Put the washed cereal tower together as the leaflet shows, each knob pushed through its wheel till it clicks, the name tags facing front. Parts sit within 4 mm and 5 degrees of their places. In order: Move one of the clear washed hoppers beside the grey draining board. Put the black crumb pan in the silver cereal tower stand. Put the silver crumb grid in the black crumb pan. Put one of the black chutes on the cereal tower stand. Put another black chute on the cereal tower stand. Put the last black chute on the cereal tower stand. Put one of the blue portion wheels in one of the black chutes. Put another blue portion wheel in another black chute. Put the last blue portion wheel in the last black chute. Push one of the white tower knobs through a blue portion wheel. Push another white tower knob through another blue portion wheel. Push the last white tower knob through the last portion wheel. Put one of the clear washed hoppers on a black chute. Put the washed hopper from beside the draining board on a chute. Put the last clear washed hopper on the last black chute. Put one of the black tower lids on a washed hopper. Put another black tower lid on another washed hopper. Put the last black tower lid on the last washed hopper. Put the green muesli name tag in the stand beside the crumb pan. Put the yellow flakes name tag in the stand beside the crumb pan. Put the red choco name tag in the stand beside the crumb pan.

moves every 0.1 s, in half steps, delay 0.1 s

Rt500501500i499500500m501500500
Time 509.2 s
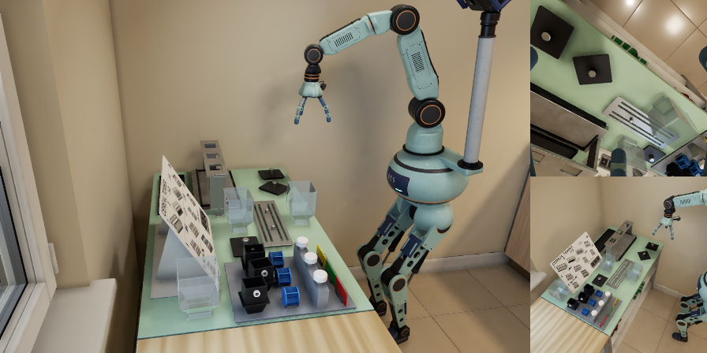C523 R547611667500600500533500405142t500418647i571541647m429541647e627514661

R499506489t500505500i496498500m504498500
R497512470500502500500
R494522449500504500500t500504500i496498500m504498500
R490532430500504500500t500503500i497498500m503498500
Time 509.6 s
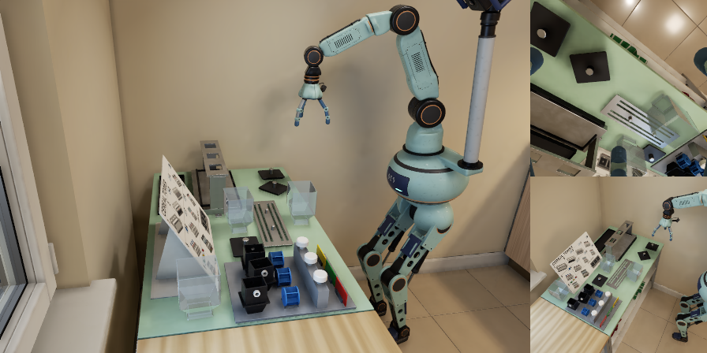C523 R547613662500600501532500405139t500423647i567539647m433539647e626514660

R489536419500506500500t500503500i497498500m503498500
R488538410499506502500t500500501i500499500m500499500
R488538410497506500500t500510502i486492503m514492503
R488540410497508500500t500501500i499500500m501500500
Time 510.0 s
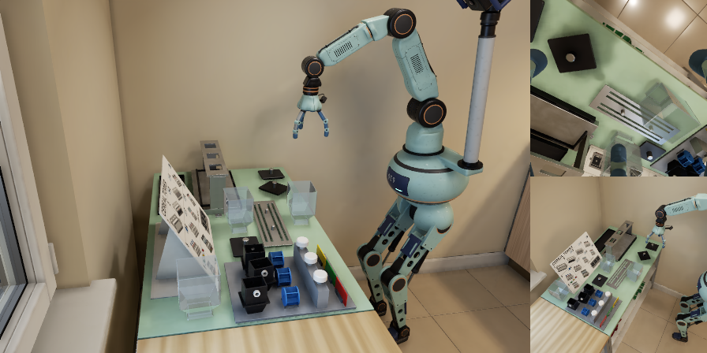C523 R544621644500600501528501404132t500425647i564537647m436537647e621517655

R488538410499508502500t500510501i485492502m515492502
R490538409499508502500t500497499i503502499m497502499
R488540410500508500500t500496499i506503498m494503498
R488540410498506499500
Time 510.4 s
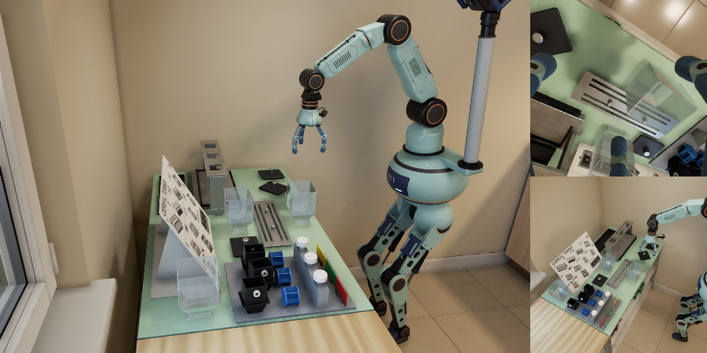C523 R542630624500600501522501402116t500431648i556532649m444532649e614522648

R488540410497506500500t500498499
R488540410499506502500
R489540416499506502500
R489542424499506502500
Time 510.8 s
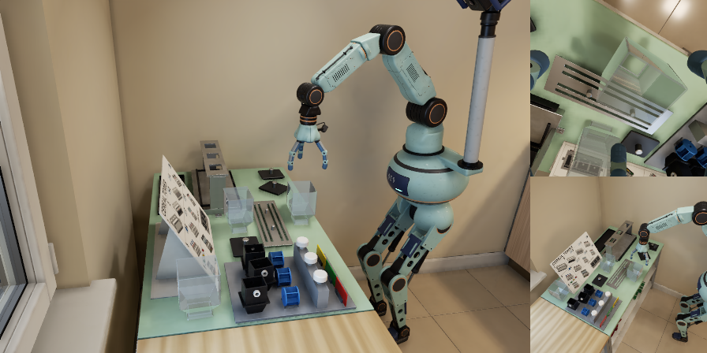C523 R539639604500600501517501401129t500427647i563536647m437536647e607530638

R492540442
R495534464
R499520483
R500508494
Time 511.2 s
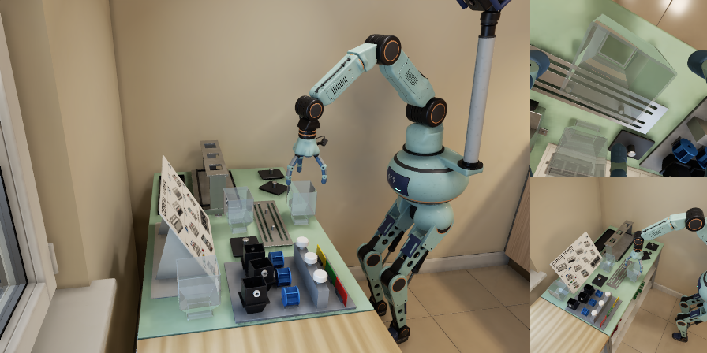C523 R538647593500600501515501401129t500427647i563536647m437536647e603538630

hold
hold
Rt500501500i499500500m501500500
R500508503498502499500t500506500i496498500m504498500
R498518506
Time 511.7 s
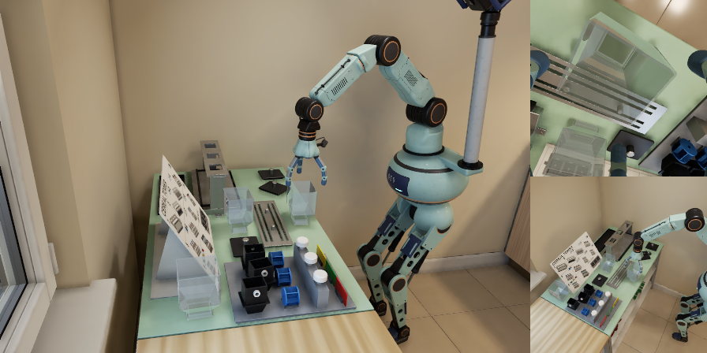C523 R538647593500600500515500401129t500428647i563536647m437536647e602538630

R495528506t500504500i496498500m504498500
R496532505i496498500m504498500
R497532503t500501500i496498500m504498500
R499530502t500497500i496497500m504497500
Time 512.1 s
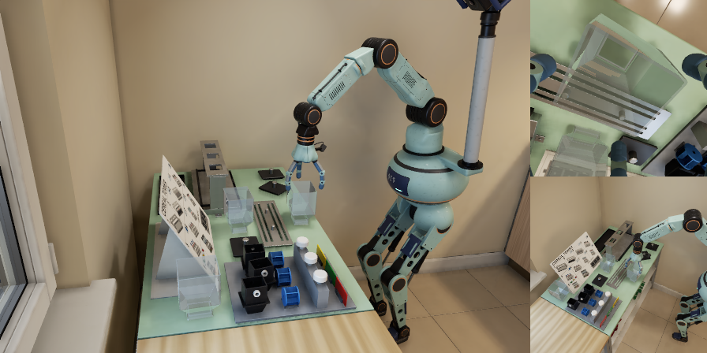C523 R537653594500600500514499401118t500433647i558534647m442534647e600541629

R500524500i496497500m504497500
R500518500i496497500m504497500
Ri496498500m504498500
Ri496498500m504498500
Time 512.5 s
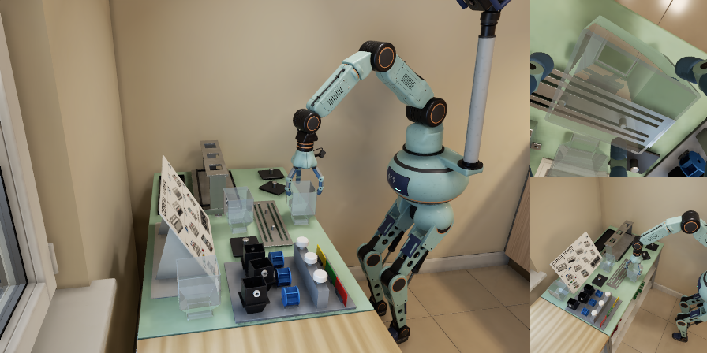C523 R537658594500600500514500401112t500431647i553530647m447530647e598544628

Ri499500500m501500500
Rt500508500i494497500m506497500
Rt500514500i487493500m513493500
Rt500519501i479488499m521488499
Rt500515500i478489498m522489498
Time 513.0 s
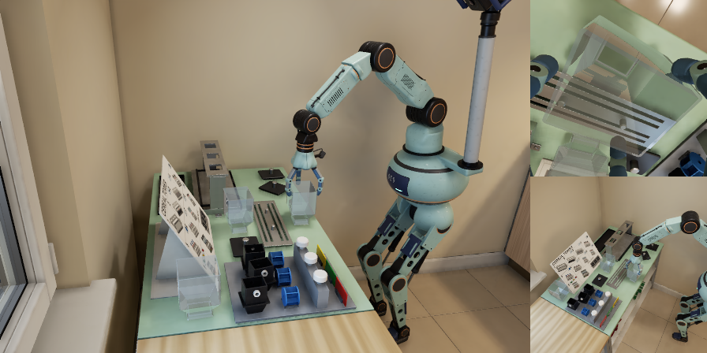C523 R537659594500600500514500401103t500438647i551528646m449528646e598544628

R500498500t500512500i478490498m522490498
R501486498
R502472494
R507468474
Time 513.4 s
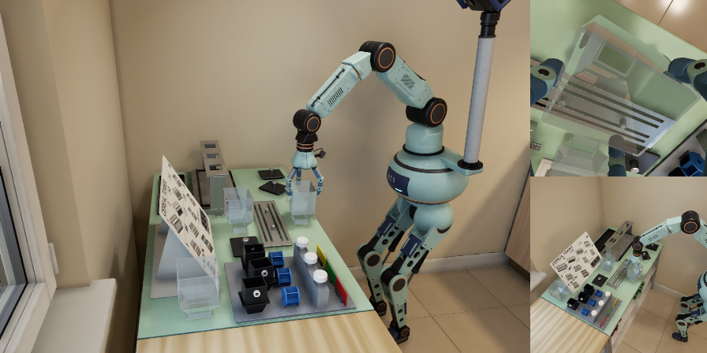C523 R537657594500600500514500401099t500441647i550527647m450527647e599543629

R509474450500498500500
R515482422500496500500
R519488405500496500500
R523492398500496500500
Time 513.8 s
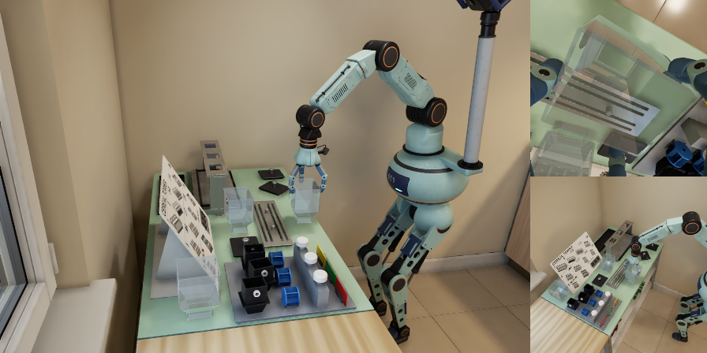C523 R539652584500600500515500401099t500441647i550527647m450527647e601543624

R522494399500494500500
R519496405500494500500
R518500412i478491498m523491498
R511512438499498502500
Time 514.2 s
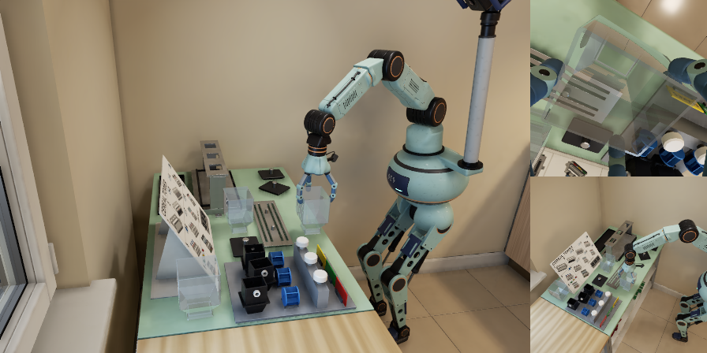C523 R544651562500600501519501402099t500441647i550527647m450527647e603550613

R506518466
R503512487
hold
hold
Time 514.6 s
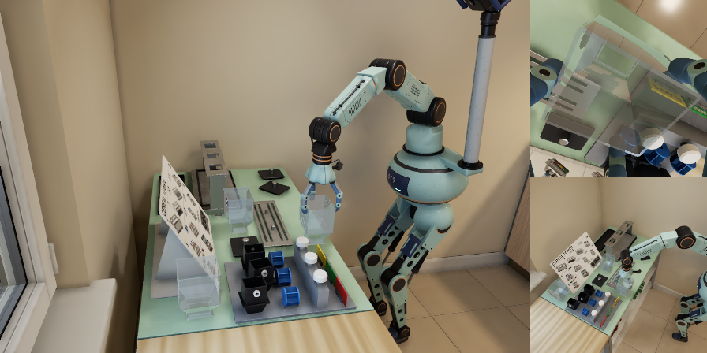C523 R546654553500600500520501402099t500441647i550527647m450527647e604556608

hold
R498502499t500511500i477492498m523492498
R498506499
R500508500
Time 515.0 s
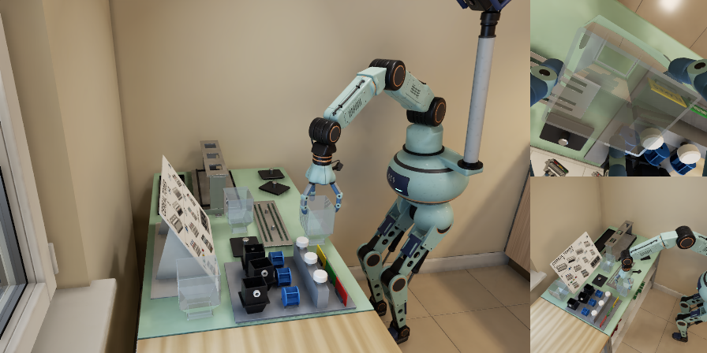C523 R546654552500600500520500402099t500441647i550527647m450527647e603556608

R500508500500498500500
R500508497
R500508497
R500508500
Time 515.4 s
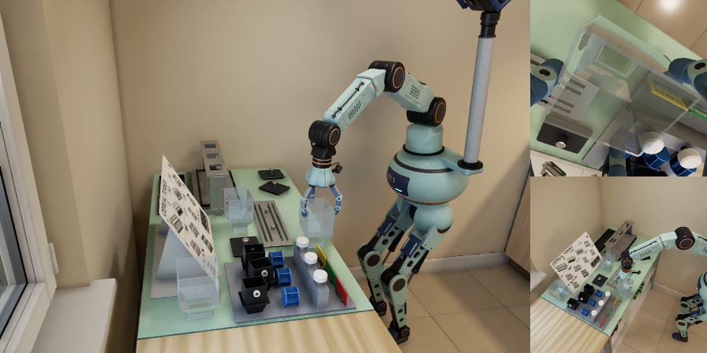C523 R546656552500600500521500402099t500441647i550527647m450527647e603557608

R500510500
R500510500
R500510500
R500508500
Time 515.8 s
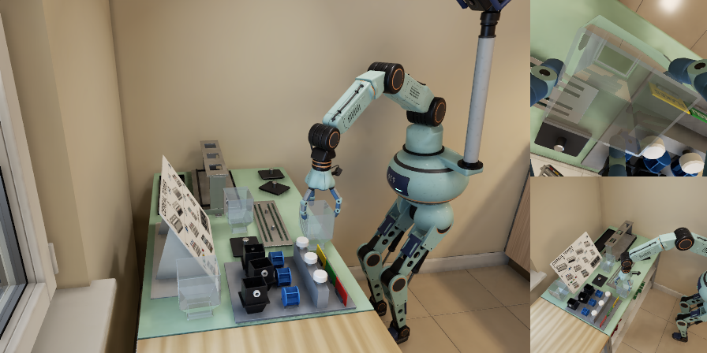C523 R546658552500600500521500402099t500441647i550527647m450527647e603558607

R500498500
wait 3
Ri476492498m524492498
R500500500
Rt500509500i478491498m522491498
Rt500505500i489497500m511496500
R500498500t500499500i501500500m499500500
Rt500498500i502501500m498501500
R500496500t500496500i503502500m497502500
Rt500489500i509506500m491506500
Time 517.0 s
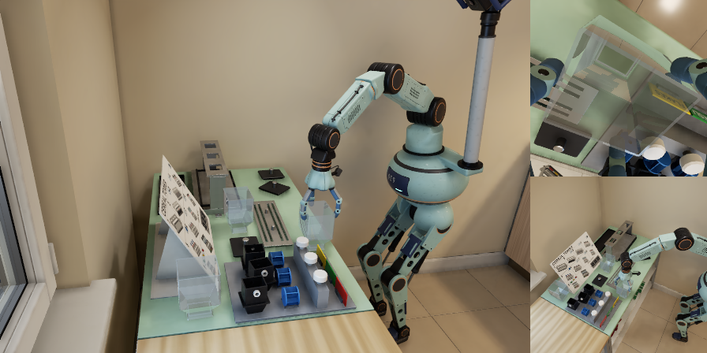C523 R546658552500600500521500402103t500440647i552528647m448528647e603559607

R502496501t500491500i508506500m492506500
R502488501m495504500
R500474500i501502500m499502500
R500466500t500500499
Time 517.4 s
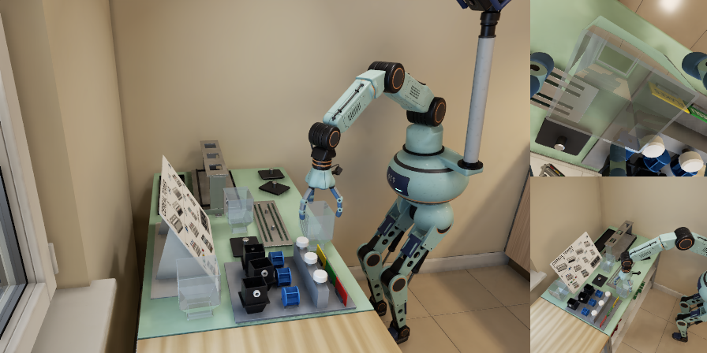C523 R546657552500600500521500402122t500431647i560534647m440534647e603558607

R500466500
R500476500
hold
hold
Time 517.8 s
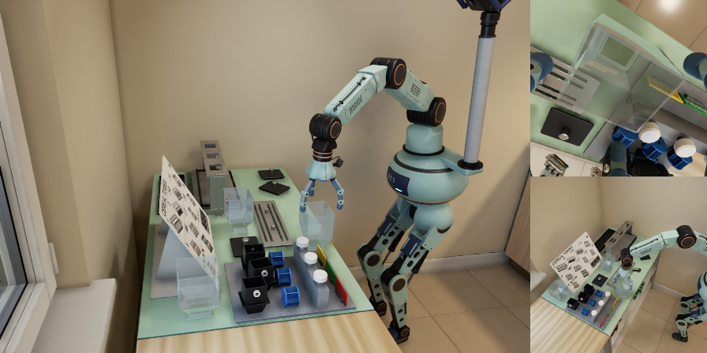C523 R546650552500600500521500402123t500431646i560535647m440534647e604555608

R499500502t500502500m501500500
R494494519498506499500t500513500i490494500m510494500
R486488541498512499500
R475488565500518500500i490494500m510494500
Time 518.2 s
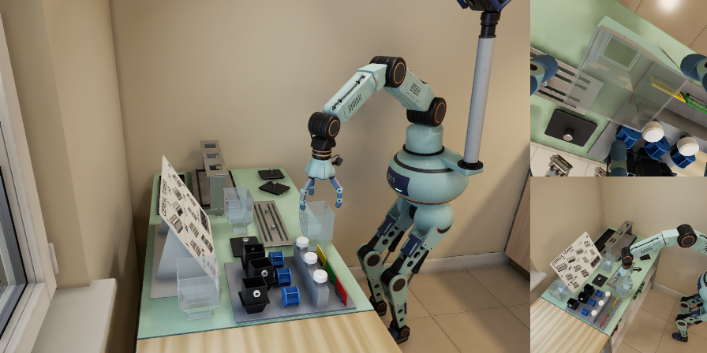C523 R545649555500600499518499402110t500438647i555532647m445532647e604554609

R469494581500524500500t500504500i490494500m510494500
R468496589500530500500t500503500i490494500m510494500
R468498591501532498500t500504500i490494500m510494500
R466500590501532498500t500507500i490494500m510494500
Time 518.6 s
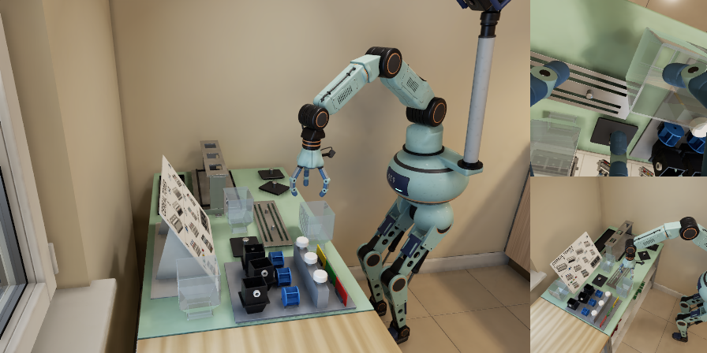C523 R538648573500600499498499400087t500445646i543525647m457525647e602547618

R466500590500532500500t500508500i490494500m511494500
R468500589502534501500t500511500i489494500m511494500
R468500591503536500500t500512500i489494500m511494500
R468502591501536498500t500512500i495497500m505497500
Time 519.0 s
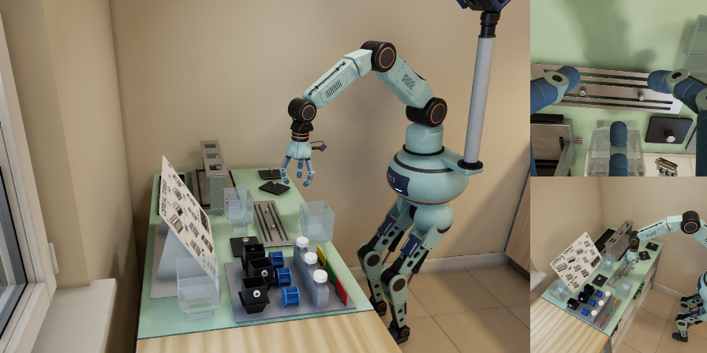C523 R531648592500600500473500404061t500456646i531518647m469518647e599543628

R466502590500536500500t500512500i495497500m505497500
R468500589500536500500t500502500i498499499m502499499
R468498589500536500500t500503499i491495497m509495497
R466496590500536500500t500505500i499499500m501499500
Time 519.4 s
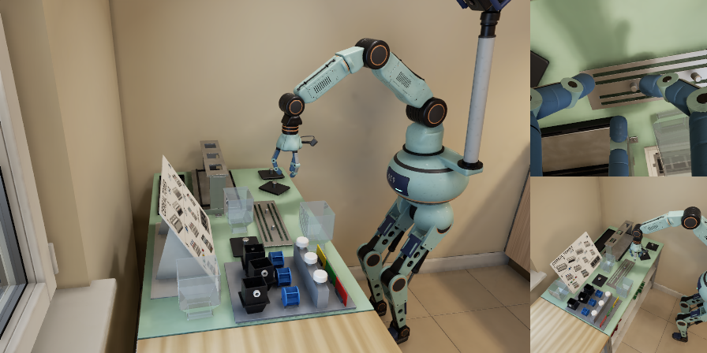C523 R524648612500600499447499415045t500466646i525514646m475514646e595542637

R466496590502536501500t500506499i495497499m505497499
R466496590502536501500t500511497i489494496m511494496
R468494589500536500500t500501501i502501501m498502501
R468492589501534498500
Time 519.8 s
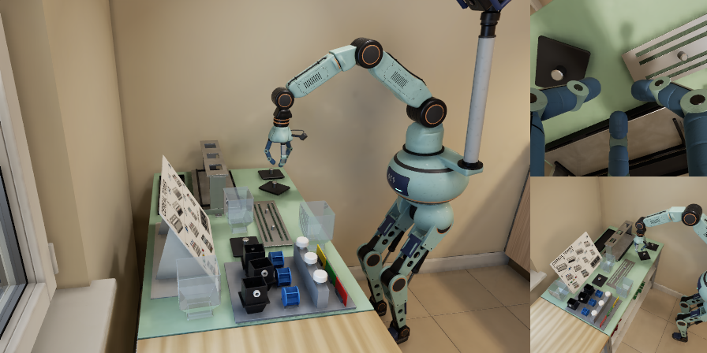C523 R516647632500600499426499433026t500475645i516509644m484509644e592543646

R466490590501532498500t500496502
R468488589500530500500m496502501
R468488589502530501500
R469492587502526501500
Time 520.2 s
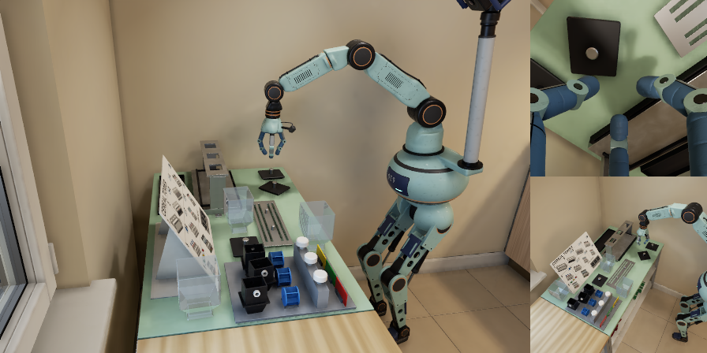C523 R509644652500600499412500453039t500472647i523513647m476514647e589546655

R470496583500522500500
R477504562500514500500
R484512539500506500500
R493510518
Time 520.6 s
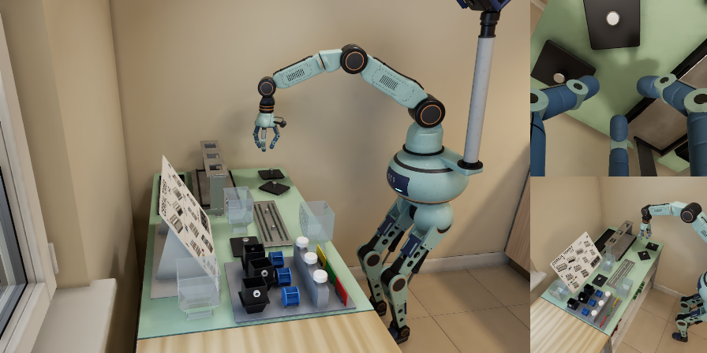C523 R503645668500600499406500466040t500472647i524514647m476514647e585551663

R498504506502500501500
hold
hold
R500498497
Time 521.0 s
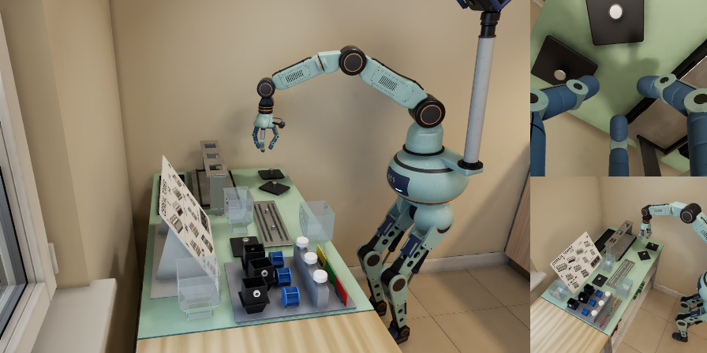C523 R502646669500600500406500466040t500472647i524514647m476514647e584552664

R498486499e500486500
R496472499e497468500
R496468499e494456500
R500484500e494466500
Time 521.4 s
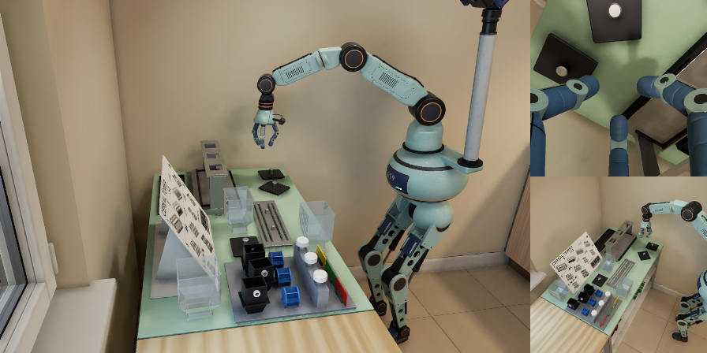C523 R502641669499600499406499466040t500472647i524514647m476514647e584549664

R506502502
hold
R504500501
hold
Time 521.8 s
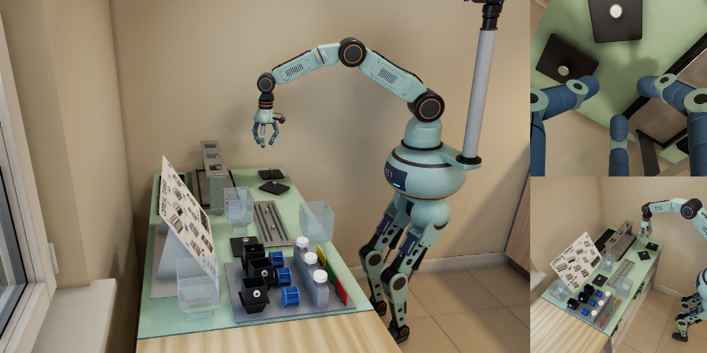C523 R503640669500600500406500466040t500472647i524514647m476514647e583545664

hold
B501500500
B507502498
B517505496
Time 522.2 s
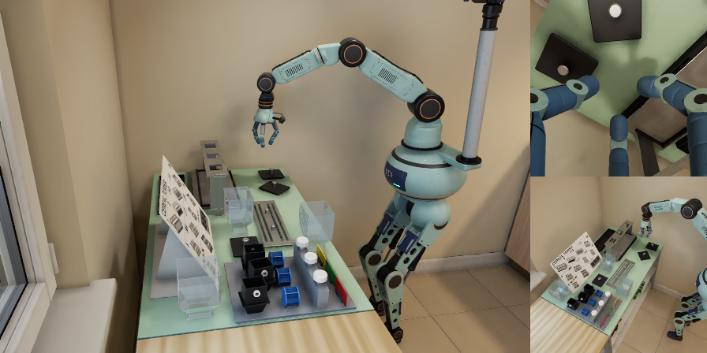C523 R502640669500600500406500466040t500472647i524514647m476514647e583545664

B528508494
B538511491
B546514489
B553516488
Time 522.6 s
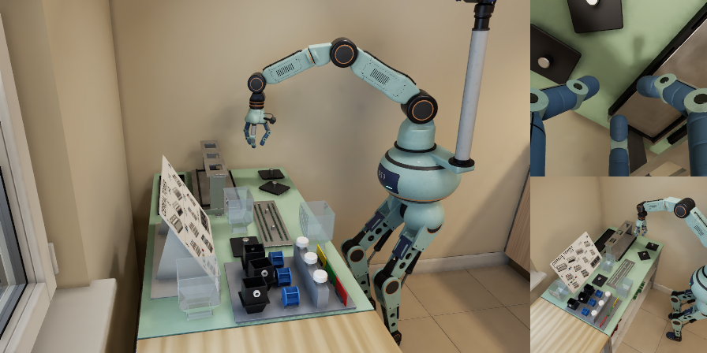C523 R491640665500600499405499468040t500472647i524514647m476514647e574545659

B557517487
B561517485
B563518485
B562518485
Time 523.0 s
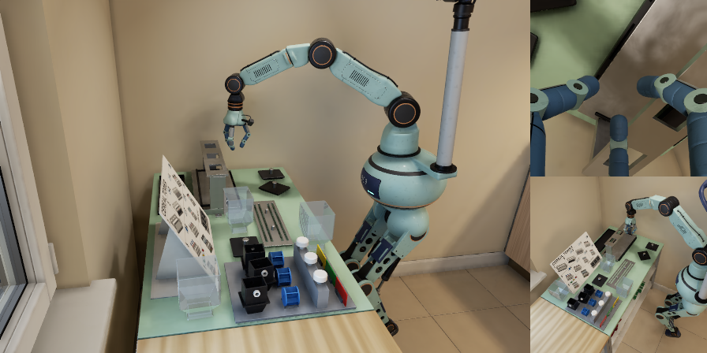C523 R469640656500600500404500472040t500472647i524514647m476514647e552545647

B559517486
B556516487
B550514488
B543512490
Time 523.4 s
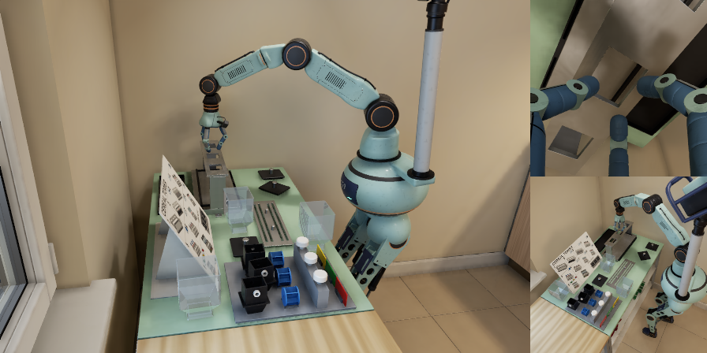C523 R447640649500600500403500476040t500472647i524514647m476514647e529545636

B535510492
B525508494
B515505496
hold
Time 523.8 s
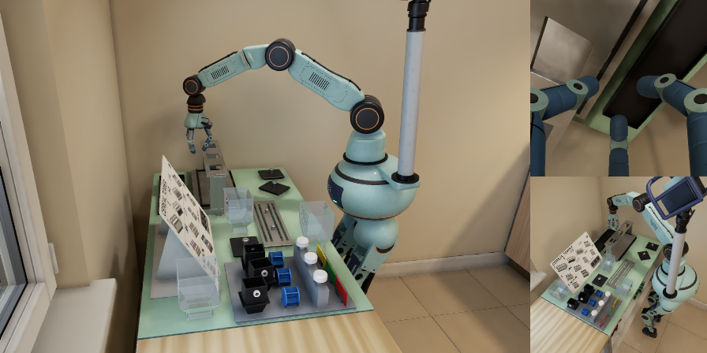C523 R434641645500600500402500479040t500472647i524514647m476514647e515545630

hold
hold
hold
hold
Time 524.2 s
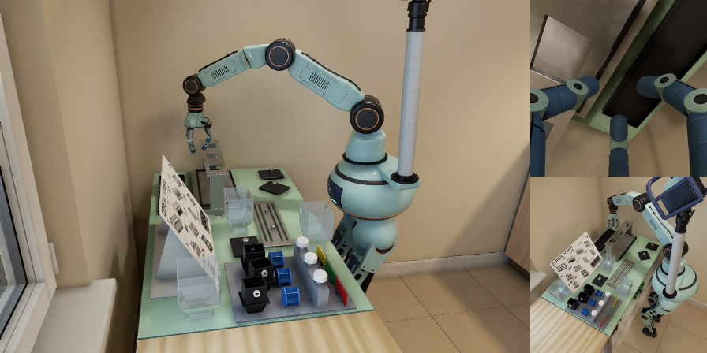C523 R435640646500600500402500479040t500472647i524514647m476514647e514545630

hold
hold
R486508498
R467520495
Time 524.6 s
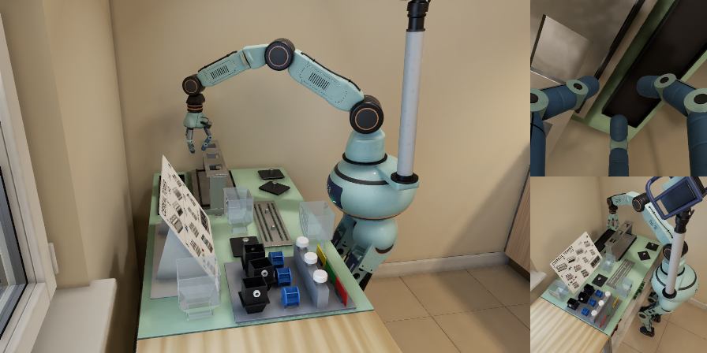C523 R434640645500600500402500479040t500472647i524513647m476514647e514545630

R451534492
R447542491
R460552491
R477560496
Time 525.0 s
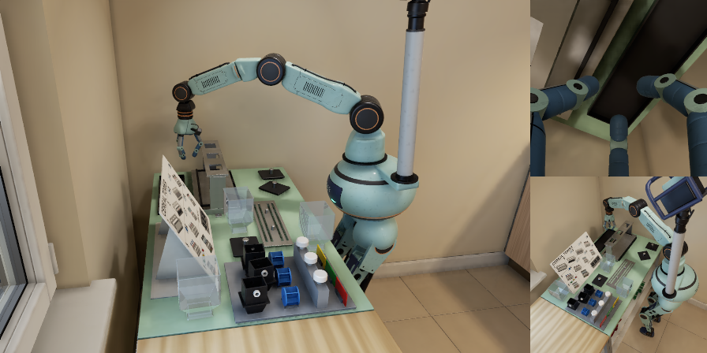C523 R424648643500600500402500479040t500472647i524514647m476514647e507558630

R489572498
R493584499
R497586500
R499578502
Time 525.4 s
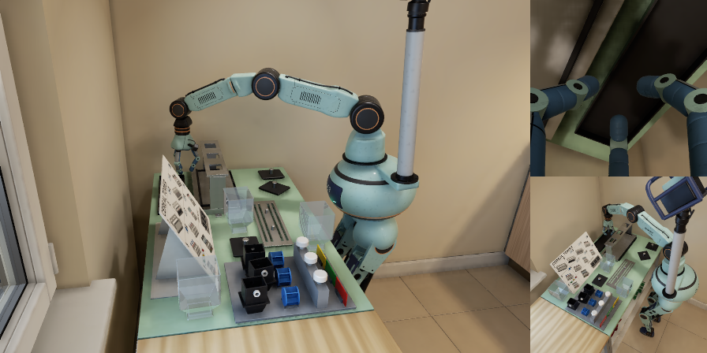C523 R422665643500600500402500479040t500472647i524513647m476514647e503571630

R498556499
R500538500
R500518500
R500506500
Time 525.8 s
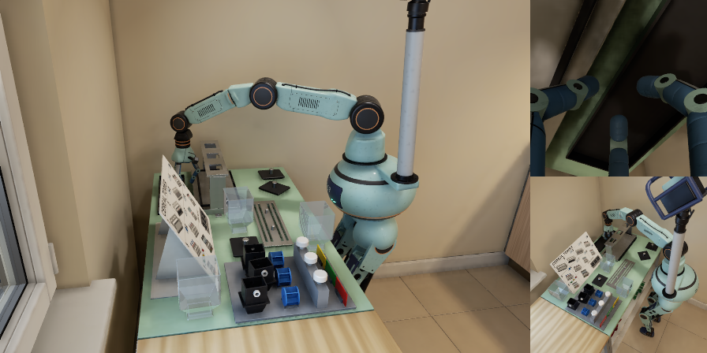C523 R422676643500600500402500479040t500472647i524513647m476514647e501580630

R500500500
hold
R500502500t500505500i495497500m504497500
R500508500
R500516500t500505500i495497500m505497500
R498524499503502500500t500505500i495497500m505497500
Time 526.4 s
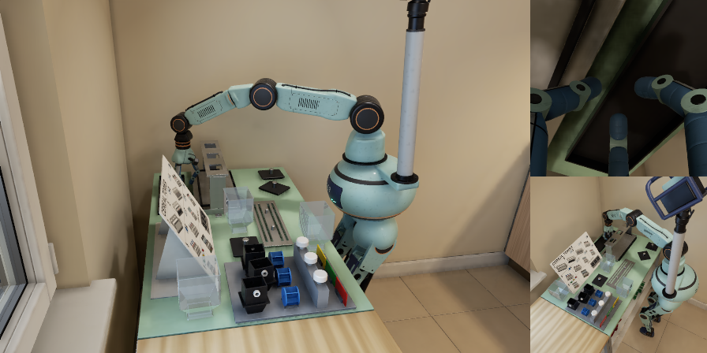C523 R421677643500600500402500479033t500475647i521512647m478512647e501581630

R498528499t500505500i495497500m505497500
R500528500t500505500i495497500m505497500
R500526500t500505500i495497500m505497500
R500522500t500505500i495497500m505497500
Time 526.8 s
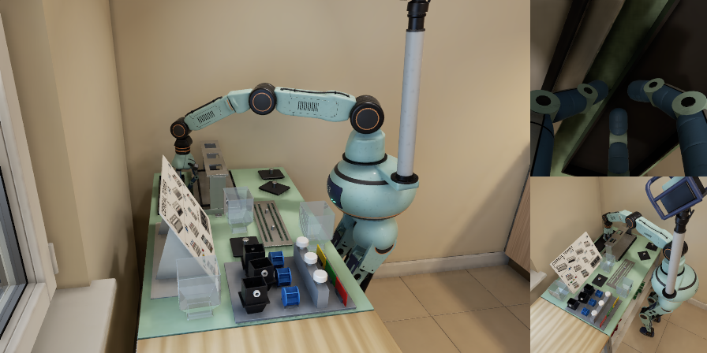C523 R421683643500600501402500480021t500481647i515509647m484509647e500585630

R500516500t500505500i495497500m505497500
R500508500t500505500i495497500m505497500
Rt500505500i500500499m505497500
Rt500505499m506497499
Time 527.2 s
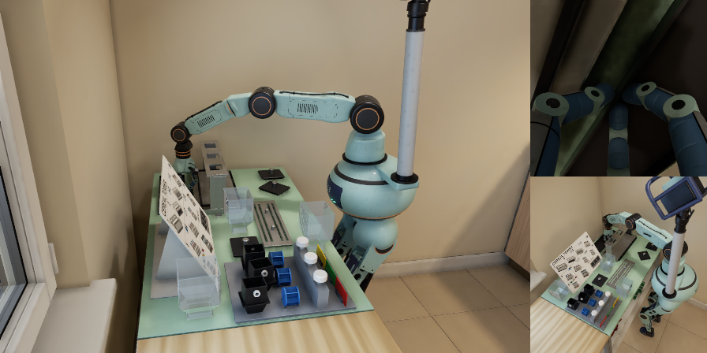C523 R421687643500600501402500480008t500487647i510506647m489506647e500588630

Rt500500499m506497499
Rt500512493i485491491m515491490
Rt500522486i471483479m526484477
Rt500530479i465479468m533480465
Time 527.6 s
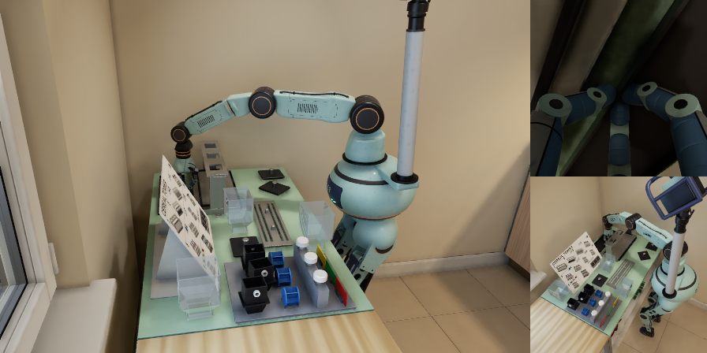C523 R421687643500600501402500480003t500489646i508505645m495504647e500588630

hold
Ri468481469m532481467
hold
R498496499499500502500
R500478500495500512500
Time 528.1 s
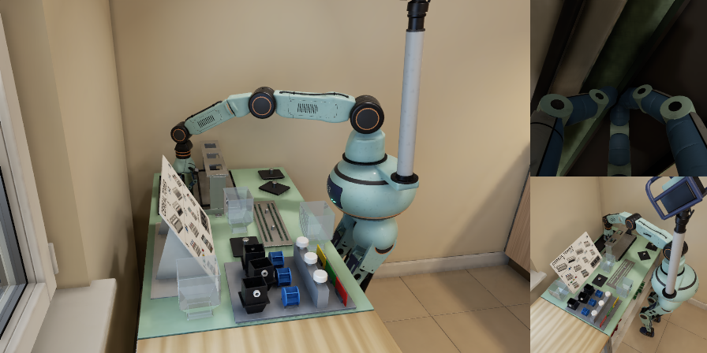C523 R421687643500600501402500480000t500491646i505504644m496504645e500588630

R502458501494498522500
R506438502494498522500
R507426501495500517500
R507410498
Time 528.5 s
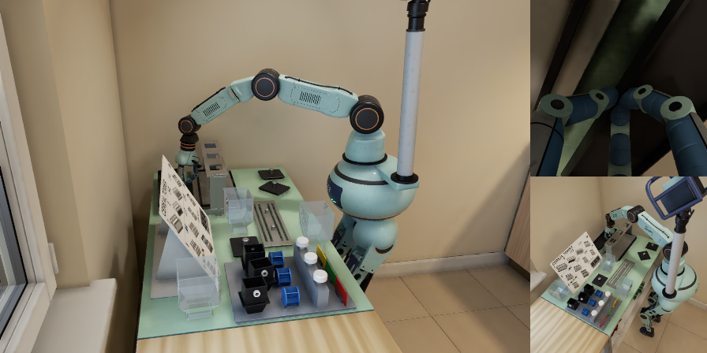C523 R422677643486599497403486479000t500492645i505504645m496504646e503572631

R511398499500500503500
R517396502
R526396504
R536402507
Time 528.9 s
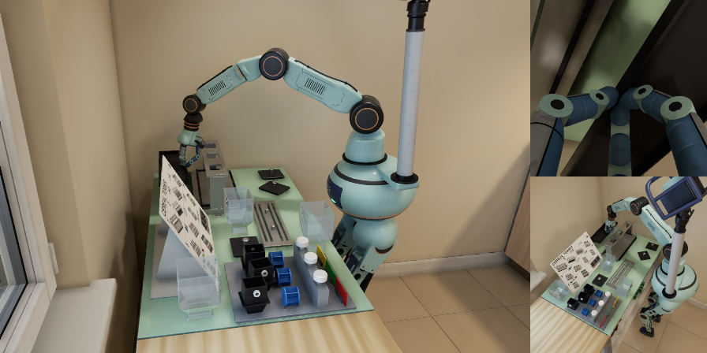C523 R424655643483599497404483479000t500492645i505504645m496504646e509553630

R547406510
R562414511
R573426513
R585442518
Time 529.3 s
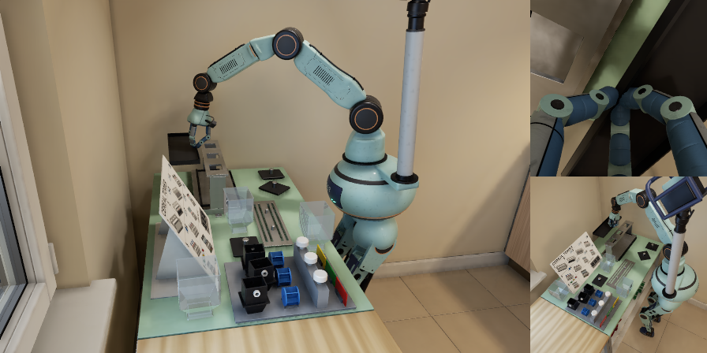C523 R436635645483599497404483479000t500492645i505504645m496504646e520535630

R595460522
R601478524
R604490524
R602504523
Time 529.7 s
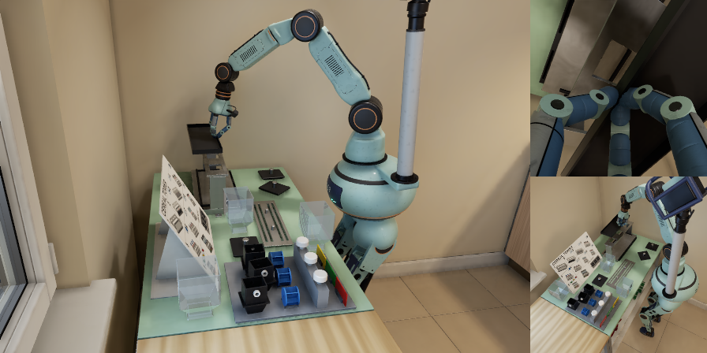C523 R457627650483598496404483479000t500492645i505504645m496504646e536520630

R602516523
R598532522
R592546522
R581564520
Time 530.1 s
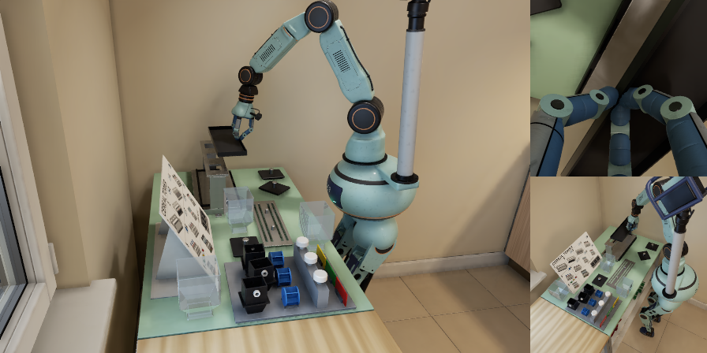C523 R479632655483598496404483479000t500492645i505504645m496504646e547512630

R568576517
R558586513
R546592511500502500500
R529598507
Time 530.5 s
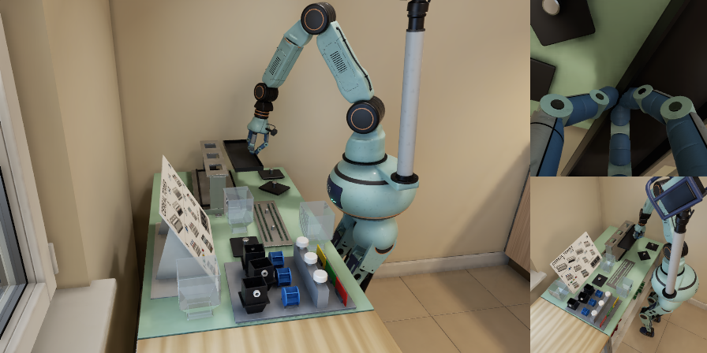C523 R494650658483599496404483479000t500492645i505504645m496504646e546514635

R512598505
R487590499
R461572493
R435548486
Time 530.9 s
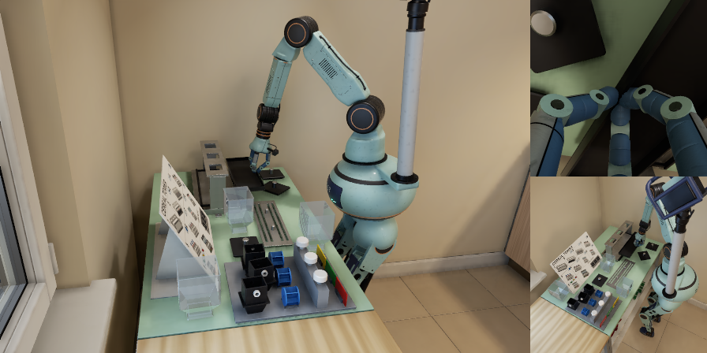C523 R494671659484599496403483480000t500492645i505504645m496504646e532526642

R419528483
R431512485
R453502490
R474498496
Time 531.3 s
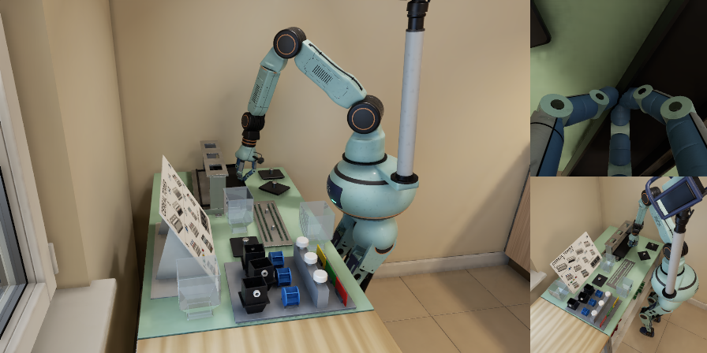C523 R479677656484599496403484480000t500492645i506504645m496504646e523536641

hold
hold
hold
R487500497500502503500
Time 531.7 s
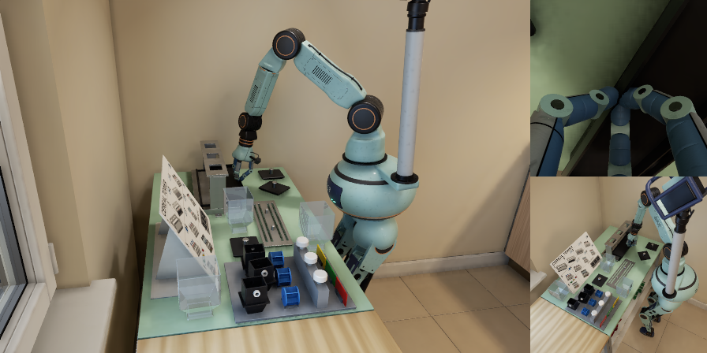C523 R477677655484599496404483480000t500492645i505504645m496504646e522537640

R476502495502504504500
R473506495
R477510496500502503500
R484512497
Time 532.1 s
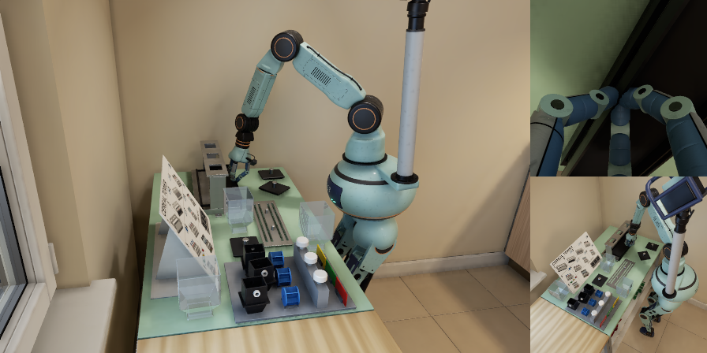C523 R473678654482598497403482482000t500492645i506504645m496504646e520538639

R489510498
R494506500
hold
hold
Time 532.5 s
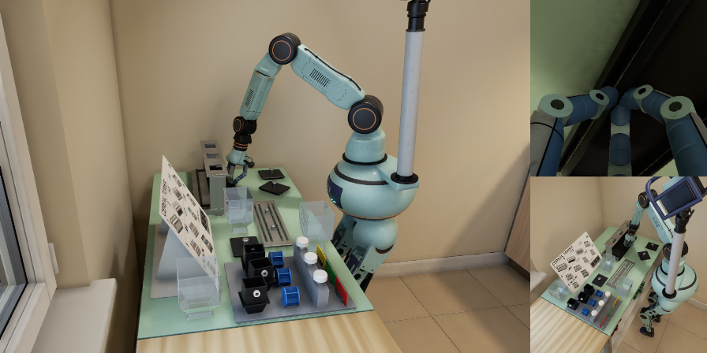C523 R471680654481598497403481482000t500492645i506504645m496504646e518541639

hold
hold
R498496499t500521486i474484478m525484477
R498494499t500508496i490494494m510494494
R493496496498500506500t500499500i501500500m499500500
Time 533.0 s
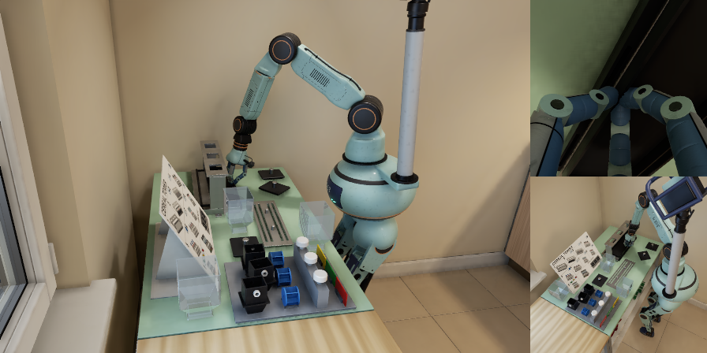C523 R471680654481598497403481482000t500491645i506505645m496505646e518540639

R487498497497500513500t500497500i503501500m498501500
R484498497497498516500t500497499i503501499m497501499
R483498498497498516500t500498499
R483498498497498516500
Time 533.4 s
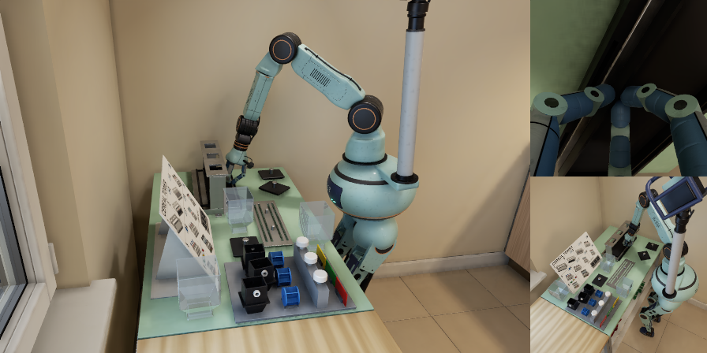C523 R468679653473596495406472482006t500487645i509506645m493506646e519540640

R483498498495498517500
R483498495495498517500
R483498498498500514500t500501500
R489498501499500510500
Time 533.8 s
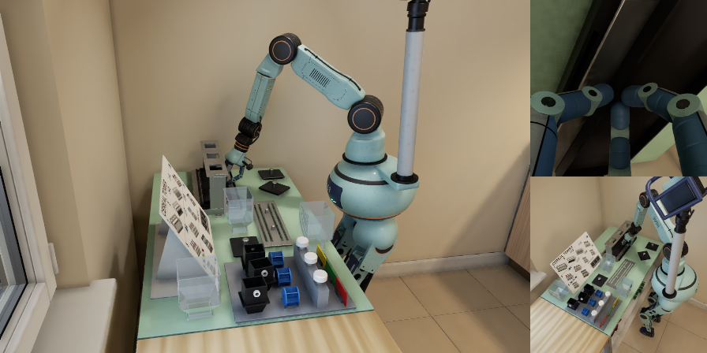C523 R464679652461592492410460482008t500486645i509506645m492506646e519541641

hold
hold
Rt500502499
R500498500t500495500i506503501m492504501
R507484501t500486501i511506502m487507501
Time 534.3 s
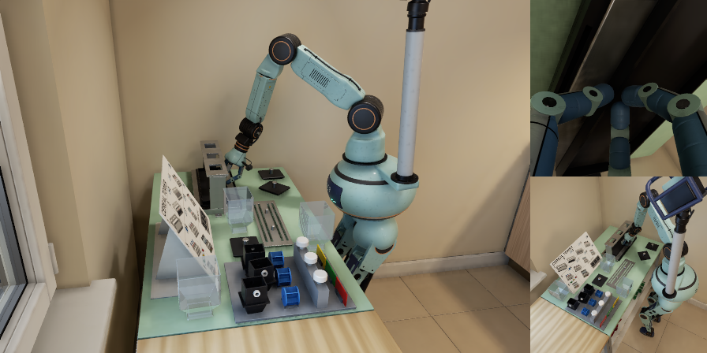C523 R463679652459591491411458482008t500486645i510507645m492507646e518541642

R516468503t500486501i511506502m488506501
R521462500501496498500t500493501i508504501
R524466494501490496500m496501500
R532478475502478491500
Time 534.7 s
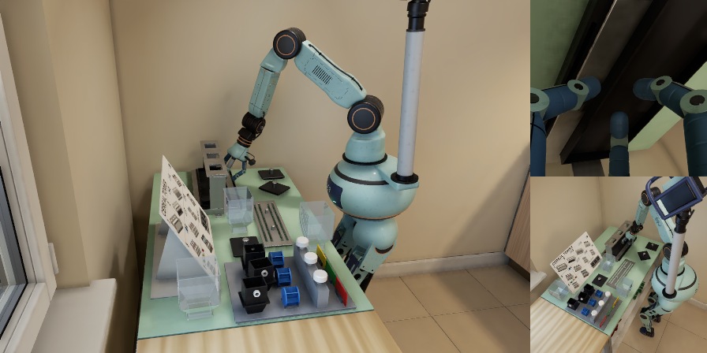C523 R466672652459591491411458480035t500473647i521513646m479513647e522536641

R544488456505466486500
R550494443509454481500
R550500437510448479500
R550502437513446479500
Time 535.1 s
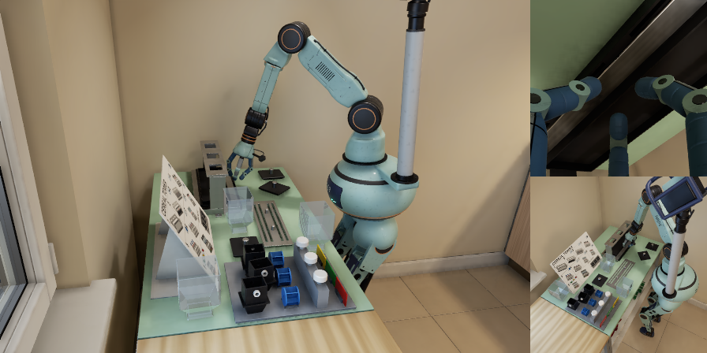C523 R476669642473595486417470453036t500474647i522513646m478513647e526531637

R548502439514446481500
R550502437516444482500
R552504434517444483500
R551508436517450486500
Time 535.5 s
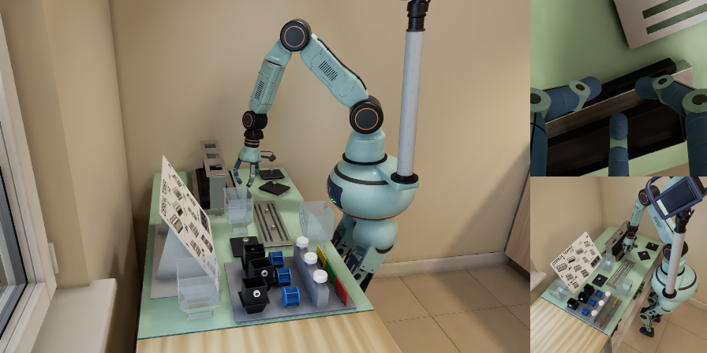C523 R488670629492599490440487421036t500474647i522513646m478513647e526528628

R548512439516454490500
R537518455511468494500
R521520476505484497500
R508514491501494498500
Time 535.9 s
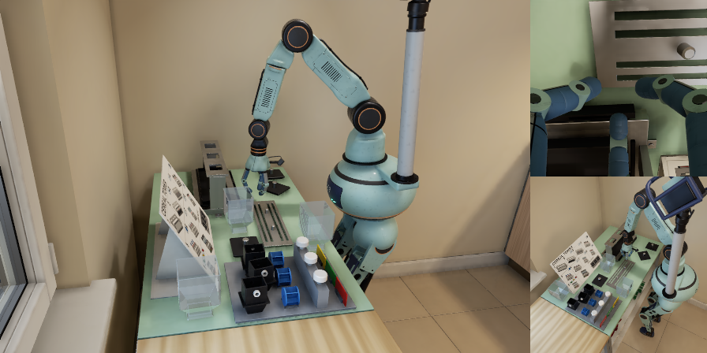C523 R497673618499600499465499406036t500474647i522513646m478513647e526527617

R503504497
hold
hold
hold
B497504500
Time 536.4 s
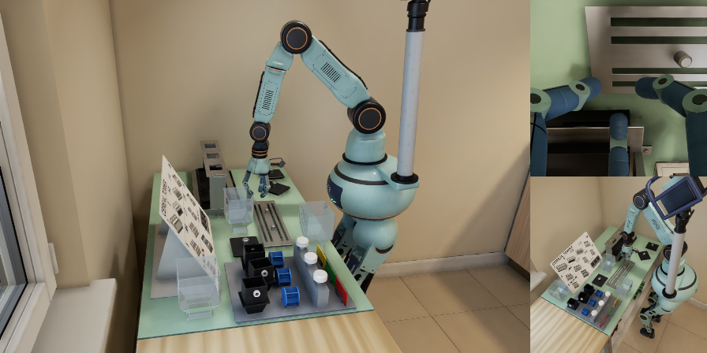C523 R498674617500600500467500406036t500474647i522513646m478513647e525528616

B492510500
B486516500
B481523500
B477528500
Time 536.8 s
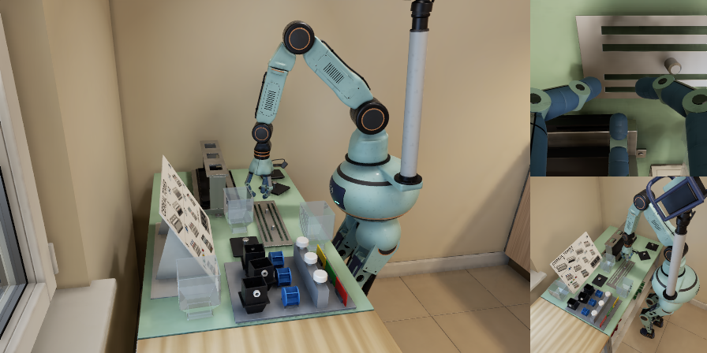C523 R501674614500600499466499406036t500474647i522513646m478513647e529528613

B475531500
B473533500
B473534501
B474532501
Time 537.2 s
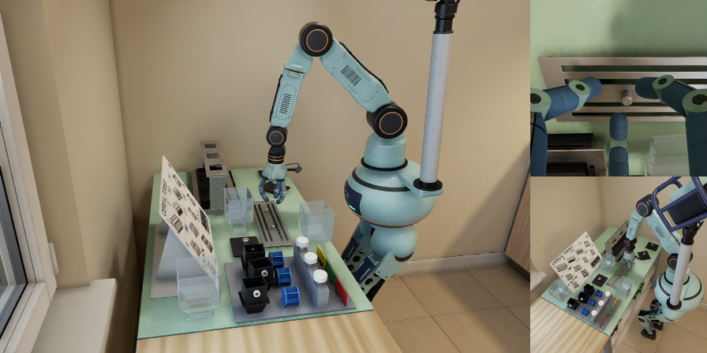C523 R515674603500600499466499406036t500474647i522513646m478513647e542528602

B476529500
R499500502 B479525500
B484520500
B489513500
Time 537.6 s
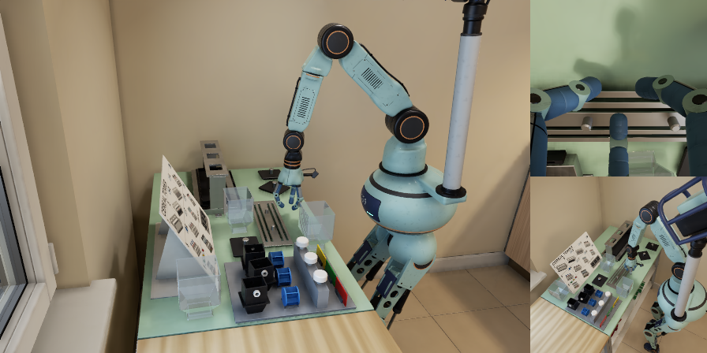C523 R528674592500600500467500406036t500474647i522513646m478513647e556528591

B495506500
hold
hold
hold
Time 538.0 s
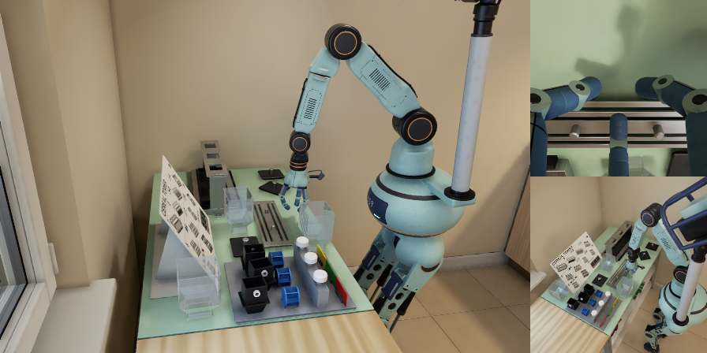C523 R532674589500600500467499406036t500474647i522513646m478513647e559528588

hold
R498500499t500499500i501501500m499501500
R480498496t500487500i512507500m488507500
R458496493t500475500i522512500m478513500
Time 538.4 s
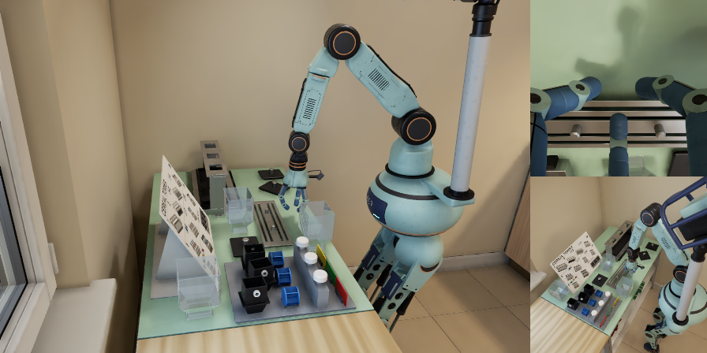C523 R532674590500600500467499406036t500474647i522513646m478513647e559529588

R443498490t500467500i530517500m470517500
R438502489t500464500i533519500m467519500
R454512492t500470500i530517499m470517499
R474520496t500481500
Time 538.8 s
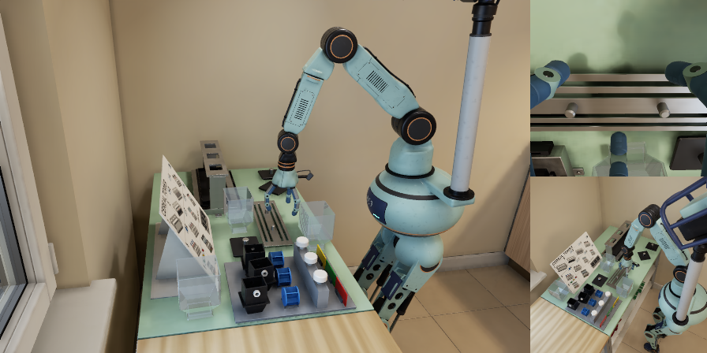C523 R520674587500600500467500406105t500439648i552530648m448530648e556532587

R489514498t500490499
Rt500495499
R500500500t500498499
hold
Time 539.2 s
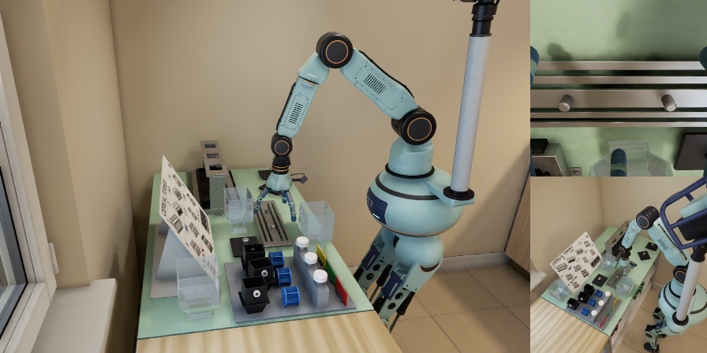C523 R517677587500600500467500406142t500418647i571541646m429541646e554535587

Rt500501500
hold
R500504500
R497510500
R494518500
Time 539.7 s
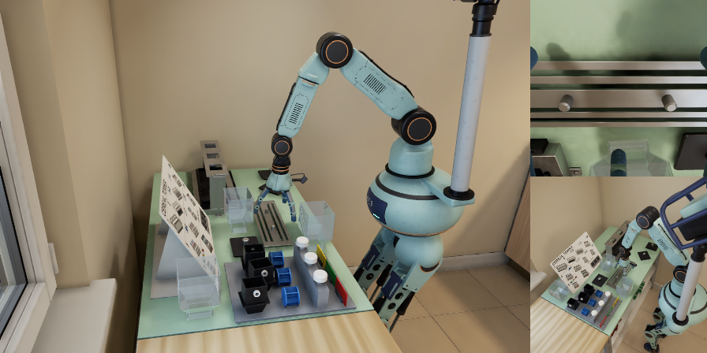C523 R517677587500600500467500406142t500418647i571541646m429541646e554535587

R493524499501500498500
R493526499
R494526500
R497524500
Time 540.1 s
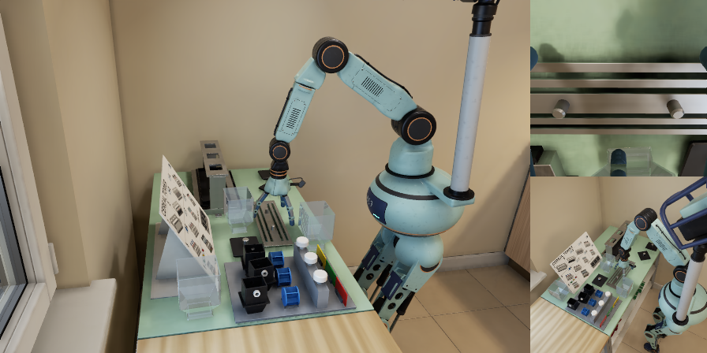C523 R515682587500600500467500406142t500418647i571541646m429541646e550539586

R500522500
R500520500
R500516500
R500510500
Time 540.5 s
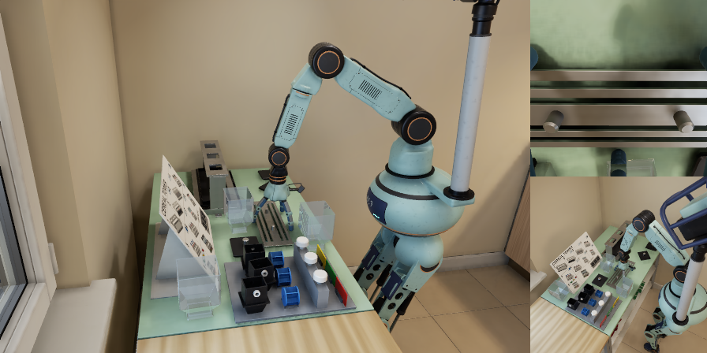C523 R515687587500600500467500406142t500418647i571541646m429541646e548543586

hold
hold
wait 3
R500502500
R500504500
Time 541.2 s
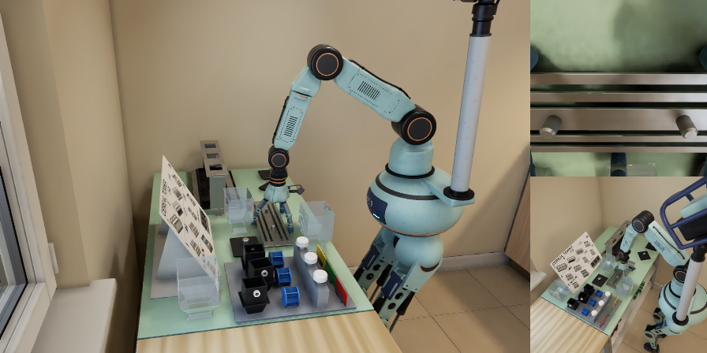C523 R515688587500600500467500406142t500418647i571541646m429541646e547544586

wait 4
Ri500500501m501500501
hold
hold
Rt500505500i495498500m505497500
R500502500
Rt500505500i496498500
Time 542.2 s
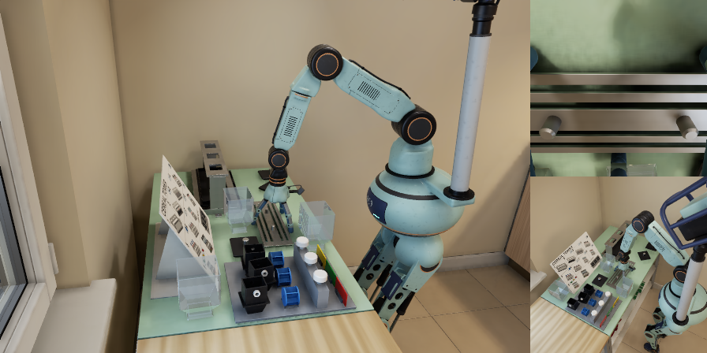C523 R515688587500600500467500406142t500419646i571541647m430541647e547544586

Rt500505500i496497500m499500500
Ri495497500m499500500
Rt500505500
Ri495497500
Rt500504501i494497501
Ri494496501
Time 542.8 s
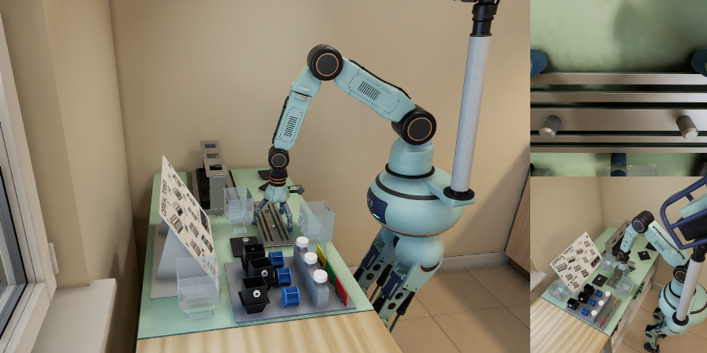C523 R515688587501600500467500406135t500426646i563537646m431540646e547544586

Rt500503501i494496501
hold
Rt500503500i494497500
Rt500498500
Rt500499501i498499501m501499501
Rt500505502i491495502m509495503
Rt500513502i483491502m518490504
Rt500517502i477487502m523487505
Rm522488504
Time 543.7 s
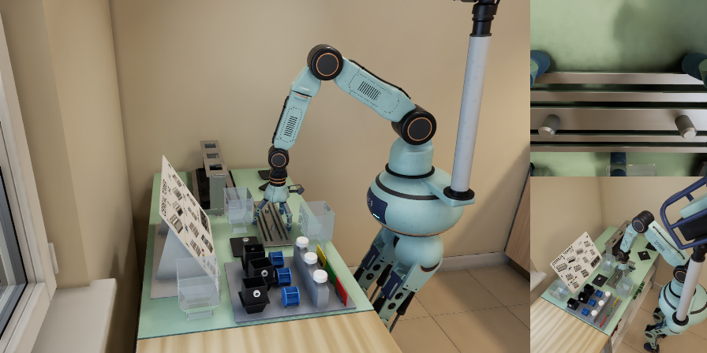C523 R515688587501600500467500406128t500428647i558532646m433538647e547544586

Ri480491501
hold
hold
R499488502t500510501i483495500m520488504
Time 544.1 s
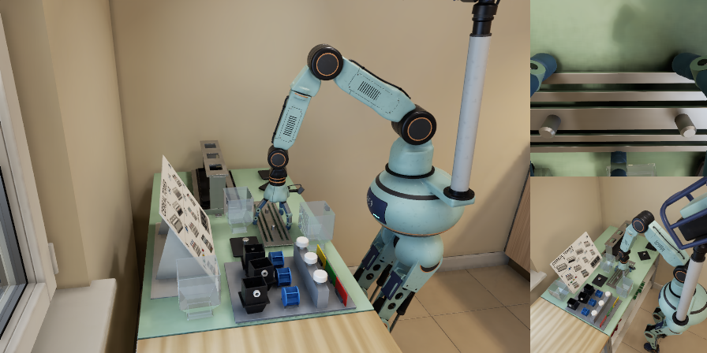C523 R515688587501600500466500406121t500433648i555527647m433538647e547544586

R498472506t500509501i485497501m519489504
R497466524500500506500t500506501i488503501m518489505
R498466548501500508500t500504501i489505501m517489505
R495468575499498510500m517489504
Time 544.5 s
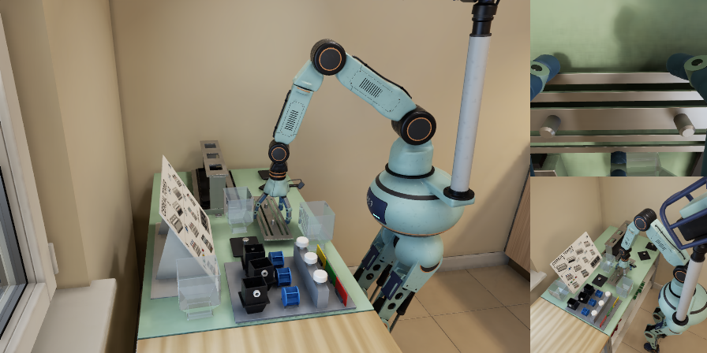C523 R515682591499600500466500406118t500436649i552524648m432539647e550540588

R493472593498498511500t500503500i490504500m517489504
R491474604498498514500i491499500m517491504
R487476606498498514500
R481480603498498514500
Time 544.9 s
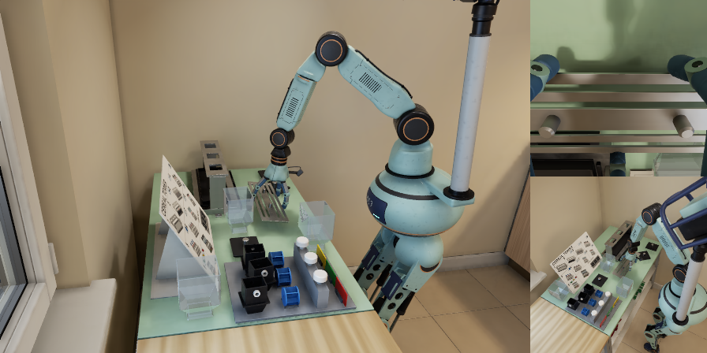C523 R512676611490599498468495405118t500435648i552525648m431538647e554535600

R470482601500498516500i491501500
R457484598500498516500m516491504
R446486589499498513500i491502500
R433488580499500510500
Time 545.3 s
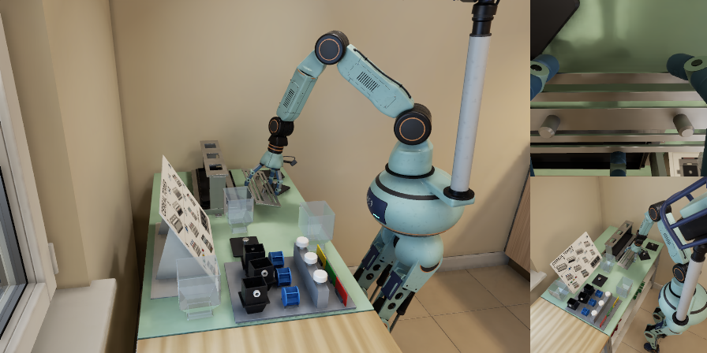C523 R504673633479598496470490405118t500435648i552524648m432539647e556536613

R423492573499500507500
R415498564m515491504
R410502554
R408506544
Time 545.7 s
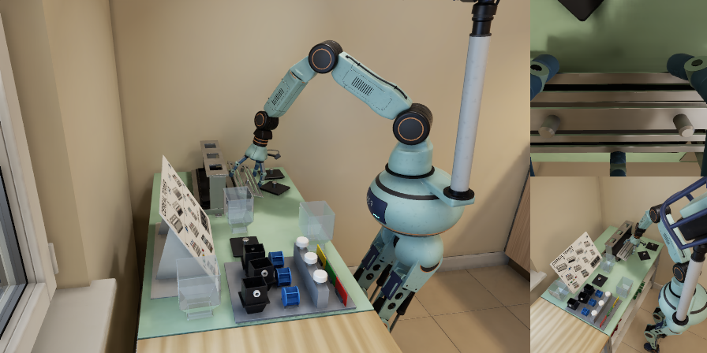C523 R486672648476597495471488405118t500435648i552524648m432538647e553544621

R414510531
R432514515
R453512502
R479504497
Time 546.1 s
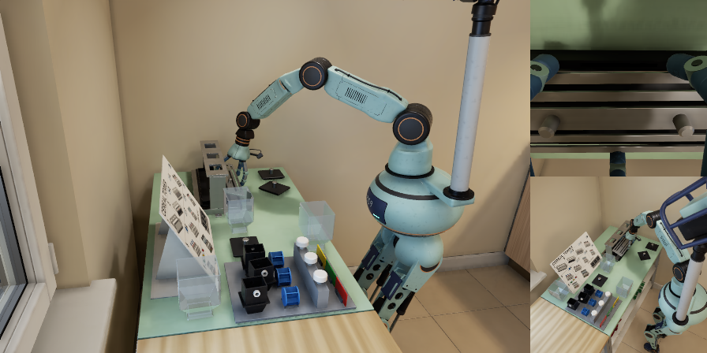C523 R470675654476597495471488405118t500435648i552524648m431538647e546560625

R494500498500500503500
hold
hold
R495496496
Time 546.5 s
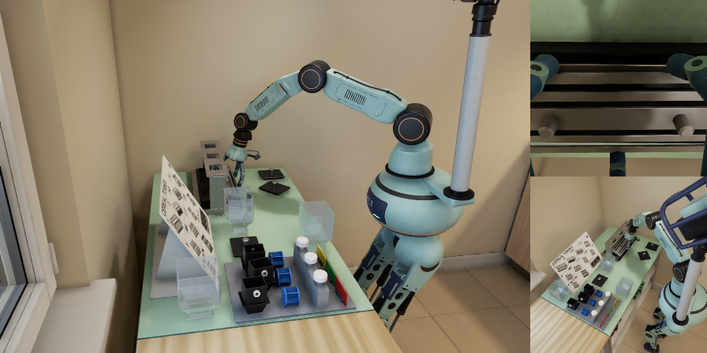C523 R468676653475597495471488405118t500435648i552524648m432538647e545562625

R490496494498502499500
R490498494i490503500
R491500495
hold
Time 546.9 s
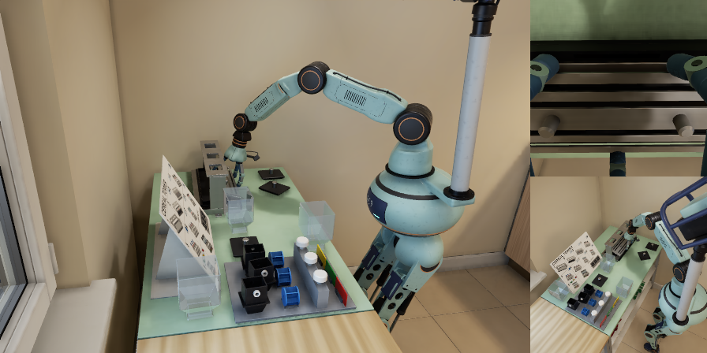C523 R467677653475597494470487406118t500435648i552524648m431538647e545563625

hold
R498496499
hold
R500498500500500500500
hold
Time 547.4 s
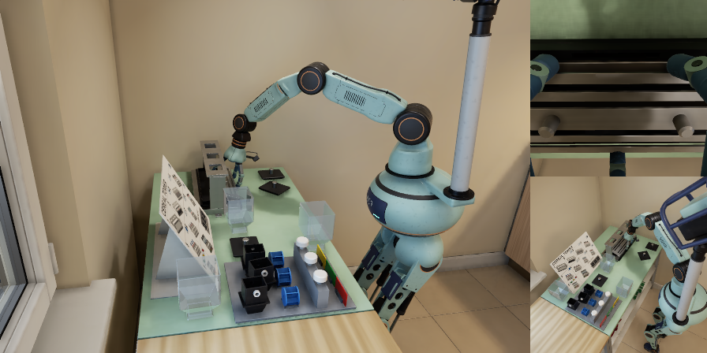C523 R467677652475597494470487406118t500435648i552524648m431538647e545564624

hold
hold
R500500500i493500500m513492503
Rt500501500i497501500m505497502
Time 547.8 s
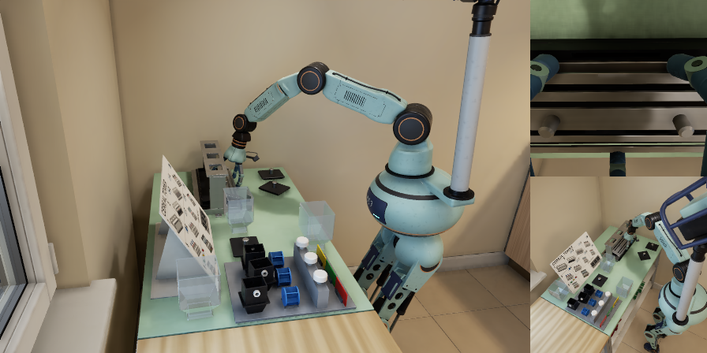C523 R467677652475597494470487406118t500435648i552524648m431538647e545564624

R501498498t500499500i501500500m499500500
Rt500497500i502502500m498501500
Rt500495500i504503500
Rt500488500i518513500m498502500
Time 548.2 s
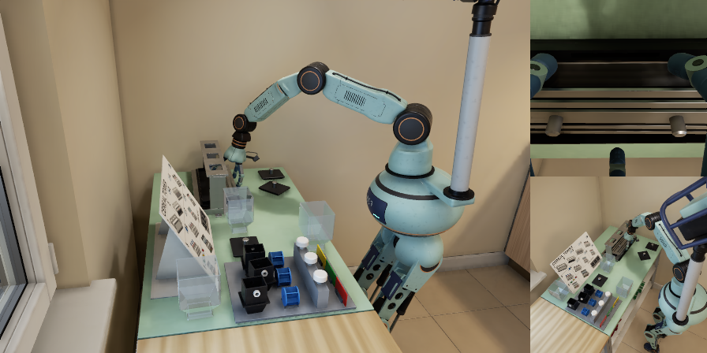C523 R467677652475597494470487406122t500433648i553525648m430539646e545564624

Rt500488499i517514499m499502500
Rt500491498i512511498m500502500
Rt500496499
Rt500498499i501503499
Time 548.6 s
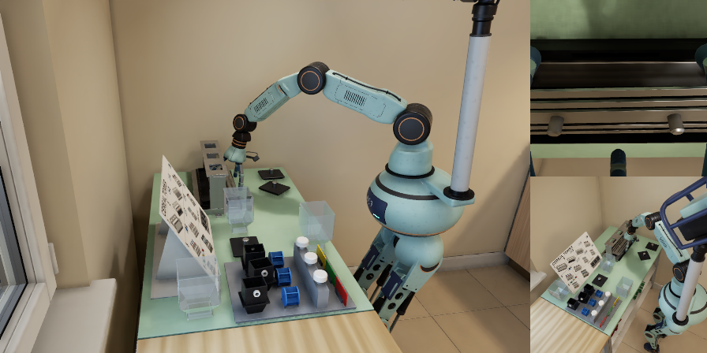C523 R467677652475597494470487406142t500420647i570539647m428541646e545563624

hold
hold
R509492502497512497500t500506500i496498500m505497500
R519484506493526499500
R523484507489532501500t500505500i496498500m504497500
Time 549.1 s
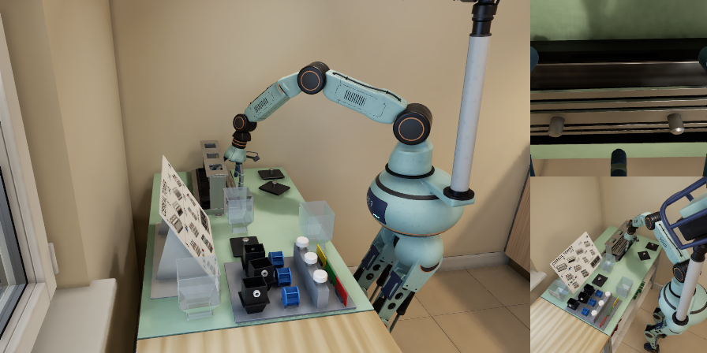C523 R468676652475597494466486407142t500420647i569540647m430541647e545563624

R522486506489532501500t500500501i499500500m501499500
R516494503489528501500t500503501i494497502m506497502
R511496502492526501500t500502500i498499500m502499500
R509500502490526499500t500502500i496498501m504498501
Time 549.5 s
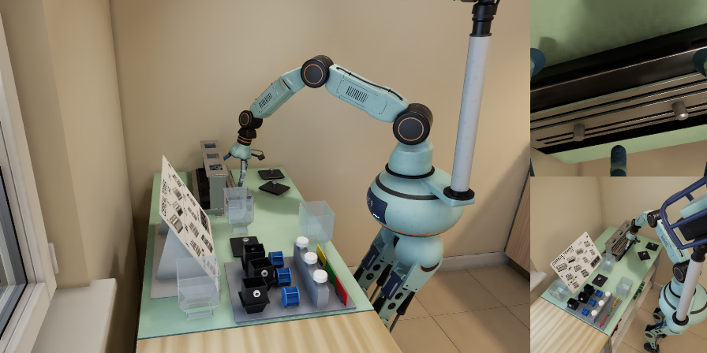C523 R472673654473596493446479419135t500425647i565538647m435537647e548558626

R507500504489530501500t500499499i501500499m499501499
R507500504487534502500t500502501i497498501m503498501
R509500502487534502500t500499499i502501499m499500499
R509500502489534501500m498501499
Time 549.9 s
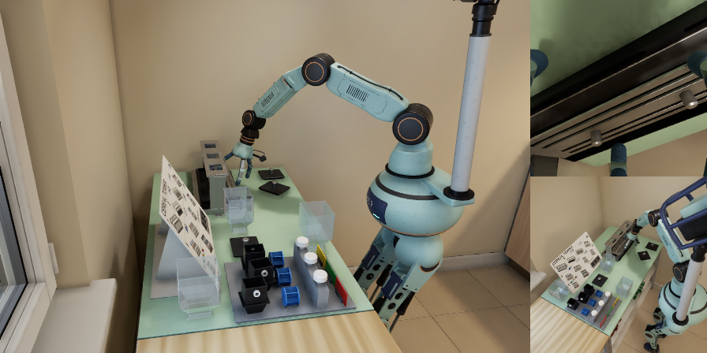C523 R474673654470595492429472435130t500426647i562536648m437536647e549556627

R509498502489534501500t500499499
R509498502487534502500
R509500502489532501500
R506502502492526501500
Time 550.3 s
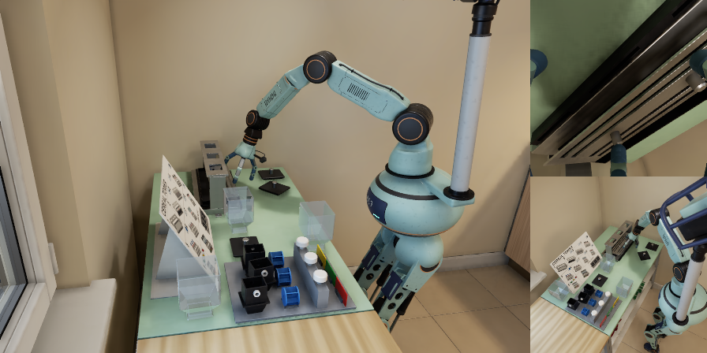C523 R475673655467594491415466459132t500426646i564537647m436537647e550554627

R503502503493520502500
R496506499493518502500
R486510498492516503500
R477514496496510505500
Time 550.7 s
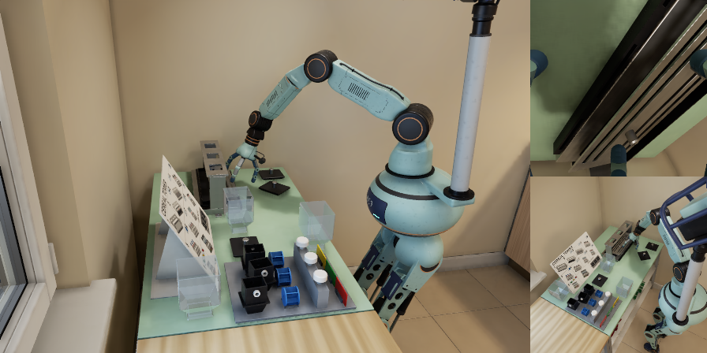C523 R476674655465593492410464476132t500426646i564537647m436537647e550554627

R473516495499502504500
R471512493
R476510495499500502500
R480506496
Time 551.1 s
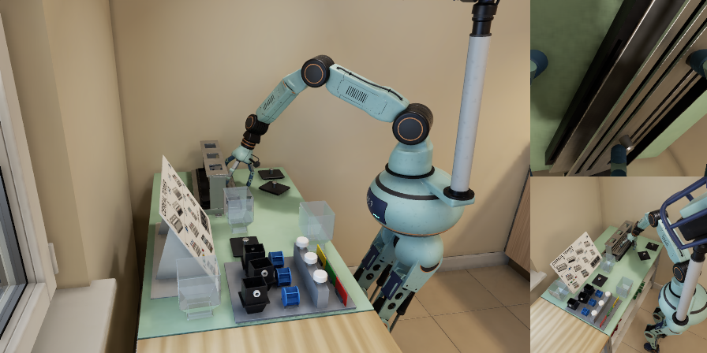C523 R470677654462592491410461481132t500426646i564537647m436537647e548558627

R480504496
R478504494
R477504496m501500500
R480504496
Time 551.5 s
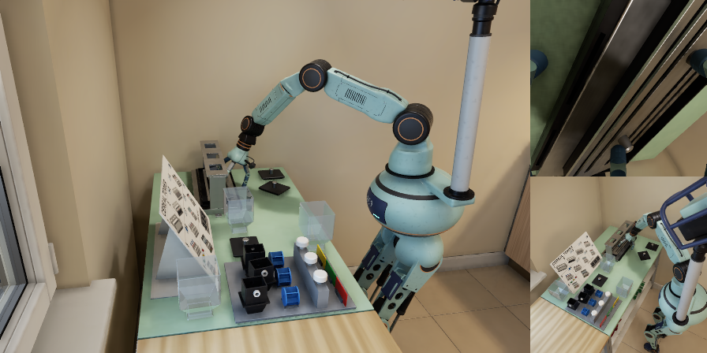C523 R466678653462592491410461481133t500426646i565537647m435537646e546562627

R483504495
R489502498i499500500
R496500499
hold
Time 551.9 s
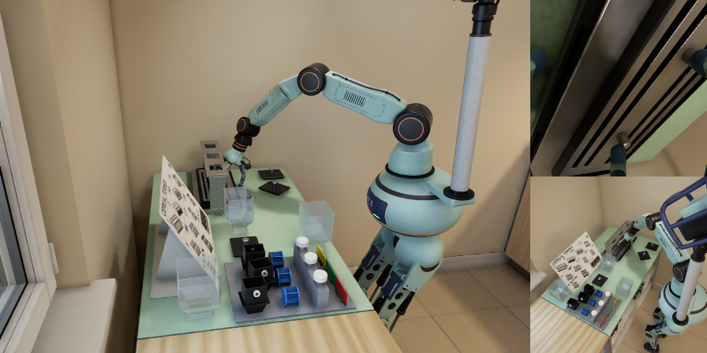C523 R462679652462592491410461481133t500426646i564537647m436537646e545565626

hold
R519492503t500506500i495497500m506497500
R539484507t500512500i490494500m511494500
R541480504t500511500i490494500m511494500
R536480492501502498500t500508500i490494500m511494500
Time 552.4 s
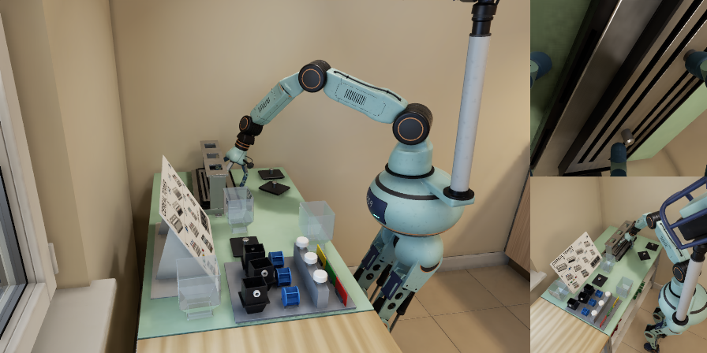C523 R466677653461592491410460481120t500432646i559534647m441534646e547561627

R532474464500506497500t500504500i490494500m511494500
R534466437501508496500t500504500i490494500m511494500
R536458420501512496500t500506500i490494500m511494500
R534454410500514494500t500508500i490494500m511494500
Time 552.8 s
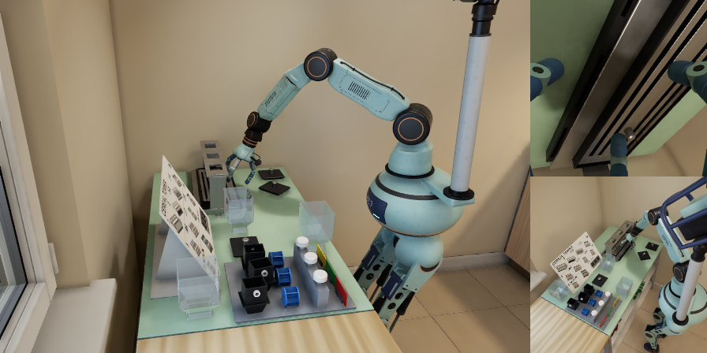C523 R474671646462592493409462484095t500440646i547527647m454526646e550549622

R533454404499514492500t500509500i490494500m510494500
R533456404499514492500t500509500i490494500m510494500
R532456406501514493500t500510500i489494500m510494500
R530454404501516493500t500512500i489494500m510494500
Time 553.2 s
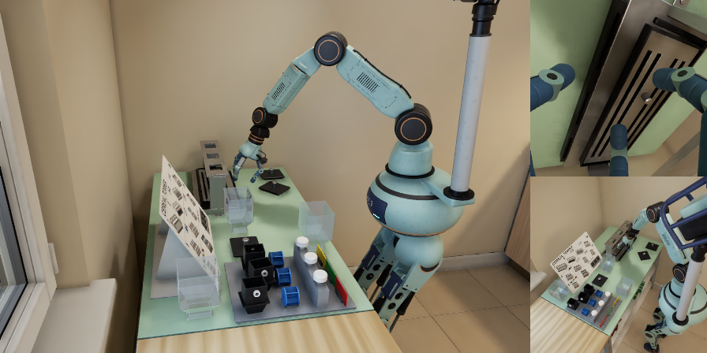C523 R482661625466594497406466494070t500451646i535520647m467519646e556535608

R530454402499518492500t500512500i491495500m504498500
R530456402498518490500t500512500i495497500m504498500
R529460403497518492500t500512500i497498500m503498500
R527464402498518493500t500502499i495497498m505497499
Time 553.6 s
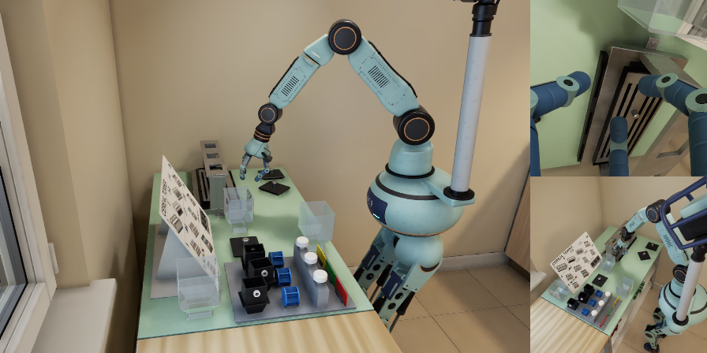C523 R489651604471596502405471506046t500465647i524514647m475515646e563525595

R526468400499518492500t500504498i491495497m510494497
R524470396498518490500t500501500i498499500m501499500
R523476395497520492500t500506500i496498499m503498499
R521480394497520492500t500508498i494496497m506497497
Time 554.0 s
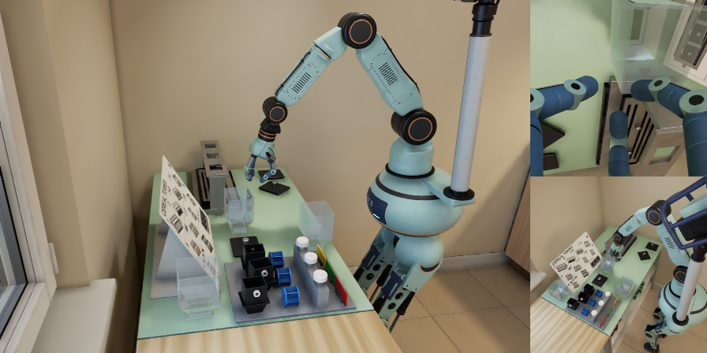C523 R495643582477597505405476519031t500472645i518510645m482511645e570519584

R520484392497518492500t500499500i502501500m499501500
R518488391497518492500t500498501i506504502m495503502
R515496391497518492500
R515500391494518492500t500500501
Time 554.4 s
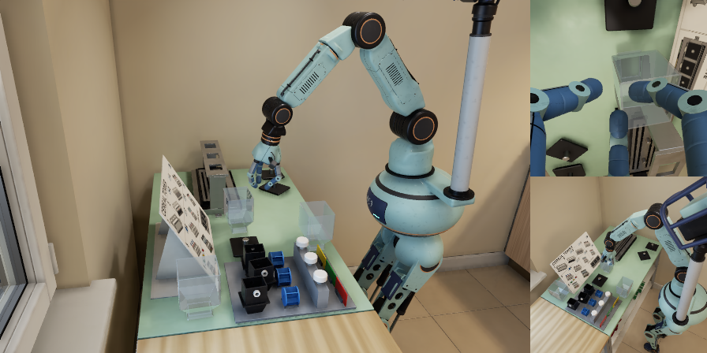C523 R500639558483598507407482533030t500474646i518510645m481511645e572519574

R513504391494518492500
R511510390495518493500
R508514390495518493500
R506518393495516493500
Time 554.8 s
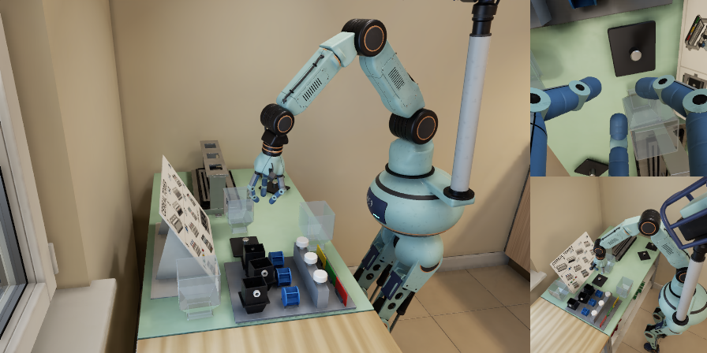C523 R503640534489599506412488546036t500474646i522513646m478513646e570524563

R504522395495516493500
R504524392494516495500
R504526392495516496500
R503528394495514496500
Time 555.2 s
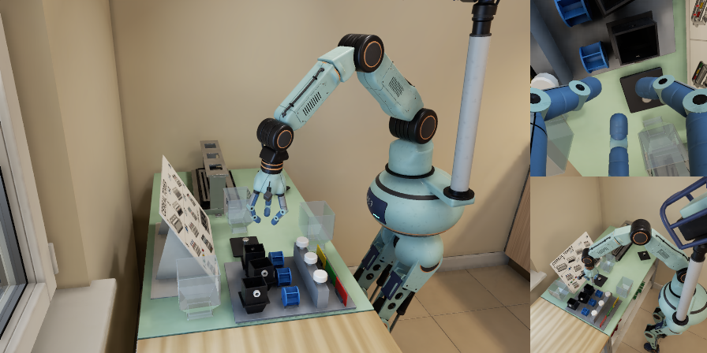C523 R504645510495600504419493558036t500474646i522513646m478513646e566534551

R503528394494514495500
R503530396495512496500
R505532400495512496500
R504532410496510499500
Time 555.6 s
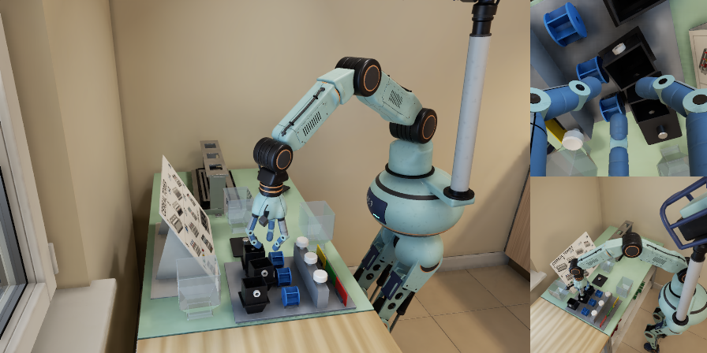C523 R505651487499600502425498566036t500474646i522513646m478513646e564549537

R503528433497504500500
R503524457
R499514480
R500504494
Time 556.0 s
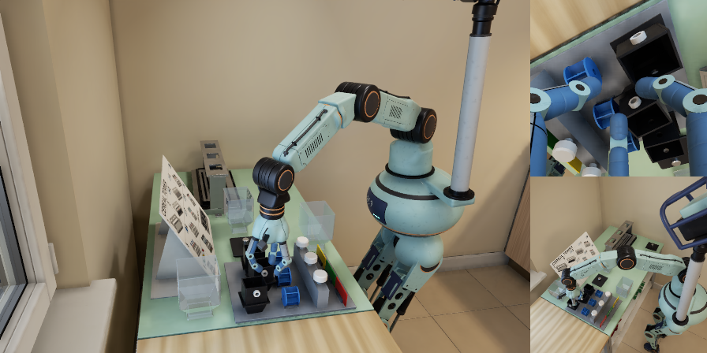C523 R506658471500600501428499569036t500474646i522513646m478513646e563563529

hold
hold
R496508502t500505500i496497500m504498500
R492518503498502499500
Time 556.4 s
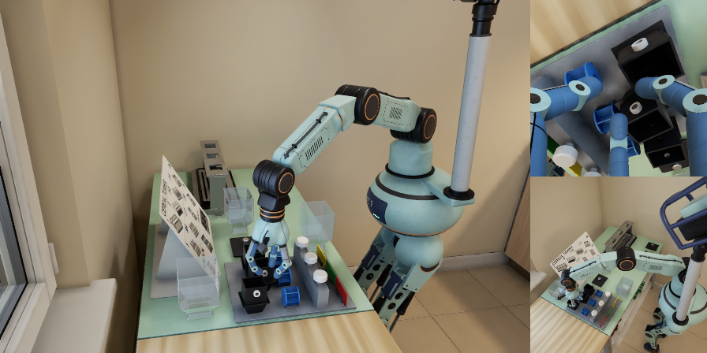C523 R506658471500600501428499569036t500474646i522513646m478513646e563564528

R490526505t500505500m504498500
R492530503t500505500i496498500m504498500
R493532502499500502500t500505500i496498500m504498500
R497528500t500505500i496498500m504497500
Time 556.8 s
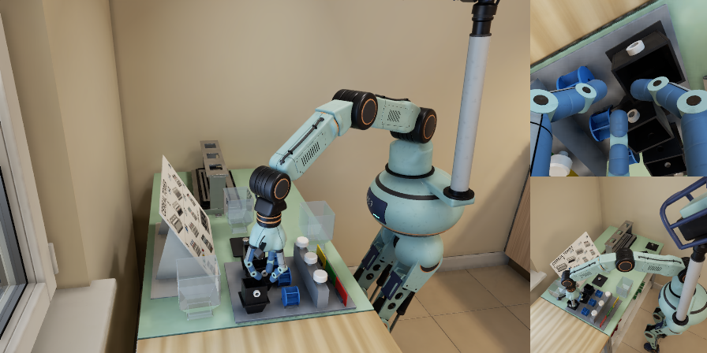C523 R505663471501600500429500570025t500480647i518510646m482511646e562568528

R500524500t500505500i496498500m504497500
R500516500t500505500i496497500m504497500
R500508500t500505500i496497500m504498500
Rt500505500i496497500m504498500
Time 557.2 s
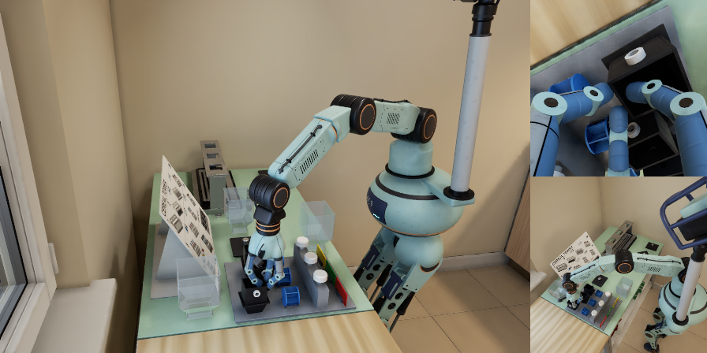C523 R504668471500600500429500570014t500487647i513508647m487508647e561571528

Rt500505500i495498500m504498500
R500500500t500505500i497499500m504497500
Rt500501500i500500499m505497500
Rm505497500
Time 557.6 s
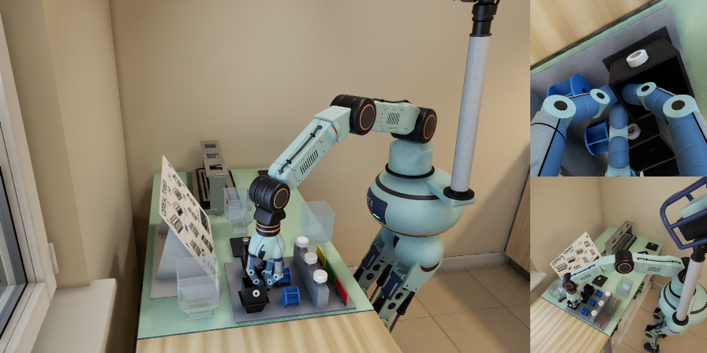C523 R504669471500600499429500570005t500492647i510506648m491505647e561571528

Rt500506497i493495496m506497497
Rt500516491i480488488m517491487
R500496500t500524484i470483477m527485476
R500476500500498500500t500526482i468481473m530483472
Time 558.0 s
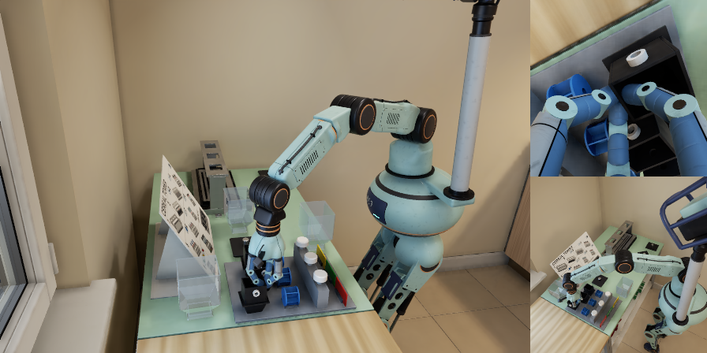C523 R504669471500600499429500570000t500493647i509506646m494503647e561571528

R500452500500496500500
R499426502500490500500m529484474
R500410506500486500500
R498398509500482500500
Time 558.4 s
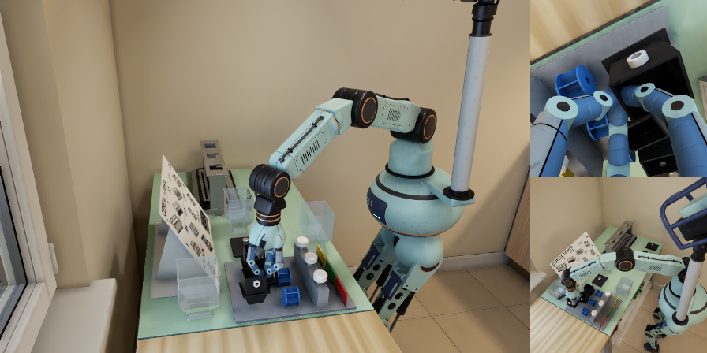C523 R504659472500600499426500567000t500494646i508505646m494503646e562565529

R497392513501480498500
R494396519501480498500
R492396525500478500500
R491398535500478500500
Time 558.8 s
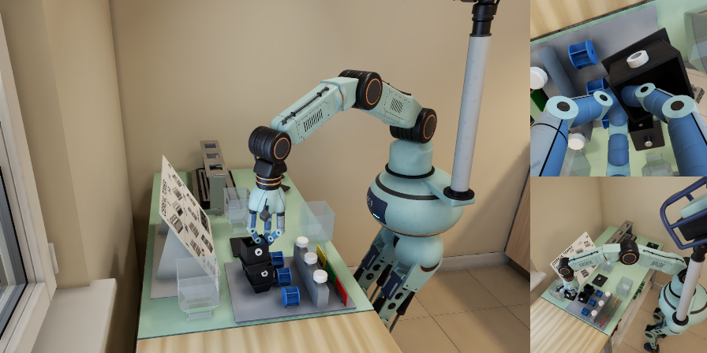C523 R503636474500600499417500556000t500495646i508505646m494503646e564553533

R487404545501478498500
R481418561501476498500
R477434575500476500500
R473456588502476501500
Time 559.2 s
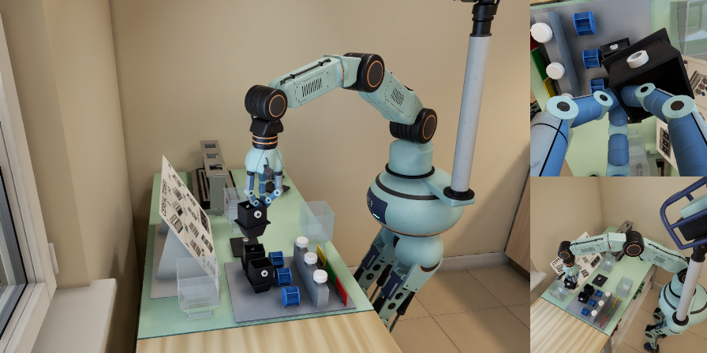C523 R500615484500600499408501540000t500495646i508505646m494503646e566543541

R470478596502474501500
R470502598501474498500
R468518600500474500500
R468528597502474501500
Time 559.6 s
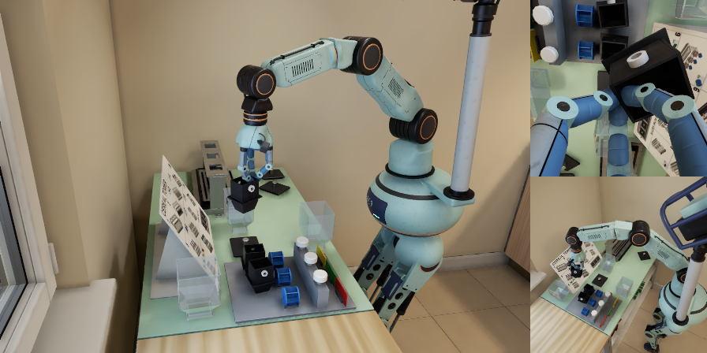C523 R494610505500600500402501522000t500495646i508505646m494503646e565534552

R470532598502474501500
R470532598500474500500
R468530600502474501500
R468528597502474501500
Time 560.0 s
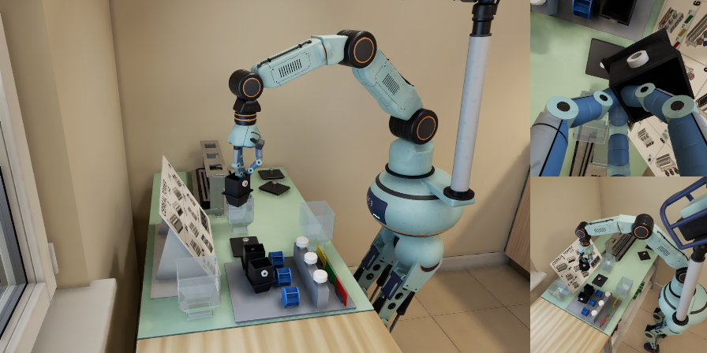C523 R487616527500600499400501501000t500495646i508505646m494503646e563531562

R470524598502474501500
R468522600503474500500
R468518600500474500500
R468514600500474500500
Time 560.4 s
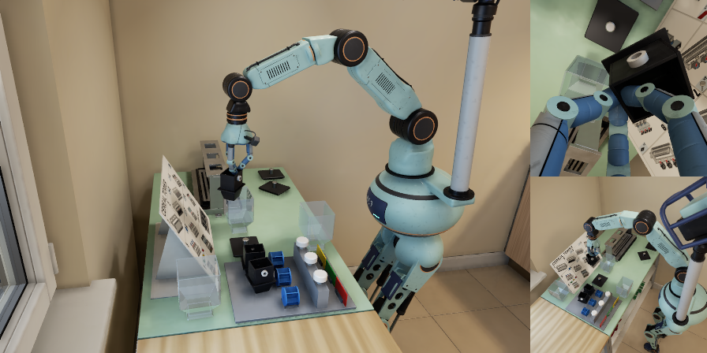C523 R480622549500600500402500481000t500495646i508505646m494503646e559532571

R469510603502474501500
R469508603502476501500
R468506600502476501500
R467500601502476501500
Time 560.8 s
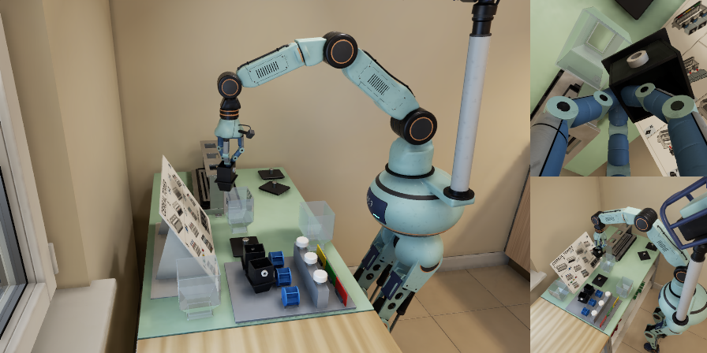C523 R473625571500600500407500463000t500495646i508505646m494503646e555534581

R469498603502478501500
R469496603500480500500
R469494603500480500500
R468496600502480501500
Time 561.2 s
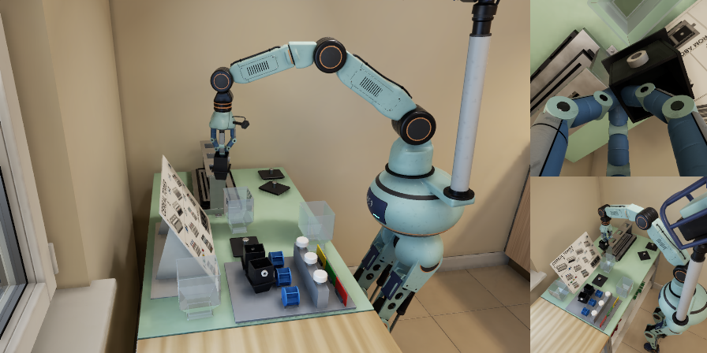C523 R465624594500600500415500447000t500495646i508505646m494503646e550540591

R467496601502480501500
R468500597502484501500
R472504590502488501500
R480510565502492501500
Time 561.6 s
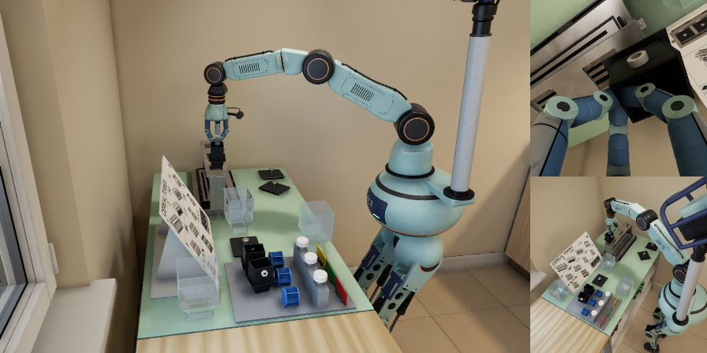C523 R458624616500600500423500436000t500495646i508505646m494503646e544552602

R487514542
R494508519
R498502506
hold
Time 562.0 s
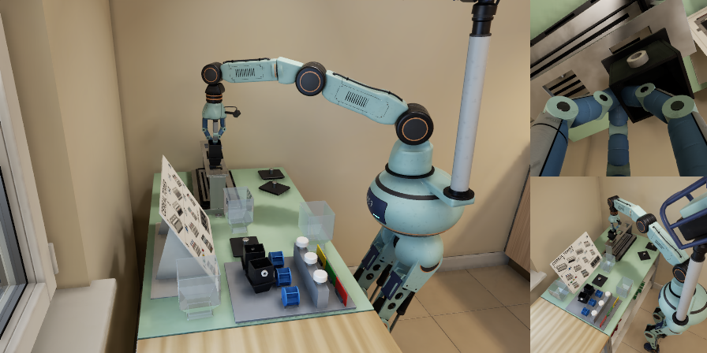C523 R455626627500600500426500433000t500495646i508505646m494503646e540561607

hold
R503516500497498497500
R504532501493494496500
R503534503
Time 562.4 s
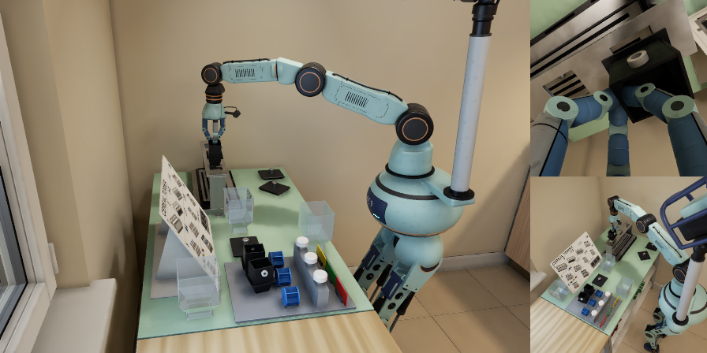C523 R455627627500600500426500432000t500495646i508505646m494503646e540563608

R502526501497498500500
R501524498
R500524500
R500524500
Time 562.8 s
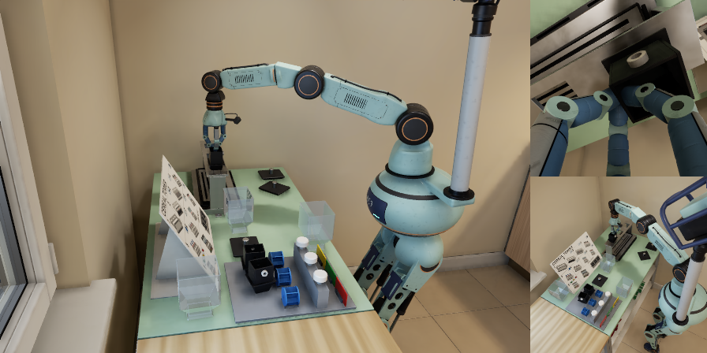C523 R456634627501600497428499431000t500495646i508505646m494503646e539565609

R500522500
R500514500
hold
hold
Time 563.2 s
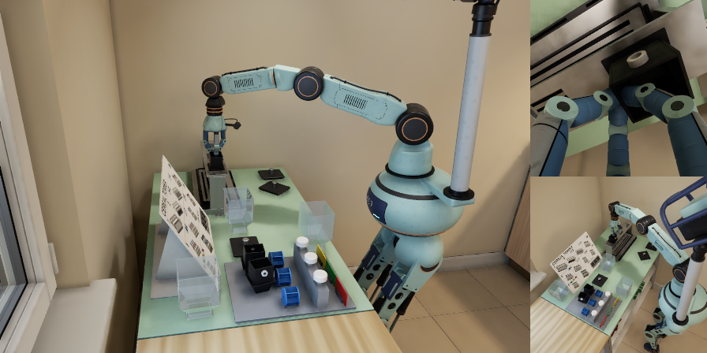C523 R456638627501600497428499431000t500495646i508505646m494503646e539565609

R500498500t500519488i476485482m523487482
Rt500507497i491495495m508495495
Rt500499500i501500500m499500500
Rt500497500i502501500m497502500
Rt500495499i504502499m496502499
Rt500489500i508504500m493505500
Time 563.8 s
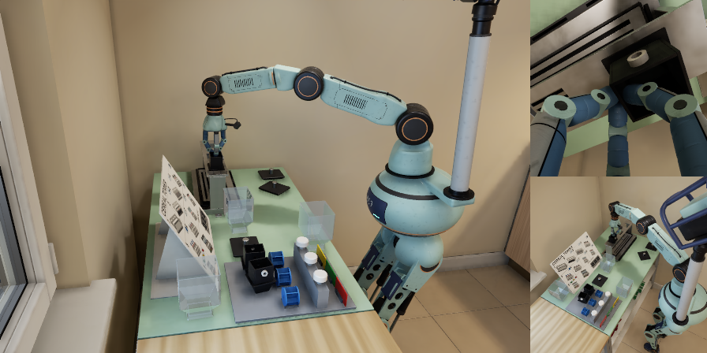C523 R456638627501600497428499431005t500492646i511507647m492504646e539565609

Rt500489500i508504500m493505501
Rt500494501i503501501
hold
Ri498499500
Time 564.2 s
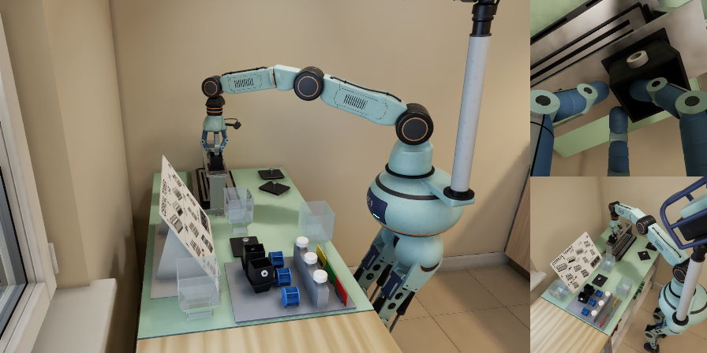C523 R456638627501600497428499431021t500481647i517510647m485509647e539565609

hold
hold
R500478500t500492500i507504500m493504500
R500460497
R505456483
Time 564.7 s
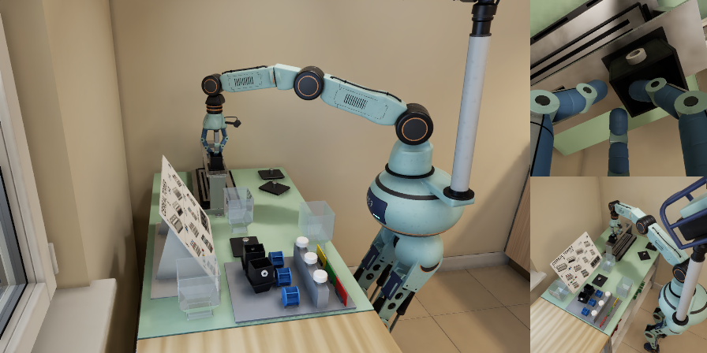C523 R456635627501600497428499431028t500478647i518511647m482511647e539565609

R513466464500502500500t500498500
R523478435501504498500
R529490412501506498500
R533500399500506500500
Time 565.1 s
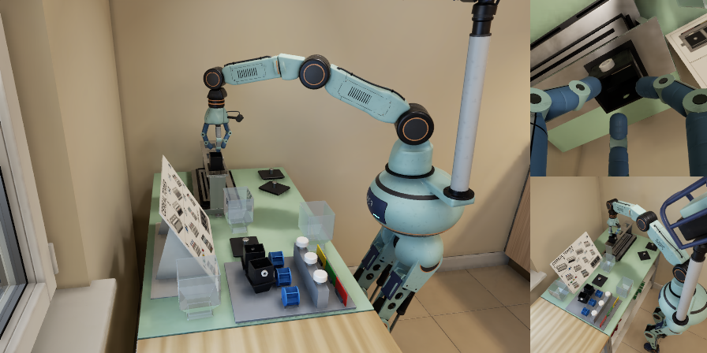C523 R459629616501600497426499432036t500474647i523513647m478513647e542555604

R535508396500506500500
R536512398500506500500
R536514398498506499500
R534516400498506499500
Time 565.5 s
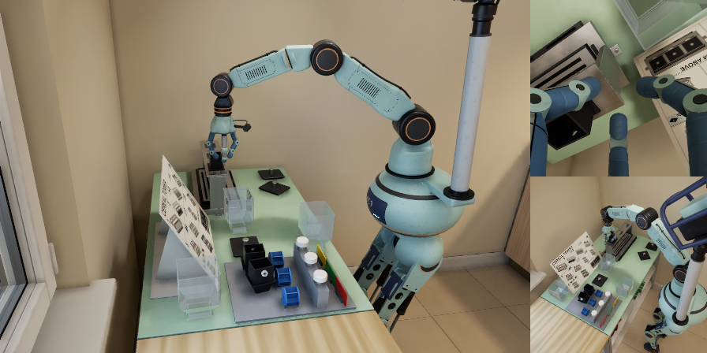C523 R467630594501600498423499436037t500474647i523513647m478513647e549541593

R533520401500506500500
R533520399500506500500
R534520400500506500500
R534520400500506500500
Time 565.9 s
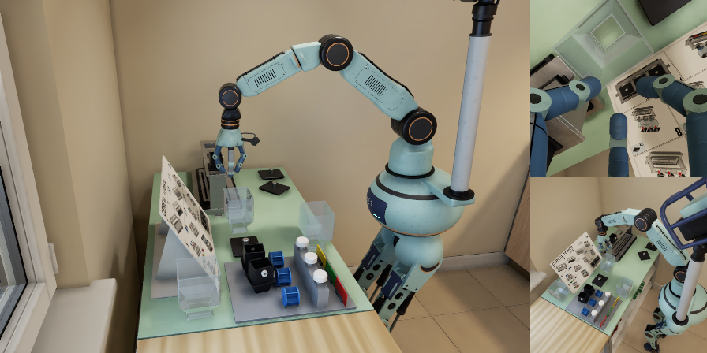C523 R475635572501600498420499439037t500474647i523513647m478513647e553536582

R536520398498508499500
R534520400498508499500
R533520401500506500500
R534520400500506500500
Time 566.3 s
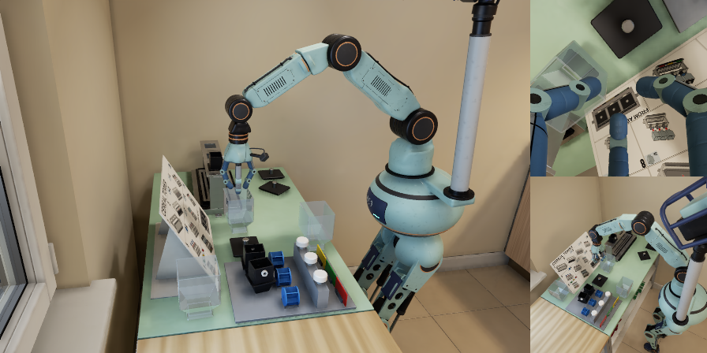C523 R483639549501600498417499444037t500474647i523513647m478513647e556535572

R534520397500508500500
R533520399500508500500
R534518400500506500500
R534516400498506499500
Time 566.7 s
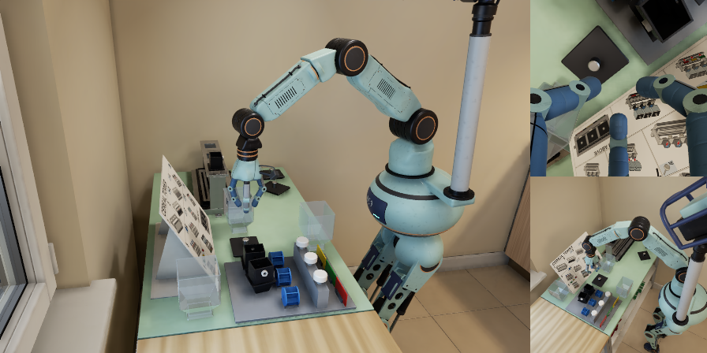C523 R490644527500600499414500449037t500474647i523513647m478513647e558537561

R534516400498508499500
R534516400500508500500
R536514398500506500500
R534514397500506500500
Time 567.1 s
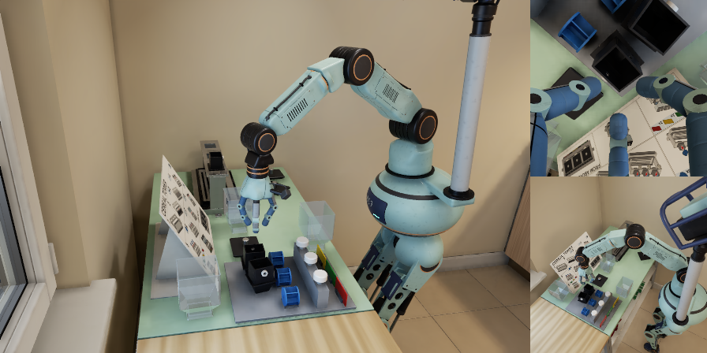C523 R498647505500600500411500453037t500474647i523513647m478513647e560541550

R534514397500506500500
R534512400500506500500
R536510398498506499500
R536510398497506500500
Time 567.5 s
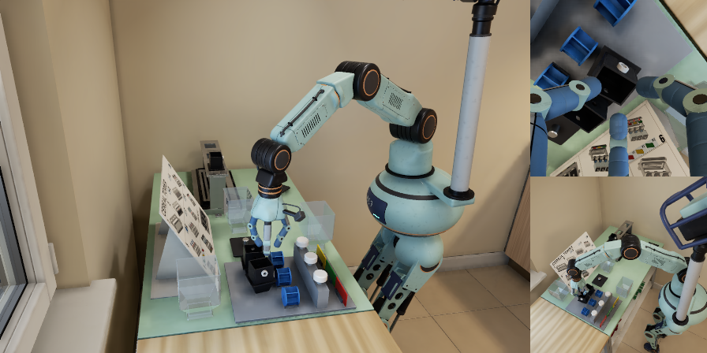C523 R506650482500600500409501458037t500474647i523513647m478513647e563550537

R534512400499504502500
R532516403500504500500
R529520412
R523520435
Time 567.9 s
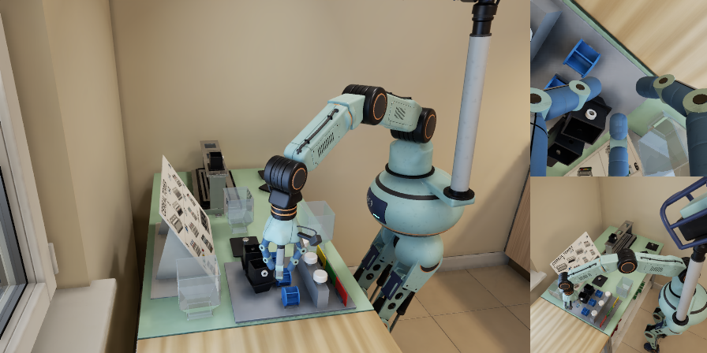C523 R514653461501600501408501461037t500474647i523513647m478513647e567563525

R513518461
R506512481
hold
hold
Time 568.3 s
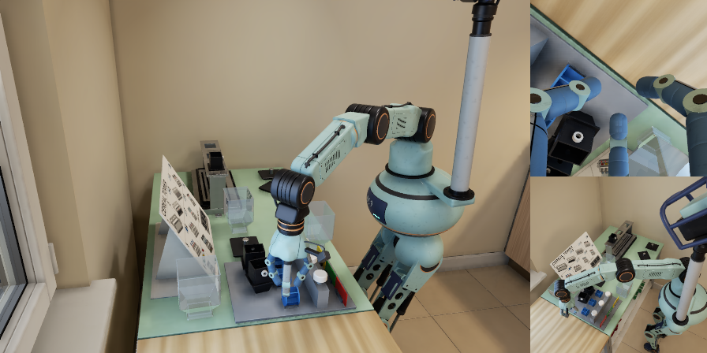C523 R516656453500600500408501461037t500474647i523513647m478513647e569575519

hold
hold
hold
B501497500
B504491500
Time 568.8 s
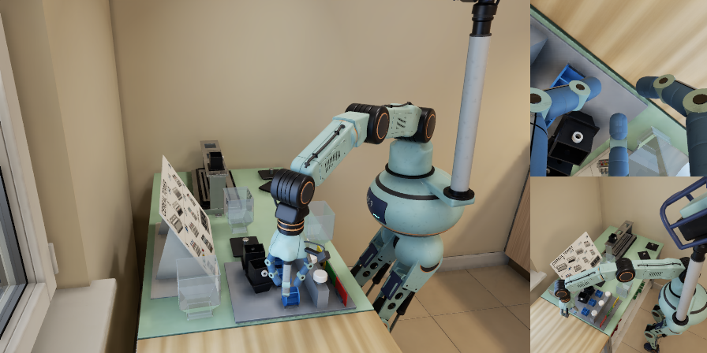C523 R516656453500600500408500461037t500474647i523513647m478513647e569574519

B506484500
B508478500
B510473499
B512469499
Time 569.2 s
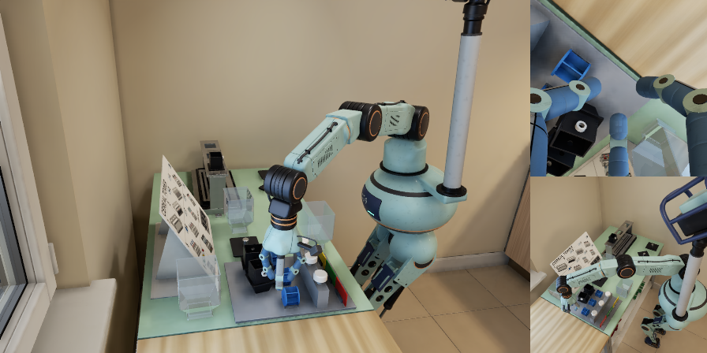C523 R512656460500600500408500461037t500474647i523513647m478513647e565574525

R499500502500502500500 B513467500
R499500502 B513466500
B513466500
B512468499
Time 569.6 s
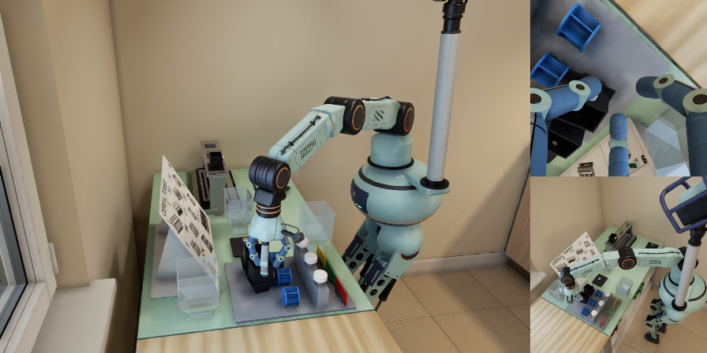C523 R503656473500600500407500462037t500474647i523513647m478513647e557574538

B511470499
B510474500
B508480500
B506486500
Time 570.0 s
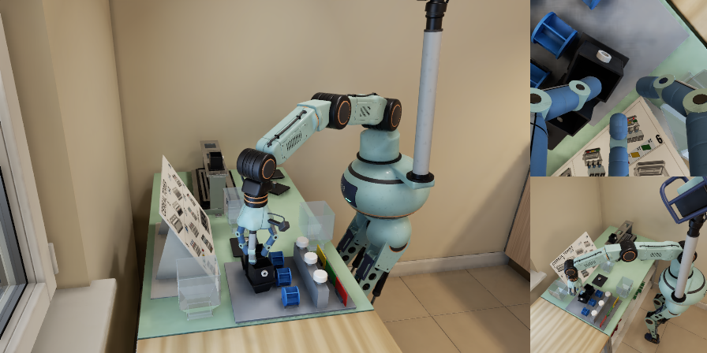C523 R496656485500600500407500462037t500474647i523513647m478513647e549574550

B503492500
hold
hold
hold
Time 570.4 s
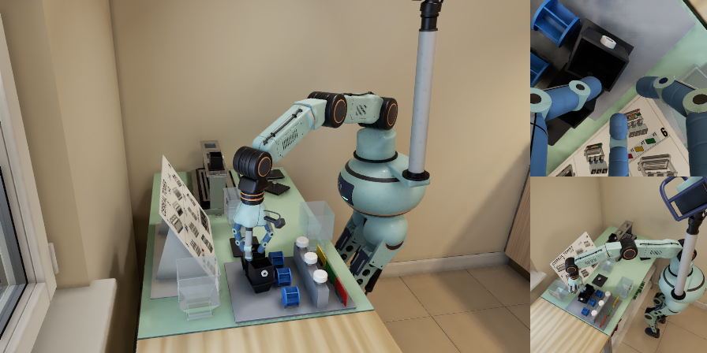C523 R494656488500600500407500462037t500474647i523513647m478513647e547574554

hold
hold
hold
hold
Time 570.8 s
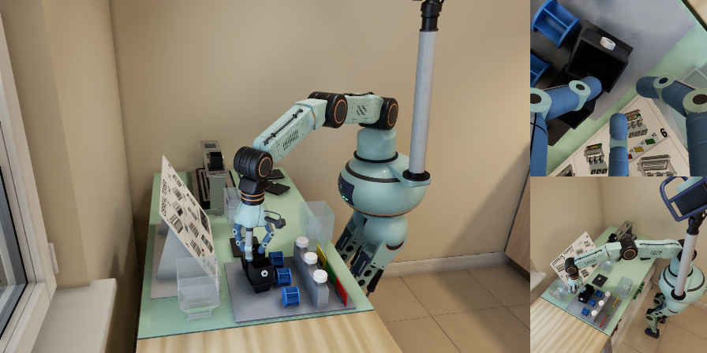C523 R494656487500600500407500462037t500474647i523513647m478513647e547574554

R500510500t500504500i497498500m504498500
R497522500t500506500i495497500m505497500
R496532499t500506500m505497500
R497538497t500506500i495497500m505497500
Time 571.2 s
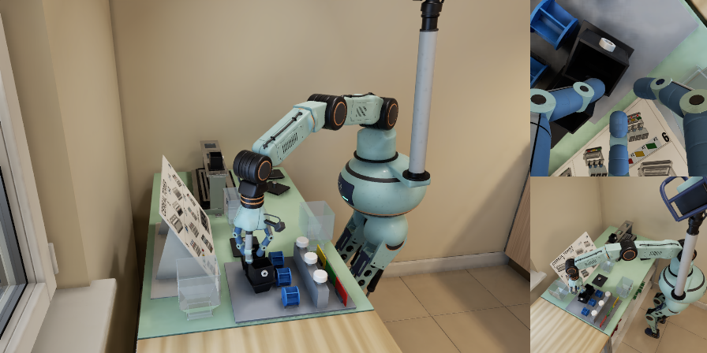C523 R494659487500600500407500462029t500478647i520511647m481511647e547576553

R500538500t500506500i495497500m505497500
R500532500t500506500i495497500m505497500
R500526500t500506500i495497500m505497500
R498520499t500506500i495497500m505497500
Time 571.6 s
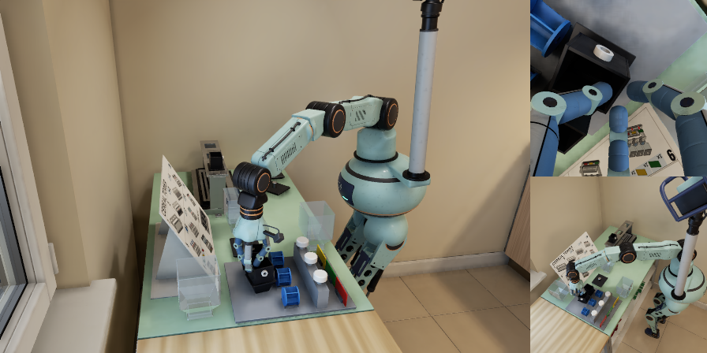C523 R494667487500600500407501462015t500485647i514508647m486508647e546581553

R500512500t500506500i495497500m505497500
Rt500506499i495497499m506497499
Rt500500499i494497499m501499499
Ri494496499
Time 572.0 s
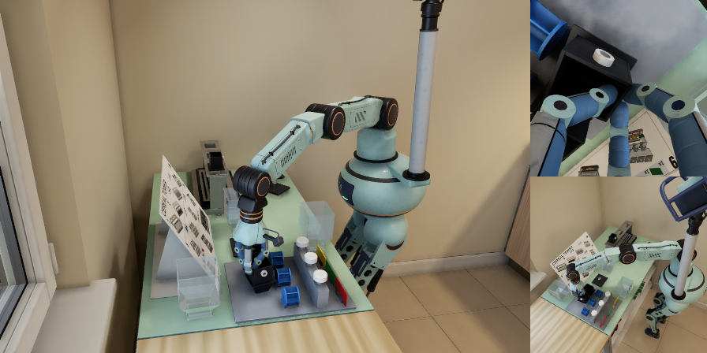C523 R494669487500600500407500462006t500490648i510506647m491506648e546583553

hold
Rt500512495i490493493m513492493
Rt500523488i480487483m524486483
Rt500529481i472483473m531482473
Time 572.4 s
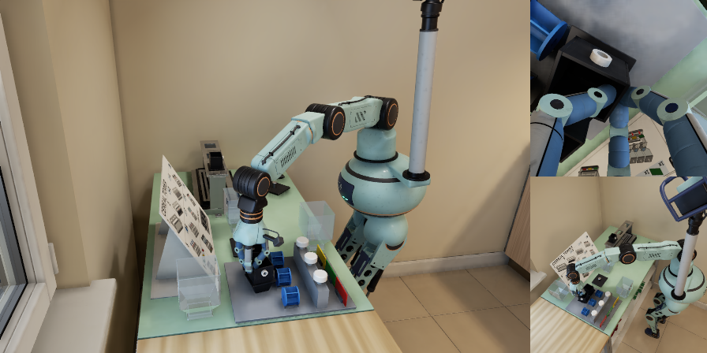C523 R494669487500600500407500462001t500490647i506504647m493505646e546583553

R500496500t500527482i472482474m528482475
R500476500500498500500i473482474m529482474
R500450500500496500500t500525483i472482474
R499424502500492500500
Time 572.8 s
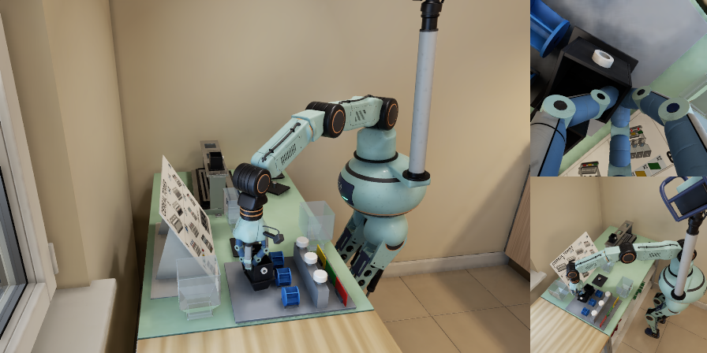C523 R493665487500600500408500461000t500492646i505505646m495505645e546582553

R499408504500486500500m528482474
R499396507500484500500
R498390511500484500500
R498392517500482500500
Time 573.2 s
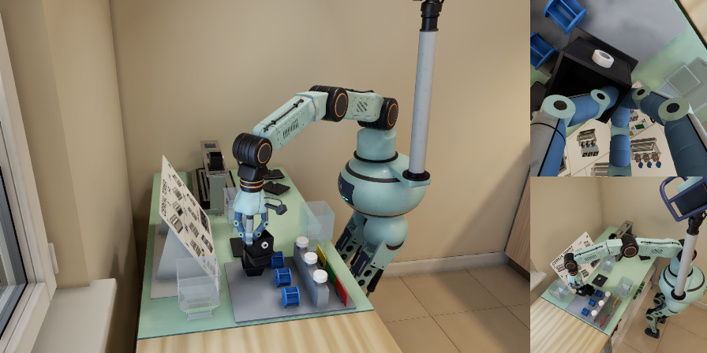C523 R493644488500600500412500452000t500492646i505505646m495505645e547570555

R497394521501482498500
R495394527501482498500
R491398535500480500500
R487404545502478501500
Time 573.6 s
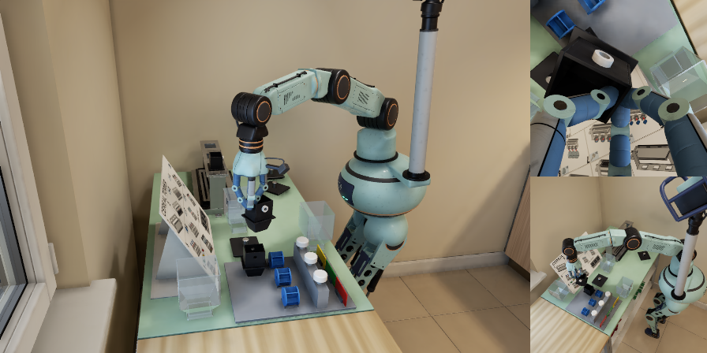C523 R492621493500600499420500440000t500492646i505505646m495505645e548558559

R485408556502478501500
R484420571501480498500
R480434584501480498500
R475454592500478500500
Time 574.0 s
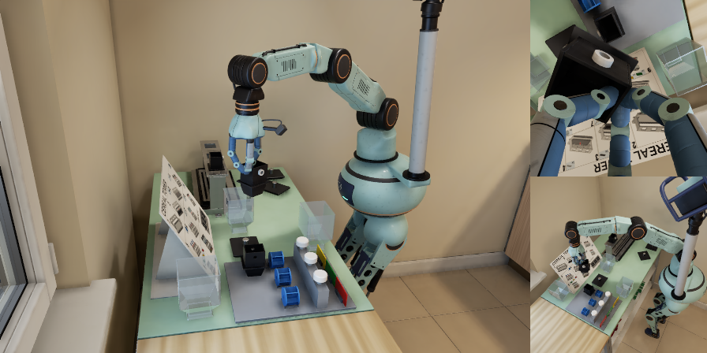C523 R488602507500600500431500428000t500492646i505505646m495505645e549544568

R473472601500476500500
R475492605502478501500
R475508605502478501500
R473520604503476500500
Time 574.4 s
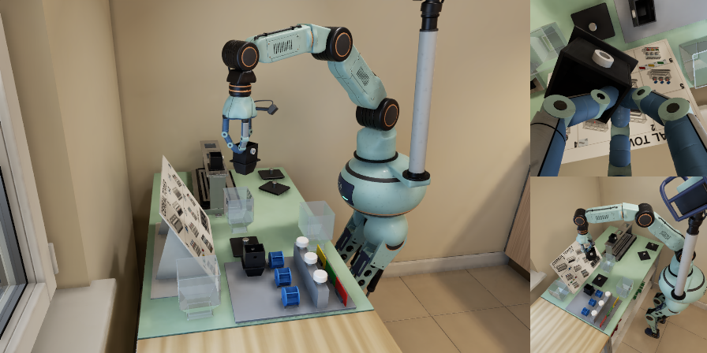C523 R483597529500600499444499417000t500492646i505505646m495505645e550530582

R471526603501476498500
R471528603500478500500
R474526602502478501500
R476526604502478501500
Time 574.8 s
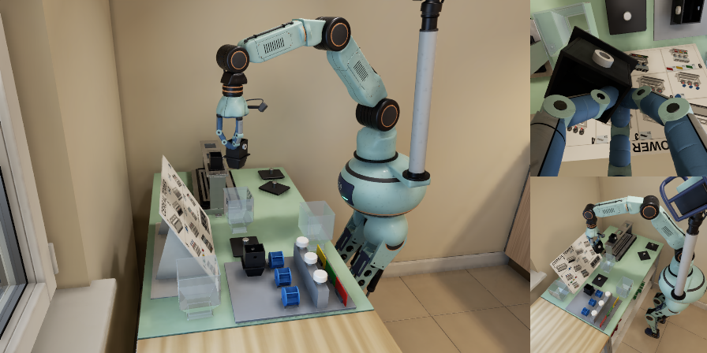C523 R476603552500600499460499408000t500492646i505505646m495505645e550524594

R474524602502478501500
R472522605503476500500
R472518605501478498500
R472516605500478500500
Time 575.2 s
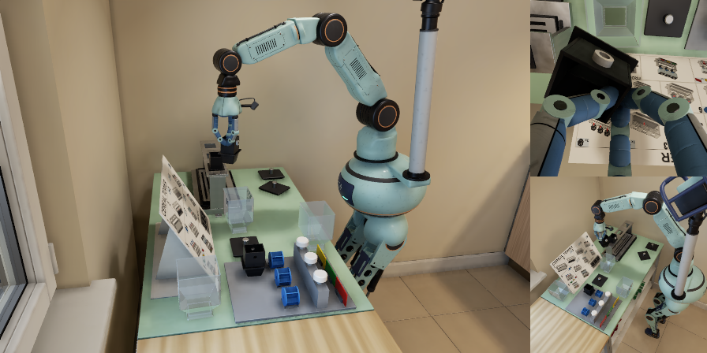C523 R470608575500600500477500403000t500492646i505505646m495505645e549521603

R474514602502478501500
R475510605502478501500
R473506604502480501500
R472500605502480501500
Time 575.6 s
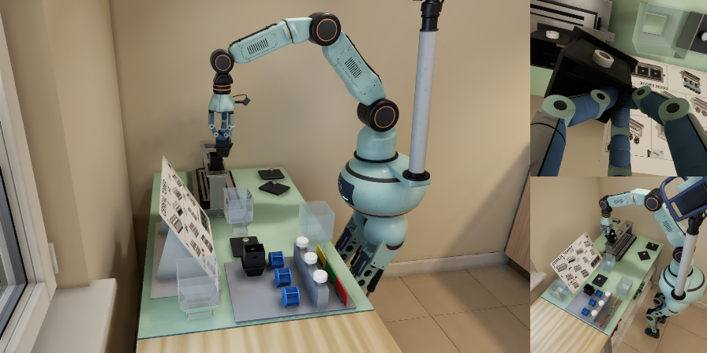C523 R464611598500600499493499400000t500492646i505505646m495505645e546521612

R472496608503480500500
R473492607502482501500
R472496605502482501500
R473508601502482501500
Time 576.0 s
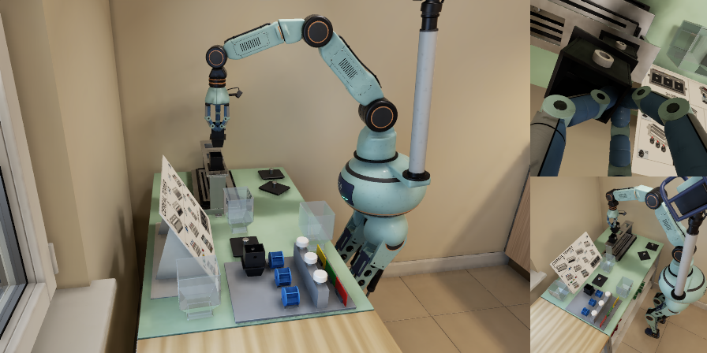C523 R458610622500600499508499400000t500492646i505505646m495505645e543523621

R474526597500484500500
R480550575500488500500
R486566552503490500500
R495560527
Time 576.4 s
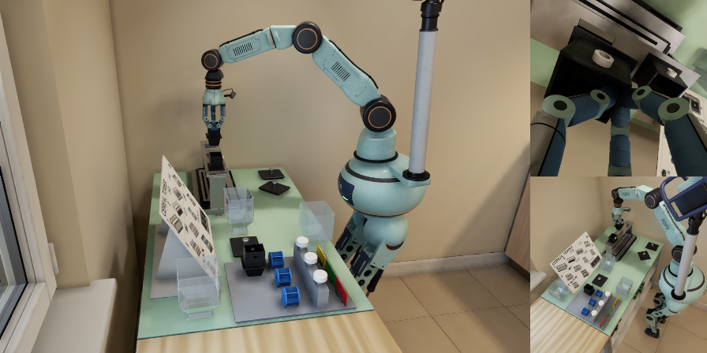C523 R453618640501600499519499402000t500492646i505505646m495505645e536530630

R496546510502498501500
R499524502
hold
hold
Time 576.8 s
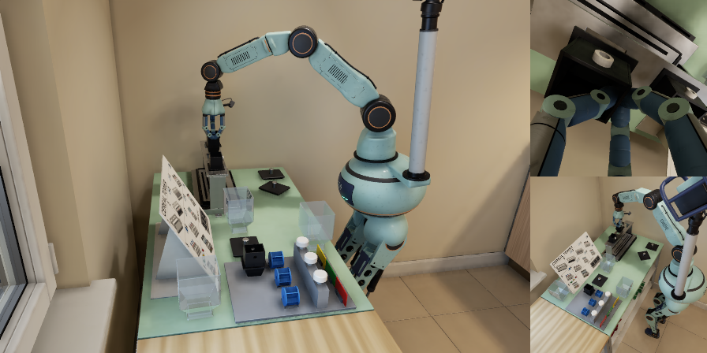C523 R452626643500600500521500402000t500492646i505505646m495505645e533533631

hold
hold
R498516499504504501500
R498532499506506502500
R500534497
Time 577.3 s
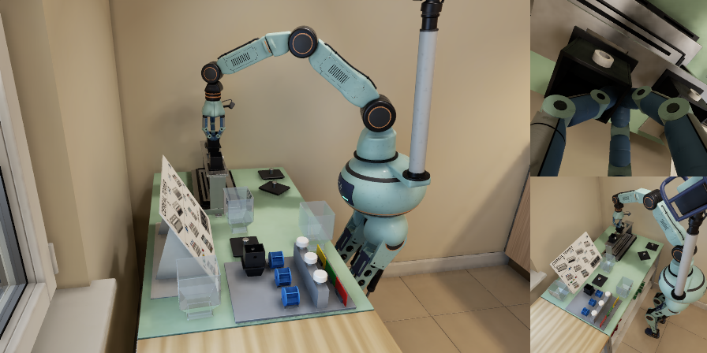C523 R452629643500600502519502402000t500492646i505505646m495505645e533534631

R500528500503500500500
R500526500
R500524500
R500522500
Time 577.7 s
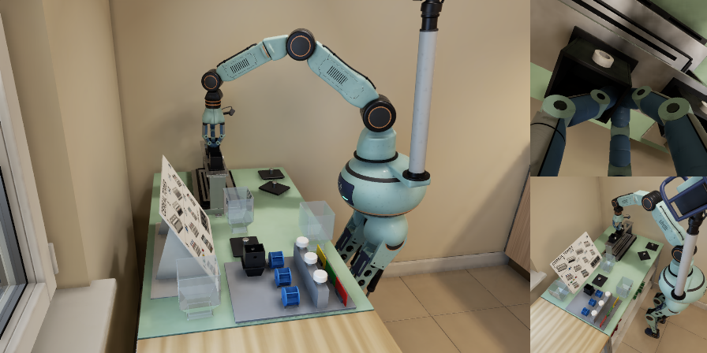C523 R452635643500600503519503402000t500492646i505505646m495505645e531536630

R500520500
R500512500
hold
hold
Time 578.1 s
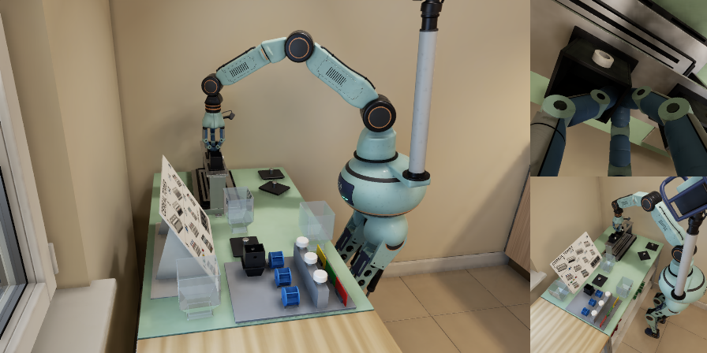C523 R452638643499600503519503402000t500492646i505505646m495505645e530537631

Rt500519488i478486481m522486482
Rt500507497i492495495m508495495
Rt500499500i501500500m499500500
Rt500497500i502501500m497501500
Rt500495500i504502500m496502500
Rt500492499i508503500m493503500
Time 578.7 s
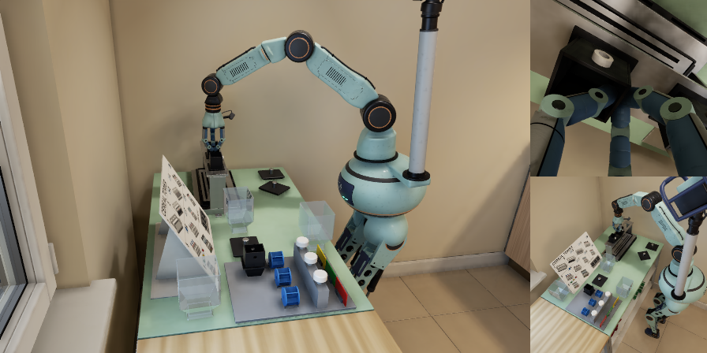C523 R452638643499600503519503402004t500489647i507506647m493506646e530537631

Rt500492499
R500498500t500496500i506502500m495501501
hold
hold
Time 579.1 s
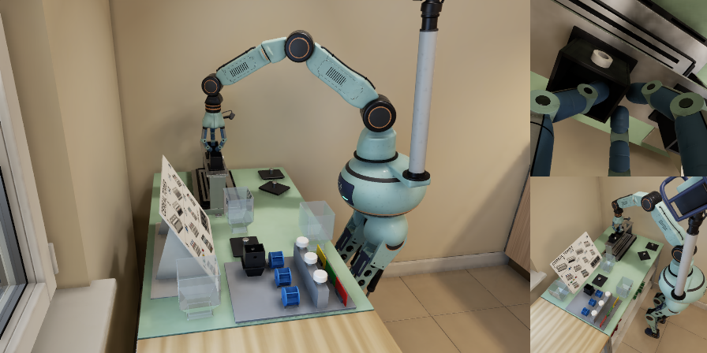C523 R452638643499600503519503402019t500481646i514509646m486509646e530537631

hold
R500478500t500493500i507504500m492504500
R500456497
R502442486500498500500t500494500
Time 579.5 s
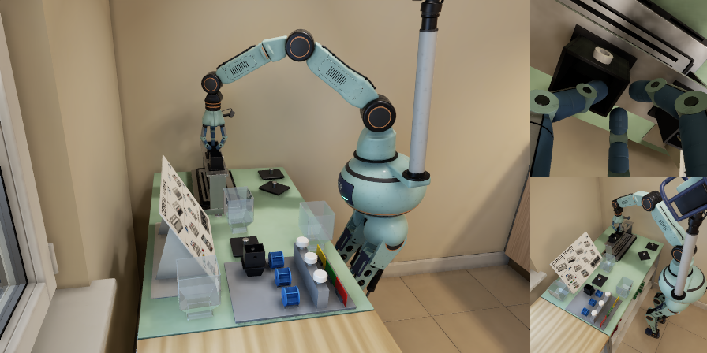C523 R452635643499600503518503402027t500478647i518511646m482510647e531536631

R508440470498496499500m497502500
R514452441498494499500
R520474416500492500500i501500500
R523494403500490500500
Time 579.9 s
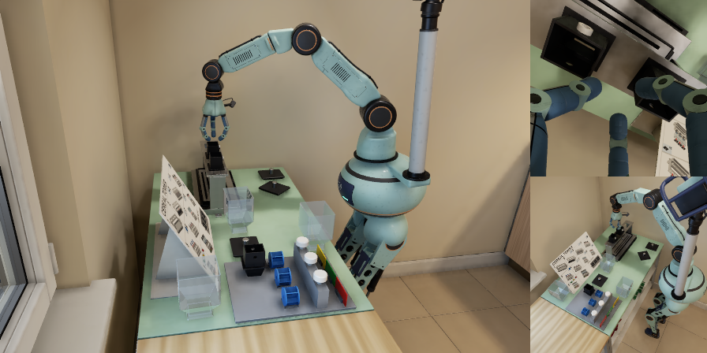C523 R454624633499600503522503402036t500474647i522513646m478513647e535531627

R526510400498490499500
R526522400498490499500
R526526400497488500500
R526530400497488500500
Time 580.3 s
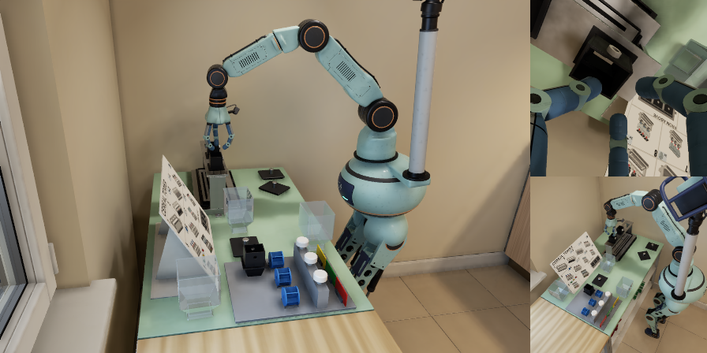C523 R460627611499600503529503404036t500474647i522513646m477513647e539527618

R525534402498488499500
R525538405498488499500
R525538405498488499500
R526538403498488499500
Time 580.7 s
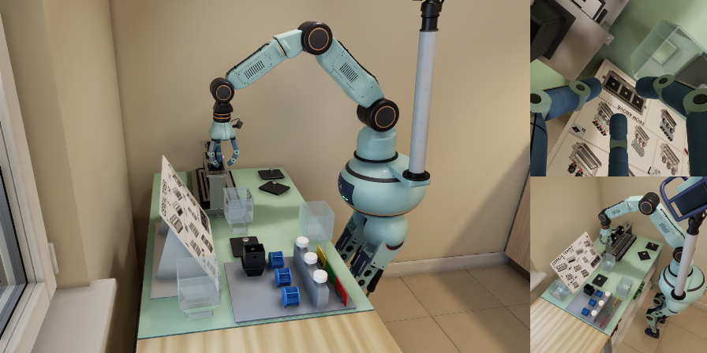C523 R466634590500600502538502408036t500474647i522513646m477513647e540528609

R525538405497488500500
R525536405499488502500
R526536403500488500500
R525536402498488499500
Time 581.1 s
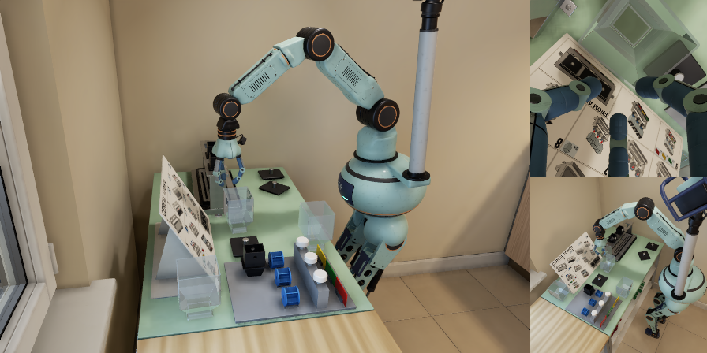C523 R472643568500600502547502412036t500474647i522513646m477513647e539532599

R523534403497488500500
R525532402497488500500
R526530403497490500500
R526528403498490499500
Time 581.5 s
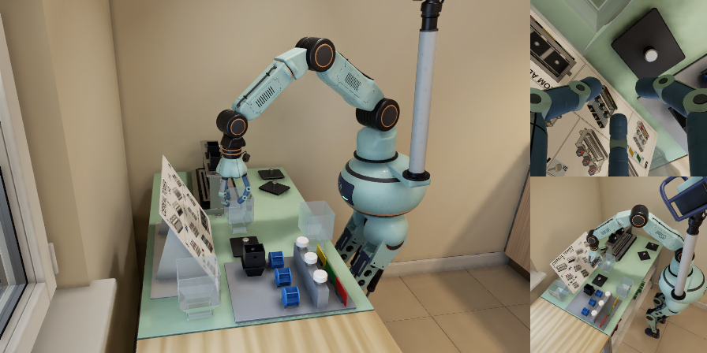C523 R477650547500600501555501416036t500474647i522513646m477513647e539539587

R526526400498490499500
R527520399497490500500
R526512400497490500500
R525508402500492500500
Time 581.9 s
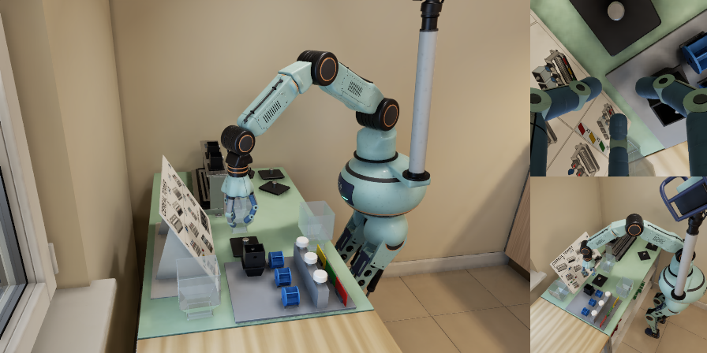C523 R483655525500600500561500421036t500474647i522513646m477513647e540547575

R522510411500494500500
R517516435497496500500
R510520464
R505512486
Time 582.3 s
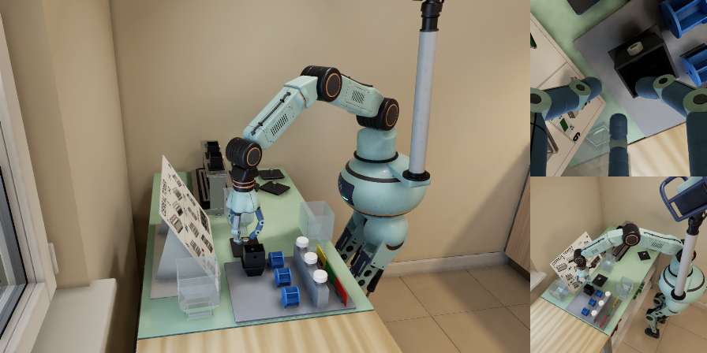C523 R488658508500600500564500423036t500474647i522513646m477513647e542557565

hold
hold
R500500500
R498502499t500505500i496498500m504498500
R498508499
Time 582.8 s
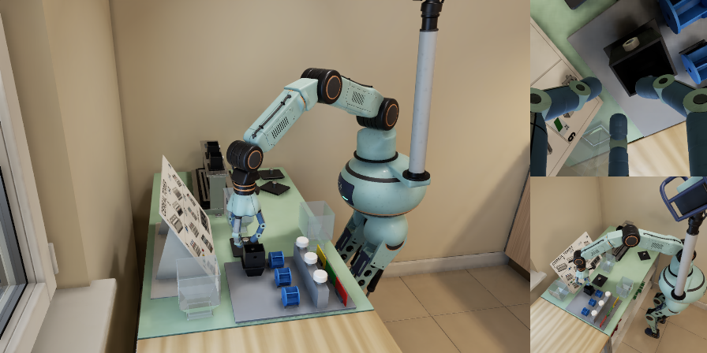C523 R488659507500600500564499423036t500474647i522513646m477513647e543559564

R499516502t500505500i496498500m504498500
R499524502502500501500t500505500i496498500m504497500
R500528500t500505500i496498500m504497500
R500528500t500505500i496498500m504497500
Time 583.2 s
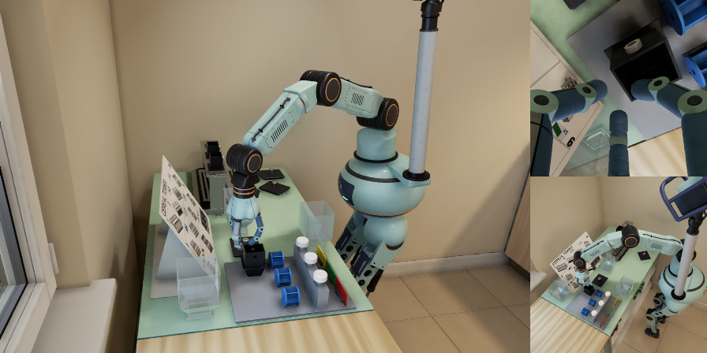C523 R488662507500600500564500423025t500480647i518511646m482510647e542561563

R500526500t500505500i496497500m505498500
R500522500t500505500i496497500m505498500
R500516500t500505500i496497500m505498500
Rt500505500i496498500m505497500
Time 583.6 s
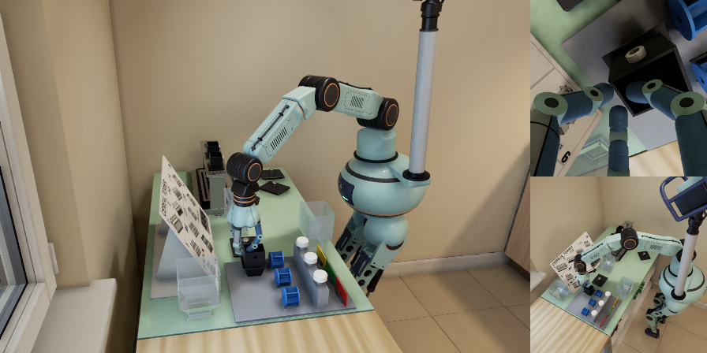C523 R488668507500600500564500423014t500487647i514508647m487508647e541564562

Rt500505500i496498500m505497500
Rt500505500i495498500m505497500
Rt500500499i500500499m505497500
Rt500506496i492495495m507496495
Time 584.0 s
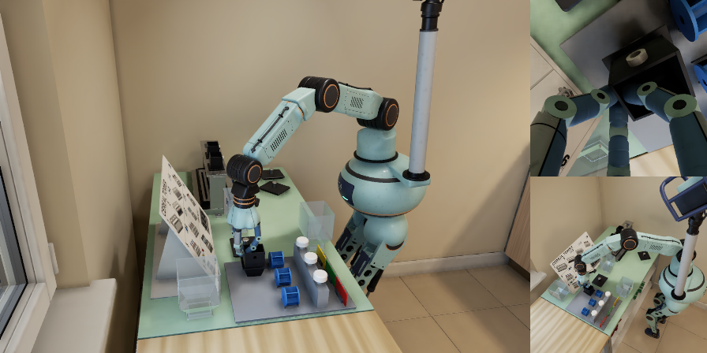C523 R488669507500600500564500423004t500492647i510506647m492505647e541565562

Rt500516491i480488486m519489486
Rt500524484i470483476m528485475
Rt500525483i470482474m529483473
R500496500
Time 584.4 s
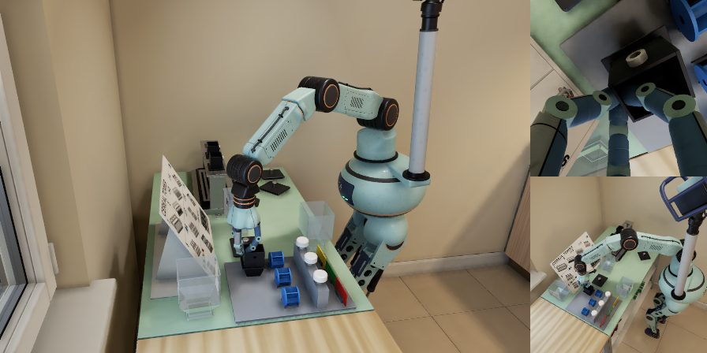C523 R488669507500600500564500423000t500494646i509506646m494503646e541565562

R500478500t500523484
R500456506500502500500
R499434520500508500500
R495418536501514498500
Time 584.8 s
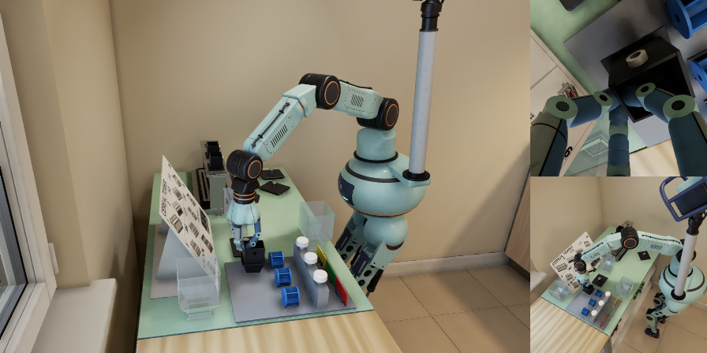C523 R488664507500600500563500423000t500495645i508505646m495503646e542561563

R494418556501518498500
R492426573500520500500
R491434583500520500500
R490442590501520498500
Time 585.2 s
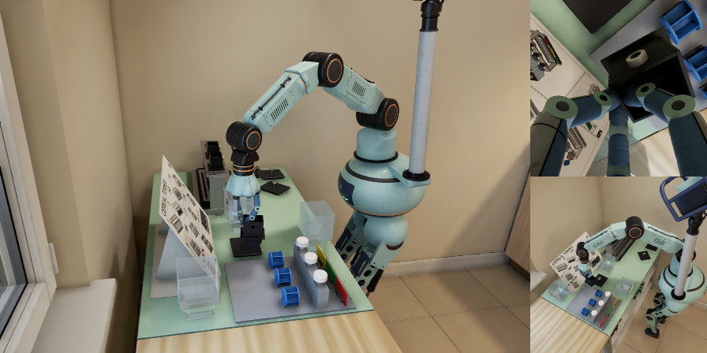C523 R486647519499600500553500415000t500495645i508505646m495503646e544545572

R489450591501522498500
R488454593501522498500
R488456596501522498500
R490460597501522498500
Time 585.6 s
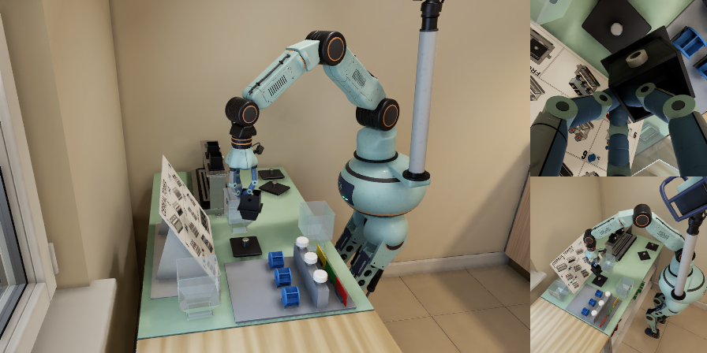C523 R484635539500600500538500408000t500495645i508505646m495503646e546532585

R488464599501524498500
R488466599501524498500
R488466599500524500500
R485468599500526500500
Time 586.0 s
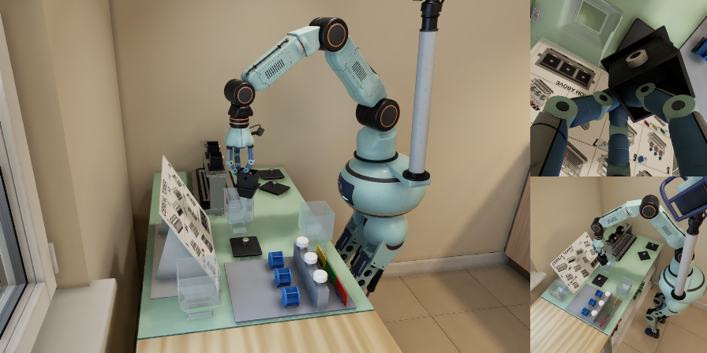C523 R481627561500600500521500402000t500495645i508505646m495503646e549523597

R484470600501526498500
R484472597503524500500
R481472598503524500500
R481474600501526498500
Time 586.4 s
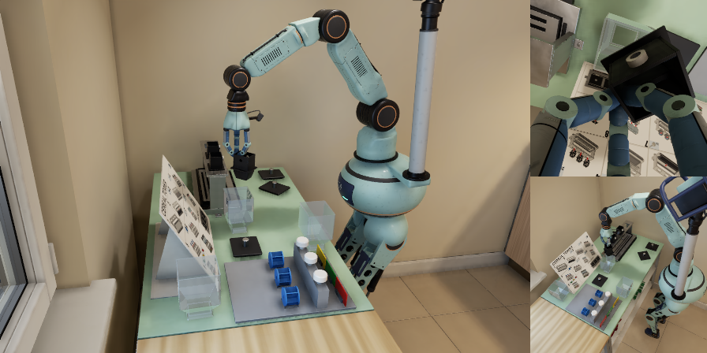C523 R478620583500600500502500400000t500495645i508505646m495503646e552518608

R478476601500526500500
R477478599500526500500
R474478600503524500500
R471480600503524500500
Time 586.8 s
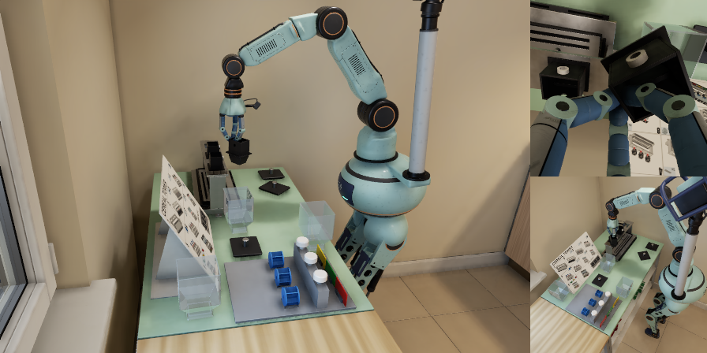C523 R473615605501600499482499402000t500495645i508505646m495503646e552517616

R471484600500526500500
R471486600500526500500
R470486598502524501500
R465488597502524501500
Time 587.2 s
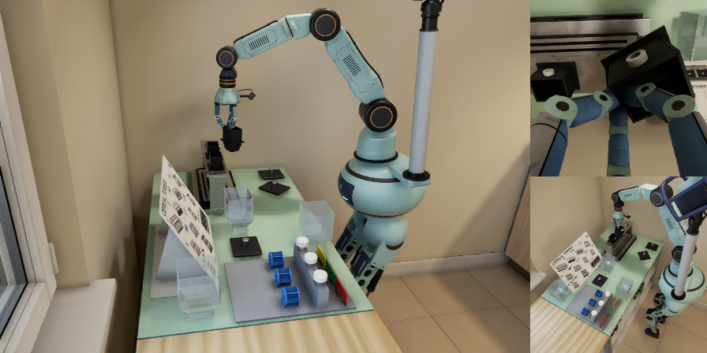C523 R467611627501600499464499407000t500495645i508505646m495503646e548519624

R463492597501522498500
R461494599501522498500
R463498597502522501500
R463500597502522501500
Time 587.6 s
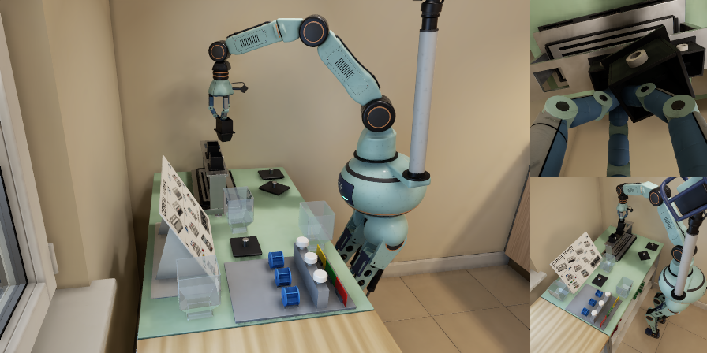C523 R459609649501600499448500415000t500495645i508505646m495503646e541525633

R463506597500522500500
R461512596500520500500
R460524595502518501500
R463536588502518501500
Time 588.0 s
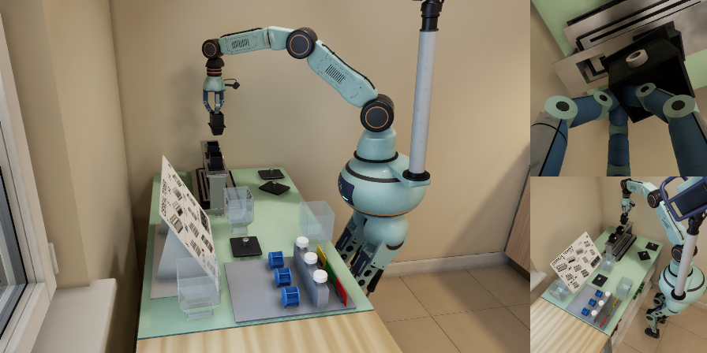C523 R450610670501600499435500424000t500495645i508505646m495503646e532538644

R471552573502516501500
R477562557502512501500
R485556532
R492542512
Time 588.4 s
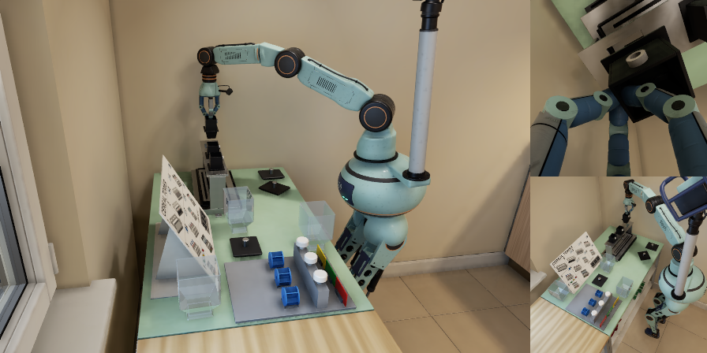C523 R444620687501600500426500433000t500495645i508505646m495503646e524557654

R499520502
hold
R500500500
hold
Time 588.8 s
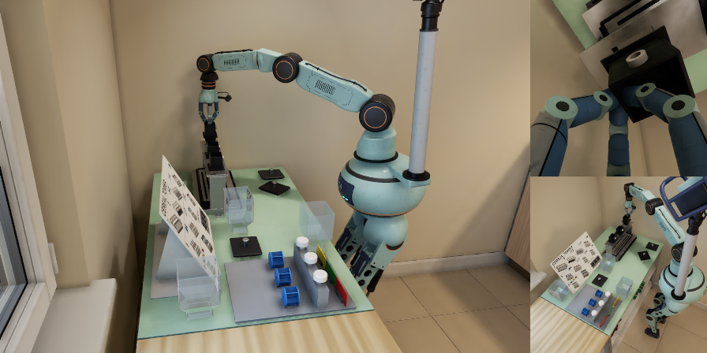C523 R443626688500600500426500433000t500495645i508505646m495503646e523560655

R500502500499500502500
R500516500496500502500
R503530500494498500500
R502532501494498500500
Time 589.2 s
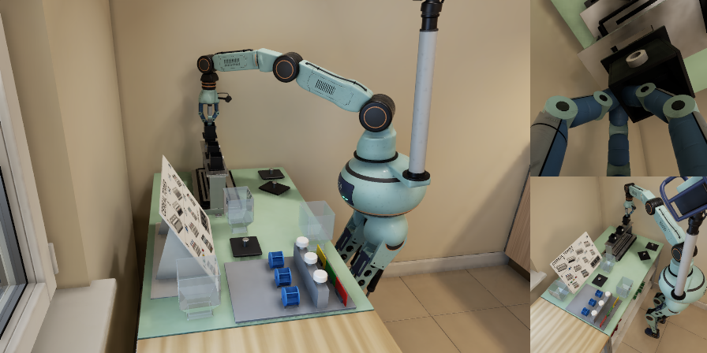C523 R443628688500600499426499433000t500495645i508505646m495503646e523560655

R500528500
R500524500
R500524500
R500524500
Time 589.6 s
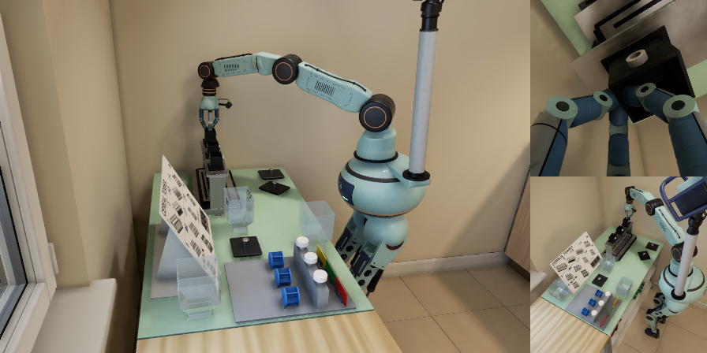C523 R443634688500600496426497432000t500495645i508505646m495503646e523562656

R500522500
R500512500
hold
Ri471482475
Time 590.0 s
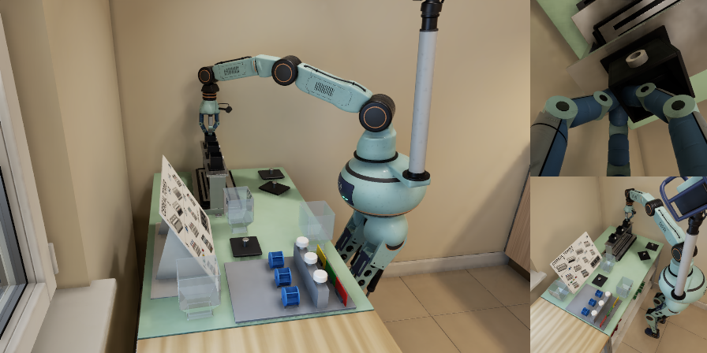C523 R443638688499600496426497432000t500495645i508505646m495503646e522563656

hold
Rt500518489i477486483m523487482
R500500500t500506497i491495495m508495495
Rt500499500i501500500m499500500
R500500500t500497500i502501500m497501500
Rt500495500i504502500m496502500
Rt500491500i507504500m493505500
Rt500491500i507504500m493504500
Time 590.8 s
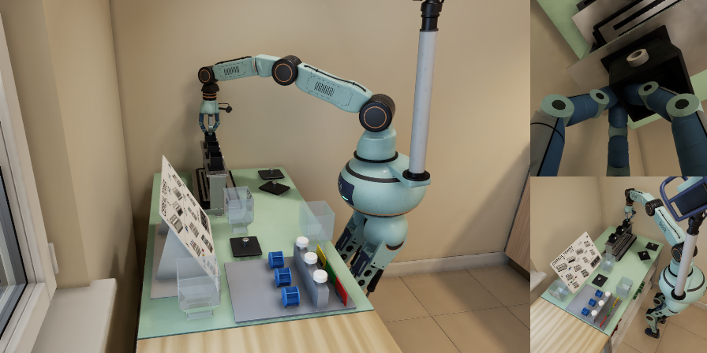C523 R443638688500600496426497432006t500491646i511507646m492504646e522563656

Ri503501500m495503500
Rt500497500i500499500
Rt500499501
hold
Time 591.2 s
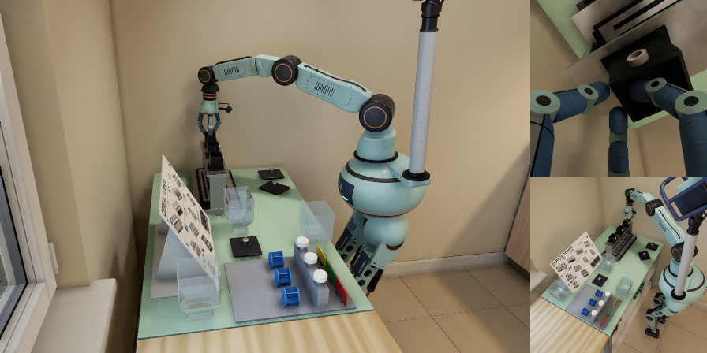C523 R443638688499600496426497432020t500482646i516509646m485508646e522563656

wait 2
R500480500t500493500i506504501m493504501
R501462498
R506458487500502500500i505503500
R512464468
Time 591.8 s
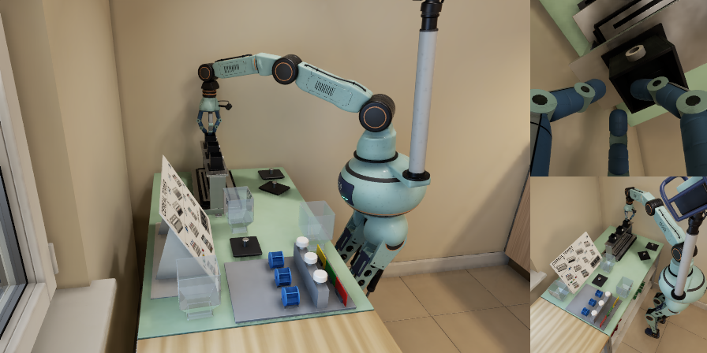C523 R443634688499600496426497432030t500477647i520511647m481511647e523561656

R521472439500504500500
R530480417500506500500
R535486406501508498500
R536492401501508498500
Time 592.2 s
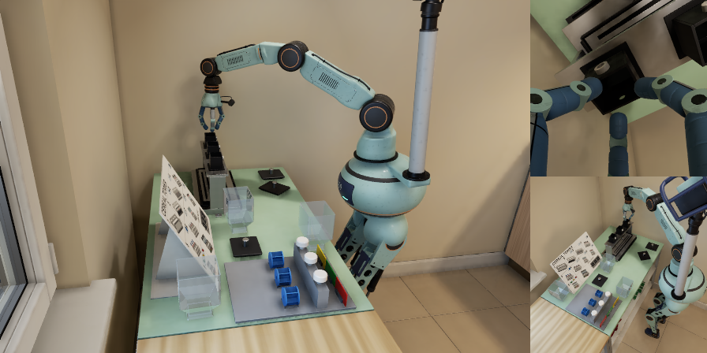C523 R447628676499600496424497435034t500475647i522512646m478512647e528546649

R536496398500508500500
R536498401498508499500
R537498403498508499500
R536500401498508499500
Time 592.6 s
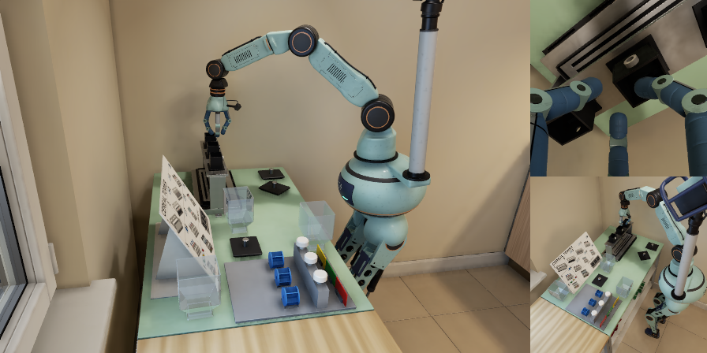C523 R456627654499600497420498440035t500475647i522512646m478512647e535532637

R536502401500510500500
R537504400501510498500
R537504400500510497500
R536506401498510499500
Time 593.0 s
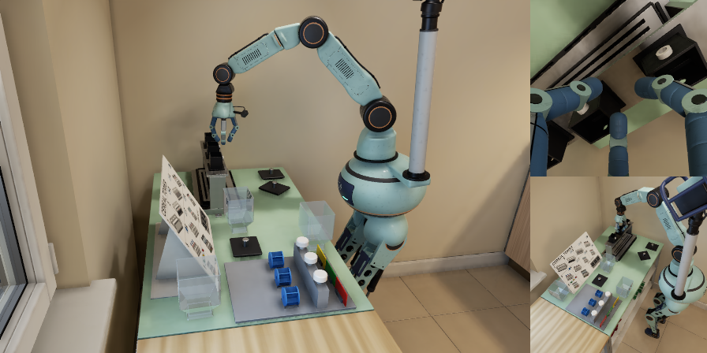C523 R464627632499600498416498445035t500475647i522512646m478512647e542524627

R535508403498508499500
R537510400498508499500
R536510401500510500500
R537512403500510500500
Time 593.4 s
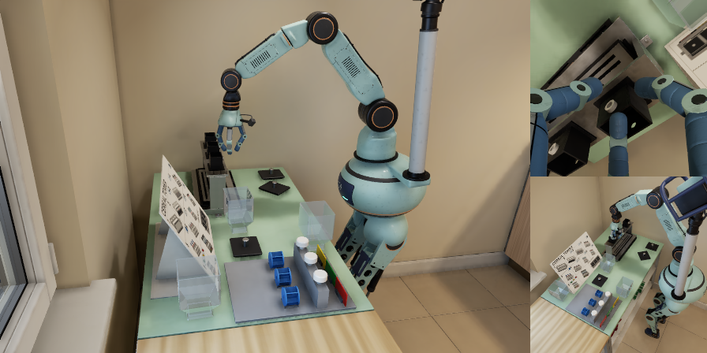C523 R472629610499600498413498451035t500475647i522512646m478512647e547520618

R536514401498510499500
R535516403498510499500
R536520404500510497500
R536524404498510499500
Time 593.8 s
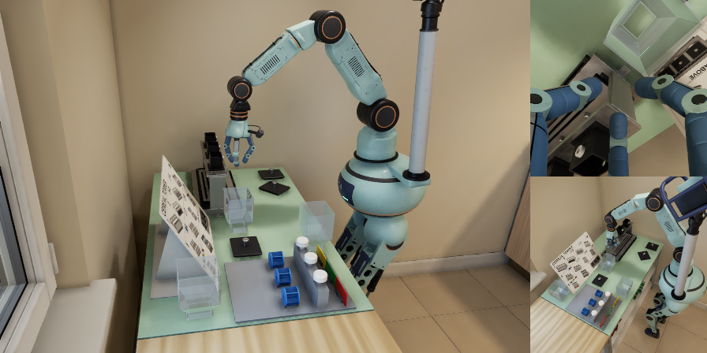C523 R480632589499600499409499458035t500475647i522512646m478512647e550519609

R535526403500510500500
R535528406500510500500
R535532406498508499500
R533536407498508499500
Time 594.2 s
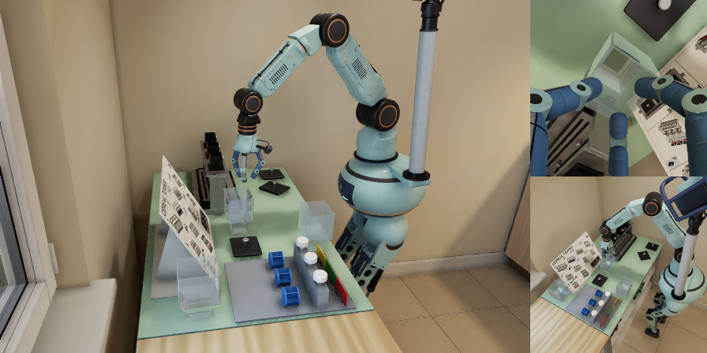C523 R488638568499600500406499466035t500475647i522512646m478512647e550522599

R531540410498508499500
R532544411498508499500
R532546411500508500500
R532550411500508500500
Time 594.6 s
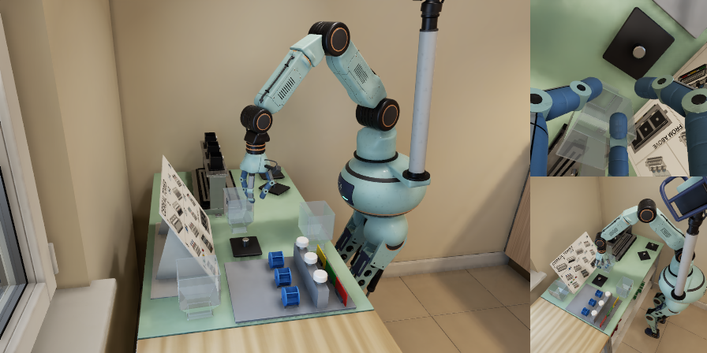C523 R496647547500600500404500472035t500475647i522512646m478512647e549528588

R531552413498508499500
R531554416497508500500
R529552422499506502500
R526550430500504500500
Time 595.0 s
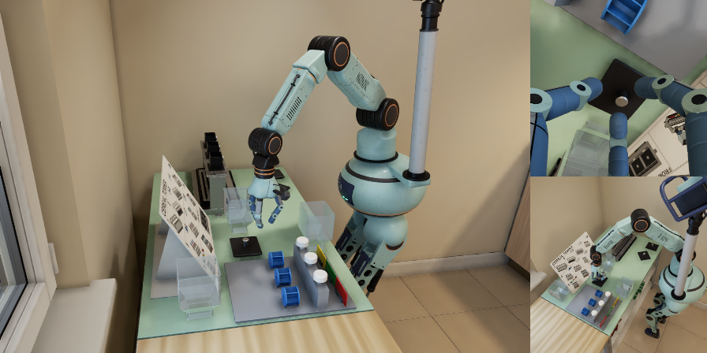C523 R503658528500600500402500478035t500475647i522512646m478512647e548538575

R519544448
R511532470
R505516488
hold
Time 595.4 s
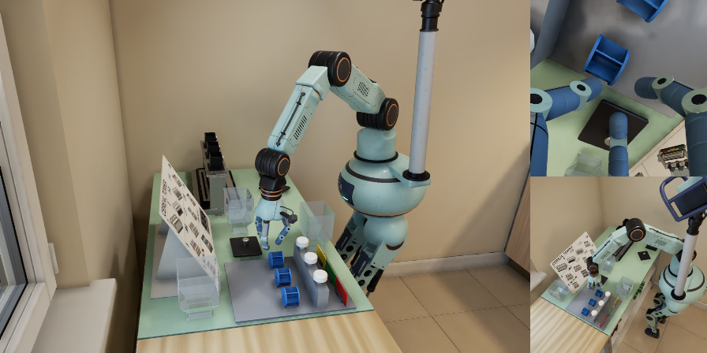C523 R507667516500600501402500480035t500475647i522512646m478512647e549547566

R500500500
hold
R500502500t500505500i496498500m506497499
R500508500497500500500
R500514500t500505500i496498500
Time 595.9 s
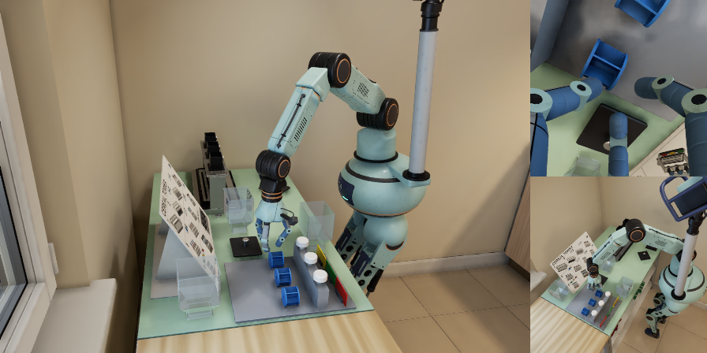C523 R507668516500600500402500480033t500476647i521512647m479512647e549547566

R500520500496500499500t500505500i496498500m504498500
R500524500t500505500i496498500m504498500
R500524500t500505500i496497500m504498500
R501522498t500505500i496497500m504498500
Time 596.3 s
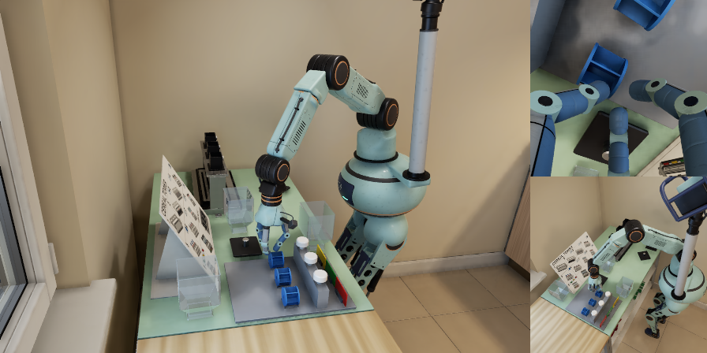C523 R507672516501600498402500480020t500483647i516510647m485509646e547549566

R501518498t500505500i496497500m504498500
R500514500t500505500i495498500m504497500
R500508500t500505500i495498500m504497500
Rt500501500i495497500m504497500
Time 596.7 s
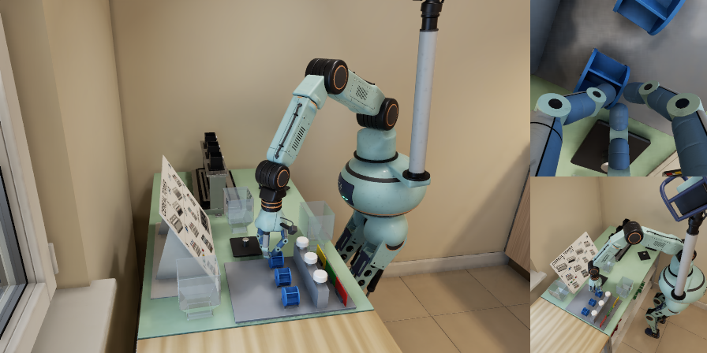C523 R508676516501600497402500480009t500489647i512507647m490506647e547552564

Ri495497500m499500500
Ri495496499m499500499
Rt500506498i496497497m505496497
Rt500512494i490493492m513492493
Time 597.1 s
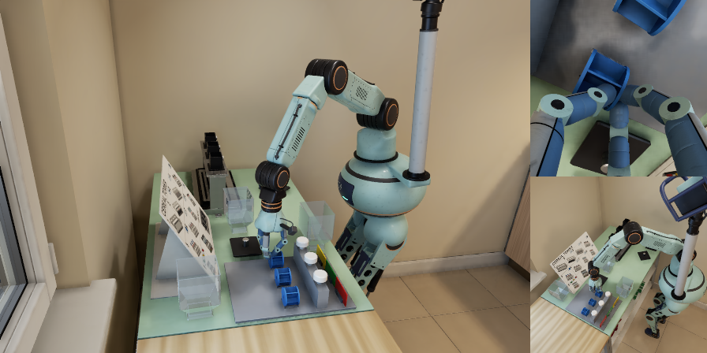C523 R508677516501600497402500480005t500489647i507505648m490506647e546552564

Rt500517491i484489487m519489488
Rt500517490i483488487m518489488
R500496500t500516491m516489489
R499478502
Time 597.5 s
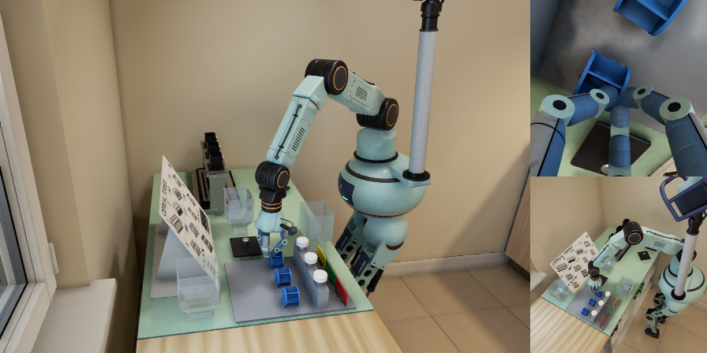C523 R508677516501600497402500480000t500491647i506505646m494505646e546552564

R498458506i484488488m515488489
R489440525
R480430547499500502500
R475430565
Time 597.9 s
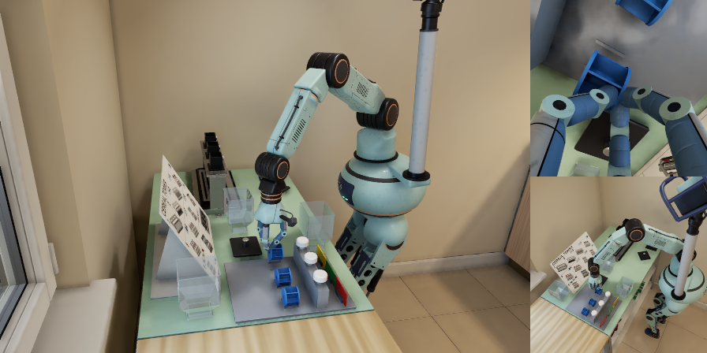C523 R506669518500600497402500479000t500491647i506505646m494505646e548546568

R471434576
R467438580
R466442582
R465444586502502501500i485487488m515487489
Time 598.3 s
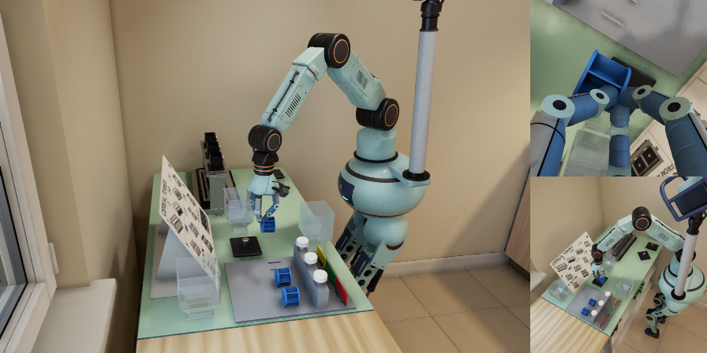C523 R500654534500600496402499479000t500491647i506505646m494505646e549533580

R466446587
R465446589
R465448586
R463452588502500501500
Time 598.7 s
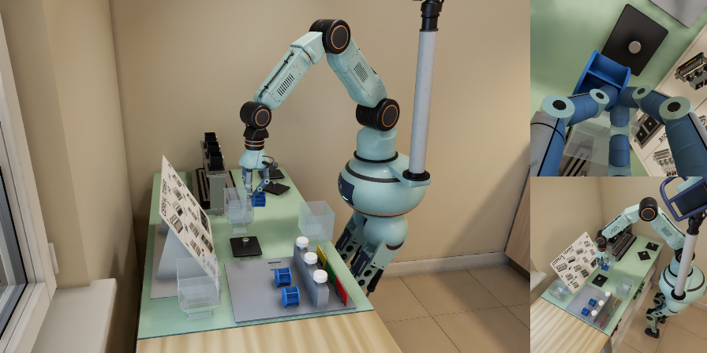C523 R492641553499600496402498480000t500491647i506504646m494504646e550525593

R465454589
R464456590502500501500
R462458592
R461460593503500503500i486486488m514487489
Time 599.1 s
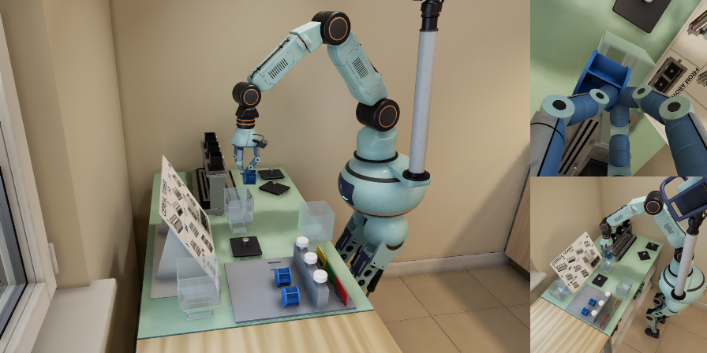C523 R484631573498600496402498480000t500491647i506504646m494504646e551519603

R462464595
R461468596
R461472596
R461476596502500501500
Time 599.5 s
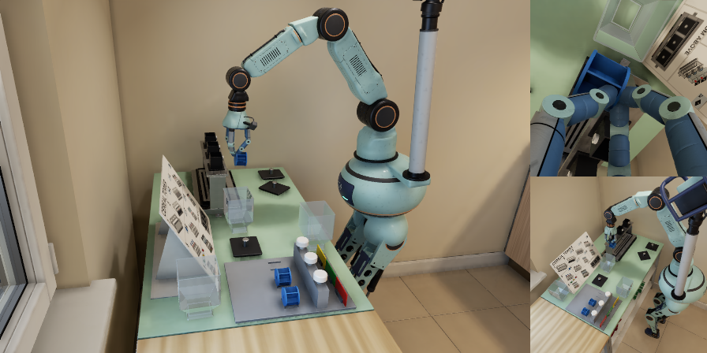C523 R476623593497600497402497480000t500491647i506504646m494504646e551517612

R461480596
R459482599i486487489m513486489
R459486599502500501500
R460492601
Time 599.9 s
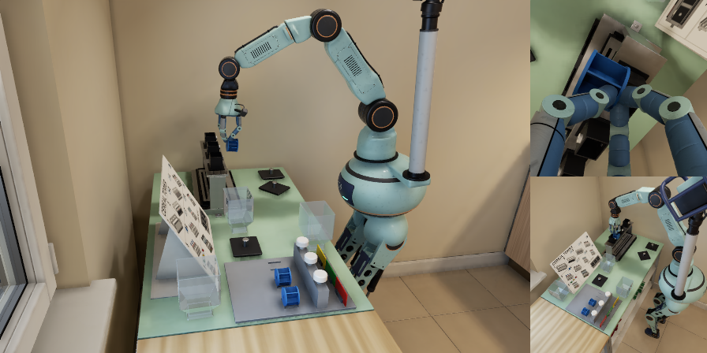C523 R467618615497600497402496480000t500491647i506504646m494504646e548519620

R461494599502500501500
R461498599
R460502598503500503500
R459504599
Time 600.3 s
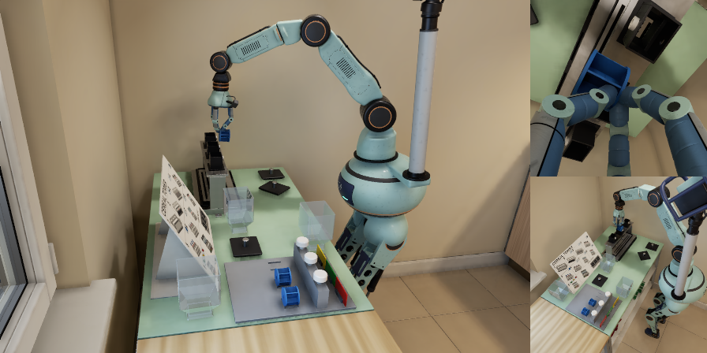C523 R458617637497600497402496480000t500491647i506504646m494504646e541524629

R460504601
R460506601
R460508598500500503500t501517490i487486489m512486489
R461510596
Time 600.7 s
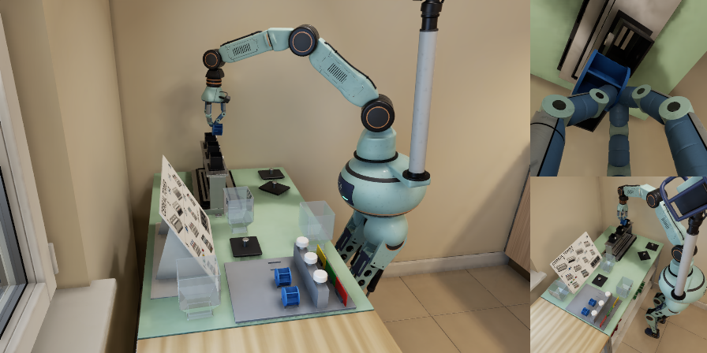C523 R449618659496600498402496480000t500491647i506504646m494504646e533534639

R465512586
R474516563
R483518541
R491510519
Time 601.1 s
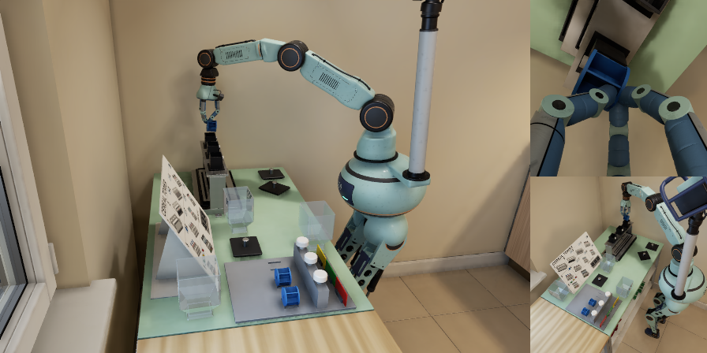C523 R441621677495600498402495480000t500490647i506503646m494504645e526549649

hold
Rt501517490i488487490m511486490
hold
hold
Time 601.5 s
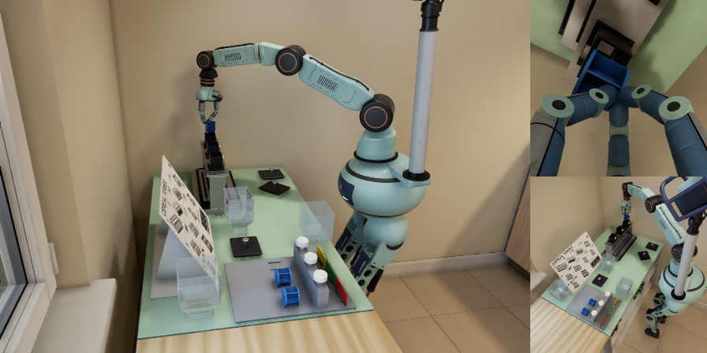C523 R440622680495600498402494480000t500490647i506503646m494504645e525552651

R500504500500502503500
R501508498499504504500
R501508498
R500508500
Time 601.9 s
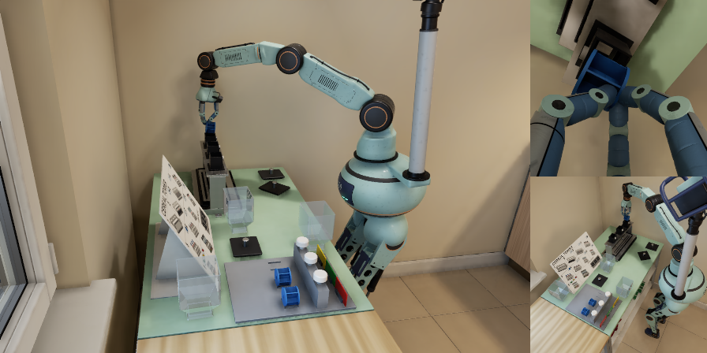C523 R440623679493600498402493482000t500490647i506503646m494503645e526550650

R500508500
R502504501
R504504501t501518490m510486491
R503504500
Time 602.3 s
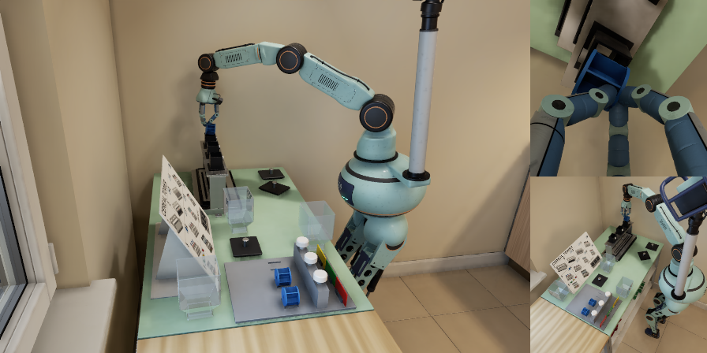C523 R440624679493600498402493482000t500490647i506503646m494503645e526550651

R500506500501500496500t501518490i489486491
R497510500501500493500
R493512499501500493500
R494512498502500491500
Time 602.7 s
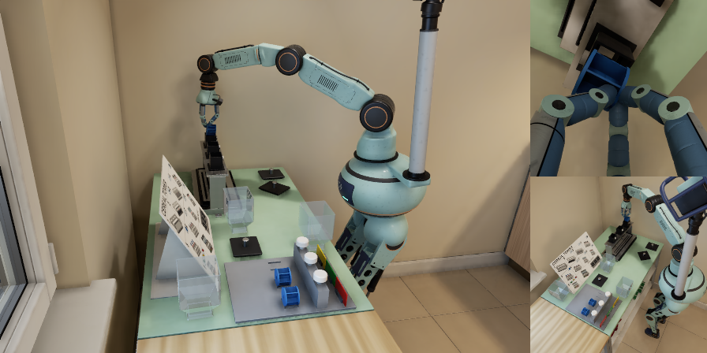C523 R441626680495600498402495482000t500490647i506503646m494503646e525553651

R494510498502500491500t501518489i489486490
R493510499502500491500
R494510500501500493500
R497512500501500493500
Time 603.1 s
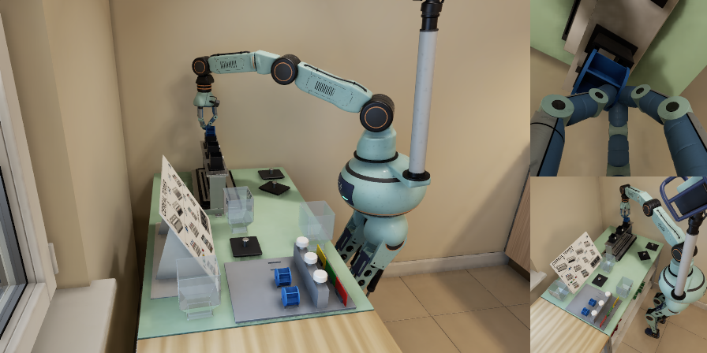C523 R439628679502600500402502482000t500490647i506503646m494503646e520563651

R500510500
R500512500t501518489m509486491
R500510500t501518489
R500510500t501519489
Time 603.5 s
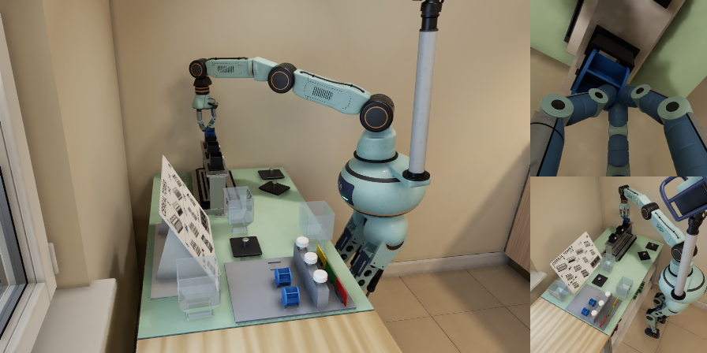C523 R439630679505600500402505482000t500490647i506503646m494503646e518569651

R500510500t500517491i483491487m517491488
R498510499
R500510500
R500510500
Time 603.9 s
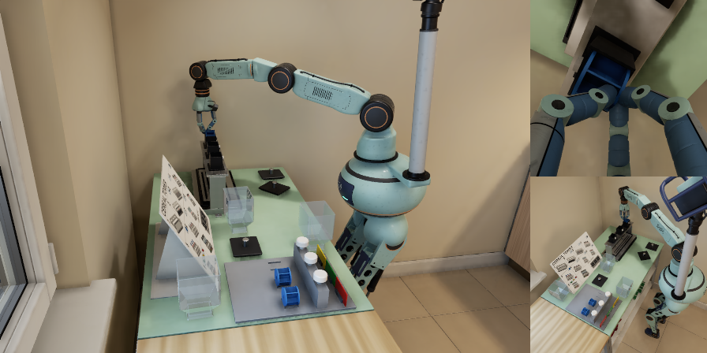C523 R439633679505600500402505482000t500490647i506504646m494504646e518569651

R500506500
R500504500
R500500500
hold
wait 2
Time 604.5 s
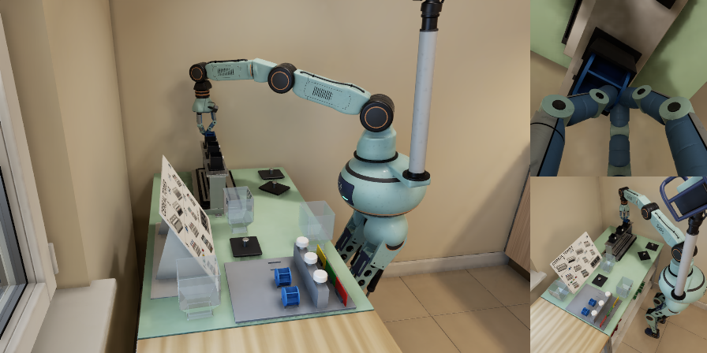C523 R439634679505600500402505482000t500491647i506504646m494504645e518569651

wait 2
Rt500508496i491494495m509494495
R500502500t500501500i499500500m501500500
Rt500498500i502501500m498501500
Rt500496500i503502500m497502500
Rt500493499i507504500m493504500
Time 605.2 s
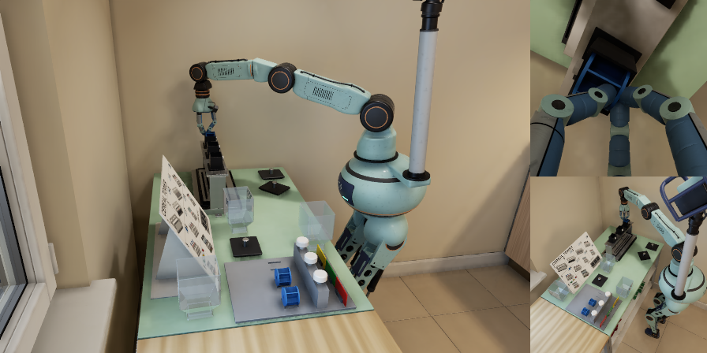C523 R439634679505600500402505482003t500489647i507505646m493505646e518569651

Rt500493499i509504501m492504501
Rt500496499i510504501m491504501
Rt500499500i508504501m492503501
Ri506503501m493503501
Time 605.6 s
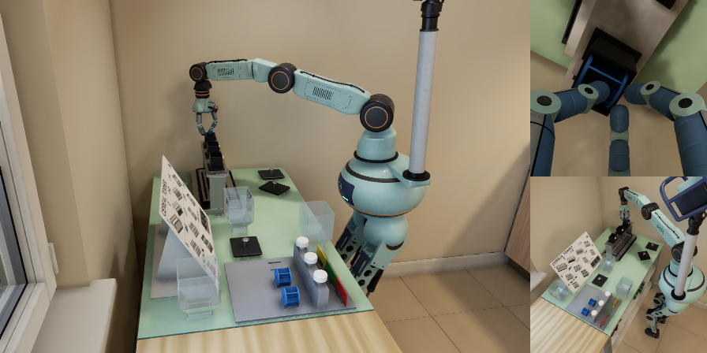C523 R439634679505600500402505482017t500481646i513508646m488508645e518569651

Ri501500500m497501501
Ri498499500m501500500
Rm502499500
Ri498499500m502499500
hold
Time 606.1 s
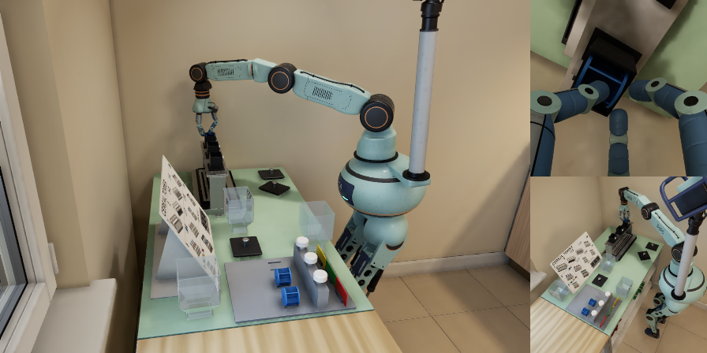C523 R439634679505600500402505482022t500482647i517509646m483510646e518569651

R500488500t500493500i505503500m495503500
R500468500
R505454491
R511452475
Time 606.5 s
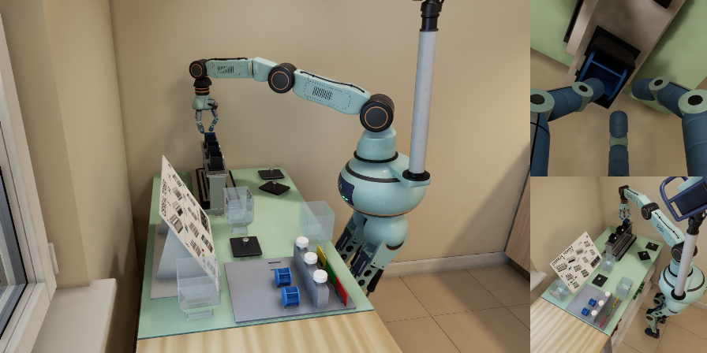C523 R439629679505600500402505482031t500476647i520511646m480512646e518569651

R518456449
R527470423
R536482407
R540494402
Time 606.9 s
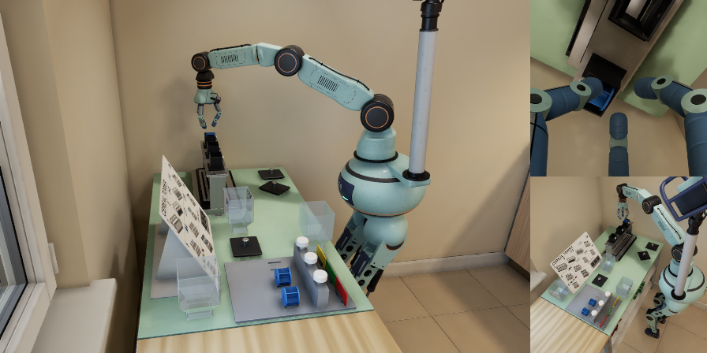C523 R444622666505600500402505482034t500475647i521512646m479512646e523552645

R540504402500500500500
R539512401
R539514401
R537516403499500502500
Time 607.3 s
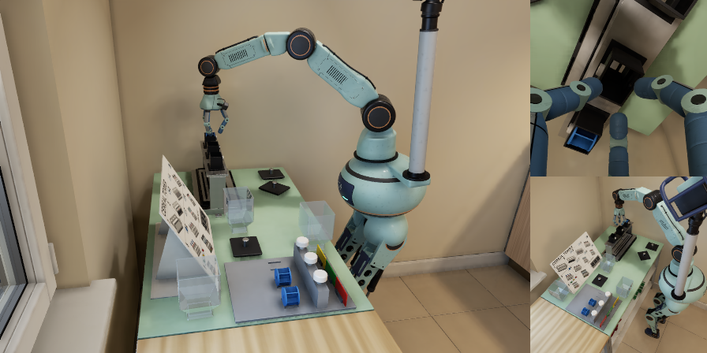C523 R453623644504600501402504482034t500475647i521512646m479512646e532535633

R537518403
R538520405
R536520404
R537522403
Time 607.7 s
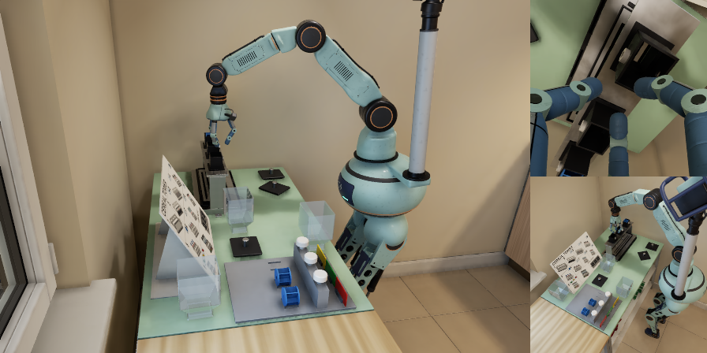C523 R461627623503600501402503482034t500475647i521512647m479512646e538528624

R537524403
R538524405
R538524405499498502500
R536524407
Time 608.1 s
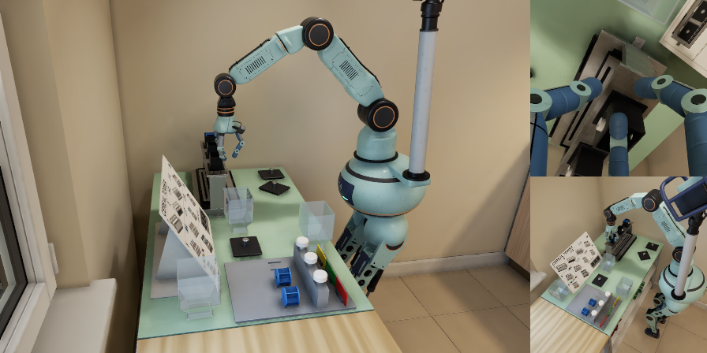C523 R470632602503600501402503481034t500475647i521512647m479512646e541525614

R536526404
R536526404
R539526404
R536524404
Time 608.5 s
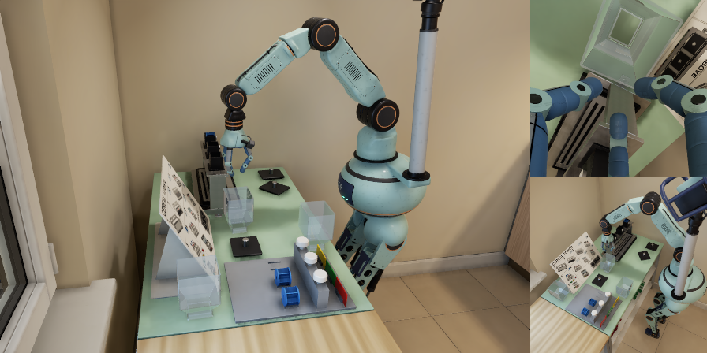C523 R478638581502600501402502481034t500475647i521512647m479512646e544525605

R536526404
R536526404499500502500
R536526407
R538524405
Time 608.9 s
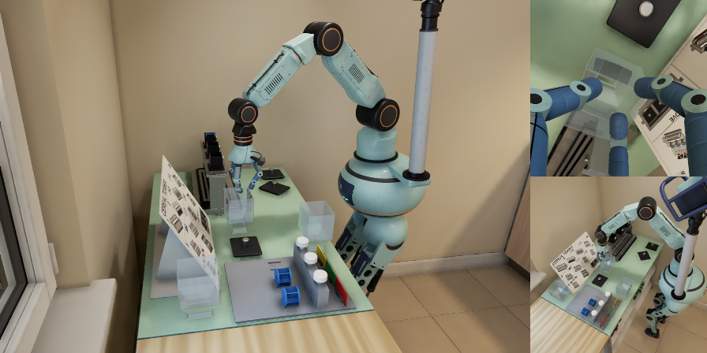C523 R486644560502600501402502481034t500475647i521512647m479512646e545528595

R538526405
R536528407
R536528404497498500500
R536526407
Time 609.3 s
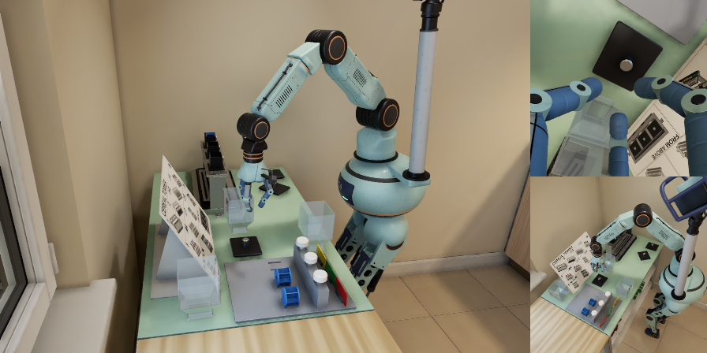C523 R494650539501600501402502481034t500475647i521512647m479512646e547533584

R538528405499500502500
R536528407
R538532405
R536534407
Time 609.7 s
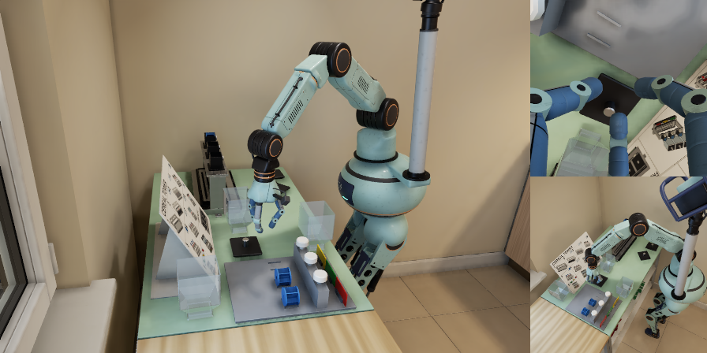C523 R503656518501600501402501480034t500475647i521512647m479512646e549540572

R535536411
R533538417
R525536435
R516532458
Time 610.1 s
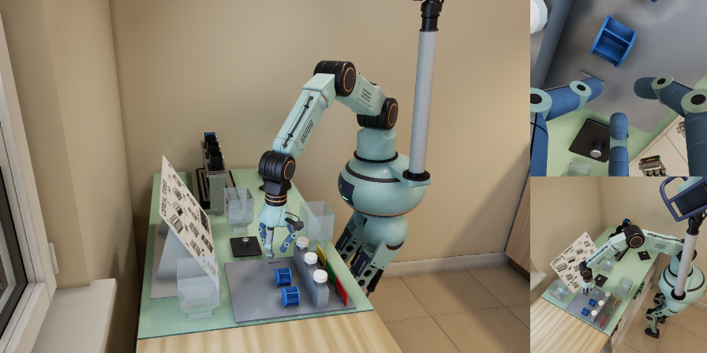C523 R510664499501600501402501480034t500475647i521512647m479512646e552552559

R508522478
R501510493
hold
R500500500
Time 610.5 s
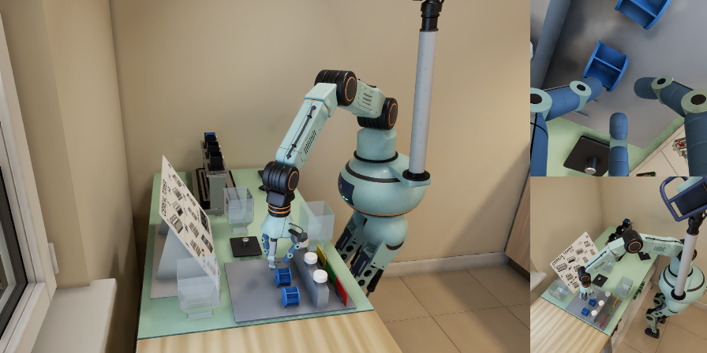C523 R512668495500600500402501480034t500475647i521512647m479512646e553558555

hold
R500504500499498502500t500505500i496498500m504498500
R499510502496498502500
R500518503494500500500t500505500i496498500m504498500
R500522503496500499500t500505500i496498500m504498500
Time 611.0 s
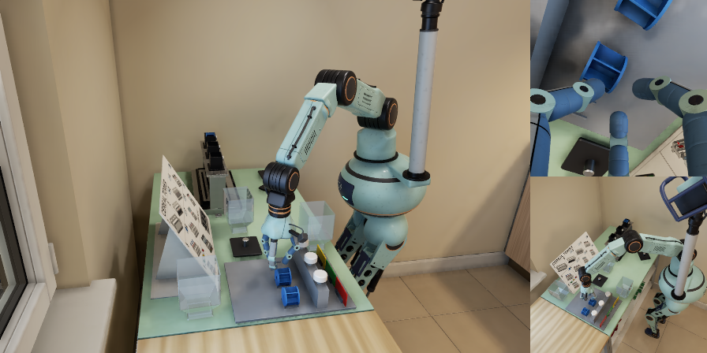C523 R512669495500600499402500479028t500478647i519511647m481511646e552558556

R499526502t500505500i496498500m504498500
R500526500497500500500t500505500i496497500m504498500
R500522500t500505500i496497500m504497500
R500516500t500505500i496497500m504497500
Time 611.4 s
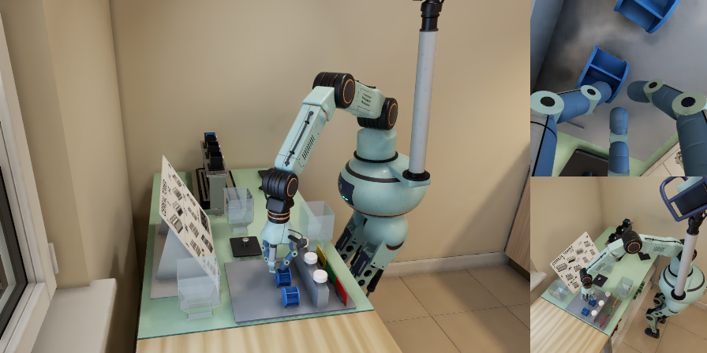C523 R512674495500600496402499479018t500484647i515509647m485509647e551560555

R500510500t500505500i495498500m504497500
Rt500505500i495498500m504498500
Rt500500499i495497500m505497500
Rt500499500i500499500m505497500
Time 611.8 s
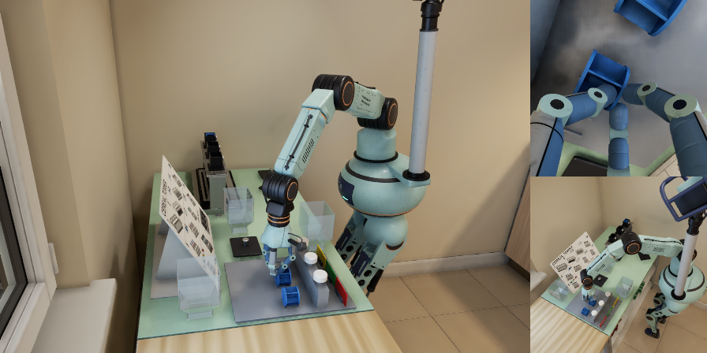C523 R512677495500600496402499479008t500490647i510506647m489506647e551561555

Rm505496499
Rt500503499i496497498m503498498
Rt500510495i488493493m509494493
Rt500513493i485491491m512492491
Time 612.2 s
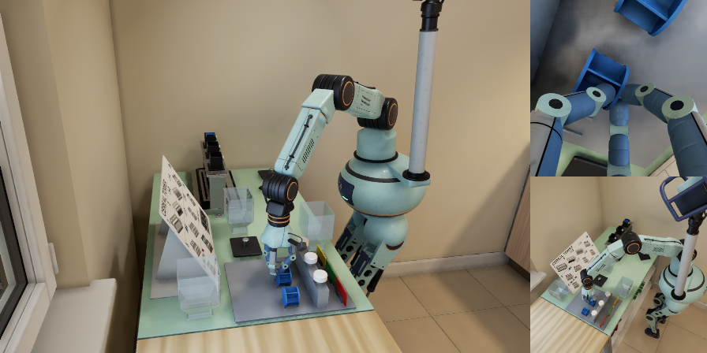C523 R512677495500600496402499479005t500488647i509505647m493505647e551561555

hold
R500492500
R499476502t500512494i488491492m512492492
R496462510
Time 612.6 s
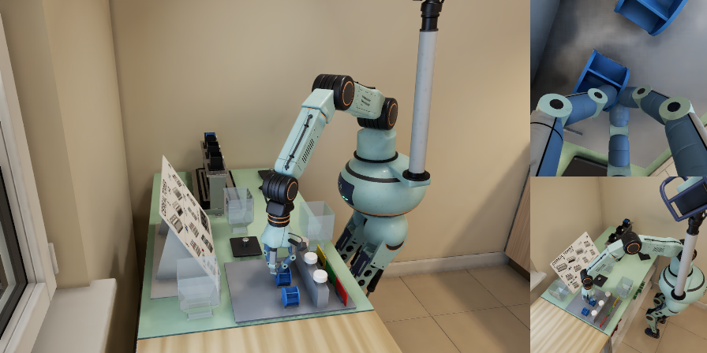C523 R512676495500600496402499479000t500490646i506504646m494504646e551561555

R488456526i487491491
R480452547t500513493i487490491m512491491
R472448566m513491491
R467446577502500501500m513490491
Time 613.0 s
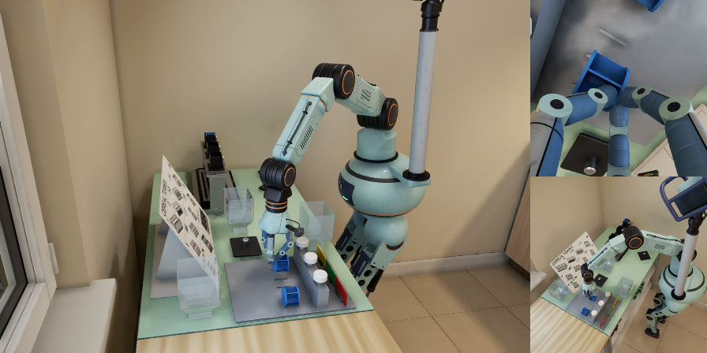C523 R509667501500600496402499479000t500490646i506504646m494504646e551552560

R466446585
R465450586t500515491i485488488m515489489
R463454588503500500500i484488488
R462456589
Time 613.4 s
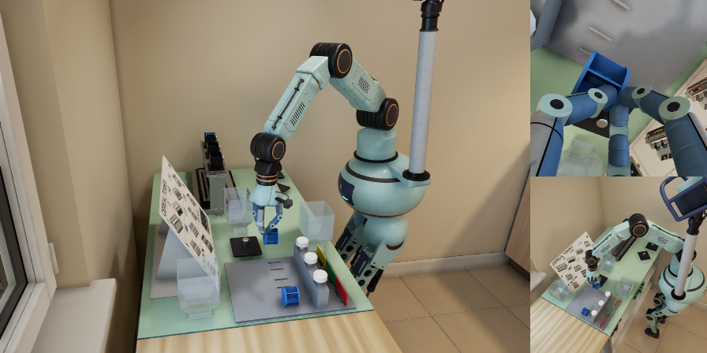C523 R502655519499600496402498479000t500490646i506504646m494504646e549539572

R464460590t500515492i485488489
R464462590502500501500
R462462589
R462462589
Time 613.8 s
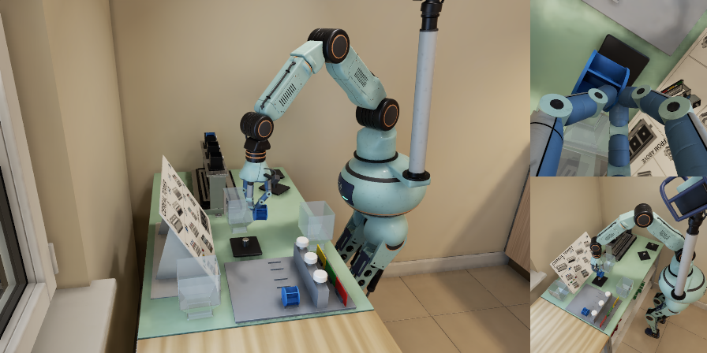C523 R493646539499600496402498479000t500490646i506504646m494504646e548531584

R464464590
R462464592503500503500t500516491m514488490
R462464592
R462466589
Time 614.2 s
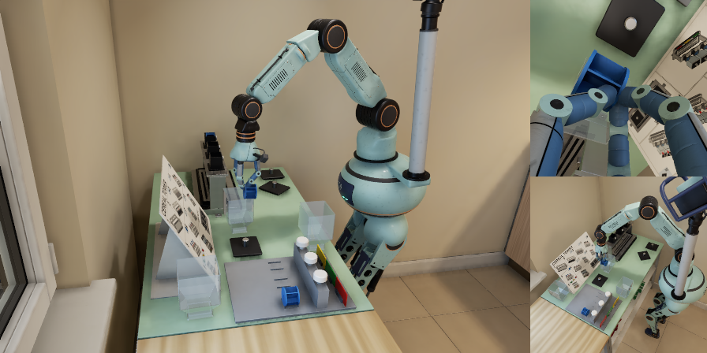C523 R485638559498600497402497479000t500490646i506503646m494503646e548525596

R461464591
R462466592502500501500i486487489
R462466592
R462466592
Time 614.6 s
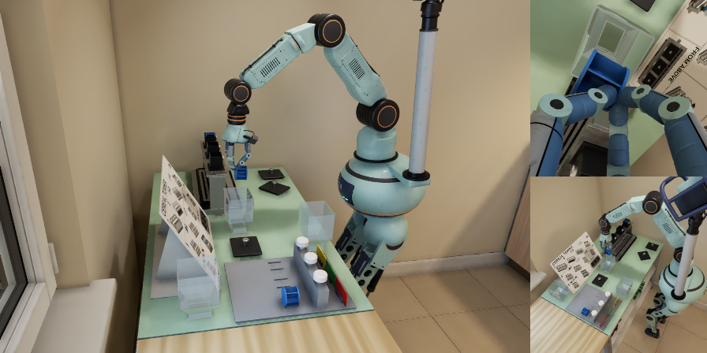C523 R476630579497600497402497479000t500490646i506503646m494503646e548521605

R462468592503500503500
R462468592
R461468591
R461472593
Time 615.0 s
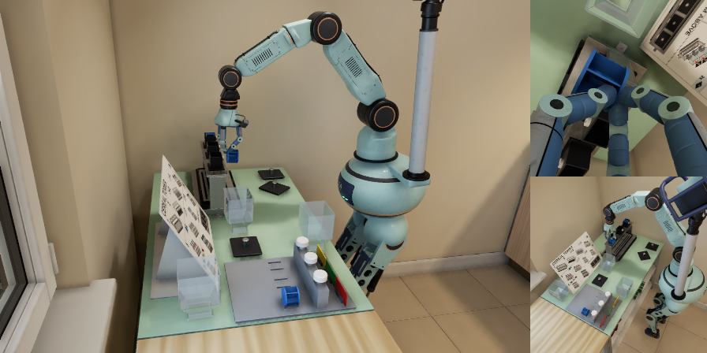C523 R468623599496600498402496479000t500490646i506503646m494503646e547521614

R461474593i486487489m513488490
R461476593502502501500
R461480593
R461486596502500501500
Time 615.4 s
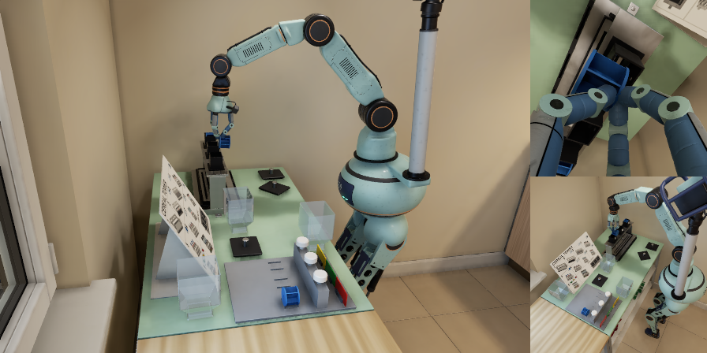C523 R459617620496600498402496480000t500490646i506503646m494503646e543523622

R460492598
R462504589503500503500
R467520577
R477532557
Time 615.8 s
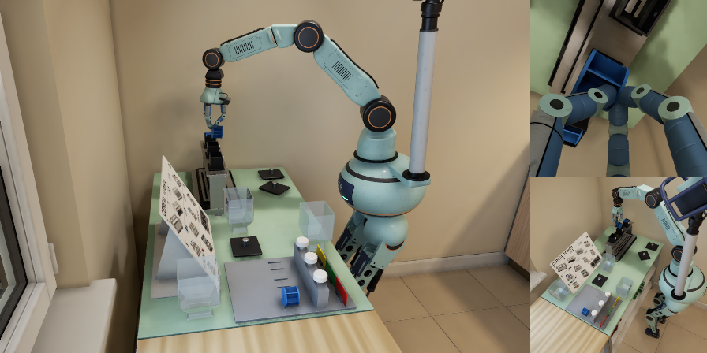C523 R450615641495600499402495480000t500490646i506503646m494503646e537529630

R486536531
R495528512i487487489m512488490
hold
hold
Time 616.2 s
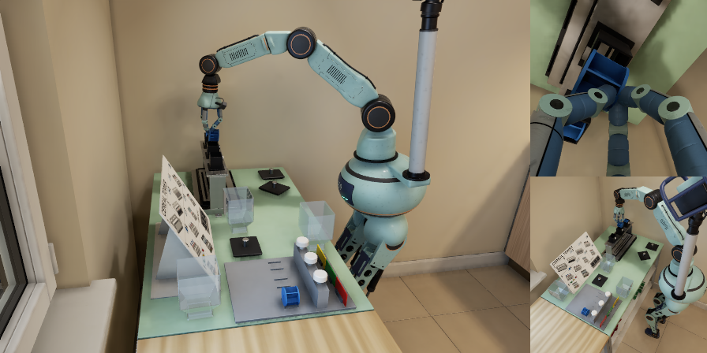C523 R447622649495600499402495480000t500490646i506503646m494503646e532535634

R501500498
hold
R498502499
R497504500499502502500
R497506500499504504500t500517490i488486490m511488491
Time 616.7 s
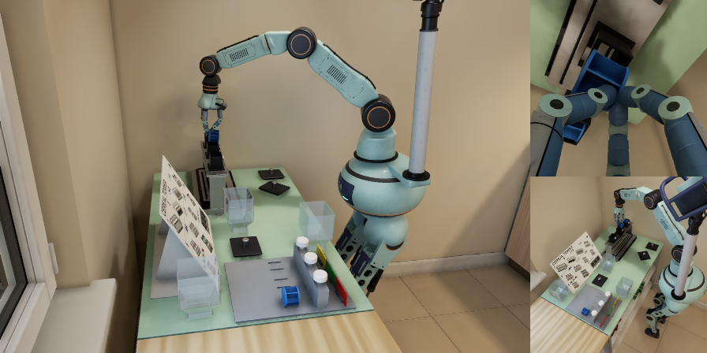C523 R447622649495600499402495480000t500490646i506503646m494503646e532535634

R498508499
R501506498500500500500
R503506500t500515491i482490487m517491487
R502506501
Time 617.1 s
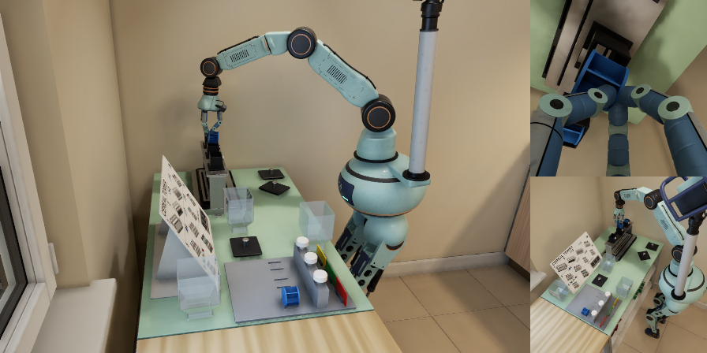C523 R447624649493600499402493481000t500490646i506503646m494503646e532535634

R502504501
R502506501t500515492
R500508500501500496500
R496510499501500493500
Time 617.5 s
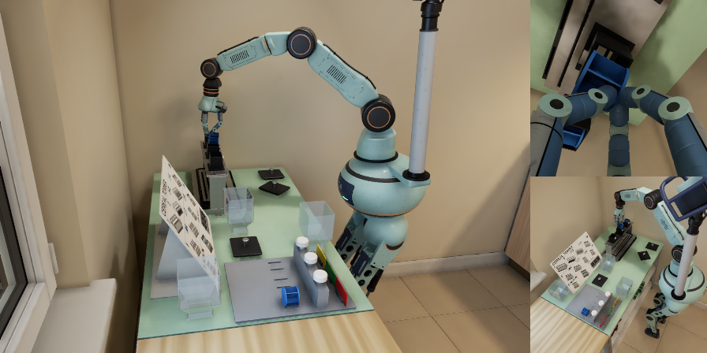C523 R447625649493600499402493481000t500490646i506504646m495504645e532535634

R494512498502500491500
R494510498502500491500
R496510499502500491500
R494510500502500491500
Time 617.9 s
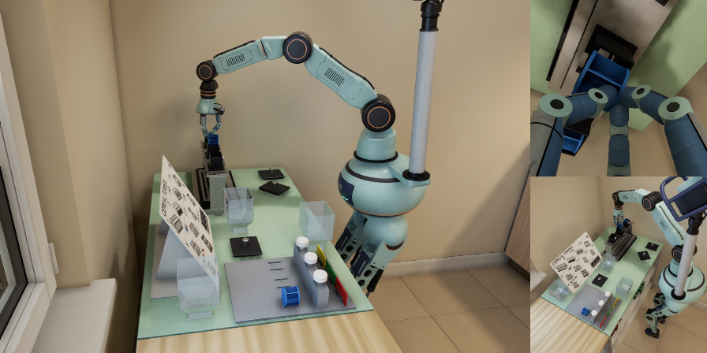C523 R446627649499600500402499481000t500490646i506504646m495504645e529540634

R496512499501500493500
R496510499500500494500
R498510499
R500510500
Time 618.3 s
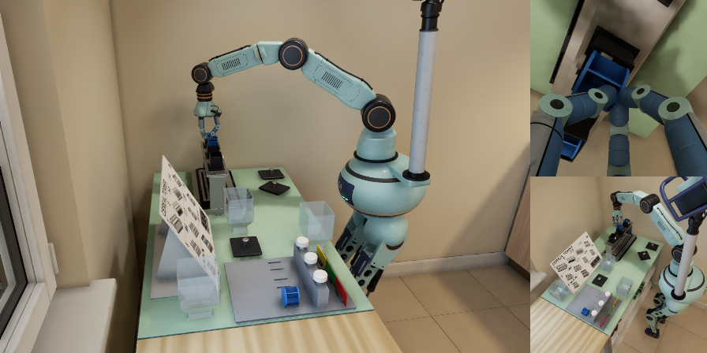C523 R445630649505600501402505481000t500490646i506504646m495504645e525545634

R500510500
R500510500
R500510500
R500510500
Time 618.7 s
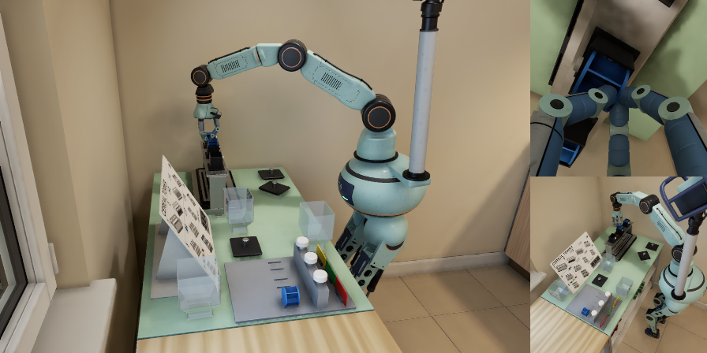C523 R445632649505600501402505481000t500490646i506504646m495504645e525546634

R500510500
R500510500
R500506500
R500500500m517490488
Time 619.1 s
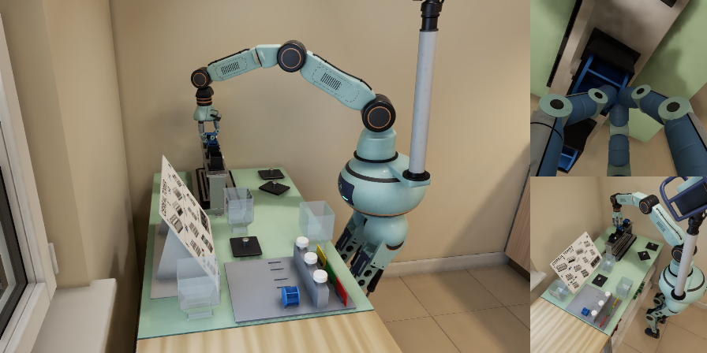C523 R445634648505600501402505481000t500490646i505503646m495503645e524546634

hold
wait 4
Rt500514493i484490489m516491489
R500502500t500507496i492495494m507495494
Rt500497499i504502499m496502499
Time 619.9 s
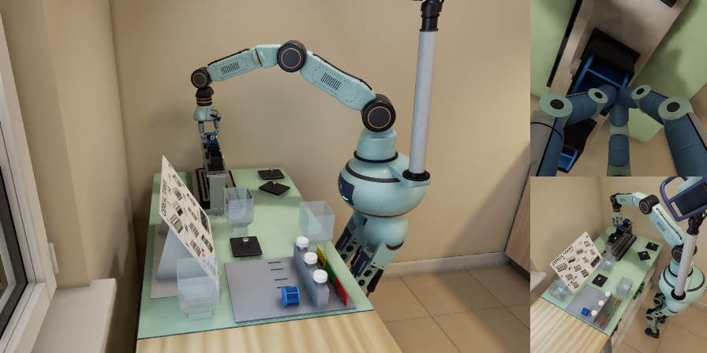C523 R445634648505600501402505481000t500490646i506504646m494504645e524546634

Rt500493500i510505501m490505501
Rt500492501
Rt500494501i508504502m492504502
Rt500498500i506504502m494503502
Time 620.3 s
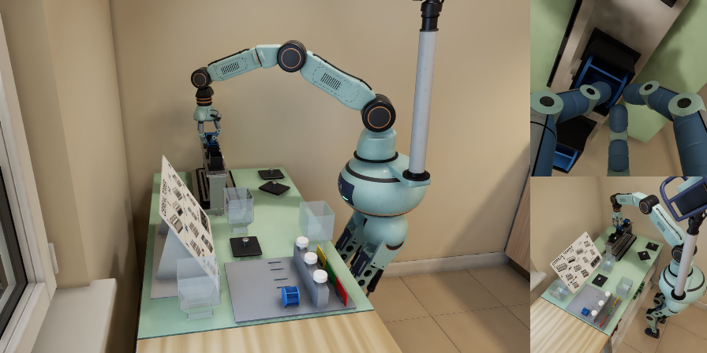C523 R445634648505600501402505481015t500482647i513507646m487507645e524546634

Ri503502501m495503502
Rt500501500i501500500m499501500
Ri499500500m501500500
hold
Ri499500500
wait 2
R500480500t500493500i506503500m494503500
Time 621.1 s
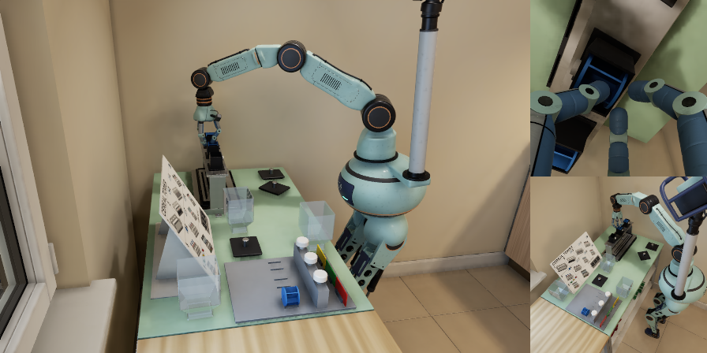C523 R445634648505600501402505481021t500482647i516509647m484509647e524547634

R503460497
R509458481
R514466459
R524478433
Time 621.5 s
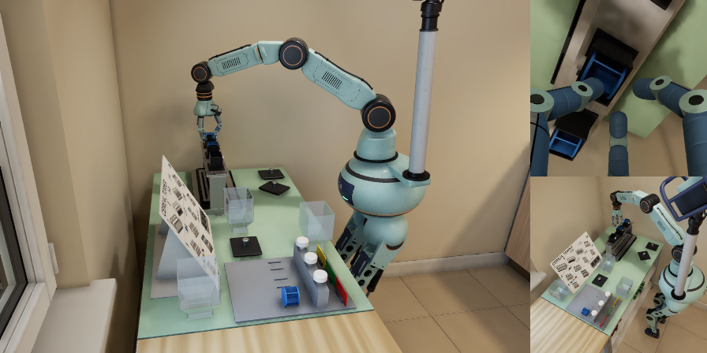C523 R446628647505600501402505481033t500476647i521512647m479512647e526543633

R534494413499500502500
R537506403
R537512403
R537516403500500500500
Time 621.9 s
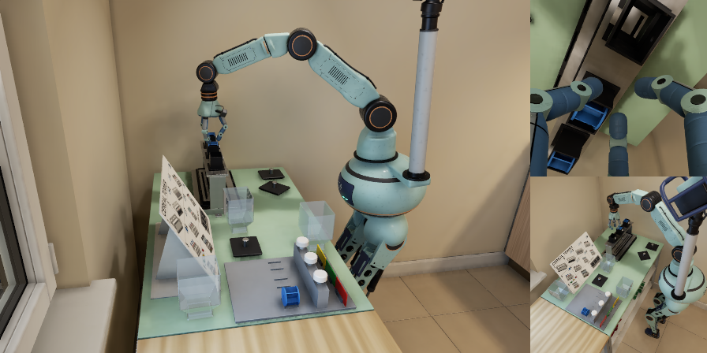C523 R453625629504600501402504481034t500475647i521512647m478512647e532534625

R537518403
R537520403499500502500
R537524403
R537524403
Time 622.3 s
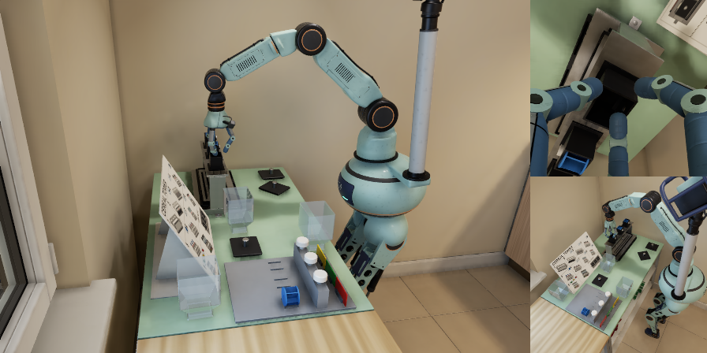C523 R461629608503600501402503481034t500475647i521512647m478512647e537529616

R536526404
R536526404499498502500
R536526404
R537526403
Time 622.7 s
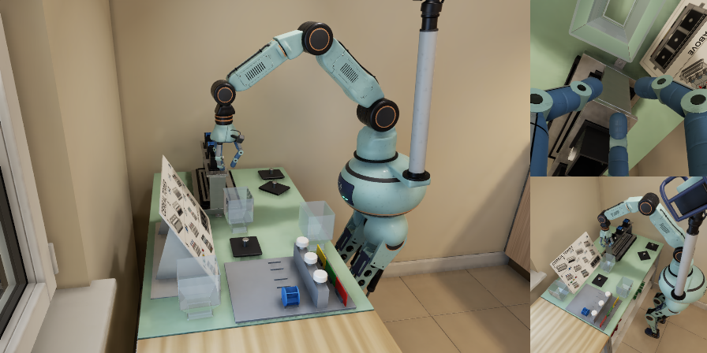C523 R469635586502600501402503481034t500475647i521512647m478512647e540528606

R538530405
R536530407499500502500
R536532404
R536532404
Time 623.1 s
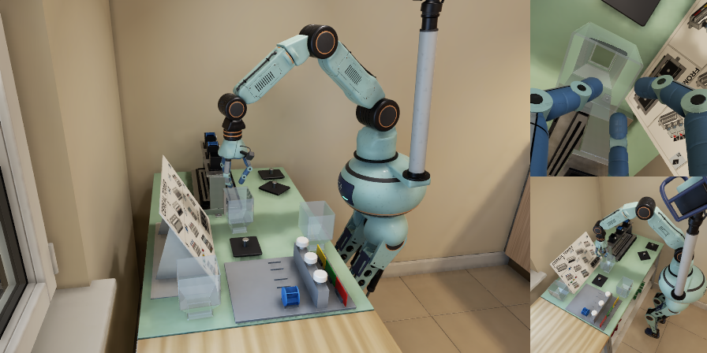C523 R478642565502600501402502480034t500475647i521512647m478512647e542530596

R536534407
R535536408499500502500
R535540408
R535542408
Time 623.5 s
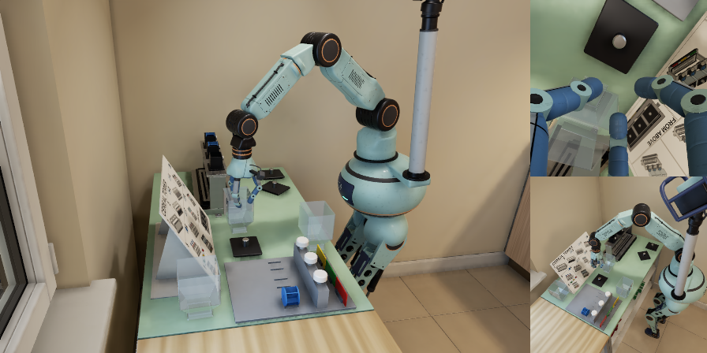C523 R486649544501600501402501480034t500475647i521512647m478512647e543536585

R535542411
R533544417499498502500
R529546424
R522540445
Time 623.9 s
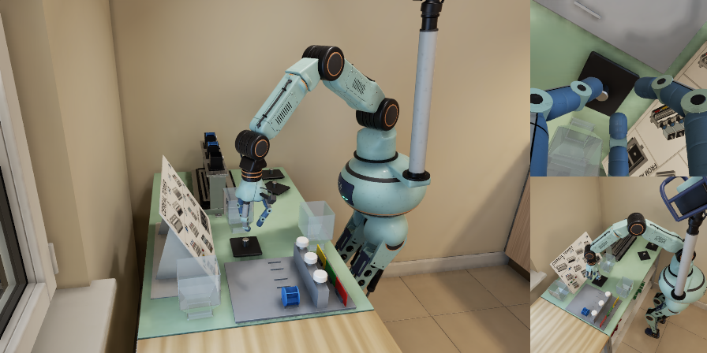C523 R493659525500600501402500480034t500475647i521512647m478512647e544545573

R512530468
R503516487
R501506496
hold
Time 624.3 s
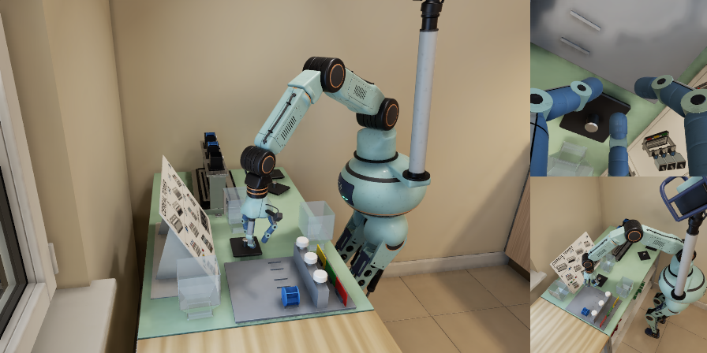C523 R497666516500600501402500480034t500475647i521512647m478512647e545551567

hold
hold
B499503500
B498508500
B497514500
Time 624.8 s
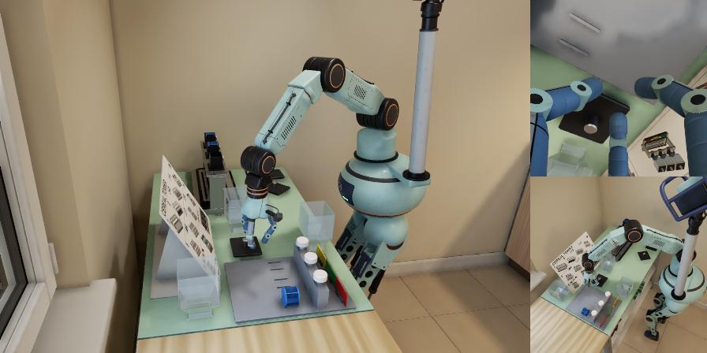C523 R497665516500600500402500480034t500475647i521512647m478512647e545551567

B496520500
B495525500
B494528500
B493531501
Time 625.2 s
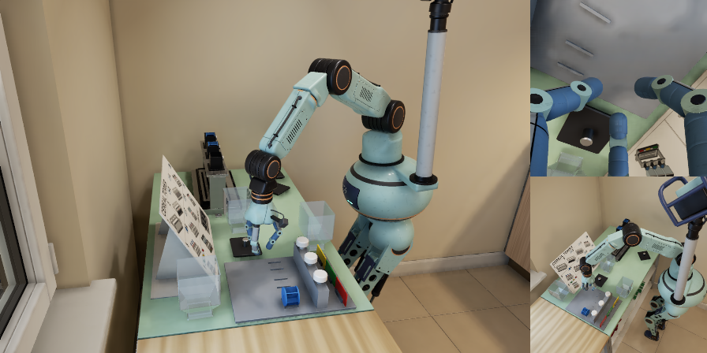C523 R501666507500600501402500480034t500475647i521512647m478512647e548551559

B492533501
B492535500
B492535500
R500500500 B492534500
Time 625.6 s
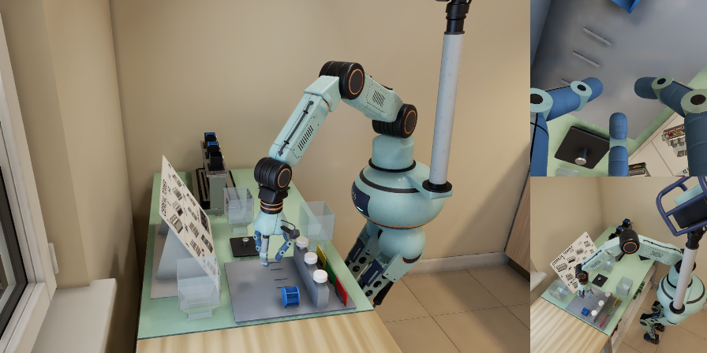C523 R507665493500600501402500479034t500475647i521512647m478512647e554551545

B493533500
B493530500
B494527501
B495522501
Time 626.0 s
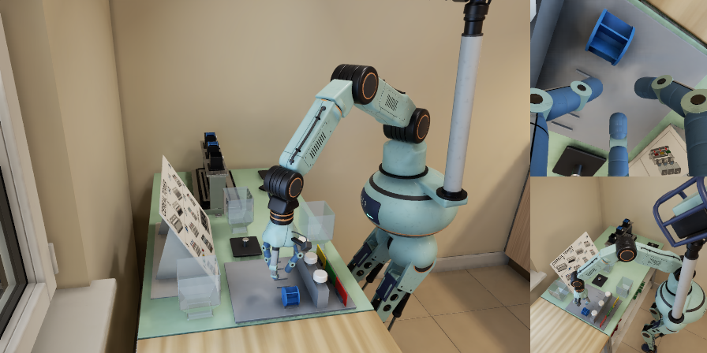C523 R513666479500600501402500479034t500475647i521512647m478512647e561551532

B496517500
B498511500
B499505500
hold
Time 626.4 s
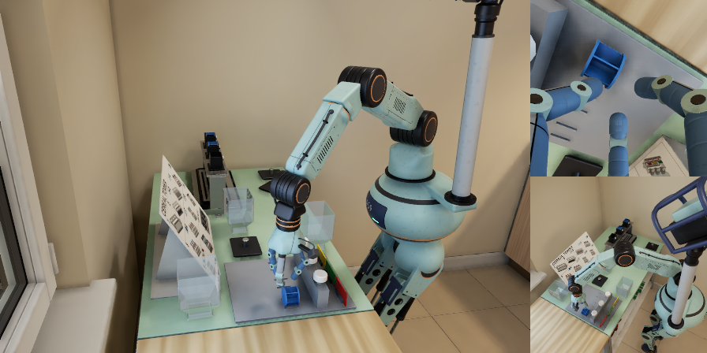C523 R516666473500600501402500479034t500475647i521512647m478512647e564551524

hold
hold
hold
R500502500t500502500i498499500m502499500
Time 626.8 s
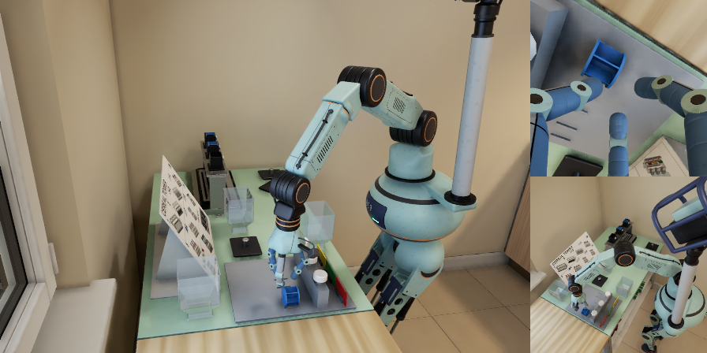C523 R516665473500600501402500479034t500475647i521512647m478512647e564551524

R499510502t500505500i495497500m505497500
R500518503498500499500t500505500
R500528503496500499500t500505500i495497500m505497500
R500534503t500505500i495497500m505497500
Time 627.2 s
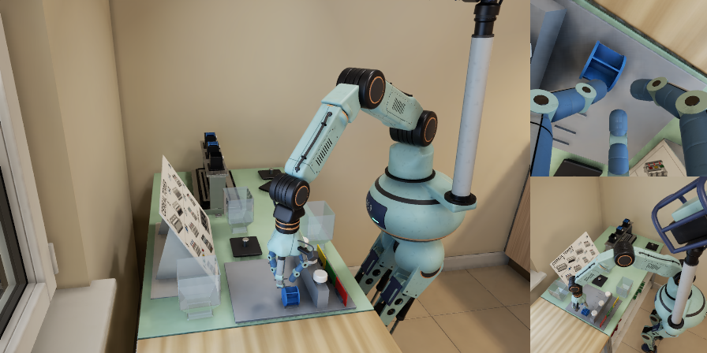C523 R516668474500600500402500479025t500480647i517510647m482510647e564552524

R500534503t500505500i495497500m505497500
R500530503t500505500i495497500m505497500
R500524500t500505500i495497500m506497500
R500518500t500505500i495497500m506497500
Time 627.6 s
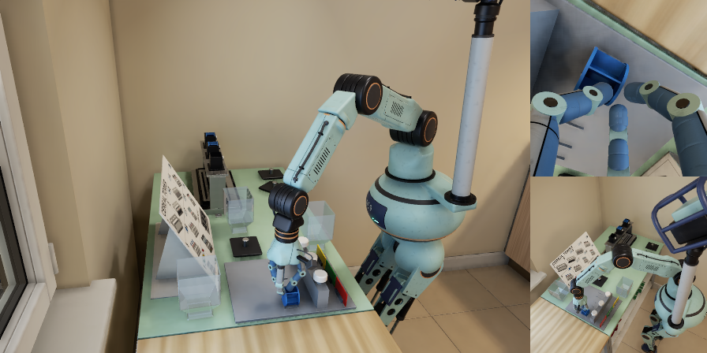C523 R516675474500600499402500479012t500486647i512507647m488507647e562556523

Rt500505500i495497500m506497500
Rt500501499i494497499m506497499
Rt500504498i495497497m505497497
Rt500509495i489493492m511493492
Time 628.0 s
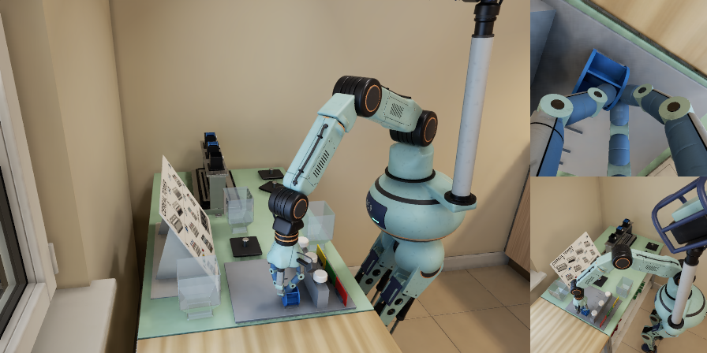C523 R516677474500600499402500479004t500488647i507505648m493505648e562557523

Rt500513494i487492491m513491491
Rt500512494i488492492
Ri488492492m511492492
hold
R500498500
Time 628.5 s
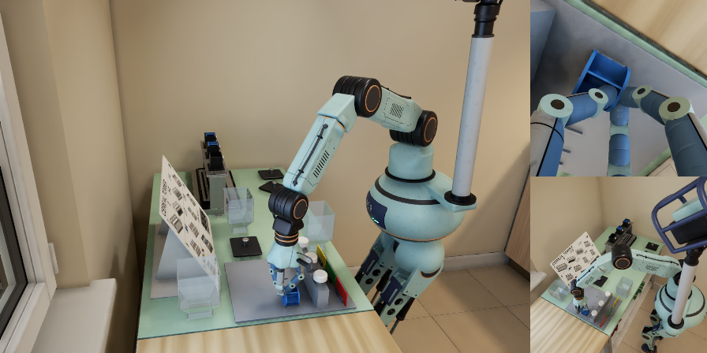C523 R516677474500600499402500479000t500490646i506504646m494504646e562557523

R500484500
R499468504
R492460522
R480458544
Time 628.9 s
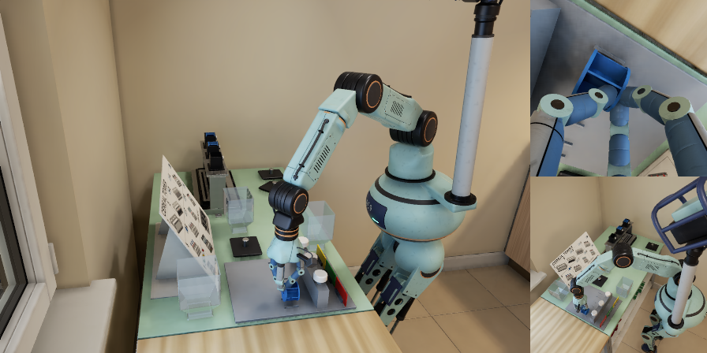C523 R516672475500600499402500479000t500490646i506504646m494504646e562554524

R470452564i488491491
R466448582
R462446589500500500500
R462448589m510491493
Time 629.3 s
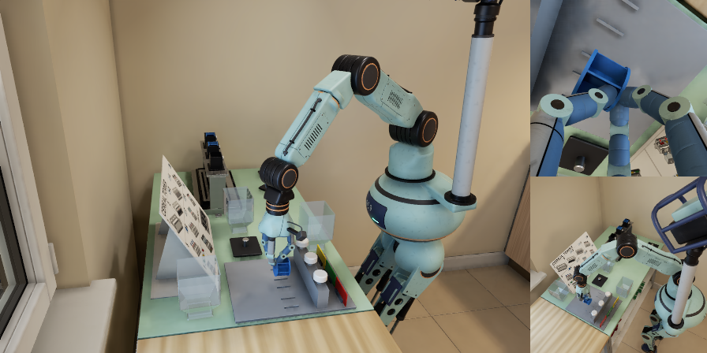C523 R509662490500600498402500479000t500490646i506504646m494504646e561545533

R462450589502500501500
R461450591
R462454589502500501500t500512494i487490491m511491492
R461454591t500511495i488491492m510491493
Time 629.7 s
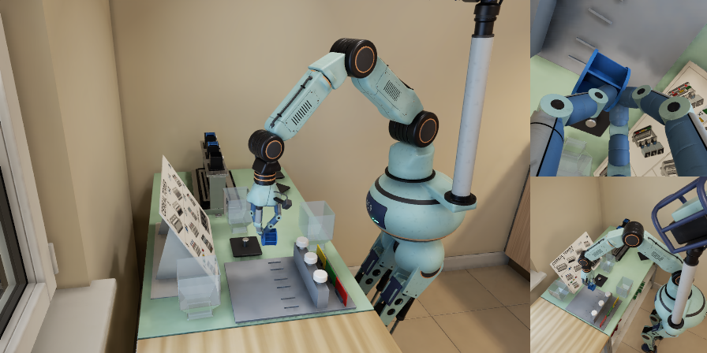C523 R501650510499600498402499479000t500490646i506504646m494504646e560535545

R461456593502500501500
R461458593t500511494
R460460595502500501500
R460460595t500512493i488490490m511491492
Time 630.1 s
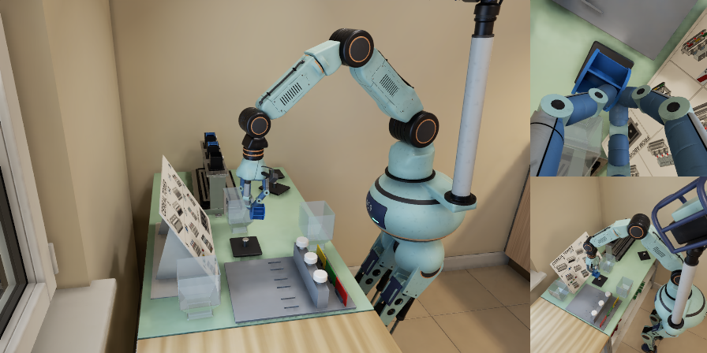C523 R492641531498600498402498479000t500490647i506504646m494504646e560530557

R460464595t500511494i489490491m510492493
R458464596500500503500
R458466596
R460468595
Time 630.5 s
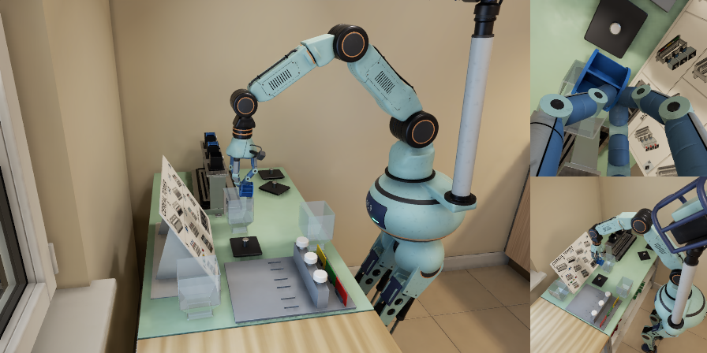C523 R483632552497600498402497479000t500490647i506504646m494504646e559528567

R460472595t500512494
R458472596502502501500
R457474598
R456476599502500501500
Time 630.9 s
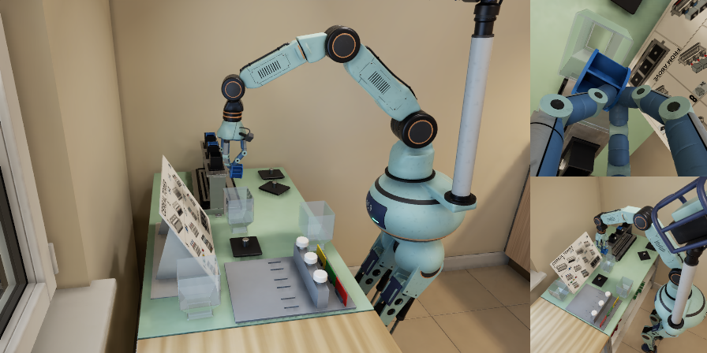C523 R473626573497600498402496480000t500490647i506504646m494504646e556529576

R456478599
R459478599502500501500
R459480599m509491494
R457484598500500503500
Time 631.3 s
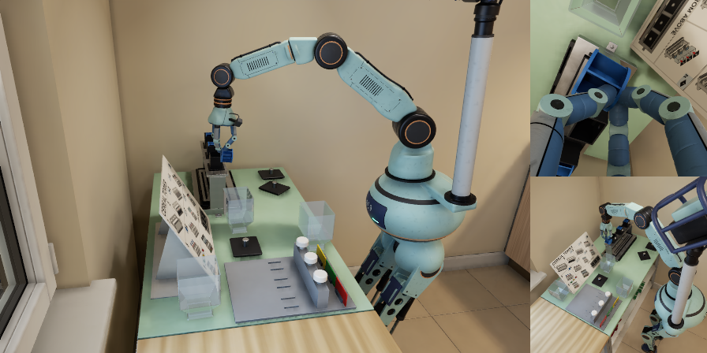C523 R464621595496600498402496480000t500490647i506504646m494504646e551535586

R458492596t500513493i488489491m510491493
R463500588t500514492i486488489m512490491
R473512561502500501500t500516492i485487488m514489490
R483520535t500514492i486488489m512490491
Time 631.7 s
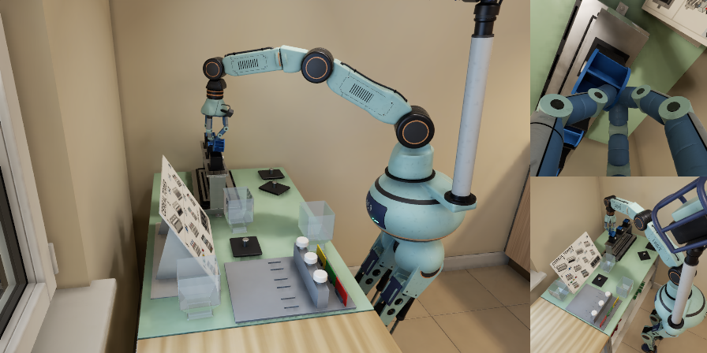C523 R455620615496600498402495480000t500490646i506504646m494503646e543548596

R492514515t500512494i488489491m509491494
Ri489490491m508492494
hold
hold
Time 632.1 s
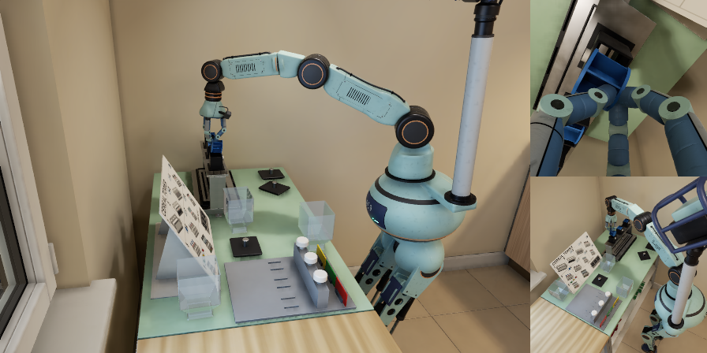C523 R454622618495600498402495480000t500490647i506504646m494503646e541554599

R499502502502498501500
R496504502500496503500
R496506502499496504500
R499508502
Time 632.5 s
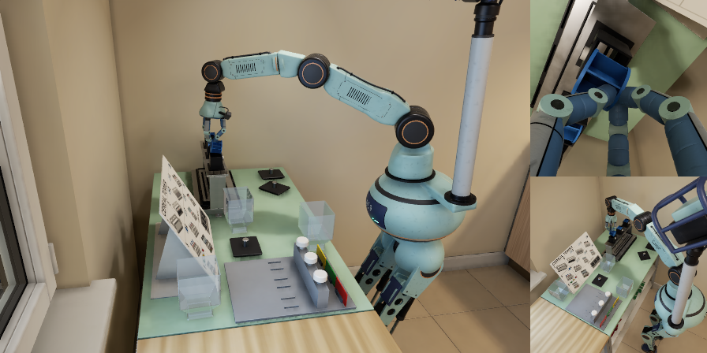C523 R453623618494600498403494478000t500490647i506504646m494503646e541553599

R502508501
R502506501
R503506500
R503504500t500513493i489489492
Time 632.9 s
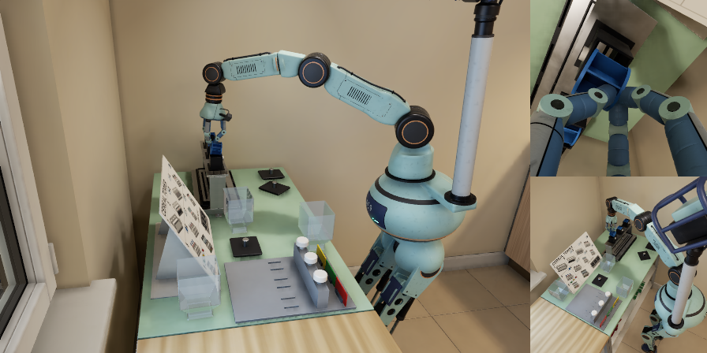C523 R453624618493600498403493477000t500490647i506504646m494503646e542553599

R503506500501500498500
R500508500501500496500
R496510499501500493500i489489491m507492495
R493510499502500491500
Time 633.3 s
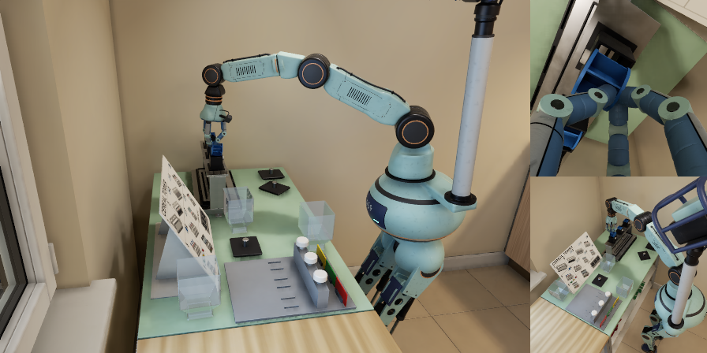C523 R453626618495600499403495477000t500490647i506504646m494503646e541553599

R493510499502500491500
R491510498501500490500
R494512498501500490500
R498514499501500493500t500515492i488488490m509490493
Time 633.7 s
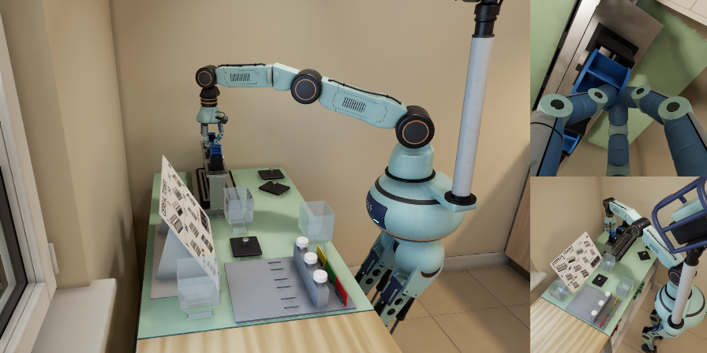C523 R452628618502600500403502477000t500490647i506503646m494503647e536566599

R501512498501500496500t500516491i486487488m511489492e489556501
R504510498t500513493i490489491m507492495e492532501
R500510500t500512493e498506499
R500510500e501488498
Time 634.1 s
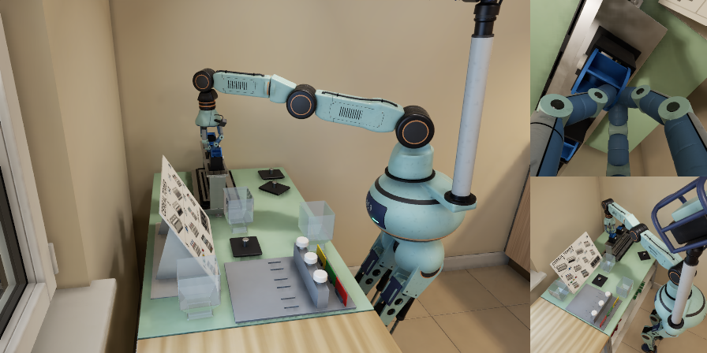C523 R452631618505600500403505478000t500490647i506503646m494503647e533579600

R500508500t500514493e501482498
R500512500e497512500
R497508500e493542502
R497510500
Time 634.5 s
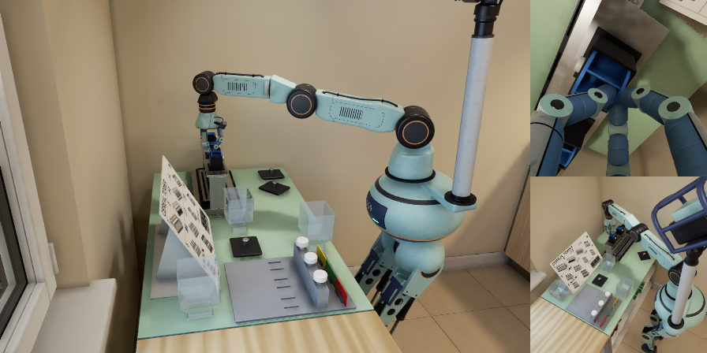C523 R452633618505600500403505477000t500490647i506503646m494503647e534579600

R497510500
Re500496500
R500500500t500513493i489488491m507492495e500498500
R500500500t500514492i488488490m508491494e500502500
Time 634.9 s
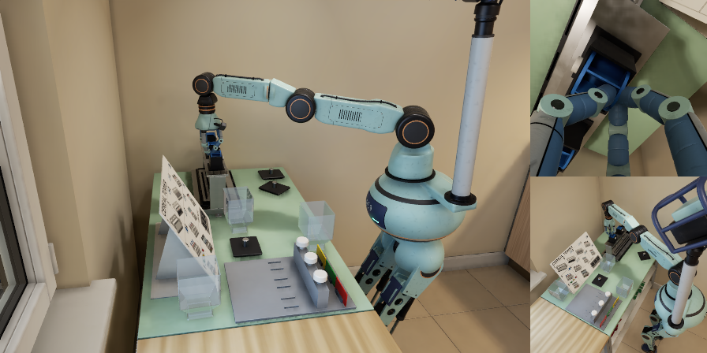C523 R452634618505600500403505477000t500489647i506503646m494503646e533583600

Rt500515491
Rt500515492
hold
R500500500
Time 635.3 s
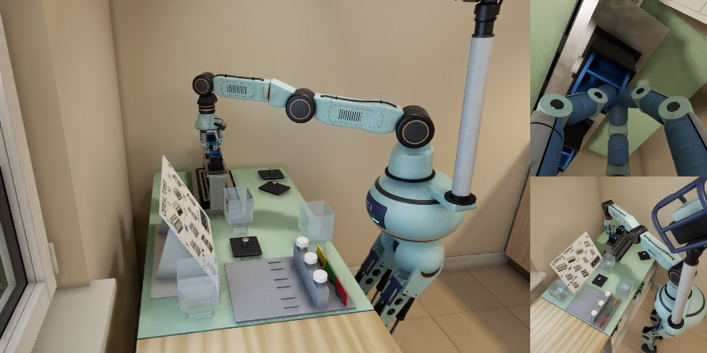C523 R452634618505600500403505477000t500490647i506503646m494503646e533583600

Rt500510495i491491493m505494496
Rt500503498i497497498m502498499e501492498
R502502501t500499500i501501500m499501500
Rt500497500i503502500m497502500
Rt500495500i505503500m494503500
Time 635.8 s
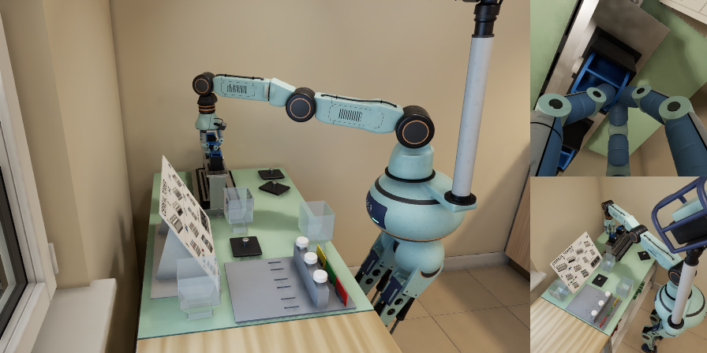C523 R452634618505600500403505477003t500488647i507504646m493504647e533582600

Rt500492499i507504500m489505500
Rt500496500i507503501m489506501
Rt500499500m490506501
Ri503502501m495504501
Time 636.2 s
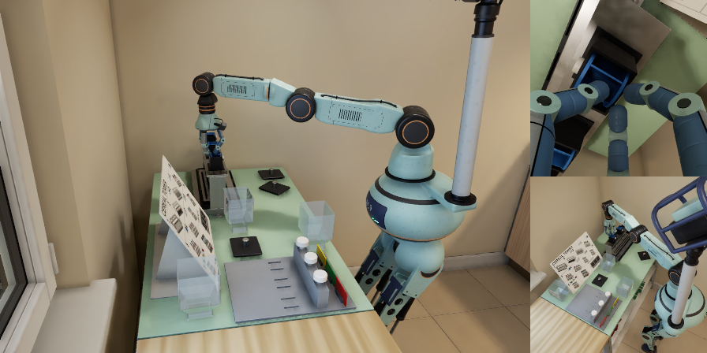C523 R452634618505600500403505478018t500481647i513507646m486508646e533582600

Ri503502501m501500500
Ri503502501m503498500
Ri503502501m503498500
Ri503502501
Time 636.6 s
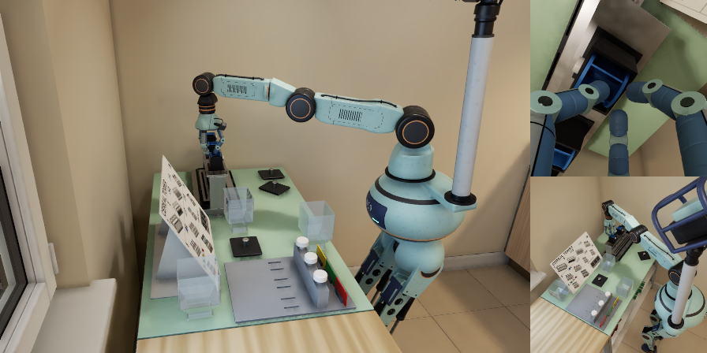C523 R452634618505600500403505478021t500482647i514508646m482510647e533582600

hold
Rt500499500m499500500
R501488498t500487500i510506500m489506500e501482498
R501472498t500478500i518510500m482511500e503470497
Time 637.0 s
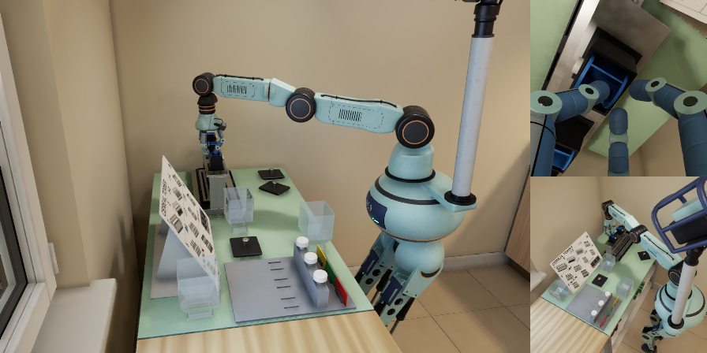C523 R452634618505600500403505477022t500482647i517510647m484509647e533582600

R504464490m484510500e511440491
R510470477e519404482
R525484456
R540492439
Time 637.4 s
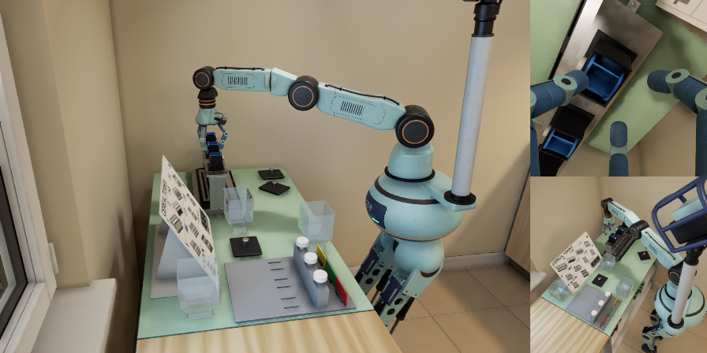C523 R453628615505600500403505477062t500461647i533519647m467519647e535569598

R549500426502500501500
R555512415
R558516412
R558518412
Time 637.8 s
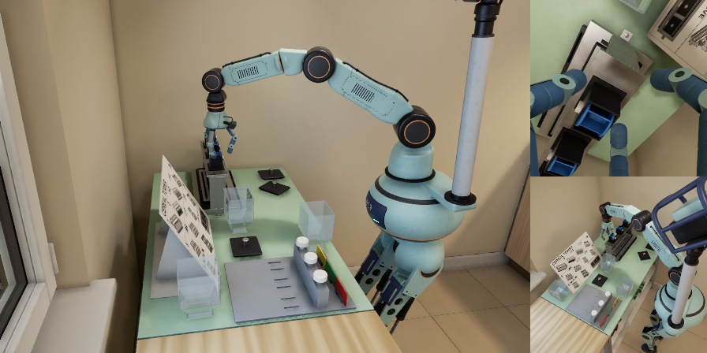C523 R463628600504600501403504477064t500460647i535520647m466520647e544544589

R557520414
R555522413497500500500
R555522413
R557524414500500500500
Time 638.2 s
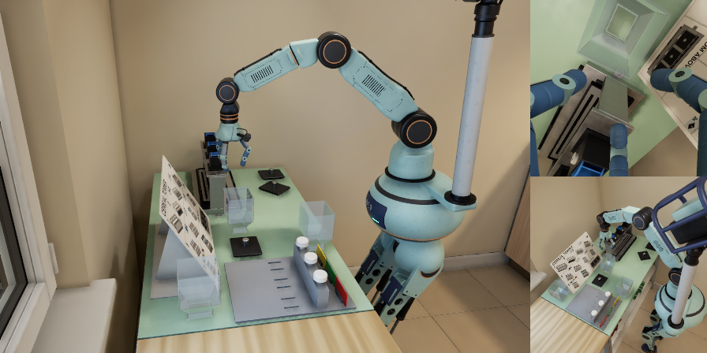C523 R475632581503600501403504477064t500460647i535520647m466520647e552533580

R555524415500500500500
R552522416
R554524414
R554524414
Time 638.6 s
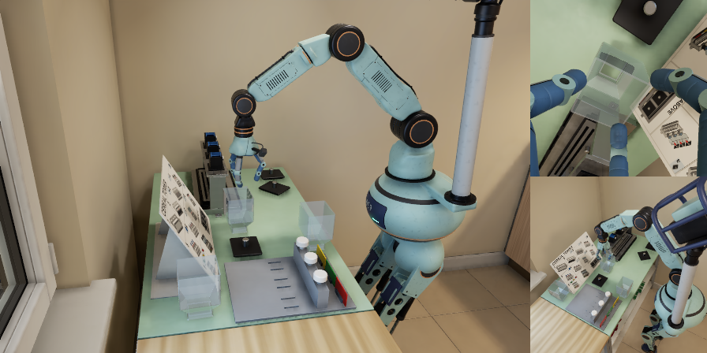C523 R488637562503600501403503477064t500460647i535520647m466520647e559527571

R555524413499500502500
R554524414
R555524415
R557524414
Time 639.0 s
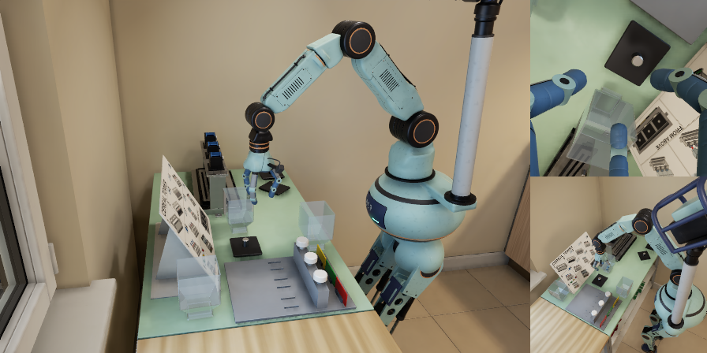C523 R500643543502600501403502477064t500460647i535520647m466520647e563525563

R554522414
R555522413
R555522415499500502500
R555520413
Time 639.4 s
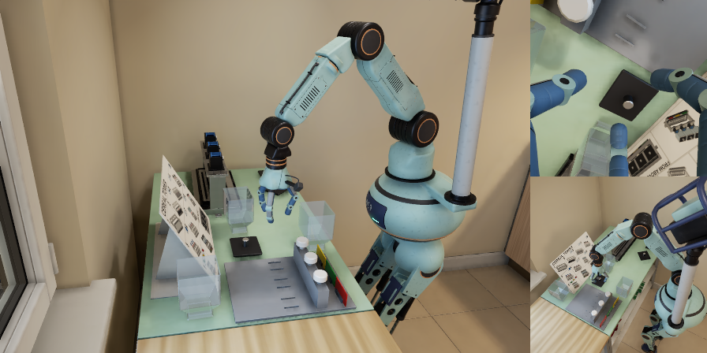C523 R512648524502600501403502477064t500460647i535520647m466520647e567525554

R554518414
R557518414
R557516414
R555514413
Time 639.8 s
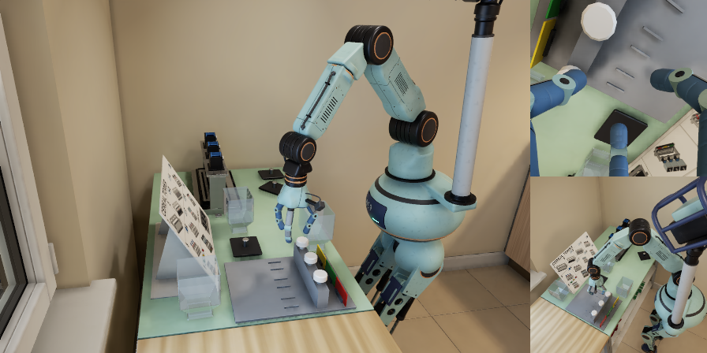C523 R525652505501600501403501477064t500460647i535520647m466520647e571527543

R555512413499500502500
R551512420
R542516433
R528522456
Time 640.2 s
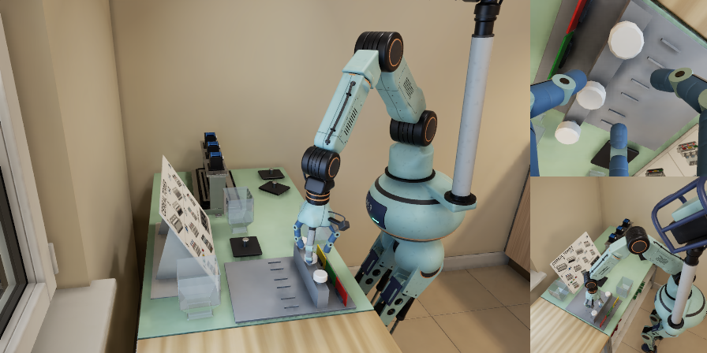C523 R537655486500600501403500477064t500460647i535520647m466520647e575530533

R515518476
R505510491
hold
hold
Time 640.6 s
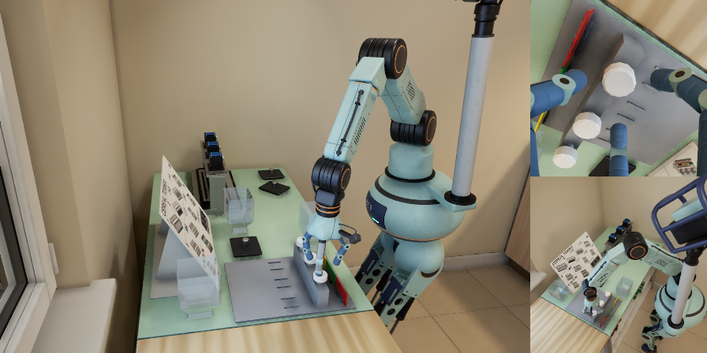C523 R541659479500600501403500477064t500460647i535520647m466520647e576533528

R500506500498502499500t500505500i495497500m504497500
R500514500498504499500
R500522500t500505500i495497500m504497500
R500526500500502500500t500506500i495497500m505497500
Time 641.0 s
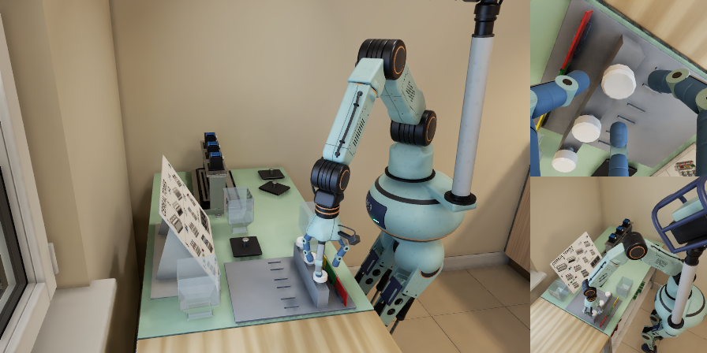C523 R541660479500600500402500479058t500463647i532518647m468518647e576534528

R500524500499502502500t500506500i495497500m505498500
R500522500t500506500i495497500m505498500
R502520501t500506500i495497500m505497500
R500514500t500506500i495497500m504497500
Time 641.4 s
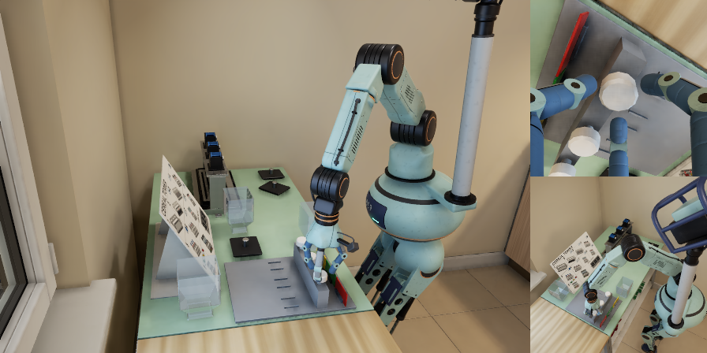C523 R541665480500600500402500480045t500470647i526515647m474516647e574537526

R500506500t500506500i495497500m504497500
Rt500506500i495497500m505497500
Rt500506498i492496497m507496497
Rt500517491i477487487m522488488
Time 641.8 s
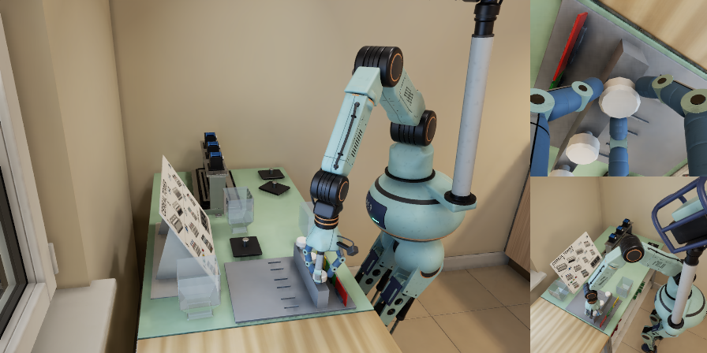C523 R541667480500600499402500480035t500476647i522513648m477513647e574538526

Rt500528484i466480475m534480476
Rt500528484i465479474m534480476
R500496500t500522489i472483482m527483483
R500478500t500521489i473484483m527484483
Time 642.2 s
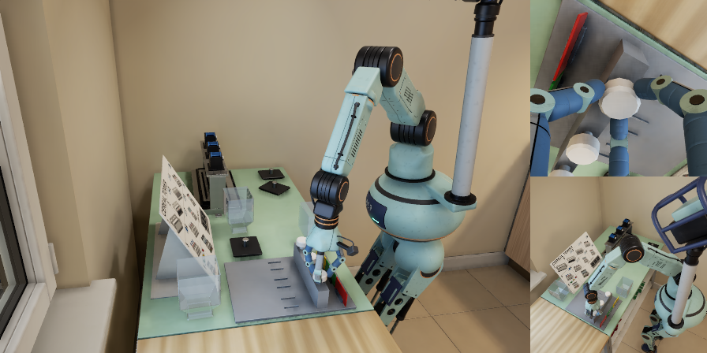C523 R541667480500600500402500480031t500478646i520512646m479513646e574538526

R500456500
R500438500
R499430502
R495436512496498505500
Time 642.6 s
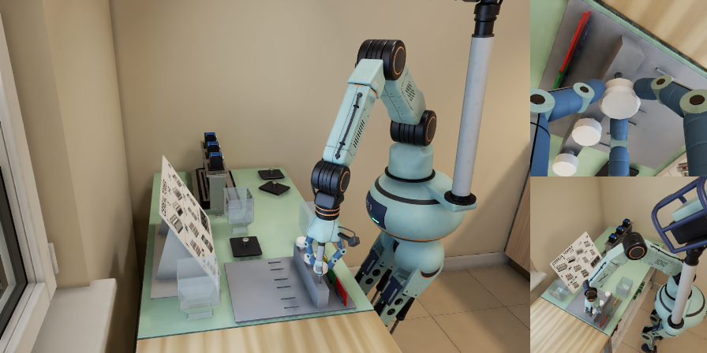C523 R541659480500600499402500480031t500478646i520512646m479513646e576533529

R486448528492496509500
R473458556488496514500t500523488i471483481m528483482
R460466579486498519500t500525486i468481478m532481478
R454476590487498524500
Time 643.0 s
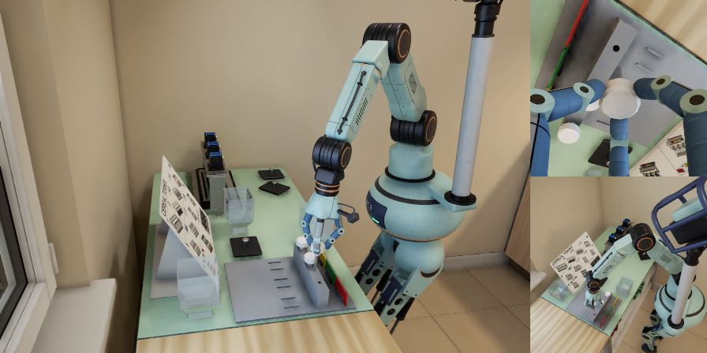C523 R537647486493600493403492478031t500478646i520512646m479513646e580523539

R451482593487498524500
R450486597488498526500t500528484i465480474m534479475
R451488598489498528500t500529483i464479472m536478473
R451490598489498528500
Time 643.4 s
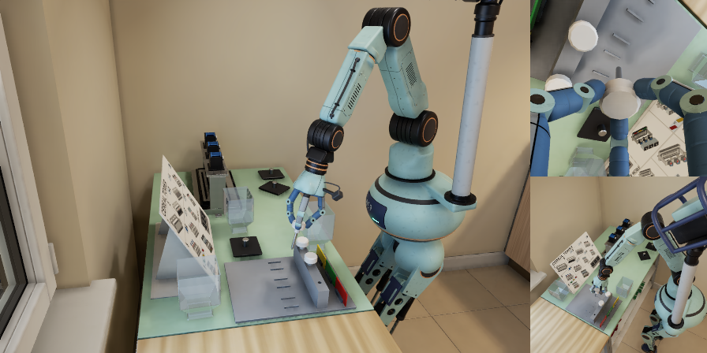C523 R526642506476595482406472478031t500478646i520512646m479513646e583514553

R451492598489498528500
R454492598489498528500
R456492602491500529500
R459494605491502529500
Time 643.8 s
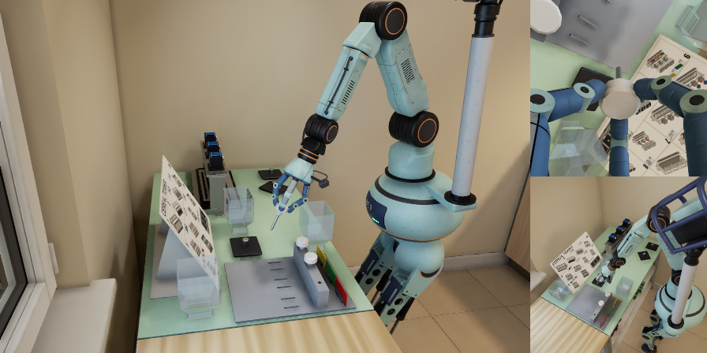C523 R516640527458586473415452480031t500478646i520512646m479513646e582511564

R463498603492502527500
R467500604493504529500
R471500603493506529500
R475502605493506529500
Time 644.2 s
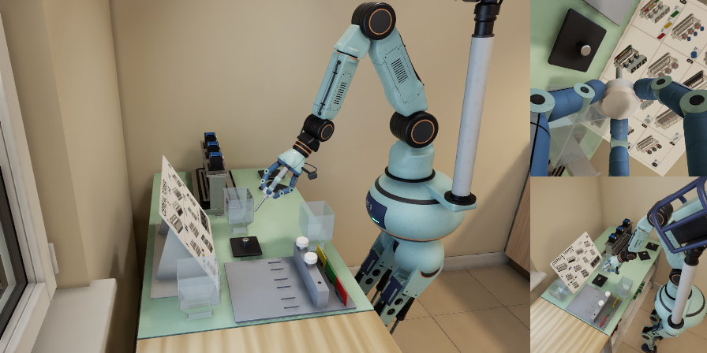C523 R507639549440573468427433485031t500478646i520512646m479513646e577512574

R476502607492508530500
R480504605493510529500
R484504606493512529500
R487506606492512530500
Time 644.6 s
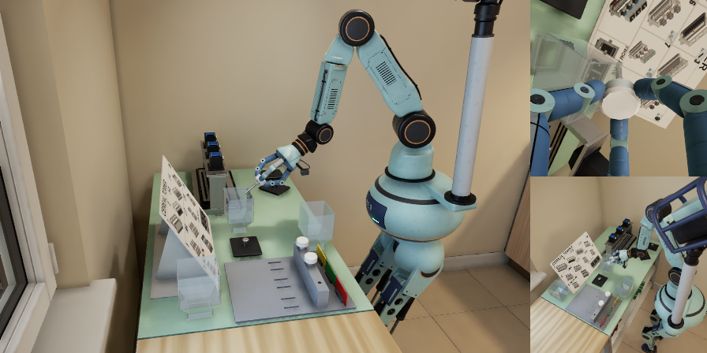C523 R501639572424557467442419493031t500478646i520512646m479513646e567519587

R489508607494512532500
R490508606496512531500
R489508604498512533500
R484508603498512536500
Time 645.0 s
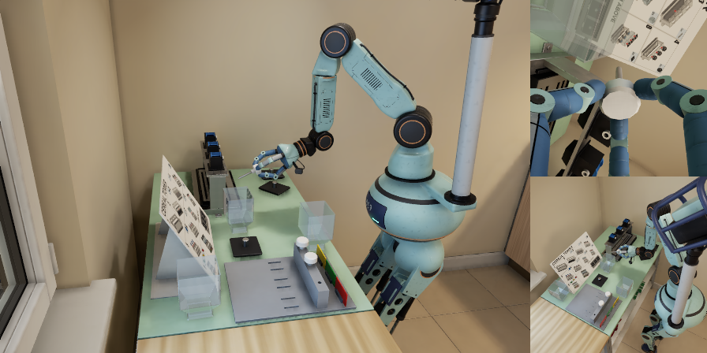C523 R498640596411536472462407502031t500478646i520512646m479513646e558531606

R481508600500510537500
R478508592502508534500
R473506577505506531500
R471504552507502522500
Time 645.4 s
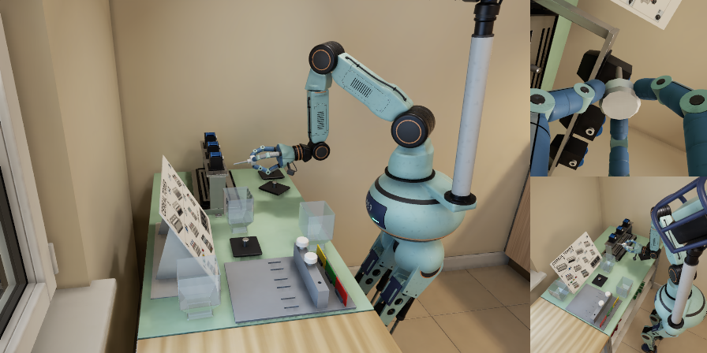C523 R494641618403511479488401504031t500478646i520512646m479513646e554547624

R471502527507500514500
R481500513m535477472
hold
hold
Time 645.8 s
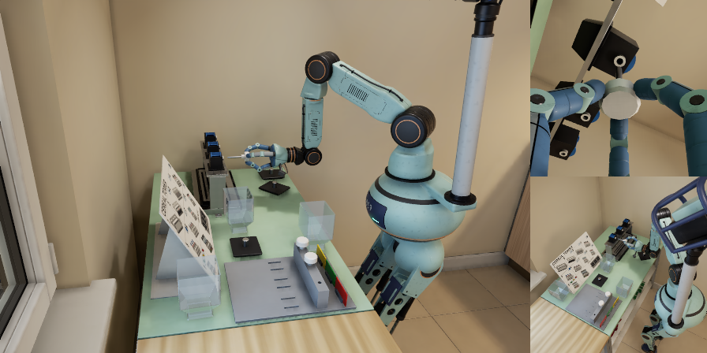C523 R488641626402500479500400500031t500478646i520512646m479513646e552555628

hold
R498500499
R495500496
R492502493
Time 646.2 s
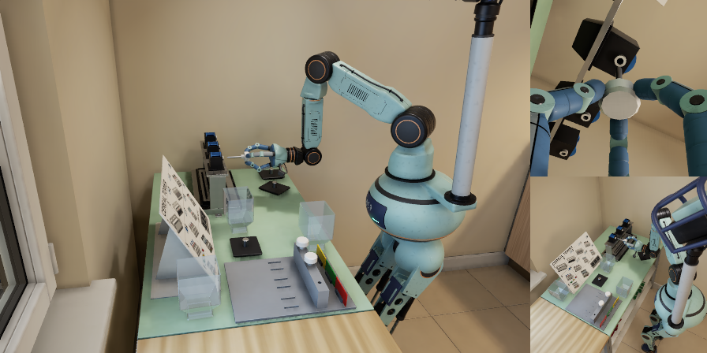C523 R488641626402500480500400500031t500478646i520512646m479512646e552555628

R492502493499500502500
R492502493
R491500495
R490500496
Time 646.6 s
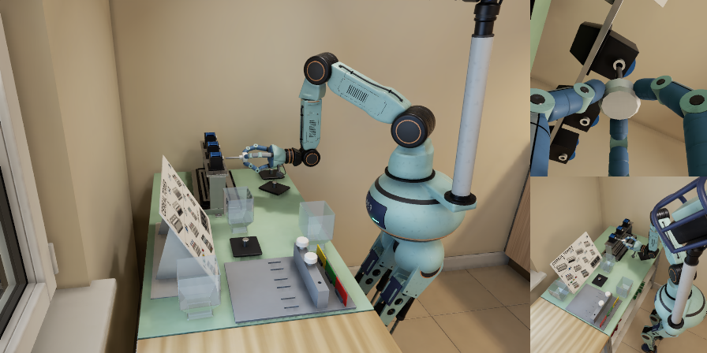C523 R486642624402500480500400501031t500478646i520512646m479512646e551555627

R490500496
R490500496
R489500498
R489500498
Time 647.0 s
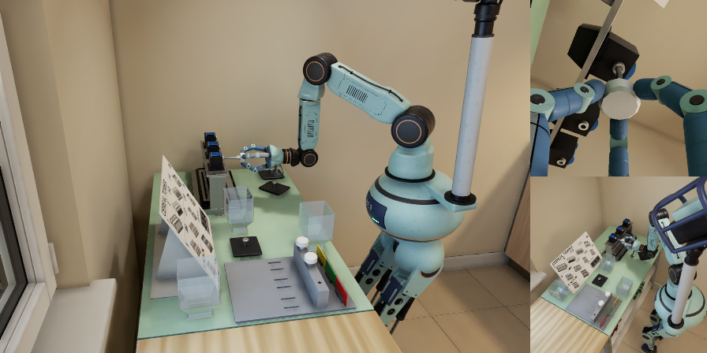C523 R484642624402500480500400501031t500478646i520512646m479512646e550555625

R491500498
R491500498
R489500498
R489500498
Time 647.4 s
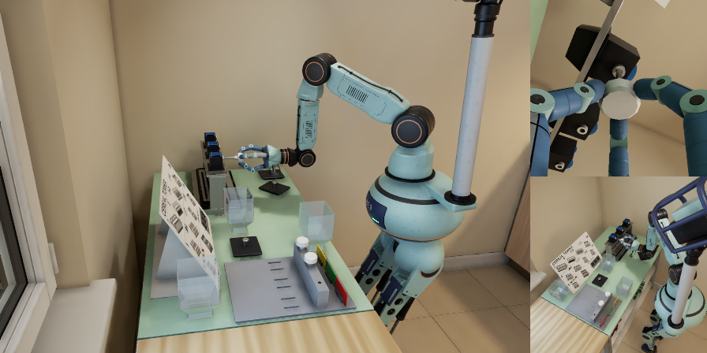C523 R481642623402500480500400501031t500478646i520512646m479512646e549556624

R490500499
R491500498
R490500496
R489500498
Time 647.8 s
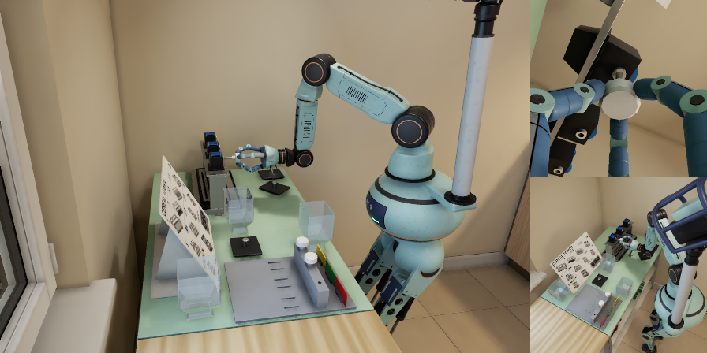C523 R479642623402500480500400501031t500478646i520512646m479512646e549556623

R489500498
R489498498
R491500498
R491500498
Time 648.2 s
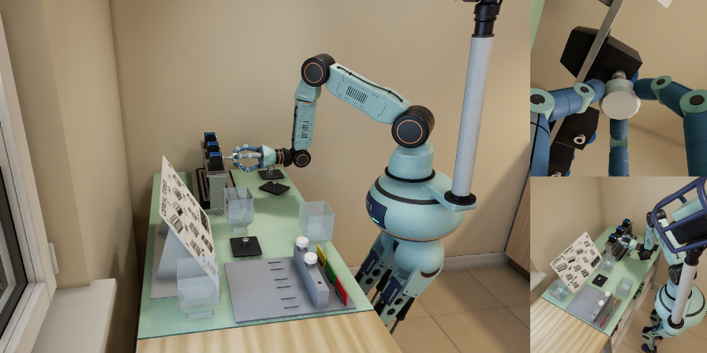C523 R476642622402500480500400501031t500478646i520512646m479512646e548556622

R489500498
R489500498
R491500498
R491500498
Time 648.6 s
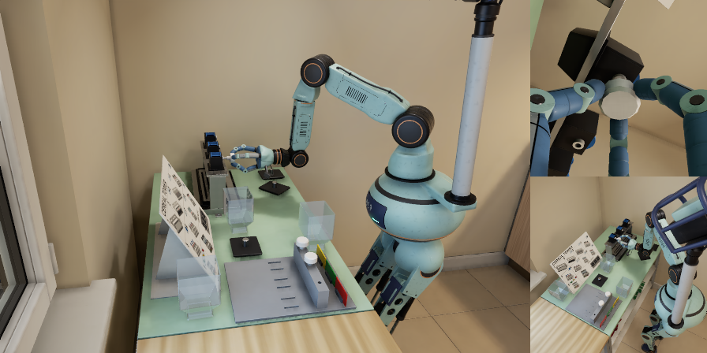C523 R474642622402500480500400501031t500478646i520512646m479512646e547556621

R489500498
R489500498
R489500498
R490500499
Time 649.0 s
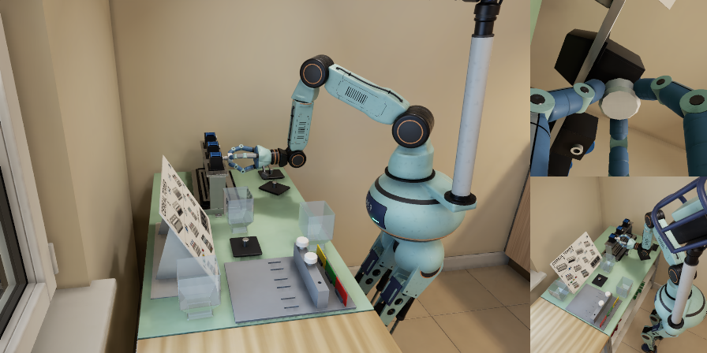C523 R472642621402500480500400501031t500478646i520512646m479512646e547557620

R491500498
R490500496
hold
hold
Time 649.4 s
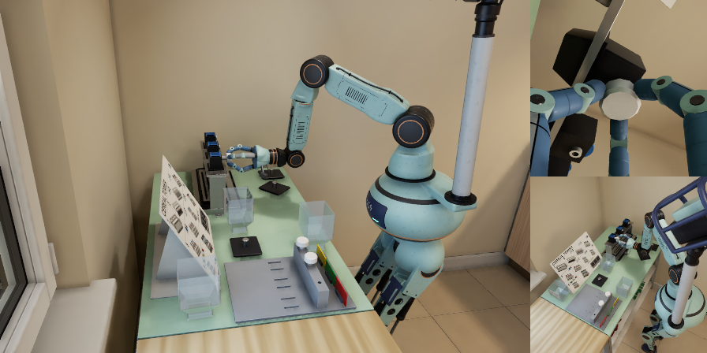C523 R471641621402500480500400501031t500479645i520512646m479513646e546557619

hold
R498502499
R501502498
R506502500
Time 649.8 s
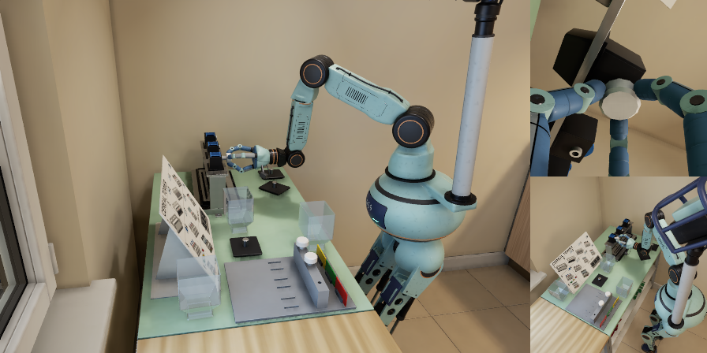C523 R471642621402500480500400501031t500478645i520512646m479513646e546557619

R507502501
R507500501
hold
R503500500500500500500
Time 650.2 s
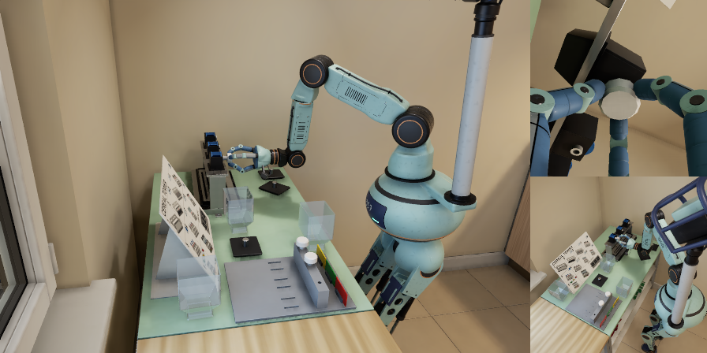C523 R472642621402499480500400501031t500478646i520512646m479512646e546557620

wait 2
R501500498
hold
R500500500
hold
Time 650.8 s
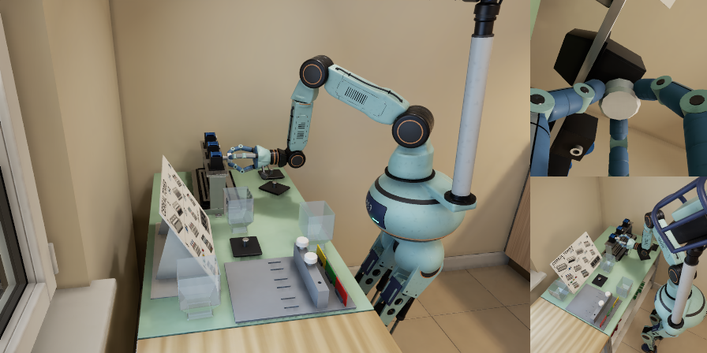C523 R472642621402499480501400501031t500478646i520512646m479512646e546557620

hold
R503500500t500522489i472483482m529482481
Rt500508497i490494496m511493496
Rt500499500i501500500m499500500
Rt500497500i502502500m498501500
Rt500496500i504502500m496502500
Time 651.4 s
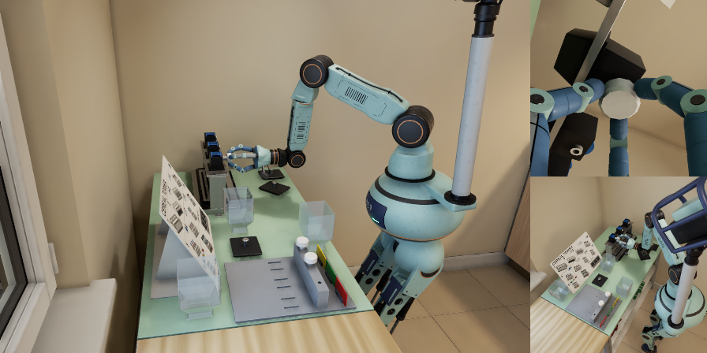C523 R472642621402499480501400501034t500477646i521512646m478513647e546557620

Rt500491500i508505500m493504500
Ri507504500m493504500
Ri505502500m496502500
Rm499500500
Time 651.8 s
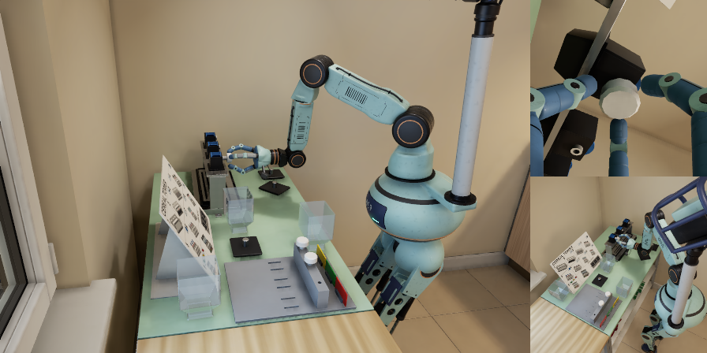C523 R472642621402500480500400501049t500468646i528517647m471517647e546557620

hold
hold
R520500504t500494500i505503500m496503500
R542500507
R546500503498504493500t500495500
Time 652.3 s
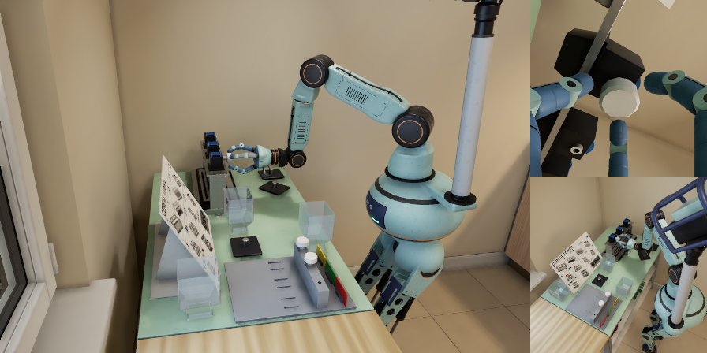C523 R473642621402500480500400501054t500465646i530517647m469517647e547557621

R541500493496506486500m498501500
R541500475496504478500
R544500456495502469500
R544500440495500466500
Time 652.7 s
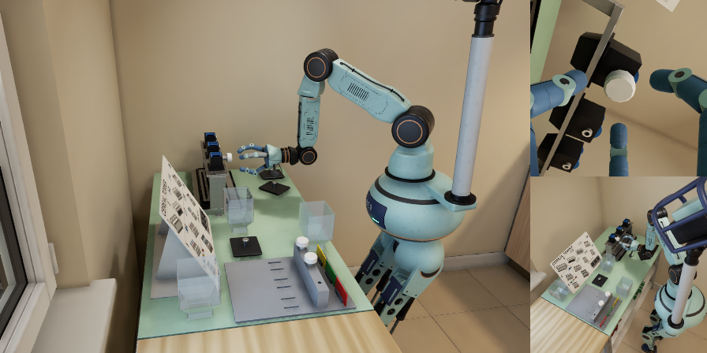C523 R483642620402509483490401503063t500460646i534520647m466520647e550550620

R542502428495498464500
R539502422499498462500
R537502415500496463500
R535502411500494463500
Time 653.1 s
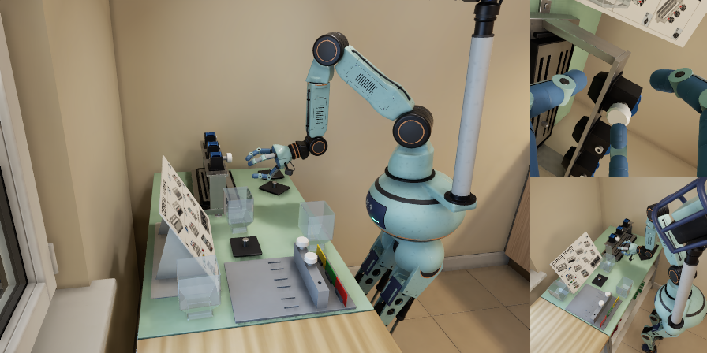C523 R493643605408535482464407505064t500460646i534520647m466520647e556534608

R536502410503494463500
R536502407505492464500
R535504403505492464500
R535506403505492464500
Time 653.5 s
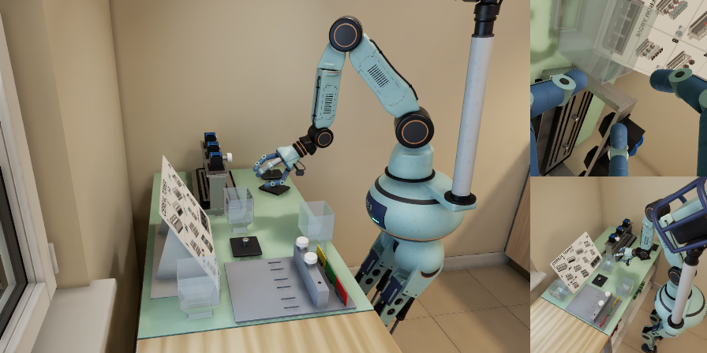C523 R502644585422559480440420501064t500460646i534520647m466520647e564522591

R537506400506492463500
R537506400507492464500
R537508400507492464500
R537510400509494465500
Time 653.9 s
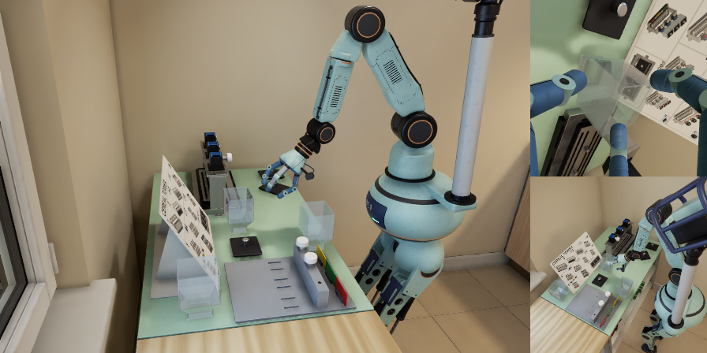C523 R511646563441578480421439493064t500460646i534520647m466520647e574514577

R537510400508494467500
R538510398508494467500
R537512400511496467500
R538516398511498470500
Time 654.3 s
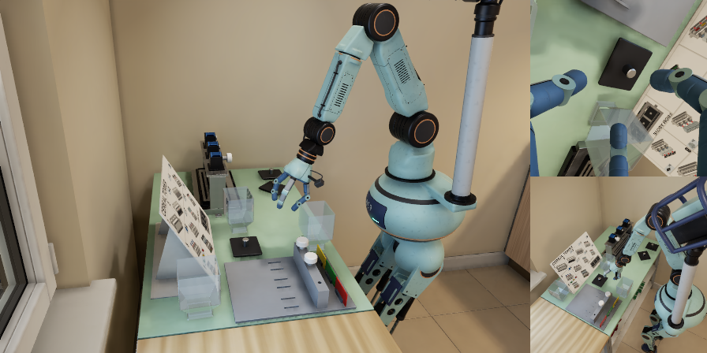C523 R519648541464592483409461486064t500460646i534520647m466520647e579513566

R540518397512498471500
R539516401512498474500
R537518403512498474500
R535520408511496475500
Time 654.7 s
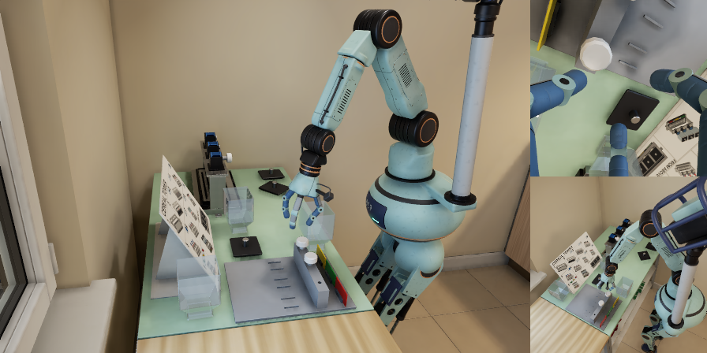C523 R528652520484598493403483483064t500460646i534520647m466520647e577517553

R531522416508496478500
R523522438505496488500
R513520464501496496500
R508512485
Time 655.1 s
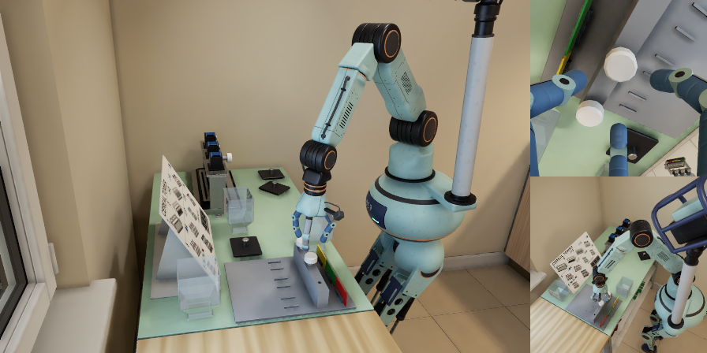C523 R535656502499600501402499479064t500460646i534520647m466520647e574525541

R503506497498498499500
hold
hold
R500506500500502500500t500505500i496498500m504497500
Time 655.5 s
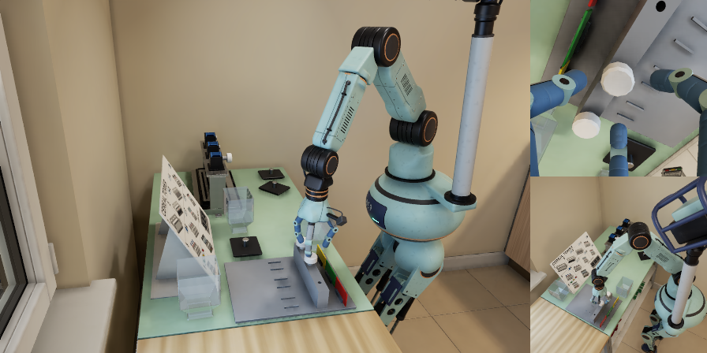C523 R537658500500600500403500478064t500460646i534520647m466520647e574527539

R500514500
R500522500500502500500i496498500m504498500
R502526501t500504500i496498500m505498500
R502526501500502500500t500504500i496498500m505498500
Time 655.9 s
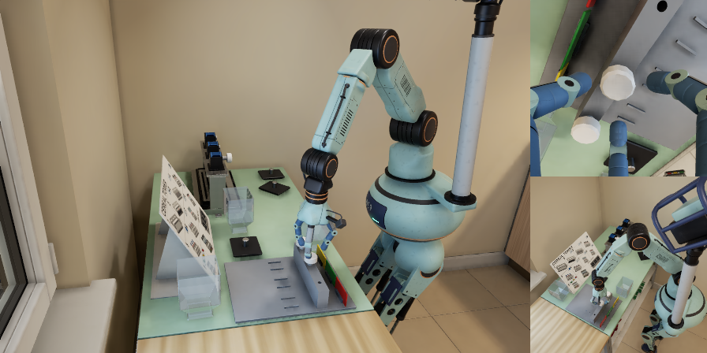C523 R537661500500600500402500479055t500465646i531518647m469517647e573528538

R500524500t500504500i496498500m504498500
R498520499t500504500i496497500m504497500
R500514500t500504500i496497500m504497500
R500508500t500504500i496498500m504497500
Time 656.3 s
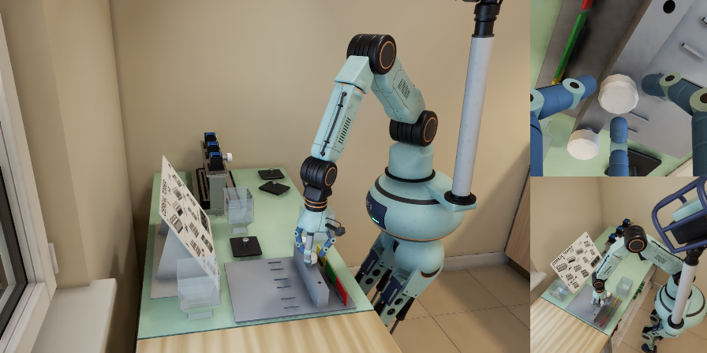C523 R537666500500600501402500480045t500470646i527515647m474515647e571532536

Rt500504500i496498500m504498500
R500500500t500504500i496498500m505498500
Rt500499500i496498500m501500500
Rt500501500i499499499m502499499
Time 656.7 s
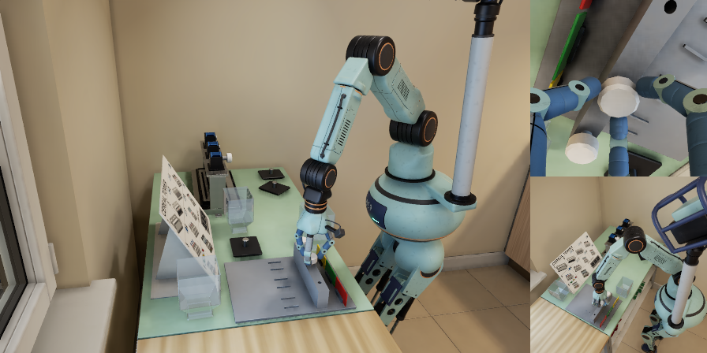C523 R537667500500600500402500480036t500474647i522513647m478513647e570532536

Rt500513495i485491492m516490492
R500496500t500523489i474485484m528484483
R500478500t500523489i473485484m527484483
R500456500
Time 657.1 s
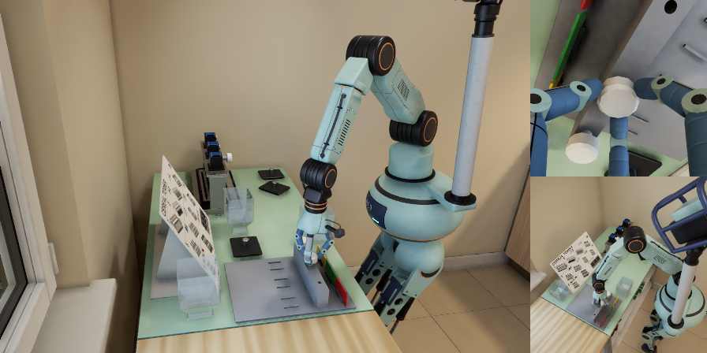C523 R537667500500600500402500480032t500475646i521512646m480512646e570532536

R502436501t500521490
R500426503499500502500m526483484
R497422513497502503500
R492426527495506506500
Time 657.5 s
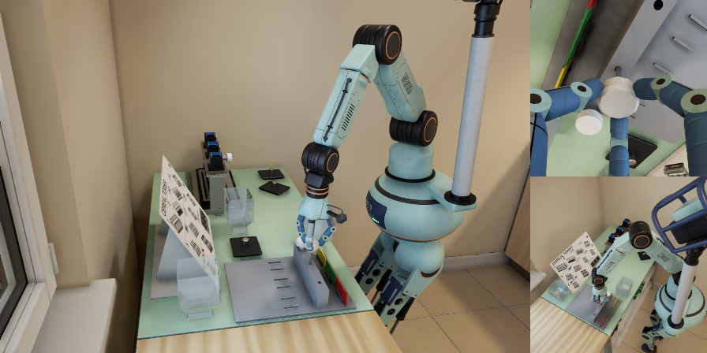C523 R537654500499600500402499480031t500476646i520511645m480512646e576524541

R484442555496512505500
R476460580499518502500
R471482594503522500500
R468496600506524500500t500523489i473485484m528482482
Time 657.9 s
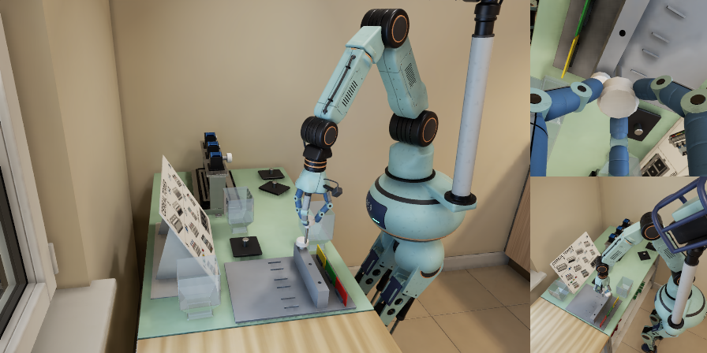C523 R533641512496600497401496489031t500476646i520511645m480512646e581515552

R469506603507524498500t500526487i470483480m531480478
R470512601506524500500t500528484i467481476m534479474
R471514603502516510500t500529484i466481475m535478473
R471512603500506518500
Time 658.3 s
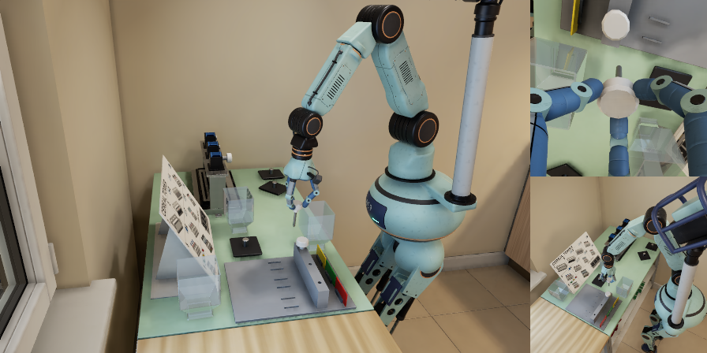C523 R526642534497600501400497507031t500476646i520511645m480512646e579514561

R472508605499502526500t500529484
R472506605499500531500
R472504605499498531500
R470504604499498531500
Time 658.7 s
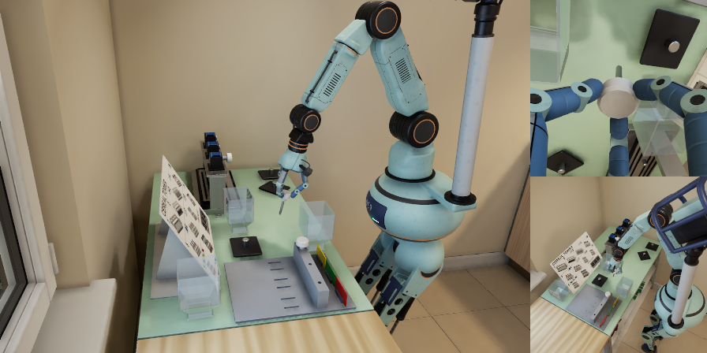C523 R519644557479598500403479510031t500476645i520512645m480512646e581511571

R470504607499498534500
R470500607498498536500
R469496608497498534500
R470496607497500534500
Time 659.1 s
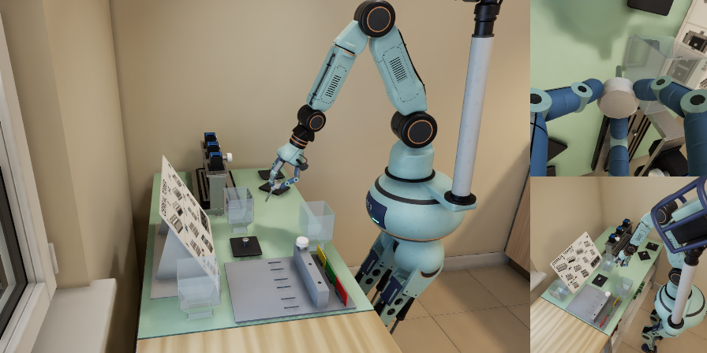C523 R513645579456590497410456510031t500476645i520512645m480512646e579511580

R472498605497500537500
R472498605497500537500
R471498603497498537500
R471498600497498540500
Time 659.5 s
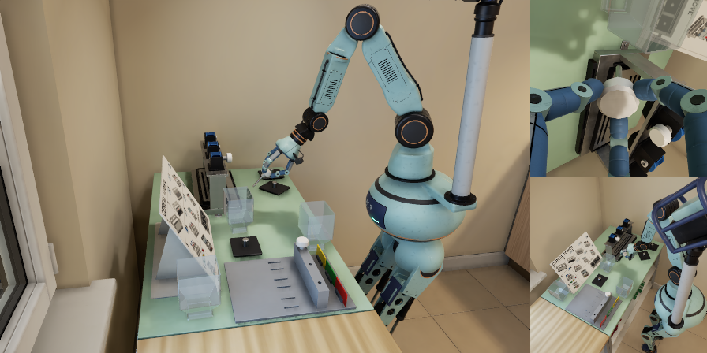C523 R506644602434575494425435511031t500476645i520512645m480512646e574515593

R472498595498500538500
R474498594500500537500
R473500588500498537500
R472500584500496537500
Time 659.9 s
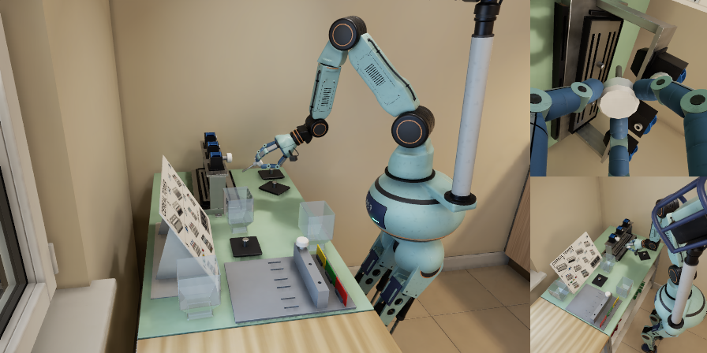C523 R499643624416553491446417512031t500476645i520512645m480512646e567525612

R470500583501494538500
R470500577504494538500
R469500572507494535500
R468500567508492533500
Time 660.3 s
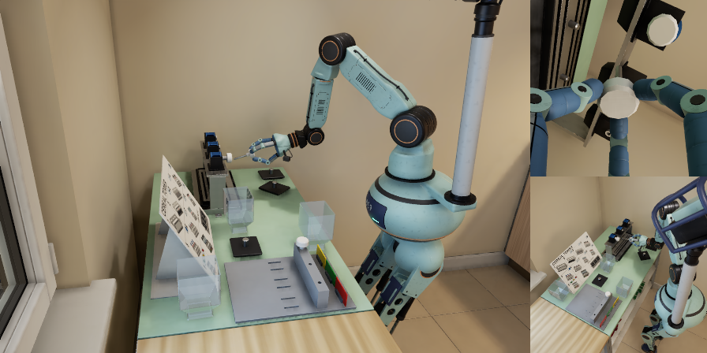C523 R492642642405528487471405510031t500476645i520512645m480512646e563540630

R468500557509492532500m535477472
R469500545509492529500t500526486i469482479m532478476
R472500526507492522500t500529483i466480475m535477472
R478500510507494514500t500527485i469482478m533478475
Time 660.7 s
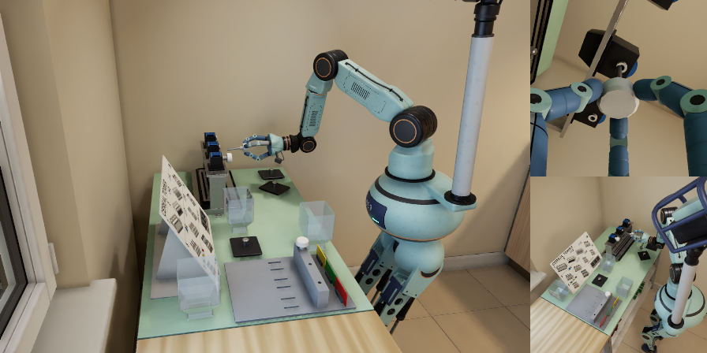C523 R484641654402506482494400503031t500476645i519512645m480512646e561556640

R487500502t500524487i472484482m530480479
Rt500521490i476486486m526482483
hold
hold
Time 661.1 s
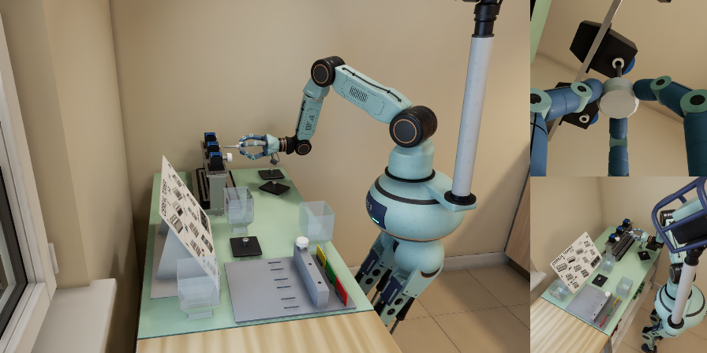C523 R481641656402500479500400500031t500476645i520512645m480512646e559560641

R498500499
R494500498500502500500
R491500498
R490498499500502500500
R490498499
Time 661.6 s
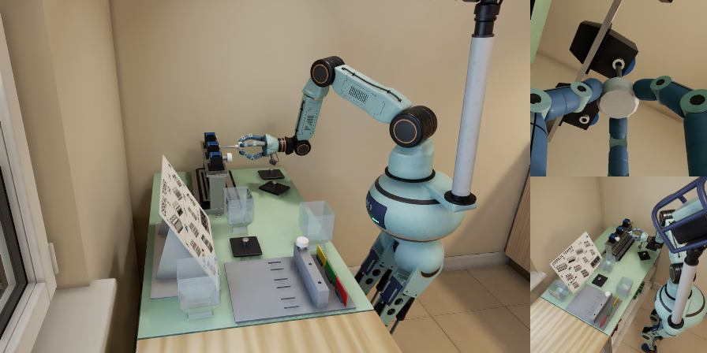C523 R480641655402500480500400500031t500476646i520512645m480511646e559560641

R490500496498502499500
R490500496
R489500498
R490500499
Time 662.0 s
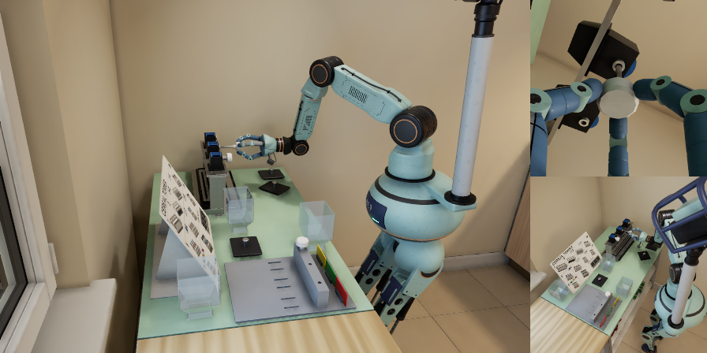C523 R478641655402501481499400500031t500476646i520512645m480511646e558560639

R491500498
R490500496
R489500498
R490500499
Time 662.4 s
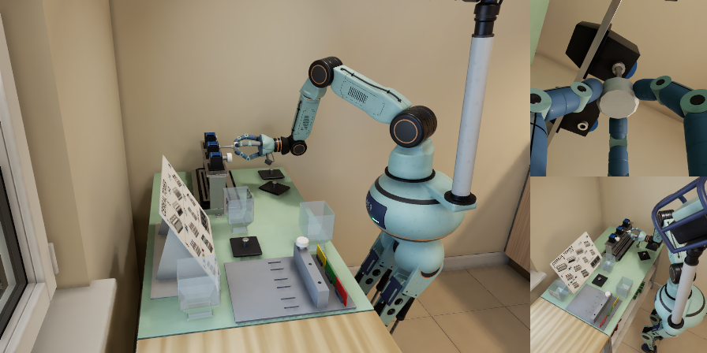C523 R476641654402501481499400500031t500476646i520512645m480511646e557560639

R491500498
R491500498
R489500498
R489500498
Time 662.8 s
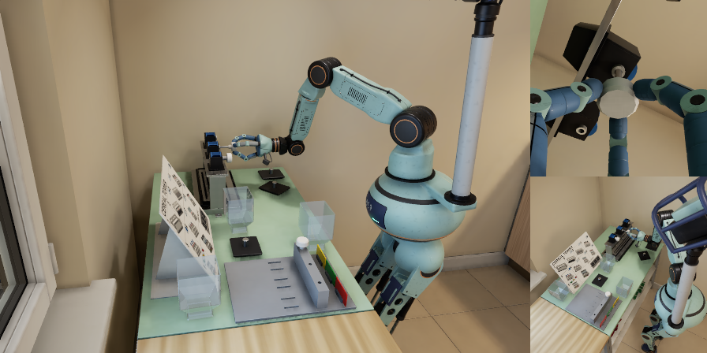C523 R473641654402501481499400500031t500476646i520512645m480511646e556561638

R489500498
R491500498
R491500498
R490500499
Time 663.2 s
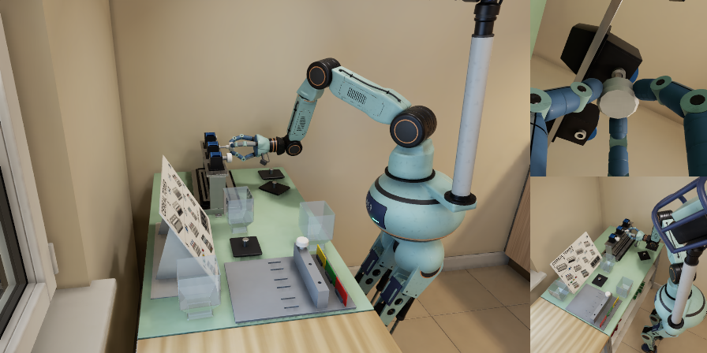C523 R471641653402501481499400500031t500476646i520512645m480511646e555561637

R489500498
R490498496
R491498498
R490500499
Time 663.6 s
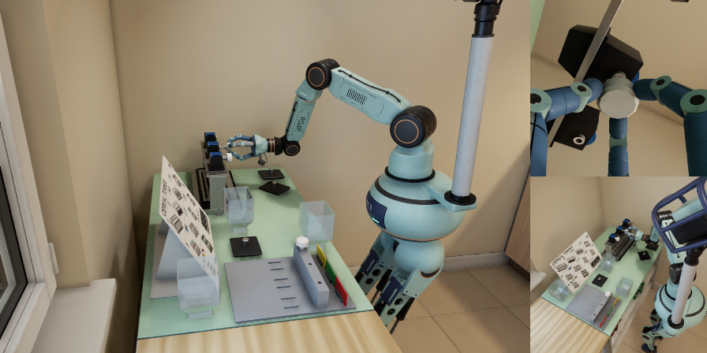C523 R469641653402501481499400500031t500476646i520512645m480511646e554562636

R489500498i477485487
R489500498
R491500498
R491500498
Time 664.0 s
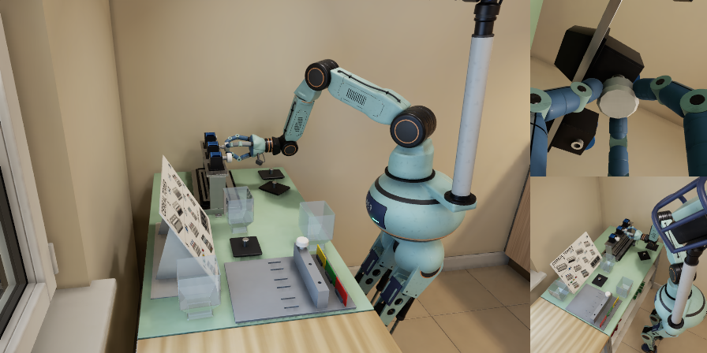C523 R466641652402501481499400500031t500476646i520511646m480512646e553562635

R489500498
R489500498
R490500496
R489500498t499524488i473483483m529480480
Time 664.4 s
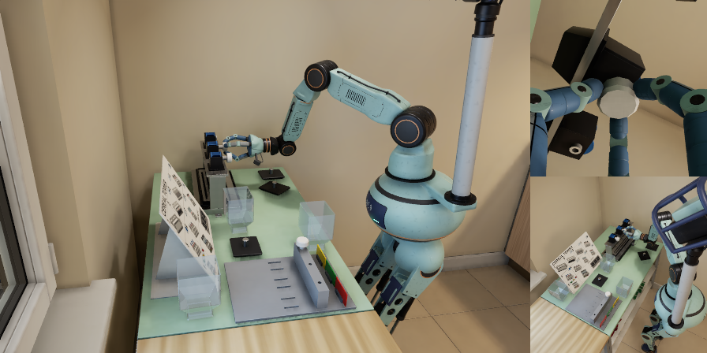C523 R465641652402501481499400500031t500476645i520511646m480512646e553563635

R490502496t499527485i470482479m532478475
Rt499529484i467480476m535476472
Rt499529484
hold
R494504498
R498504499
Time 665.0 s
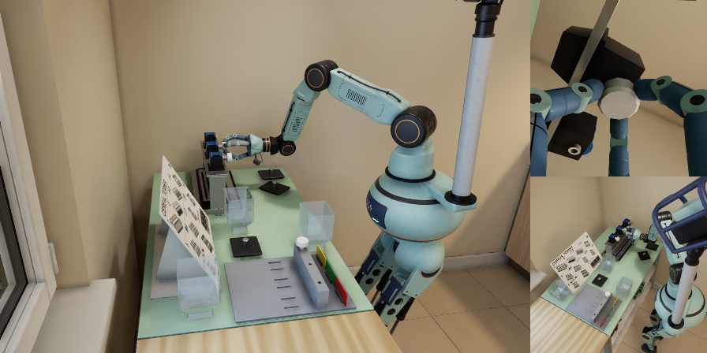C523 R464641652402501481499400500031t500477645i520512645m480512646e552563634

R503504500500500503500
R506504500
R507504501t499527486i470481479m533477475
Rt499521490i476485486m527481482
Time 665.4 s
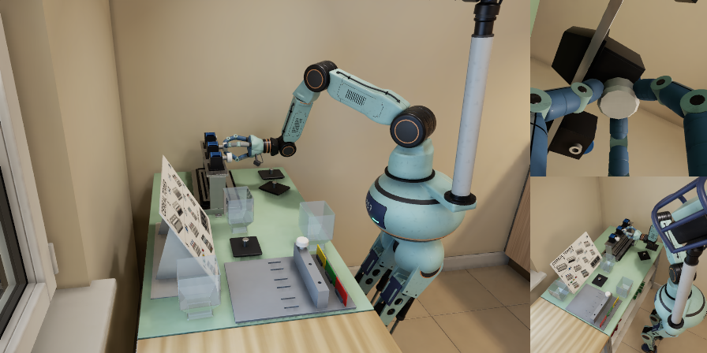C523 R465641652402499481501400500031t500477645i520512645m480512646e552563635

Rt499521490i477485486m526481482
Rt499523489i475484485m528480481
Rt499526487i472482482m531478477
Rt499528484i469481478m534477473
Rt499530483i467480476m535476471
R500500500500500497500t499530483
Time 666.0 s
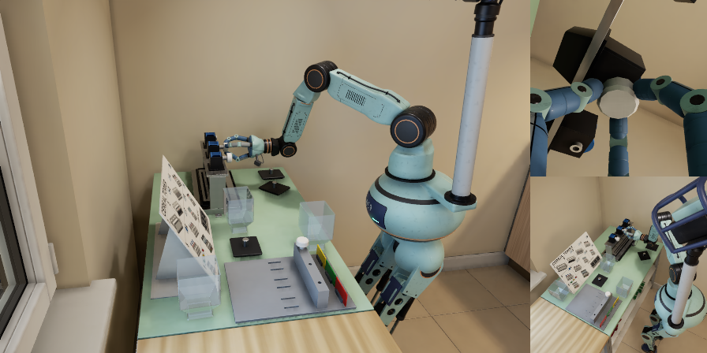C523 R465641652402499481501400500031t500476645i520511645m480512646e553564635

R499500502501500496500t499530483
R499500502
hold
hold
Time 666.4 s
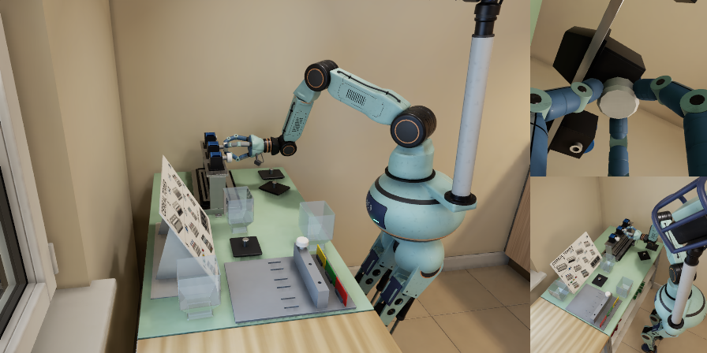C523 R465641652402501481499400500031t500476645i520511645m480512646e553563635

Rt500516493i482489491m520486489
R502500501t500499500i499500500m501500500
Rt500498500i502501500m498501500
Rt500496500i503502500m497502500
Rt500492500i507504500m493504500
Ri508504500m492504500
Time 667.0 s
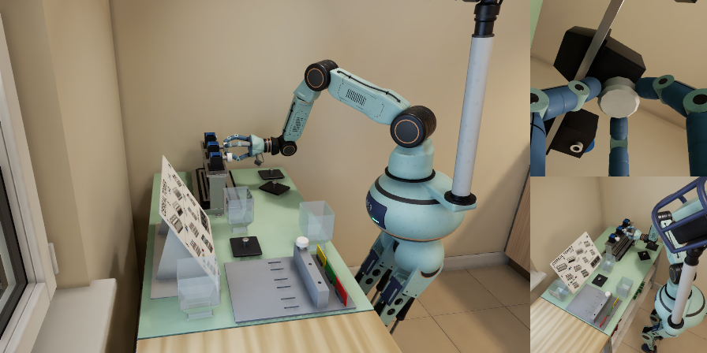C523 R465641652402501481499400500037t500473646i522513646m477513646e553563635

Ri506503500m494503500
Rm498501500
hold
Rt500500501
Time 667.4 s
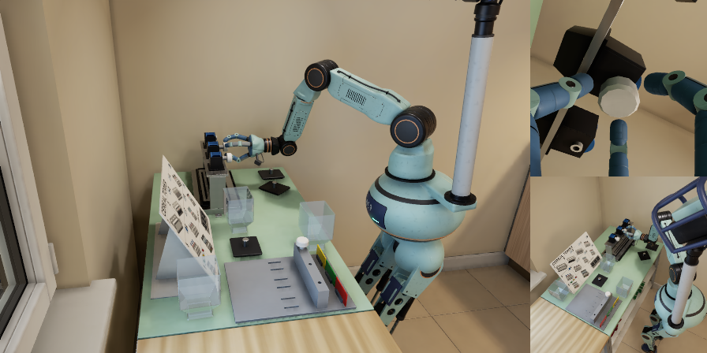C523 R465641652402501481499400500052t500466646i530517646m471517646e553563635

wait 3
R504500501t500499500i501501501m499501500
R520500504t500494500i505503501m495503500
R540500506i505503500
R545500500497502495500m496502500
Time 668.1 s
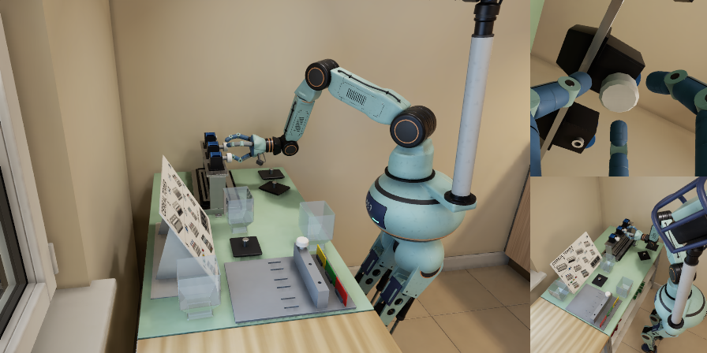C523 R468641653402501481499400500058t500463647i532519647m468518647e554562636

R542502491493506486500
R543502472491508476500
R546504450491510471500
R545504433492508467500
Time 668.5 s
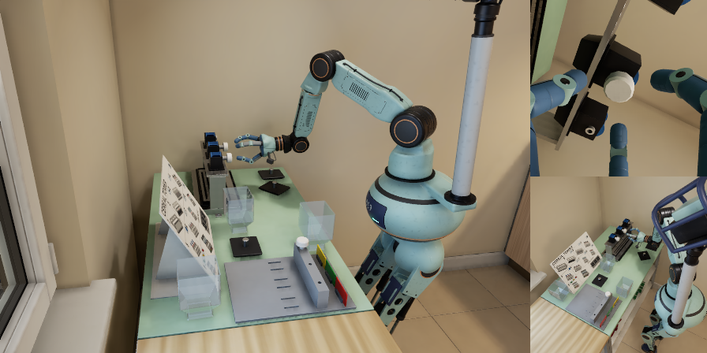C523 R478642649402513486486401505064t500460647i535520646m466520647e557554635

R543506423493506465500
R541506414495504464500
R539506409498504463500
R538506405500502463500
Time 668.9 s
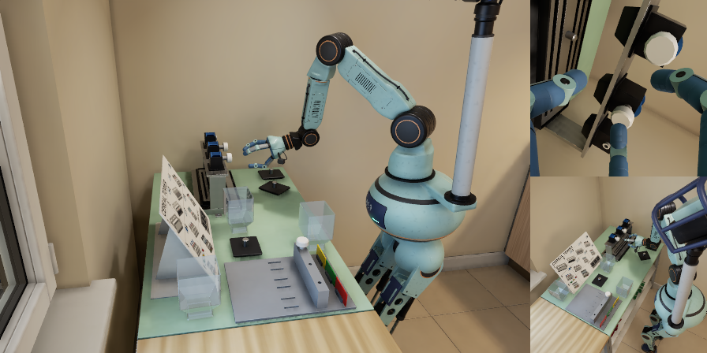C523 R488644632408538490461408510064t500460647i535520646m466520647e560538622

R536506401500498463500
R534506400502496464500
R534506400505496464500
R536504398505494464500
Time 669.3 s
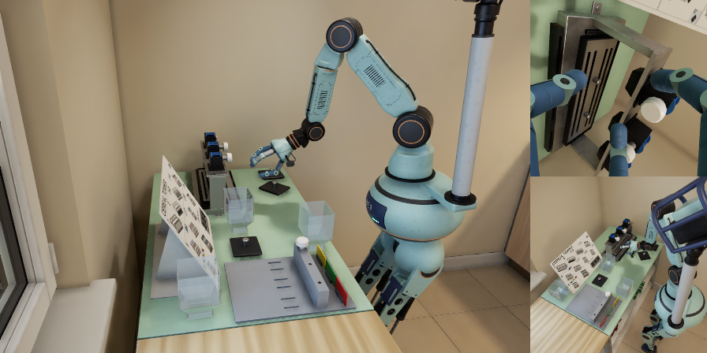C523 R497646610421561490438422508064t500460647i535520646m466520647e564525605

R534502400505494467500
R536502401505494470500
R536500401505492470500
R534498400507490471500
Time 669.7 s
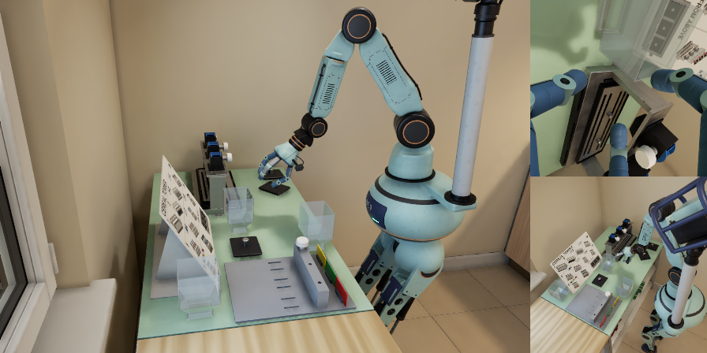C523 R506647588439579491421439502064t500460647i535520646m466520647e571516589

R533498401505490473500
R534496400505492473500
R534494400507492474500
R536496398504490474500
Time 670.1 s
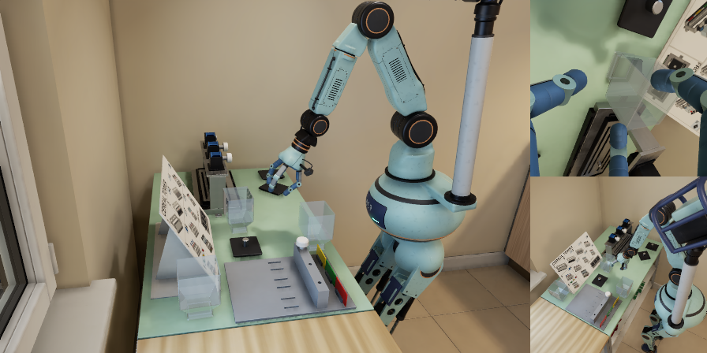C523 R514646567457590492410456494064t500460647i535520646m466520647e578512577

R536496398503490476500
R537500394504490474500
R538504393504490474500
R537510394504490474500
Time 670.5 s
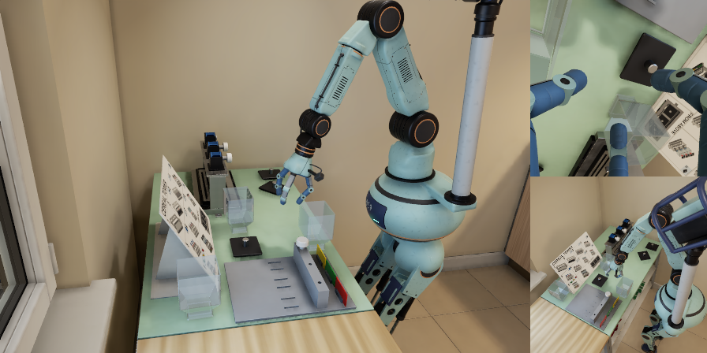C523 R523645545475597493404474486064t500460647i535520646m466520647e582511568

R533518401504490474500
R528536413505492476500
R522550429507496477500
R513550458505496483500
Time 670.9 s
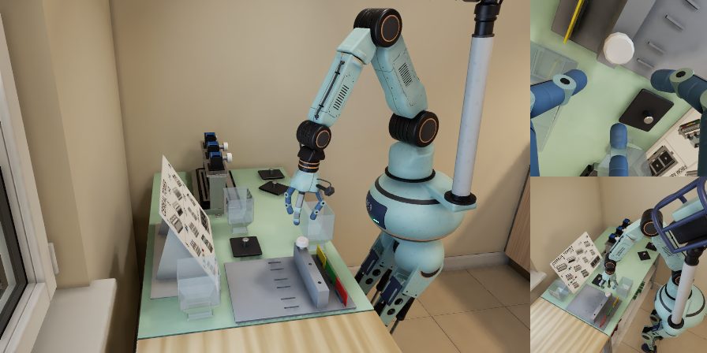C523 R531651525494600497402493479064t500460647i535520646m466520647e578516557

R505540483502498491500
R500522497
R499508502500500500500
hold
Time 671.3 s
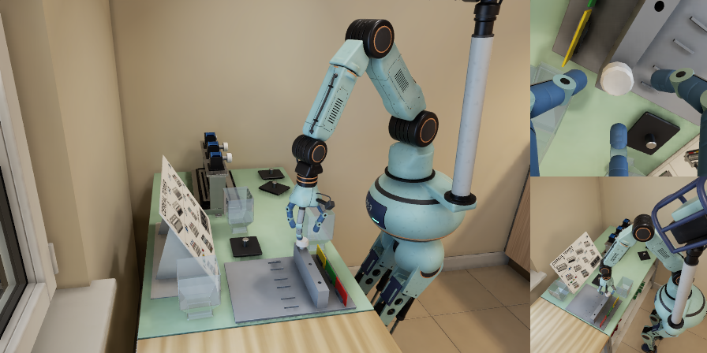C523 R532658521500600500402500478064t500460647i535520646m466520647e572523550

hold
R500508500t500506500i496498500m504498500
R503516500500502500500
R503522500t500506500i496498500m504498500
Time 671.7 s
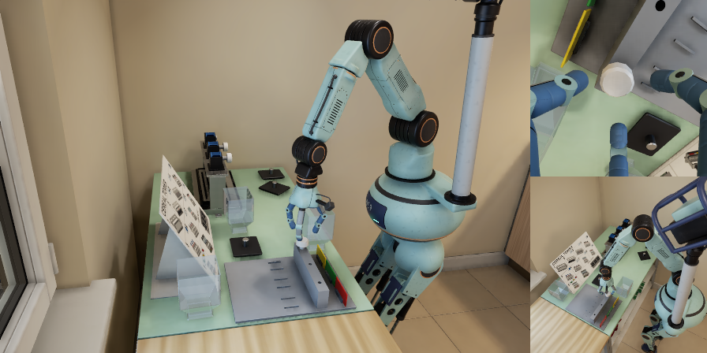C523 R532659521500600500402500478060t500463647i533519646m467519647e571523550

R502526501t500506500i496498500m504497500
R500528500t500506500i496498500m504497500
R500524500t500506500i496498500m504498500
R500520500t500506500i496498500m504498500
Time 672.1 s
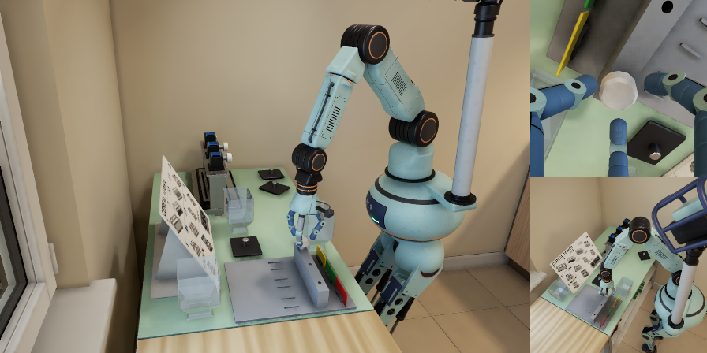C523 R533665521500600500402500479047t500471647i529517646m472516647e568526548

R500514500t500506500i496498500m504498500
Rt500506500i496497500m504498500
R500502500t500501500i497497500m504498500
Ri496497500m504498500
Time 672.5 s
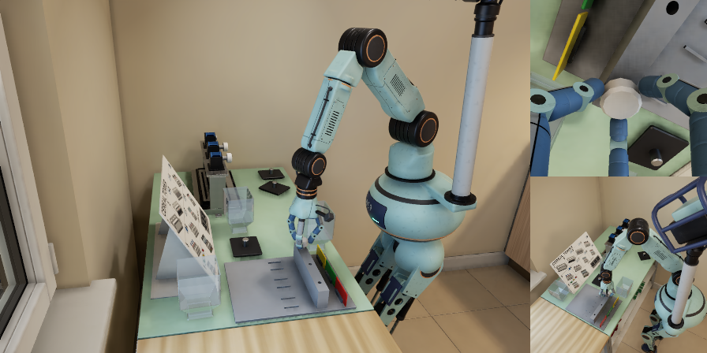C523 R533667521500600500402500479037t500477647i524514646m476514647e567528546

Ri496498500m500499500
Rt500508497i493497498m507496497
Rt500521491i480489489m522488488
R500498500t500525488i474485484m529484483
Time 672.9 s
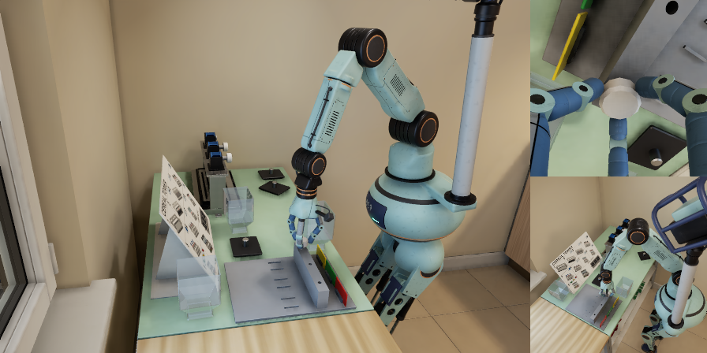C523 R533667521500600500402500479034t500477647i522513647m477513646e567528546

R500478500i474484484
R500456500m527484484
R500438500t500524487i473484483m528483482
R499434502t500522488i474485484m526484484
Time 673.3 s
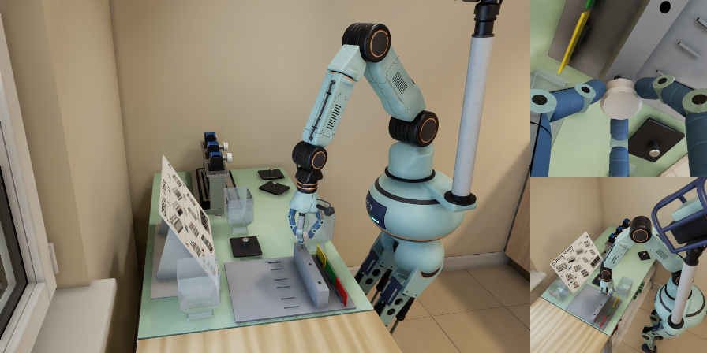C523 R533661521500600500402500479032t500479646i522512646m479513646e569525548

R498448511500502503500t500525486i471483481m529481480
R493466526498504506500t500527484i468481478m533480477
R486478552498506511500t500530482i465479474m536478473
R478480577498508514500
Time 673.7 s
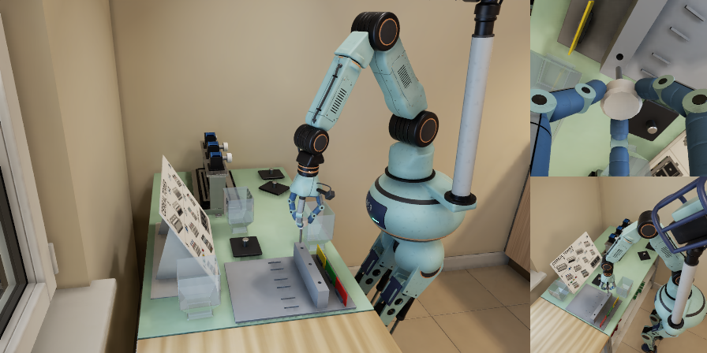C523 R531651525496600499402496481031t500479646i521513646m479513646e576518554

R475484592498510517500t500525487i471482481m530481480
R473486601497512521500t500521489i475484484m526483484
R473488604496512523500t500524487i471482481m529481480
R471488603497512524500t500527485i468481478m532479477
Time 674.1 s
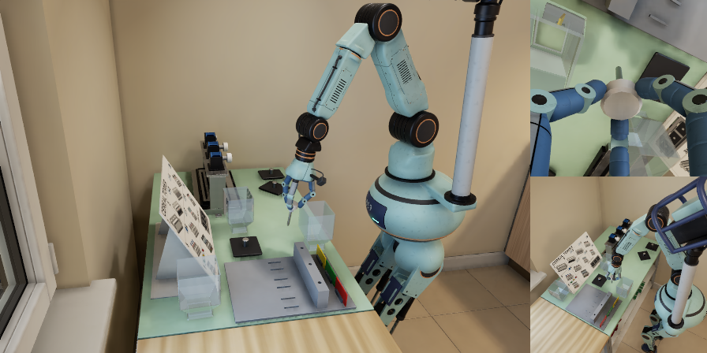C523 R525647546482598496402482489032t500479646i521513646m479513646e580513565

R471490603497512524500t500530482i465479474m535477473
R472490605497512524500
R472490605497512524500
R469488606497514524500
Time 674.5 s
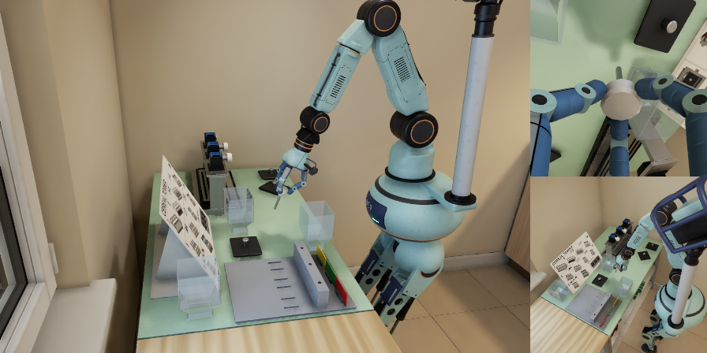C523 R519645568464593496407464499031t500479646i521513646m479513646e582510574

R468488610496514526500
R469490608496512526500
R469492608496512526500
R470494607496512526500
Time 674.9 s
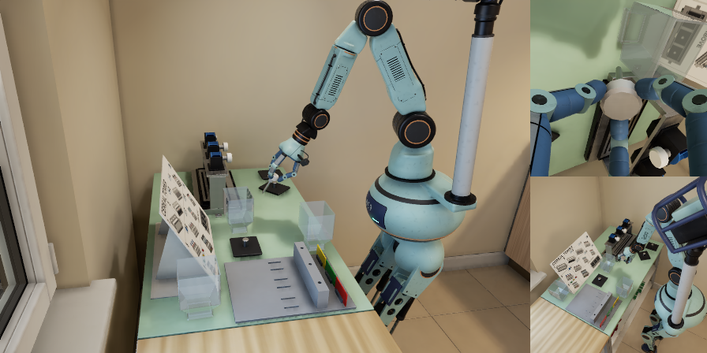C523 R512643591447585496415448509031t500479646i521513646m479513646e580510584

R472496605495510527500
R472496605495508527500
R472498605495508527500
R471498603495508530500
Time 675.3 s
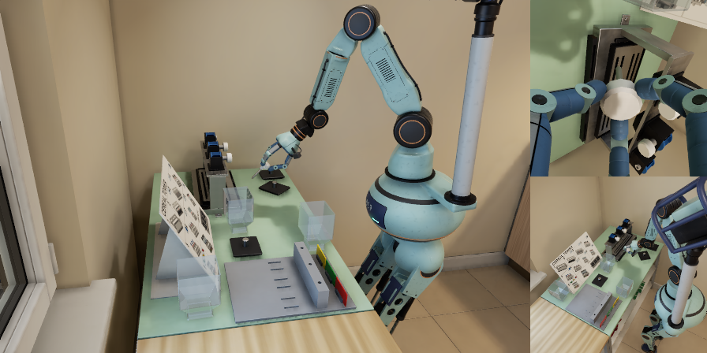C523 R505642614431572496428433517031t500479646i521513646m479513646e575514597

R471500603495506530500
R473500604495502530500
R473502601498500530500
R471502603499500531500
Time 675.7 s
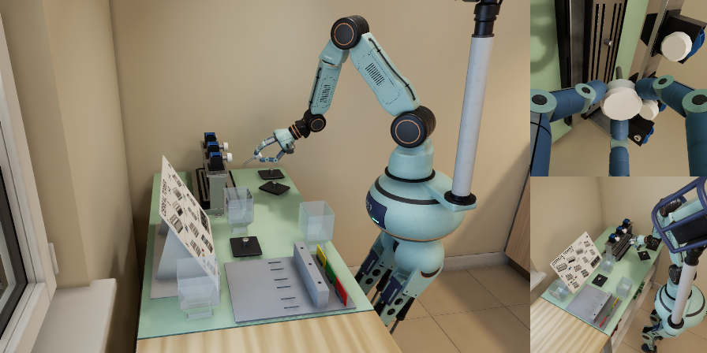C523 R498641636417555496445419522031t500479646i521513646m479513646e570523614

R470502604499498534500t500526485i468481478m532479477
R470504604501494535500t500529483i466479474m535477473
R470504601505492534500
R467504599508490533500
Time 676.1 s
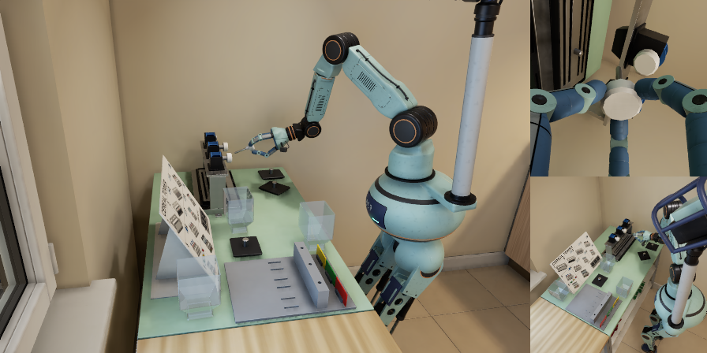C523 R491641659406533492466408521031t500479646i521513645m479513646e567538632

R465504592511488533500
R465502583513488530500
R464502572515488529500
R461502559517490526500
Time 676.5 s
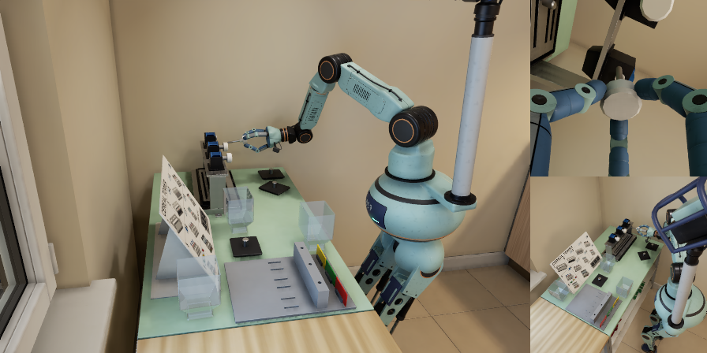C523 R483641678402511484488401511031t500479646i521513645m479513646e567558647

R463502539515494519500
R466500521512496511500
R478498507506498505500
Rt500527485i468480477m533479476
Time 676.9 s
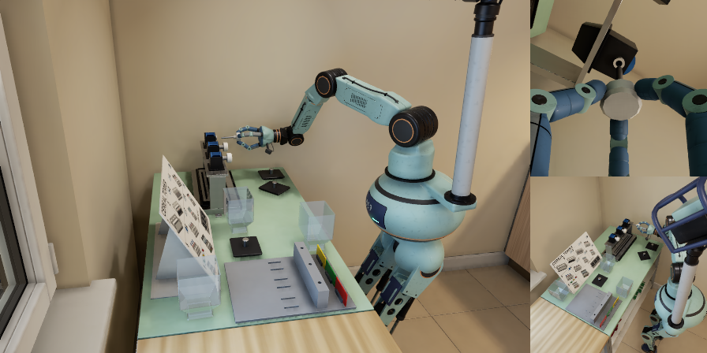C523 R475641686402501479499400501031t500479646i521513645m479513646e565573652

Rt500521489i475484484m527482483
R498500499500502500500t500521490i475484485m526482484
hold
hold
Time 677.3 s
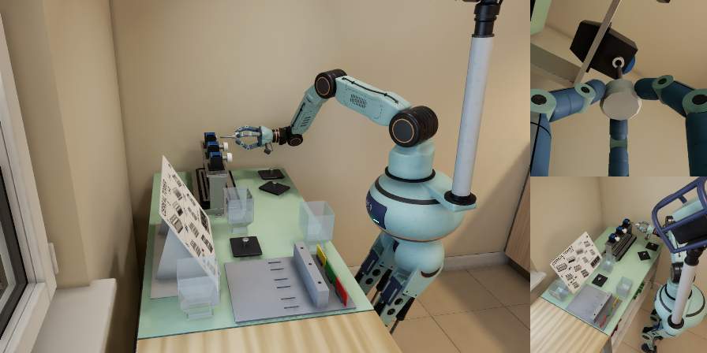C523 R475641686402500480500400501032t500478646i521512645m478512646e565573652

hold
R497502500
R493504499499500502500
R490504496499502504500
R490502496
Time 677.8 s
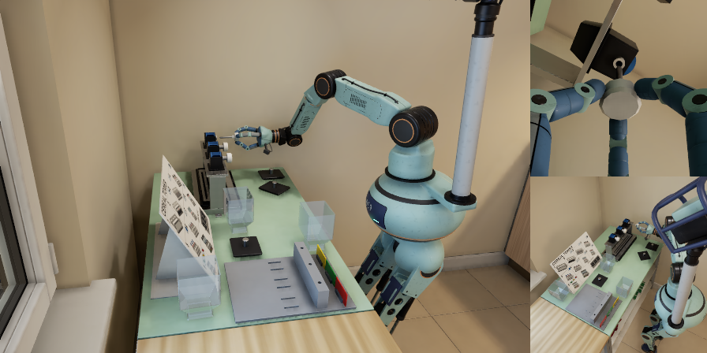C523 R474642686402500480500400501032t500478646i521512645m478512646e565574652

R489500498
R489500498
R490500496
R491500498
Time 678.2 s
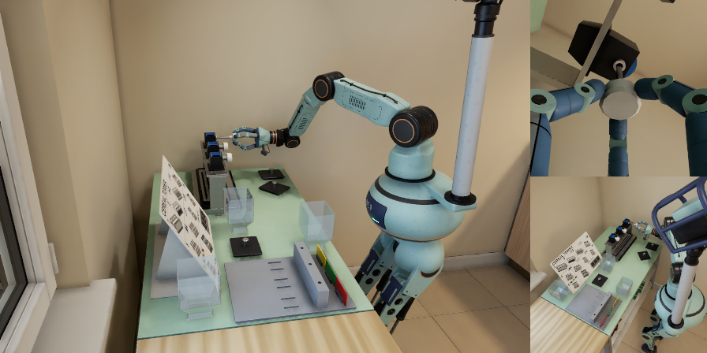C523 R472642685402498481502400501032t500478646i521512645m478512646e563576651

R490500499
R490500499
R489500498
R490500496
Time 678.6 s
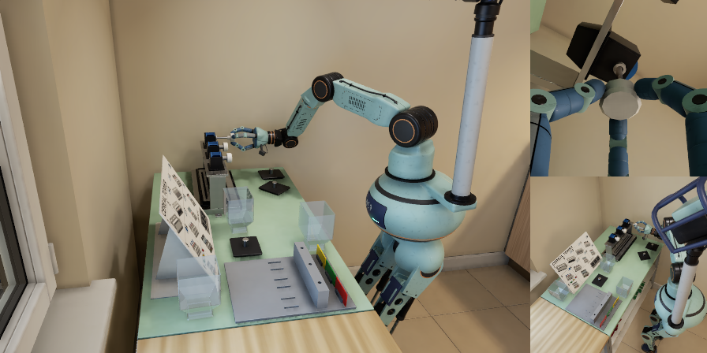C523 R470642685402498481502400501032t500478646i521512645m478512646e562576651

R491500498
R490500499
R489500498
R490500496
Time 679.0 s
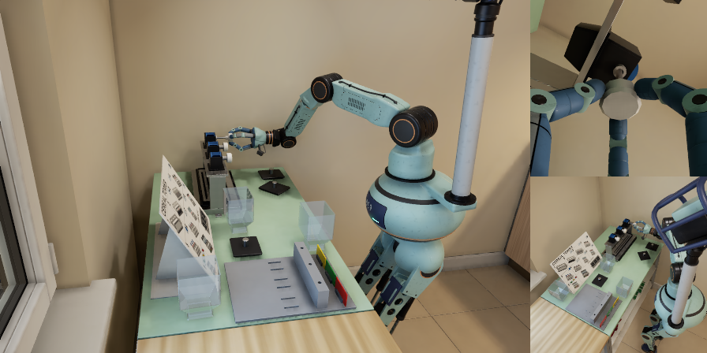C523 R467642684402498481502400501032t500478646i521512645m478512646e561577650

R490500496i476484485m526483484
R490500499
R490500499
R491500498
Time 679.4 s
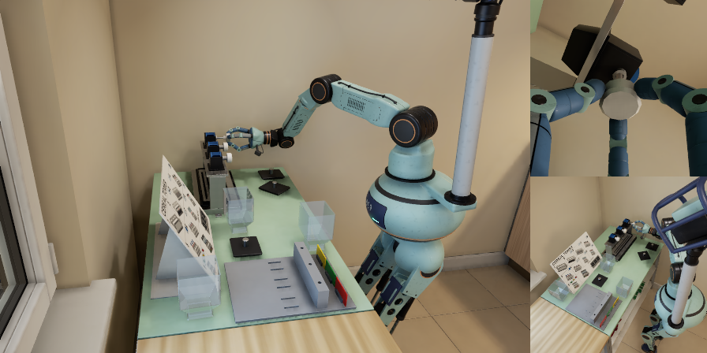C523 R465642684402498481502400501032t500478646i521512645m478512646e560578649

R490498496
R489498498
R490500499
R490500499
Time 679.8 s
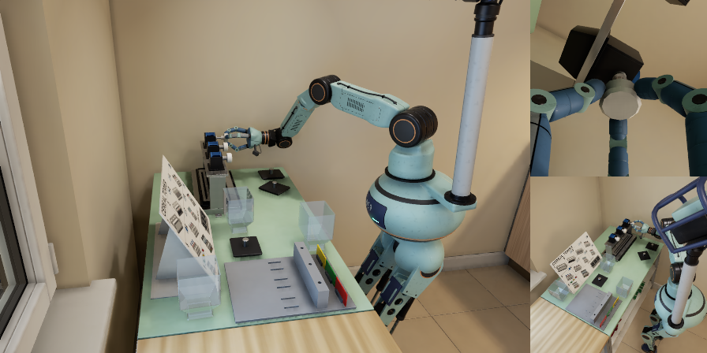C523 R463642683402498481502400501032t500478646i521512645m478512646e559579649

R489500498
R490500496
R490500496
R490500499
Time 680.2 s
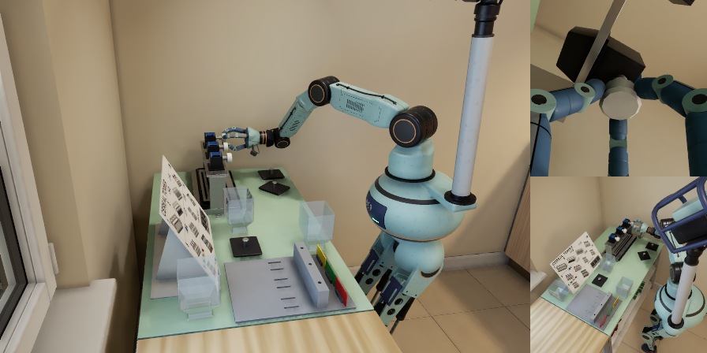C523 R460642683402498481502400501032t500478646i521512645m478512646e559580648

R490500499
R491500498
R490500496
R489500498t499524487i474483483m528482482
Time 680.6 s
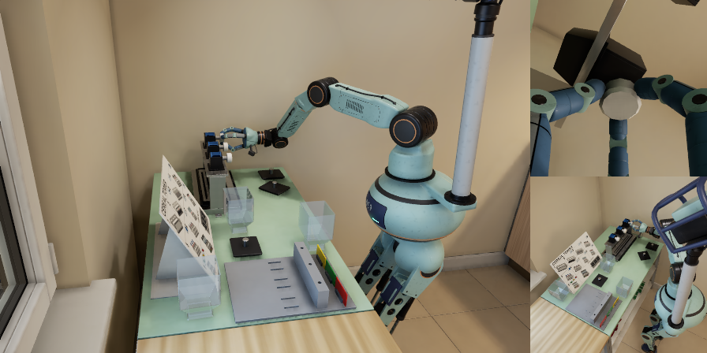C523 R458642683402498481502400501032t500478646i521512645m478512646e558581647

Rt499527485i471481480m531480478
Rt499529483i468479476m534479475
Rt499530483i467478475m535477474
Rt499529483
Rt499529483m535477473
R497504497
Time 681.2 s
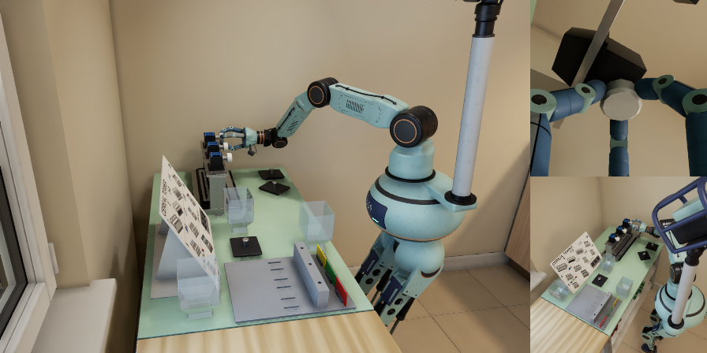C523 R458642683402498481502400501031t500479646i521512645m479513646e558581647

R501504498
R504504498
R507502498
hold
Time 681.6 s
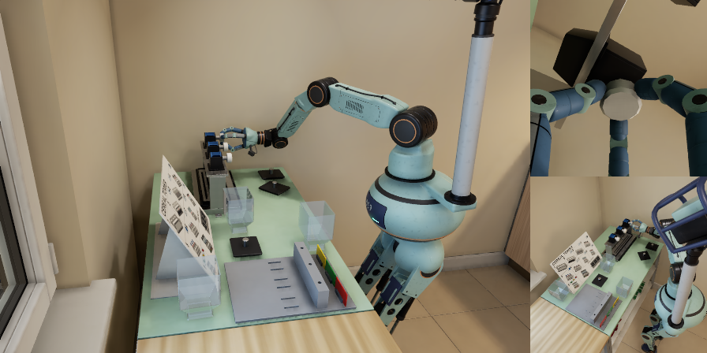C523 R459642682402498481502400501031t500479646i521512645m479512646e558580647

R503502500
hold
hold
R501502498498498499500
R501500498
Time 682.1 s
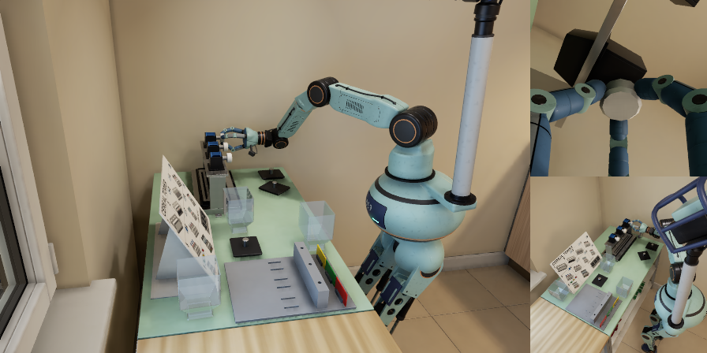C523 R459642682402498481502400501031t500479646i521512645m479512646e558580647

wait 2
Rt500516493i481488490m520487490
R503500500t500499500i499500500m501500500
Rt500498500i502501500m498501500
Rt500496500i503502500m497502500
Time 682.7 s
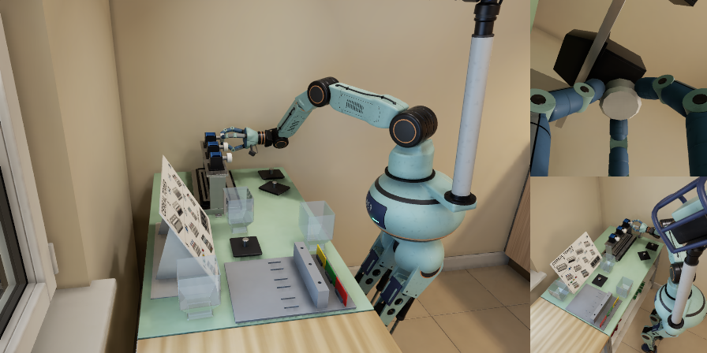C523 R459642682402498481502400502034t500477647i522513646m477513646e558580647

Rt500490500i507504500m493504500
Rt500490500i508504500m492504500
Ri504502501m495503500
Rt500498500m499500500
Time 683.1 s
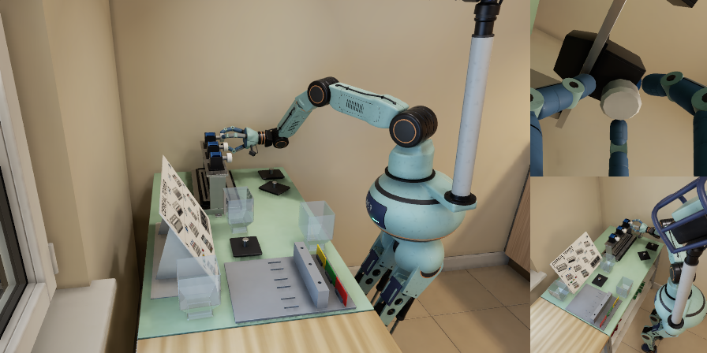C523 R459642682402498480501400502051t500467647i529517646m470517646e558580647

hold
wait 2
R523500504t500493500i507504500m494504500
R546500508498502499500t500487500i511507500m489506500
R555500501489510488500
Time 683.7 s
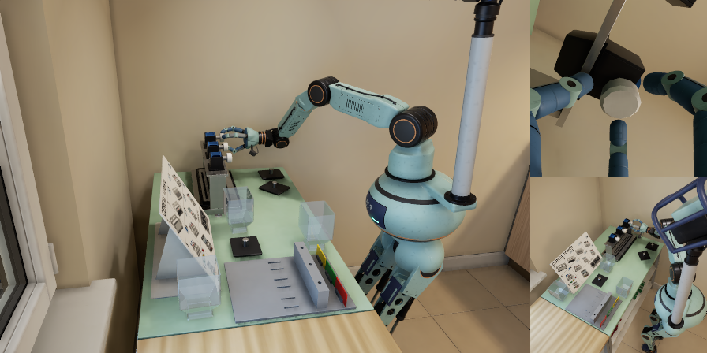C523 R461642683402498480501400502054t500465647i530517647m469517646e559579648

R555496482479516476500
R555494447474518466500m498502500
R550494416473516461500
R538492398475514459500i501500500
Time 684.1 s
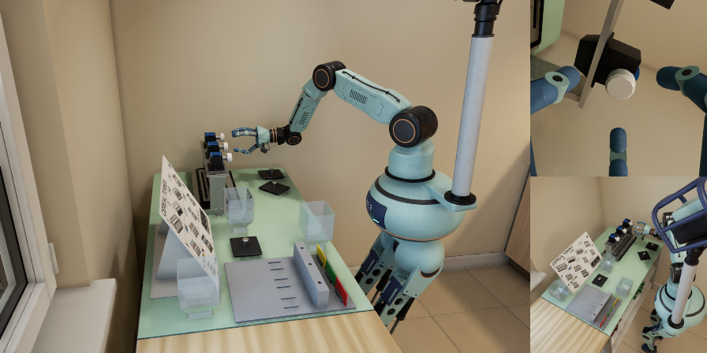C523 R473642679401512490487402515076t500454647i539523647m460523646e562562645

R528494392479512460500
R522494387482512463500
R516494387486510464500
R514494387488506465500
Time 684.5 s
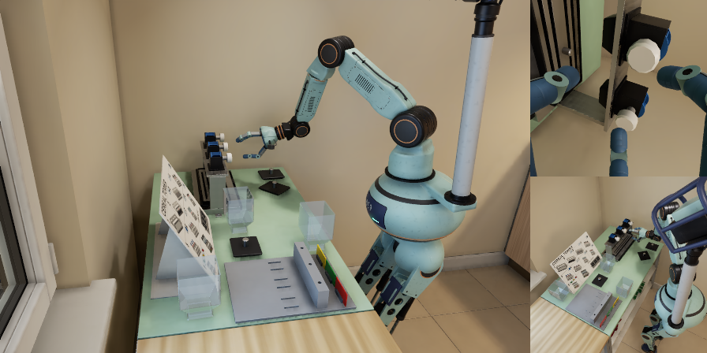C523 R481641656408538497463413533077t500453647i540523647m460523646e563539628

R510494389489506467500
R507494389492506469500
R505494388494506471500
R504494389495506472500
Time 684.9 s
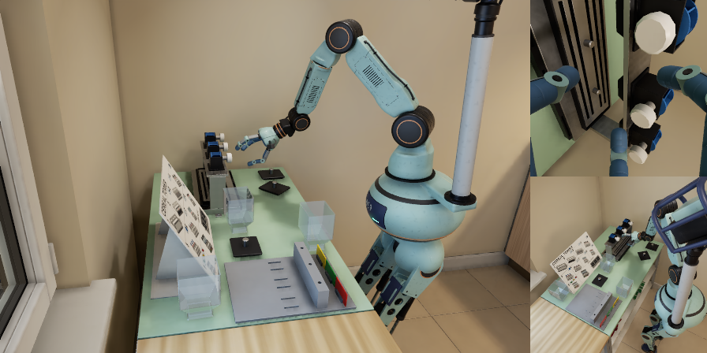C523 R484640631420560498445428542077t500453647i540523647m460523646e566525609

R504494389495506472500
R502494388495504475500
R502494388497504476500
R502496388495506475500
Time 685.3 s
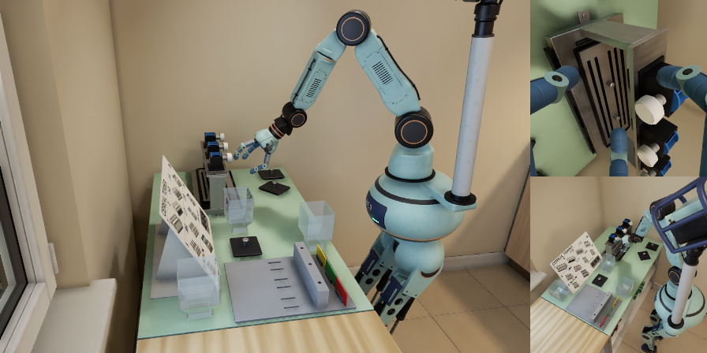C523 R485639607433575500434441547077t500453647i540523647m460523646e569518592

R501496389495508475500
R500498388497508476500
R504498386497508476500
R505500388497508479500
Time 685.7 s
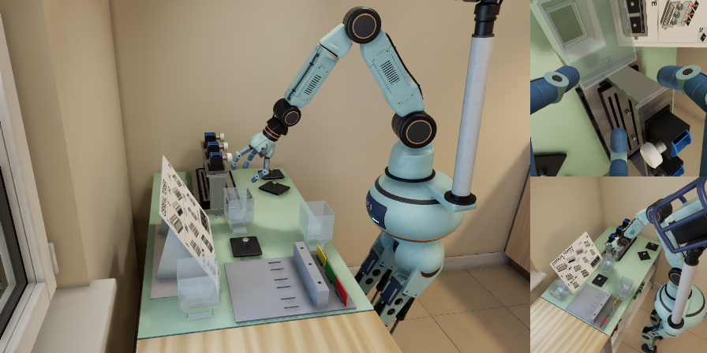C523 R486638583448586502427455552077t500453647i540523647m460523646e572516580

R504500386497510479500
R504500386496510478500
R502498388496510478500
R501498389497510479500
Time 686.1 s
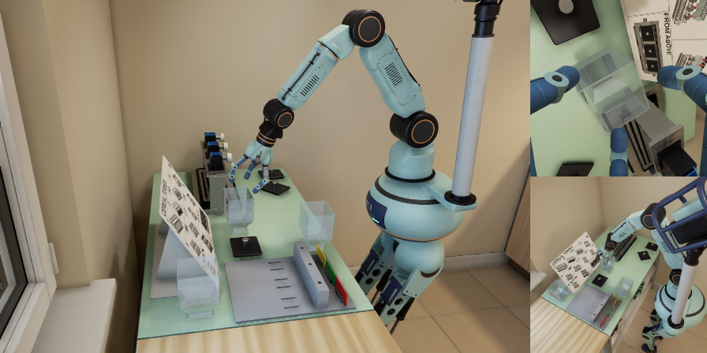C523 R487638558463593504425468558077t500453647i540523647m460523646e570518569

R503500391497512479500
R503500391496512480500
R501500389496510480500
R501502389495510482500
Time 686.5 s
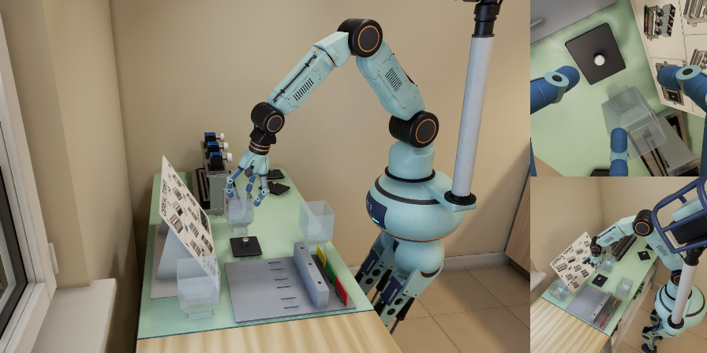C523 R489638534479598505427481565077t500453647i540523647m460523646e566524558

R501504389495510482500
R503506391496508483500
R501510392495506485500
R502514398495504488500
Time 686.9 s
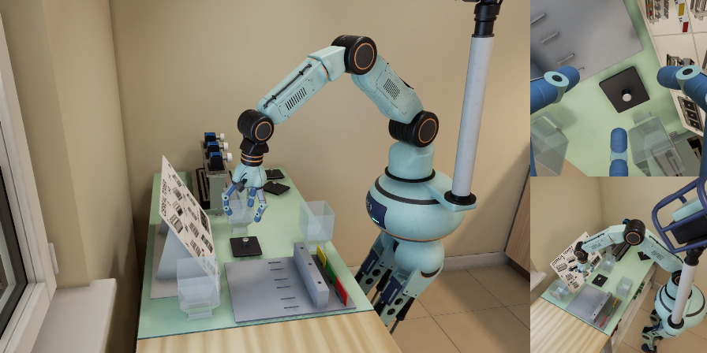C523 R490639509493600504430492571077t500453647i540523647m460523646e560535546

R502518406495502490500
R502522430495498496500
R501524459
R499514483497498500500
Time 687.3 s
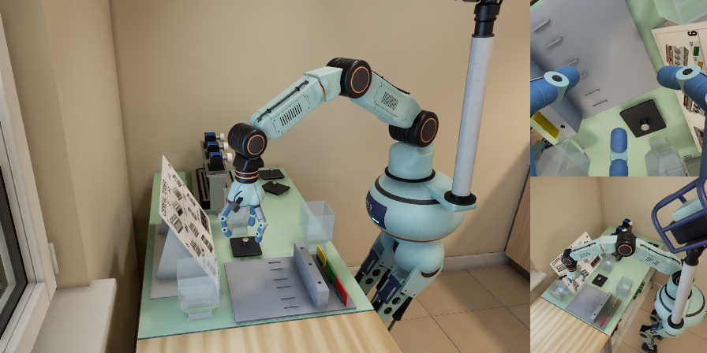C523 R491643489500600501431499572077t500453647i540523647m460523646e556548536

R498504496
hold
hold
B502502500
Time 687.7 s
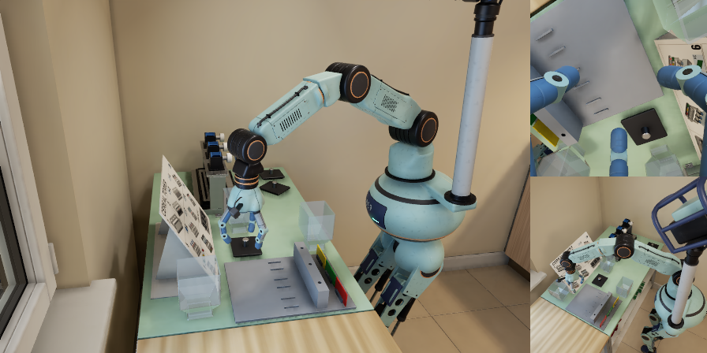C523 R491645487500600500430500571077t500453647i540523647m460523646e556550534

B509509500
B517517500
B524524499
B527526499
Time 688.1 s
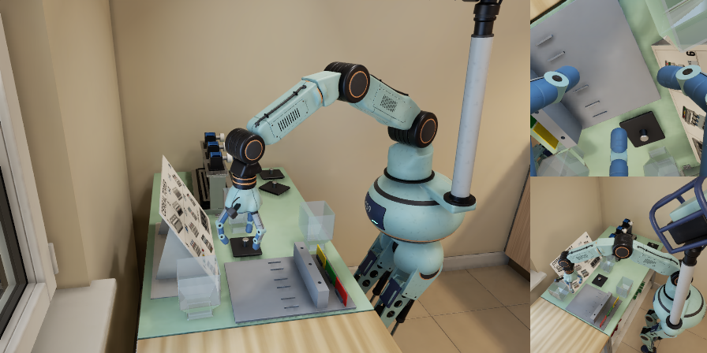C523 R488644483500600500430500572077t500453647i540523647m460523646e553550530

B525525500
B519520500
B511512500
hold
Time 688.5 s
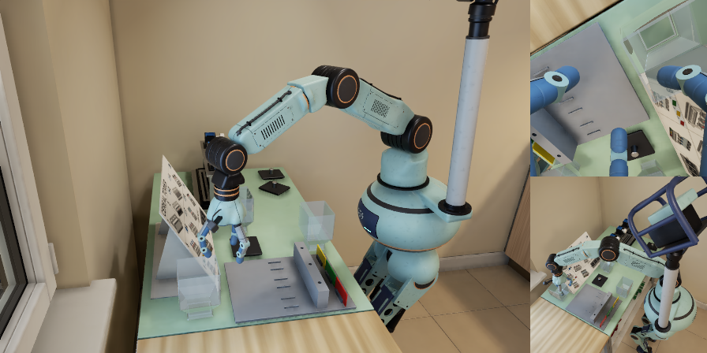C523 R479645470501600500430500572077t500453647i540523647m460523646e545550518

hold
hold
hold
hold
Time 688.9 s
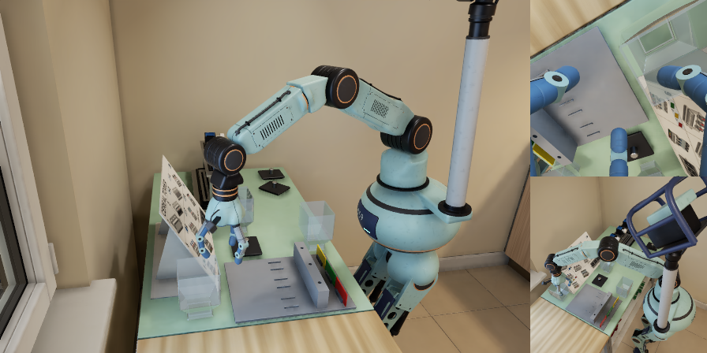C523 R479644469500600500430500572077t500453647i540523647m460523646e544550517

hold
hold
R479498497t500495500i504503500m496502500
R454496492t500484500i515509500m485508500
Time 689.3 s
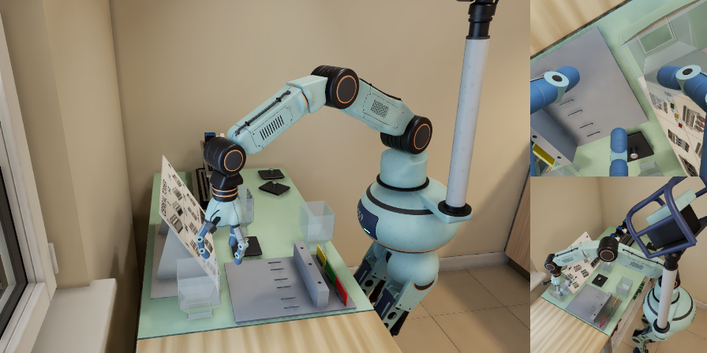C523 R479645469500600500430500572077t500453647i540523647m460523646e544550517

R441500488500502500500t500475500i522513500m477513500
R437500487
R443504490
R458516493t500496500
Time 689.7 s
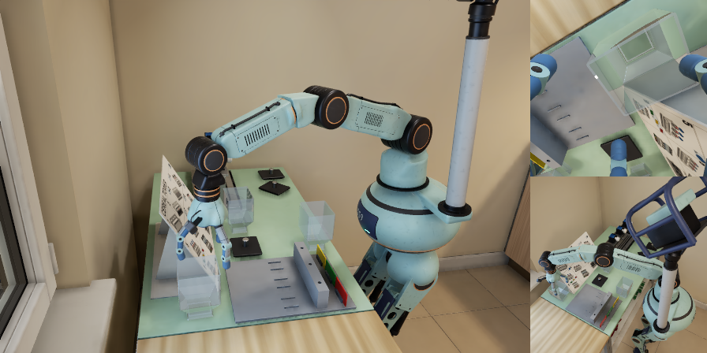C523 R467644467501600500431500572122t500431647i559534647m440535647e538566514

R477522496t500499500e488614492
R493514499e498552499
hold
Ri501500500
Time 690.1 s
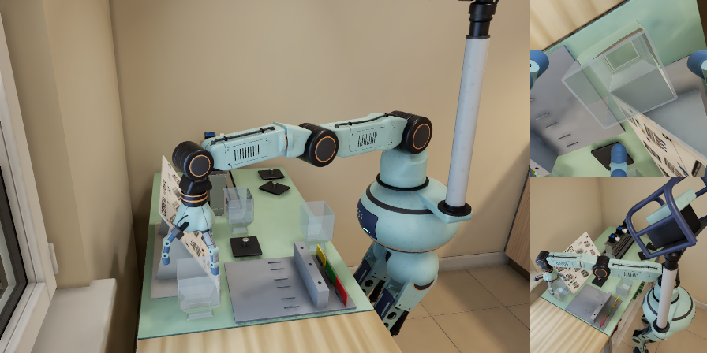C523 R461647466500600500431500572130t500427647i562536647m437536646e534588512

hold
hold
R497510503t500504500i497499500m503498500e502480504
R496520507t500505500i496498500m505497500e502462507
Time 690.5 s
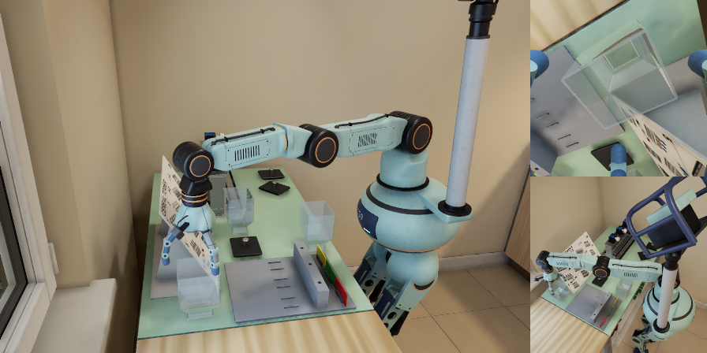C523 R461647466500600500431500572130t500427647i563536647m437537646e534589512

R498526509i496498500e502466507
R499530507t500503500i496498500m505497500e502482507
R499534504i496498500m505497500e502498504
R499532502t500502500i496498500m505497500e502510501
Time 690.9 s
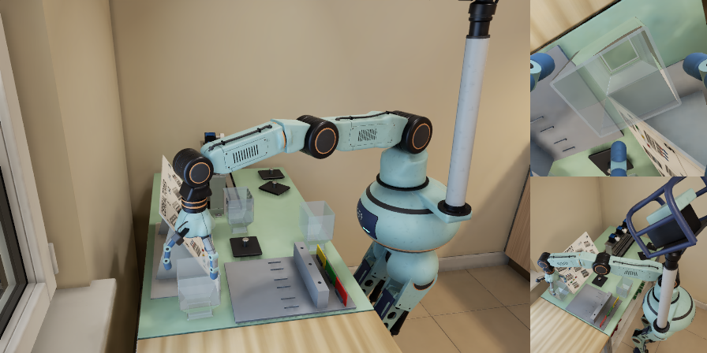C523 R461653468500600500431500572119t500432647i559534647m442534646e534583514

R498524499500500503500t500502500i496498500m505497500e500508500
R500522500t500503500i496498500m505497500e501504498
Rt500503500i496497500m505497500e500504500
Rt500504500i496497500m505497500
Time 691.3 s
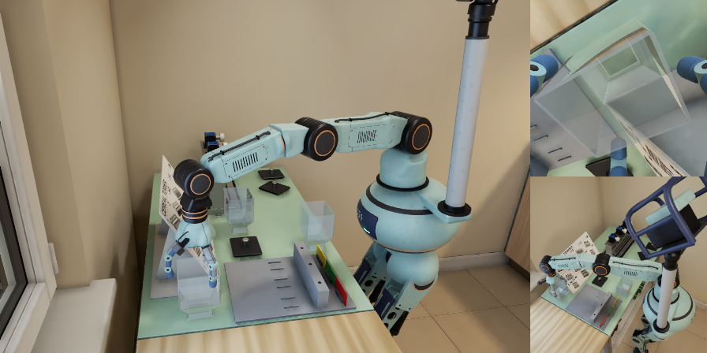C523 R461659468500600500431500572110t500435647i554532647m448530646e534585514

Rt500504500i496497500m505497500
Rt500499500i496498500m501500500
Rt500499500i496498500
Rt500507500i493496500m508495500
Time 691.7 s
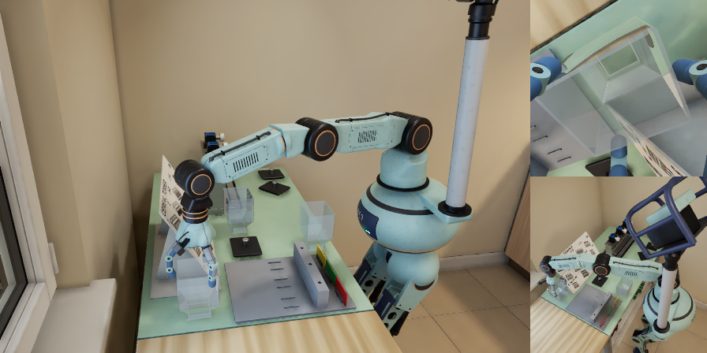C523 R461659468499600500431499572103t500437647i550529647m451529646e534584514

R500502500t500514500i485491499m517490499
Rt500519500i479488498m523486498
Ri479488498
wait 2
R500478500500498500500
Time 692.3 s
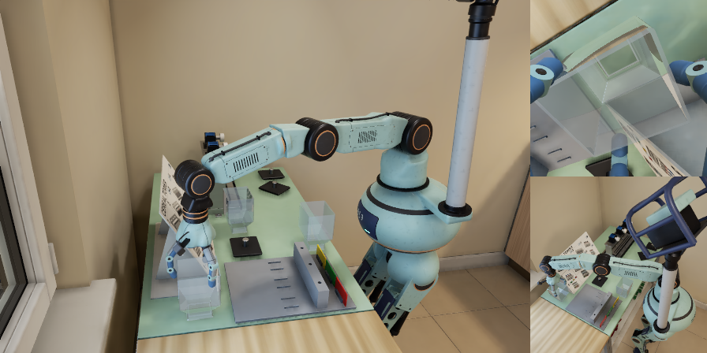C523 R461659468499600500431499572098t500439647i548527647m453528646e534585514

R500454500500494500500
R502426501500490500500
R502406504500486500500
R503396508500482500500
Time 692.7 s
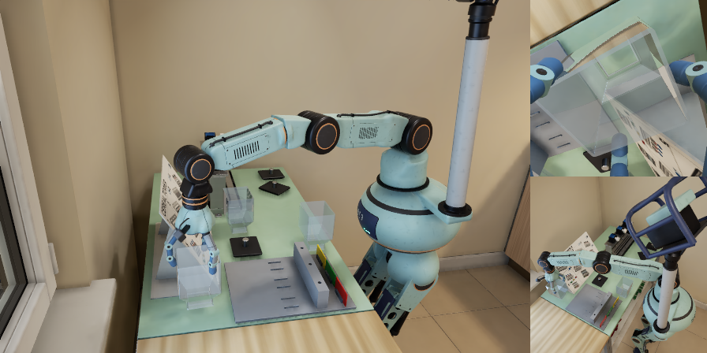C523 R461647468499600500427499568098t500439647i548527647m453528647e535580514

R508396512500480500500
R511396518501478498500
R511398523501478498500
R514402533500478500500
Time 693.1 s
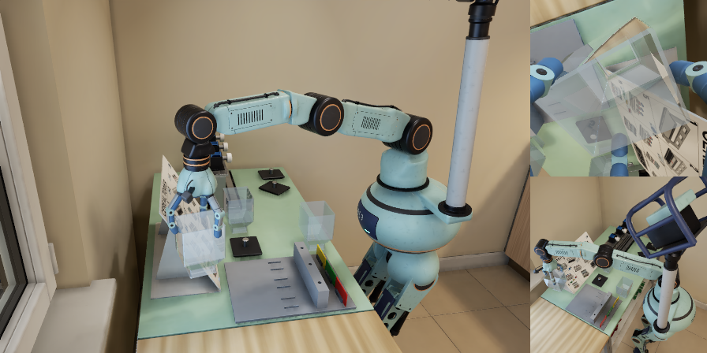C523 R462624471500600500417499556098t500439647i548527647m453528647e536568516

R521408543498478499500
R528416556500476500500
R531428567501476498500
R538450578501476498500i479490498m520486497
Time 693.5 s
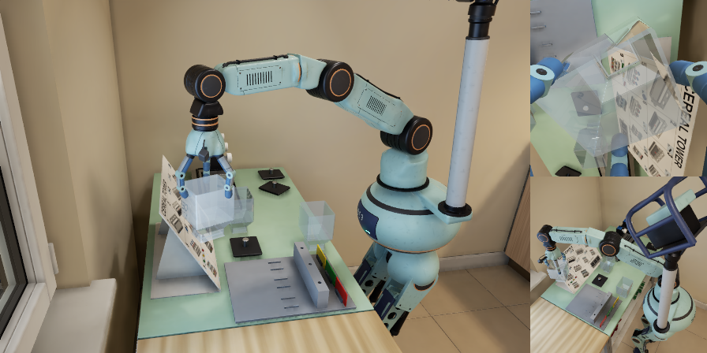C523 R467605482499600500408499540098t500439647i548527647m453528647e542547524

R540472588500474500500
R543490593500474500500
R542504598501474498500
R535510600501474498500
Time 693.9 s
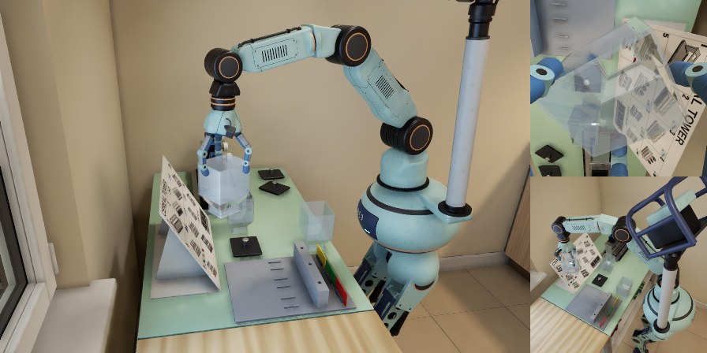C523 R476600501499600499402499521098t500439647i547528647m453528647e553526537

R527510600501474498500
R520506602501474498500
R514504603503474500500i481489498m521486497
R507502604503474500500
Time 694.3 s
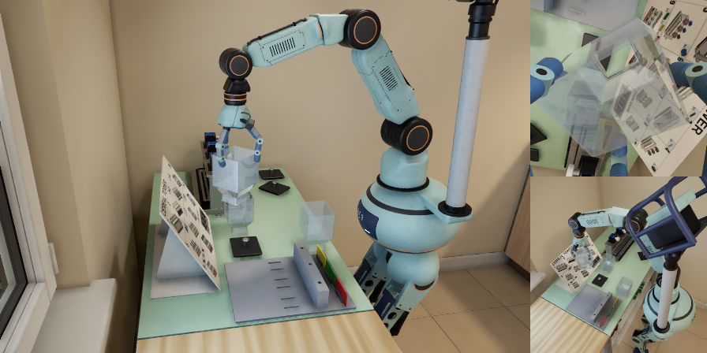C523 R481602524500600499400500501098t500439647i547528647m453528647e561517548

R500500606501472498500
R491496604500474500500
R486496604502474501500
R481494603503474500500
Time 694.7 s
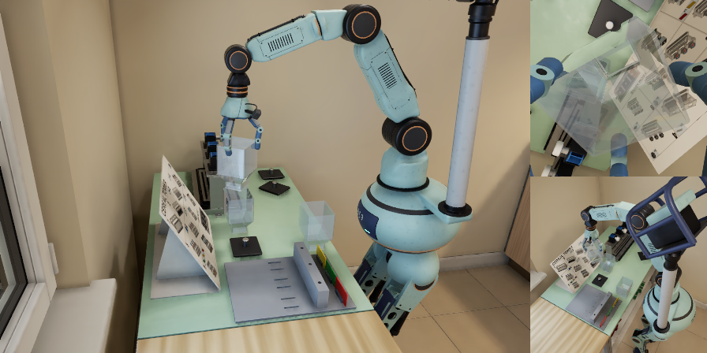C523 R481601547500600499402500480098t500439647i547527647m453528647e564514556

R477492599503474500500
R471492600503476500500
R468490600500476500500
R466488600500476500500
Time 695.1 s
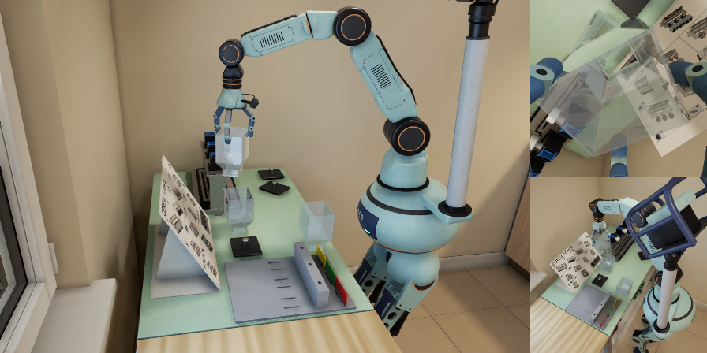C523 R475600569500600500408500461098t500439647i547527647m453528647e560516563

R466488600502476501500
R465492597503478500500
R465492597503480500500
R464494599502480501500
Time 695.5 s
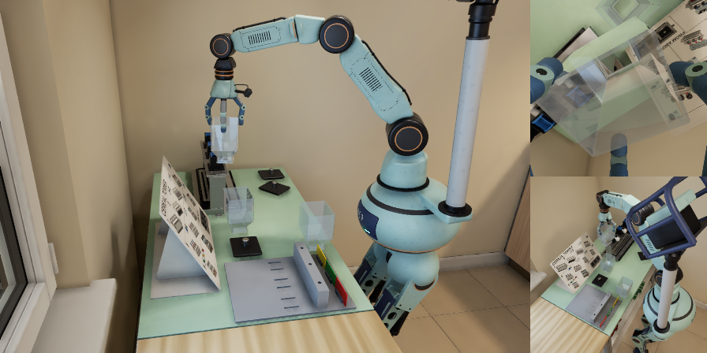C523 R467598591501600500416501446098t500439647i547527647m453528647e552522572

R465496597502480501500
R465500594502484501500
R469506584502488501500
R477512560
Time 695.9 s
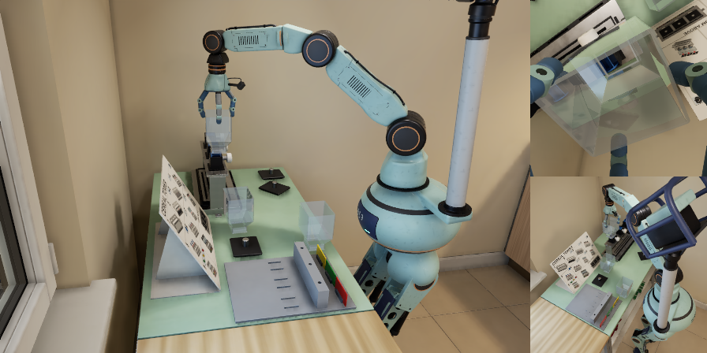C523 R459597612500600500424500435098t500439647i547527647m453528647e543534583

R486516538502498501500
R494510516
hold
hold
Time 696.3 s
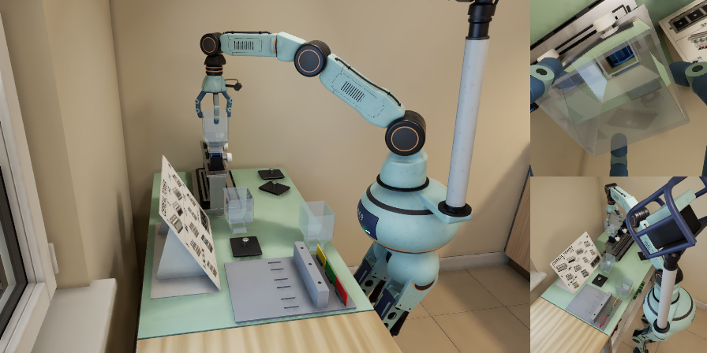C523 R457600620500600500426500433098t500439647i547527647m453528647e538542589

R500500500
R498504499
R500508497
R501510496498498499500
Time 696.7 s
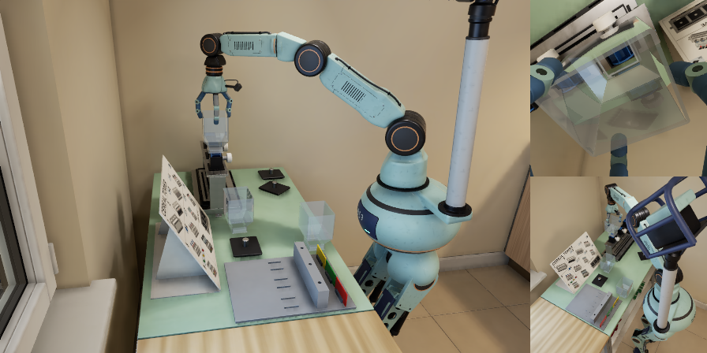C523 R457601619500600501425500433098t500439647i547527647m453528647e538542588

R501508496
R500508497
R501508498i481488498
R501510498
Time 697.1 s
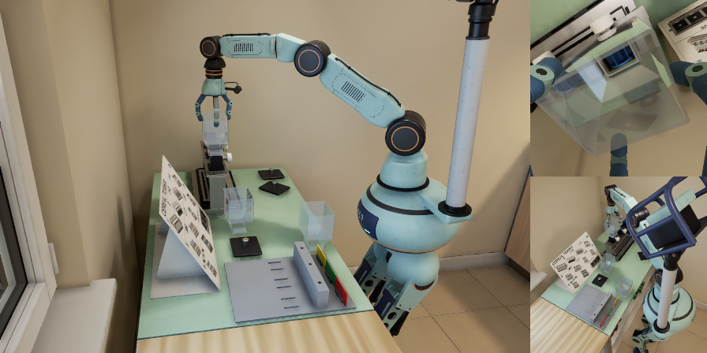C523 R457603619501600500426500433098t500439647i547527647m453528647e538542588

R500510497500498500500
R500508497
R500508500
R500510500
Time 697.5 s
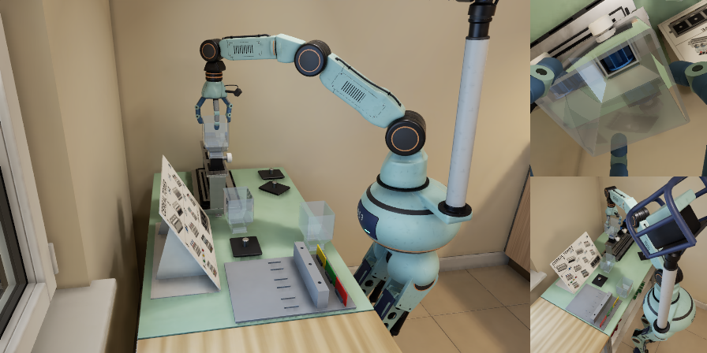C523 R457605618501600500427500432098t500439647i547527647m453528647e538542588

R500510500
R500504500
R500498500
hold
R500500500
hold
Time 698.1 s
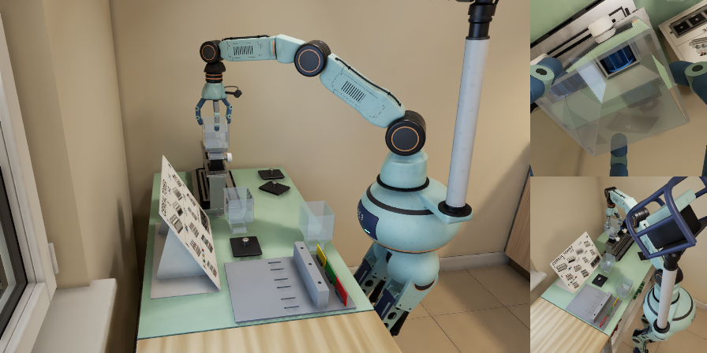C523 R457606618501600500427500432098t500439647i547527647m453528647e538542588

hold
hold
Rt500509500i490494499m511493499
R500498500t500501500i500500501m500500501
Rt500498500i502501500m498501500
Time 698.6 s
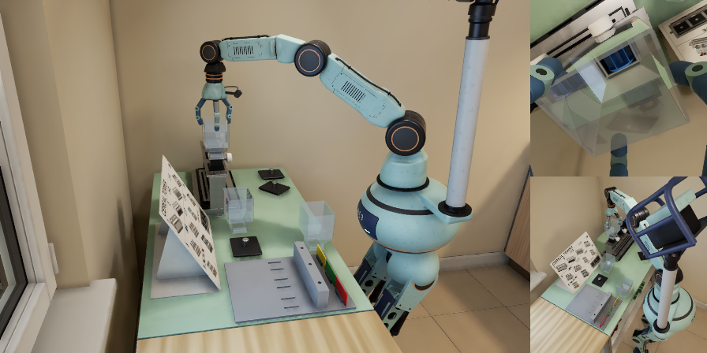C523 R457606618501600500427500432098t500439647i547527647m453528647e538542588

Rt500496500i503502500m497502500
Rt500491500i510506500m491505500
Rt500491500i511506500m489506500
Rt500496500m492504500
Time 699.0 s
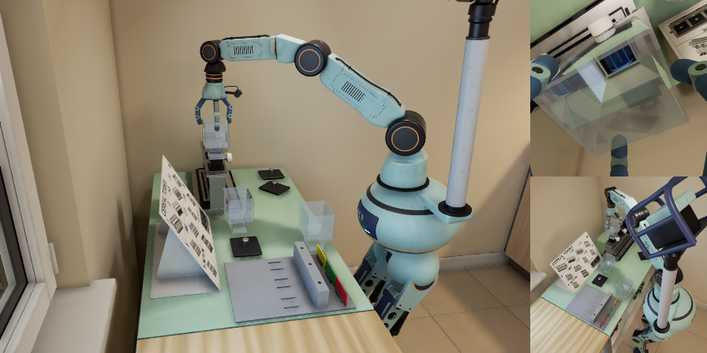C523 R457606618501600500427500432109t500433647i552530647m448531647e538542588

Rt500501500i503502499
hold
hold
hold
R502478504t500496500i504502500m496502499
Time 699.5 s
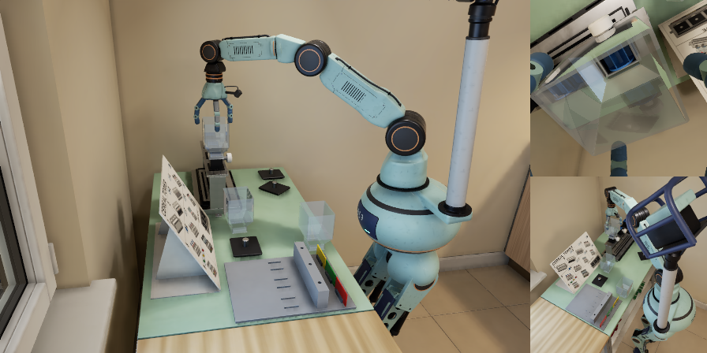C523 R457606618501600500427500432122t500431647i559534646m441535647e538542588

R503454505
R511442499500504500500
R519442487500506500500
R536458462500510500500
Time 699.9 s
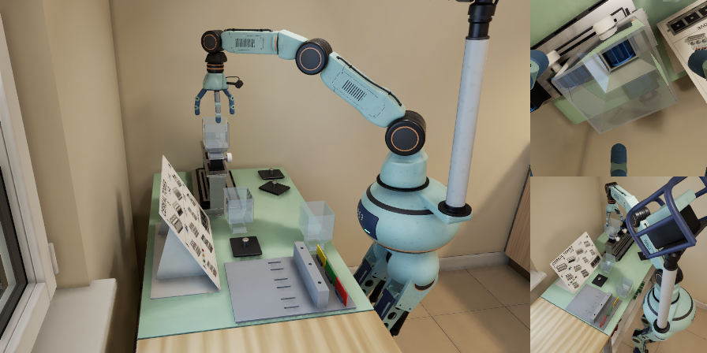C523 R458596618500600500425500433130t500427647i563536646m437536646e539540588

R552480437498512499500
R561498421498514499500
R565514413500518500500
R562524414500518500500
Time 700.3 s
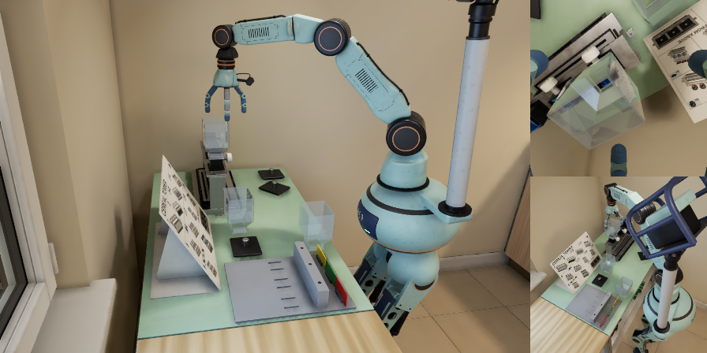C523 R470593604500600500419500441130t500427647i563536646m437536646e551525580

R562530414498518499500
R561532415498520499500
R561534415498520499500
R561538415498520499500
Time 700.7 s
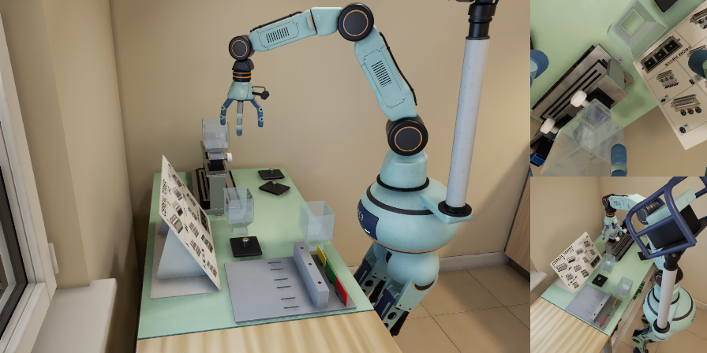C523 R484599585500600500411500454130t500427647i563536646m437536646e565513570

R561540415498520499500
R558538418498522499500
R560540417498522499500
R560540417498522499500
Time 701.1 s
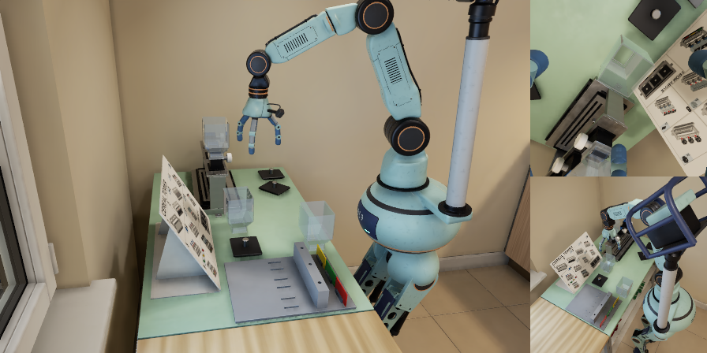C523 R497608567500600500405500469130t500427647i563536646m437536646e575508564

R557540417498522499500
R558540415498522499500
R558542415498522499500
R560540417498522499500
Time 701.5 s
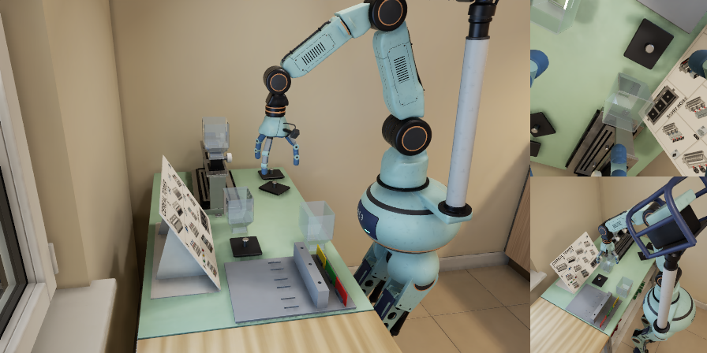C523 R510617548500600500401500485130t500427647i563536646m437537646e581505559

R561540415498520499500
R559538414497520500500
R558538415497520500500
R558538415498520499500
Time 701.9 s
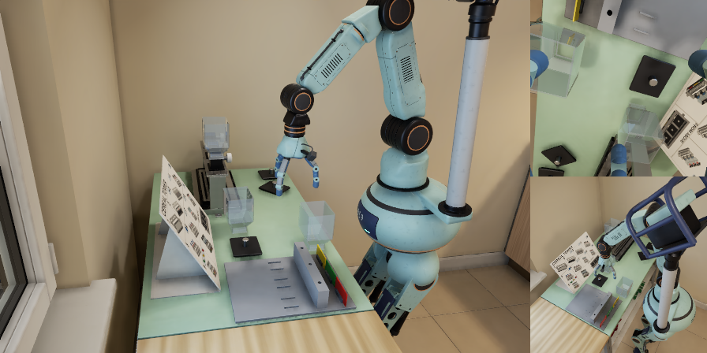C523 R524626529499600500400499501130t500427647i563536646m437537646e584505555

R558536415498520499500
R559536414498520499500
R559534414498518499500
R561530412498518499500
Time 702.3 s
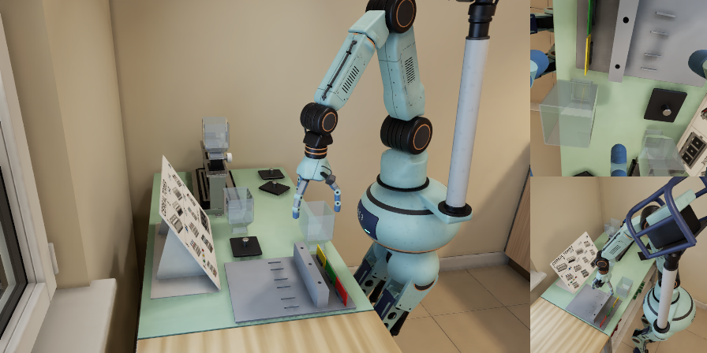C523 R537634511500600500401499516130t500427647i563536646m437536646e583506548

R559526411498516499500
R558526415498514499500
R553526421497512500500
R537526442497508500500
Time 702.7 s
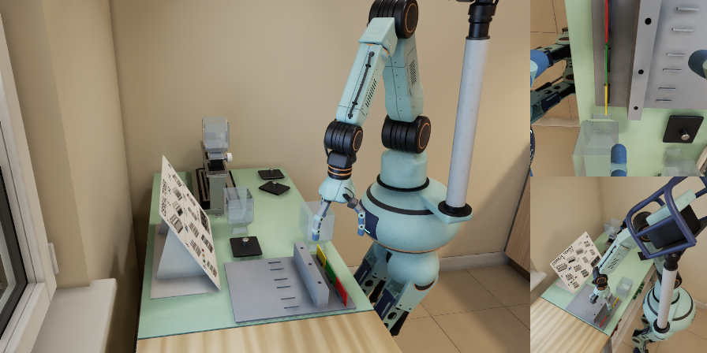C523 R551640492499600501404499528130t500427647i563536646m437536646e582509537

R522526466
R509518484498500499500
hold
hold
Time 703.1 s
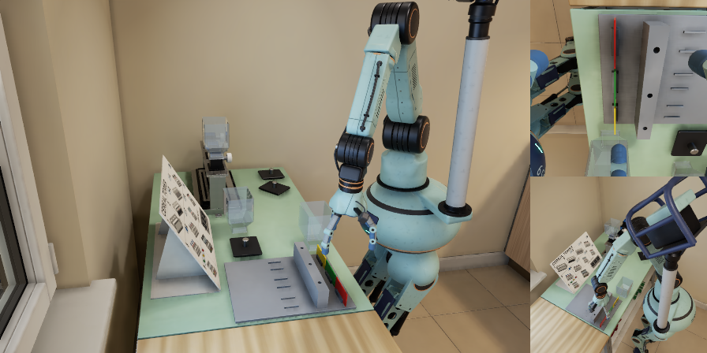C523 R555645485499600500405499530130t500427647i563536646m437536646e582512530

hold
B500499500
B500496500
B499492500
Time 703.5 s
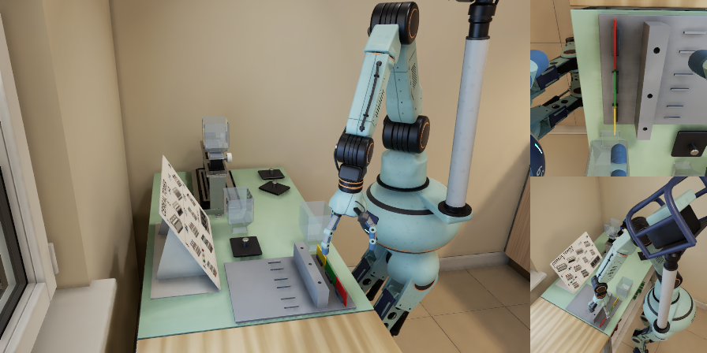C523 R555645486500600500405500530130t500427647i563536646m437536646e582512530

B499487500
B499482500
B499479500
B498476500
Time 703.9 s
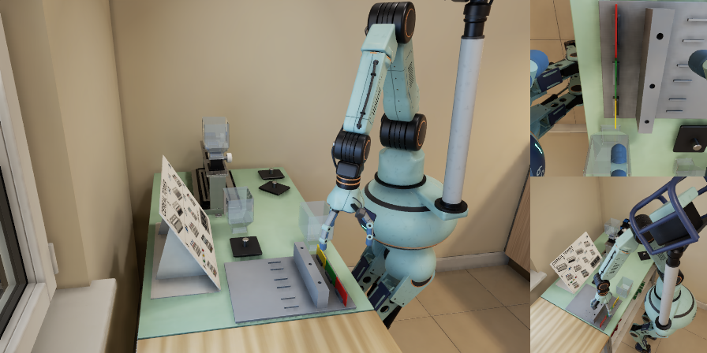C523 R554645492500600500405500530130t500427647i563536646m437536646e581512535

B498472500
B498469500
B498467500
B498465500
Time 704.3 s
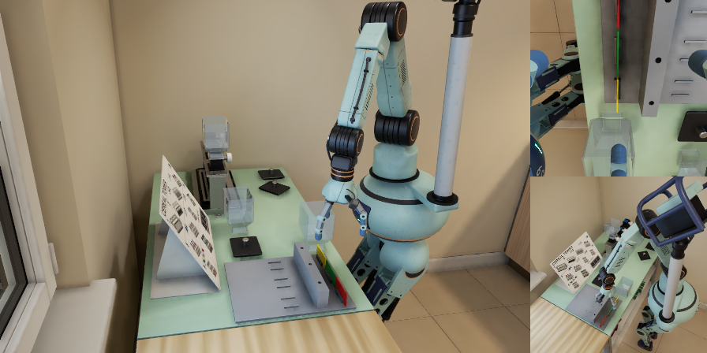C523 R552645505500600500405500530130t500427647i563536646m437536646e579512547

B498464500
B498463500
B498463500
B497463500
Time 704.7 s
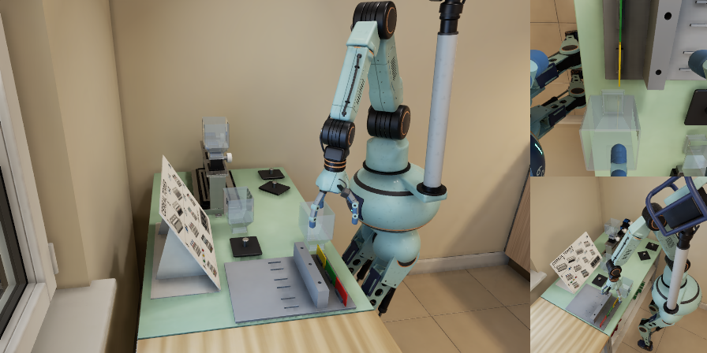C523 R550645521500600500405500530130t500427647i563536646m437536646e577512563

B497464500
B498466500
B498468500
B498470500
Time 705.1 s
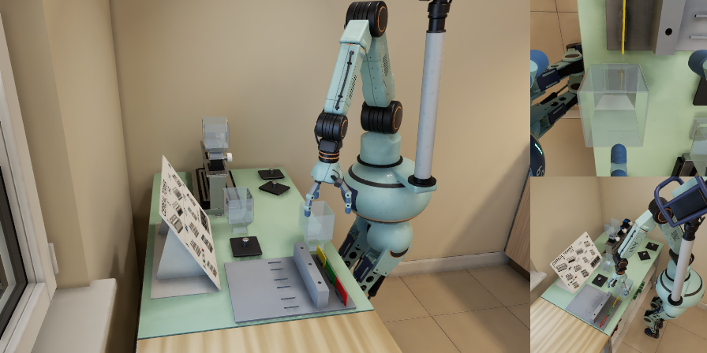C523 R548645536500600500405500530130t500427647i563536646m437536646e575512579

B498472500
B499475500
B499479500
B499484500
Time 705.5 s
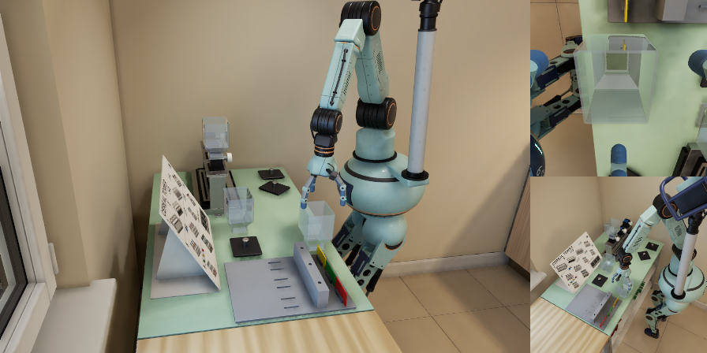C523 R546645548500600500405500530130t500427647i563536646m437536646e573512591

B499488500
B499491500
hold
hold
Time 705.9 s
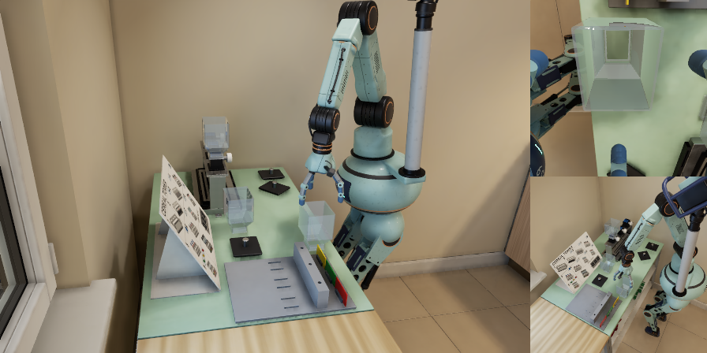C523 R545645553500600500405500530130t500427647i563536646m437536646e572512597

hold
hold
hold
R500512500t500503500i497499500m503498500
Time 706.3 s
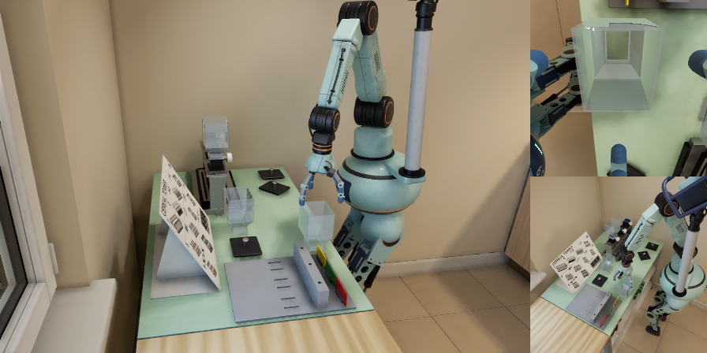C523 R545645553500600500405500530130t500427647i563536646m437536646e572512597

R503524497t500506500i495497500m505497500
R502534494m505497500
R501538496i495497500m505497500
R500538497t500502500i495497500m505497500
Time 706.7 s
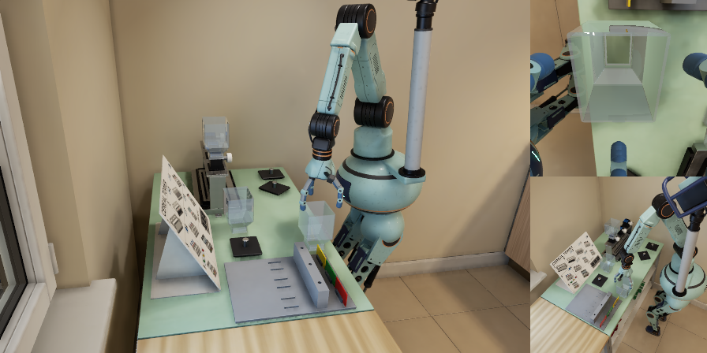C523 R546650552500600500405500530120t500432647i559534646m442534646e570514594

R501534498i495497500m505497500
R500528500t500502500i495497500m505497500
R500522500t500503500i495497500m505497500
Rt500504500i495497501m505497501
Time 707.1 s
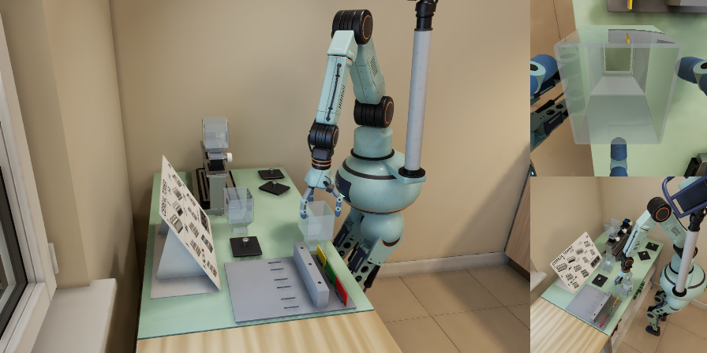C523 R546657552500600500405500530109t500434647i553530646m448530646e567518589

R500504500t500504500i499500501m505497501
Rt500504500m501499500
Rt500502500i501501500
Rt500505501i492495500m508496500
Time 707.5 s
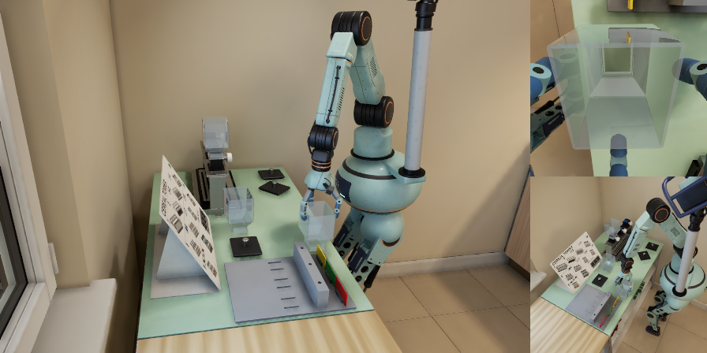C523 R546659552500600500405500530103t500438647i551530647m451528647e566519588

Rt500512500i483490499m516491499
R500498500t500517500i478487498m522487498
R499486504
R495470512
R487460534m519489497
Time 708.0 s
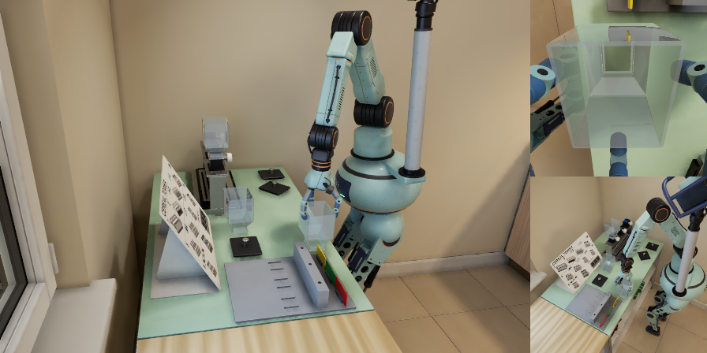C523 R546657552500600500405500530097t500440647i549528647m454526647e567518589

R478456558
R470452577
R465448586501502498500
R464448590
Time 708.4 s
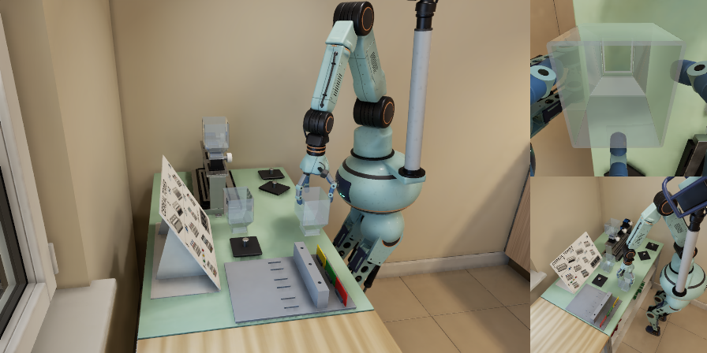C523 R541648563500600499405500530097t500440647i549528647m454526647e569511601

R465450592
R464452593
R462452595
R461450593
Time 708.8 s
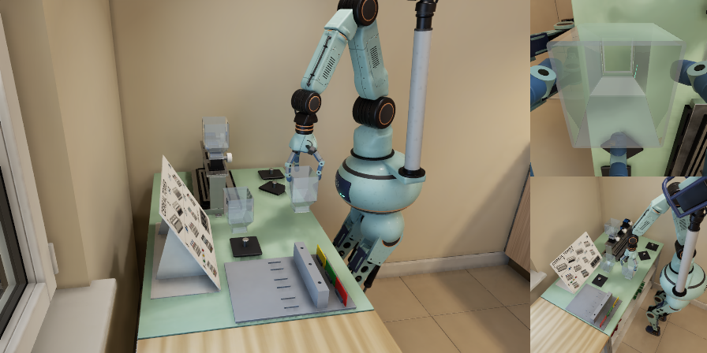C523 R533637583501600499405501531097t500440647i549528647m454526647e575505616

R462452592
R462452592
R461452593
R458452594i480487498
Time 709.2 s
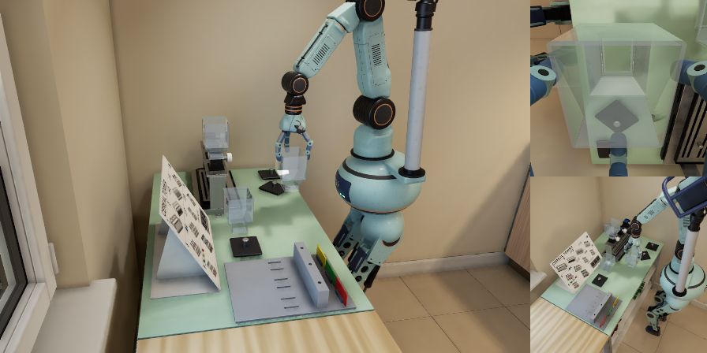C523 R525626604501600499405501531097t500440647i549528647m454526647e583502625

R457452592
R455452591
R454454590
R449454588502502501500
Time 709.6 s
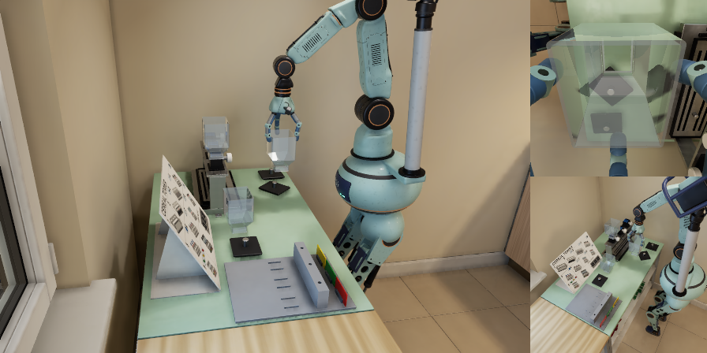C523 R516616624501600499405501531097t500440647i549528647m454526647e585501629

R445454587
R438456584
R432456578503500500500
R425460570
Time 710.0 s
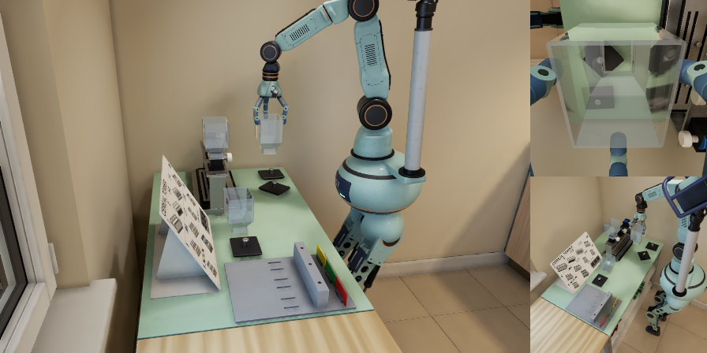C523 R504606643500600499405501532097t500440647i549528647m454526647e580502631

R418464561
R407470543
R398478522i480487498m518488498
R394490503
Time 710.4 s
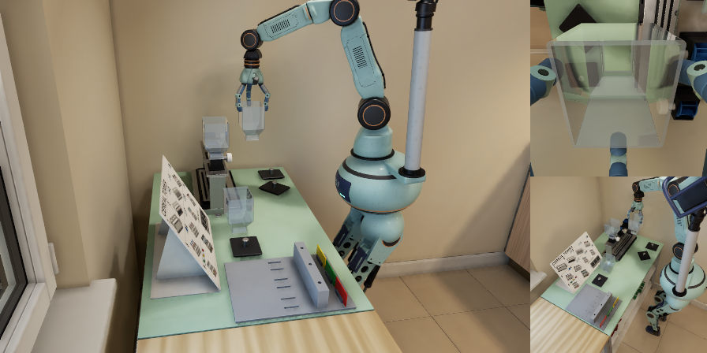C523 R486598656501600499405501532097t500440647i549528647m454526647e565508636

R391498487
R395504480
R404508482
R430514486
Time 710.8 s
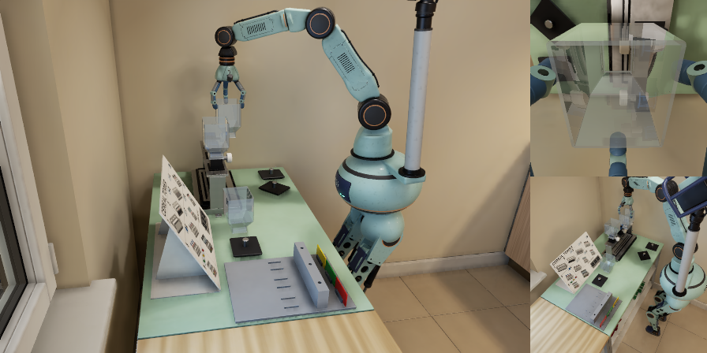C523 R462597654501600500405501532097t500440647i549528647m454526647e546520639

R457516492
R480508496
R496502499
hold
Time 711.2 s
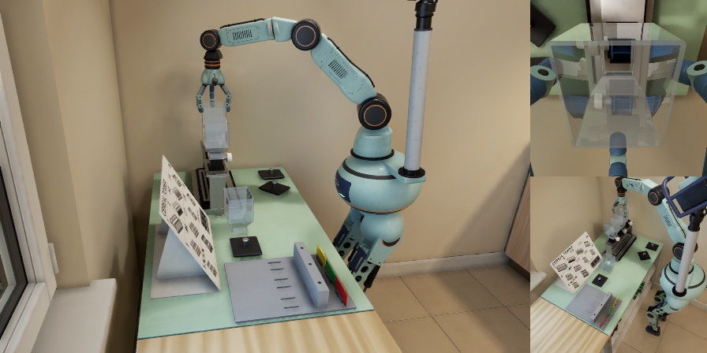C523 R451600652501600500405501532097t500440647i549528647m454526647e536528639

hold
hold
R498502499500502500500
R497506497t500516499i481486497
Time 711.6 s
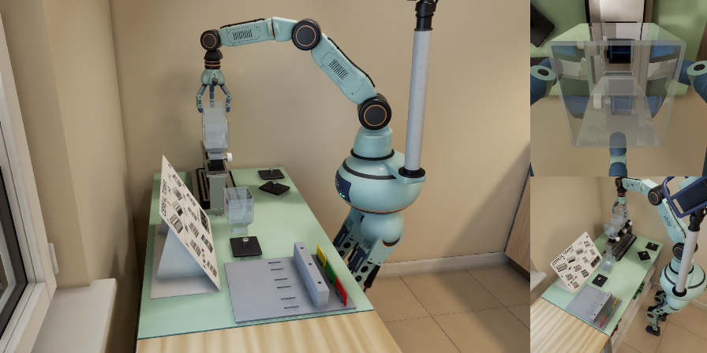C523 R451600652500600500405501532097t500440647i549528647m454526647e537528639

R497510497
R497510497499500502500
R497510497
R497508497
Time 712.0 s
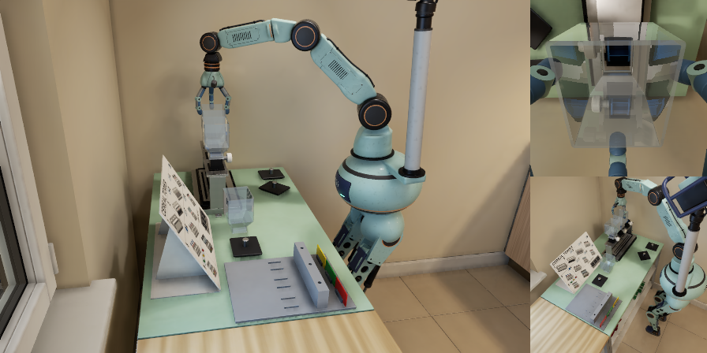C523 R450602652500600499405500532097t500440647i549527647m454525647e536528639

R498510496500502500500
R500510497
R500510500
R500510500
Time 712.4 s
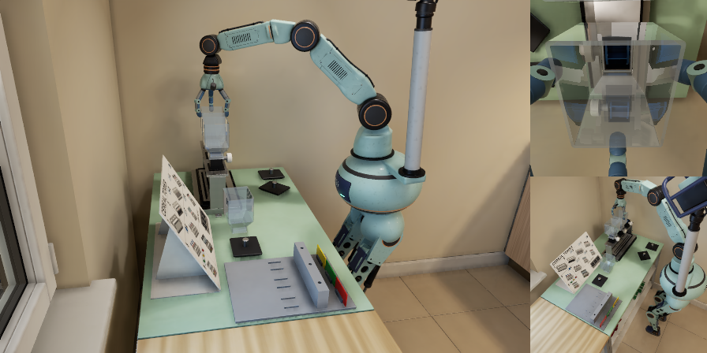C523 R450604651500600499406500533097t500440647i549527647m454525647e536529638

R500510500
R500508500
hold
R500498500
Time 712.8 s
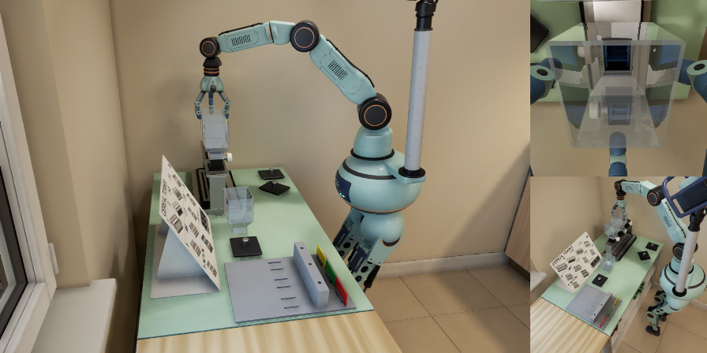C523 R450606651500600499406500533097t500440647i549527647m454525647e535529638

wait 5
Rt500512500i487490499m512492498
Rt500503500i496497500m504498500
Rt500499500i501501500m499501500
Rt500497500i503502500m497502500
Rt500495500i504502500m494503500
Rt500489500i511507500m487508500
Rt500493500i508505500m489507500
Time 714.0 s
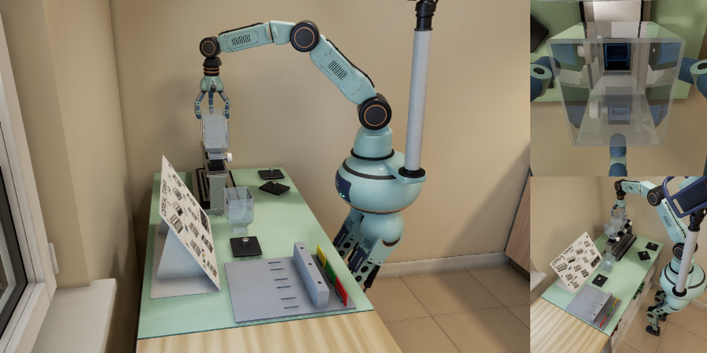C523 R450606651500600499406500533105t500436646i552529647m451527647e535529638

Rt500498500
hold
Rm500501500
hold
hold
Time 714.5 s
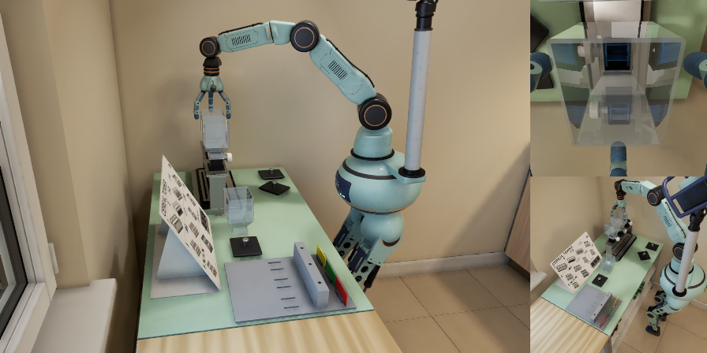C523 R450606651500600499406500533123t500431647i560534647m440535647e535529638

hold
R503478497t500496500i503502500m496502500
R505458494
R508456491
R512464484
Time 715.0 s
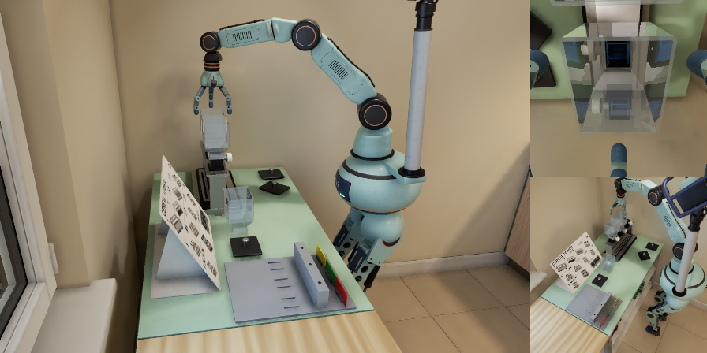C523 R451600650500600499406500533130t500427646i563536647m437537647e536528638

R526472464500498500500
R542480443
R553482424
R560484417500498500500
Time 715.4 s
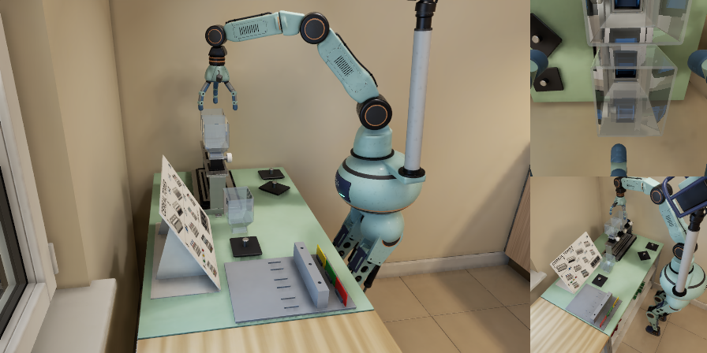C523 R458595641500600500405500532131t500426646i563536647m436537647e543522635

R561486415
R558490415498498499500
R555498413
R551506409498498499500
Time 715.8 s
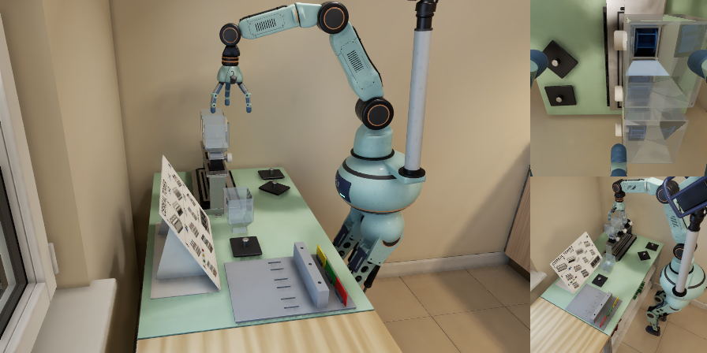C523 R471592622499600500405499531131t500426646i563536647m436537647e555513628

R543516408
R536528407498498499500
R526542409498496499500
R517554414
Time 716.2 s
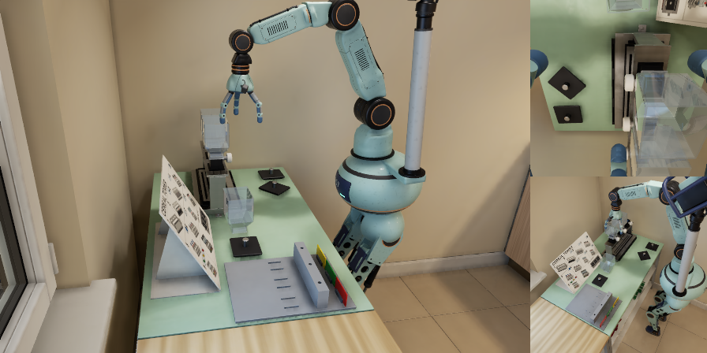C523 R480597601499600500404499530131t500426646i563536647m436537647e562510622

R506566420500498500500
R499576428500498500500
R497586439
R497592452498498499500
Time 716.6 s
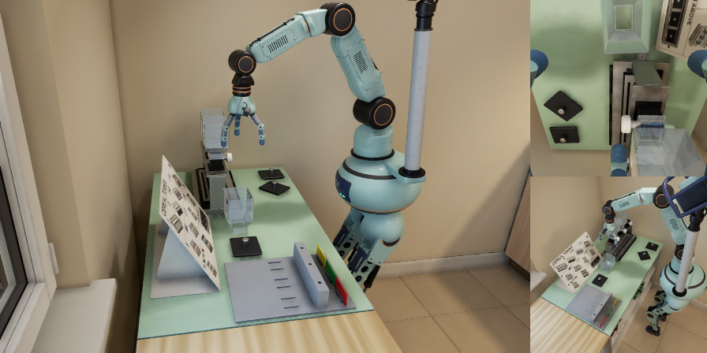C523 R482612584500600500404500528131t500426646i563536647m436537647e557514615

R498596463499496502500
R498600475
R499598483
R498590490500498500500
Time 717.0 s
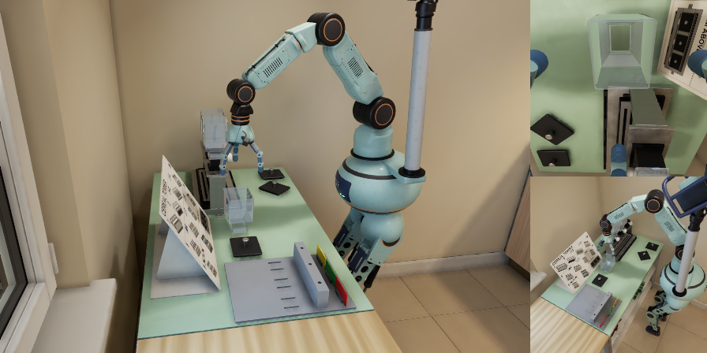C523 R481634577500600500403500526131t500426646i563536647m436537647e548521608

R500568494
R501546498
R502522501
hold
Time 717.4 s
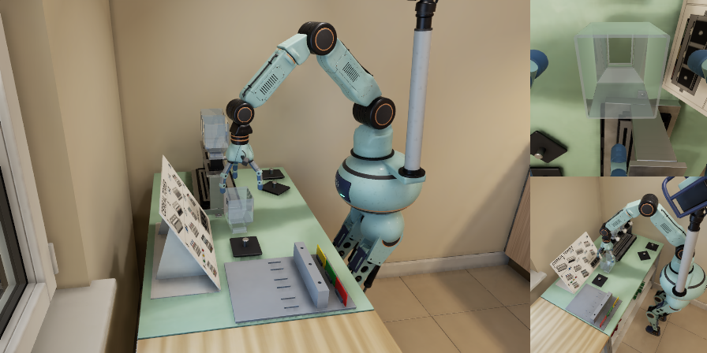C523 R481648576500600501403500525131t500426646i563536647m436537647e542528604

R500500500
hold
R500502500t500508500i496498500m504498500
R497508500
R497518500498500499500t500506500i496498500
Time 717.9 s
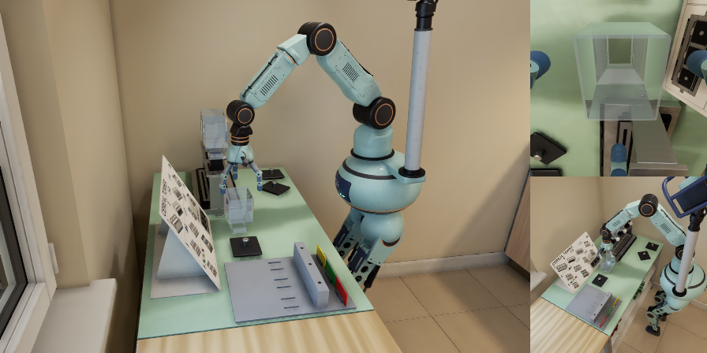C523 R481648576500600500403500525125t500431647i561535647m438536647e541528604

R496526499t500501500i496498500m503498500
R496530499i496498500m503498500
R497530500t500501500i496498500m503498500
R500530500t500502500i496498500m504498500
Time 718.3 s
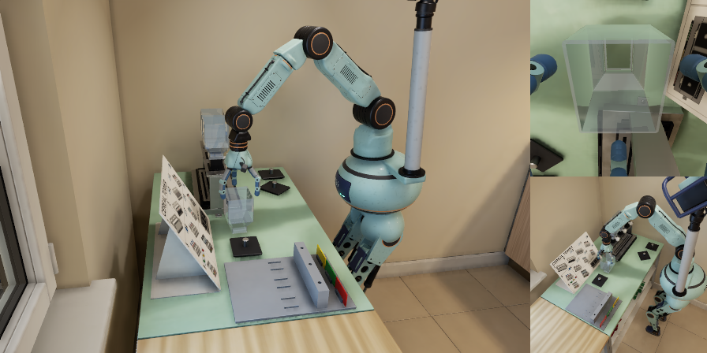C523 R480654576500600500403500525116t500434647i556533647m442533647e539531603

R500524500t500503500i496498500m504498500
R500518500t500503500i496498500m504498500
Rt500503500i496498500m504498500
R500502500t500503500i496497500m504498500
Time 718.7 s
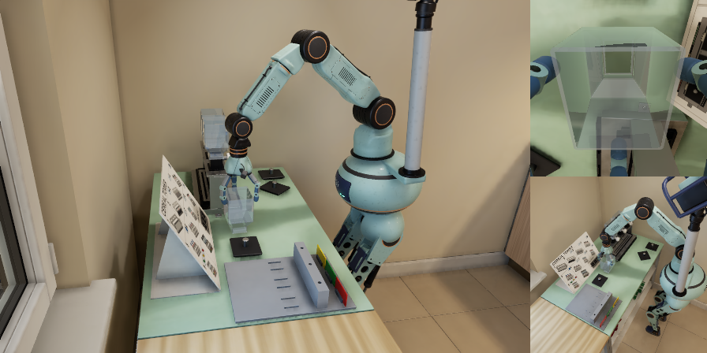C523 R480659576500600500403500525108t500437647i552530647m447531647e536534602

Rt500503500i500499500m504498500
Rt500499500i501500500m504497500
Rt500502500i495497500
Rt500509501i486492500m511493500
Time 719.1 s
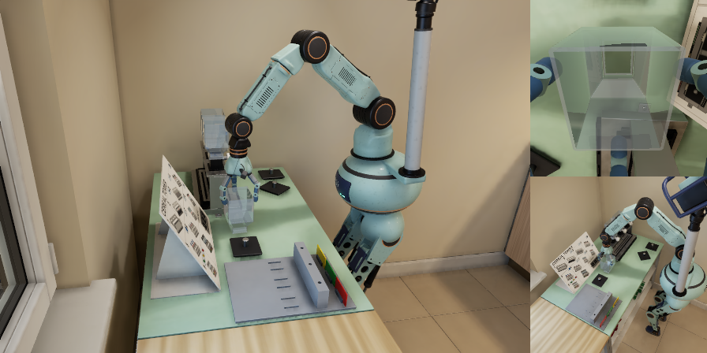C523 R480659576500600500403500525104t500438647i552530647m450529647e536535602

R502498501t500516500i479488499m519489499
R502486504t500517500i479487498m521488498
R505472510m520489498
R515466532
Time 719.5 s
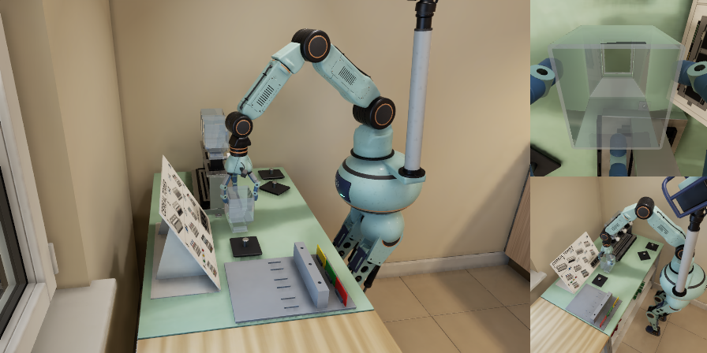C523 R480657577500600500403500525098t500440647i549528647m452527647e537534603

R525464554
R533460571
R538456584
R540458588
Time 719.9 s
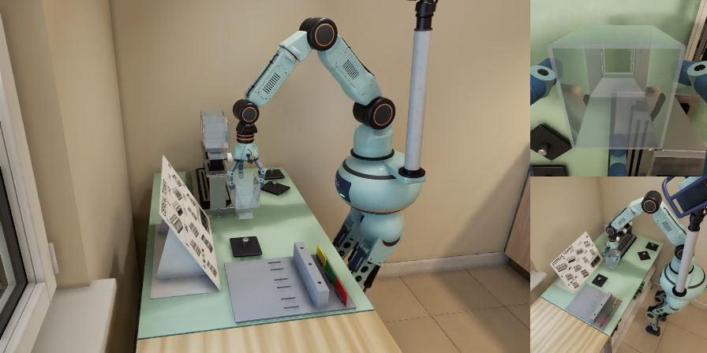C523 R486648589500600499403500525098t500440647i549528647m452527647e543525610

R541460589
R540460591501502498500
R540460591
R541460589
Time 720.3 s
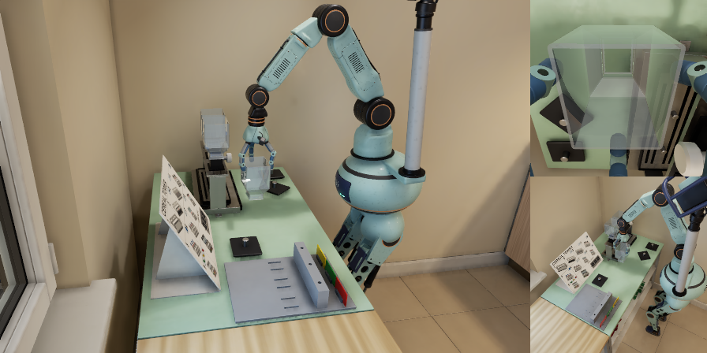C523 R495639609500600499403500526098t500440647i549528647m452527647e553515620

R541460589503502500500
R541460589
R540460591501502498500
R539460592
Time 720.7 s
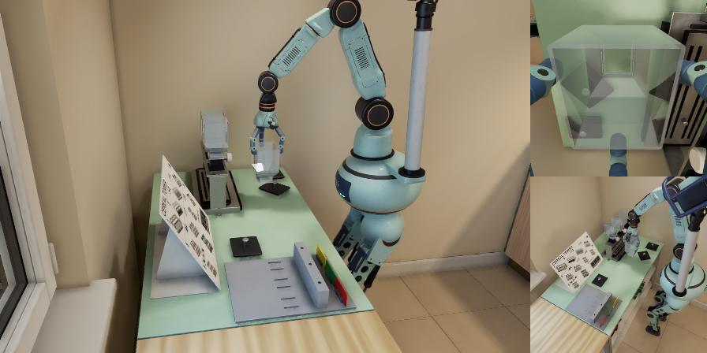C523 R504631629500600499404500527098t500440647i549528647m452527647e565508628

R536460593
R530460593503502500500
R526458595
R521456595501502498500
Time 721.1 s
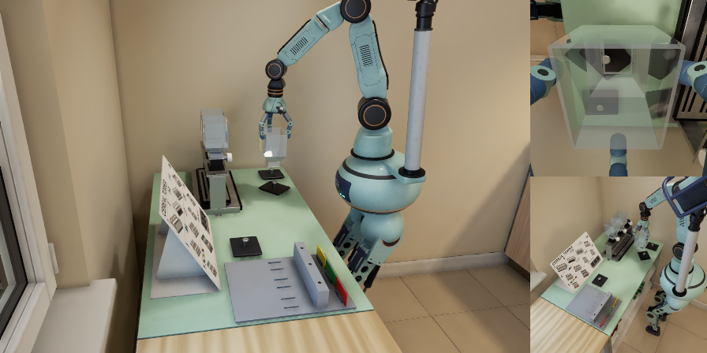C523 R512622649500600499404500528098t500440647i549528647m452527647e576504633

R511454597
R497452595
R481450592503502500500
R457452579i480486498
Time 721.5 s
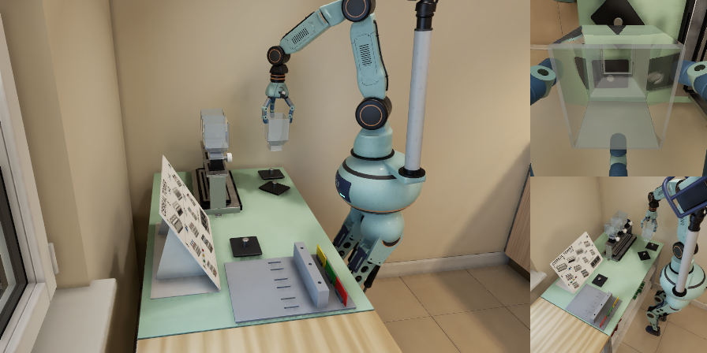C523 R513612670500600499404500529098t500440647i549528647m452527647e579503636

R436456567
R415462548
R404470528500502500500
R400476511
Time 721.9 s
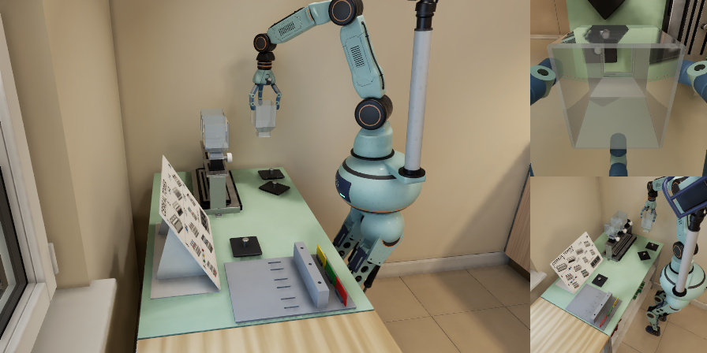C523 R498603683500600500404501529098t500440647i549528647m452527647e570506643

R398480501
R396484494
R395488493502502501500
R395490493
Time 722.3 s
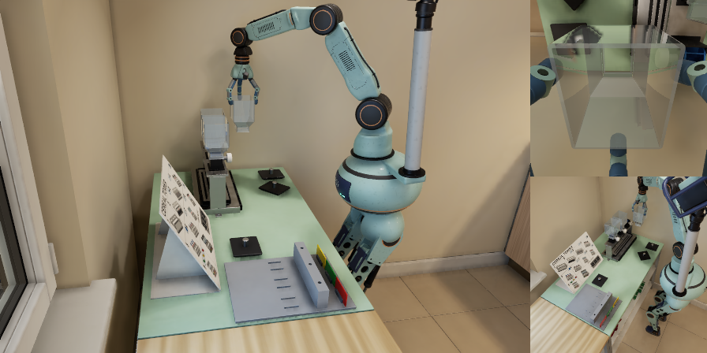C523 R475599683501600500405501530098t500440647i549528647m452527647e554515648

R395490493
R398494496
R408502496
R433510497
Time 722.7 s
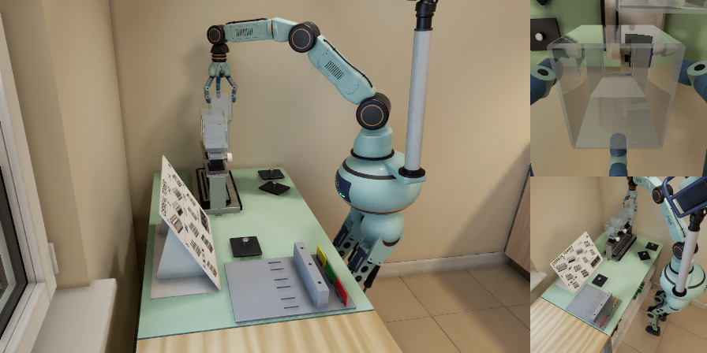C523 R453598682501600500405501531098t500440647i549528647m452527647e536531652

R459514499
R482508500
hold
hold
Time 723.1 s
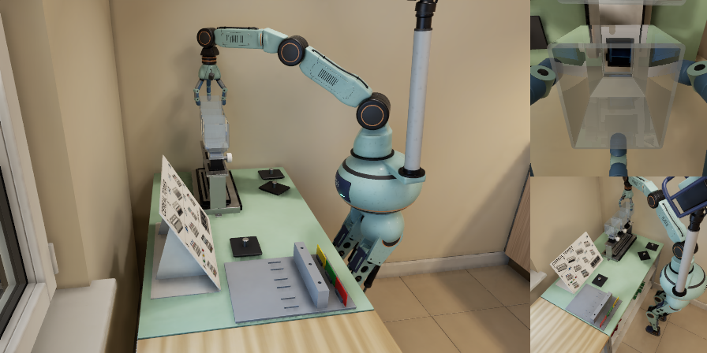C523 R445600681501600500405501531098t500440647i549528647m452527647e527544654

R500498500
hold
R500504500
R497506500499502502500
R497508500
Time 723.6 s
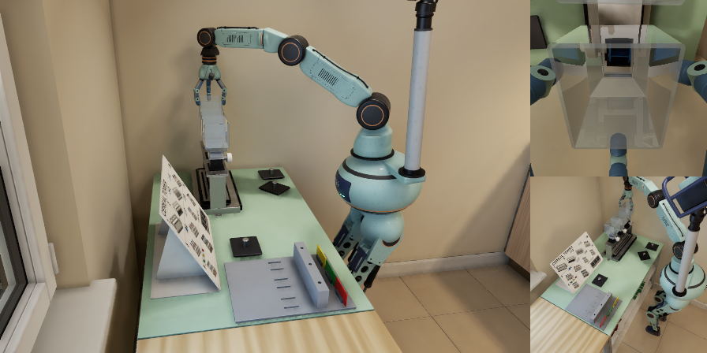C523 R445600681500600500405500531098t500440647i549528647m452527647e527543653

R497510500
R497510500498500499500
R497508500
R499510502
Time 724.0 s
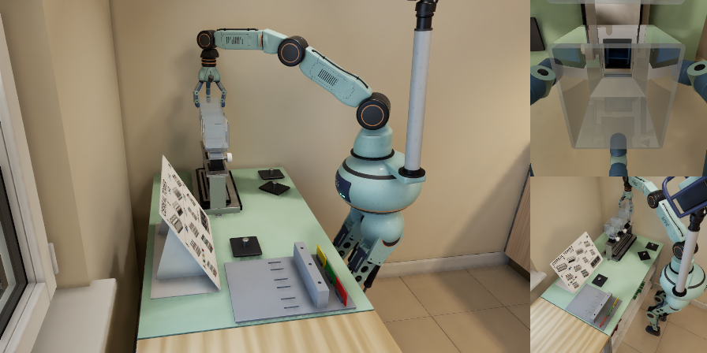C523 R444602681500600499405500532098t500440647i549528647m452527647e526545654

R500510500499502502500
R500508500
R500508500
R500510500
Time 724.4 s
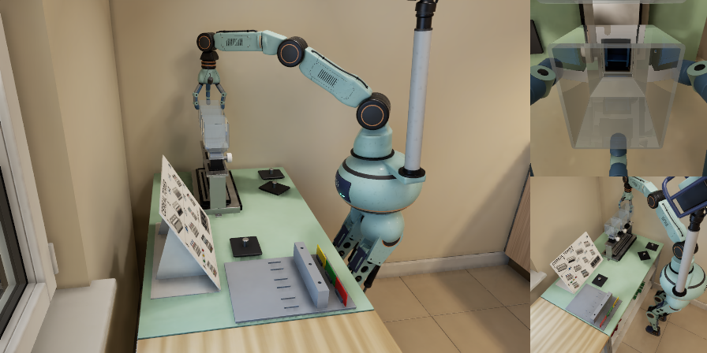C523 R444605681500600498406500533098t500440647i549528647m452527647e526545654

R500510500
Ri481485498
R500498500
hold
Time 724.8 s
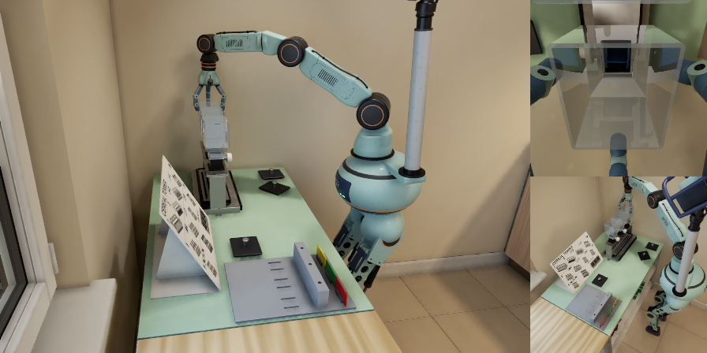C523 R444606681500600499406500533098t500440647i549528647m453527647e526545654

hold
hold
hold
hold
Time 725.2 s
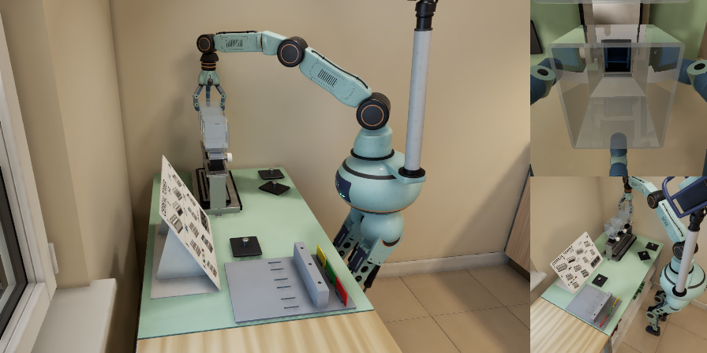C523 R444606681500600498406500533099t500440647i550527647m453527647e526545654

Rt500511500i487491499m512493499
Rt500503500i497498500m503498500
R500496500t500498500i501501500m499501500
Rt500497500i503502500m497502500
R500496500t500494500i505503500m493504500
R500494500t500491500i510506500m488507500
R501484498t500494500i507505500m491505500
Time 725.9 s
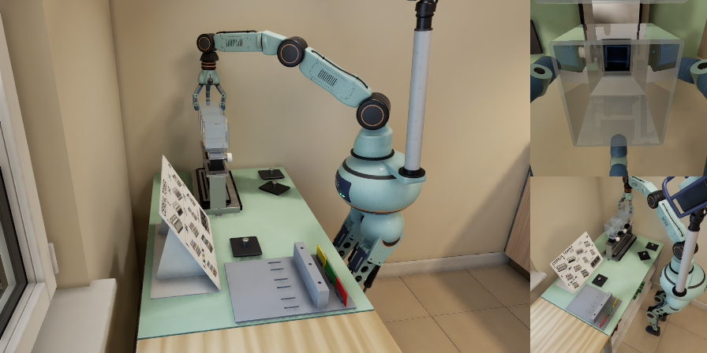C523 R444605681500600498406500533106t500436647i553530647m449529647e526545654

R503472497t500498500
R503468497
R501474498
R501484498
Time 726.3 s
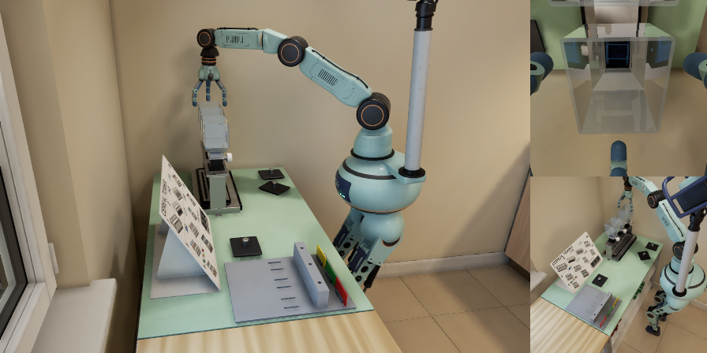C523 R444600681500600498406500533122t500431647i560534647m441534647e527544654

hold
hold
hold
R509486487t500512500i490494500m509495500
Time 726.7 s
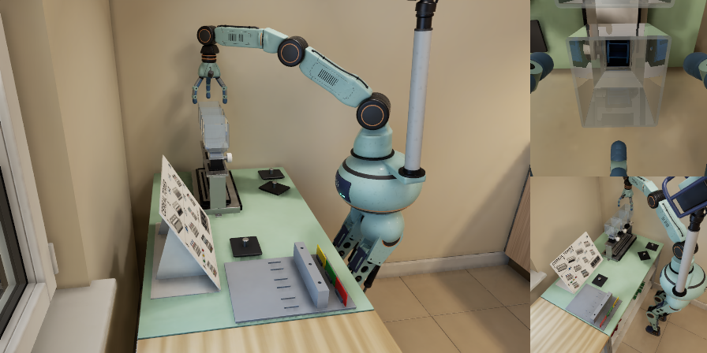C523 R444598680500600498406500533122t500431647i560534647m441534647e527544654

R523474470
R542474446t500510500i490495500m509495500
R556480424t500505500i490494500m509495500
R564486415t500503500i490494500m509495500
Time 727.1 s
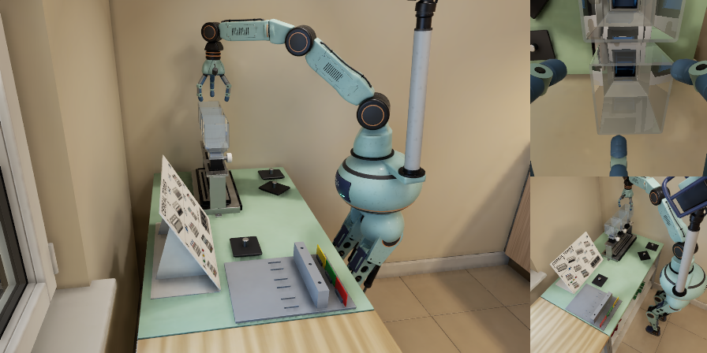C523 R451594672499600499406500533099t500443647i549529647m450529647e533534649

R566492412t500504500i490494500m509494500
R566496412t500507500i490494500m510494500
R566498412t500508500i490494500m510494500
R564502412t500508500i489494500m511494500
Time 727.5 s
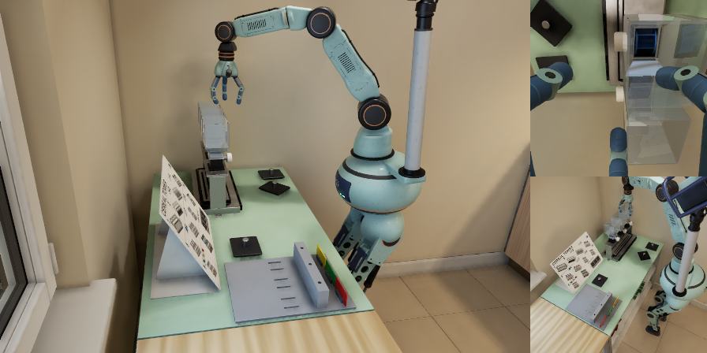C523 R465592652499600499406499533077t500449647i537521647m461522647e549517638

R561506409500498497500t500511500i490494500m511494500
R555510407t500512500i495497500m505497500
R550516403t500513500i497498500m505497500
R545524403t500502499i496498499m504498499
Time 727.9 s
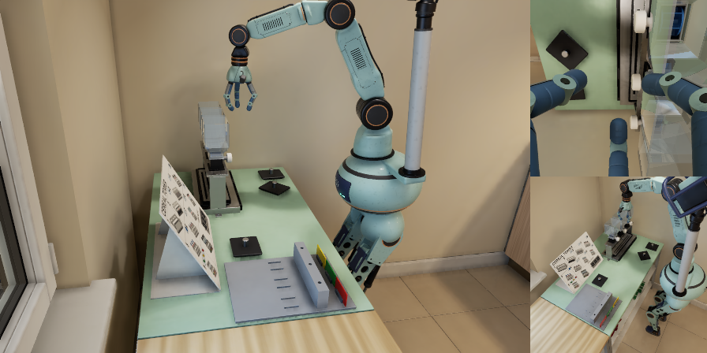C523 R478594632500600500405500532053t500462647i527516647m471516647e562509631

R537530403t500506498i490494497m511494497
R530534402t500504499i497498499m504498499
R525538402t500510498i492496497m508495497
R517544401t500502501i505503501m495503501
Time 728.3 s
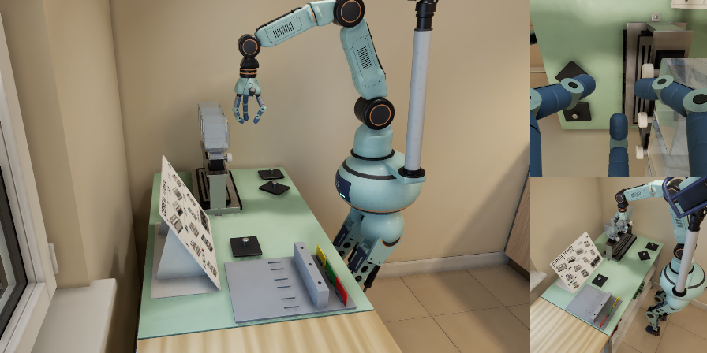C523 R487601610500600500405500532037t500469646i521512645m479512645e567507625

R513548403
R508552403
R503554405
R498556405
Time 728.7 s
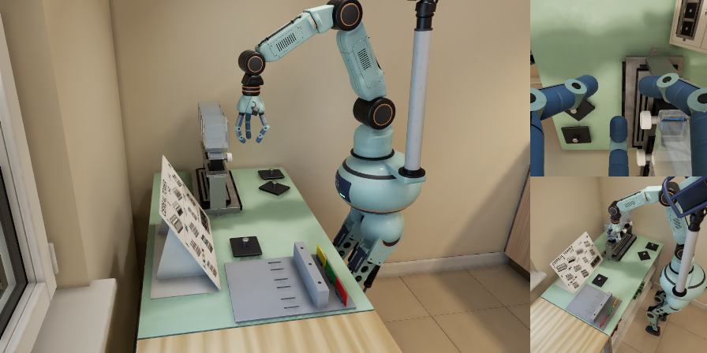C523 R489612589500600500405500532043t500470647i525515646m475515646e563510618

R495558408
R494564413500500500500
R493566414
R494570418
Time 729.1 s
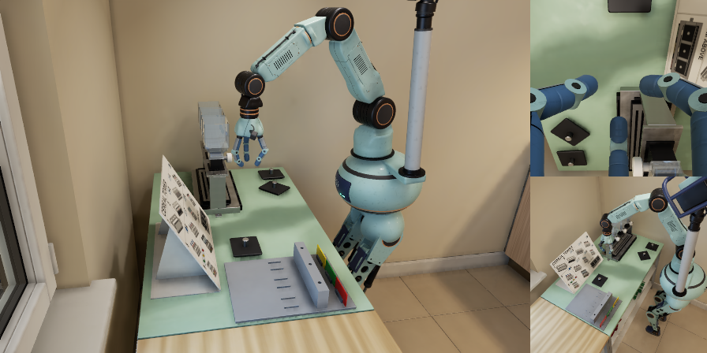C523 R489626569500600501405500532044t500470647i526515646m474515646e554517607

R495576421
R495582427
R495586432
R496592444
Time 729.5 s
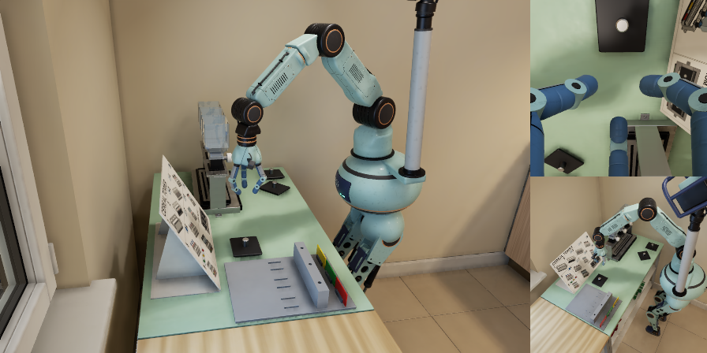C523 R488643552500600501405500532044t500470647i526515646m474515646e546529595

R497598452
R496598465
R497592476
R499572489
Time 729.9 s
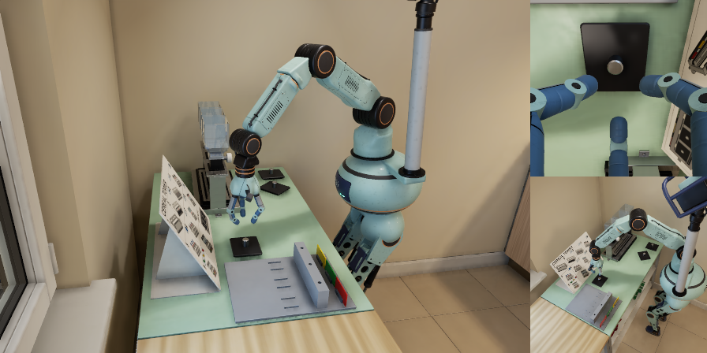C523 R487664542500600500405500532044t500470647i526515646m474515646e539543585

R501550496
R500524500
hold
hold
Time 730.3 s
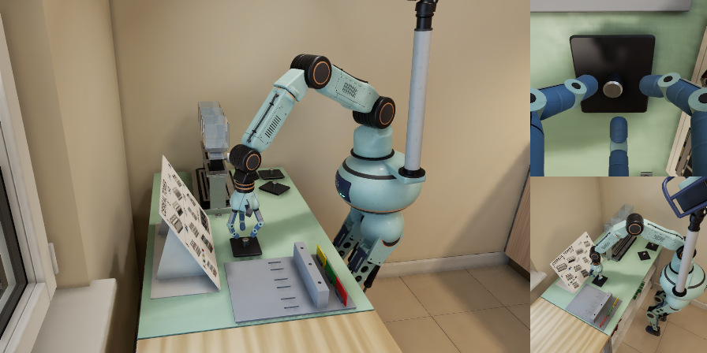C523 R487673541500600500405500532044t500470647i526515646m474515646e536551581

hold
R502506504500498500500t500505500i497498500m504498500
R505516507
R505524507t500505500i497498500m504498500
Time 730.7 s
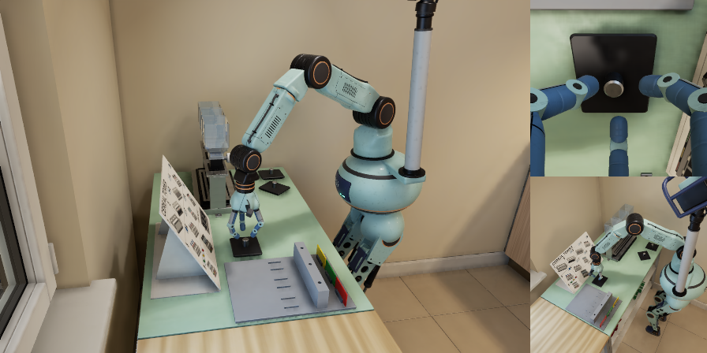C523 R487674541500600500405500531040t500473647i525514646m476514646e536551581

R503526508t500505500i497498500m504498500
R503528505t500505500i497498500m504498500
R503528503t500505500i497498500m504497500
R502522501t500505500i497498500m504497500
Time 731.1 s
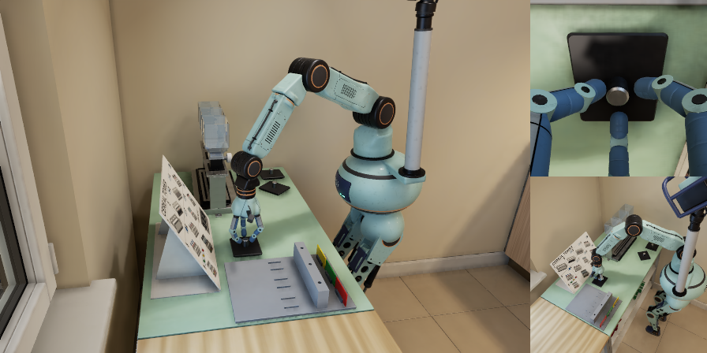C523 R488680543500600500405500531030t500479647i521512646m480512646e535554581

R499516502t500505500i497498500m504497500
Rt500505500i496498500m504498500
R500502500t500505500m504498500
Rt500499500i496498500m501500500
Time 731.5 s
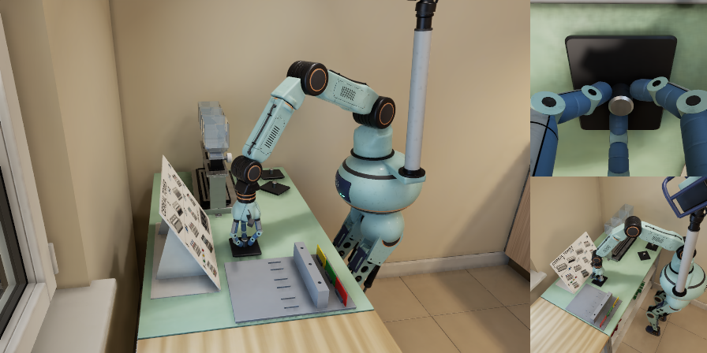C523 R488683543500600500405500531020t500485647i517510646m484509647e534556580

Rt500502499i499500500m502498499
Rt500510496i490494495m511493494
Rt500518491i481489488m520488487
R500498500t500519490i478487486m523486485
R499482502t500514492i482490490m519488489
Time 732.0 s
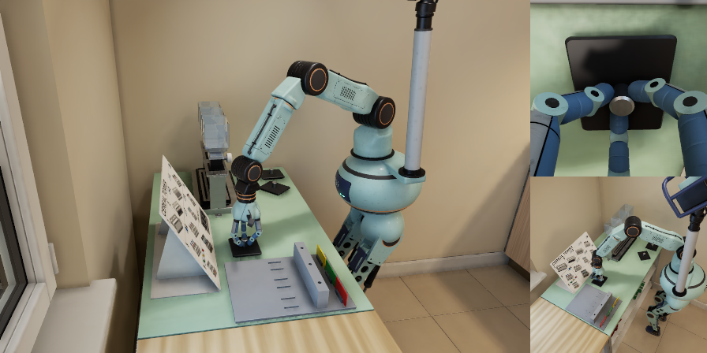C523 R488683543500600500405500531016t500487646i516509646m486509646e534556580

R498462506i483490490
R494438516m518489489
R489420528t500515492i481489489m519488488
R487408536t500517491i479488487m522487486
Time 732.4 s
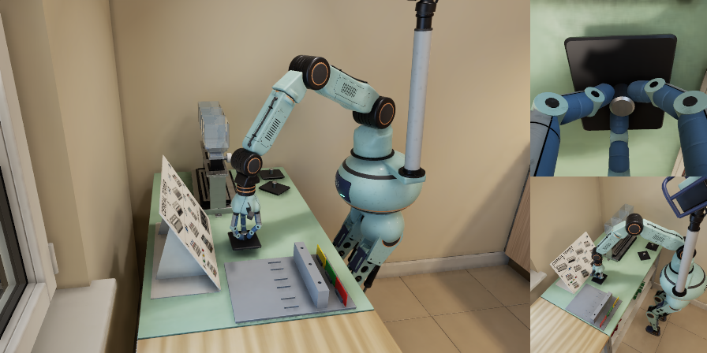C523 R488675545500600500405500531016t500487646i516509646m486509646e536550583

R484402539t500519489i477487484m524485483
R483400541i475486483m525485482
R484402539
R484400542501500498500i476487484
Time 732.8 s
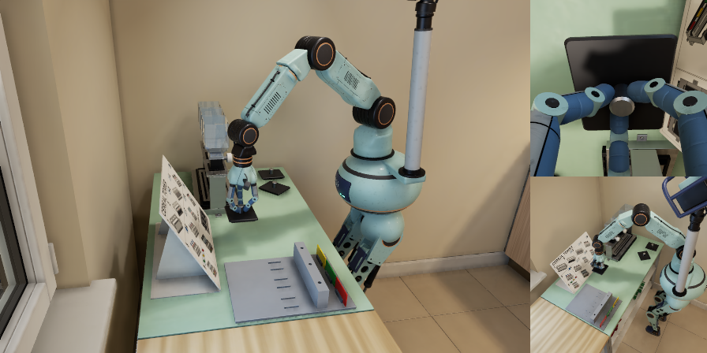C523 R484654553500600499405500531015t500487646i515509645m486509646e540537592

R484400542
R482400542
R482404542
R480404547
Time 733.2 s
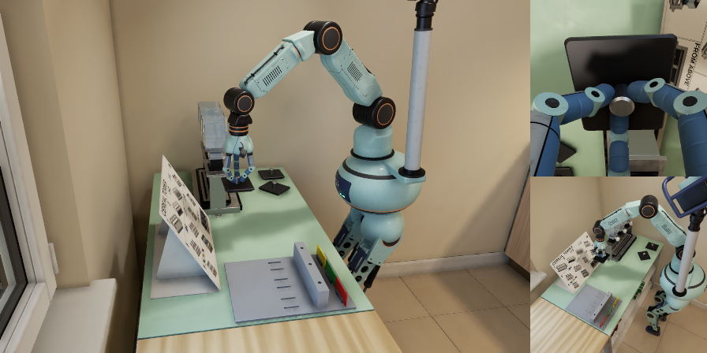C523 R480632562500600500405500531015t500487646i515509645m486509646e546526601

R481404549
R480408554
R476412558
R473416564
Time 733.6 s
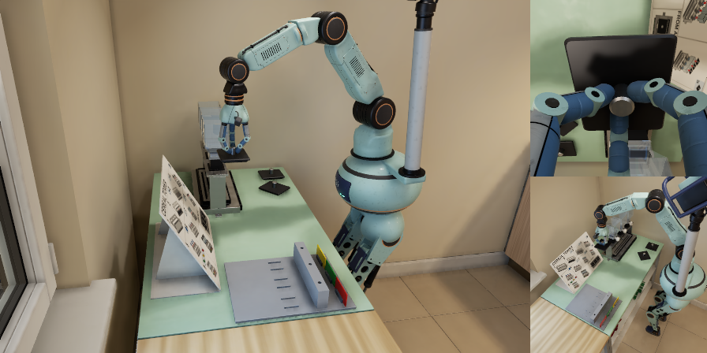C523 R476611573500600500405500531015t500487646i515508645m486509646e550520608

R472424569
R470434577
R465448586
R461468593
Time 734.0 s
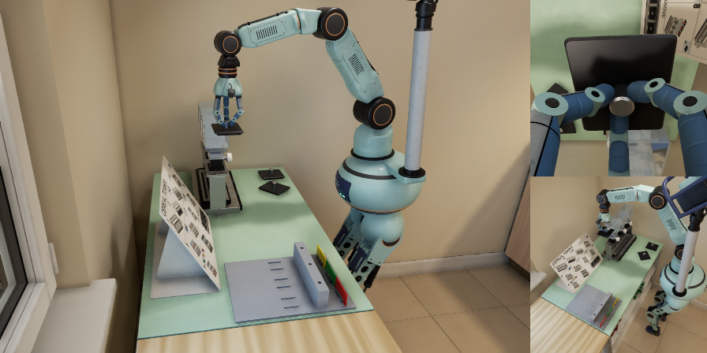C523 R470594588500600500405501531015t500487646i515508645m486509646e551517615

R460484598
R461496596
R465502589
R474510563
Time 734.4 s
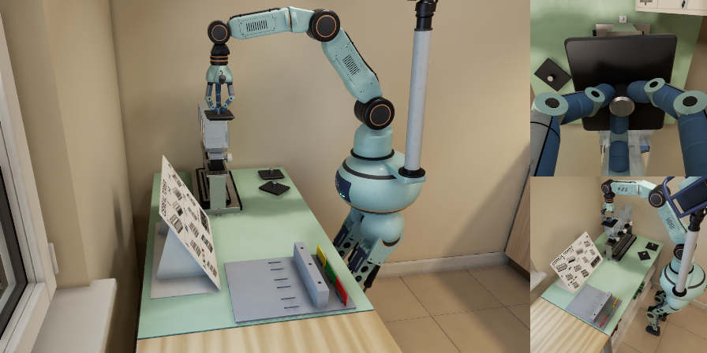C523 R461589609501600499405501531015t500487646i515508645m486509646e546519622

R483514538
R493512518
R498504506502500501500
hold
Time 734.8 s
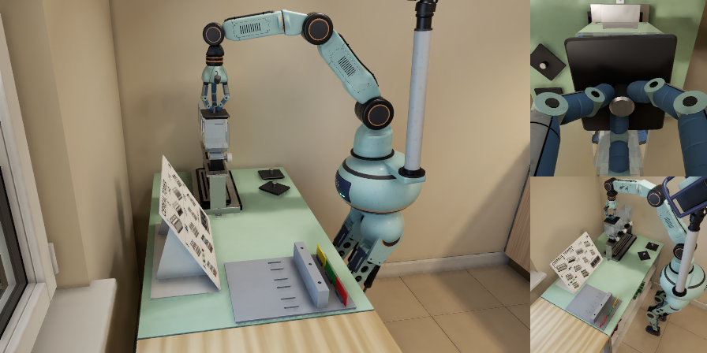C523 R457592619501600500405501531015t500487646i515508645m486509646e543522626

hold
hold
R501504498500502500500
R503508500500504500500
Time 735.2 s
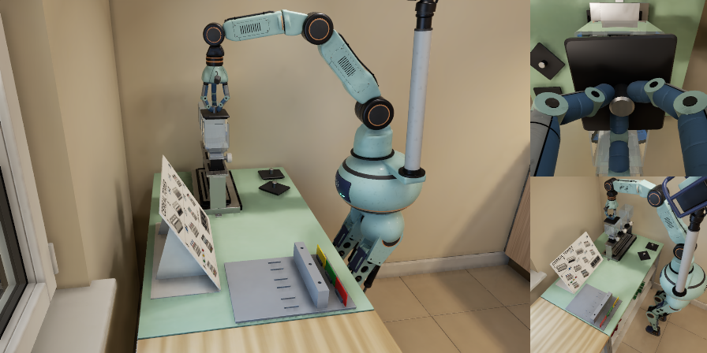C523 R457592619500600500405500531015t500487646i515508645m486509646e543522625

R503508500501504498500i475488484m524484483
R503508500501504498500
R503508500
R503508500500502500500
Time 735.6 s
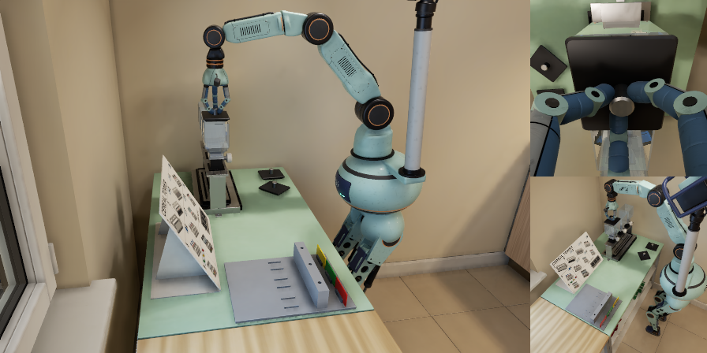C523 R457594619501600501406501534015t500487646i515509645m486508646e543522625

R501508498500502500500
R500510500500502500500
R500510500
R500508500
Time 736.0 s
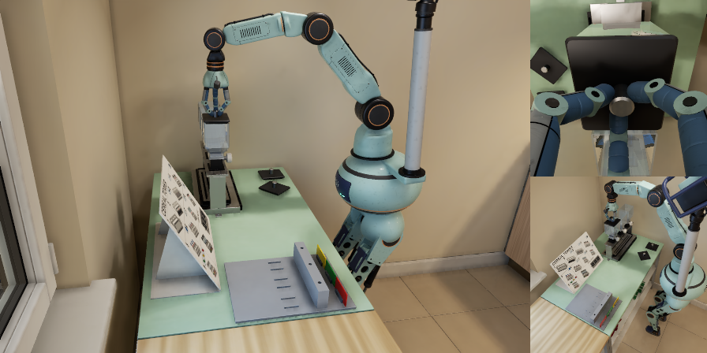C523 R458596619501600501406501535015t500487646i515509645m486508646e543522625

R500508500
R500508500
hold
R500502500
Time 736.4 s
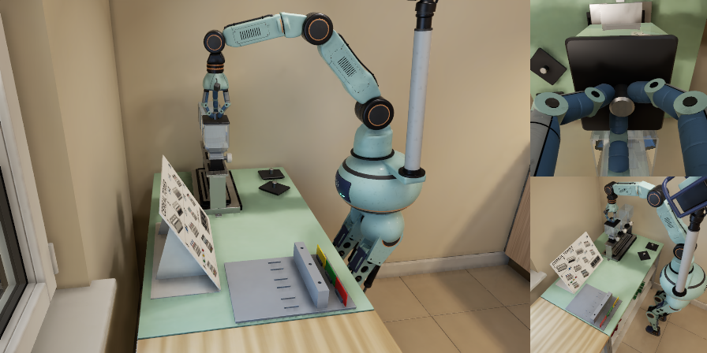C523 R458598619501600501406501535015t500487646i515509645m486508646e543522625

hold
R500500500
hold
hold
Rm525485483
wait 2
Ri476488485m524486484
Rt500509496i488494494m512493494
R500498500t500499500i500500501m500500501
Rt500498500i502501500m498501500
Rt500496500i503502500m497502500
Rt500490499i507504499m493504499
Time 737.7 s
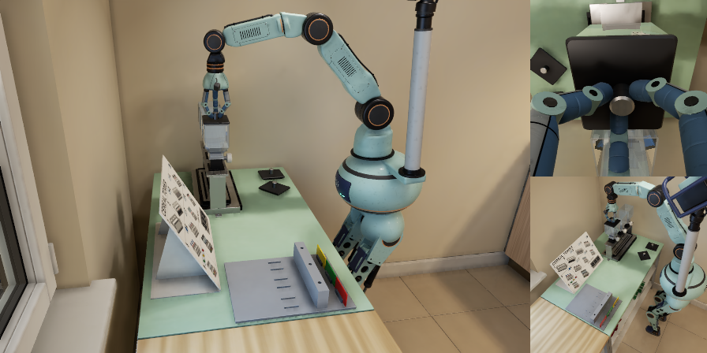C523 R458598619501600501406501535020t500485646i517510646m484510647e543522625

Rt500490500i508504500
Ri504502500m496502500
Ri500500501
hold
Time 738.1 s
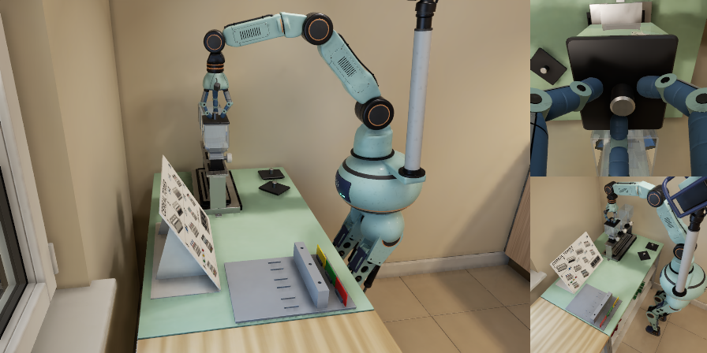C523 R458598619501600501406501535036t500475646i523513646m478513646e543522625

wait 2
R502478501t500495500i504502500m496502500
R502458501i504502500
R510452506i503502500
R521460513499498502500
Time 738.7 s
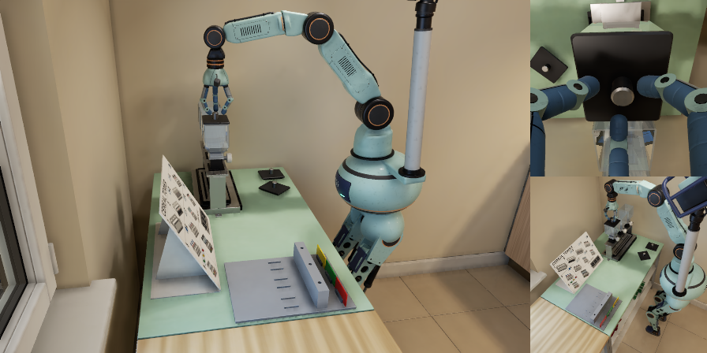C523 R458593619501600501406501535041t500471646i525514647m476514646e544521625

R539480526497496503500
R556504539497496503500
R570526548496496505500
R573542550496494505500
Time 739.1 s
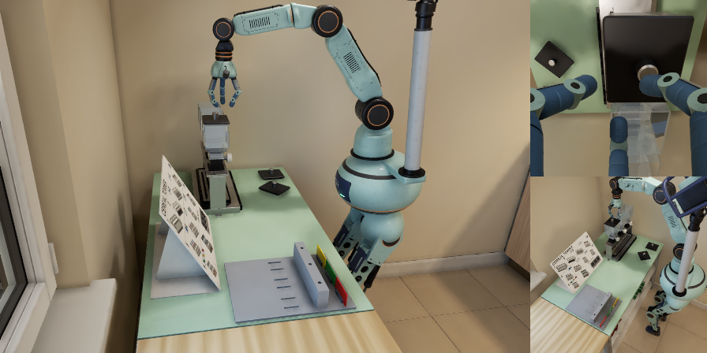C523 R466588625499600499406499533044t500470646i526515647m474515646e553514628

R571556549496494505500
R567566545496494505500
R561570543496492505500
R558576540496492505500
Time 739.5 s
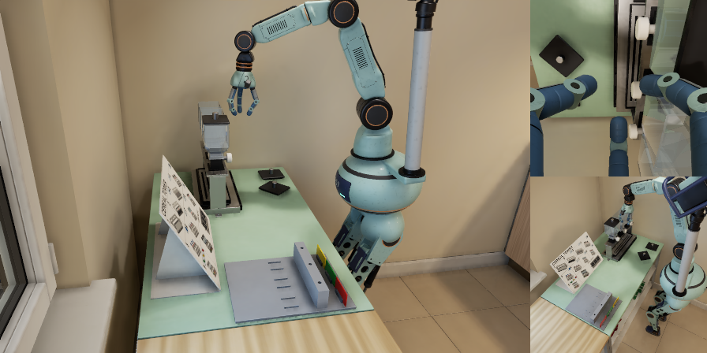C523 R481600635495600495404497529044t500470646i526515647m474515646e566507631

R553580536496492505500
R549584535495492506500
R548586534493494505500
R546588532495494503500
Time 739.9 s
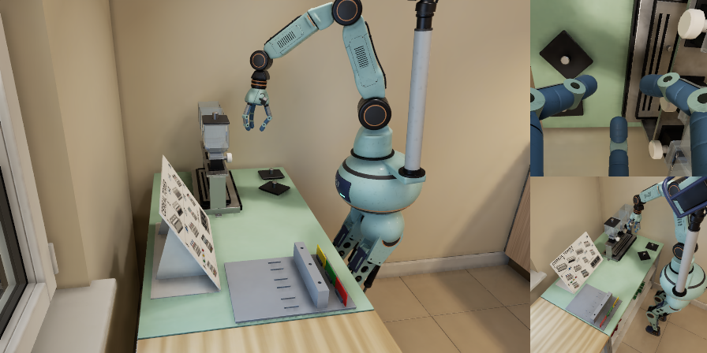C523 R493618644491599491403493523044t500470646i526515647m474515646e569506634

R543588530496492505500
R540590530495492506500
R540592530495494506500
R539592529496494505500
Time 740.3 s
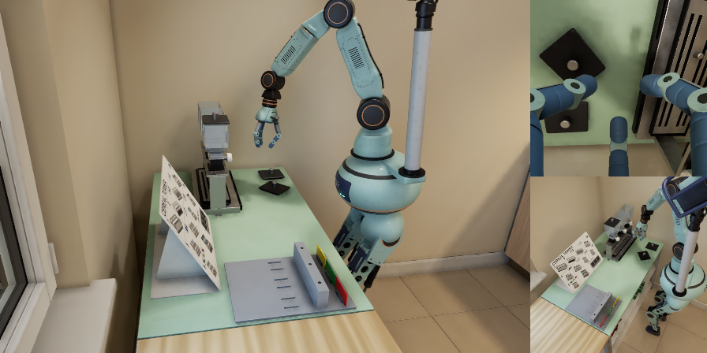C523 R503638650488598485402491518044t500470646i526515647m474515646e563509639

R539592526496492505500
R539592526496492505500
R534588525497494503500
R530582521497496503500
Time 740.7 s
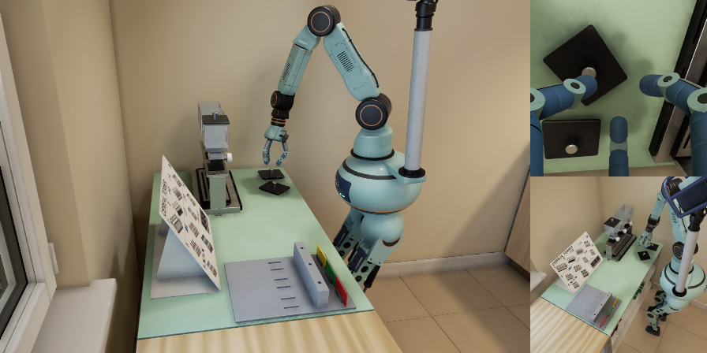C523 R511658656486597481402488514044t500470646i526515647m474515646e551518649

R519564514
R511544509
R503520503
R500506500
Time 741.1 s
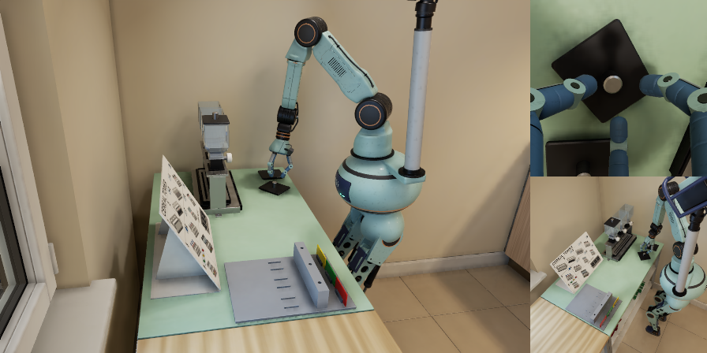C523 R516673659485597479402487512044t500470646i526515647m474515646e542528658

hold
hold
R498506499500498500500t500504500i495497500m504498500
R497516497
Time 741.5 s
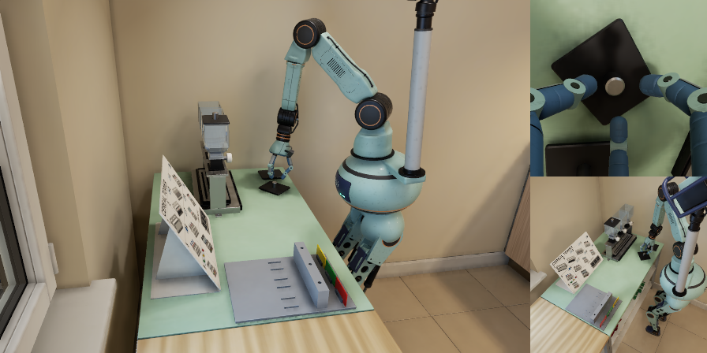C523 R516673659485597479402487512044t500470646i526515647m474515646e541528658

R497522497500498500500t500504500m504498500
R498526499500498500500t500504500i495497500m504497500
R498526499t500504500i495497500m504497500
R500524500t500504500i495497500m504497500
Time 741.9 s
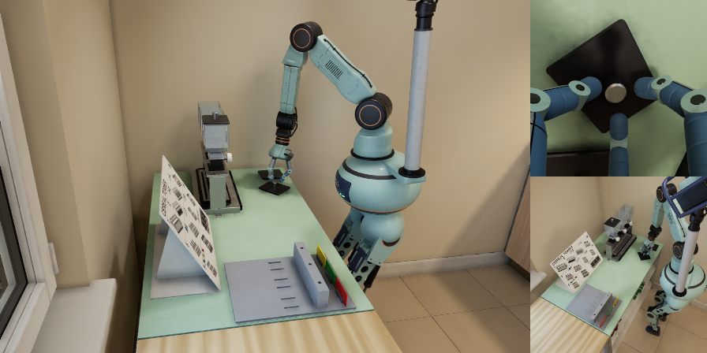C523 R516678659485597479401487510034t500475646i521512647m478513647e538532659

R500520500t500504500i495497500m504498500
R500514500t500504500i495497500m504498500
R500506500t500504500i495497500m504498500
R500502500t500504500i499499499m504498500
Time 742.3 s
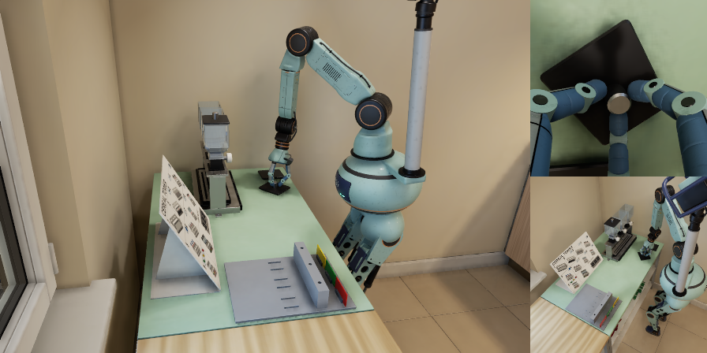C523 R516682659485597479401487510022t500480646i515509647m483510647e535536661

Rt500501500i497499499m501499500
Rt500507496i487493493m511494494
Rt500515492i477487486m520488487
Rt500520489i472484480m526485482
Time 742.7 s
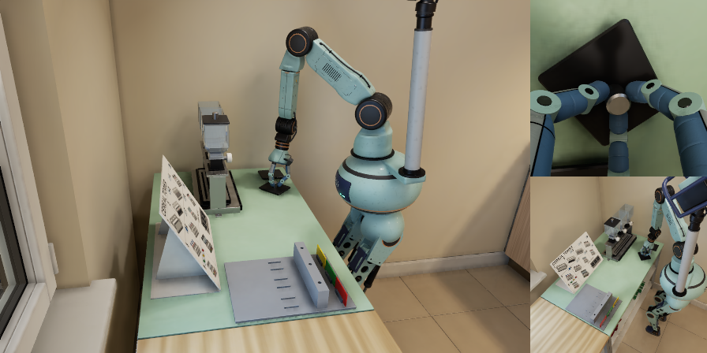C523 R516683659485597479401487510018t500482646i513507647m485509646e535536661

R500496500i474485481
R497476500
R494452500500504500500i475486482
R486426498500510500500
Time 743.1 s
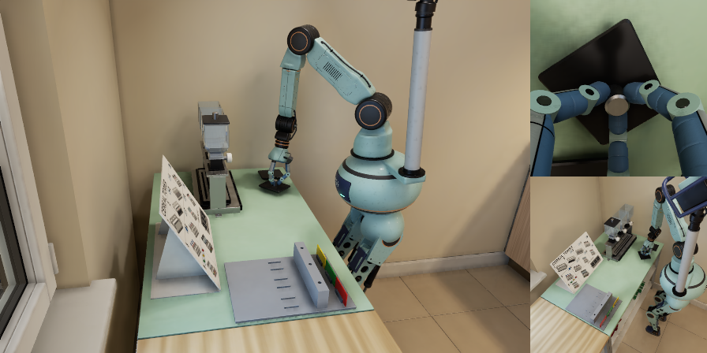C523 R515679659485597479401487511016t500483646i512506646m485508646e536534660

R476408497500514500500
R469398496500516500500
R467398495498518499500
R466396497498520499500
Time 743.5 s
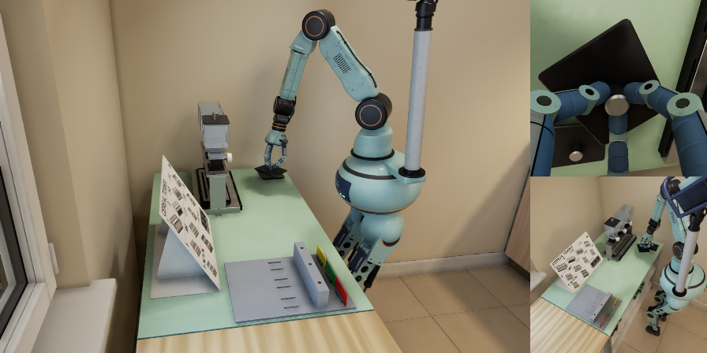C523 R509659658483597481403487521016t500483646i512506646m485508646e548520652

R466396497500520500500
R466396497500520500500
R464398498498522499500
R463398497498524499500
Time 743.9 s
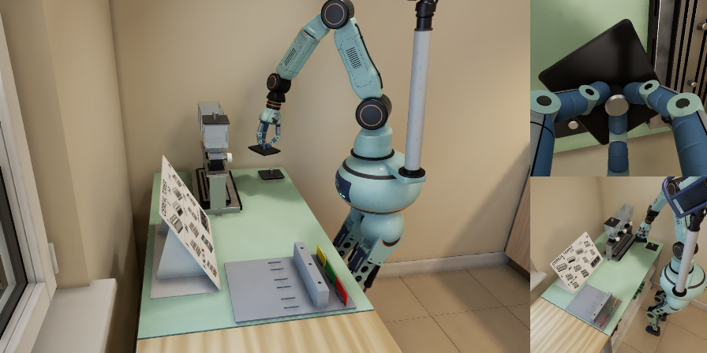C523 R502636658480597484407487536016t500483646i512506646m485508646e563509643

R461398496499522502500
R459400496499522502500
R454402495500522500500
R448404492500522500500
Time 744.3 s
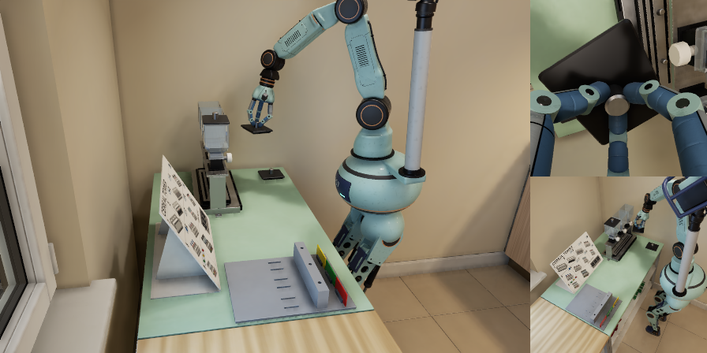C523 R493613657478597487415487551016t500483646i512506646m485508646e573505637

R443406493498522499500
R436414492497522500500
R425426488499520502500
R413446485500518500500
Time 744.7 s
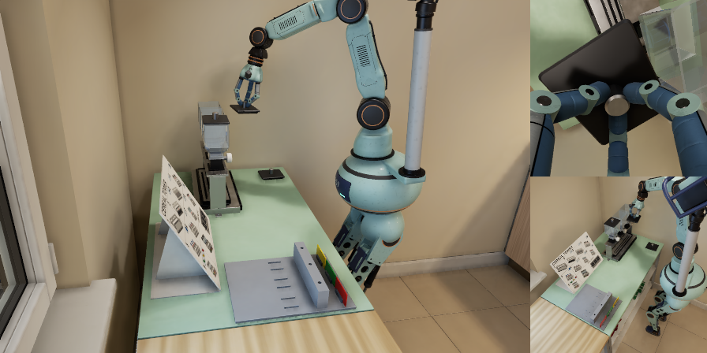C523 R480593655476597491425487565016t500483646i512506646m485508646e574504636

R404472482500518500500
R402494481499516502500
R407506482500514503500
R432516486
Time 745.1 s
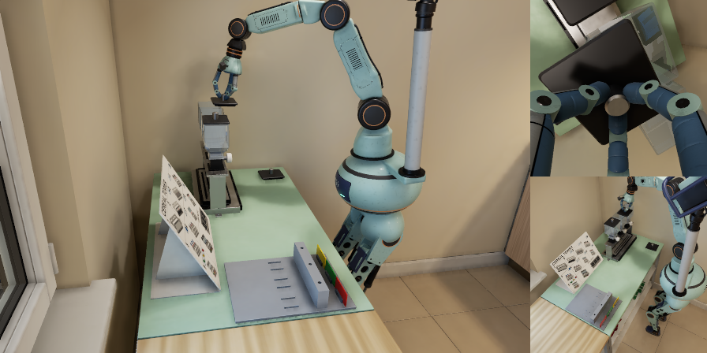C523 R459588651476597494434488574016t500483646i512506646m485508646e560510637

R460520491
R483514495499500502500
hold
hold
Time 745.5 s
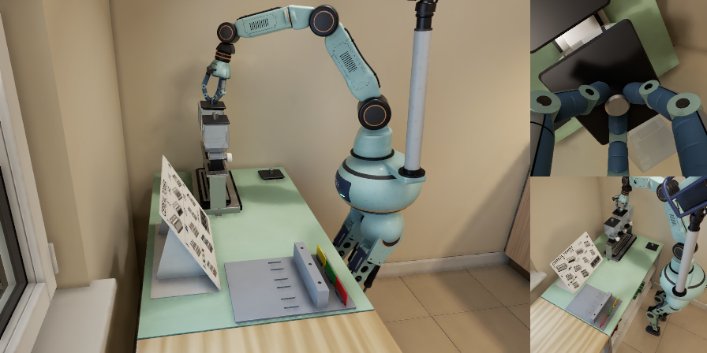C523 R451591650475597495435487575016t500483646i512506646m485508646e551516637

hold
hold
R499504502501500498500i476487483
R497508500
R497510500501500496500
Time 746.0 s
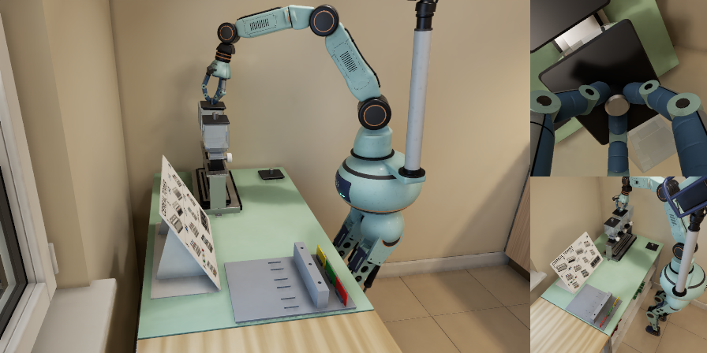C523 R451592650475597495435487575016t500483646i512506646m485508646e551516637

R497508500501500496500
R497508500501500496500
R499510502
R499510502501500498500
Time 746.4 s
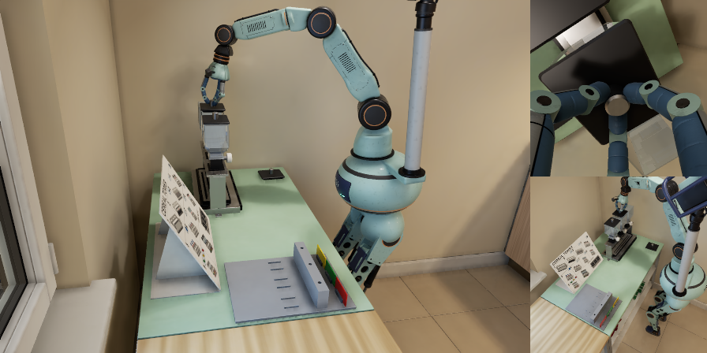C523 R450594650478598496435489575016t500483646i512507646m485508646e549517637

R500510500
R500510500
R500508500
R500508500
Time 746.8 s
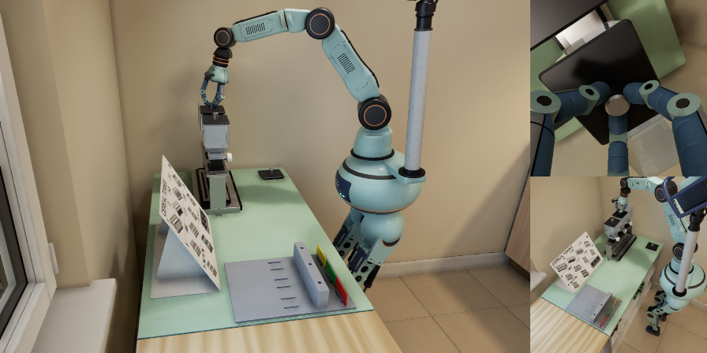C523 R450596650479598496435489575016t500483646i512507646m485508646e548518637

R500508500
R500506500
R500500500
hold
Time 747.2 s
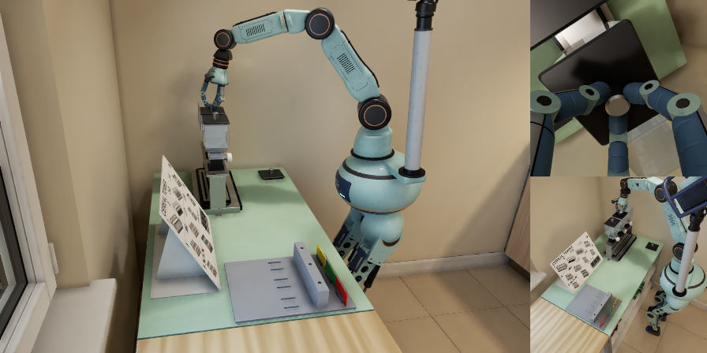C523 R450598650479598496435489575016t500483646i512507646m485508646e547518637

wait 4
R500498500t500518491i478488486m523486485
Rt500508496i489494494m511493494
Rt500499500i501500500m500501500
Rt500497500i502501500m498502500
Rt500496500i503502500m497502500
Rt500494500i508505500m495503500
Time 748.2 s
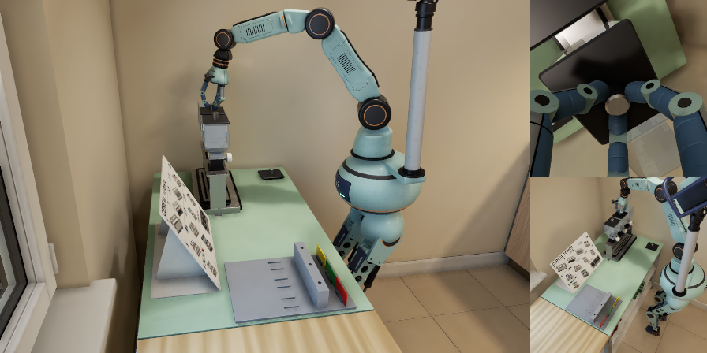C523 R450597650479598496435489575021t500480646i514508647m483509646e547518637

Ri508505500
Rt500498501i506504500
hold
hold
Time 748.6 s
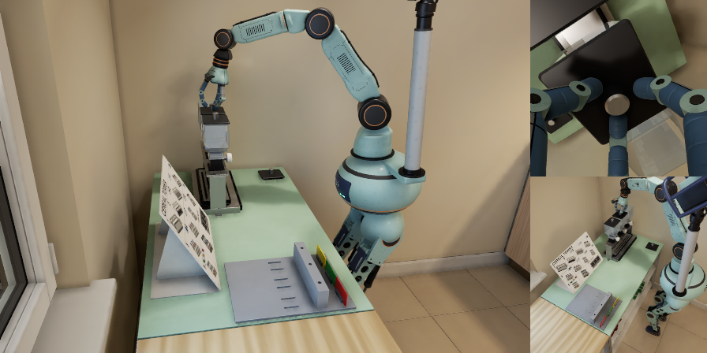C523 R450597650479598496435489575033t500475646i521512647m479512646e548518637

hold
R500480500t500495500i504502500m495503500
R502462501
R510464506500498497500
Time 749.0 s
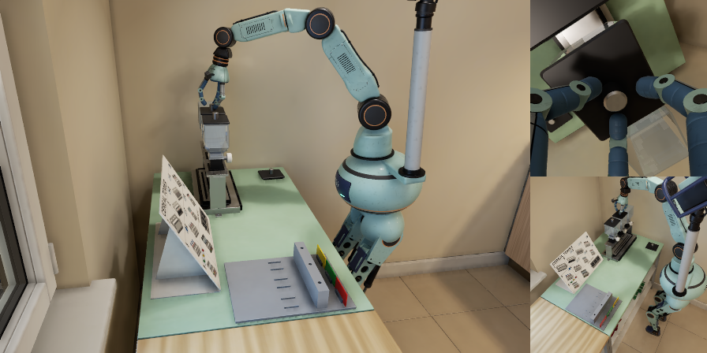C523 R450594650479598496435489575039t500473647i524514647m476513647e548518637

R521474516498494496500t500498500
R543486533498488496500
R564498548498482493500
R572514555498478493500
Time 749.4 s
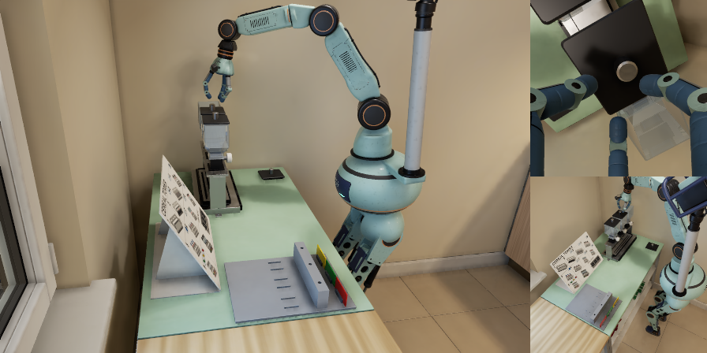C523 R457590655482598494430491571044t500470647i526515647m474515647e552515639

R570534553498476490500
R566554552499472489500
R561568548499470489500
R557576544499470489500
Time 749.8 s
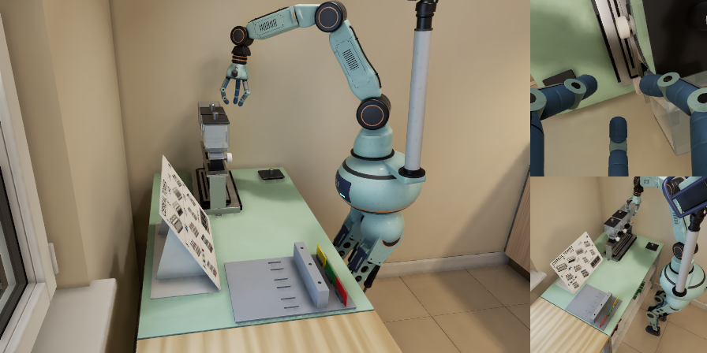C523 R473599667490599490417497555044t500470647i526515647m474515647e557512643

R554580542501468487500
R549582538502468486500
R548586536502468486500
R546586535503468487500
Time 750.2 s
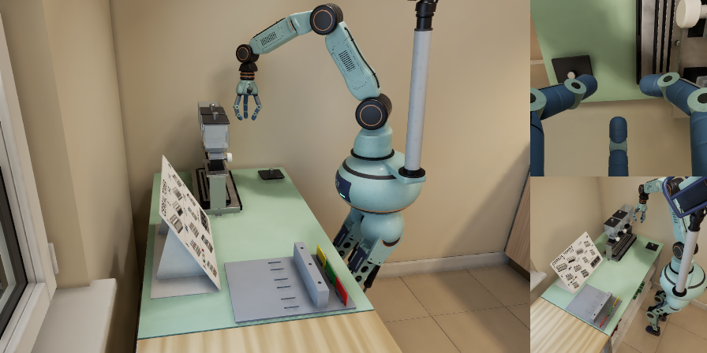C523 R485617676502599489406506533044t500470647i526515647m474515647e554515648

R546588535503468487500
R545588534505468488500
R543590533505468488500
R543588533505470488500
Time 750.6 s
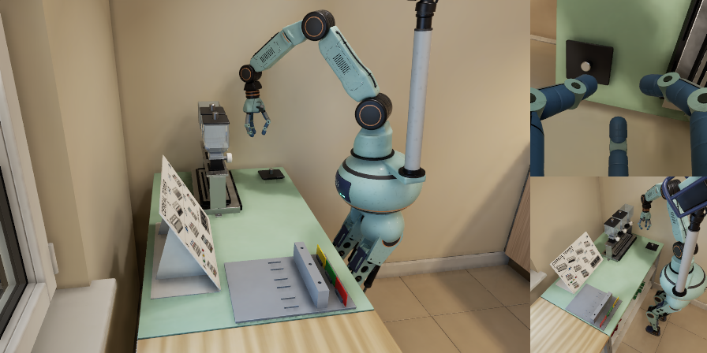C523 R495636684514599493402515509044t500470647i526515647m474515647e548521653

R543590533506470490500
R543590533507472492500
R543588530507474492500
R539586529507476492500
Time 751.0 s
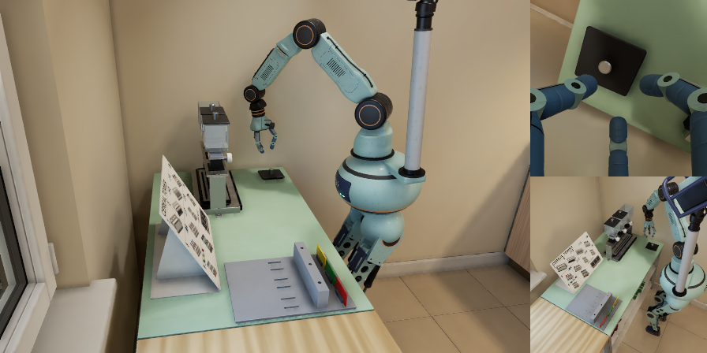C523 R505656691522598500403522488044t500470647i526515647m474515647e541529659

R536580526505480494500
R527562518504488495500
R515542510
R507522504
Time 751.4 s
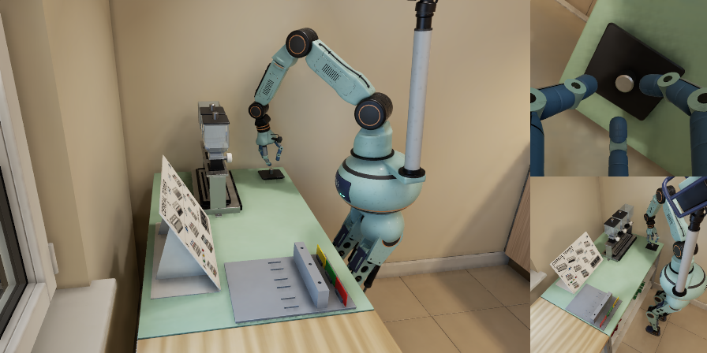C523 R512672696526596506406526477044t500470647i526515647m474515647e535537664

R502506501
hold
hold
R498508499500498500500t500506500i495498500m504498500
R498516499
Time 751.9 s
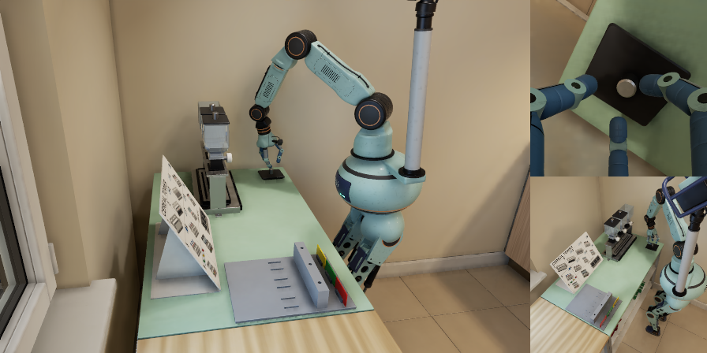C523 R513673696526596506406526477044t500470647i526515647m474515647e534539665

R498522499499498502500t500506500i495497500m504498500
R497524500500498503500t500506500i496497500m504498500
R500526500t500506500i496497500m504498500
R500524500t500506500i495497500m504498500
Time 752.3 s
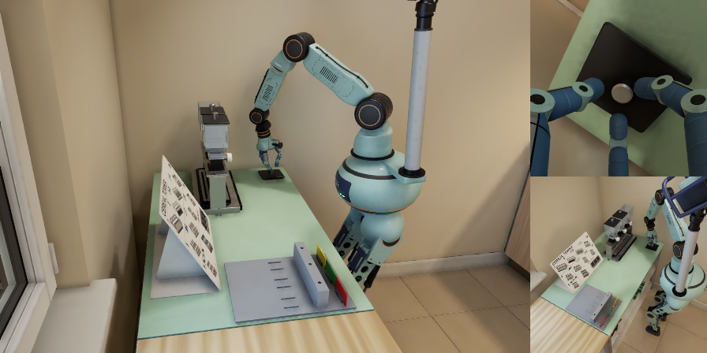C523 R512678696525597507406526475032t500477647i521512647m478513647e533542666

R500520500t500506500i495497500m504498500
R500514500t500506500i495497500m504498500
R500508500t500500499i495497500m504497500
Rt500502499i498499499m502499499
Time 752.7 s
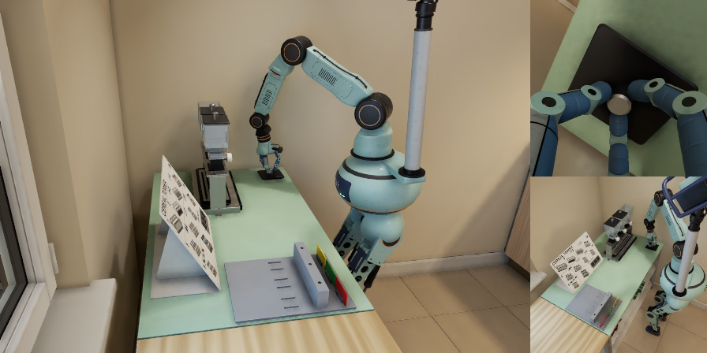C523 R512682696525597507406525475020t500484647i516509647m482510647e531545667

Rt500510495i489494493m511494494
Rt500518491i480489487m520489488
Rt500522488i474486482m526486483
hold
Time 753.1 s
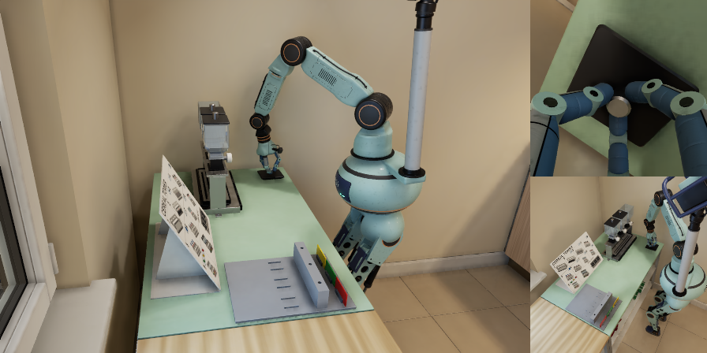C523 R512683696524597507406525475016t500486646i514507646m483509646e531546667

R497496500
R498476499500496500500t500519489
R500452500500492500500m526485483
R498426499498484499500
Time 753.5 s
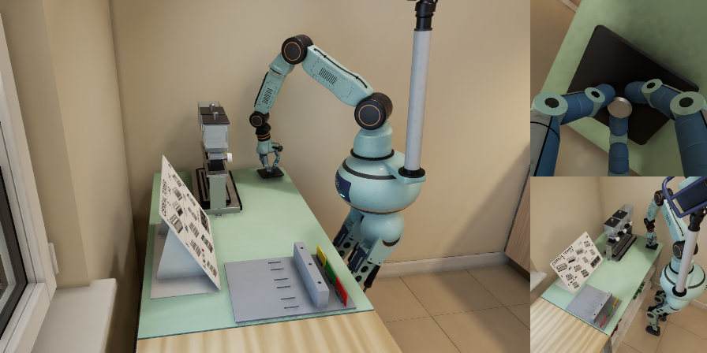C523 R512679696524597507407525473016t500488646i514507646m484509646e532544666

R494406498498474499500
R490394496500468500500
R488392495501466498500
R481394494501464498500
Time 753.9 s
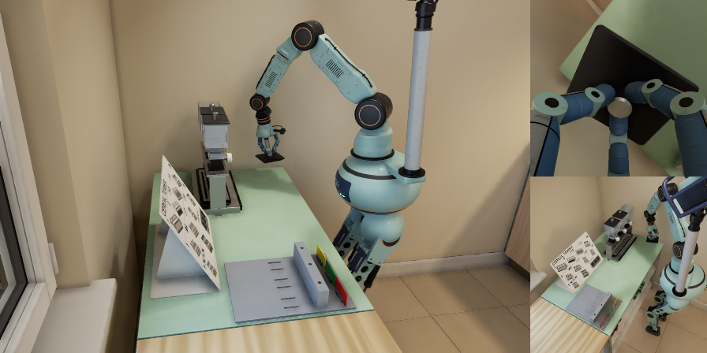C523 R510658696522597512414525455016t500488646i514507646m484509646e540530660

R477398493498464499500
R473402492498464499500
R470406492500464500500
R464408493500462500500i474488483
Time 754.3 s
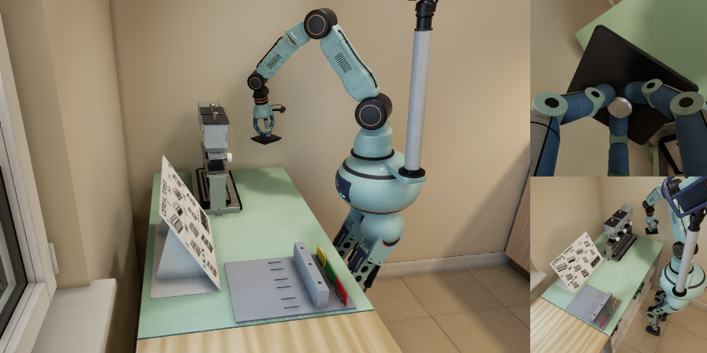C523 R505636694518597517430525433016t500488646i514507646m484509646e550519652

R460412491501462498500
R455416487501462498500
R452420488500464500500
R448422486500464500500
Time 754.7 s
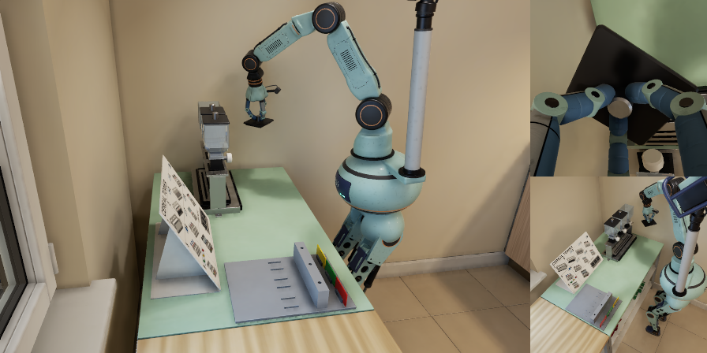C523 R496617692513597522452526416016t500488646i513508646m483509646e556514646

R444422485500462500500
R438426486500462500500
R431428485500462500500
R425436482500464500500
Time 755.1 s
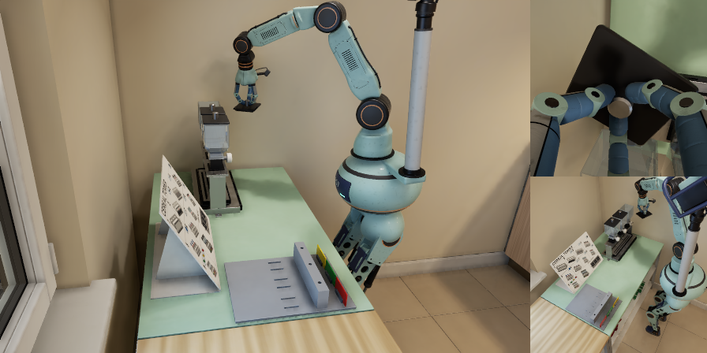C523 R482599689506597525478526406016t500488646i513508646m483509646e557513644

R416446480500464500500
R405462478500464500500
R401478477502466501500t500518490m527486483
R401494477500470503500
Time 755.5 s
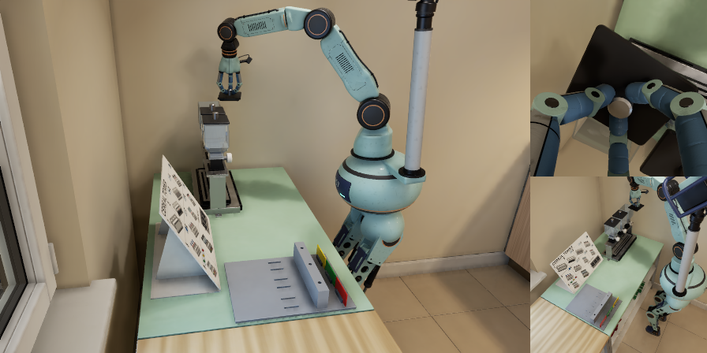C523 R463589684500597526505526403016t500488646i513508646m483509646e548519644

R408504478499474502500
R432514486500484500500
R458518490
R483510495500500503500
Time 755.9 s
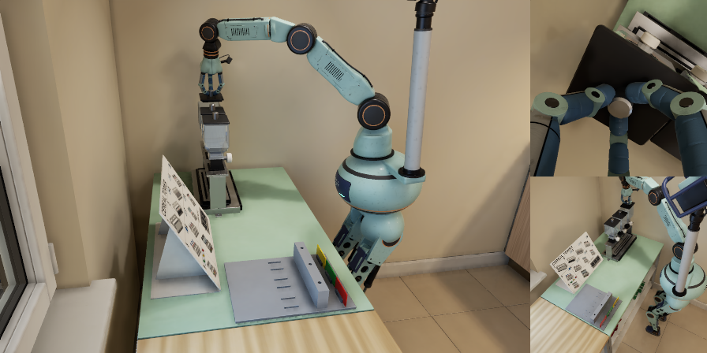C523 R445591680496597525520526405016t500488646i513508646m484510646e534532645

hold
R502498501
hold
hold
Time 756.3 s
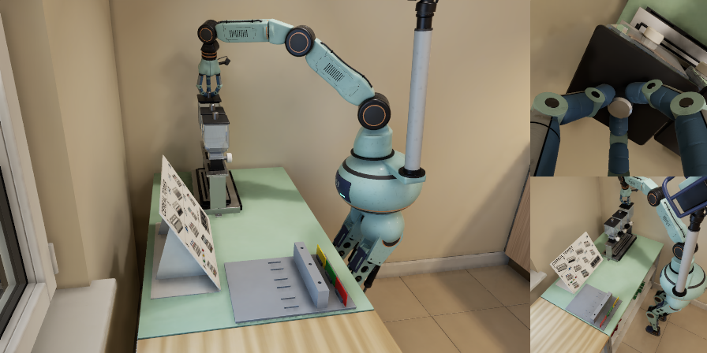C523 R444592680495597525520526405016t500488646i513508646m484510646e532534645

R499504502499500502500
R500508503496500502500
R502508504496500502500
R502508504496500502500
R500508503496500502500
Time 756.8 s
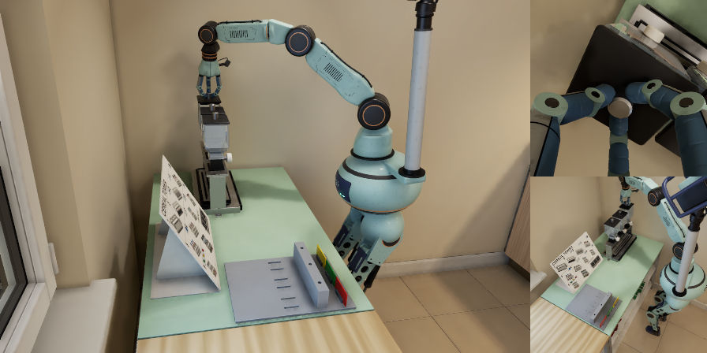C523 R444593680494597523519524405016t500488646i513508646m484510646e532534645

R500510503496500502500
R500510503i474489483m527486482
R500510503
R500510500
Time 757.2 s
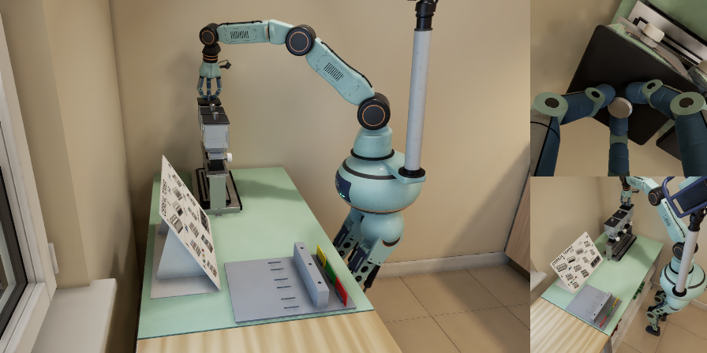C523 R444595681493598521519522404016t500488646i513508646m484510646e533534646

R500510500
R500508500
R500508500
R500506500
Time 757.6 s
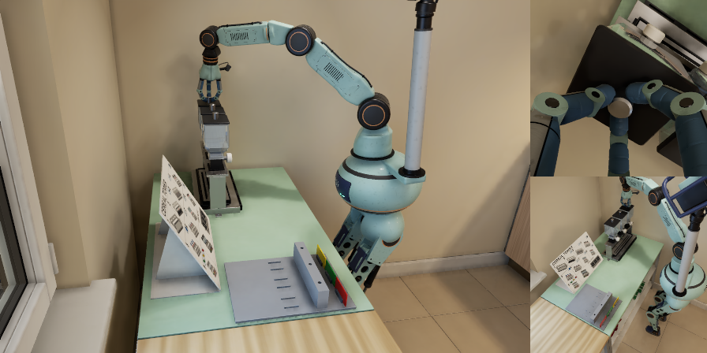C523 R444597681493598521519522404016t500488646i513508646m484510646e532534646

R500500500
hold
R500500500
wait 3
Rt500513493i479491488m521489487
R500498500t500504498i492497497m508496497
Rt500499500i501500500m499500500
Rt500497500i503502500m498501500
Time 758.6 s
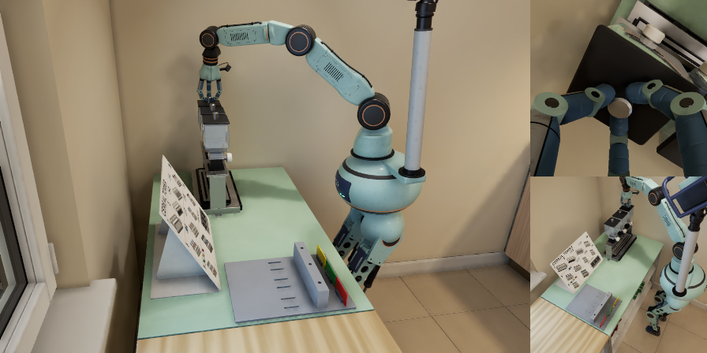C523 R444597681493598521519522404017t500487646i514508646m483510646e532534646

Rt500496500i504502500m496502500
Rt500489500i507504500m493504500
Rt500491500m495503500
Ri503502500m499500500
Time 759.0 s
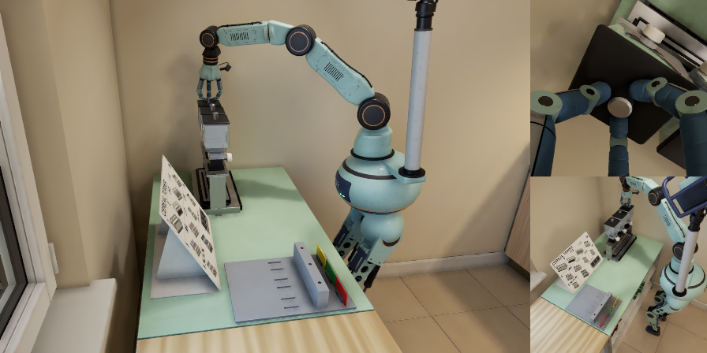C523 R444597681493598521519522404027t500481646i518510646m479512647e533534646

Rt500498500m502499500
hold
hold
R500478500
R503454497t500505498i493496497m507496497
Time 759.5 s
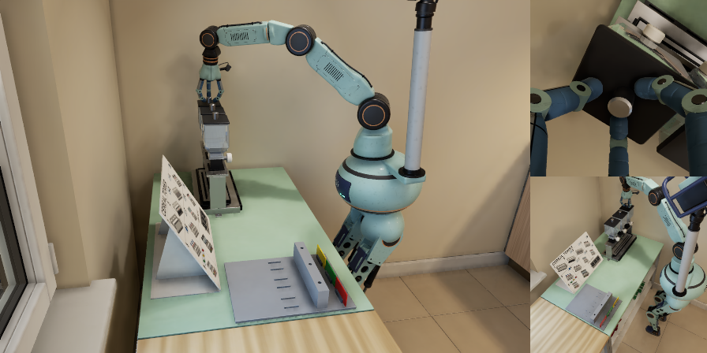C523 R444597681493598521519522404034t500475646i521512646m478513647e533534646

R508444488497504500500t500502500i499499500m502499500
R518446473497510500500t500506498i492495496m509495496
R535462451499512502500t500499502i502501502m498501502
R549480429497514503500t500504499i493496498m507496498
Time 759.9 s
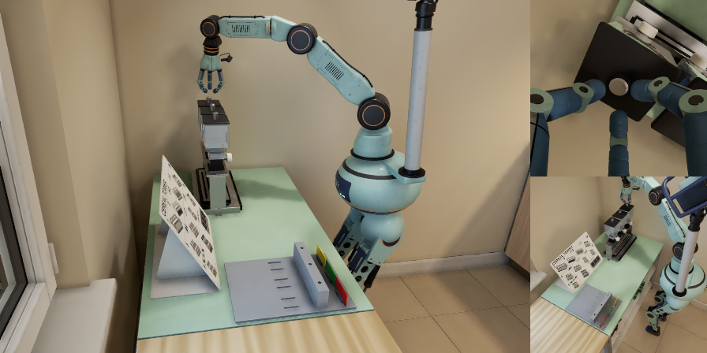C523 R446586678494598520515521403026t500479645i518510645m483510645e534531645

R558498418496516502500t500497501i504502502m496502502
R561514415497518500500t500498501
R559524414497520500500i505503502
R559528414496520502500
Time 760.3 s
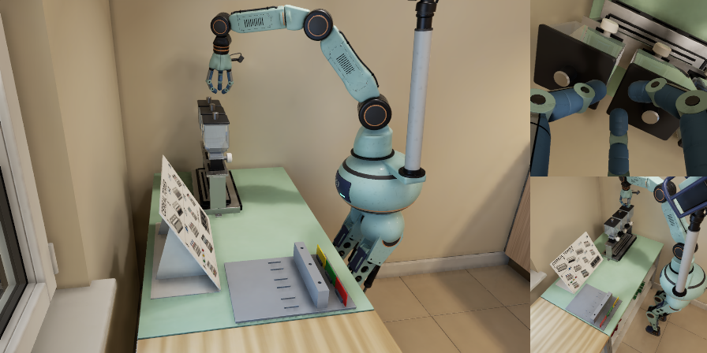C523 R458585661494598519504519402026t500478646i517510646m483510646e548518636

R558532415495520503500
R558536418496520502500
R555538418497520503500
R555538418497522503500
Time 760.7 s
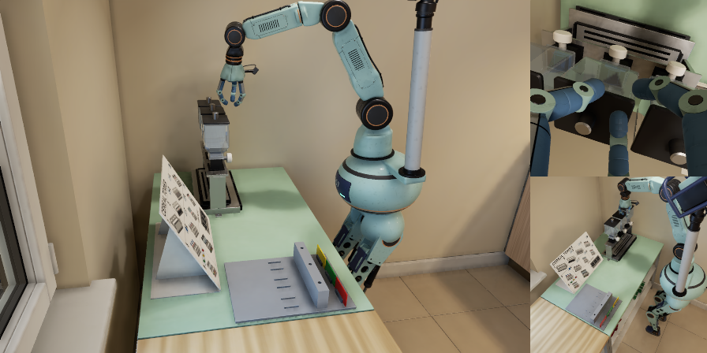C523 R471592643494598518488517402030t500477647i520511647m481511646e559510630

R557540420496522502500
R557542420495522503500
R555542418496522505500
R555544418497524503500
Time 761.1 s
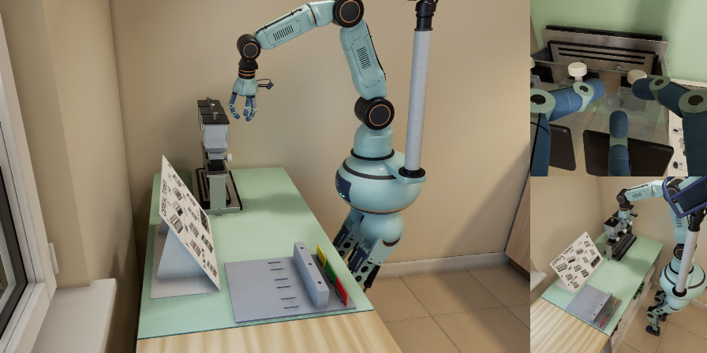C523 R484601625494598517471515405030t500477647i520511647m481511646e567507625

R554544420497524503500
R554544420497524503500
R556546421497524503500
R554546420496524505500
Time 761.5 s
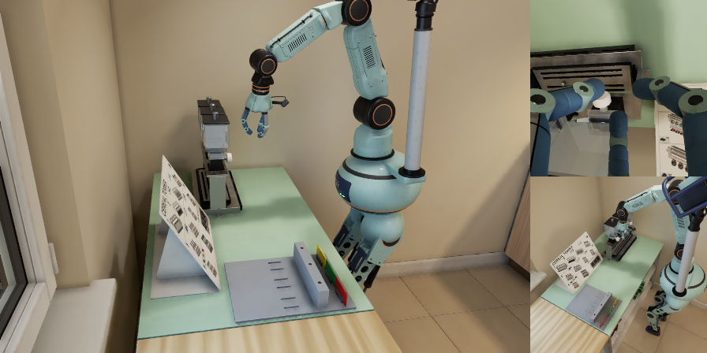C523 R496611607494598517454513412030t500477647i520511647m481511646e571506621

R554544420496524505500
R554544420497524503500
R554546420499522504500
R553546418499522504500
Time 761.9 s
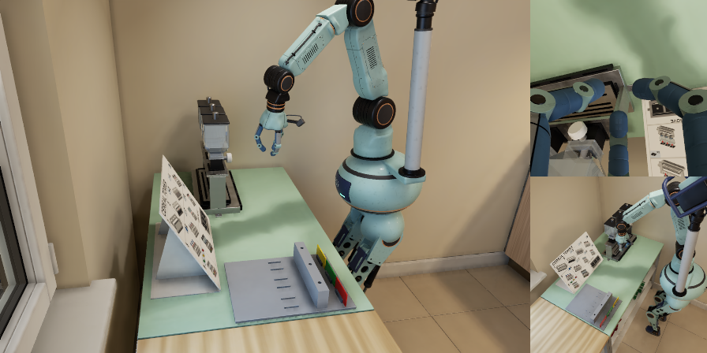C523 R508621589493598518439510422030t500477647i520511647m481511646e571507615

R553546418497524503500
R551544417497524503500
R550544419499522504500
R551544417499522504500
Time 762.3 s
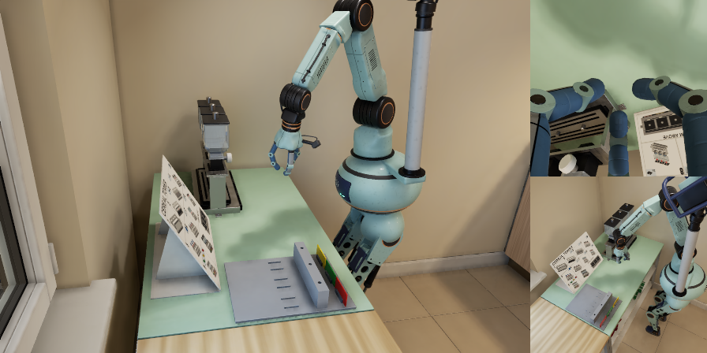C523 R520631571493598519426507433030t500477647i520511647m481511646e569510605

R551544417499522504500
R550546416500522503500
R548546415500522503500
R545544415499522504500
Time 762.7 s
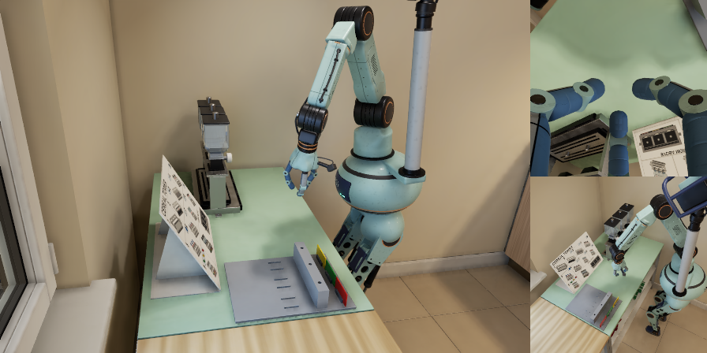C523 R532641553492597521415505447030t500477647i520511647m481511646e568517591

R545544415500520503500
R544544413500520503500
R538544411500518503500
R535544408500518503500
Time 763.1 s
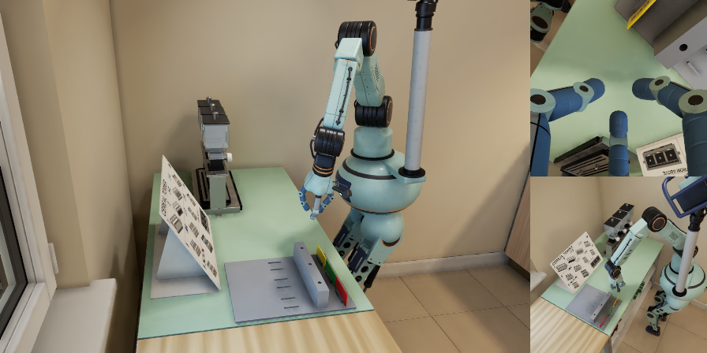C523 R542651534493597523408502461030t500477647i520511647m481511646e569527575

R529542409500516503500
R525542408499516502500
R522546411499514502500
R519546421499510502500
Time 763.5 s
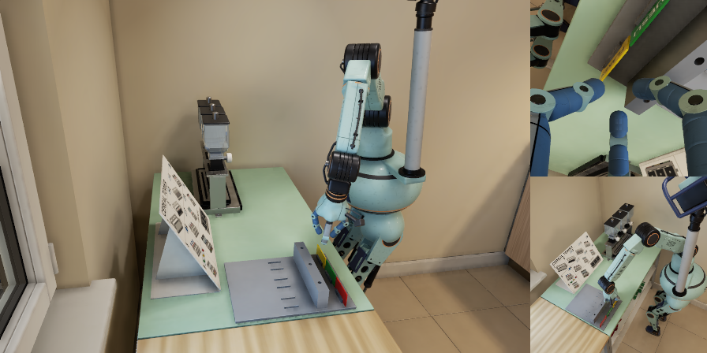C523 R549661514494597525403501474030t500477647i520511647m481511646e572542560

R512540444
R508532467499502502500
R502518486
hold
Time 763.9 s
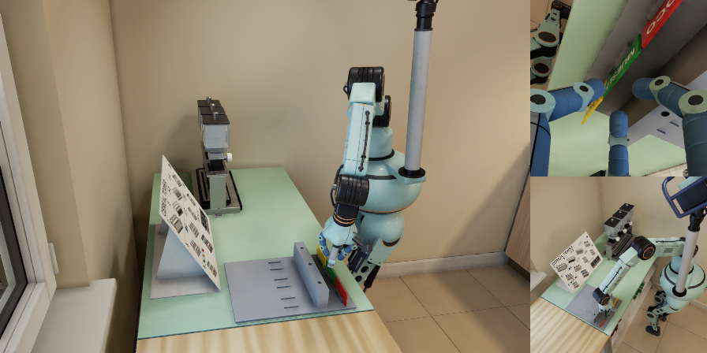C523 R552670501494596526402500479030t500477647i520511647m481511646e574555551

hold
hold
R500508500t500505500i496498500m504498500
R499516502498500499500
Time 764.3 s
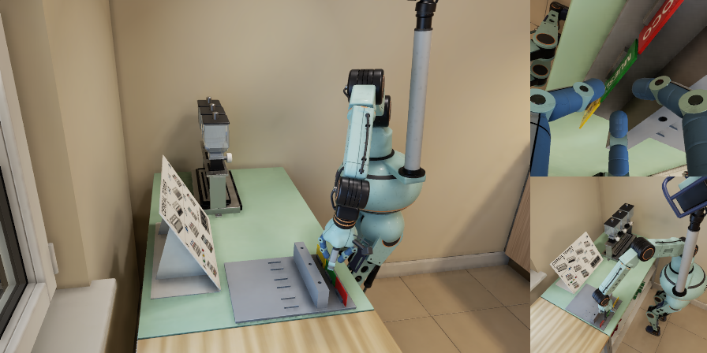C523 R552670500494597525402499479030t500477647i520511647m481511646e574556551

R496524502t500506500i495497500m504498500
R497528500t500505500i495497500m504498500
R500528500t500505500i495497500m504498500
R500524500t500505500i495497500m504498500
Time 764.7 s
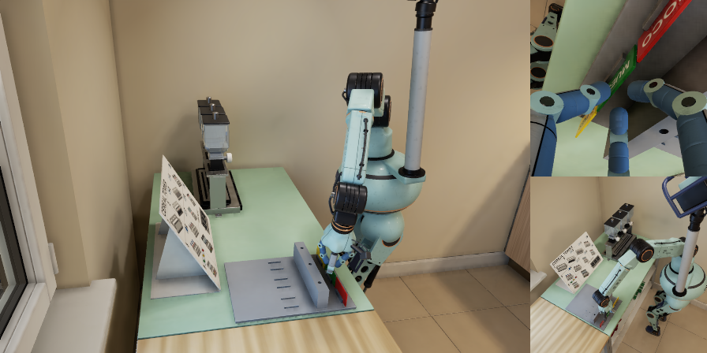C523 R552675500494597525402500479018t500484647i515509647m485509646e573559550

R499520502t500505500i495497500m504497500
R499516502t500505500i495497500m504497500
R500508500t500506500i495497500m504497500
Rt500500499i500500499m505497500
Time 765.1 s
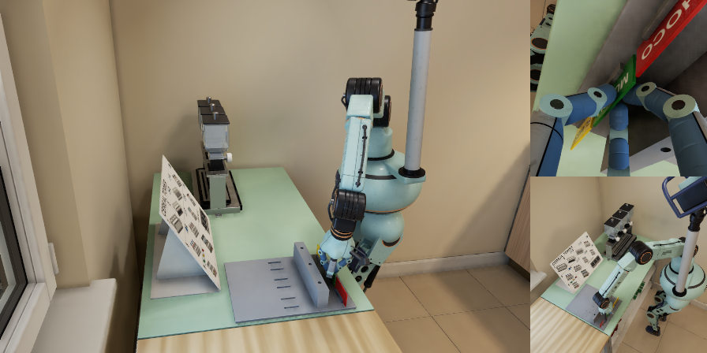C523 R552680500494597525402500479007t500489647i509506647m489506647e572562549

Rm505497500
Rm506496499
Rt500510496i491494495m507495495
Rt500517493i483490491m512492490
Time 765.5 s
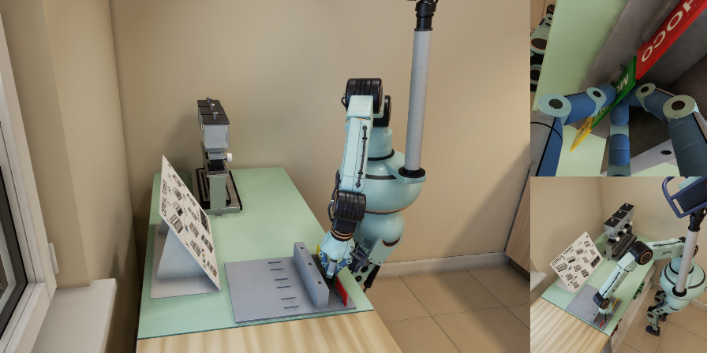C523 R552680500494597525402500479005t500488647i509506646m493505648e572562548

R500496500t500520490i479487486m517488485
R500478500m518488485
R500456500
R499442502m518488486
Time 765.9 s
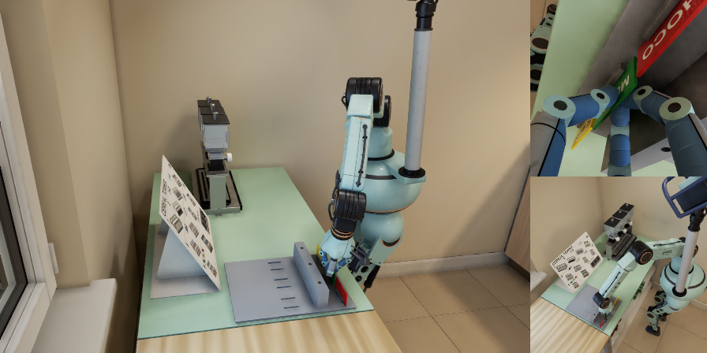C523 R552678500494597525402500479000t500491647i505505646m494505646e573561549

R496436507
R486446528503502500500
R474458551
R462474573503500500500
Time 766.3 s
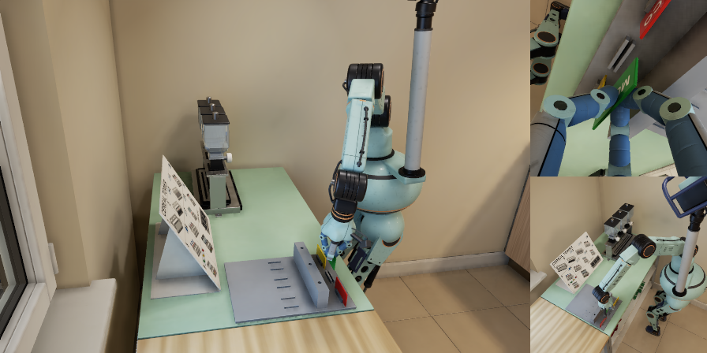C523 R550666503494597525402500479000t500492647i505505646m494505646e573551553

R452486588503500503500
R450494594505500504500
R451500595
R451504595503500503500
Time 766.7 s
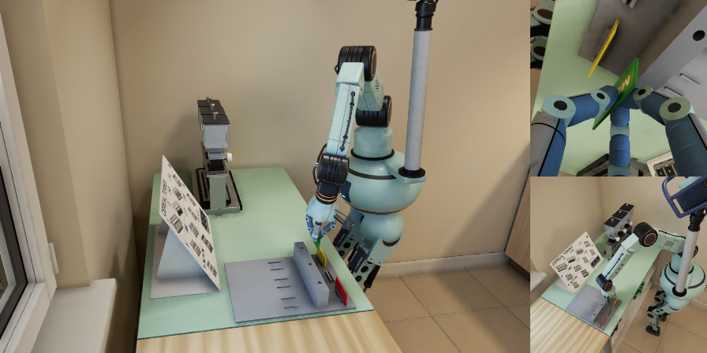C523 R540662521493596527402499479000t500492647i505505646m494505646e567540563

R448506596505502504500
R450508594506502502500
R451510595506500502500
R451510595505500504500
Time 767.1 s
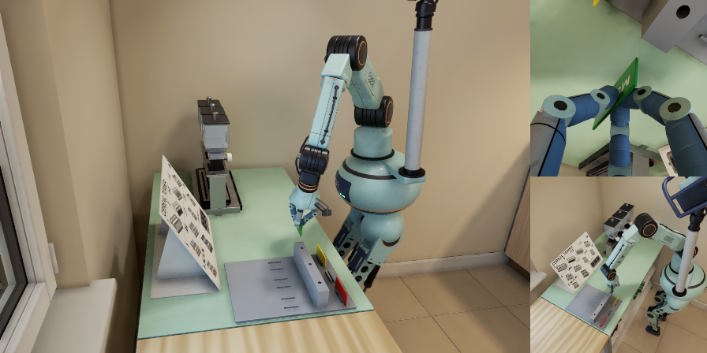C523 R529663542492595529402498480000t500492647i505505646m494505646e560535572

R451510595505500504500
R451508593505500504500
R450508594505500504500
R450510597505502504500
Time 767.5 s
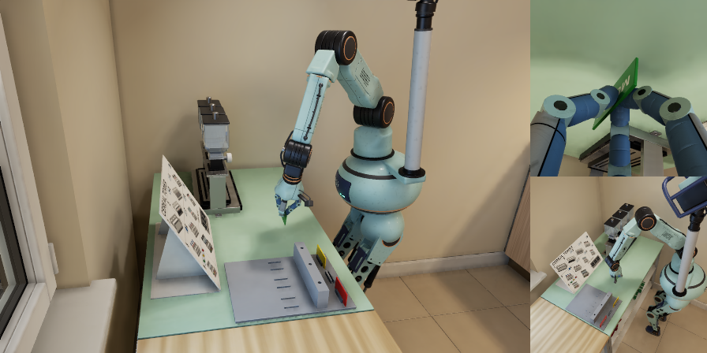C523 R518665563490594532402496480000t500492647i505505646m494505646e553532581

R451510595505502504500
R451510593505500504500
R451508595505500504500
R450508594505500504500
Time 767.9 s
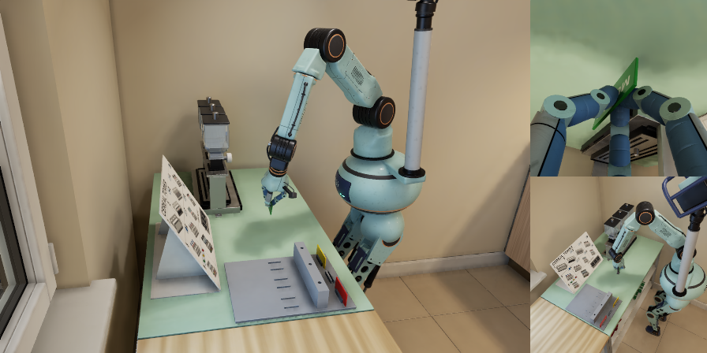C523 R507667585488593534402494481000t500492647i505505646m494505646e546532590

R450510594505500504500
R448512593505500504500
R445512590
R442514582503500503500
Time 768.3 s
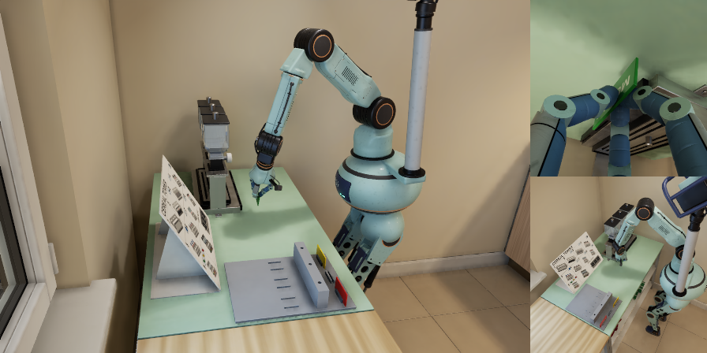C523 R496669605486592537402493481000t500492647i505505646m494505646e538533601

R439518569503500503500
R448518542503500503500
R463514518
R480508504
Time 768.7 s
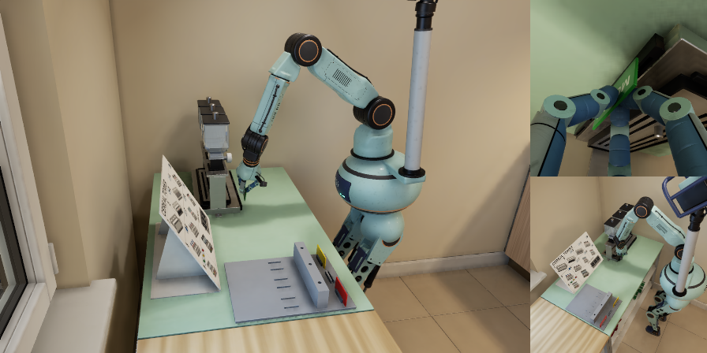C523 R483673620485591538402492481000t500492647i505505646m494505646e531538609

hold
hold
hold
R498502499
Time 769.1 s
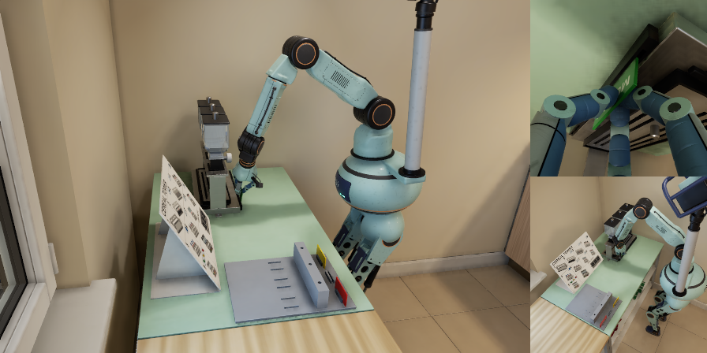C523 R481674621485591538402492481000t500492647i505505646m494505646e530540609

R497504500498498499500
R499508502497496497500
R499508502497496497500
R497506500
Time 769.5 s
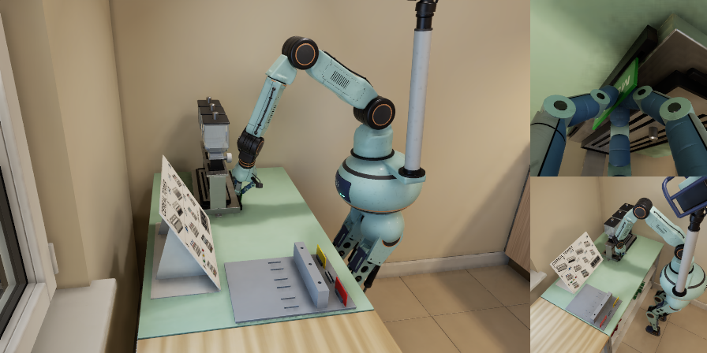C523 R480675621485592537402492479000t500492647i505505646m494505646e529541609

R496506499
R496506499497500500500
R496506499
R497504497500500500500
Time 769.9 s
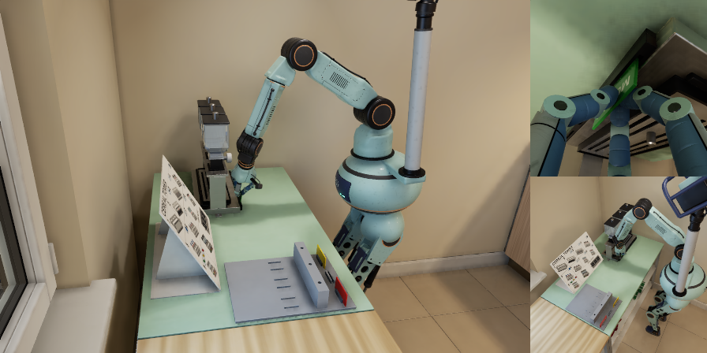C523 R480677621485592536403493478000t500492647i505505646m494505646e528542610

R501504496
R501504496497500497500
R500504497495498496500
R498506499491498495500
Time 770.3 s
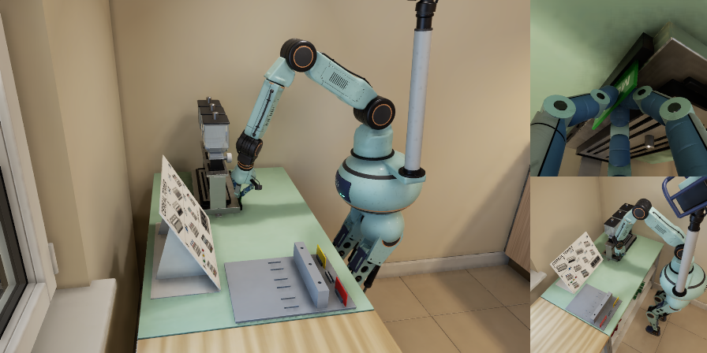C523 R480678620486593535403493479000t500492647i505505646m494505646e528542610

R497508503488500492500
R498508506488500492500
R496510505488498492500
R495508506487498494500
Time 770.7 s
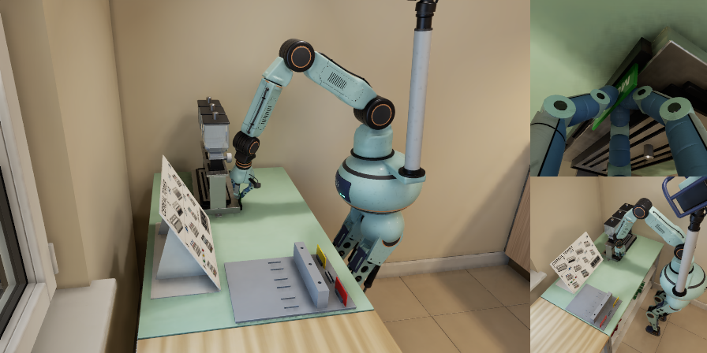C523 R479679620490596528402497478000t500492647i505505646m494505646e527543612

R496504505493500496500
hold
hold
Rt500512493i487491491m513491491
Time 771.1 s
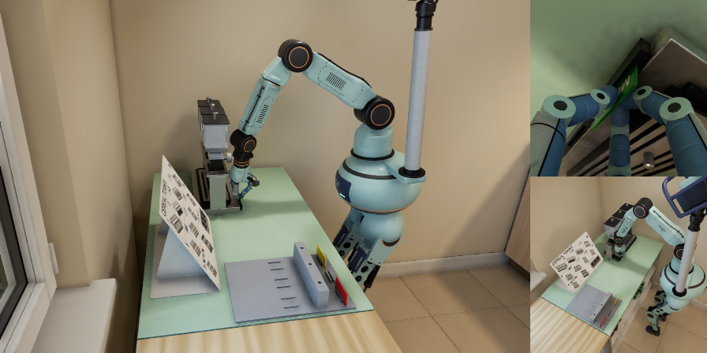C523 R479680621494597522402499478000t500492647i505505646m494505646e526544615

R500500500t500504498i496497498m504497498
Rt500499500i501501500m499501500
Rt500497500i503502500m497502500
Rt500495500i505502500m495502500
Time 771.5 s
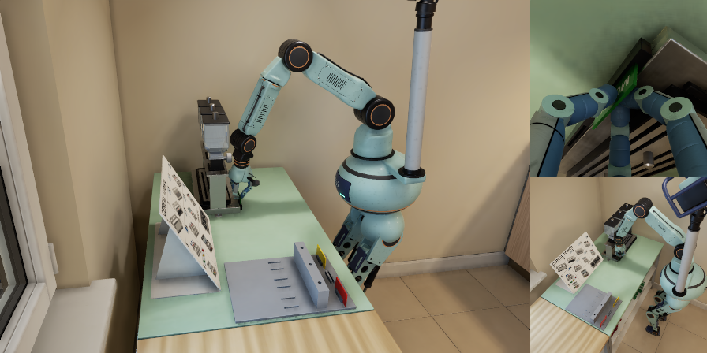C523 R479680621493597522402499478003t500490647i506506646m493506647e526543615

Rt500489499i509504500m491504499
Rt500491500i509503501m492503500
Rt500495500
hold
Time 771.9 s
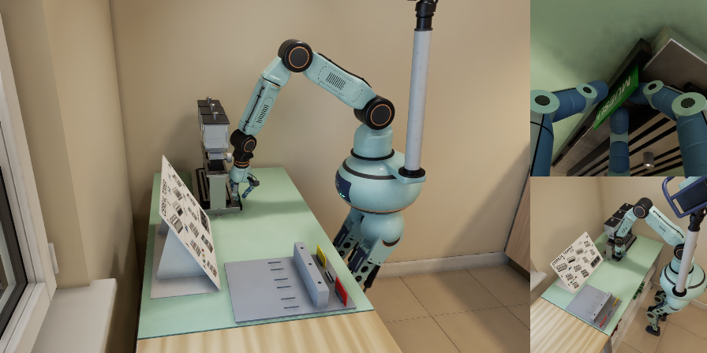C523 R479680621493597522402499478021t500480647i515510646m485509646e526544615

hold
Ri501500500
hold
Rm499500500
hold
R500490497502500504500t500498500i503502500m497502500
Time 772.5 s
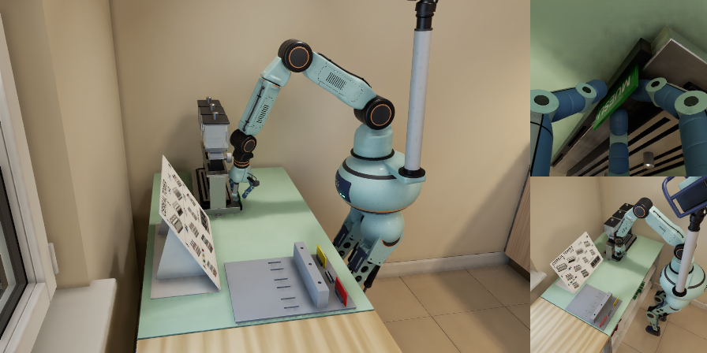C523 R479680621493597522402499478024t500479647i517510647m483510647e526543615

R501472493504500511500
R512462492504500514500t500498500
R524464497504500511500
R532474496503500505500
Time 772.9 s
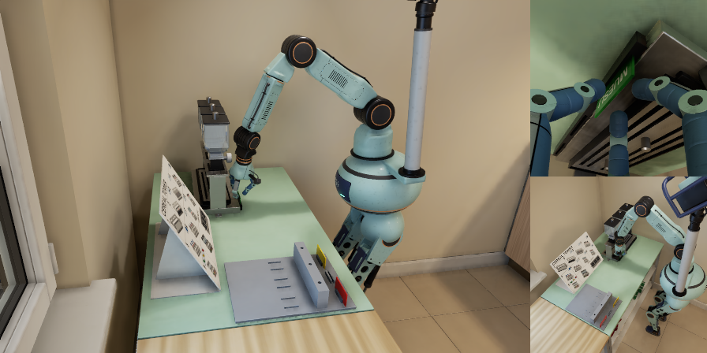C523 R480675620487596524403492478029t500478647i519512647m481511647e529539614

R533486492
R538492475
R545494449
R552496428500500497500
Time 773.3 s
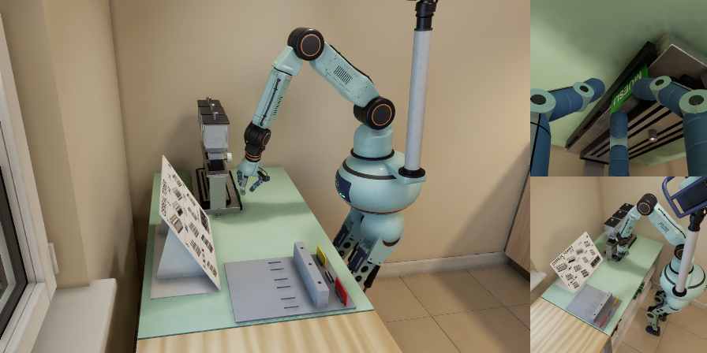C523 R487671617484595526403490478030t500477647i520512647m480512647e534533612

R555496418
R557496414500500497500
R555496413498502496500
R555498410500502494500
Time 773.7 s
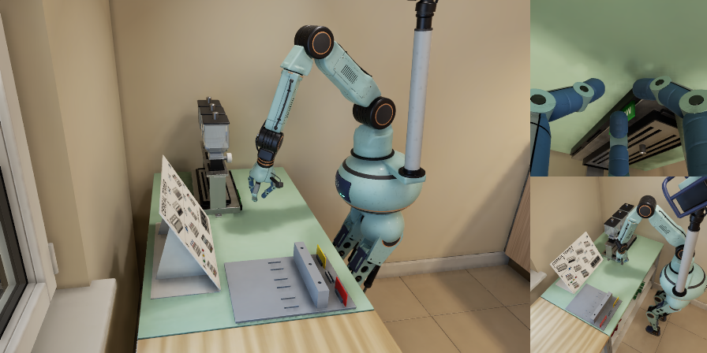C523 R499670600485595526403491477030t500477647i520512647m480512647e540531602

R554498411
R554498411498500496500
R552498410498500496500
R551498412498500496500
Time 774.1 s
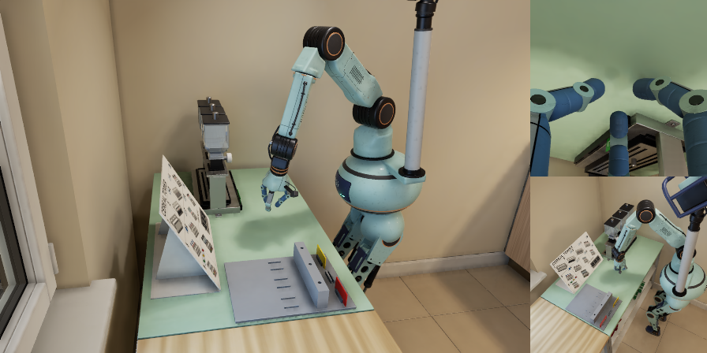C523 R511669581488596526403494478030t500477647i520512647m480512647e547531590

R554496411498500496500
R554496411498500496500
R552496410498500496500
R551498412498500496500
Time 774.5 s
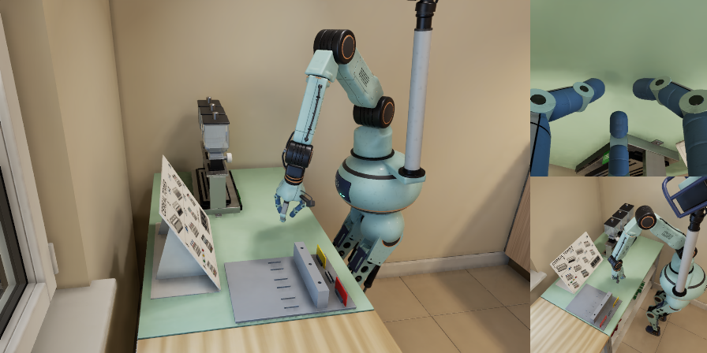C523 R523668561490596526402496478030t500477647i520512647m480512647e554532580

R554498411498500496500
R554498411
R554498411500500497500
R551500414498500496500
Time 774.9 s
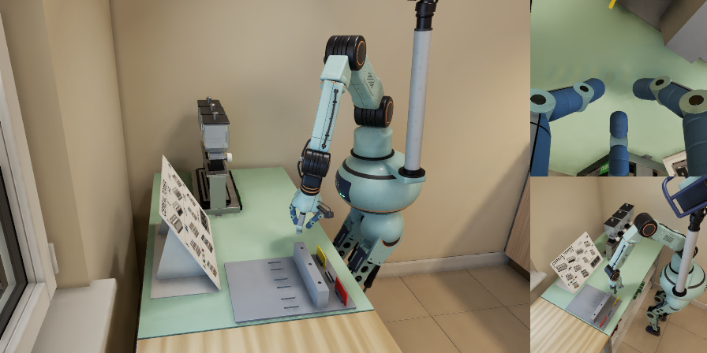C523 R535668541492596525402498478030t500477647i520512647m480512647e561536570

R547504419498500496500
R538510435
R525516456
R513514476
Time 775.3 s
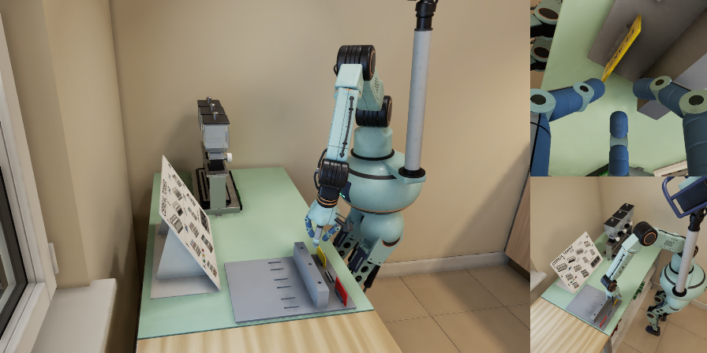C523 R545669524494597526402500478030t500477647i520512647m480512647e568542562

R505508494
hold
R500500500
hold
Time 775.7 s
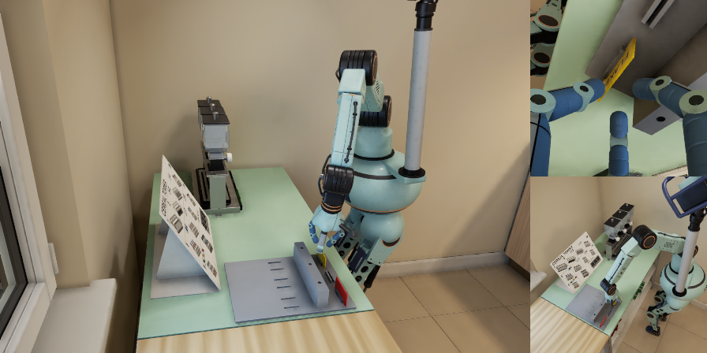C523 R547671521494597525402500478030t500477647i520512647m480512647e568544560

R500504500t500506500i496497500m504497500
R502512501
R502520501t500506500i496497500m504497500
R500526500t500506500i495497500m505498500
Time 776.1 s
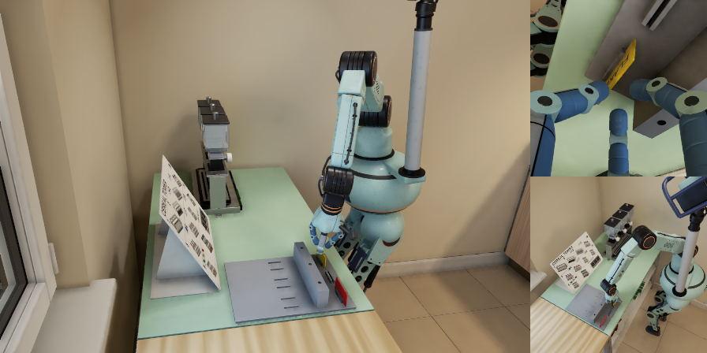C523 R547672521494597525402500478022t500482647i517510647m483509647e568545559

R500528500t500506500i495498500m505498500
R500526500500502500500t500506500i495497500m505498500
R500522500t500506500i495497500m505497500
R500518500t500506500i495497500m505497500
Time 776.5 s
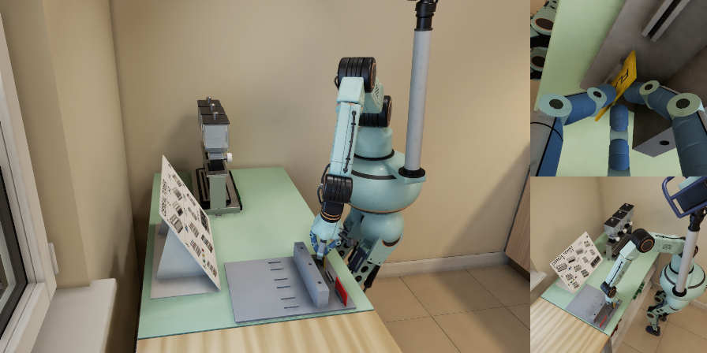C523 R547678521495597525402500479010t500489647i512507647m488507647e568549557

R500512500t500502499i499499499m501499499
Rt500507495i493495495m507494495
Rt500513492i487490490m514490490
Rt500517490i483488487m518488487
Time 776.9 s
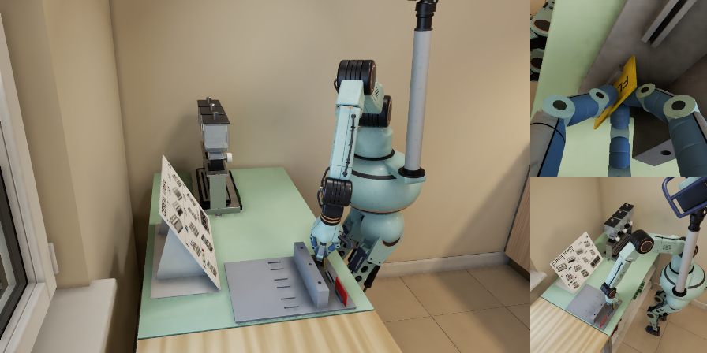C523 R547680521495597525402500479003t500491647i508506646m492506646e567550556

Ri485489489m515489489
Ri486489490m513489490
hold
R500490500m512489490
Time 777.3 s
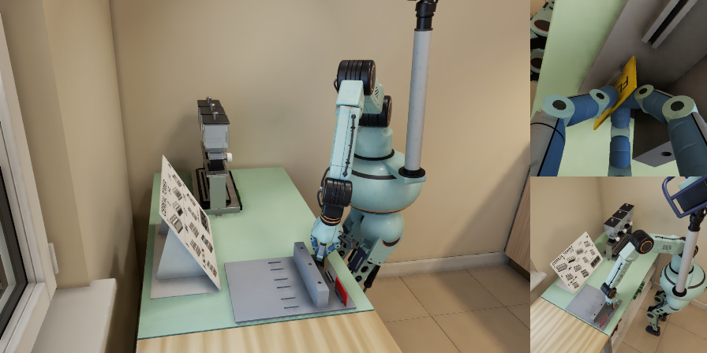C523 R547680521495597525402500479000t500491646i506505645m494505645e567551556

R500474500
R494468513
R484474531i487488490m512488490
R471480554502500501500
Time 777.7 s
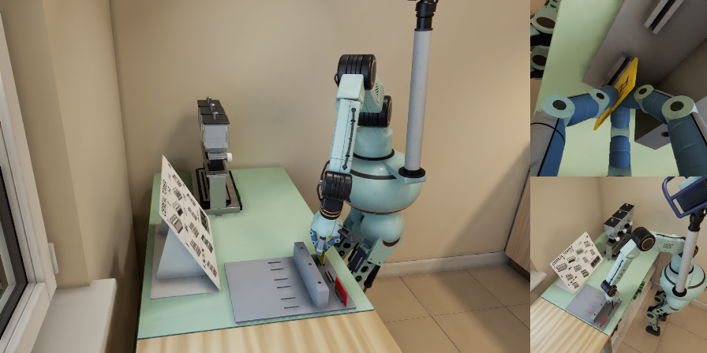C523 R546675523495597525402500479000t500491646i506505645m494505644e567547558

R461480578
R456482589504500501500
R454486595i488487490m511488491
R452488594503500503500
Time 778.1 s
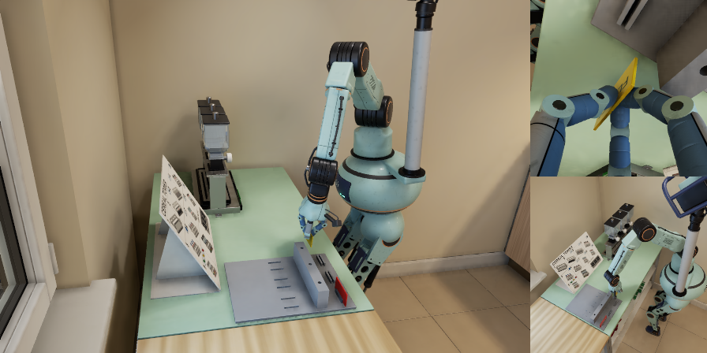C523 R538671540494596526402499479000t500491646i506505645m494505644e562539567

R451488595505500504500
R453490597505500504500
R453490597505500504500
R452492594505500504500t500517490i489487491m510487491
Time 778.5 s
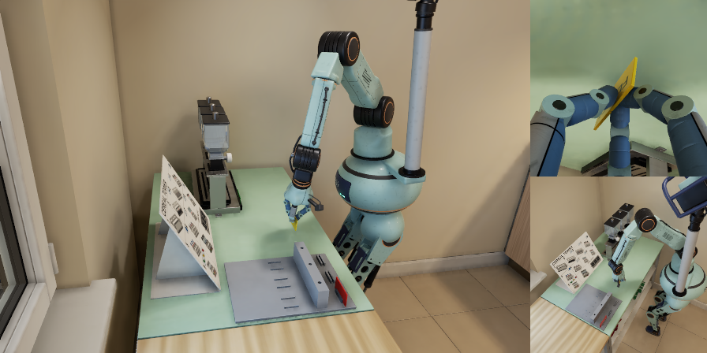C523 R527669562492596528402498479000t500491646i506504645m494505644e556533578

R452494594506500502500
R451494595506500502500
R453496597505500504500
R454498595505500504500
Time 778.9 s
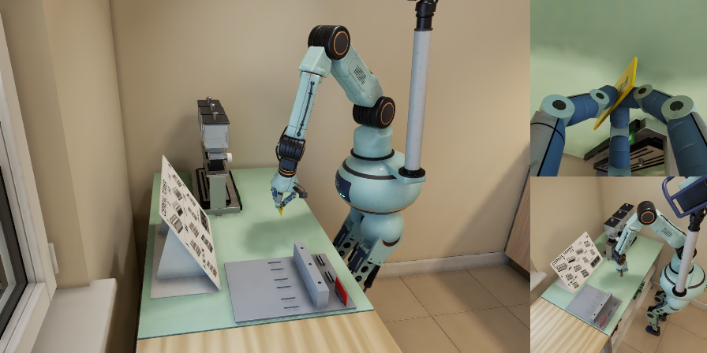C523 R516667583490595531402497479000t500491646i506504645m494504645e550530588

R452498594505500504500
R451500595505500504500t500518489i490487491m509487492
R451502595505500504500
R451504595505500504500
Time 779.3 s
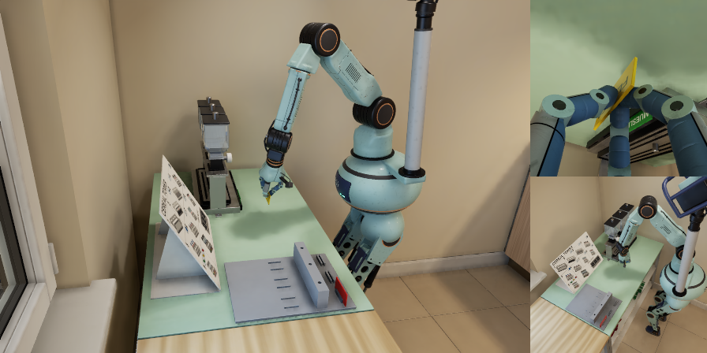C523 R505667604488594533402495479000t500491646i506504645m494504645e543528600

R451504595505500504500
R452506594505500504500
R450508594505500504500i491486492m508487492
R448508593
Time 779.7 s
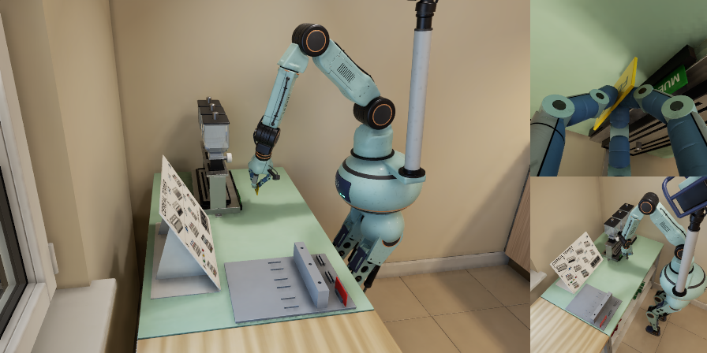C523 R494669625486592535402493479000t500491646i506504645m494504645e537530611

R447508591503500503500
R442512588505500504500
R440514578
R446516559
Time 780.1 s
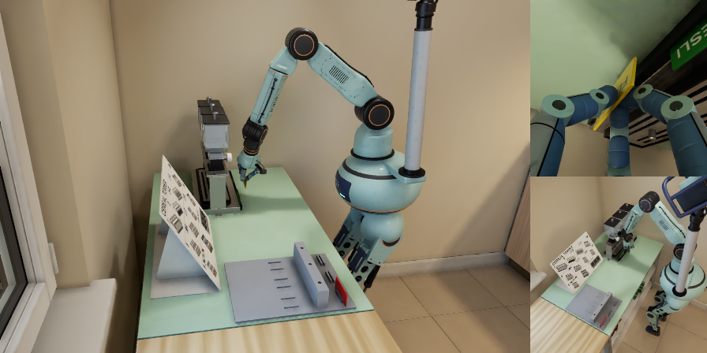C523 R482671645485592537403492479000t500491646i506504645m494504645e531534623

R455514533
R470510513t500519488i492486492m507487493
R487504502502500501500
hold
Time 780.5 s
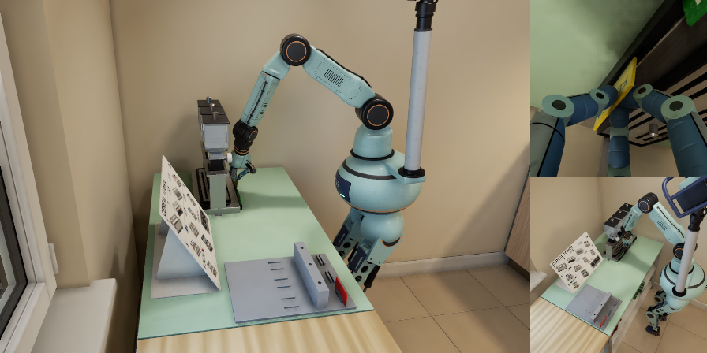C523 R474674652484591538403492479000t500491646i506504645m494504645e526540628

hold
hold
R498502499
R500508497500504500500i493486492m506486493
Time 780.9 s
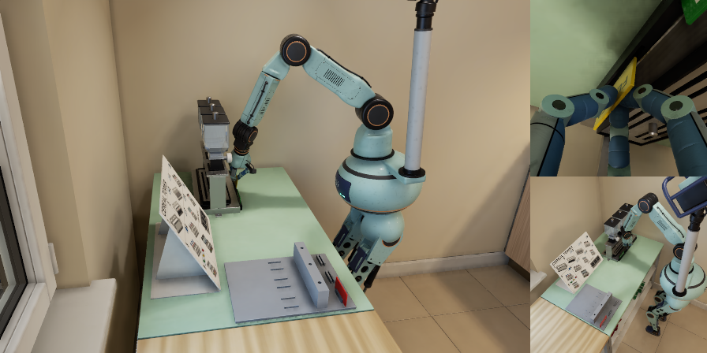C523 R474674652484591538403492479000t500491646i506504645m494504645e526540627

R500510497
R501510498497504500500
R498510499497504500500
R497508500
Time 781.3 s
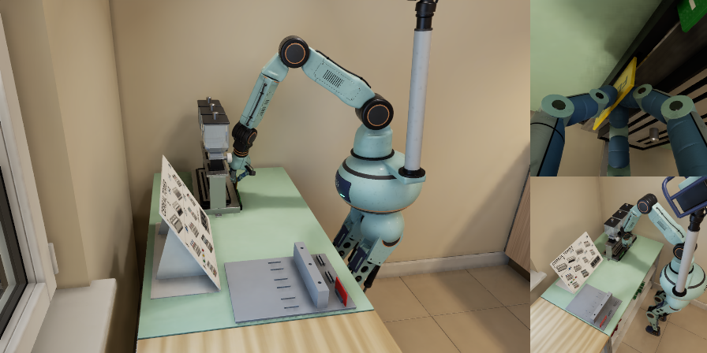C523 R474676651485592538402492482000t500491646i506504645m494504645e525542627

R496504499
R496504499
R497506497
R501506496
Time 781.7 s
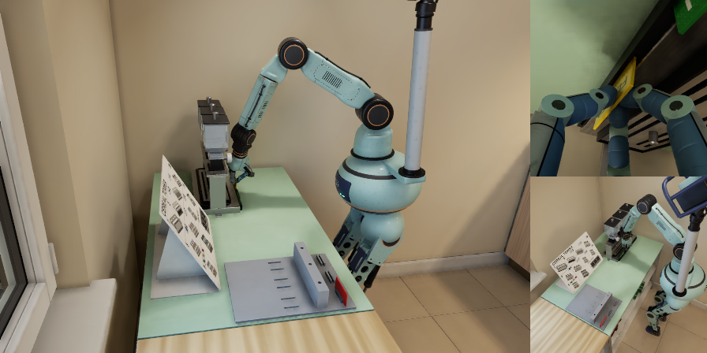C523 R473677651486592538402492483000t500491646i506504645m494504645e524543627

R502504494497500497500
R501504496495500496500
R499506502492498493500
R497508503488498492500
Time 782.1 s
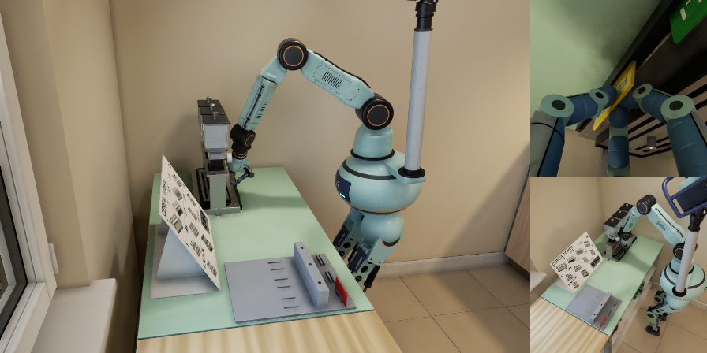C523 R473678650487593535402493482000t500491647i506504645m494504645e524544627

R496508505485500492500
R496508507485500492500
R496508505490498494500t500520487i493487493
R497504503494500498500
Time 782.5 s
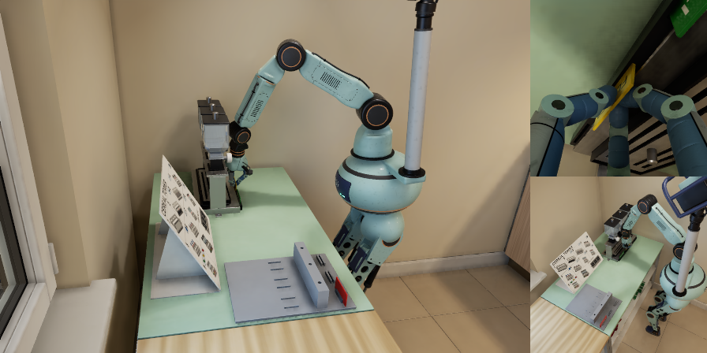C523 R472680651493596526402497482000t500490647i506504645m494504645e523545631

hold
R500502500
hold
Rt500514492i495493496m505494496
R500500500t500503498i499498499m501498499
Rt500498500i501501500m499501500
Rt500496500i503501500m497501500
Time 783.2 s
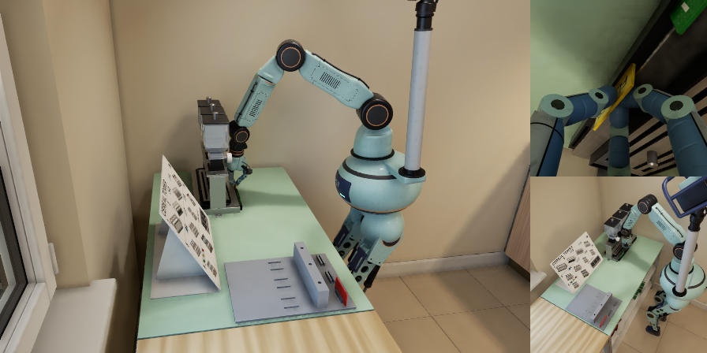C523 R472680651494597524402498482001t500490646i507504645m494505645e523546632

Rt500494500i506503500m494503500
Rt500491500i510505501m490505501
Rt500494500
Ri505503501
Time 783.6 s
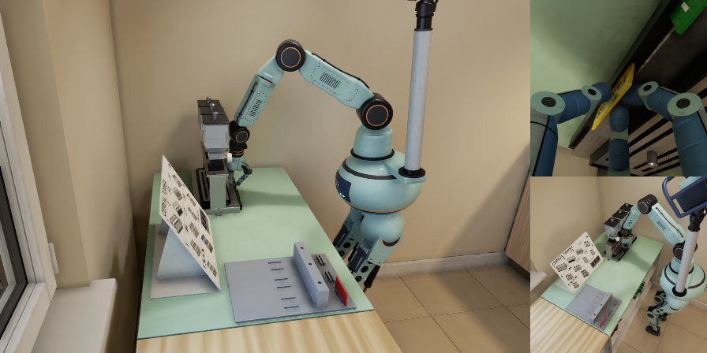C523 R472680651493597524402498482014t500483647i512507645m488507645e523546632

Ri502501501m498501501
hold
hold
R497500500t500505500i496498500m504498500
R494500500499500502500
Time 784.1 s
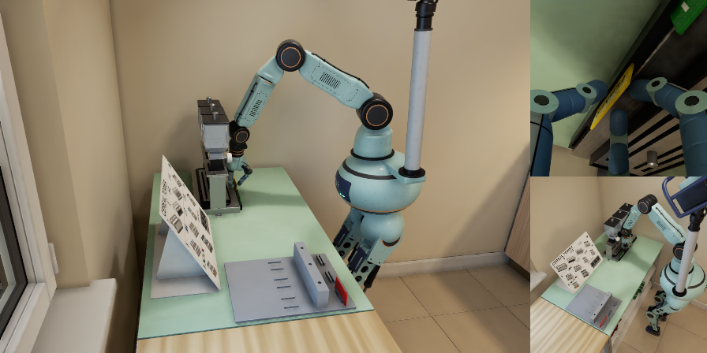C523 R472680651493597524402498482024t500480647i517510647m483510646e523546632

R496500499t500501499i498499499m502499499
Rt500506497i491495496m508495496
Rt500503499i496498498m504497498
Rt500509497i490494495m510494495
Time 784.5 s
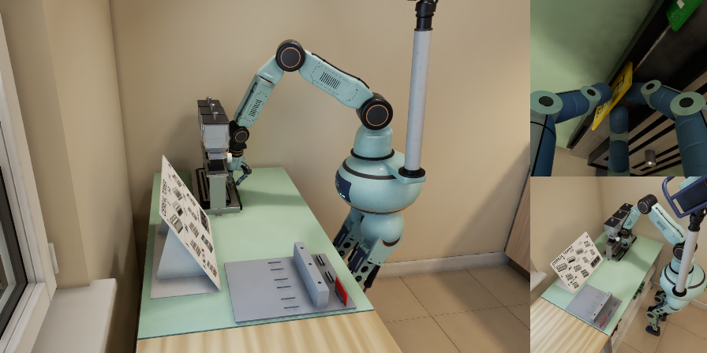C523 R472680651493597524402497482011t500486645i511506645m489507644e523546632

Rt500512495i486492492m514492492
Rt500512494i487492491m513492491
Rt500509496i491494495m509494495
Rt500506497i495497497m505496497
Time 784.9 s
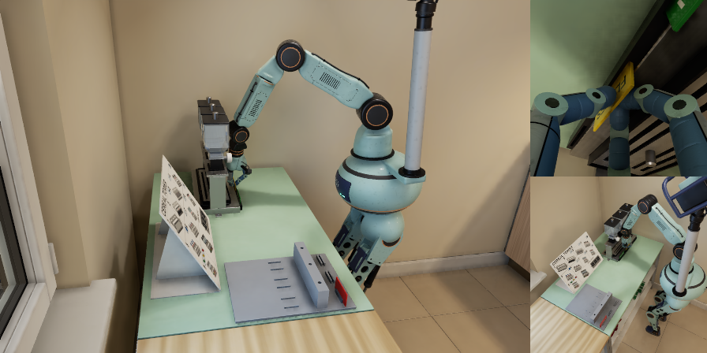C523 R472680651493597524402497482001t500490644i506504642m494504642e523546632

Rt500503499i499499500m502498500
R500500500t500502499i501500500m500499500
R503500500t500501500i502500501m498500501
R503500500501500498500t500500501i503501501
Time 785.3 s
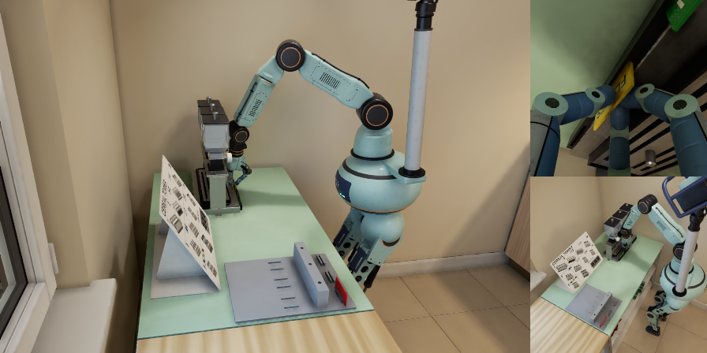C523 R472680651493597524402497482003t500489645i507505644m493505644e523546632

Rt500499500i503501502m497500501
hold
Rm497501501
Rt500500501m498501501
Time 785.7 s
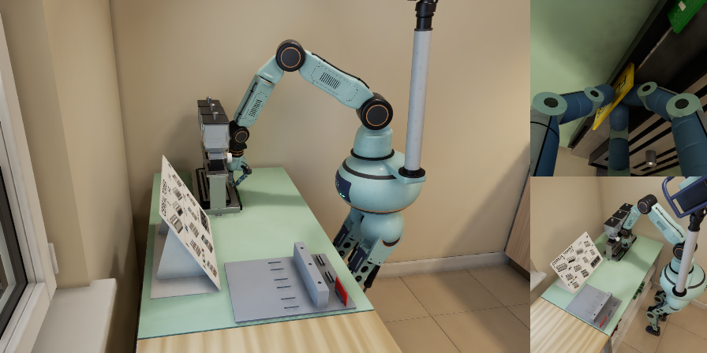C523 R472680651493597524402498482008t500487645i510506645m491506645e523546632

Rt500499500i501501500m498501501
Rt500499500
Rt500498501i502502501m498501501
Rt500495501i505503501m495502501
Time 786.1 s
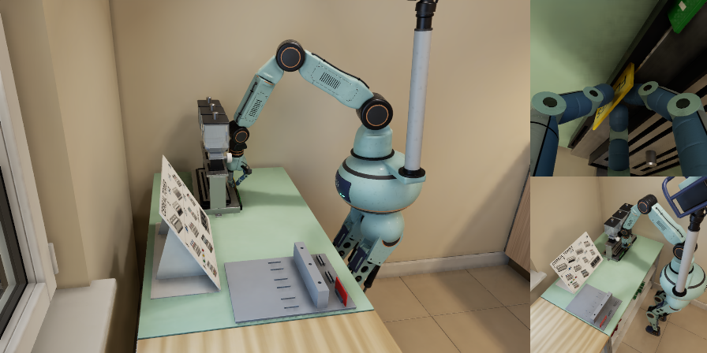C523 R472680651493597524402498482010t500486646i511506645m489507645e523546632

Rt500494501i506503501m494503501
hold
hold
hold
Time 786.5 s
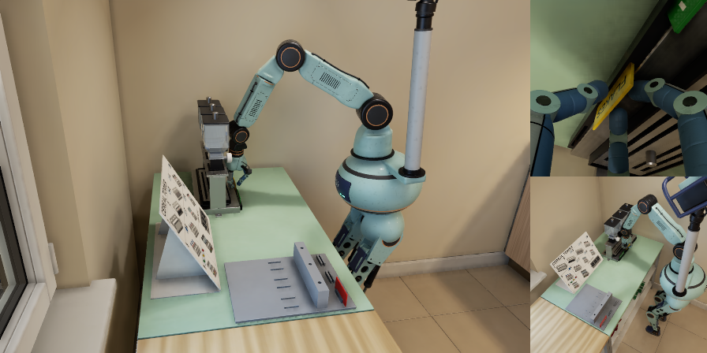C523 R472680651493597524402498482023t500480647i517510647m483509647e523546632

hold
R503480497503500508500t500497500i503502500m497502500
R508460494505500515500
R522458493504498514500
R534470498503500508500
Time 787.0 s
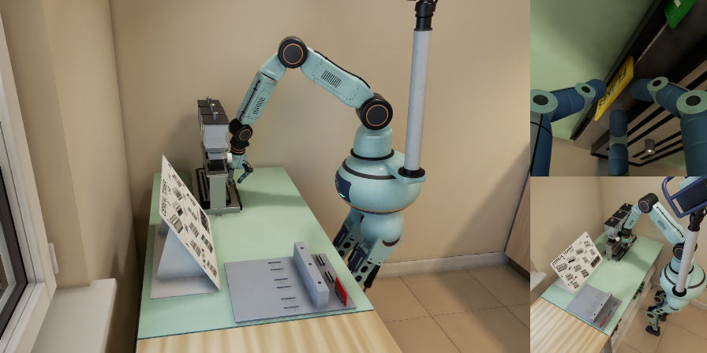C523 R473676651488596526402492482028t500478647i519511647m481511647e525541631

R538480490502500504500
R536486473
R540488445
R544488422500500497500
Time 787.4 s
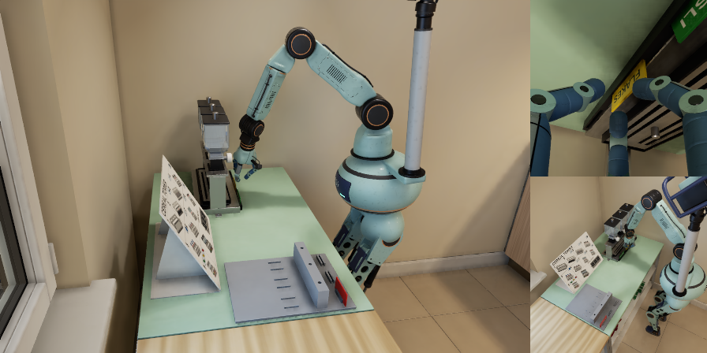C523 R480671648483595527402488481030t500477647i520511647m480511647e531534629

R546488408
R547488403500500497500
R546488402
R544490401498500496500
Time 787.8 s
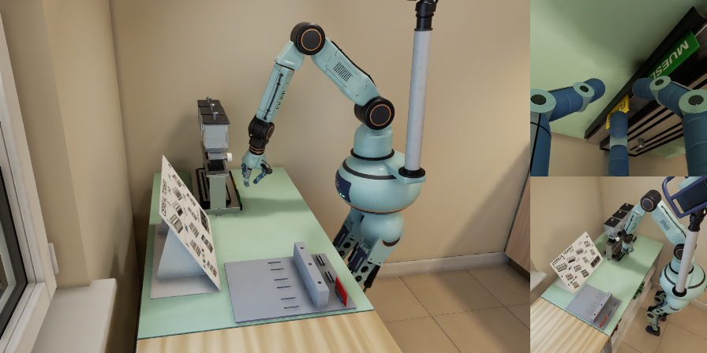C523 R490668628484595528402489481030t500477647i520511647m480511647e536529618

R544492401
R543492399
R544494398498498496500
R544496401
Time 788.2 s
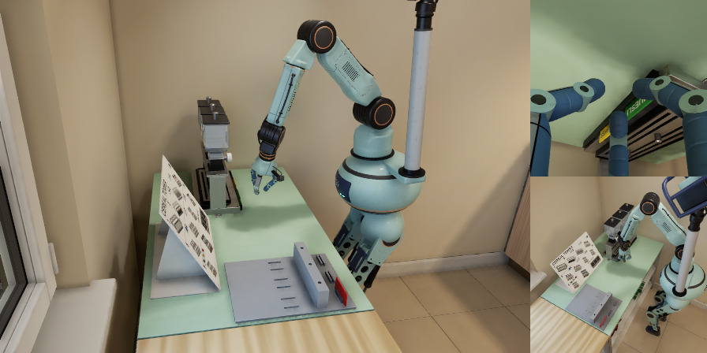C523 R500665606486595527402491481030t500477647i520511647m480511647e543527605

R544496401498500496500
R543498399
R543500399497498497500
R543500399498498496500
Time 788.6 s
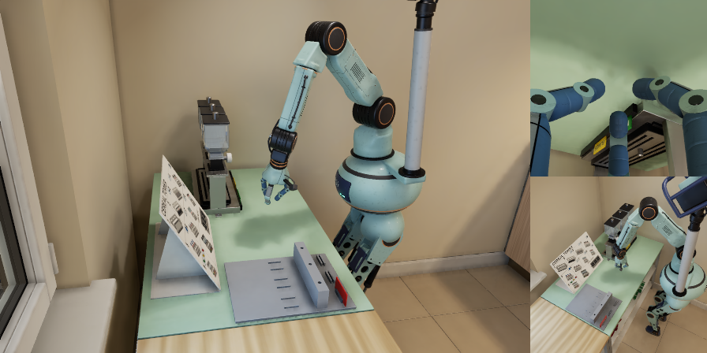C523 R510665584487595527402493481030t500477647i520511647m480511647e549527594

R544498401
R544500401498500496500
R544502398
R543502399
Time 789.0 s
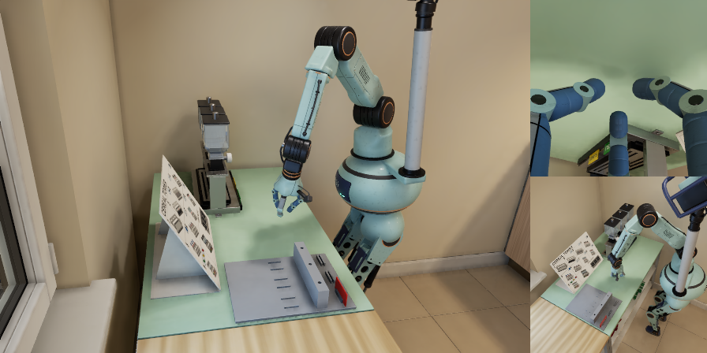C523 R520664562489596527402495480030t500477647i520511647m480511647e555530582

R543502399497498497500
R544502401498498496500
R543504402
R541504401498500499500
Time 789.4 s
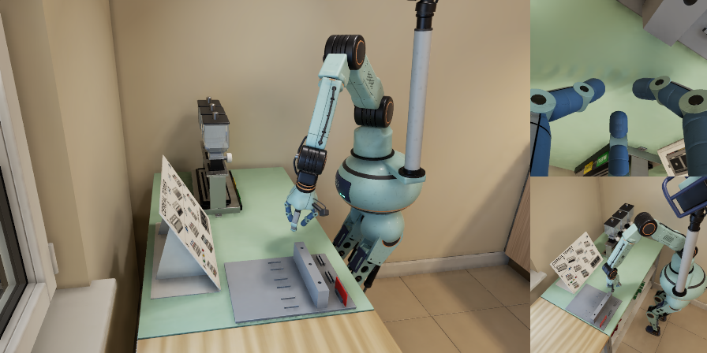C523 R530665540491596526402496479030t500477647i520512647m480511647e561536571

R543504399497500497500
R544504401498498496500
R543504402
R543506399
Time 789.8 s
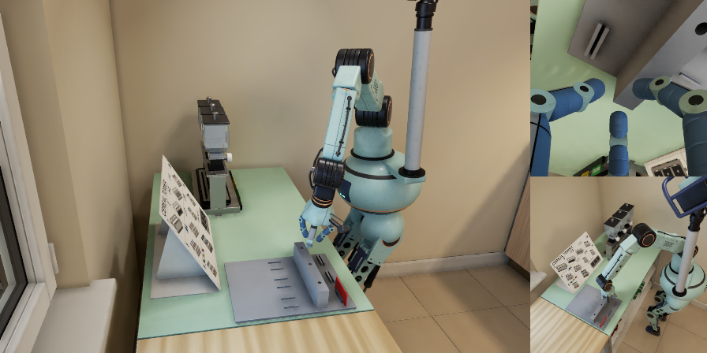C523 R540666518492596526402498479030t500477647i520512647m480511647e567545560

R544508401497500497500
R544510401
R542510404498498499500
R537512412
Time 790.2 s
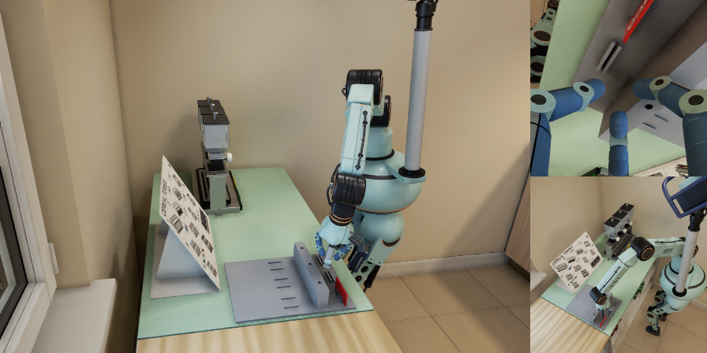C523 R550667495493596525402499478030t500477647i520512647m480511647e574559549

R528514434498500499500
R518514458
R508510478
hold
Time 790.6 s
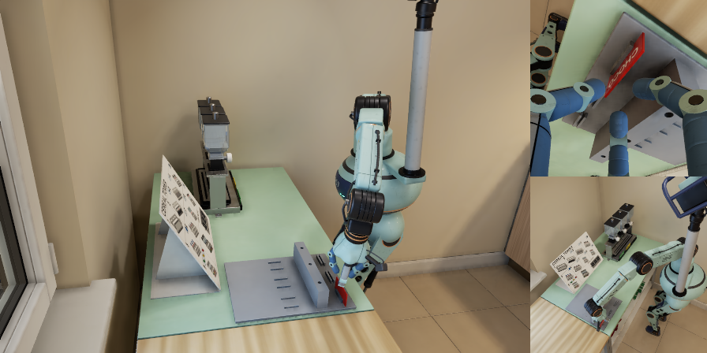C523 R557670481494596526402500478030t500477647i520512647m480511647e579575543

hold
hold
R497508500t500506500i496497500m504498500
R494516498500502500500
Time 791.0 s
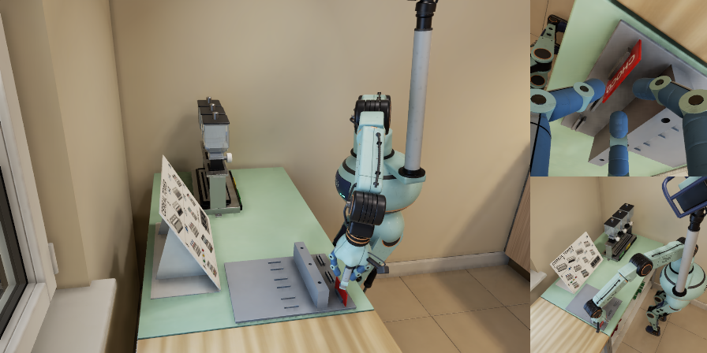C523 R557671480494597525402500478030t500477647i520512647m480511647e579576542

R494524498t500506500i495497500m504497500
R494526498500502500500t500506500i495498500m505497500
R497528500t500506500i495498500
R498526499t500506500i495497500m505497500
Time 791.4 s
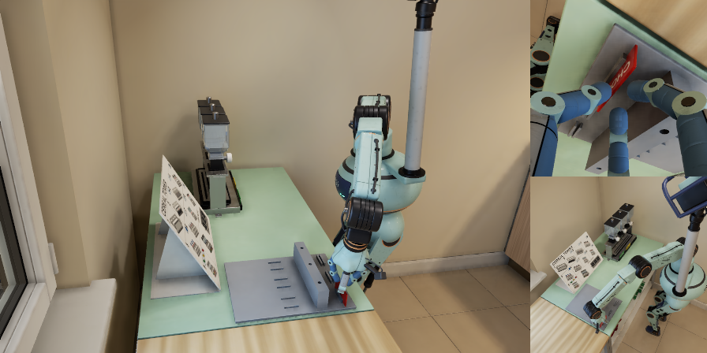C523 R556675480494597525402500479018t500485647i515508647m485509647e578581542

R500522500t500506500i495497500m505497500
R500516500t500506500i495497500m505497500
Rt500502499i499499499m502499499
Rt500507495i493495495m508495495
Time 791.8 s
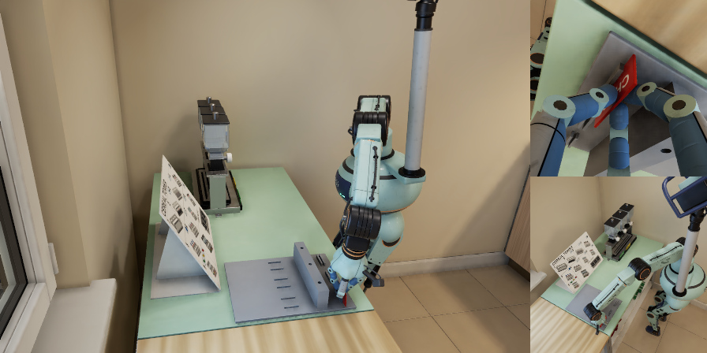C523 R556680480495597525402500479007t500490648i509506647m490507647e578585541

Rt500513492i486490490m514490490
Rt500517490i482488487m518488487
Ri485488489m514488489
Rt500517490
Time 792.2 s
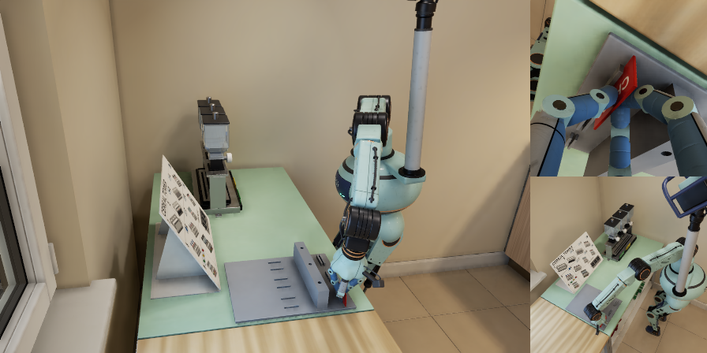C523 R556680480495597525402500479001t500491646i506505645m494505645e578585541

R498496499
R499480502t500516491
R498464506
R490456523i487488489m512488490
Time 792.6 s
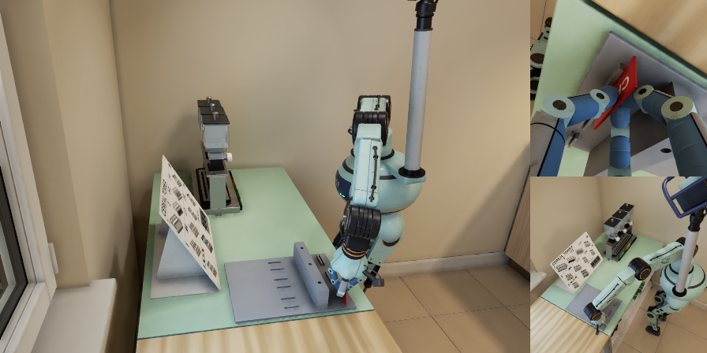C523 R556679480495597525402500479000t500491646i506505645m494505645e578583542

R482460545t500517490i487488490
R472468571502500501500
R466478590
R461486599503502500500
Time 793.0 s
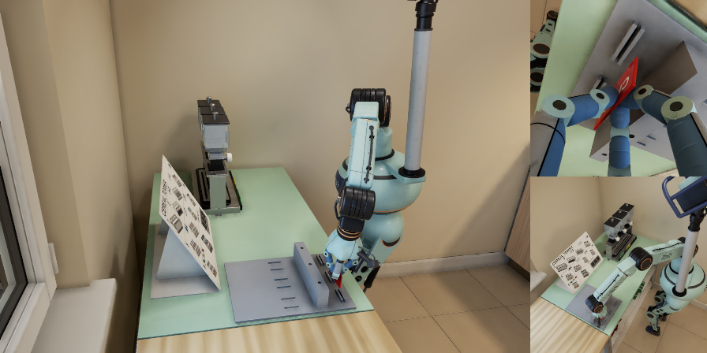C523 R552670489494597525402499479000t500491646i506505645m494505645e575566546

R460492601504502501500i488487490m511487490
R461496599
R461498599503500503500
R461500599
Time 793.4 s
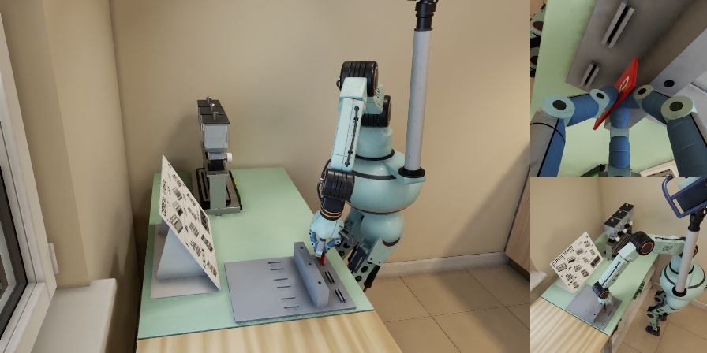C523 R543668511493596526402499480000t500491646i506504645m494505645e568550556

R461502599504500501500
R460504601i489487490m510487491
R461504599503500503500
R461502596503500503500
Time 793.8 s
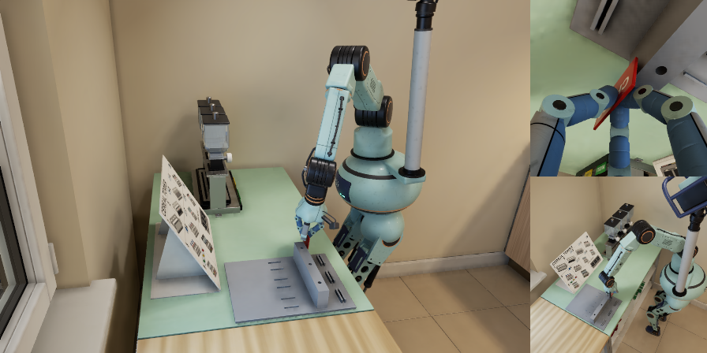C523 R534669533492596528402498480000t500491646i506504645m494505645e562541566

R460502598503500503500
R461504599503500503500
R461504599504500501500i490487491m509487492
R461502599504500501500
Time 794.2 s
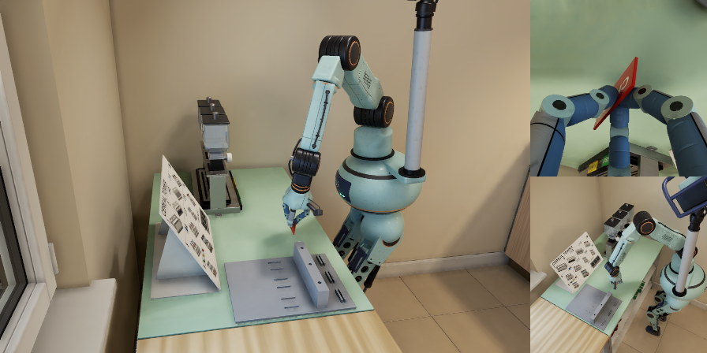C523 R525669555491595529402497480000t500491646i506504645m494504645e556535575

R461502599503500503500
R461502599503500503500
R461502599503500503500
R461502599505500504500
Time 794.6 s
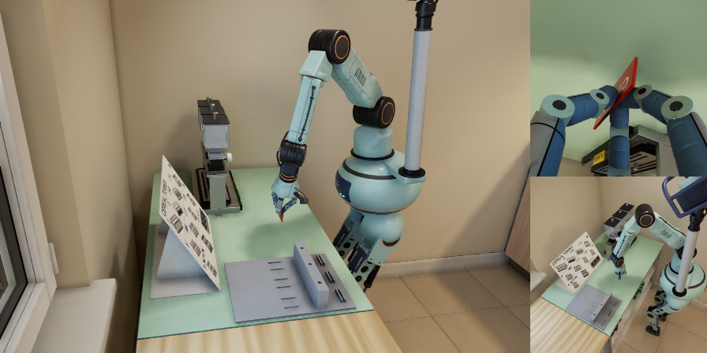C523 R517670577490595531402496480000t500491646i506504645m494504645e549532586

R460502598t500518489i491486491m508486492
R463502597503500503500
R461500599503500503500
R461500599503500503500
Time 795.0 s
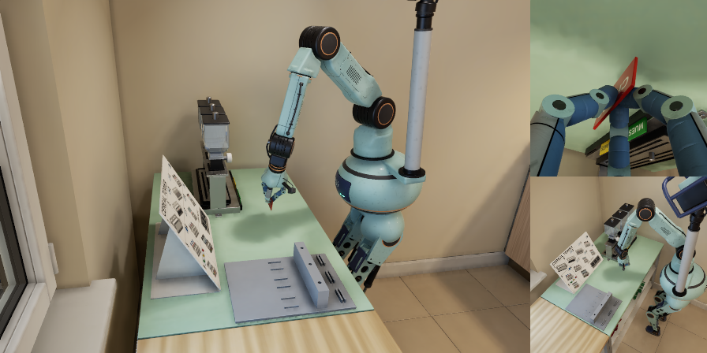C523 R508670599488594533402495479000t500491646i506504645m494504645e542531597

R461500599503500503500
R461500599503500503500i492486492m507486493
R460500598505500504500
R460500598
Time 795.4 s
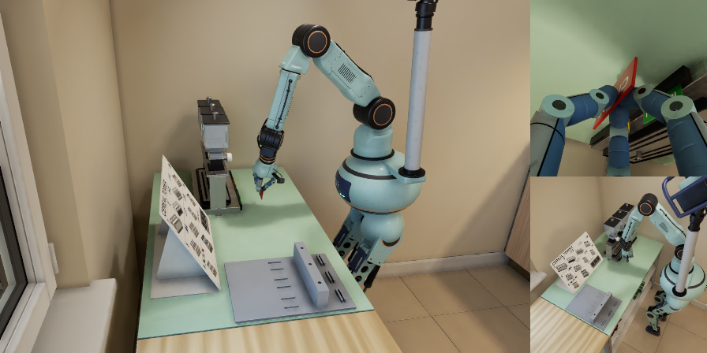C523 R499670621487593534402494479000t500491646i506504645m494504645e537531610

R461500599504500501500
R460500598
R460500598503500503500
R457500598t500519488i493486492m506486493
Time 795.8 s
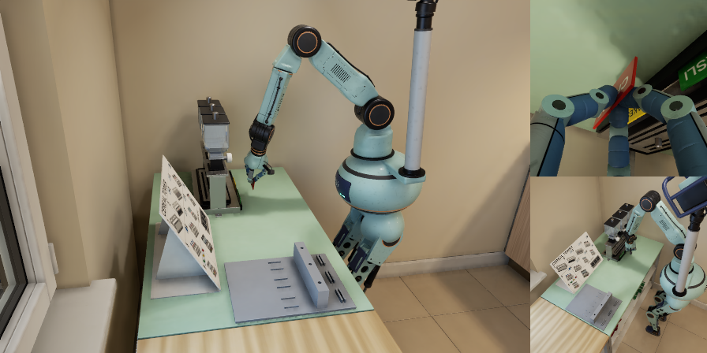C523 R490671643486592536402494479000t500491647i506504645m494504645e533532623

R455500597503500503500
R454502595503500503500
R452504594503500503500
R451506590
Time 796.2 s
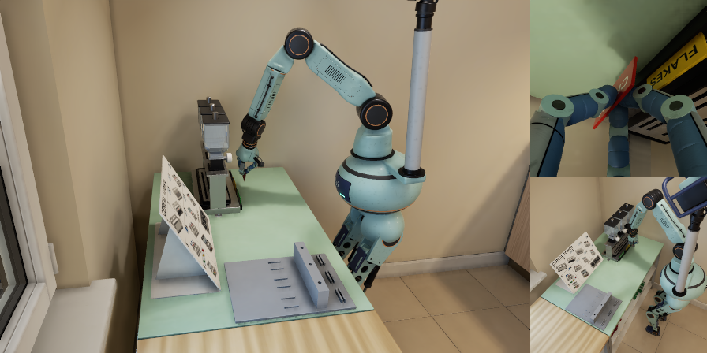C523 R480671664485592537402492479000t500491646i506504645m494504645e529536635

R449508577
R455510551502500501500
R466510526
R481506510
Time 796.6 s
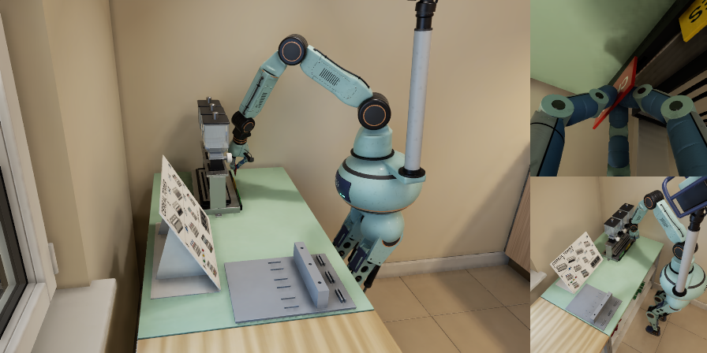C523 R470673681485591537402492479000t500491646i506504645m494504645e526543644

hold
hold
hold
R500502500
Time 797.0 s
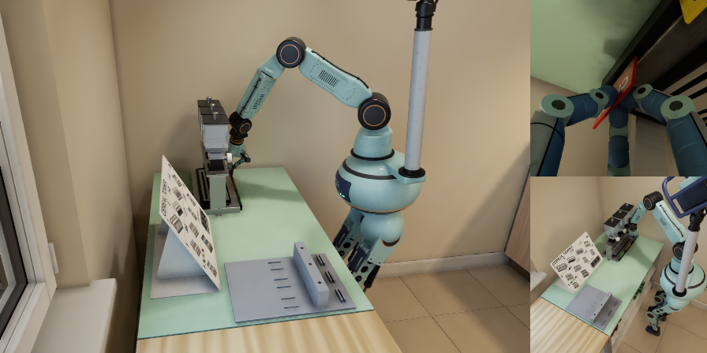C523 R468674682484591538403492479000t500491646i506504645m494504645e525544645

R500506500502502501500t500520487
R501508498
R500508497500502500500
R498508499
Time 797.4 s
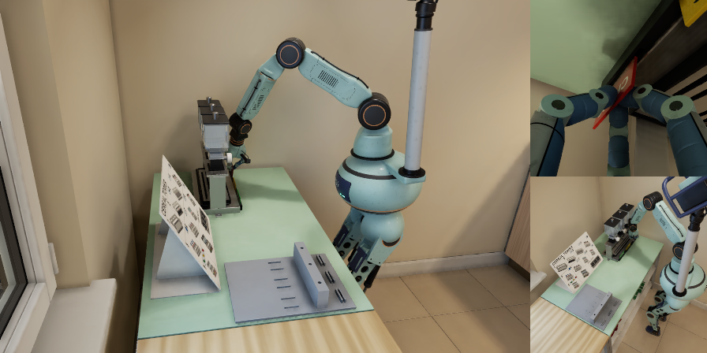C523 R468675682484591539402491480000t500491646i506504645m494504645e524545645

R498508499
R496506499
R496504499
R497504497501500498500
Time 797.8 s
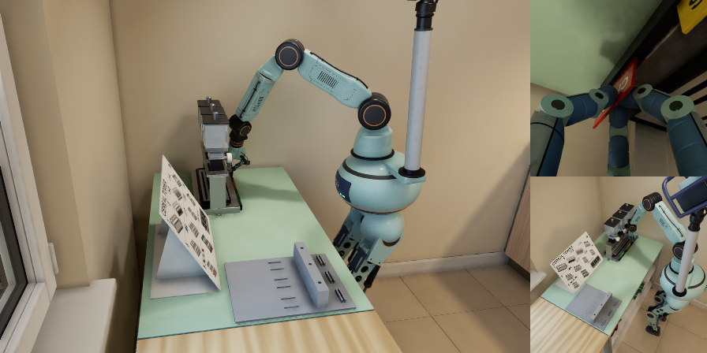C523 R467676682484591538402491481000t500491646i506504645m494504645e523547645

R501504496500500497500
R501504496497500497500
R500504497494500498500
R500506500491500495500
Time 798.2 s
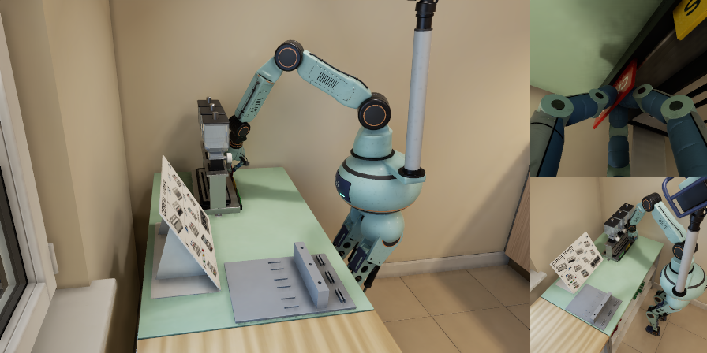C523 R467677681486591538402493481000t500491646i506504645m494504645e523547645

R499508504488500492500
R498510506487498491500
R495510506487498491500
R496508505490500494500
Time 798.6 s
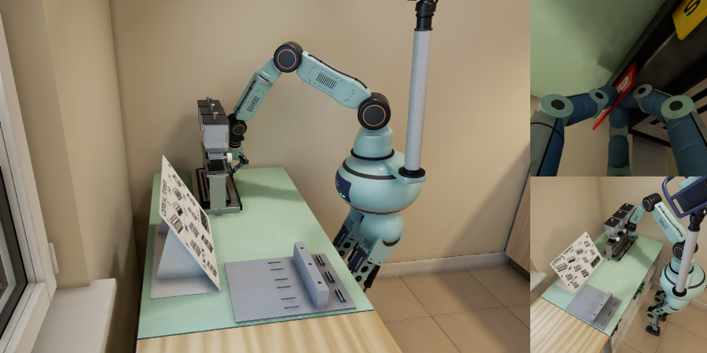C523 R467679681491595530402496481000t500491646i506504645m493504645e522549647

R497504503494500498500
hold
hold
Rt500519489i492491494m507491494
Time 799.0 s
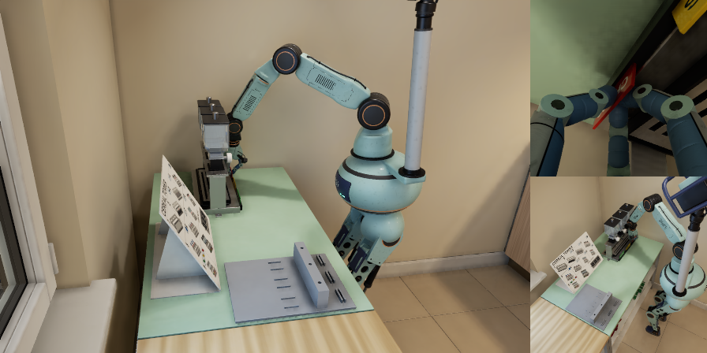C523 R466680682493596525402498481000t500491646i506504645m493504645e522551649

R500498500t500509496i497495498m503495498
Rt500499500i501500500m499500500
Rt500497500i502501500m498501500
Rt500496500i504502500m496502500
Rt500492499i509505500m491505500
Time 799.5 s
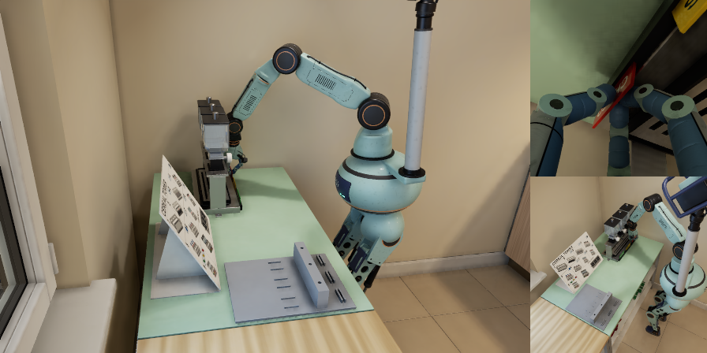C523 R466680682493596525402498481004t500488647i507505645m493505645e522551649

Rt500492499i509505501m491505501
Rt500495500
hold
hold
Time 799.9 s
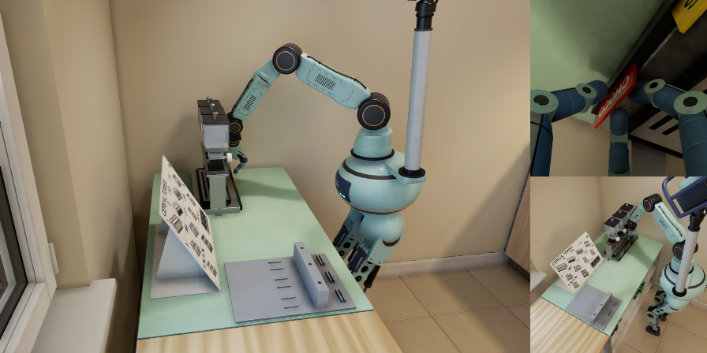C523 R466680682493596525402498481022t500480646i516510646m484510646e522551649

hold
R500480494502500507500t500495500i505503501m495502501
R505462491504500514500t500483500i515508501m485508501
R521462492504500514500t500481500i517509500m483509500
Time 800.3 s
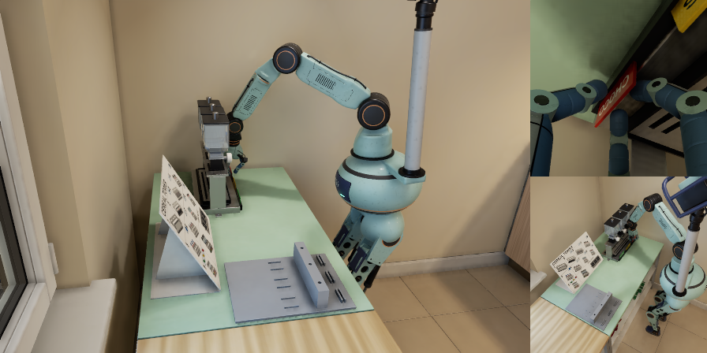C523 R466678682491596526402496481026t500479647i518511646m482511646e523549649

R535470499503496508500i513507500
R547470504497480500500
R554468505491464495500
R553464504489454491500m499501500
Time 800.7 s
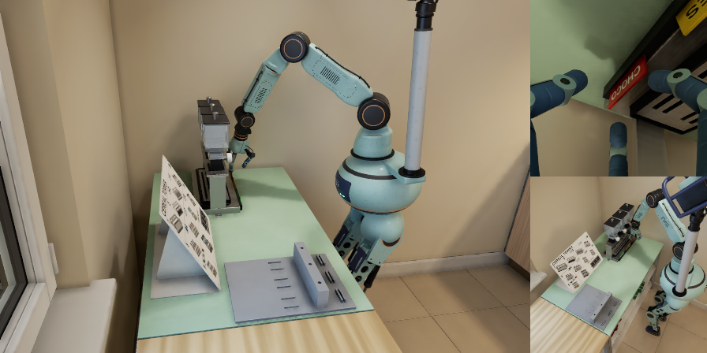C523 R473671681483595526404490474062t500460647i534519647m466519646e529538648

R545464500489452488500
R542464497489448485500
R540462497489444485500
R542460497490440484500
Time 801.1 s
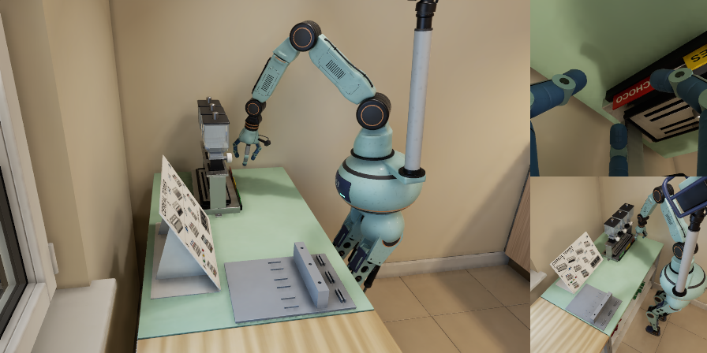C523 R484663681484598512418494442064t500460647i534520647m466520646e538529652

R545460497493440483500
R546462495495444482500
R546464495496448483500
R538478496498462487500
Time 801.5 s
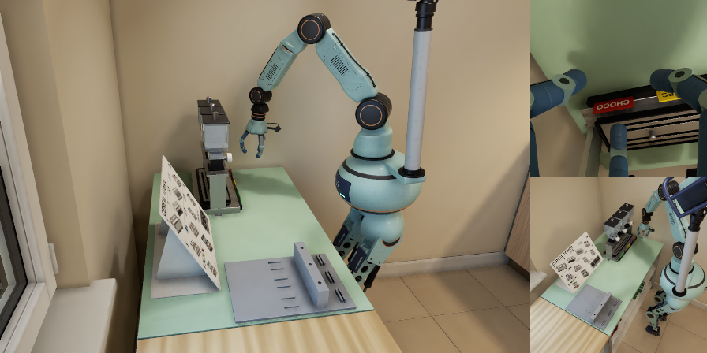C523 R494654680494600501450498413064t500460647i534520647m466520646e545523652

R530494497499476492500
R518502497501488496500
hold
hold
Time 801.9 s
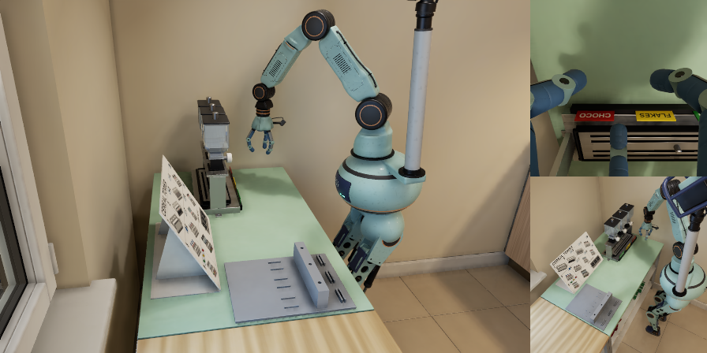C523 R501651679500600500469500405064t500460647i534520647m466520646e548520652

hold
hold
hold
hold
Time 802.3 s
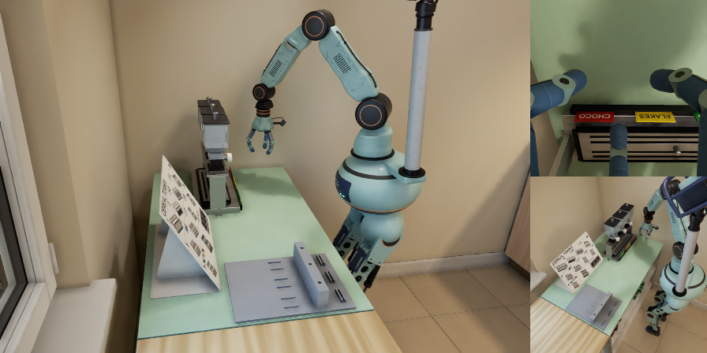C523 R501651679500600500469500405064t500460647i534520647m466520646e548520652

hold
hold
hold
hold
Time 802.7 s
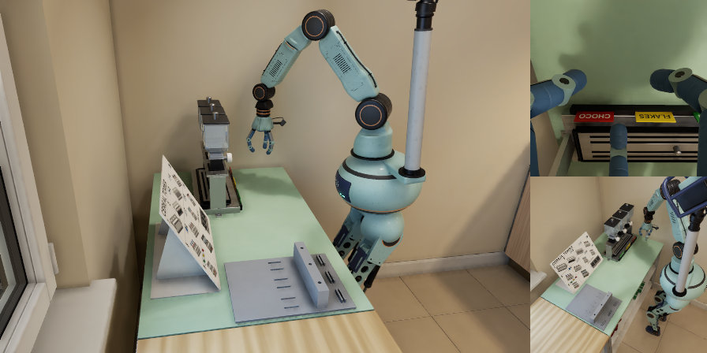C523 R501651679500600500469500405064t500460647i534520647m466520646e548520652

done
